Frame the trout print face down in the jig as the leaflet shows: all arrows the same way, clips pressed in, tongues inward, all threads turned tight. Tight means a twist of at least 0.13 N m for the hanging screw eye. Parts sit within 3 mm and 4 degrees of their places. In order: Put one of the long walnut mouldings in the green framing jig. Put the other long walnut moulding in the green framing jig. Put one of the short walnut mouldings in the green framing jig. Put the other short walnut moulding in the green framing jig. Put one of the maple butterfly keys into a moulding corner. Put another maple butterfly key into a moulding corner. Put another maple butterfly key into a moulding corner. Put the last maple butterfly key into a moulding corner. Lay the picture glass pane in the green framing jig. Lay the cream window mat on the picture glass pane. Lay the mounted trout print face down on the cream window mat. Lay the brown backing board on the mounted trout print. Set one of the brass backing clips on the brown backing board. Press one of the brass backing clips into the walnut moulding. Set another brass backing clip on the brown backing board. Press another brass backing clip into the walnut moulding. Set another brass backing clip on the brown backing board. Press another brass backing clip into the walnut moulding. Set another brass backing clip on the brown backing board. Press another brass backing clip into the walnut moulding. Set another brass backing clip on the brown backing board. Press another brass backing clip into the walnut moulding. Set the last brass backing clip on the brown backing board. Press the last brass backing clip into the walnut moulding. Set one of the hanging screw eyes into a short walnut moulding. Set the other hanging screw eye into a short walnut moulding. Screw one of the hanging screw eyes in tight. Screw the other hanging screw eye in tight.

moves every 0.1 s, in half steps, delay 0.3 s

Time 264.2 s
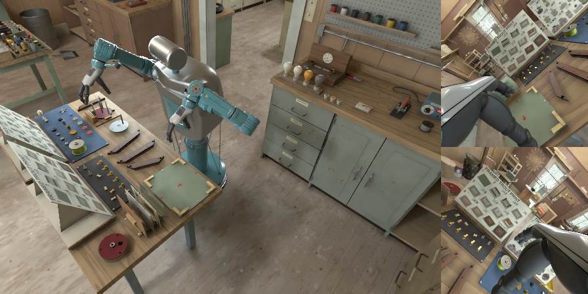C544 R359679521500600500431500427096t515488623i521606624m504606625e350660601 L455704489500600500569500573096t515512623i521394624m504394625e533695494

hold
L514500495500498500500
L534500486500492500500
L556500476500486500500
L573500469500484500500
L583500465500482500500
L586500466500480500500
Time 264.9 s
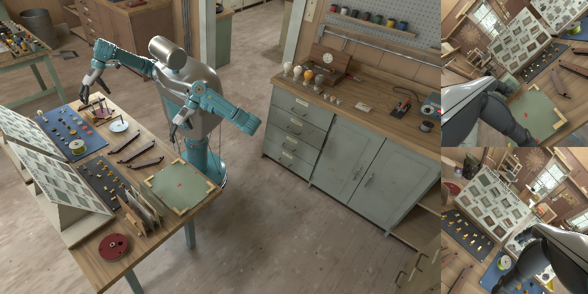C544 R359679521500600500431500427096t515488623i521606624m504606625e350660601 L458704487500600500567500574096t515512623i521394624m504394625e535696496

L586500466502480499500
L584500464501480497500
L575500468499484498500e523526526
L562500474500486500500
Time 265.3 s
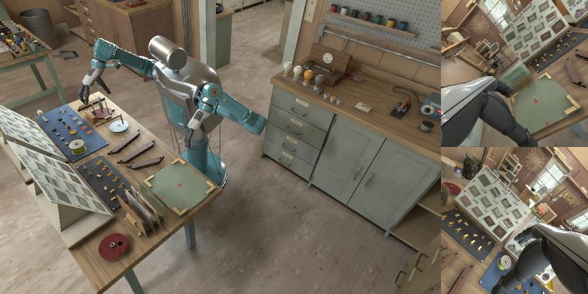C544 R359679521500600500431500427096t515488623i521606624m504606625e350660601 L477704479499600500555500583096t515512623i521394624m504394625e545703504

L542500483500490500500
hold
hold
hold
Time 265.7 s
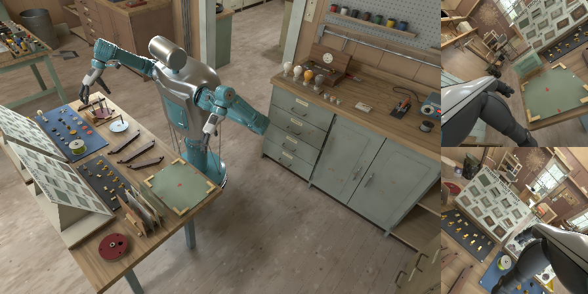C544 R359679521500600500431500427096t515488623i521606624m504606625e350660601 L492704473499600501545500589096t515512623i521394624m504394625e550708511

hold
R500498500 L500498500
R501488502e497506492 L501488502e509478513
R504472502e499504484 L501474502e521450527
R505456504498500501500e502496482 L502458503e524430532
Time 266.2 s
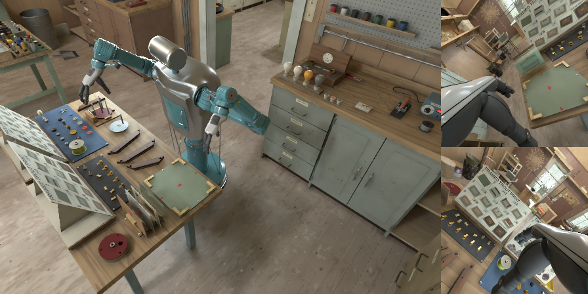C544 R359679521500600500431500427096t515488623i521606624m504606625e350660601 L493704473500600500544500590096t515512623i521394624m504394625e550709512

R502446503e510486483 L504446502498500501500e521422527
R500448500e514480485 L503446501e516428520
R499454498e515478487 L499452498e514434517
R500456500e515476490 L499456498e511436516
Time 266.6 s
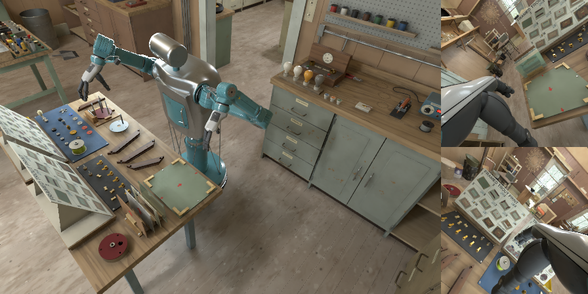C544 R359673521500600500431499427096t515488623i521606624m504606625e350660599 L493699473500600500544500590096t515512623i521394624m504394625e553700515

R500464500e512478492 L500464500e510444515
R499462498e513478491 L500462500e510442515
R498462497e515478490 L499462498e511436516
R499468498e512484489 L499466498e512432521
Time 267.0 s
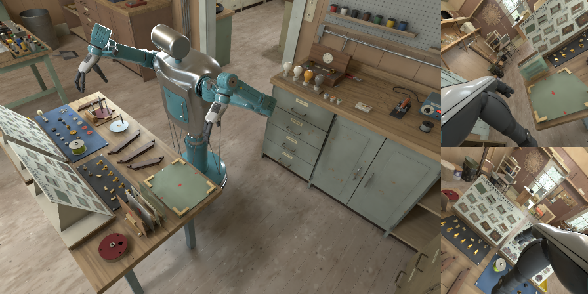C544 R359663522500600500431500427096t515488623i521606624m504606625e354655596 L494688473500600500544501590096t515512623i521394624m504394625e556685519

R498482497e508496487 L496478498500500500500e513438525
R498496497502500499500e505508487 Le508460519
L499500498
hold
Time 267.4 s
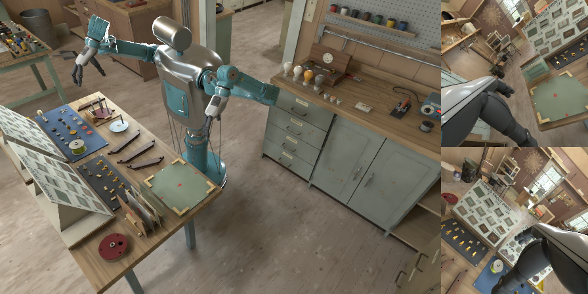C544 R359655521500600499431499427096t515488623i521606624m504606625e356650594 L493680473500600500544500590096t515512623i521394624m504394625e558672523

L500500500500500500500
hold
hold
B499504501
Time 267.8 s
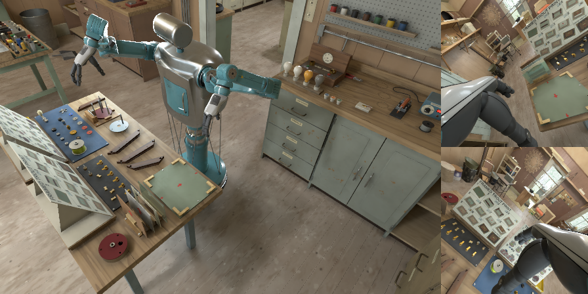C544 R359655521500600500431500427096t515488623i521606624m504606625e357652592 L493680472500600500545500590096t515512623i521394624m504394625e559667525

B498512504
L504500499 B497522508
B495531511
B493540514
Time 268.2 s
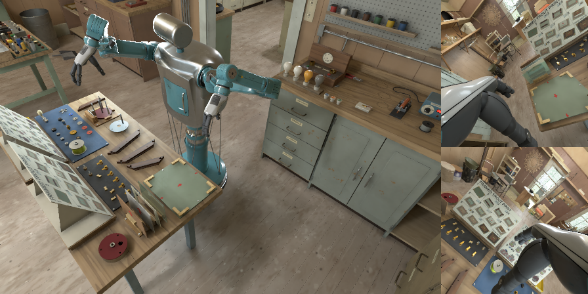C544 R359654521500600500431500427096t515488623i521606624m504606625e358651592 L493680472500600500544500590096t515512623i521394624m504394625e560667525

B492547517
B491553519
R502500499 B490559521
B489563522
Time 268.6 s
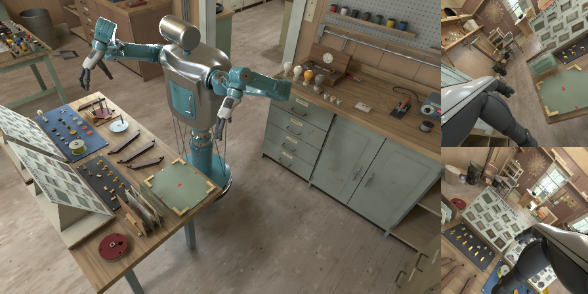C544 R373654510500600500434500425096t515488623i521606624m504606625e369651582 L509679466500600500542500591096t515512623i521394624m504394625e574667521

L502500499 B489565523
B488565523
B488565523
B489563522
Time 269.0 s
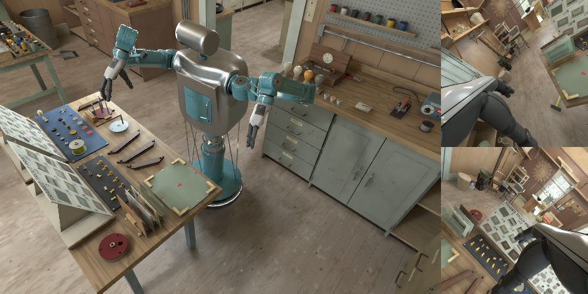C544 R402654491500600500439500421096t515488623i521606624m504606625e393651562 L540680455500600500536500593096t515512623i521394624m504394625e601667514

B490560521
B491555520
B492549518
B493542515
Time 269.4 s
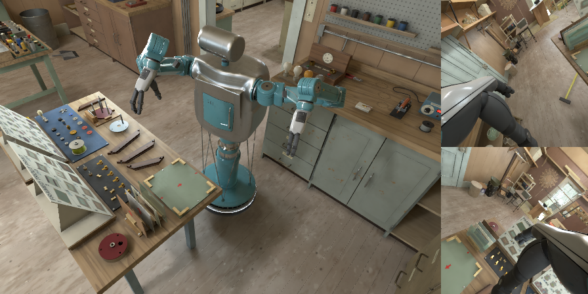C544 R436654471500600500444500417096t515488623i521606624m504606625e422651541 L576680445500600500529500596096t515512623i521394624m504394625e633667508

B494534512
B496525509
B497515505
hold
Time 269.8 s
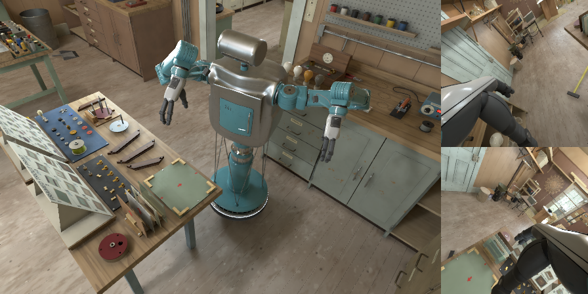C544 R460654458500600500449500414096t515488623i521606624m504606625e445651527 L602680440500600500524500597096t515512623i521394624m504394625e657667505

hold
hold
hold
hold
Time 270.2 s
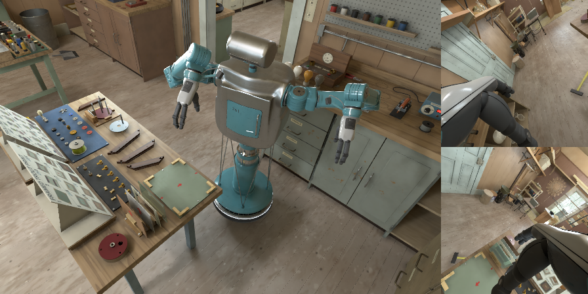C544 R472654453500600500451500413096t515488623i521606624m504606625e453651522 L614680438500600500522500598096t515512623i521394624m504394625e666667505

hold
hold
R484518511500492500500t500502501i500498501m500497500e466508518
R467540525500482500500t500508501i500492501m500492500e431520538
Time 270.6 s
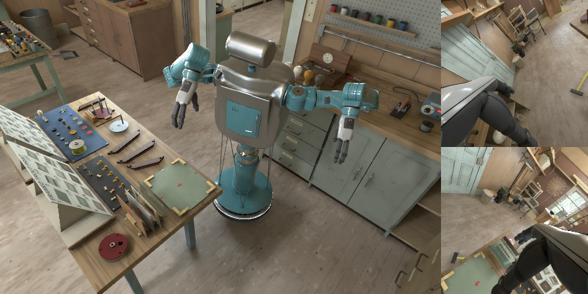C544 R471654453500600500451500413096t515488623i521606624m504606625e453651523 L613680438500600500522500598096t515512623i521394624m504394625e665667505

R446560537500476500500t500511501i500489501m500488500e407532559
R437570546500470500500t500512500i500487500m500488500e402540572
R434576548502468499500t500512500i500489500m500488500
R434576548501468497500t500512500i500489500m500488500
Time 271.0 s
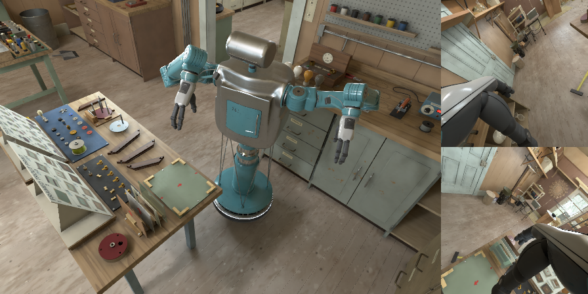C544 R468658456500600500456500410096t515491624i521603625m504603625e446653526 L614680438500600500522500598096t515512623i521394624m504394625e665667505

R434576548501468497500t500514500i500488500m500488500
R434576548500468500500t500504500i500498500m500499500
R434576548500468500500t501516498i500491499m500496499
R434576548502468499500t500502500i500497500m500496500
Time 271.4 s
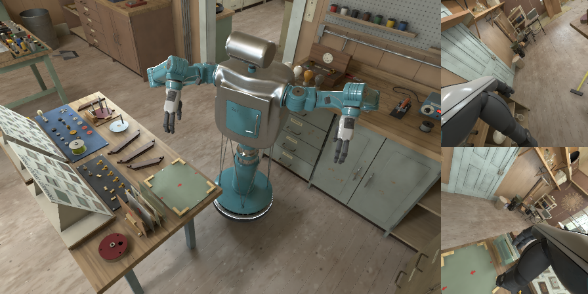C544 R455674465500600500477500403067t515506624i521587626m504588625e427665541 L613679438500600500522500598096t515512623i521394624m504394625e665668505

R434576548502468499500t500502500i500496500m500495500
R434576548500466500500t500500501i500499500m500500501
R434576548500466500500t500499500i500499500m500498500
R434576548500468500500i500499500
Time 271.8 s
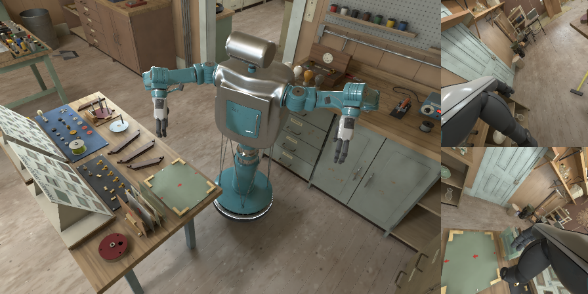C544 R441690476500600500500500400046t516519624i521578625m504582625e417679558 L613679438500600500522500598096t515512623i521394624m504394625e665668505

R435578547501468502500i500501500
R435576547501468502500i500501500
R434576548500468500500
R434576548500468500500
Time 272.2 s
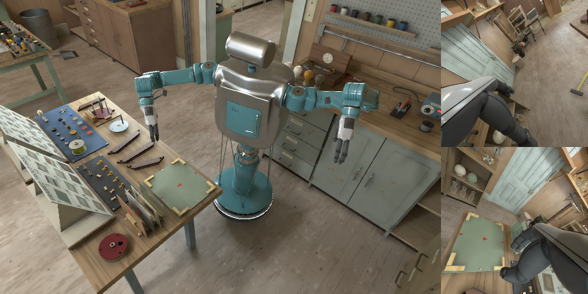C544 R427706486500600499525499403046t516517624i521577625m504579625e414687574 L613679438500600500522500598096t515512623i521394624m504394625e665668505

R434576548501468502500
R435576547501468502500
R434578548501468502500
R437576546500468500500
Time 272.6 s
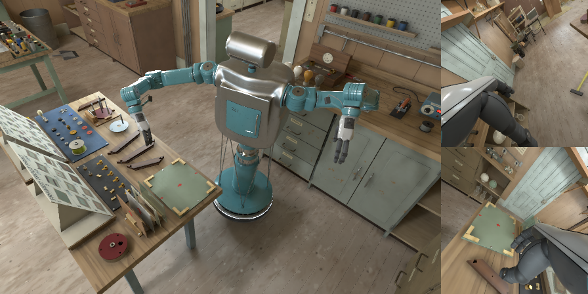C544 R413722496501600499546499411047t516516624i521578625m504578625e414692583 L613679438500600500522500598096t515512623i521394624m504394625e665668505

R447572539500472500500
R459564528501478502500
R474550518501486502500
R488536508
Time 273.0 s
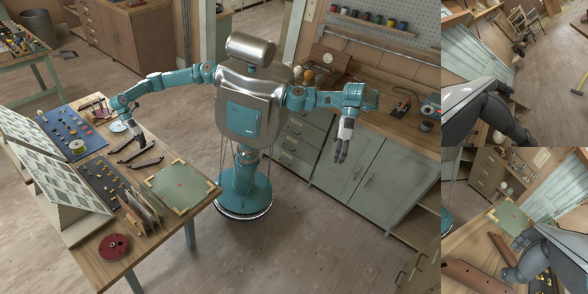C544 R399738506501600500566499425047t516516624i521578625m504578625e415697584 L613679438500600500522500598096t515512623i521394624m504394625e665668505

R497522502501498502500
R498512501
R498508501
R500506500
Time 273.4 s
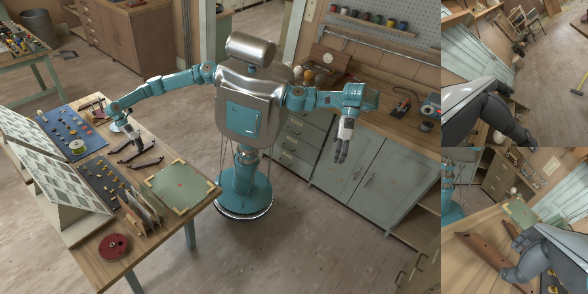C544 R393750511501600500574499432047t516516624i521578625m504578625e416700580 L613679438500600500522500598096t515512623i521394624m504394625e665668505

hold
hold
hold
R501502502
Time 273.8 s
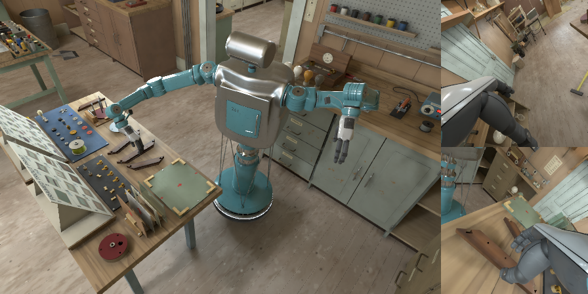C544 R393752511500600500574500433047t516516624i521578625m504578625e416701580 L613679438500600500522500598096t515512623i521394624m504394625e665668505

R501506502
R504510502
R503510501
R501510502
R500512500
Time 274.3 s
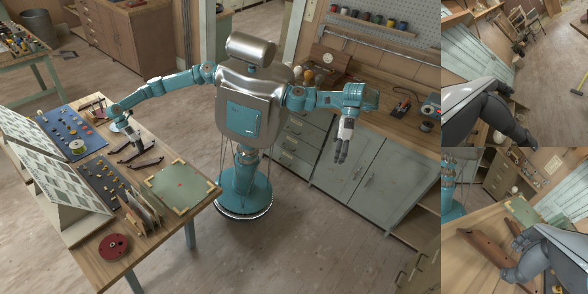C544 R393752511500600500574500432047t516516624i521578625m504578625e416701580 L613679438500600500522500598096t515512623i521394624m504394625e665668505

R500512500
R500512500
R500512500
R500512500
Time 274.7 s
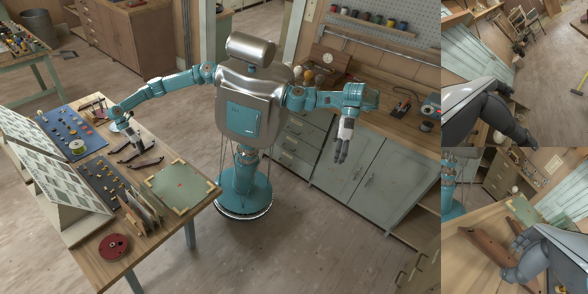C544 R394754511500600500574500432047t516516624i521578625m504578625e416702580 L613679438500600500522500598096t515512623i521394624m504394625e665668505

R500510500
R500506500
R502504499
R502504499
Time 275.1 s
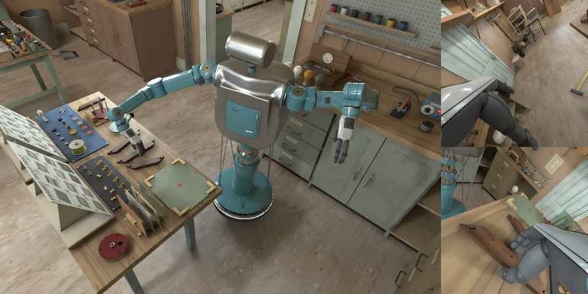C544 R394757511500600500574500432047t516516624i521578625m504578625e416703580 L613679438500600500522500598096t515512623i521394624m504394625e665668505

R500504500
hold
R500504500
hold
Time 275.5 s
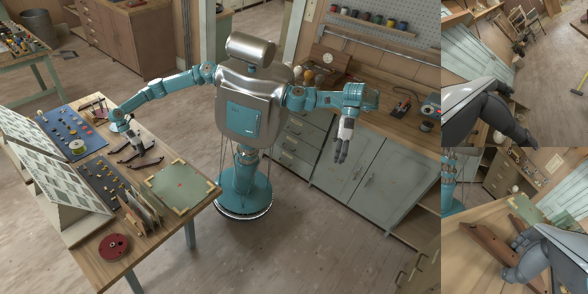C544 R394758511500600500574500432047t516516624i521578625m504578625e417703580 L613679438500600500522500598096t515512623i521394624m504394625e665668505

R500500500
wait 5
R498496501t500502500i500498500m500498500
R498492501t500507500i500492500m500493500
Rt500511500i500488500m500488500
Rt499511500i500488500m500488500
Rt500509500i500495500m500495500
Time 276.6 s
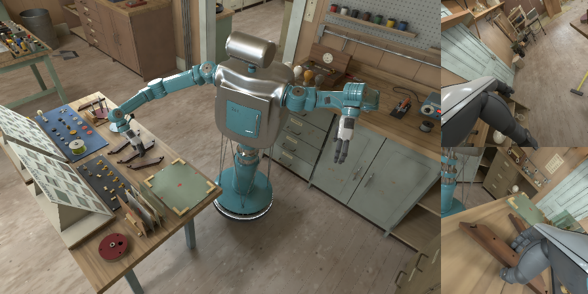C544 R394758511500600500574500432047t516516624i521578625m504577625e417703580 L613679438500600500522500598096t515512623i521394624m504394625e665668505

Rt500499500i500499500m500499500
Rt501513497i500492498m500495498
Rt502526491i499482494m500490496
Rt503535486i499478491m500487494
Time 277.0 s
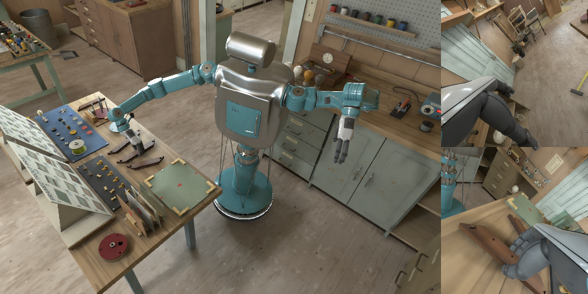C544 R394757511500600500574500432029t515524625i521567626m504569626e416703580 L613679438500600500522500598096t515512623i521394624m504394625e665668505

R502486499t503533488i499479492
R503460498500502500500t503533487i499477491m501485494
R516440489500512500500t503532488i499477492
R542434476500526500500t503531489i499478493m501485495
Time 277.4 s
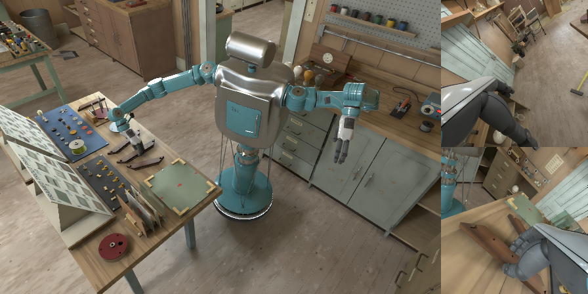C544 R394757511500600500574500433027t515526624i521567625m504569626e416703580 L613679438500600500522500598096t515512623i521394624m504394625e665668505

R567448464500540500500t503529490i500479493m500486495
R584474457500552500500t502527490i500481493m500487495
R593492451500558500500t502524492i500483494m500488495
R596500449499558498500t501522493i499485495m500489496
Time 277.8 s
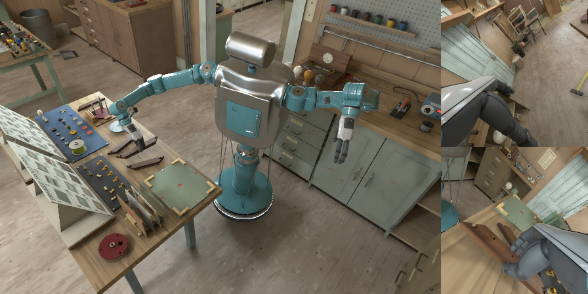C544 R400745508500600500564500424027t515526624i520566626m504568626e415700584 L613679438500600500522500598096t515512623i521394624m504394625e665668505

R596500449499558498500t501521494i499486496m500490496
R596500449499558498500
R595500447497558499500
R595500447497558499500e510534430
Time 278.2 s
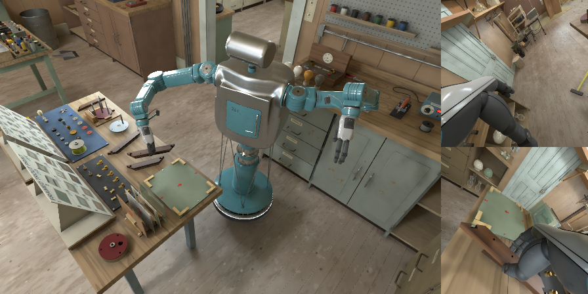C544 R419744498499600501528501404027t515525624i521566625m504568626e416699591 L613679438500600500522500598096t515512623i521394624m504394625e665668505

R595498447499558498500t502523493i500485495e518540410
R595498447499558498500t502524493i500484495m501489496e533546392
R593498448500560500500t502525492i500483494e548546379
R593498448498560501500t502526492e563542372
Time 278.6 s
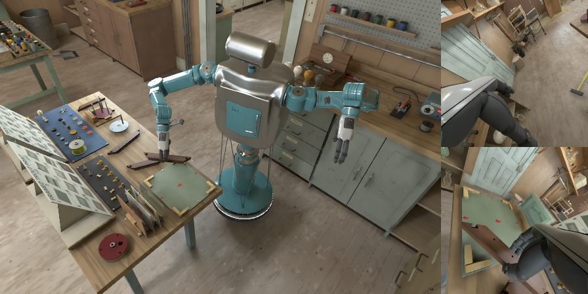C544 R439744487500600501487501401027t515525624i520566626m503568626e417704581 L613679438500600500522500598096t515512623i521394624m504394625e665668504

R586504453498554501500e572534382
R575512458500546500500e571526402
R554520470500534500500
R530526484500520500500
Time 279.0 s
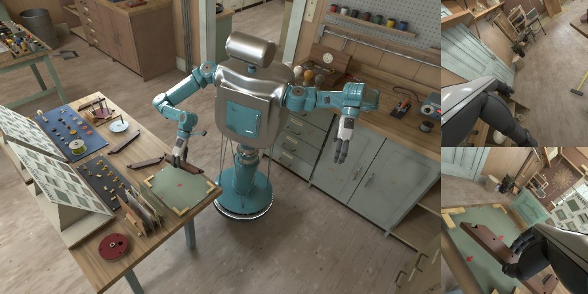C544 R458744476500600500447500415027t516525624i521566625m504568626e426714557 L613680438500600500522500598096t515512623i521394624m504394625e665668504

R513524494500508500500
R504518499
R500510500
R498506501
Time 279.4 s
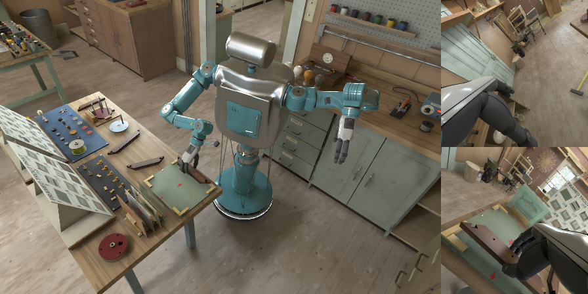C544 R468748470500600500430500429027t516525624i521566625m504568626e438718542 L613680438500600500522500598096t515512623i521394624m504394625e665668504

hold
hold
hold
hold
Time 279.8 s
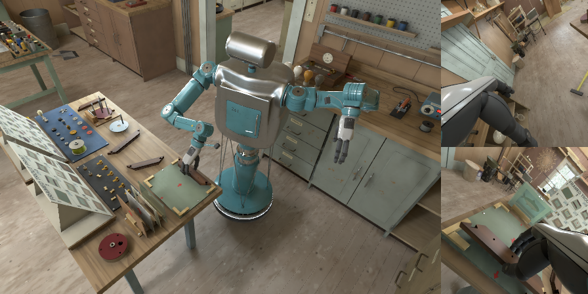C544 R468750470500600500430500429027t516525624i521566625m504568626e439720542 L613679438500600500522500598096t515512623i521394624m504394625e665668505

R500502500
R500508500498498504500
R500510500496496505500
R500510500
R500512500498498501500
R500512500
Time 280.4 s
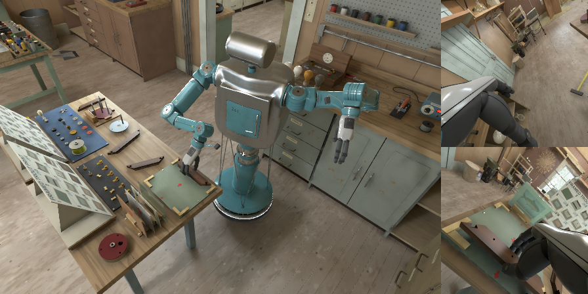C544 R468751470498600499431498428027t516525624i521566625m504568626e439720542 L613679438500600500522500598096t515512623i521394624m504394625e665668505

R500512500
R501512502
R501510502t501525492
R501506502
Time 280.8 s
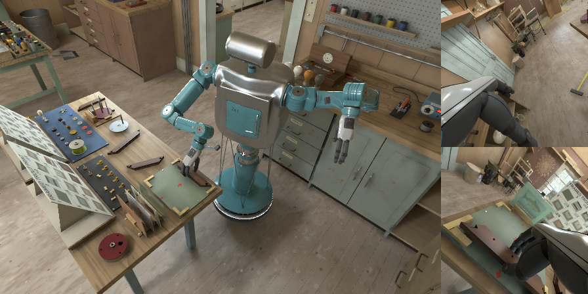C544 R468753470498600498432497427027t516525624i521566625m504568626e439721544 L613679438500600500522500598096t515512623i521394624m504394625e665668505

R500504500
hold
R500502500
hold
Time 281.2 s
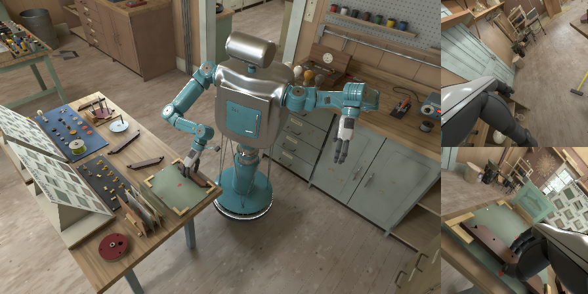C544 R468755471498600498432497427027t515525624i521566625m504568626e439722544 L613679438500600500522500598096t515512623i521394624m504394625e665668505

hold
Rt501517496i500489497m500492497
Rt500504499i500497499m500498499
Rt500499500i500501500m500501500
Rt500499500i500502500m500502500
Rt500498500i500502500m500503500
Rt500498500i500502500m500503500
Rt500494500i500508500m500507500
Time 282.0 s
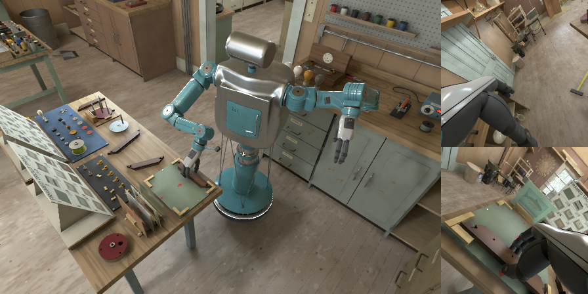C544 R468756471498600498432497427030t515523624i521568626m504569626e439722544 L613679438500600500522500598096t515512623i521394624m504394625e665668505

Rt500495500i500507500m500505500
Rt500497500i500505500
hold
hold
hold
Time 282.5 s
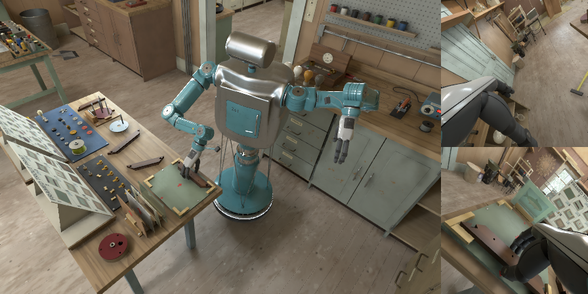C544 R468756471498600498432497427041t515518624i521574626m504575626e439722545 L613679438500600500522500598096t515512623i521394624m504394625e665668505

R495474503498502501500i500501500m500501500
R485450510500506500500
R458446527500518500500
R430460543502528499500e465480527
R414478552502534499500e461484542
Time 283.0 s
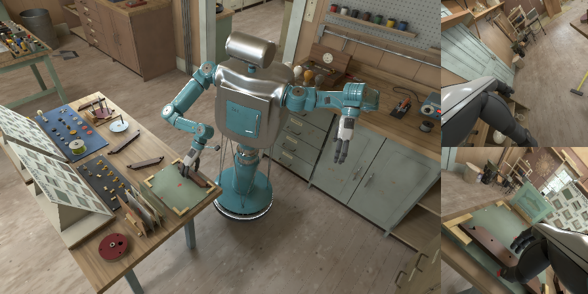C544 R468752471497600497431496428043t515518624i521576626m504576626e439722544 L613679438500600500522500598096t515512623i521394624m504394625e665668505

R409492555502536499500e465490551
R408500556502538499500e468494556
R406502557503538501500e469492558
R406500557501538502500e472490558
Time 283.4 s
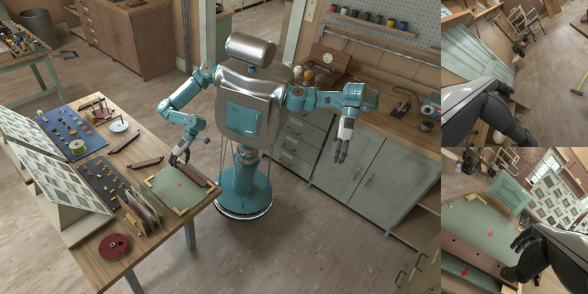C544 R453745480498600498418497443044t515518624i521576626m504576626e432718550 L613679438500600500522500598096t515512623i521394624m504394625e665668504

R409500558500538500500e474488557
R409500558500538500500
R408500556502538499500
R408500556502538499500
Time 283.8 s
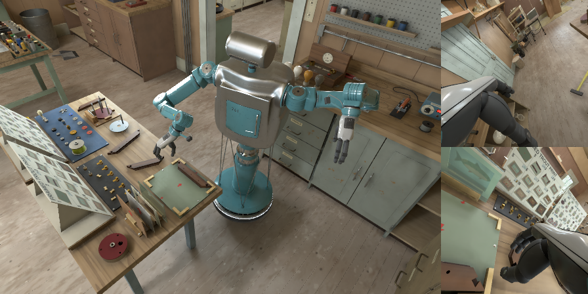C544 R433745492498600499405498468044t515518624i521576626m504576626e426716562 L613679438500600500522500598096t515512623i521394624m504394625e665667505

R409500558500536500500
R407500559500536500500
R408500556500538500500e487476541
R408500556500538500500e488474535
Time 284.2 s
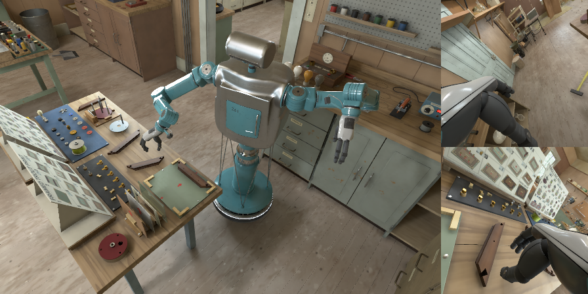C544 R414745504499600500400499495044t515518624i521576626m504576626e421713573 L613679438500600500522500598096t515512623i521394624m504394625e665668505

R408500556500538500500
R406500557500538500500
R410502557500536500500
R420508550500532500500
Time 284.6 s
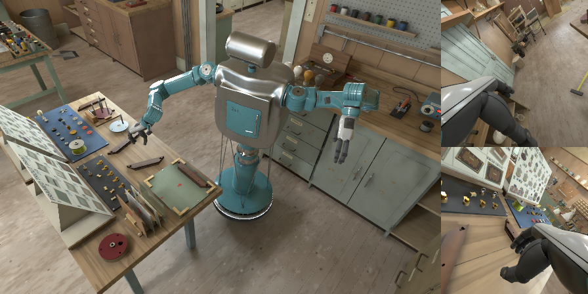C544 R394745517500600500403500523044t515518624i521576626m504576626e419709583 L613679438500600500522500598096t515512623i521394624m504394625e665668505

R435514540500526500500
R458520527501516502500
R479524515501508502500
R493520505
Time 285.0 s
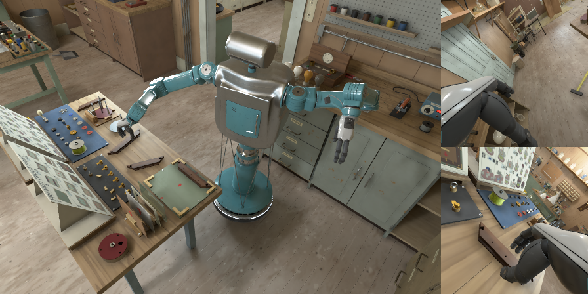C544 R376746528501600500411501546044t515518624i521576626m504576626e418706587 L613679438500600500522500598096t515512623i521394624m504394625e665668505

R498514501
hold
R502504499
hold
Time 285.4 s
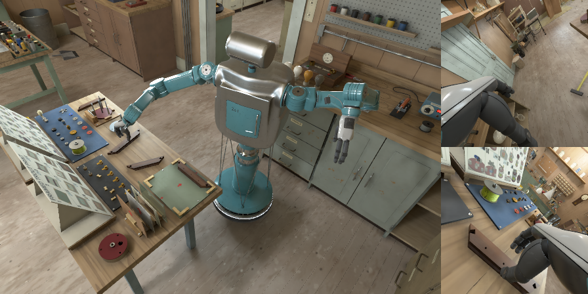C544 R372751531500600500414500551044t515518624i521576626m504576626e418707587 L613679438500600500522500598096t515512623i521394624m504394625e665668505

R500502500
hold
hold
hold
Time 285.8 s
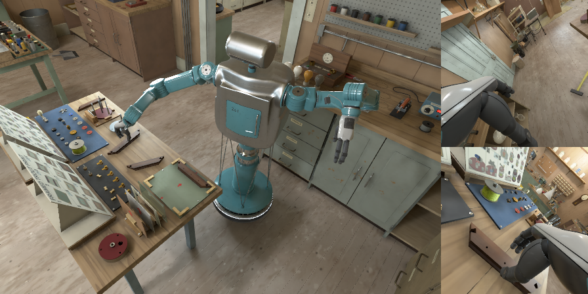C544 R372751531500600500414500551044t515518624i521576626m504576626e418707587 L613679438500600500522500598096t515512623i521394624m504394625e665668505

R501516502498502501500
R501532504
R501532502
R500520500
R500510500
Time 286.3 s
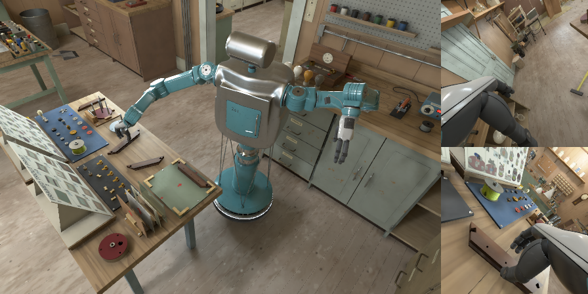C544 R372754531500600500414500552044t515518624i521576626m504576626e418708587 L613679438500600500522500598096t515512623i521394624m504394625e665668505

hold
hold
Rt500503500i500497500m500496499
Rt500508500i500491500m500491499
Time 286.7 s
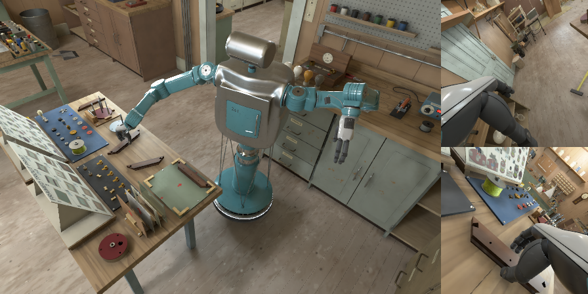C544 R372757531500600500414500552044t515518624i521576626m504576626e419709587 L613679438500600500522500598096t515512623i521394624m504394625e665668505

Rt500506500i500493500m500494500
Rt501510498i500494498m500497499
Rt502523494i500486496m500493498
Rt503535487i499478493m500488496
Rt503534486i499476492m500487496
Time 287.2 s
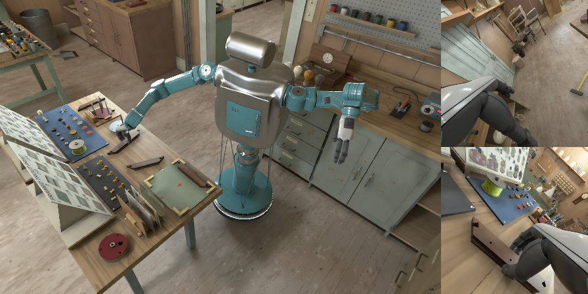C544 R372757531500600500414500552031t515523624i521569626m504570625e419709587 L613679438500600500522500598096t515512623i521394624m504394625e665668505

Rt503534486m501487496
Ri499476491m501487495
hold
Rt503532487i499477492
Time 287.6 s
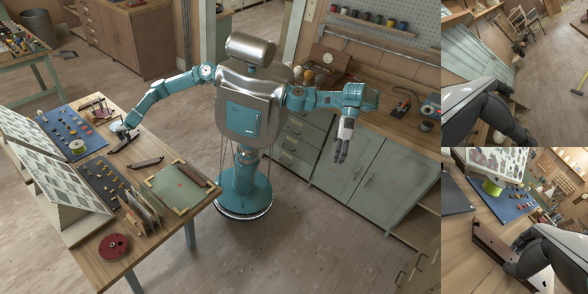C544 R372757531500600500414500552026t515527624i521568625m504568625e419710587 L613679438500600500522500598096t515512623i521394624m504394625e665668505

Rt503530488i500478493m500488496
R502484499t503528490i500480494m500490497
R502458496500498500500t502527490i500481494e491480501
R512440482500492500500t502526491i500482494
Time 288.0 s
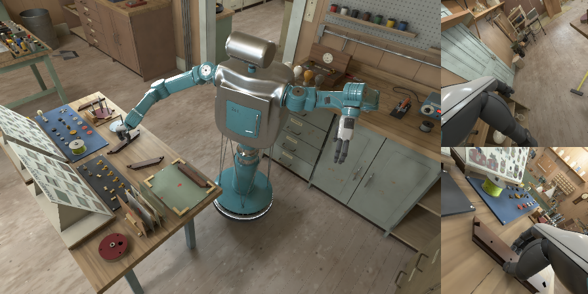C544 R372757531500600500414500552026t515527624i520568625m504568625e419710587 L613679438500600500522500598096t515512623i521394624m504394625e665668505

R532434458500482500500t502524492m501491497
R551448436500472500500t502523492i500483495
R560474422500466500500i499484495
R566494413502464499500t502523493
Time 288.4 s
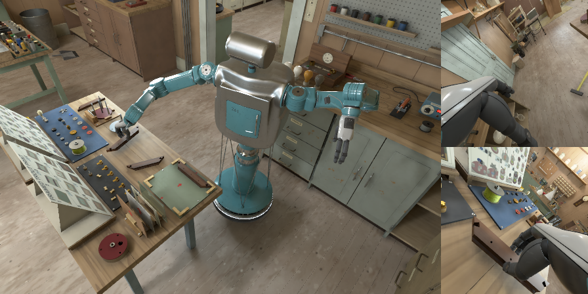C544 R374749529500600500412500548026t515527624i521568625m504568625e418707587 L613679438500600500522500598096t515512623i521394624m504394625e665668504

R568500412502462499500
R568500412499462498500t502525492i499483495e511508449
R568500412499462498500
R568498412500462500500
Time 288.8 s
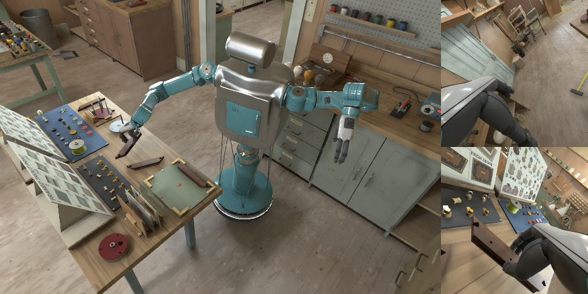C544 R387743512500600500403500525026t515527624i521568625m504568625e418708579 L613679438500600500522500598096t515512623i521394624m504394625e665668504

R568500412498462501500
R568500412497462499500
R566498413499462498500
R566498413500462500500e522496441
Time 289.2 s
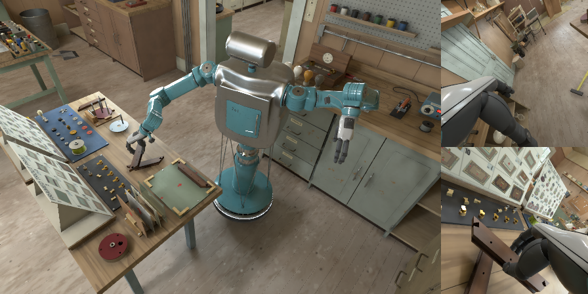C544 R401743493500600500400500497026t515527624i521568625m504568625e421710567 L613680438500600500522500598096t515512623i521394624m504394625e665667505

R568500412500462500500e524494440
R568500412498462501500e528496442
R568498412498462501500e532494441
R566498413499462498500
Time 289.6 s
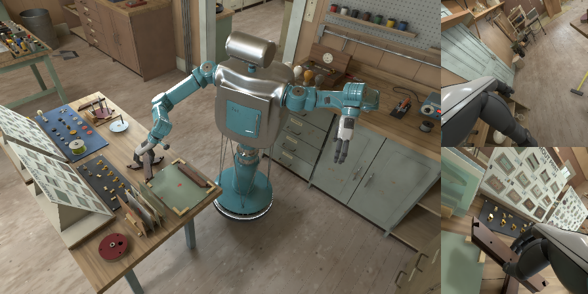C544 R415743474500600500405500470026t515527624i521568625m504568625e426711554 L613679438500600500522500598096t515512623i521394624m504394625e665667505

R566500413499462498500
R563504418498464501500
R555512431498470501500
R539518451499478498500
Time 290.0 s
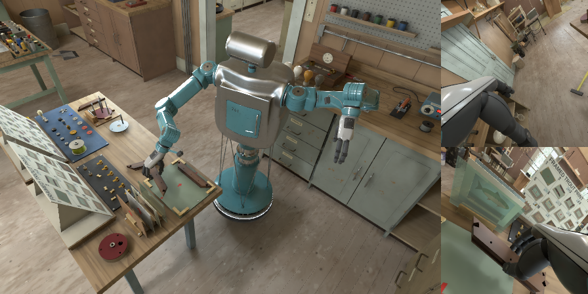C544 R428743458500600500415500448026t515527624i521568625m504568625e433709541 L613679438500600500522500598096t515512623i521394624m504394625e665667505

R522524473499488498500
R508524487
R502518496498498501500
R500510500
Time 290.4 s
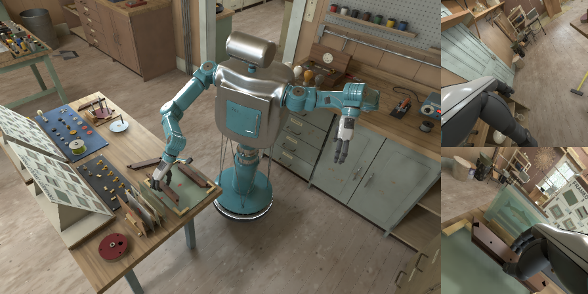C544 R440746443500600500429500429026t515527624i521568625m504568625e441708532 L613680438500600500522500598096t515512623i521394624m504394625e665668505

R498506501
hold
hold
hold
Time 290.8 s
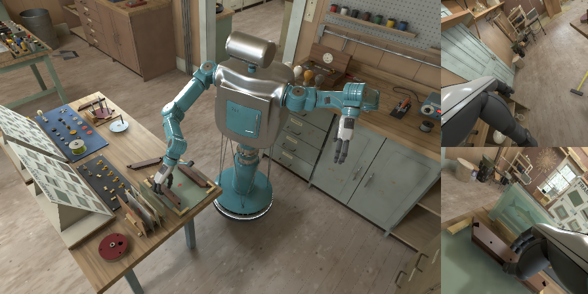C544 R440749442500600500430500428026t515527624i521568625m504568625e442710531 L613679438500600500522500598096t515512623i521394624m504394625e665668505

hold
R501502502
R501506502
R501510502501500497500
R501512502
R502512503
R501512502500502500500
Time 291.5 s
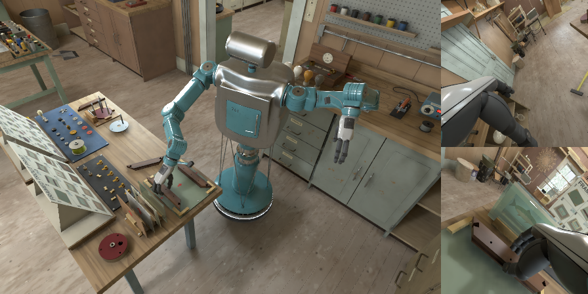C544 R440750442500600499430499428026t515527624i521568625m504568625e442710532 L613679438500600500522500598096t515512623i521394624m504394625e665668505

R500512500
R500510500
R499510498
R499508498
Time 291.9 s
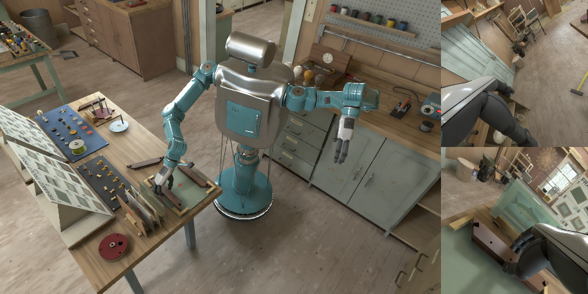C544 R441753442501600500430500429026t515527624i521568625m504568625e443712532 L613679438500600500522500598096t515512623i521394624m504394625e665668505

R499506498
R500504500
hold
hold
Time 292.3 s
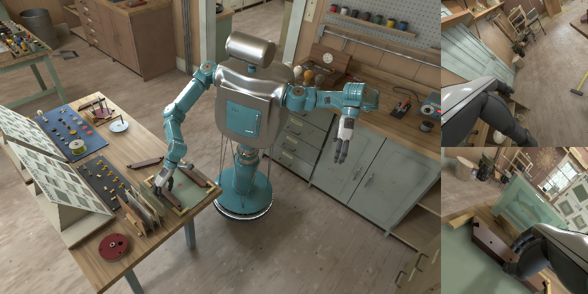C544 R441755442501600500430501429026t515527624i521568625m504568625e443712532 L613679438500600500522500598096t515512623i521394624m504394625e665668505

Rt502524492i500485495
Rt501512497i500493498m500496498
Rt500499500i499500500m500500501
Ri500501500m500501500
Rt500498500i500501500m500502500
Rt500498500i500502500m500502500
Rt500497500i500503500m500503500
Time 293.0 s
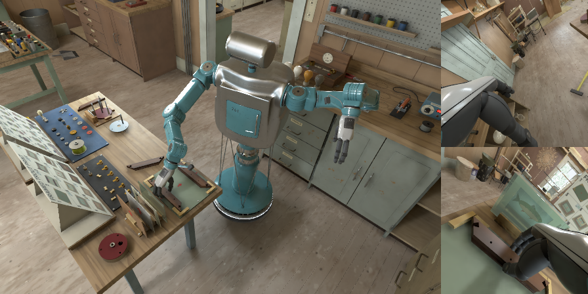C544 R441756442501600500430500429028t515526624i521568625m504569625e443713532 L613679438500600500522500598096t515512623i521394624m504394625e665668505

Rt500493500i500507500m500506500
Rt500495500i500505500m500504500
hold
hold
hold
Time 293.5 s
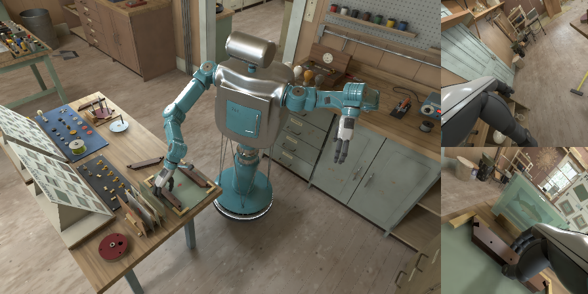C544 R441756442501600500430500429036t515522624i521573625m504573625e443713532 L613679438500600500522500598096t515512623i521394624m504394625e665668505

R495474506500496500500t500499500m500501500e483486504
R487448516500488500500
R469446543500470500500
R452462572500450500500
R439480588500440500500
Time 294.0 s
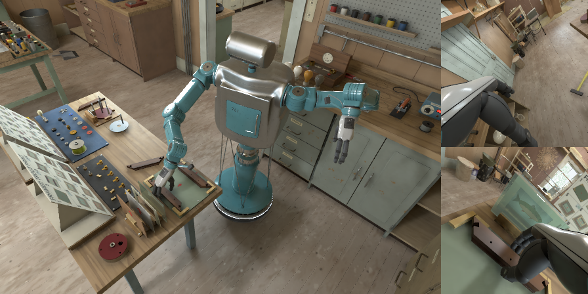C544 R440754443501600500430500428042t515518624i521576625m504575625e442712532 L613680438500600500522500598096t515512623i521394624m504394625e665668505

R435494593502436499500
R436500595502434499500
R436500595500434500500
R435502596500434500500
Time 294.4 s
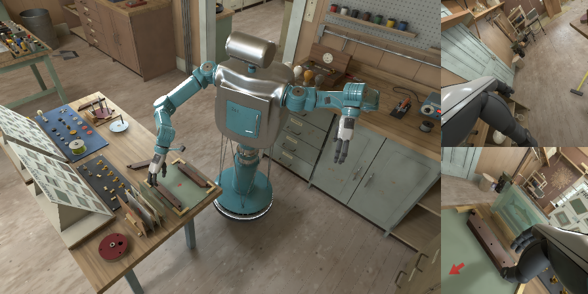C544 R431745455500600500455500410043t515518624i521576625m504576625e428710548 L613679438500600500522500598096t515512623i521394624m504394625e665668505

R435504593499436498500
R442508581499444498500
R453514566499452498500
R469522543502468499500
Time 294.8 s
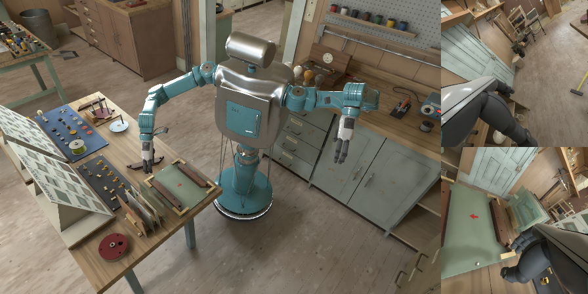C544 R418745475500600500502500400043t515518624i521576625m504576625e419706570 L613679438500600500522500598096t515512623i521394624m504394625e665668505

R484524523502484499500
R494522509
R497516502
R500508500
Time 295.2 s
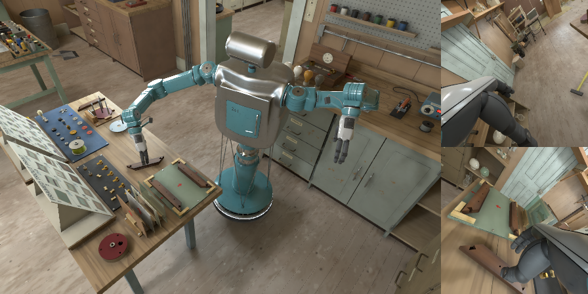C544 R408748489500600499535499406043t515518624i521576625m504576625e417704579 L613679438500600500522500598096t515512623i521394624m504394625e665668505

R502504499
R500502500
hold
hold
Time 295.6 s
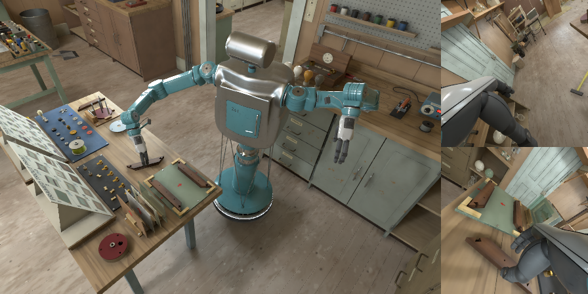C544 R408751490501600500537500407043t515518624i521576625m504576625e417705579 L613679438500600500522500598096t515512623i521394624m504394625e665668505

hold
R503516501e500498500
R504530499501500502500
R502530499
R500522500
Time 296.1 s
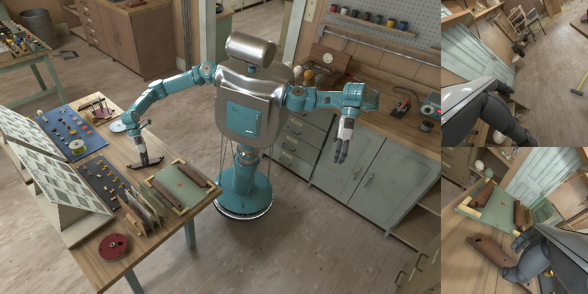C544 R408752490501600500537500407043t515518624i521576625m504576625e417705579 L613679438500600500522500598096t515512623i521394624m504394625e665668505

R500512500
hold
hold
hold
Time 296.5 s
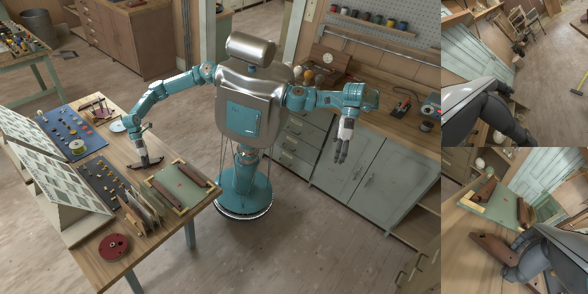C544 R408757490500600501537500407043t515518624i521576625m504576625e418706579 L613680438500600500522500598096t515512623i521394624m504394625e665667505

Rt500506500i501495500m500494500
Rt500511500i501489500m500488500
Rt501505500i500497500m500498500
Rt502516496i499490497m500495498
Rt503529490i499484494m500492496
Rt504536485i499476491m501487495
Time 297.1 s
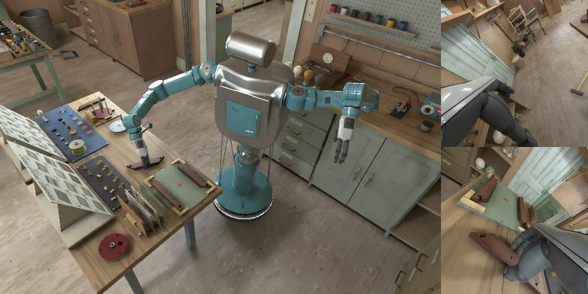C544 R408758490500600500537500407034t515522624i521571625m504571626e418707579 L613679438500600500522500598096t515512623i521394624m504394625e665667505

Rt503533486i499477492
Rt503533486i500476492m501486495
Ri500476492m500485495
hold
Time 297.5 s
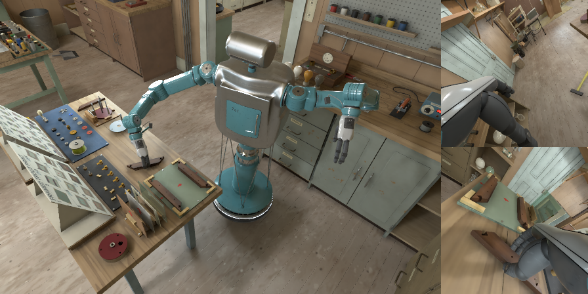C544 R408758490500600500537500407027t516527623i521569625m504570625e418707579 L613679438500600500522500598096t515512623i521394624m504394625e665667505

hold
R500476500500498500500t503530488i499477492m500486495
R505452497
R523436487498490501500t503528489i499479493
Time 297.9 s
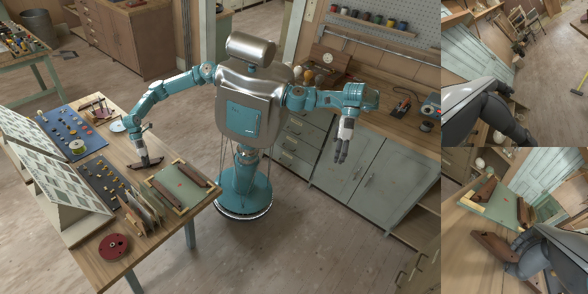C544 R408757490500600500537500407027t515528623i522569625m504571626e418707579 L613679438500600500522500598096t515512623i521394624m504394625e665667505

R541438479500482500500t502528490m500487495
R558458468500474500500t502527490i499480493
R568482461500470500500
R572496460500468500500
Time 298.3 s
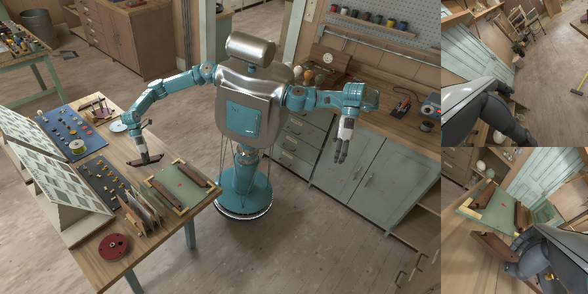C544 R410749489500600500540500408027t515528623i522569625m504571626e417704578 L613679438500600500522500598096t515512623i521394624m504394625e665667505

R570500461500468500500
R562510467502472499500
R551518472502478499500
R532522480499486498500
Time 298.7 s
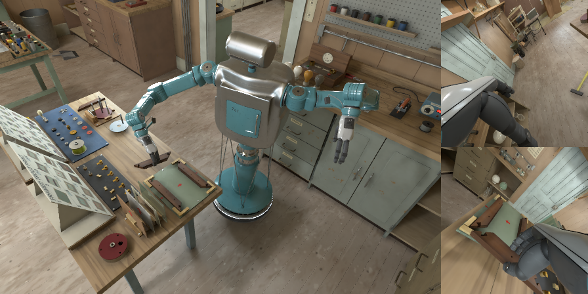C544 R423744482500600500558500419027t515528624i522568625m504570626e418705569 L613679438500600500522500598096t515512623i521394624m504394625e665667505

R516522491
R504520499500498500500t502526491i499481494
R500512500
R500508500
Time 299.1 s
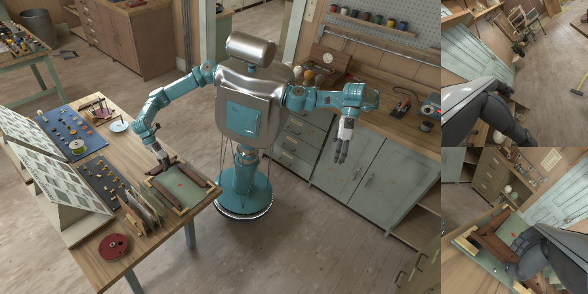C544 R434747476500600500571500429027t515528624i522568625m504570626e422707560 L613680438500600500522500598096t515512623i521394624m504394625e665667505

hold
R500502500
hold
Rt502527490m501488495
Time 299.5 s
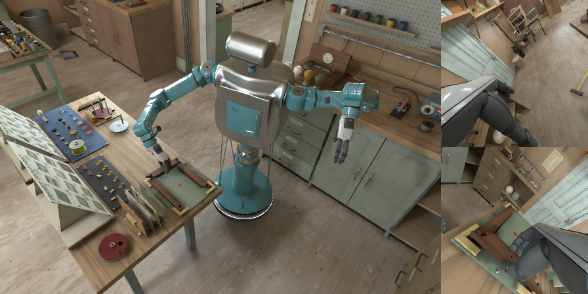C544 R435750476500600500572500430027t515527624i522568625m504570625e422708560 L613679438500600500522500598096t515512623i521394624m504394625e665667505

hold
hold
R500502500499498498500t502529489i499480493m500487495
R498506501497496492500
R498510501498496489500
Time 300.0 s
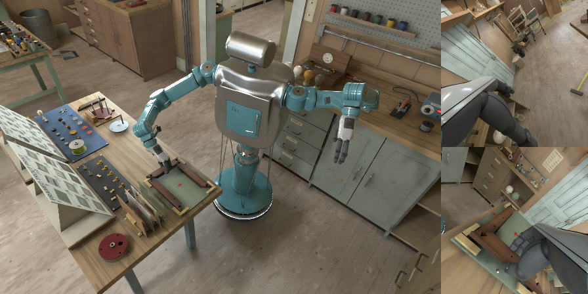C544 R435750476500600500571500430027t515527624i522568625m504570625e423709560 L613679438500600500522500598096t515512623i521394624m504394625e665667505

R500512500e500502500
R502510499499498498500e498498501
R503506498
R503504498
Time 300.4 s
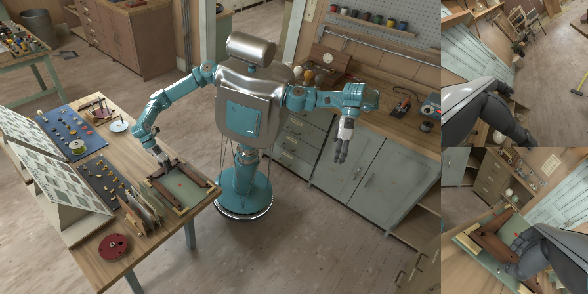C544 R435751476504600499573496432027t515527624i522568625m504570625e423710560 L613679438500600500522500598096t515512623i521394624m504394625e665667505

R503508498
R502510499
R502512499
R500510500
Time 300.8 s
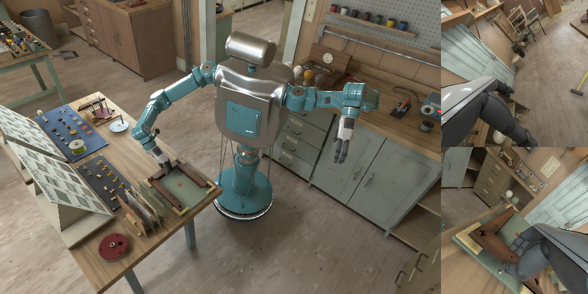C544 R435753475505600499573495432027t515527624i522568625m504570625e423710560 L613679438500600500522500598096t515512623i521394624m504394625e665667505

R500508500
hold
hold
Rt502525492i499483495m501489496
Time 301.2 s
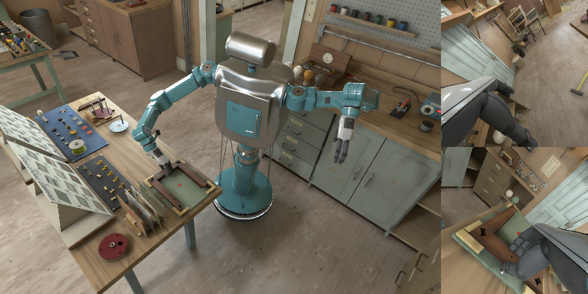C544 R436755475505600498573495432027t515527624i522568625m504570625e423711560 L613679438500600500522500598096t515512623i521394624m504394625e665667505

Rt501511497i499493498m500495498
Rt500499500i500501500m500501500
Ri500501500
Rt500498500i500502500m500502500
Rt500498500i500502500m500503500
Rt500495500i500504500m500505500
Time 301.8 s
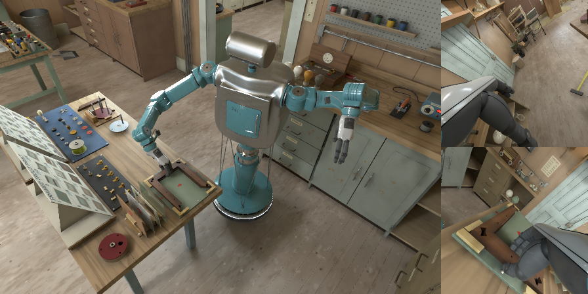C544 R436756475505600498573495432029t516526624i521569625m504570625e424711560 L613679438500600500522500598096t515512623i521394624m504394625e665667505

Rt500492500i500505500
Rt500492500i500503500m500502500
hold
Rt500499500
Rt500501501
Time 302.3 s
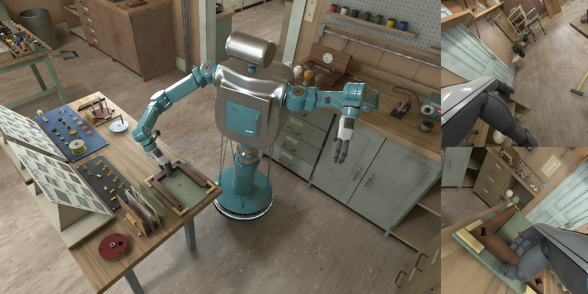C544 R436756475505600499573495432038t515521624i522574625m504575625e424711560 L613679438500600500522500598096t515512623i521394624m504394625e665667505

hold
hold
R500478500t500501500
R500454500
R500430500
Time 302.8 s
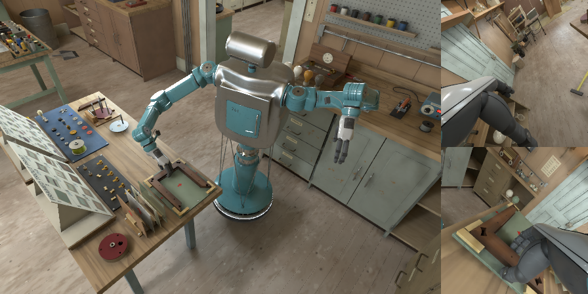C544 R436756475505600499573495432043t515517624i522575625m504575625e424711560 L613679438500600500522500598096t515512623i521394624m504394625e665667505

R500418500
R499410498
R497414495
R489426476
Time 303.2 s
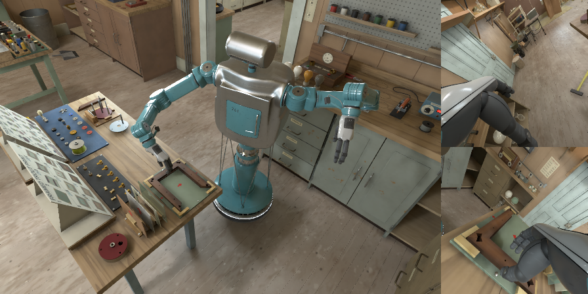C544 R435747475505600498573495432042t515518625i522575625m504575625e422708560 L613679438500600500522500598096t515512623i521394624m504394625e665667505

R478444457
R472468449
R474490452
R485500471
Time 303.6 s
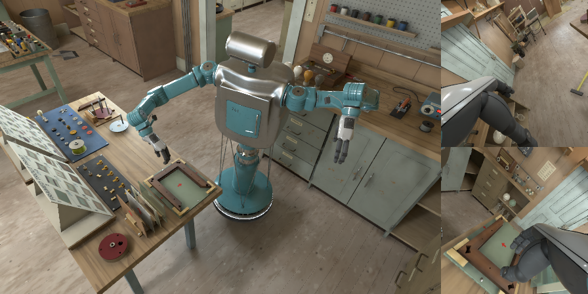C544 R434730473505600498573495432042t515518625i522575625m504575625e421700556 L613679438500600500522500598096t515512623i521394624m504394625e665667505

hold
hold
hold
hold
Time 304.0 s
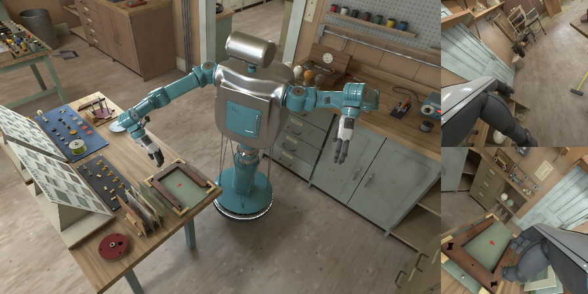C544 R430726464506600499573495432042t515518625i522575625m504575625e425695545 L613680438500600500522500598096t515512623i521394624m504394625e665667505

B500498499
B501491497
B503482494
R494502502 B505472490
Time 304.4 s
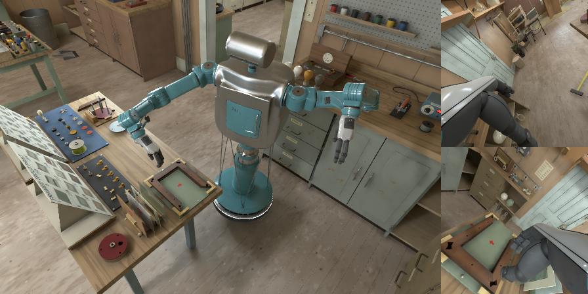C544 R430726464505600499573495432042t515518625i522575625m504575625e425695545 L613680438500600500522500598096t515512623i521394624m504394625e665667505

B506464487
B507456484
B508449482
B509443480
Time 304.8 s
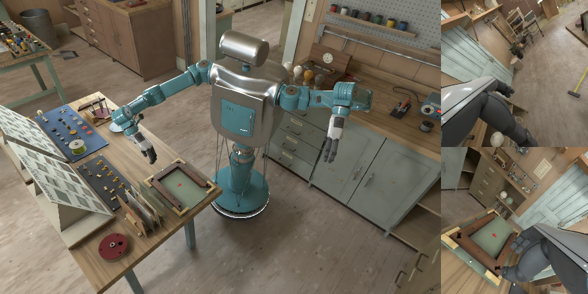C544 R418726470505600499572495430042t515518625i522575625m504575625e418695550 L602680440500600500524500597096t515512623i521394624m504394625e657667505

B509439478
B510436477
B510434477
B510433476
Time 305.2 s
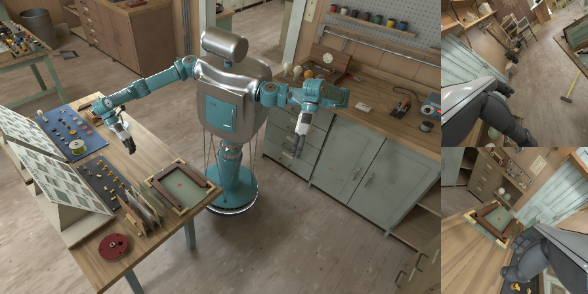C544 R391726487505600498568495426042t515518625i522575625m504575625e396695565 L572680446500600500530500595096t515512623i521394624m504394625e633668507

R500500500 B510434476
B509436477
B509440479
B508445480
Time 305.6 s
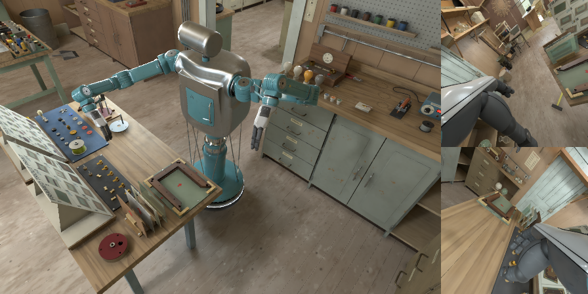C544 R357726510505600498562495422042t515518625i522575625m504575625e369695587 L535679456500600500537500593096t515512623i521394624m504394625e601667512

B508451482
B507458485
B506465488
B504474491
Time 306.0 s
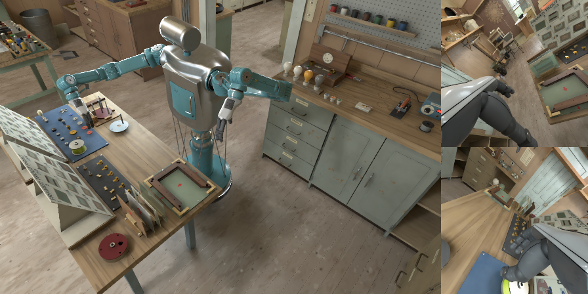C544 R329726532505600497557495418042t515518625i522575625m504575625e345695609 L503679467500600500543500590096t515512623i521394624m504394625e572667519

B502483494
B501493497
hold
hold
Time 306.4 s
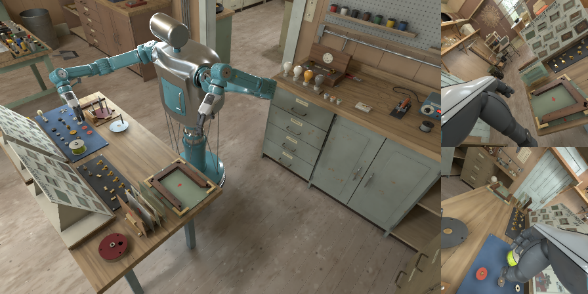C544 R315726545505600497554495416042t515518625i522575625m504575625e332695623 L486679474500600500546500589096t515512623i521394624m504394625e554667524

hold
hold
hold
hold
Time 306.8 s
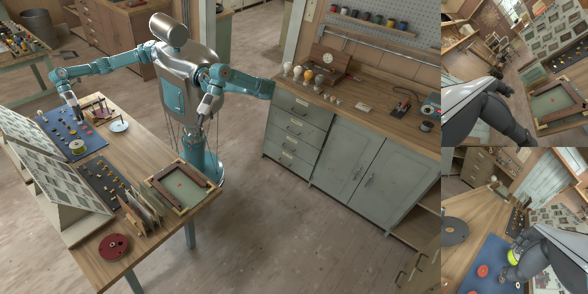C544 R314726545505600497554495416042t515518625i522575625m504575625e330695625 L486680473500600500546500589096t515512623i521394624m504394625e553667525

R497472507t500499500i500501500m500501500
R495448521500498500500
R485444552501494502500
R476460582501492502500
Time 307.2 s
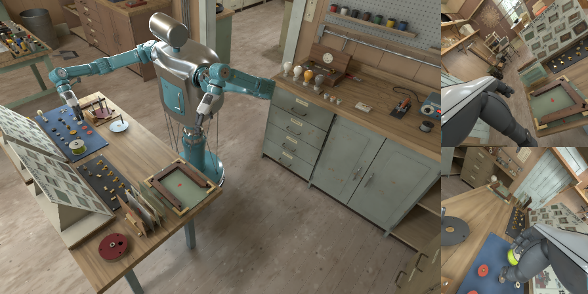C544 R314725546505600497554495416042t515518625i522575625m504575625e330695625 L485680474500600500546500589096t515512623i521394624m504394625e553667525

R470480601501490502500
R468494609501488502500
R467498610501488502500
R468500609503490501500
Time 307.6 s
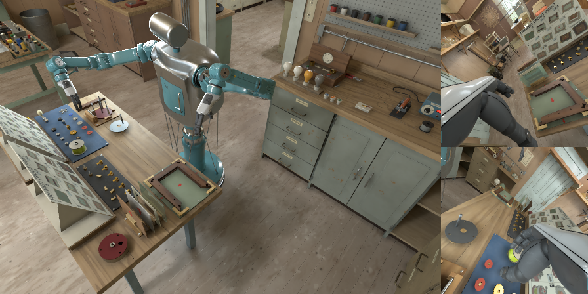C544 R310715558504600498557496418044t515518625i522576625m504576625e328692631 L485680474500600500546500589096t515512623i521394624m504394625e553667525

R468500609503490501500e500490570
R468502609503488501500
R467500610501488502500
R468500609501488502500
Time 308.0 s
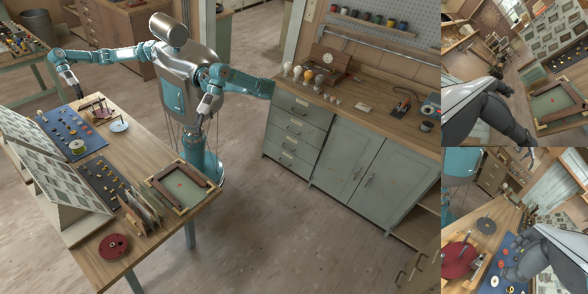C544 R304715582502600498564497423044t515518625i522576625m504576625e327692647 L485679474500600500546500589096t515512623i521394624m504394625e553668525

R468504609502490503500
R470512605501490502500
R476542585503490501500
R481576561
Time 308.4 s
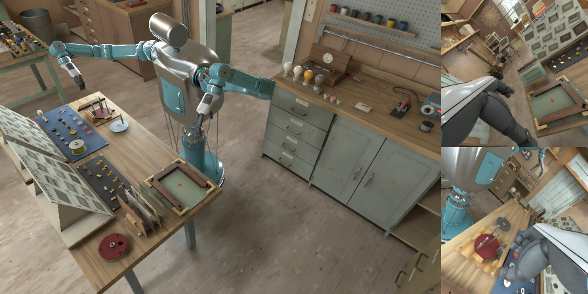C544 R297715605501600499570499429044t515518625i522576625m504576625e328690660 L485679474500600500546500589096t515512623i521394624m504394625e552668525

R490600531503496501500
R496608512
R500600500e509524506
R500584500
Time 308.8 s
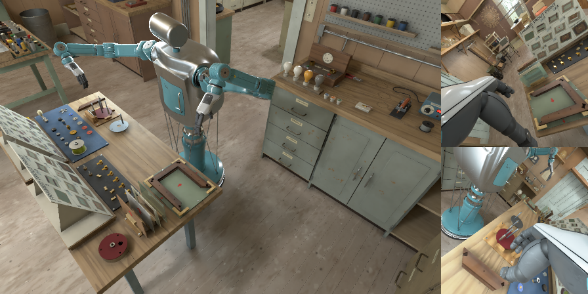C544 R292726621501600500574499432044t515517625i522576625m504576625e330691668 L485679474500600500546500589096t515512623i521394624m504394625e552668525

R500560500
R500542500
R500524500
R500514500
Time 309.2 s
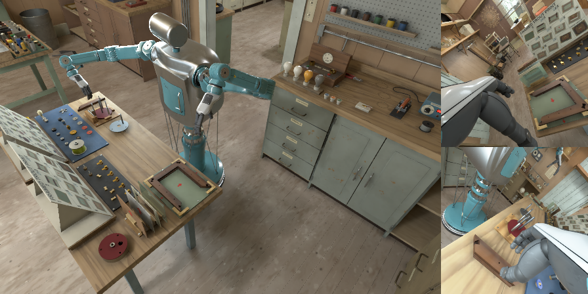C544 R292746622501600500574500433044t515517625i522576625m504576625e331696669 L485679474500600500546500589096t515512623i521394624m504394625e552668525

R500508500
hold
R502502499
hold
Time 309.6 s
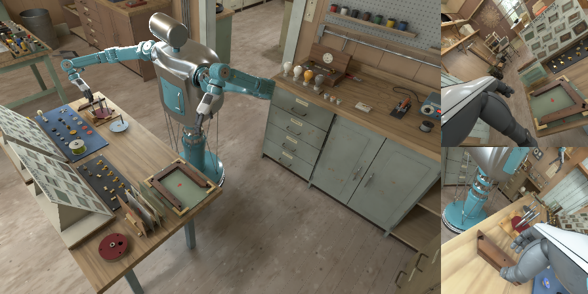C544 R292751622500600500574500433044t515517625i522576625m504576625e332699669 L485679474500600500546500589096t515512623i521394624m504394625e552668525

R500500500
hold
hold
hold
R502514499
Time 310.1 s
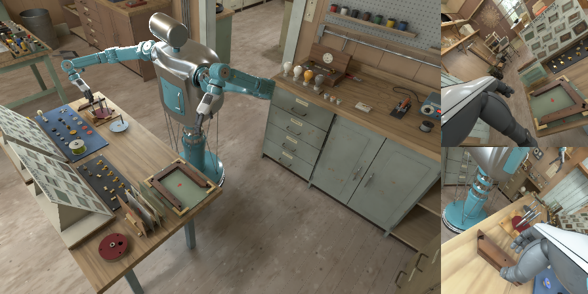C544 R292751622500600500574500433044t515517625i522576625m504576625e332699669 L485679474500600500546500589096t515512623i521394624m504394625e552668525

R503526498498500501500
R502528499
R500520500
R500514500
R500508500
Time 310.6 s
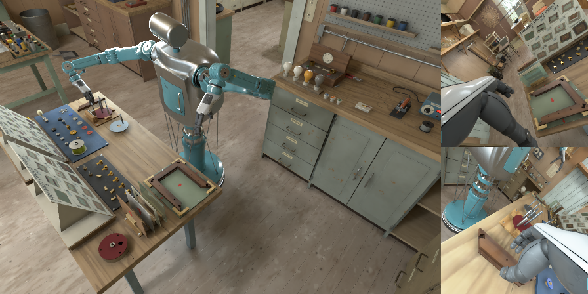C544 R292754622500600500574500433044t515517625i522576625m504576625e332700669 L485679474500600500546500589096t515512623i521394624m504394625e553668525

R500504500
hold
hold
hold
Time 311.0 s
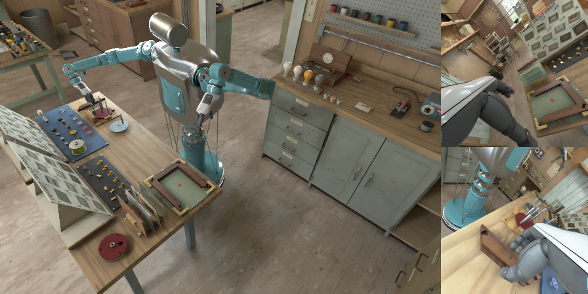C544 R292757622500600500574500433044t515517625i522576625m504576625e332701668 L485679474500600500546500589096t515512623i521394624m504394625e552668525

Rt500506500i499495500m500494500
Rt500512500i499489500m500489500
Ri500489500m500488500
Rt500509498i500495499m500497499
Rt502521493i500489496m500495497
Rt503533486i499481493m500492495
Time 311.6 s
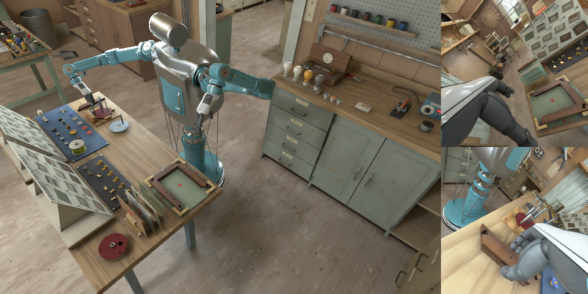C544 R292757622500600500574500433034t515522625i521572625m504572626e332701668 L485679474500600500546500589096t515512623i521394624m504394625e552668525

Rt503533487i499479493m501489496
Rt503532487i499478492m501488496
Rt503534486i499475491m501486495
hold
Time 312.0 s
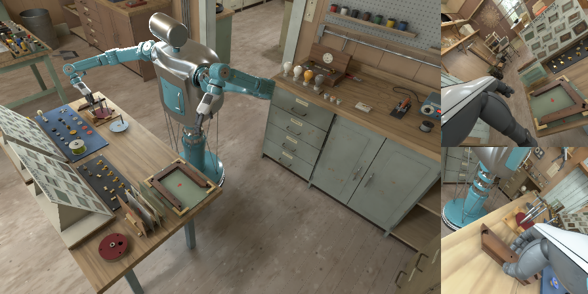C544 R292757622500600500574500433026t516528624i521569625m504569625e332701668 L485679474500600500546500589096t515512623i521394624m504394625e552668525

Rt503532487i499477492m500487496
R500498500t503530488i500479493m500489496
R500490500t503529489i500481494
R500480500t503527490m500490496
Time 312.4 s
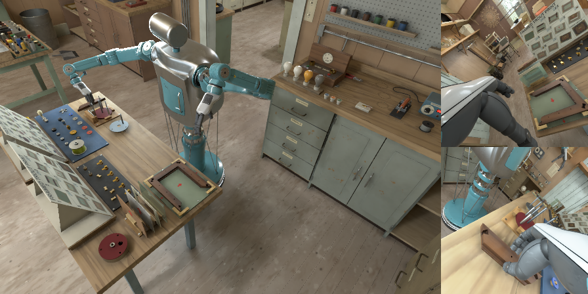C544 R292757622500600500574500433026t515528624i521568625m505569625e332701668 L485679474500600500546500589096t515512623i521394624m504394625e552668525

R500474500t503526491i499482495m500490497
R500474500i499483495
R500484500t502525492m500491497
R500494500t502524492
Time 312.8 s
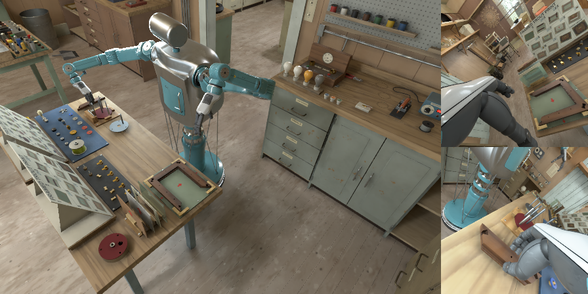C544 R292755622500600500574500433026t515527624i522568625m504569625e332700669 L485679474500600500546500589096t515512623i521394624m504394625e552668525

Rt502523492i499484495
hold
hold
R500474500t503525492i499483495
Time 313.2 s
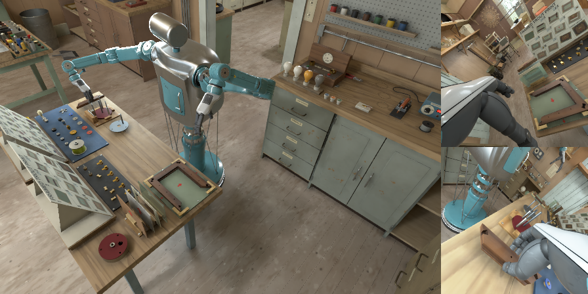C544 R292752622500600500574500433026t515527624i522568625m504569625e332699669 L485679474500600500546500589096t515512623i521394624m504394625e553668525

R500446500
R500420500
R500408500
R500400500
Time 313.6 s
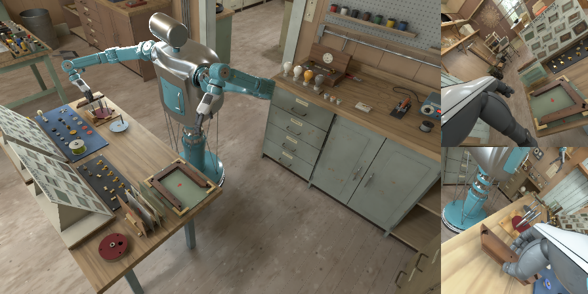C544 R292750622500600500574500433026t516527624i521568625m504569625e332699670 L485679474500600500546500589096t515512623i521394624m504394625e553668525

R500400500
R500400500
R500402500e490458485
R500416500e492454488
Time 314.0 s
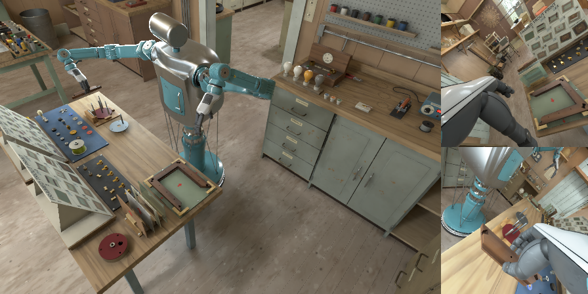C544 R292732621499600500574500433026t516527624i521568625m504568625e331693670 L485679474500600500546500589096t515512623i521394624m504394625e553668525

R501434502e497460495
R500464500e498474497
R500488500
hold
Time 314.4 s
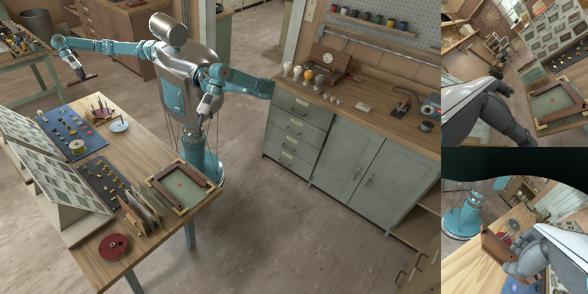C544 R292711622499600500574500433026t516527624i521568625m504568625e329685668 L485679474500600500546500589096t515512623i521394624m504394625e553667525

hold
hold
hold
hold
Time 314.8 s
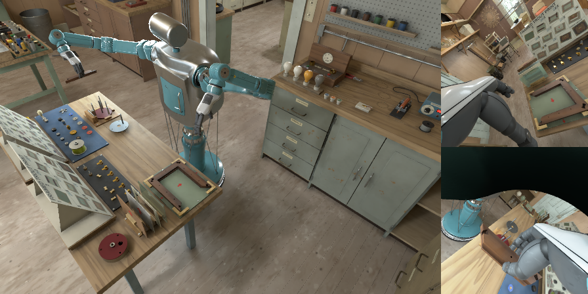C544 R292707622500600500574500433026t516527624i521568625m504568625e329682667 L485679474500600500546500589096t515512623i521394624m504394625e552668525

B501502506
B502506516
Rt501525492m501491497 B503510528
B504514539
B506517549
B507520557
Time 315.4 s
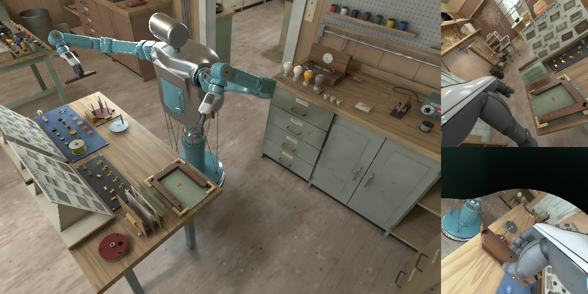C544 R293707617500600499576500435026t516527624i521568625m504568625e328682664 L489679474500600500544500590096t515512623i521394624m504394625e555668526

B507522564
B507524570
B508526574
B508527576
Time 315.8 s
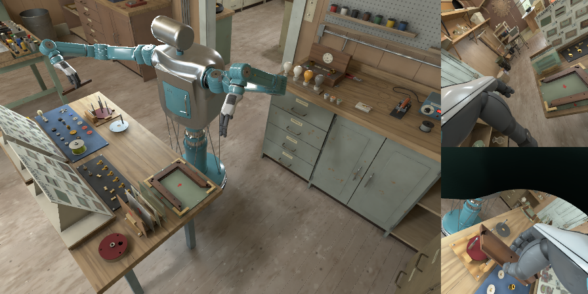C544 R298707587500600500584500446026t515527624i521568625m505568625e327682638 L513679473500600500531500595096t515512623i521394624m504394625e571668534

B508527576
Rt503525492i499484495 B508526575
B507525572
B507524568
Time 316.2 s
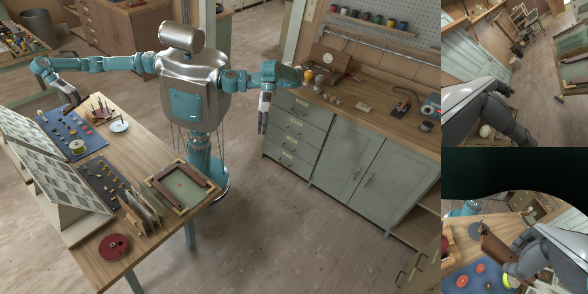C544 R315707542500600500594500466026t515527624i521567625m505568625e331682598 L550679479500600500509500600096t515512623i521394624m504394625e592668552

B507521561
B506518553
B505515544
B504512534
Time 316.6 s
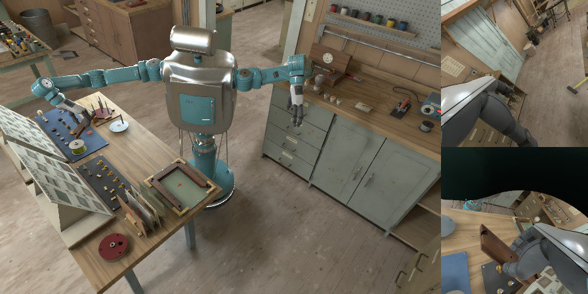C544 R341707502500600500599500488026t515527624i521568625m505568625e345682561 L584679493500600500486500599096t515512623i521394624m504394625e610668573

B503508523
B501504512
hold
hold
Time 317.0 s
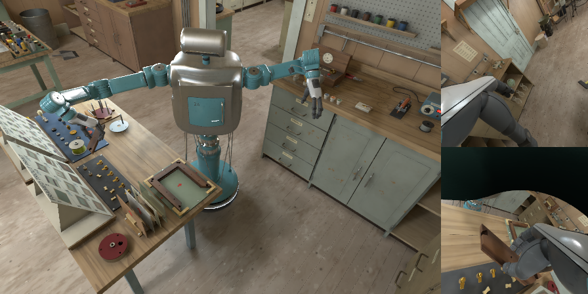C544 R362707481500600500600500502026t515527624i521568625m505568625e357682539 L604680506500600500473500596096t515512623i521394624m504394625e618668589

hold
hold
hold
Rt504525492
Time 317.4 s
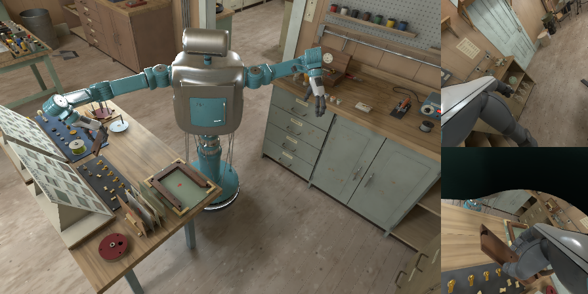C544 R365707478500600500600500504026t515527624i521568625m505568625e359682536 L607679508500600500471500596096t515512623i521394624m504394625e619668591

hold
hold
R525500490500506500500
R552502481500512500500
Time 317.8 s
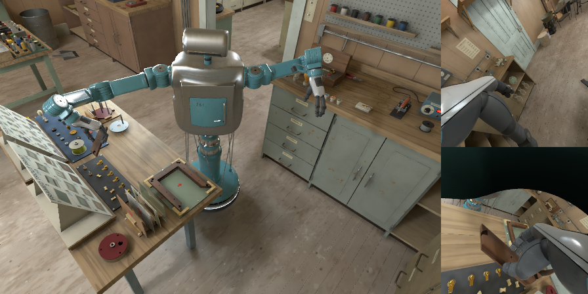C544 R365707478500600500600500504026t515527624i521568625m505568625e359682536 L607679508500600500471500596096t515512623i521394624m504394625e619668591

R577504471500516500500
R593506465500520500500
R600506463499522498500
R600504463499522498500
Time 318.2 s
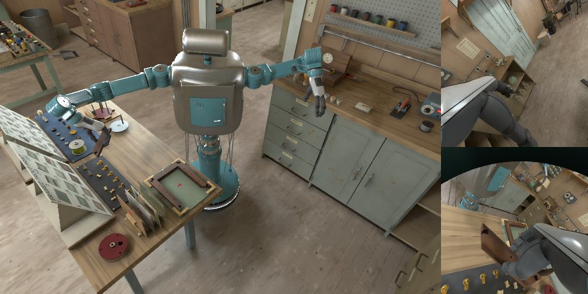C544 R371707476500600500600500500026t517527624i521568625m505568625e359682536 L607679508500600500471500596096t515512623i521394624m504394625e619668591

R600504463499522498500
R600506463500522500500e518504470
R600506463501522497500e522502465
R600506463499520498500e525504466
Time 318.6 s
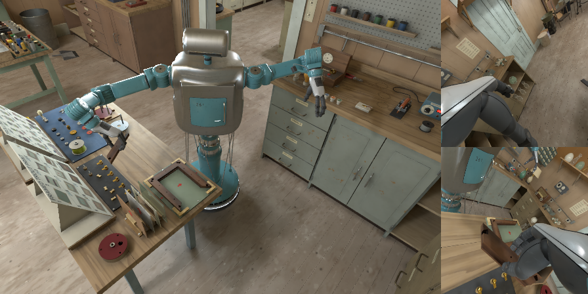C544 R391708468499600500599501485026t517527624i521568625m505568625e361685534 L607679508500600500471500596096t515512623i521394624m504394625e619668591

R600510463499520498500t501524492m500493498
R599514464499522498500
R598518462500522500500
R596524463500522500500
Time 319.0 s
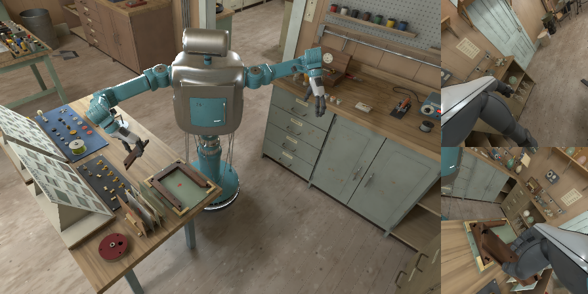C544 R412710460500600500595500470026t517527624i521568625m505568625e366686527 L607679508500600500471500596096t515512623i521394624m504394625e619668591

R596530463499522498500
R594536464497520499500
R591544467498518501500
R587552467500518500500
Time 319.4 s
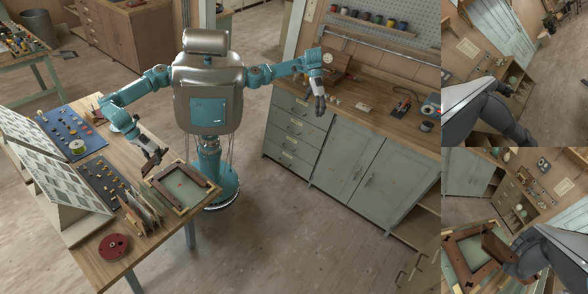C544 R433713453500600501590501455026t516527624i521568625m504568625e374688517 L607679508500600500471500596096t515512623i521394624m504394625e619668591

R581562469499518498500e551520472
R574568471497518499500
R573572472498516501500
R570574474500516500500
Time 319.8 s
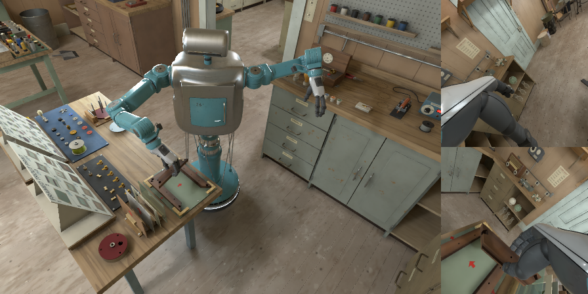C544 R452722445500600501582501443026t516527624i521568625m504568625e386692509 L607679508500600500471500596096t515512623i521394624m504394625e619668591

R557570478500514500500
R542564483498510501500
R525550490
R511538495
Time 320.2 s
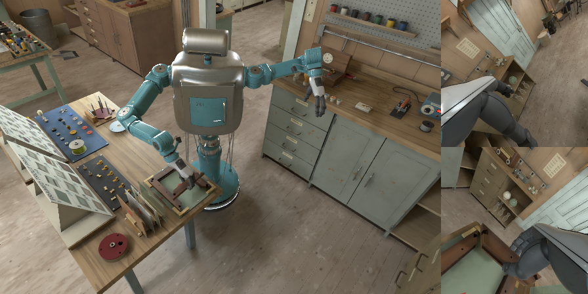C544 R468737439500600501575500434026t516527624i521568625m504568625e398698504 L607680508500600500471500596096t515512623i521394624m504394625e619667591

R503522498499502498500
R500514500
R500508500
R499504498
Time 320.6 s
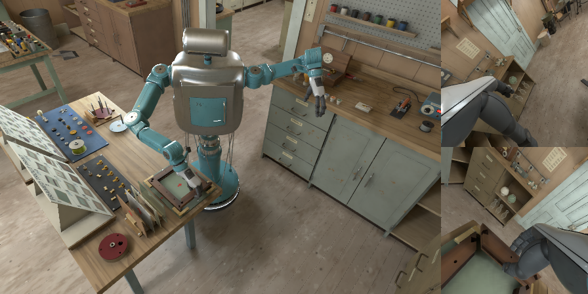C544 R474748437500600500572501431026t516527624i521568625m504568625e405702503 L607679508500600500471500596096t515512623i521394624m504394625e619667591

hold
R500500500
hold
hold
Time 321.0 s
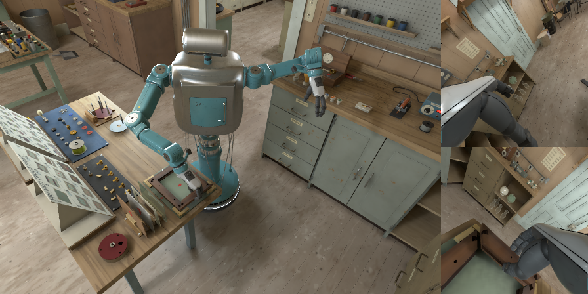C544 R474750437501600500571500430026t516527624i521568625m504568625e405704503 L607679508500600500471500596096t515512623i521394624m504394625e619667591

R498502501
R499506503499498503500
R498510504
R499510503
R497510502
R497508502
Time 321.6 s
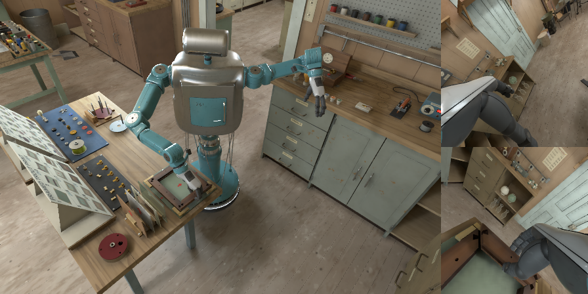C544 R474751437499600500572500430026t516527624i521568625m504568625e405704503 L607679508500600500471500596096t515512623i521394624m504394625e619667591

R498506504
R499508503
R498510501
R498512501
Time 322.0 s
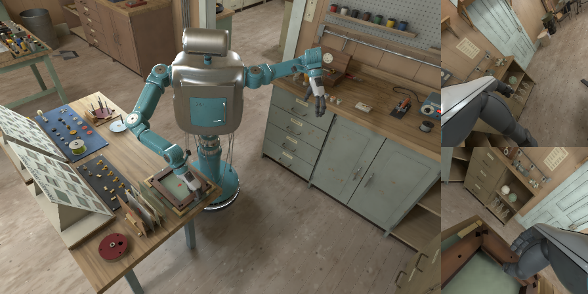C544 R474753438499600500572501431026t516527624i521568625m504568625e404705504 L607679508500600500471500596096t515512623i521394624m504394625e619667591

R498510501
R500506500
R500502500
hold
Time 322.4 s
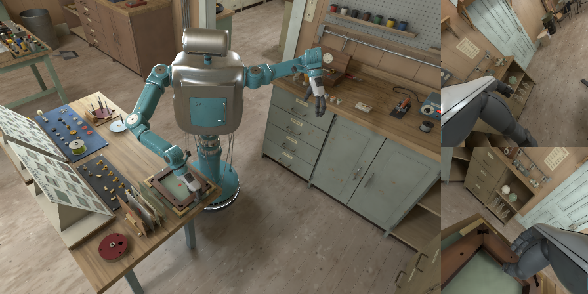C544 R473755438499600500572500431026t516527624i521568625m504568625e404706504 L607679508500600500471500596096t515512623i521394624m504394625e619667591

hold
R500502500t501513497i499491498m500495499
Rt500501500i500499500m500499500
Rt500499500i500501500m500501500
Rt500499500i500502500m500502500
Rt500499500i500502500m500503500
Rt500498500i500503500m500503500
Rt500492500i500506500m500506500
Rm500504500
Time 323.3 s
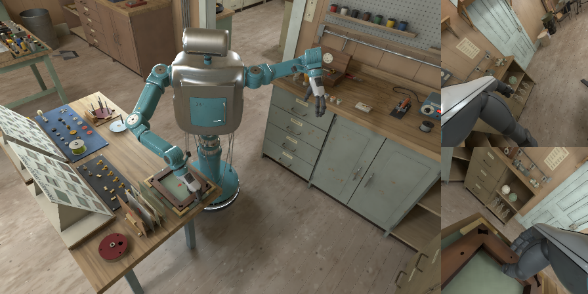C544 R473756438499600500572500431031t516524625i521570625m504570626e404706504 L607679508500600500471500596096t515512623i521394624m504394625e619667591

Rt500495500i500503500
Rt500499500
hold
hold
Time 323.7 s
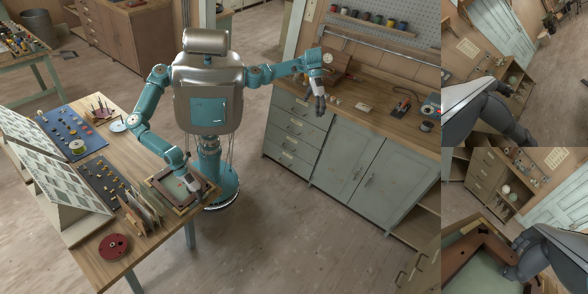C544 R473756438499600500572501431041t516519625i521575625m504575626e404706504 L607679508500600500471500596096t515512623i521394624m504394625e619667591

R500476500
R500452500e492472491
R500440500
R500446500
R500466500
R500488500
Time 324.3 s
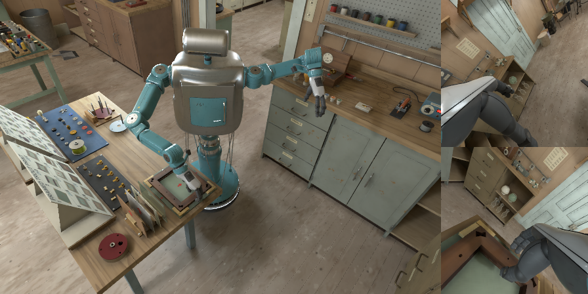C544 R473751438499600500572500431043t516518625i521576625m504575626e403704504 L607679508500600500471500596096t515512623i521394624m504394625e619667591

hold
hold
Ri500501500m500499499
Rt499493501i499509502m500490495
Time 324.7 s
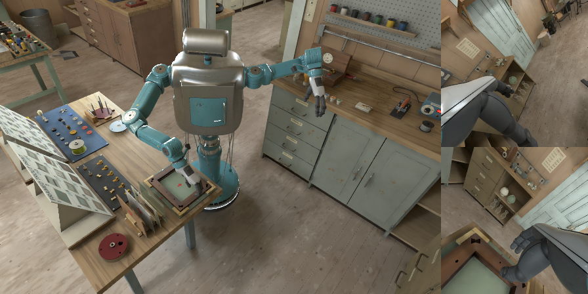C544 R473744438499600500572501430043t516518625i521576625m504575626e403700503 L607679508500600500471500596096t515512623i521394624m504394625e619667591

Rt500483501i497520501m501477480
Rt500474499i495526498m501471461
Rt500476497i495521496m502479456
Ri498512497m501491470
Ri499505499m501499488
Rm500500495
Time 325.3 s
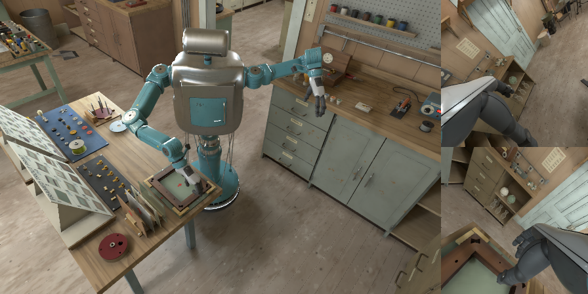C544 R473744438499600500572501431055t515503626i518594627m505553606e403700503 L607679508500600500471500596096t515512623i521394624m504394625e619668591

Rt500499500
hold
hold
R473500506500498500500t500512502i499495502
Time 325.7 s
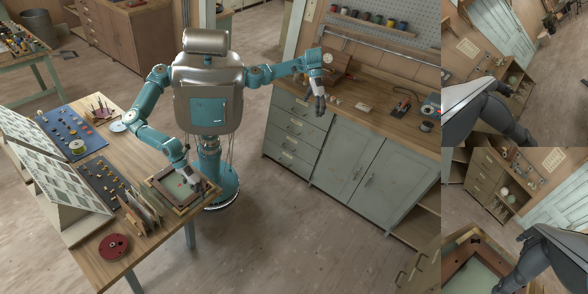C544 R473744438499600500572501431072t515488623i516606624m506544576e403700503 L607679508500600500471500596096t515512623i521394624m504394625e619668591

R444502514500494500500i499489502
R416502519500492500500t500511501i499489502
R402502524500492500500t500510500i500490500
R394502526500492500500t500510499
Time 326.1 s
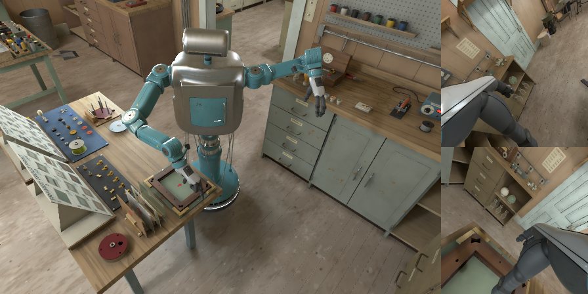C544 R472744439499600500572501431070t515489623i516605624m506544574e401700503 L607680508500600500471500596096t515512623i521394624m504394625e619667591

R394504526500490500500t500511500
R393504525502490499500t500512500i500496499e432490549
R393504525503490501500t500512500i500490499
R393502525501490502500t500510500i500489500
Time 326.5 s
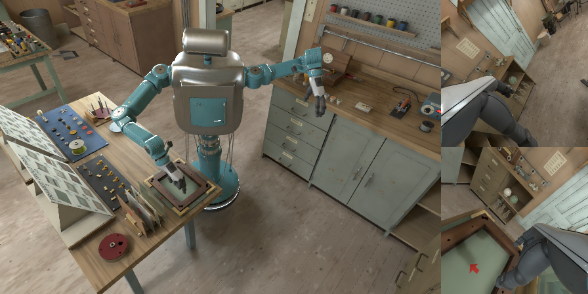C544 R452744443499600499576500435047t515504625i515589627m506544574e385701512 L607679508500600500471500596096t515512623i521394624m504394625e619668591

R394504526500490500500t500509500i500489500
R393504525502490499500t500508500i500488500
R393504525503490501500t500508500i500488500
R393502525501490502500t500509500i500488500
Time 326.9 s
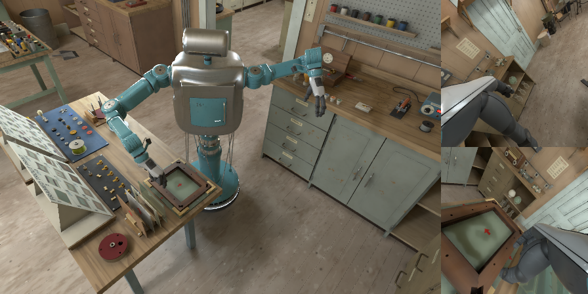C544 R429745449499600499581500441030t515518624i515581625m506544574e372699522 L607679508500600500471500596096t515512623i521394624m504394625e619668591

R393502525500490500500t501504499i501495499
R393504525500490500500t501516495i502484495m500500498
R393504525501492502500t500502500i500497500m500500501e480484528
R394504526501492502500t501508498i501491498m500500499e484484523
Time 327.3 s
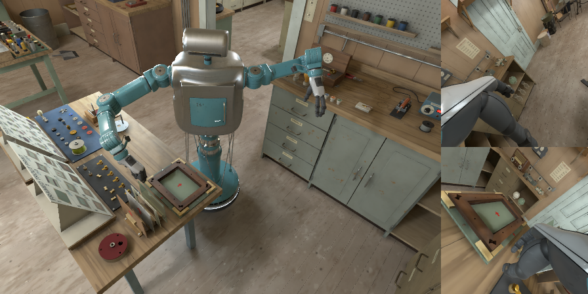C544 R407745454500600499585500447014t515527625i515568626m506544574e364698532 L607679508500600500471500596096t515512623i521394624m504394625e619668591

R394502526500490500500t502515494i503485494m500500498e490488514
R394504526500490500500t500497501i499502501m500500501
R396504525501490502500t500504499i500497499m500500499
R408504522501492502500t499490504i497510504m500500502
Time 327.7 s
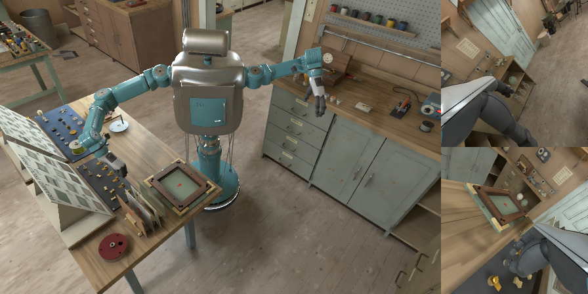C544 R384746460500600499588500453002t515535623i516559624m506544574e360695539 L607679508500600500471500596096t515512623i521394624m504394625e619668591

R422504517501492502500t499493502
R445508511
R466510507501496502500
R483512504i500501500
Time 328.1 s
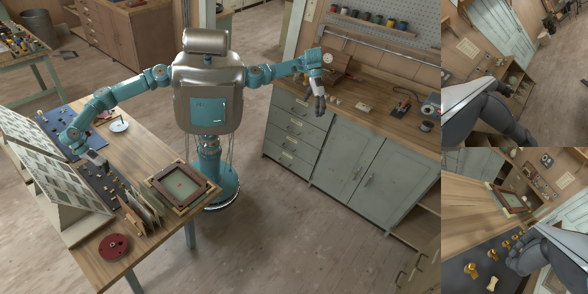C544 R363747465500600499591499459000t516539622i517555623m506544573e359694539 L607680508500600500471500596096t515512623i521394624m504394625e619667591

R494510502
R500508500
hold
R500504500
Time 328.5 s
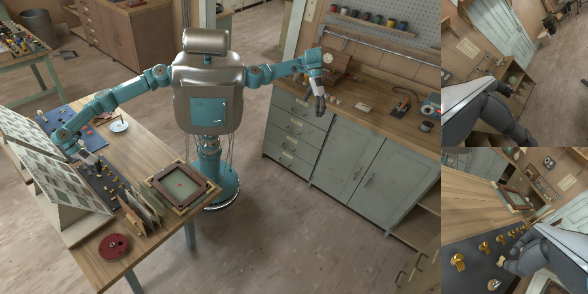C544 R354748467500600500593500462007t515531624i515562626m506544574e361695535 L607679508500600500471500596096t515512623i521394624m504394625e619667591

R500502500
hold
hold
R501510502
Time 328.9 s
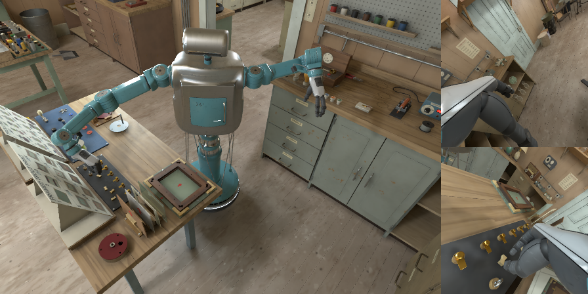C544 R354750467500600500593500462007t515531624i516562626m506544574e362695535 L607679508500600500471500596096t515512623i521394624m504394625e619667591

R502520503502502499500
R502524503
R503518501
R503512501
R501508502
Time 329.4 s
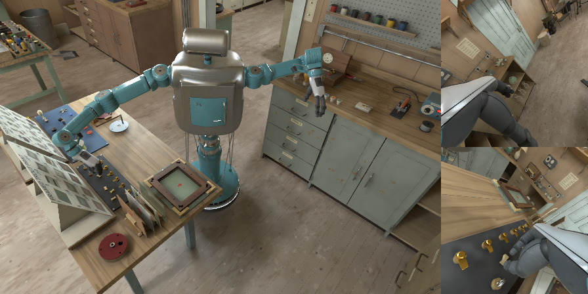C544 R355752468500600500592500462007t515531624i516562626m506544574e362696535 L607679508500600500471500596096t515512623i521394624m504394625e619667591

hold
hold
hold
Rt500505500i500499500
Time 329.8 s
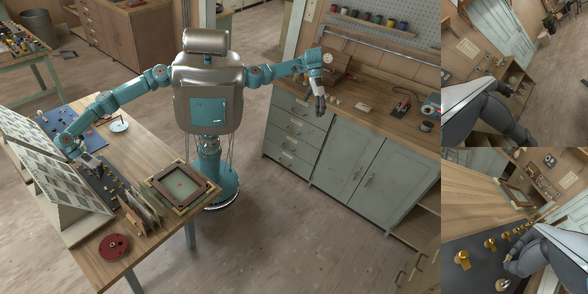C544 R355755468500600501592500461007t515531624i516562626m506544574e362697535 L607679508500600500471500596096t515512623i521394624m504394625e619667591

hold
Rt500501500i500498500
Rt501504499i501492498m500500499
Rt501504498m500500497
Rt501507498i501491498
Rm500500497
R500504500t500505499m500500497
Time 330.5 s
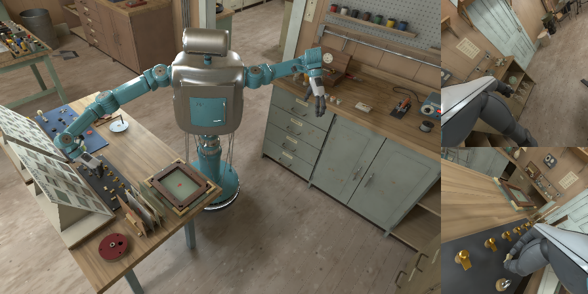C544 R355755468500600500592500461005t515533625i516562626m506544574e362697536 L607679508500600500471500596096t515512623i521394624m504394625e619667591

Rt500505499i501495498m500500497
R501500502t500507498i501494498m500500497
R511480502i501493497m500500497
R526460506499498498500t501508497i501492497m500500497
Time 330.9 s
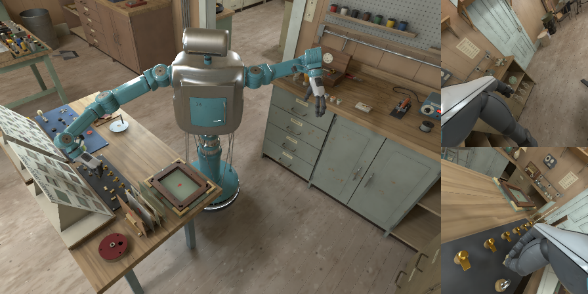C544 R355754468500600500592500461000t516537623i516555625m506544570e362697536 L607680508500600500471500596096t515512623i521394624m504394625e619667591

R558458514499494498500t501510497i501491497m500500497
R590474521500490500500i502491496e474480547
R606488524500488500500t502511496i502490496m500501498
R610496526501488497500m500501498
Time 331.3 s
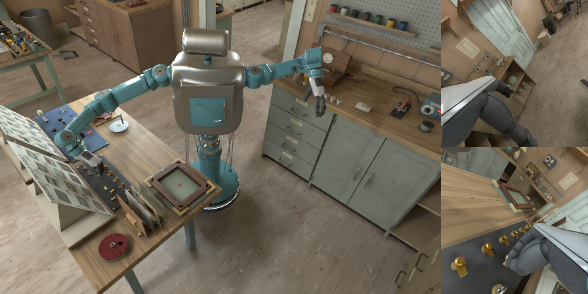C544 R358750468500600500592500462000t515537624i516555624m506544567e360695539 L607679508500600500471500596096t515512623i521394624m504394625e619667591

R610500526501488497500
R610500526501488497500
R612502525499488498500
R611500523499488498500
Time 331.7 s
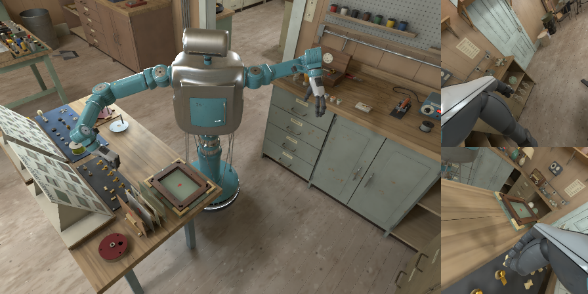C544 R378747473500600500595500469000t515537624i517555624m506545564e356692547 L607679508500600500471500596096t515512623i521394624m504394625e619668591

R609500525502488499500
R609500525502488499500e512512475
R609500525499488498500e516512470
R609500525499488498500
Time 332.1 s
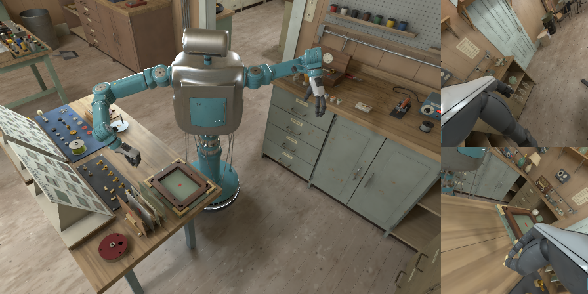C544 R402747478500600500597500477000t515537623i517555624m506545563e356693548 L607679508500600500471500596096t515512623i521394624m504394625e619668591

R610500526502488499500
R608500523502488499500
R595500522499490498500
R580500521499492498500
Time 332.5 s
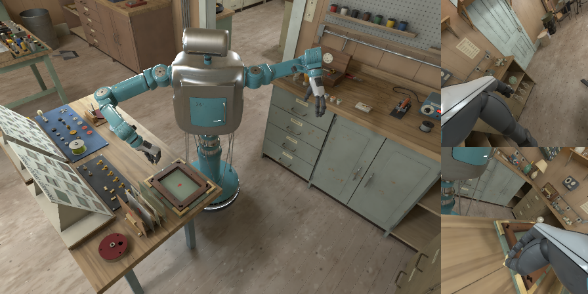C544 R425747484500600500599500486000t515537623i517555624m506545563e359697541 L607679508500600500471500596096t515512623i521394624m504394625e619667591

R558498514499494498500
R539500507500494500500
R519504504
R507508503
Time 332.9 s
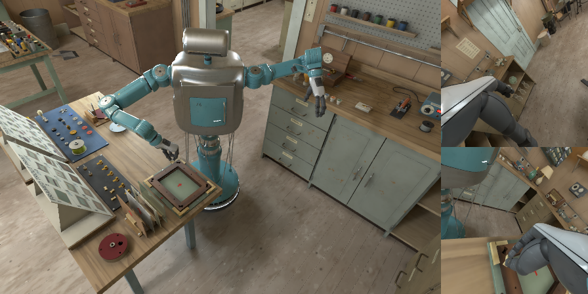C544 R445747488500600500600500493000t515537623i517555624m506545563e366702532 L607680508500600500471500596096t515512623i521394624m504394625e619667591

R500508500
hold
R500502500
hold
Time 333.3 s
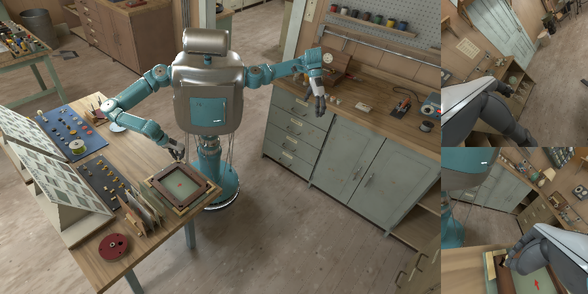C544 R450748489500600500600500496000t515537623i517555624m506545563e369704529 L607680508500600500471500596096t515512623i521394624m504394625e619667591

hold
hold
R499502498504502499500
R498508501512506499500
R498510501514508500500
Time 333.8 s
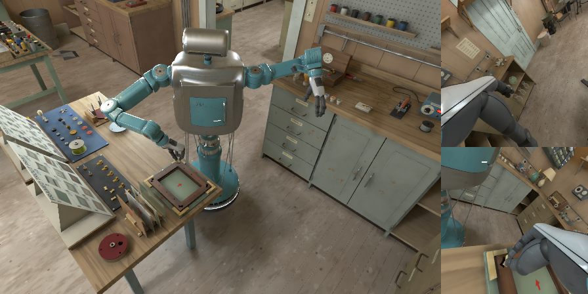C544 R450748489500600500600500496000t515537623i517555624m506545563e369704529 L607679508500600500471500596096t515512623i521394624m504394625e619667591

R500510500510506500500
R500510500
R501510502
R500510500
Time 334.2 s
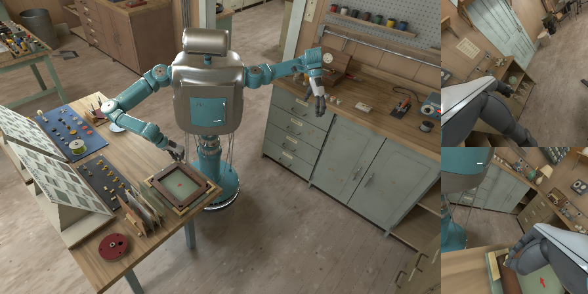C544 R450750490500600508600500492000t515537623i517555624m506545563e369705529 L607679508500600500471500596096t515512623i521394624m504394625e619667591

hold
hold
hold
Rt501511496i501491496
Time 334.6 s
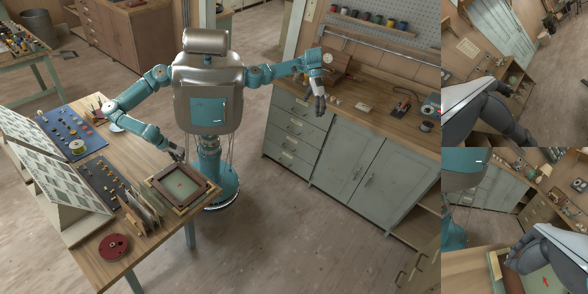C544 R450752490500600508600500491000t515537623i517555624m506545563e370706529 L607679508500600500471500596096t515512623i521394624m504394625e619667591

Rt501506498i500495498m500500502
Rt500499500i499503500m500497505
Rt500494501i499507501m500499507
Rt500493501i499508501m500499505
Rt500494501
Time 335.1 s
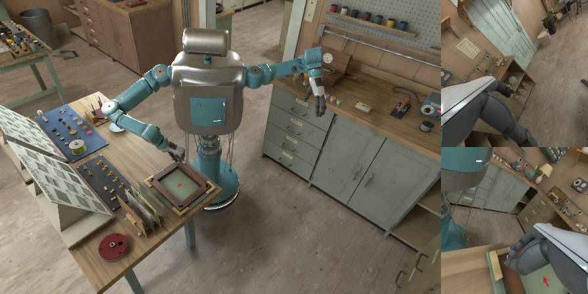C544 R450752490500600508600500491000t515537623i516555624m506545564e370706529 L607679508500600500471500596096t515512623i521394624m504394625e619667591

Rt500498500m500500502
Rm500500502
Rm500500502
Rm500500502
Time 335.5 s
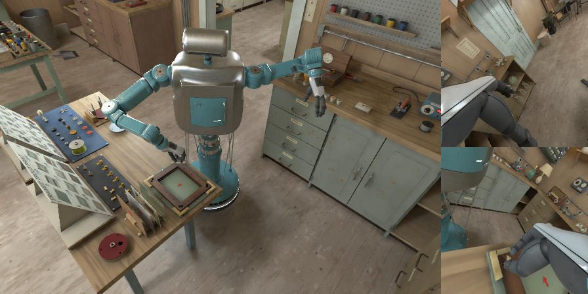C544 R450752490500600508600500491007t515531624i515562625m506544570e370706529 L607679508500600500471500596096t515512623i521394624m504394625e619667591

Ri500499500m500500502
Ri499500500m500500502
R489490495500508500500t500502500i500498500e491486504
R475474485500520500500t501506499i501494499m500500499
R455472473498536501500t500501500i500498500m499500500
R434482460498554501500t500498500i500501500
R419494453497564499500m500500501
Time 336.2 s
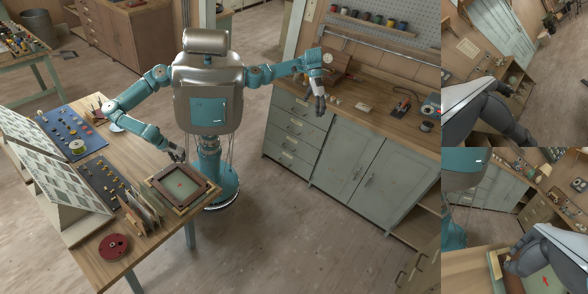C544 R449751489500600508599500489007t515531624i515563625m507543574e369705529 L607680508500600500471500596096t515512623i521394624m504394625e619667591

R417498450497566499500
R417500450498566501500
R417500450497566502500
R417502450497566502500
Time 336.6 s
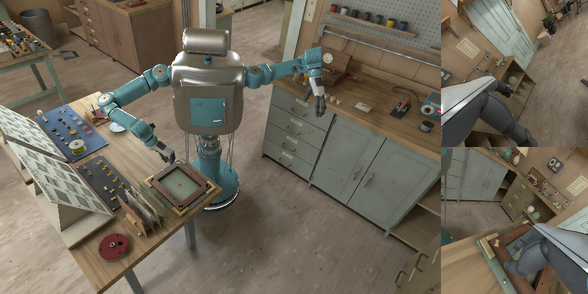C544 R437747482503600506590500455006t515532624i516561625m506544574e362699537 L607679508500600500471500596096t515512623i521394624m504394625e619667591

R418502452499566503500
R420500451499566503500
R417500450498566504500
R417500450498566504500
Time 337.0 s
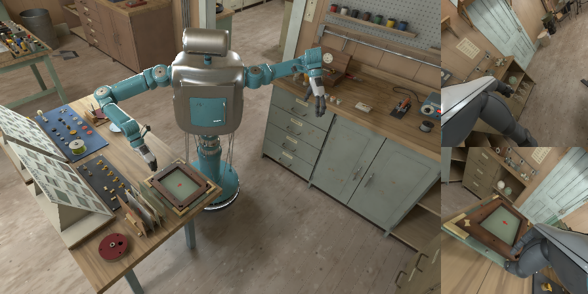C544 R419747471504600503558500419007t515531624i516562625m506544574e357696545 L607679508500600500471500596096t515512623i521394624m504394625e619667591

R419502449499568503500
R419502449499568503500e510506476
R420500451501566504500
R427500453501562504500
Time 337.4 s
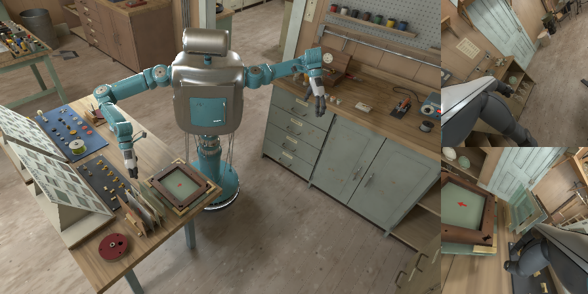C544 R402747461503600501514500401007t515531624i516562625m506544574e357695546 L607679508500600500471500596096t515512623i521394624m504394625e619667591

R436504459501554504500
R452506470499540503500
R468508478499528503500
R482510488501516502500
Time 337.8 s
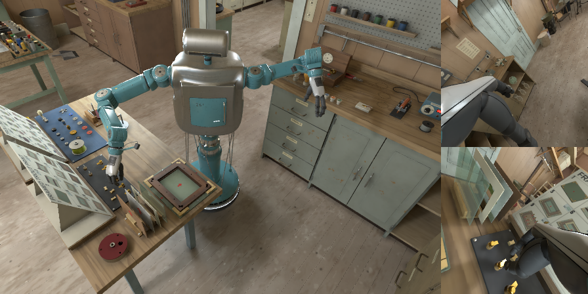C544 R385747450502600500467501406007t515531624i516562625m506544574e360697540 L607679508500600500471500596096t515512623i521394624m504394625e619668591

R495512496
R499508498
R500506500
hold
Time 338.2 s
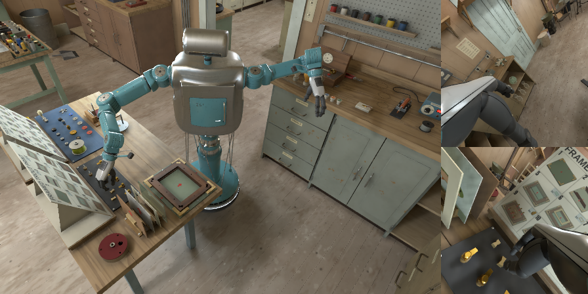C544 R377749445501600500446501416007t515531624i516562625m506544574e363699535 L607679508500600500471500596096t515512623i521394624m504394625e619668591

hold
hold
R504514499
R507526500498500501500
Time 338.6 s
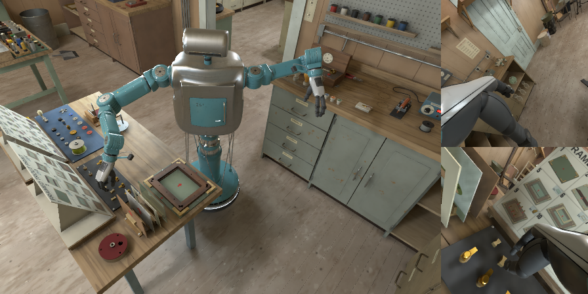C544 R377750445501600500446501416007t515531624i516562625m506544574e363700535 L607679508500600500471500596096t515512623i521394624m504394625e619668591

R507526500
R504518499
hold
hold
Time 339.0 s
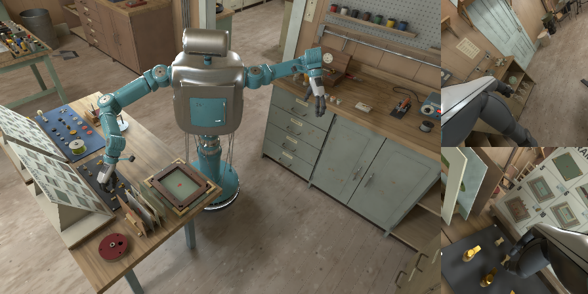C544 R378754445500600500446500416007t515531624i516562625m506544574e364701535 L607679508500600500471500596096t515512623i521394624m504394625e619668591

Rt500502500i500498500
Rt501506499i501494499m500500498
Rm500500497
Rt501506499i501494498m500500497
Rm500500497
Rt500505499m500500497
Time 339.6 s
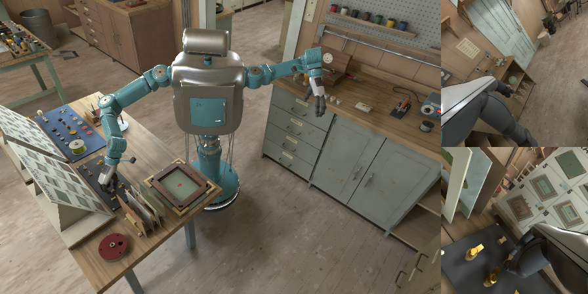C544 R378755445500600500446500416005t515532624i516561625m506544573e364702535 L607679508500600500471500596096t515512623i521394624m504394625e619668591

Ri500496499
Rt500504499i500497500m500500498
Rt500505499i500496499m500500498
Rt501505498i501495498m500500498
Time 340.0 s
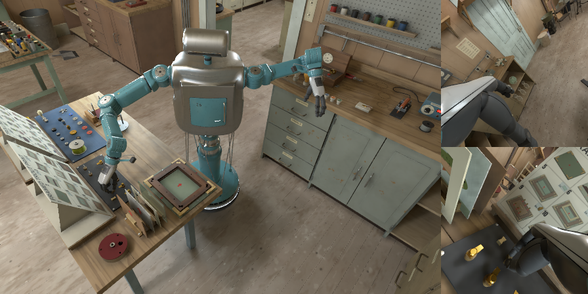C544 R378755445500600499446499416000t515536623i516557624m507544569e364702535 L607679508500600500471500596096t515512623i521394624m504394625e619668591

R501502502t501505498i501494498m500500498
R511482505500496500500t501506498i501493498m500501498
R524462510500492500500t501507497i501492497m500501498
R552458520500482500500t501509497i502491497m500501498
R580472528500472500500m500500498
R595488532500466500500m500500498e498494501
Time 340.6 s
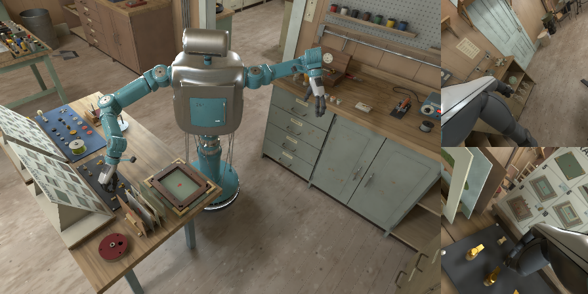C544 R379754445500600500447500415000t516537623i516556624m507544566e364701535 L607680508500600500471500596096t515512623i521394624m504394625e619668591

R599498534502466499500
R600502536502466499500m500500499
R599502534502466499500
R588502529500470500500
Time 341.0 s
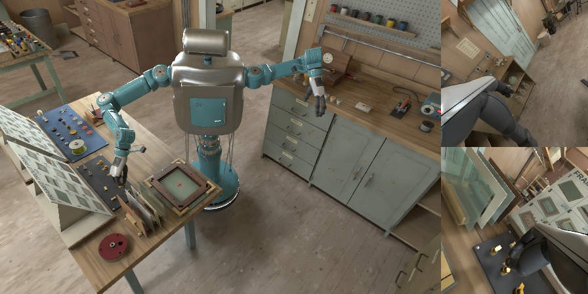C544 R393747451500600499463499407000t515537623i517556624m507545564e363700536 L607679508500600500471500596096t515512623i521394624m504394625e619668591

R573502525500474500500
R552500520500482500500
R535500512502488499500
R518504505
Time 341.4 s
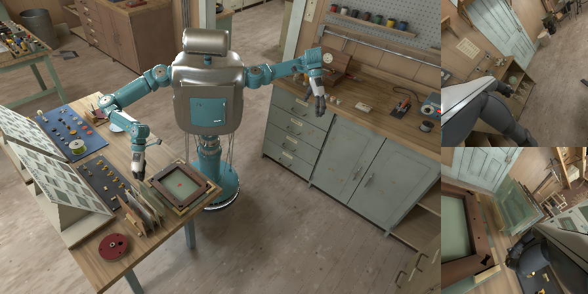C544 R412747457500600499484499401000t515537623i517556624m507545563e364702534 L607679508500600500471500596096t515512623i521394624m504394625e619668591

R506508501
R500508500
hold
R500502500
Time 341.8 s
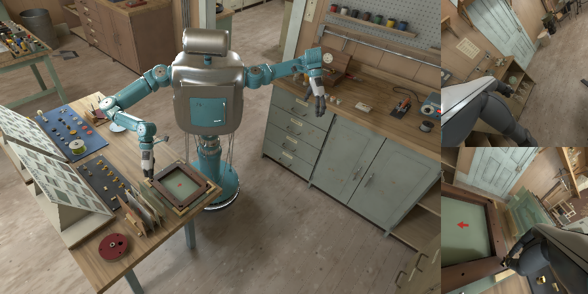C544 R422748460500600500496500400000t515537623i517556624m507545563e366703532 L607679508500600500471500596096t515512623i521394624m504394625e619668591

hold
hold
hold
R498502501493500497500
R498504504482504491500
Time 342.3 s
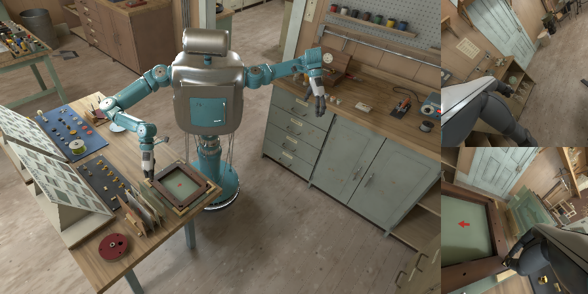C544 R422749461500600500496500400000t515537623i517556624m507545563e366704532 L607679508500600500471500596096t515512623i521394624m504394625e619668591

R497504509472504488500
R498502511468502493500
R500504510474500498500e486500526
R501506504
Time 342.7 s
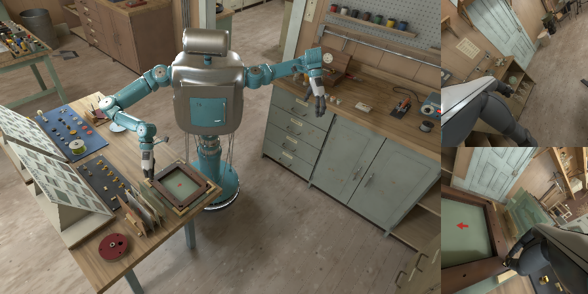C544 R422749461503600494495494400000t515537623i517556624m507545563e365704535 L607680508500600500471500596096t515512623i521394624m504394625e619668591

R500506500
R497504499
R496502501
hold
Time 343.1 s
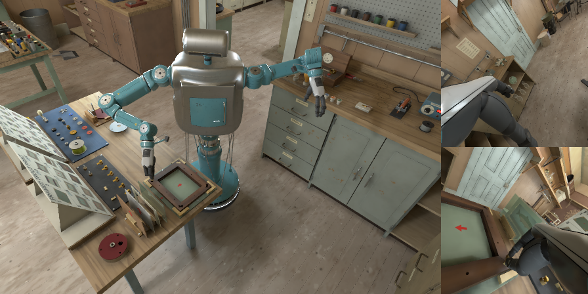C544 R422750462506597477494477403000t515537623i517556624m507545563e362705541 L607679508500600500471500596096t515512623i521394624m504394625e619668591

R499500498504502499500
R501500494512500499500
R502500492517500500500
R502500492520500501500
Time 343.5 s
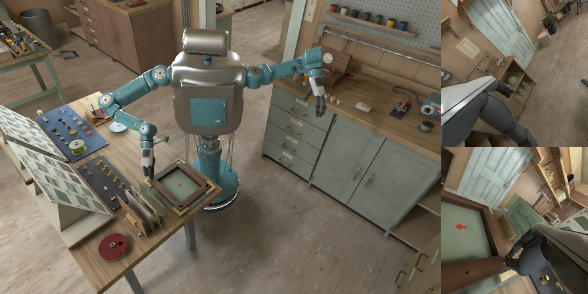C544 R421751462506597478493478403000t515537623i517556624m507545563e361705541 L607679508500600500471500596096t515512623i521394624m504394625e619668591

R501502494521500502500
R500502493523500501500
R501502494517500500500
R501506497
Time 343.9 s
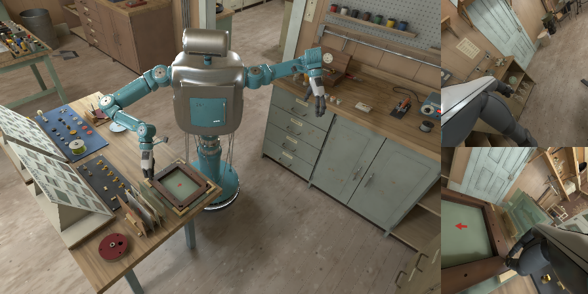C544 R421751461506599490493490401000t515537623i517556624m507545563e363704538 L607679508500600500471500596096t515512623i521394624m504394625e619668591

R500506500
hold
hold
hold
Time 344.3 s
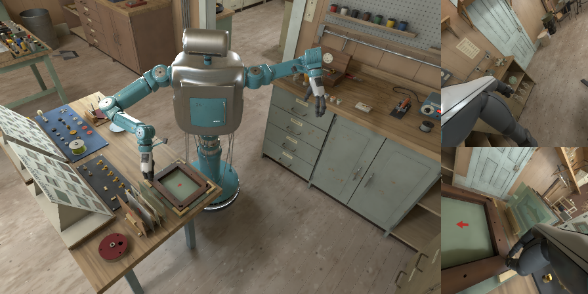C544 R422752460505600500493500400000t515537623i517556624m507545563e365704534 L607679508500600500471500596096t515512623i521394624m504394625e619668591

Rt501505499i500495498m500500502
Rt500498501i499502500m500497504
Rt500494501i498506501m499499509
Rt500493501i498507501
Rm500501506
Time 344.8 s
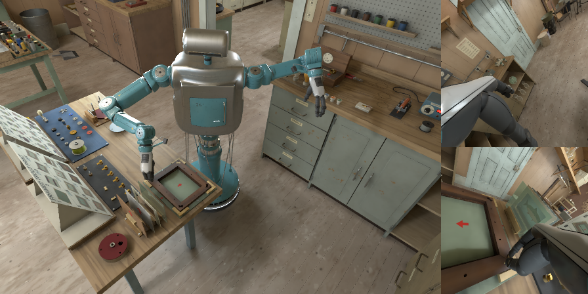C544 R422752460505600500493500400000t515537623i517556624m507545564e365704534 L607679508500600500471500596096t515512623i521394624m504394625e619668591

hold
Rm500500502
Rt500500501
hold
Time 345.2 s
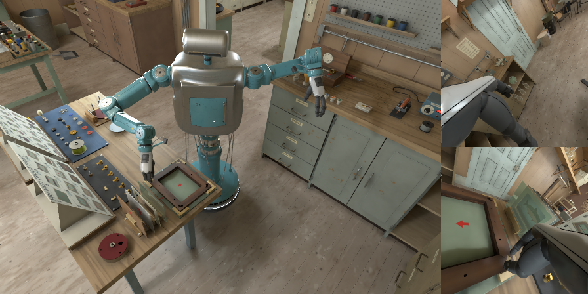C544 R421752460505600499493500400008t515531624i515563625m506544573e365704534 L607679508500600500471500596096t515512623i521394624m504394625e619668591

Rt500501500
hold
R492492496500504500500i500499500
R478476486500510500500
R458470471501522502500
R435480455501536502500
R422492447501544502500
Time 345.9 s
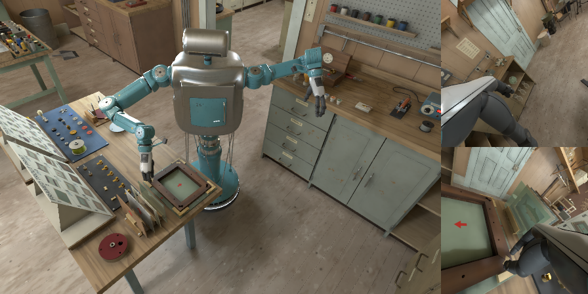C544 R420751460505600499491500400007t515531624i515563625m506543574e365704534 L607679508500600500471500596096t515512623i521394624m504394625e619668591

R415498444501546504500
R414498442501546504500e518494473
R414500442501546504500
R420502448501544504500
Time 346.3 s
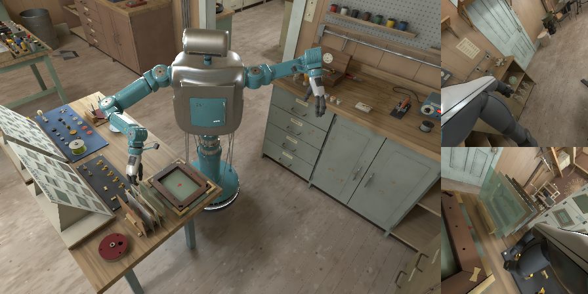C544 R406747450504600499465501406007t515531624i515562625m506543574e366703532 L607679508500600500471500596096t515512623i521394624m504394625e619668591

R432502454501538504500
R448504463499530503500
R464508476499520503500
R478508486499510503500
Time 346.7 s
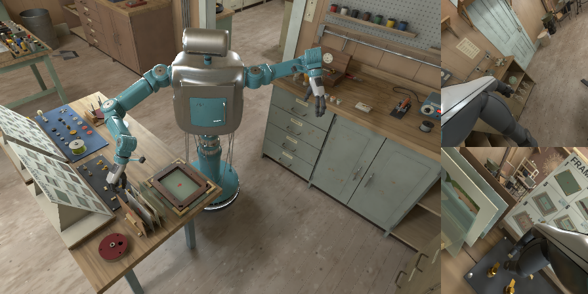C544 R389747439501600500437501422007t515531624i515562625m506543574e371702525 L607680508500600500471500596096t515512623i521394624m504394625e619667591

R491510494
R499510498
R500508500
hold
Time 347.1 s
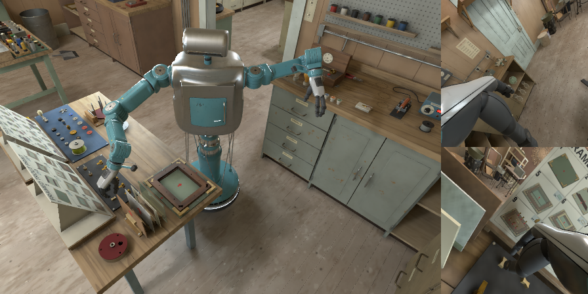C544 R382749434500600500428500431007t515531624i515562625m506543574e375702521 L607679508500600500471500596096t515512623i521394624m504394625e619667591

hold
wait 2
R501514502500502500500
R501526502
R501528502499502498500
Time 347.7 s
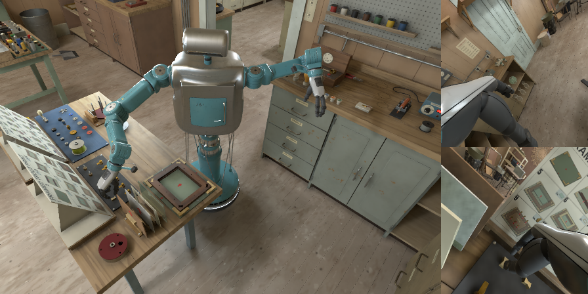C544 R382750434500600500428500430007t515531624i515562625m506543574e375703521 L607679508500600500471500596096t515512623i521394624m504394625e619667591

R498518501
R498508501
R500502500
hold
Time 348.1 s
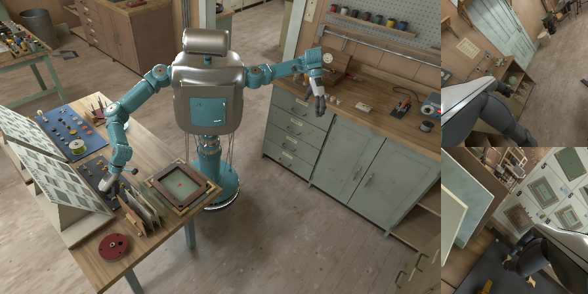C544 R382754434500600500427500431007t515531624i515562625m506543574e375705521 L607679508500600500471500596096t515512623i521394624m504394625e619667591

hold
Rt500504499i500497499
Rt500507498i501494498m500500498
Rm500500497
Rm500500497
Rm500500497
Rt501503499i501497499m500500497
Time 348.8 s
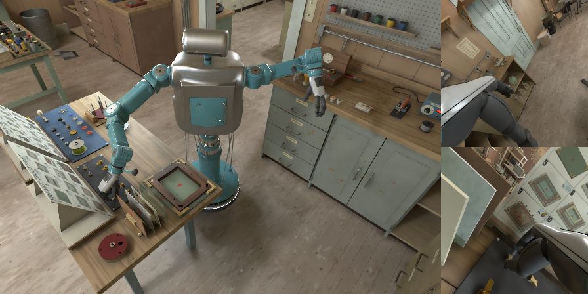C544 R382755434501600499427500431004t515533624i516561625m506543573e375705522 L607679508500600500471500596096t515512623i521394624m504394625e619667591

Rt501503499i501496499m500500497
R501500502t501504499m500500497
R509480506i500495499
R522460514500496500500t500506498i500494498m500501498
R546458532500490500500t501507498i501493498m500501498e481484511
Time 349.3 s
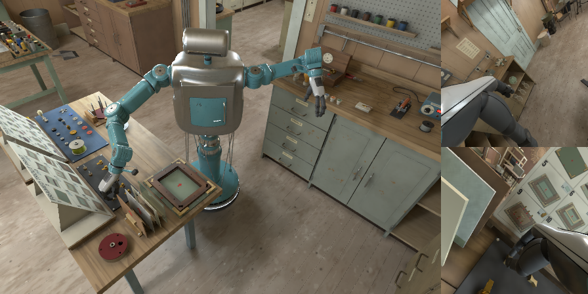C544 R382755434501600499427500431000t515537622i517557624m506544569e375705522 L607679508500600500471500596096t515512623i521394624m504394625e619667591

R570474549503484501500t501508497i501492497m500501498
R584488559503480501500m500500497
R588496561502480499500
R588500561500480500500m500500498
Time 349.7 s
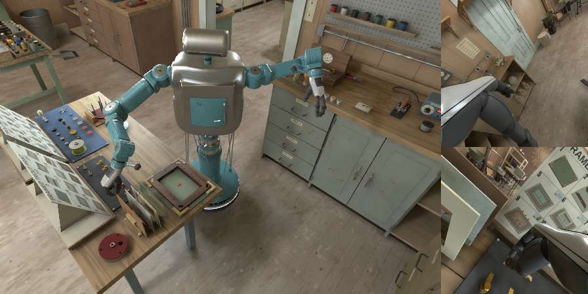C544 R387748438501600499430500429000t515537623i516557624m506544566e373703523 L607679508500600500471500596096t515512623i521394624m504394625e619668591

R590502557500480500500
R593502550502478499500e513510491
R597502542502478499500e524510481
R600500533502478499500e536514471
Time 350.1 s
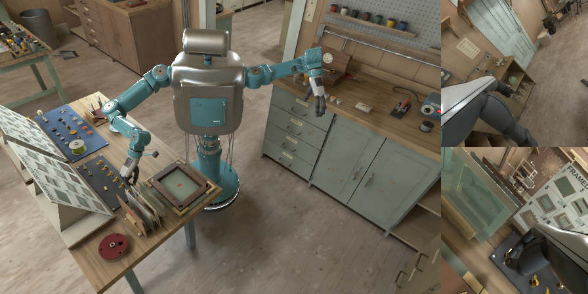C544 R405747450500600499440499420000t515537623i516556624m506545563e371704526 L607679508500600500471500596096t515512623i521394624m504394625e619668591

R605500525502478499500e546518464
R605500515502478499500e555516460
R605500508500478500500e563514457
R605500498500478500500e568512458
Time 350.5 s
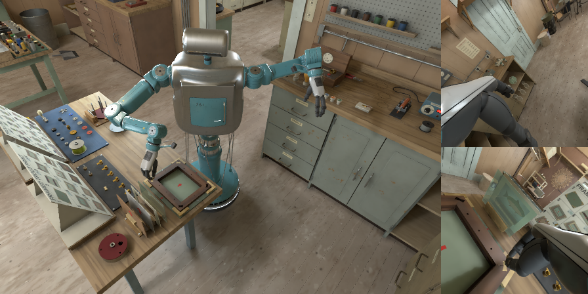C544 R423747459500600499452499412000t515537623i516556624m506545563e376707522 L607679508500600500471500596096t515512623i521394624m504394625e619668591

R605500491500480500500e574508459
R605500484500480500500e577504460
R603500480500478500500e577502464
R602500476500478500500e578498468
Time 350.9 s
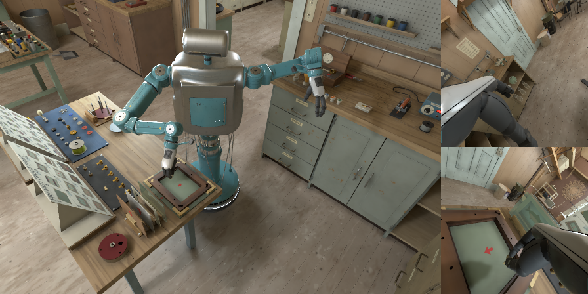C544 R448747461500600500469500405000t515537623i516556624m506545563e388710514 L607679508500600500471500596096t515512623i521394624m504394625e619668591

R601498474499480498500e578494473
R590500475499484498500e571492480
R575500478499486498500
R555500484499488498500
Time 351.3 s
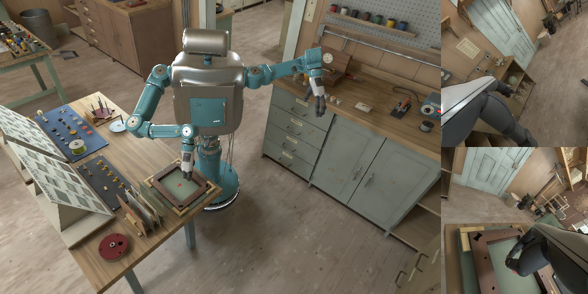C544 R470747457500600500483500401000t515537623i516556624m506545563e405710506 L607679508500600500471500596096t515512623i521394624m504394625e619668591

R535500491499492498500
R517504496
R506508498
R500510500
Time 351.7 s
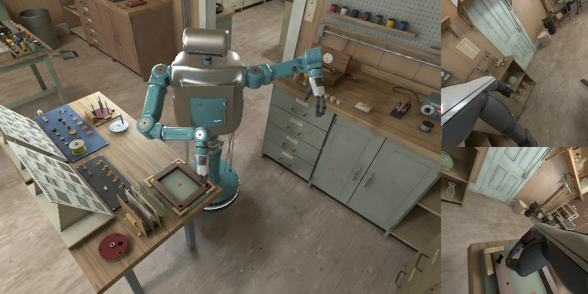C544 R486747453500600500494500400000t515537623i516556624m506545563e419709502 L607680508500600500471500596096t515512623i521394624m504394625e619667591

hold
hold
hold
hold
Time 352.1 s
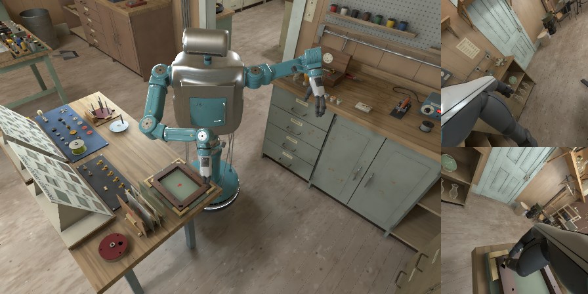C544 R488748452501600500496500400000t515537623i516556624m506545563e420709502 L607679508500600500471500596096t515512623i521394624m504394625e619667591

R497502499501498497500
R496506501500492493500
R495510503499488491500
R495510503500492493500
R498510501
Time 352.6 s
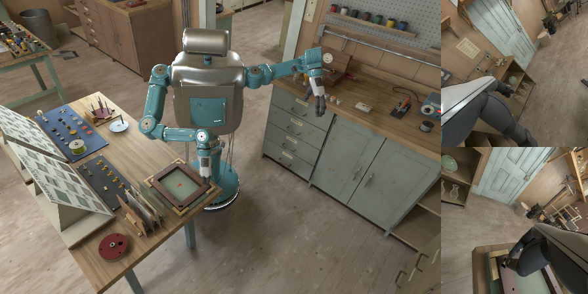C544 R488749452502600500497500400000t515537623i516556624m506545563e420710502 L607679508500600500471500596096t515512623i521394624m504394625e619667591

R500510500
R500510500
hold
R498500501
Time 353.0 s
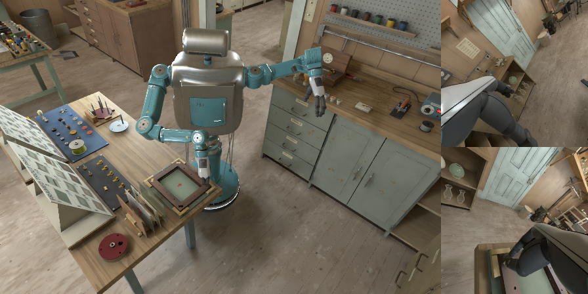C544 R488751452506600500502500400000t515537623i516556624m506545563e416712504 L607679508500600500471500596096t515512623i521394624m504394625e619667591

hold
R499500498
hold
hold
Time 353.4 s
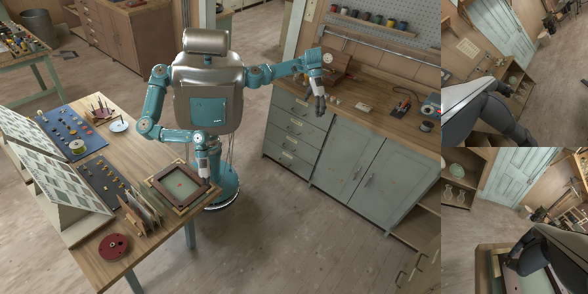C544 R488751453506600500502500400000t516537623i516556624m506545563e416712504 L607680508500600500471500596096t515512623i521394624m504394625e619667591

R500500500
R500498500
R500496500
R498494501499496496500
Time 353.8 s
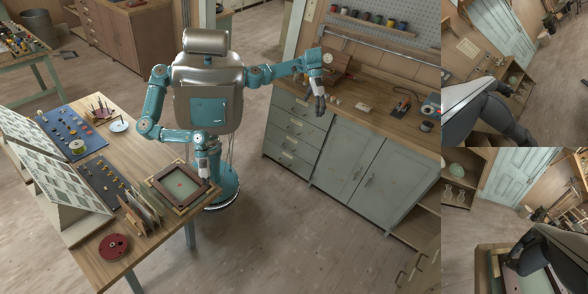C544 R488751452506600500501500400000t516537623i516556624m506545563e416712504 L607679508500600500471500596096t515512623i521394624m504394625e619667591

R496496501499486484500
R493500500499484481500
R496506501
R500508500
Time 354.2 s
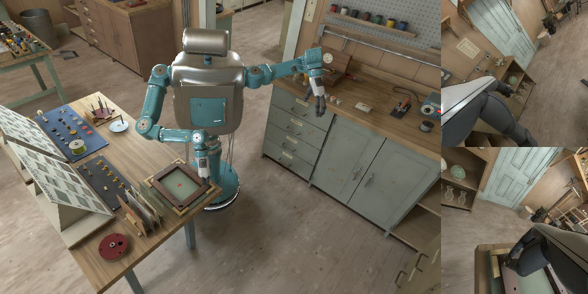C544 R488750453509600500504499400000t516537623i516556624m506545563e415712504 L607680508500600500471500596096t515512623i521394624m504394625e619667591

R502510499
R500508500
hold
R500500500
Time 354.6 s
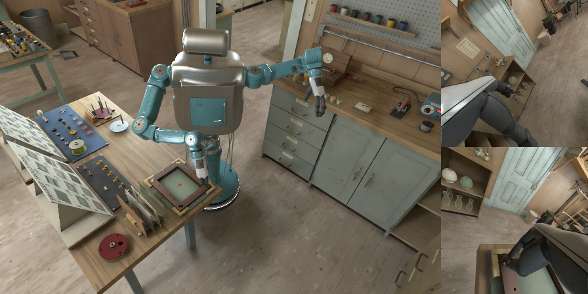C544 R487751452516599500509499400000t516537623i516556624m506545563e410714506 L607679508500600500471500596096t515512623i521394624m504394625e619667591

hold
hold
hold
hold
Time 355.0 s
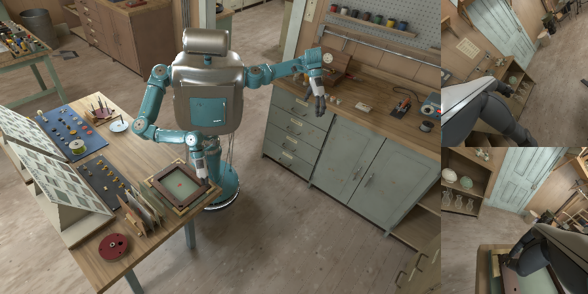C544 R487751452515599500509499400000t516537623i516556624m506545563e410714506 L607680508500600500471500596096t515512623i521394624m504394625e619667591

hold
R498500501
R498498501
R498496501501502494500
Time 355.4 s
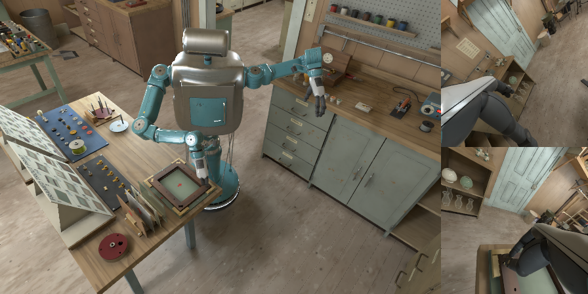C544 R487751452515599500509499400000t516537623i516556624m506545563e410714506 L607679508500600500471500596096t515512623i521394624m504394625e619667591

R498496501501504487500
R498500501501504487500
R500504500
R500508500
R500510500
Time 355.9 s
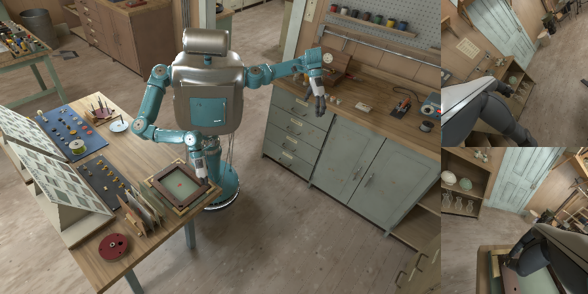C544 R487750453520598500508499400000t516537623i516556624m506545563e409715507 L607679508500600500471500596096t515512623i521394624m504394625e619667591

R500500500
hold
hold
hold
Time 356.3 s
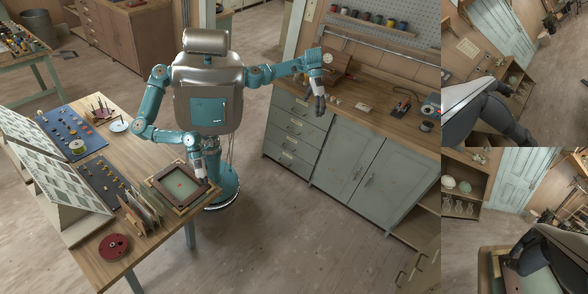C544 R487751453522597500507499400000t515537622i516557624m506545563e408716507 L607679508500600500471500596096t515512623i521394624m504394625e619667591

hold
hold
hold
R500498500
R500496500
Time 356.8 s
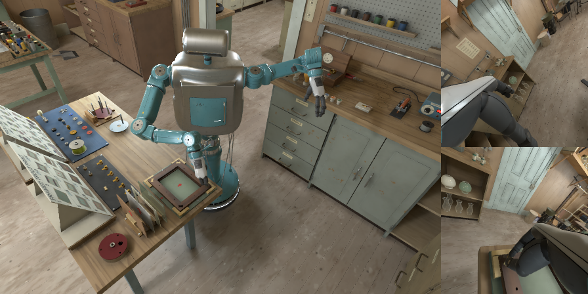C544 R487751453522597500507499400000t516537622i516557624m506545563e408715507 L607679508500600500471500596096t515512623i521394624m504394625e619667591

R500496500499506496500
R497500499500512493500
R497504499501510494500
R500506500
R502510499
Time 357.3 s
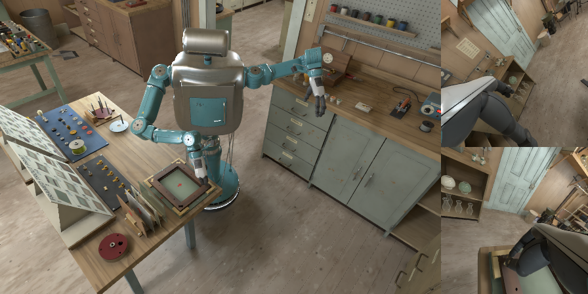C544 R487750453523597500506499400000t516537622i516557624m506545563e408716507 L607679508500600500471500596096t515512623i521394624m504394625e619667591

R500512500
hold
hold
hold
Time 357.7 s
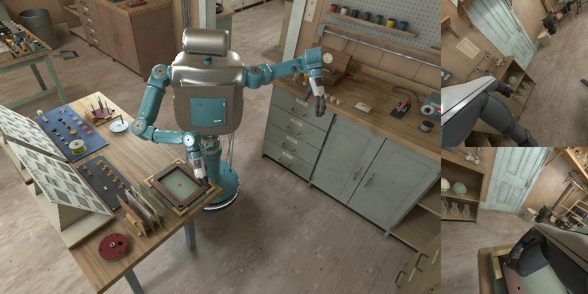C544 R487751453526597499501499400000t516537622i516557624m506545563e408717508 L607679508500600500471500596096t515512623i521394624m504394625e619667591

Rt500507498i501493497
Rt500502500i500498499m500500503
Rt500496501i500504501m500497506
Rt500494502i499506502m500499510
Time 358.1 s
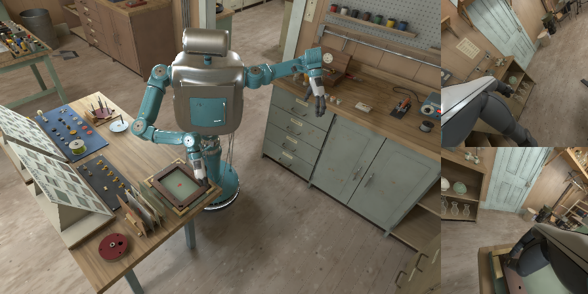C544 R487752453526597499501499400000t516537622i516557624m506545563e408717509 L607679508500600500471500596096t515512623i521394624m504394625e619667591

Rt500493502i499507502
Ri499503501
Rt500498500m500500502
R500498500
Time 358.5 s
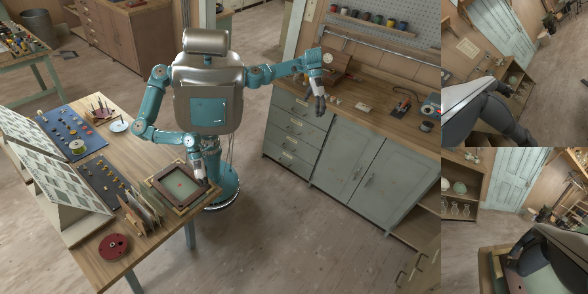C544 R487752453526597499501499400003t516534624i516561625m507543570e408717509 L607679508500600500471500596096t515512623i521394624m504394625e619667591

R500486500m500500501
R500470500
R500452500
R500442500
R500446500
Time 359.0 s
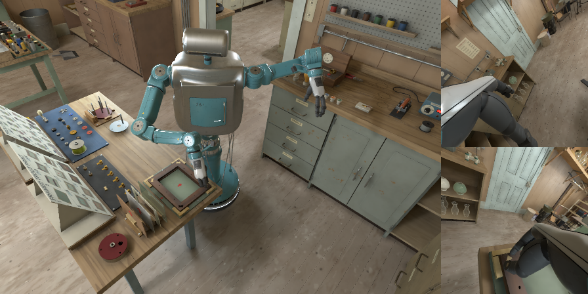C544 R487751453526597499501499400007t516531624i515563626m507543574e408717508 L607679508500600500471500596096t515512623i521394624m504394625e619667591

R499456498
R500474500
hold
hold
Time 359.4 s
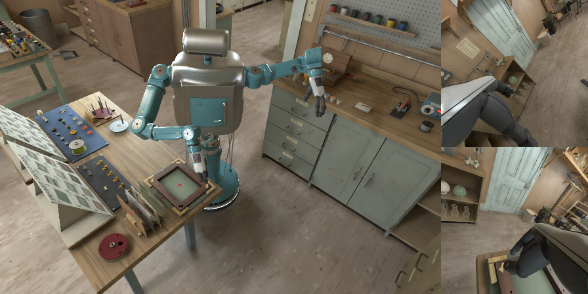C544 R487740453526597499501499400007t516531624i515563626m507543574e408713506 L607679508500600500471500596096t515512623i521394624m504394625e619667591

hold
B502502498
B509508491
B519517481
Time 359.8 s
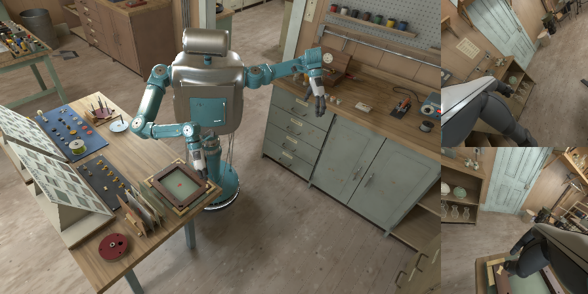C544 R487737453526597499501499400007t516531624i515563626m507543574e409711505 L607679508500600500471500596096t515512623i521394624m504394625e619667591

B529527472
B537534465
B542538460
B544539457
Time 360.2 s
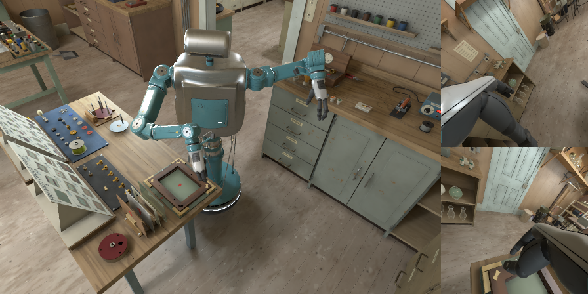C544 R486737447526597498497499400007t516531624i515563626m507543574e410711503 L608679498500600500474500597096t515512623i521394624m504394625e622667584

B543538458
B539535462
B533530468
B524522475
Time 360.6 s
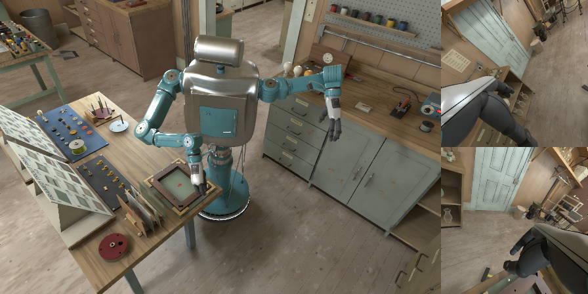C544 R485737429525597495485499401007t516531624i515563626m507543574e416711495 L612680464500600500487500599096t515512623i521394624m504394625e636667549

B514513485
hold
hold
hold
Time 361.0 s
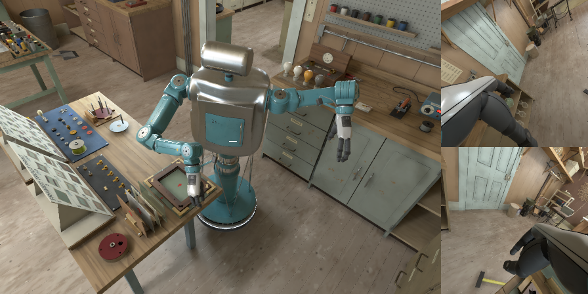C544 R483737416525597493476499403007t516531624i515563626m507543574e420711488 L613680439500600500496500600096t515512623i521394624m504394625e645667519

hold
hold
hold
hold
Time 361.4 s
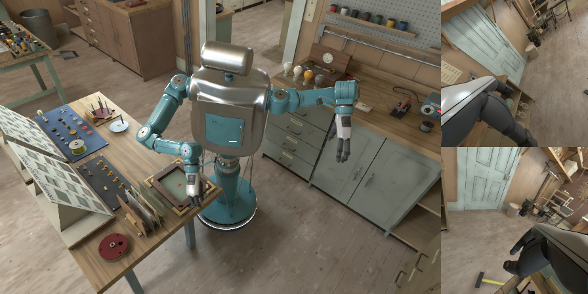C544 R482737417525597493476499403007t516531624i515563626m507543574e420711487 L612679440500600500496500600096t515512623i521394624m504394625e645667517

R476502514501494502500t499501500
R451506531501488504500
R425508547501484504500
R412510556502480506500
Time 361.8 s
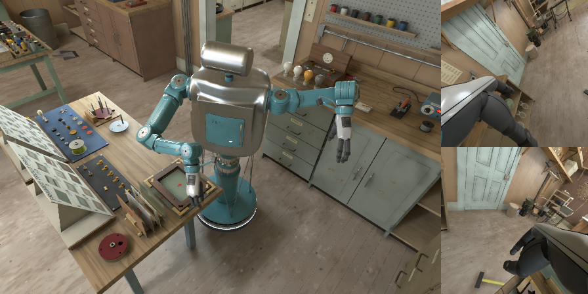C544 R482737417525597493476499403007t516531624i515563626m507543574e420711487 L612679439500600500496500600096t515512623i521394624m504394625e645667517

R405510560502478506500
R405510560502478506500e417478584
R405510560502480506500
R407512559502480506500
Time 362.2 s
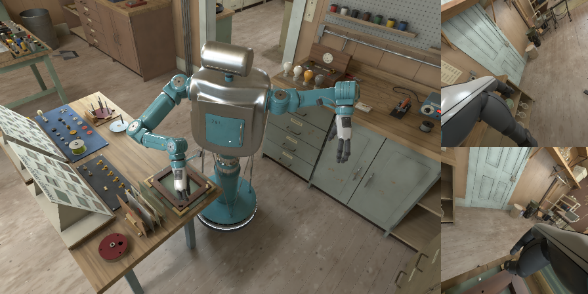C544 R466739427521598496489499401007t515532624i515563626m507544574e407712498 L612679439500600500496500600096t515512623i521394624m504394625e645667517

R407510559500478507500
R404510558500478507500
R402510555500478507500
R401510551500478507500
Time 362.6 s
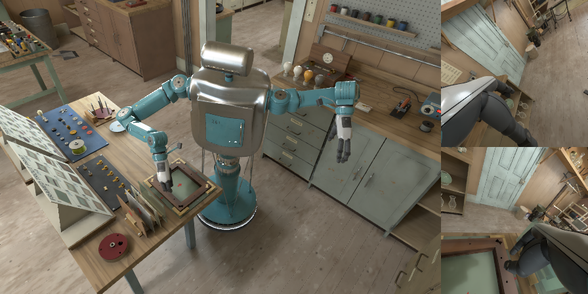C544 R446741440517599499504499400007t515532624i515563626m507544574e390707517 L612679439500600500496500600096t515512623i521394624m504394625e645668517

R398510546500478507500
R396510540500478507500
R392510530500478507500
R391510522500478507500
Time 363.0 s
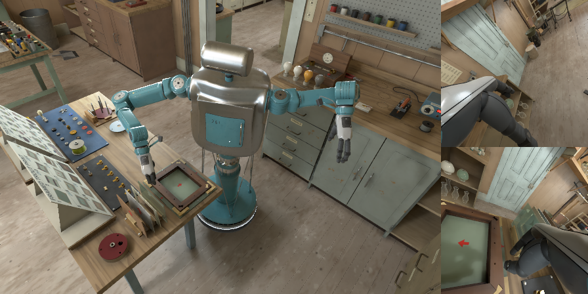C544 R425743451512599501520499402007t515532624i515563626m507544574e381698537 L612679439500600500496500600096t515512623i521394624m504394625e645668517

R390508505497478507500
R391508493497478507500
R390508478498480508500
R394506469498482508500
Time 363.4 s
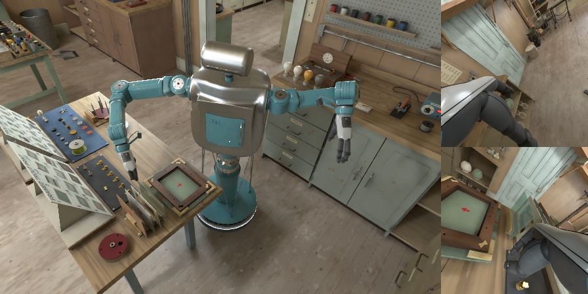C544 R402745457507600502535500406007t515532624i515563626m507544574e379690548 L612679439500600500496500600096t515512623i521394624m504394625e645668517

R407506467497484507500e507522437
R423508473498486504500
R446508481499490506500
R465510488501494504500
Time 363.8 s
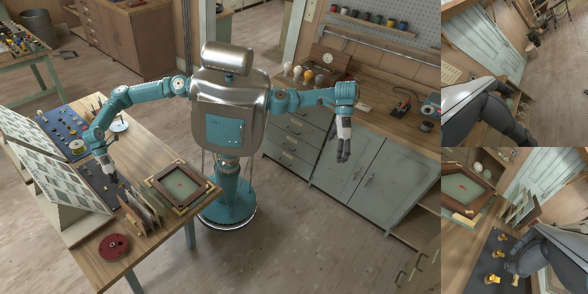C544 R379747453502600501548499412007t515532624i515563626m507544574e380694542 L612679439500600500496500600096t515512623i521394624m504394625e645668517

R483512492499496503500
R495510496
R500508500
hold
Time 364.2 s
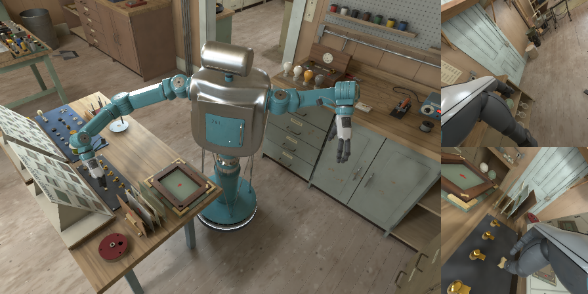C544 R369748449501600500554500416007t515532624i515563626m507544574e382697532 L612679439500600500496500600096t515512623i521394624m504394625e645667517

R500504500
R500502500
hold
hold
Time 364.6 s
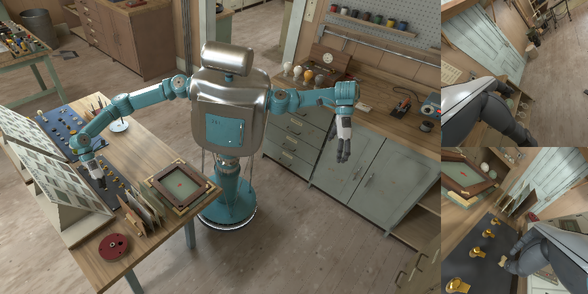C544 R368750449500600500554500416007t515532624i515563626m507544574e382698531 L612679439500600500496500600096t515512623i521394624m504394625e645667517

R501514502
R503526501
R503526501
R503518501502502499500
R501508502
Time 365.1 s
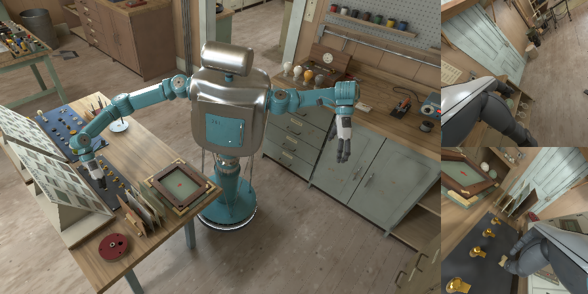C544 R368750449500600500554500416007t515532624i515563626m507544574e382698531 L612679439500600500496500600096t515512623i521394624m504394625e645667517

hold
hold
Rt501500500
Rt501501500i501496499
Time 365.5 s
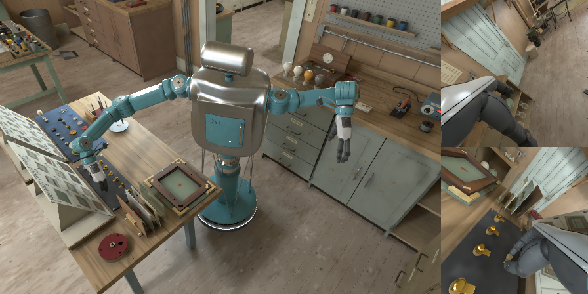C544 R369755449501600500554500416007t515532624i515563626m507544574e383700531 L612679439500600500496500600096t515512623i521394624m504394625e645667517

Rt501506499i501492498m500500499
Rm500500497
Rt500507498
Ri501495499m500500497
Rt500504499i500496499m500500497
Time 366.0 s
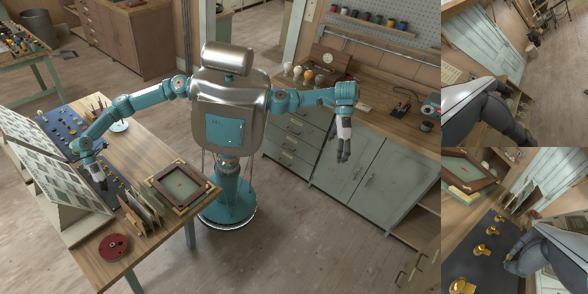C544 R369755449501600500554500416004t515532624i516560625m507544574e383699531 L612679439500600500496500600096t515512623i521394624m504394625e645667517

Rt501504499i501495499m500500497
Rt501505499i501494498m500500497
R506492501501498502500t501506498m500500497
R514470503501494502500t501507498i501493497m500500497
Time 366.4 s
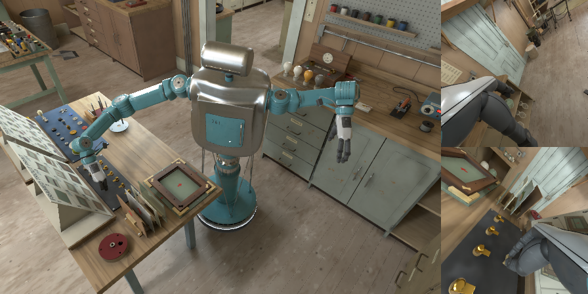C544 R369754449501600500554500416000t515537623i516556624m507544570e383699531 L612680439500600500496500600096t515512623i521394624m504394625e645667517

R538458503500488500500t501508497i502492497
R572464506499482498500t501509497i502491497m500501498
R594480510500474500500t501510496m500501498
R602492510500472500500t501510497i501491496m500501498
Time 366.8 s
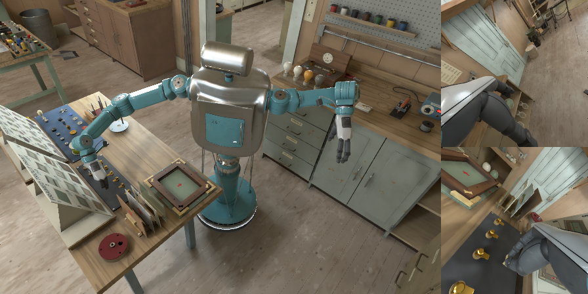C544 R371751449500600501556501417000t516537623i516555624m507544566e382698532 L612679439500600500496500600096t515512623i521394624m504394625e645668517

R603498509500472500500e499500506
R605502508501472497500m500500499e501500497
R605500508501470497500
R605500505501470497500
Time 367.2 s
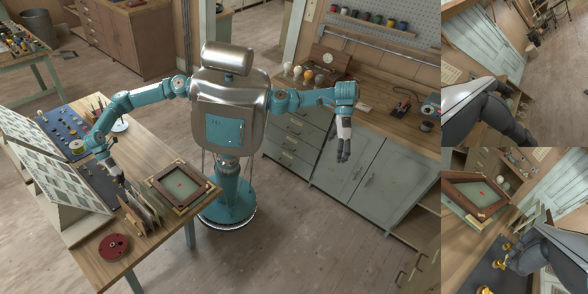C544 R391747451499600500570501428000t515537623i517555624m507545564e381697536 L612679439500600500496500600096t515512623i521394624m504394625e645667517

R603500497500470500500
R601500489500470500500
R602500479501470497500
R601500470501470497500
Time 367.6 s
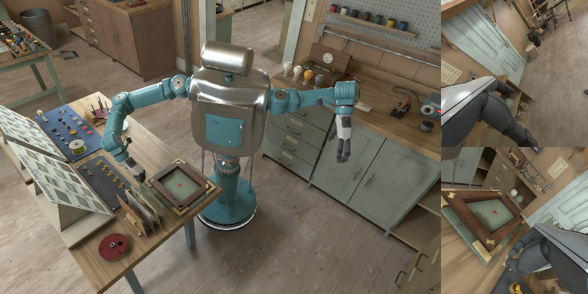C544 R413747452500600500584500445000t515537624i517555624m507545563e382698534 L612679439500600500496500600096t515512623i521394624m504394625e645668517

R595500459500470500500e540518417
R589500449500470500500e548512411
R585500439499472498500
R578502434500472500500
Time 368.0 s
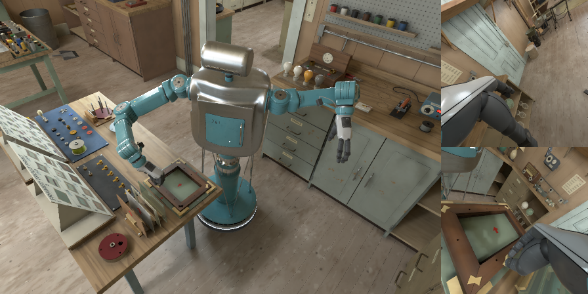C544 R434747447500600500594500465000t515537624i517555624m507545563e387703522 L612679439500600500496500600096t515512623i521394624m504394625e645668517

R568500434500476500500
R556500437500480500500
R541500447498484501500
R527500462497490499500
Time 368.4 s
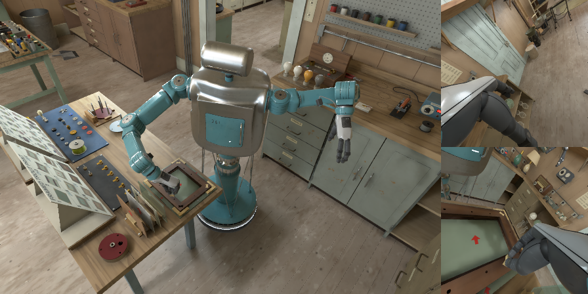C544 R451747434500600501599500485000t515537624i517555624m507545563e399706502 L612679439500600500496500600096t515512623i521394624m504394625e645667517

R514502478497494499500
R506506491
R501508497
R500508500
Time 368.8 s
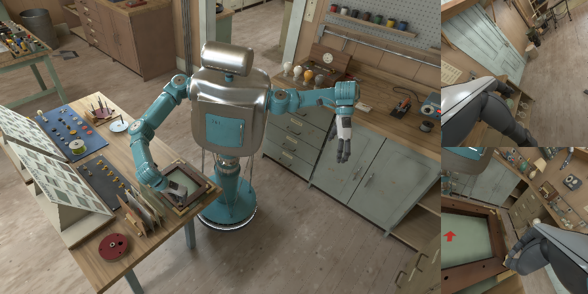C544 R459747424501600501600499495000t515537624i517555624m507545563e412704489 L612680439500600500496500600096t515512623i521394624m504394625e645667517

hold
hold
hold
hold
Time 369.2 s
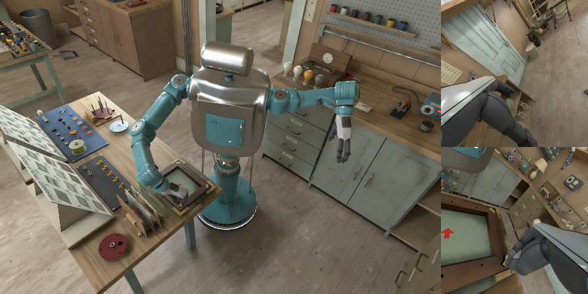C544 R460749424501600500600499496000t515537624i517555624m507545563e414705488 L612679439500600500496500600096t515512623i521394624m504394625e645667517

R503502501506502508500
R507506500512506521500
R512506499512508528500
R513504501507506532500
R510502500503502525500
R504504499
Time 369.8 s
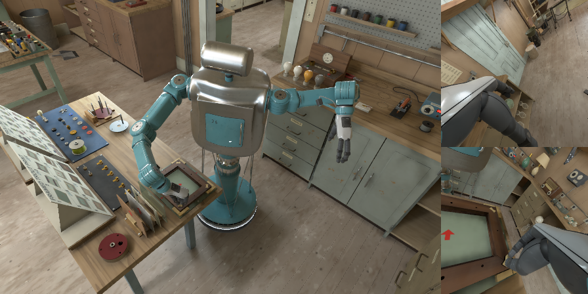C544 R460749424494600504600506494000t515537624i517555624m507545563e416703486 L612679439500600500496500600096t515512623i521394624m504394625e645667517

R500506500
R499504498
R501502497
R501500497
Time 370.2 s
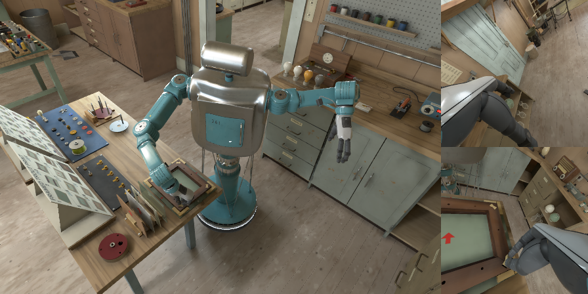C544 R461750424478597508597523492000t515537624i517555624m507545563e419701483 L612679439500600500496500600096t515512623i521394624m504394625e645667517

R499500498499498496500
R496500501499500488500
R494500502500500483500
R491500501501500480500
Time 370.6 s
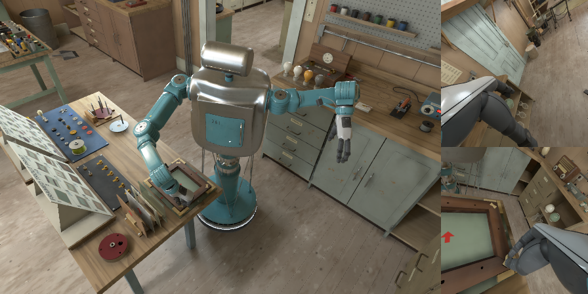C544 R461751424478597508597523492000t515536624i517555624m507545563e420701483 L612679439500600500496500600096t515512623i521394624m504394625e645667517

R492502498500500478500
R493504500500500478500
R496504501500500483500
R497506499e495500503
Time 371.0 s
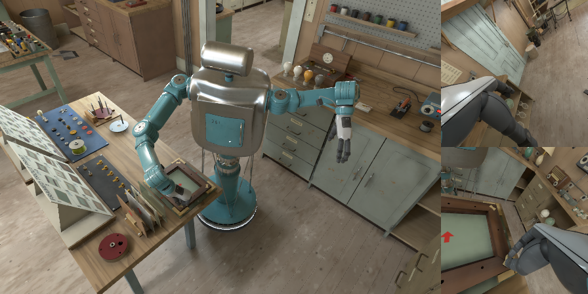C544 R461750424488599508599512493000t515536624i517555624m507545563e418703484 L612679439500600500496500600096t515512623i521394624m504394625e645667517

R500506500
hold
hold
hold
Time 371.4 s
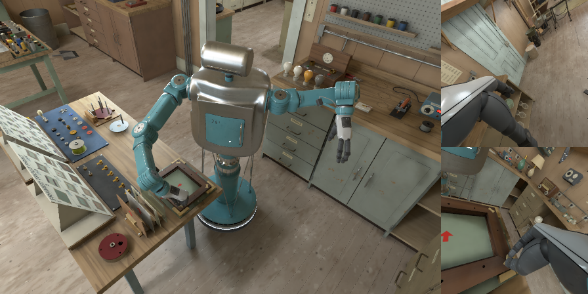C544 R460752424500600508600500493000t515537624i517555624m507545563e417705486 L612679439500600500496500600096t515512623i521394624m504394625e645668517

Rt501509497i500493497
Rt501503499i500499499m500499504
Rt501497500i499505501m500497506
Rt500494501i499507502m500499506
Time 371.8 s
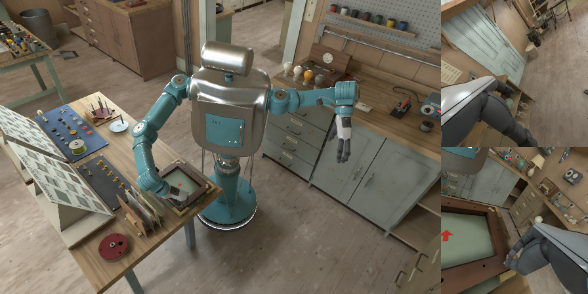C544 R460752424500600508600501493000t515537624i517555624m507545563e416704486 L612679439500600500496500600096t515512623i521394624m504394625e645668517

Rt500493501i499508502
Rt500496501i499504501m500500503
Rm499500502
Rm499500502
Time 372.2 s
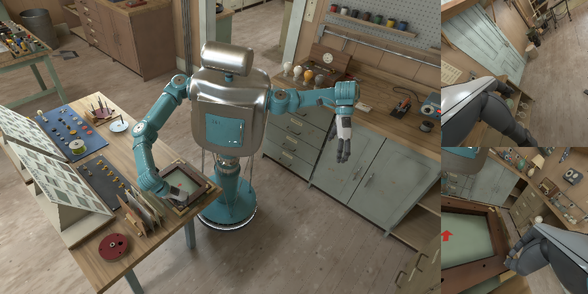C544 R460752424500600508600501493001t515535624i516559625m507542569e416704486 L612679439500600500496500600096t515512623i521394624m504394625e645668517

Rm500500502
Rm500500502
Rm500500502
R500498500m500501502
R500484500
R500468500
R500460500
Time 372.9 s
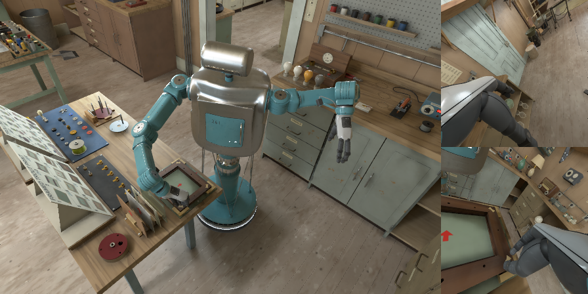C544 R460752424500600508600501493007t515531624i515563626m506543573e416704486 L612679439500600500496500600096t515512623i521394624m504394625e645668517

R499462498
R499478498
R500492500
hold
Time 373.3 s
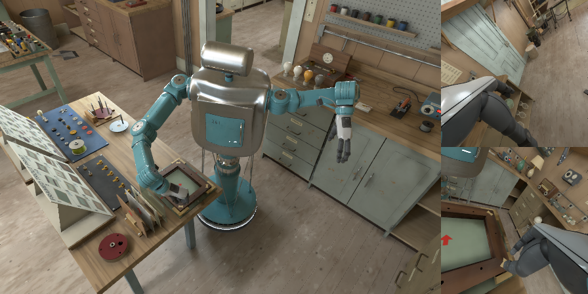C544 R460746424500600508600501493008t515531624i515563626m506544574e416702486 L612679439500600500496500600096t515512623i521394624m504394625e645668517

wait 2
Rt500499500i500502500
Rt499490502i500513502m499501510
Rt499475502i503527502m498513533
Rt500465500i505534500m497540548
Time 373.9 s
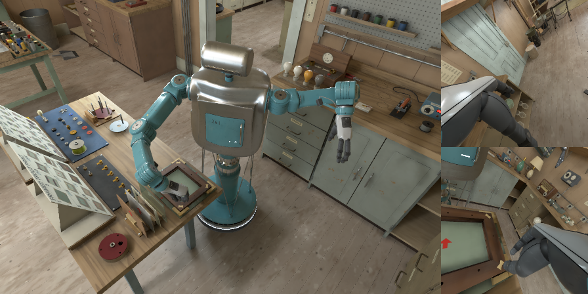C544 R460743424500600508600501493008t515531624i515563626m506544574e415701485 L612679439500600500496500600096t515512623i521394624m504394625e645668517

Rt501466497i505529497m500559539
Ri506518496m502545519
Rm503526502
Ri503504499m501512500
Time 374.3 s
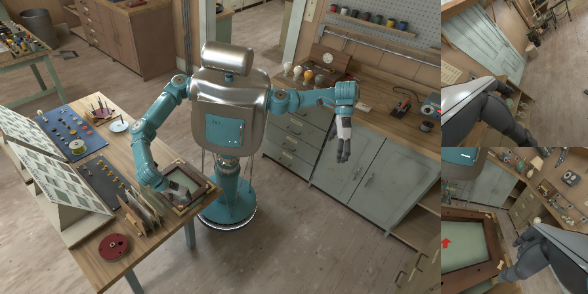C544 R460743424500600508600501493060t515504627i518593627m504565616e415701485 L612679439500600500496500600096t515512623i521394624m504394625e645668517

hold
Rm500504500
hold
R501492502
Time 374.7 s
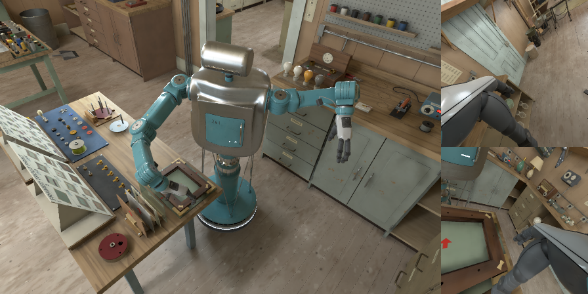C544 R460743424500600508600501493096t515488623i523603625m506604625e415701485 L612679439500600500496500600096t515512623i521394624m504394625e645668517

R502474506
R505464521
R509466542
R512478553
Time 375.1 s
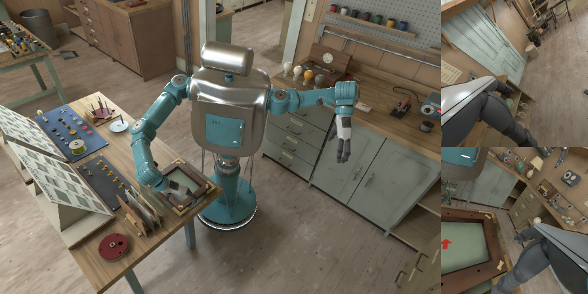C544 R460742424500600508600501493096t515488623i523605624m506606625e415701485 L612679439500600500496500600096t515512623i521394624m504394625e645668517

R512488550
R509496535
R504500517
hold
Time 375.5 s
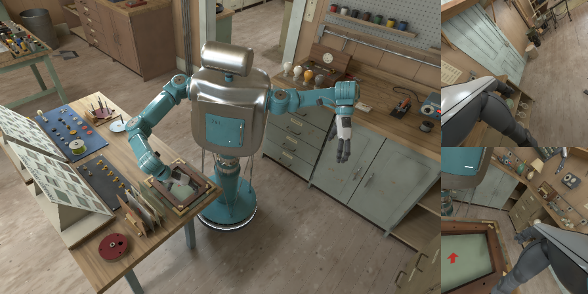C544 R462736432500600507600501492096t515488623i523605624m506606625e409701489 L612679439500600500496500600096t515512623i521394624m504394625e645668517

hold
R500500500
R501490502e506496501 L501490502e500480510
R501474502e515492504 L501474502e498456518
R500456500e522482504 L501458504e498440518
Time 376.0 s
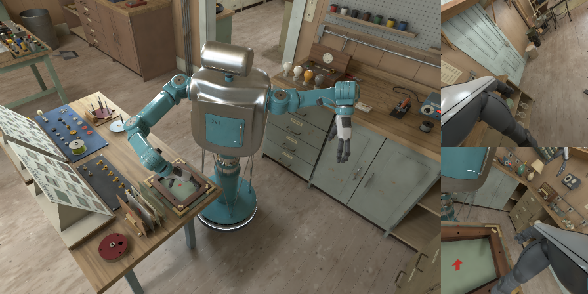C544 R463736436500600508600501492096t515488623i523605624m506606625e407702492 L612679439500600500496500600096t515512623i521394624m504394625e645668517

R500448500e524476503 L499448503e500438510
R500450500e521470502 L500450500498500501500e500444507
R500456500e519468504 L499454498e501450504
R500458500e518468505 L500458500e501450504
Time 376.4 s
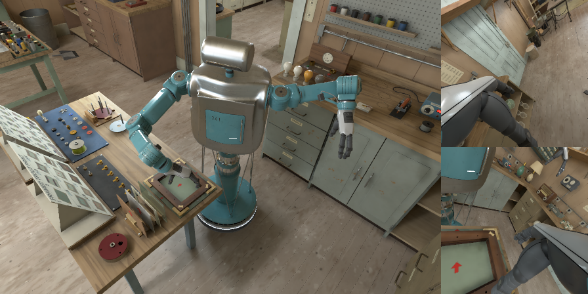C544 R463730436500600507600500493096t515488623i523605624m506606625e409700492 L612674440500600500496500600096t515512623i521394624m504394625e645660519

R502460499e518468505 L500460500e502452503
R500462500e518468505 L501460497e502450503
R500466500e518468505 L501464497500500500500e501448504
R500478500e519476506 L499478498e500452507
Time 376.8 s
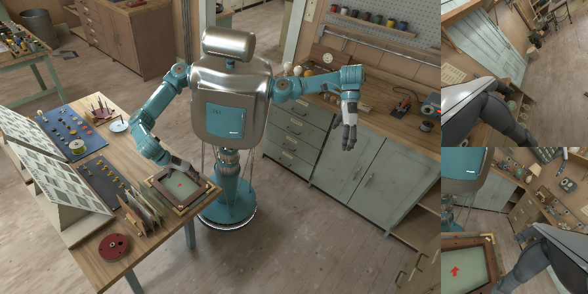C544 R463719436500600508600500492096t515488623i523605624m506606625e414693493 L612663440500600500496500600096t515512623i521394624m504394625e645649520

Re514492503 L499492498e500472507
Le498492501
hold
L500498500500500500500
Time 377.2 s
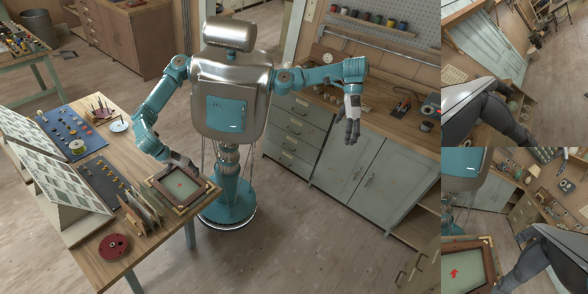C544 R463713436500600508600500493096t515488623i523605624m506606625e418687494 L612657439500600500496500600096t515512623i521394624m504394625e645638521

hold
R500498500
B499505500
B498516500
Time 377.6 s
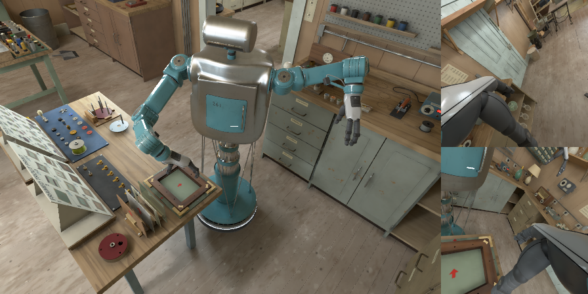C544 R463713436500600508600501493096t515488623i523605624m506606625e418687494 L612657439500600500496500600096t515512623i521394624m504394625e645637522

B498530501
B497543501
B496552501
B495558501
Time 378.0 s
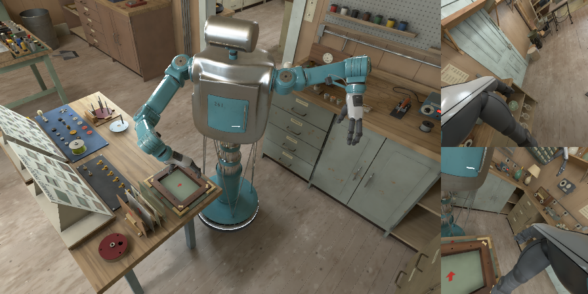C544 R465714435500600508600500493096t515488623i523605624m506606625e421687494 L614657439500600500496500600096t515512623i521394624m504394625e648637521

B495559501
B496555501
B496548501
B497538500
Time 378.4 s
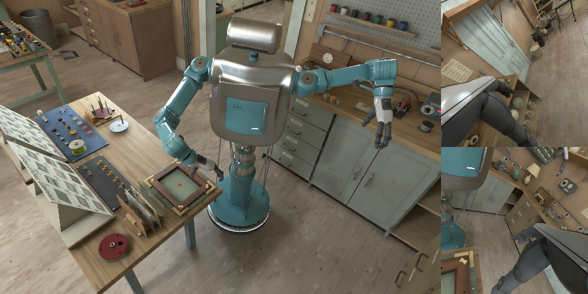C544 R491713431500600508600500493096t515488623i523605624m506606625e443687489 L640657435500600500495500600096t515512623i521394624m504394625e670637518

B498526500
B499512500
hold
hold
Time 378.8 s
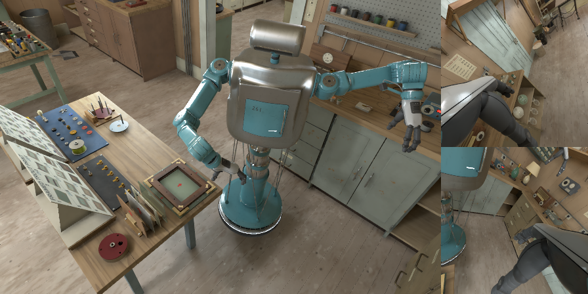C544 R512713427500600508600501493096t515488623i523605624m506606625e465687485 L661657431500600500495500600096t515512623i521394624m504394625e691637514

hold
hold
hold
hold
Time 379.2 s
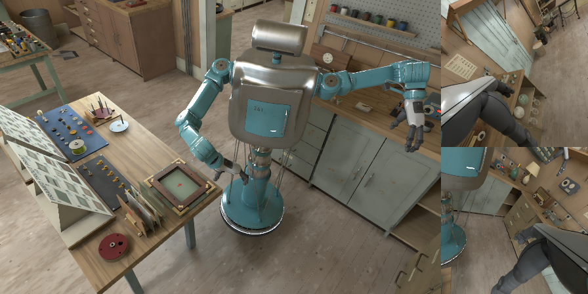C544 R512713427500600508600501493096t515488623i523605624m506606625e468687485 L661657431500600500495500600096t515512623i521394624m504394625e694637514

hold
R477502499499518498500t500508501i500495501m500495500
R452504497499538498500t500514501i500490501m500490500
R427508497499556498500t500515501i500488501m500488500
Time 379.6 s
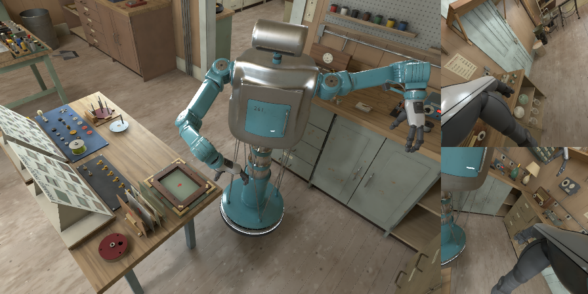C544 R513713427500600508600501493096t515488623i523605624m506606625e467687485 L662657431500600500495500600096t515512623i521394624m504394625e694637514

R415508496496566498500t500513500m500488500
R409510495496570498500t500512500i501492499m500488500
R409510495496572498500t499513500i500491499m500488500
R409510495494572499500t500514500i500490499m500488500
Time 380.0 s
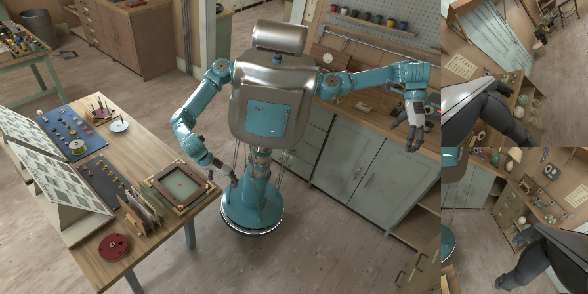C544 R502714426503600506593499463078t516502624i523593626m506596625e461689491 L662657431500600500495500600096t515512623i521394624m504394625e694637514

R410510496494572499500t500512500i500489500m500488500
R412510495496572501500t500509500i500488500m500488500
R411508493496572501500t500508500i500488500m500488500
R411508493496572501500t500509500i500488500m500488500
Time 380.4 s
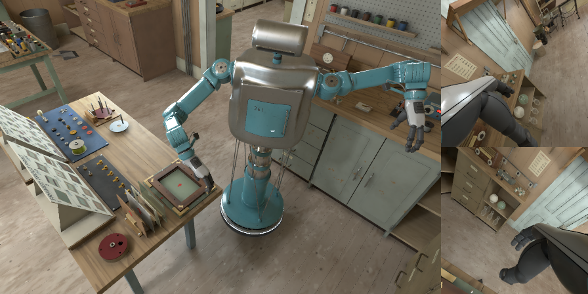C544 R482716425506600500562496422050t515517624i524583625m506581625e450693506 L662657431500600500495500600096t515512623i521394624m504394625e694637514

R412510495497572502500t500509500i500488500m500490500
R412510495497572502500t500503500i500496500m500495500
R412510495498572504500t500504500i500495500m500496500
R413510494498572504500t500502499i500499499
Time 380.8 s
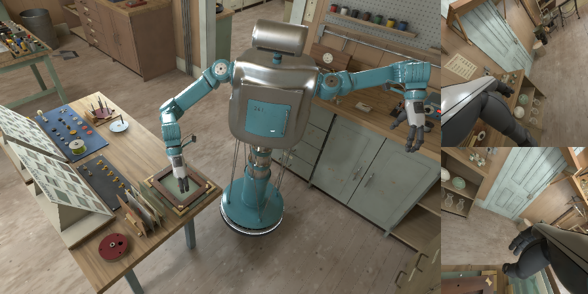C544 R463718424504600494514494401025t515527625i524569625m506566625e445694516 L662657431500600500495500600096t515512623i521394624m504394625e694637514

R415510493498570504500t501507498i500496499m500496499
R423510494498564504500t500501500i500499500m500499500
R435508494499554506500t500504499i500498500m500498499
R453506496501540504500t499498501i500501501m500501501
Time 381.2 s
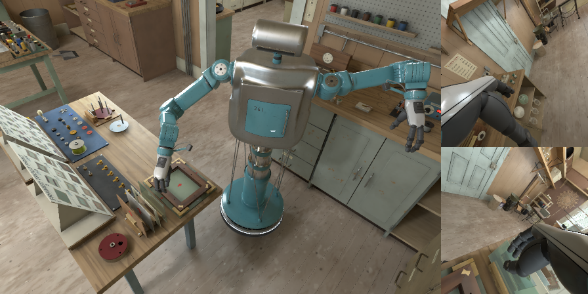C544 R445720422499600492463492408015t515532624i524563625m506561625e444695519 L662657431500600500495500600096t515512623i521394624m504394625e694637514

R469506497501526502500i500499500m500501500
R487508499501514502500
R496508501i500499500m500501500
R500508500
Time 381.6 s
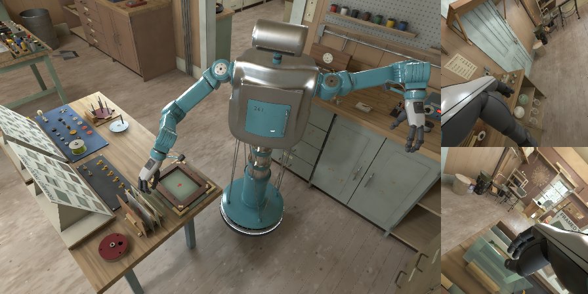C544 R432721421494599492435490425011t515535624i524561625m506560625e447696514 L662657431500600500495500600096t515512623i521394624m504394625e694637514

hold
hold
R502502499
hold
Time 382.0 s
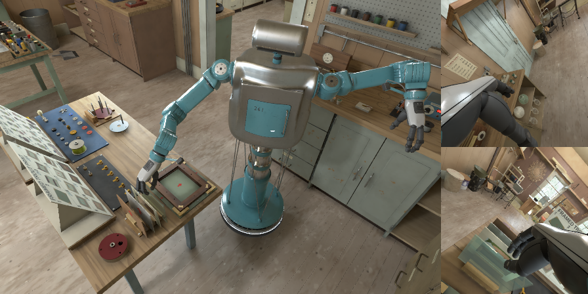C544 R430723421493599493430490429013t515533624i524561625m506561625e448696513 L662657431500600500495500600096t515512623i521394624m504394625e694637514

hold
hold
R500514500
R503528501499498498500
R503530501
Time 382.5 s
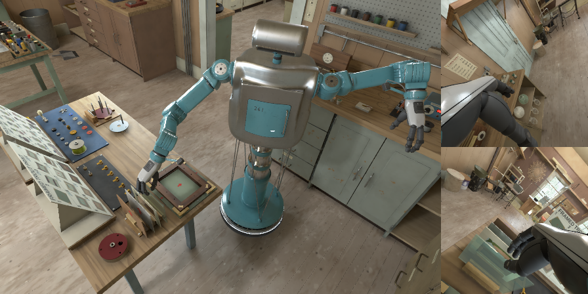C544 R431723421493599493430490429014t515533624i524561625m506561625e448697513 L662657431500600500495500600096t515512623i521394624m504394625e694637514

R500520500
R500510500
hold
hold
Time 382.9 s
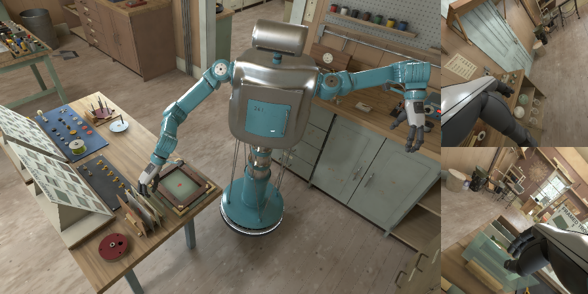C544 R431728421493599492431490429014t515533624i524561625m506561625e448698515 L662657431500600500495500600096t515512623i521394624m504394625e694637514

hold
Rt500505500i500495500m500495500
hold
Rt500505500i500495500m500495500
Rt500505500i500495500m500495500
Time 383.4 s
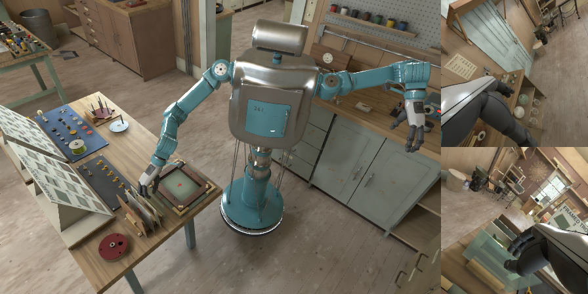C544 R431729421493599492431490428014t515533624i524561625m506561625e449699515 L662657431500600500495500600096t515512623i521394624m504394625e694637514

Rt500504500i500495500m500495500
Rt500505500i500495500m500495500
Rt500504498i499498499m500498499
Rt501513495i498495497m499496497
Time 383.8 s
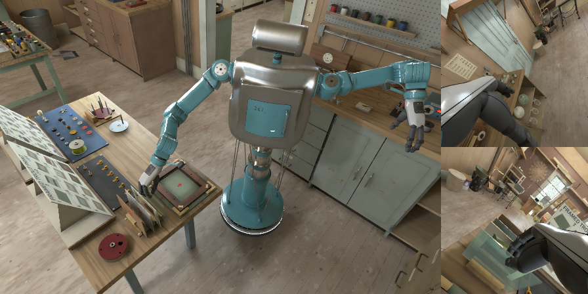C544 R431729421493599492431490428002t515538625i524555626m506555626e449699515 L662657431500600500495500600096t515512623i521394624m504394625e694637514

Rt502520491i497492496m499492495
Rt503521491i498491496m499491495
Ri498490496
R500494500
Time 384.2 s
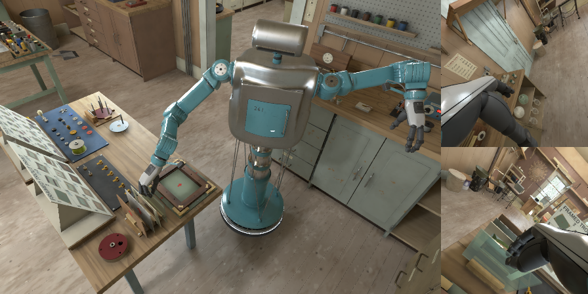C544 R431729421493599492431490428000t515540624i523553625m506554625e449699515 L662657431500600500495500600096t515512623i521394624m504394625e694637514

R500474500t502519492
R502452503498500501500m499490495
R512448521495496503500
R526456541491494508500
R534476559486492512500e472502573
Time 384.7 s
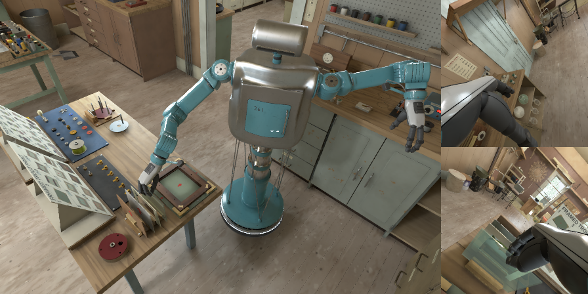C544 R431726421493599492431490429000t515541624i524553625m506554625e448698514 L662657431500600500495500600096t515512623i521394624m504394625e694637514

R540494569485490513500e472502590
R544506574485488513500
R545508576483488514500
R544512574482488512500
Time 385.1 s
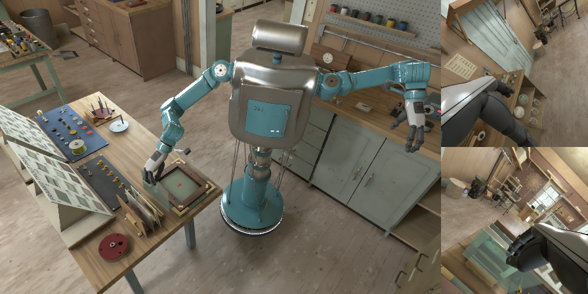C544 R436719430487598484435479427000t515541624i524553625m505553625e444697523 L662657431500600500495500600096t515512623i521394624m504394625e694637514

R543516573482488512500
R541518567484488511500
R538518559487490509500
R530516547490492507500e498480550
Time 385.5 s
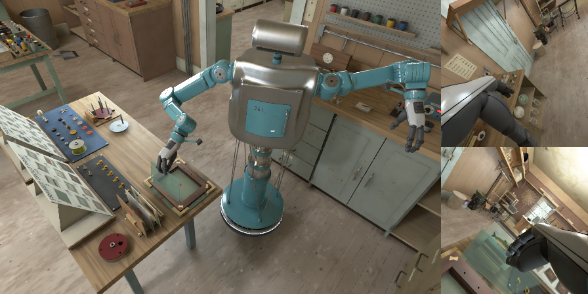C544 R445720446479593470445463425000t515541624i524553625m505553625e440696543 L662657431500600500495500600096t515512623i521394624m504394625e694637514

R522512536493494507500e498482536
R515510526495496506500
R510506518497498502500
R504504509498498501500
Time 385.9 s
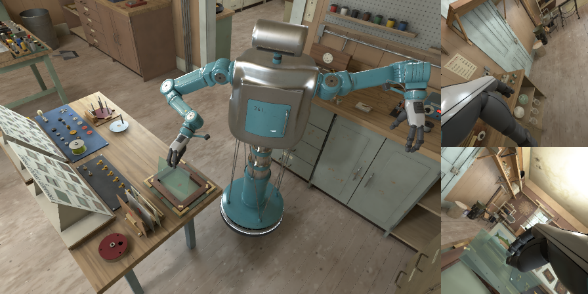C544 R452724457476588460453453426000t515541624i524553625m505553625e439692558 L662657431500600500495500600096t515512623i521394624m504394625e694637514

hold
hold
R500498500
hold
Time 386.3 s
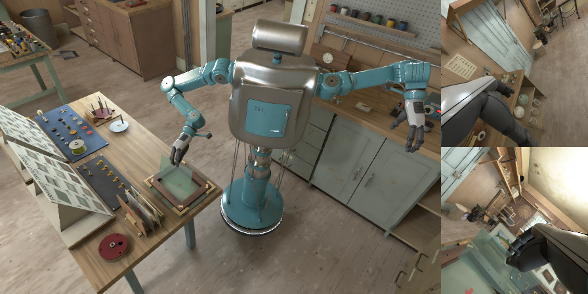C544 R454725460475587457455450426000t515541624i524553625m505553625e439691562 L662657431500600500495500600096t515512623i521394624m504394625e694637514

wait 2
R497502492
R495506486502498499500
R496514491
R498518497500500500500
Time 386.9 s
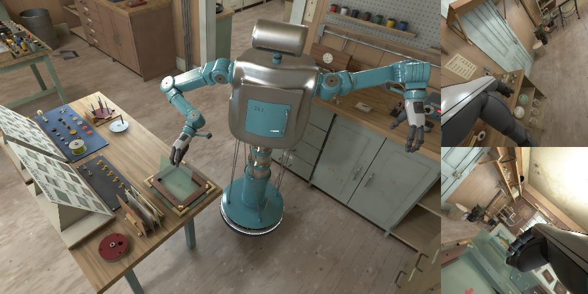C544 R454725460475587457455450426000t515541624i524553625m505553625e439691562 L662657431500600500495500600096t515512623i521394624m504394625e694637514

R498512494498508501500
R497504488500516500500
R495500482500520500500
R492500478500522500500
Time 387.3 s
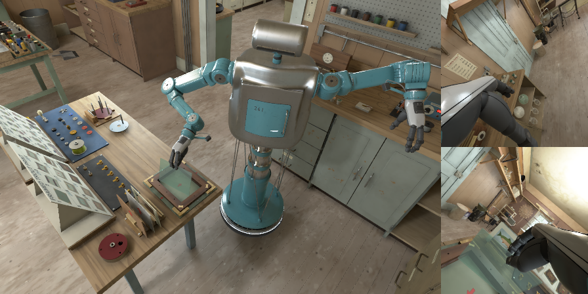C544 R453728458475587458455451425000t515541624i524553625m505553625e440693561 L662657431500600500495500600096t515512623i521394624m504394625e694637514

R491500480500522500500
R492498481500520500500
R493500486t502518493
R496500491
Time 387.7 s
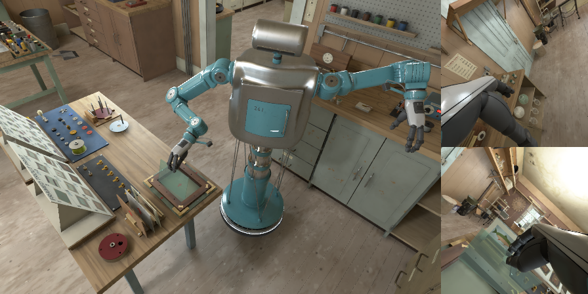C544 R451728454469587462444451433000t515541624i524553625m505553625e446703556 L662657431500600500495500600096t515512623i521394624m504394625e694637514

R498504497
R500506500498500501500
R508508509493500507500
R516510516486500515500e510510522
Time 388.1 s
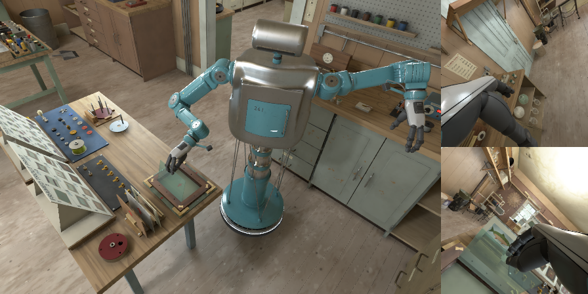C544 R450729451467587464440451437000t515541624i524553625m505553625e449708551 L662657431500600500495500600096t515512623i521394624m504394625e694637514

R519514521481500518500e516512528
R519514521481500518500e521514527
R519516521481500518500e523514526
R518518519481500518500
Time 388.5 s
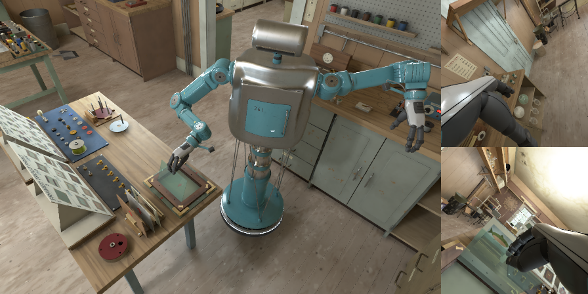C544 R452730453461582458444443441000t515541624i524553625m505553625e450709553 L662657431500600500495500600096t515512623i521394624m504394625e694637514

R517518518482500517500
R517518515484500516500
R511512509491500511500
R505504504496500505500
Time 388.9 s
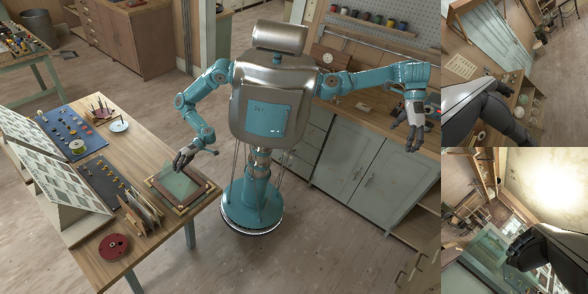C544 R456733457451570448452428450000t515541624i524553625m505553625e455712559 L662657431500600500495500600096t515512623i521394624m504394625e694637514

hold
hold
Rt501514495i498492497m500493496
Rt500505499i499497499m500497499
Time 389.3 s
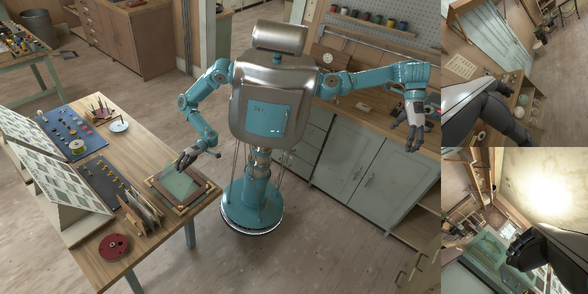C544 R457735459446563444457422454000t514540624i523553625m505553625e458714561 L662657431500600500495500600096t515512623i521394624m504394625e694637514

Rt500499500i500501500m500501500
Rt500499500
Rt500499500i500502500m500502500
Rt500498500i500503500m500502500
R500502500t500495500i500506500m500506500
Rt501493500
Rt501493500m501504500
Rt501495499m501502500
R498500501502500499500
R498496501507502493500
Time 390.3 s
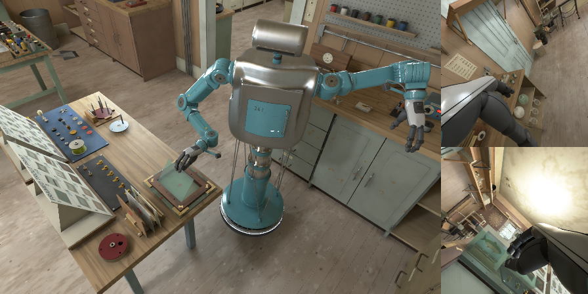C544 R457735459446563444457422454010t514534625i523560625m505559625e458714561 L662657431500600500495500600096t515512623i521394624m504394625e694637514

R499492503513502487500t500501500
R505494507514502485500t500502500
R512504511511500488500t500503500
R515516514509500492500t500503500
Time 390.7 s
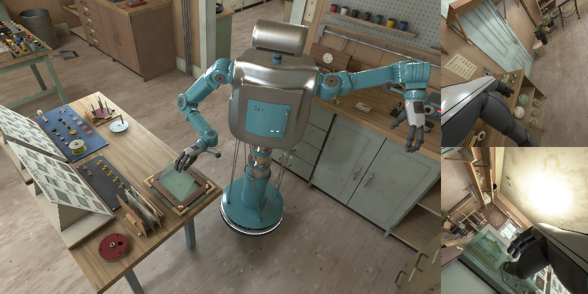C544 R457735459447565446455424453018t515528624i524561625m506561625e458714561 L662657431500600500495500600096t515512623i521394624m504394625e694637514

R516524516507500493500t500503500
R515532514507500493500t500503500
R515538514507500493500t500503500
R512540514t500503500
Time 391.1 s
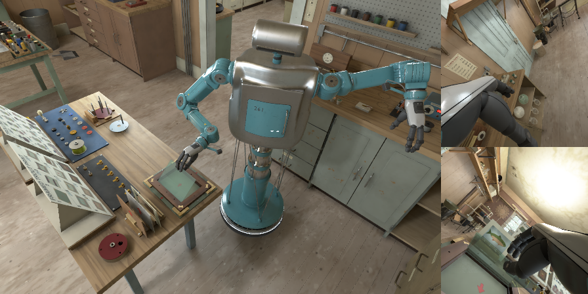C544 R459736461453574452448433447016t515530624i524561625m506561625e458713562 L662657431500600500495500600096t515512623i521394624m504394625e694637514

R510538510e508504504
R507532507
R506528505
R506520505
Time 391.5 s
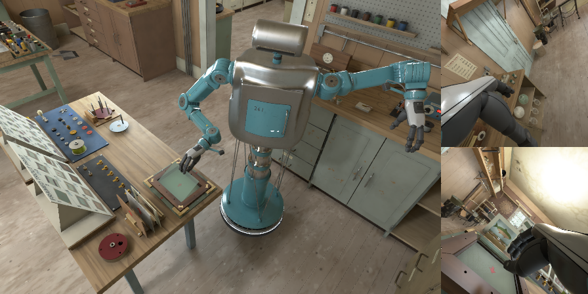C544 R462742464457578455446437444014t515532624i524561625m506561625e460715564 L662657431500600500495500600096t515512623i521394624m504394625e694637514

R503510505
R505504507
R506500505502500499500t499501500
R506492505505500497500
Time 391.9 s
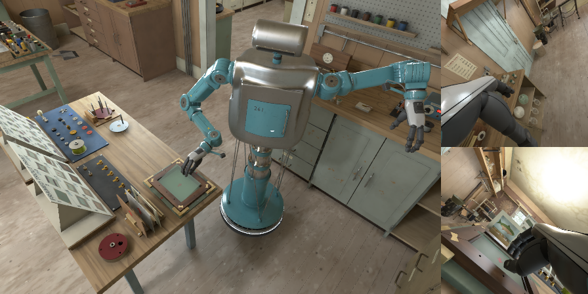C544 R464749466457578455446437444014t515533624i524561625m506561625e462716564 L662657431500600500495500600096t515512623i521394624m504394625e694637514

R502480503509500492500
R495462496516500484500t500500499
R490450490519500482500t500499500
R492462491514500488500
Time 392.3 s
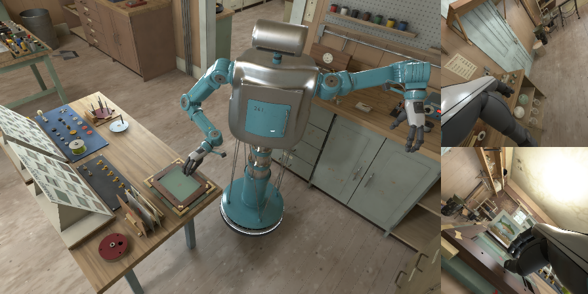C544 R465750467457579456445438443014t515532625i524561625m506561625e462715565 L662657431500600500495500600096t515512623i521394624m504394625e694637514

R498484497505500494500
R500498500
hold
hold
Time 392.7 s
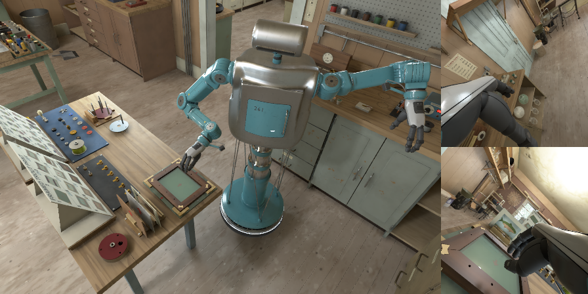C544 R464742466466587465439451437013t515533624i524561625m506561626e458713562 L662657431500600500495500600096t515512623i521394624m504394625e694637514

R489486484503500498500
R473468465505500497500e477492463
R459454448507500493500e470486446
R451450439510500490500e470484436
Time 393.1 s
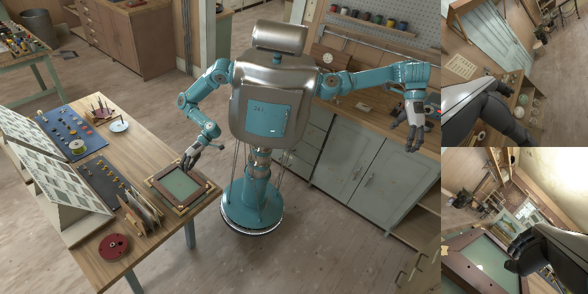C544 R464741466467588466439453437014t515532624i524561625m506561625e458713562 L662657431500600500495500600096t515512623i521394624m504394625e694637514

R446448433510500490500e476484429
R446450428510500490500e478484425
R443456425511500488500
R442464426511500488500
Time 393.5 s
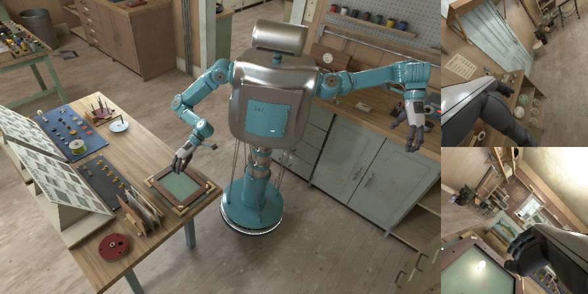C544 R455732455472592472436460434014t515532624i524561625m506561626e452711552 L662657431500600500495500600096t515512623i521394624m504394625e694637514

R441470424511500488500
R440478423511500488500
R440484420511500488500
R440492420510500490500
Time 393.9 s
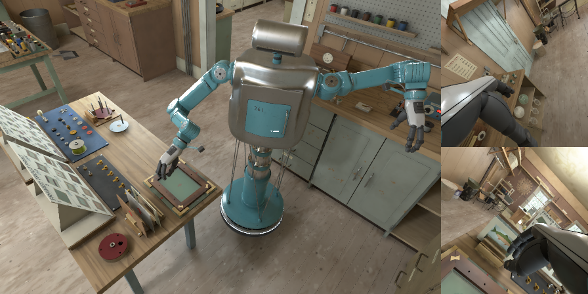C544 R443724440480596480433471431014t515532624i524561625m506561625e449707536 L662657431500600500495500600096t515512623i521394624m504394625e694637514

R446498428510500490500
R455504441509500492500
R466506458
R478508471503500498500
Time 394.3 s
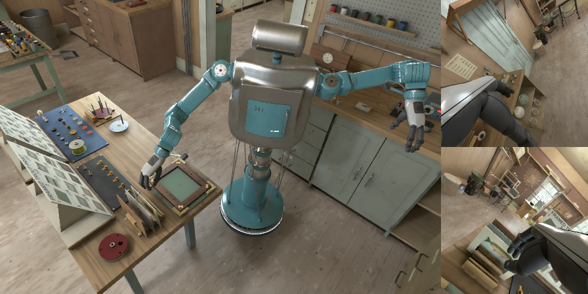C544 R431721423489599488431484429014t515532624i524561625m506561625e449702518 L662657431500600500495500600096t515512623i521394624m504394625e694637514

R488510486
R497510495
R500508500
hold
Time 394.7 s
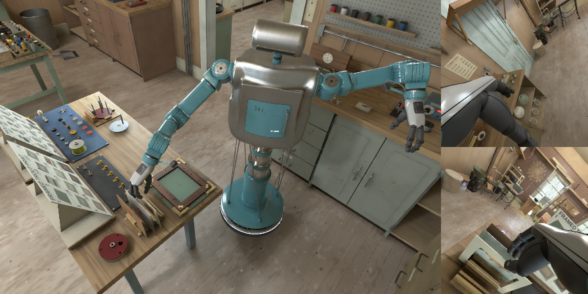C544 R425722415493600493430490429014t515532624i524561625m506561625e452697507 L662657431500600500495500600096t515512623i521394624m504394625e694637514

R500502500
R498502501
hold
hold
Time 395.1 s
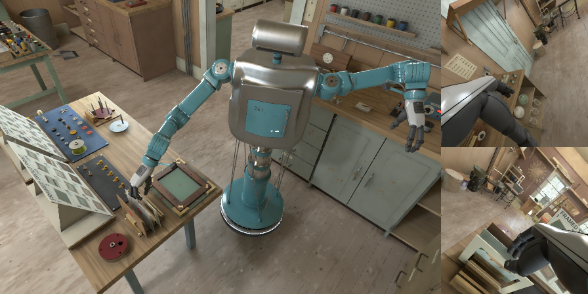C544 R425723415493599492430490429014t515532624i524561625m506561625e452697507 L662657431500600500495500600096t515512623i521394624m504394625e694637514

hold
R500516500
R500530500
R500530500
R500520500
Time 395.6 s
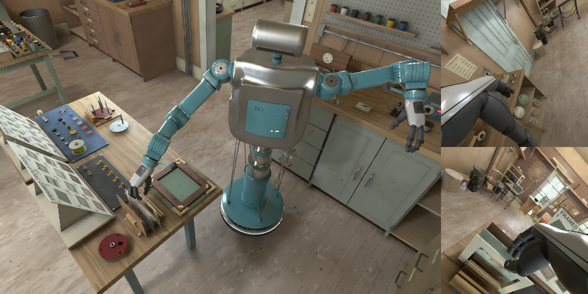C544 R425723415493599492430490429014t515532624i524561625m506561625e452697507 L662657431500600500495500600096t515512623i521394624m504394625e694637514

hold
hold
hold
Rt501505500i500495500m500495500
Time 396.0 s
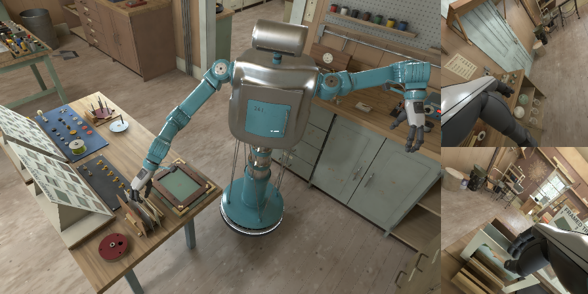C544 R425728415493599493430490429014t515532624i524561625m506561625e453699508 L662657431500600500495500600096t515512623i521394624m504394625e694637514

hold
Rt500505500i500495500m500495500
Rt500505500i500494500m500494500
Rt500505500i500495500m500495500
Rt500505500i500495500m500495500
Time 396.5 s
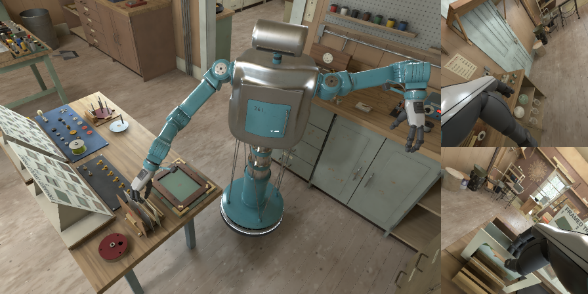C544 R425729415493599492430490429007t515535624i524558626m506558626e453699508 L662657431500600500495500600096t515512623i521394624m504394625e694637514

Rt500504499i500497499m500498499
Rt501512495i498494497m499495496
R500502500t502519491i497491495m499492494
Rt503521491m499491495
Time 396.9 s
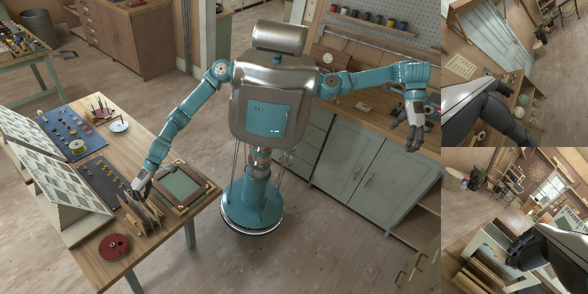C544 R425729415493599492430490429000t515539625i524553626m506553626e453699508 L662657431500600500495500600096t515512623i521394624m504394625e694637514

Ri498490496
R500496500m499491496
R500472500m499490495
R503448505498498501500t502519492
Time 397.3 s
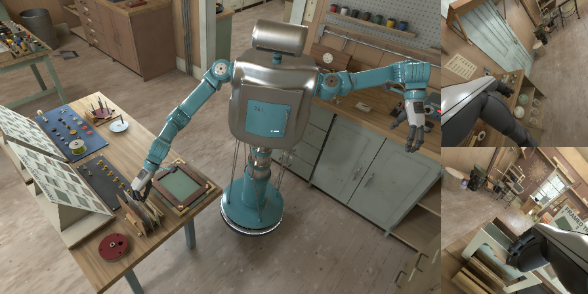C544 R425729415493599492430490429000t515541624i523552625m506553625e453699508 L662657431500600500495500600096t515512623i521394624m504394625e694637514

R519448528493496505500e477496530
R535464554490492510500
R547484575486490512500
R554498582485490513500
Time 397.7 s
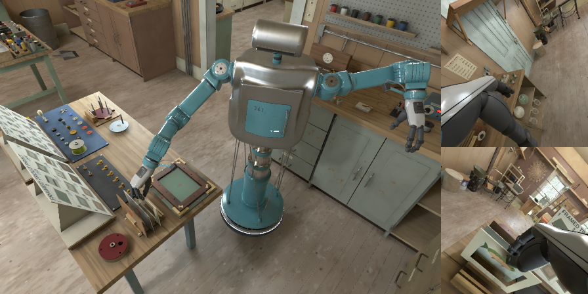C544 R425725415493599492431489429000t515541624i524552625m506552625e452698507 L662657431500600500495500600096t515512623i521394624m504394625e694637514

R557506582484488511500
R555510584484488511500
R555514584484488511500
R554518582485488513500
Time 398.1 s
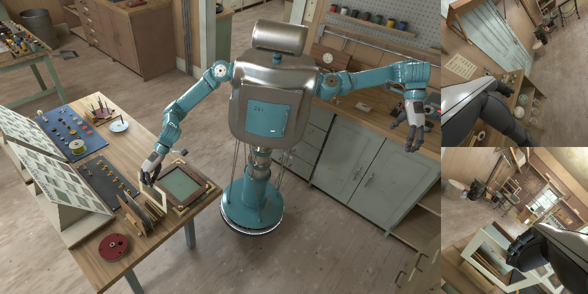C544 R434719429485597482437476426000t515541624i524552625m506552625e447702525 L662657431500600500495500600096t515512623i521394624m504394625e694637514

R549520575485490513500e501492597
R545520566487492509500
R537516554490492507500
R527514542492494506500
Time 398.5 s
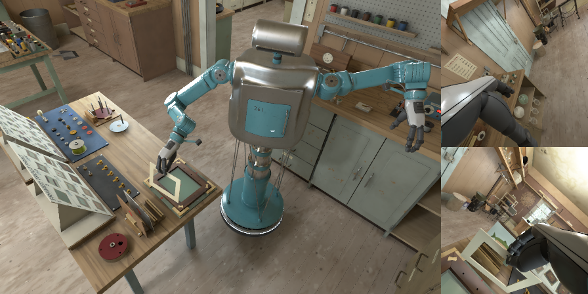C544 R445721446478592468446462425000t515541624i524552625m506552625e445704547 L662657431500600500495500600096t515512623i521394624m504394625e694637514

R520510530493496505500
R514508520497498502500
R506504508498498501500
hold
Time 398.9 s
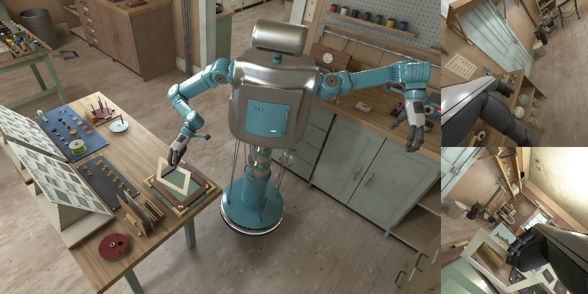C544 R453724457475588459453452426000t515541624i524552625m506552625e447702563 L662657431500600500495500600096t515512623i521394624m504394625e694637514

R500500500
hold
hold
R503510508497502502500
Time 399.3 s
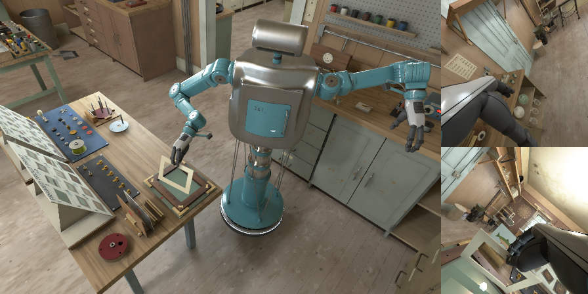C544 R454725460474586457455450426000t515541624i524552625m506552625e448702566 L662657431500600500495500600096t515512623i521394624m504394625e694637514

R506520515492502503500
R509528520487500506500
R510528518485502510500
R512524511485508510500
R512516504487514509500
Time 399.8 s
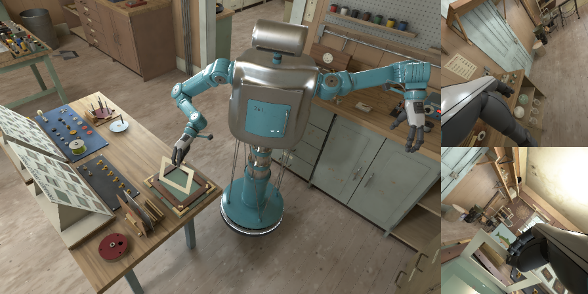C544 R455727462473584454455446428000t515541624i524552625m506552625e451704569 L662657431500600500495500600096t515512623i521394624m504394625e694637514

R511510495488522508500e559552486
R508510487488526508500
R505510482490522507500
R502510482491516508500
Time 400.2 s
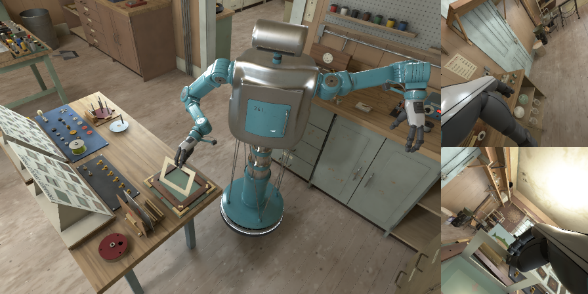C544 R457732463463577448455436438000t515541624i524552625m506552625e462711574 L662657431500600500495500600096t515512623i521394624m504394625e694637514

R498510487493510507500
R494508492495504506500
R495504496497500502500
hold
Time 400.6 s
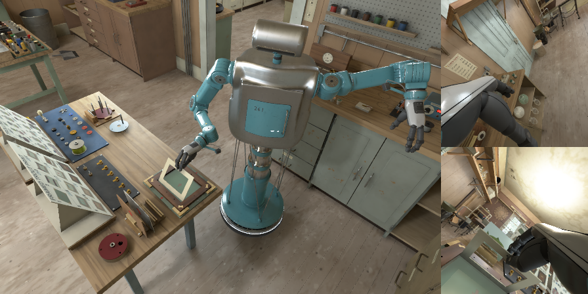C544 R457733460451571449450430450000t515541624i524552625m506552625e473721569 L662657431500600500495500600096t515512623i521394624m504394625e694637514

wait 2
Rt501510497i498495498m500495498
Rt500499500i500499500m500499500
Ri500501500m500501500
Rt500499500i500502500m500502500
R499502498t500499500i500503500m500503500
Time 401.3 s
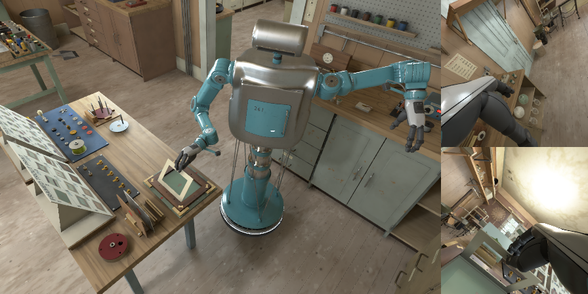C544 R457734459450569448451428451000t515539624i524553626m506553625e475722568 L662657431500600500495500600096t515512623i521394624m504394625e694637514

Rt500498500i500503500m500503500
Rt500493500i500507500m500507500
hold
hold
hold
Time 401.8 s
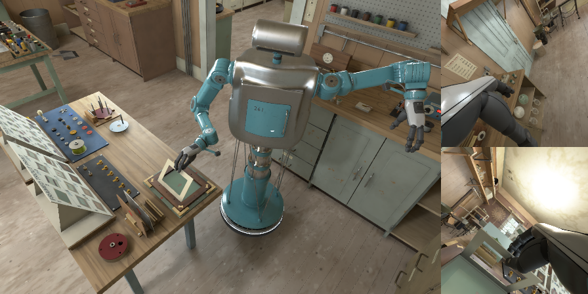C544 R457734459450569448451428451004t515537624i524556626m506556625e475722568 L662657431500600500495500600096t515512623i521394624m504394625e694637514

R501498502502500499500
R505494504503498498500
R507496507507498495500
R510500510508498494500
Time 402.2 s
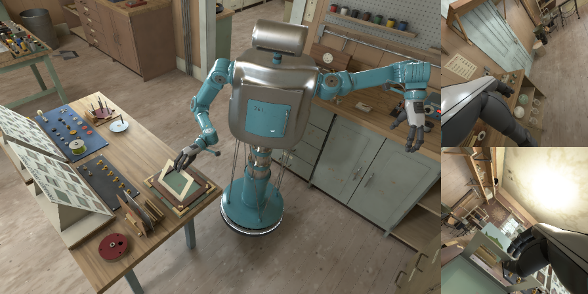C544 R457734459450569448451428451015t515532624i524561626m506562625e475722568 L662657431500600500495500600096t515512623i521394624m504394625e694637514

R511510512510500493500
R515520514509500492500
R516530516507500493500
R516538516507500493500
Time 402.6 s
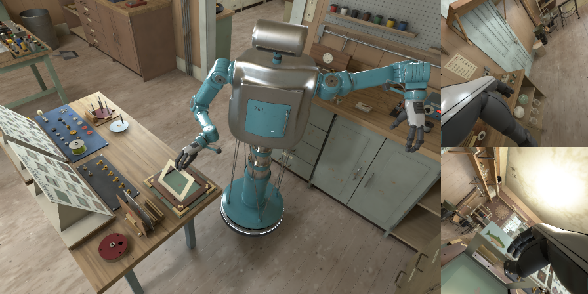C544 R458734461453573450449431448015t515532624i524561626m506562625e474721568 L662657431500600500495500600096t515512623i521394624m504394625e694637514

R513542513e508500509
R512542511503500498500
R510540510
R508534509
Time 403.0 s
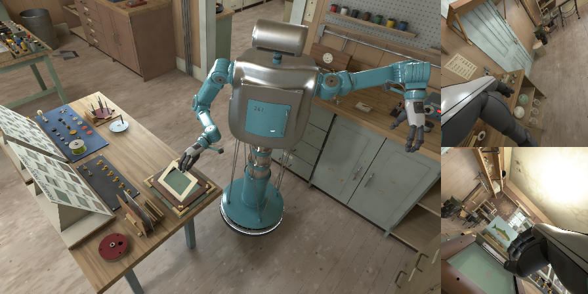C544 R462741464457578455445438444015t515532624i524561626m506562625e476721571 L662657431500600500495500600096t515512623i521394624m504394625e694637514

R507524507
R505516507
R503508505
R506502505
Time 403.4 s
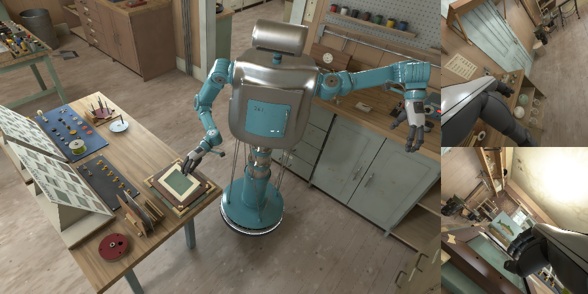C544 R464749466457579456445439443015t515532624i524561626m506562625e478722572 L662657431500600500495500600096t515512623i521394624m504394625e694637514

R506496505501500497500
R505488504505500494500
R497470499512500489500t500501500
R489448491519502482500
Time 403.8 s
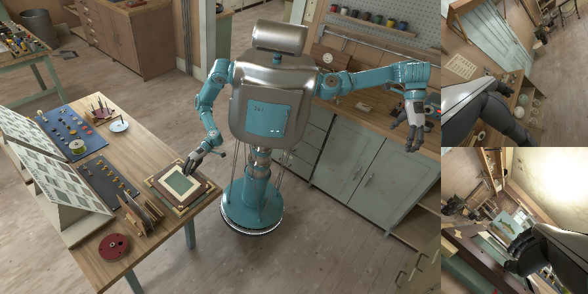C544 R465750467458579456445439443015t515532624i524561626m506562625e479721574 L662657431500600500495500600096t515512623i521394624m504394625e694637514

R489448488518500483500e468500464
R497472492510498490500
hold
hold
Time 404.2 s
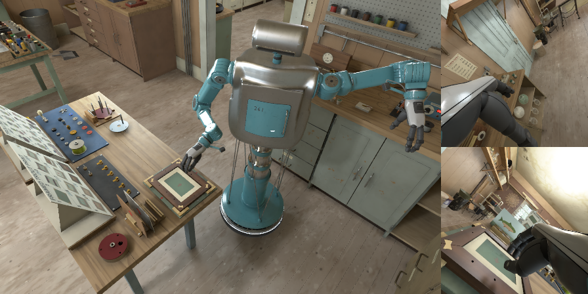C544 R464743467466587464439450438014t515532624i524561626m506562625e477721571 L662657431500600500495500600096t515512623i521394624m504394625e694637514

hold
hold
R484492480503500498500
R465484456505500494500
R447478434509500492500
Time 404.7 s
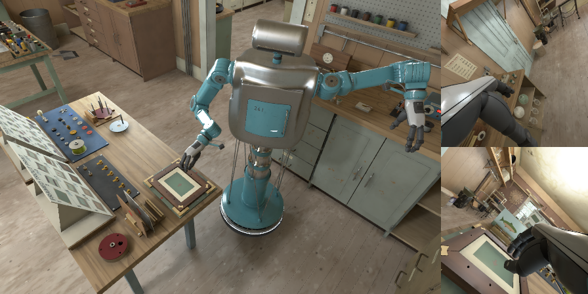C544 R464741467468589466439453436014t515532624i524561626m506562625e474721568 L662657431500600500495500600096t515512623i521394624m504394625e694637514

R440476423510500490500e457496409
R435472419510500490500e456488401
R433470417512500489500e461482401
R435470416512500489500e468476401
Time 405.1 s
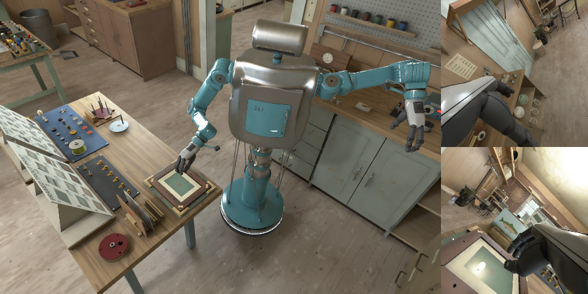C544 R458738459471591470437458435014t515532624i524561626m506562625e470722559 L662657431500600500495500600096t515512623i521394624m504394625e694637514

R435470416509500489500e474470402
R433472417509500489500e478464404
R435472419510500490500
R436472418510500490500
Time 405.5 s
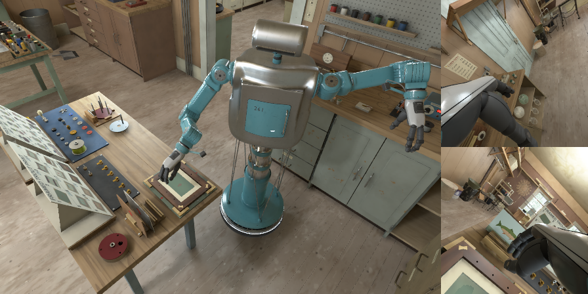C544 R444733441478595478434469431014t515532624i524561626m506562625e461719538 L662657431500600500495500600096t515512623i521394624m504394625e694637514

R438474417510500490500
R443476425509500492500
R451480439507500493500
R465488456504500495500
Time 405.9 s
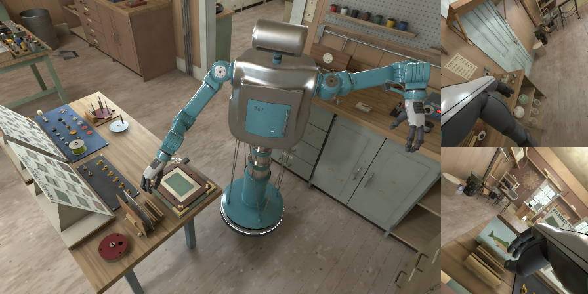C544 R431727424486598486432480430014t515532624i524561626m506562625e457710517 L662657431500600500495500600096t515512623i521394624m504394625e694637514

R477492470503500498500
R490502485
R497508495
R498510501
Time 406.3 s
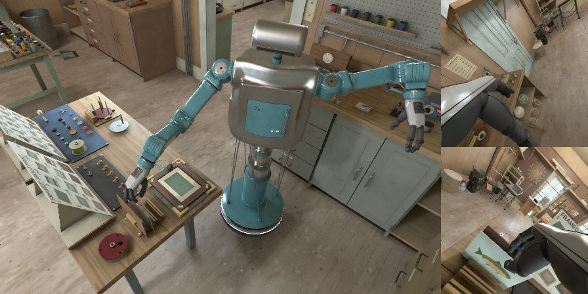C544 R421722411493599492431489429014t515532624i524561626m506562625e457698501 L662657431500600500495500600096t515512623i521394624m504394625e694637514

R500506500
hold
hold
hold
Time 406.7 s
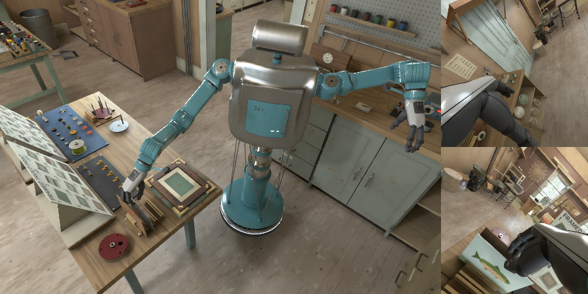C544 R419723409493600493431490429014t515532624i524561626m506562625e458696499 L662657431500600500495500600096t515512623i521394624m504394625e694637514

R497516499
R497530499
R499530498
R499518498
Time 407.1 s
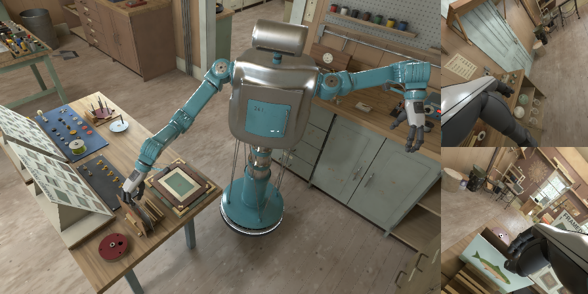C544 R419724409493599493431490429014t515532624i524561626m506562625e458696499 L662657431500600500495500600096t515512623i521394624m504394625e694637514

R499508498
R500506500
hold
hold
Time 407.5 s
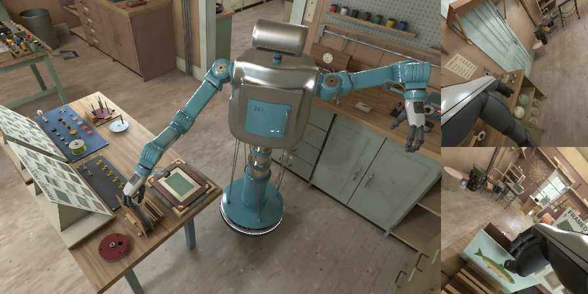C544 R419728409493599493431490429014t515532624i524561626m506561625e459697499 L662657431500600500495500600096t515512623i521394624m504394625e694637514

hold
Rt500505500i500494500m500496501
hold
Ri500494500m500495500
Rt500505500i500494500m500494500
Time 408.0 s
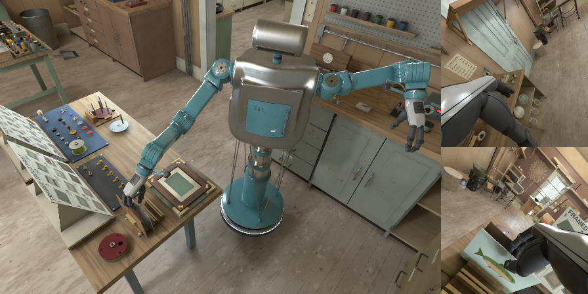C544 R419729409492599493431489429013t515532624i524561626m506560625e459697499 L662657431500600500495500600096t515512623i521394624m504394625e694637514

R500498500t500504500i500494500m500494500
Rt500504500
Rt500504499i499497499m500498499
Rt501512495i498494497m499495496
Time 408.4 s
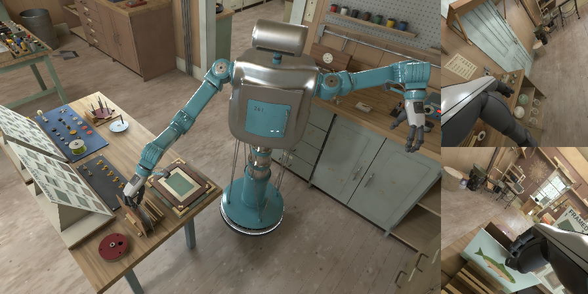C544 R419729409493599493431490429001t515538624i524554626m506554626e459697499 L662657431500600500495500600096t515512623i521394624m504394625e694637514

Rt502520492i497491496m499492495
Rt503522490i498492496m499492495
Rt503523490i498491496m500492496
R500496500i498492496
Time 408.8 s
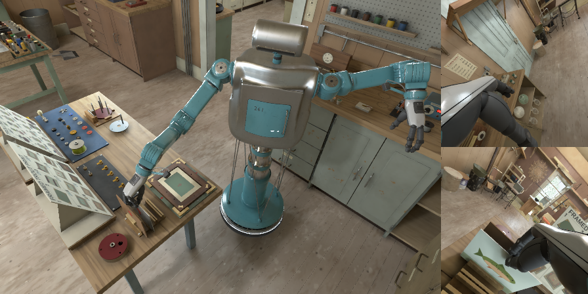C544 R419729409493599493431490429000t515538625i524550626m506551625e459697499 L662657431500600500495500600096t515512623i521394624m504394625e694637514

R500472500t503522491
R502448503498500501500
R517446525495498503500
R535462551490494507500
R549484571488492511500
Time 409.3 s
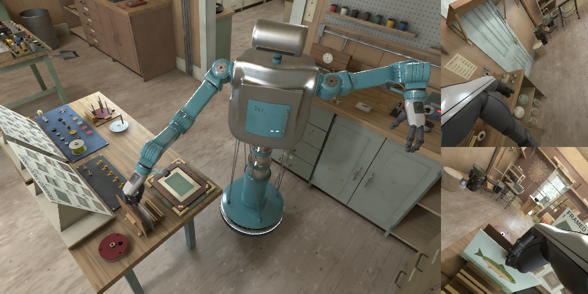C544 R419725409493599493431490429000t515539624i524550625m507550625e459697499 L662657431500600500495500600096t515512623i521394624m504394625e694637514

R554496579488490511500
R555504581487490509500e488546603
R555506581485490510500
R555510581486490512500
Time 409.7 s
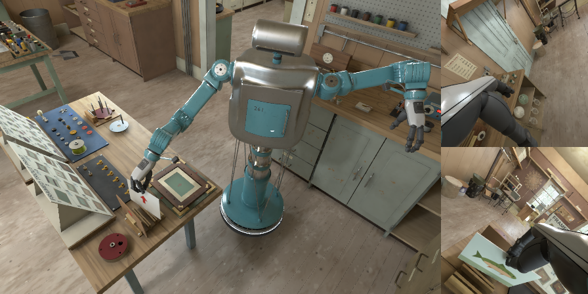C544 R426719420487598485435480427000t514539624i524548625m508551625e456703509 L662657431500600500495500600096t515512623i521394624m504394625e694637514

R555512581488490511500
R554514579487490509500
R553516577487490509500t504523491i498494497m498491495
R550518573487490509500
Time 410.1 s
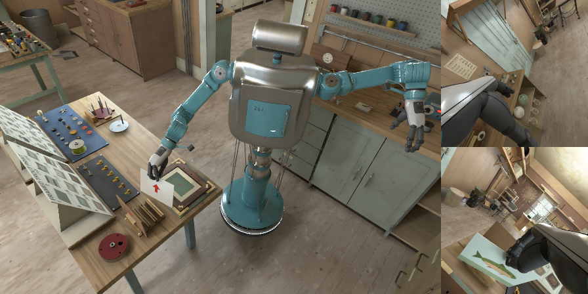C544 R438720436480594473442467425000t514539624i524548625m508551625e455712531 L662657431500600500495500600096t515512623i521394624m504394625e694637514

R544518564488492508500
R536516553490494507500
R528512541495496506500e519496560
R519508528496496505500e511494541
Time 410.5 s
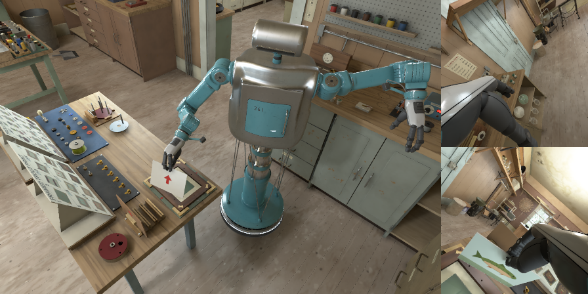C544 R448723452476590462450456425000t514539624i523549625m507551625e459716553 L662657431500600500495500600096t515512623i521394624m504394625e694637514

R511506516
R506504508
hold
hold
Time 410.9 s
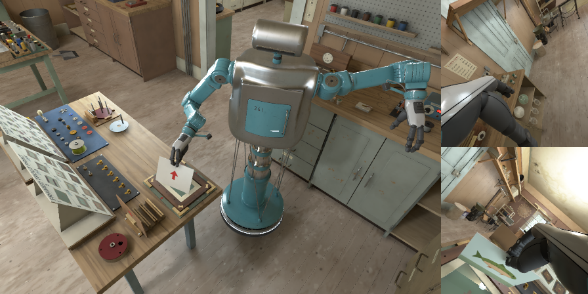C544 R454725459474587458455450426000t514539624i523549625m507551625e463716566 L662657431500600500495500600096t515512623i521394624m504394625e694637514

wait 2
R502508506492498503500
R506516515487496506500
R509524520486496507500t505523490i498495497
R510526518485500510500
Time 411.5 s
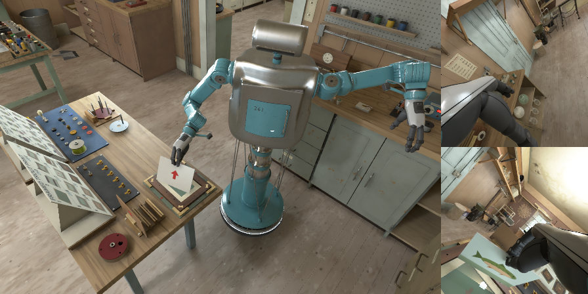C544 R454725460474587458455450426000t514539624i523549625m507551625e464716568 L662657431500600500495500600096t515512623i521394624m504394625e694637514

R512522511485508510500
R512514504487514509500
R511508495488522508500
R509510489488526508500
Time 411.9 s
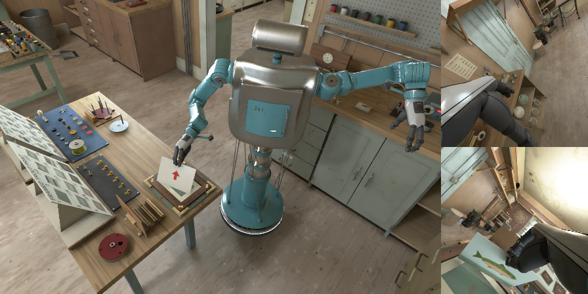C544 R456729463470581449459441431000t514539624i523549625m507551625e473717576 L662657431500600500495500600096t515512623i521394624m504394625e694637514

R506510484488522508500e568528465
R502510482491516508500e528516471
R495508486493510507500e502506482
R493508490493504505500e494502492
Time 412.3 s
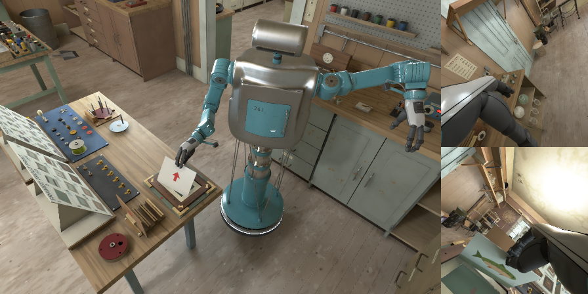C544 R457731462458574447454432443000t514539624i523549625m507551625e493725574 L662657431500600500495500600096t515512623i521394624m504394625e694637514

hold
hold
hold
R500500493499508498500e500504486
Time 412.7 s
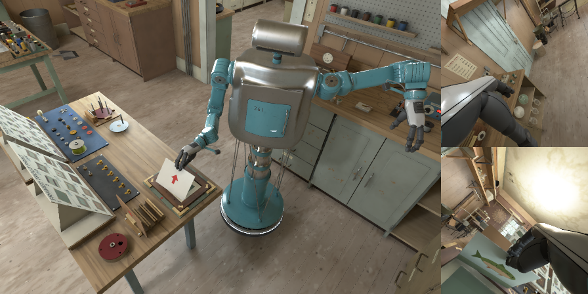C544 R457732459450568446453427451000t514539624i523549625m507551625e496727570 L662657431500600500495500600096t515512623i521394624m504394625e694637514

R500496490498516497500e499508474
R500498490t506523491i499495498m498490495e491506477
R498504494498506501500e486502490
R500514500495502506500e489498502
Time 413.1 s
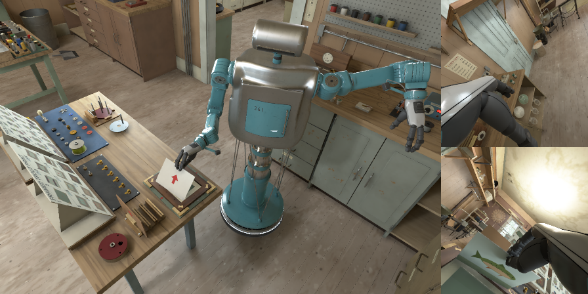C544 R457732459449568447452426452000t514539624i523549625m507551625e496727569 L662657432500600500495500600096t515512623i521394624m504394625e694637514

R504520502491500508500e497496509
R506518501
R502512496
hold
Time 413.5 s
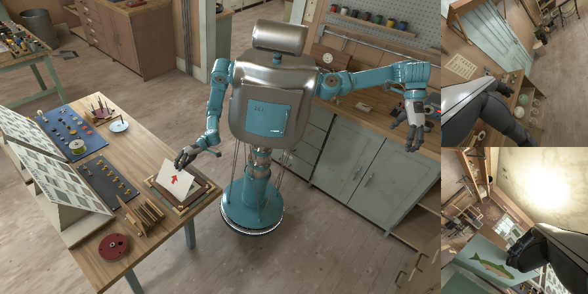C544 R457732459445565448450424458000t514539624i523549625m506552626e494728567 L662657432500600500495500600096t515512623i521394624m504394625e694637514

hold
hold
R500502490499508498500e498506482
R501496487499516498500e497510468
R501498487499514498500e498508472
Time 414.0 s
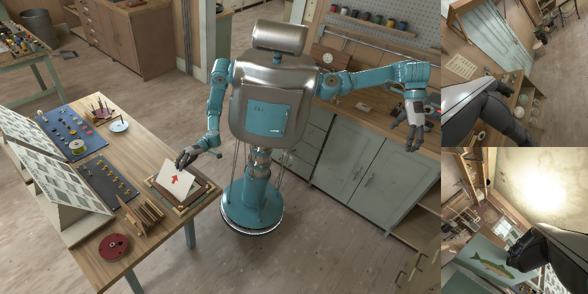C544 R457733460443563446452422460000t513539624i523549625m505552626e494727568 L662657432500600500495500600096t515512623i521394624m504394625e694637514

R500504493500506500500t507523490i499496498e501504487
R501510497498500501500
R502516499496500505500
hold
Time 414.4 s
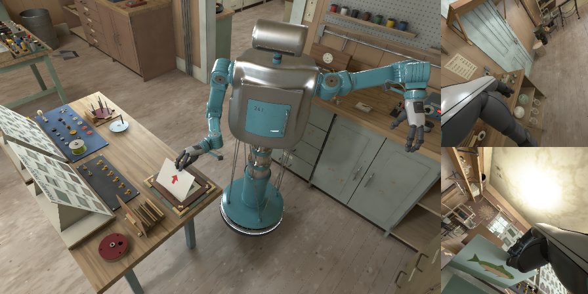C544 R457732458440562450449422464000t513539624i523549625m506553626e494729564 L662657431500600500495500600096t515512623i521394624m504394625e694637514

hold
Rt509523490i499496498m500487493
hold
hold
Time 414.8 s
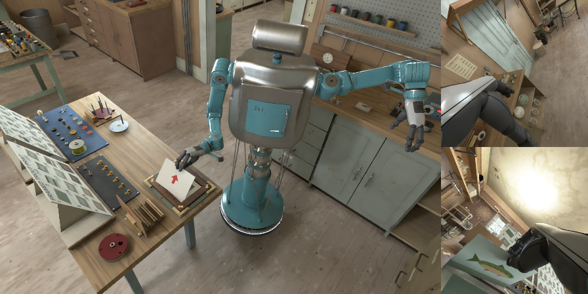C544 R458733459438560449451420466000t513540624i523549625m506553626e494729565 L662657432500600500495500600096t515512623i521394624m504394625e694637514

R500500493m496485491
R498492494501498497500
R494488495509494492500
R489486498517492486500
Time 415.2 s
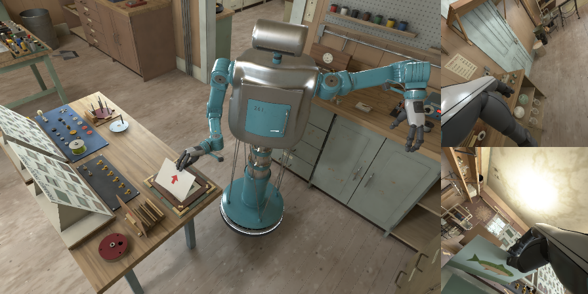C544 R458733459437559449451420466000t513540624i524549625m509553626e494729565 L662657432500600500495500600096t515512623i521394624m504394625e694637514

R488482501520490484500
R488482503519488482500
R489484502519488482500
R491488501519490485500
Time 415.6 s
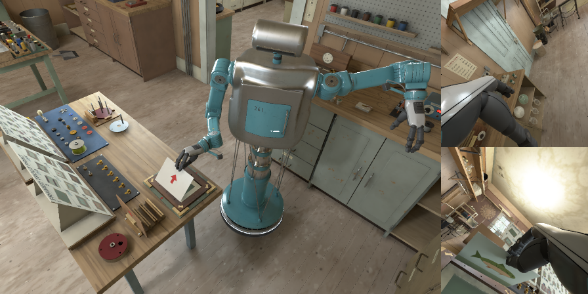C544 R457731458443566451448425460000t514540624i524549625m508552625e493728564 L662657431500600500495500600096t515512623i521394624m504394625e694637514

R499502506505494494500
R506516513492498503500
R511520512487506509500
R512514504487516509500e547510502
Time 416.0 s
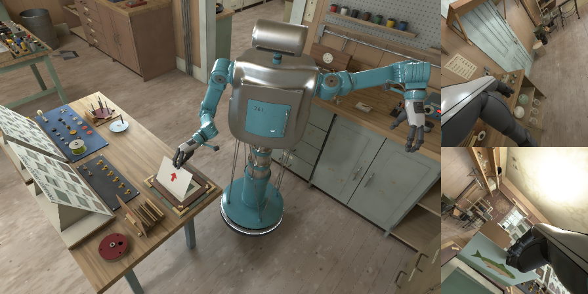C544 R455728459454577456443437447000t515540624i524550625m508552625e484727563 L662657431500600500495500600096t515512623i521394624m504394625e694637514

R510510493488522508500t508523490i499496498m497487492e540514477
R507508485488524508500e527514465
R503508483490522510500e507512461
R499508484491518508500t508523490m501491496e492508464
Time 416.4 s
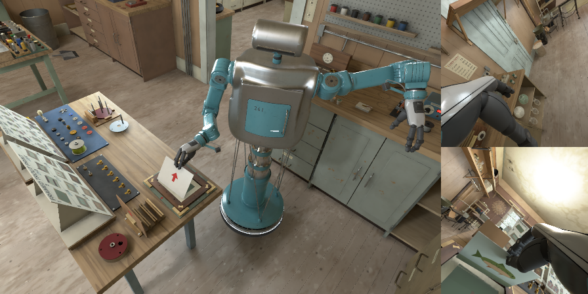C544 R457731461451574454443433453000t515540624i524550625m508552625e491727566 L662657432500600500495500600096t515512623i521394624m504394625e694637514

R495508486493510507500m502493497e489504476
R494506492493504505500
R497504495497500502500t506523490i498494497m500490495
hold
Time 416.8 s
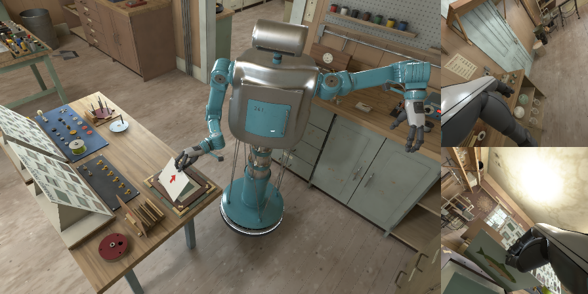C544 R457732458440568457442426466000t516540624i524551626m503551624e493730559 L662657431500600500495500600096t515512623i521394624m504394625e694637514

hold
hold
R498496501
R499490503502500499500
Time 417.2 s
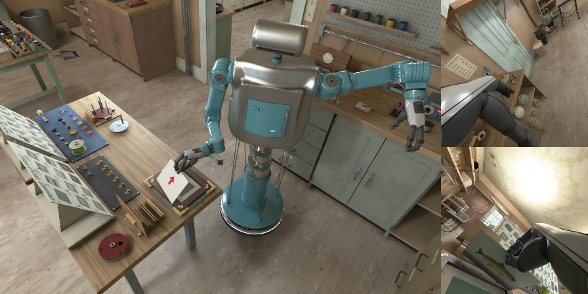C544 R456733456437564456443424470000t516540624i525551626m505551625e492730557 L662657431500600500495500600096t515512623i521394624m504394625e694637514

R504484502509500492500
R508480502515500483500
R510478500520500479500e494502473
R512482499521500478500e479500466
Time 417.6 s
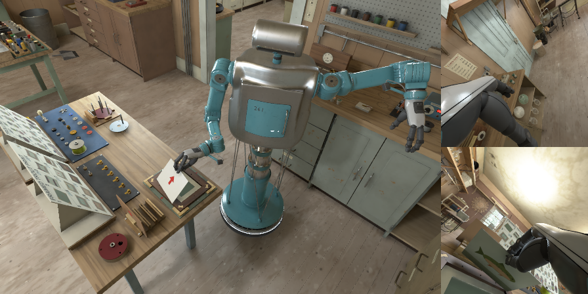C544 R456732456437565457443424470000t516540624i525551626m504551625e492730558 L662657431500600500495500600096t515512623i521394624m504394625e694637514

R510486500521500478500e484502463
R510488500520500479500t505523490m501492495
R507492500
R503496501504500495500
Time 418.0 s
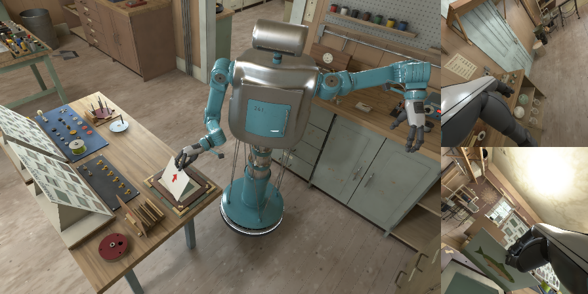C544 R458729457445576464434435462000t516540624i525551626m504551625e491730553 L662657431500600500495500600096t515512623i521394624m504394625e694637514

hold
R500498500500500500500t504523490m499490495
hold
R500500500
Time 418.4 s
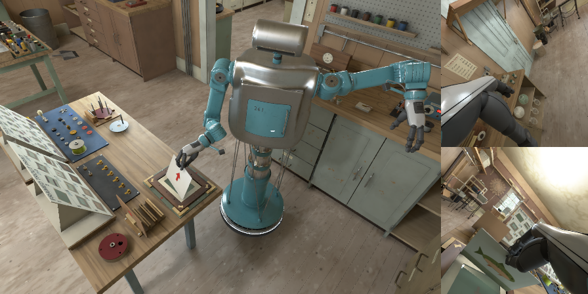C544 R460727457455585473427448455000t516540624i525551626m506552625e491731547 L662657431500600500495500600096t515512623i521394624m504394625e694637514

hold
hold
hold
R499500498504500499500
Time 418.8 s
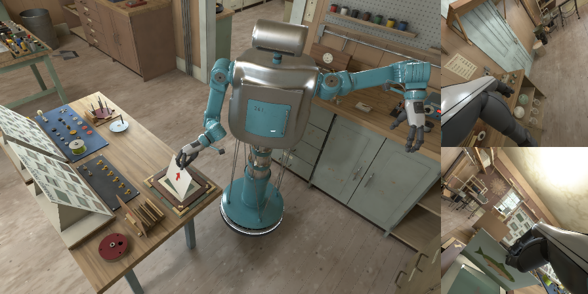C544 R460727457455585473427448455000t516540624i525551626m505551625e491731547 L662657431500600500495500600096t515512623i521394624m504394625e694637514

R498500497507500500500
R504510502501500504500
R510522508494500512500
R509522513490492514500
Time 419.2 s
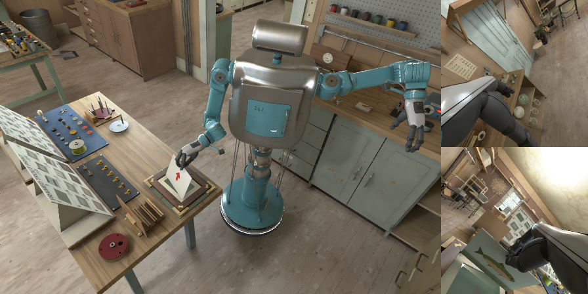C544 R460727457455586474427448455000t515540624i525551626m505551625e491731547 L662657431500600500495500600096t515512623i521394624m504394625e694637514

R503514512492484513500
R494510512491478511500
R487508509491476511500
R486510505491478508500t504523490i497493497m500491495
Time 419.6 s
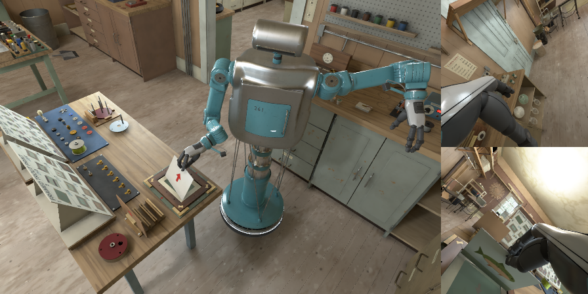C544 R461731459450581470433442454000t515540624i525551626m505551625e491731552 L662657431500600500495500600096t515512623i521394624m504394625e694637514

R486510500491482508500
R487510495493490507500
R491506494495496506500
R495504496
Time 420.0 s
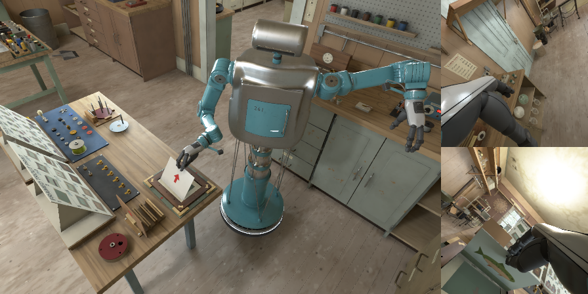C544 R459732460450575457446434448000t515540624i524551626m505551625e483726564 L662657431500600500495500600096t515512623i521394624m504394625e694637514

hold
hold
hold
hold
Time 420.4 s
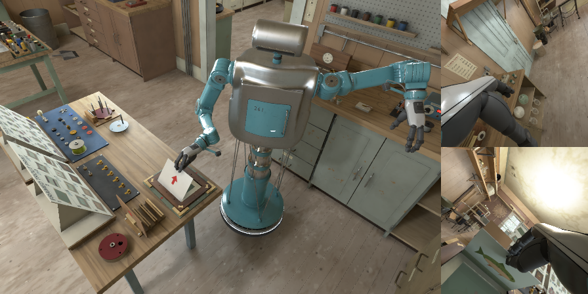C544 R457733459449572453450430449000t515540624i523551626m505551625e480725566 L662657431500600500495500600096t515512623i521394624m504394625e694637514

Rt502512496i499496499m500495498
Rt501500500i500501500m500499500
Rt500499500m500501500
Rt500499500i500502501m500502500
Rt500499499i500505501m500503499
Rt500499499i501508502m500503500
Rt501493500i500513500m500507500
Rt501493500i500511499m501507500
Ri500506498
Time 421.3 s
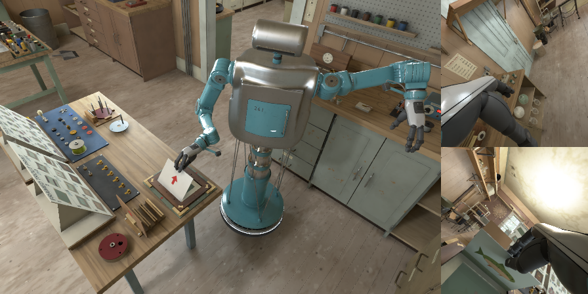C544 R457733459449572453450431449001t515537624i523552626m505553625e480725566 L662657431500600500495500600096t515512623i521394624m504394625e694637514

Rt500498500i501501499
R501498502497498499500
R503496505494494499500e487492513
R508496509498494497500
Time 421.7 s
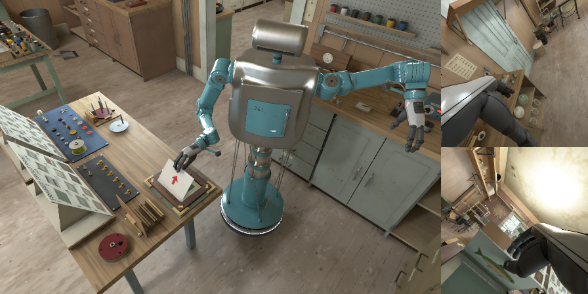C544 R457733459449572453450431449015t515531624i523562626m505560625e480725566 L662657431500600500495500600096t515512623i521394624m504394625e694637514

R511502512503498493500
R512512514507500493500
R515520514509500492500
R516528516507500493500
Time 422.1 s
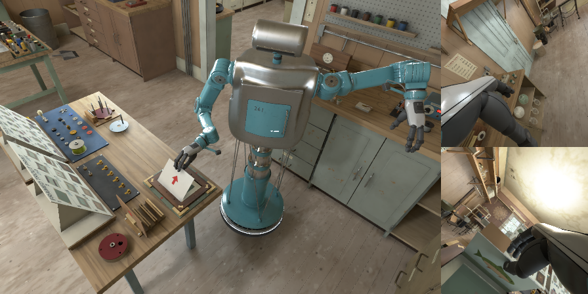C544 R458733459451571450450430449017t515530624i524561626m506561625e479724568 L662657431500600500495500600096t515512623i521394624m504394625e694637514

R515536514507500493500
R515544514507500495500
R513546513e509496513
R511542512
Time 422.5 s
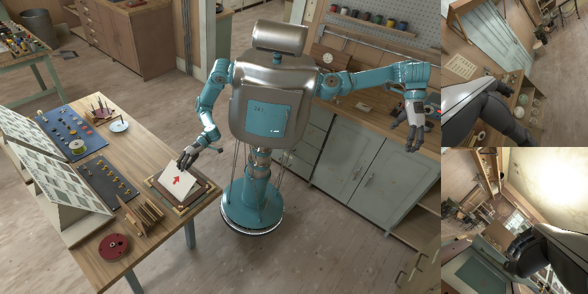C544 R460736462455576453447435446017t515530624i524561626m506561625e480723570 L662657431500600500495500600096t515512623i521394624m504394625e694637514

R507536510
R506526505
R505516504
R505506504
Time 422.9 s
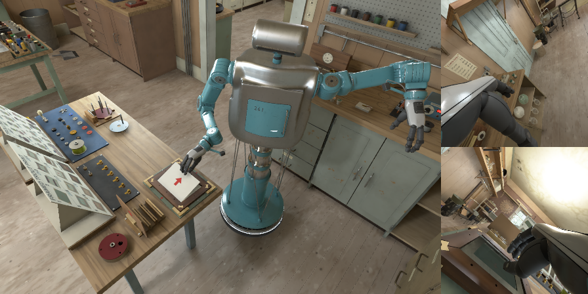C544 R463746466457579456445438444017t515530624i524561626m506561625e483723573 L662657431500600500495500600096t515512623i521394624m504394625e694637514

R505502507
R505496507502500496500
R503488505505500494500t500501500
R497468499512500489500t500502500
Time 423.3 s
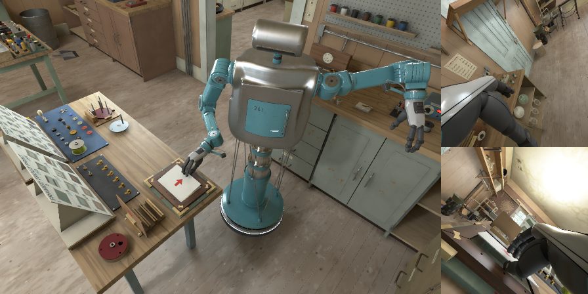C544 R465750467457579456445438444017t515530624i524561626m506561625e484723574 L662657431500600500495500600096t515512623i521394624m504394625e694637514

R489446491519500482500t500502500
R491446487518500483500
R497470492510500490500
R499492498503500498500
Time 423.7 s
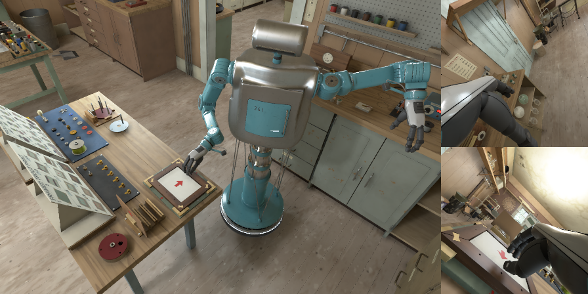C544 R465747468460582459443443441016t515530624i524561626m506561625e483723574 L662657431500600500495500600096t515512623i521394624m504394625e694637514

hold
hold
hold
R485494481503500498500
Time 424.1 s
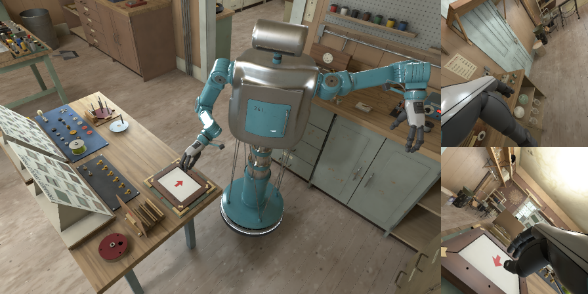C544 R464740466467588467438453437015t515532624i524561626m506561625e480723569 L662657431500600500495500600096t515512623i521394624m504394625e694637514

R466488458505500494500e467504448
R450482437507500493500e455502424
R439478425509500492500e453498411
R437476422510500490500e456492404
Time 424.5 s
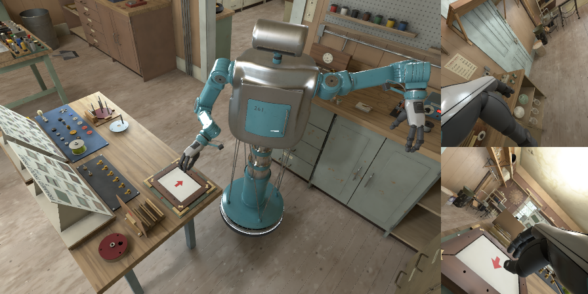C544 R462739464468589468438455436015t515532624i524561626m506561625e479724567 L662657432500600500495500600096t515512623i521394624m504394625e694637514

R436474420510500490500e459486405
R436474420509500492500e464480406
R436474420508500490500e468474408
R436476420508500490500e472466410
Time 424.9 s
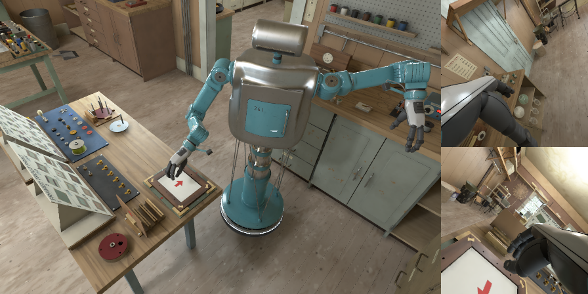C544 R450735448474593474435463433015t515532624i524561626m506561625e469723549 L662657431500600500495500600096t515512623i521394624m504394625e694637514

R436476420509500492500
R436476420509500492500
R437476419509500492500
R437478419509500492500
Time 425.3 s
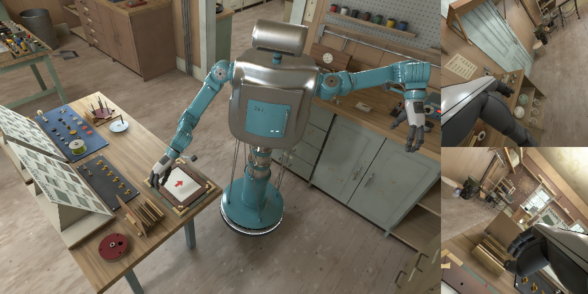C544 R436730432481596481433473431015t515532624i524561626m506561625e462718529 L662657431500600500495500600096t515512623i521394624m504394625e694637514

R438478421509498492500
R444480429507498493500
R452484441505500494500
R465490456505500497500
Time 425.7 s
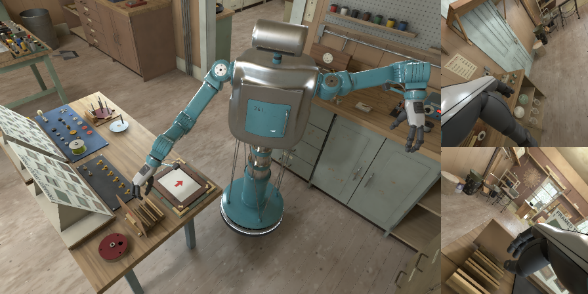C544 R423725415488599488431483430015t515532624i524561626m506561625e459706509 L662657431500600500495500600096t515512623i521394624m504394625e694637514

R478494471503500498500
R490502485
R497508495
R500508500
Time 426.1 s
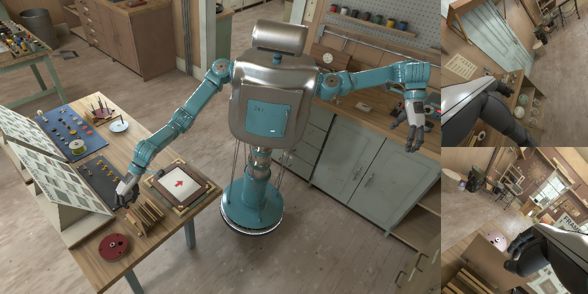C544 R415722405493599492431489429014t515532624i524561626m506561625e460691493 L662657431500600500495500600096t515512623i521394624m504394625e694637514

R500506500
hold
hold
hold
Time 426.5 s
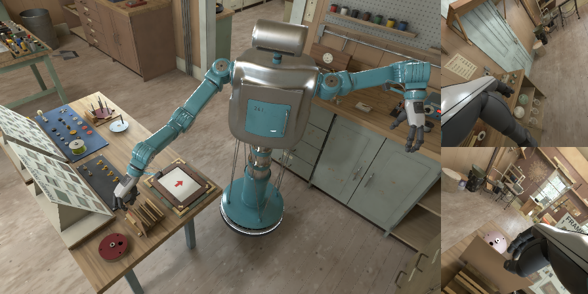C544 R413723403493599493431490428014t515532624i524561626m506561625e460688491 L662657431500600500495500600096t515512623i521394624m504394625e694637514

R498516501
R496532501
R497532499
R497520499
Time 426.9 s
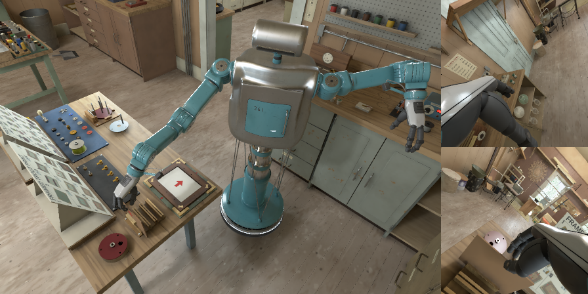C544 R413723403493599492431490428014t515532624i524561626m506561625e460688491 L662657431500600500495500600096t515512623i521394624m504394625e694637514

R499510498
R500504500
hold
hold
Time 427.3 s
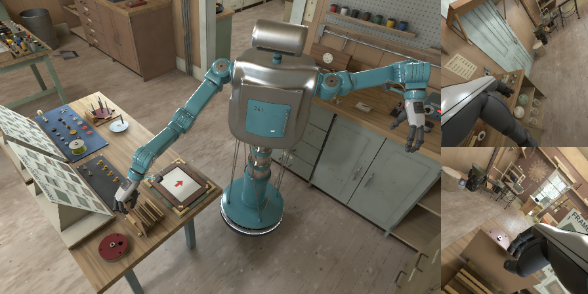C544 R413729403493599493431490429014t515532624i524561626m506561625e461689491 L662657431500600500495500600096t515512623i521394624m504394625e694637514

hold
Rt500504500i500495500m500496500
hold
Rt500504500i500494500m500496500
Rt500504500i500494500m500496500
Rt500504500i500494500m500496500
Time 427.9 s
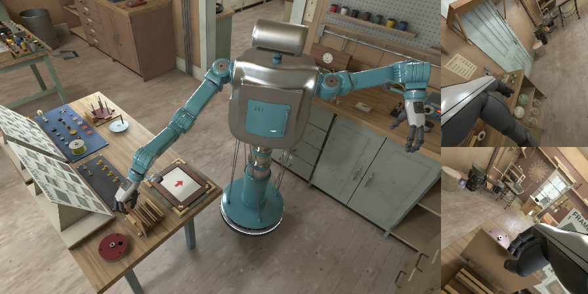C544 R413729403493599493431490429011t515533624i524559626m506560625e461689491 L662657431500600500495500600096t515512623i521394624m504394625e694637514

Rt500504500m500496500
Rt500499500i499498499m500496500
Rt500504498i499496498m500499499
Rt501512495i498493497m500497497
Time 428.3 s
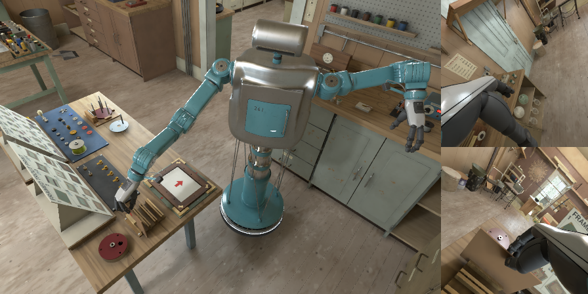C544 R413729403493599493431490429003t516537624i524554626m506555625e461689491 L662657431500600500495500600096t515512623i521394624m504394625e694637514

Rt502521492i497490496m500494496
Rt502521492i497489496m500493496
hold
hold
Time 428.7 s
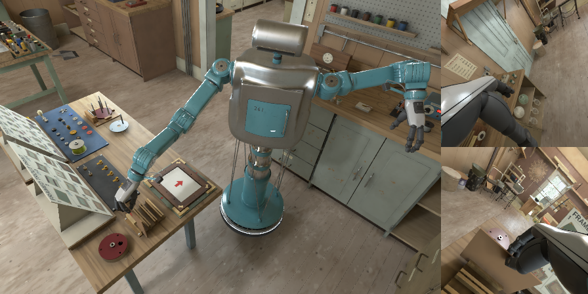C544 R413729403493599493431490429000t516538624i524552625m506553624e461689491 L662657431500600500495500600096t515512623i521394624m504394625e694637514

hold
R500472500
R502448503498500501500
R516444523495498503500
R533462548493496507500
R548482566491492508500
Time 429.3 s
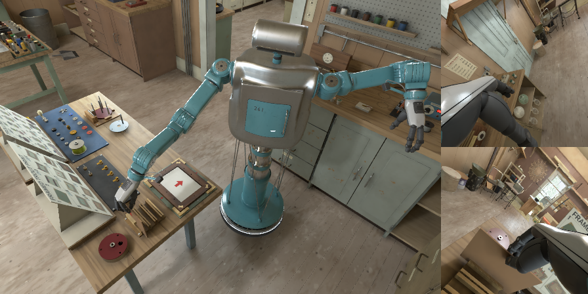C544 R413728403493599493431490429000t516539624i525552626m507553624e461689491 L662657431500600500495500600096t515512623i521394624m504394625e694637514

R554496575490492510500
R556502578488492508500
R556504578488490508500e492552598
R556506578488490508500e495544598
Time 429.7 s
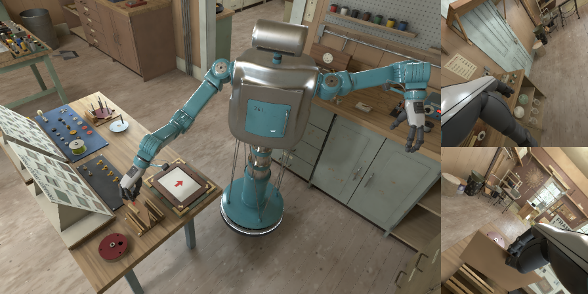C544 R419719411488598487433483427000t515539624i525552626m507553624e458699502 L662657431500600500495500600096t515512623i521394624m504394625e694637514

R556508578488492508500e501538597
R555510576488492508500
R555510576488492511500
R555512576488492511500
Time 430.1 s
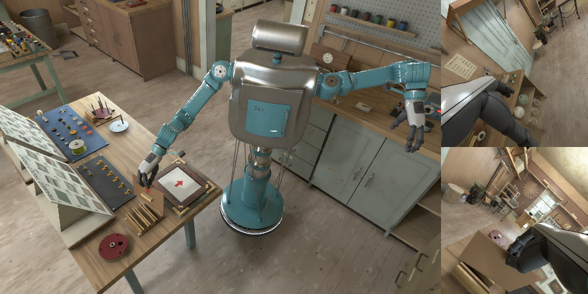C544 R430719427483596477440471425000t515539624i525552626m507553624e457711522 L662657431500600500495500600096t515512623i521394624m504394625e694637514

R554514575488492508500
R549516571490492507500
R543516563490492507500
R537514550492494506500
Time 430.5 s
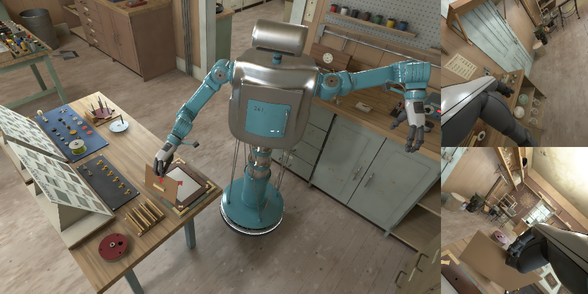C544 R442721443477592467447460425000t515539624i525552626m507553624e459718543 L662657431500600500495500600096t515512623i521394624m504394625e694637514

R529512538493496505500
R520508525
R511506516498498501500
R506502508
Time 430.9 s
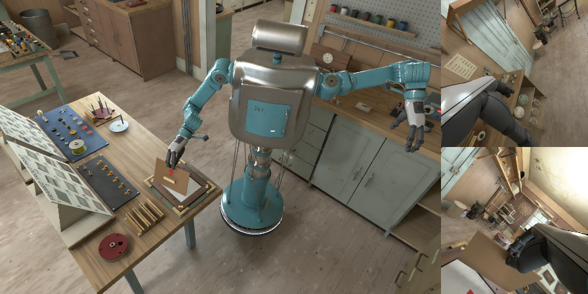C544 R451724456475588459453452426000t515539624i525551626m507553624e466719561 L662657431500600500495500600096t515512623i521394624m504394625e694637514

R502500503
hold
Rt503519492m498492496
hold
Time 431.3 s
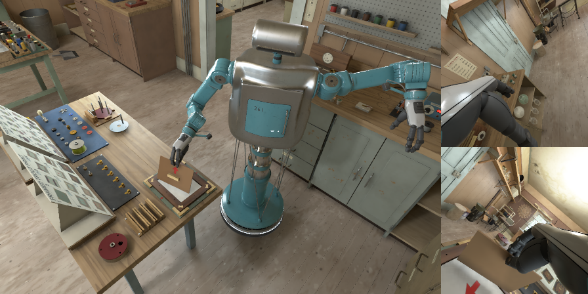C544 R454725460474587457455450426000t515539624i525551626m507553624e469719567 L662657431500600500495500600096t515512623i521394624m504394625e694637514

hold
R506508508488508501500
R510516515480514499500
R514522520478510503500
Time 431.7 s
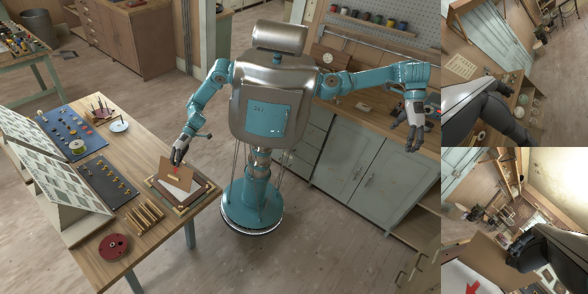C544 R454725460474587457455450426000t515539624i525551626m506553624e469719567 L662657431500600500495500600096t515512623i521394624m504394625e694637514

R510524518481504508500
R511522512485508510500e569510523
R512514504488516508500
R513510494488522508500e585522478
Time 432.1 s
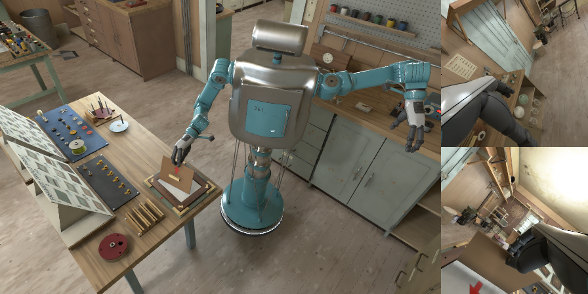C544 R456728462471581450451442435000t515539624i525552626m506554624e481722573 L662657431500600500495500600096t515512623i521394624m504394625e694637514

R510508486488524508500e575520468
R506510484488522508500e552516467
R500510483491518508500e527512472
R497508488493510507500e503506483
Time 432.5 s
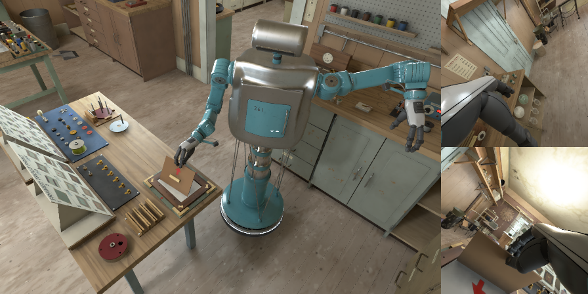C544 R457731463460574446449433446000t515539624i525551626m506554624e497726574 L662657431500600500495500600096t515512623i521394624m504394625e694637514

R495506493495502506500e492502496
R496504498e491500501
Re496500501
hold
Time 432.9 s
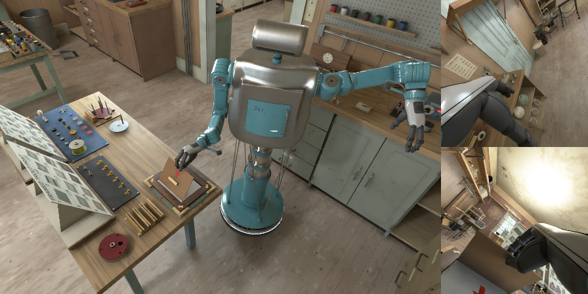C544 R457732459450568447447427457000t515539624i525551626m506554624e504728568 L662657431500600500495500600096t515512623i521394624m504394625e694637514

hold
Rt502510497i498494498m500496499
Rt500501500i500499500m500499500
Rt500499500i500501500m500501500
Rt500499500i500502500m500502500
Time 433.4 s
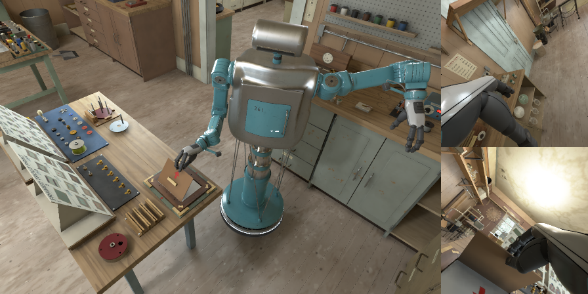C544 R457733459449566446448426458000t515539624i525552626m506554624e503728568 L662657431500600500495500600096t515512623i521394624m504394625e694637514

Rt500499499i500504500m500503499
Rt500498500m500503500
Rt500494500i500509500m500505500
Ri499506499
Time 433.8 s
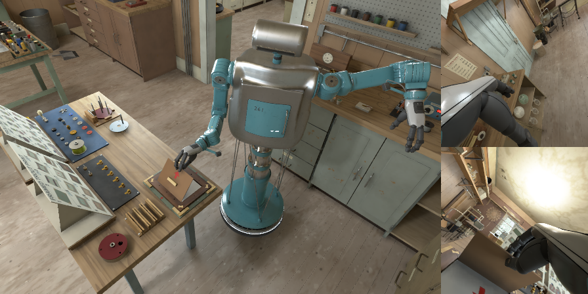C544 R457733459449566446448426458002t515537624i525553626m506555625e503728568 L662657431500600500495500600096t515512623i521394624m504394625e694637514

hold
hold
R500498500506498501500e481498501
R503494501514492503500m501501500e447494505
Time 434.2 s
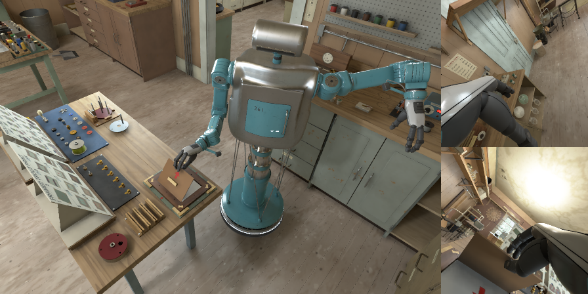C544 R457733459449566446448426458014t515532624i524560625m506560625e503728568 L662657431500600500495500600096t515512623i521394624m504394625e694637514

R507496503517490500500e440492508
R508502509515494494500
R513510513512498492500
R515520514510500493500
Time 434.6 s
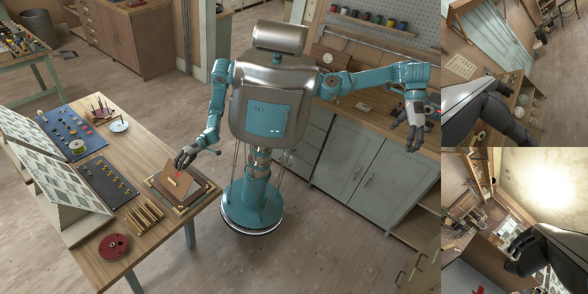C544 R457732459449568447450427454015t515531624i524561625m506561625e498728569 L662657431500600500495500600096t515512623i521394624m504394625e694637514

R515530514507500493500
R513538515507500493500
R515544514505500494500
R515548514e509494516
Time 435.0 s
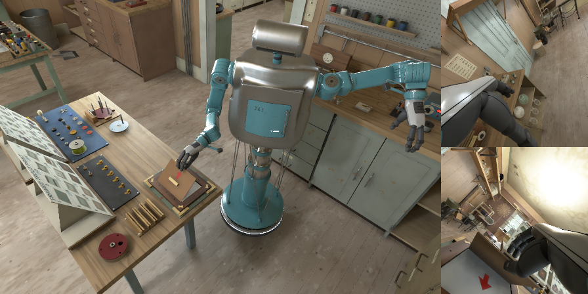C544 R460735462454576453448435445016t515531624i524561625m507561625e494727571 L662657431500600500495500600096t515512623i521394624m504394625e694637514

R512546511e496492515
R508538509e490494510
R505526507e492496506
R503516505
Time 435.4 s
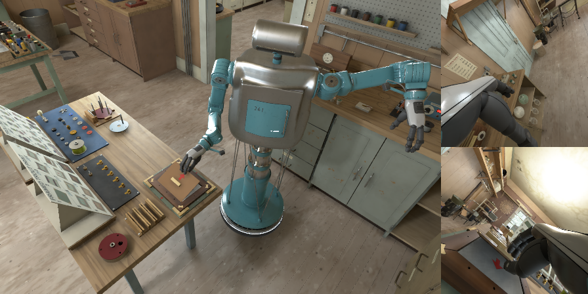C544 R463745465457579455445438444016t515531624i524561625m507561625e497726574 L662657431500600500495500600096t515512623i521394624m504394625e694638514

R503506505
R506502505
R506496505502500499500
R503488505507500495500
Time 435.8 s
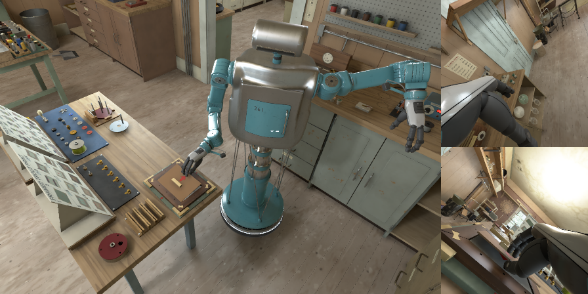C544 R464750466457578455445438444016t515531624i524561625m507561625e495725575 L662657431500600500495500600096t515512623i521394624m504394625e694637514

R497468499514502488500t500501500e489504488
R489442491519502482500t500502500e475512464
R491442487518500483500
R497468492510498490500
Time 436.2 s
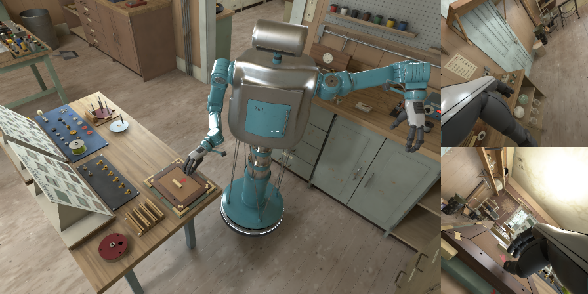C544 R465748468459581458444441442016t515531624i524561625m507561625e495724576 L662657431500600500495500600096t515512623i521394624m504394625e694637514

hold
hold
hold
hold
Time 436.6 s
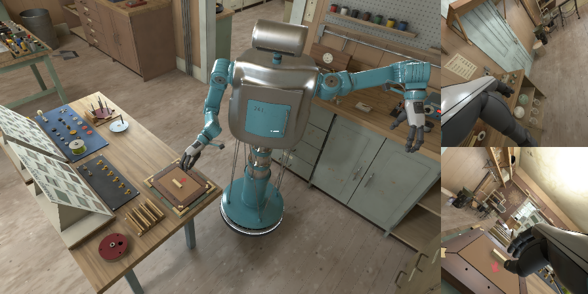C544 R464740466467588466439453436014t515532624i524561625m507562625e491726570 L662657431500600500495500600096t515512623i521394624m504394625e694637514

hold
Rt500495501i500507502m499497498
Rt499482503i498521504m498486486
Rt500467502i497533502m499480467
Rt500462498i494536497m500488459
Rt501471496i495525495m501497467
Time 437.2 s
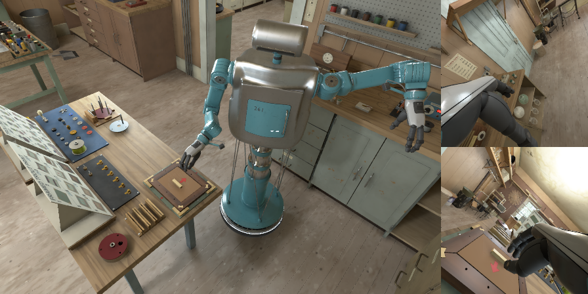C544 R464740466467588466439453437017t515530625i524565626m506560624e491726570 L662657431500600500495500600096t515512623i521394624m504394625e694637514

Ri494513496m501501481
hold
Rm500499496
R496500498t500506501i499497501
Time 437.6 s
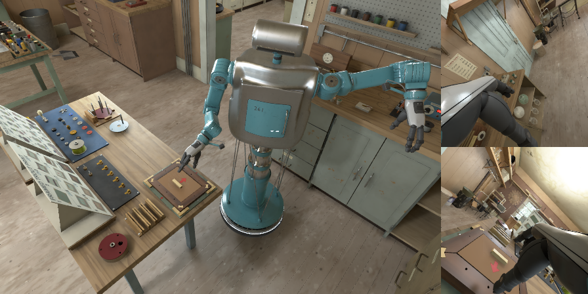C544 R464740466467588466439453437067t515492624i518603625m506544580e491726570 L662657431500600500495500600096t515512623i521394624m504394625e694637514

R474502491502506496500t500512501i500492501m500500499
R449506482507514493500t500515501i500488501
R426508473511520488500t500512500i500489500
R411508466513522487500t500511500i500488500
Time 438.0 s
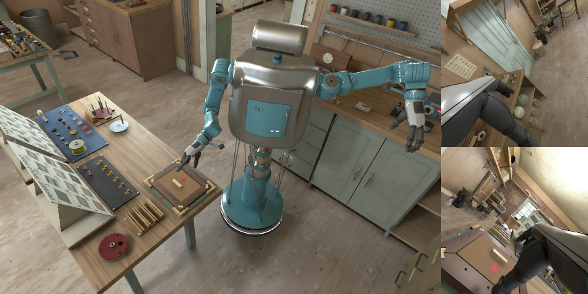C544 R463740466467588467438453437067t515491624i515604624m506544574e490726569 L662657431500600500495500600096t515512623i521394624m504394625e694637514

R403508465511524485500t500513500i500487500
R401508466511526485500t500514500i500487500e456496414
R401508466510526483500t500512500i500488500
R400508467510526483500t500509500i500488500
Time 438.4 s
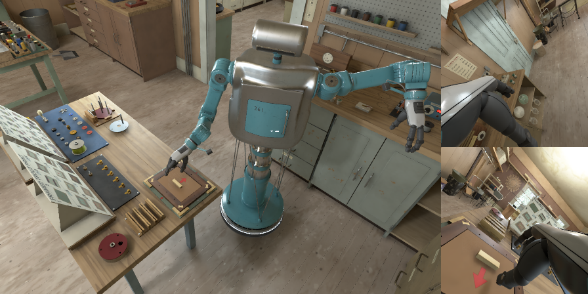C544 R447742460471593478426464443044t515507624i515588625m506544574e485729557 L662657431500600500495500600096t515512623i521394624m504394625e694637514

R400510467509526482500t500508500i500488500
R401510466508526483500t500508500i500488500
R401510466508526483500t500508500i500495500
R402508468506524481500t500504500i500496500
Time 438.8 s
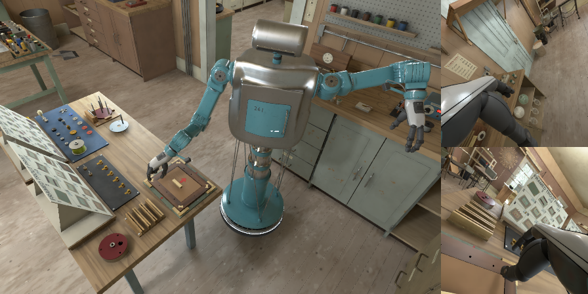C544 R426744454480598490413478457022t515521625i515573625m506544574e477727539 L662657431500600500495500600096t515512623i521394624m504394625e694637514

R412508471504522485500i500499500
R425510476504518488500t500504499i501494499m500500499
R447510483502514492500t500502500i500499500m500500501
R466510489499508496500t500505499i500495499m500500499
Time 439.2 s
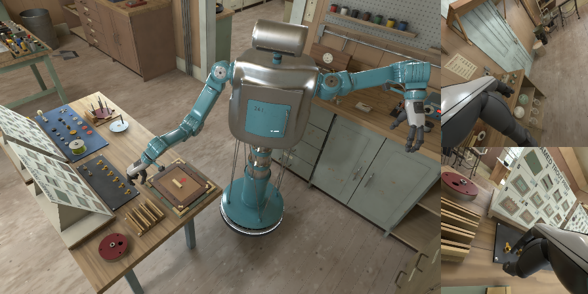C544 R406746447494600498404494473011t515528625i515565625m506544574e468718520 L662657431500600500495500600096t515512623i521394624m504394625e694637514

R484510494t499500500i499501500m500500501
R494510499
R500508500
R500506500500500500500t500499500
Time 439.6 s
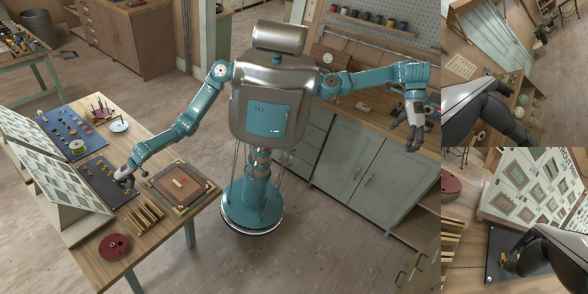C544 R397748444500600500402500481006t516532624i516561625m506544574e462709509 L662657431500600500495500600096t515512623i521394624m504394625e694637514

hold
hold
hold
R503510501
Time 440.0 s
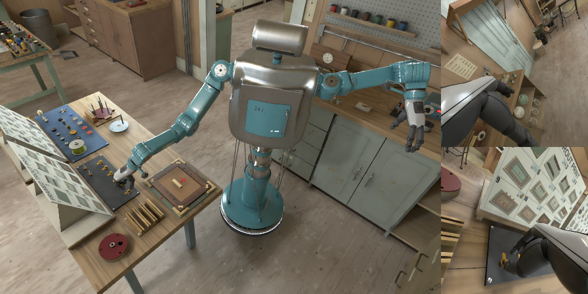C544 R396750444500600500402500481007t515531624i515563625m506544575e462709509 L662657431500600500495500600096t515512623i521394624m504394625e694637514

R504518502
R505520504
R504514502
hold
hold
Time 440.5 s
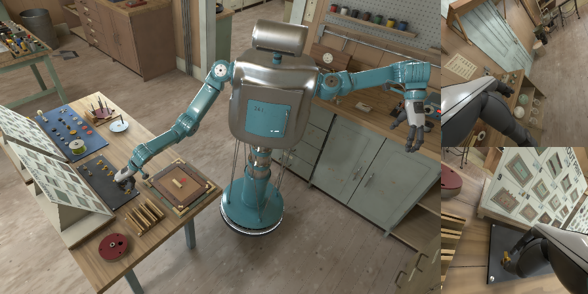C544 R397752444500600500402500481008t515530624i515563625m506544575e463710509 L662657431500600500495500600096t515512623i521394624m504394625e694637514

hold
Rt500504500i500497500
hold
Rt500504500i500497500
Rt500504500i500496500
Rt500504500
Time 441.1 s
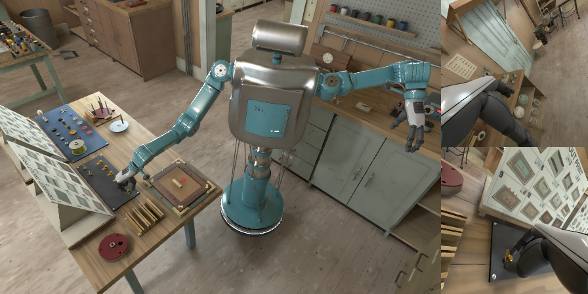C544 R397753444500600500402500481007t515531624i515562625m506544575e463710510 L662657431500600500495500600096t515512623i521394624m504394625e694637514

Rt500499500i500499500
Rt501504498i501496498m500500499
Rt501509497i502491497m500500497
Rt501513496i502489496
Rm500500497
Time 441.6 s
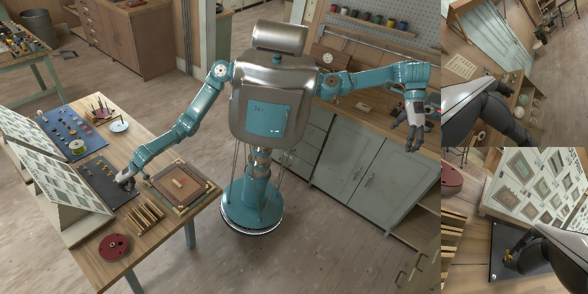C544 R397753444500600500402500481002t515534625i516559626m506544575e463710510 L662657431500600500495500600096t515512623i521394624m504394625e694637514

Ri501489496m500500497
Rm500500497
Rt502511496m500500497
Rm500500497
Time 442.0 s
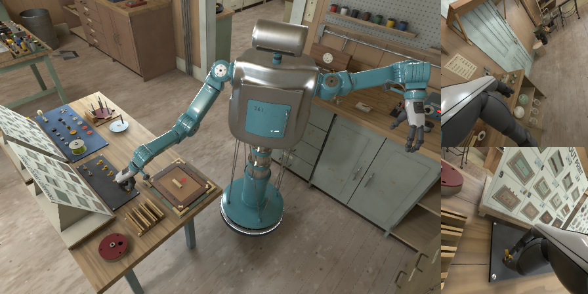C544 R397753444500600500402500481000t515536624i516558625m506544571e463710510 L662657431500600500495500600096t515512623i521394624m504394625e694637514

hold
R500498500m500500497
R500492500
R500484500m500500497
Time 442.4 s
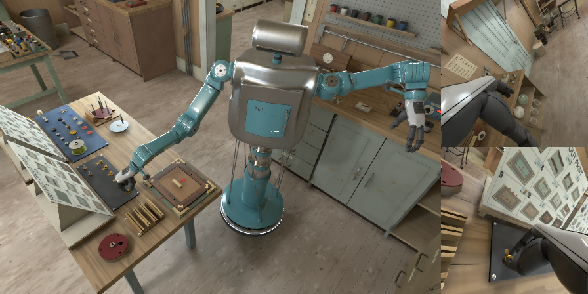C544 R397753444500600500402500481000t515536624i516558625m507544568e463710510 L662657431500600500495500600096t515512623i521394624m504394625e694637514

R500476500
R503472501
R523476506502502499500m500501498
R548486510
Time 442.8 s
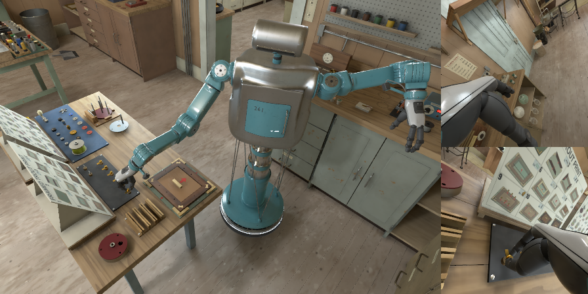C544 R397751444500600500402500481000t515536623i516558625m507544565e463710510 L662657431500600500495500600096t515512623i521394624m504394625e694637514

R575494514500504500500
R593496519500506500500e540542530
R601498520500508500500
R601500520502506499500
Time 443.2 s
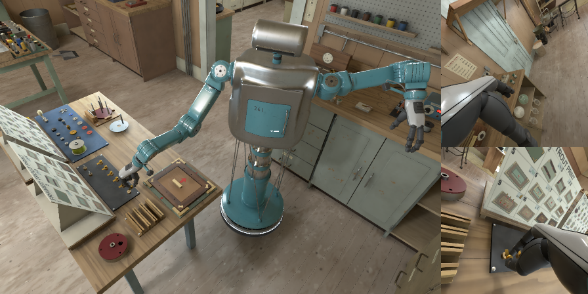C544 R404747446500600500402500482000t515536623i516558625m507545563e465712511 L662657431500600500495500600096t515512623i521394624m504394625e694637514

R600500519502506499500
R600498519502506499500
R603498519502508499500
R603500519502508499500
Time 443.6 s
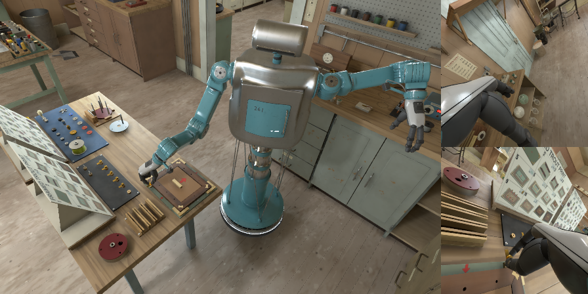C544 R425746450500600499401500487000t515536623i516558625m507545563e475721517 L662657431500600500495500600096t515512623i521394624m504394625e694637514

R601500520502506499500
R600498519502506499500e550514516
R600498519502506499500e549512515
R600500519500506500500e552510513
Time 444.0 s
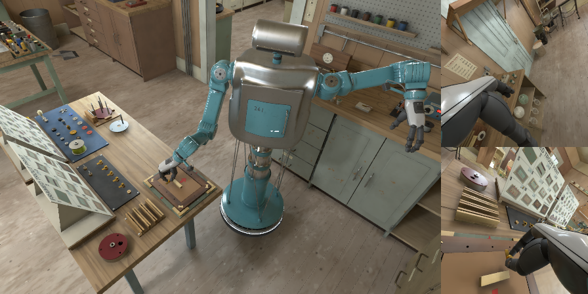C544 R444746454500600500400500492000t515536623i516558625m507545563e486727521 L662657431500600500495500600096t515512623i521394624m504394625e694637514

R589500517502506499500t503511497
R575498514502506499500
R553500510
R536500507500502500500
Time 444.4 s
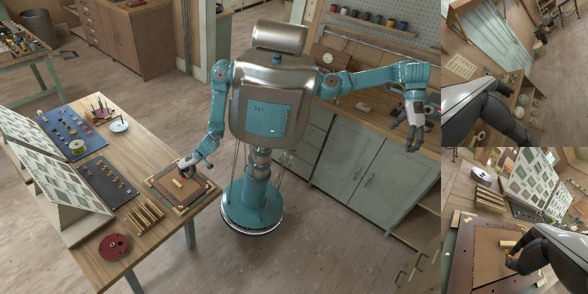C544 R467746458500600499400500496000t515536623i516558625m507545563e497729525 L662657431500600500495500600096t515512623i521394624m504394625e694637514

R519504504
R506508501
R499508498
R499506498
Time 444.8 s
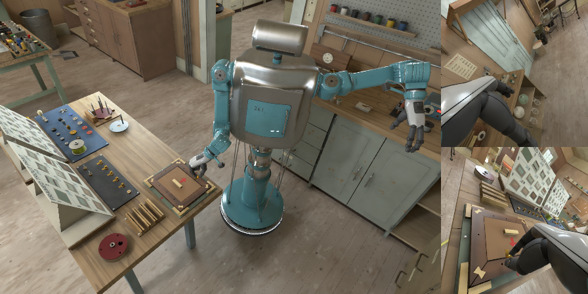C544 R478745460500600500400500499000t516536624i516558625m507545563e505730526 L662657431500600500495500600096t515512623i521394624m504394625e694637514

R500502500
hold
hold
hold
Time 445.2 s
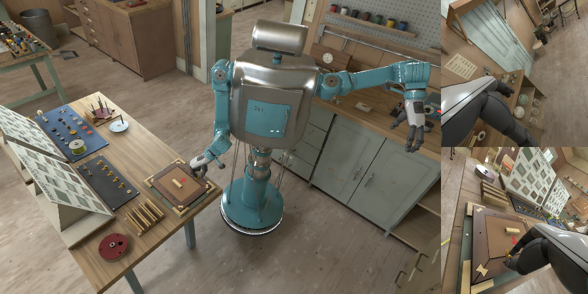C544 R478747460500600500400500499000t516536624i516558625m507545563e505730526 L662657431500600500495500600096t515512623i521394624m504394625e694637514

R499508503500490500500
R497516507500484500500
R499516506500488500500e486504522
R499512503
R500510500500498500500
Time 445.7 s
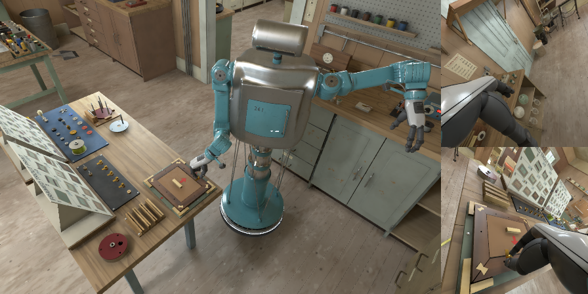C544 R478747460500600500400500496000t516536624i516558625m507545563e505730527 L662657431500600500495500600096t515512623i521394624m504394625e694637514

R500508500
R500504500
hold
hold
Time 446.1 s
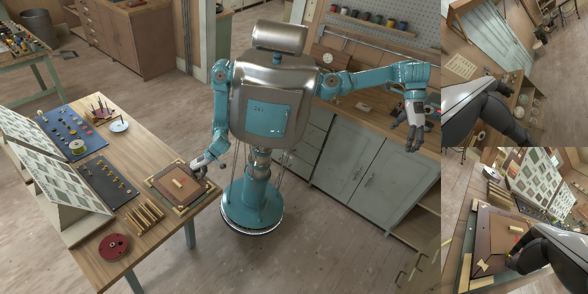C544 R478750461500600500400500490000t516536624i516558625m507545563e503731531 L662657431500600500495500600096t515512623i521394624m504394625e694637514

hold
R500502500
R500504500
R500506500
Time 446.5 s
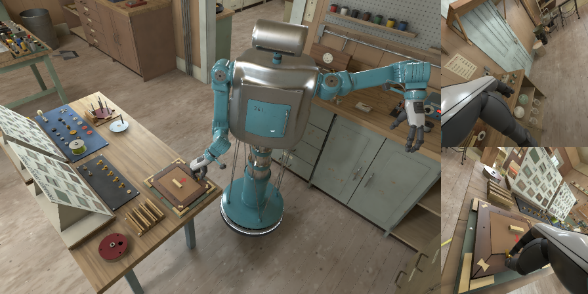C544 R478751461500600500400500491000t516536624i516558625m507545563e503731531 L662657431500600500495500600096t515512623i521394624m504394625e694637514

R500506500
hold
hold
hold
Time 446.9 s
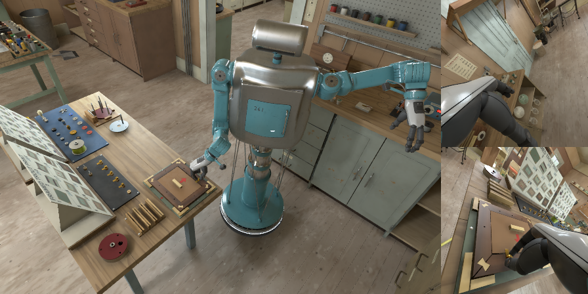C544 R478752461500600500400500491000t516536624i516558625m507545563e503731531 L662657431500600500495500600096t515512623i521394624m504394625e694637514

Rt501506498i501495498
Rt499500500i500499500
Rt500499500i500501500
Rt500498500i500502500
Rt501498500i500502500
hold
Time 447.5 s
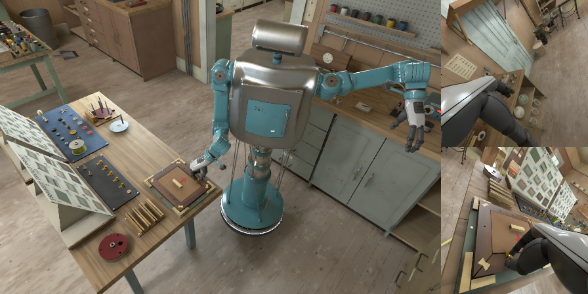C544 R478752461500600500400500491001t516536624i516558625m507545563e503731531 L662657431500600500495500600096t515512623i521394624m504394625e694637514

Rt500499500
Rt500498500m500500502
R500494500t499498500i499501500m500499507
R500482500i499502500m500499505
R508478502m500499507
R522486504i500501500m500500505
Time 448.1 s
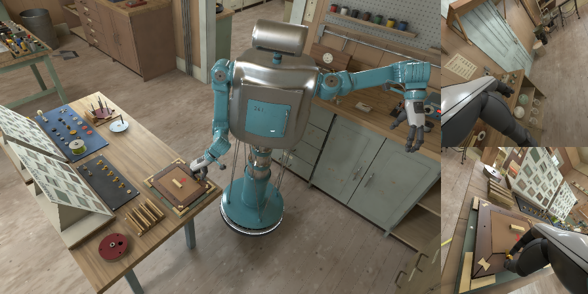C544 R478752461500600500400500491005t516533624i516561625m507545563e503731531 L662657431500600500495500600096t515512623i521394624m504394625e694637514

R525494505m499500505
hold
R504502502
Rm500500501
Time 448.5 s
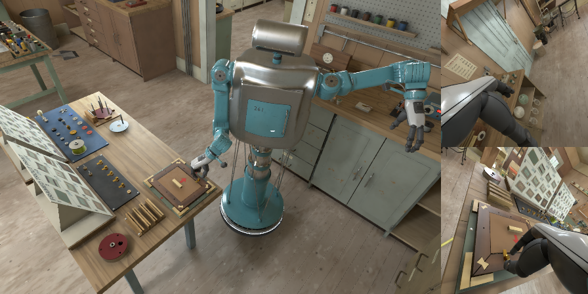C544 R480749461500600500400500490007t515531624i515563625m507544571e504731530 L662657431500600500495500600096t515512623i521394624m504394625e694637514

hold
hold
R500504500
R500510500
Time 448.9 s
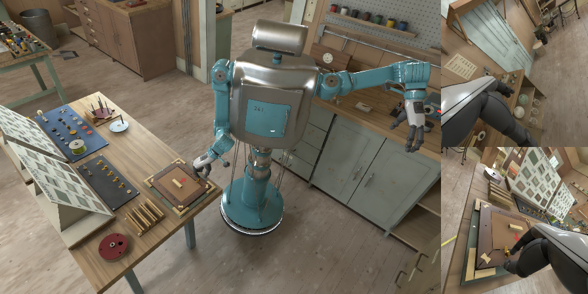C544 R481749462500600500400500491007t515531624i515563625m506544574e505731531 L662657431500600500495500600096t515512623i521394624m504394625e694637514

R500516500
R500520500
R501520502
R501516502
R503502501
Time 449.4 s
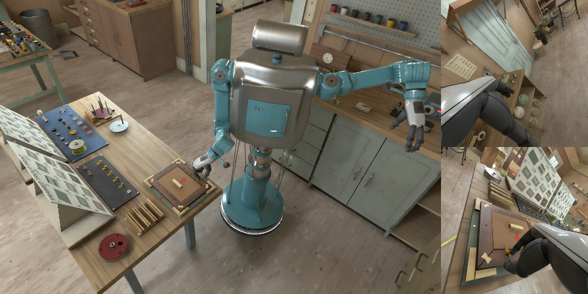C544 R481749462499600499400499491007t515531624i516562625m506544574e505731531 L662657431500600500495500600096t515512623i521394624m504394625e694637514

R503488501i499503502
R501488502
hold
R500498500i500499499
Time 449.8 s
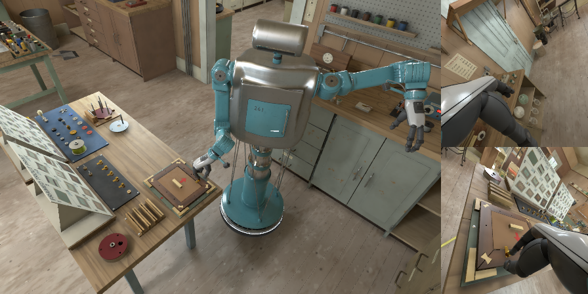C544 R481750462499600499400499491006t515531624i516562625m506544574e506731531 L662657431500600500495500600096t515512623i521394624m504394625e694637514

hold
hold
hold
R475500513t500499500
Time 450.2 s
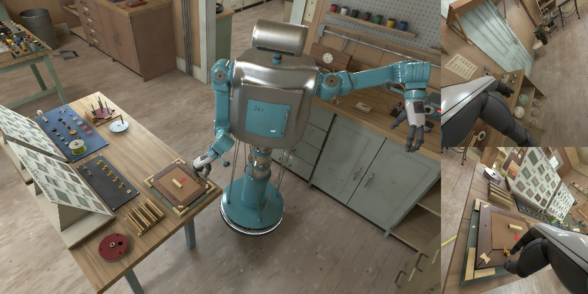C544 R481748462500600500400500490008t515531624i515564626m506544574e506731531 L662657431500600500495500600096t515512623i521394624m504394625e694637514

R445500523
R418498532500498500500e450502530
R403498535e441500534
R393498535500496500500
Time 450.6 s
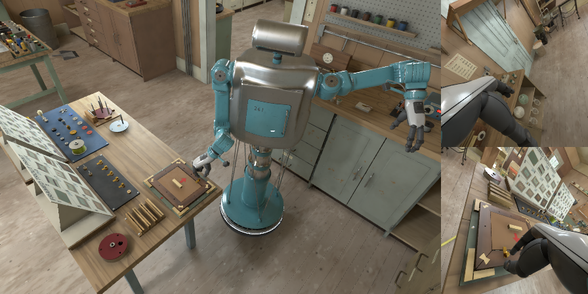C544 R480748463500600500400500491007t515531624i515563625m506544574e505731531 L662657431500600500495500600096t515512623i521394624m504394625e694637514

R391500529
R390500524500498500500
R388498521500498500500
R386498515e439484510
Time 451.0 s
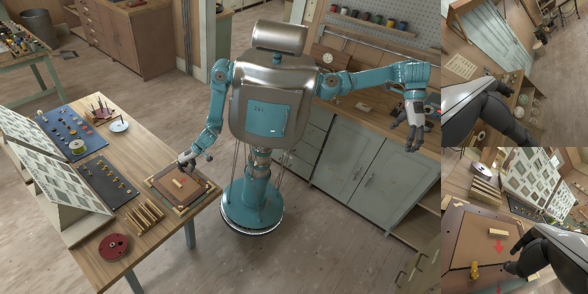C544 R460748470500600500401500489008t515530624i515563625m506544574e494731538 L662657431500600500495500600096t515512623i521394624m504394625e694637514

R388498509501496502500
R387500505
R389500501498498501500
R388500497498498501500
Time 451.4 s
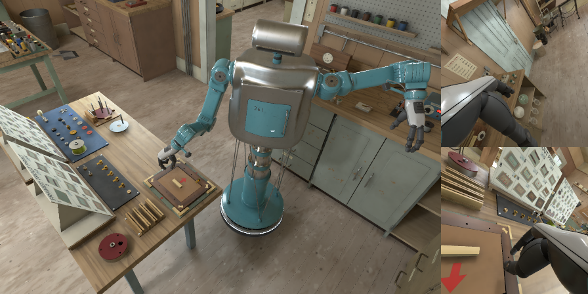C544 R437748474501600500401501487008t515530624i515563625m506544574e482729541 L662657431500600500495500600096t515512623i521394624m504394625e694637514

R389500494
R388500492498496501500
R387500490
R387500490499498503500
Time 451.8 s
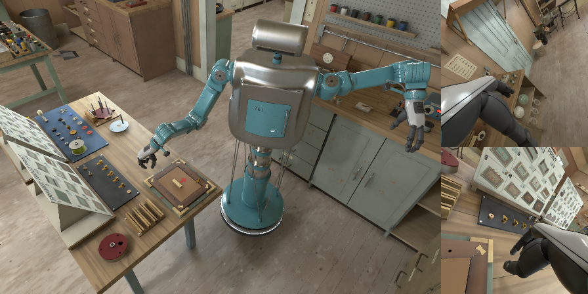C544 R413748474501600500401501485008t515530624i515563625m506544574e470724539 L662657431500600500495500600096t515512623i521394624m504394625e694637514

R389500491499498503500
R402500492
R418502493501498502500
R441506495501498502500
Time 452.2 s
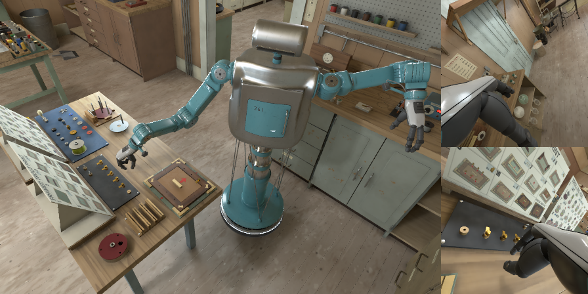C544 R389748473501600500401501483008t515530624i515563625m506544574e458715532 L662657431500600500495500600096t515512623i521394624m504394625e694637514

R463508496
R483510497
R494510499
R500508500
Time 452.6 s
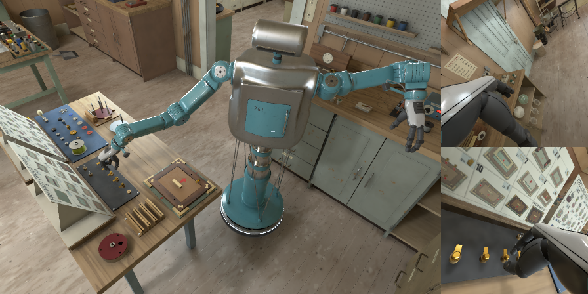C544 R372748472501600500402501482008t515530624i515563625m506544574e449705524 L662657431500600500495500600096t515512623i521394624m504394625e694637514

R502506499
hold
hold
hold
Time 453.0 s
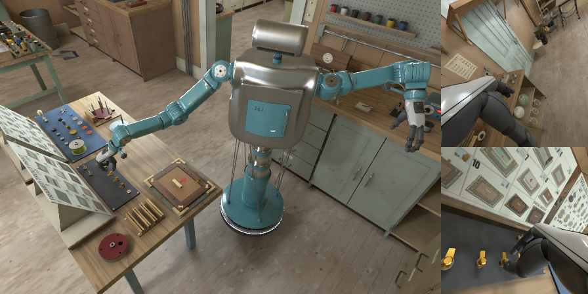C544 R369750471500600500402501482008t515530624i515563625m506544574e449703523 L662657431500600500495500600096t515512623i521394624m504394625e694637514

R501510502500498500500
R501518502498498501500
R503518501
R503512501
hold
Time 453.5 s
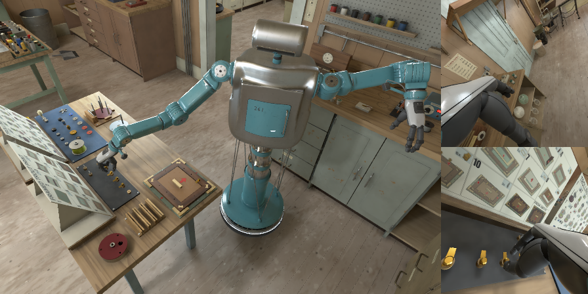C544 R369751471500600500402500481008t515530624i515563625m506544574e449704523 L662657431500600500495500600096t515512623i521394624m504394625e694637514

hold
hold
Rt500505500i500496500
hold
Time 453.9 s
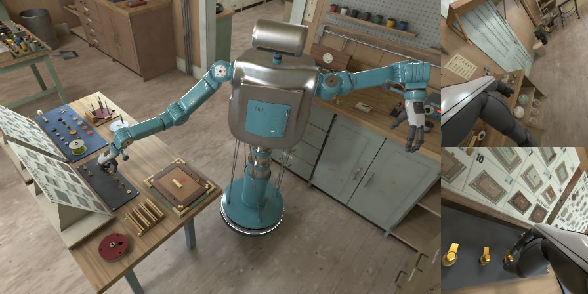C544 R369754471500600500402500481008t515530624i515563625m506544574e449705523 L662657431500600500495500600096t515512623i521394624m504394625e694637514

hold
Rt500504500i501496500
Rt500499500i500499500
Rt501504498i501495498m500500499
Rt501509497i501491497m500500497
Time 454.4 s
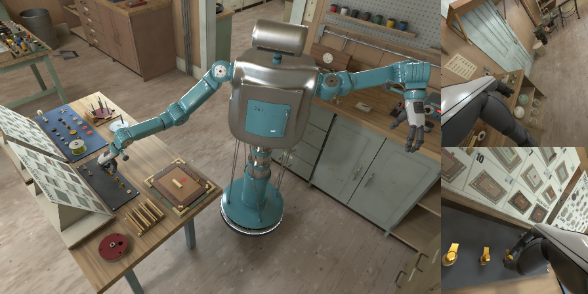C544 R369754471500600500402500481002t515534624i516560625m506544574e450705523 L662657431500600500495500600096t515512623i521394624m504394625e694637514

Rt501513496i502489496
Rm500500497
Ri502489496m500500497
Rm500500497
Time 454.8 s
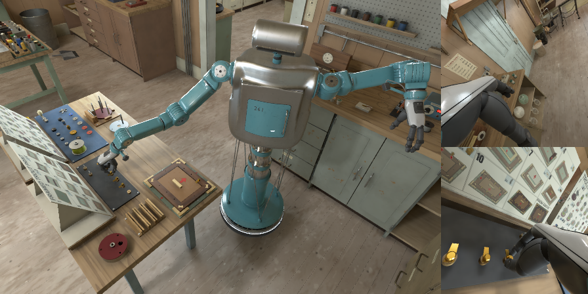C544 R369754471500600500402500481001t515535624i516558625m506544572e450705523 L662657431500600500495500600096t515512623i521394624m504394625e694637514

Rm500500497
Rm500500497
hold
R500492500t502511496m500500497
R500484500
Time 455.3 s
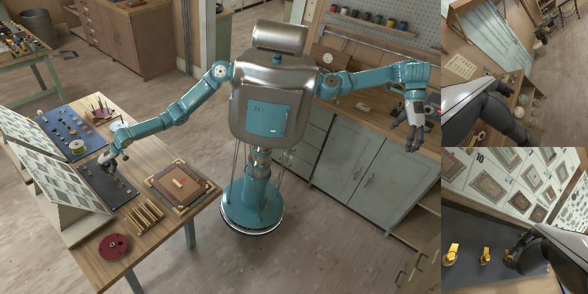C544 R369754471500600500402500481000t515536624i516558625m506544568e450705523 L662657431500600500495500600096t515512623i521394624m504394625e694637514

R500474500
R504472502m500501497
R527478504
R555486506500504500500
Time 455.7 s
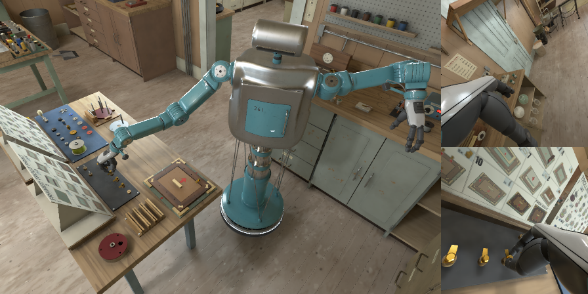C544 R369751471500600500402500481000t515536624i516558625m506544565e449704524 L662657431500600500495500600096t515512623i521394624m504394625e694637514

R583492508500506500500
R601496509502506499500e544550543
R609500510501506497500
R612500511501508497500
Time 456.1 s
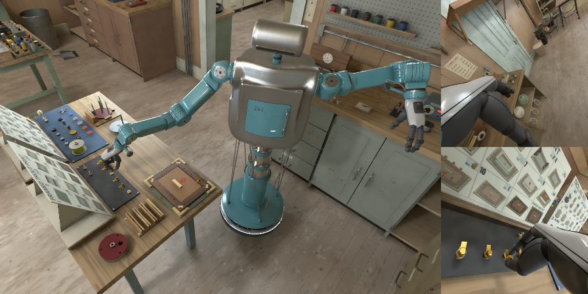C544 R375747472499600499402499482000t515536623i516558625m506545563e452708527 L662657431500600500495500600096t515512623i521394624m504394625e694637514

R612498511502508499500
R612498511502508499500
R612500511501508497500
R612500511501506497500
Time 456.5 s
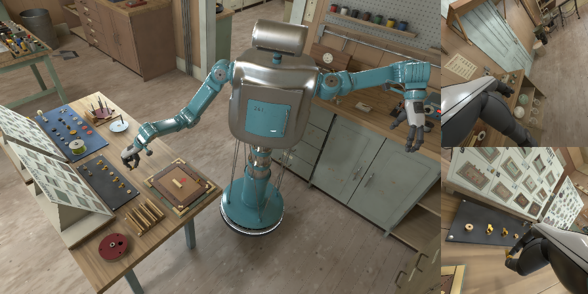C544 R400747474499600499401499487000t515536623i516558625m506545562e462719536 L662657431500600500495500600096t515512623i521394624m504394625e694637514

R612498511502506499500
R611498509502508499500e553520514
R612500508500508500500e552518513
R611500509502506499500t503511497
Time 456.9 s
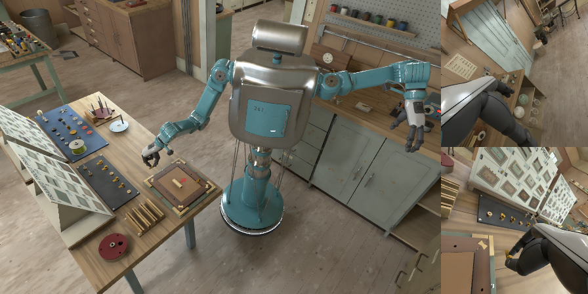C544 R423746477500600499400500492000t515536623i516558625m506545562e475726540 L662657431500600500495500600096t515512623i521394624m504394625e694637514

R599498510502506499500
R582498507502506499500
R561500504
R541502503501502497500
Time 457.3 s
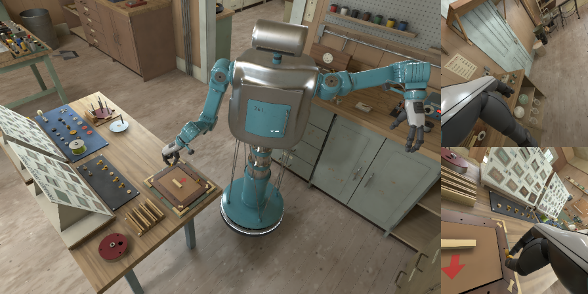C544 R446746479499600500400499497000t515536624i516558625m506545562e486730543 L662657431500600500495500600096t515512623i521394624m504394625e694637514

R520506501499502498500
R506508501
R500508500
hold
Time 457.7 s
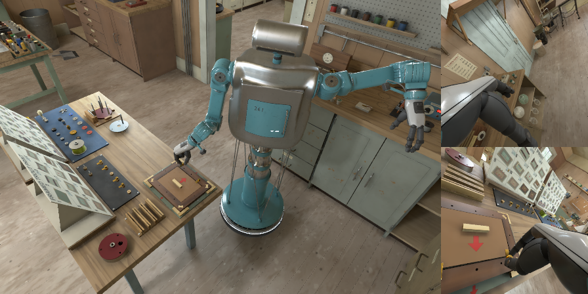C544 R458746480500600499400500500000t516536624i516558625m506545562e494732544 L662657431500600500495500600096t515512623i521394624m504394625e694637514

hold
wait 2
R499510498500492500500
R499518498500486500500
R500516500500490500500
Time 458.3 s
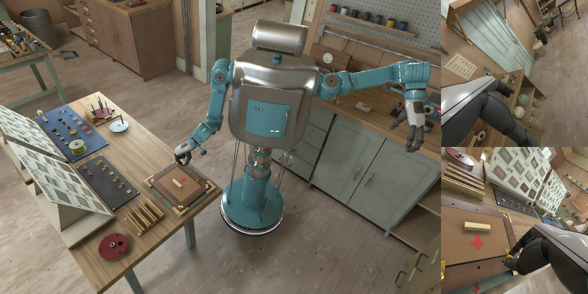C544 R458747480500600499400500500000t516536624i516558625m506545562e495732545 L662657431500600500495500600096t515512623i521394624m504394625e694637514

R500510500500496500500
R500508500
R500508500
hold
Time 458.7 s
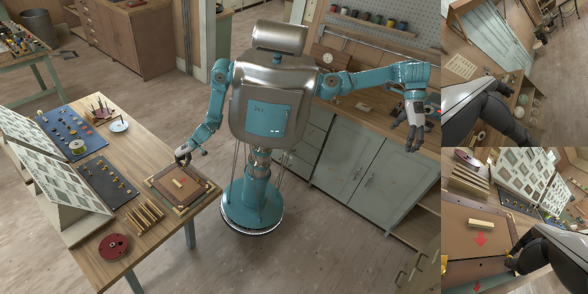C544 R458750480500600499400500494000t516536624i516558625m506545562e494732547 L662657431500600500495500600096t515512623i521394624m504394625e694637514

R500502500
hold
hold
hold
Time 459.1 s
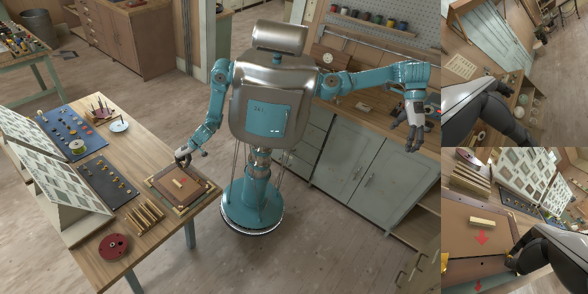C544 R458751480500600500400500493000t516536624i516558625m506545562e495732548 L662657431500600500495500600096t515512623i521394624m504394625e694637514

R500502500
R500506500
R500506500
R500504500
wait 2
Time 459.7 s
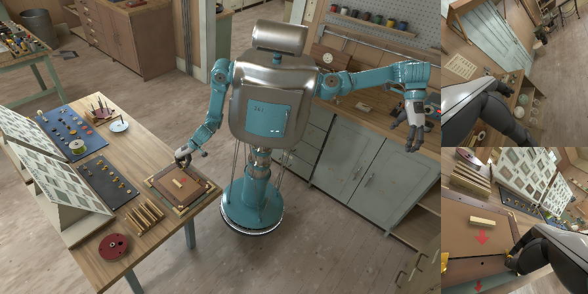C544 R458752480500600500400500493000t516536624i516558625m506545562e495732548 L662657431500600500495500600096t515512623i521394624m504394625e694637514

hold
Rt501506498i501494498
Rt500499500i500499500
Ri500501500
Rt500499500i500502500
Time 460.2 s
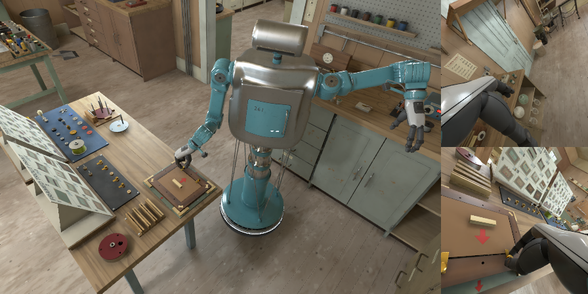C544 R458752480500600500400500493000t516536624i516558625m506545562e495732549 L662657431500600500495500600096t515512623i521394624m504394625e694637514

Rt500498500i499502500
hold
Ri500501500
Rt500499500i500501500m500500502
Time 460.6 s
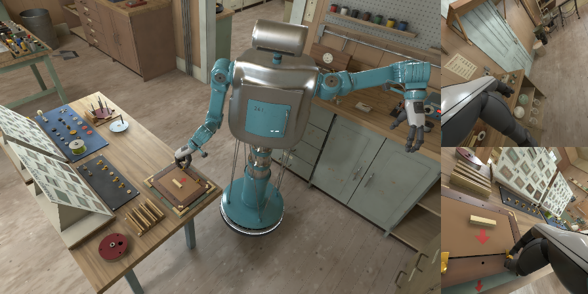C544 R458752480500600500400500493003t516534624i516560625m506545562e495732548 L662657431500600500495500600096t515512623i521394624m504394625e694637514

R500494500t500499500i500502500m500497504
R500484500m500499505e489498495
R508480502t500499500m500499508
R522484504
R525492505t500499500m500500505
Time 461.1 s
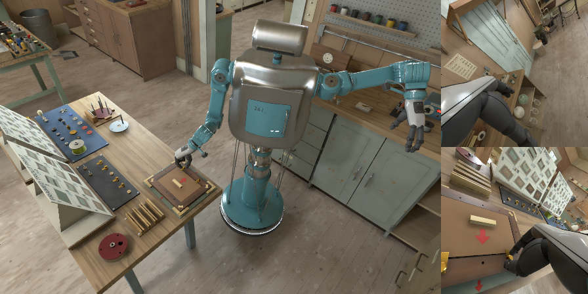C544 R458752480500600500400500493006t516532624i516561625m506545564e495732548 L662657431500600500495500600096t515512623i521394624m504394625e694637514

R514498503503500501500
Rm500500502
R502502499m500500502
hold
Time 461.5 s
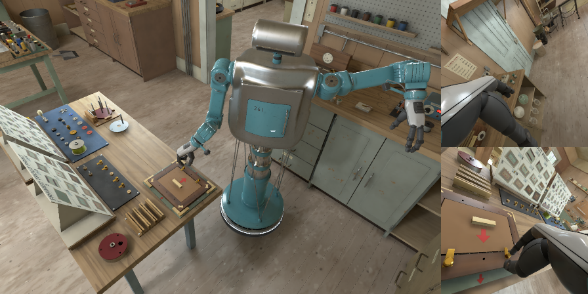C544 R461749480500600499400500493006t515531624i516562625m506543572e495732548 L662657431500600500495500600096t515512623i521394624m504394625e694637514

hold
hold
hold
R498504501
R498510501
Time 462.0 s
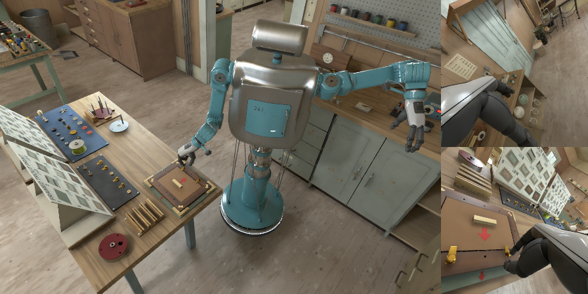C544 R462749481500600501400500493007t515531624i516562625m507543574e496732548 L662657431500600500495500600096t515512623i521394624m504394625e694637514

R500516500
R501520502
R503520501i499502501
R503516501
R503504501i499503501
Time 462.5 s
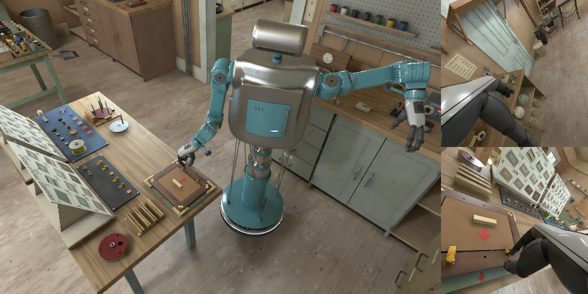C544 R461750480499600500400499493006t515531624i516561625m507543574e496732548 L662657431500600500495500600096t515512623i521394624m504394625e694637514

R503490501i499504501
R501488502501500497500
Ri500501500
Ri500499500
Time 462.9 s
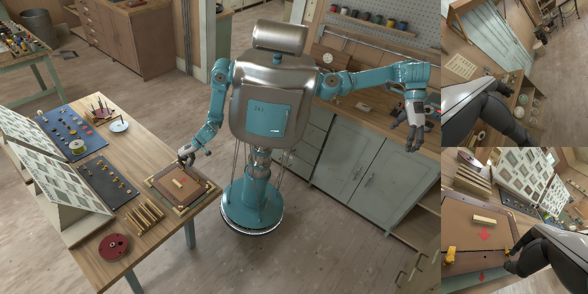C544 R462750481499600500400499493006t515531624i515561625m507543574e496732549 L662657431500600500495500600096t515512623i521394624m504394625e694637514

hold
hold
R473500489500504500500t500499500
R444500478500508500500i500501500
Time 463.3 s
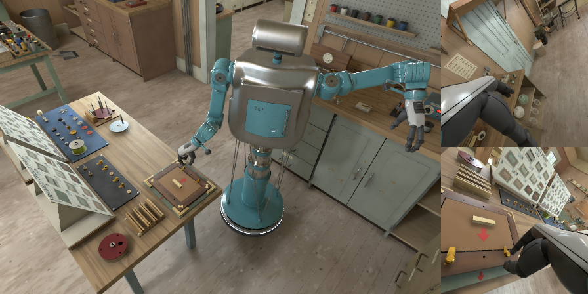C544 R462748481500600500400500493007t515531624i515563625m507543574e496732548 L662657431500600500495500600096t515512623i521394624m504394625e694637514

R417500467500512500500e458494453
R402500463500516500500e450488445
R395498460500518500500e448484441
R394498462498516501500
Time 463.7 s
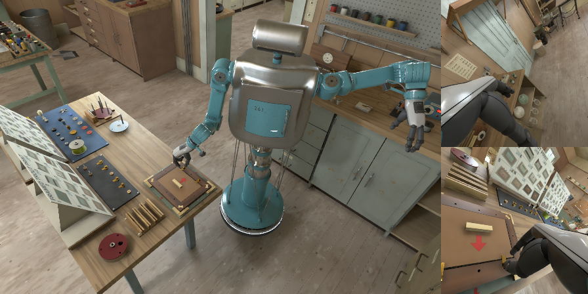C544 R454748478500600500400500497008t515530624i515563626m507543574e493731544 L662657431500600500495500600096t515512623i521394624m504394625e694637514

R394498462498516501500
R394498459499516503500
R394498459499516503500
R392498460499516503500
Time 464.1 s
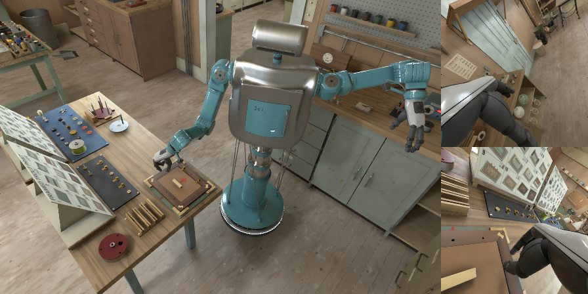C544 R432748470501600500400501509008t515530624i515563626m507543574e483728532 L662657431500600500495500600096t515512623i521394624m504394625e694637514

R394498462498516501500
R395498460498518501500
R407500464499516503500
R421502469499512503500
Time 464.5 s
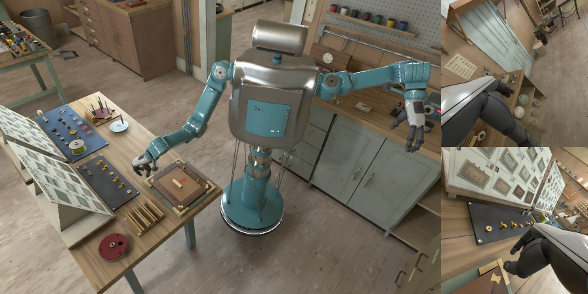C544 R410748461501600501402500521008t515530624i515563626m507543574e472720518 L662657431500600500495500600096t515512623i521394624m504394625e694637514

R444504478499508503500
R464506486
R482508495499502503500
R493508497
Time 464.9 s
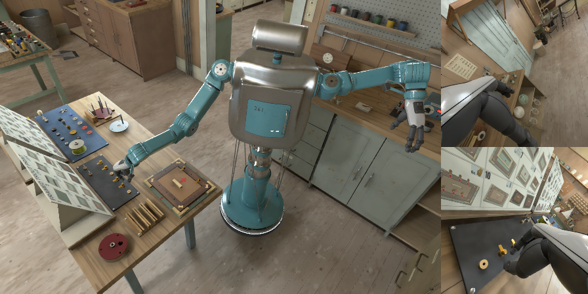C544 R391748454501600501405501532008t515530624i515563626m507543574e462705504 L662657431500600500495500600096t515512623i521394624m504394625e694637514

R499508498
R500506500
hold
hold
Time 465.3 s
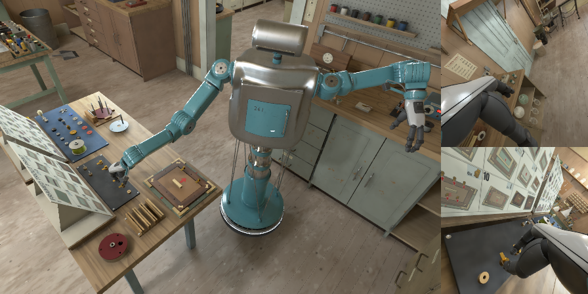C544 R388750453500600500406500533008t515530624i515563626m507543574e459700501 L662657431500600500495500600096t515512623i521394624m504394625e694637514

hold
R500508500
R501516502499500498500
R502516503
R501512502
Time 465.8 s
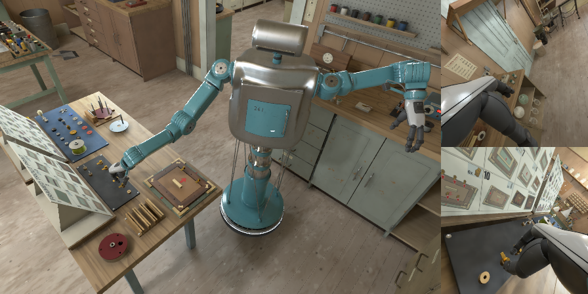C544 R388751453500600500406500533008t515530624i515563626m507543574e459700501 L662657431500600500495500600096t515512623i521394624m504394625e694637514

hold
hold
hold
Rt500502500i500497500
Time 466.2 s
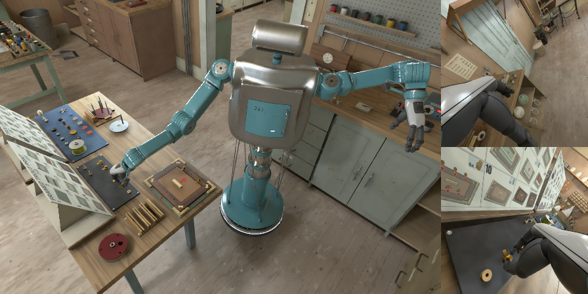C544 R388754453501600500406501533008t515530624i515563626m507543574e460700501 L662657431500600500495500600096t515512623i521394624m504394625e694637514

Rt500504500i501495500
Ri501494500
Rt500504500i501494500
Rt499503500i500494500
Rt500499500i500498499
Rt500504499i501494498m500500499
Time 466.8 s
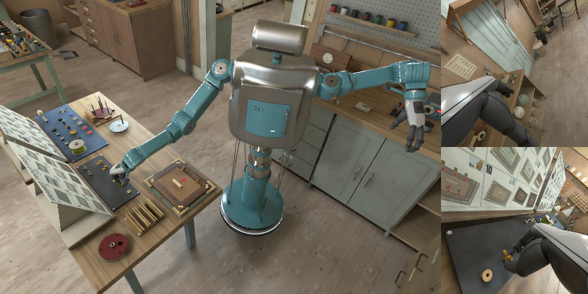C544 R388753453501600500406501533003t515533624i516559626m507543574e460700501 L662657431500600500495500600096t515512623i521394624m504394625e694637514

Rt501509497i502490496m500500497
Rt501513496i502487495
Rm500500497
Rt501512496i502487495m500500497
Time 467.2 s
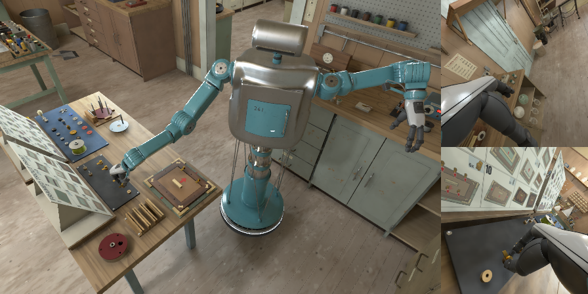C544 R388753453500600500406500533002t515533624i516557626m507543574e459700501 L662657431500600500495500600096t515512623i521394624m504394625e694637514

Rm500500497
Rm500500497
Rt501512496m500500497
R501496502
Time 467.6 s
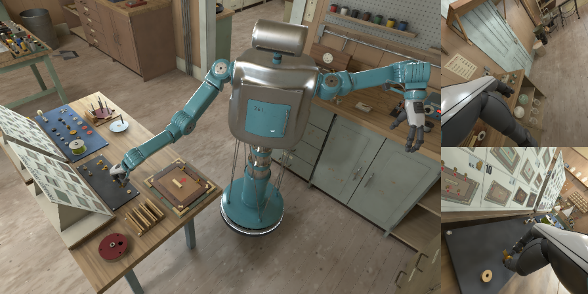C544 R388753453500600500406500533000t515535624i516556625m507544570e459700501 L662657431500600500495500600096t515512623i521394624m504394625e694637514

R501488502m500500497
R500478500
R500472500m500500497
R506474498500490500500
R518484495500476500500
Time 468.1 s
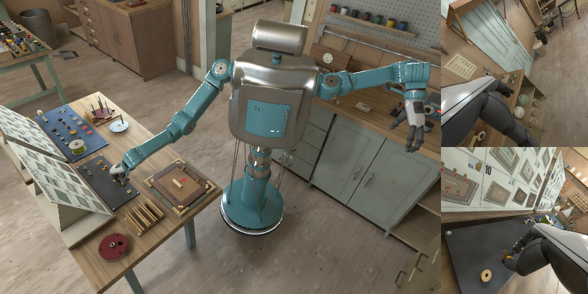C544 R388753454501600500406501533000t515535624i516556625m507544567e460700501 L662657431500600500495500600096t515512623i521394624m504394625e694637514

R529492490500458500500m500501498
R540494487500442500500
R546496485500434500500e506546561
R547498487500432500500e500536560
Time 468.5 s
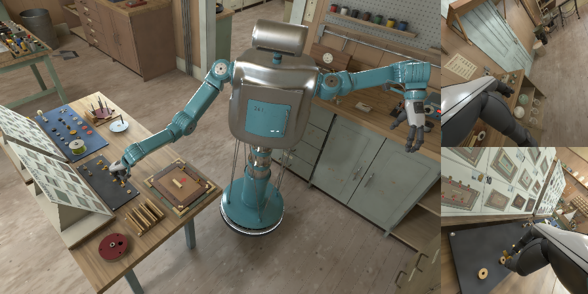C544 R390748453500600500403500525000t515535624i516556625m507544564e460703504 L662657431500600500495500600096t515512623i521394624m504394625e694637514

R546498485500432500500e499526554
R547498484499432498500e495518549
R547498484499432498500
R546500485499432498500
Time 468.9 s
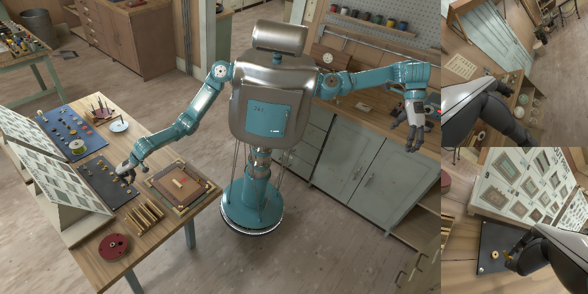C544 R399747450500600500402500481001t515535624i516556625m507545562e462713515 L662657431500600500495500600096t515512623i521394624m504394625e694638514

R546500485499432498500
R546498485499432498500
R545498484499432498500
R546498483499432498500
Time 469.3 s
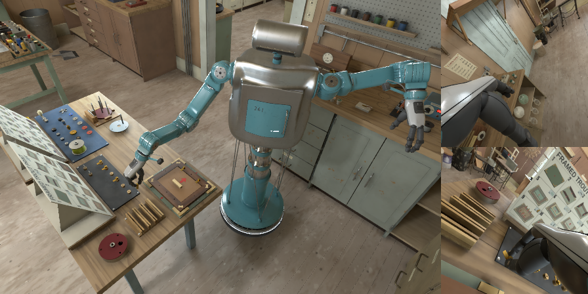C544 R409746447500600500423500436001t515535624i516556625m507545562e461716525 L662657431500600500495500600096t515512623i521394624m504394625e694638514

R547500484499432498500
R546498485499432498500
R546498485500432500500
R545498484500432500500
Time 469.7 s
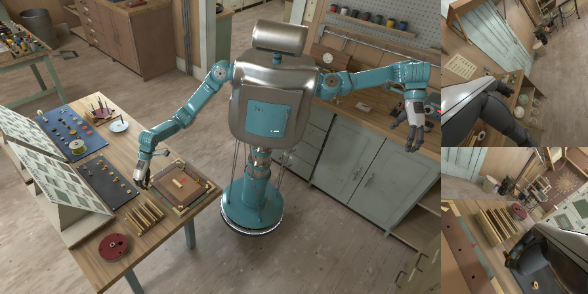C544 R419746444500600500463500407001t515535624i516556625m507545562e457714529 L662657431500600500495500600096t515512623i521394624m504394625e694638514

R545498484501432497500
R545498484501432497500
R546498485500432500500
R547498484500432500500
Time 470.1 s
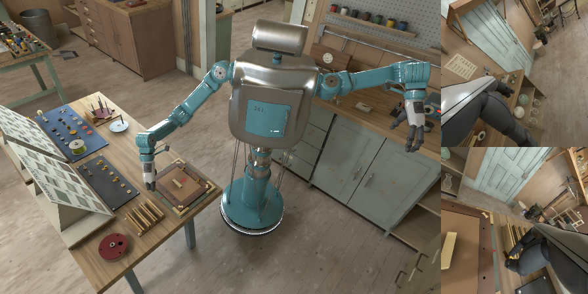C544 R429746440499600500512500401001t515535624i516556625m507545562e453710527 L662657431500600500495500600096t515512623i521394624m504394625e694638514

R547498484500432500500
R547498484500432500500
R544498487500436500500
R538498488500444500500
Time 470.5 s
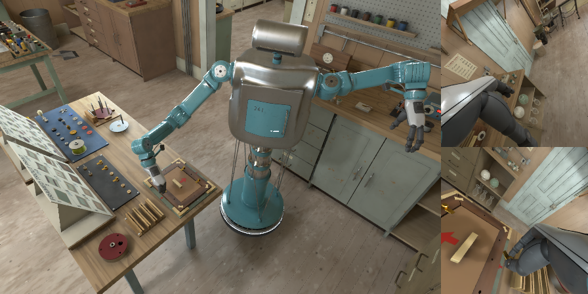C544 R438746438500600500553500415001t515535624i516556625m507545562e452705518 L662657431500600500495500600096t515512623i521394624m504394625e694638514

R529498490500456500500
R522498492500470500500t502513496i502488496
R512502497500482500500
R504508499
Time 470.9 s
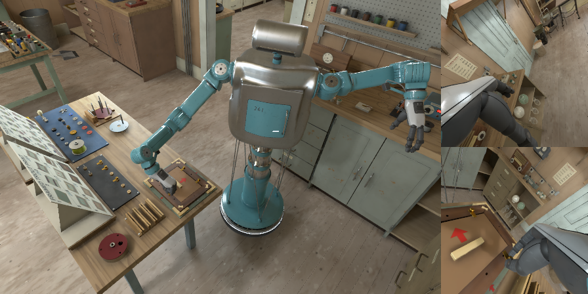C544 R447745435500600500586500449001t515535624i516556625m507545562e454699506 L662657431500600500495500600096t515512623i521394624m504394625e694638514

R502508499
R500506500
hold
hold
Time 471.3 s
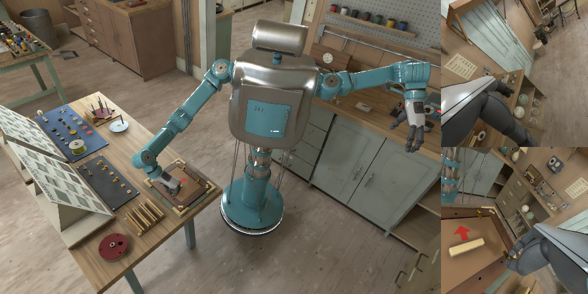C544 R451746433500600500595500468000t515535624i516557626m507545562e456696501 L662657431500600500495500600096t515512623i521394624m504394625e694638514

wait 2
R502510499500502500500
R503520501500504500500
R503520501
R500512500
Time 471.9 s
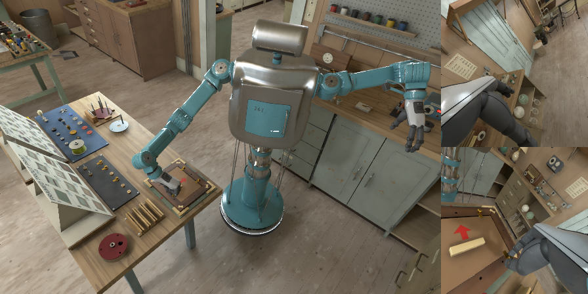C544 R451746433500600500595500467000t515535624i516557626m507545562e456697501 L662657431500600500495500600096t515512623i521394624m504394625e694638514

R500508500
R500508500
hold
hold
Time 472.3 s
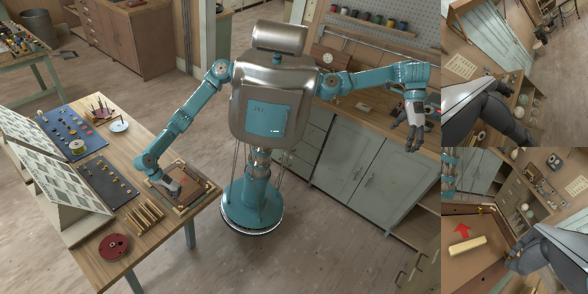C544 R452750433500600500594500466000t515535624i516557626m507545562e457698501 L662657431500600500495500600096t515512623i521394624m504394625e694638514

hold
hold
R500504500
R500506500
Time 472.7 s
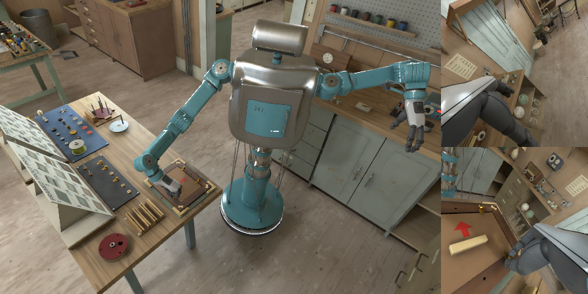C544 R452751433500600500594500466000t515535624i516557626m507545562e457698501 L662657431500600500495500600096t515512623i521394624m504394625e694638514

R500506500
R500504500
hold
hold
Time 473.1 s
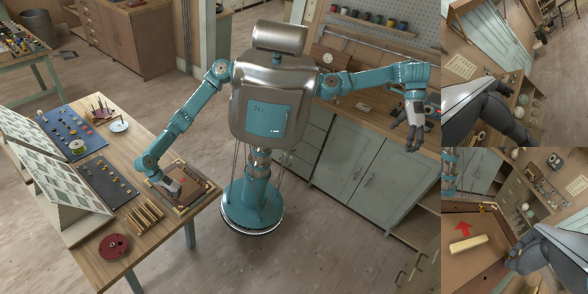C544 R451752433500600500594500466000t515535624i516557626m507545562e457698501 L662657431500600500495500600096t515512623i521394624m504394625e694638514

Rt502509497i502490496
Rt501503499i501497499
Rt500499500i500501500
Rt500499500
Rt500498500i499502500
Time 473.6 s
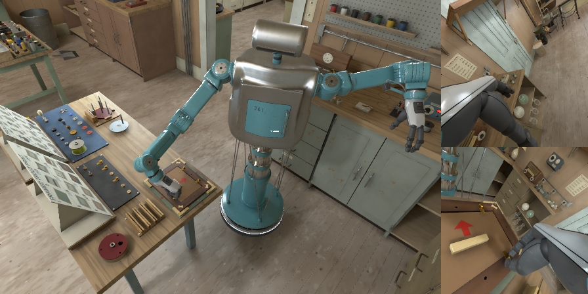C544 R451752433500600500594500466001t516535624i516557626m507545562e457698501 L662657431500600500495500600096t515512623i521394624m504394625e694638514

Rt500498500i499502500
Rt500497500i499503500
Ri500503500m500500501
Rt500499500i500503500m500500502
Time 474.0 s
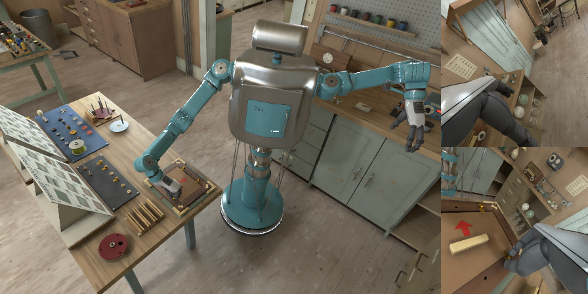C544 R452752433500600500594500466004t515533624i516559626m507545562e457698501 L662657431500600500495500600096t515512623i521394624m504394625e694638514

Rm500499507
R500498500m500497507
R500488500m499499507
R497480502m499501504
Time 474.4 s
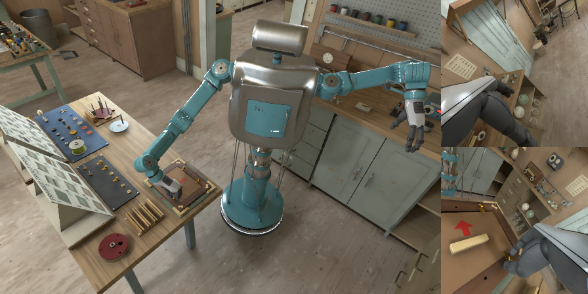C544 R452752433500600500594500466008t515531624i516562626m507545564e457698501 L662657431500600500495500600096t515512623i521394624m504394625e694638514

R483482504m500501504
R472490505502500499500m500500502
R477496501m500500502
hold
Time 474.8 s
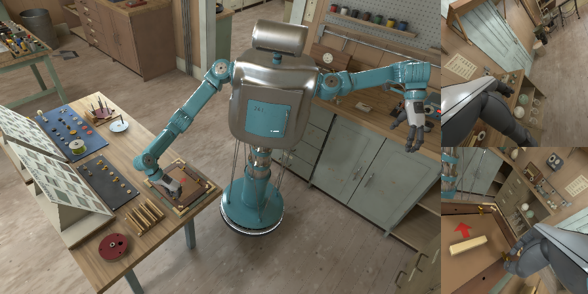C544 R451750433500600500594500466007t515531624i516563626m506543571e457698502 L662657431500600500495500600096t515512623i521394624m504394625e694638514

Rm500500501
hold
hold
R502506499
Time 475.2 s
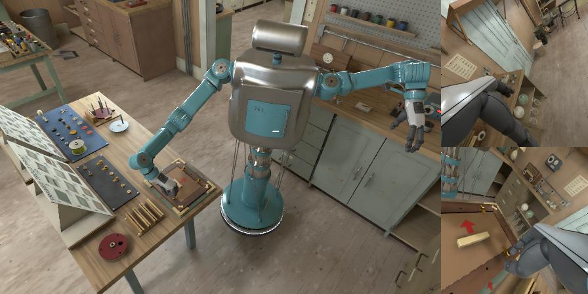C544 R447748434501600500594499466008t515531624i516563626m506544574e456695500 L662657431500600500495500600096t515512623i521394624m504394625e694638514

R503510498
R502516499
R500520500
R498522501
R497516502i499502500
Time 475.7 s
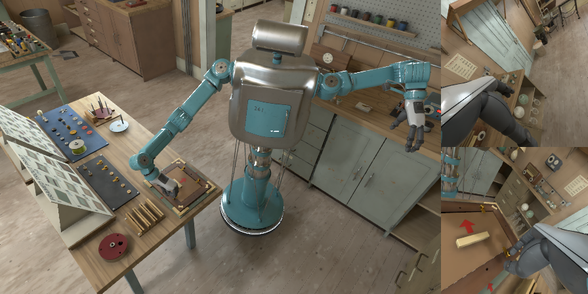C544 R448749434501600500594499466007t515531624i516562625m506543574e456695500 L662657431500600500495500600096t515512623i521394624m504394625e694638514

R497504502i499504500
R497490502
R497488499i499504501
R500490500i500501501
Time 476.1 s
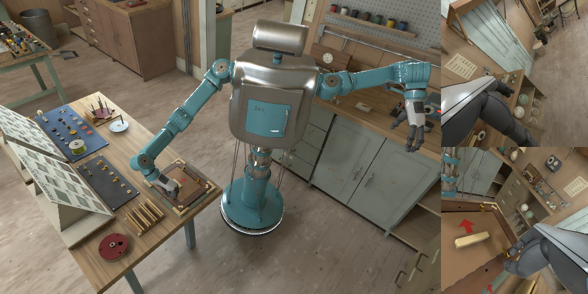C544 R448750434501600500594499466006t515531624i516560625m506543574e456694499 L662657432500600500495500600096t515512623i521394624m504394625e694637514

hold
Ri500499500
Ri500499500
hold
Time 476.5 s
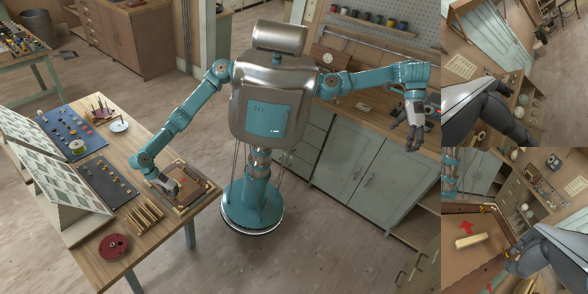C544 R448748434501600500594500466008t515531624i515564626m506543574e456695500 L662657431500600500495500600096t515512623i521394624m504394625e694638514

R497500502500502500500
R480500509500516500500
R459500521500534500500
R439500532500550500500
R427500538500562500500
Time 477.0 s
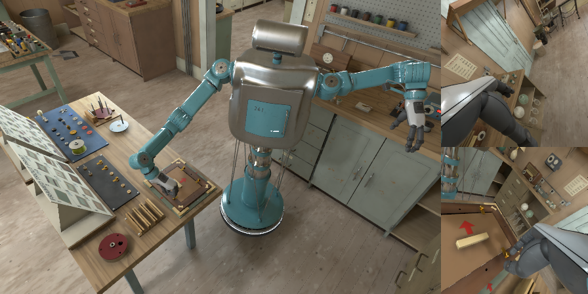C544 R447748434501600500593500464008t515531624i515563626m506543574e456695500 L662657431500600500495500600096t515512623i521394624m504394625e694638514

R422500542500566500500
R420500543500568500500
R420500543500566500500
R422500542500566500500
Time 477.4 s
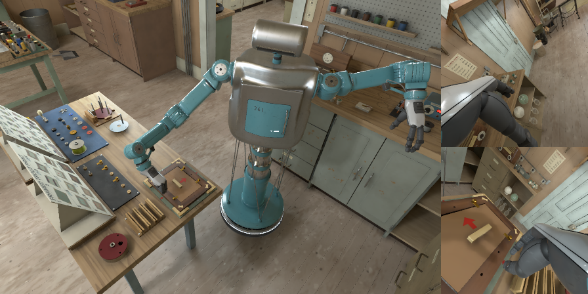C544 R434748441500600501573500432008t515531624i515563626m506543574e451700512 L662657431500600500495500600096t515512623i521394624m504394625e694638514

R422500542500566500500
R422500542499568503500
R422500542499568503500
R422500542500566500500e503508532
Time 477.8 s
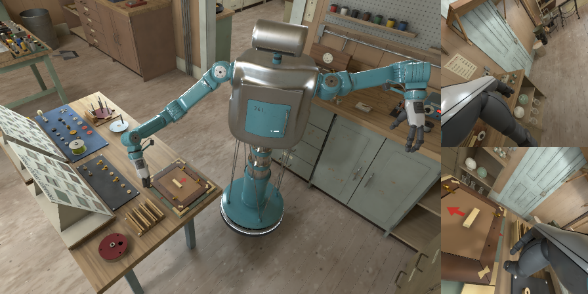C544 R419748449501600501538500407008t515531624i515563626m506543574e447703528 L662657431500600500495500600096t515512623i521394624m504394625e694638514

R422500542500566500500
R422502542500568500500
R422502542501568502500
R422502542501566502500
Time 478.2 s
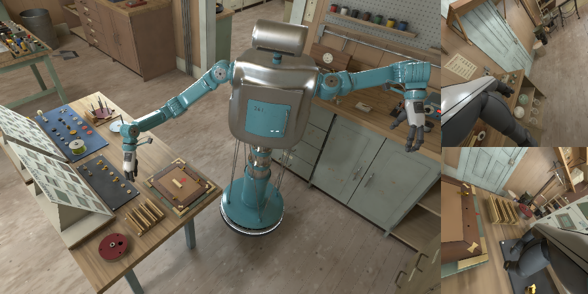C544 R400748459501600500484500401008t515531624i515563626m506543574e446705537 L662657431500600500495500600096t515512623i521394624m504394625e694637514

R421500540501566502500
R421500540501568502500
R422500542503568501500
R423500540502566499500
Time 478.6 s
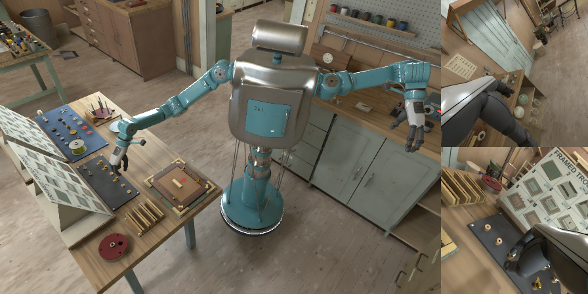C544 R386748467501600500444500417008t515531624i515563626m506543574e446705540 L662657431500600500495500600096t515512623i521394624m504394625e694637514

R432502535501560502500
R443504530501550502500
R459506521501536502500
R473508514503524501500
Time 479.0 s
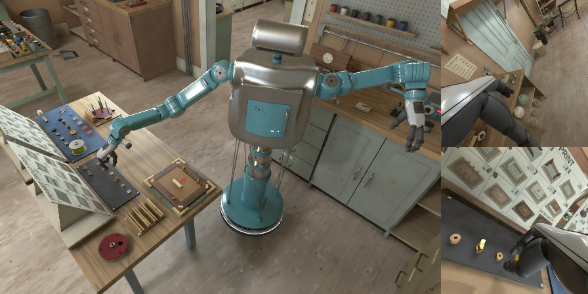C544 R369748475501600500412501453008t515531624i515563626m506543574e445702535 L662657431500600500495500600096t515512623i521394624m504394625e694637514

R487510506503512501500
R497510502
R502508499
R502506499
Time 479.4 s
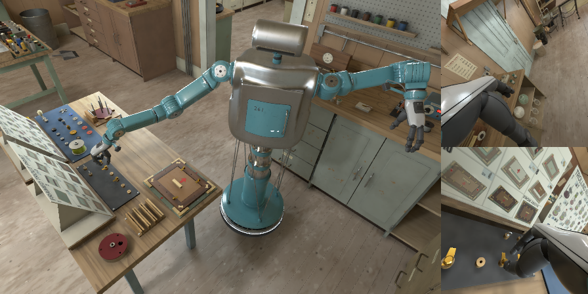C544 R359749481501600500402501481008t515531624i515563626m506543574e443697528 L662657431500600500495500600096t515512623i521394624m504394625e694637514

hold
hold
hold
R503508501
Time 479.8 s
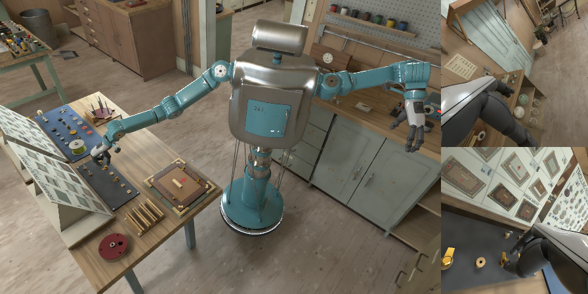C544 R359750481500600500402500482008t515531624i515563626m506543574e443697527 L662657431500600500495500600096t515512623i521394624m504394625e694637514

R504516502
R504518502498500501500
R503512501
hold
hold
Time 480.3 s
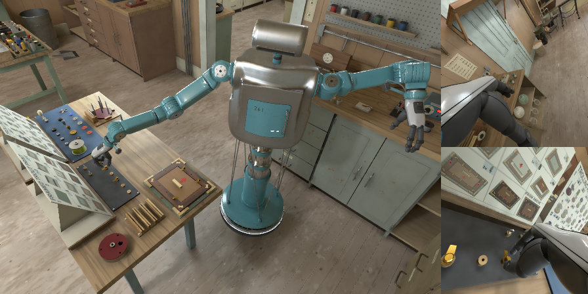C544 R360752481500600500402500482008t515531624i515563626m506543574e443698527 L662657431500600500495500600096t515512623i521394624m504394625e694637514

hold
Rt500504501i501494500
hold
Rt500504500i501494500
Rt500506500i500493500
Rt500504499i500496499
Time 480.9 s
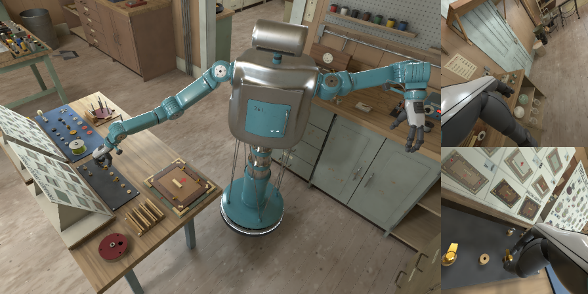C544 R360754481500600500402500482007t515531624i516562626m506543574e444699527 L662657431500600500495500600096t515512623i521394624m504394625e694637514

Rt500508497i501491496m500500498
R500502500t501513495i502487494m500500497
Rt501515495i502486493m500500497
Rt502515495i503485494m500500497
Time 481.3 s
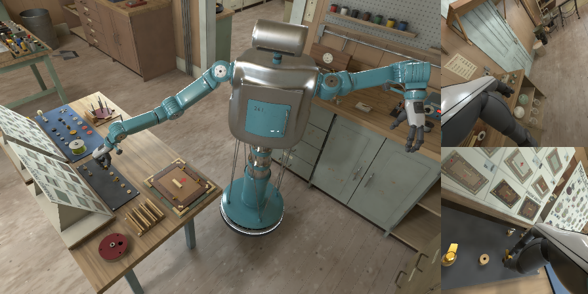C544 R360753481500600500402500482001t515534625i516558627m506543574e444699527 L662657431500600500495500600096t515512623i521394624m504394625e694637514

Rm500500497
Rm500500497
Rm500500497
hold
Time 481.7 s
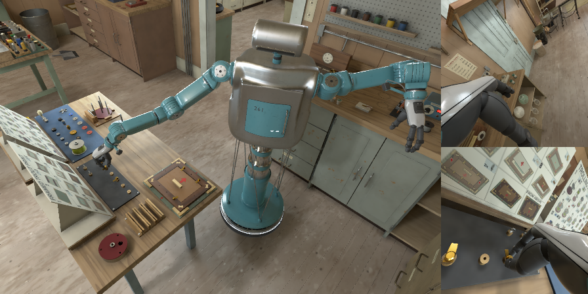C544 R360754481500600500402500482000t514535624i516557625m506544571e444699527 L662657431500600500495500600096t515512623i521394624m504394625e694637514

R500498500t503514496m500500497
R500492500
R500484500
R500476500m500501497
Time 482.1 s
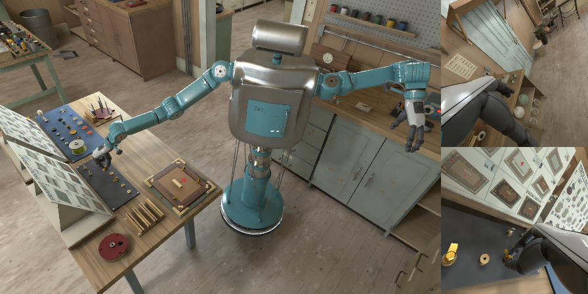C544 R360754481500600500402500482000t514536624i517557626m506544567e444699527 L662657431500600500495500600096t515512623i521394624m504394625e694637514

R504472499
R525476497
R551484497499502498500
R580494493499504498500
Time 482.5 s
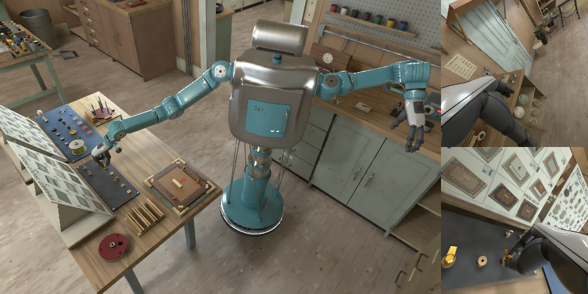C544 R360750481500600500402500482000t515536624i517557626m506544564e443699528 L662657431500600500495500600096t515512623i521394624m504394625e694637514

R598498491502506499500
R607500490502506499500
R607498490499506498500
R607500490499506498500
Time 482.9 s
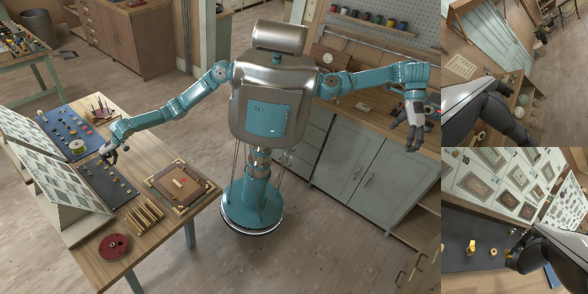C544 R373747480500600499401500483000t515536624i517557626m506545563e447705535 L662657431500600500495500600096t515512623i521394624m504394625e694637514

R607500490502506499500
R609500488502506499500t504514496
R609500488501506497500
R609500488501506497500
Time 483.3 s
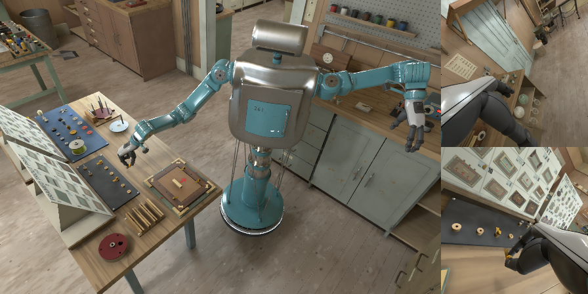C544 R392746478499600499401499487000t515536624i517557626m506545563e457715541 L662657431500600500495500600096t515512623i521394624m504394625e694637514

R607498487502506499500e539522497
R607498487502506499500
R607500490502506499500
R607500490
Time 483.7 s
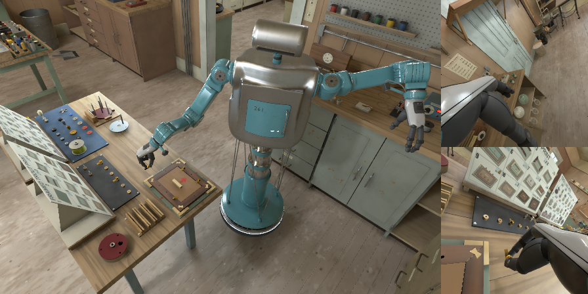C544 R418746475500600499400500492000t516536625i517557626m506545563e467722542 L662657431500600500495500600096t515512623i521394624m504394625e694637514

R607498487502504499500
R607498487501506497500
R604498489499506498500e565518477
R594498491500506500500e579518477
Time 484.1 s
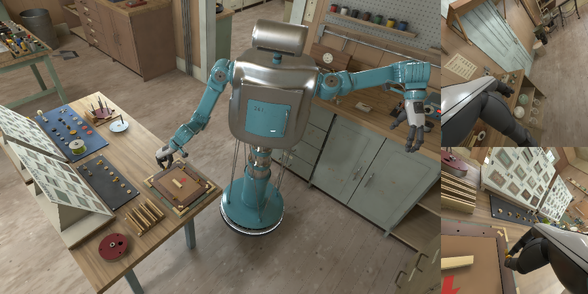C544 R437746473500600500400500495000t516536625i517557626m506545563e476727541 L662657431500600500495500600096t515512623i521394624m504394625e694637514

R579500492e585514478
R558500492502502499500e566506484
R538502496e542502491
R519506499e522502497
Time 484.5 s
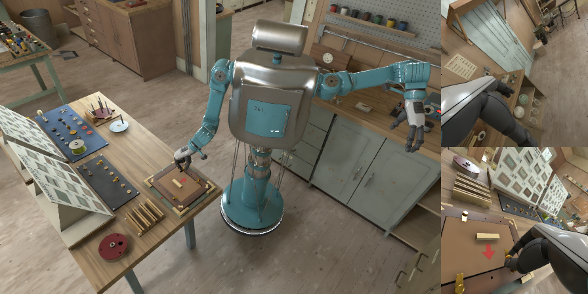C544 R461745471500600499400500500000t516536625i517557626m506545563e490731536 L662657431500600500495500600096t515512623i521394624m504394625e694637514

R506508501e509502503
R500508500
hold
hold
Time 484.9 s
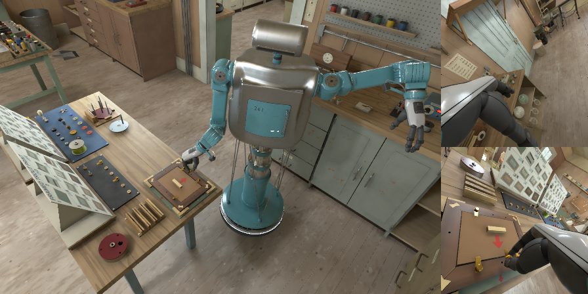C544 R468746470500600500400500500000t516536625i517557626m506545563e500732534 L662657431500600500495500600096t515512623i521394624m504394625e694637514

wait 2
R500510500500496500500
R498518501500492500500
R499518503t504515495i501486495
R498512501
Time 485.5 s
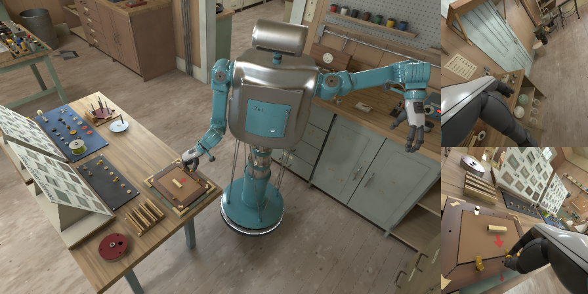C544 R468747470500600500400500500000t516536625i517557626m506545563e500732535 L662657431500600500495500600096t515512623i521394624m504394625e694637514

R500510500
R500508500
hold
hold
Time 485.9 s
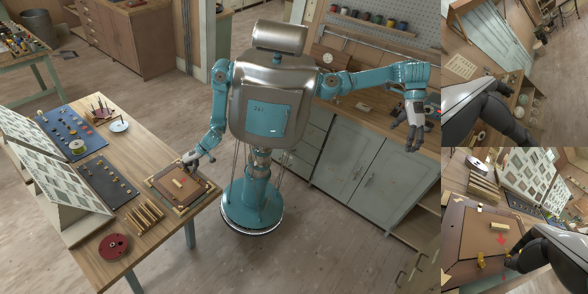C544 R468750470500600500400500497000t517536625i516557626m506545563e500732537 L662657431500600500495500600096t515512623i521394624m504394625e694637514

Rt501514495
hold
hold
R500502500
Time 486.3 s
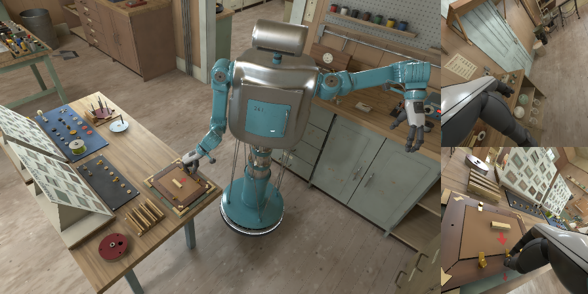C544 R468751470500600500400500497000t517536625i516557626m506545563e501732538 L662657431500600500495500600096t515512623i521394624m504394625e694637514

R500504500
R500506500
R500506500
R500504500
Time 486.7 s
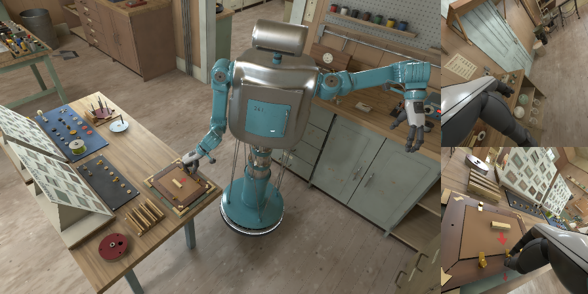C544 R468751470500600500400500497000t517536625i516557626m506545563e501732538 L662657431500600500495500600096t515512623i521394624m504394625e694637514

hold
Rt501514496
hold
hold
R500500500500492500500
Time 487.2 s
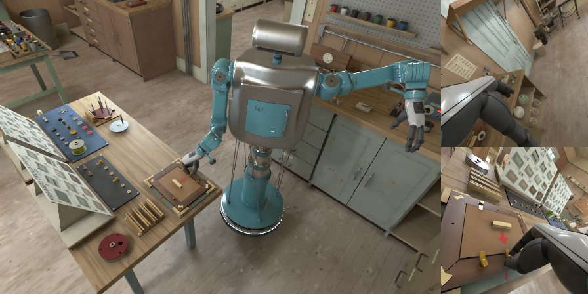C544 R468752470500600500400500497000t517536625i516557626m506545563e501732538 L662657431500600500495500600096t515512623i521394624m504394625e694637514

R500500500500482500500
R500500500500478500500
R500500500500480500500
R500500500500488500500t500514495i503485494
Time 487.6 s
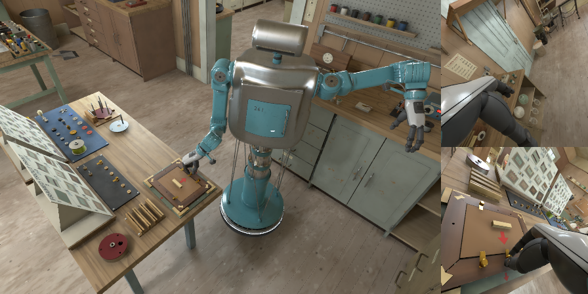C544 R468752470500600500400500495000t516536625i516557626m506545563e501732539 L662657431500600500495500600096t515512623i521394624m504394625e694637514

hold
hold
Rt501507498i501492498
Rt502500500i499501500
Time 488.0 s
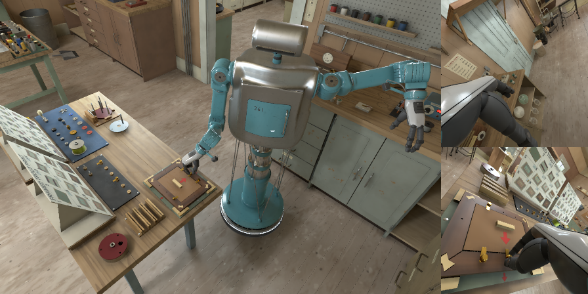C544 R468752470500600500402500482000t516536625i516557626m506545563e498732542 L662657431500600500495500600096t515512623i521394624m504394625e694637514

Rt502499500i499501500
Rt501498500i499502500
Rt501498500i500502500
Rt501498500i500503500
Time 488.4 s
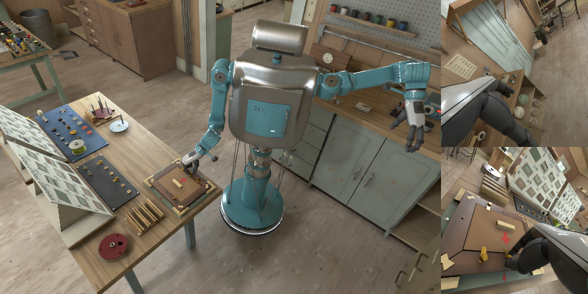C544 R468752470500600500402500482001t515535625i516558626m506545563e498732542 L662657431500600500495500600096t515512623i521394624m504394625e694637514

Rt500496500i499505500m500499504
Rt499497499i499503499
Rm500499508
Rt499500500
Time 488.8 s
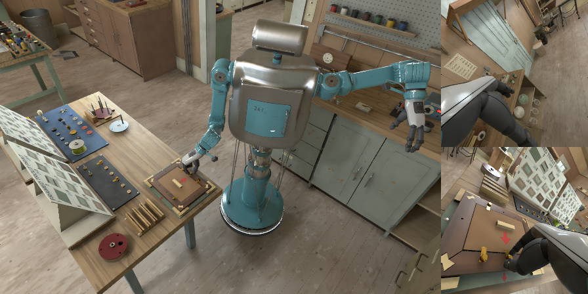C544 R468752470500600500402500482005t516533625i516560626m506545563e498732542 L662657431500600500495500600096t515512623i521394624m504394625e694637514

R500494500
R500484500m500500502
R507480503m500500502
R521486505m500500502
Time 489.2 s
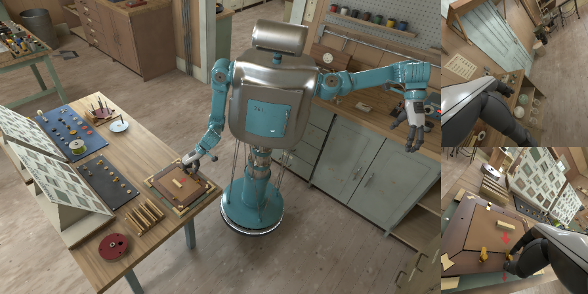C544 R468752470500600500402500482008t515530624i515563625m507543570e498732542 L662657431500600500495500600096t515512623i521394624m504394625e694637514

R526494506m500500502
hold
hold
hold
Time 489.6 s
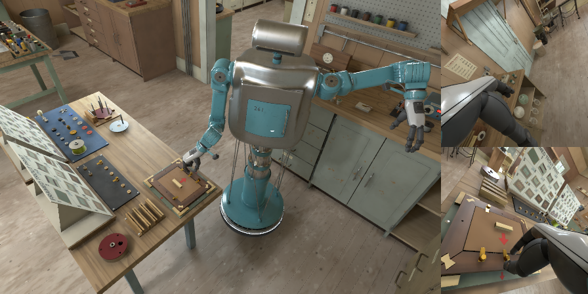C544 R470749471500600500402500482008t515531625i515563625m507543572e499732542 L662657431500600500495500600096t515512623i521394624m504394625e694637514

hold
hold
R485500496e484498499
R473502492e478498496
R477502494
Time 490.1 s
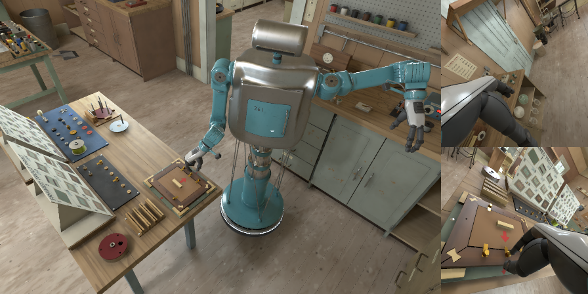C544 R471749471500600500402500482008t515531625i515563625m507543574e500732542 L662657431500600500495500600096t515512623i521394624m504394625e694637514

R491500497
R499498498498500501500
hold
hold
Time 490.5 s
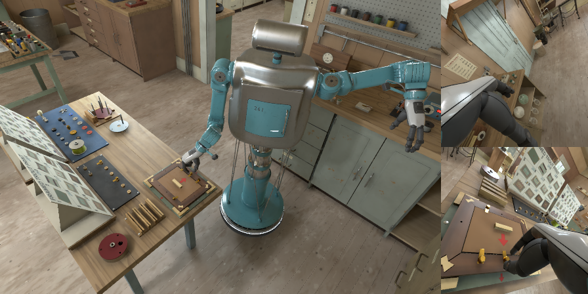C544 R468749470500600500402500482008t515531625i515563625m507543574e497732541 L662657431500600500495500600096t515512623i521394624m504394625e694637514

R500510500
R500518500
R501518502
R500510500
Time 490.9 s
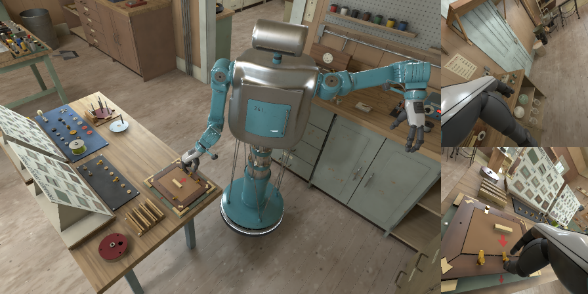C544 R467749470500600499402500482008t515531625i515563625m507543574e497732541 L662657431500600500495500600096t515512623i521394624m504394625e694637514

R500504500
R500502500
hold
hold
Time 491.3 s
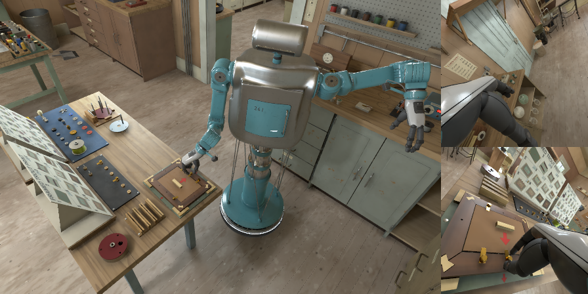C544 R467752470500600500402500482008t515531625i515563625m507543574e498732542 L662657431500600500495500600096t515512623i521394624m504394625e694637514

hold
Rt500506499i500496500
hold
Rt500506500i500496500
Rt500499500i500495500
hold
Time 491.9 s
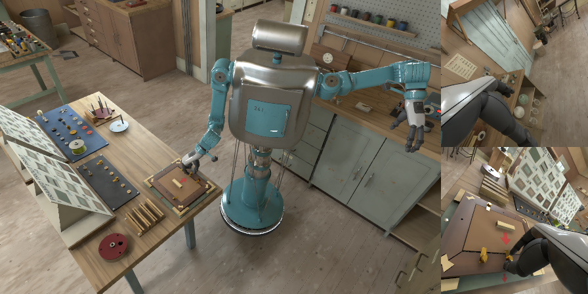C544 R467752470500600499402500482007t515531625i515563625m507543574e498732543 L662657431500600500495500600096t515512623i521394624m504394625e694637514

hold
Rt501508498i501497498
Rt501514496i501493497m500500498
Rt502517495i502490496m500500497
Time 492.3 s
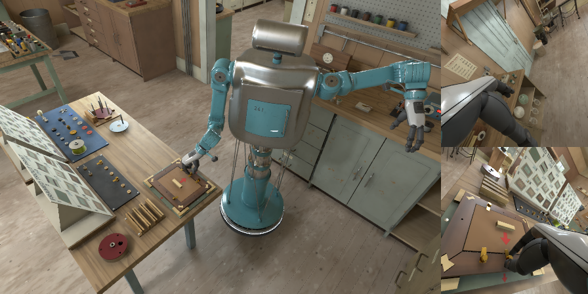C544 R468752470500600499402500482002t515534625i516559626m507543574e498732543 L662657431500600500495500600096t515512623i521394624m504394625e694637514

Rt501514496i502489496
Rm500500497
Ri502488496m500500497
Rm500500497
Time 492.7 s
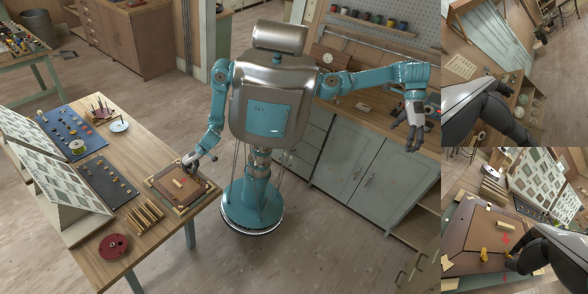C544 R468752470500600499402500482000t515536624i516558625m507543572e498732543 L662657431500600500495500600096t515512623i521394624m504394625e694637514

Rm500500497
hold
R500500500500504500500t502513496m500500497
R500500500500524500500
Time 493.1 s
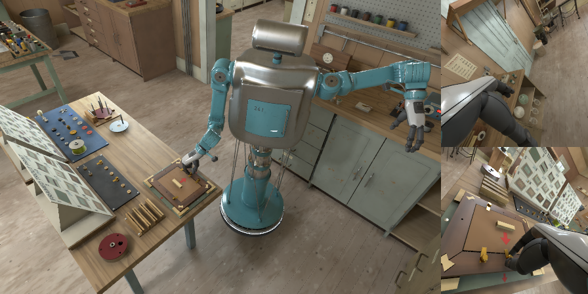C544 R468752470500600499402500482000t515536624i516558625m507543569e498732543 L662657431500600500495500600096t515512623i521394624m504394625e694637514

R500500500500542500500m500500497
R500500500500534500500
hold
Rm500501499
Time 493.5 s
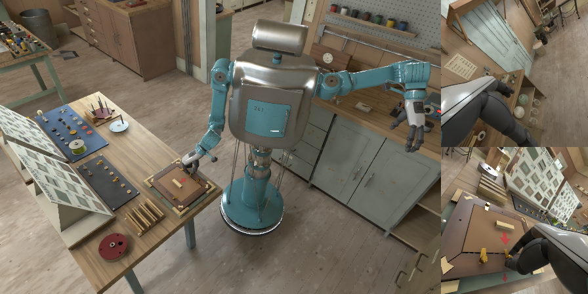C544 R468752470500600499401500489000t515536624i517557625m507543565e499732541 L662657431500600500495500600096t515512623i521394624m504394625e694637514

hold
hold
Rt501506498i500494498
Rt500499500i500499500m500499500
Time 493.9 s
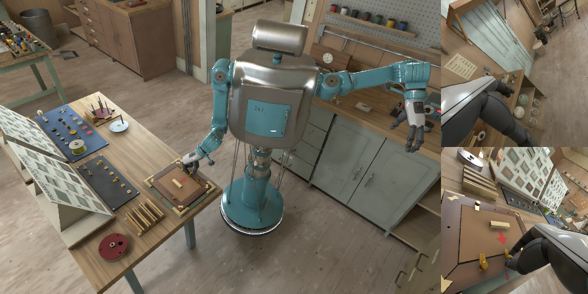C544 R468752470500600499400500504000t515536624i517558625m507544564e502732537 L662657431500600500495500600096t515512623i521394624m504394625e694637514

Ri500501500
Rt500499500i500502500
Rt500499500i500502500
Rt500498500i500503500
Rt500497500
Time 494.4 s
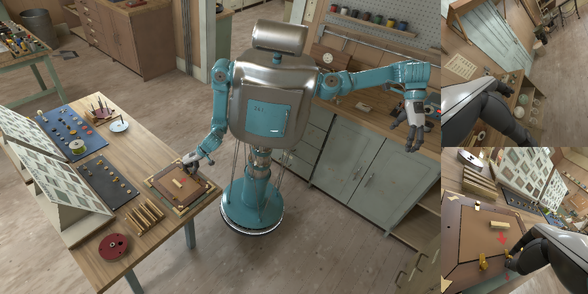C544 R468752470500600499400500503001t515535624i516558626m507544563e502732537 L662657431500600500495500600096t515512623i521394624m504394625e694637514

hold
Rm500498503
Ri499501500m500500507
R500494500m500500505
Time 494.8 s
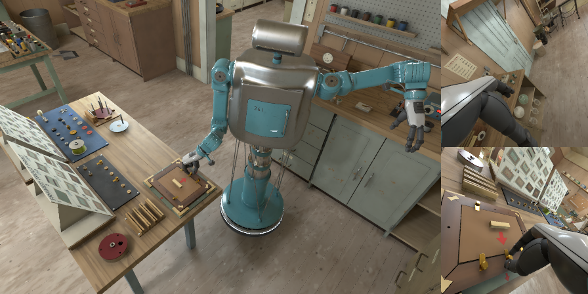C544 R468752470500600499400500503005t515533624i516561625m507543563e502732537 L662657431500600500495500600096t515512623i521394624m504394625e694637514

R500482500m500500504
R503480501500494500500m499501504
R511488502500482500500m499501504
R518496505500474500500m499501504
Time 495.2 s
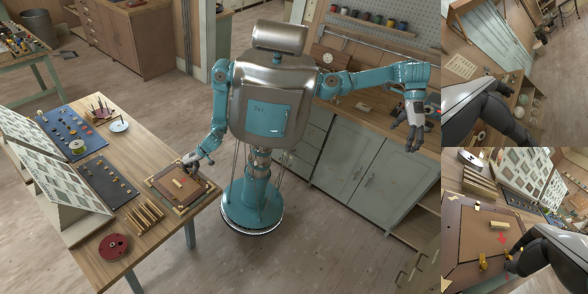C544 R468752470500600499400500503007t515531624i516563626m507543568e502732537 L662657431500600500495500600096t515512623i521394624m504394625e694637514

R519496506500470500500
R516498506500476500500m500500502e485502525
Re489500512
hold
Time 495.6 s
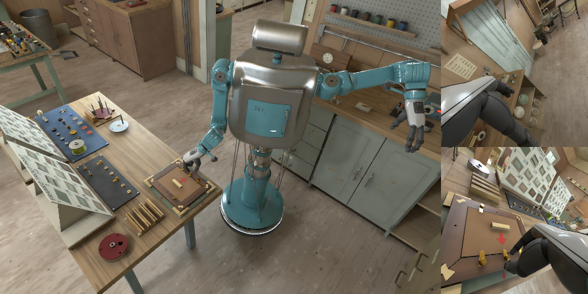C544 R469749471500600499400500495007t515531624i515563626m506543572e501732539 L662657431500600500495500600096t515512623i521394624m504394625e694637514

hold
hold
hold
R497506499
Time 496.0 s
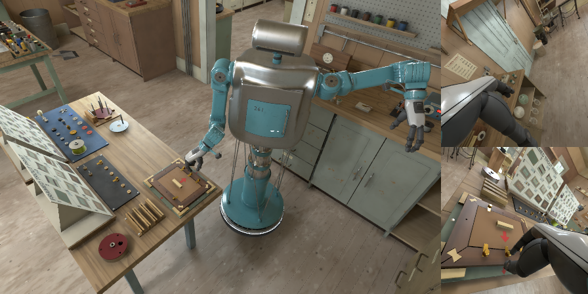C544 R472748471500600499402500482007t515531624i515563626m506543574e499732542 L662657431500600500495500600096t515512623i521394624m504394625e694637514

R497510499
R498516501
R500520500
R501520502
R503516501503498498500
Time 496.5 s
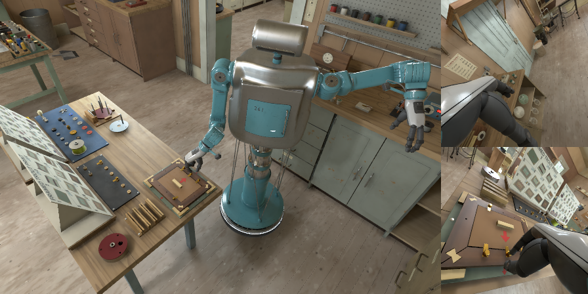C544 R471749471500600499402500482007t515531624i515563625m506543574e499732543 L662657431500600500495500600096t515512623i521394624m504394625e694637514

R503502501i499503501
R503490501
R501488502i499503501
Ri500501500
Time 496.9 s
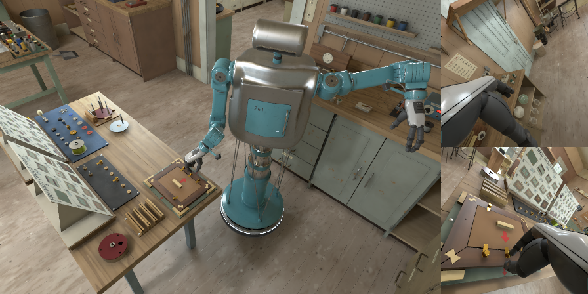C544 R471750471499600498402498482006t515531624i516561625m506543574e499732543 L662657432500600500495500600096t515512623i521394624m504394625e694637514

Ri500499500
Ri500499500
hold
R486500497500502500500t501499500
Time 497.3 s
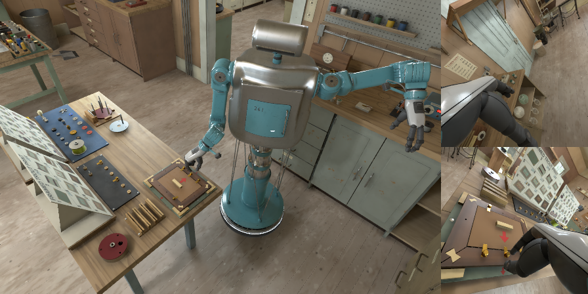C544 R471748472500600500402500481007t515531624i515563626m506543574e499732542 L662657431500600500495500600096t515512623i521394624m504394625e694637514

R462500497500506500500
R433500495500512500500
R414498491500514500500
R403498489500516500500e454492471
R398500490500516500500e449488472
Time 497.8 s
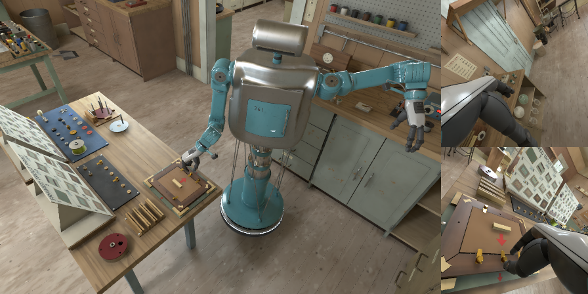C544 R466748471500600500401500484008t515530624i515563626m506543574e498732541 L662657431500600500495500600096t515512623i521394624m504394625e694637514

R397500491498516501500e452486470
R397498491498516501500e454484468
R398498490500516500500e453480467
R398498490500518500500e452476465
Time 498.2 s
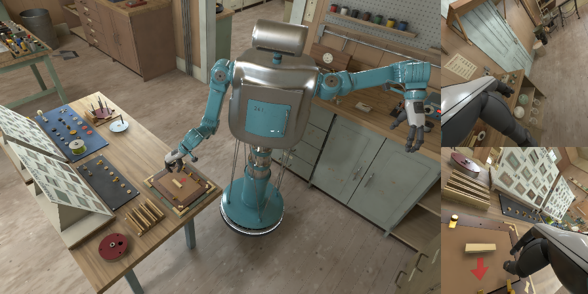C544 R445748469501600500400501496008t515530624i515563626m506543574e489730535 L662657431500600500495500600096t515512623i521394624m504394625e694637514

R398500490499518503500
R398500490499516503500
R398498490498516501500
R397498491498516501500
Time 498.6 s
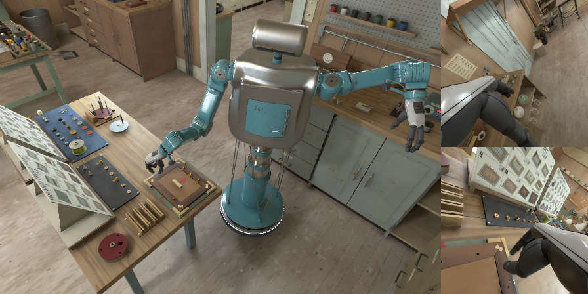C544 R424748467501600500400501509008t515530624i515563626m506543574e479726528 L662657431500600500495500600096t515512623i521394624m504394625e694637514

R397500491499516503500
R398500490499516503500
R406500490499516503500
R417500492499514503500
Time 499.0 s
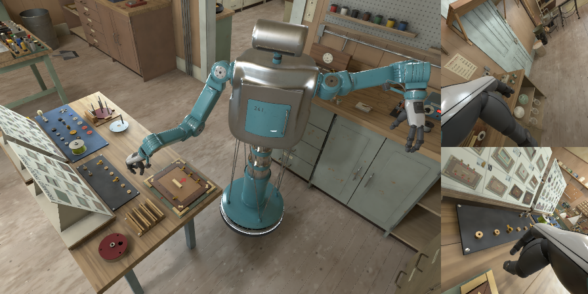C544 R402748465501600500402501520008t515530624i515563626m506543574e469719519 L662657431500600500495500600096t515512623i521394624m504394625e694637514

R435502494501510502500
R456504496501506502500
R476508497
R491510497498502501500
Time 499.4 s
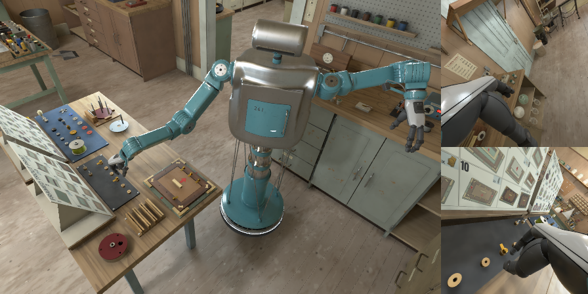C544 R385748463501600500405501530008t515530624i515563626m506543574e458706510 L662657431500600500495500600096t515512623i521394624m504394625e694637514

R497508499
R500506500
hold
hold
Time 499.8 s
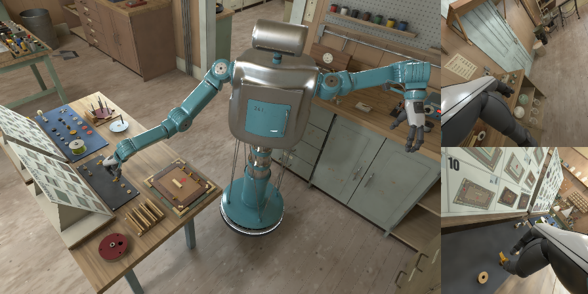C544 R378750463501600500406501534008t515530624i515563626m506543574e455699506 L662657431500600500495500600096t515512623i521394624m504394625e694637514

hold
hold
R500510500501498502500
R500518500
R501518502
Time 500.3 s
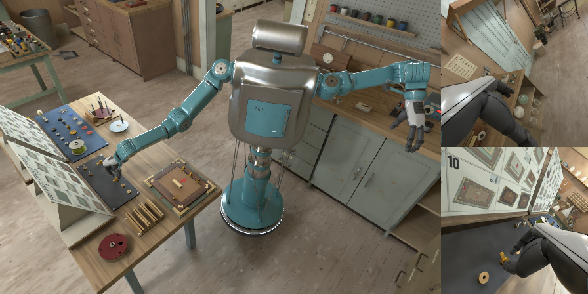C544 R378750463500600499406500534008t515530624i515563626m506543574e455699506 L662657431500600500495500600096t515512623i521394624m504394625e694637514

R500510500
hold
hold
R500500500
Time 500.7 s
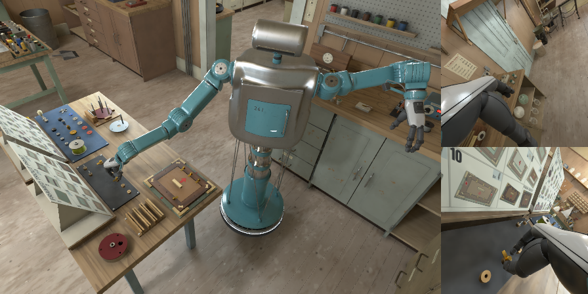C544 R378753463500600500406500533008t515530624i515563626m506543574e455700506 L662657431500600500495500600096t515512623i521394624m504394625e694637514

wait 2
Rt500505500i501494500
hold
Rt500505500i501493500
Rt500505500i501493500
Rt500503499i501495498
Rt500508497i501490496m500500497
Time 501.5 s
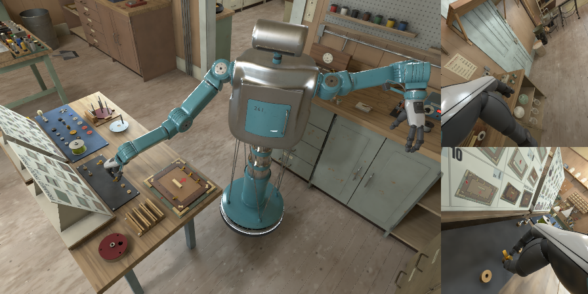C544 R378754463500600500406500533005t516532624i516561626m506543574e455700506 L662657431500600500495500600096t515512623i521394624m504394625e694637514

Rt501513495i502487494
Rt502514495m500500497
Rt502515495i502487495m500500497
Rt502514496m500500497
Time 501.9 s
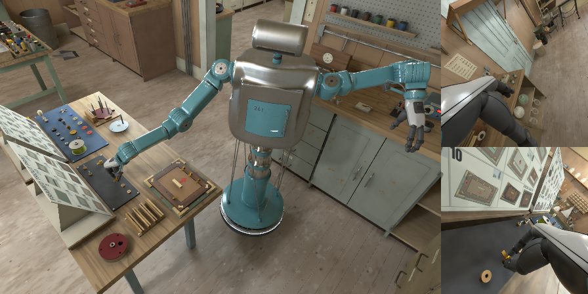C544 R378753463500600500406500533001t515534625i516556626m506543574e455700506 L662657431500600500495500600096t515512623i521394624m504394625e694637514

Rt502513496m500500497
hold
Rm500500497
R500498500
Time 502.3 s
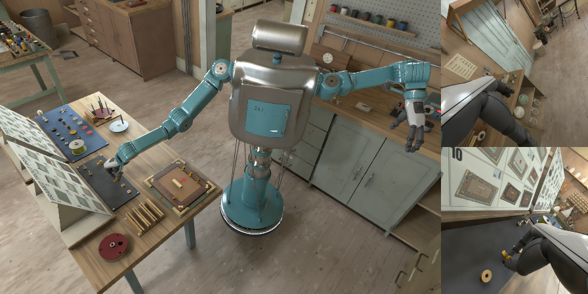C544 R378754463500600500406500533000t515535624i516556625m506544570e455700506 L662657431500600500495500600096t515512623i521394624m504394625e694637514

R500492500
R500484500t502514496m500500497
R500476500
R503472501500496500500
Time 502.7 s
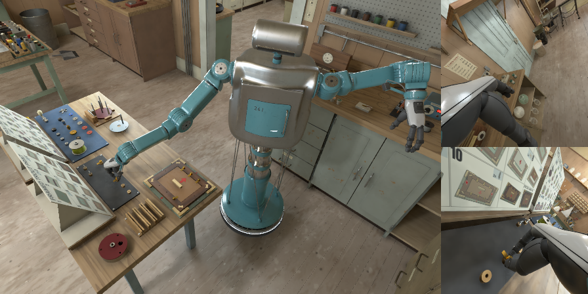C544 R378753463500600500406500533000t515535624i516556625m506544567e455700506 L662657431500600500495500600096t515512623i521394624m504394625e694637514

R512478497500482500500m500501498
R526488492502464499500
R538494488502448499500
R549496486500436500500
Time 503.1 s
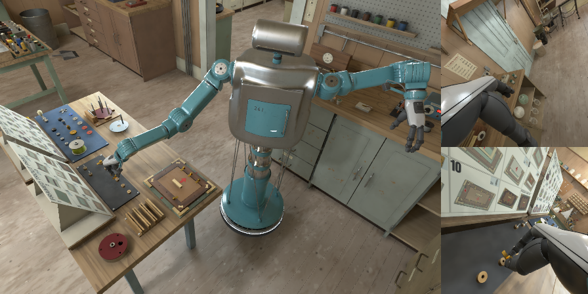C544 R379748463499600500405499530000t515535624i516556625m506544564e455700507 L662657431500600500495500600096t515512623i521394624m504394625e694637514

R552498484500430500500e508542565
R550498485499430498500
R550498485499430498500
R549498483499430498500
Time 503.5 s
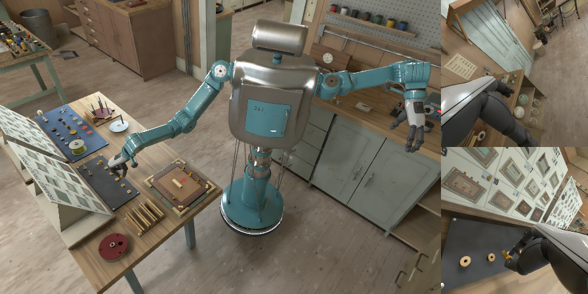C544 R388747460499600500400499491001t515535624i516556625m506545563e459710516 L662657431500600500495500600096t515512623i521394624m504394625e694637514

R549498483500430500500
R550500485499430498500
R550500485499430498500
R550498485501428497500
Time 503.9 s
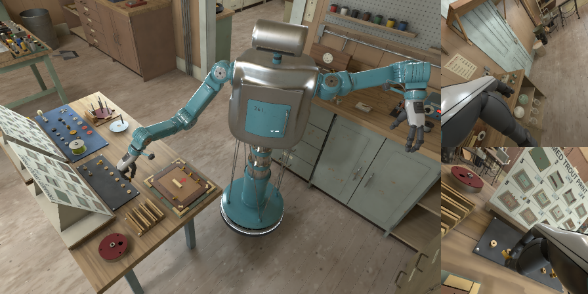C544 R398746457499600500418500443001t515535624i516556625m506545563e459715528 L662657431500600500495500600096t515512623i521394624m504394625e694637514

R551498482502428499500
R549500483499430498500
R549500483499430498500
R549498483499430498500
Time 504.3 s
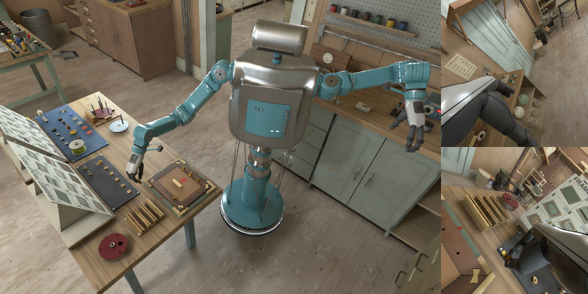C544 R409746453499600501457500410001t515535624i516556625m506545563e456714535 L662657431500600500495500600096t515512623i521394624m504394625e694637514

R550498485501430497500
R550498485501430497500
R549498483502430499500
R549498483500430500500
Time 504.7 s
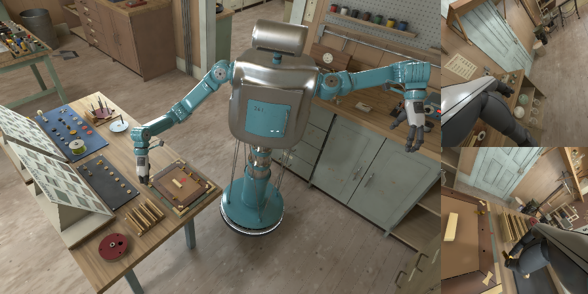C544 R420746450499600500507500400001t515535624i516556625m506545563e452710535 L662657431500600500495500600096t515512623i521394624m504394625e694637514

R549498483500430500500
R550498485500432500500t503514496i502488496
R544498487500438500500
R538500488502448499500
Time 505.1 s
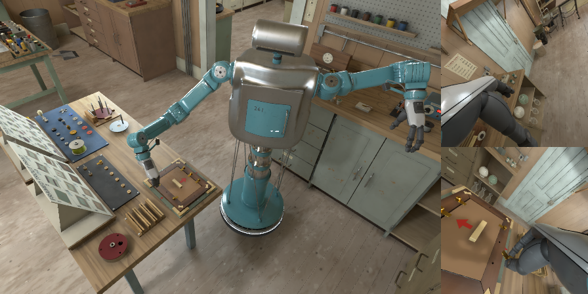C544 R431746446499600500555500416001t515535624i516556625m506545563e450706527 L662657431500600500495500600096t515512623i521394624m504394625e694637514

R528500491502462499500
R517500493500476500500
R508504497500488500500i502486495
R503508501
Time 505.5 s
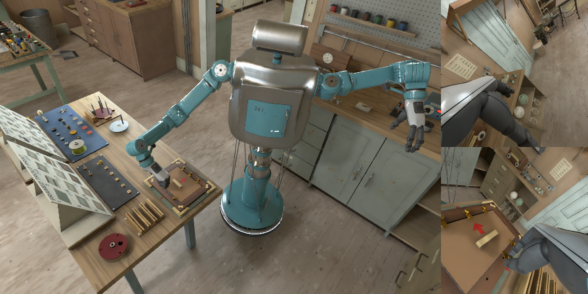C544 R440746444500600500584501446000t516536624i516557626m506545563e450702516 L662657431500600500495500600096t515512623i521394624m504394625e694637514

hold
R500504500
hold
R500502500
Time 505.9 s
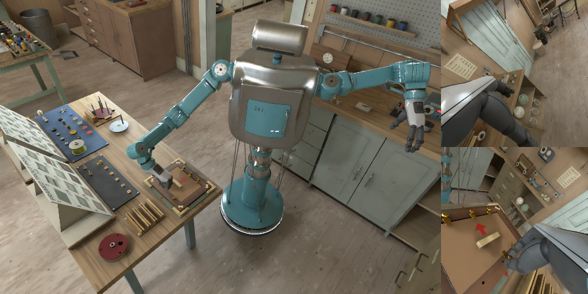C544 R441747443500600500588500453000t516536624i516557626m506545563e451700513 L662657431500600500495500600096t515512623i521394624m504394625e694637514

hold
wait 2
R501508497500494500500
R501514497500488500500
R502514499500490500500
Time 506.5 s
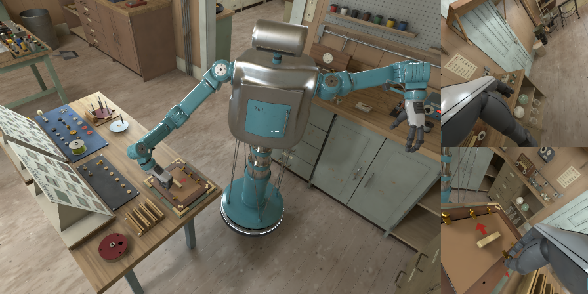C544 R441747443500600500588500453000t516536624i516557626m506545563e451701513 L662657431500600500495500600096t515512623i521394624m504394625e694637514

R502512499
R500508500
R500506500
R500504500
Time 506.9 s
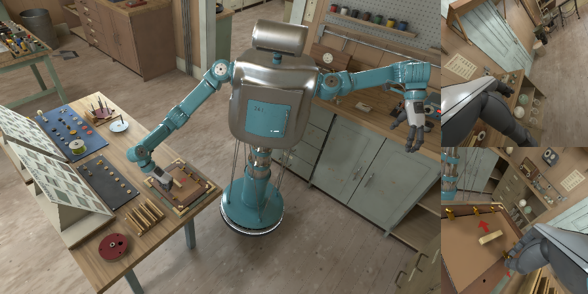C544 R441750443500600500591500458000t516536624i516557626m506545563e452700511 L662657431500600500495500600096t515512623i521394624m504394625e694637514

hold
hold
R500500500
R500502500
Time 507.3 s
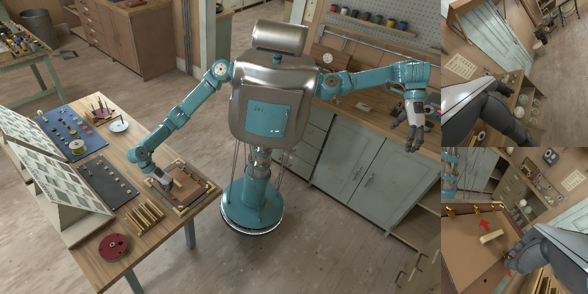C544 R442751443500600500591500459000t516536624i516557626m506545563e452700510 L662657431500600500495500600096t515512623i521394624m504394625e694637514

R500504500
R500506500
R500506500
hold
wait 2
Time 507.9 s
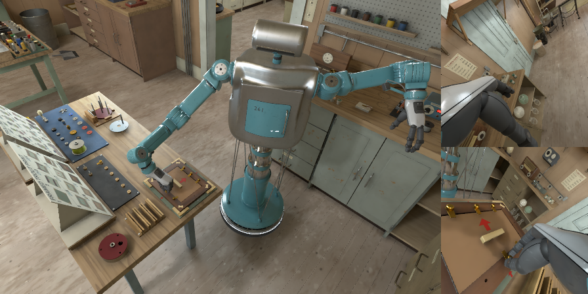C544 R442752443500600500591500458000t516536624i516557626m506545563e452700510 L662657431500600500495500600096t515512623i521394624m504394625e694637514

Rt501507498i501493498
Rt500501500i500500501
Rt500499500i500501500
Rt500498500i500501500
Rt500498500i500502499
Rt500498499i499503499
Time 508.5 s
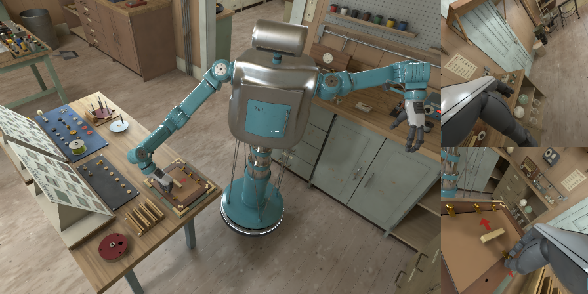C544 R442752443500600500591500458001t516535625i516558626m506545563e452700510 L662657431500600500495500600096t515512623i521394624m504394625e694637514

Rt500496500i499505499m500499504
Rt500498500
Ri500502500m500499508
Rm500500505
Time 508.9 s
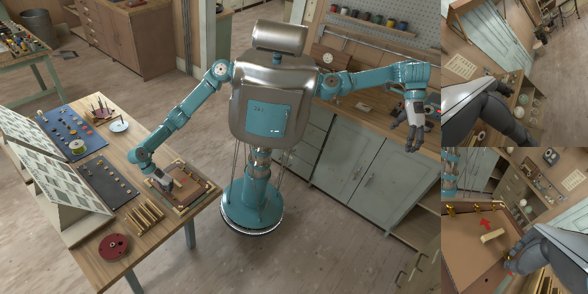C544 R442752443500600500591500458004t515533625i516559626m506545563e452700510 L662657431500600500495500600096t515512623i521394624m504394625e694637514

R500494500m500500504
R500484500m500500502
R491480504m500500502
R476484507499500498500m500500502
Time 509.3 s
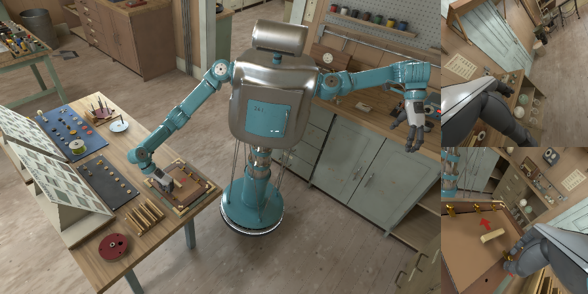C544 R442752443500600500591500458008t515531625i515563626m506544570e452700510 L662657431500600500495500600096t515512623i521394624m504394625e694637514

R474492508m500500502
R486498505m500500502
R496500501
hold
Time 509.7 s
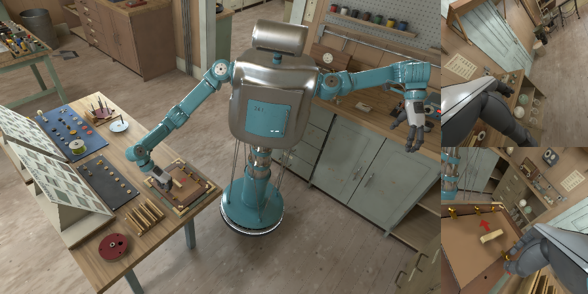C544 R439749443500600500591500459008t515531625i515563626m507544572e451699510 L662657431500600500495500600096t515512623i521394624m504394625e694637514

hold
hold
R502506499
R501512497
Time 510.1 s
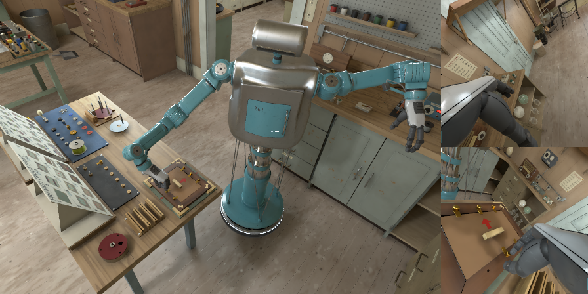C544 R437748444500600500591500459008t515531625i515563626m507543574e450698510 L662657431500600500495500600096t515512623i521394624m504394625e694637514

R501516497
R500520500
R498520501
R497516502
R498502501i499502501
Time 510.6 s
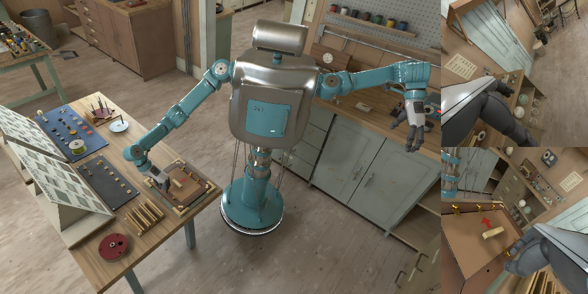C544 R438749444501600499591499458007t515531625i516562625m507544574e451697509 L662657431500600500495500600096t515512623i521394624m504394625e694637514

R498490501
R498488501
hold
hold
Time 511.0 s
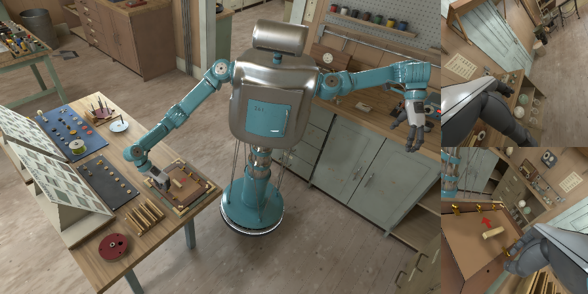C544 R438750444501600499591499459007t515531625i516562625m507544574e451698509 L662657431500600500495500600096t515512623i521394624m504394625e694637514

hold
hold
hold
R500482500
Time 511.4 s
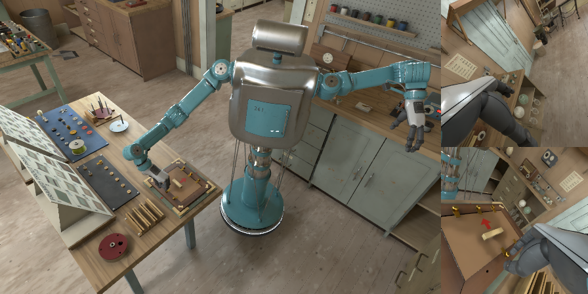C544 R438748444500600500591500459008t515531625i515563626m507544574e450698510 L662657431500600500495500600096t515512623i521394624m504394625e694637514

R500466500
R500450500
R500444500
R500446500
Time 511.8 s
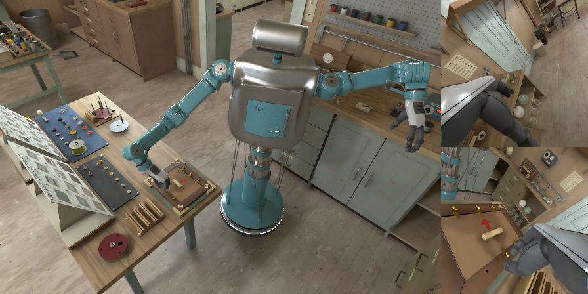C544 R438748444500600500591500459008t515531625i515563626m507544574e450697510 L662657431500600500495500600096t515512623i521394624m504394625e694637514

R500458500
R500478500
R500492500
hold
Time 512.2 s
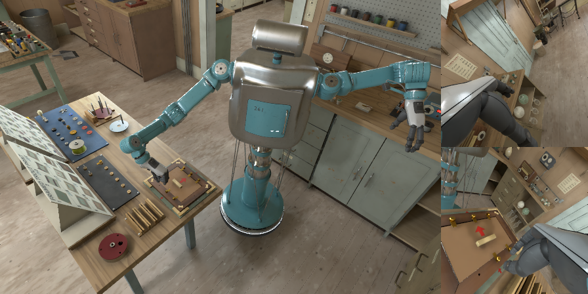C544 R438736444500600499591500458008t515531625i515563626m507544574e448695511 L662657431500600500495500600096t515512623i521394624m504394625e694637514

hold
hold
B503497495
B511490482
B521480465
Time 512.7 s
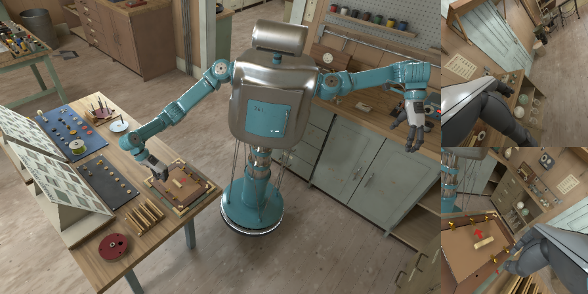C544 R437733444500600500591500458008t515531625i515563626m507544574e448694511 L662657431500600500495500600096t515512623i521394624m504394625e694637514

B529471450
B533466441
R497502499 B533466441
B530470448
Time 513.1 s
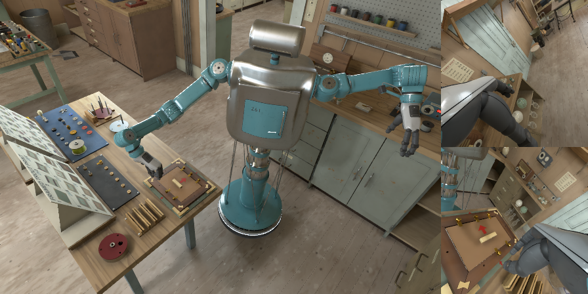C544 R428732448500600499589500454008t515531625i515563626m507544574e441694514 L651657423499600500501500600096t515512623i521394624m504394625e687637504

B522478461
B512488478
hold
hold
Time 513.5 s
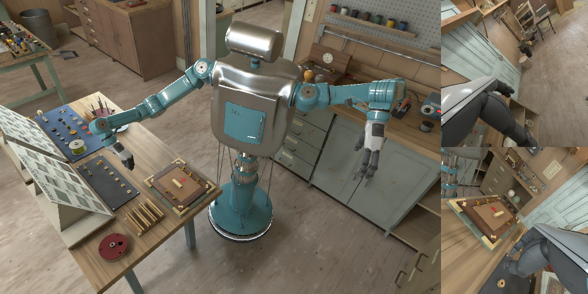C544 R398733461500600500580499440008t515531625i515563626m507544574e420694526 L615657402500600500516500599096t515512623i521394624m504394625e661637473

hold
hold
hold
hold
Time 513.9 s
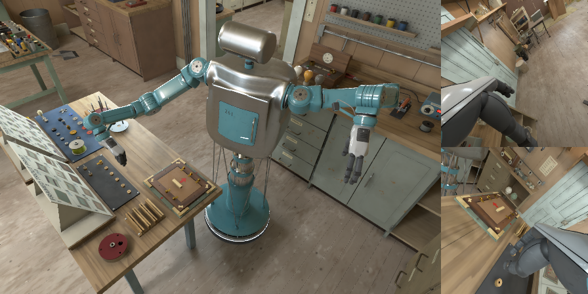C544 R389733468500600499577499436008t515531625i515563626m507544574e416694529 L602657397500600500522500598096t515512623i521394624m504394625e655637467

hold
hold
hold
hold
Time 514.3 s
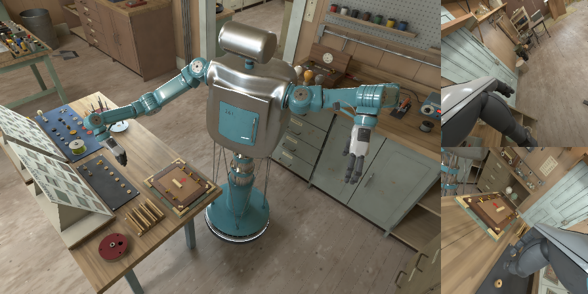C544 R389733468500600500577500436008t515531625i515563626m507544574e416694529 L602657397500600500522500598096t515512623i521394624m504394625e655637468

R492502506500518500500
R482506510500538500500
R472510516500554500500
R468512520500566500500
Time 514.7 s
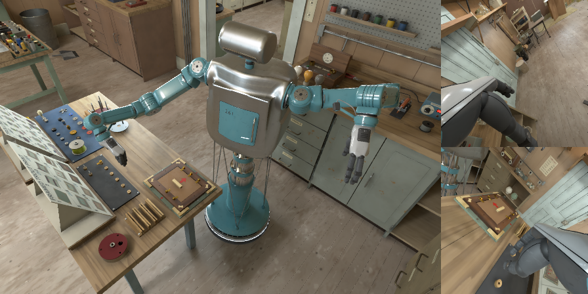C544 R389733468500600500577500436008t515531625i515563626m507544574e416694529 L602657397500600500522500598096t515512623i521394624m504394625e655637468

R465514519500570500500
R465514519498572501500
R465512519498572501500
R466512521500572500500
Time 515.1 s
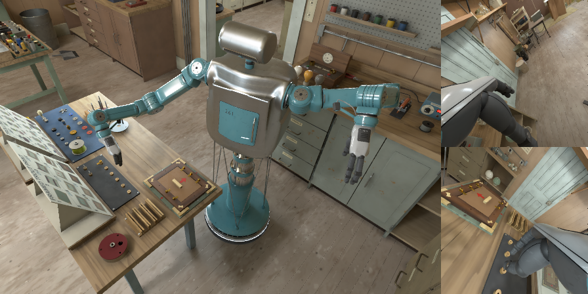C544 R383735471500600500549500413008t515531625i515563626m507544574e418699539 L602657397500600500522500598096t515512623i521394624m504394625e655637468

R468514520500570500500
R466514518500570500500
R466512518500572500500e526526509
R465512519500572500500
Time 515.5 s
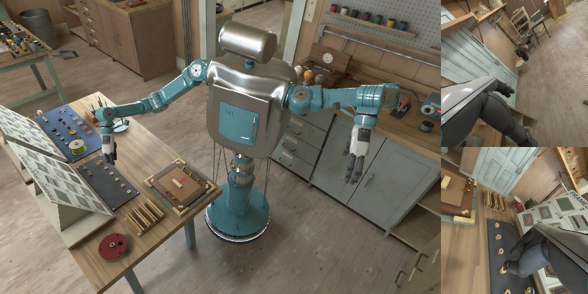C544 R377737474500600500505500400008t515531625i515563626m507544574e421705549 L602657397500600500522500598096t515512623i521394624m504394625e655637468

R468514520500572500500
R468514520500572500500
R466514518500572500500
R466512518501570502500
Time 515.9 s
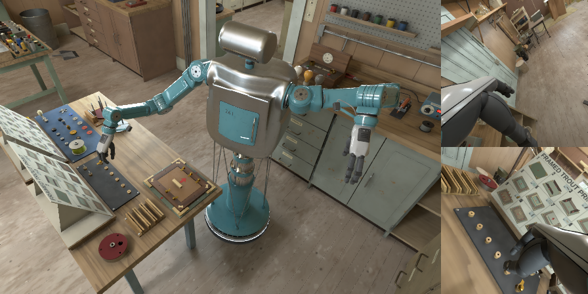C544 R369740479500600500449500414008t515531625i515563626m507544574e426710551 L602657397500600500522500598096t515512623i521394624m504394625e655637468

R466514518501570502500
R466514518500572500500
R466516518502572499500
R466516518503570501500
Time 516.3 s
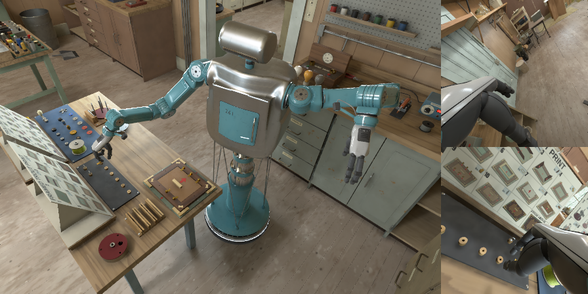C544 R362743483500600499416500446008t515531625i515563626m507544574e430714547 L602657397500600500522500598096t515512623i521394624m504394625e655637468

R471514515503564501500
R477512513502554499500
R482512510500538500500
R489512505500524500500
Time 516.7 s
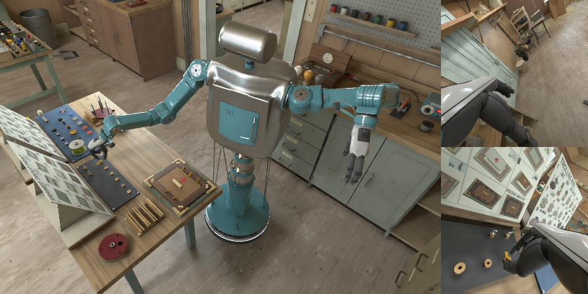C544 R354746488500600499400500501008t515531625i515563626m507544574e431714537 L602657397500600500522500598096t515512623i521394624m504394625e655637468

R495510503500514500500
R498510501
R500508500
hold
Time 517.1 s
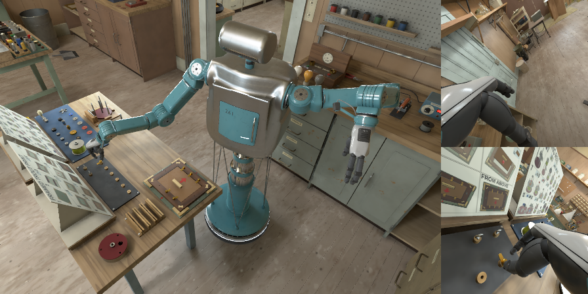C544 R350748490500600499404500529008t515531625i515563626m507544574e430711529 L602657396500600500522500598096t515512623i521394624m504394625e655637468

R500502500
hold
hold
hold
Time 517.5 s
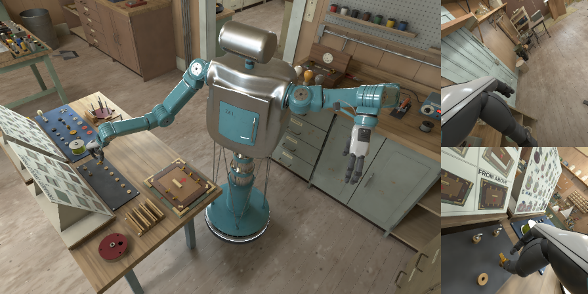C544 R350750490500600499406500533008t515531625i515563626m507544574e430711528 L602657397500600500522500598096t515512623i521394624m504394625e655637468

R502508499
R504516499503500501500
R504518499
R503512501
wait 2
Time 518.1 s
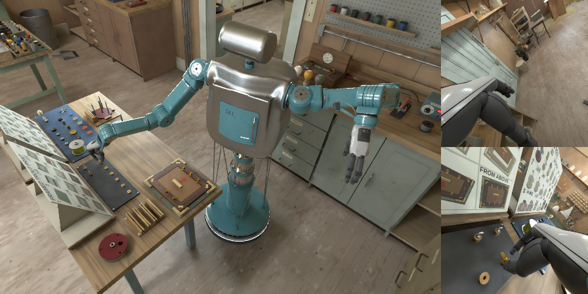C544 R350752490500600500406500533008t515531625i515563626m507544574e430711528 L602657397500600500522500598096t515512623i521394624m504394625e655637468

hold
Rt500506500i501493500
hold
Rt500506500i501492500
Rt500502499
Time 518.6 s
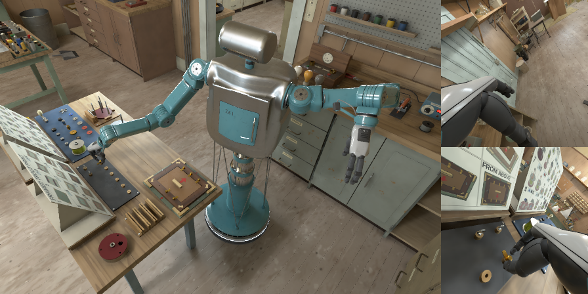C544 R351753490500600501406500533008t515531625i515563626m507544574e431711528 L602657397500600500522500598096t515512623i521394624m504394625e655637468

R500502500t500506498i501492497
Rt501511496i502488495m500500497
Rt501515495i502486494
Rt502515495m500500497
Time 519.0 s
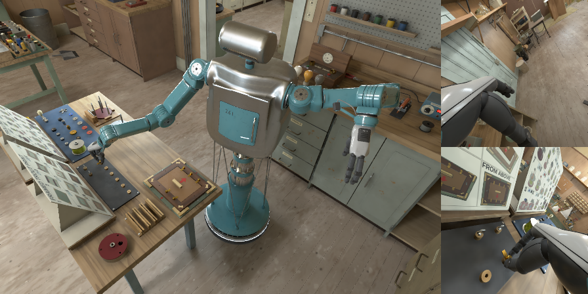C544 R351753490500600501406500533002t515534625i516558627m507544574e431711528 L602657397500600500522500598096t515512623i521394624m504394625e655637468

Rm500500497
Rm500500497
Rm500500497
hold
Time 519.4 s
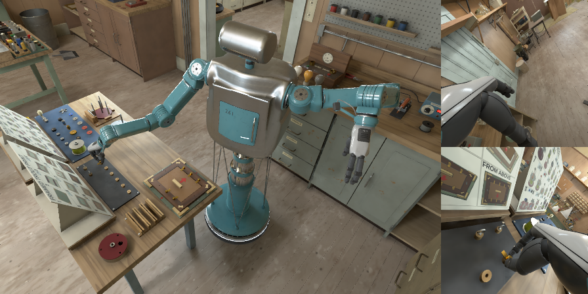C544 R351753490500600501406500533000t515535624i516556626m507544571e431711528 L602657397500600500522500598096t515512623i521394624m504394625e655637468

Rm500500497
R500498500
R500492500
R500484500m500500497
R500474500
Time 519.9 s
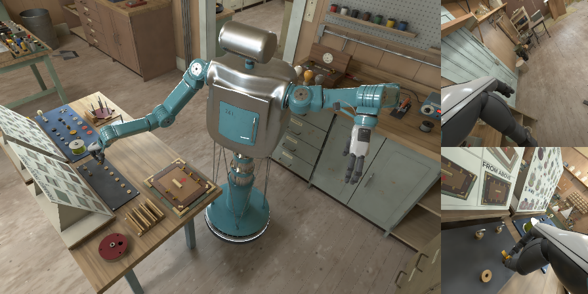C544 R351753490500600501406500533000t515535624i516556626m507544567e431711528 L602657397500600500522500598096t515512623i521394624m504394625e655637468

R502470499500496500500
R516478491500482500500m500501498
R533488485500464500500
R550494478500448500500
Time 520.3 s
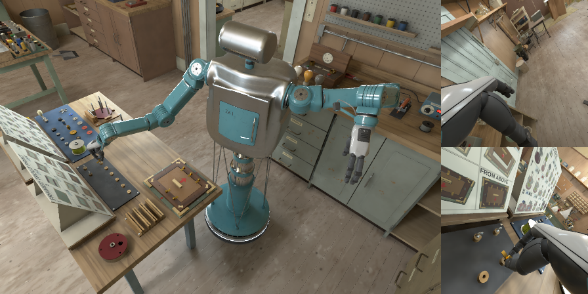C544 R351749490500600501406500533000t515535624i516556626m507544564e430711528 L602657397500600500522500598096t515512623i521394624m504394625e655637468

R560496474499436498500
R564498470499430498500
R564498470499430498500
R566498469500430500500
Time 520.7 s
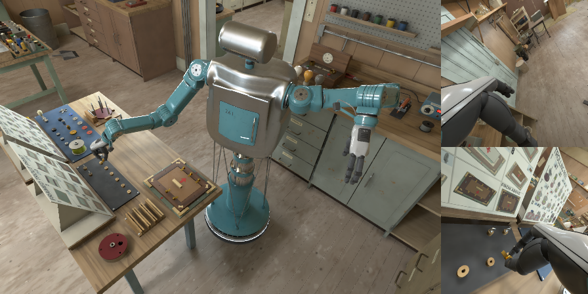C544 R359747486499600501400499504000t515535624i516556626m507545562e433715534 L602657397500600500522500598096t515512623i521394624m504394625e655637468

R566500469500430500500
R566500469501428497500
R566500469501428497500
R566498469499430498500
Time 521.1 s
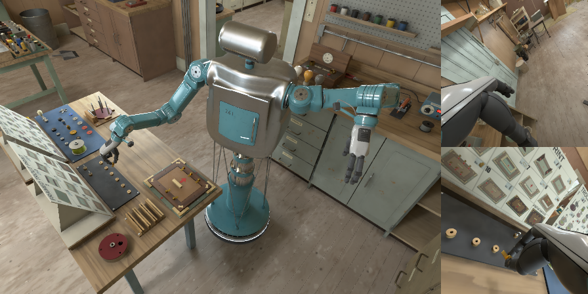C544 R372746480499600501411499455000t515535624i516556626m507545562e437719545 L602657397500600500522500598096t515512623i521394624m504394625e655637468

R566498469499430498500
R566498469499430498500
R564500470501430497500
R564500470501430497500
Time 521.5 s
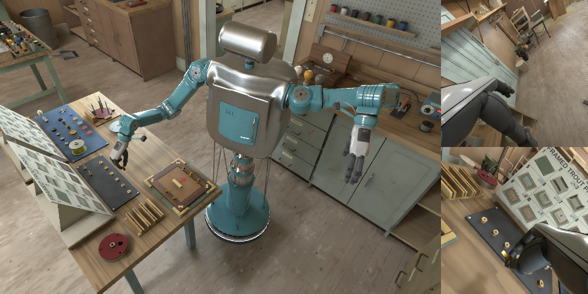C544 R387746473499600501445500417000t515535624i516556626m507545562e436718552 L602657397500600500522500598096t515512623i521394624m504394625e655637468

R563498469499428498500
R565498467499428498500t503514495
R565498467499430498500
R566498469501430497500
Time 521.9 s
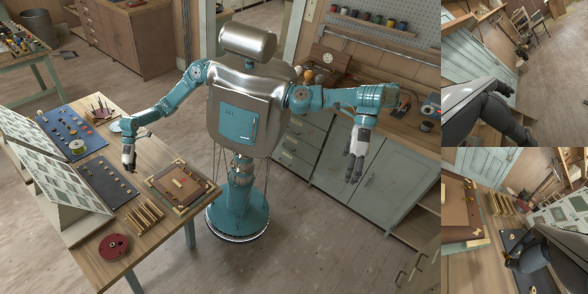C544 R400746467499600501493501400000t515535624i516556626m507545562e432715553 L602657397500600500522500598096t515512623i521394624m504394625e655637468

R566498469501430497500
R564498470500430500500
R564500470500432500500
R557500473501438497500
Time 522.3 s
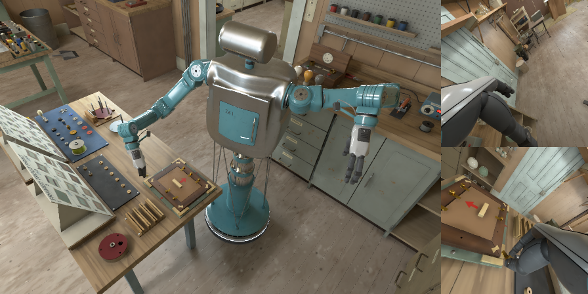C544 R414746460500600501543501410000t515535624i516556626m507545562e428712546 L602657397500600500522500598096t515512623i521394624m504394625e655637468

R547498477501448497500
R535498483500462500500
R525500490500476500500
R512504497500488500500
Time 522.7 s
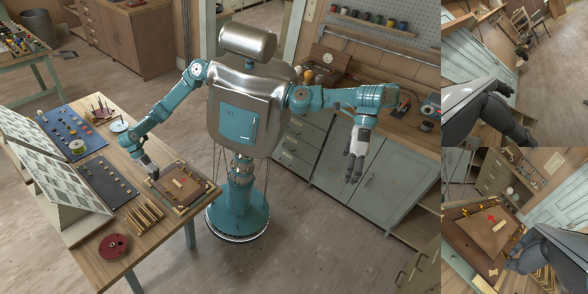C544 R427746454500600500580500440000t515535624i516556626m507545562e427709533 L602657397500600500522500598096t515512623i521394624m504394625e655637468

R503508498
R500508500
R500504500
R500502500
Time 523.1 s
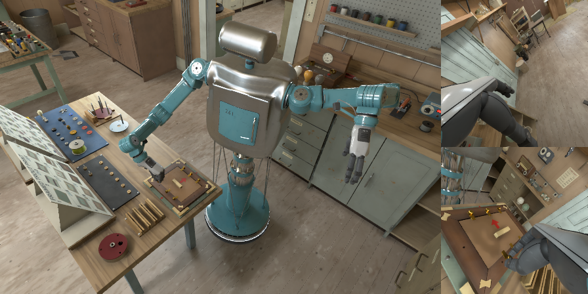C544 R431746453500600500588500453000t515535624i516556626m507545562e428708527 L602657397500600500522500598096t515512623i521394624m504394625e655637468

hold
hold
R502508499500496500500
R502514499500494500500
R502516499500494500500
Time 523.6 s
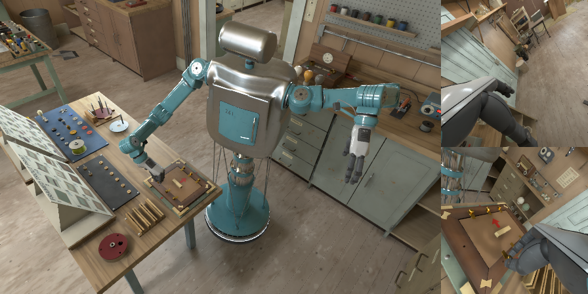C544 R431747453500600500588500453000t515535624i516556626m507545562e428708527 L602657397500600500522500598096t515512623i521394624m504394625e655637468

R501512497
R499508498
R500506500
hold
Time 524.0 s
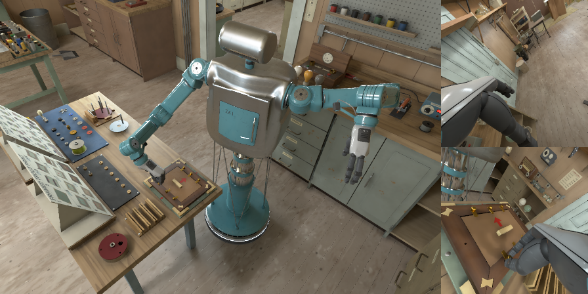C544 R432750452500600500590500456000t515535624i516556626m507545562e429709526 L602657397500600500522500598096t515512623i521394624m504394625e655637468

hold
R500500500
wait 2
R500502500
R500504500
R500506500
R500506500
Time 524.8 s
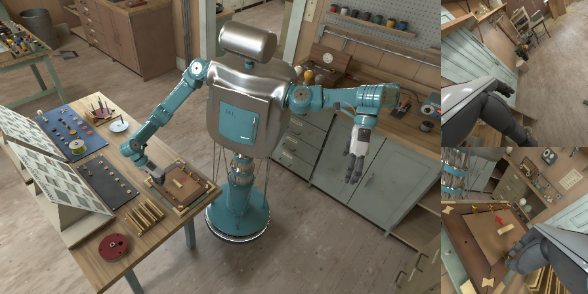C544 R432751452500600500590500456000t515535624i516556626m507545562e429709526 L602657397500600500522500598096t515512623i521394624m504394625e655637468

R500504500
hold
hold
Rt503511497i502490497
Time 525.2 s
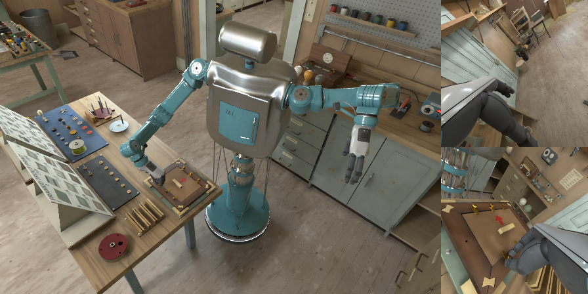C544 R432752452500600500590500456000t515535624i516556626m507545562e429709526 L602657397500600500522500598096t515512623i521394624m504394625e655637468

Rt501504499i501497499
Rt500499500i500501500
hold
Rt499498500i499501500
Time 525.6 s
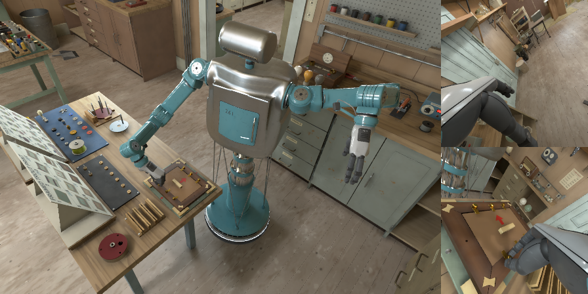C544 R432752452500600500590500456001t516535624i516557626m507545562e429709526 L602657397500600500522500598096t515512623i521394624m504394625e655637468

Rt500498500i500502500
Rt500496500i499504500
hold
Rt500499500i499503500m500499504
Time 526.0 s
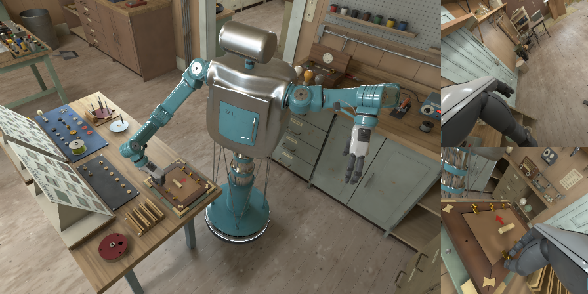C544 R432752452500600500590500456004t515533624i516559626m507545562e429709526 L602657397500600500522500598096t515512623i521394624m504394625e655637468

hold
R500498500m500499508
R500488500m500500504
R497480502
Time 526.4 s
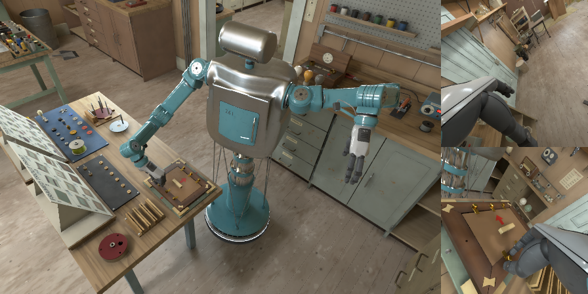C544 R432752452500600500590500456008t515530624i515562626m507544564e429709526 L602657397500600500522500598096t515512623i521394624m504394625e655637468

R485482506m499500502
R474490511
R478496508
R491500504m500500502
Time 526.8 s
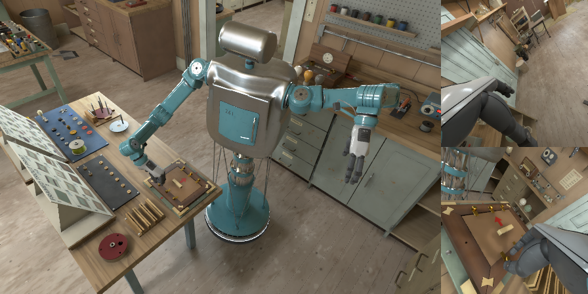C544 R431749452500600500590500456008t515531624i515563626m507544569e429709526 L602657397500600500522500598096t515512623i521394624m504394625e655637468

Rm500500502
Rm500500502
Rm500500502
Rm500500502
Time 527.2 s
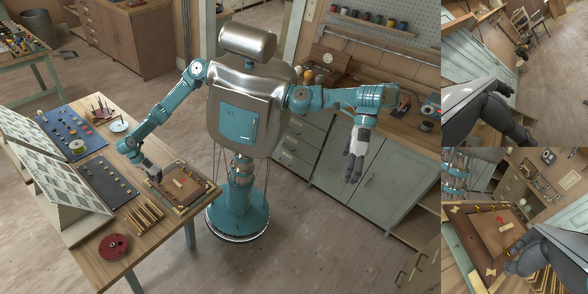C544 R428749454500600500590500456008t515531624i515563626m506543571e427707527 L602657397500600500522500598096t515512623i521394624m504394625e655637468

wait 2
R501504497
R501510497
R502516499
R500520500
R498522501500500500500i500501500
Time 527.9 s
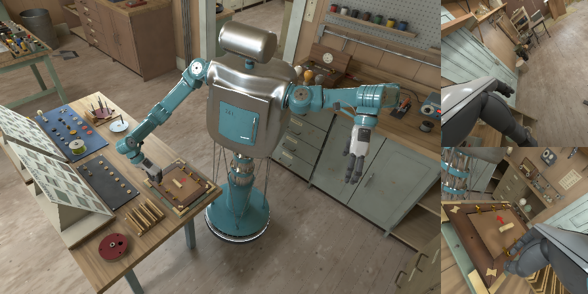C544 R428749454500600500590500456008t515531624i515563626m506543574e427707527 L602657397500600500522500598096t515512623i521394624m504394625e655637468

R497516502i500502500
R497502502
R497490502i499504501
R498488501
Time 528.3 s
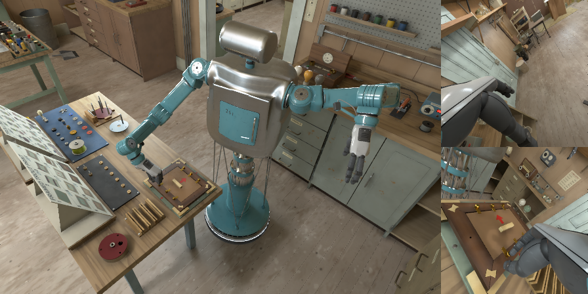C544 R428750453501600499590499456006t515531624i516560625m506543574e428708526 L602657397500600500522500598096t515512623i521394624m504394625e655637468

Ri500501500
hold
Ri500499500
hold
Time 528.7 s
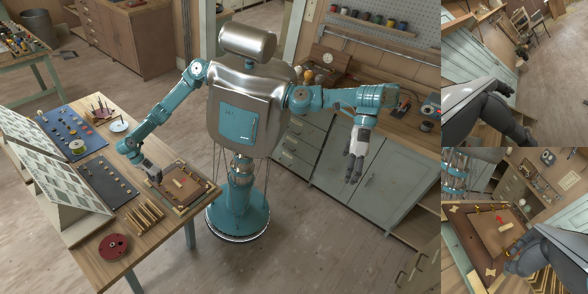C544 R428749453501600500590499456008t515531624i515563625m506543574e427707527 L602657396500600500522500598096t515512623i521394624m504394625e655637468

R488492503498508501500t500502500i500499500
R466482507497522502500t500507498i500495498m500500499
R439482513492540503500t500503499i500497499m500500499
R413490518489556505500t500506498i501494498m500500498
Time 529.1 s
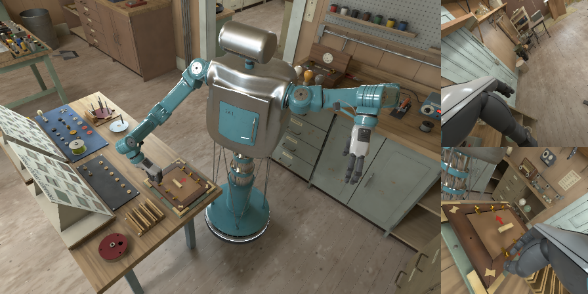C544 R428748454500600500590500456007t515531624i515563626m506543574e427707527 L602657397500600500522500598096t515512623i521394624m504394625e655637468

R399498523488566508500t501508498i502491498m500500497
R397500523490568510500t501509497i502490497m500500497e500510556
R395500521491570511500i501493498m500500497
R397500520492570513500t499492503i498508503m500500502
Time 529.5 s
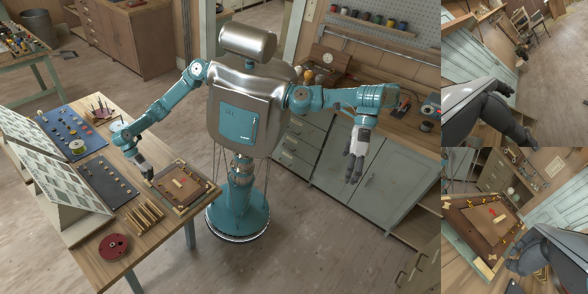C544 R416745456497600495575499434001t515535623i516559624m506543573e425707535 L602657396500600500522500598096t515512623i521394624m504394625e655637468

R397500520495568513500t499492503
R397502520496568515500
R396502518499570516500m500500502
R398502517499570516500i500501500
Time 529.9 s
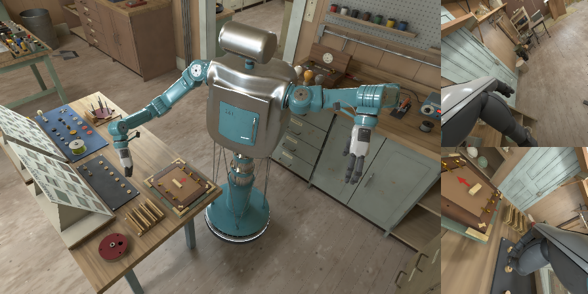C544 R393745460487599493533498406000t516540622i517553623m506543570e425709545 L602657396500600500522500598096t515512623i521394624m504394625e655637468

R396500515501568516500
R396502515503568515500
R403502514505566514500
R415502510505558514500
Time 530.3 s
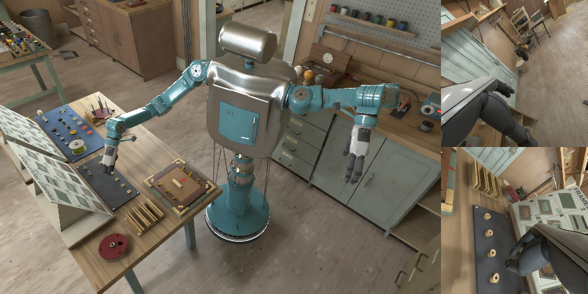C544 R374745464476597500490497401004t515533625i515560626m506543574e425709546 L602657397500600500522500598096t515512623i521394624m504394625e655637468

R432502508505544511500
R455504505505530507500
R475508503503518505500
R490510500
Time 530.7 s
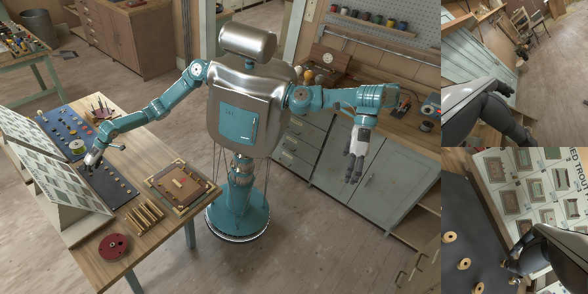C544 R350745469471594516442496419004t515533625i516561626m506543574e424707535 L602657397500600500522500598096t515512623i521394624m504394625e655637468

R497510499
R502508499
hold
hold
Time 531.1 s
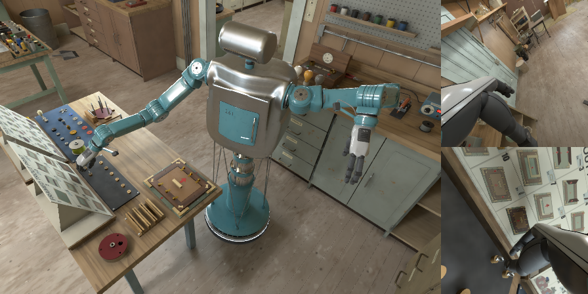C544 R344746470470593523430495429004t515533625i516561626m506543574e424704529 L602657397500600500522500598096t515512623i521394624m504394625e655637468

R500500500
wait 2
R500512500
R502524499
R503526501
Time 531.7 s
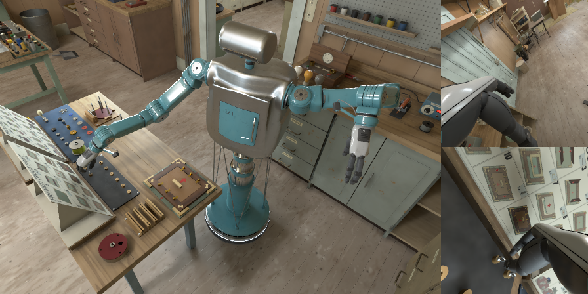C544 R344748470470593523430495428004t515533625i516561626m506543574e424705529 L602657397500600500522500598096t515512623i521394624m504394625e655637468

R500520500
R500512500
R500508500
hold
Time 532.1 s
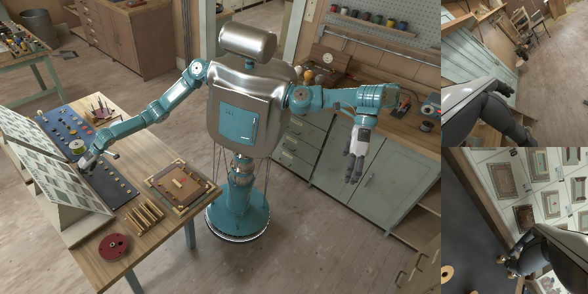C544 R344751470470593523430495428004t515533625i516561626m506543574e424705529 L602657397500600500522500598096t515512623i521394624m504394625e655637468

hold
hold
Rt500506500i500495500
hold
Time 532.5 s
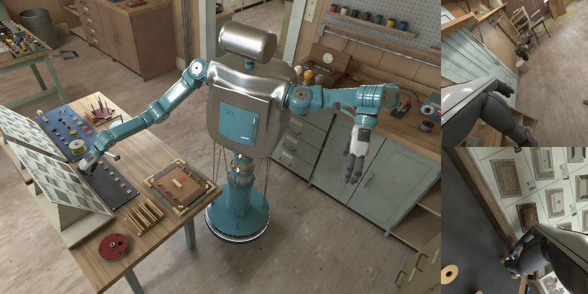C544 R344753470470593523430495428004t515533625i516561626m506543574e425706528 L602657397500600500522500598096t515512623i521394624m504394625e655637468

Rt500506500i501494500
Rt500505500i501494500
Ri501495500
Rt501506498i501493498
Rt501513495i502488495m500500497
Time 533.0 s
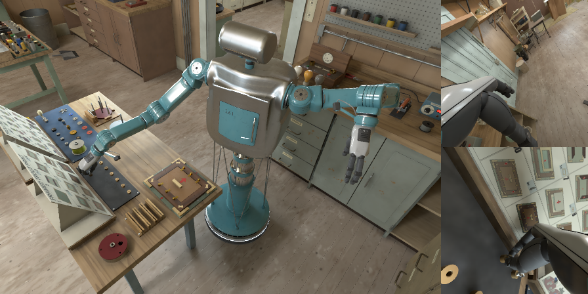C544 R344753470470593523430495428000t515538625i516556626m506543574e425706528 L602657397500600500522500598096t515512623i521394624m504394625e655637468

Rt502517493i503485493
Rm500500497
Rt502517493i502484493m500500497
R500492500m500500497
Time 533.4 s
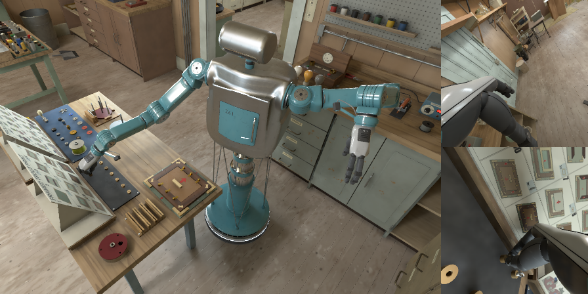C544 R344753470470593523430495428000t515540625i517553626m506543574e425706528 L602657397500600500522500598096t515512623i521394624m504394625e655637468

R502484499t502517493i500483492m500500497
R500474500i499482492m500500497
R504466502500498500500t504515494m500500497
R516460501500492500500t507513495i503486494m500500497
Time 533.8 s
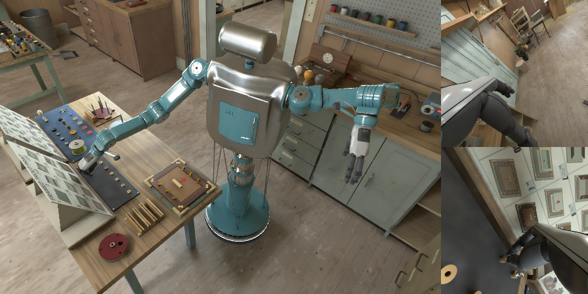C544 R344753470470593523430495428000t515544623i521552625m506544569e425705528 L602657397500600500522500598096t515512623i521394624m504394625e655637468

R536460502500484500500t506508498i501491497m500500497
R564470505500470500500t506508498i501493497
R592484507500456500500t506510497i501490496m500501498
R606494510502450499500t506512495i502488495
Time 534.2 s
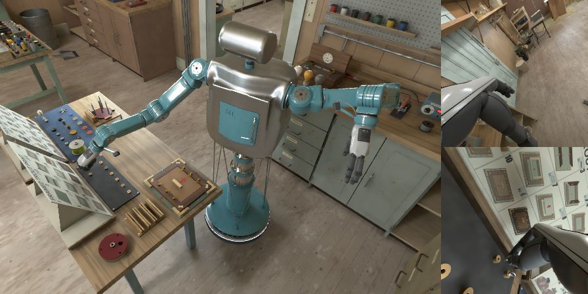C544 R345746470469593522432495427000t513543623i517551625m506544566e424706531 L602657397500600500522500598096t515512623i521394624m504394625e655637468

R609498510501450497500t506514495i503487495m500501499
R608500508501450497500t506516494i503485494e519512574
R608502508499450498500t506517493i503483493
R608502508499450498500i501482492
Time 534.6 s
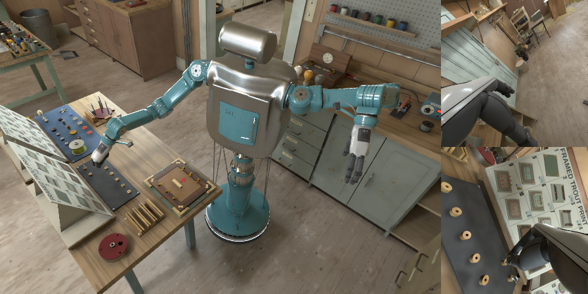C544 R362742471464592513455495411000t514542624i517552625m506544563e427711546 L602657397500600500522500598096t515512623i521394624m504394625e655637468

R606502510502450499500
R605500508502450499500i503484493
R605502508501450497500
R608502508499448498500
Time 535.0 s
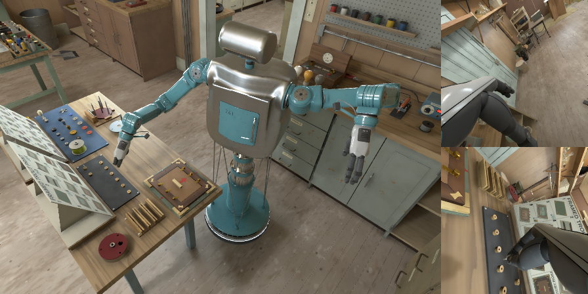C544 R385741472462592499489495401000t514543624i516552625m506545563e430712561 L602657397500600500522500598096t515512623i521394624m504394625e655637468

R608502508499448498500i500483492e501486533
R605500508501450497500e499488523
R602502507501452497500
R589508507499456498500t507517493i502484493
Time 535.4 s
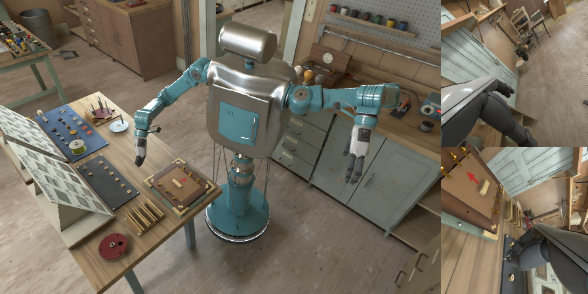C544 R407742473464592486526495403000t515543624i521551625m506545563e431709571 L602657397500600500522500598096t515512623i521394624m504394625e655637468

R574516505499464498500
R548520503500476500500
R526522502502486499500t508512496i502490496
R510520500t506507498i501494498
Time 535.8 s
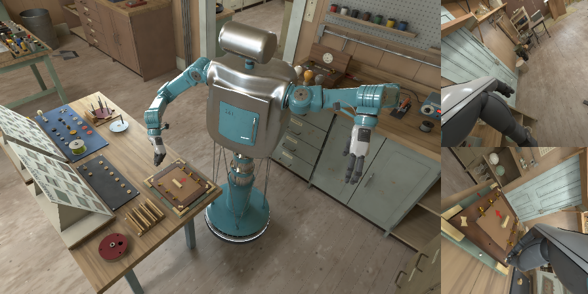C544 R429742475472593475557495418000t514542624i517551625m506545563e431707575 L602657397500600500522500598096t515512623i521394624m504394625e655637468

R502514499
R500510500
Rt504509497
R500502500
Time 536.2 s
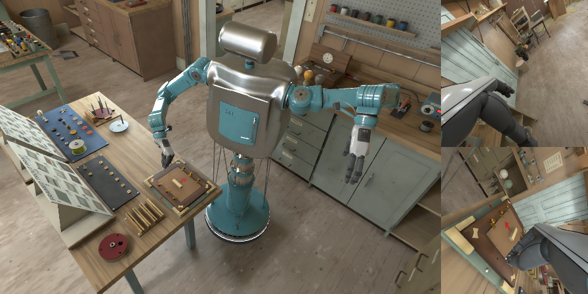C544 R436746475475593472567495425000t515542624i517551625m506545563e431707575 L602657397500600500522500598096t515512623i521394624m504394625e655637468

hold
hold
hold
R499504503
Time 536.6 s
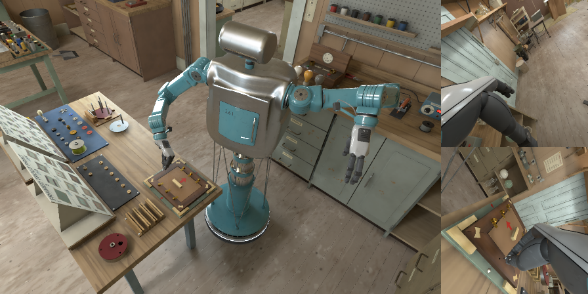C544 R436748475476593472566495425000t516542624i517552626m506545563e431707575 L602657397500600500522500598096t515512623i521394624m504394625e655637468

R501508504
R501510504
R500510500
R499508498
R499506498
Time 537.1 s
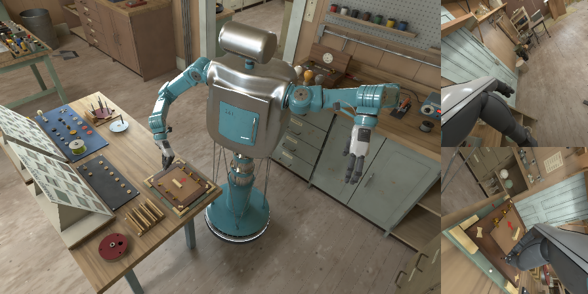C544 R436749476476593472566495425000t516542624i517552626m506545563e432707576 L602657397500600500522500598096t515512623i521394624m504394625e655637468

R500504500
hold
hold
hold
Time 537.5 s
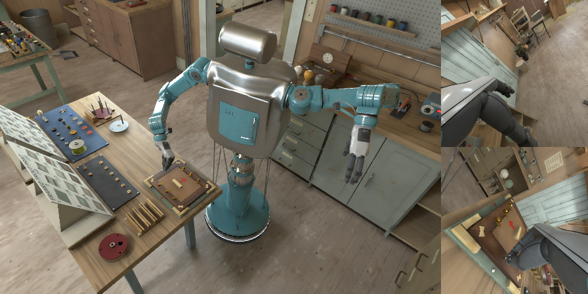C544 R436750475476593472566495425000t516542624i517552626m506545563e432708576 L602657397500600500522500598096t515512623i521394624m504394625e655637468

hold
R500502500
hold
R500504500
hold
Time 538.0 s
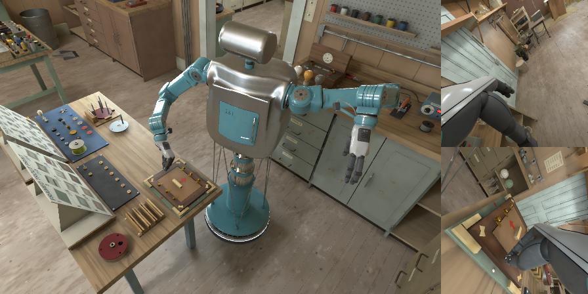C544 R436751475476593472566495425000t516542624i517552626m506545563e432708576 L602657397500600500522500598096t515512623i521394624m504394625e655637468

Ri501492497
Rt504511496i502490496
Rt504513495i502489495
Rt504515495i502487495
Rt504517493i503486494
Rt504518492i503484493
R500500500
Rt502518493i500483492
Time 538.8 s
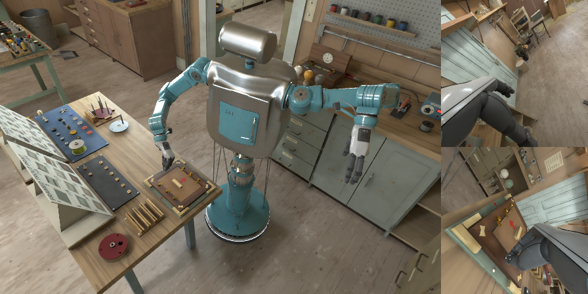C544 R436751475476593472566495425000t516542624i517551625m506545563e432708576 L602657397500600500522500598096t515512623i521394624m504394625e655637468

hold
hold
R500500500
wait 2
Rt502517493i501484493
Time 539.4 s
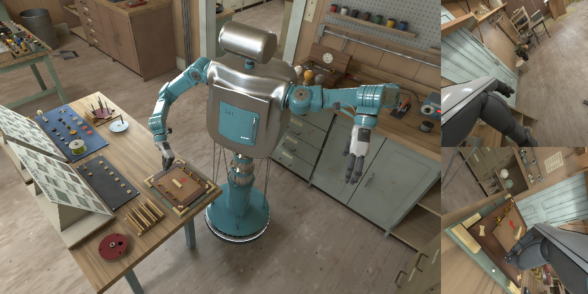C544 R436750475476593472566495425000t517542624i518551625m506545563e432708576 L602657397500600500522500598096t515512623i521394624m504394625e655637468

Rt503516492i502486493
Rt501507496i500494497
Rt498498500i497501500
Rt497498500i494503501
Rt498497500i498504501
Rt500497500
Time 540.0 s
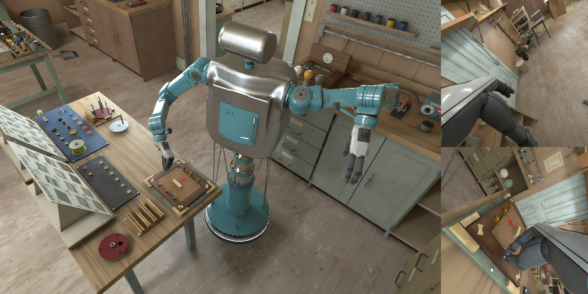C544 R435750475475593472566495425000t520541624i526551625m506545563e432708576 L602657396500600500522500598096t515512623i521394624m504394625e655637468

Rt500497500i499503500
Rt500494500i498506499m500499504
Rt499495500m500498507
Ri498504500m500498508
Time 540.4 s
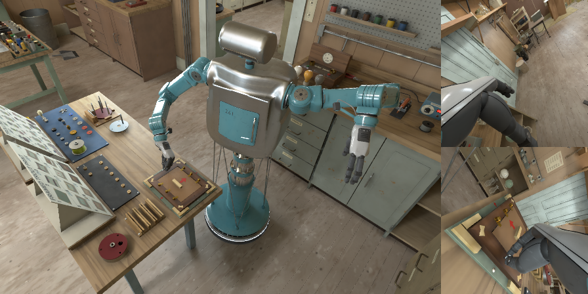C544 R436751475476593472566495425000t517539624i520555626m506545563e432708576 L602657397500600500522500598096t515512623i521394624m504394625e655638468

Ri498502500m500500506
Rm500501505
Rm500500502
Ri499500500m500500502
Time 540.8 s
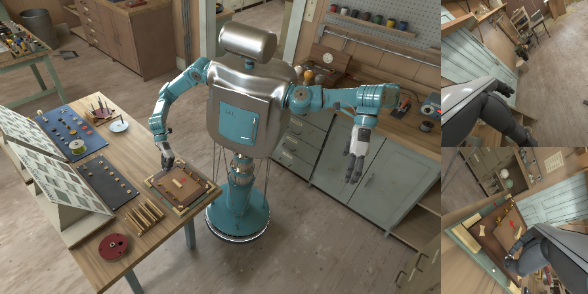C544 R436751475476593472566495425004t516533624i518561625m506543569e432708576 L602657397500600500522500598096t515512623i521394624m504394625e655637468

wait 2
R501498502
R501494502
R501486502
R500480500
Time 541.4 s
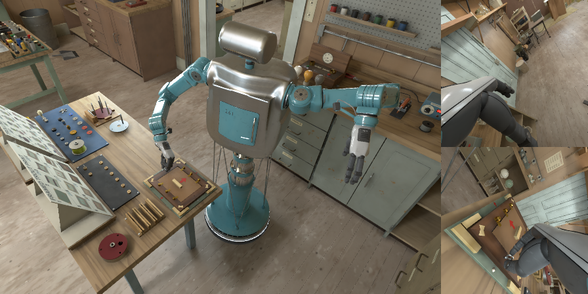C544 R436751475476593472566495425005t516532624i515561625m506543574e432708576 L602657397500600500522500598096t515512623i521394624m504394625e655637468

R500478500
R500482500
hold
R500498500
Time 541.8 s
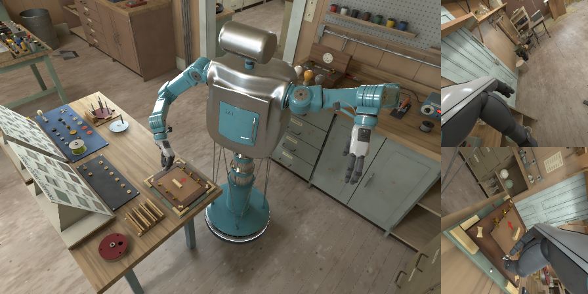C544 R436748476476593472566495425005t516532624i515561625m506543574e431707576 L602657397500600500522500598096t515512623i521394624m504394625e655637468

hold
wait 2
R473500499500512500500
R442500501500526500500
R415500503500536500500
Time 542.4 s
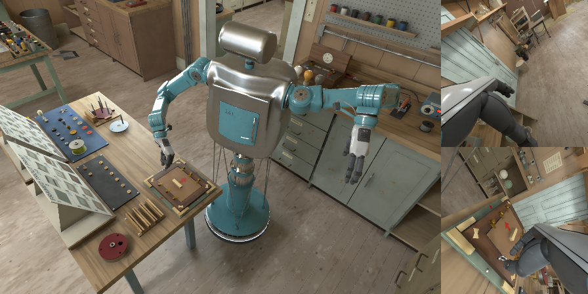C544 R436746476476593472566495425005t516532624i515561625m506543574e431706576 L602657397500600500522500598096t515512623i521394624m504394625e655637468

R399500501498544501500
R390500503498548501500e509512492
R389500501500548500500e508516483
R389498501501548502500e502516474
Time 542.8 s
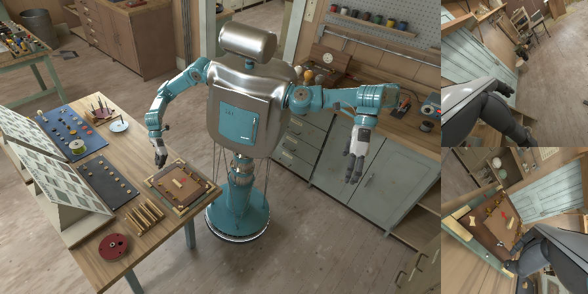C544 R425746476472593476554495416005t516532624i515561625m506543574e431706577 L602657397500600500522500598096t515512623i521394624m504394625e655638468

R387500502501548502500e497514468
R387500502501548502500e496514462
R389498501499548503500
R389498501499548503500
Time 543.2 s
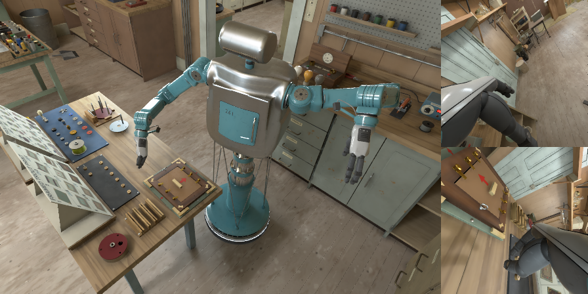C544 R402746477465593487522495403005t516532624i515561625m506543574e431708574 L602657397500600500522500598096t515512623i521394624m504394625e655637468

R387500502501548502500
R387500502500548500500
R388498499500548500500
R386498500501548502500
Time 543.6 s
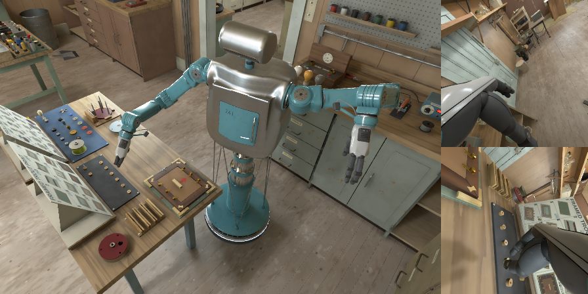C544 R378746478463593500488495401005t516532624i515561625m506543574e430711565 L602657397500600500522500598096t515512623i521394624m504394625e655637468

R389500501499548503500
R401500500499542503500
R417500499501534502500
R440500500502526503500
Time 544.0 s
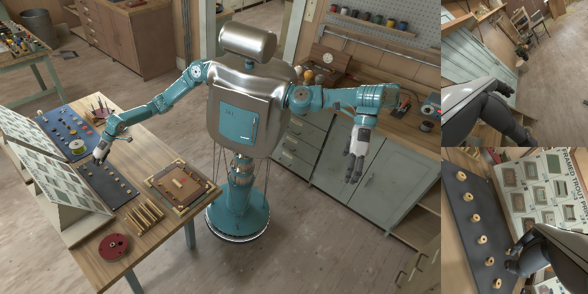C544 R354746479466593513454496411005t516532624i515561625m506543574e425709550 L602657397500600500522500598096t515512623i521394624m504394625e655637468

R463504499502516503500
R482506498499508503500
R492508498
R497508499
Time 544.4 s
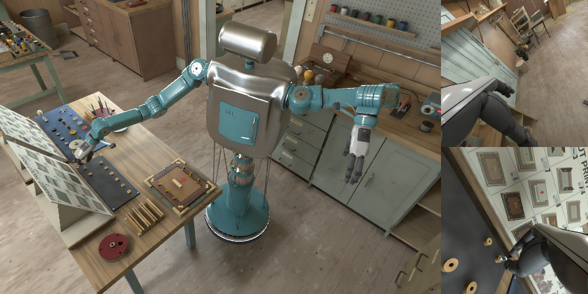C544 R337746480470593522433496426005t516532624i515561625m506543574e421703535 L602657396500600500522500598096t515512623i521394624m504394625e655637468

hold
hold
hold
hold
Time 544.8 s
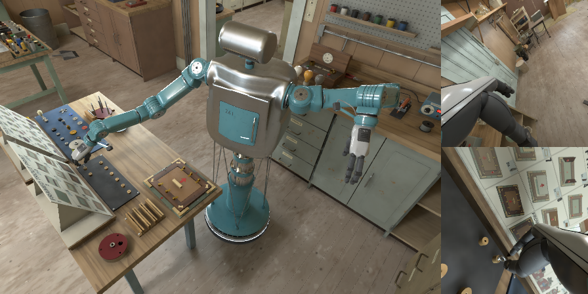C544 R334748480470593522430495429005t516532624i515561625m506543574e420701532 L602657397500600500522500598096t515512623i521394624m504394625e655637468

R502512499502500499500
R502524499502498499500
R502526499
R500520500
R498514501
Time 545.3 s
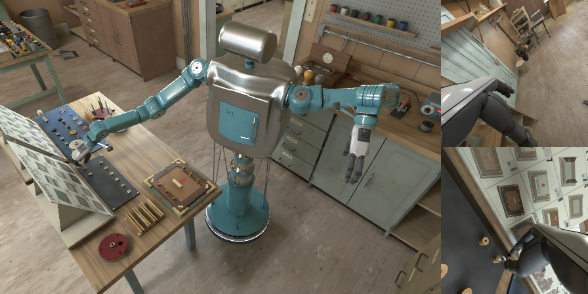C544 R334748479470593523430495429005t516532624i515561625m506543574e420701532 L602657397500600500522500598096t515512623i521394624m504394625e655637468

R498506501
R500504500
hold
hold
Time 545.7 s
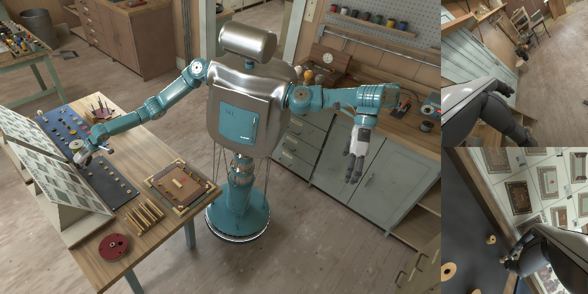C544 R334753479470593523431495428005t516532624i515561625m506543574e421701530 L602657397500600500522500598096t515512623i521394624m504394625e655637468

hold
Rt499504500i500495500
hold
Ri501495500
Rt500504500i501495500
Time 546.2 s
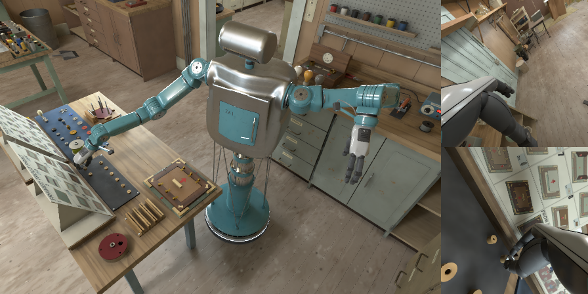C544 R334753479470593523431495428005t516532624i515561625m506543574e421701530 L602657397500600500522500598096t515512623i521394624m504394625e655637468

Ri501495500
Rt500503500i500495499
Rt500504500i500496499
Rt500501500i500499500
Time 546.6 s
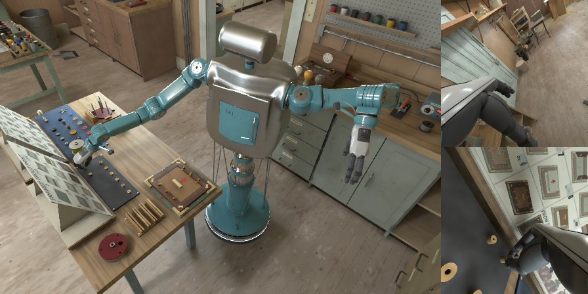C544 R334753479470593523431495428000t515537624i516555626m506543574e421701530 L602657397500600500522500598096t515512623i521394624m504394625e655637468

Rt501504498i501495498m500500499
Rt501509497i502489496m500500497
Rt502512495i503486494
Ri502488495m500500497
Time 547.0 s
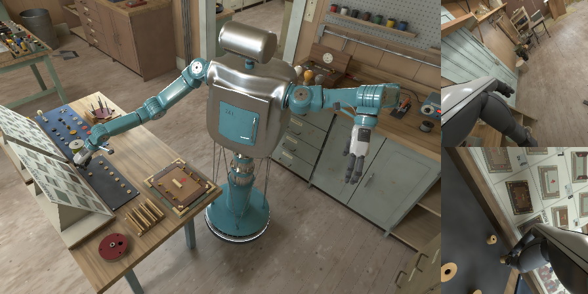C544 R334753479470593523431495428000t515539624i516553626m506543574e421701530 L602657397500600500522500598096t515512623i521394624m504394625e655637468

Rt501512495i502488495m500500497
Ri501487495m500500497
Rm500500497
Rm500500497
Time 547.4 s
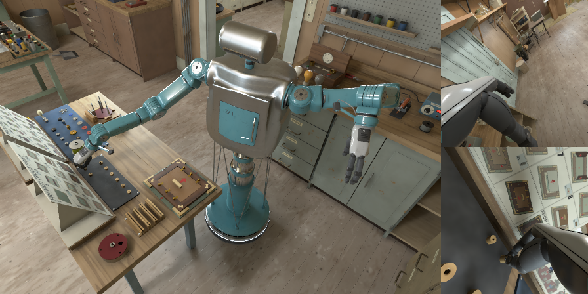C544 R334753479470593523431495428000t515540623i518550625m506543571e421701530 L602657397500600500522500598096t515512623i521394624m504394625e655637468

Rt501506498i501493497m500500497
R501498502i501494498m500500497
R501492502m500500497
R500482500m500501498
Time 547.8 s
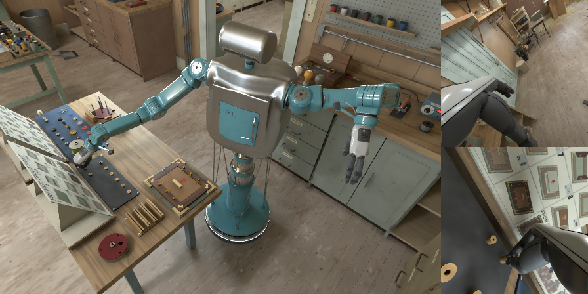C544 R334753479470593523431495428000t515540623i517550625m507543567e421701530 L602657397500600500522500598096t515512623i521394624m504394625e655637468

R500474500
R502466499
R517460496500496500500
R536458490500488500500
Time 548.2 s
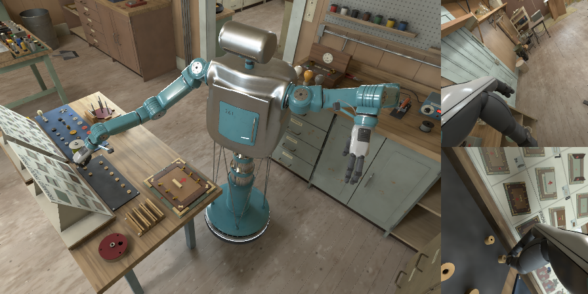C544 R334751479470593523431495428000t515540623i517551625m507544564e421701531 L602657397500600500522500598096t515512623i521394624m504394625e655637468

R567470481500478500500i501493497m500501499
R594484474500472500500t502509497i502491496
R609496471502468499500t502511496i502489495
R611500470501466497500t502513495i502488495
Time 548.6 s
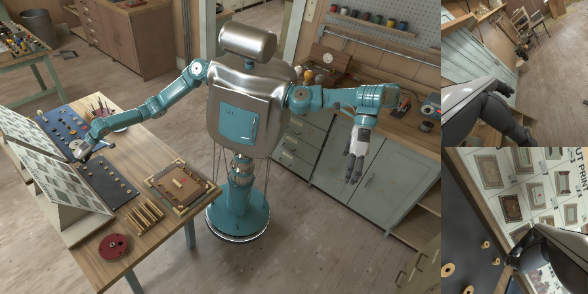C544 R339743478468592521435495424000t515539623i517551625m507544563e421703535 L602657397500600500522500598096t515512623i521394624m504394625e655637468

R609502469499466498500t502515494i502487494
R609502469499466498500t503516494i503485494
R611502467501466497500i503485493
R611502467501466497500
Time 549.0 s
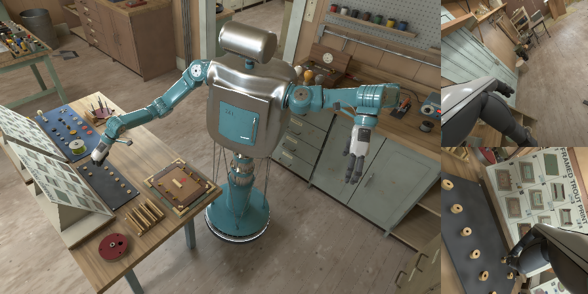C544 R362741471464592513454495411000t515540623i517550625m506545563e426710545 L602657397500600500522500598096t515512623i521394624m504394625e655637468

R609500469500466500500
R609502469500466500500
R609502469501466497500e520516501
R608500470501466497500
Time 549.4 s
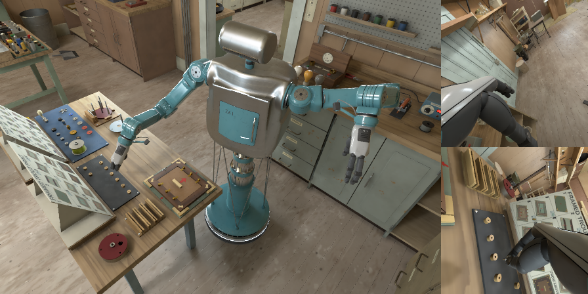C544 R385742464462593504477495403000t515540623i517549624m506545563e431714550 L602657397500600500522500598096t515512623i521394624m504394625e655637468

R608500470499466498500t503514495i502488495
R608500470500466500500t503512496i502490496
R608500470500466500500t503510497i501492497
R606500471499466498500t503509497i501493497
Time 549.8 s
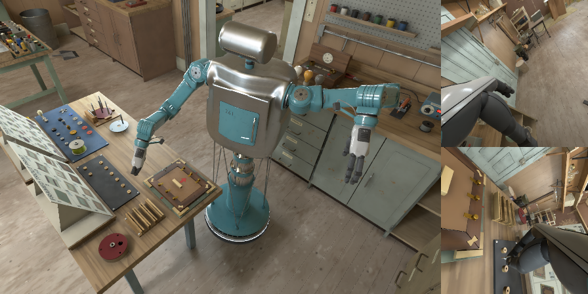C544 R408742458463593495502495400000t514540623i517548624m506545563e435718551 L602657397500600500522500598096t515512623i521394624m504394625e655637468

R608500470501468497500t503506498i501495498
R608500470502468499500
R607500468500466500500e524514464
R605500469499466498500t501508498
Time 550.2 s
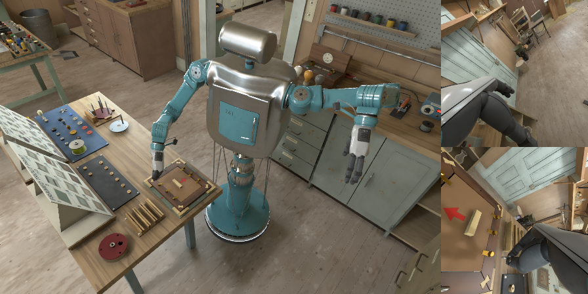C544 R431742451465593486526495404000t515540624i517550625m506545563e438720549 L602657397500600500522500598096t515512623i521394624m504394625e655637468

R606498471499466498500t501507498
R604500472499468498500
R593506473500472500500
R576514477500476500500
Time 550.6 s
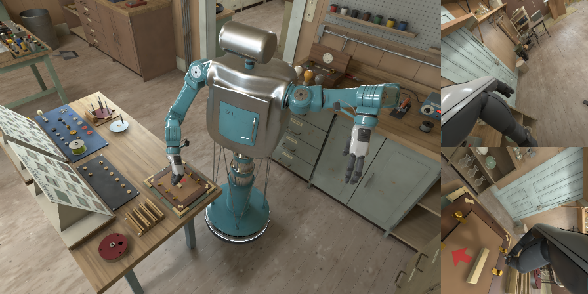C544 R453742444469593478549495413000t516540624i517550625m506545563e443723541 L602657397500600500522500598096t515512623i521394624m504394625e655637468

R549522486501484497500
R525524495501490497500
R509520499
R503514501
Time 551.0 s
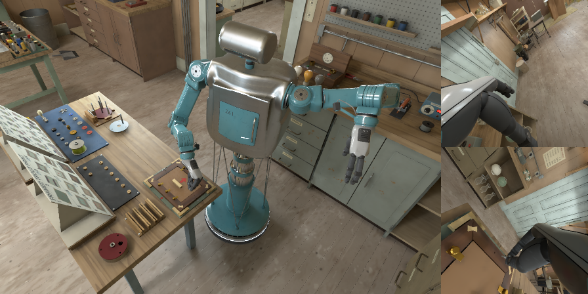C544 R472743438474593473565496424000t516540624i517550625m506545563e448724533 L602657396500600500522500598096t515512623i521394624m504394625e655637468

R500508500
R500506500
hold
hold
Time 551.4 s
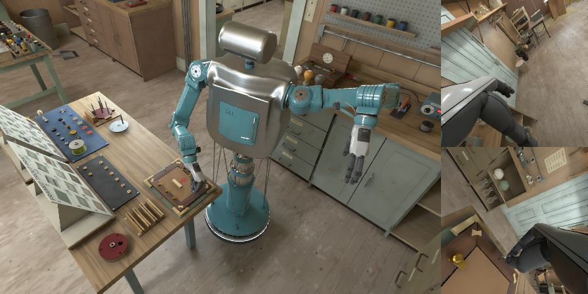C544 R474747438476593472567495426000t516540624i517550625m506545563e449724533 L602657397500600500522500598096t515512623i521394624m504394625e655637468

hold
R501504502501500509500
R502508503501500516500
R501508502502500513500
R501508502
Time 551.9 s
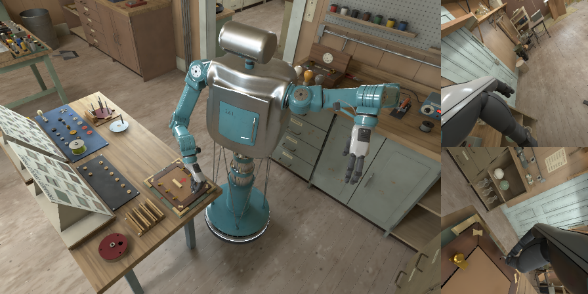C544 R474748438476593472567495426000t516540624i517550625m506545563e449725533 L602657397500600500522500598096t515512623i521394624m504394625e655637468

R500508500
R500508500
hold
hold
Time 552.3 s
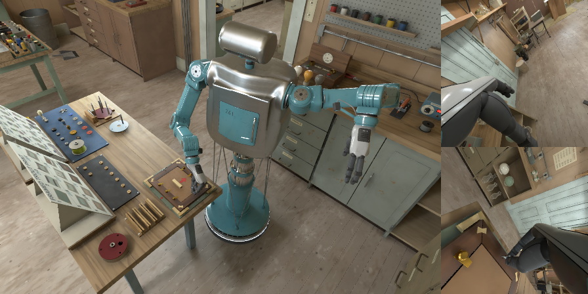C544 R474749438468591473567501426000t516540624i517550625m506545563e450725532 L602657397500600500522500598096t515512623i521394624m504394625e655637468

hold
R500502500
hold
R500502500
R500504500
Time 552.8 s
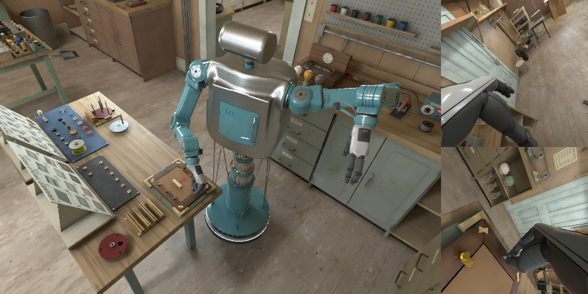C544 R474750438468591473567501426000t516540624i517550625m506545563e450725533 L602657397500600500522500598096t515512623i521394624m504394625e655637468

hold
Rt501508497
Rt501510496i501492497
Rt502511496i502490496
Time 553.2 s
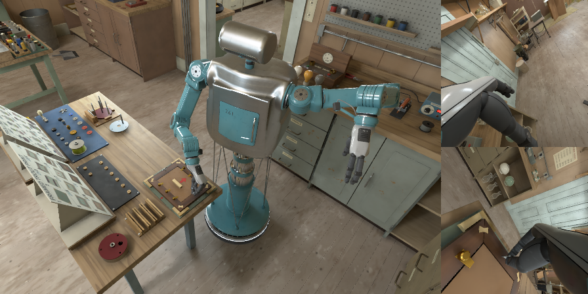C544 R474751438468591473567501426000t516540624i517550625m506545563e450725533 L602657397500600500522500598096t515512623i521394624m504394625e655637468

Rt502513495i502488495
Rt502514494i502486494
Rt503516494i502484493
Rt501508497i501492497
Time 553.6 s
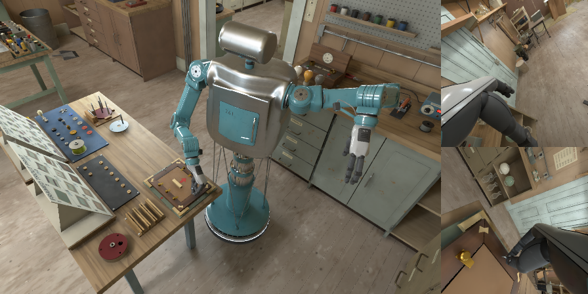C544 R474751438468591473567501426000t515541623i517551625m506545563e450725533 L602657397500600500522500598096t515512623i521394624m504394625e655637468

Rt501500500i501500500
Rt500499500i500501500
Rt501498500i501502500
Rt501498500i501502500
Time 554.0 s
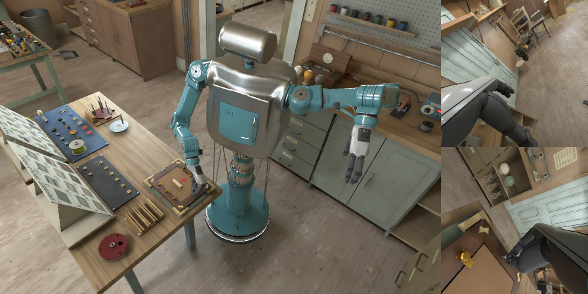C544 R474751438468591473567501426000t515541623i517550625m506545563e450725533 L602657397500600500522500598096t515512623i521394624m504394625e655637468

Rt501497500i501503500
Rt500494500i499508500m500499504
Ri498507500m500498507
Rt500497501m500499508
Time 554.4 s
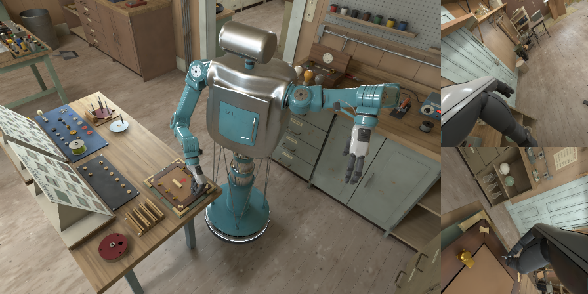C544 R474751438468591473567501426000t515538623i518553625m507545563e450725533 L602657397500600500522500598096t515512623i521394624m504394625e655637468

Rt500499501m500500506
Rm500500505
Rm500500502
Rm500500502
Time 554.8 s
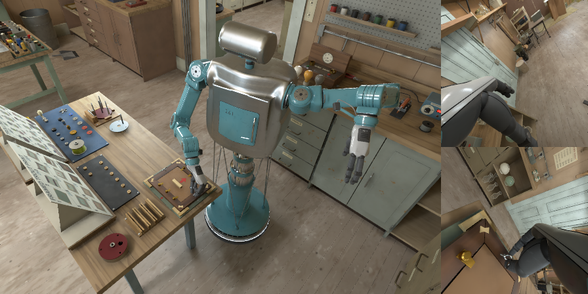C544 R474751438468591473567501426003t515533624i516560625m507543569e450725533 L602657397500600500522500598096t515512623i521394624m504394625e655637468

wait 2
R500494500
R500490500m500500501
R500484500
R500478500
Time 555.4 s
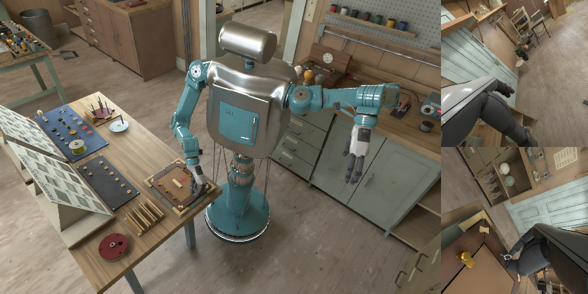C544 R474751438468591473567501426004t515533624i516560625m507544574e450725533 L602657397500600500522500598096t515512623i521394624m504394625e655637468

R500478500
R500482500
hold
hold
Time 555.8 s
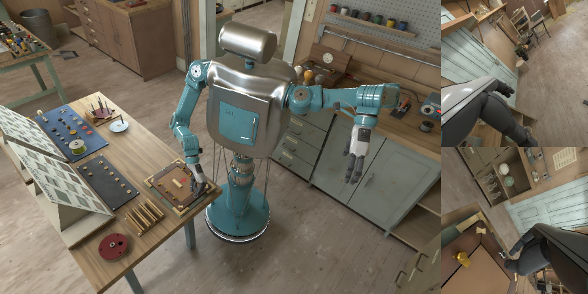C544 R474748439468591473567501426004t515533624i516560625m507544574e450725532 L602657397500600500522500598096t515512623i521394624m504394625e655637468

hold
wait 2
R500494500
R500488500
hold
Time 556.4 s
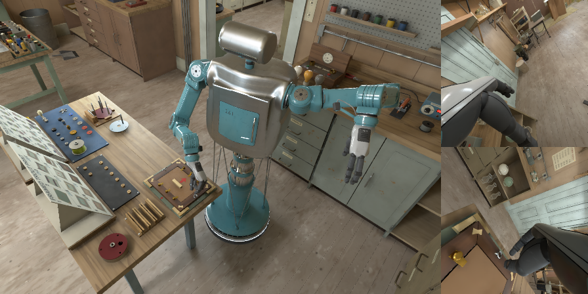C544 R474745439468591473567501426004t515533624i516560625m507544574e449724531 L602657397500600500522500598096t515512623i521394624m504394625e655637468

hold
R500500500
hold
hold
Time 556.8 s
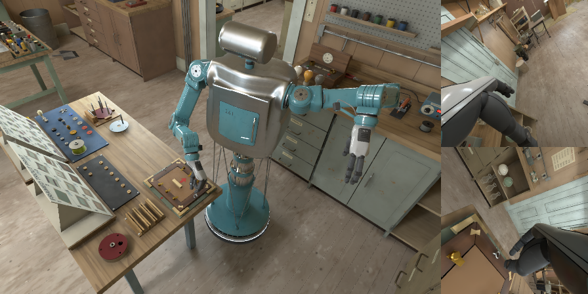C544 R474744438468591473567501426004t515533624i516560625m507544574e449724530 L602657397500600500522500598096t515512623i521394624m504394625e655637468

Rt504501500i499504501m500500501
Rt527511497i499523502m499502517
Rt545530485i501553494m497527544
Rt546547469i505570478m495579545
Rt523555457i509557473m495606510
Rt498546462i509534477m501585484
Rt489529475i507513488
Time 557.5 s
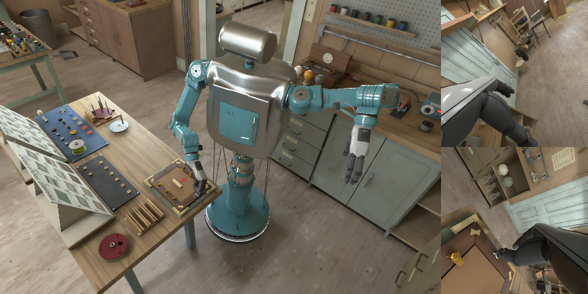C544 R474744438468591473567501426010t550549619i515595626m505553606e449724530 L602657397500600500522500598096t515512623i521394624m504394625e655637468

Rt494511490i503501499m503510492
Rt497495504i495478518m500481514
Rt494479513i491445529m499432521
Rt483465513i492418522m501399490
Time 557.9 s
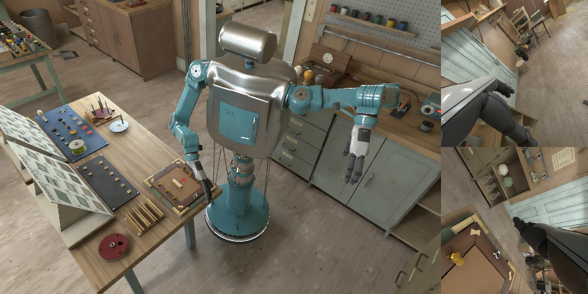C544 R474744438468591473567501426030t560602575i525641599m504651604e449724530 L602657397500600500522500598096t515512623i521394624m504394625e655637468

Rt471455503i497429509m503416459
Rt471460496i500457498m503456451
Rt480475493i501483496
Rt488488495i500495499
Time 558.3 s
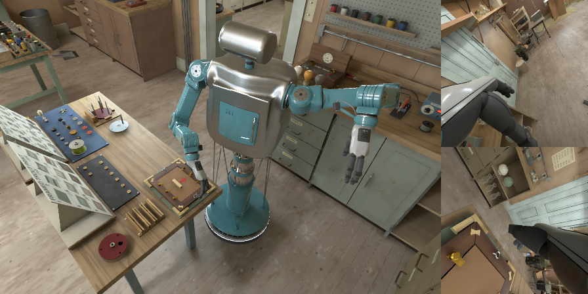C544 R474744438468591473567501426000t548579588i516578629m504567615e449724530 L602657397500600500522500598096t515512623i521394624m504394625e655637468

Rt496497497m500500497
R500500500501508497500t497497498i500498500m500500499
R501500497504524495500
R502500496506540491500
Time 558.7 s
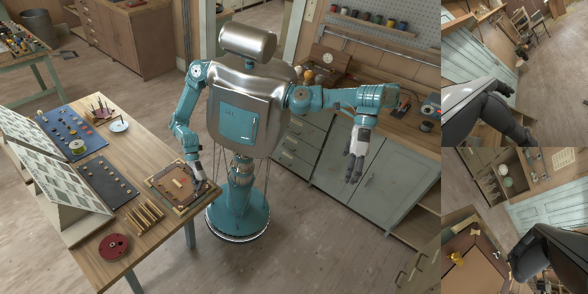C544 R474744438468591473567501426000t523547581i517550625m506543575e449724530 L602657397500600500522500598096t515512623i521394624m504394625e655637468

R501502494508552487500e532508483
R501502494507560485500e510498476
R499502496506562484500e494490473
R499502496502562482500e489488474
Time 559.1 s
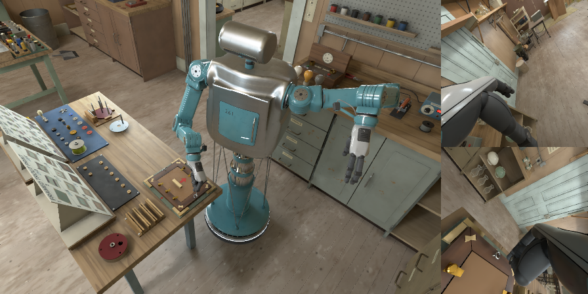C544 R474744438469593483550501413000t521544580i517547624m506544575e453725529 L602657397500600500522500598096t515512623i521394624m504394625e655637468

R499502496500562483500e492488474
R498502497500562483500
R498504497498562482500
R499506498495564482500e548512492
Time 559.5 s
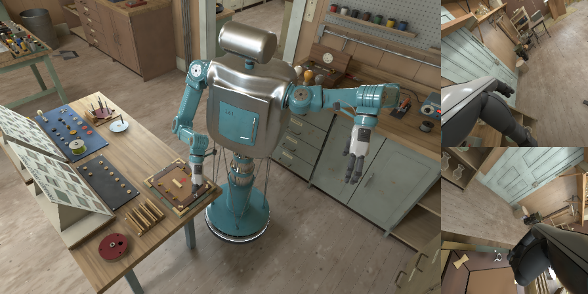C544 R474745438476597499507500400000t521544580i517546624m506544575e454724524 L602657397500600500522500598096t515512623i521394624m504394625e655637468

R500506500493562483500
R499506498493558486500
R500510500492550488500
R500510500493540493500
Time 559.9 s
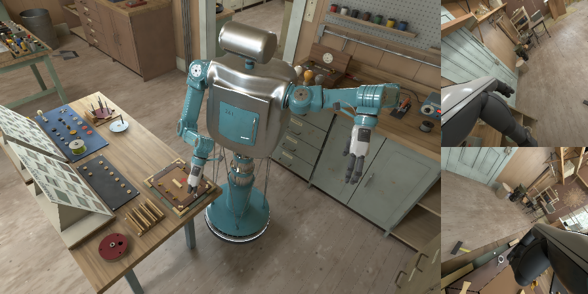C544 R474746438489599504467500405000t521544580i517546624m506544575e460725521 L602657397500600500522500598096t515512623i521394624m504394625e655638468

R500510500495528496500
R500510500498516497500
R500512500
R500510500
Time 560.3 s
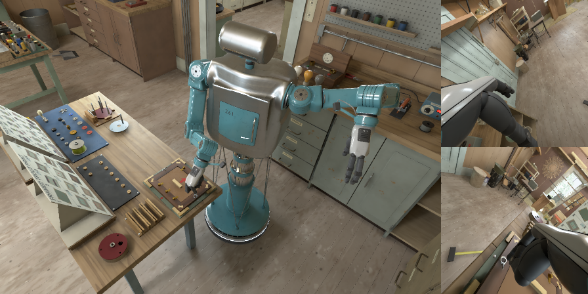C544 R475748437499600500433500425000t521544580i517546624m506544575e469727520 L602657397500600500522500598096t515512623i521394624m504394625e655638468

R500506500
R500504500
hold
hold
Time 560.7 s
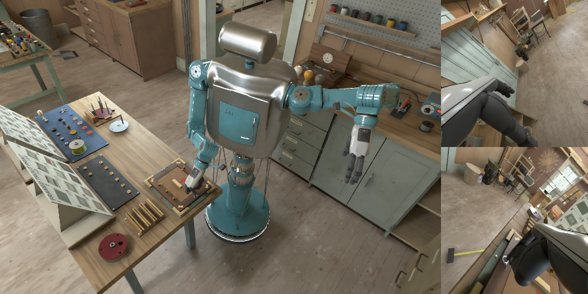C544 R475750437500600500430500429000t521544580i517546624m506544575e471727521 L602657397500600500522500598096t515512623i521394624m504394625e655638468

hold
R499508498
R499514496
R501514497
R502508499
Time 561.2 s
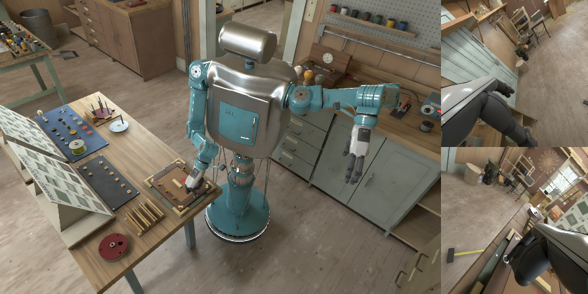C544 R475750437500600500430500428000t521544580i517546624m506544575e471727521 L602657397500600500522500598096t515512623i521394624m504394625e655638468

R500506500
hold
hold
hold
R498506504i499503501
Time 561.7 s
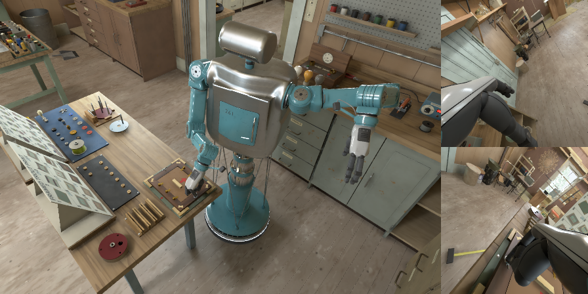C544 R474752437500600500430500429000t521544580i518546624m506544575e471727521 L602657397500600500522500598096t515512623i521394624m504394625e655637468

R493506507
R491506511i499504501
R488504511i499504501
R486504512i499505502
R486504512i499505502
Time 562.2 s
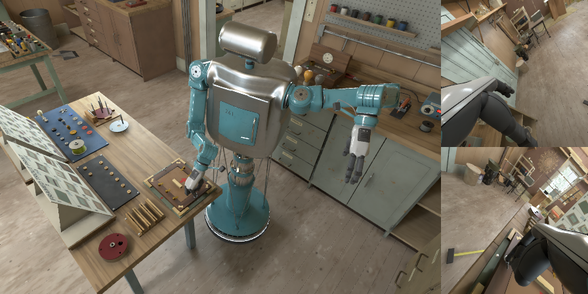C544 R474752437500600500430500428000t521544580i518546624m506544575e471728522 L602657397500600500522500598096t515512623i521394624m504394625e655638468

R488504511501500502500
R488506511i499506502
R485506510i499506502
R484506511i499506502
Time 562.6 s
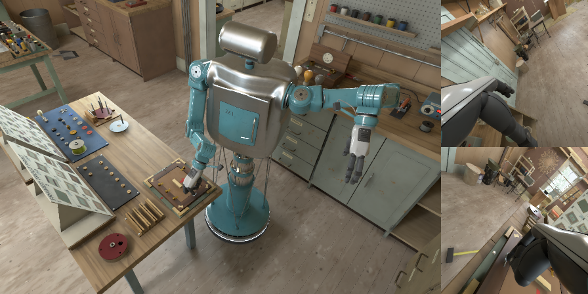C544 R472752439501600499430500428000t521544580i518546624m506544575e469728524 L602657397500600500522500598096t515512623i521394624m504394625e655638468

R488500508i500501500
R491500508i500499500
R490500510i500497499
R490502510e487500509
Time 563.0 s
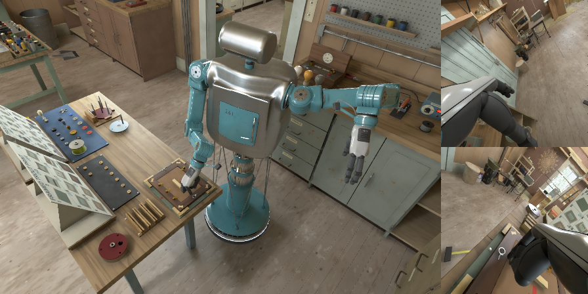C544 R469753441500600500430500428000t521544580i517551625m506544575e468729526 L602657397500600500522500598096t515512623i521394624m504394625e655638468

hold
Ri500498500
Ri500499500
hold
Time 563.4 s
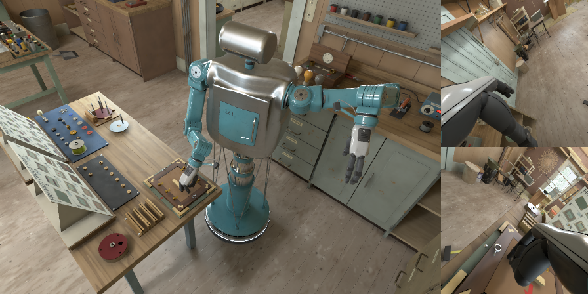C544 R467753443500600500430500428000t521544580i517549625m506544575e466729528 L602657397500600500522500598096t515512623i521394624m504394625e655638468

hold
R500492500
R500482500
R500472500
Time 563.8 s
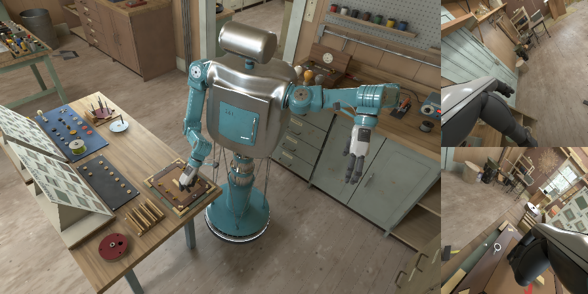C544 R467753443500600500430500428000t521544580i517547624m506544575e466729528 L602657397500600500522500598096t515512623i521394624m504394625e655638468

R500464500
R500460500
R500462500
R500476500
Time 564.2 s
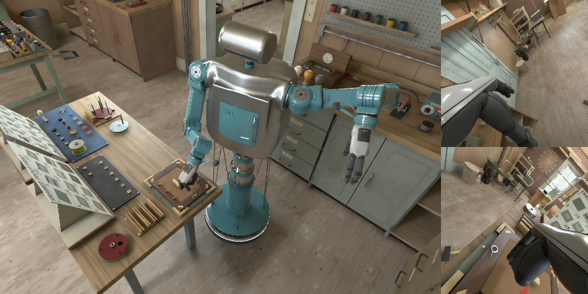C544 R467749443500600500430500428000t521544580i517548624m506544575e465728527 L602657397500600500522500598096t515512623i521394624m504394625e655638468

hold
hold
hold
R511510485
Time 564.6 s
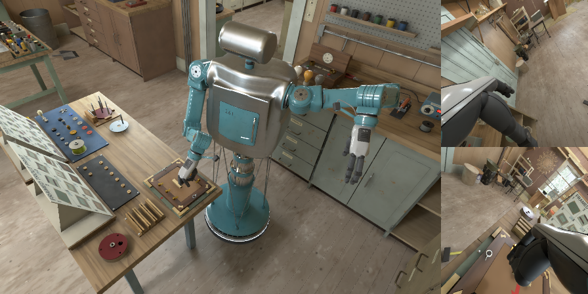C544 R467742443500600500430500428000t521544580i517548624m506544575e465727524 L602657397500600500522500598096t515512623i521394624m504394625e655638468

R524522471
R527528469
R522526473
R515526483499500498500
R507524493
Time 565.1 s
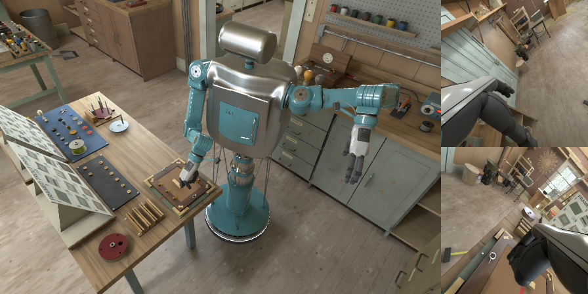C544 R469744440500600500430500428000t521544580i517548624m506544575e467727522 L602657397500600500522500598096t515512623i521394624m504394625e655638468

R502520499
R500514500
R500508500
R500504500
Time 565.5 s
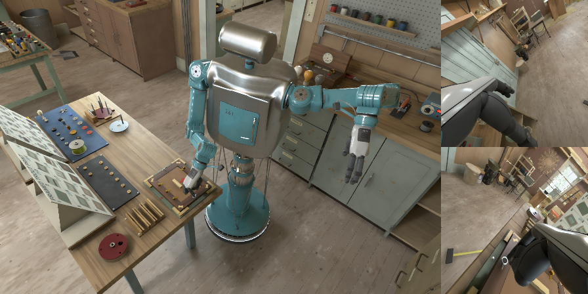C544 R473750436500600500430500428000t521544580i517548624m506544575e470727520 L602657397500600500522500598096t515512623i521394624m504394625e655638468

hold
hold
hold
hold
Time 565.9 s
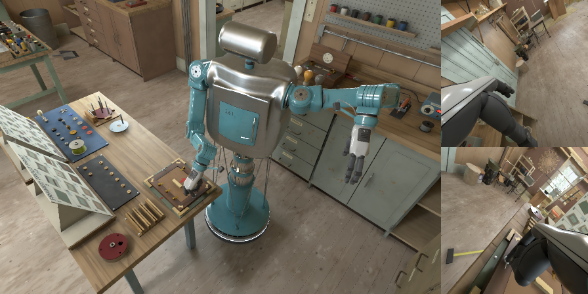C544 R473752436500600500430500428000t521544580i517548624m506544575e470727521 L602657397500600500522500598096t515512623i521394624m504394625e655638468

Ri500501500
hold
Ri500500501
R500502500
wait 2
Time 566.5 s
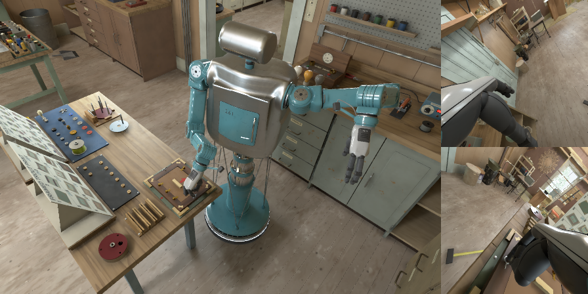C544 R473752436500600500430500428000t521544580i517548624m506544575e470727521 L602657397500600500522500598096t515512623i521394624m504394625e655638468

R500500500
hold
Ri499502501
hold
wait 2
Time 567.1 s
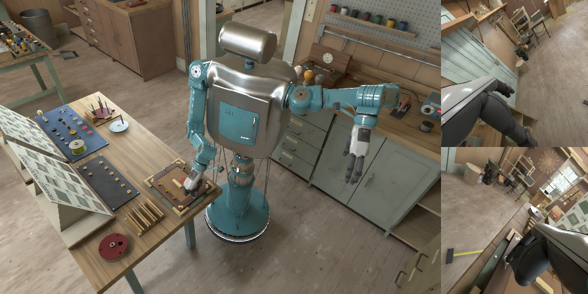C544 R473752436500600500430500428000t521544580i517547624m506544575e470727521 L602657397500600500522500598096t515512623i521394624m504394625e655638468

Ri499500500
Ri500499500
hold
Ri499500500
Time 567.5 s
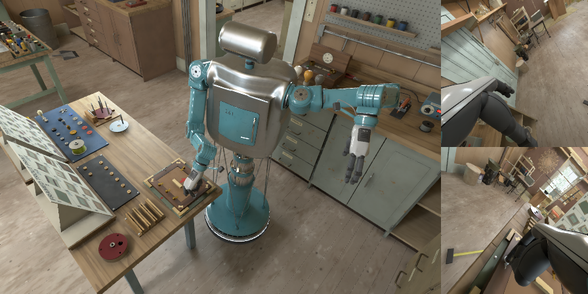C544 R473752436500600500430500428000t521544580i517548625m506544575e470727521 L602657397500600500522500598096t515512623i521394624m504394625e655638468

Ri500501500
Ri500501500
Ri500499500
R500498500i500502501
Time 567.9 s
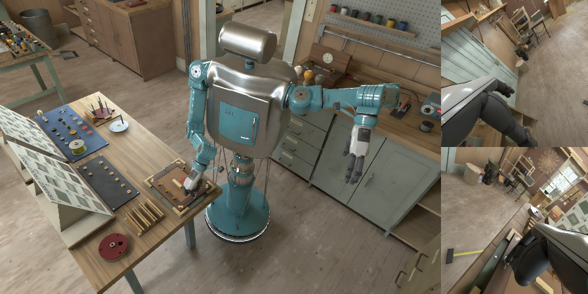C544 R473752436500600500430500428000t521544580i517548625m506544575e470727521 L602657397500600500522500598096t515512623i521394624m504394625e655638468

R500494500i500502501
R500486500
R500476500
R500468500
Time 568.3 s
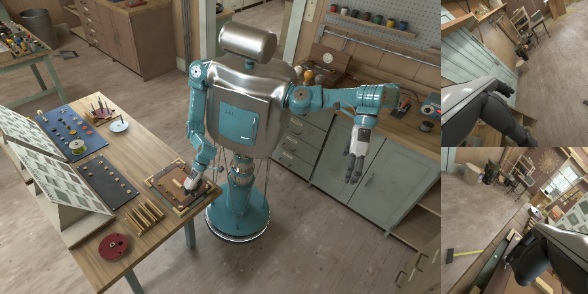C544 R473752436500600500430500428000t521544580i517548624m506544575e470727521 L602657397500600500522500598096t515512623i521394624m504394625e655638468

R500460500
R502460499
R500476500
hold
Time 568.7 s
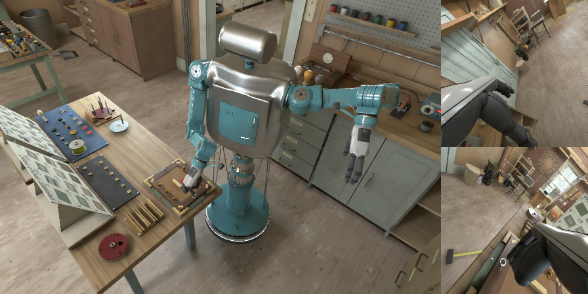C544 R473747436500600500430500428000t521544580i518548625m506544575e470727519 L602657397500600500522500598096t515512623i521394624m504394625e655638468

R500500500
hold
hold
Rt500500504i499505501
Rt498496522i497521504
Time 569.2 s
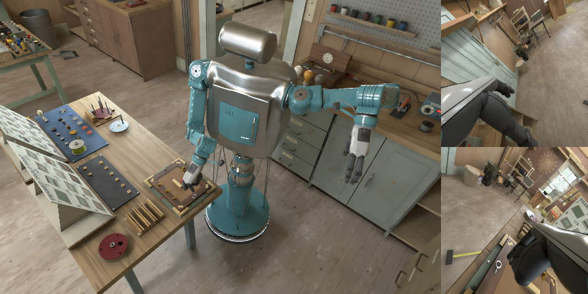C544 R473742436501600500430500428000t521544580i518548625m506544575e470726517 L602657397500600500522500598096t515512623i521394624m504394625e655638468

Rt496476541i497541503
Rt495452539i499549499
Rt496448522i501538495
Rt498465505i501521495
Rt499484498
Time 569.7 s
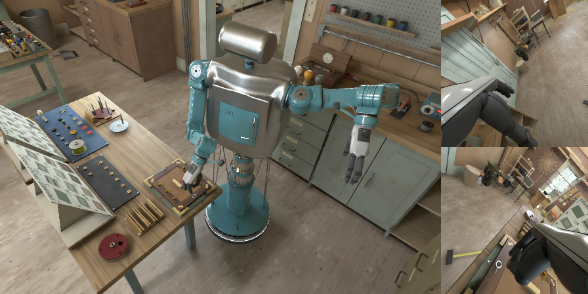C544 R473742436500600500430500428000t520541601i515568629m506544575e470726517 L602657397500600500522500598096t515512623i521394624m504394625e655638468

Rt500494498
Rt500497499
hold
hold
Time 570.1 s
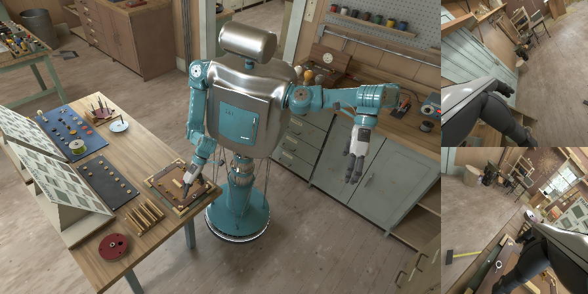C544 R473742436500600500430500428066t516491624i516601625m506544575e470726517 L602657397500600500522500598096t515512623i521394624m504394625e655638468

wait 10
R500500500500482500500t500505501i499500500
R499502498500462500500t500512501i500494500e460500516
R499502498500444500500t500515501i500489500e422490517
R500502500500434500500t500514496i500489498e405480517
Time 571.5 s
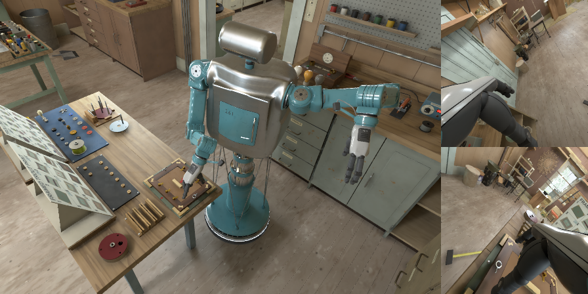C544 R473742436500600500430500428070t515488623i516601625m506544575e470726517 L602657397500600500522500598096t515512623i521394624m504394625e655638468

R500504500500428500500t500513489i500490491
R502504499499426498500t500513483i500488483
R502504499499428498500t500510486i501489484
R500506500500428500500t500511491i501490490
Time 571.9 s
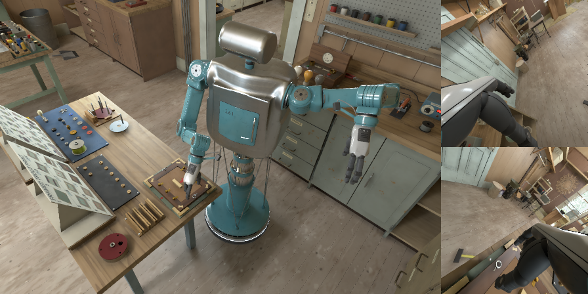C544 R473742436500600500460500408050t516503624i515591625m506544575e457724520 L602657397500600500522500598096t515512623i521394624m504394625e655638468

R499506498500426500500t501511497i501490497
R501508497501426497500t500502499i500498499
R502508499501428497500t500503499i500497499m500500498
R502510499499428498500t501500500i500497500m500500499
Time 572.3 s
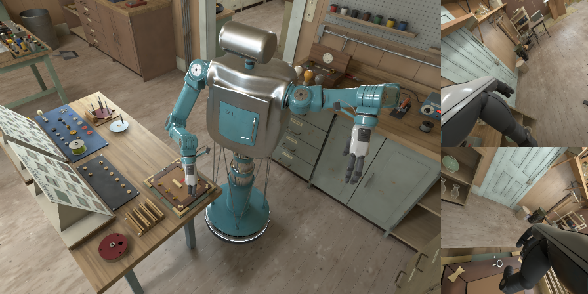C544 R473744436499600500512500401028t516517607i516576608m506544575e444719523 L602657397500600500522500598096t515512623i521394624m504394625e655638468

R499514498500426500500t500502500
R499516498500428500500t500502501m500500501
R502518499500436500500t500502499i500498499
R502522499500446500500t501506498i501495498m500500498
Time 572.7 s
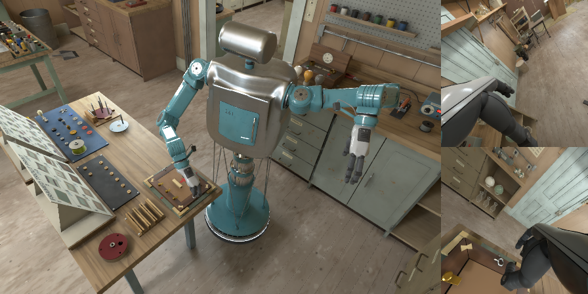C544 R473745436500600500561500421020t516523606i517571607m506544573e436713520 L602657397500600500522500598096t515512623i521394624m504394625e655637468

R502524499500462500500t500501500i500500501m500500501
R500524500500478500500t500502500i500497500m500500499
R500518500500490500500t500499501i499502501m500500501
R500514500
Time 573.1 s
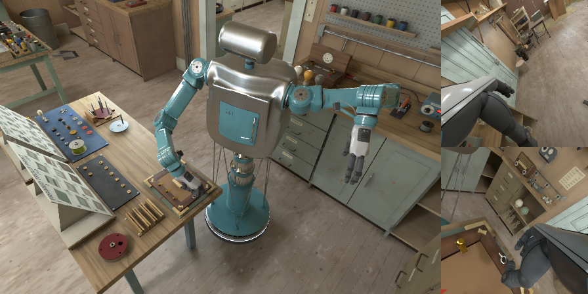C544 R473749436500600500590500457015t517525606i517567607m506544574e436708512 L602657397500600500522500598096t515512623i521394624m504394625e655637468

R500510500
Ri500501500
hold
hold
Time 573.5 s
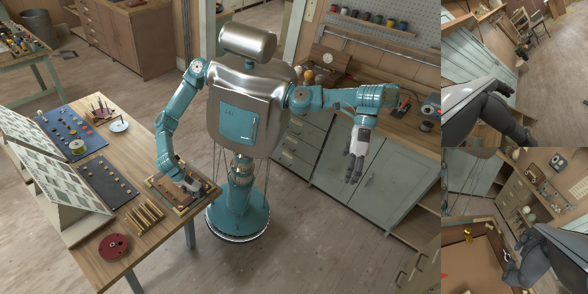C544 R473753436500600500594500467014t517526606i517567607m506544574e437708510 L602657397500600500522500598096t515512623i521394624m504394625e655637468

hold
R499502503499500496500t500501500
R499504506499500491500t500503499i500497499
R499506506t500502500i500498500
R499506503
Rt501505499i501495499m500500498
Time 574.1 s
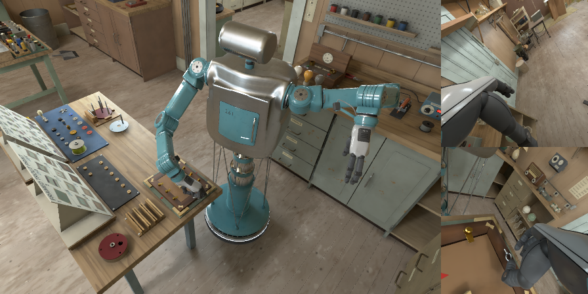C544 R474754436501600500594499467014t517526606i517568607m506544574e437708510 L602657397500600500522500598096t515512623i521394624m504394625e655637468

Rt500499500i500499500m500500501
Rt500503499i500496499m500500499
Rt500499501i500501501m500500501
Rt500501500i500498500
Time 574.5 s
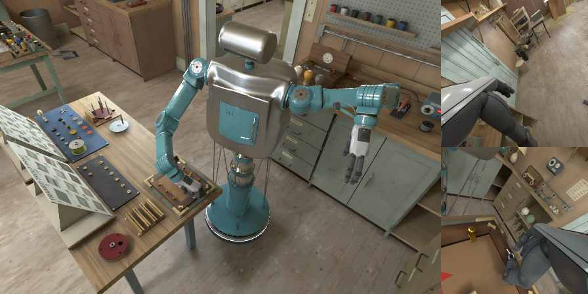C544 R474755437504600499594496467010t517529606i518565607m506544573e437709512 L602657397500600500522500598096t515512623i521394624m504394625e655638468

Rt500499501i500501501m500500501
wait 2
R500504500499502498500
R498506501
R498506501499500498500
hold
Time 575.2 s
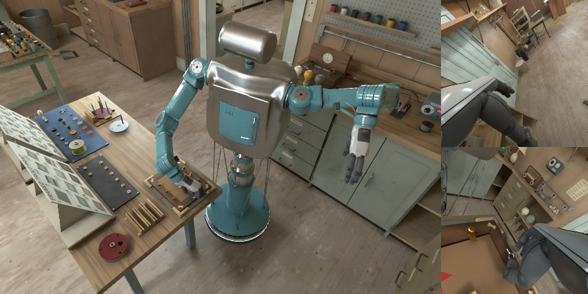C544 R474755437504600499594496467009t517530606i518564608m506543574e437709512 L602657397500600500522500598096t515512623i521394624m504394625e655637468

hold
hold
hold
R500502500
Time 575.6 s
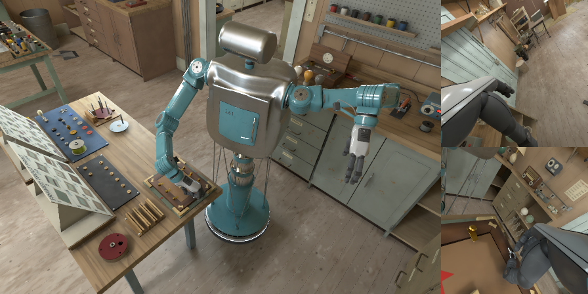C544 R473756437505600498594495466009t517530606i518564608m506543574e437709512 L602657397500600500522500598096t515512623i521394624m504394625e655637468

hold
R500504500
hold
R500502500
R500502500
R500504500
hold
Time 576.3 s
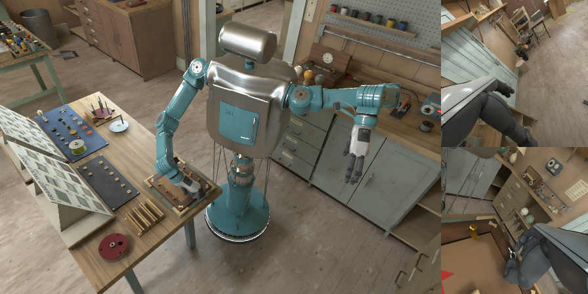C544 R473757437505600498594495466009t517530606i518564608m506543574e438710512 L602657397500600500522500598096t515512623i521394624m504394625e655637468

hold
R499502498
hold
R501502497
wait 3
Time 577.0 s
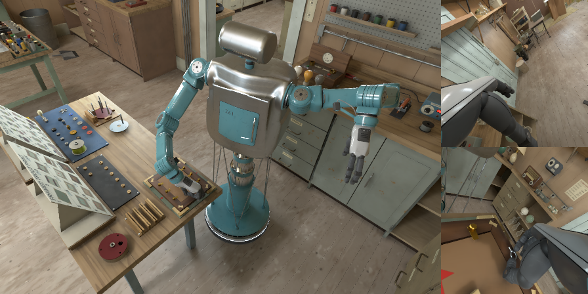C544 R473757436505600498594495466009t518530606i518564608m506543574e438710512 L602657397500600500522500598096t515512623i521394624m504394625e655637468

hold
Rt500500501
Rt500505501i500495500
hold
Rt500504500i501495500
R500502500t500499500i500499500
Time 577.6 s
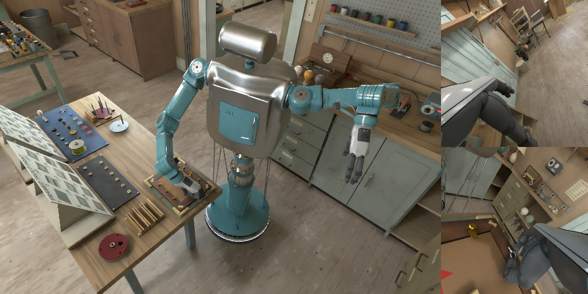C544 R473757436505600498594495466009t518530606i518564608m506543574e438710512 L602657397500600500522500598096t515512623i521394624m504394625e655637468

Rt500500499i500498499m500500499
Rt500502499i500497498m500500497
Rt500502499
Ri500496499m500500497
Rt501503499i501496499m500500497
Rm500500497
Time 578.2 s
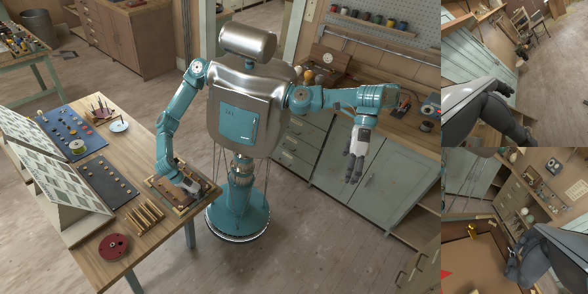C544 R473757436505600498594495466004t518533606i518560608m507543573e438710512 L602657397500600500522500598096t515512623i521394624m504394625e655638468

Rm500500497
Rt500503499m500500497
hold
R500500500m500500497
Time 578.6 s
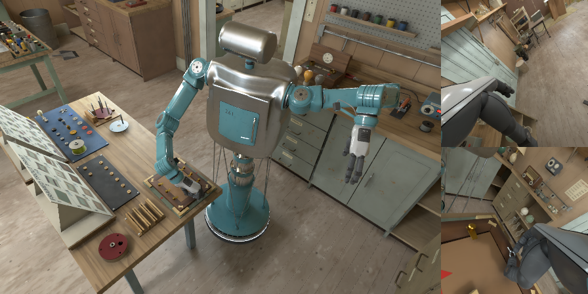C544 R473757436505600498594495466004t518533606i518559608m507544569e438710512 L602657397500600500522500598096t515512623i521394624m504394625e655637468

hold
R500498500
R498494501t500502499i500498499m500501500
R498494501t500501499m500501502
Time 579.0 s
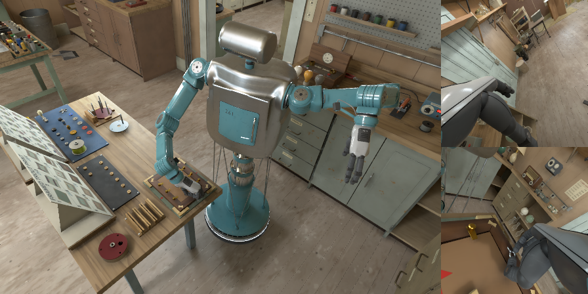C544 R473757436505600498594495466004t518533606i519559608m507544565e438709512 L602657397500600500522500598096t515512623i521394624m504394625e655638468

R500496500
Rm500500502
Rm500499502
hold
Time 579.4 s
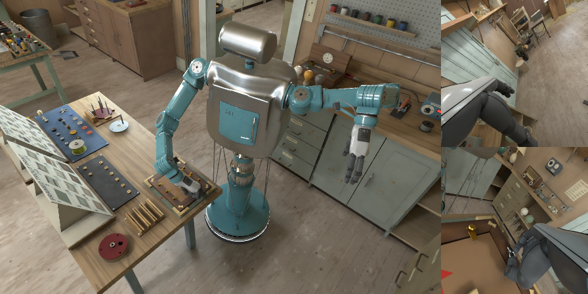C544 R473756436505600498594495466004t518533606i518559608m507544566e438709512 L602657397500600500522500598096t515512623i521394624m504394625e655638468

hold
R497484502500508500500
R493472507500518500500
R486478512500528500500
R481492515500536500500
R481500515502538499500
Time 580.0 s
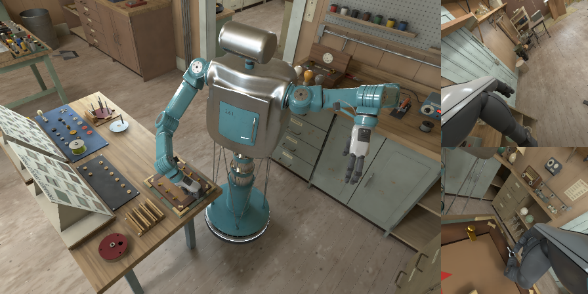C544 R473755436505600498593495464003t518533606i518559608m507543568e437709513 L602657396500600500522500598096t515512623i521394624m504394625e655638468

R483500514502538499500t500502499
R483500514500538500500i500497499m500501499
R482500517498538501500
R482500517500538500500m500501498
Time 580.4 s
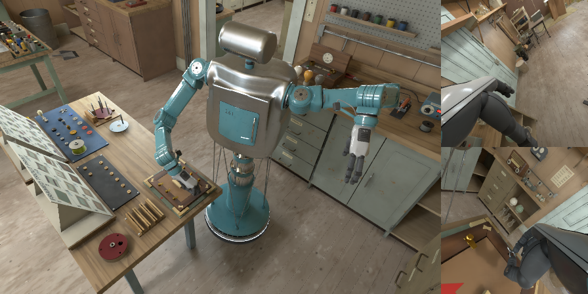C544 R470752439504600498582495443003t518533606i518559608m507543568e434711521 L602657397500600500522500598096t515512623i521394624m504394625e655638468

R481500515500538500500t501504499i501496498
R481502515500538500500m500500498
R483500514500538500500
R482500517500538500500
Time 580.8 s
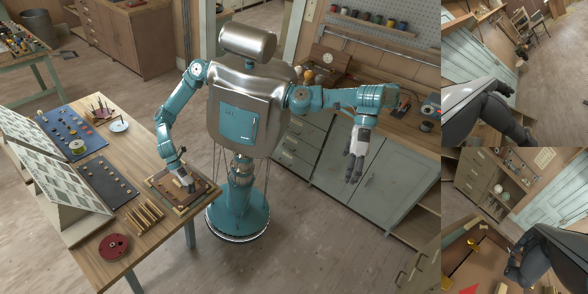C544 R466752442503600496563495423004t518533606i518559608m507544567e432713530 L602657397500600500522500598096t515512623i521394624m504394625e655638468

R481500515500540500500
R481500515500540500500
R483500514500538500500
R484500516501538502500
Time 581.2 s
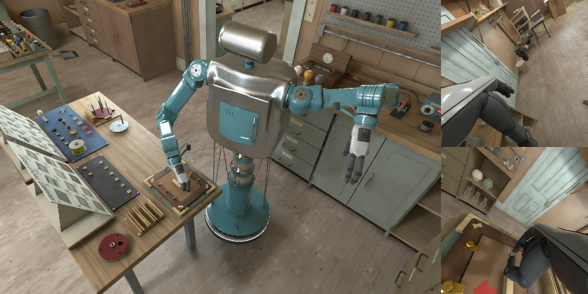C544 R462752446502600496539495408004t518533607i518559608m507544565e433716538 L602657397500600500522500598096t515512623i521394624m504394625e655638468

R483500514501538502500
R483500514500538500500
R481500515500538500500
R482502517501538502500
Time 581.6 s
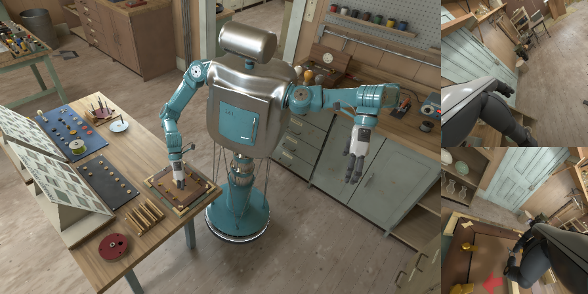C544 R458752449501600495511495401004t518533607i518559608m507544565e437719543 L602657397500600500522500598096t515512623i521394624m504394625e655638468

R483500514501538502500
R485500513501534502500
R486500512500530500500
R490502510500524500500
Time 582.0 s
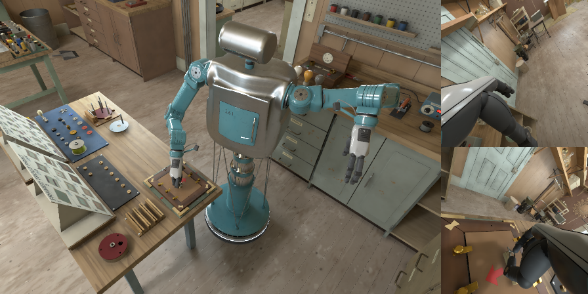C544 R454752452500600496483496402004t518533607i518559608m507544565e442722547 L602657397500600500522500598096t515512623i521394624m504394625e655637468

R491502508499520503500
R493506505501512502500
R498508501500506500500
hold
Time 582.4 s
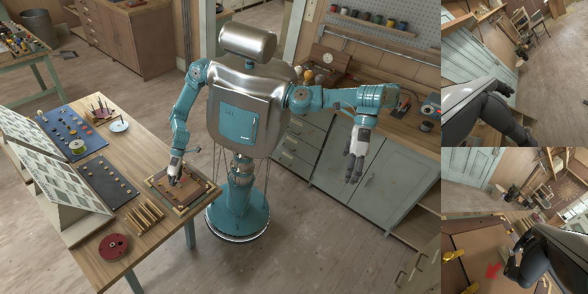C544 R451752455499600496462496408004t518533607i518559608m507544565e447725548 L602657397500600500522500598096t515512623i521394624m504394625e655637468

hold
hold
hold
hold
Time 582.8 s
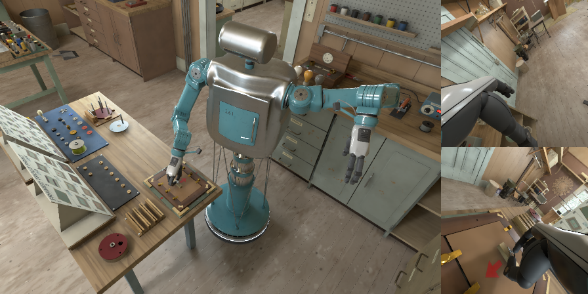C544 R451753455498600496456495410004t518533607i518559608m507544565e449726549 L602657397500600500522500598096t515512623i521394624m504394625e655638468

R500502500
R500504500
hold
hold
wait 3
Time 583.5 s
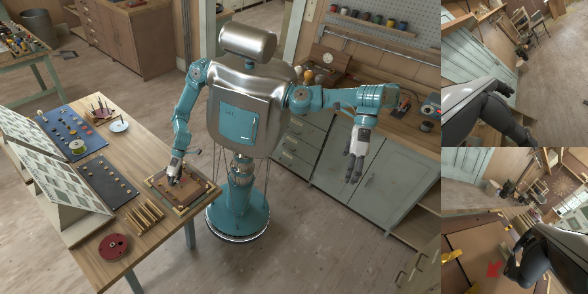C544 R451754455498600496456495410004t518533607i518559608m507544565e449726549 L602657397500600500522500598096t515512623i521394624m504394625e655637468

hold
hold
hold
R500502500
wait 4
R500502500
hold
hold
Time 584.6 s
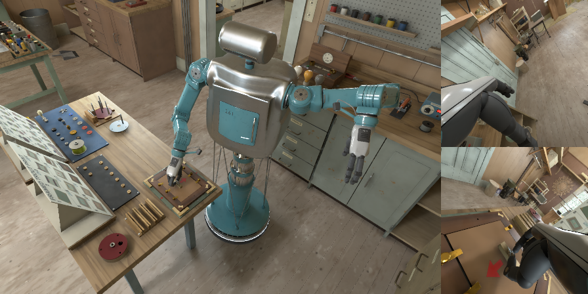C544 R451754455498600496456495410004t518533607i518559608m507544565e449726549 L602657397500600500522500598096t515512623i521394624m504394625e655637468

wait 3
Rt500502499i500498499
Rt500501500i500499500
Rt500499500i500501500
Rt500498500i500502500
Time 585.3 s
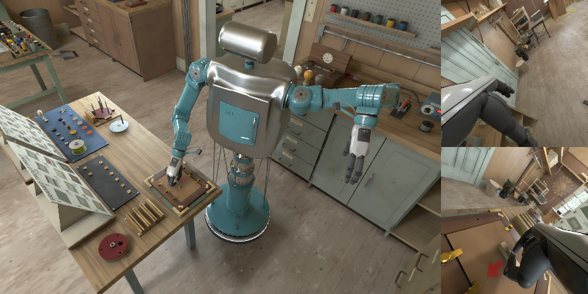C544 R451754455498600496456495410004t518533607i518559608m507544565e449726549 L602657397500600500522500598096t515512623i521394624m504394625e655637468

Rt500496501i500503500
Rt500496500i500504500
Rt499495500i499506500m500499504
Rt499497499m500500506
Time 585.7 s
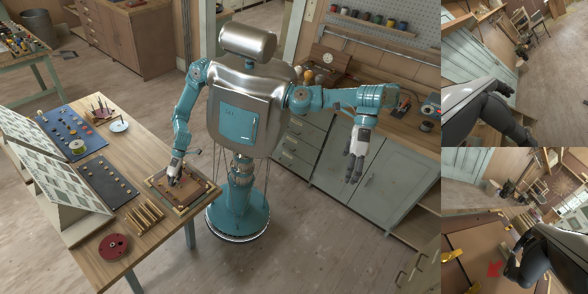C544 R451754455498600496456495410005t518532607i518561608m507544565e449726549 L602657397500600500522500598096t515512623i521394624m504394625e655637468

Rm500499507
Rm500500505
Rm500500504
hold
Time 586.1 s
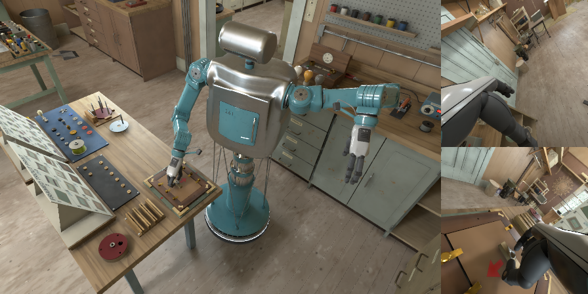C544 R451754455498600496456495410013t517527606i517566608m507544569e449726549 L602657397500600500522500598096t515512623i521394624m504394625e655638468

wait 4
R500494500
R500488500
R500476500
R500466500
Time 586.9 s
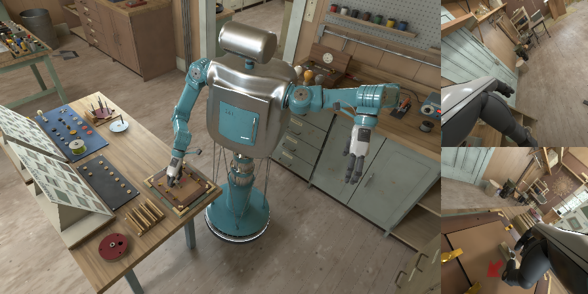C544 R451754455498600496456495410013t517527606i517567608m507544574e449726549 L602657397500600500522500598096t515512623i521394624m504394625e655637468

R500454500
R498452501
R500468500
R500488500
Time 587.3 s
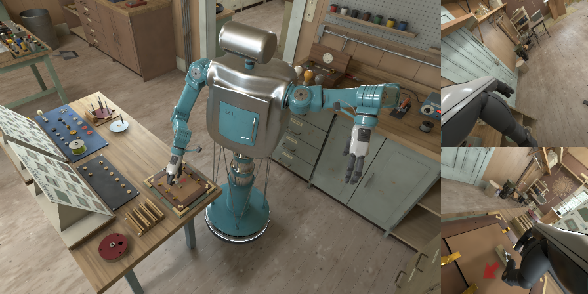C544 R451750455498600496456495410013t517527606i517567608m507544574e448726547 L602657397500600500522500598096t515512623i521394624m504394625e655637468

hold
hold
hold
Rt500500502i500501502
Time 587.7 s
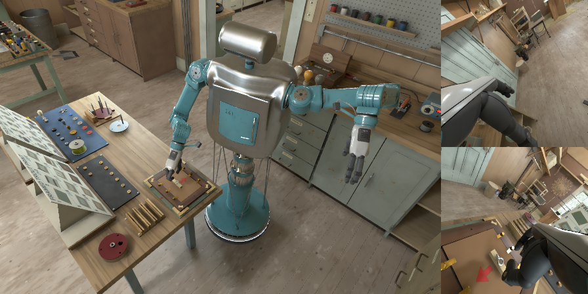C544 R451743455498600496456495410013t517527606i517567608m507544574e447725545 L602657397500600500522500598096t515512623i521394624m504394625e655637468

Rt501494509i498508510
Rt500481517i497523517
Rt499469516i498531514
Rt500469509i500526506
Rt498478501i501514499
Rt498489498i501507498
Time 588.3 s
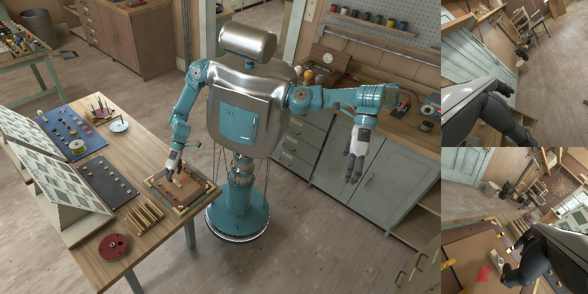C544 R451743455498600496456495410032t518516619i514583623m507544574e447725545 L602657397500600500522500598096t515512623i521394624m504394625e655637468

hold
hold
hold
hold
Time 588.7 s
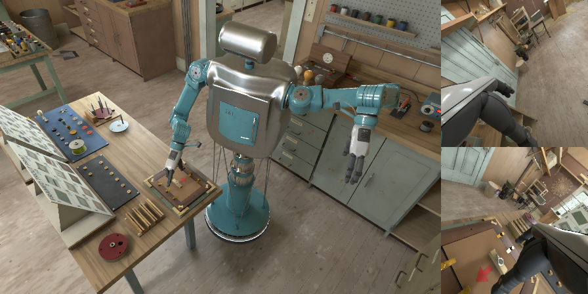C544 R451743455498600496456495410069t516489623i515602625m507544574e447725545 L602657397500600500522500598096t515512623i521394624m504394625e655637468

R498500501497504492500t500510501i500494501
R497502502494508485500t500515501i500489501
R495502503490512478500t500515501i500488501
R495504503486514473500t500512500i500491499
R495504503484514470500t500513500i500491499
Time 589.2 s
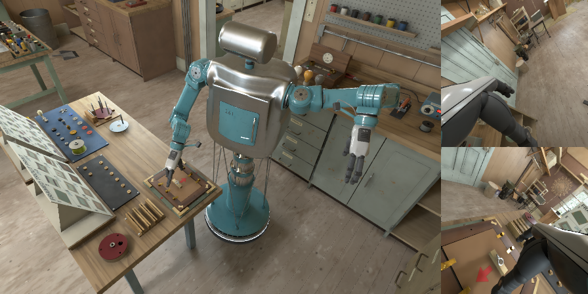C544 R451743455499600496456495410071t515488623i515605624m507544574e447725545 L602657397500600500522500598096t515512623i521394624m504394625e655637468

R496504505482514471500t500514500i500488500
R495506506482514474500t500513500i500487500
R496506505482514474500t500511500i500487500
R496506505481514472500t500509500i500488500
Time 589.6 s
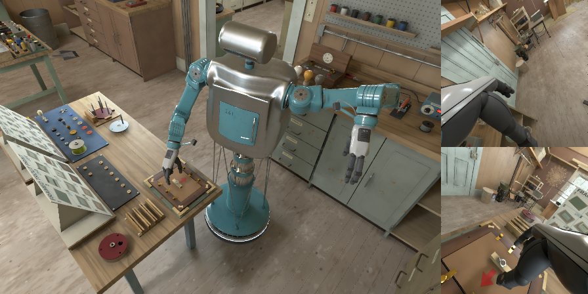C544 R450743456518597485446497416044t515507624i515589625m507544574e450726551 L602657397500600500522500598096t515512623i521394624m504394625e655638468

R496508505481516472500t500504500i500493500
R496508505480516475500m500500499
R497508507479514476500i500499500m499500500
R497508507480512478500
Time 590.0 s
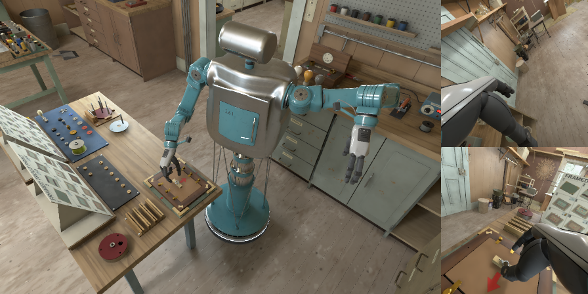C544 R450744456534589470437498422022t515521624i515574625m507544574e455727558 L602657397500600500522500598096t515512623i521394624m504394625e655638468

R496510505482512481500t500504499i500496499m500500499
R498510504487510485500t500502500i500498500m500500501
R499508503488508486500t500502500
R499508503490506490500t500505499i500496499m500500499
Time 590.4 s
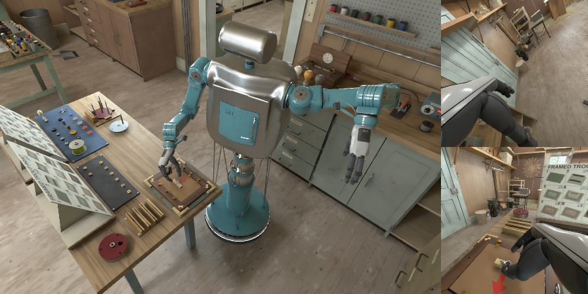C544 R450745457545576454429499429019t515523624i515570625m506544574e461727566 L602657397500600500522500598096t515512623i521394624m504394625e655638468

R499508503493506493500t500501500i499500500m500500501
R500510500495504496500t500504499i500496499m500500499
R502512499t500499501i500501501m500500501
Rt500501500i500499500
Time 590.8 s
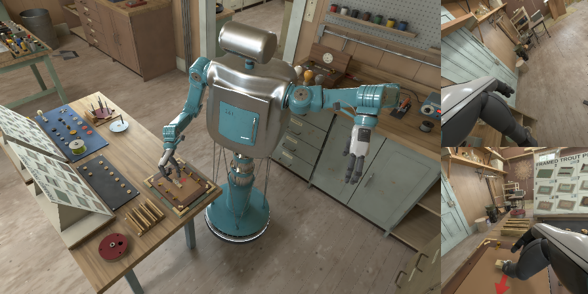C544 R450747457549567445425500433016t515525624i516569625m506543574e465727569 L602657397500600500522500598096t515512623i521394624m504394625e655638468

Rt500504499i500496499m500500498
Rt500499500i499500500m500500501
R500500500i500501501m500500501
hold
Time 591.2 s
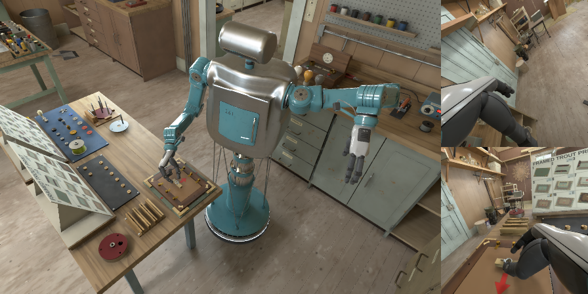C544 R450749457550564442424500435013t515528624i515567625m506543574e466727570 L602657397500600500522500598096t515512623i521394624m504394625e655638468

hold
hold
R505508497498500501500
R508514494497500502500
R508514494497500502500
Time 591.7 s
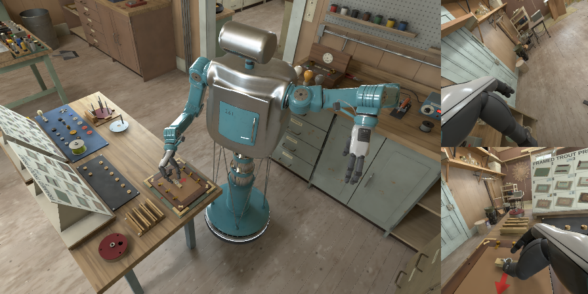C544 R450749457550564442424500435013t515527624i515567626m506543574e466727570 L602657397500600500522500598096t515512623i521394624m504394625e655637468

R503510498
R500506500
hold
hold
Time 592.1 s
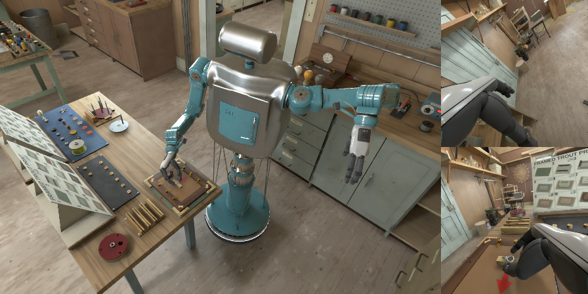C544 R451751456549564441424498435013t515527624i515567626m506543574e467728570 L602657397500600500522500598096t515512623i521394624m504394625e655637468

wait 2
R499500498t500504500i500493499
hold
Rt500504500i500494500
Rt500504500i500496500
Ri501496500
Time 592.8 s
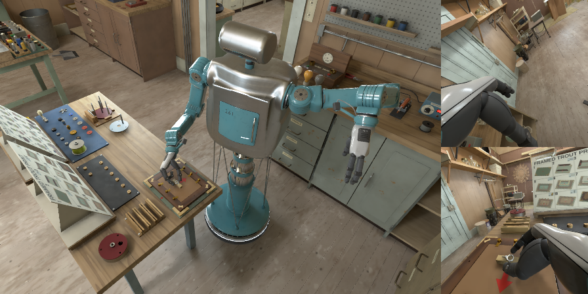C544 R451752456549564441424498435013t515527624i515567626m506543574e467728570 L602657397500600500522500598096t515512623i521394624m504394625e655637468

Rt500501500i500497499m500500499
Rt500505498i501494498m500500497
Rt500509497i501491497
Ri501492497m500500497
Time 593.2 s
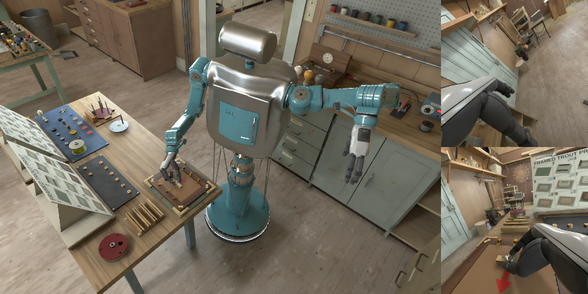C544 R451751456549564441424498435006t515531624i516561626m506543575e467728570 L602657397500600500522500598096t515512623i521394624m504394625e655637468

Rt501510497i502491497m500500497
Rt501509498m500500497
Rm500500497
Rm500500497
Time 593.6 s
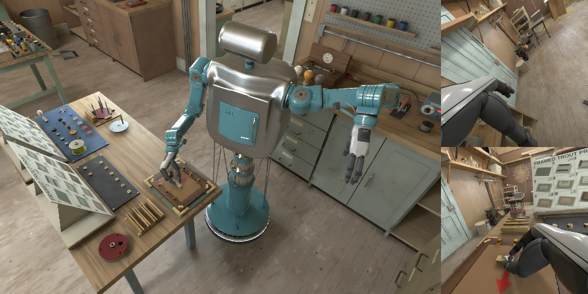C544 R451751456549564441424498435005t515532624i516559625m506544572e467728570 L602657397500600500522500598096t515512623i521394624m504394625e655637468

hold
Rm500500497
hold
R502498499m500500497
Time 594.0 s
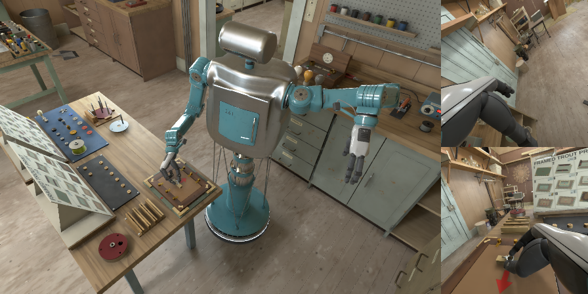C544 R451751456549564441424498435005t515532624i517559625m506544567e467728570 L602657397500600500522500598096t515512623i521394624m504394625e655637468

R502496499
R500496500
R498498501t500506498i500495498m500501498
Rt500505498i500494498
R500498500t500502499i500498499
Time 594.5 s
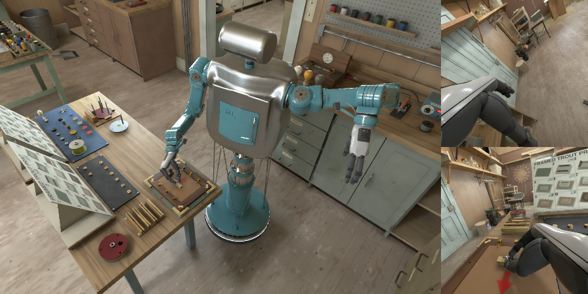C544 R451751456549564440424498435000t516535623i517556624m507544564e468728570 L602657397500600500522500598096t515512623i521394624m504394625e655637468

hold
hold
Ri500497500
hold
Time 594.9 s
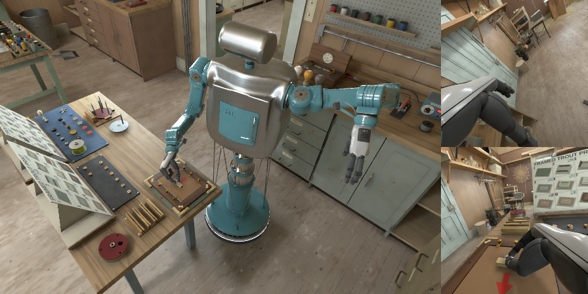C544 R451751456549564441424498435000t516537623i517554623m507545562e467728570 L602657397500600500522500598096t515512623i521394624m504394625e655638468

Rt500503499i500497499
Rt500504499i500496498
Rt500505499
R500500500t501509498i502491497m500500501
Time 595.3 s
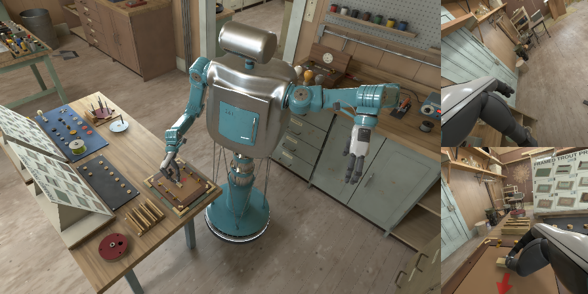C544 R451750456549564441424498435000t516537623i517554624m507545562e468728570 L602657397500600500522500598096t515512623i521394624m504394625e655637468

R500498500t501513496i502488496
R500496500i502488495
R500494500t501509497i501492497
R500492500t501504499i501498499m500500499
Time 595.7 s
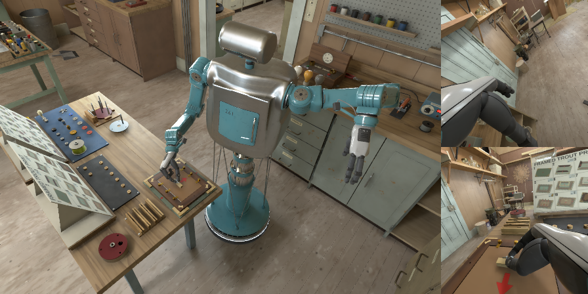C544 R451750456549564441424498435000t516539623i517552623m507545563e467728570 L602657397500600500522500598096t515512623i521394624m504394625e655637468

R500492500t501502499i500500501
R500492500i500499500
hold
Ri500496499
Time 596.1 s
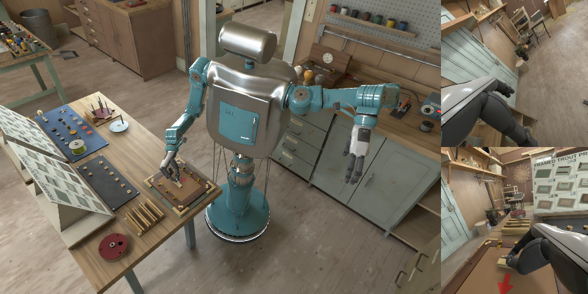C544 R451749456549564441424498435000t515540623i517550623m507545563e467728570 L602657397500600500522500598096t515512623i521394624m504394625e655637468

Rt501503500
hold
Rt501504499
Rt501506499
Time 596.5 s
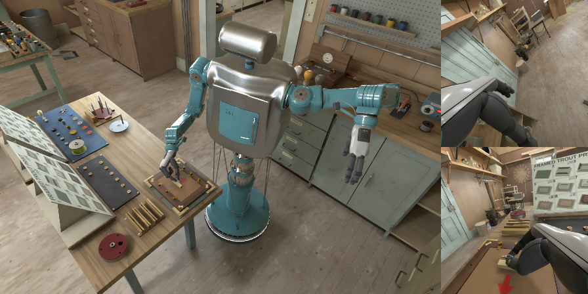C544 R451748456549564441424498435000t516539622i517551624m507545562e467728569 L602657397500600500522500598096t515512623i521394624m504394625e655637468

Ri501496499
hold
R500498500i501495498
R502486496503496505500
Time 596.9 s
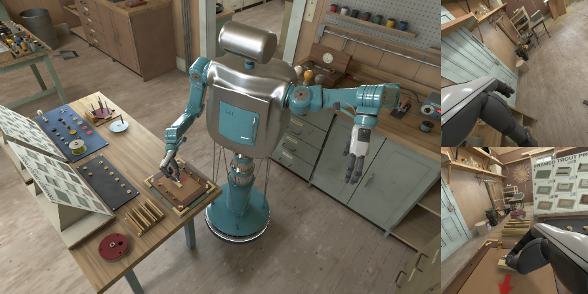C544 R451748456549564441424498435000t516539623i517551624m507545562e467728569 L602657397500600500522500598096t515512623i521394624m504394625e655637468

R505474494510490510500
R509474489515482514500
R513480487518478519500
R514488485518474522500t501508498i501493498
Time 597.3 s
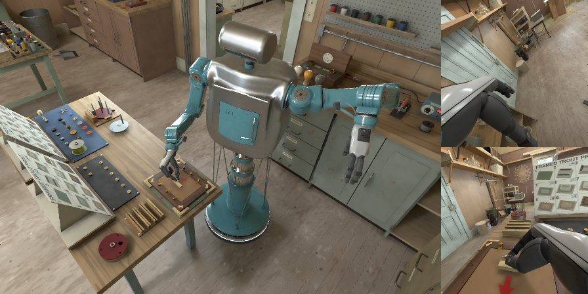C544 R451746455548566443425497434000t516540624i517551624m507545562e467728569 L602657397500600500522500598096t515512623i521394624m504394625e655638468

R514492485516474523500t501506498i501495498
R513496487516476523500t501507498i501493498
R514498488514476524500t501505498i501494498
R515498487513476525500
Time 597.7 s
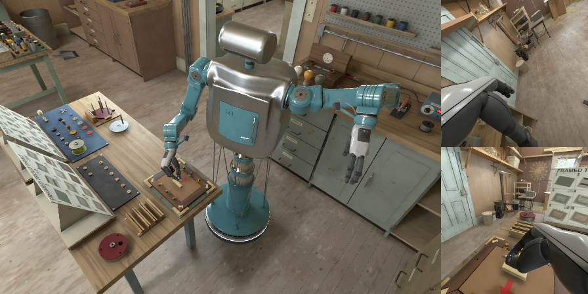C544 R454743453546579459438496422000t516540624i517551625m507545562e458728562 L602657397500600500522500598096t515512623i521394624m504394625e655637468

R515498487513474525500
R515498487511474526500
R515498487511476526500
R518498488509476528500
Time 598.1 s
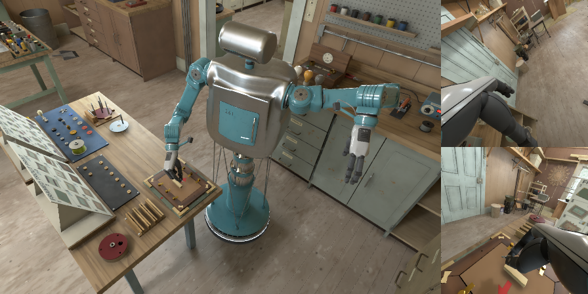C544 R457743451536590475453495412000t516540624i517551625m507545562e451726555 L602657397500600500522500598096t515512623i521394624m504394625e655637468

R516498489506476527500
R516500489505476525500
R516500489504476527500
R518498488502474528500
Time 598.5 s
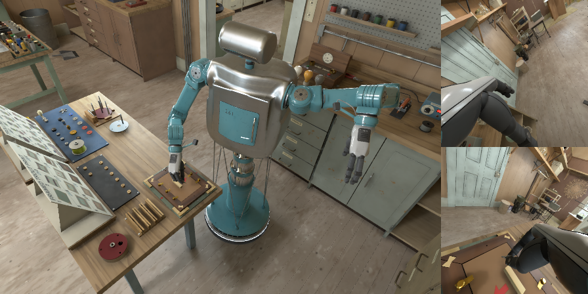C544 R459743449521597488471494404000t516540624i517551625m507545562e446724546 L602657397500600500522500598096t515512623i521394624m504394625e655637468

R516498489502474528500
R518500490500476529500
R518502490498476528500
R518500490498476528500
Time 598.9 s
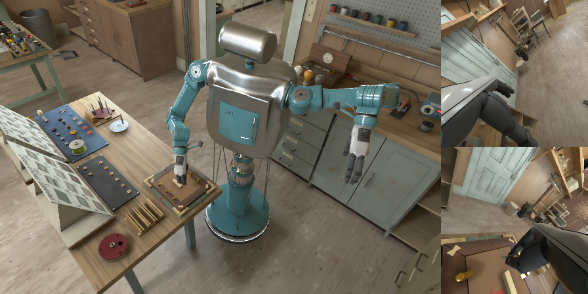C544 R462743447502600493490493401000t516540624i517551625m507545562e443723540 L602657397500600500522500598096t515512623i521394624m504394625e655637468

R516500491498476528500
R517500493495476528500
R517502493494476526500
R517502493492476527500
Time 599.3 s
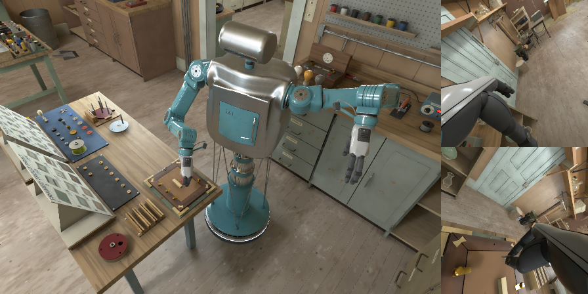C544 R465743445483598490510492401000t516540624i517551625m507545562e442722536 L602657397500600500522500598096t515512623i521394624m504394625e655637468

R517502493491474526500
R517502493488474525500
R515502494488476525500
R515504494488476525500
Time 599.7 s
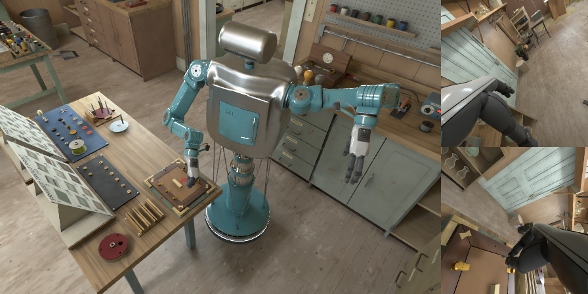C544 R468743443466592481529491405000t516540624i517551625m507545562e441721534 L602657397500600500522500598096t515512623i521394624m504394625e655637468

R514504493485476525500
R514506493485476525500
R514508495484476523500
R511510495485478520500
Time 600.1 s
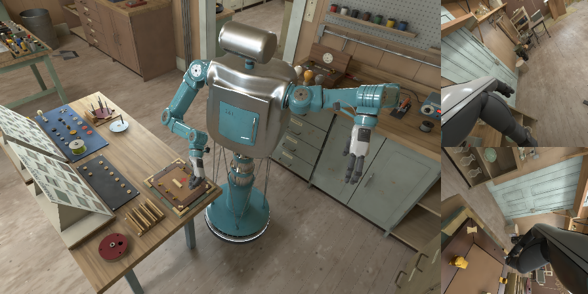C544 R471743441454582466547490412000t516540624i517551625m507545562e440720535 L602657397500600500522500598096t515512623i521394624m504394625e655637468

R509514496487482516500
R508516497491486511500
R506516498491488508500
R504518499
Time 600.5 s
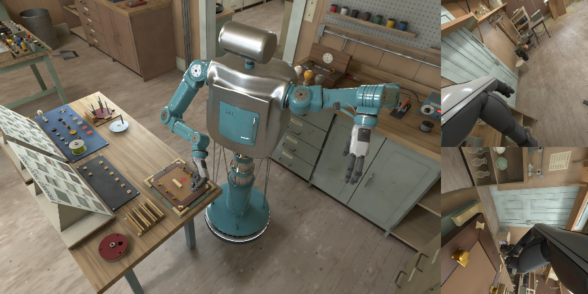C544 R473745439449570450563490423000t516540624i517551625m507545562e438720538 L602657397500600500522500598096t515512623i521394624m504394625e655638468

R503516501497496502500
R502510499
hold
hold
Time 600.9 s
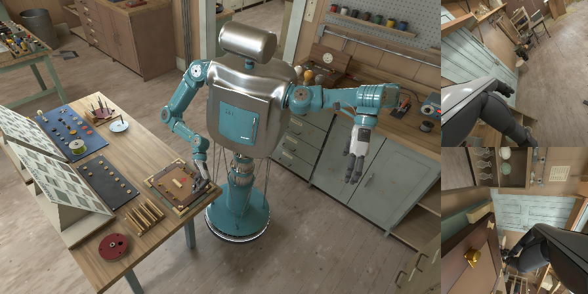C544 R474748438449564443568490428000t516540624i517551625m507545562e438720540 L602657397500600500522500598096t515512623i521394624m504394625e655638468

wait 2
R499502503496500498500
R498504504491500494500
R498504504
R499504503
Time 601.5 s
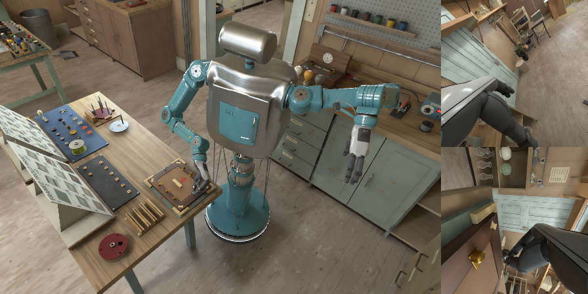C544 R474749438449563442569489428000t516540624i517551625m507545562e439720540 L602657397500600500522500598096t515512623i521394624m504394625e655637468

hold
hold
hold
hold
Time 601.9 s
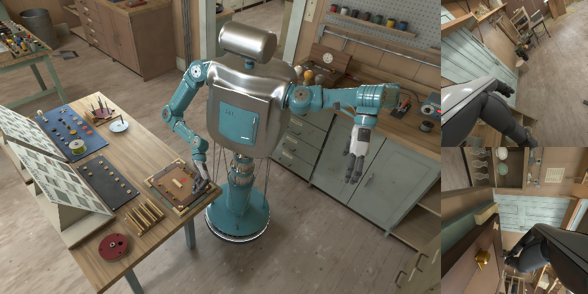C544 R474750439451563440569485429000t516540624i517551625m507545562e439721543 L602657397500600500522500598096t515512623i521394624m504394625e655637468

hold
R499500498
R501500497
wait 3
R500502500
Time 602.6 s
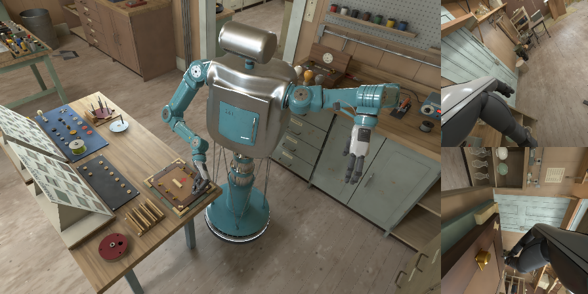C544 R474750438451563439569485429000t516540624i517551625m507545562e439721543 L602657397500600500522500598096t515512623i521394624m504394625e655637468

R500504500
Re496498498
R500502500
hold
Rt502506498
hold
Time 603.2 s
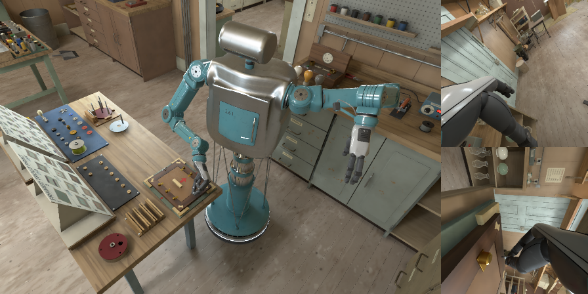C544 R474750438451563439568485429000t516540624i517551625m507545562e439721543 L602657397500600500522500598096t515512623i521394624m504394625e655638468

hold
hold
R500502500
hold
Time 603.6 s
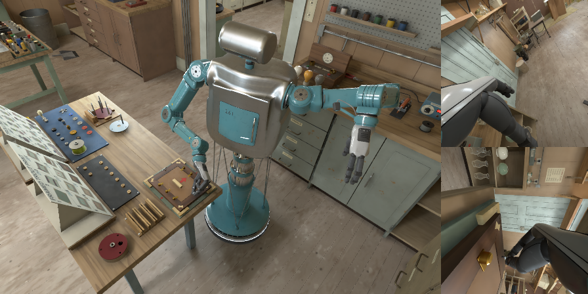C544 R474750438451563440568485429000t516539624i517551625m507545562e439720543 L602657397500600500522500598096t515512623i521394624m504394625e655638468

R500502500
R500502500
R500504500
hold
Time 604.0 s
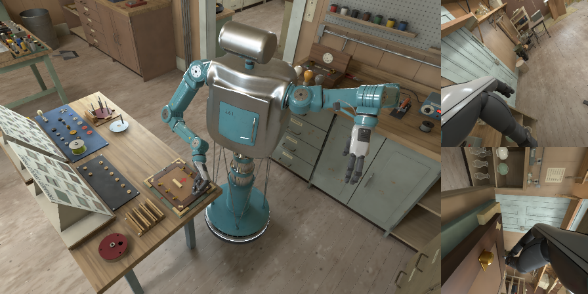C544 R474751438451563440569485429000t516540624i517551625m507545562e439720543 L602657397500600500522500598096t515512623i521394624m504394625e655638468

Rt502507498i501494498
Rt502508497i501492496
Rt503510497i502490496
Rt503512496i502489495
Rt503514495i502487494
Rt503515494i502485493
hold
Ri503486494
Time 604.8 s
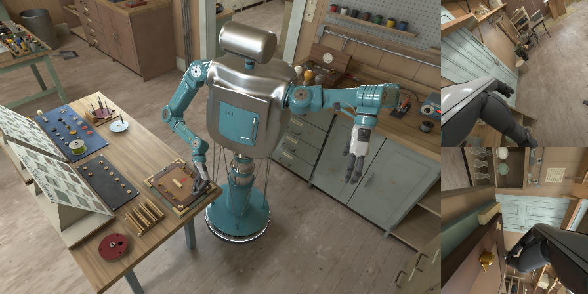C544 R474751438451562439569485429000t516540623i518550624m507545562e439721543 L602657397500600500522500598096t515512623i521394624m504394625e655638468

Rt502507497i501493497
Rt500499500i500499500
Rt500499500i500501500
Rt500499500i500502500
R498502501t501498500i500502499
Rt501497500i500503500
R500500500t501492500i499509500m500499504
Rt500493501i498512501
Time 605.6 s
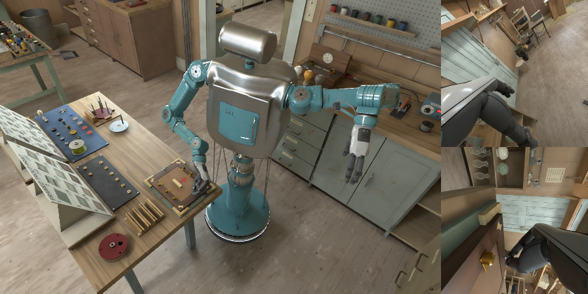C544 R474751438451563439569485429000t515539623i517552625m507545562e439721543 L602657397500600500522500598096t515512623i521394624m504394625e655638468

Ri498508501m500499508
Rt499498501i499504501m500500505
hold
Rm500500502
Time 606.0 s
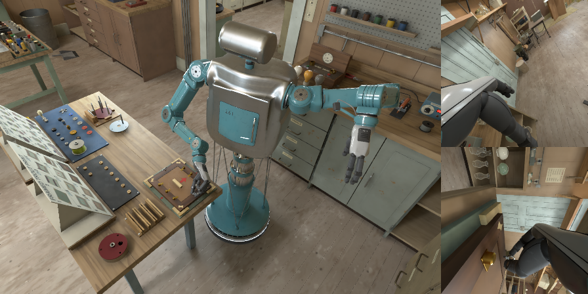C544 R474751439451563440568485429006t516532624i516562625m507544566e439721543 L602657397500600500522500598096t515512623i521394624m504394625e655638468

Rm500500502
hold
Rm499500502
Rm499500502
Rm500500502
Rm500500502
R500496500
R500490500
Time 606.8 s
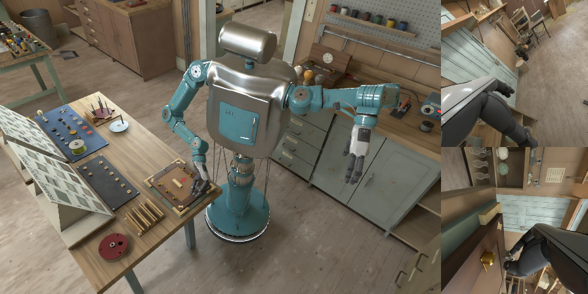C544 R474751438451563439569485429008t515530625i515564626m506543573e439721543 L602657397500600500522500598096t515512623i521394624m504394625e655638468

R500482500
R500480500
R500478500
R500480500
R500486500
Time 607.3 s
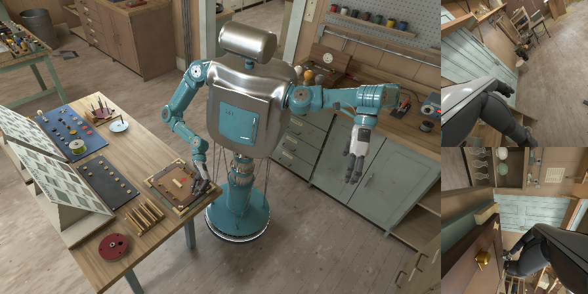C544 R474750438451563439569485429008t515530625i515564626m506543574e438720543 L602657397500600500522500598096t515512623i521394624m504394625e655638468

hold
hold
hold
hold
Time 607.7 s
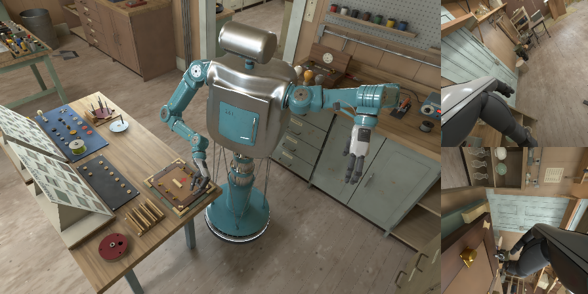C544 R474745439451563440569485429008t515530625i515564626m506543574e437719542 L602657397500600500522500598096t515512623i521394624m504394625e655638468

R512494514
R524490525
R519492521
hold
hold
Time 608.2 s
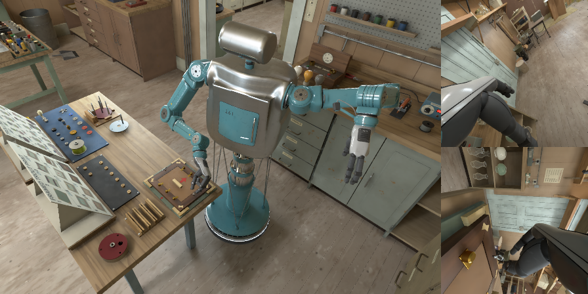C544 R476744440451563440569485429008t515530625i515564626m506543574e438720542 L602657396500600500522500598096t515512623i521394624m504394625e655638468

hold
R500500500
Rt500499500i500502500m500500501
Rt500490502i500512502m499501509
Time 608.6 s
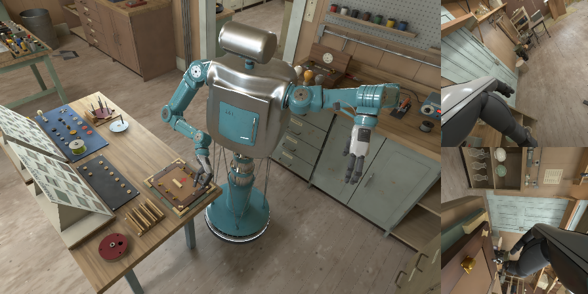C544 R478744442451563440569485429008t515530625i515564626m506543574e439720544 L602657397500600500522500598096t515512623i521394624m504394625e655638468

Rt500475502i502527502m498513534
Rt500465500i502532500m498544548
Rt500466497i505530497m499558540
Ri505518496m500545519
Rm500525502
Rm500512499
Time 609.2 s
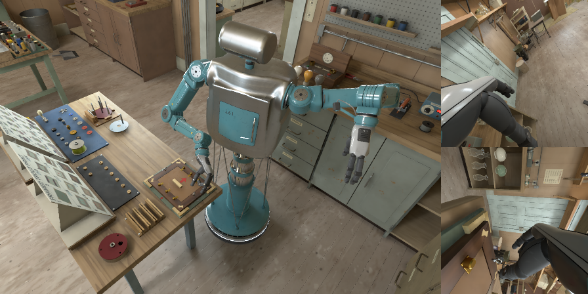C544 R478744442451563440569485429046t515510627i516588628m505554607e439720544 L602657397500600500522500598096t515512623i521394624m504394625e655638468

hold
hold
hold
hold
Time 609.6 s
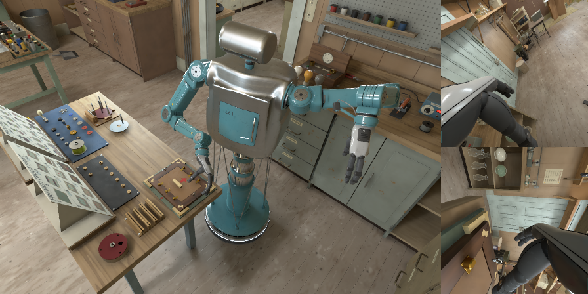C544 R478744442451563439569485429096t515488623i521605624m504602625e439720544 L602657397500600500522500598096t515512623i521394624m504394625e655638468

hold
R497498499509488496500t500508501i500492501m500496500
R496498498518472495500t500514501i500486501m500490500
R492498496528458495500t500516501i500484501m500487500
R491498494535450498500t500513500i500486500m500487500
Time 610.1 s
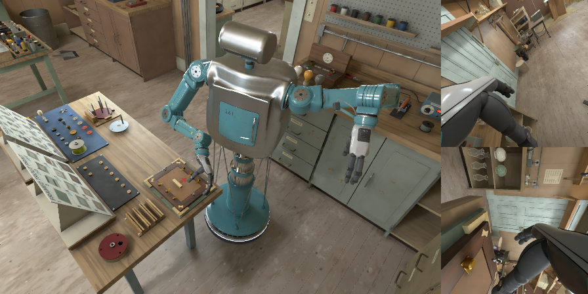C544 R478744442451563439569485429096t515488623i521605624m504606625e439720544 L602657397500600500522500598096t515512623i521394624m504394625e655638468

R489496495539446500500t500513500i500486500m500487500
R489496495539446504500t500514500i500487500m500488500
R488496494537448508500t500514500i500487500m500488500
R492496491537446511500t500512500i500488500m500488500
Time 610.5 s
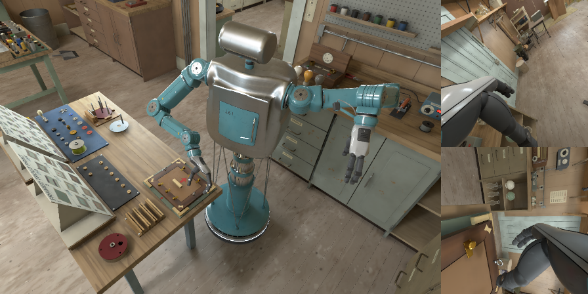C544 R477744441471576442587497452069t515505624i521587625m504592625e424707535 L602657397500600500522500598096t515512623i521394624m504394625e655638468

R494496492536446517500t500510500i500496500m500488500
R497496492534446521500t500503500i500496500m500489500
R498496494530446523500t500502500i500497500m500495500
R498498494528446527500t500498500i500501500m500501500
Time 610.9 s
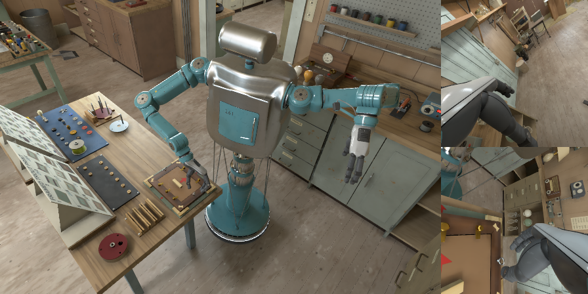C544 R475744441485589456599512489038t515521624i521571625m504577625e416687519 L602657397500600500522500598096t515512623i521394624m504394625e655638468

R498498494523446530500t501507498i500496499m500499499
R498500494520448532500t500501500i500499500m500498500
R498500497514454531500t501505499i500497500m500498500
R498500497509462528500t501512497i499492498m500496499
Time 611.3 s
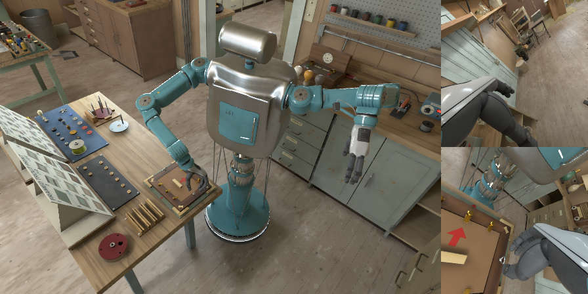C544 R475744440484593468593525526031t515523624i521569625m504570625e422680503 L602657397500600500522500598096t515512623i521394624m504394625e655638468

R499500498505472521500t500500501i500500501m500499501
R500502500502482513500t500502500i500498500m500498500
R500504500502490506500t499493502i500505501m500501501
R500508500
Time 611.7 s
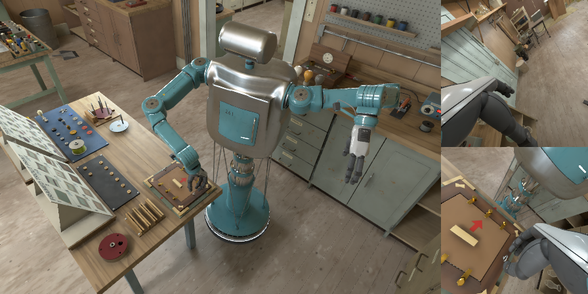C544 R474743439473592471569539561019t516532622i521564624m504567624e431675491 L602657397500600500522500598096t515512623i521394624m504394625e655638467

R500508500
R500506500
hold
hold
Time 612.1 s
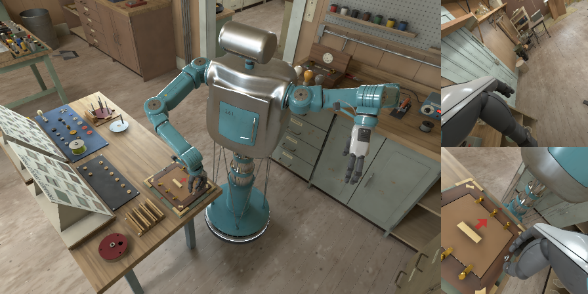C544 R474745439471591470563542565025t515527624i521567625m504568625e434675489 L602657397500600500522500598096t515512623i521394624m504394625e655638468

hold
R500510500
R500518500
R500520500
R500516500
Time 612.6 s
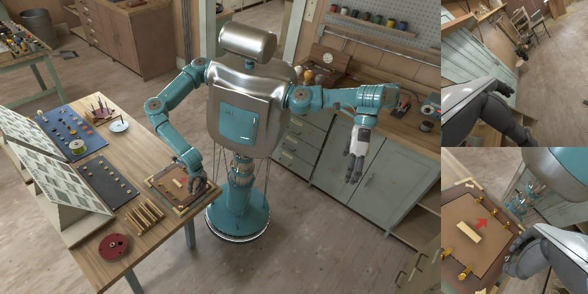C544 R474745439471591470563542565027t515526624i521568625m504568625e434675489 L602657397500600500522500598096t515512623i521394624m504394625e655638468

hold
R500504500
hold
hold
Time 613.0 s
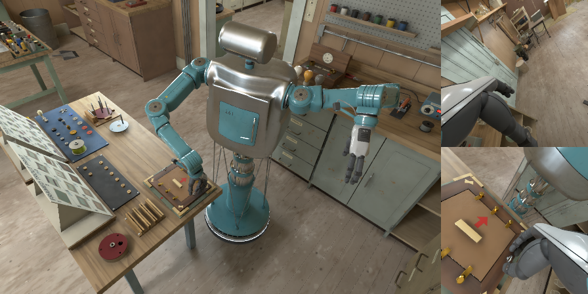C544 R474749439471591470563541565027t515526624i521568625m504568625e434677489 L602657397500600500522500598096t515512623i521394624m504394625e655638468

hold
R497498495498500501500
R493498493
R490498490
R488500489
R489500488
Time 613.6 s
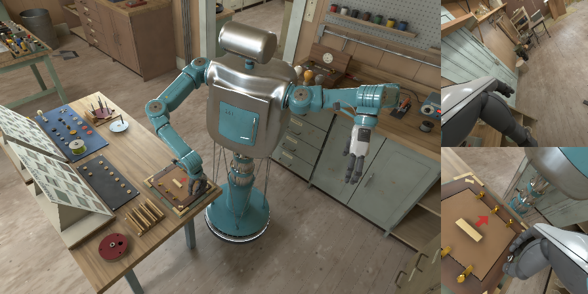C544 R473749438471591469563542565027t515526624i521568625m504568625e434678489 L602657397500600500522500598096t515512623i521394624m504394625e655638468

R490500490
hold
hold
hold
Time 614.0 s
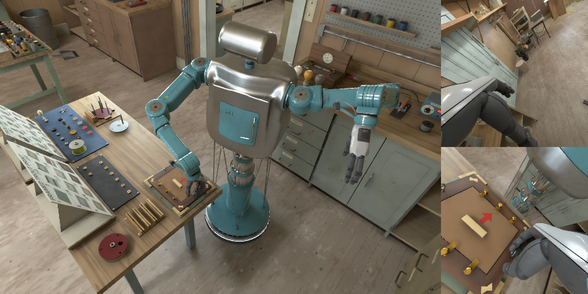C544 R471749436471591470563542565027t515526624i521568625m504568625e435677489 L602657397500600500522500598096t515512623i521394624m504394625e655638468

R495500496i501499501
R492500491
R493500493501510502500i500499500
R493500497501520502500e498496501
R496500501500530500500
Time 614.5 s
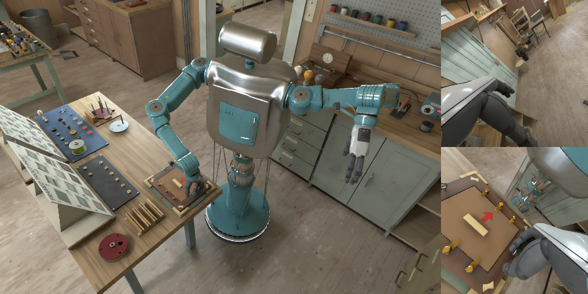C544 R470749436471591469563542565027t515526624i521568625m504568625e435677489 L602657397500600500522500598096t515512623i521394624m504394625e655638468

R495500503500536500500i500501500
R497502507500538500500
R497500507500538500500
R499500506500538500500
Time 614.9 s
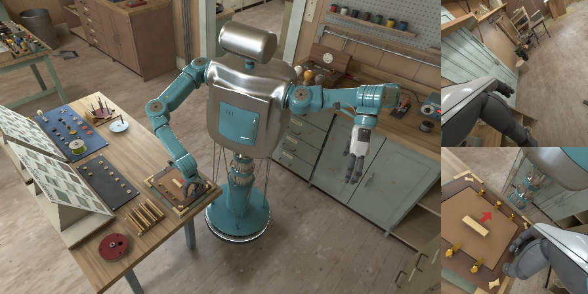C544 R469749435467591474571542556027t515526624i521567625m504568625e435677489 L602657397500600500522500598096t515512623i521394624m504394625e655637468

R499500506500542500500e488496508
R498500508500550500500
R500500510500560500500
R502502511500570500500m501498499
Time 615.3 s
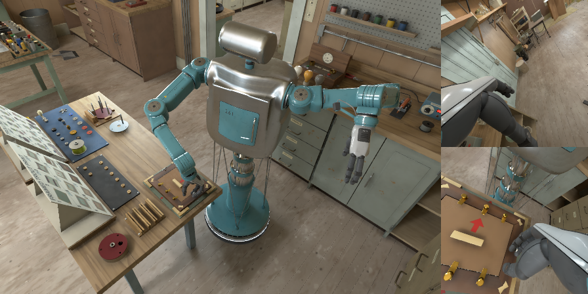C544 R468749436460590484584543535027t515526624i521567625m504568625e433678491 L602657396500600500522500598096t515512623i521394624m504394625e655638468

R503502512500580500500i499502500
R506502513500594500500i498503500m502497499e480500521
R509502513499606498500e480500521
R511500512499610498500i498504501
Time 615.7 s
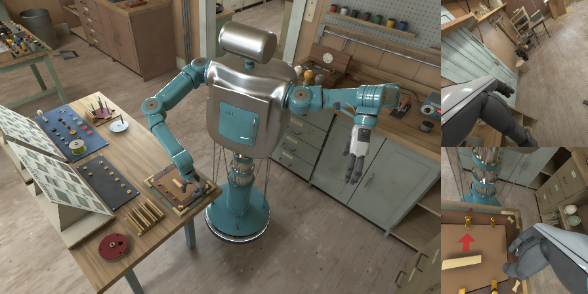C544 R468749439457590502590543496027t515526624i522566625m503569626e430678493 L602657396500600500522500598096t515512623i521394624m504394625e655638468

R513500508500612500500i498505501m502497500
R516502506502612499500
R517502503501612497500m502496499
R516502499499612498500i498505501e506516501
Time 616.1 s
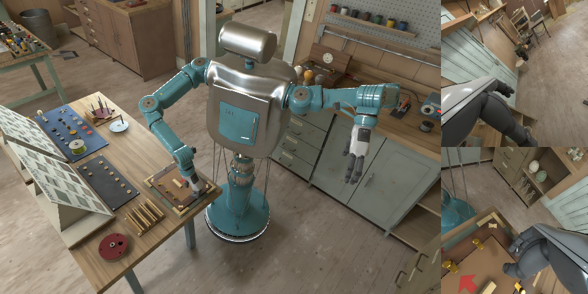C544 R470749442469591529565542437027t515526624i522566625m503569625e426678498 L602657397500600500522500598096t515512623i521394624m504394625e655637468

R517502496500612500500e513516494
R515502494500612500500i498505501m502497499e519520489
R513502491502614499500e524524489
R511502488502614499500i498504500e529526485
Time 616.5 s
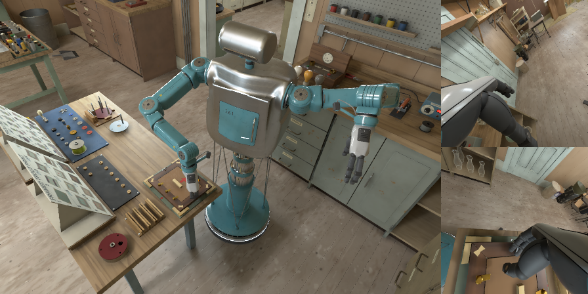C544 R474749444500591542499542409027t515526624i521567625m504568625e426682499 L602657397500600500522500598096t515512623i521394624m504394625e655637468

R510502486500604500500
R506502491500566500500
R502500496500526500500
hold
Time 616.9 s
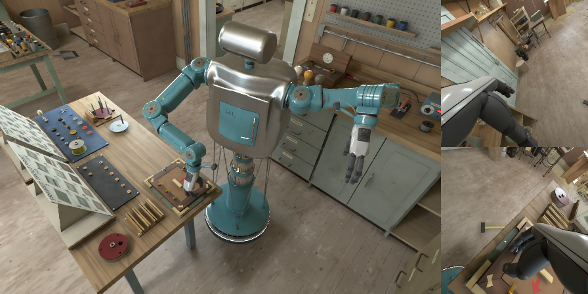C544 R478749442531591529433542438027t515526624i521568626m504568625e430686497 L602657397500600500522500598096t515512623i521394624m504394625e655638468

hold
R499502503500470500500
R496502505500444500500
R496500505500456500500i499502500
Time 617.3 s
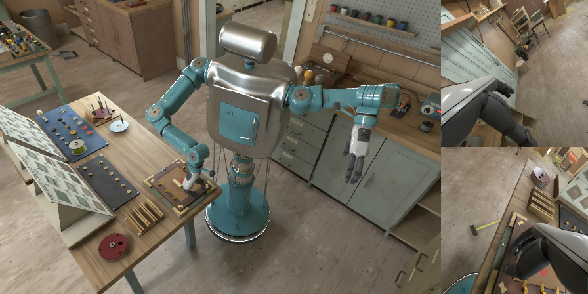C544 R479749440538591518418542460027t515526624i521569625m504568625e433688496 L602657397500600500522500598096t515512623i521394624m504394625e655638467

R498500501
R495500496i500501500
R490500490502500499500
R484500484m500499500
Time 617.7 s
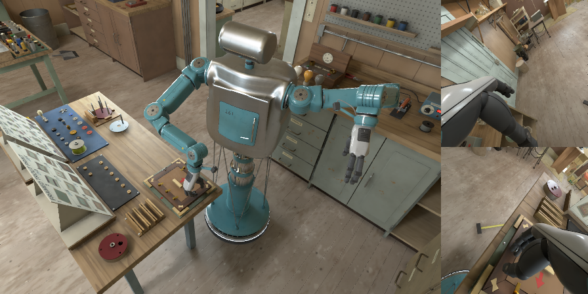C544 R478749441531591527431541440027t515526624i520569625m505567625e431687497 L602657397500600500522500598096t515512623i521394624m504394625e655638467

R480498482i500501501
R479500483i501502501m500502501
R483500485498492501500
R495500489500456500500i501499500m499502501e495484496
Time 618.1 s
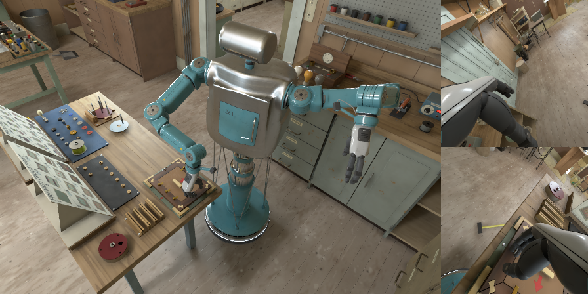C544 R477749440531591528432542440025t515526624i520568625m505565624e431687497 L602657397500600500522500598096t515512623i521394624m504394625e655638468

R505500494500416500500i500498499e494478495
R509500496500394500500m499501500e494478495
R510500500500390500500e497482495
R511500502500390500500e500484493
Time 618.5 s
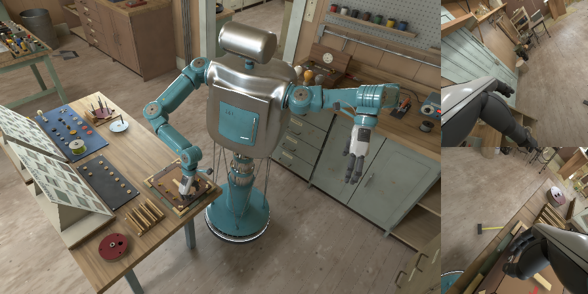C544 R473749437527591532441542432027t515526624i521570626m505567625e430685496 L602657397500600500522500598096t515512623i521394624m504394625e655638467

R509500503500390500500
R508500504500390500500
R507500507500390500500
R506500508500390500500
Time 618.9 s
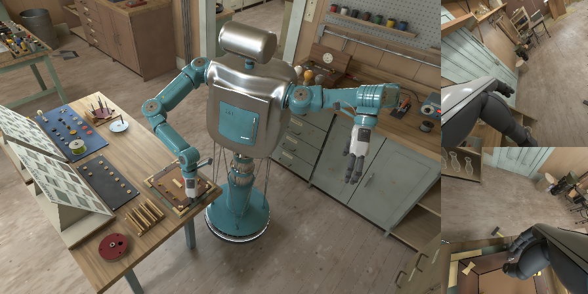C544 R474749437497591542506542410027t515526624i521568625m504568625e430681495 L602657397500600500522500598096t515512623i521394624m504394625e655637468

R504500509500390500500
R502500511500390500500
R500500510500390500500e509492489
R497500509501388502500e511488485
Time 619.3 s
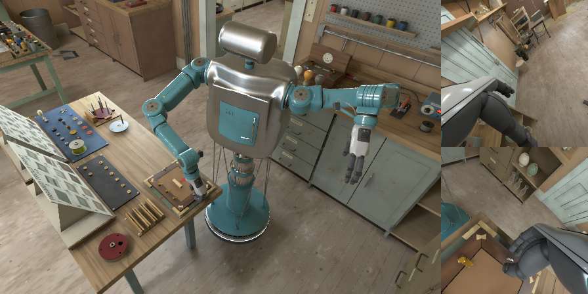C544 R475749438470591530563542435027t515526624i521568625m504568625e431680493 L602657397500600500522500598096t515512623i521394624m504394625e655637468

R497500509501388502500e511490488
R494500509501390502500e509492489
R493500507500398500500e507492493
R495500503502434499500
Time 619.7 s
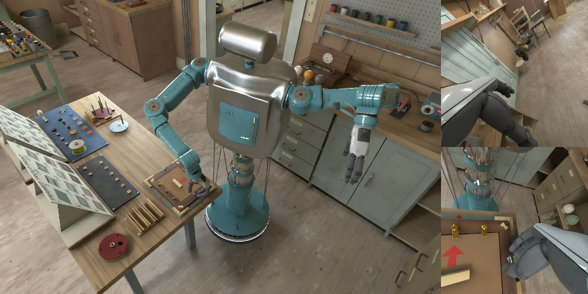C544 R474749439458590495590543509027t515526624i521568625m504568625e433678491 L602657397500600500522500598096t515512623i521394624m504394625e655638468

hold
hold
R500500500
hold
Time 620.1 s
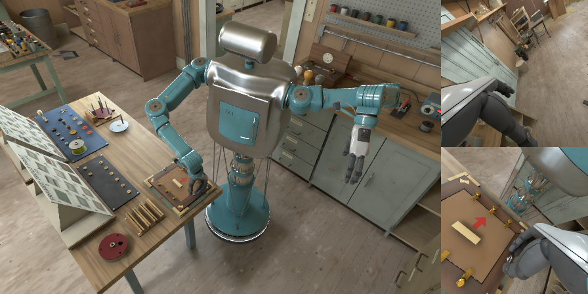C544 R474749439470591470564542564027t515526624i521568625m504568625e434677489 L602657397500600500522500598096t515512623i521394624m504394625e655637468

hold
R495500496
R490502492498502501500
R488502489
R488500489
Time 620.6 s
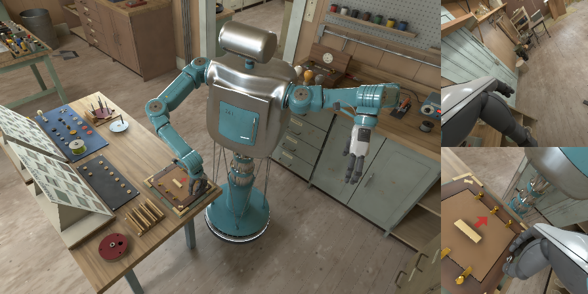C544 R474749439471591470563542565027t515526624i521568625m504568625e435677489 L602657397500600500522500598096t515512623i521394624m504394625e655637468

R490500490
R490500490
hold
hold
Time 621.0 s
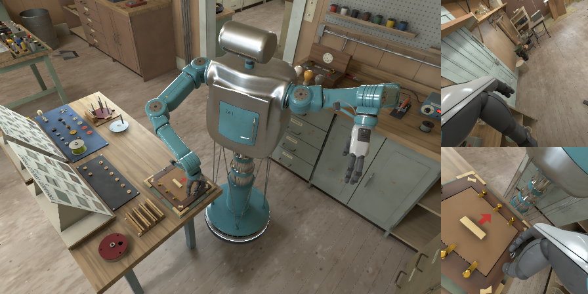C544 R471749437470590470564543564027t515526624i521568625m504568625e435677489 L602657397500600500522500598096t515512623i521394624m504394625e655637468

hold
R495500496
R492500491
R493500493500510500500
R493500497500520500500
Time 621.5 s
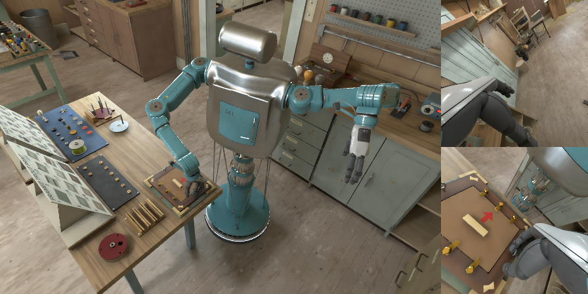C544 R470749436470590470564543564027t515526624i521568625m504568625e435677489 L602657397500600500522500598096t515512623i521394624m504394625e655637468

R494500502500530500500
R495500503500536500500
R496500505500536500500m501500499
R496500505500536500500
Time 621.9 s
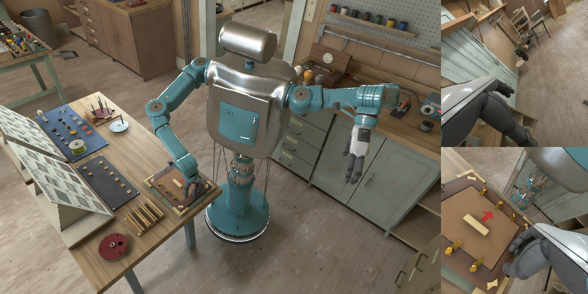C544 R469749435468590472568543559027t515526624i521568625m504568625e435677489 L602657397500600500522500598096t515512623i521394624m504394625e655637468

R499500506500540500500m501499499e488496508
R497500507500544500500i500500501m501498500
R498500508500550500500
R500500510500558500500m501496499
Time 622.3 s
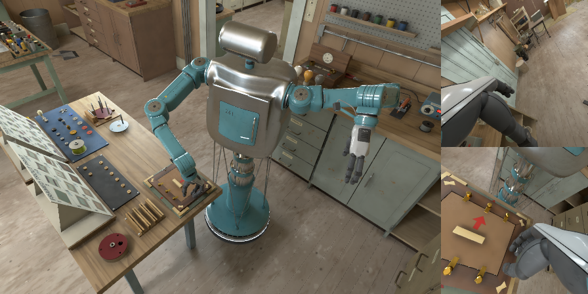C544 R468749436462590481581543540028t515526624i521568625m504569625e433678491 L602657397500600500522500598096t515512623i521394624m504394625e655637468

R500500510500570500500i498499500
R501500512500580500500m502495499
R503500512499594498500m502494499e479500519
R506502513499606498500i498500499e480500521
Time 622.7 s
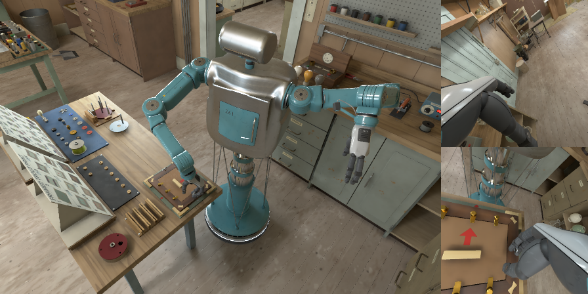C544 R468749438457590496590543508028t515526624i522568626m503571626e431678493 L602657396500600500522500598096t515512623i521394624m504394625e655637468

R511500512501612497500m502494498e484504519
R512500511502612499500i497500499m502494498
R515500507500612500500m502494498
R515500504500612500500
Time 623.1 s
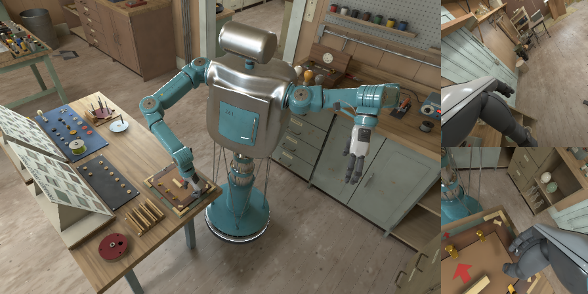C544 R469749442464591522576542451028t515526624i522568626m504570626e427678497 L602657396500600500522500598096t515512623i521394624m504394625e655637468

R516500501499612498500m501494498
R516500499499610498500e512518497
R517500496500610500500e518518490
R516500491500612500500i499501501e524522489
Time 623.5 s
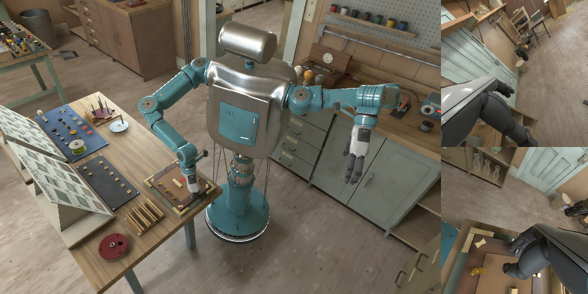C544 R473749444491591542516542411027t515526624i521567625m504568626e425681499 L602657396500600500522500598096t515512623i521394624m504394625e655638468

R514500488500612500500e528526488
R512500489499604498500e530526487
R507500493500566500500i499502500
R505500497500526500500
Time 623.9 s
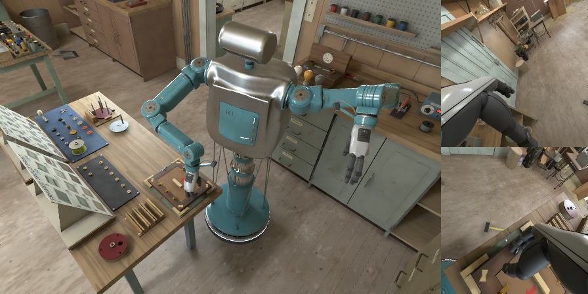C544 R477749442524591534447542426026t515526624i521567625m504568626e429685498 L602657396500600500522500598096t515512623i521394624m504394625e655638468

Rm501495498
hold
hold
R501500504500468500500
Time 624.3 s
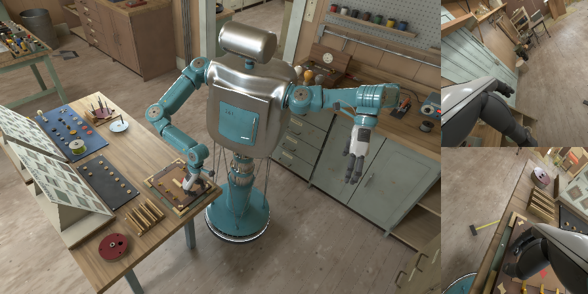C544 R478749440537591518418542460027t515526624i521567625m504568625e433689496 L602657396500600500522500598096t515512623i521394624m504394625e655637468

R500500507500442500500
R500500507500456500500m501496498
R499500503
R497500495
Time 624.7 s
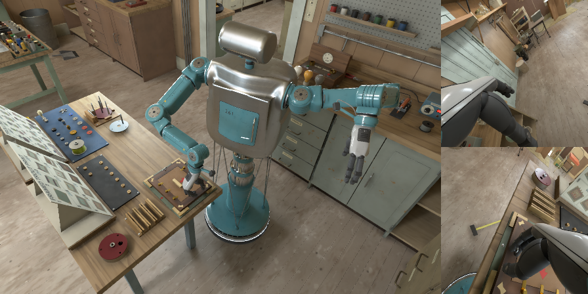C544 R478749441536591521422542454027t515526624i521568625m504567625e432688497 L602657396500600500522500598096t515512623i521394624m504394625e655637468

R492500491i500499500
R485498486500500500500m501498499
R480498482
R479498483m500501500
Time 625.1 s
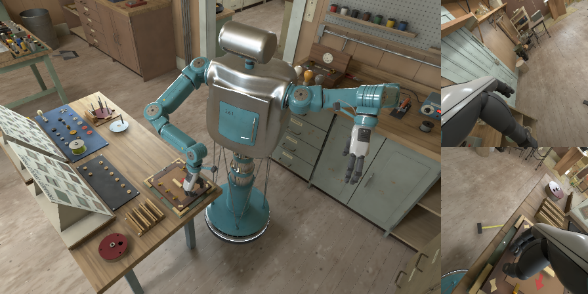C544 R478750441531591528432541439027t515526624i520569625m505566625e431687497 L602657396500600500522500598096t515512623i521394624m504394625e655637468

R483500485500492500500m500502501
R493500490500454500500m499503501e495484496
R505500494500416500500i501500500m499503501e494478495
R511500498500396500500m499502501e494480495
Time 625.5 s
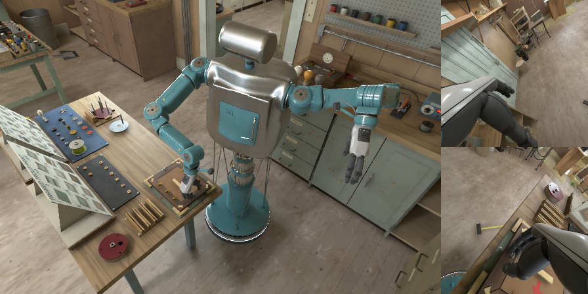C544 R474749438531591528432542440025t515526624i521568625m505564623e431686497 L602657397500600500522500598096t515512623i521394624m504394625e655637468

R510502500500390500500e495484493
R508500502500390500500e500486493
R509498503500390500500
R511498505500390500500
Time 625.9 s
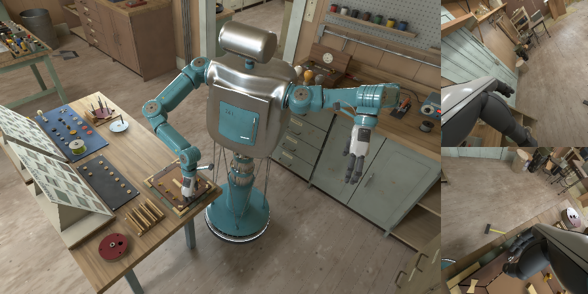C544 R474749437514591540470542414027t515526624i521568625m504567625e430683496 L602657397500600500522500598096t515512623i521394624m504394625e655637468

R507502507500390500500
R504502509500390500500
R504500509500390500500e508490487
R502500511501388502500e511488485
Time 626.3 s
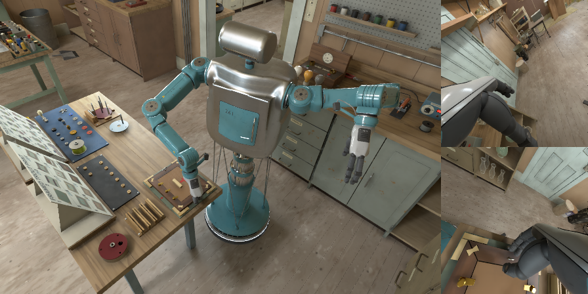C544 R475749438480591538541542419027t515526624i521568625m504568625e430680494 L602657397500600500522500598096t515512623i521394624m504394625e655637468

R500500510501390502500e511492488
R497500509500390500500e509494489
R496500508500390500500
R493500507500390500500
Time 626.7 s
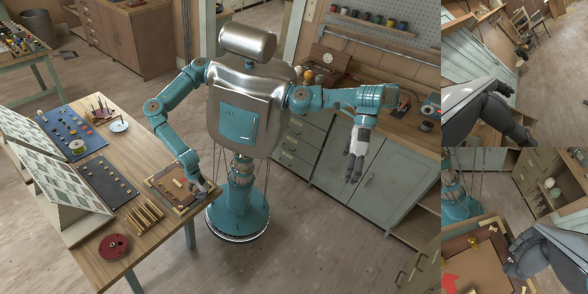C544 R475749439459590512587543474027t515526624i521568625m504568625e432679492 L602657397500600500522500598096t515512623i521394624m504394625e655638468

R493500507501396502500
R496500505501434502500
hold
R500500500500496500500
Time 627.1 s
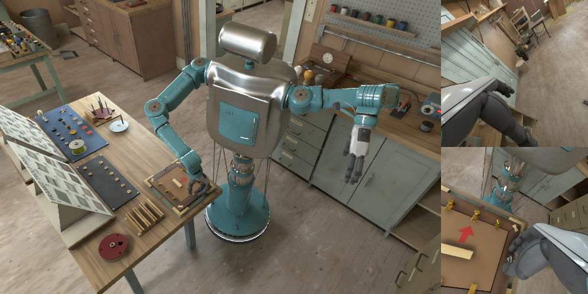C544 R474750439461591483583543536027t515526624i521568625m504568625e434678490 L602657397500600500522500598096t515512623i521394624m504394625e655638467

hold
hold
R495500493500494500500
R490500490502490499500
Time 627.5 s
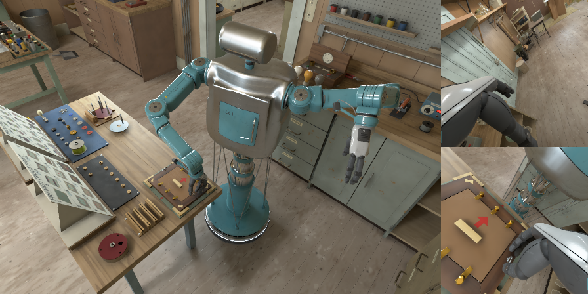C544 R474749439470590469563543565027t515526624i521568625m504568625e434677489 L602657397500600500522500598096t515512623i521394624m504394625e655638467

R489500488502492499500
R489500488
R489500488
R492500488
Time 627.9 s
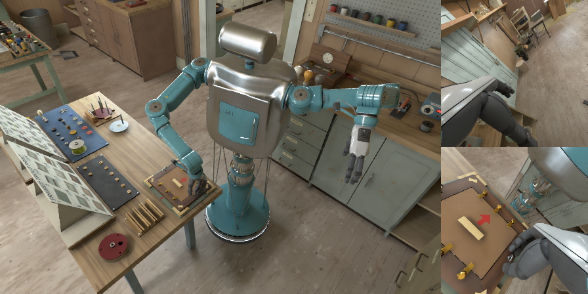C544 R473749438472591469560542568027t515526624i521568625m504568625e435677489 L602657397500600500522500598096t515512623i521394624m504394625e655638467

R495500493
hold
hold
R497500495
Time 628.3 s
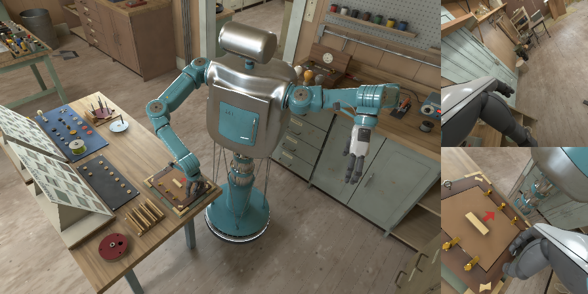C544 R471749436472591468560542569027t515526624i521568625m504568625e436677488 L602657397500600500522500598096t515512623i521394624m504394625e655638467

R492500491
R493500493500510500500
R493500497500522500500e497496502
R496500501500530500500
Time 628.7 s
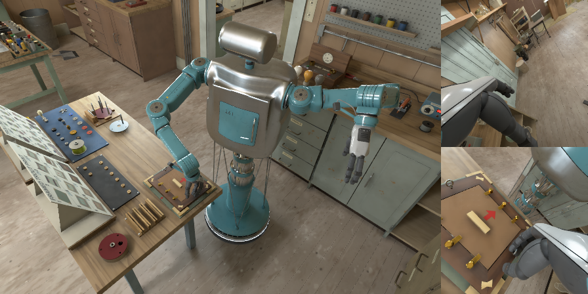C544 R470749435472591468560542569027t515526624i521568625m504568625e436677488 L602657397500600500522500598096t515512623i521394624m504394625e655638467

R497500502500534500500
R496500505500538500500
R496500505500540500500
R497500507500540500500i499500500
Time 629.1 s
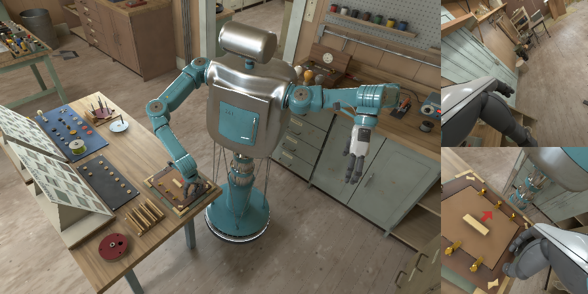C544 R469749435468591473570542558027t515526624i522568625m504568625e435677488 L602657397500600500522500598096t515512623i521394624m504394625e655637468

R497500507500542500500
R498500508500552500500e485496510
R498500508500562500500m501499500
R502500511500572500500
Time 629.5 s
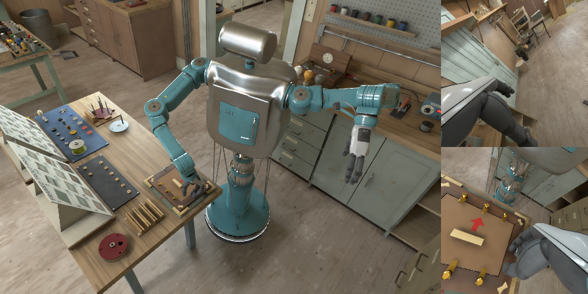C544 R468749436461591484584542535027t515526624i522567625m503569625e433678490 L602657397500600500522500598096t515512623i521394624m504394625e655638468

R503502512500582500500i499502500m502498500
R506502513500594500500i498502500m502497499
R506500513502606499500i498503500e482500520
R511500512502612499500e484500519
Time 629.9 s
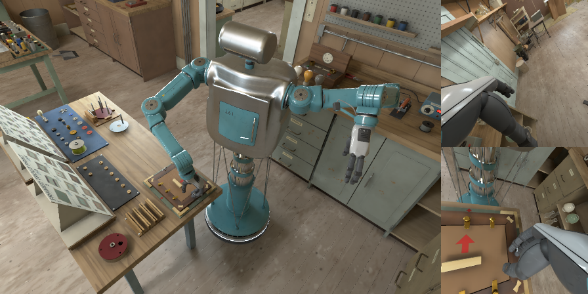C544 R468749438458591500591542500027t515526624i522566625m503570626e430678493 L602657397500600500522500598096t515512623i521394624m504394625e655638468

R514500510500614500500e489504515
R515502507500614500500m502497499e494510512
R517500503502614499500i498503501e499514506
R517500500502616499500m502496500e506518501
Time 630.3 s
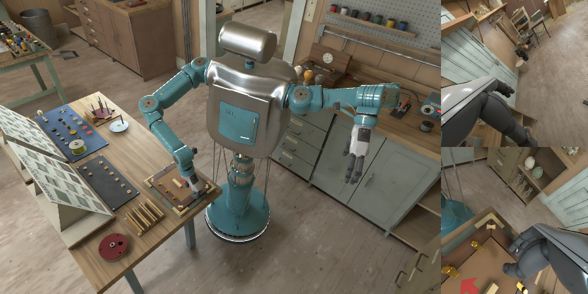C544 R470749443471591531561542433027t515526624i521567625m503569625e426678497 L602657397500600500522500598096t515512623i521394624m504394625e655637468

R518500498500616500500i498503501e512520497
R515500494500614500500m502496499e517522493
R513502491500614500500e522524490
R511502488500614500500e528526488
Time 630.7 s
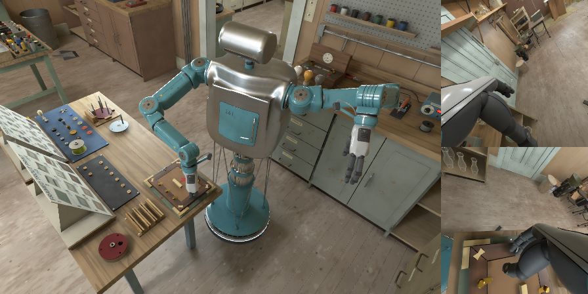C544 R474749444504590542491543410027t515526624i521568626m504569626e426681499 L602657397500600500522500598096t515512623i521394624m504394625e655638468

R511500488500606500500i498502500e530526487
R506500491500568500500e520516491
R502500496500526500500
hold
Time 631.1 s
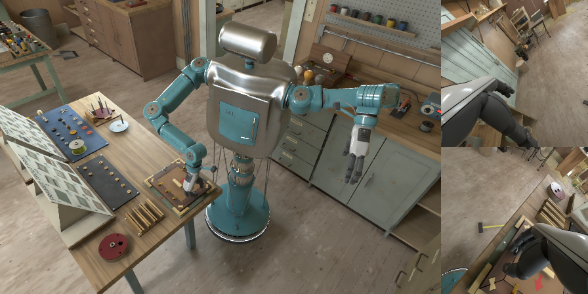C544 R478749441531591529434542438027t515526624i521568626m504568625e430686497 L602657397500600500522500598096t515512623i521394624m504394625e655637468

hold
R499500503500470500500
R497500507500444500500
R497500507499456498500i499501499
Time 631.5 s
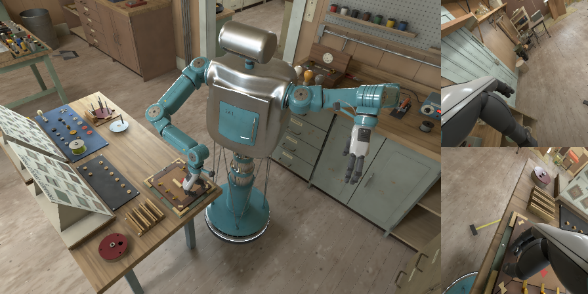C544 R479749440538591519418542461027t515526624i521569626m504568625e433688496 L602657397500600500522500598096t515512623i521394624m504394625e655637468

R498500501499482498500i500500499
R495500496
R490500490
R485500486i500500501
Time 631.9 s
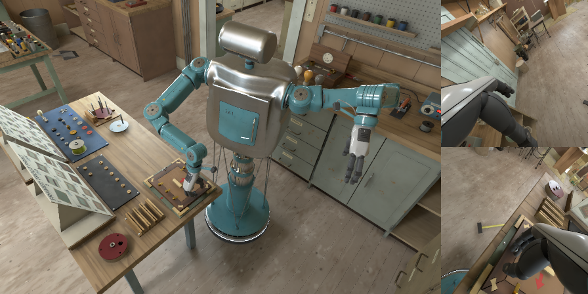C544 R478749441532591528432542440027t515526624i520569625m505567625e431686497 L602657397500600500522500598096t515512623i521394624m504394625e655637468

R480498482
R480500482m500501500
R483500485500494500500i501501500m500502500
R496500491500456500500i501500500m499503501
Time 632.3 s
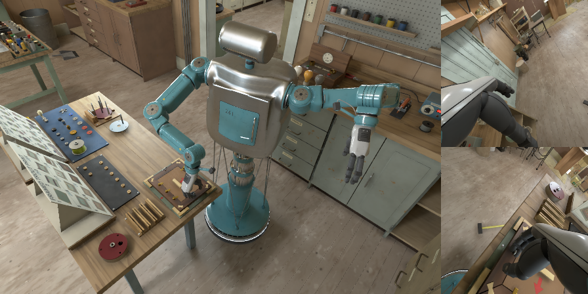C544 R476749440532591528433542439025t515526624i520568625m505564624e430686497 L602657397500600500522500598096t515512623i521394624m504394625e655637468

R505500494500416500500i501499500e494480495
R511500498500394500500i500499500e494476492
R510500500500390500500e495480493
R509500503500390500500e500486493
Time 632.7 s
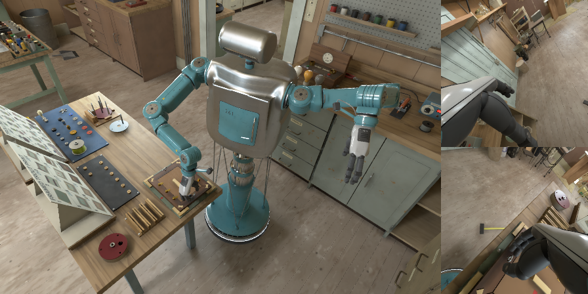C544 R473749437525590534447543427027t515526624i521569626m505567625e430685497 L602657397500600500522500598096t515512623i521394624m504394625e655637468

R509500503500390500500e503488493
R508500504499390498500e504490492
R507500507500390500500
R506500508500390500500
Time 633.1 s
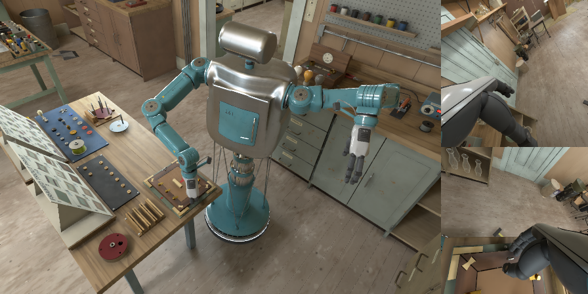C544 R474750437493590542515543411027t515526624i521568626m505567625e430681495 L602657397500600500522500598096t515512623i521394624m504394625e655638467

R504500509500390500500
R501500509500390500500
R500500510500390500500
R498500511500390500500e509492489
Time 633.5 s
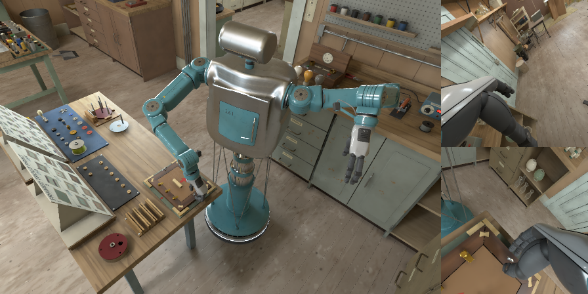C544 R475750438465591524575543449027t515526624i521568626m505567625e431679493 L602657397500600500522500598096t515512623i521394624m504394625e655637468

R497500509500388500500e509488489
R494500509500388500500e509490489
R493500507500398500500e508492490
R495500503500436500500
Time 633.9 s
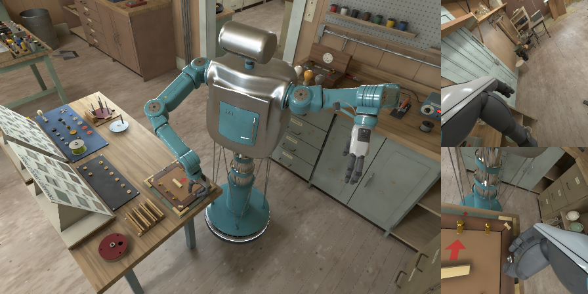C544 R474750439458591491589542518027t515526624i521568626m505567625e433679491 L602657397500600500522500598096t515512623i521394624m504394625e655638468

R500500500500474500500
hold
R500500500
hold
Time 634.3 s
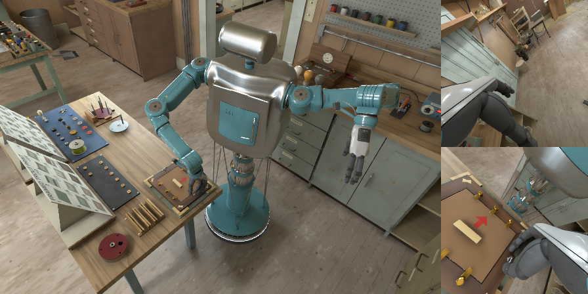C544 R474750439471591470564542564027t515526624i521568626m505567625e434677489 L602657397500600500522500598096t515512623i521394624m504394625e655638468

hold
R494500495500502500500
R489500491501504502500
R488500489
R489500488
R490500490
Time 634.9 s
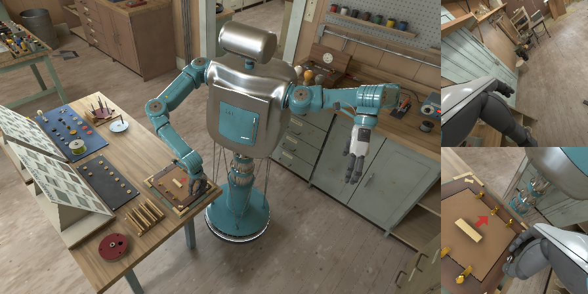C544 R474750439471591470563542565027t515526624i521568626m505567625e434677489 L602657397500600500522500598096t515512623i521394624m504394625e655638468

R492500491
R494500495
hold
Rm499500500
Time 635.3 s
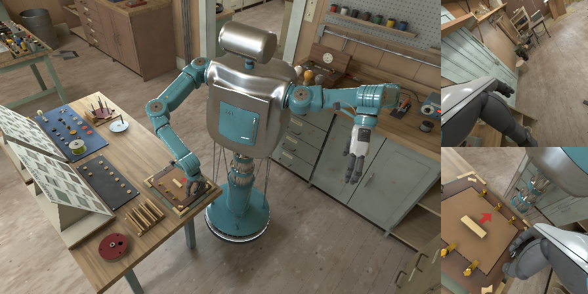C544 R471749437470591471564542564027t515526624i521568626m504568625e435677489 L602657397500600500522500598096t515512623i521394624m504394625e655638468

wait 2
R495500496
R492500491500502500500m501500500
R493500493500510500500
R493502497500520500500
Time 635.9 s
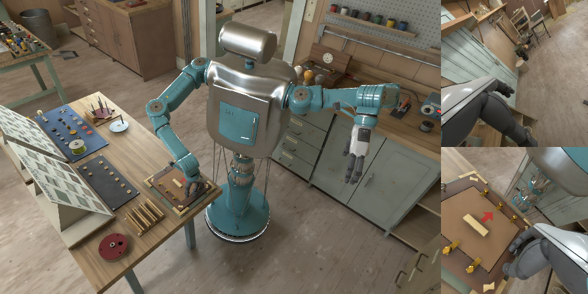C544 R470749436470591471564542564027t515526624i521568626m503568625e435677488 L602657397500600500522500598096t515512623i521394624m504394625e655638468

R494502502500530500500
R496500505500534500500
R496500505500536500500
R496500505500538500500
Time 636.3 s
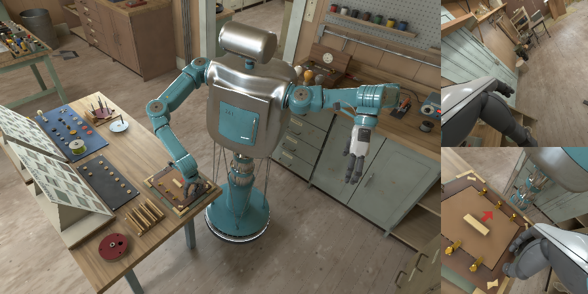C544 R469750435468591473568542559027t515526624i521568626m504568625e435677488 L602657397500600500522500598096t515512623i521394624m504394625e655638468

R497500507500540500500
R497500507500542500500e487496509
R497500507500550500500m501498499
R498500508500560500500m501497499
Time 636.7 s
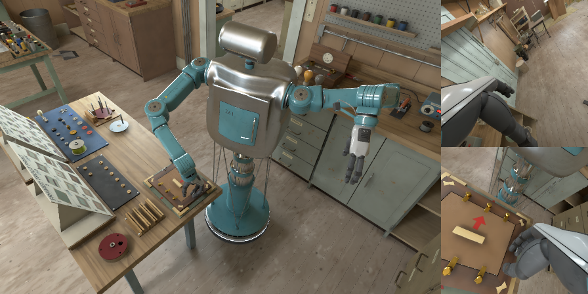C544 R468750436462591482582542539027t515526624i522568626m504569626e434678490 L602657397500600500522500598096t515512623i521394624m504394625e655638468

R501500512500570500500i498501500m501496499
R501502512500580500500m501495499
R505502511500594500500e481498518
R508500512500606500500m502494498
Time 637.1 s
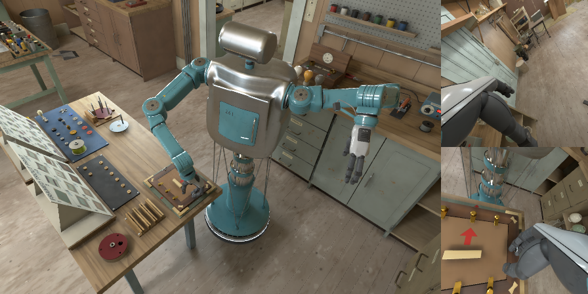C544 R468749438458591497590542508028t515526624i522567626m503571626e431678493 L602657397500600500522500598096t515512623i521394624m504394625e655638468

R510500510500610500500i498500499
R511500509500612500500
R513500508500612500500
R515500504500612500500m502494498
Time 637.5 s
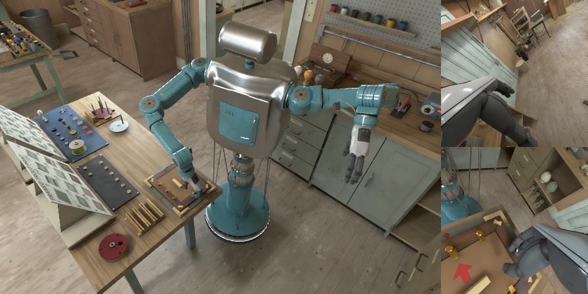C544 R469750442464591523576543450028t515526624i522568626m503570626e427678497 L602657397500600500522500598096t515512623i521394624m504394625e655638467

R516500501500612500500e507512500
R516500499500612500500i498501501e513514494
R515500494500612500500e518520490
R515500490499612498500i498501501e522524490
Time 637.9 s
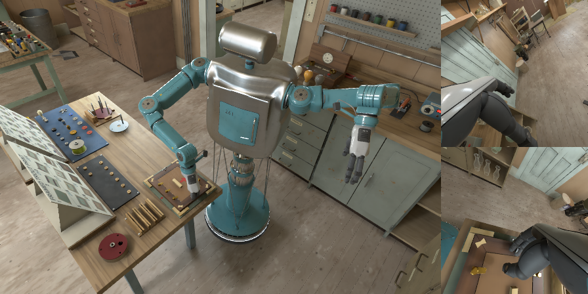C544 R473750444492591542517543411027t515526624i521567625m504569626e425681499 L602657397500600500522500598096t515512623i521394624m504394625e655638467

R512500489499612498500e527524486
R511500488500604500500m501495498
R507500493500566500500
R505500497500526500500
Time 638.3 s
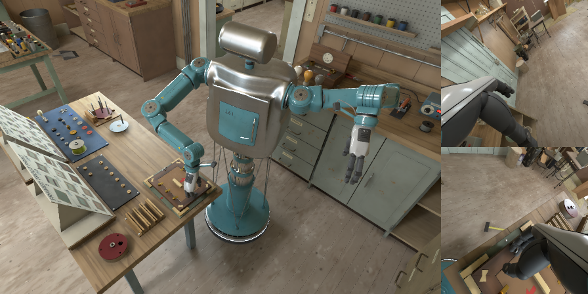C544 R477750442524591535447542427027t515526624i521567625m505568625e429685498 L602657396500600500522500598096t515512623i521394624m504394625e655638467

hold
hold
Rm500496498
R501500502500484500500i499501500
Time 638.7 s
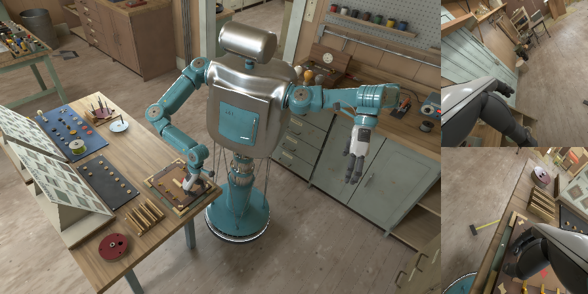C544 R478750440538591519418542460027t515526624i521568626m505567625e433688496 L602657396500600500522500598096t515512623i521394624m504394625e655638467

R499500506500454500500
R497500507499448498500m501497499
hold
R497500499500492500500
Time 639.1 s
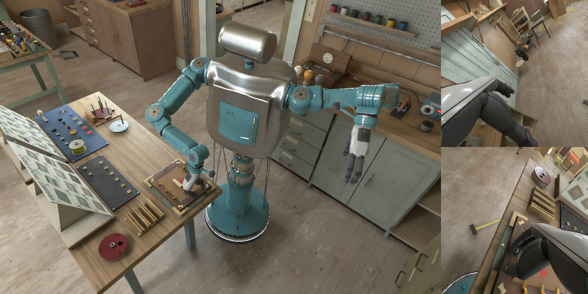C544 R479750440537591520420542457027t515526624i520568626m504567625e433688496 L602657396500600500522500598096t515512623i521394624m504394625e655638468

R493500493i500499500m501499500
R487498487
R481498484i500499499
R479500483m500501500
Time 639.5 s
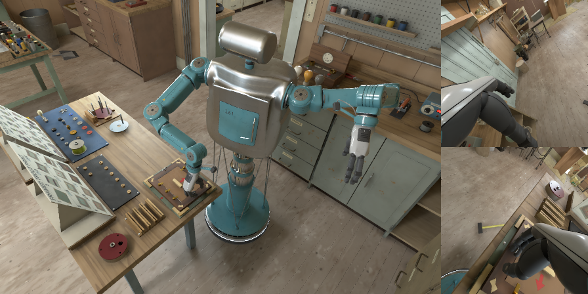C544 R478750441531591528432542440026t515526624i520569626m504566624e431687497 L602657397500600500522500598096t515512623i521394624m504394625e655638468

R480500485i500501500m499502501
R489500488500478500500i501502500m499503501e497486495
R502500492500434500500
R509500496500402500500i501500500
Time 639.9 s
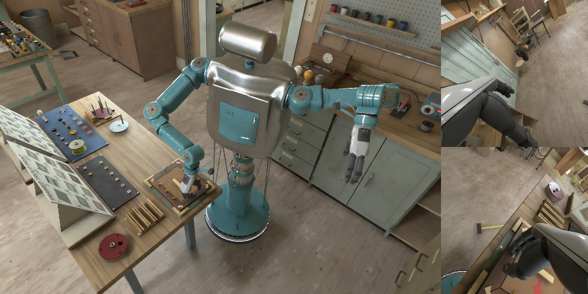C544 R475750438531591528432542440025t515526624i520566625m505565624e430686497 L602657397500600500522500598096t515512623i521394624m504394625e655638468

R509500499500392500500
R508500502500390500500
R509500503500390500500e502482489
R509500503500390500500
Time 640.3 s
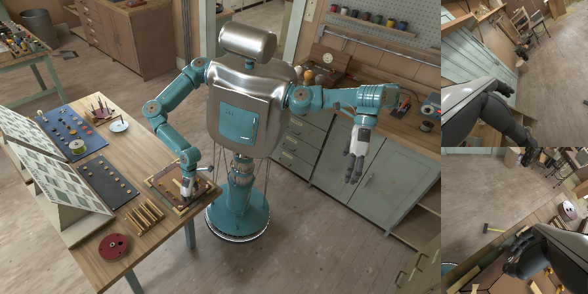C544 R474750437518591539462542418027t515526624i521568625m504567625e430683496 L602657397500600500522500598096t515512623i521394624m504394625e655638468

R508498504500390500500
R506500508502390499500
R504500509502390499500
R504500509500390500500
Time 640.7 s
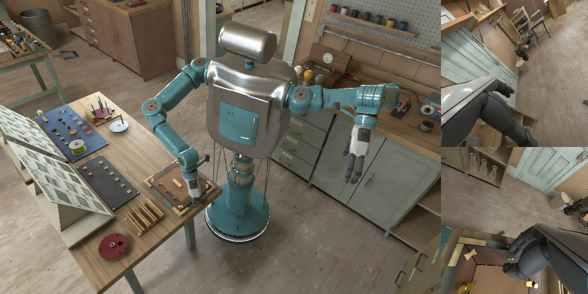C544 R474750437484590540532543415027t515526624i522568625m504568625e430680494 L602657397500600500522500598096t515512623i521394624m504394625e655638468

R502500511500390500500e511492488
R500500510500390500500e511490488
R497500509500388500500e511492488
R494500509502388499500e509494489
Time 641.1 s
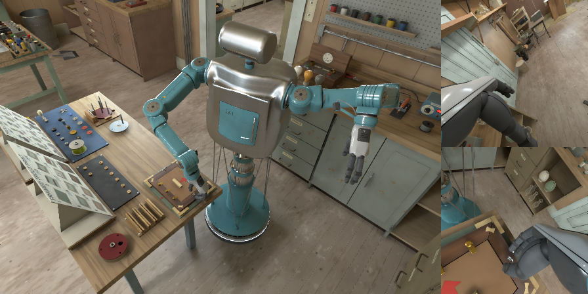C544 R474750438461590517583543464027t515526624i522568625m504568625e432679492 L602657397500600500522500598096t515512623i521394624m504394625e655638468

R493500507502390499500e508492490
R495500506500414500500
R497500502500456500500
hold
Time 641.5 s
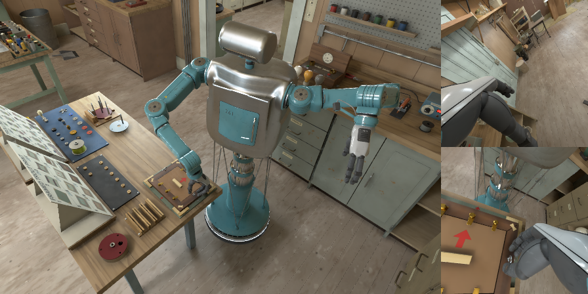C544 R474750439461591484583542536027t515526624i522568625m504568625e434678490 L602657397500600500522500598096t515512623i521394624m504394625e655638468

hold
hold
R497500495
R493500490498500501500
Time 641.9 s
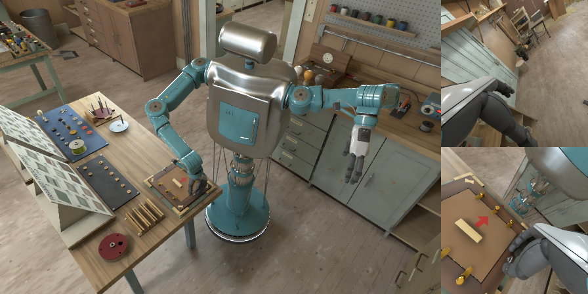C544 R473750439471591470563542565027t515526624i522568625m504568625e434677489 L602657397500600500522500598096t515512623i521394624m504394625e655638467

R490500490
R489500488
R489500488
R490500490
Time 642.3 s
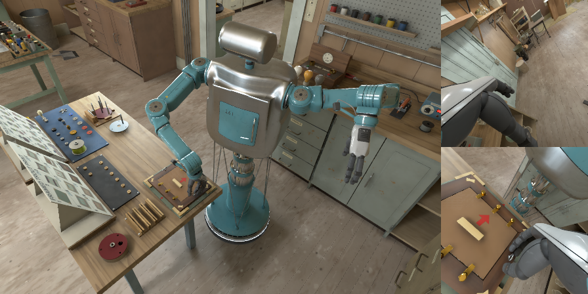C544 R473750438470591470563542565027t515526624i522568625m504568625e435677489 L602657397500600500522500598096t515512623i521394624m504394625e655638467

hold
hold
hold
R495500496
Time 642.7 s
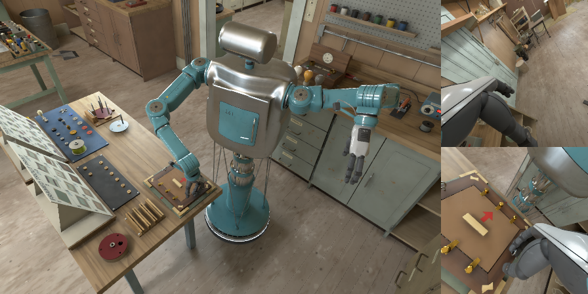C544 R470750436470591470563542565027t515526624i522568625m504568625e435677488 L602657397500600500522500598096t515512623i521394624m504394625e655638467

R492500491500502500500
R491500494500512500500
R494500499500522500500
R496500501500528500500
R495500503500534500500
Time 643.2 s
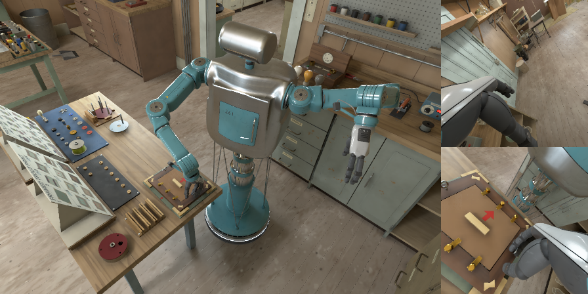C544 R470750435470591470563543565027t515526624i522568625m504568625e435677488 L602657397500600500522500598096t515512623i521394624m504394625e655638467

R496502505500538500500
R497502507500538500500
R497500507500540500500i499500501
R497500507500542500500e488496508
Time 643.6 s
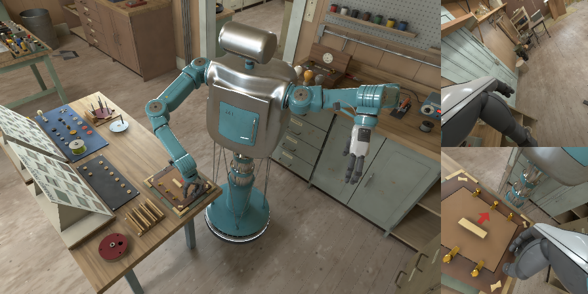C544 R468750435465591476575542551027t515526624i522568625m504568625e434677489 L602657397500600500522500598096t515512623i521394624m504394625e655638467

R498500508500550500500
R500500510500560500500
R502502511500570500500i499501500
R502502511500580500500m502498499
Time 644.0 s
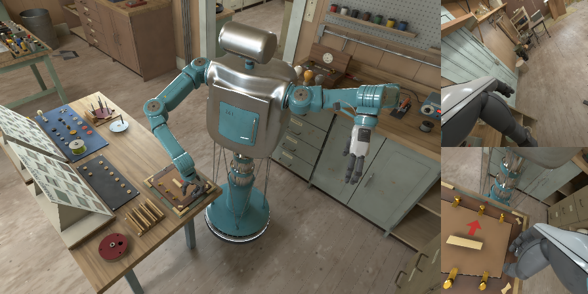C544 R468750437459591487587542527027t515526624i522567626m503569626e432678491 L602657397500600500522500598096t515512623i521394624m504394625e655638467

R505502511500594500500e482498517
R508502512500606500500i498503499
R511502512500610500500m502497499
R512502511499612498500i498503500
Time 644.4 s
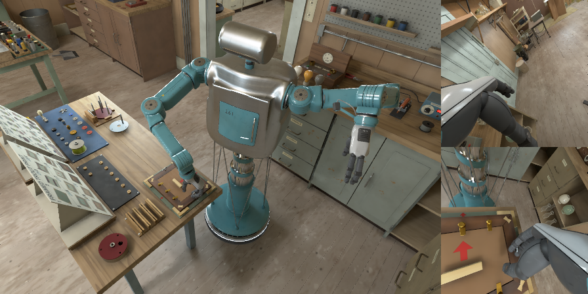C544 R468750440458590508589543482027t515526624i522566626m503569626e429678495 L602657397500600500522500598096t515512623i521394624m504394625e655638467

R515500507501612497500i498504501m502497500
R517500503502612499500
R517502500500612500500e508514497
R517502496500612500500m502496499e513516494
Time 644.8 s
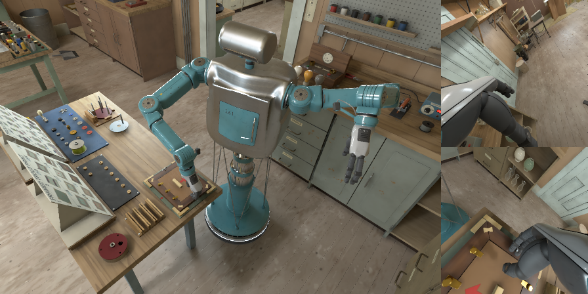C544 R470750443472590532558543430027t515526624i522566624m503569625e425679499 L602657397500600500522500598096t515512623i521394624m504394625e655638468

R515502494499612498500e519520492
R513502491499612498500m502497499e525524487
R512502489500612500500m502497499
R511502488502606499500
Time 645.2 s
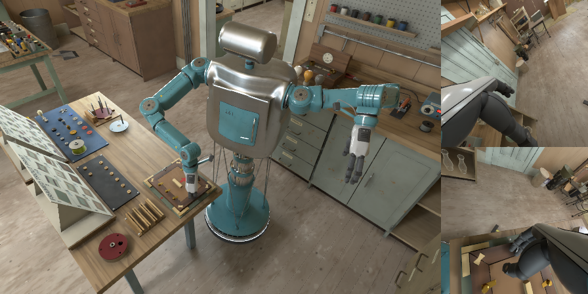C544 R475750443508591541480542411027t515526624i521568625m504568626e427682499 L602657397500600500522500598096t515512623i521394624m504394625e655638467

R506500491500568500500
R502500496500526500500i498502500
hold
hold
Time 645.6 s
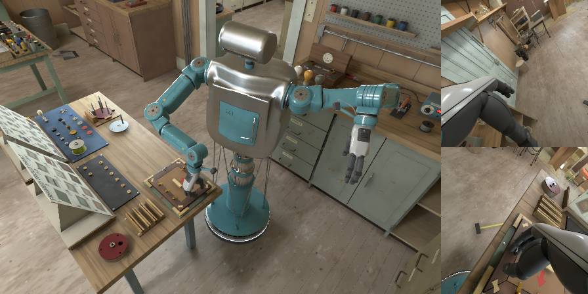C544 R478750441535591522423542452027t515526624i521568625m505568625e432688497 L602657397500600500522500598096t515512623i521394624m504394625e655638468

hold
hold
R499502503500470500500m501498499
R497502507500444500500
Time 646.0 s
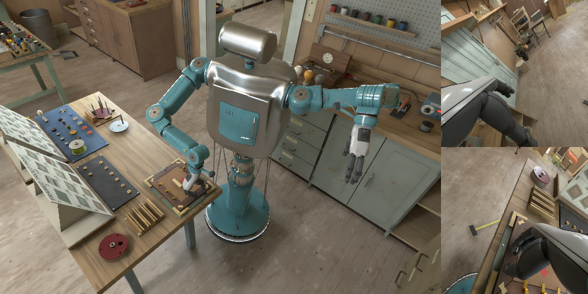C544 R479750440537591518418542461027t515526624i521568625m505568625e433689496 L602657397500600500522500598096t515512623i521394624m504394625e655638468

R499500506500456500500m500498499
R499500503499482498500i500501501
R495500496i500500501e496492498
R489500491502500499500m500499500
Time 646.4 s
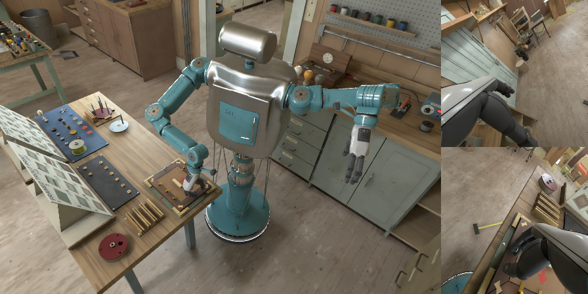C544 R478750441533591525427541445027t515526624i520569625m505567625e432688497 L602657397500600500522500598096t515512623i521394624m504394625e655638468

R485500486
R481500484i500501500
R480500482i501501500m500502501
R483500485498494501500
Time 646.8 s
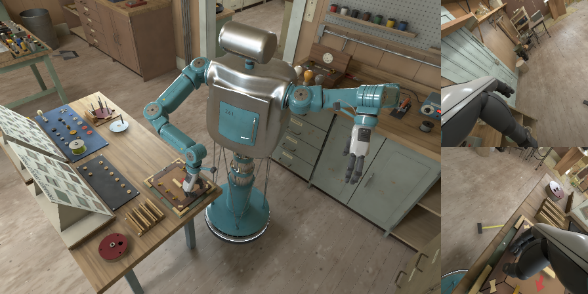C544 R477750441531591528432542440026t515526624i520567626m505566624e430686497 L602657397500600500522500598096t515512623i521394624m504394625e655638468

R495500489500456500500
R505500494500414500500m500501500
R511500498500394500500i500499499e494478495
R510500500500390500500
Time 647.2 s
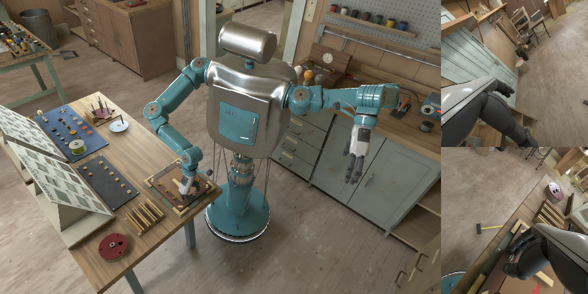C544 R473750437531591529433542439027t515526624i521568626m505567625e430685497 L602657397500600500522500598096t515512623i521394624m504394625e655638467

R508498502500390500500
R509500503500390500500
R508500504500390500500
R507500507500390500500
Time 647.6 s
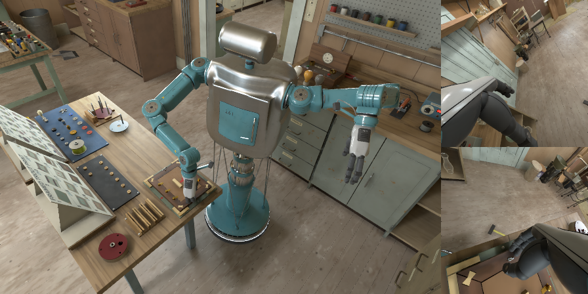C544 R474750437505591542488542410027t515526624i521567625m504568625e430682495 L602657397500600500522500598096t515512623i521394624m504394625e655638467

R506500508500390500500e506488488
R504500509500390500500e510488486
R501500509500390500500e511492488
R501500512500390500500
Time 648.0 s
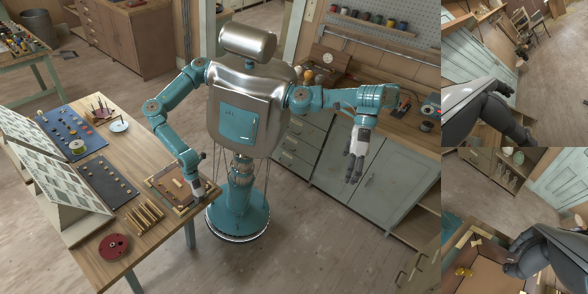C544 R475750438473591533556543429027t515526624i521567625m504568625e431680494 L602657397500600500522500598096t515512623i521394624m504394625e655638467

R498500511501390502500
R497500509501390502500
R494500509500390500500
R493500507502396499500e508488490
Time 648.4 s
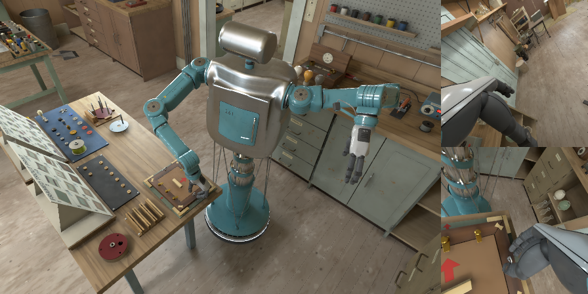C544 R475750439458591504590542491027t515526624i521567625m504568625e432679491 L602657397500600500522500598096t515512623i521394624m504394625e655638467

R495500503501434502500
R500500500501474502500
R500500500500496500500
hold
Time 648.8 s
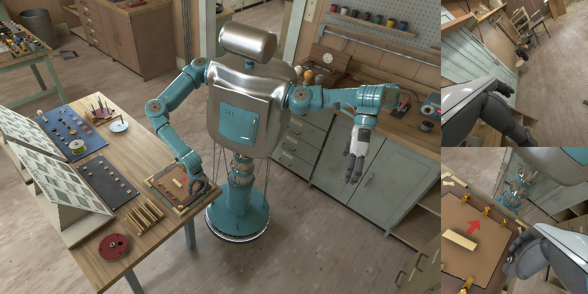C544 R474750439467591473570542557027t515526624i521567625m504568625e434677490 L602657397500600500522500598096t515512623i521394624m504394625e655638468

hold
hold
hold
R494500495500504500500
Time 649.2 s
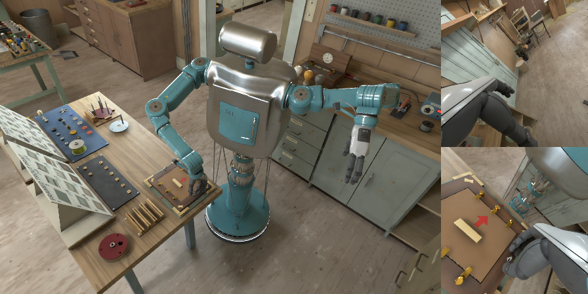C544 R474750439470591470563542565027t515526624i521567625m504568625e435677489 L602657397500600500522500598096t515512623i521394624m504394625e655637468

R490500490500506500500
R489500488500506500500
R489500488
R489500491
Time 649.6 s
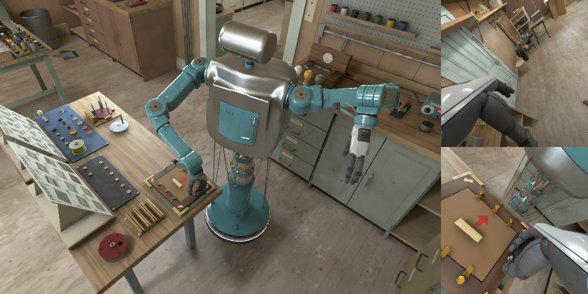C544 R473750439470591470564543564027t515526624i521567625m504568625e435677489 L602657397500600500522500598096t515512623i521394624m504394625e655637468

R490500492
R494500495
hold
hold
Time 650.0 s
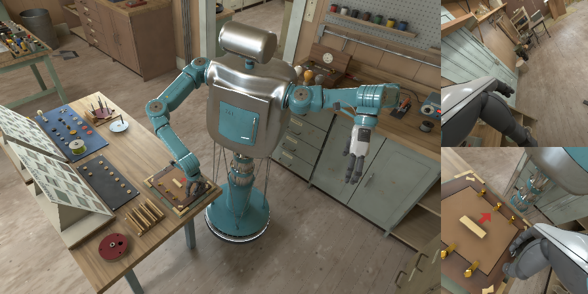C544 R471750437469591471566542562027t515526624i521568625m504568625e435677489 L602657397500600500522500598096t515512623i521394624m504394625e655637468

R495500496m499500500
R492500491
R491500494500510500500
R494500499500520500500
R497500502500530500500m501500500
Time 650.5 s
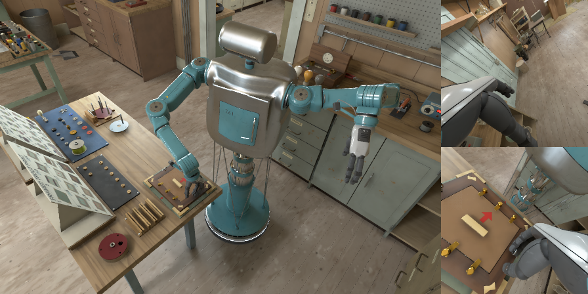C544 R470750436469591471566542562027t515526624i521567625m504568625e435677489 L602657397500600500522500598096t515512623i521394624m504394625e655637468

R497500502500534500500
R496500505500536500500
R496500505500538500500
R497502507500540500500i500500501
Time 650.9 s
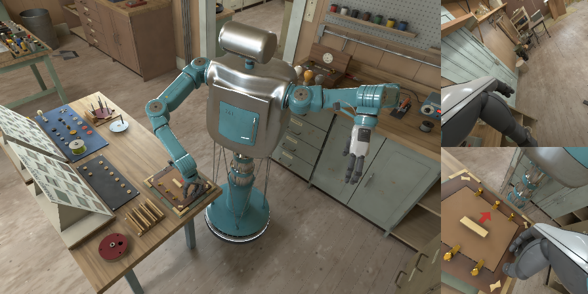C544 R468750435466591475573542553027t515526624i521567625m504568625e435677489 L602657397500600500522500598096t515512623i521394624m504394625e655637468

R497502507500542500500e488496508
R498500508500550500500m501498500
R498500508500558500500i499501500
R500502510500570500500m501497499
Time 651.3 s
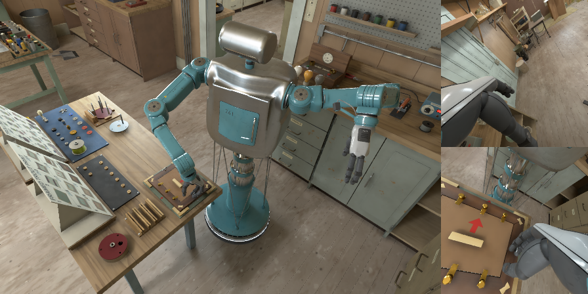C544 R468750437460591485585542531027t515526624i522567625m504569626e433678491 L602657397500600500522500598096t515512623i521394624m504394625e655637468

R501502512500580500500i498501499
R503500512500594500500m501495498
R506500513502604499500m502495498e481500518
R511500512502610499500i497500500m502494498e484500516
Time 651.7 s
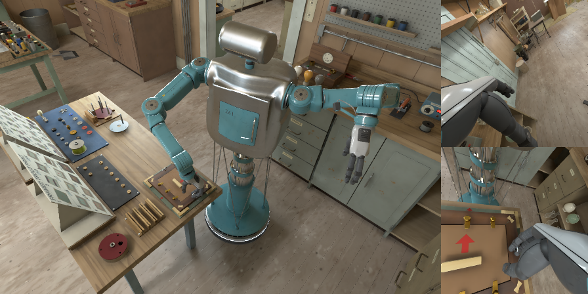C544 R468750439458591503590542494028t515526624i522568626m503570626e430678494 L602657397500600500522500598096t515512623i521394624m504394625e655638468

R513500508500610500500e490504514
R515500507500610500500m502494498e495510511
R515500504500612500500m502494498e500514507
R514500500500612500500m502494498e506518501
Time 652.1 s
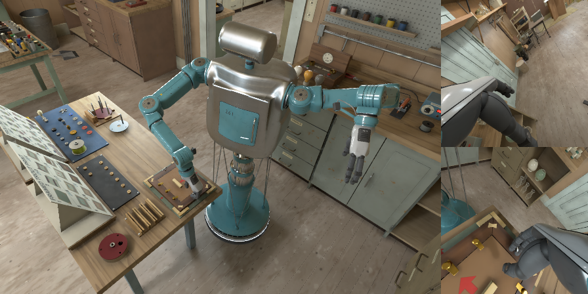C544 R470750443470590530564543436028t515526624i522568625m503570626e426678498 L602657396500600500522500598096t515512623i521394624m504394625e655638467

R515500497500612500500m502494498e512520497
R515500494499612498500e517522493
R514500493499610498500e522524490
R512500489500610500500e527524486
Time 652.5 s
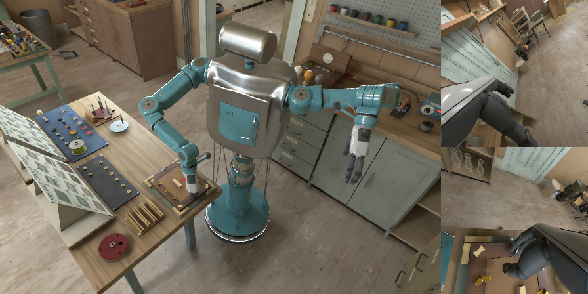C544 R474750444500591542498542410027t515526624i521568625m504569626e426681499 L602657396500600500522500598096t515512623i521394624m504394625e655638467

R509500489500604500500m501495498e530524487
R506500491500566500500i498501501
R504500495500526500500
R502500499
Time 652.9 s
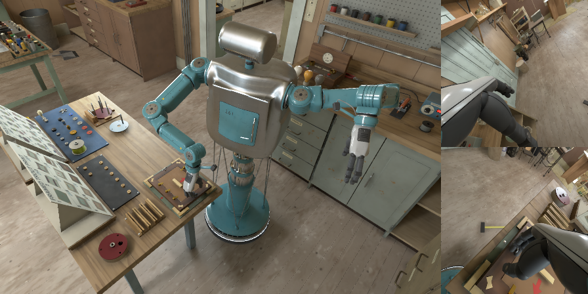C544 R478750442531591529433542438027t515526624i521567625m504568625e430686497 L602657397500600500522500598096t515512623i521394624m504394625e655638467

Ri499502500
hold
hold
R501500504500470500500
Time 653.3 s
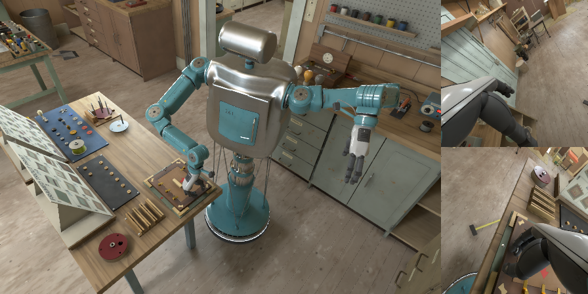C544 R478750440538591519418542461026t515526624i520567626m504567625e433688496 L602657397500600500522500598096t515512623i521394624m504394625e655637468

R497500507500444500500m501496498
R497500507500456500500
R497500502500482500500i500501500
R495500496m500498499
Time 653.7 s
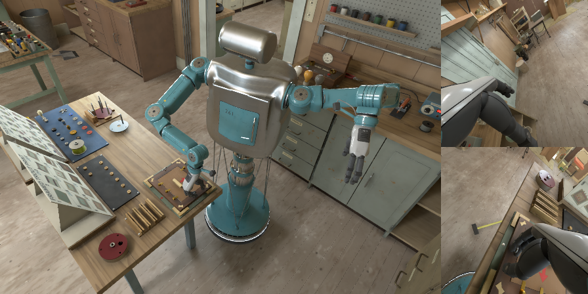C544 R478750441535591524425542449027t515526624i520568625m505567625e432688496 L602657396500600500522500598096t515512623i521394624m504394625e655637468

R490500492i500499500m500499499
R485498486i500501500
R480498482i500501500m500501500
R480500482m500502501
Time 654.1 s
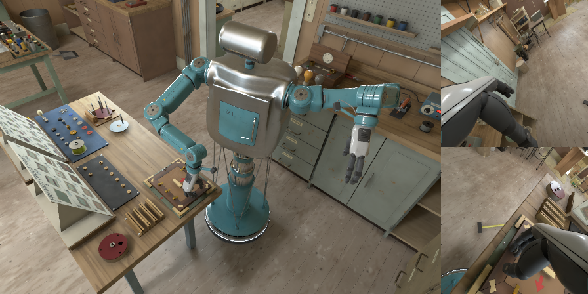C544 R478750441531591529433542439026t515526624i521568625m505565624e431687497 L602657397500600500522500598096t515512623i521394624m504394625e655637468

R484502487500494500500m499503501
R496500491500456500500i500499500m499502501e493484497
R505500494500416500500m499502501e492478496
R509500496500394500500m500501501e494480495
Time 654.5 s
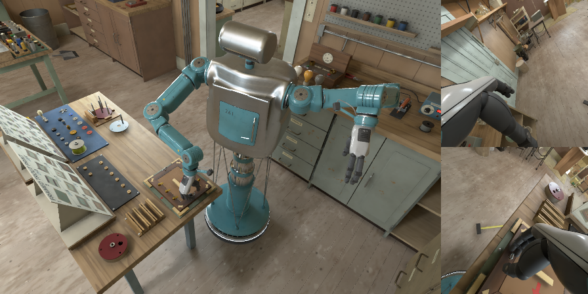C544 R474750438531591529432542440026t515526624i521569625m505565624e431686497 L602657397500600500522500598096t515512623i521394624m504394625e655637468

R510500500500390500500e497484495
R509500503499390498500e498486494
R509498503499390498500
R508500504500390500500
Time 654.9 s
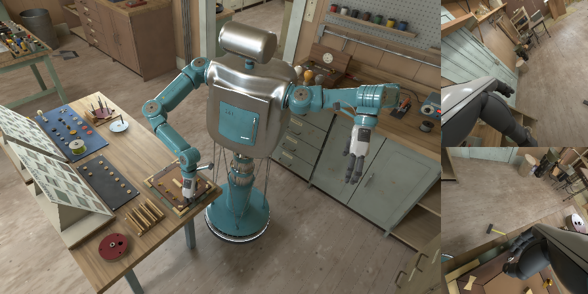C544 R474750437509591541479542412027t515526624i521568625m504568625e430683496 L602657397500600500522500598096t515512623i521394624m504394625e655638468

R507500507500390500500
R506500508500390500500
R504500509500390500500
R501500509500390500500
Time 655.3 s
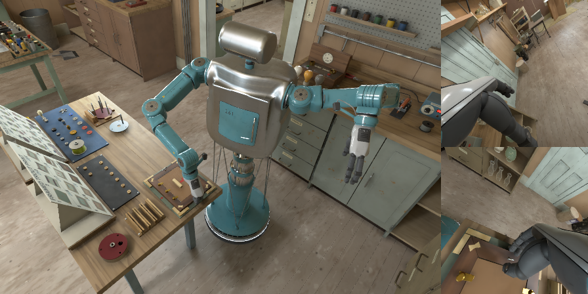C544 R474750438477591536549542424027t515526624i521568625m504568625e430680494 L602657397500600500522500598096t515512623i521394624m504394625e655638467

R500500510500390500500e511488485
R497500509500390500500
R497500509501388502500
R494500509501388502500
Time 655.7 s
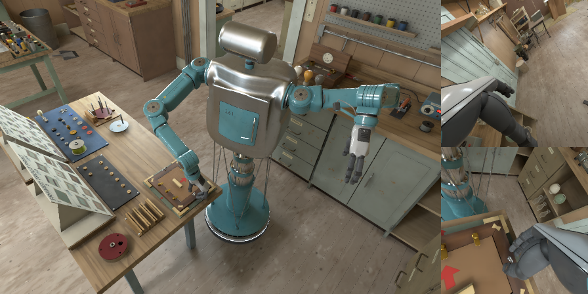C544 R474750439459591508589542482027t515526624i521568625m504568625e432680492 L602657397500600500522500598096t515512623i521394624m504394625e655638467

R493500507500398500500
R495500503500436500500
R498500501500474500500
hold
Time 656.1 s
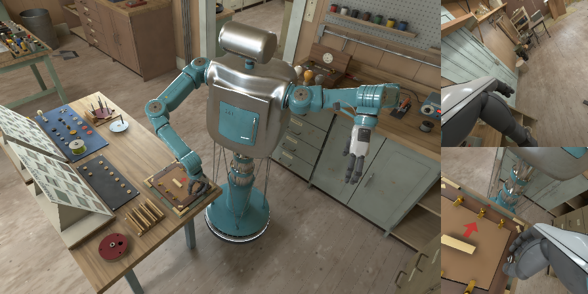C544 R474750439465591476575542551027t515526624i521568625m504568625e434678490 L602657397500600500522500598096t515512623i521394624m504394625e655638468

hold
R497500495
R493500490500500500500
R489498488
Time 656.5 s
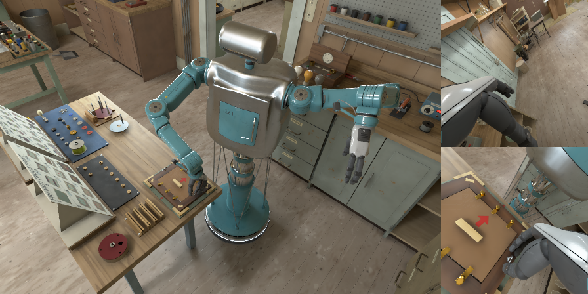C544 R473750439471591470563542565027t515526624i521568625m504568625e434678490 L602657397500600500522500598096t515512623i521394624m504394625e655638468

R489500488
R489500488
R490500490
hold
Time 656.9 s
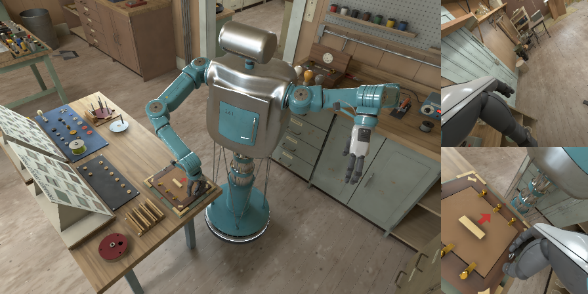C544 R472750438471591470563542565027t515526624i521568625m504568625e435678489 L602657397500600500522500598096t515512623i521394624m504394625e655638468

hold
R500500500
hold
hold
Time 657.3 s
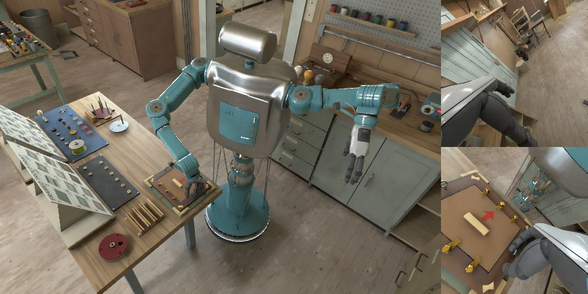C544 R470750436471591470563542565027t515526624i521568625m504568625e435678489 L602657397500600500522500598096t515512623i521394624m504394625e655638468

R497500495
R492500491i501500500
R493500493500510500500
R493500497500520500500e497494499
R495500503500530500500
R496500505500536500500i499500500
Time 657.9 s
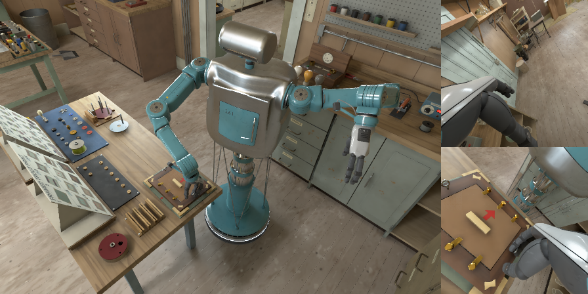C544 R469750435470591470563542565027t515526624i521568625m504568625e436678488 L602657397500600500522500598096t515512623i521394624m504394625e655638468

R496502505500538500500
R496500505500538500500
R499500506500538500500
R499500506500542500500
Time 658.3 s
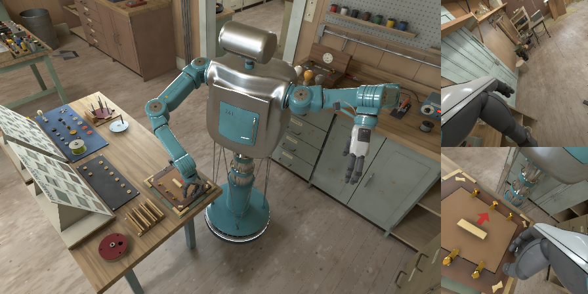C544 R468750435464591477576542549027t515526624i521568625m504568625e434677489 L602657397500600500522500598096t515512623i521394624m504394625e655638468

R498500508500550500500
R500500510500560500500e485498513
R502502511502570499500e483496514
R502502511502582499500m502498499
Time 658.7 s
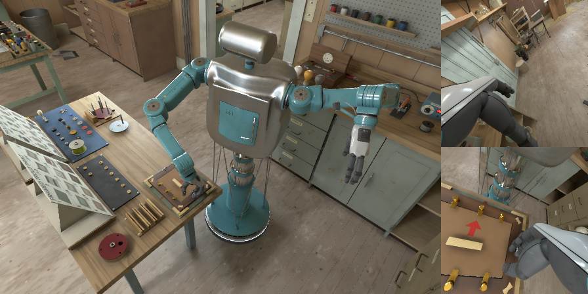C544 R468750437459591489587542524027t515526624i522567625m503569626e432678491 L602657397500600500522500598096t515512623i521394624m504394625e655638468

R505500511500594500500
R509500513500606500500i498503500m502497499
R511500512500612500500
R514500510502612499500e490504514
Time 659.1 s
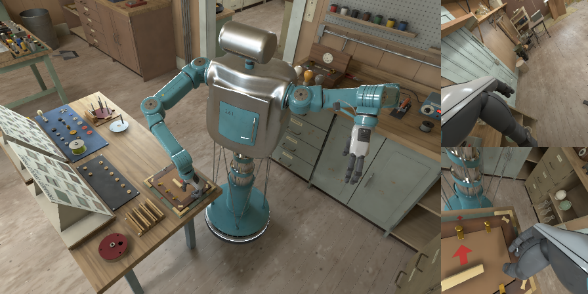C544 R468750440459591512587542476027t515526624i522566625m503569625e429678494 L602657397500600500522500598096t515512623i521394624m504394625e655638468

R516500506502612499500m502497499e496506508
R517502503500614500500i498503501m502496499e501512504
R516500499500614500500e506518501
R517500496500612500500m502496500e512520497
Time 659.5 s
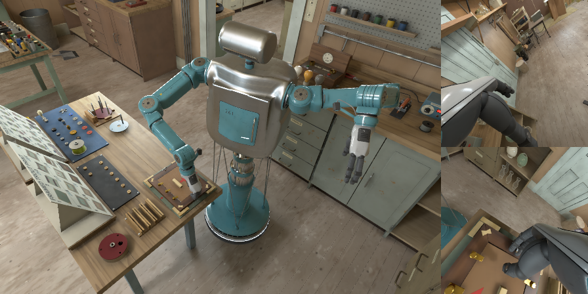C544 R471750443479590537544543421027t515526624i522567625m503569625e426679498 L602657397500600500522500598096t515512623i521394624m504394625e655637468

R514500493500612500500i498503500e519522492
R513500491500612500500m502496499e522524490
R511502488500614500500i498503500e527526486
R508502487500606500500e528524488
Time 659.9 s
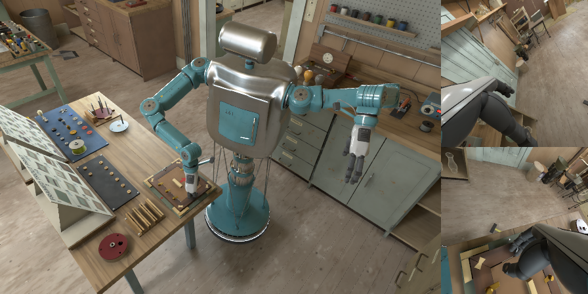C544 R476750443513591540472542414027t515526624i521568626m504568626e427682499 L602657397500600500522500598096t515512623i521394624m504394625e655638467

R506500491500568500500
R502500496
hold
hold
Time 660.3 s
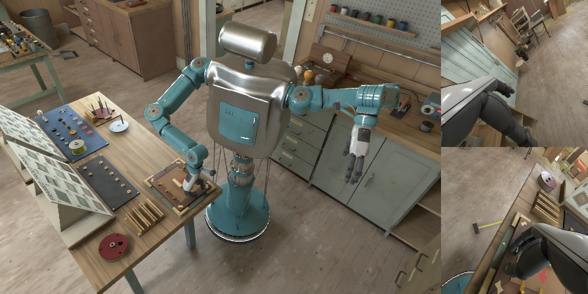C544 R479750440537591521420542457027t515526624i521568625m504568625e432687496 L602657397500600500522500598096t515512623i521394624m504394625e655638467

hold
R499500503500470500500m501498499
R497500507499444498500
R496500505499456498500i499501500
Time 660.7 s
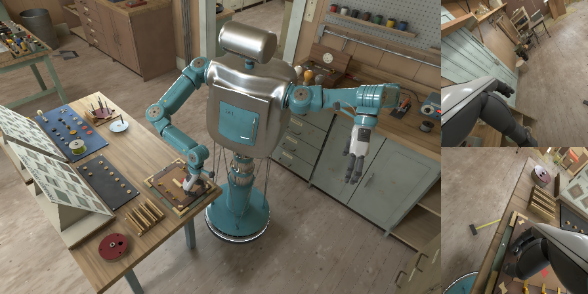C544 R479750440538591519418542461027t515526624i521568625m505568625e433688496 L602657397500600500522500598096t515512623i521394624m504394625e655637468

hold
R495500496500498500500
R490500490
R485500486500500500500i500500501
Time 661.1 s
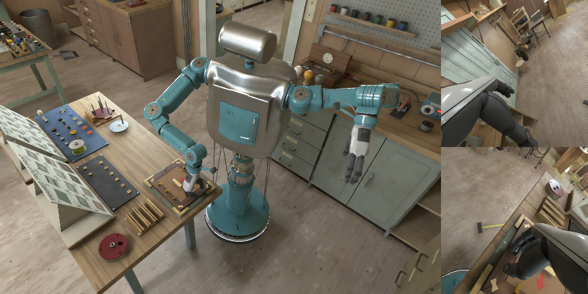C544 R478750441532591528432542440027t515526624i520569625m505567625e431687497 L602657397500600500522500598096t515512623i521394624m504394625e655637468

R480498482m500501500
R479500483i501501501
R483500485500494500500i501501500m499502501
R495500489500456500500m499502501e495484496
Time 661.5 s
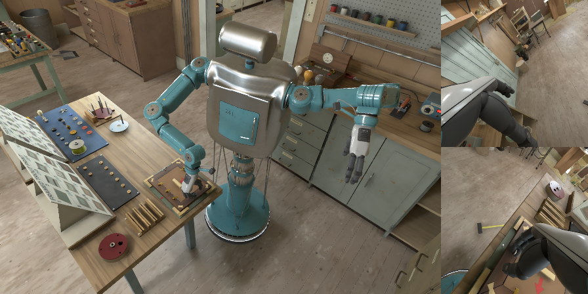C544 R476750439532590528432543440025t515526624i520567625m505565624e431686497 L602657397500600500522500598096t515512623i521394624m504394625e655637468

R505500494500414500500i500500499e494480495
R511500498500394500500e494480495
R510500500500390500500i500499500e497484495
R508500502500390500500e500486493
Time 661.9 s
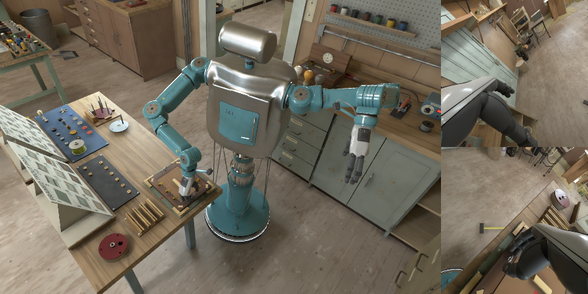C544 R473750437525590534446543427027t515526624i521569626m504567625e430684496 L602657397500600500522500598096t515512623i521394624m504394625e655637468

R509500503499390498500
R509500506499390498500
R507500507500390500500
R506500508500390500500
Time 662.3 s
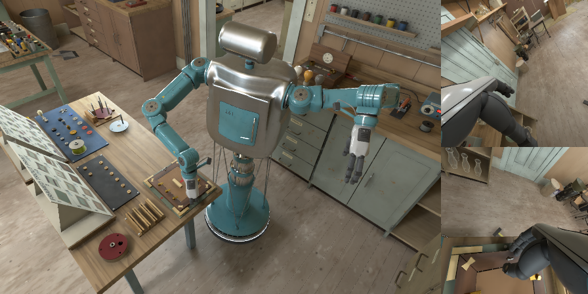C544 R474750437493590542515543411027t515526624i521568626m504568625e430681495 L602657397500600500522500598096t515512623i521394624m504394625e655638467

R504500509500390500500e511490488
R501500509500390500500e511490488
R500500510500390500500e511494488
R498500511500390500500e511496488
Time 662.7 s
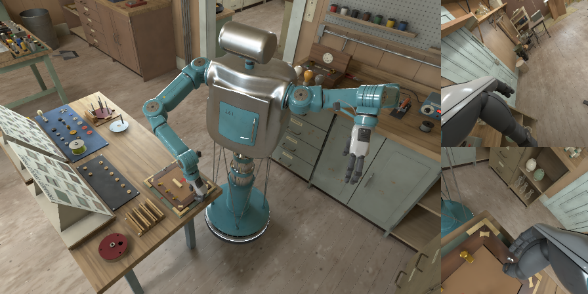C544 R475750438465591524575542449027t515526624i521568626m504568625e431680493 L602657397500600500522500598096t515512623i521394624m504394625e655638467

R497500509500388500500e511494488
R495500506500390500500e510494490
R493500507500398500500e509494492
R495500503500434500500
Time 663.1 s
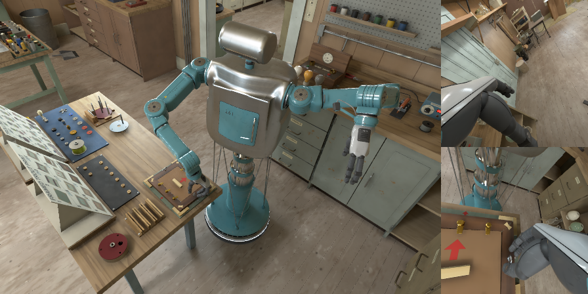C544 R474750439459591492589542518027t515526624i521568626m504568625e433678491 L602657397500600500522500598096t515512623i521394624m504394625e655638467

hold
R500500500501496502500
hold
hold
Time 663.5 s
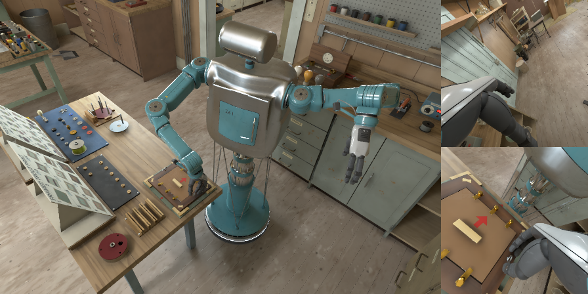C544 R474750439471591470564542564027t515526624i521568626m504568625e434677489 L602657397500600500522500598096t515512623i521394624m504394625e655637468

hold
R495500496499502498500
R492502491499504498500
R488502489
R489500488
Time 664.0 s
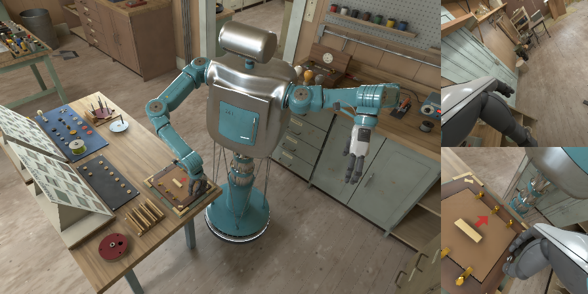C544 R474750439470591470563542565027t515526624i521568626m504568625e435677489 L602657397500600500522500598096t515512623i521394624m504394625e655637468

R489500488
R492500491
R494500495
hold
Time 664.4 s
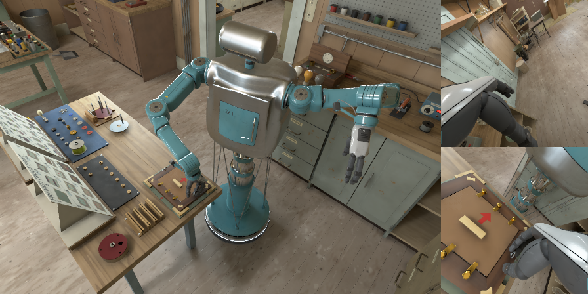C544 R471750437470591470565542564027t515526624i521568626m504568625e435677489 L602657397500600500522500598096t515512623i521394624m504394625e655637468

hold
hold
R495500496
R493500493500502500500
R491500494500510500500
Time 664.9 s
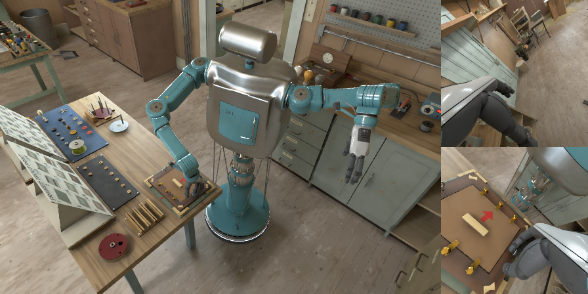C544 R470750436470591470565542564027t515526624i521568626m504568625e435677489 L602657397500600500522500598096t515512623i521394624m504394625e655637468

R494500499500522500500
R495500503500532500500
R496500505500538500500
R496500505500540500500
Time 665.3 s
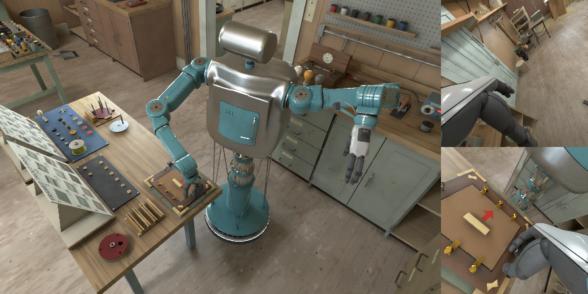C544 R469750435469591472568542560027t515526624i521568626m504568625e435677489 L602657396500600500522500598096t515512623i521394624m504394625e655637468

R496500505500542500500
R496502505500544500500e488496508
R497502507500546500500i499501499m501498499
R498500508500554500500
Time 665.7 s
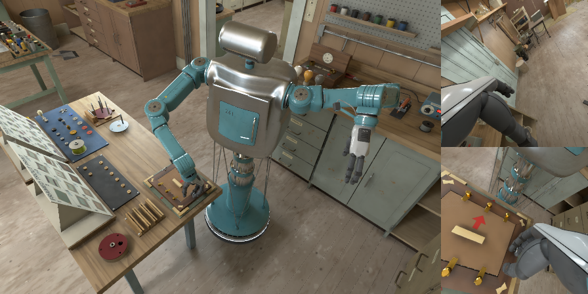C544 R468750436462591482582542539027t515526624i521567626m504569626e434678490 L602657397500600500522500598096t515512623i521394624m504394625e655637468

R500500510500564500500m501497499
R501500512500576500500m502496499
R503500512502588499500m502495498
R506500513502602499500m502494498e481500518
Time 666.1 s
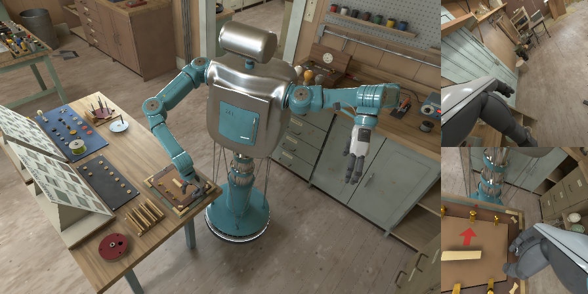C544 R468750438459591494590542512028t515526624i522567625m503570626e431678493 L602657396500600500522500598096t515512623i521394624m504394625e655637468

R509500513502614499500e482498517
R512500511500620500500i498501501
R516500509500622500500m502493499
R518500505502622499500m502493498
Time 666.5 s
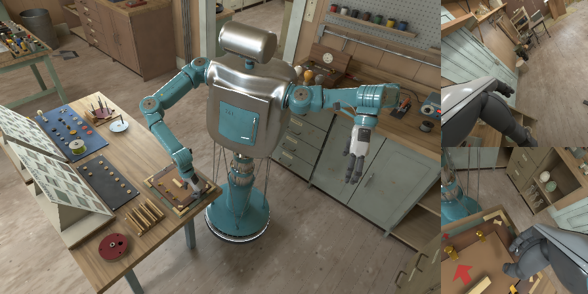C544 R469750442465591523575542449028t515526624i522568625m504570625e427679497 L602657396500600500522500598096t515512623i521394624m504394625e655637468

R518500502502622499500
R518500498500622500500m501493498e512520497
R517500496500622500500e518520490
R516500491500620500500i498501500e525524487
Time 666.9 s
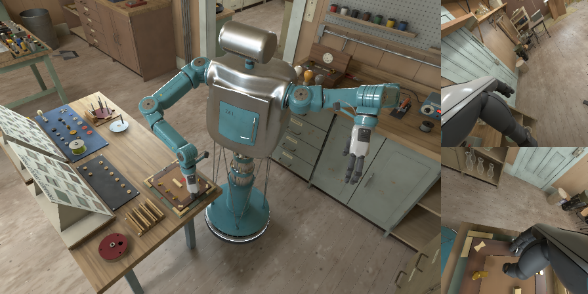C544 R473750444496591542509542410028t515526624i521568626m504569626e425681499 L602657396500600500522500598096t515512623i521394624m504394625e655637468

R514500488502620499500e531528486
R510500486502622499500e535530483
R507500485500614500500e535528483
R506500491500572500500m501494497
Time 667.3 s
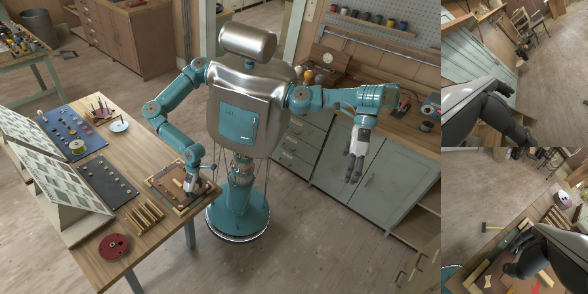C544 R477750442526591533444542429027t515526624i521567625m504568626e429685498 L602657396500600500522500598096t515512623i521394624m504394625e655638468

R505500497500528500500
Ri498503500
Rm502493497
hold
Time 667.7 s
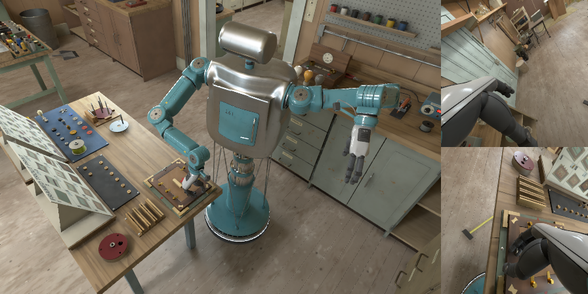C544 R479750439542591506410542487027t515526624i521566625m503569626e435690496 L602657396500600500522500598096t515512623i521394624m504394625e655638467

R503500498500506500500
R502500496500518500500i498503501
R502498496500520500500m503492497
Ri498504501
Rm503491497
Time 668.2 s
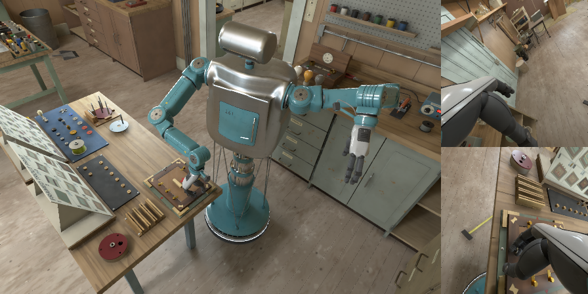C544 R479751438542591505410542489027t515526624i521567625m503569625e436691495 L602657397500600500522500598096t515512623i521394624m504394625e655638467

hold
Ri497505500m503490497
R502500499499498498500
R504500502499476498500m502489497
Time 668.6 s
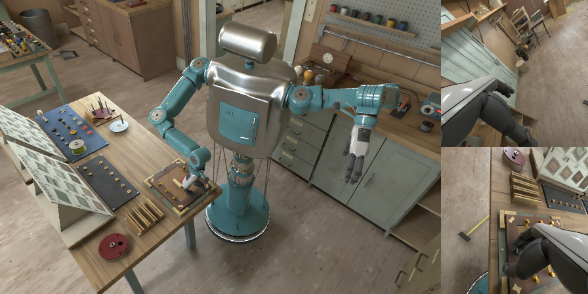C544 R479750438542591502409542497027t515526624i522567625m504570625e436691495 L602657397500600500522500598096t515512623i521394624m504394625e655638467

R503500505499454498500
R502500506499442498500i496505501m502489497
R500500507500440500500e480482506
R498498508500440500500
R498500508500446500500
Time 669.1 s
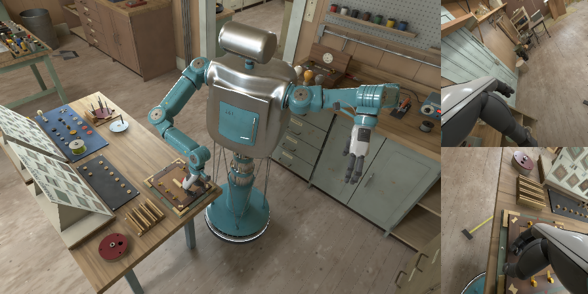C544 R479750439541591509411542481027t515526624i521568625m504569626e435691496 L602657397500600500522500598096t515512623i521394624m504394625e655638467

R499500506500466500500i498503501
Rm501494497
Rm501495497
Ri499502500m501497498
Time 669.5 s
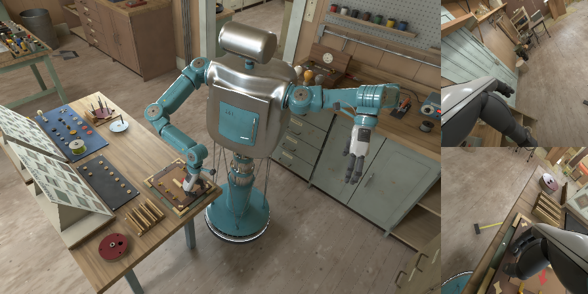C544 R478750441534591525427542446026t515526624i520569626m505565625e431687497 L602657396500600500522500598096t515512623i521394624m504394625e655638467

hold
Ri500501500m500499499
hold
Rm500500499
Rm500501500
Ri501500500
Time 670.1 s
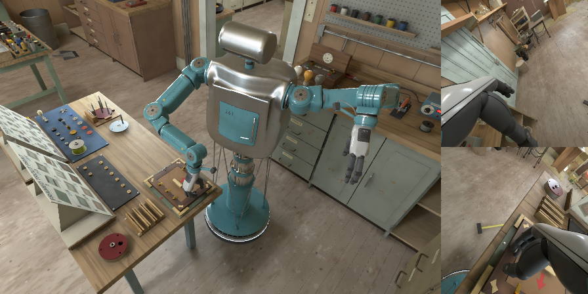C544 R478750441533591527430542442026t515526624i520569626m505564624e431687497 L602657397500600500522500598096t515512623i521394624m504394625e655638467

Rm500501501
Ri501499500m499501501
Rm499502501
Ri500499500m499502501
Ri500499500
Ri499499500m500502501
Ri499499499m500501500
R496500498i499499499
R490500492i500499499
R485500489i500499500
R483500485
R480500485
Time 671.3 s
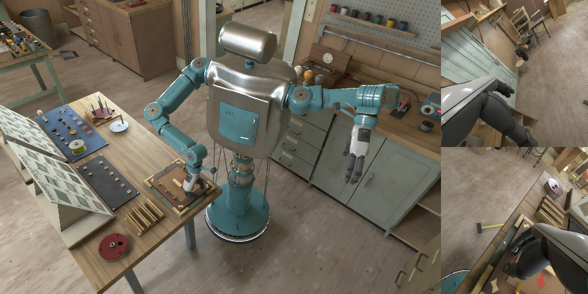C544 R478750441533591527430542442027t515526624i521568625m504568625e431687497 L602657397500600500522500598096t515512623i521394624m504394625e655638467

R480498485
R488490489i500501500
R497482495
R500476500
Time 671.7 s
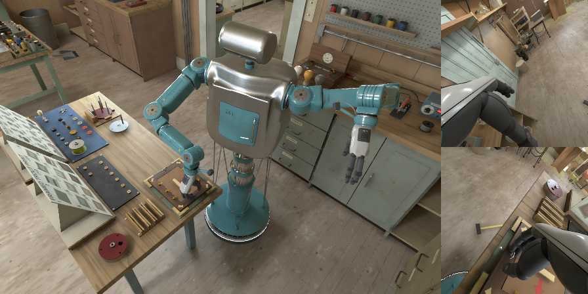C544 R474750438533591527430542442026t515526624i521567625m504568625e430686497 L602657397500600500522500598096t515512623i521394624m504394625e655638467

R500474500
R500482500
hold
hold
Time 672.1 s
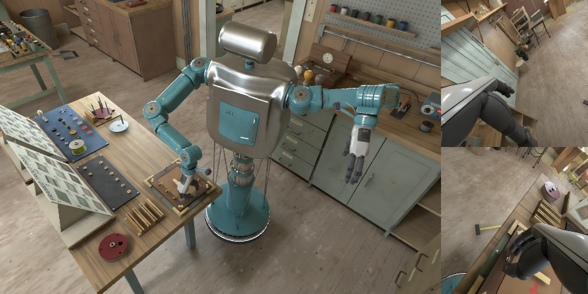C544 R473747437533591527430542442027t515526624i521568625m504568625e430685497 L602657397500600500522500598096t515512623i521394624m504394625e655638467

hold
R492500503500482500500e489488505
R480500506500462500500
R471498510500446500500
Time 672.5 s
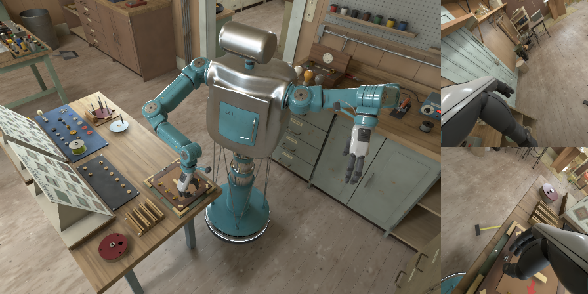C544 R473745437533591527430542442027t515526624i521568625m504568625e429684497 L602657397500600500522500598096t515512623i521394624m504394625e655638467

R467498515500434500500
R466498518500430500500
R466500518500430500500
R468500520500428500500
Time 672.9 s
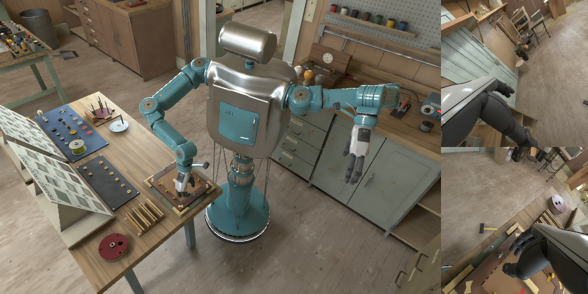C544 R468745439523591535450542424027t515526624i521568625m504568625e426682499 L602657397500600500522500598096t515512623i521394624m504394625e655638467

R469500522500428500500e477482523
R470498523500430500500
R471498525500430500500
R472500526500428500500
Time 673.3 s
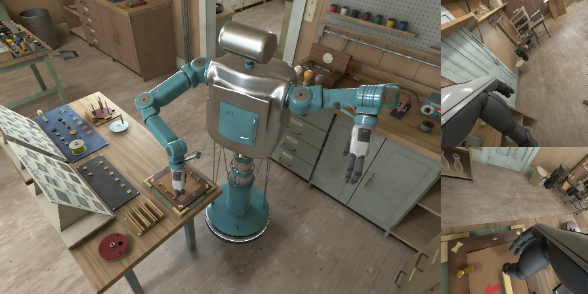C544 R461745443505591542489542410027t515526624i521568625m504568625e420679505 L602657397500600500522500598096t515512623i521394624m504394625e655638467

R473500528500428500500
R474500530500428500500
R475498531500430500500
R475498534501430502500
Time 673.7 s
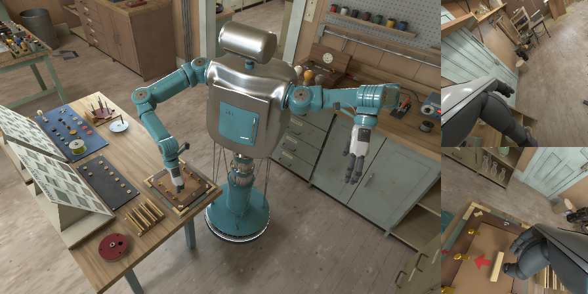C544 R454745449481591537540542419027t515526624i521568625m504568625e416676510 L602657397500600500522500598096t515512623i521394624m504394625e655638467

R475500534501428502500e488486518
R476500536502428499500
R478498535502430499500
R478500539500430500500
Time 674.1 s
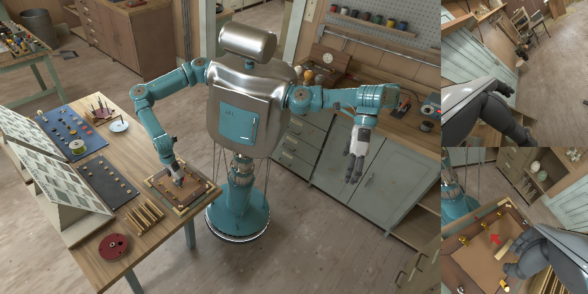C544 R448744455465591523575542449027t515526624i521568625m504568625e413675515 L602657397500600500522500598096t515512623i521394624m504394625e655638467

R478500539501428502500
R479500541501428502500
R479498541500428500500
R478500542500430500500e488486528
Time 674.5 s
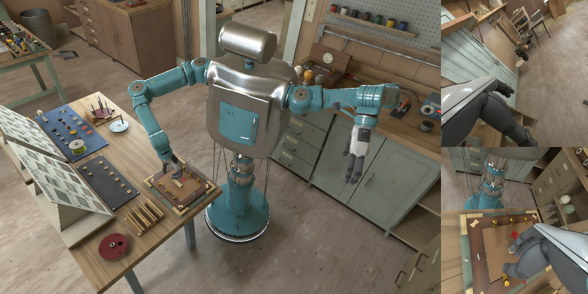C544 R443744462458591503591542493027t515526624i521568625m504568625e411673520 L602657397500600500522500598096t515512623i521394624m504394625e655638468

R479500541500432500500
R483500539500438500500
R485498532500446500500
R490500524501462502500
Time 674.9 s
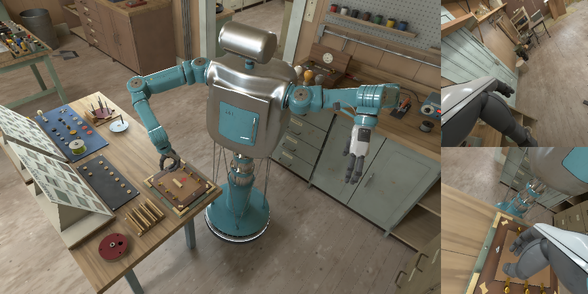C544 R438744470462591481582542539027t515526624i521568625m504568625e408671526 L602657397500600500522500598096t515512623i521394624m504394625e655638468

R493500515501476502500
R497504507500488500500
R499508503500496500500
R500508500
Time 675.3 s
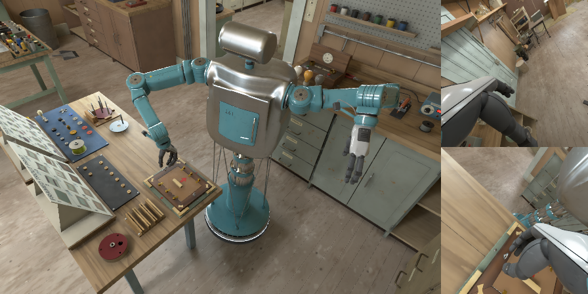C544 R436744476471591470564542565027t515526624i521568625m504568625e407670531 L602657397500600500522500598096t515512623i521394624m504394625e655638467

R500506500
hold
hold
hold
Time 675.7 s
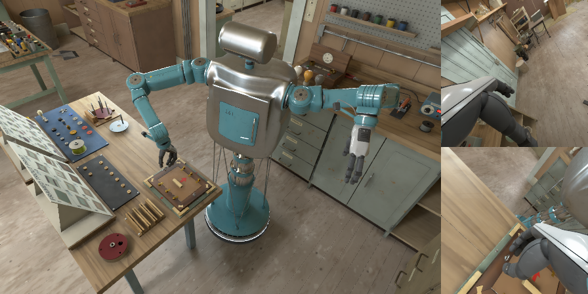C544 R436745476472591469561542567027t515526624i521568625m504568625e406670532 L602657397500600500522500598096t515512623i521394624m504394625e655638467

R500508500
R500516500
R500520500
R500518500
hold
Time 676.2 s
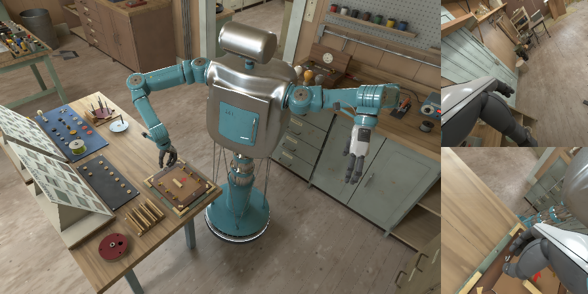C544 R436746476472591469561542567027t515526624i521568625m504568625e407671532 L602657397500600500522500598096t515512623i521394624m504394625e655638467

hold
hold
R495500496500504500500
R492498491500506500500
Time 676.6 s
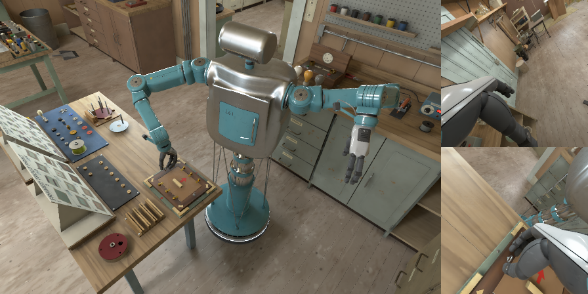C544 R436749476472591469561542567027t515526624i521568625m504568625e407672531 L602657397500600500522500598096t515512623i521394624m504394625e655638467

R490498490
R489498488500502500500
R489500488
R490500490
hold
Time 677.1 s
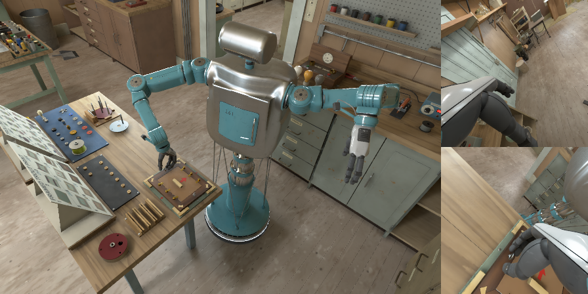C544 R435749475471591469563542565027t515526624i521568625m504568625e407672531 L602657397500600500522500598096t515512623i521394624m504394625e655638467

R498500497
Ri500500501
hold
hold
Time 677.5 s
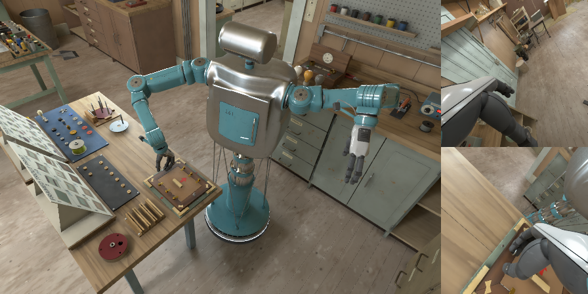C544 R433749473471591470563542565027t515526624i521568625m504568625e407672530 L602657397500600500522500598096t515512623i521394624m504394625e655638467

R495500496
R493500493500502500500
R493500493500510500500
R493500497500520500500i500500499
R496500501500530500500
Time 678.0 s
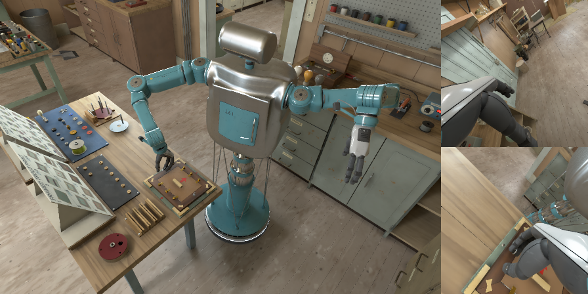C544 R432749473471591470563542565027t515526624i521568626m504568625e407672530 L602657397500600500522500598096t515512623i521394624m504394625e655638467

R496500505500534500500i500499499e497492507
R496500505500536500500
R498500504500538500500
R499502506500540500500
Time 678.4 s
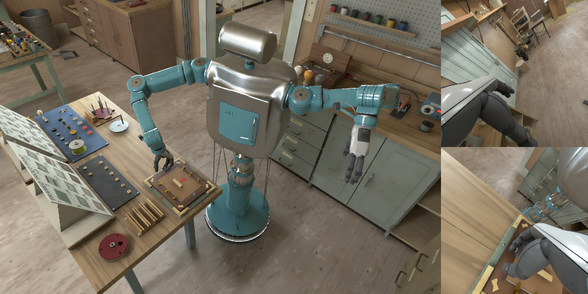C544 R431749472466591475573542554027t515526624i521568625m504568625e407672530 L602657397500600500522500598096t515512623i521394624m504394625e655638467

R497500507500542500500m501498500
R498500508500550500500
R498502508500558500500
R500502510500570500500i499501501
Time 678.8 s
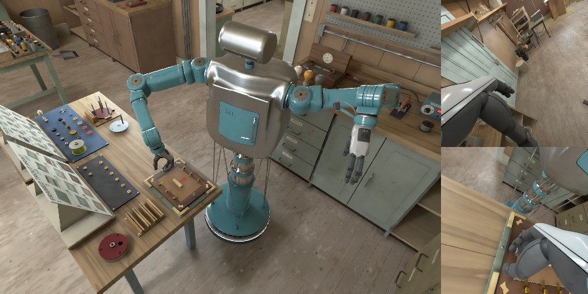C544 R430749474461591484584542534027t515526624i522567625m504569625e407672532 L602657397500600500522500598096t515512623i521394624m504394625e655638468

R501500512502580499500m501496499
R505500514502592499500
R507500514500604500500i498500500m502495498e496496529
R511500512501610502500e496496527
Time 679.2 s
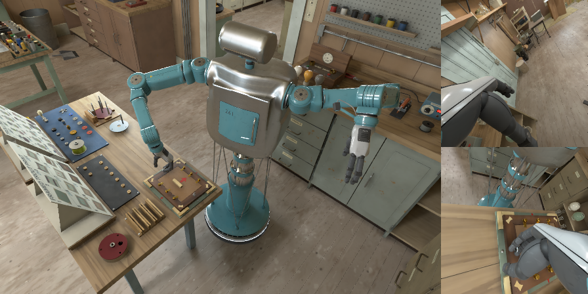C544 R430749476458591504590542490028t515526624i522567625m503570626e406672536 L602657397500600500522500598096t515512623i521394624m504394625e655638468

R512500511500610500500m502494498e499502527
R513500508500610500500i498500500m502494498e500504522
R515502504500610500500e500504517
R516502501502610499500m502493498
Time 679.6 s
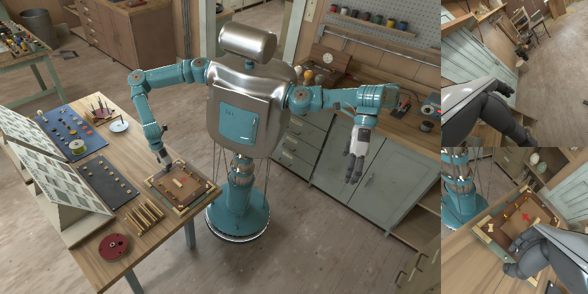C544 R432749480472590532559543432028t515526624i522568626m503570626e405672542 L602657396500600500522500598096t515512623i521394624m504394625e655638467

R514500500502612499500i497500499
R515500497500612500500
R515500494500610500500
R513500491500610500500m502494498e505516479
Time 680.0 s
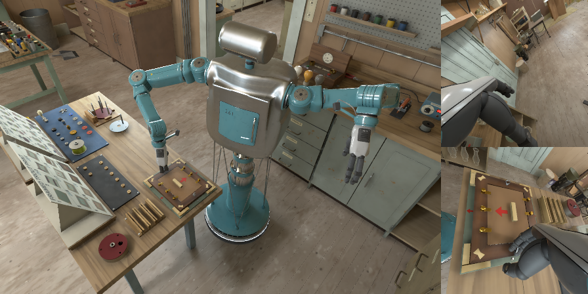C544 R436749481504590543492543410027t515526624i522568626m504569626e406673545 L602657396500600500522500598096t515512623i521394624m504394625e655638468

R510500490500604500500
R507500493500566500500m501495497
R505500497500526500500i499499500
R503500501
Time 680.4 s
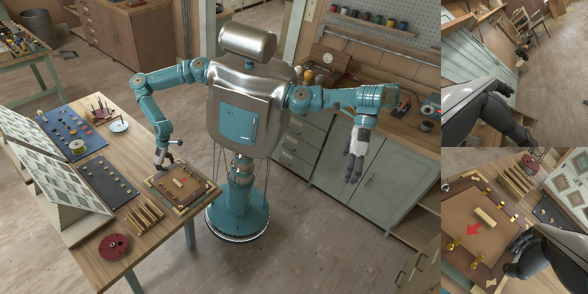C544 R440749478533591527430542442027t515526624i521568625m505568626e407677543 L602657397500600500522500598096t515512623i521394624m504394625e655638467

hold
hold
R501498504500468500500i499499500
R498498508500442500500m501496499
R497500507500456500500
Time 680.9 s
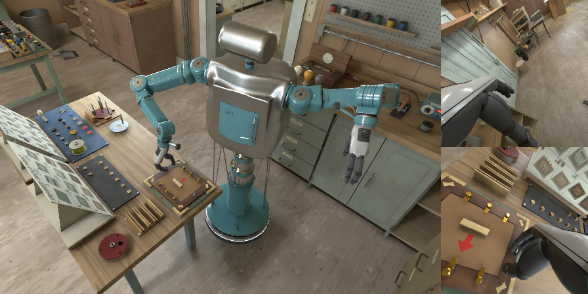C544 R441749477537591519420542458027t515526624i521568625m505567625e407679541 L602657396500600500522500598096t515512623i521394624m504394625e655638468

R499500503500482500500i500498500
R496500498m500499500
R492500491i500498500
R485500486m500501500
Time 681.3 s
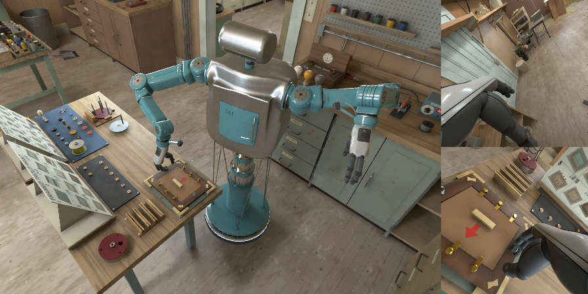C544 R440749479531591528434542438026t515526624i520569625m505565624e407677543 L602657397500600500522500598096t515512623i521394624m504394625e655638468

R483498482
R483500482m499503501
R484500484500494500500i501502501
R493500490500456500500m499502501
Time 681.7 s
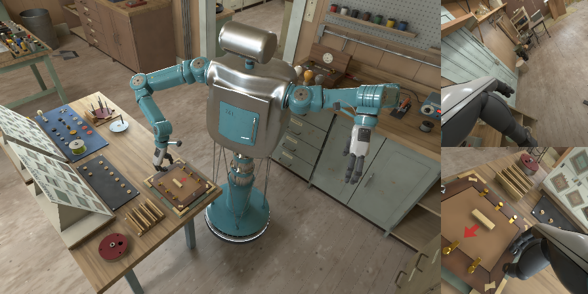C544 R438749477531591529435542437024t515526624i520566625m505564624e407677543 L602657397500600500522500598096t515512623i521394624m504394625e655638468

R504500495500416500500i501501500e497486492
R509500496500394500500m500501500
R512500499500390500500
R509500503500390500500
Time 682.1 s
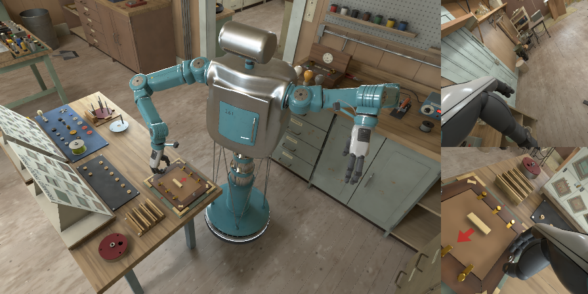C544 R436749474527590533443543429026t515526624i521567626m504567625e407677541 L602657397500600500522500598096t515512623i521394624m504394625e655638468

R508500504500390500500
R509500506500390500500
R507500507500390500500e500490483
R506500508500390500500e499486481
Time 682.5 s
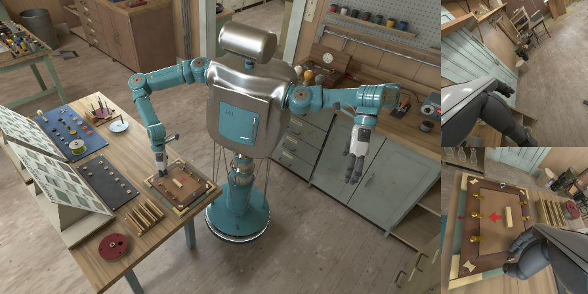C544 R436749475496590542510543410027t515526624i521567625m504568625e406675539 L602657396500600500522500598096t515512623i521394624m504394625e655638467

R504500509500390500500
R501500509500390500500
R500500510500390500500
R497500509500390500500
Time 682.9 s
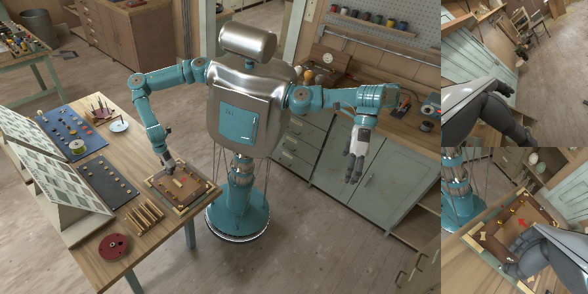C544 R437749475467591526571543444027t515526624i521567625m504568625e406673536 L602657397500600500522500598096t515512623i521394624m504394625e655637468

R497500509500388500500
R494500509500388500500e501490484
R493500507500398500500
R494500502500436500500
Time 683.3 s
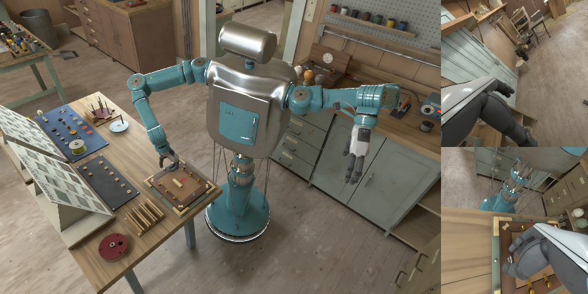C544 R436749476458591494590542512027t515526624i521567625m504568625e407672533 L602657397500600500522500598096t515512623i521394624m504394625e655638467

R498500501500474500500
hold
R500500500
hold
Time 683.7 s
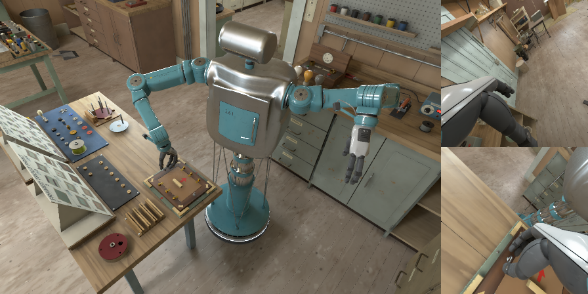C544 R436749477471591469562542566027t515526624i521567625m504568625e407671531 L602657397500600500522500598096t515512623i521394624m504394625e655638467

hold
R497500495503508501500
R492500491503512501500
R489500488500510500500
R489502488
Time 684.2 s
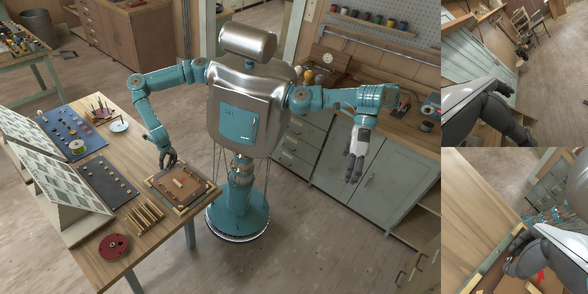C544 R436749477472591469561542567027t515526624i521567625m504568625e407671531 L602657397500600500522500598096t515512623i521394624m504394625e655638468

R489500488
R490500490
hold
hold
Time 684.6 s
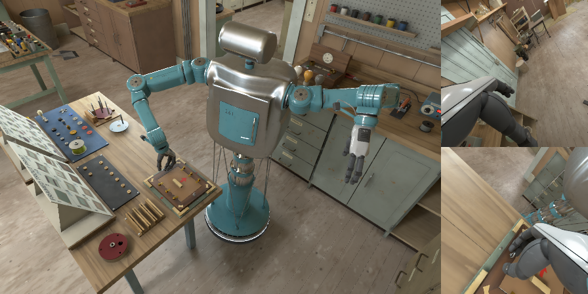C544 R434749474470591471565542564027t515526624i521567625m504568625e407671530 L602657397500600500522500598096t515512623i521394624m504394625e655638467

hold
R495500496
R490500492
R491500494501510502500
R493500497501520502500
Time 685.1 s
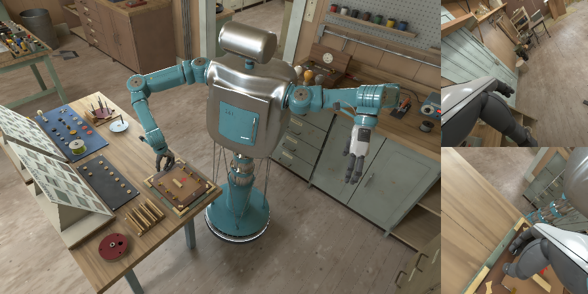C544 R433749473470591471565542564027t515526624i521567625m504568625e407671529 L602657397500600500522500598096t515512623i521394624m504394625e655638468

R496500501500528500500
R495500503500534500500
R496500505500538500500
R497500507500538500500
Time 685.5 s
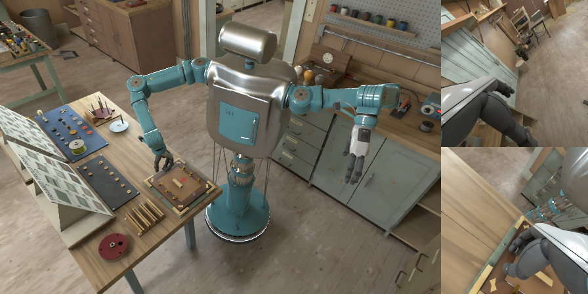C544 R431749472468591473569542559027t515526624i521567625m504568625e407671529 L602657396500600500522500598096t515512623i521394624m504394625e655638468

R497500507500538500500m501499500
R497502507500542500500i499501500m501498500e496494512
R498502508500550500500
R500500510501560502500
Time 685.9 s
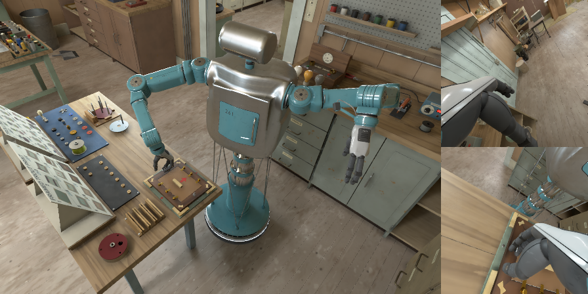C544 R430749473463591481580542542027t515526624i522567625m504569625e407672531 L602657396500600500522500598096t515512623i521394624m504394625e655638468

R501502512501570502500m501497500
R502502513500578500500
R505502514500592500500
R507502514500604500500i498502500m502496499
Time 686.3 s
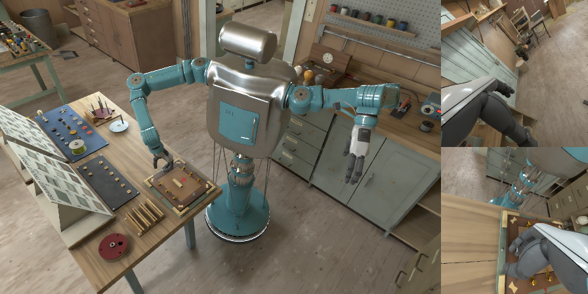C544 R430749475458591497590542508027t515526624i522567625m503569626e406671534 L602657396500600500522500598096t515512623i521394624m504394625e655638468

R512502514500608500500e496496529
R512502511500610500500
R515502507500610500500i498503500
R516502506500610500500
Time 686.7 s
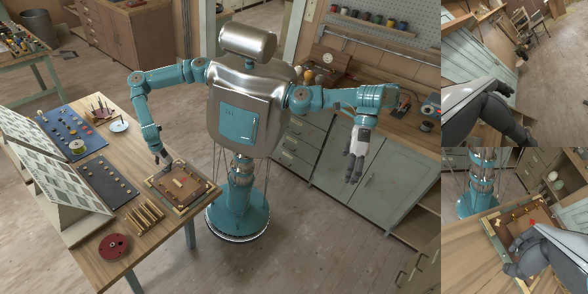C544 R431749479464590523576543451027t515526624i522567625m503569626e406672540 L602657397500600500522500598096t515512623i521394624m504394625e655638468

R516502501500610500500
R516502499502612499500m502496498
R514502495502612499500e503512491
R514502493500610500500i499502501e504512485
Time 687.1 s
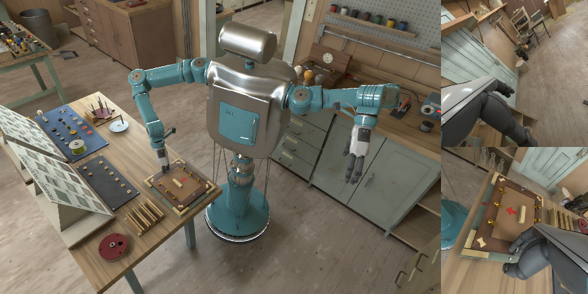C544 R435749481491591541518542411027t515526624i521567625m504569626e406673545 L602657397500600500522500598096t515512623i521394624m504394625e655638467

R510500490500610500500e506518481
R509500489500604500500e507520478
R504502492500568500500
Ri498502500m501496499
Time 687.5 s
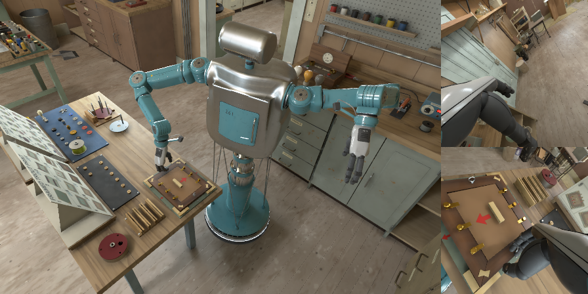C544 R439749480523591536449543425027t515526624i521568625m504568625e406675544 L602657396500600500522500598096t515512623i521394624m504394625e655638467

hold
hold
R498500504500470500500
R497500507500444500500
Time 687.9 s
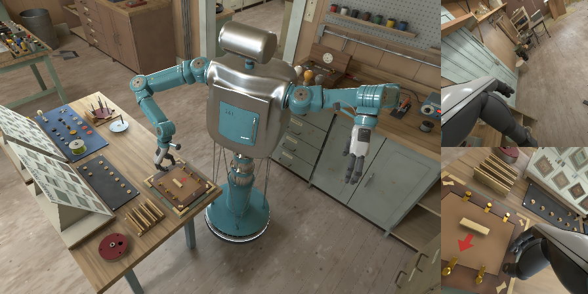C544 R441749478537591520419542458027t515526624i521568626m505568625e407678541 L602657396500600500522500598096t515512623i521394624m504394625e655638467

R497500507500456500500
hold
R495500496
R490500492m500498499
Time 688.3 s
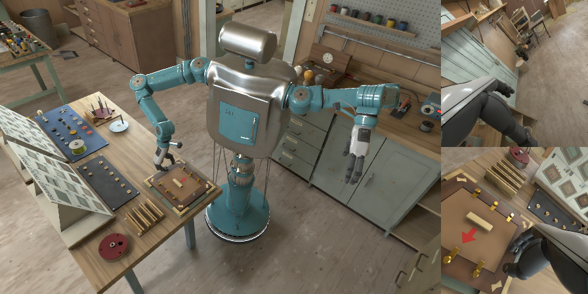C544 R440750478532591527429542443027t515526624i520569625m505567625e407677542 L602657396500600500522500598096t515512623i521394624m504394625e655638468

R484500487500500500500i500501500m500499500
R480500482m499500500
R478500479m499502501
R481500484500494500500
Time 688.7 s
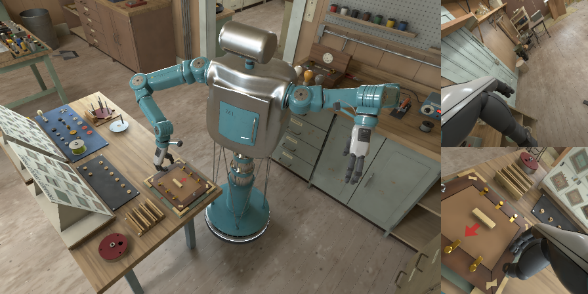C544 R439750478530591529434542438026t515526624i520568625m505565625e407677542 L602657397500600500522500598096t515512623i521394624m504394625e655638468

R493500490500456500500m500502500
R505500494500416500500i501499500m500502500e497486495
R511500498500394500500
R509498499500390500500
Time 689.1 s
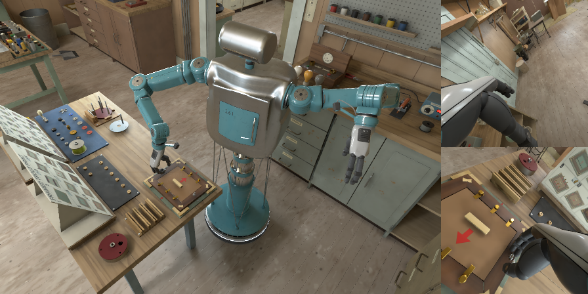C544 R436750475530590530435543437027t515526624i520569625m504566625e407677541 L602657396500600500522500598096t515512623i521394624m504394625e655638468

R510500500499390498500
R509500503501390497500
R509500506502390499500
R507500507500390500500e501492480
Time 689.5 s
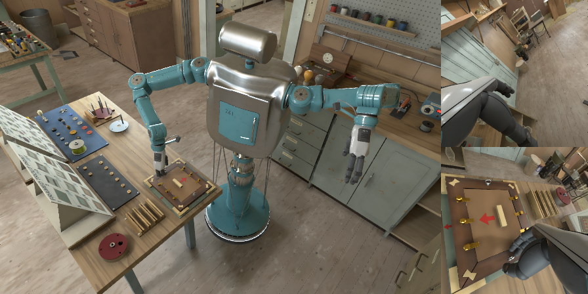C544 R436750475504590543490543410027t515526624i521568625m504568625e406674539 L602657396500600500522500598096t515512623i521394624m504394625e655637468

R506500508500390500500e499488481
R504500509500390500500
R501500509500390500500
R500500510502390499500
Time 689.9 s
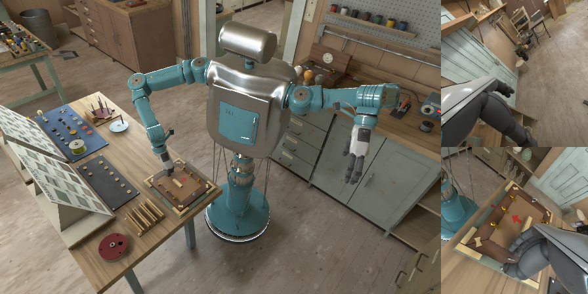C544 R437750475473590533558543431027t515526624i521568625m504568625e406673536 L602657397500600500522500598096t515512623i521394624m504394625e655638468

R498500511502390499500
R497500509500388500500e501492484
R493500507500390500500e501488487
R492500506500398500500e500490490
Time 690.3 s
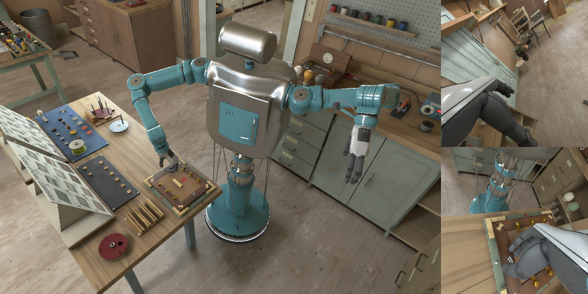C544 R437750476458590504590543494027t515526624i521568625m504568625e407672533 L602657397500600500522500598096t515512623i521394624m504394625e655638467

R495500503502434499500
R498500501500474500500
hold
hold
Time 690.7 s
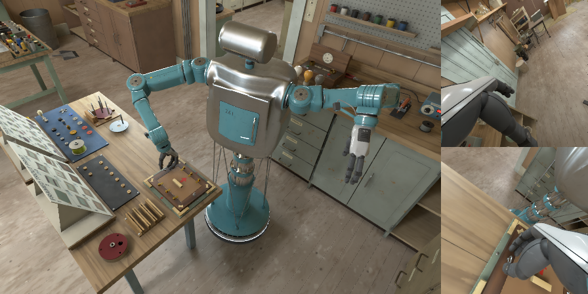C544 R436750477468591473568542559027t515526624i521568625m504568625e407671531 L602657397500600500522500598096t515512623i521394624m504394625e655637468

R497500495500494500500
R490500490500488500500
R488500486
R491500487
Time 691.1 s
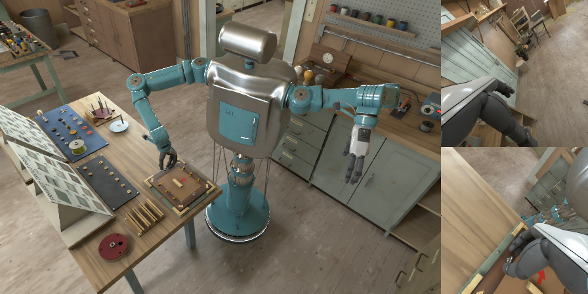C544 R436750477471591469561542567027t515526624i521568625m504568625e407670530 L602657397500600500522500598096t515512623i521394624m504394625e655638467

R491500487500500500500
R490500490
hold
R499500498
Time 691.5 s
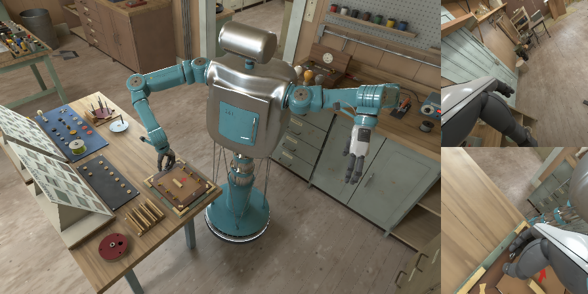C544 R434750474473591468557542570027t515526624i521568625m504568625e407670529 L602657397500600500522500598096t515512623i521394624m504394625e655638467

hold
hold
R497500495
R493500490500502500500
R493500493500510500500
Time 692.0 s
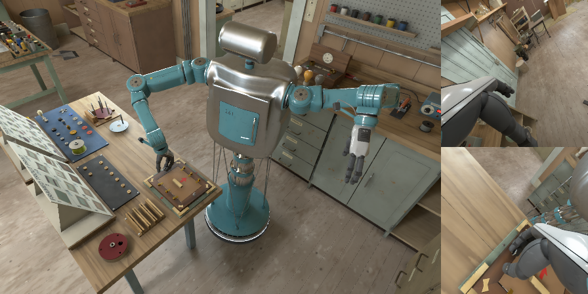C544 R433750473473591468557542570027t515526624i521568625m504568625e407670528 L602657397500600500522500598096t515512623i521394624m504394625e655638467

R493500497500520500500
R494500502500530500500
R495500503500536500500
R496500505500538500500
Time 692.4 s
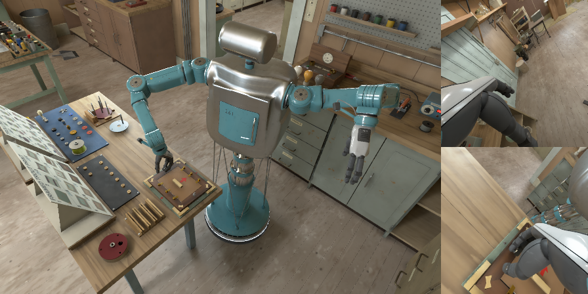C544 R432750472472591468559542569027t515526624i521568625m504568625e408671527 L602657396500600500522500598096t515512623i521394624m504394625e655638467

R496500505500538500500m500499500
R497500507500540500500
R497500507500544500500
R498500508500552500500i499499500m501498500e496494512
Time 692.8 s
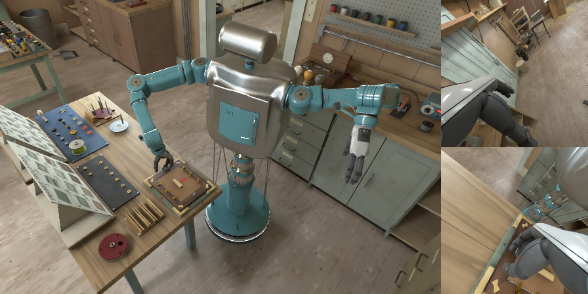C544 R431750472466591475572542555027t515526624i521568625m504569625e407671529 L602657397500600500522500598096t515512623i521394624m504394625e655638468

R498500508500560500500
R500500510500570500500m502497499
R501500512500582500500m502496499
R503500515500596500500i498500500m502495499
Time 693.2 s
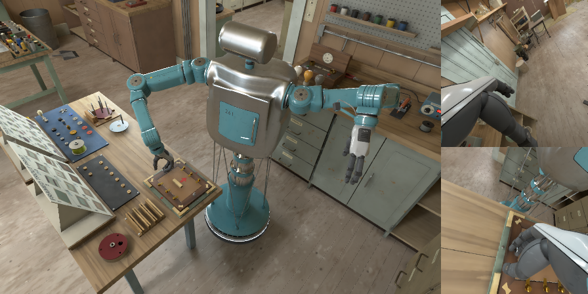C544 R430749474460591488587542525028t515526624i522568625m503570626e407671532 L602657396500600500522500598096t515512623i521394624m504394625e655638467

R506500515500606500500m502495498
R509500513500612500500m502494498
R512500511502614499500m502493498e496494527
R513500508502614499500m502493498
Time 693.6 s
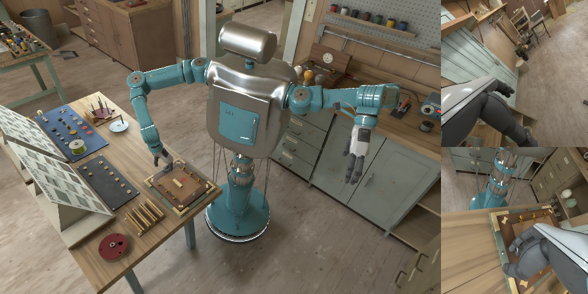C544 R430749477460591513586542473028t515526624i522568626m503571626e406671538 L602657396500600500522500598096t515512623i521394624m504394625e655638468

R515500507500614500500m502493497
R517500503500614500500m502493497
R517500500500614500500i497500499
R515500497500614500500m502493497
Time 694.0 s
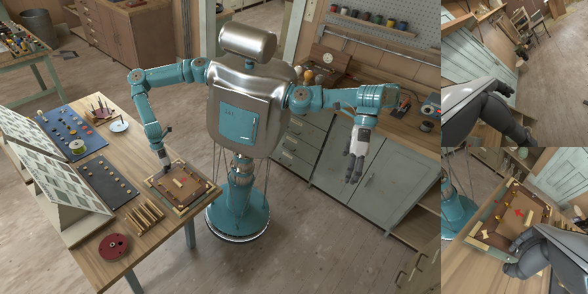C544 R433750480482590538539543419028t515526624i522568626m504570626e405671543 L602657396500600500522500598096t515512623i521394624m504394625e655638468

R514500493500614500500
R512500489500614500500i498500500m502493497e506516477
R509498489500606500500e506514474
R507498493501568502500
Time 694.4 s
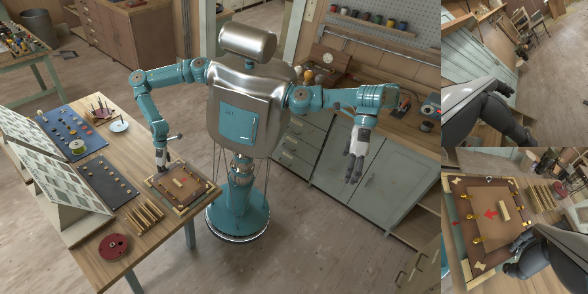C544 R437750480512591541476542413027t515526624i521567625m504569626e406674545 L602657396500600500522500598096t515512623i521394624m504394625e655638467

Ri499501501
R503498501500504500500m501494498
hold
hold
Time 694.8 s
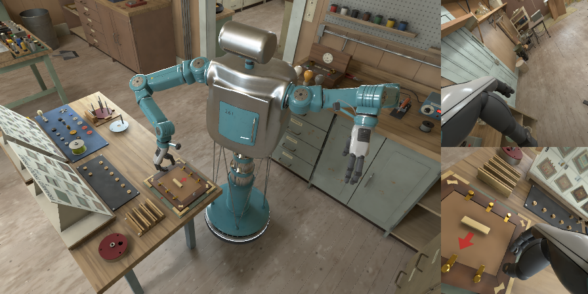C544 R440750477537591520420542457027t515526624i521568625m505568625e407677541 L602657396500600500522500598096t515512623i521394624m504394625e655637468

R501500504500468500500i499499500
R498500508500442500500m500494498
R497498507500456500500m500495498
R499498503500482500500i499498499m500497499
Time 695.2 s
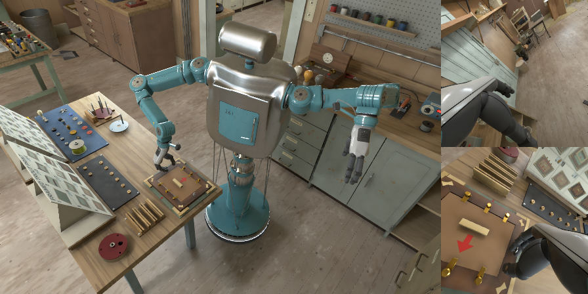C544 R441750477537591520420542458027t515526624i521569626m505567625e407677540 L602657396500600500522500598096t515512623i521394624m504394625e655637468

R496500498m500499500
R490500492i499497499m499500500
R485500486m500501501
R481500484i500499500m500503501
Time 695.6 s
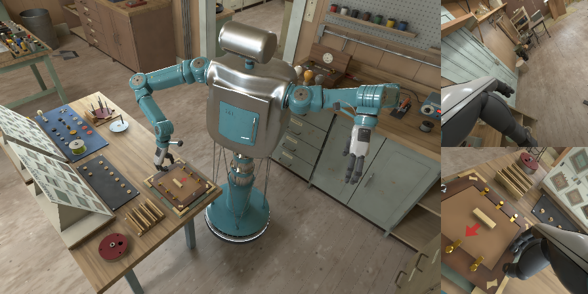C544 R440750479530591529434542438025t515526624i520569626m505564624e407676542 L602657396500600500522500598096t515512623i521394624m504394625e655637468

R481500484m500503501
R483500485500494500500m500503501
R493500490500456500500i501502500m500503500
R504500492500414500500m500502500e497486492
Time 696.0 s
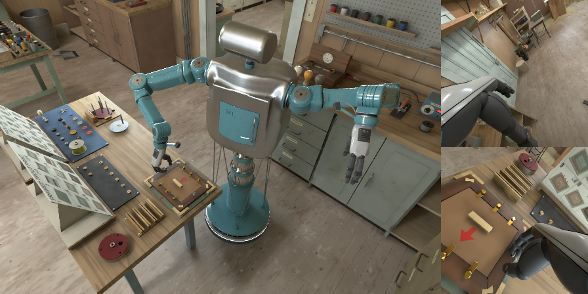C544 R437750476531591529434542438024t515526624i520565625m504564625e407676541 L602657397500600500522500598096t515512623i521394624m504394625e655637468

R511500498500394500500i501501500e496484491
R510500500500390500500
R509500503500390500500
R509498503499390498500
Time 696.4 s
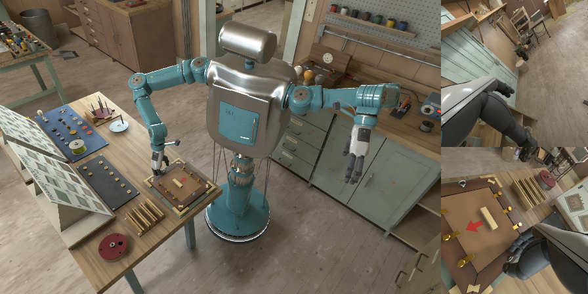C544 R436750474516590539465543417026t515526624i521567625m504568625e406675540 L602657397500600500522500598096t515512623i521394624m504394625e655637468

R509500506500390500500
R507500507500390500500
R506500508500390500500e502492479
R504500509502390499500e501488480
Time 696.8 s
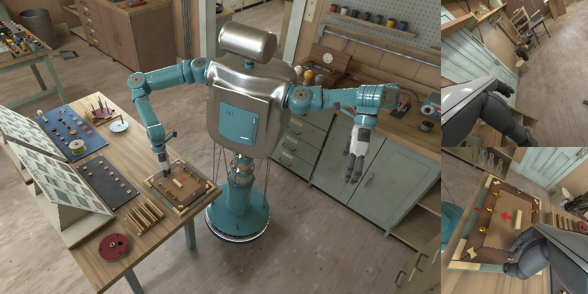C544 R436749475484591539535542417027t515526624i521567625m504568625e406673538 L602657397500600500522500598096t515512623i521394624m504394625e655638467

R501500509500390500500
R500500510500390500500
R497500509500390500500
R494500509500388500500
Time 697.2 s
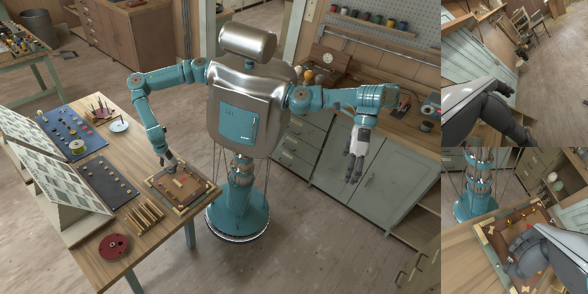C544 R437750476461591516585542467027t515526624i521567625m504568625e406672534 L602657397500600500522500598096t515512623i521394624m504394625e655638467

R494500509500390500500e501490484
R493500507500398500500
R495500503500434500500
hold
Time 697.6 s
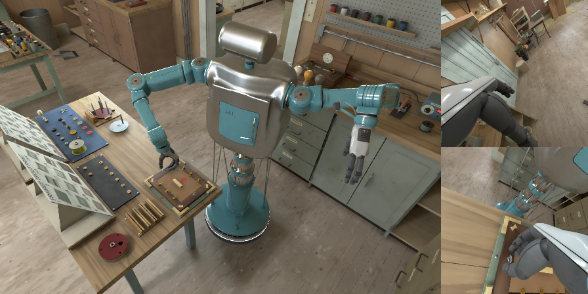C544 R436750476462591482582542538027t515526624i521567625m504568625e407671532 L602657397500600500522500598096t515512623i521394624m504394625e655638467

R500500500501496502500
hold
hold
R495500493500504500500
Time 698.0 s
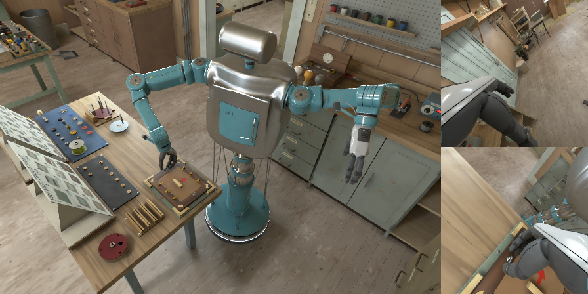C544 R436750477472591469561542567027t515526624i521567625m504568625e407670530 L602657397500600500522500598096t515512623i521394624m504394625e655638467

R490500490499506498500
R489500488
R489500488500502500500
R489500488
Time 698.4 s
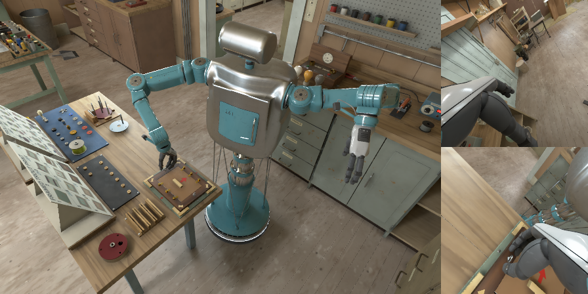C544 R435750476471591470562542566027t515526624i521567625m504568625e407670530 L602657397500600500522500598096t515512623i521394624m504394625e655638467

R490500490
R494500495
hold
hold
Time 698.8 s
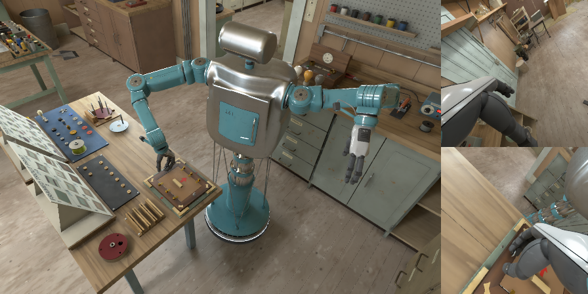C544 R433750473471591470563542565027t515526624i521568625m504568625e407670529 L602657397500600500522500598096t515512623i521394624m504394625e655638467

R495500496
R492500491500502500500
R491500494500510500500
R493500497500520500500m500500501
R497500502500530500500
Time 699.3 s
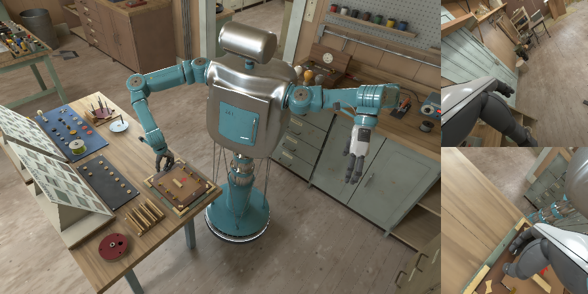C544 R432750473471591470563542565027t515526624i521567625m504568625e407670528 L602657397500600500522500598096t515512623i521394624m504394625e655638467

R496502505500534500500
R496502505500536500500m500499500
R496500505500538500500
R497500507500540500500
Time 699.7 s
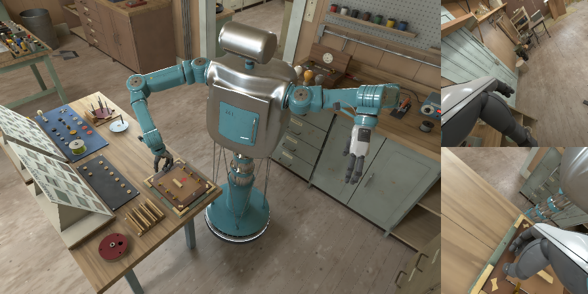C544 R431749472467591474571542556027t515526624i521567625m504569626e407670529 L602657397500600500522500598096t515512623i521394624m504394625e655638467

R497502507500542500500m500498499e497492509
R498502508500550500500i499501501
R500500510500560500500
R501502512500570500500
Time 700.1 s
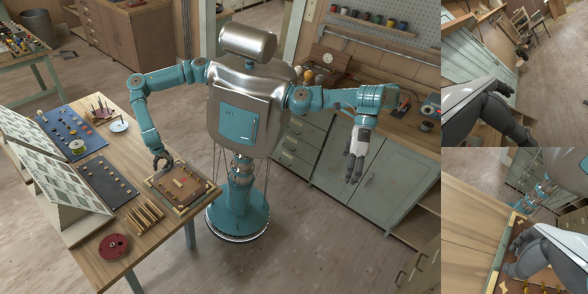C544 R430749473461591484584542534027t515526624i522567625m504569626e407671531 L602657396500600500522500598096t515512623i521394624m504394625e655638467

R501502512500578500500
R503502512500592500500i498503500m502497499
R506502513502604499500m502496499
R511502512502610499500i498504500
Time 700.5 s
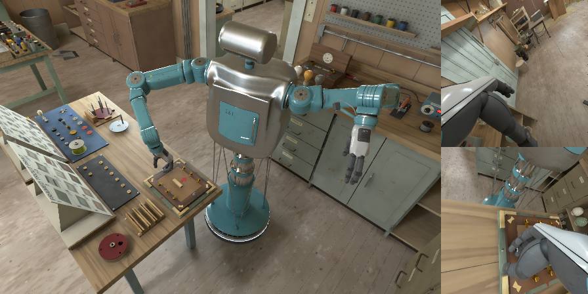C544 R430750476458591501591542497027t515526624i522566626m502569626e406670535 L602657396500600500522500598096t515512623i521394624m504394625e655638467

R511502509500610500500m502496499e499498523
R515502507500610500500
R515502504502612499500m503496499
R514502500502612499500i498504500m503495499
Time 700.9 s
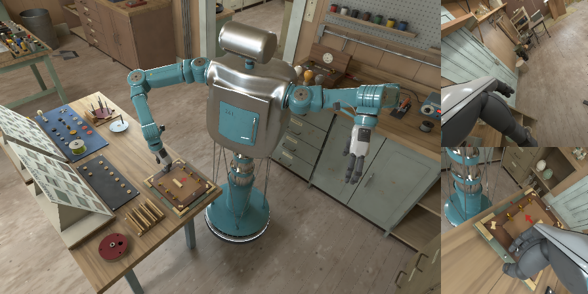C544 R432750480470591529566542438027t515526624i522567625m503569625e405671541 L602657397500600500522500598096t515512623i521394624m504394625e655638468

R515502497500612500500
R515502494500612500500
R514500493502610499500e504514485
R512500489502610499500e504514478
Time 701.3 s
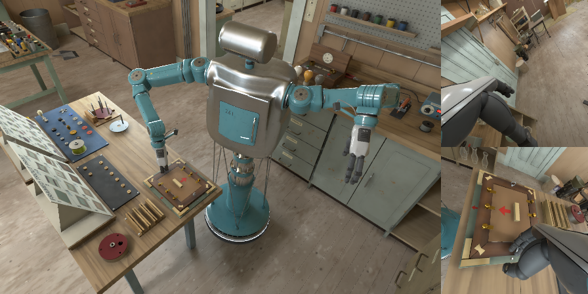C544 R436750481500591542501542409027t515526624i521567625m504568625e405672545 L602657397500600500522500598096t515512623i521394624m504394625e655637468

R509502489500604500500i498503501e505514475
R504502492500568500500e503510483
Re503506493
hold
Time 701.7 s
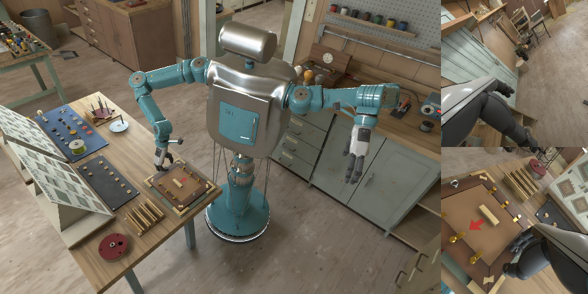C544 R440750479530590530436543436027t515526624i521568625m505568626e406675542 L602657397500600500522500598096t515512623i521394624m504394625e655637468

hold
Rm500497498
R499500503500484500500
R497500507500456500500i499502500
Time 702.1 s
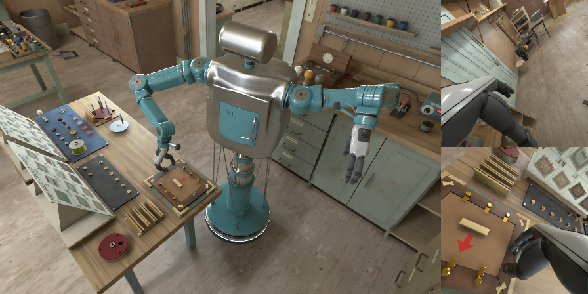C544 R441750477537591520420542458027t515526624i521568626m505567625e407677540 L602657397500600500522500598096t515512623i521394624m504394625e655637468

R497500507500450500500
R498500504500472500500m500498500
R496500498m500499500
R491500494i500499500m500500501
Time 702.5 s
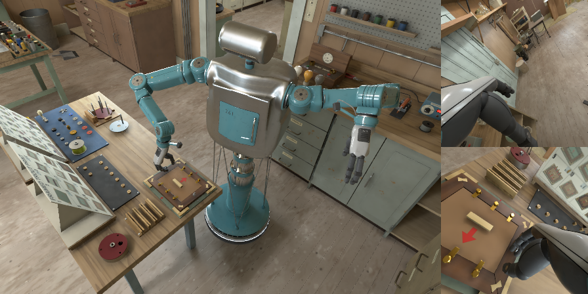C544 R440750478533591527430542443027t515526624i520569626m504566624e407676541 L602657396500600500522500598096t515512623i521394624m504394625e655637468

R488500489500500500500
R481500484m500502501
R480500482i500501500
R481500484m500502500
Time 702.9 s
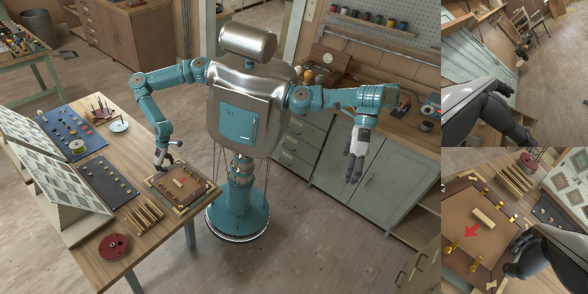C544 R439750478531591529434542438026t515526624i520568625m504565625e406676542 L602657397500600500522500598096t515512623i521394624m504394625e655637468

R488500486500476500500
R500500490500434500500i501500500
R508500497500402500500i501499500e497486495
R510500500499392498500e497484492
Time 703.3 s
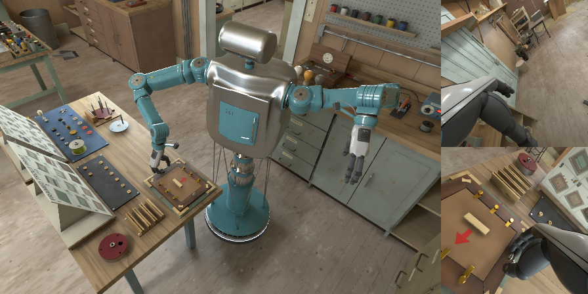C544 R435750475530591530435542436027t515526624i520568625m504567625e407675540 L602657397500600500522500598096t515512623i521394624m504394625e655637468

R510500500499390498500
R511500502500390500500
R508500504500390500500
R507500507500390500500
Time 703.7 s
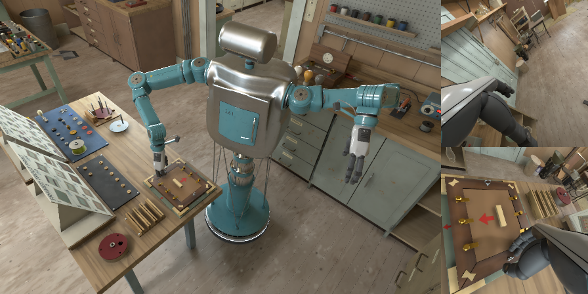C544 R436750474505591542491542410027t515526624i521568625m504568625e406673539 L602657397500600500522500598096t515512623i521394624m504394625e655638468

R506500508500390500500e500492483
R504500509500390500500e500490483
R503500508500390500500e502492482
R501500509500388500500e501494484
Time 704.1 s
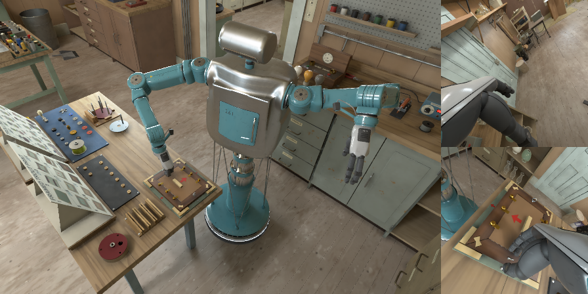C544 R437750475473591533558542431027t515526624i521568625m504568625e406672536 L602657397500600500522500598096t515512623i521394624m504394625e655638468

R498500511500388500500e501496484
R497500509500390500500e501494487
R496500508500390500500
R493500507500390500500
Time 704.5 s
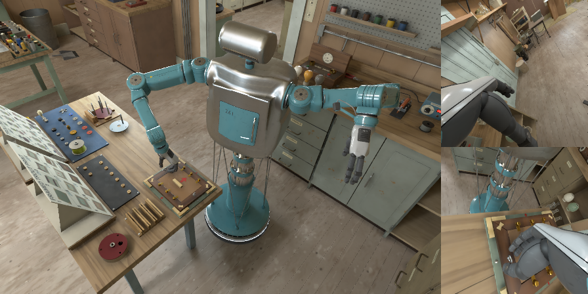C544 R436750476458591503590542494027t515526624i521568625m504568625e406671533 L602657397500600500522500598096t515512623i521394624m504394625e655637468

R495500506500414500500
R497500502500456500500
hold
hold
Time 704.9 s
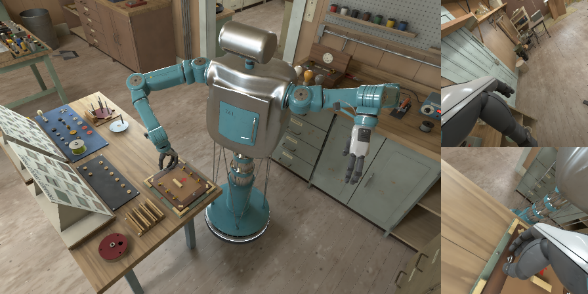C544 R436750477469591472568542560027t515526624i521568625m504568625e407670531 L602657397500600500522500598096t515512623i521394624m504394625e655638467

hold
R497500495501504502500
R493500490501506502500
R491498487
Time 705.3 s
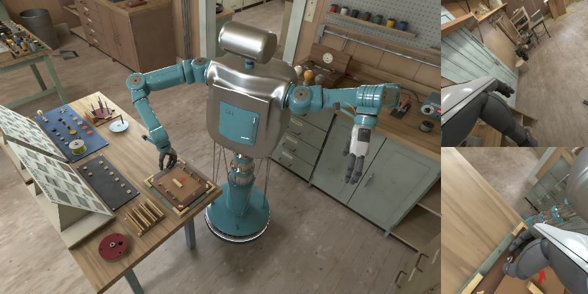C544 R436750477472591469561542567027t515526624i521568625m504568625e407670530 L602657397500600500522500598096t515512623i521394624m504394625e655638468

R489500488
R488500489
R489500491
hold
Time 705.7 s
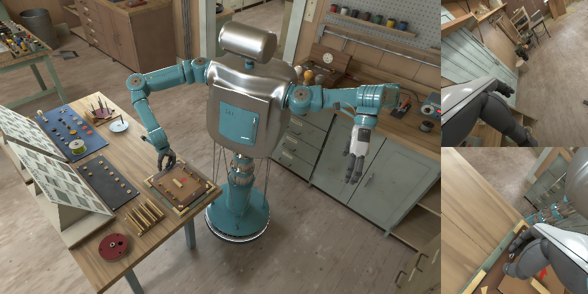C544 R434750475471591470562542566027t515526624i521568625m504568625e407670529 L602657396500600500522500598096t515512623i521394624m504394625e655638468

hold
hold
R495500496
R492500491500502500500
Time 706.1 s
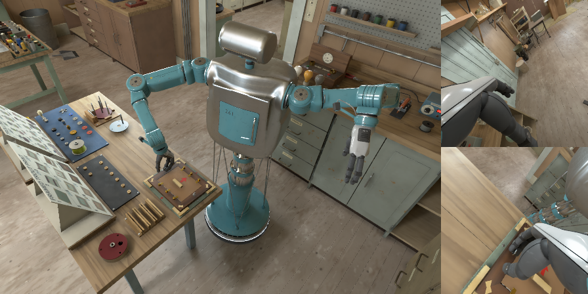C544 R432750473471591470563542566027t515526624i521568625m504568625e407670528 L602657397500600500522500598096t515512623i521394624m504394625e655638468

R493500493500510500500
R494500499500520500500m499500500
R495500503500530500500
R495500503500534500500e497496507
R496502505500536500500m500499500
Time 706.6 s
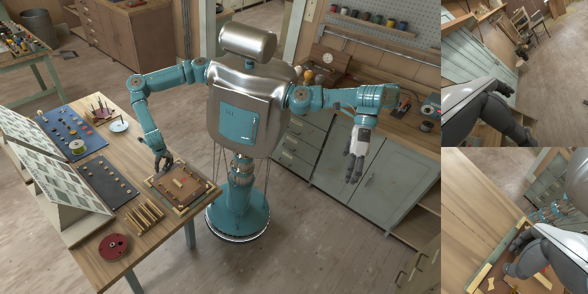C544 R431750472470591471564542564027t515526624i521568625m504568625e407670528 L602657396500600500522500598096t515512623i521394624m504394625e655638468

R496500505498538501500
R497500507498540501500m501498500
R497500507500542500500
R498502508500550500500i499500500
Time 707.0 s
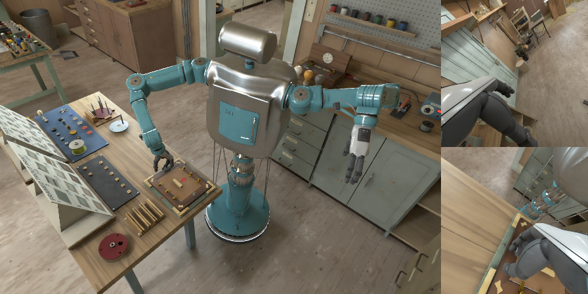C544 R430750473464591479578542547027t515526624i521568625m503569625e407670529 L602657397500600500522500598096t515512623i521394624m504394625e655638468

R498502508500560500500m502497500
R500502510500570500500m502496499e496496519
R501500512500580500500i498501500
R503500512500592500500m502495498
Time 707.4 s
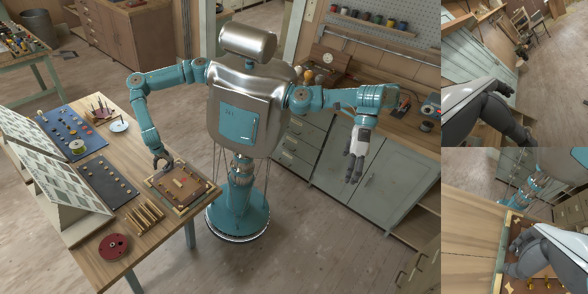C544 R430750474459590489587543524028t515526624i522567625m503570626e406670532 L602657397500600500522500598096t515512623i521394624m504394625e655638467

R507502514500604500500m502494498
R509502513500610500500
R512500511500612500500m502494498
R513500508500612500500i498500500e498500521
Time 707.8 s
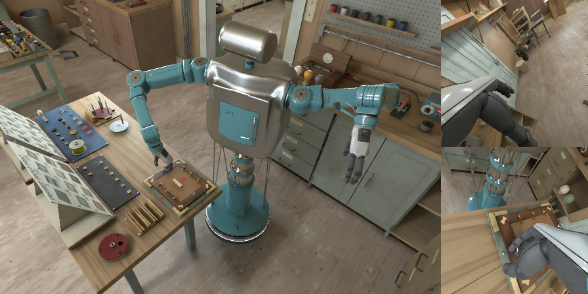C544 R430750478460590515585543469028t515526624i522568625m503570626e406670537 L602657396500600500522500598096t515512623i521394624m504394625e655637468

R513500505500612500500m502493497e499502516
R516500501500610500500e501508509
R514500500500610500500m502493497e502512503
R515500497500612500500i498500500e504514495
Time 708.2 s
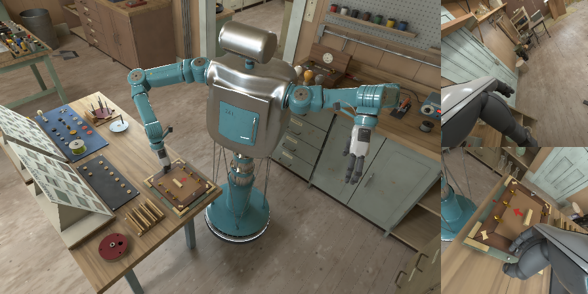C544 R434750481482590539536543417028t515526624i522568625m504570626e405671543 L602657396500600500522500598096t515512623i521394624m504394625e655638468

R514500493500612500500e504516488
R512500489500612500500e505518482
R509500489498604501500e505520479
R504500492498566501500i498499500
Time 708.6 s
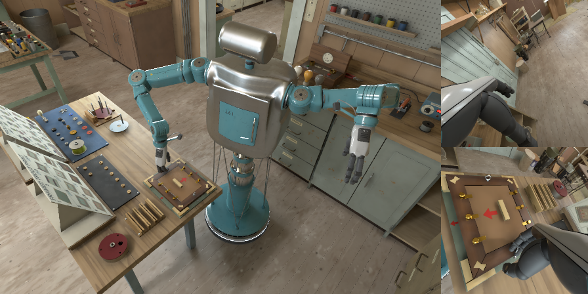C544 R438750480516590540465543416028t515526624i522568626m505569625e406673543 L602657397500600500522500598096t515512623i521394624m504394625e655638467

R503500498500526500500
hold
Rm500495498
hold
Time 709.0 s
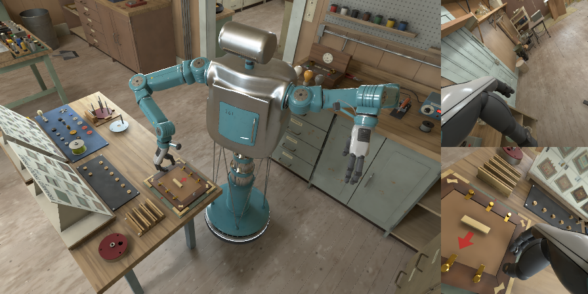C544 R440750478536591521420542456027t515526624i521568625m505567625e407676540 L602657396500600500522500598096t515512623i521394624m504394625e655638467

R501500502500484500500
R499500506500454500500i498499499
R497498507499448498500m501496498
R497498507499470498500
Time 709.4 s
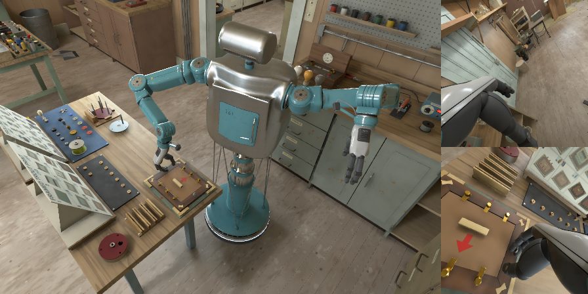C544 R440750477537591520419542458027t515526624i521568626m504567625e407677540 L602657396500600500522500598096t515512623i521394624m504394625e655638467

R497500502500492500500m500498499
R494500495m500499500
R488500489i500499500m500499500
R481498484m500501500
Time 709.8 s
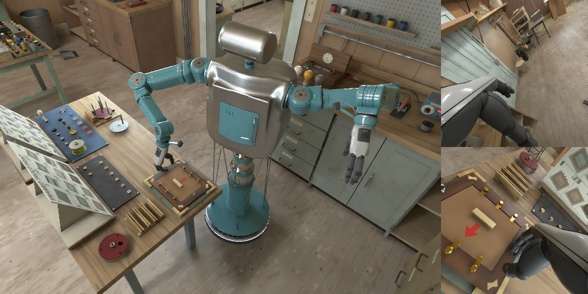C544 R440750479531591529434542438026t515526624i520568625m505565624e406675542 L602657396500600500522500598096t515512623i521394624m504394625e655638467

R478498481m500502500
R479500483i501503501m500503501
R487500487500478500500i501504501m500503501
R499500491500434500500e498488494
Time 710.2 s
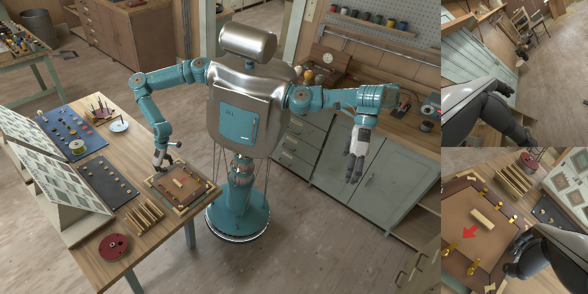C544 R438750477531591529434542438024t515526624i520565624m504564624e406675541 L602657397500600500522500598096t515512623i521394624m504394625e655638467

R507500495500402500500e497484492
R511500498500392500500
R510500500500390500500
R509500503500390500500
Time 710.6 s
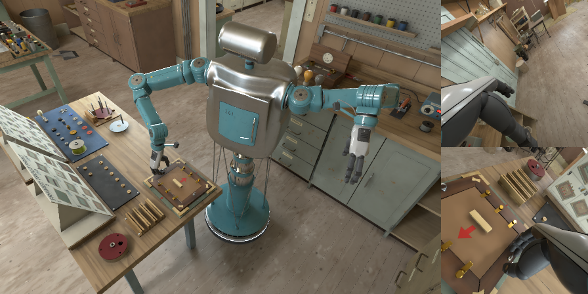C544 R435750474524590535449543425027t515526624i521568625m504567625e406674540 L602657397500600500522500598096t515512623i521394624m504394625e655638467

R509500506500390500500i500499500
R509500506500390500500e500488483
R507500507500388500500
R504500509500390500500
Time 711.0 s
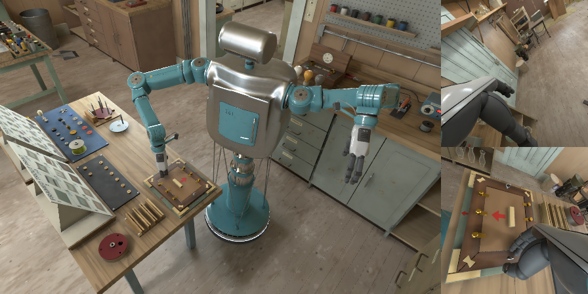C544 R436750475491590542517543411027t515526624i521568625m504567625e406672538 L602657397500600500522500598096t515512623i521394624m504394625e655638467

R502500511502390499500
R500500510502390499500
R500500510500390500500
R497500509500390500500e501490484
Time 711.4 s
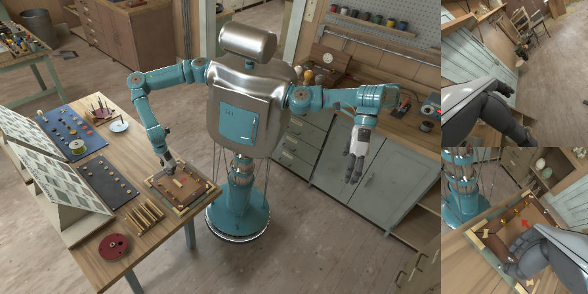C544 R437750475464590523576543451026t515526624i521567625m504567625e406671534 L602657396500600500522500598096t515512623i521394624m504394625e655638467

R494500509500388500500e502488482
R492500506501390502500
R493500505501414502500
R498500501500456500500
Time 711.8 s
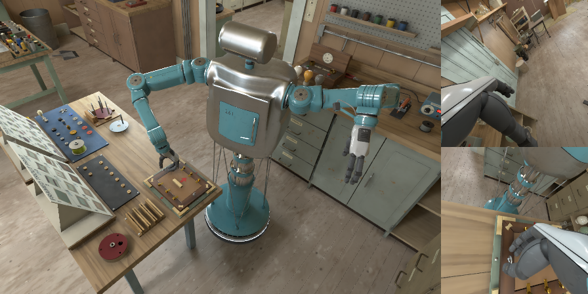C544 R436750476459591490588542521026t515526624i521567625m504567625e407670531 L602657397500600500522500598096t515512623i521394624m504394625e655638467

R500500500
hold
hold
R495500496
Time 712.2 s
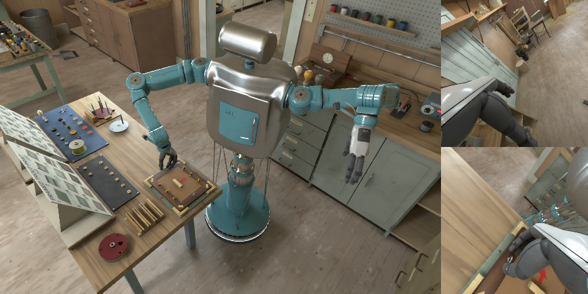C544 R436750477471591469561542567026t515526624i521567625m504567625e407669530 L602657397500600500522500598096t515512623i521394624m504394625e655638467

R492500491
R489500488
R489500488
R489500488
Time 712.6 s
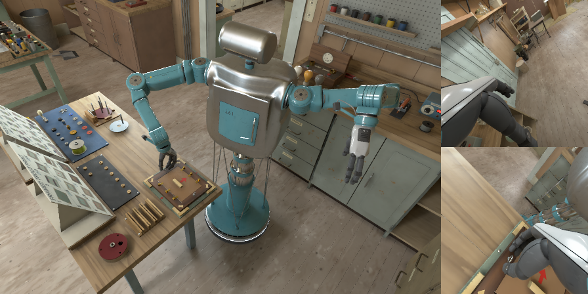C544 R435750476471591469561542567026t515526624i521567625m504567625e407669529 L602657397500600500522500598096t515512623i521394624m504394625e655638467

R490500490
hold
hold
R500500500m500500501
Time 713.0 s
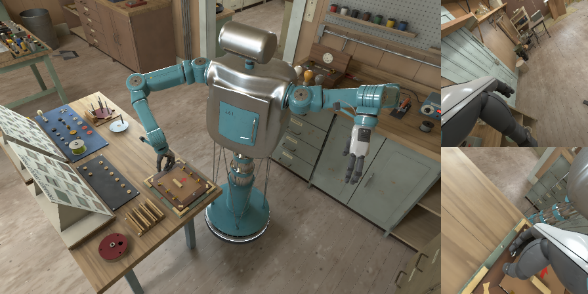C544 R433750474471591469561542567027t515526624i521567625m504568625e407669528 L602657397500600500522500598096t515512623i521394624m504394625e655638467

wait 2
R495500496
R492500491
R493500493502510499500
R493500497502520499500m500499499
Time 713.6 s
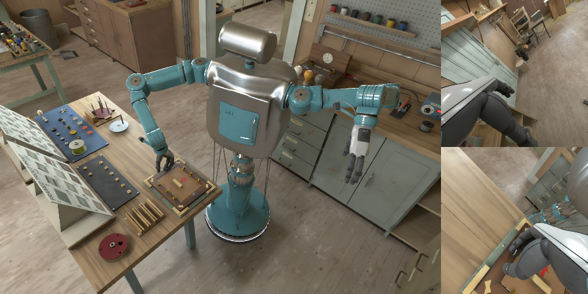C544 R432750473471591469561542567027t515526624i521567625m504568626e407669528 L602657397500600500522500598096t515512623i521394624m504394625e655638467

R494500502500530500500
R495500503498536501500
R496500505500536500500
R496500505500538500500e497494509
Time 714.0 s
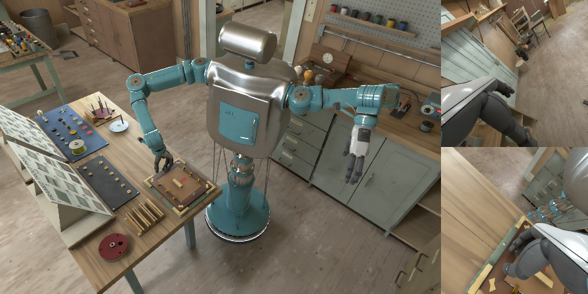C544 R431750472469591472568542561027t515526624i521567625m504568626e407669527 L602657396500600500522500598096t515512623i521394624m504394625e655638467

R497500507500540500500i500501500
R497500507500542500500
R497502509500550500500m500497499
R498502511501560502500m501497499
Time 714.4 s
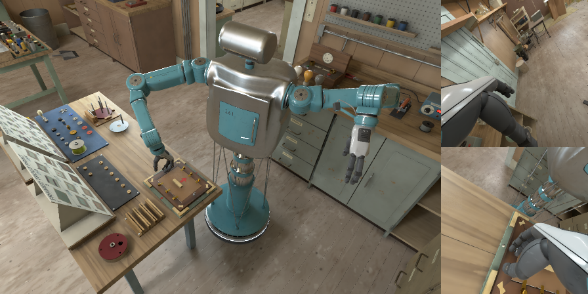C544 R430750473463591480580542543027t515526624i521567625m504569625e407669529 L602657397500600500522500598096t515512623i521394624m504394625e655638467

R501502512501572502500m501496499
R502502513500582500500
R503502515500594500500i499503501m502495499e495494528
R507502514500604500500
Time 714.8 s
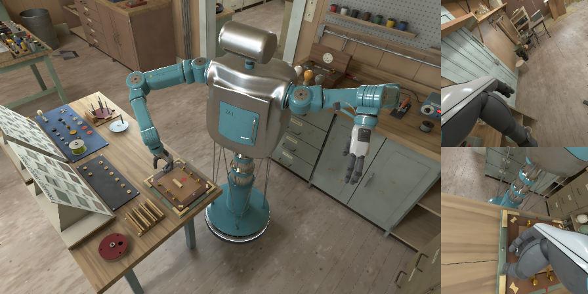C544 R430750475458591495590542512027t515526624i522567625m502570626e406669533 L602657396500600500522500598096t515512623i521394624m504394625e655638467

R510502515502610499500i498504501m502494499
R513502513502612499500m502494499
R514502510500612500500
R516502506500612500500i498503500m503494498
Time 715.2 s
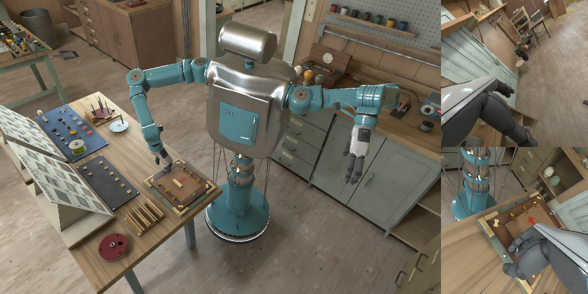C544 R431750479466591525573543446027t515526624i522567626m503570625e405669538 L602657396500600500522500598096t515512623i521394624m504394625e655638468

R516502501500612500500
R516502499502612499500e502510499
R514502495500612500500e503510491
R514502493500612500500e504514485
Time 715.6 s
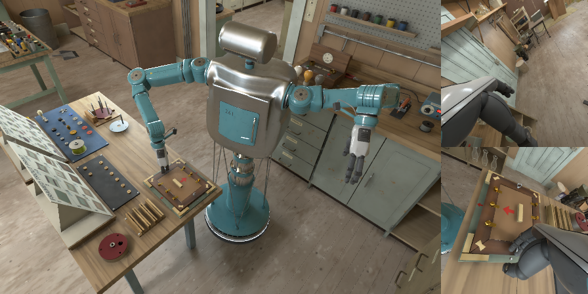C544 R435750481490591541520542412027t515526624i522568626m503569626e405671544 L602657397500600500522500598096t515512623i521394624m504394625e655638467

R512502489500612500500i498503500
R509502489500604500500
R505502494500568500500
Ri498503500
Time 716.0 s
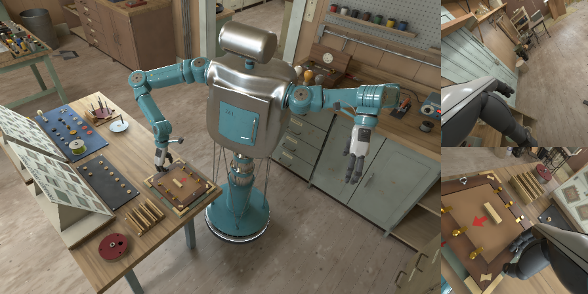C544 R439750479527591533442542430027t515526624i521568625m505567625e406673543 L602657397500600500522500598096t515512623i521394624m504394625e655638467

hold
R500500500
Rm500497499
hold
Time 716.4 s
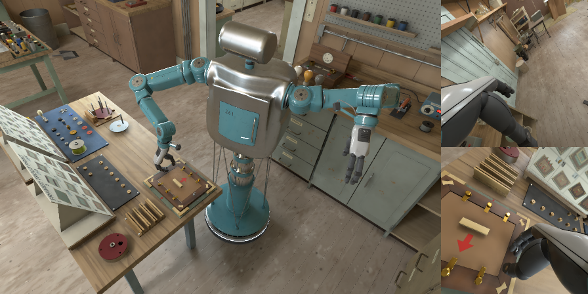C544 R441750477537591520420542458027t515526624i521568625m505567625e407676540 L602657396500600500522500598096t515512623i521394624m504394625e655638467

R499500503500484500500i498502501
R497500507502456499500
R496500508502450499500
R496502505500472500500i499500500
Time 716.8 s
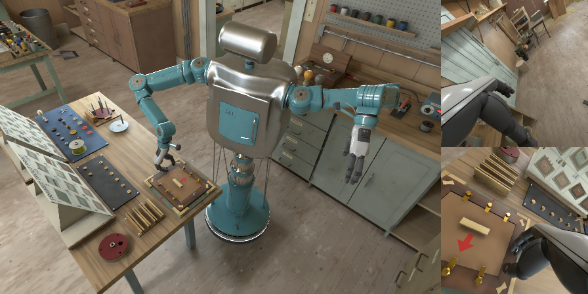C544 R441750477537591520420542457027t515526624i521568625m504567625e407676540 L602657396500600500522500598096t515512623i521394624m504394625e655638467

R497502499m500499499
R494502495
R488500489i500499500
R481500484i500501500m500501501
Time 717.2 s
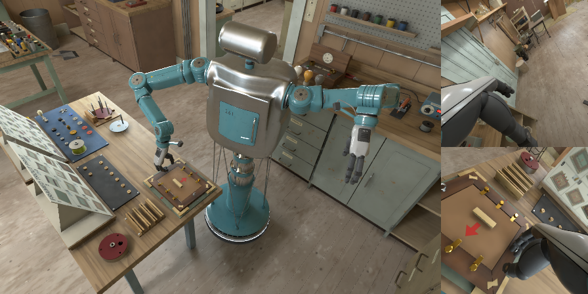C544 R440750479530591529434542438026t515526624i520569626m504565625e406675541 L602657397500600500522500598096t515512623i521394624m504394625e655638467

R478500481m500502501
R479500483500500500500i501503500m500503501e499492491
R487500487500476500500i501503501e497488492
R499498491500434500500i501500500
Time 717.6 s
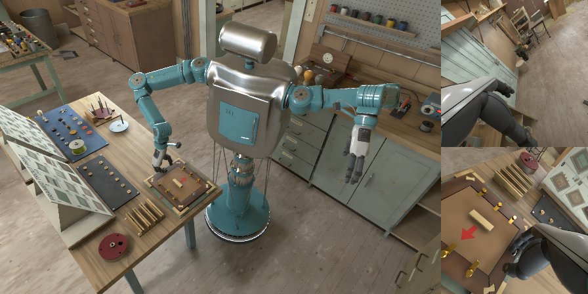C544 R438750476530590530434543438025t515526624i520566625m504565624e406675541 L602657397500600500522500598096t515512623i521394624m504394625e655638467

R508498494499402498500
R511500498499392498500
R510500500500390500500
R511500502500390500500e500488486
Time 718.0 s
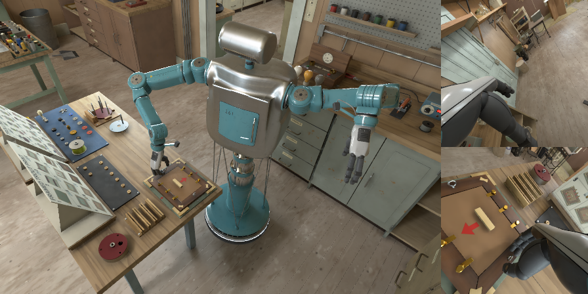C544 R435750474520590538456543421027t515526624i521569626m504568625e406673539 L602657397500600500522500598096t515512623i521394624m504394625e655638467

R509500503500390500500e500488483
R506500505499390498500e500488486
R506500508499390498500
R504500509500390500500
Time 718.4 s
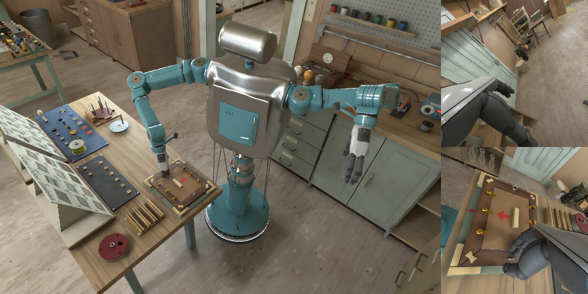C544 R436750475492590542518543412027t515526624i521568625m504568625e406672537 L602657397500600500522500598096t515512623i521394624m504394625e655638467

R502500511500390500500
R501500509500390500500
R498500508500388500500
R497500509500388500500e502490482
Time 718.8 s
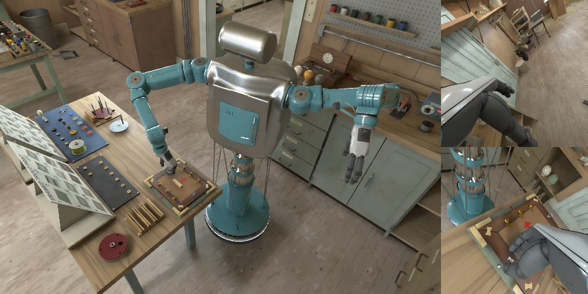C544 R437750476462591519581542459027t515526624i521568625m504568625e406670534 L602657397500600500522500598096t515512623i521394624m504394625e655638467

R494500509500390500500
R493500507500390500500
R495500506500414500500
R497500502500456500500
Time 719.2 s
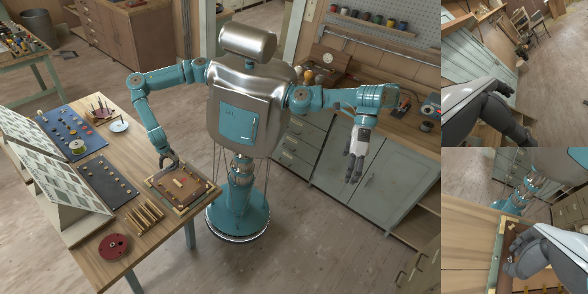C544 R436750476459591490588542521027t515526624i521568625m504568625e407669531 L602657397500600500522500598096t515512623i521394624m504394625e655638467

R500500500
hold
hold
hold
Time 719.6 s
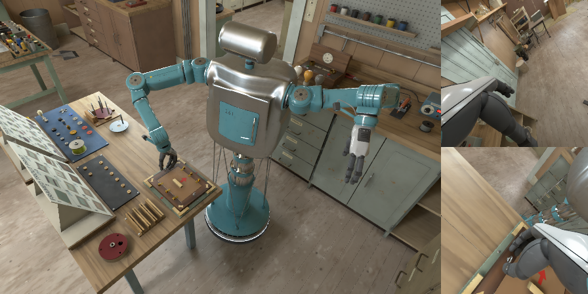C544 R436750477472591469561542567027t515526624i521568625m504568625e407669530 L602657397500600500522500598096t515512623i521394624m504394625e655638467

R495500496501504502500
R492500491
R489500488500502500500
R488500486
R489500488
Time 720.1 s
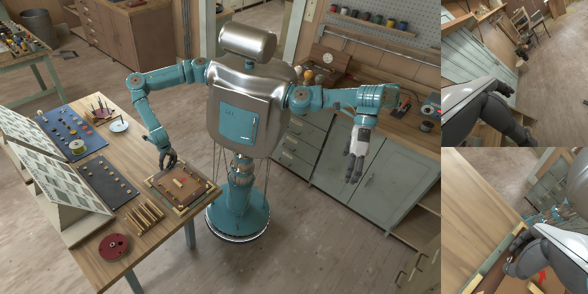C544 R435750476471591469562542567027t515526624i521568625m504568625e407669529 L602657397500600500522500598096t515512623i521394624m504394625e655638467

R490500490
hold
hold
hold
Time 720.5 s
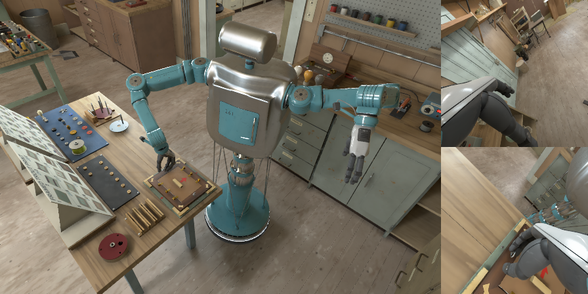C544 R433750474471591470562542566027t515526624i521568625m504568625e407669528 L602657397500600500522500598096t515512623i521394624m504394625e655638467

R495500496
R492500491500502500500
R491500494500512500500
R493500497500520500500
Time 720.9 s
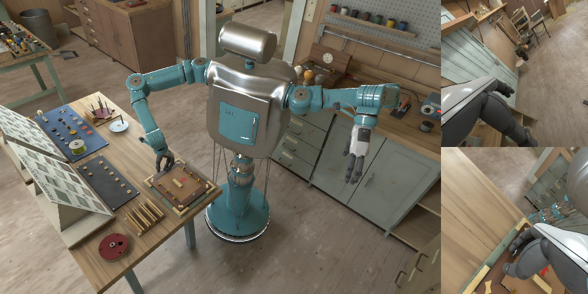C544 R432750473471591470562542566027t515526624i521568625m504568625e407669527 L602657397500600500522500598096t515512623i521394624m504394625e655638467

R494500502500530500500m500499501e498496504
R496502505500534500500
R496500505500536500500
R496500505500538500500i500499500
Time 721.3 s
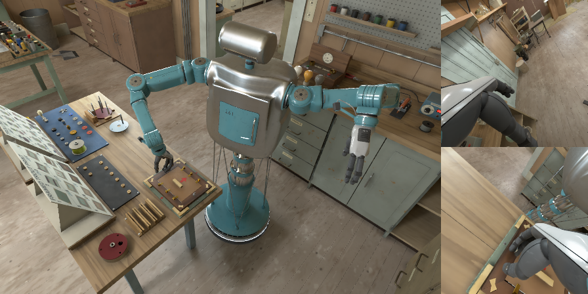C544 R431750472468591473569542559027t515526624i521568625m504569625e407669527 L602657397500600500522500598096t515512623i521394624m504394625e655638467

R496500505500540500500m500499499
R497502507500544500500m500498499
R498502508501552502500
R500500510501560502500m501497499
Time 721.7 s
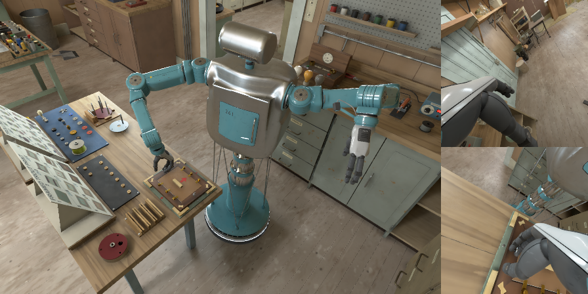C544 R430750473462591482582542539028t515526624i522568625m504569626e407669529 L602657397500600500522500598096t515512623i521394624m504394625e655638467

R498500511498570501500i499500500e496494522
R501500512498580501500i498500500m502496498
R503500512500594500500m502495498
R507502514500606500500m502493498
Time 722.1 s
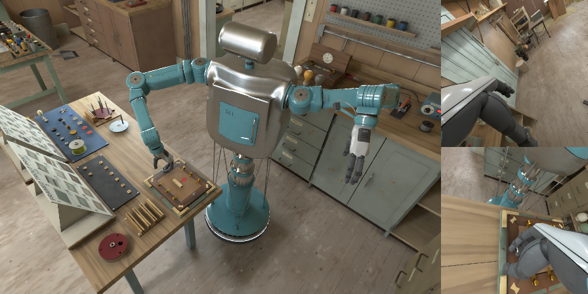C544 R430750475457590499590543504028t515526624i522567625m503570626e406669532 L602657396500600500522500598096t515512623i521394624m504394625e655638467

R509500513500610500500m502493498
R511500512500612500500i497501500m503492497
R513500508500612500500e498500521
R513500505500612500500m503491497e499502516
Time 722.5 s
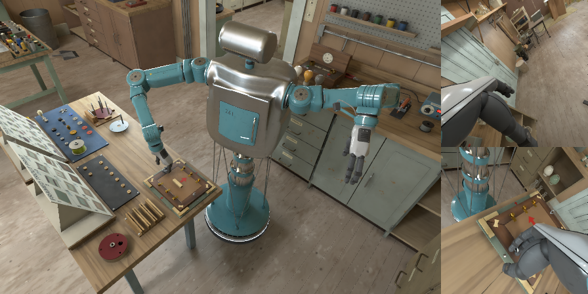C544 R431750479466590526572543445028t515526624i522567625m503571626e405669538 L602657396500600500522500598096t515512623i521394624m504394625e655637468

R516500501500612500500e501508512
R514500500500612500500m502492497e502512506
R515500497500612500500i498499500m502492497e502514496
R513500494498612501500e503516491
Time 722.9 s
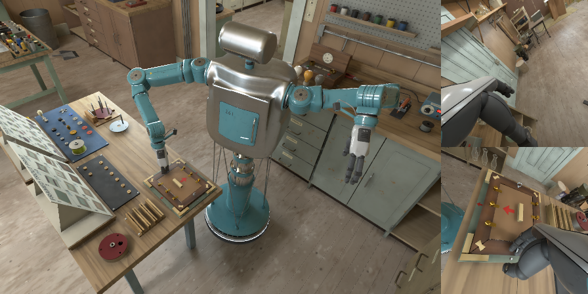C544 R435750481495590543510543410028t515526624i521568626m504569626e405670543 L602657396500600500522500598096t515512623i521394624m504394625e655638467

R512500492498612501500e506518484
R510500490500604500500m501493497e507520478
R507500493500568500500e504514485
Rm500494497
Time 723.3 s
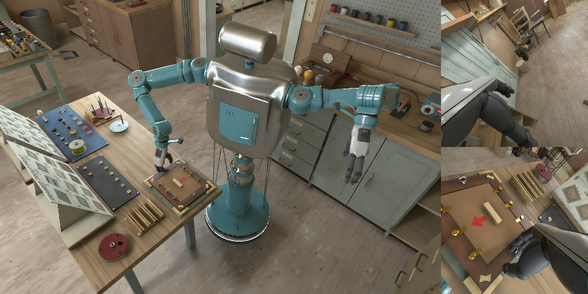C544 R439750479527591533442542430026t515526624i521567625m505567625e406673542 L602657396500600500522500598096t515512623i521394624m504394625e655638467

hold
Rm500496498
hold
R501500504500484500500i499501499
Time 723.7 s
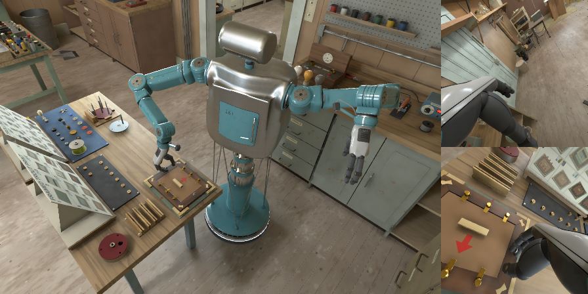C544 R440751477537591520419542458026t515526624i521567625m504566625e407675539 L602657396500600500522500598096t515512623i521394624m504394625e655638467

R498500508500454500500
R498498508500448500500i499501500m501497499
R499498506500470500500m501498499
R497500499m501500500
R494500495i500499500m500501500
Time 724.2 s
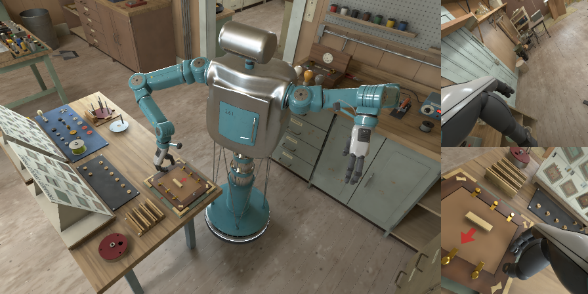C544 R440751478533591526429542443026t515526624i520568625m505565624e406675540 L602657396500600500522500598096t515512623i521394624m504394625e655638467

R488500489i500499500
R483500485m499502501
R480500482m499503501
R481500484m499503501
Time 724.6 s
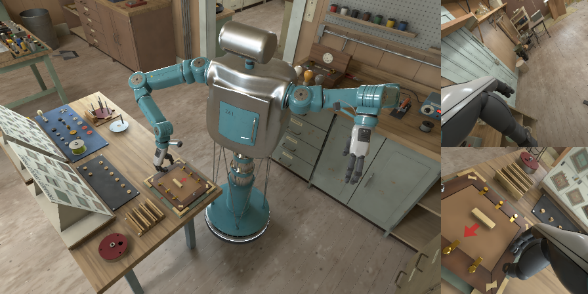C544 R439750478531591529434542438025t515526624i520568625m505564624e406674541 L602657397500600500522500598096t515512623i521394624m504394625e655638467

R487500487500476500500i500502500
R499500491500434500500i501501500m500501501e498490494
R508500494500402500500e498484489
R512500499500390500500
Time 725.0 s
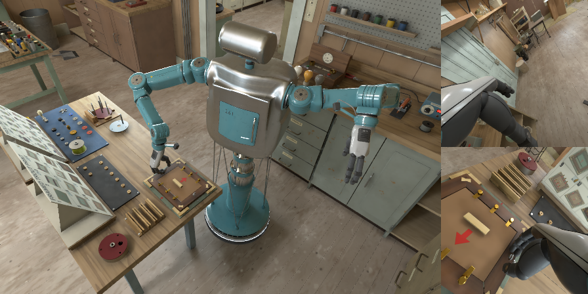C544 R435750475530591530435542437026t515526624i520567625m504567625e406674540 L602657396500600500522500598096t515512623i521394624m504394625e655638467

R511500502500390500500
R509500503500390500500
R508500504500390500500
R507500507500390500500
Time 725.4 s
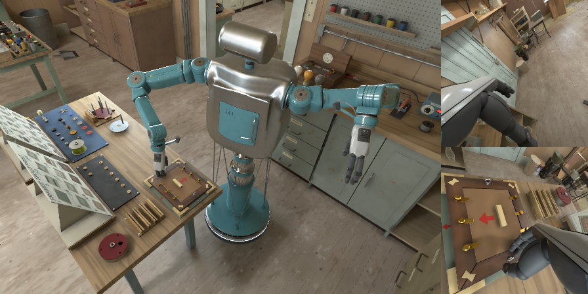C544 R436750474504590542491543410027t515526624i521568625m504568626e406672538 L602657396500600500522500598096t515512623i521394624m504394625e655638467

R506500508500390500500e501488480
R504500509500390500500
R503500508502390499500
R501500509502390499500
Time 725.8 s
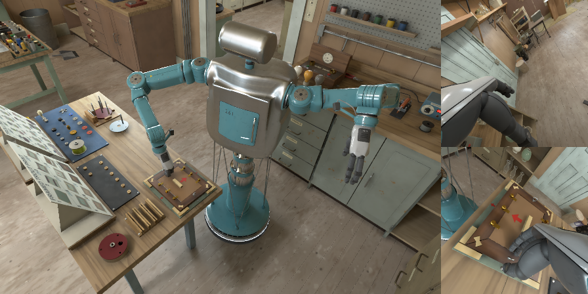C544 R437750475473591532558542431027t515526624i521568625m504568626e406671536 L602657397500600500522500598096t515512623i521394624m504394625e655638467

R498500511500388500500
R495500511500388500500e503494483
R494500509501390502500e501488484
R493500507501390502500e501490487
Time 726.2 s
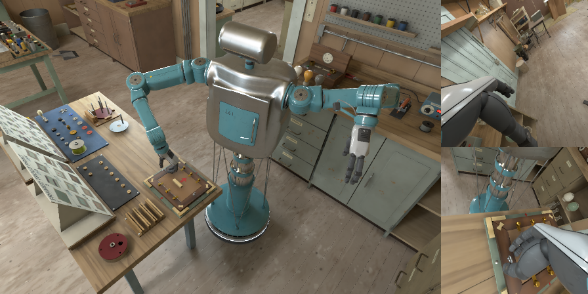C544 R436750476458591503590542494027t515526624i521568625m504568626e406670532 L602657397500600500522500598096t515512623i521394624m504394625e655638467

R496500505500414500500e502494492
R498500501500456500500
R498500501
hold
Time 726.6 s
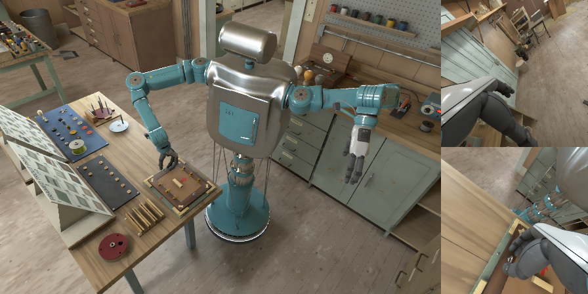C544 R436750477468591472568542560027t515526624i521568625m504568626e407668529 L602657396500600500522500598096t515512623i521394624m504394625e655638467

hold
hold
R497500495500506500500
R493500490502508499500
R489500488501506497500
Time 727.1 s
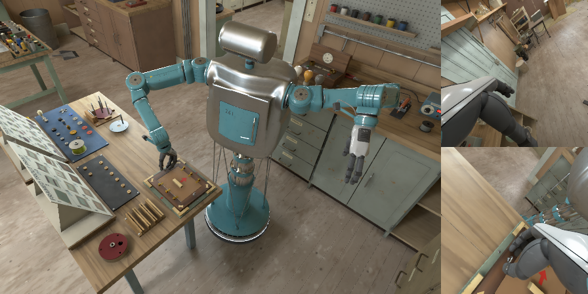C544 R435750477471591469561542567027t515526624i521568625m504568626e407668529 L602657397500600500522500598096t515512623i521394624m504394625e655637468

R488500486
R489500488
R490500490
hold
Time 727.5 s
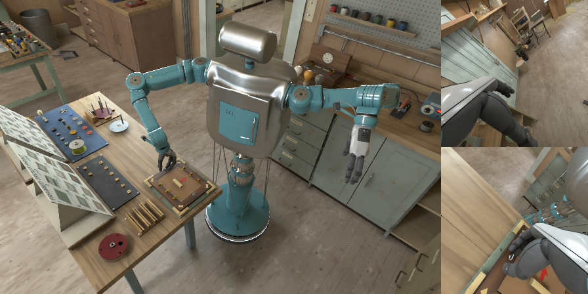C544 R434750475471591470564542565027t515526624i521568625m504568626e407668528 L602657396500600500522500598096t515512623i521394624m504394625e655637468

hold
hold
R495500496
R492500491501502502500m500500499
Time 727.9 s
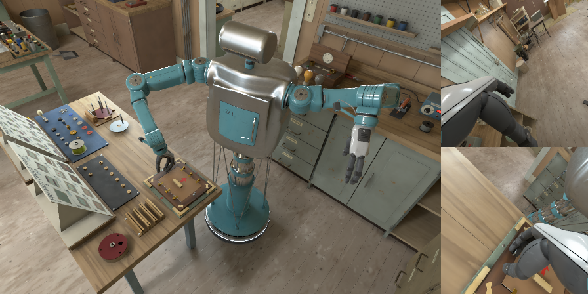C544 R432750473471591470564541565027t515526624i521568625m504568626e407668527 L602657396500600500522500598096t515512623i521394624m504394625e655637468

R491500494501512502500
R493500497498522501500
R495500503498532501500
R496500505500538500500
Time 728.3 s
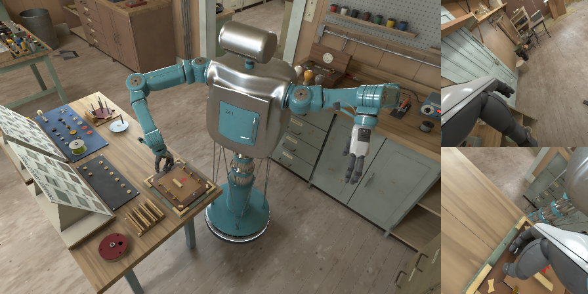C544 R431750472470591471565542564027t515526624i521568625m504568625e407668527 L602657397500600500522500598096t515512623i521394624m504394625e655637468

R496500505500540500500
R497500507500540500500m501499500
R497500507500542500500
R498500508500546500500e496496512
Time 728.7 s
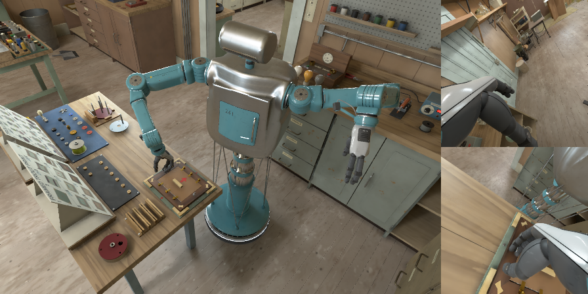C544 R430750473464591477576542549027t515526624i521568625m504569625e407668528 L602657397500600500522500598096t515512623i521394624m504394625e655637468

R500500510500554500500m501498500
R499502513502564499500m501497500
R502502513502576499500i498501501
R503502515500588500500
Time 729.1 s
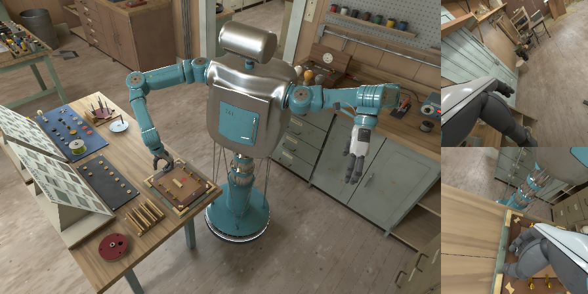C544 R430750474459591491589542519027t515526624i522567625m504570625e406668531 L602657396500600500522500598096t515512623i521394624m504394625e655637468

R506500515500602500500m502496499e496498529
R510500515502614499500e496496529
R513502513502620499500e498502528
R517502510500620500500i498501499m502495499e498504526
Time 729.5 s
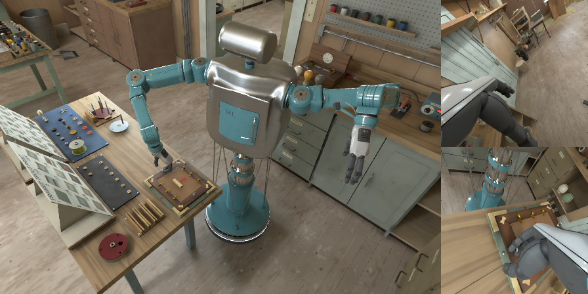C544 R430750478461591515584542467027t515526624i522567626m503569626e406669536 L602657396500600500522500598096t515512623i521394624m504394625e655638467

R517500508500620500500
R517500503502620499500
R518500498502622499500i498501500
R515500494500622500500m502495499
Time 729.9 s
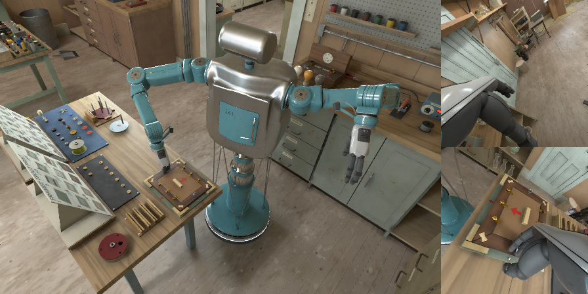C544 R434750481486591540530542415027t515526624i522567625m504569626e405669542 L602657397500600500522500598096t515512623i521394624m504394625e655638467

R515502490500620500500e504516485
R513502487500620500500e505516475
R510500486500622500500i498502500m501496498e507518471
R507500485500614500500
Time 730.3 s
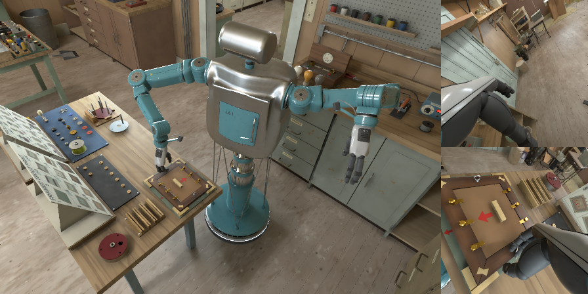C544 R439750480522590537454543422027t515526624i521567625m504568626e405672543 L602657397500600500522500598096t515512623i521394624m504394625e655638467

R503500491500572500500i498502500
R501500497500528500500
R499500498
Ri497503501
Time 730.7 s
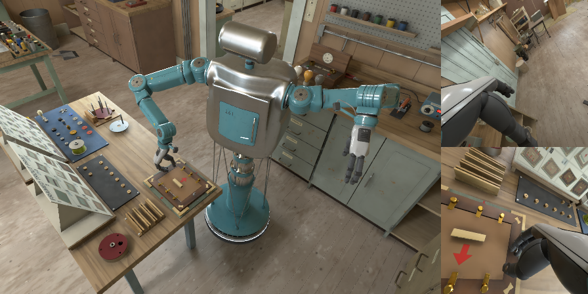C544 R441750476542590510412543480027t515526624i521567625m504568625e407676538 L602657396500600500522500598096t515512623i521394624m504394625e655638467

hold
R500500500
R500500500500508500500
R501500497500518500500i497504500
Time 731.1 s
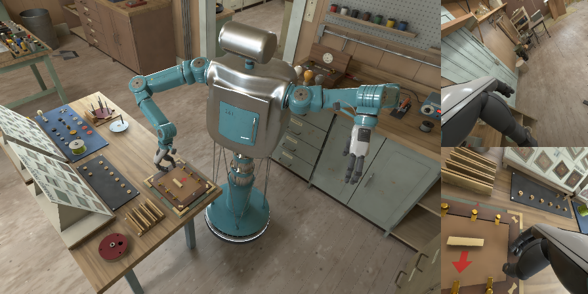C544 R441750476542590508411543485027t515526624i521567625m504568625e407677537 L602657397500600500522500598096t515512623i521394624m504394625e655638467

R501500497500518500500
R499500498500512500500
Rm503494498
hold
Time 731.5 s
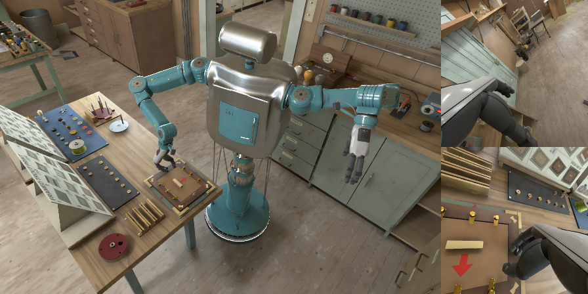C544 R441750475542591505410543490027t515526624i521567625m503569625e407677536 L602657397500600500522500598096t515512623i521394624m504394625e655638467

Ri497505501
R500502500497496499500m503493498
R499502503497476499500
R499500506500454500500m504493498
R498500508500444500500i497505500
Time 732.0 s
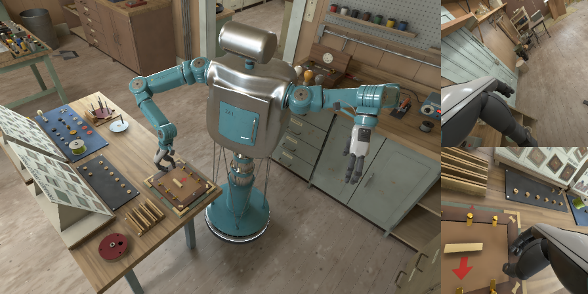C544 R441750475542591504410542494027t515526624i521567625m503569625e408677536 L602657397500600500522500598096t515512623i521394624m504394625e655638467

R498500508499442498500
R498500508499442498500m502494498e494484516
R497500507500446500500
R498500504500466500500
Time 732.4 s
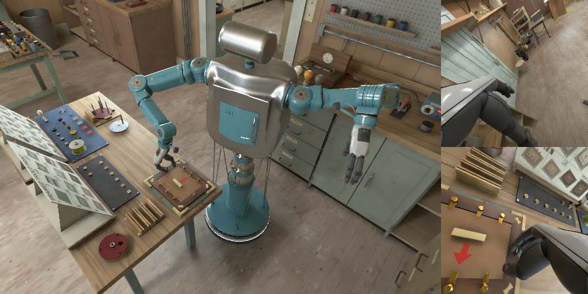C544 R441750477539591515415542469027t515526624i521568626m505567625e407676538 L602657397500600500522500598096t515512623i521394624m504394625e655638467

Rm501496498
R501500502500498500500i499502500m501497499
Rm501498499
Ri499501500m500499499
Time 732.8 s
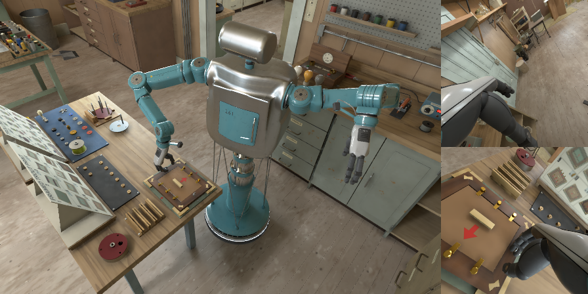C544 R440750478532591527431542442027t515526624i520569625m506566625e406674540 L602657397500600500522500598096t515512623i521394624m504394625e655638467

Ri499501501m500499500
Ri499500501m500499500
Ri500500501m500499500
Rm500499500
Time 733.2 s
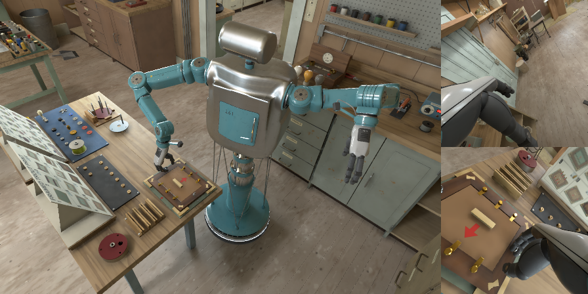C544 R440750479531591528432542440027t515526624i520570625m506566625e406674541 L602657397500600500522500598096t515512623i521394624m504394625e655638467

Rm499500500
Ri500499500
Ri500499499
Rm499501500
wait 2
R495500496i500499500m500501500
R490500492
R485500489
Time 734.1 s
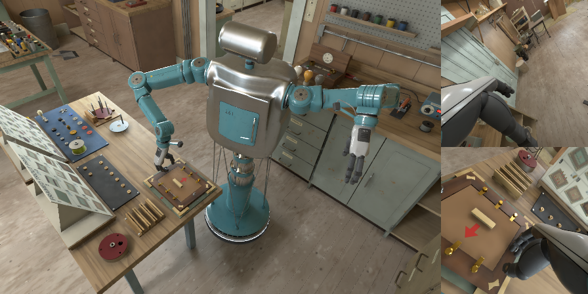C544 R440750479532591528432542440027t515526624i521569625m504567625e406674541 L602657397500600500522500598096t515512623i521394624m504394625e655638467

R483500485
R480500482i501500500
R481498484
R488490489
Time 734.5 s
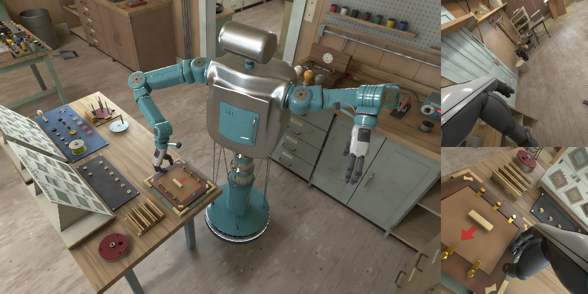C544 R438750477532591528432542440026t515526624i521567625m504568625e406674540 L602657397500600500522500598096t515512623i521394624m504394625e655638467

R495482496
R500476500i499501500
R500474500
R500482500
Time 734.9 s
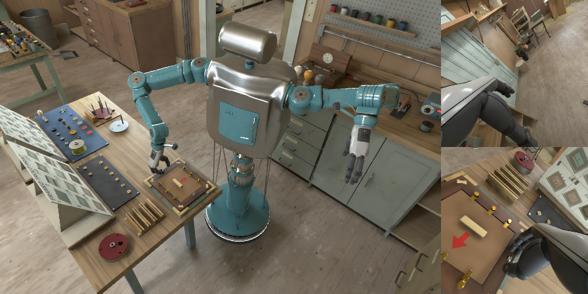C544 R435749474532591528432542440027t515526624i522567625m504568625e406673539 L602657397500600500522500598096t515512623i521394624m504394625e655638467

hold
hold
hold
R498474501t500494500i500506500m500506500
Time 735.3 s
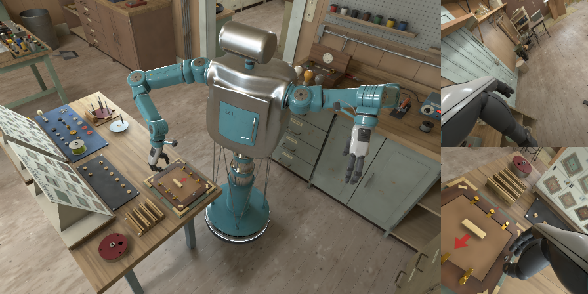C544 R435745474531591528432542440027t515526624i521568625m504568625e406671540 L602657397500600500522500598096t515512623i521394624m504394625e655638467

R495446503500498500500t500488500i500511500m500512500
R481426511495490503500t500484500i500516500m500516500e491458533
R465420524491482508500t500482500i500517500m500518500e493456553
R447428536485472513500t500481500i500518500m500518500
R434446545481464515500t500482500i500518500m500518500
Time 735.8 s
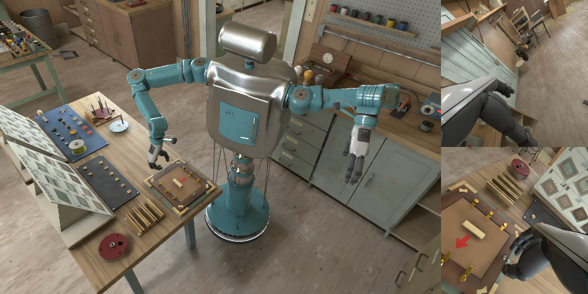C544 R435739474531591528432542440037t515521624i521573625m504573625e405669541 L602657396500600500522500598096t515512623i521394624m504394625e655638467

R423456550480460516500t500482499i500516499m500517500
R420462553477458516500
R421464554475458513500i500504499
R423466553474460511500
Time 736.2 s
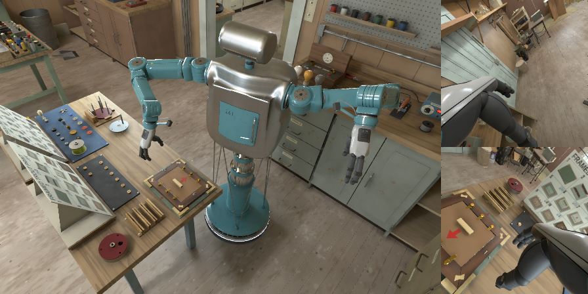C544 R424725481518596523442530424081t515499625i521596626m504595625e405661558 L602657397500600500522500598096t515512623i521394624m504394625e655638467

R432468546477466509500i500501500
R446476537483474507500
R469488519491484504500
R489496505
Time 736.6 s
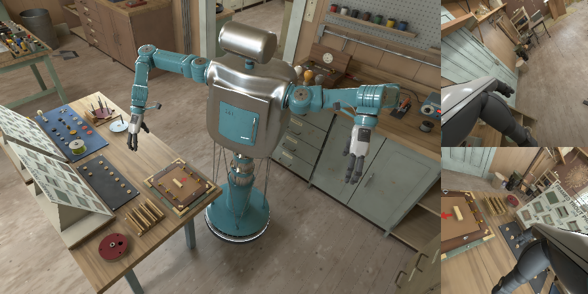C544 R407717492504600509466509406096t515488623i521605624m504606625e413657582 L602657397500600500522500598096t515512623i521394624m504394625e655638467

hold
hold
hold
hold
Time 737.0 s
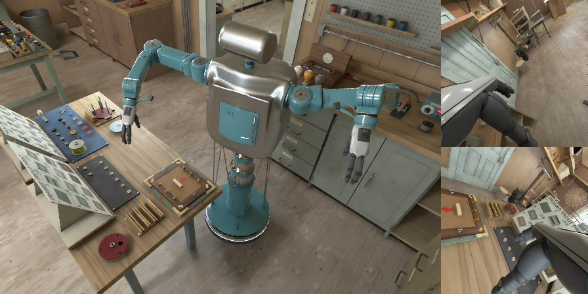C544 R399714496500600500478500402096t515488623i521604625m504606625e417655590 L602657397500600500522500598096t515512623i521394624m504394625e655638467

hold
hold
hold
hold
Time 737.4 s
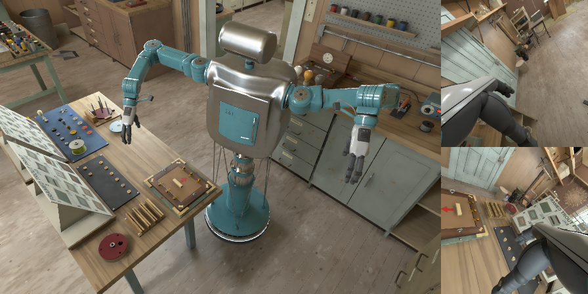C544 R399714496500600500478500402096t515488623i521604625m504606625e417655590 L602657397500600500522500598096t515512623i521394624m504394625e655638467

hold
hold
hold
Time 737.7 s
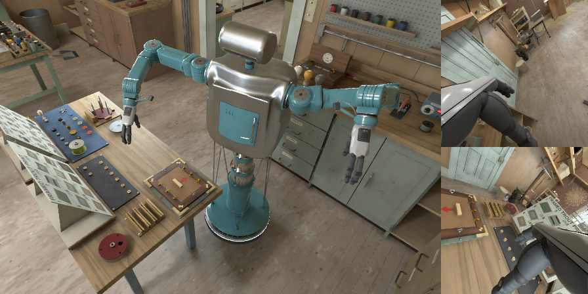C544 R399714496500600501478501402096t515488623i521604625m504606625e417655590 L602657397500600500522500598096t515512623i521394624m504394625e655638467

hold
hold
hold
hold
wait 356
done
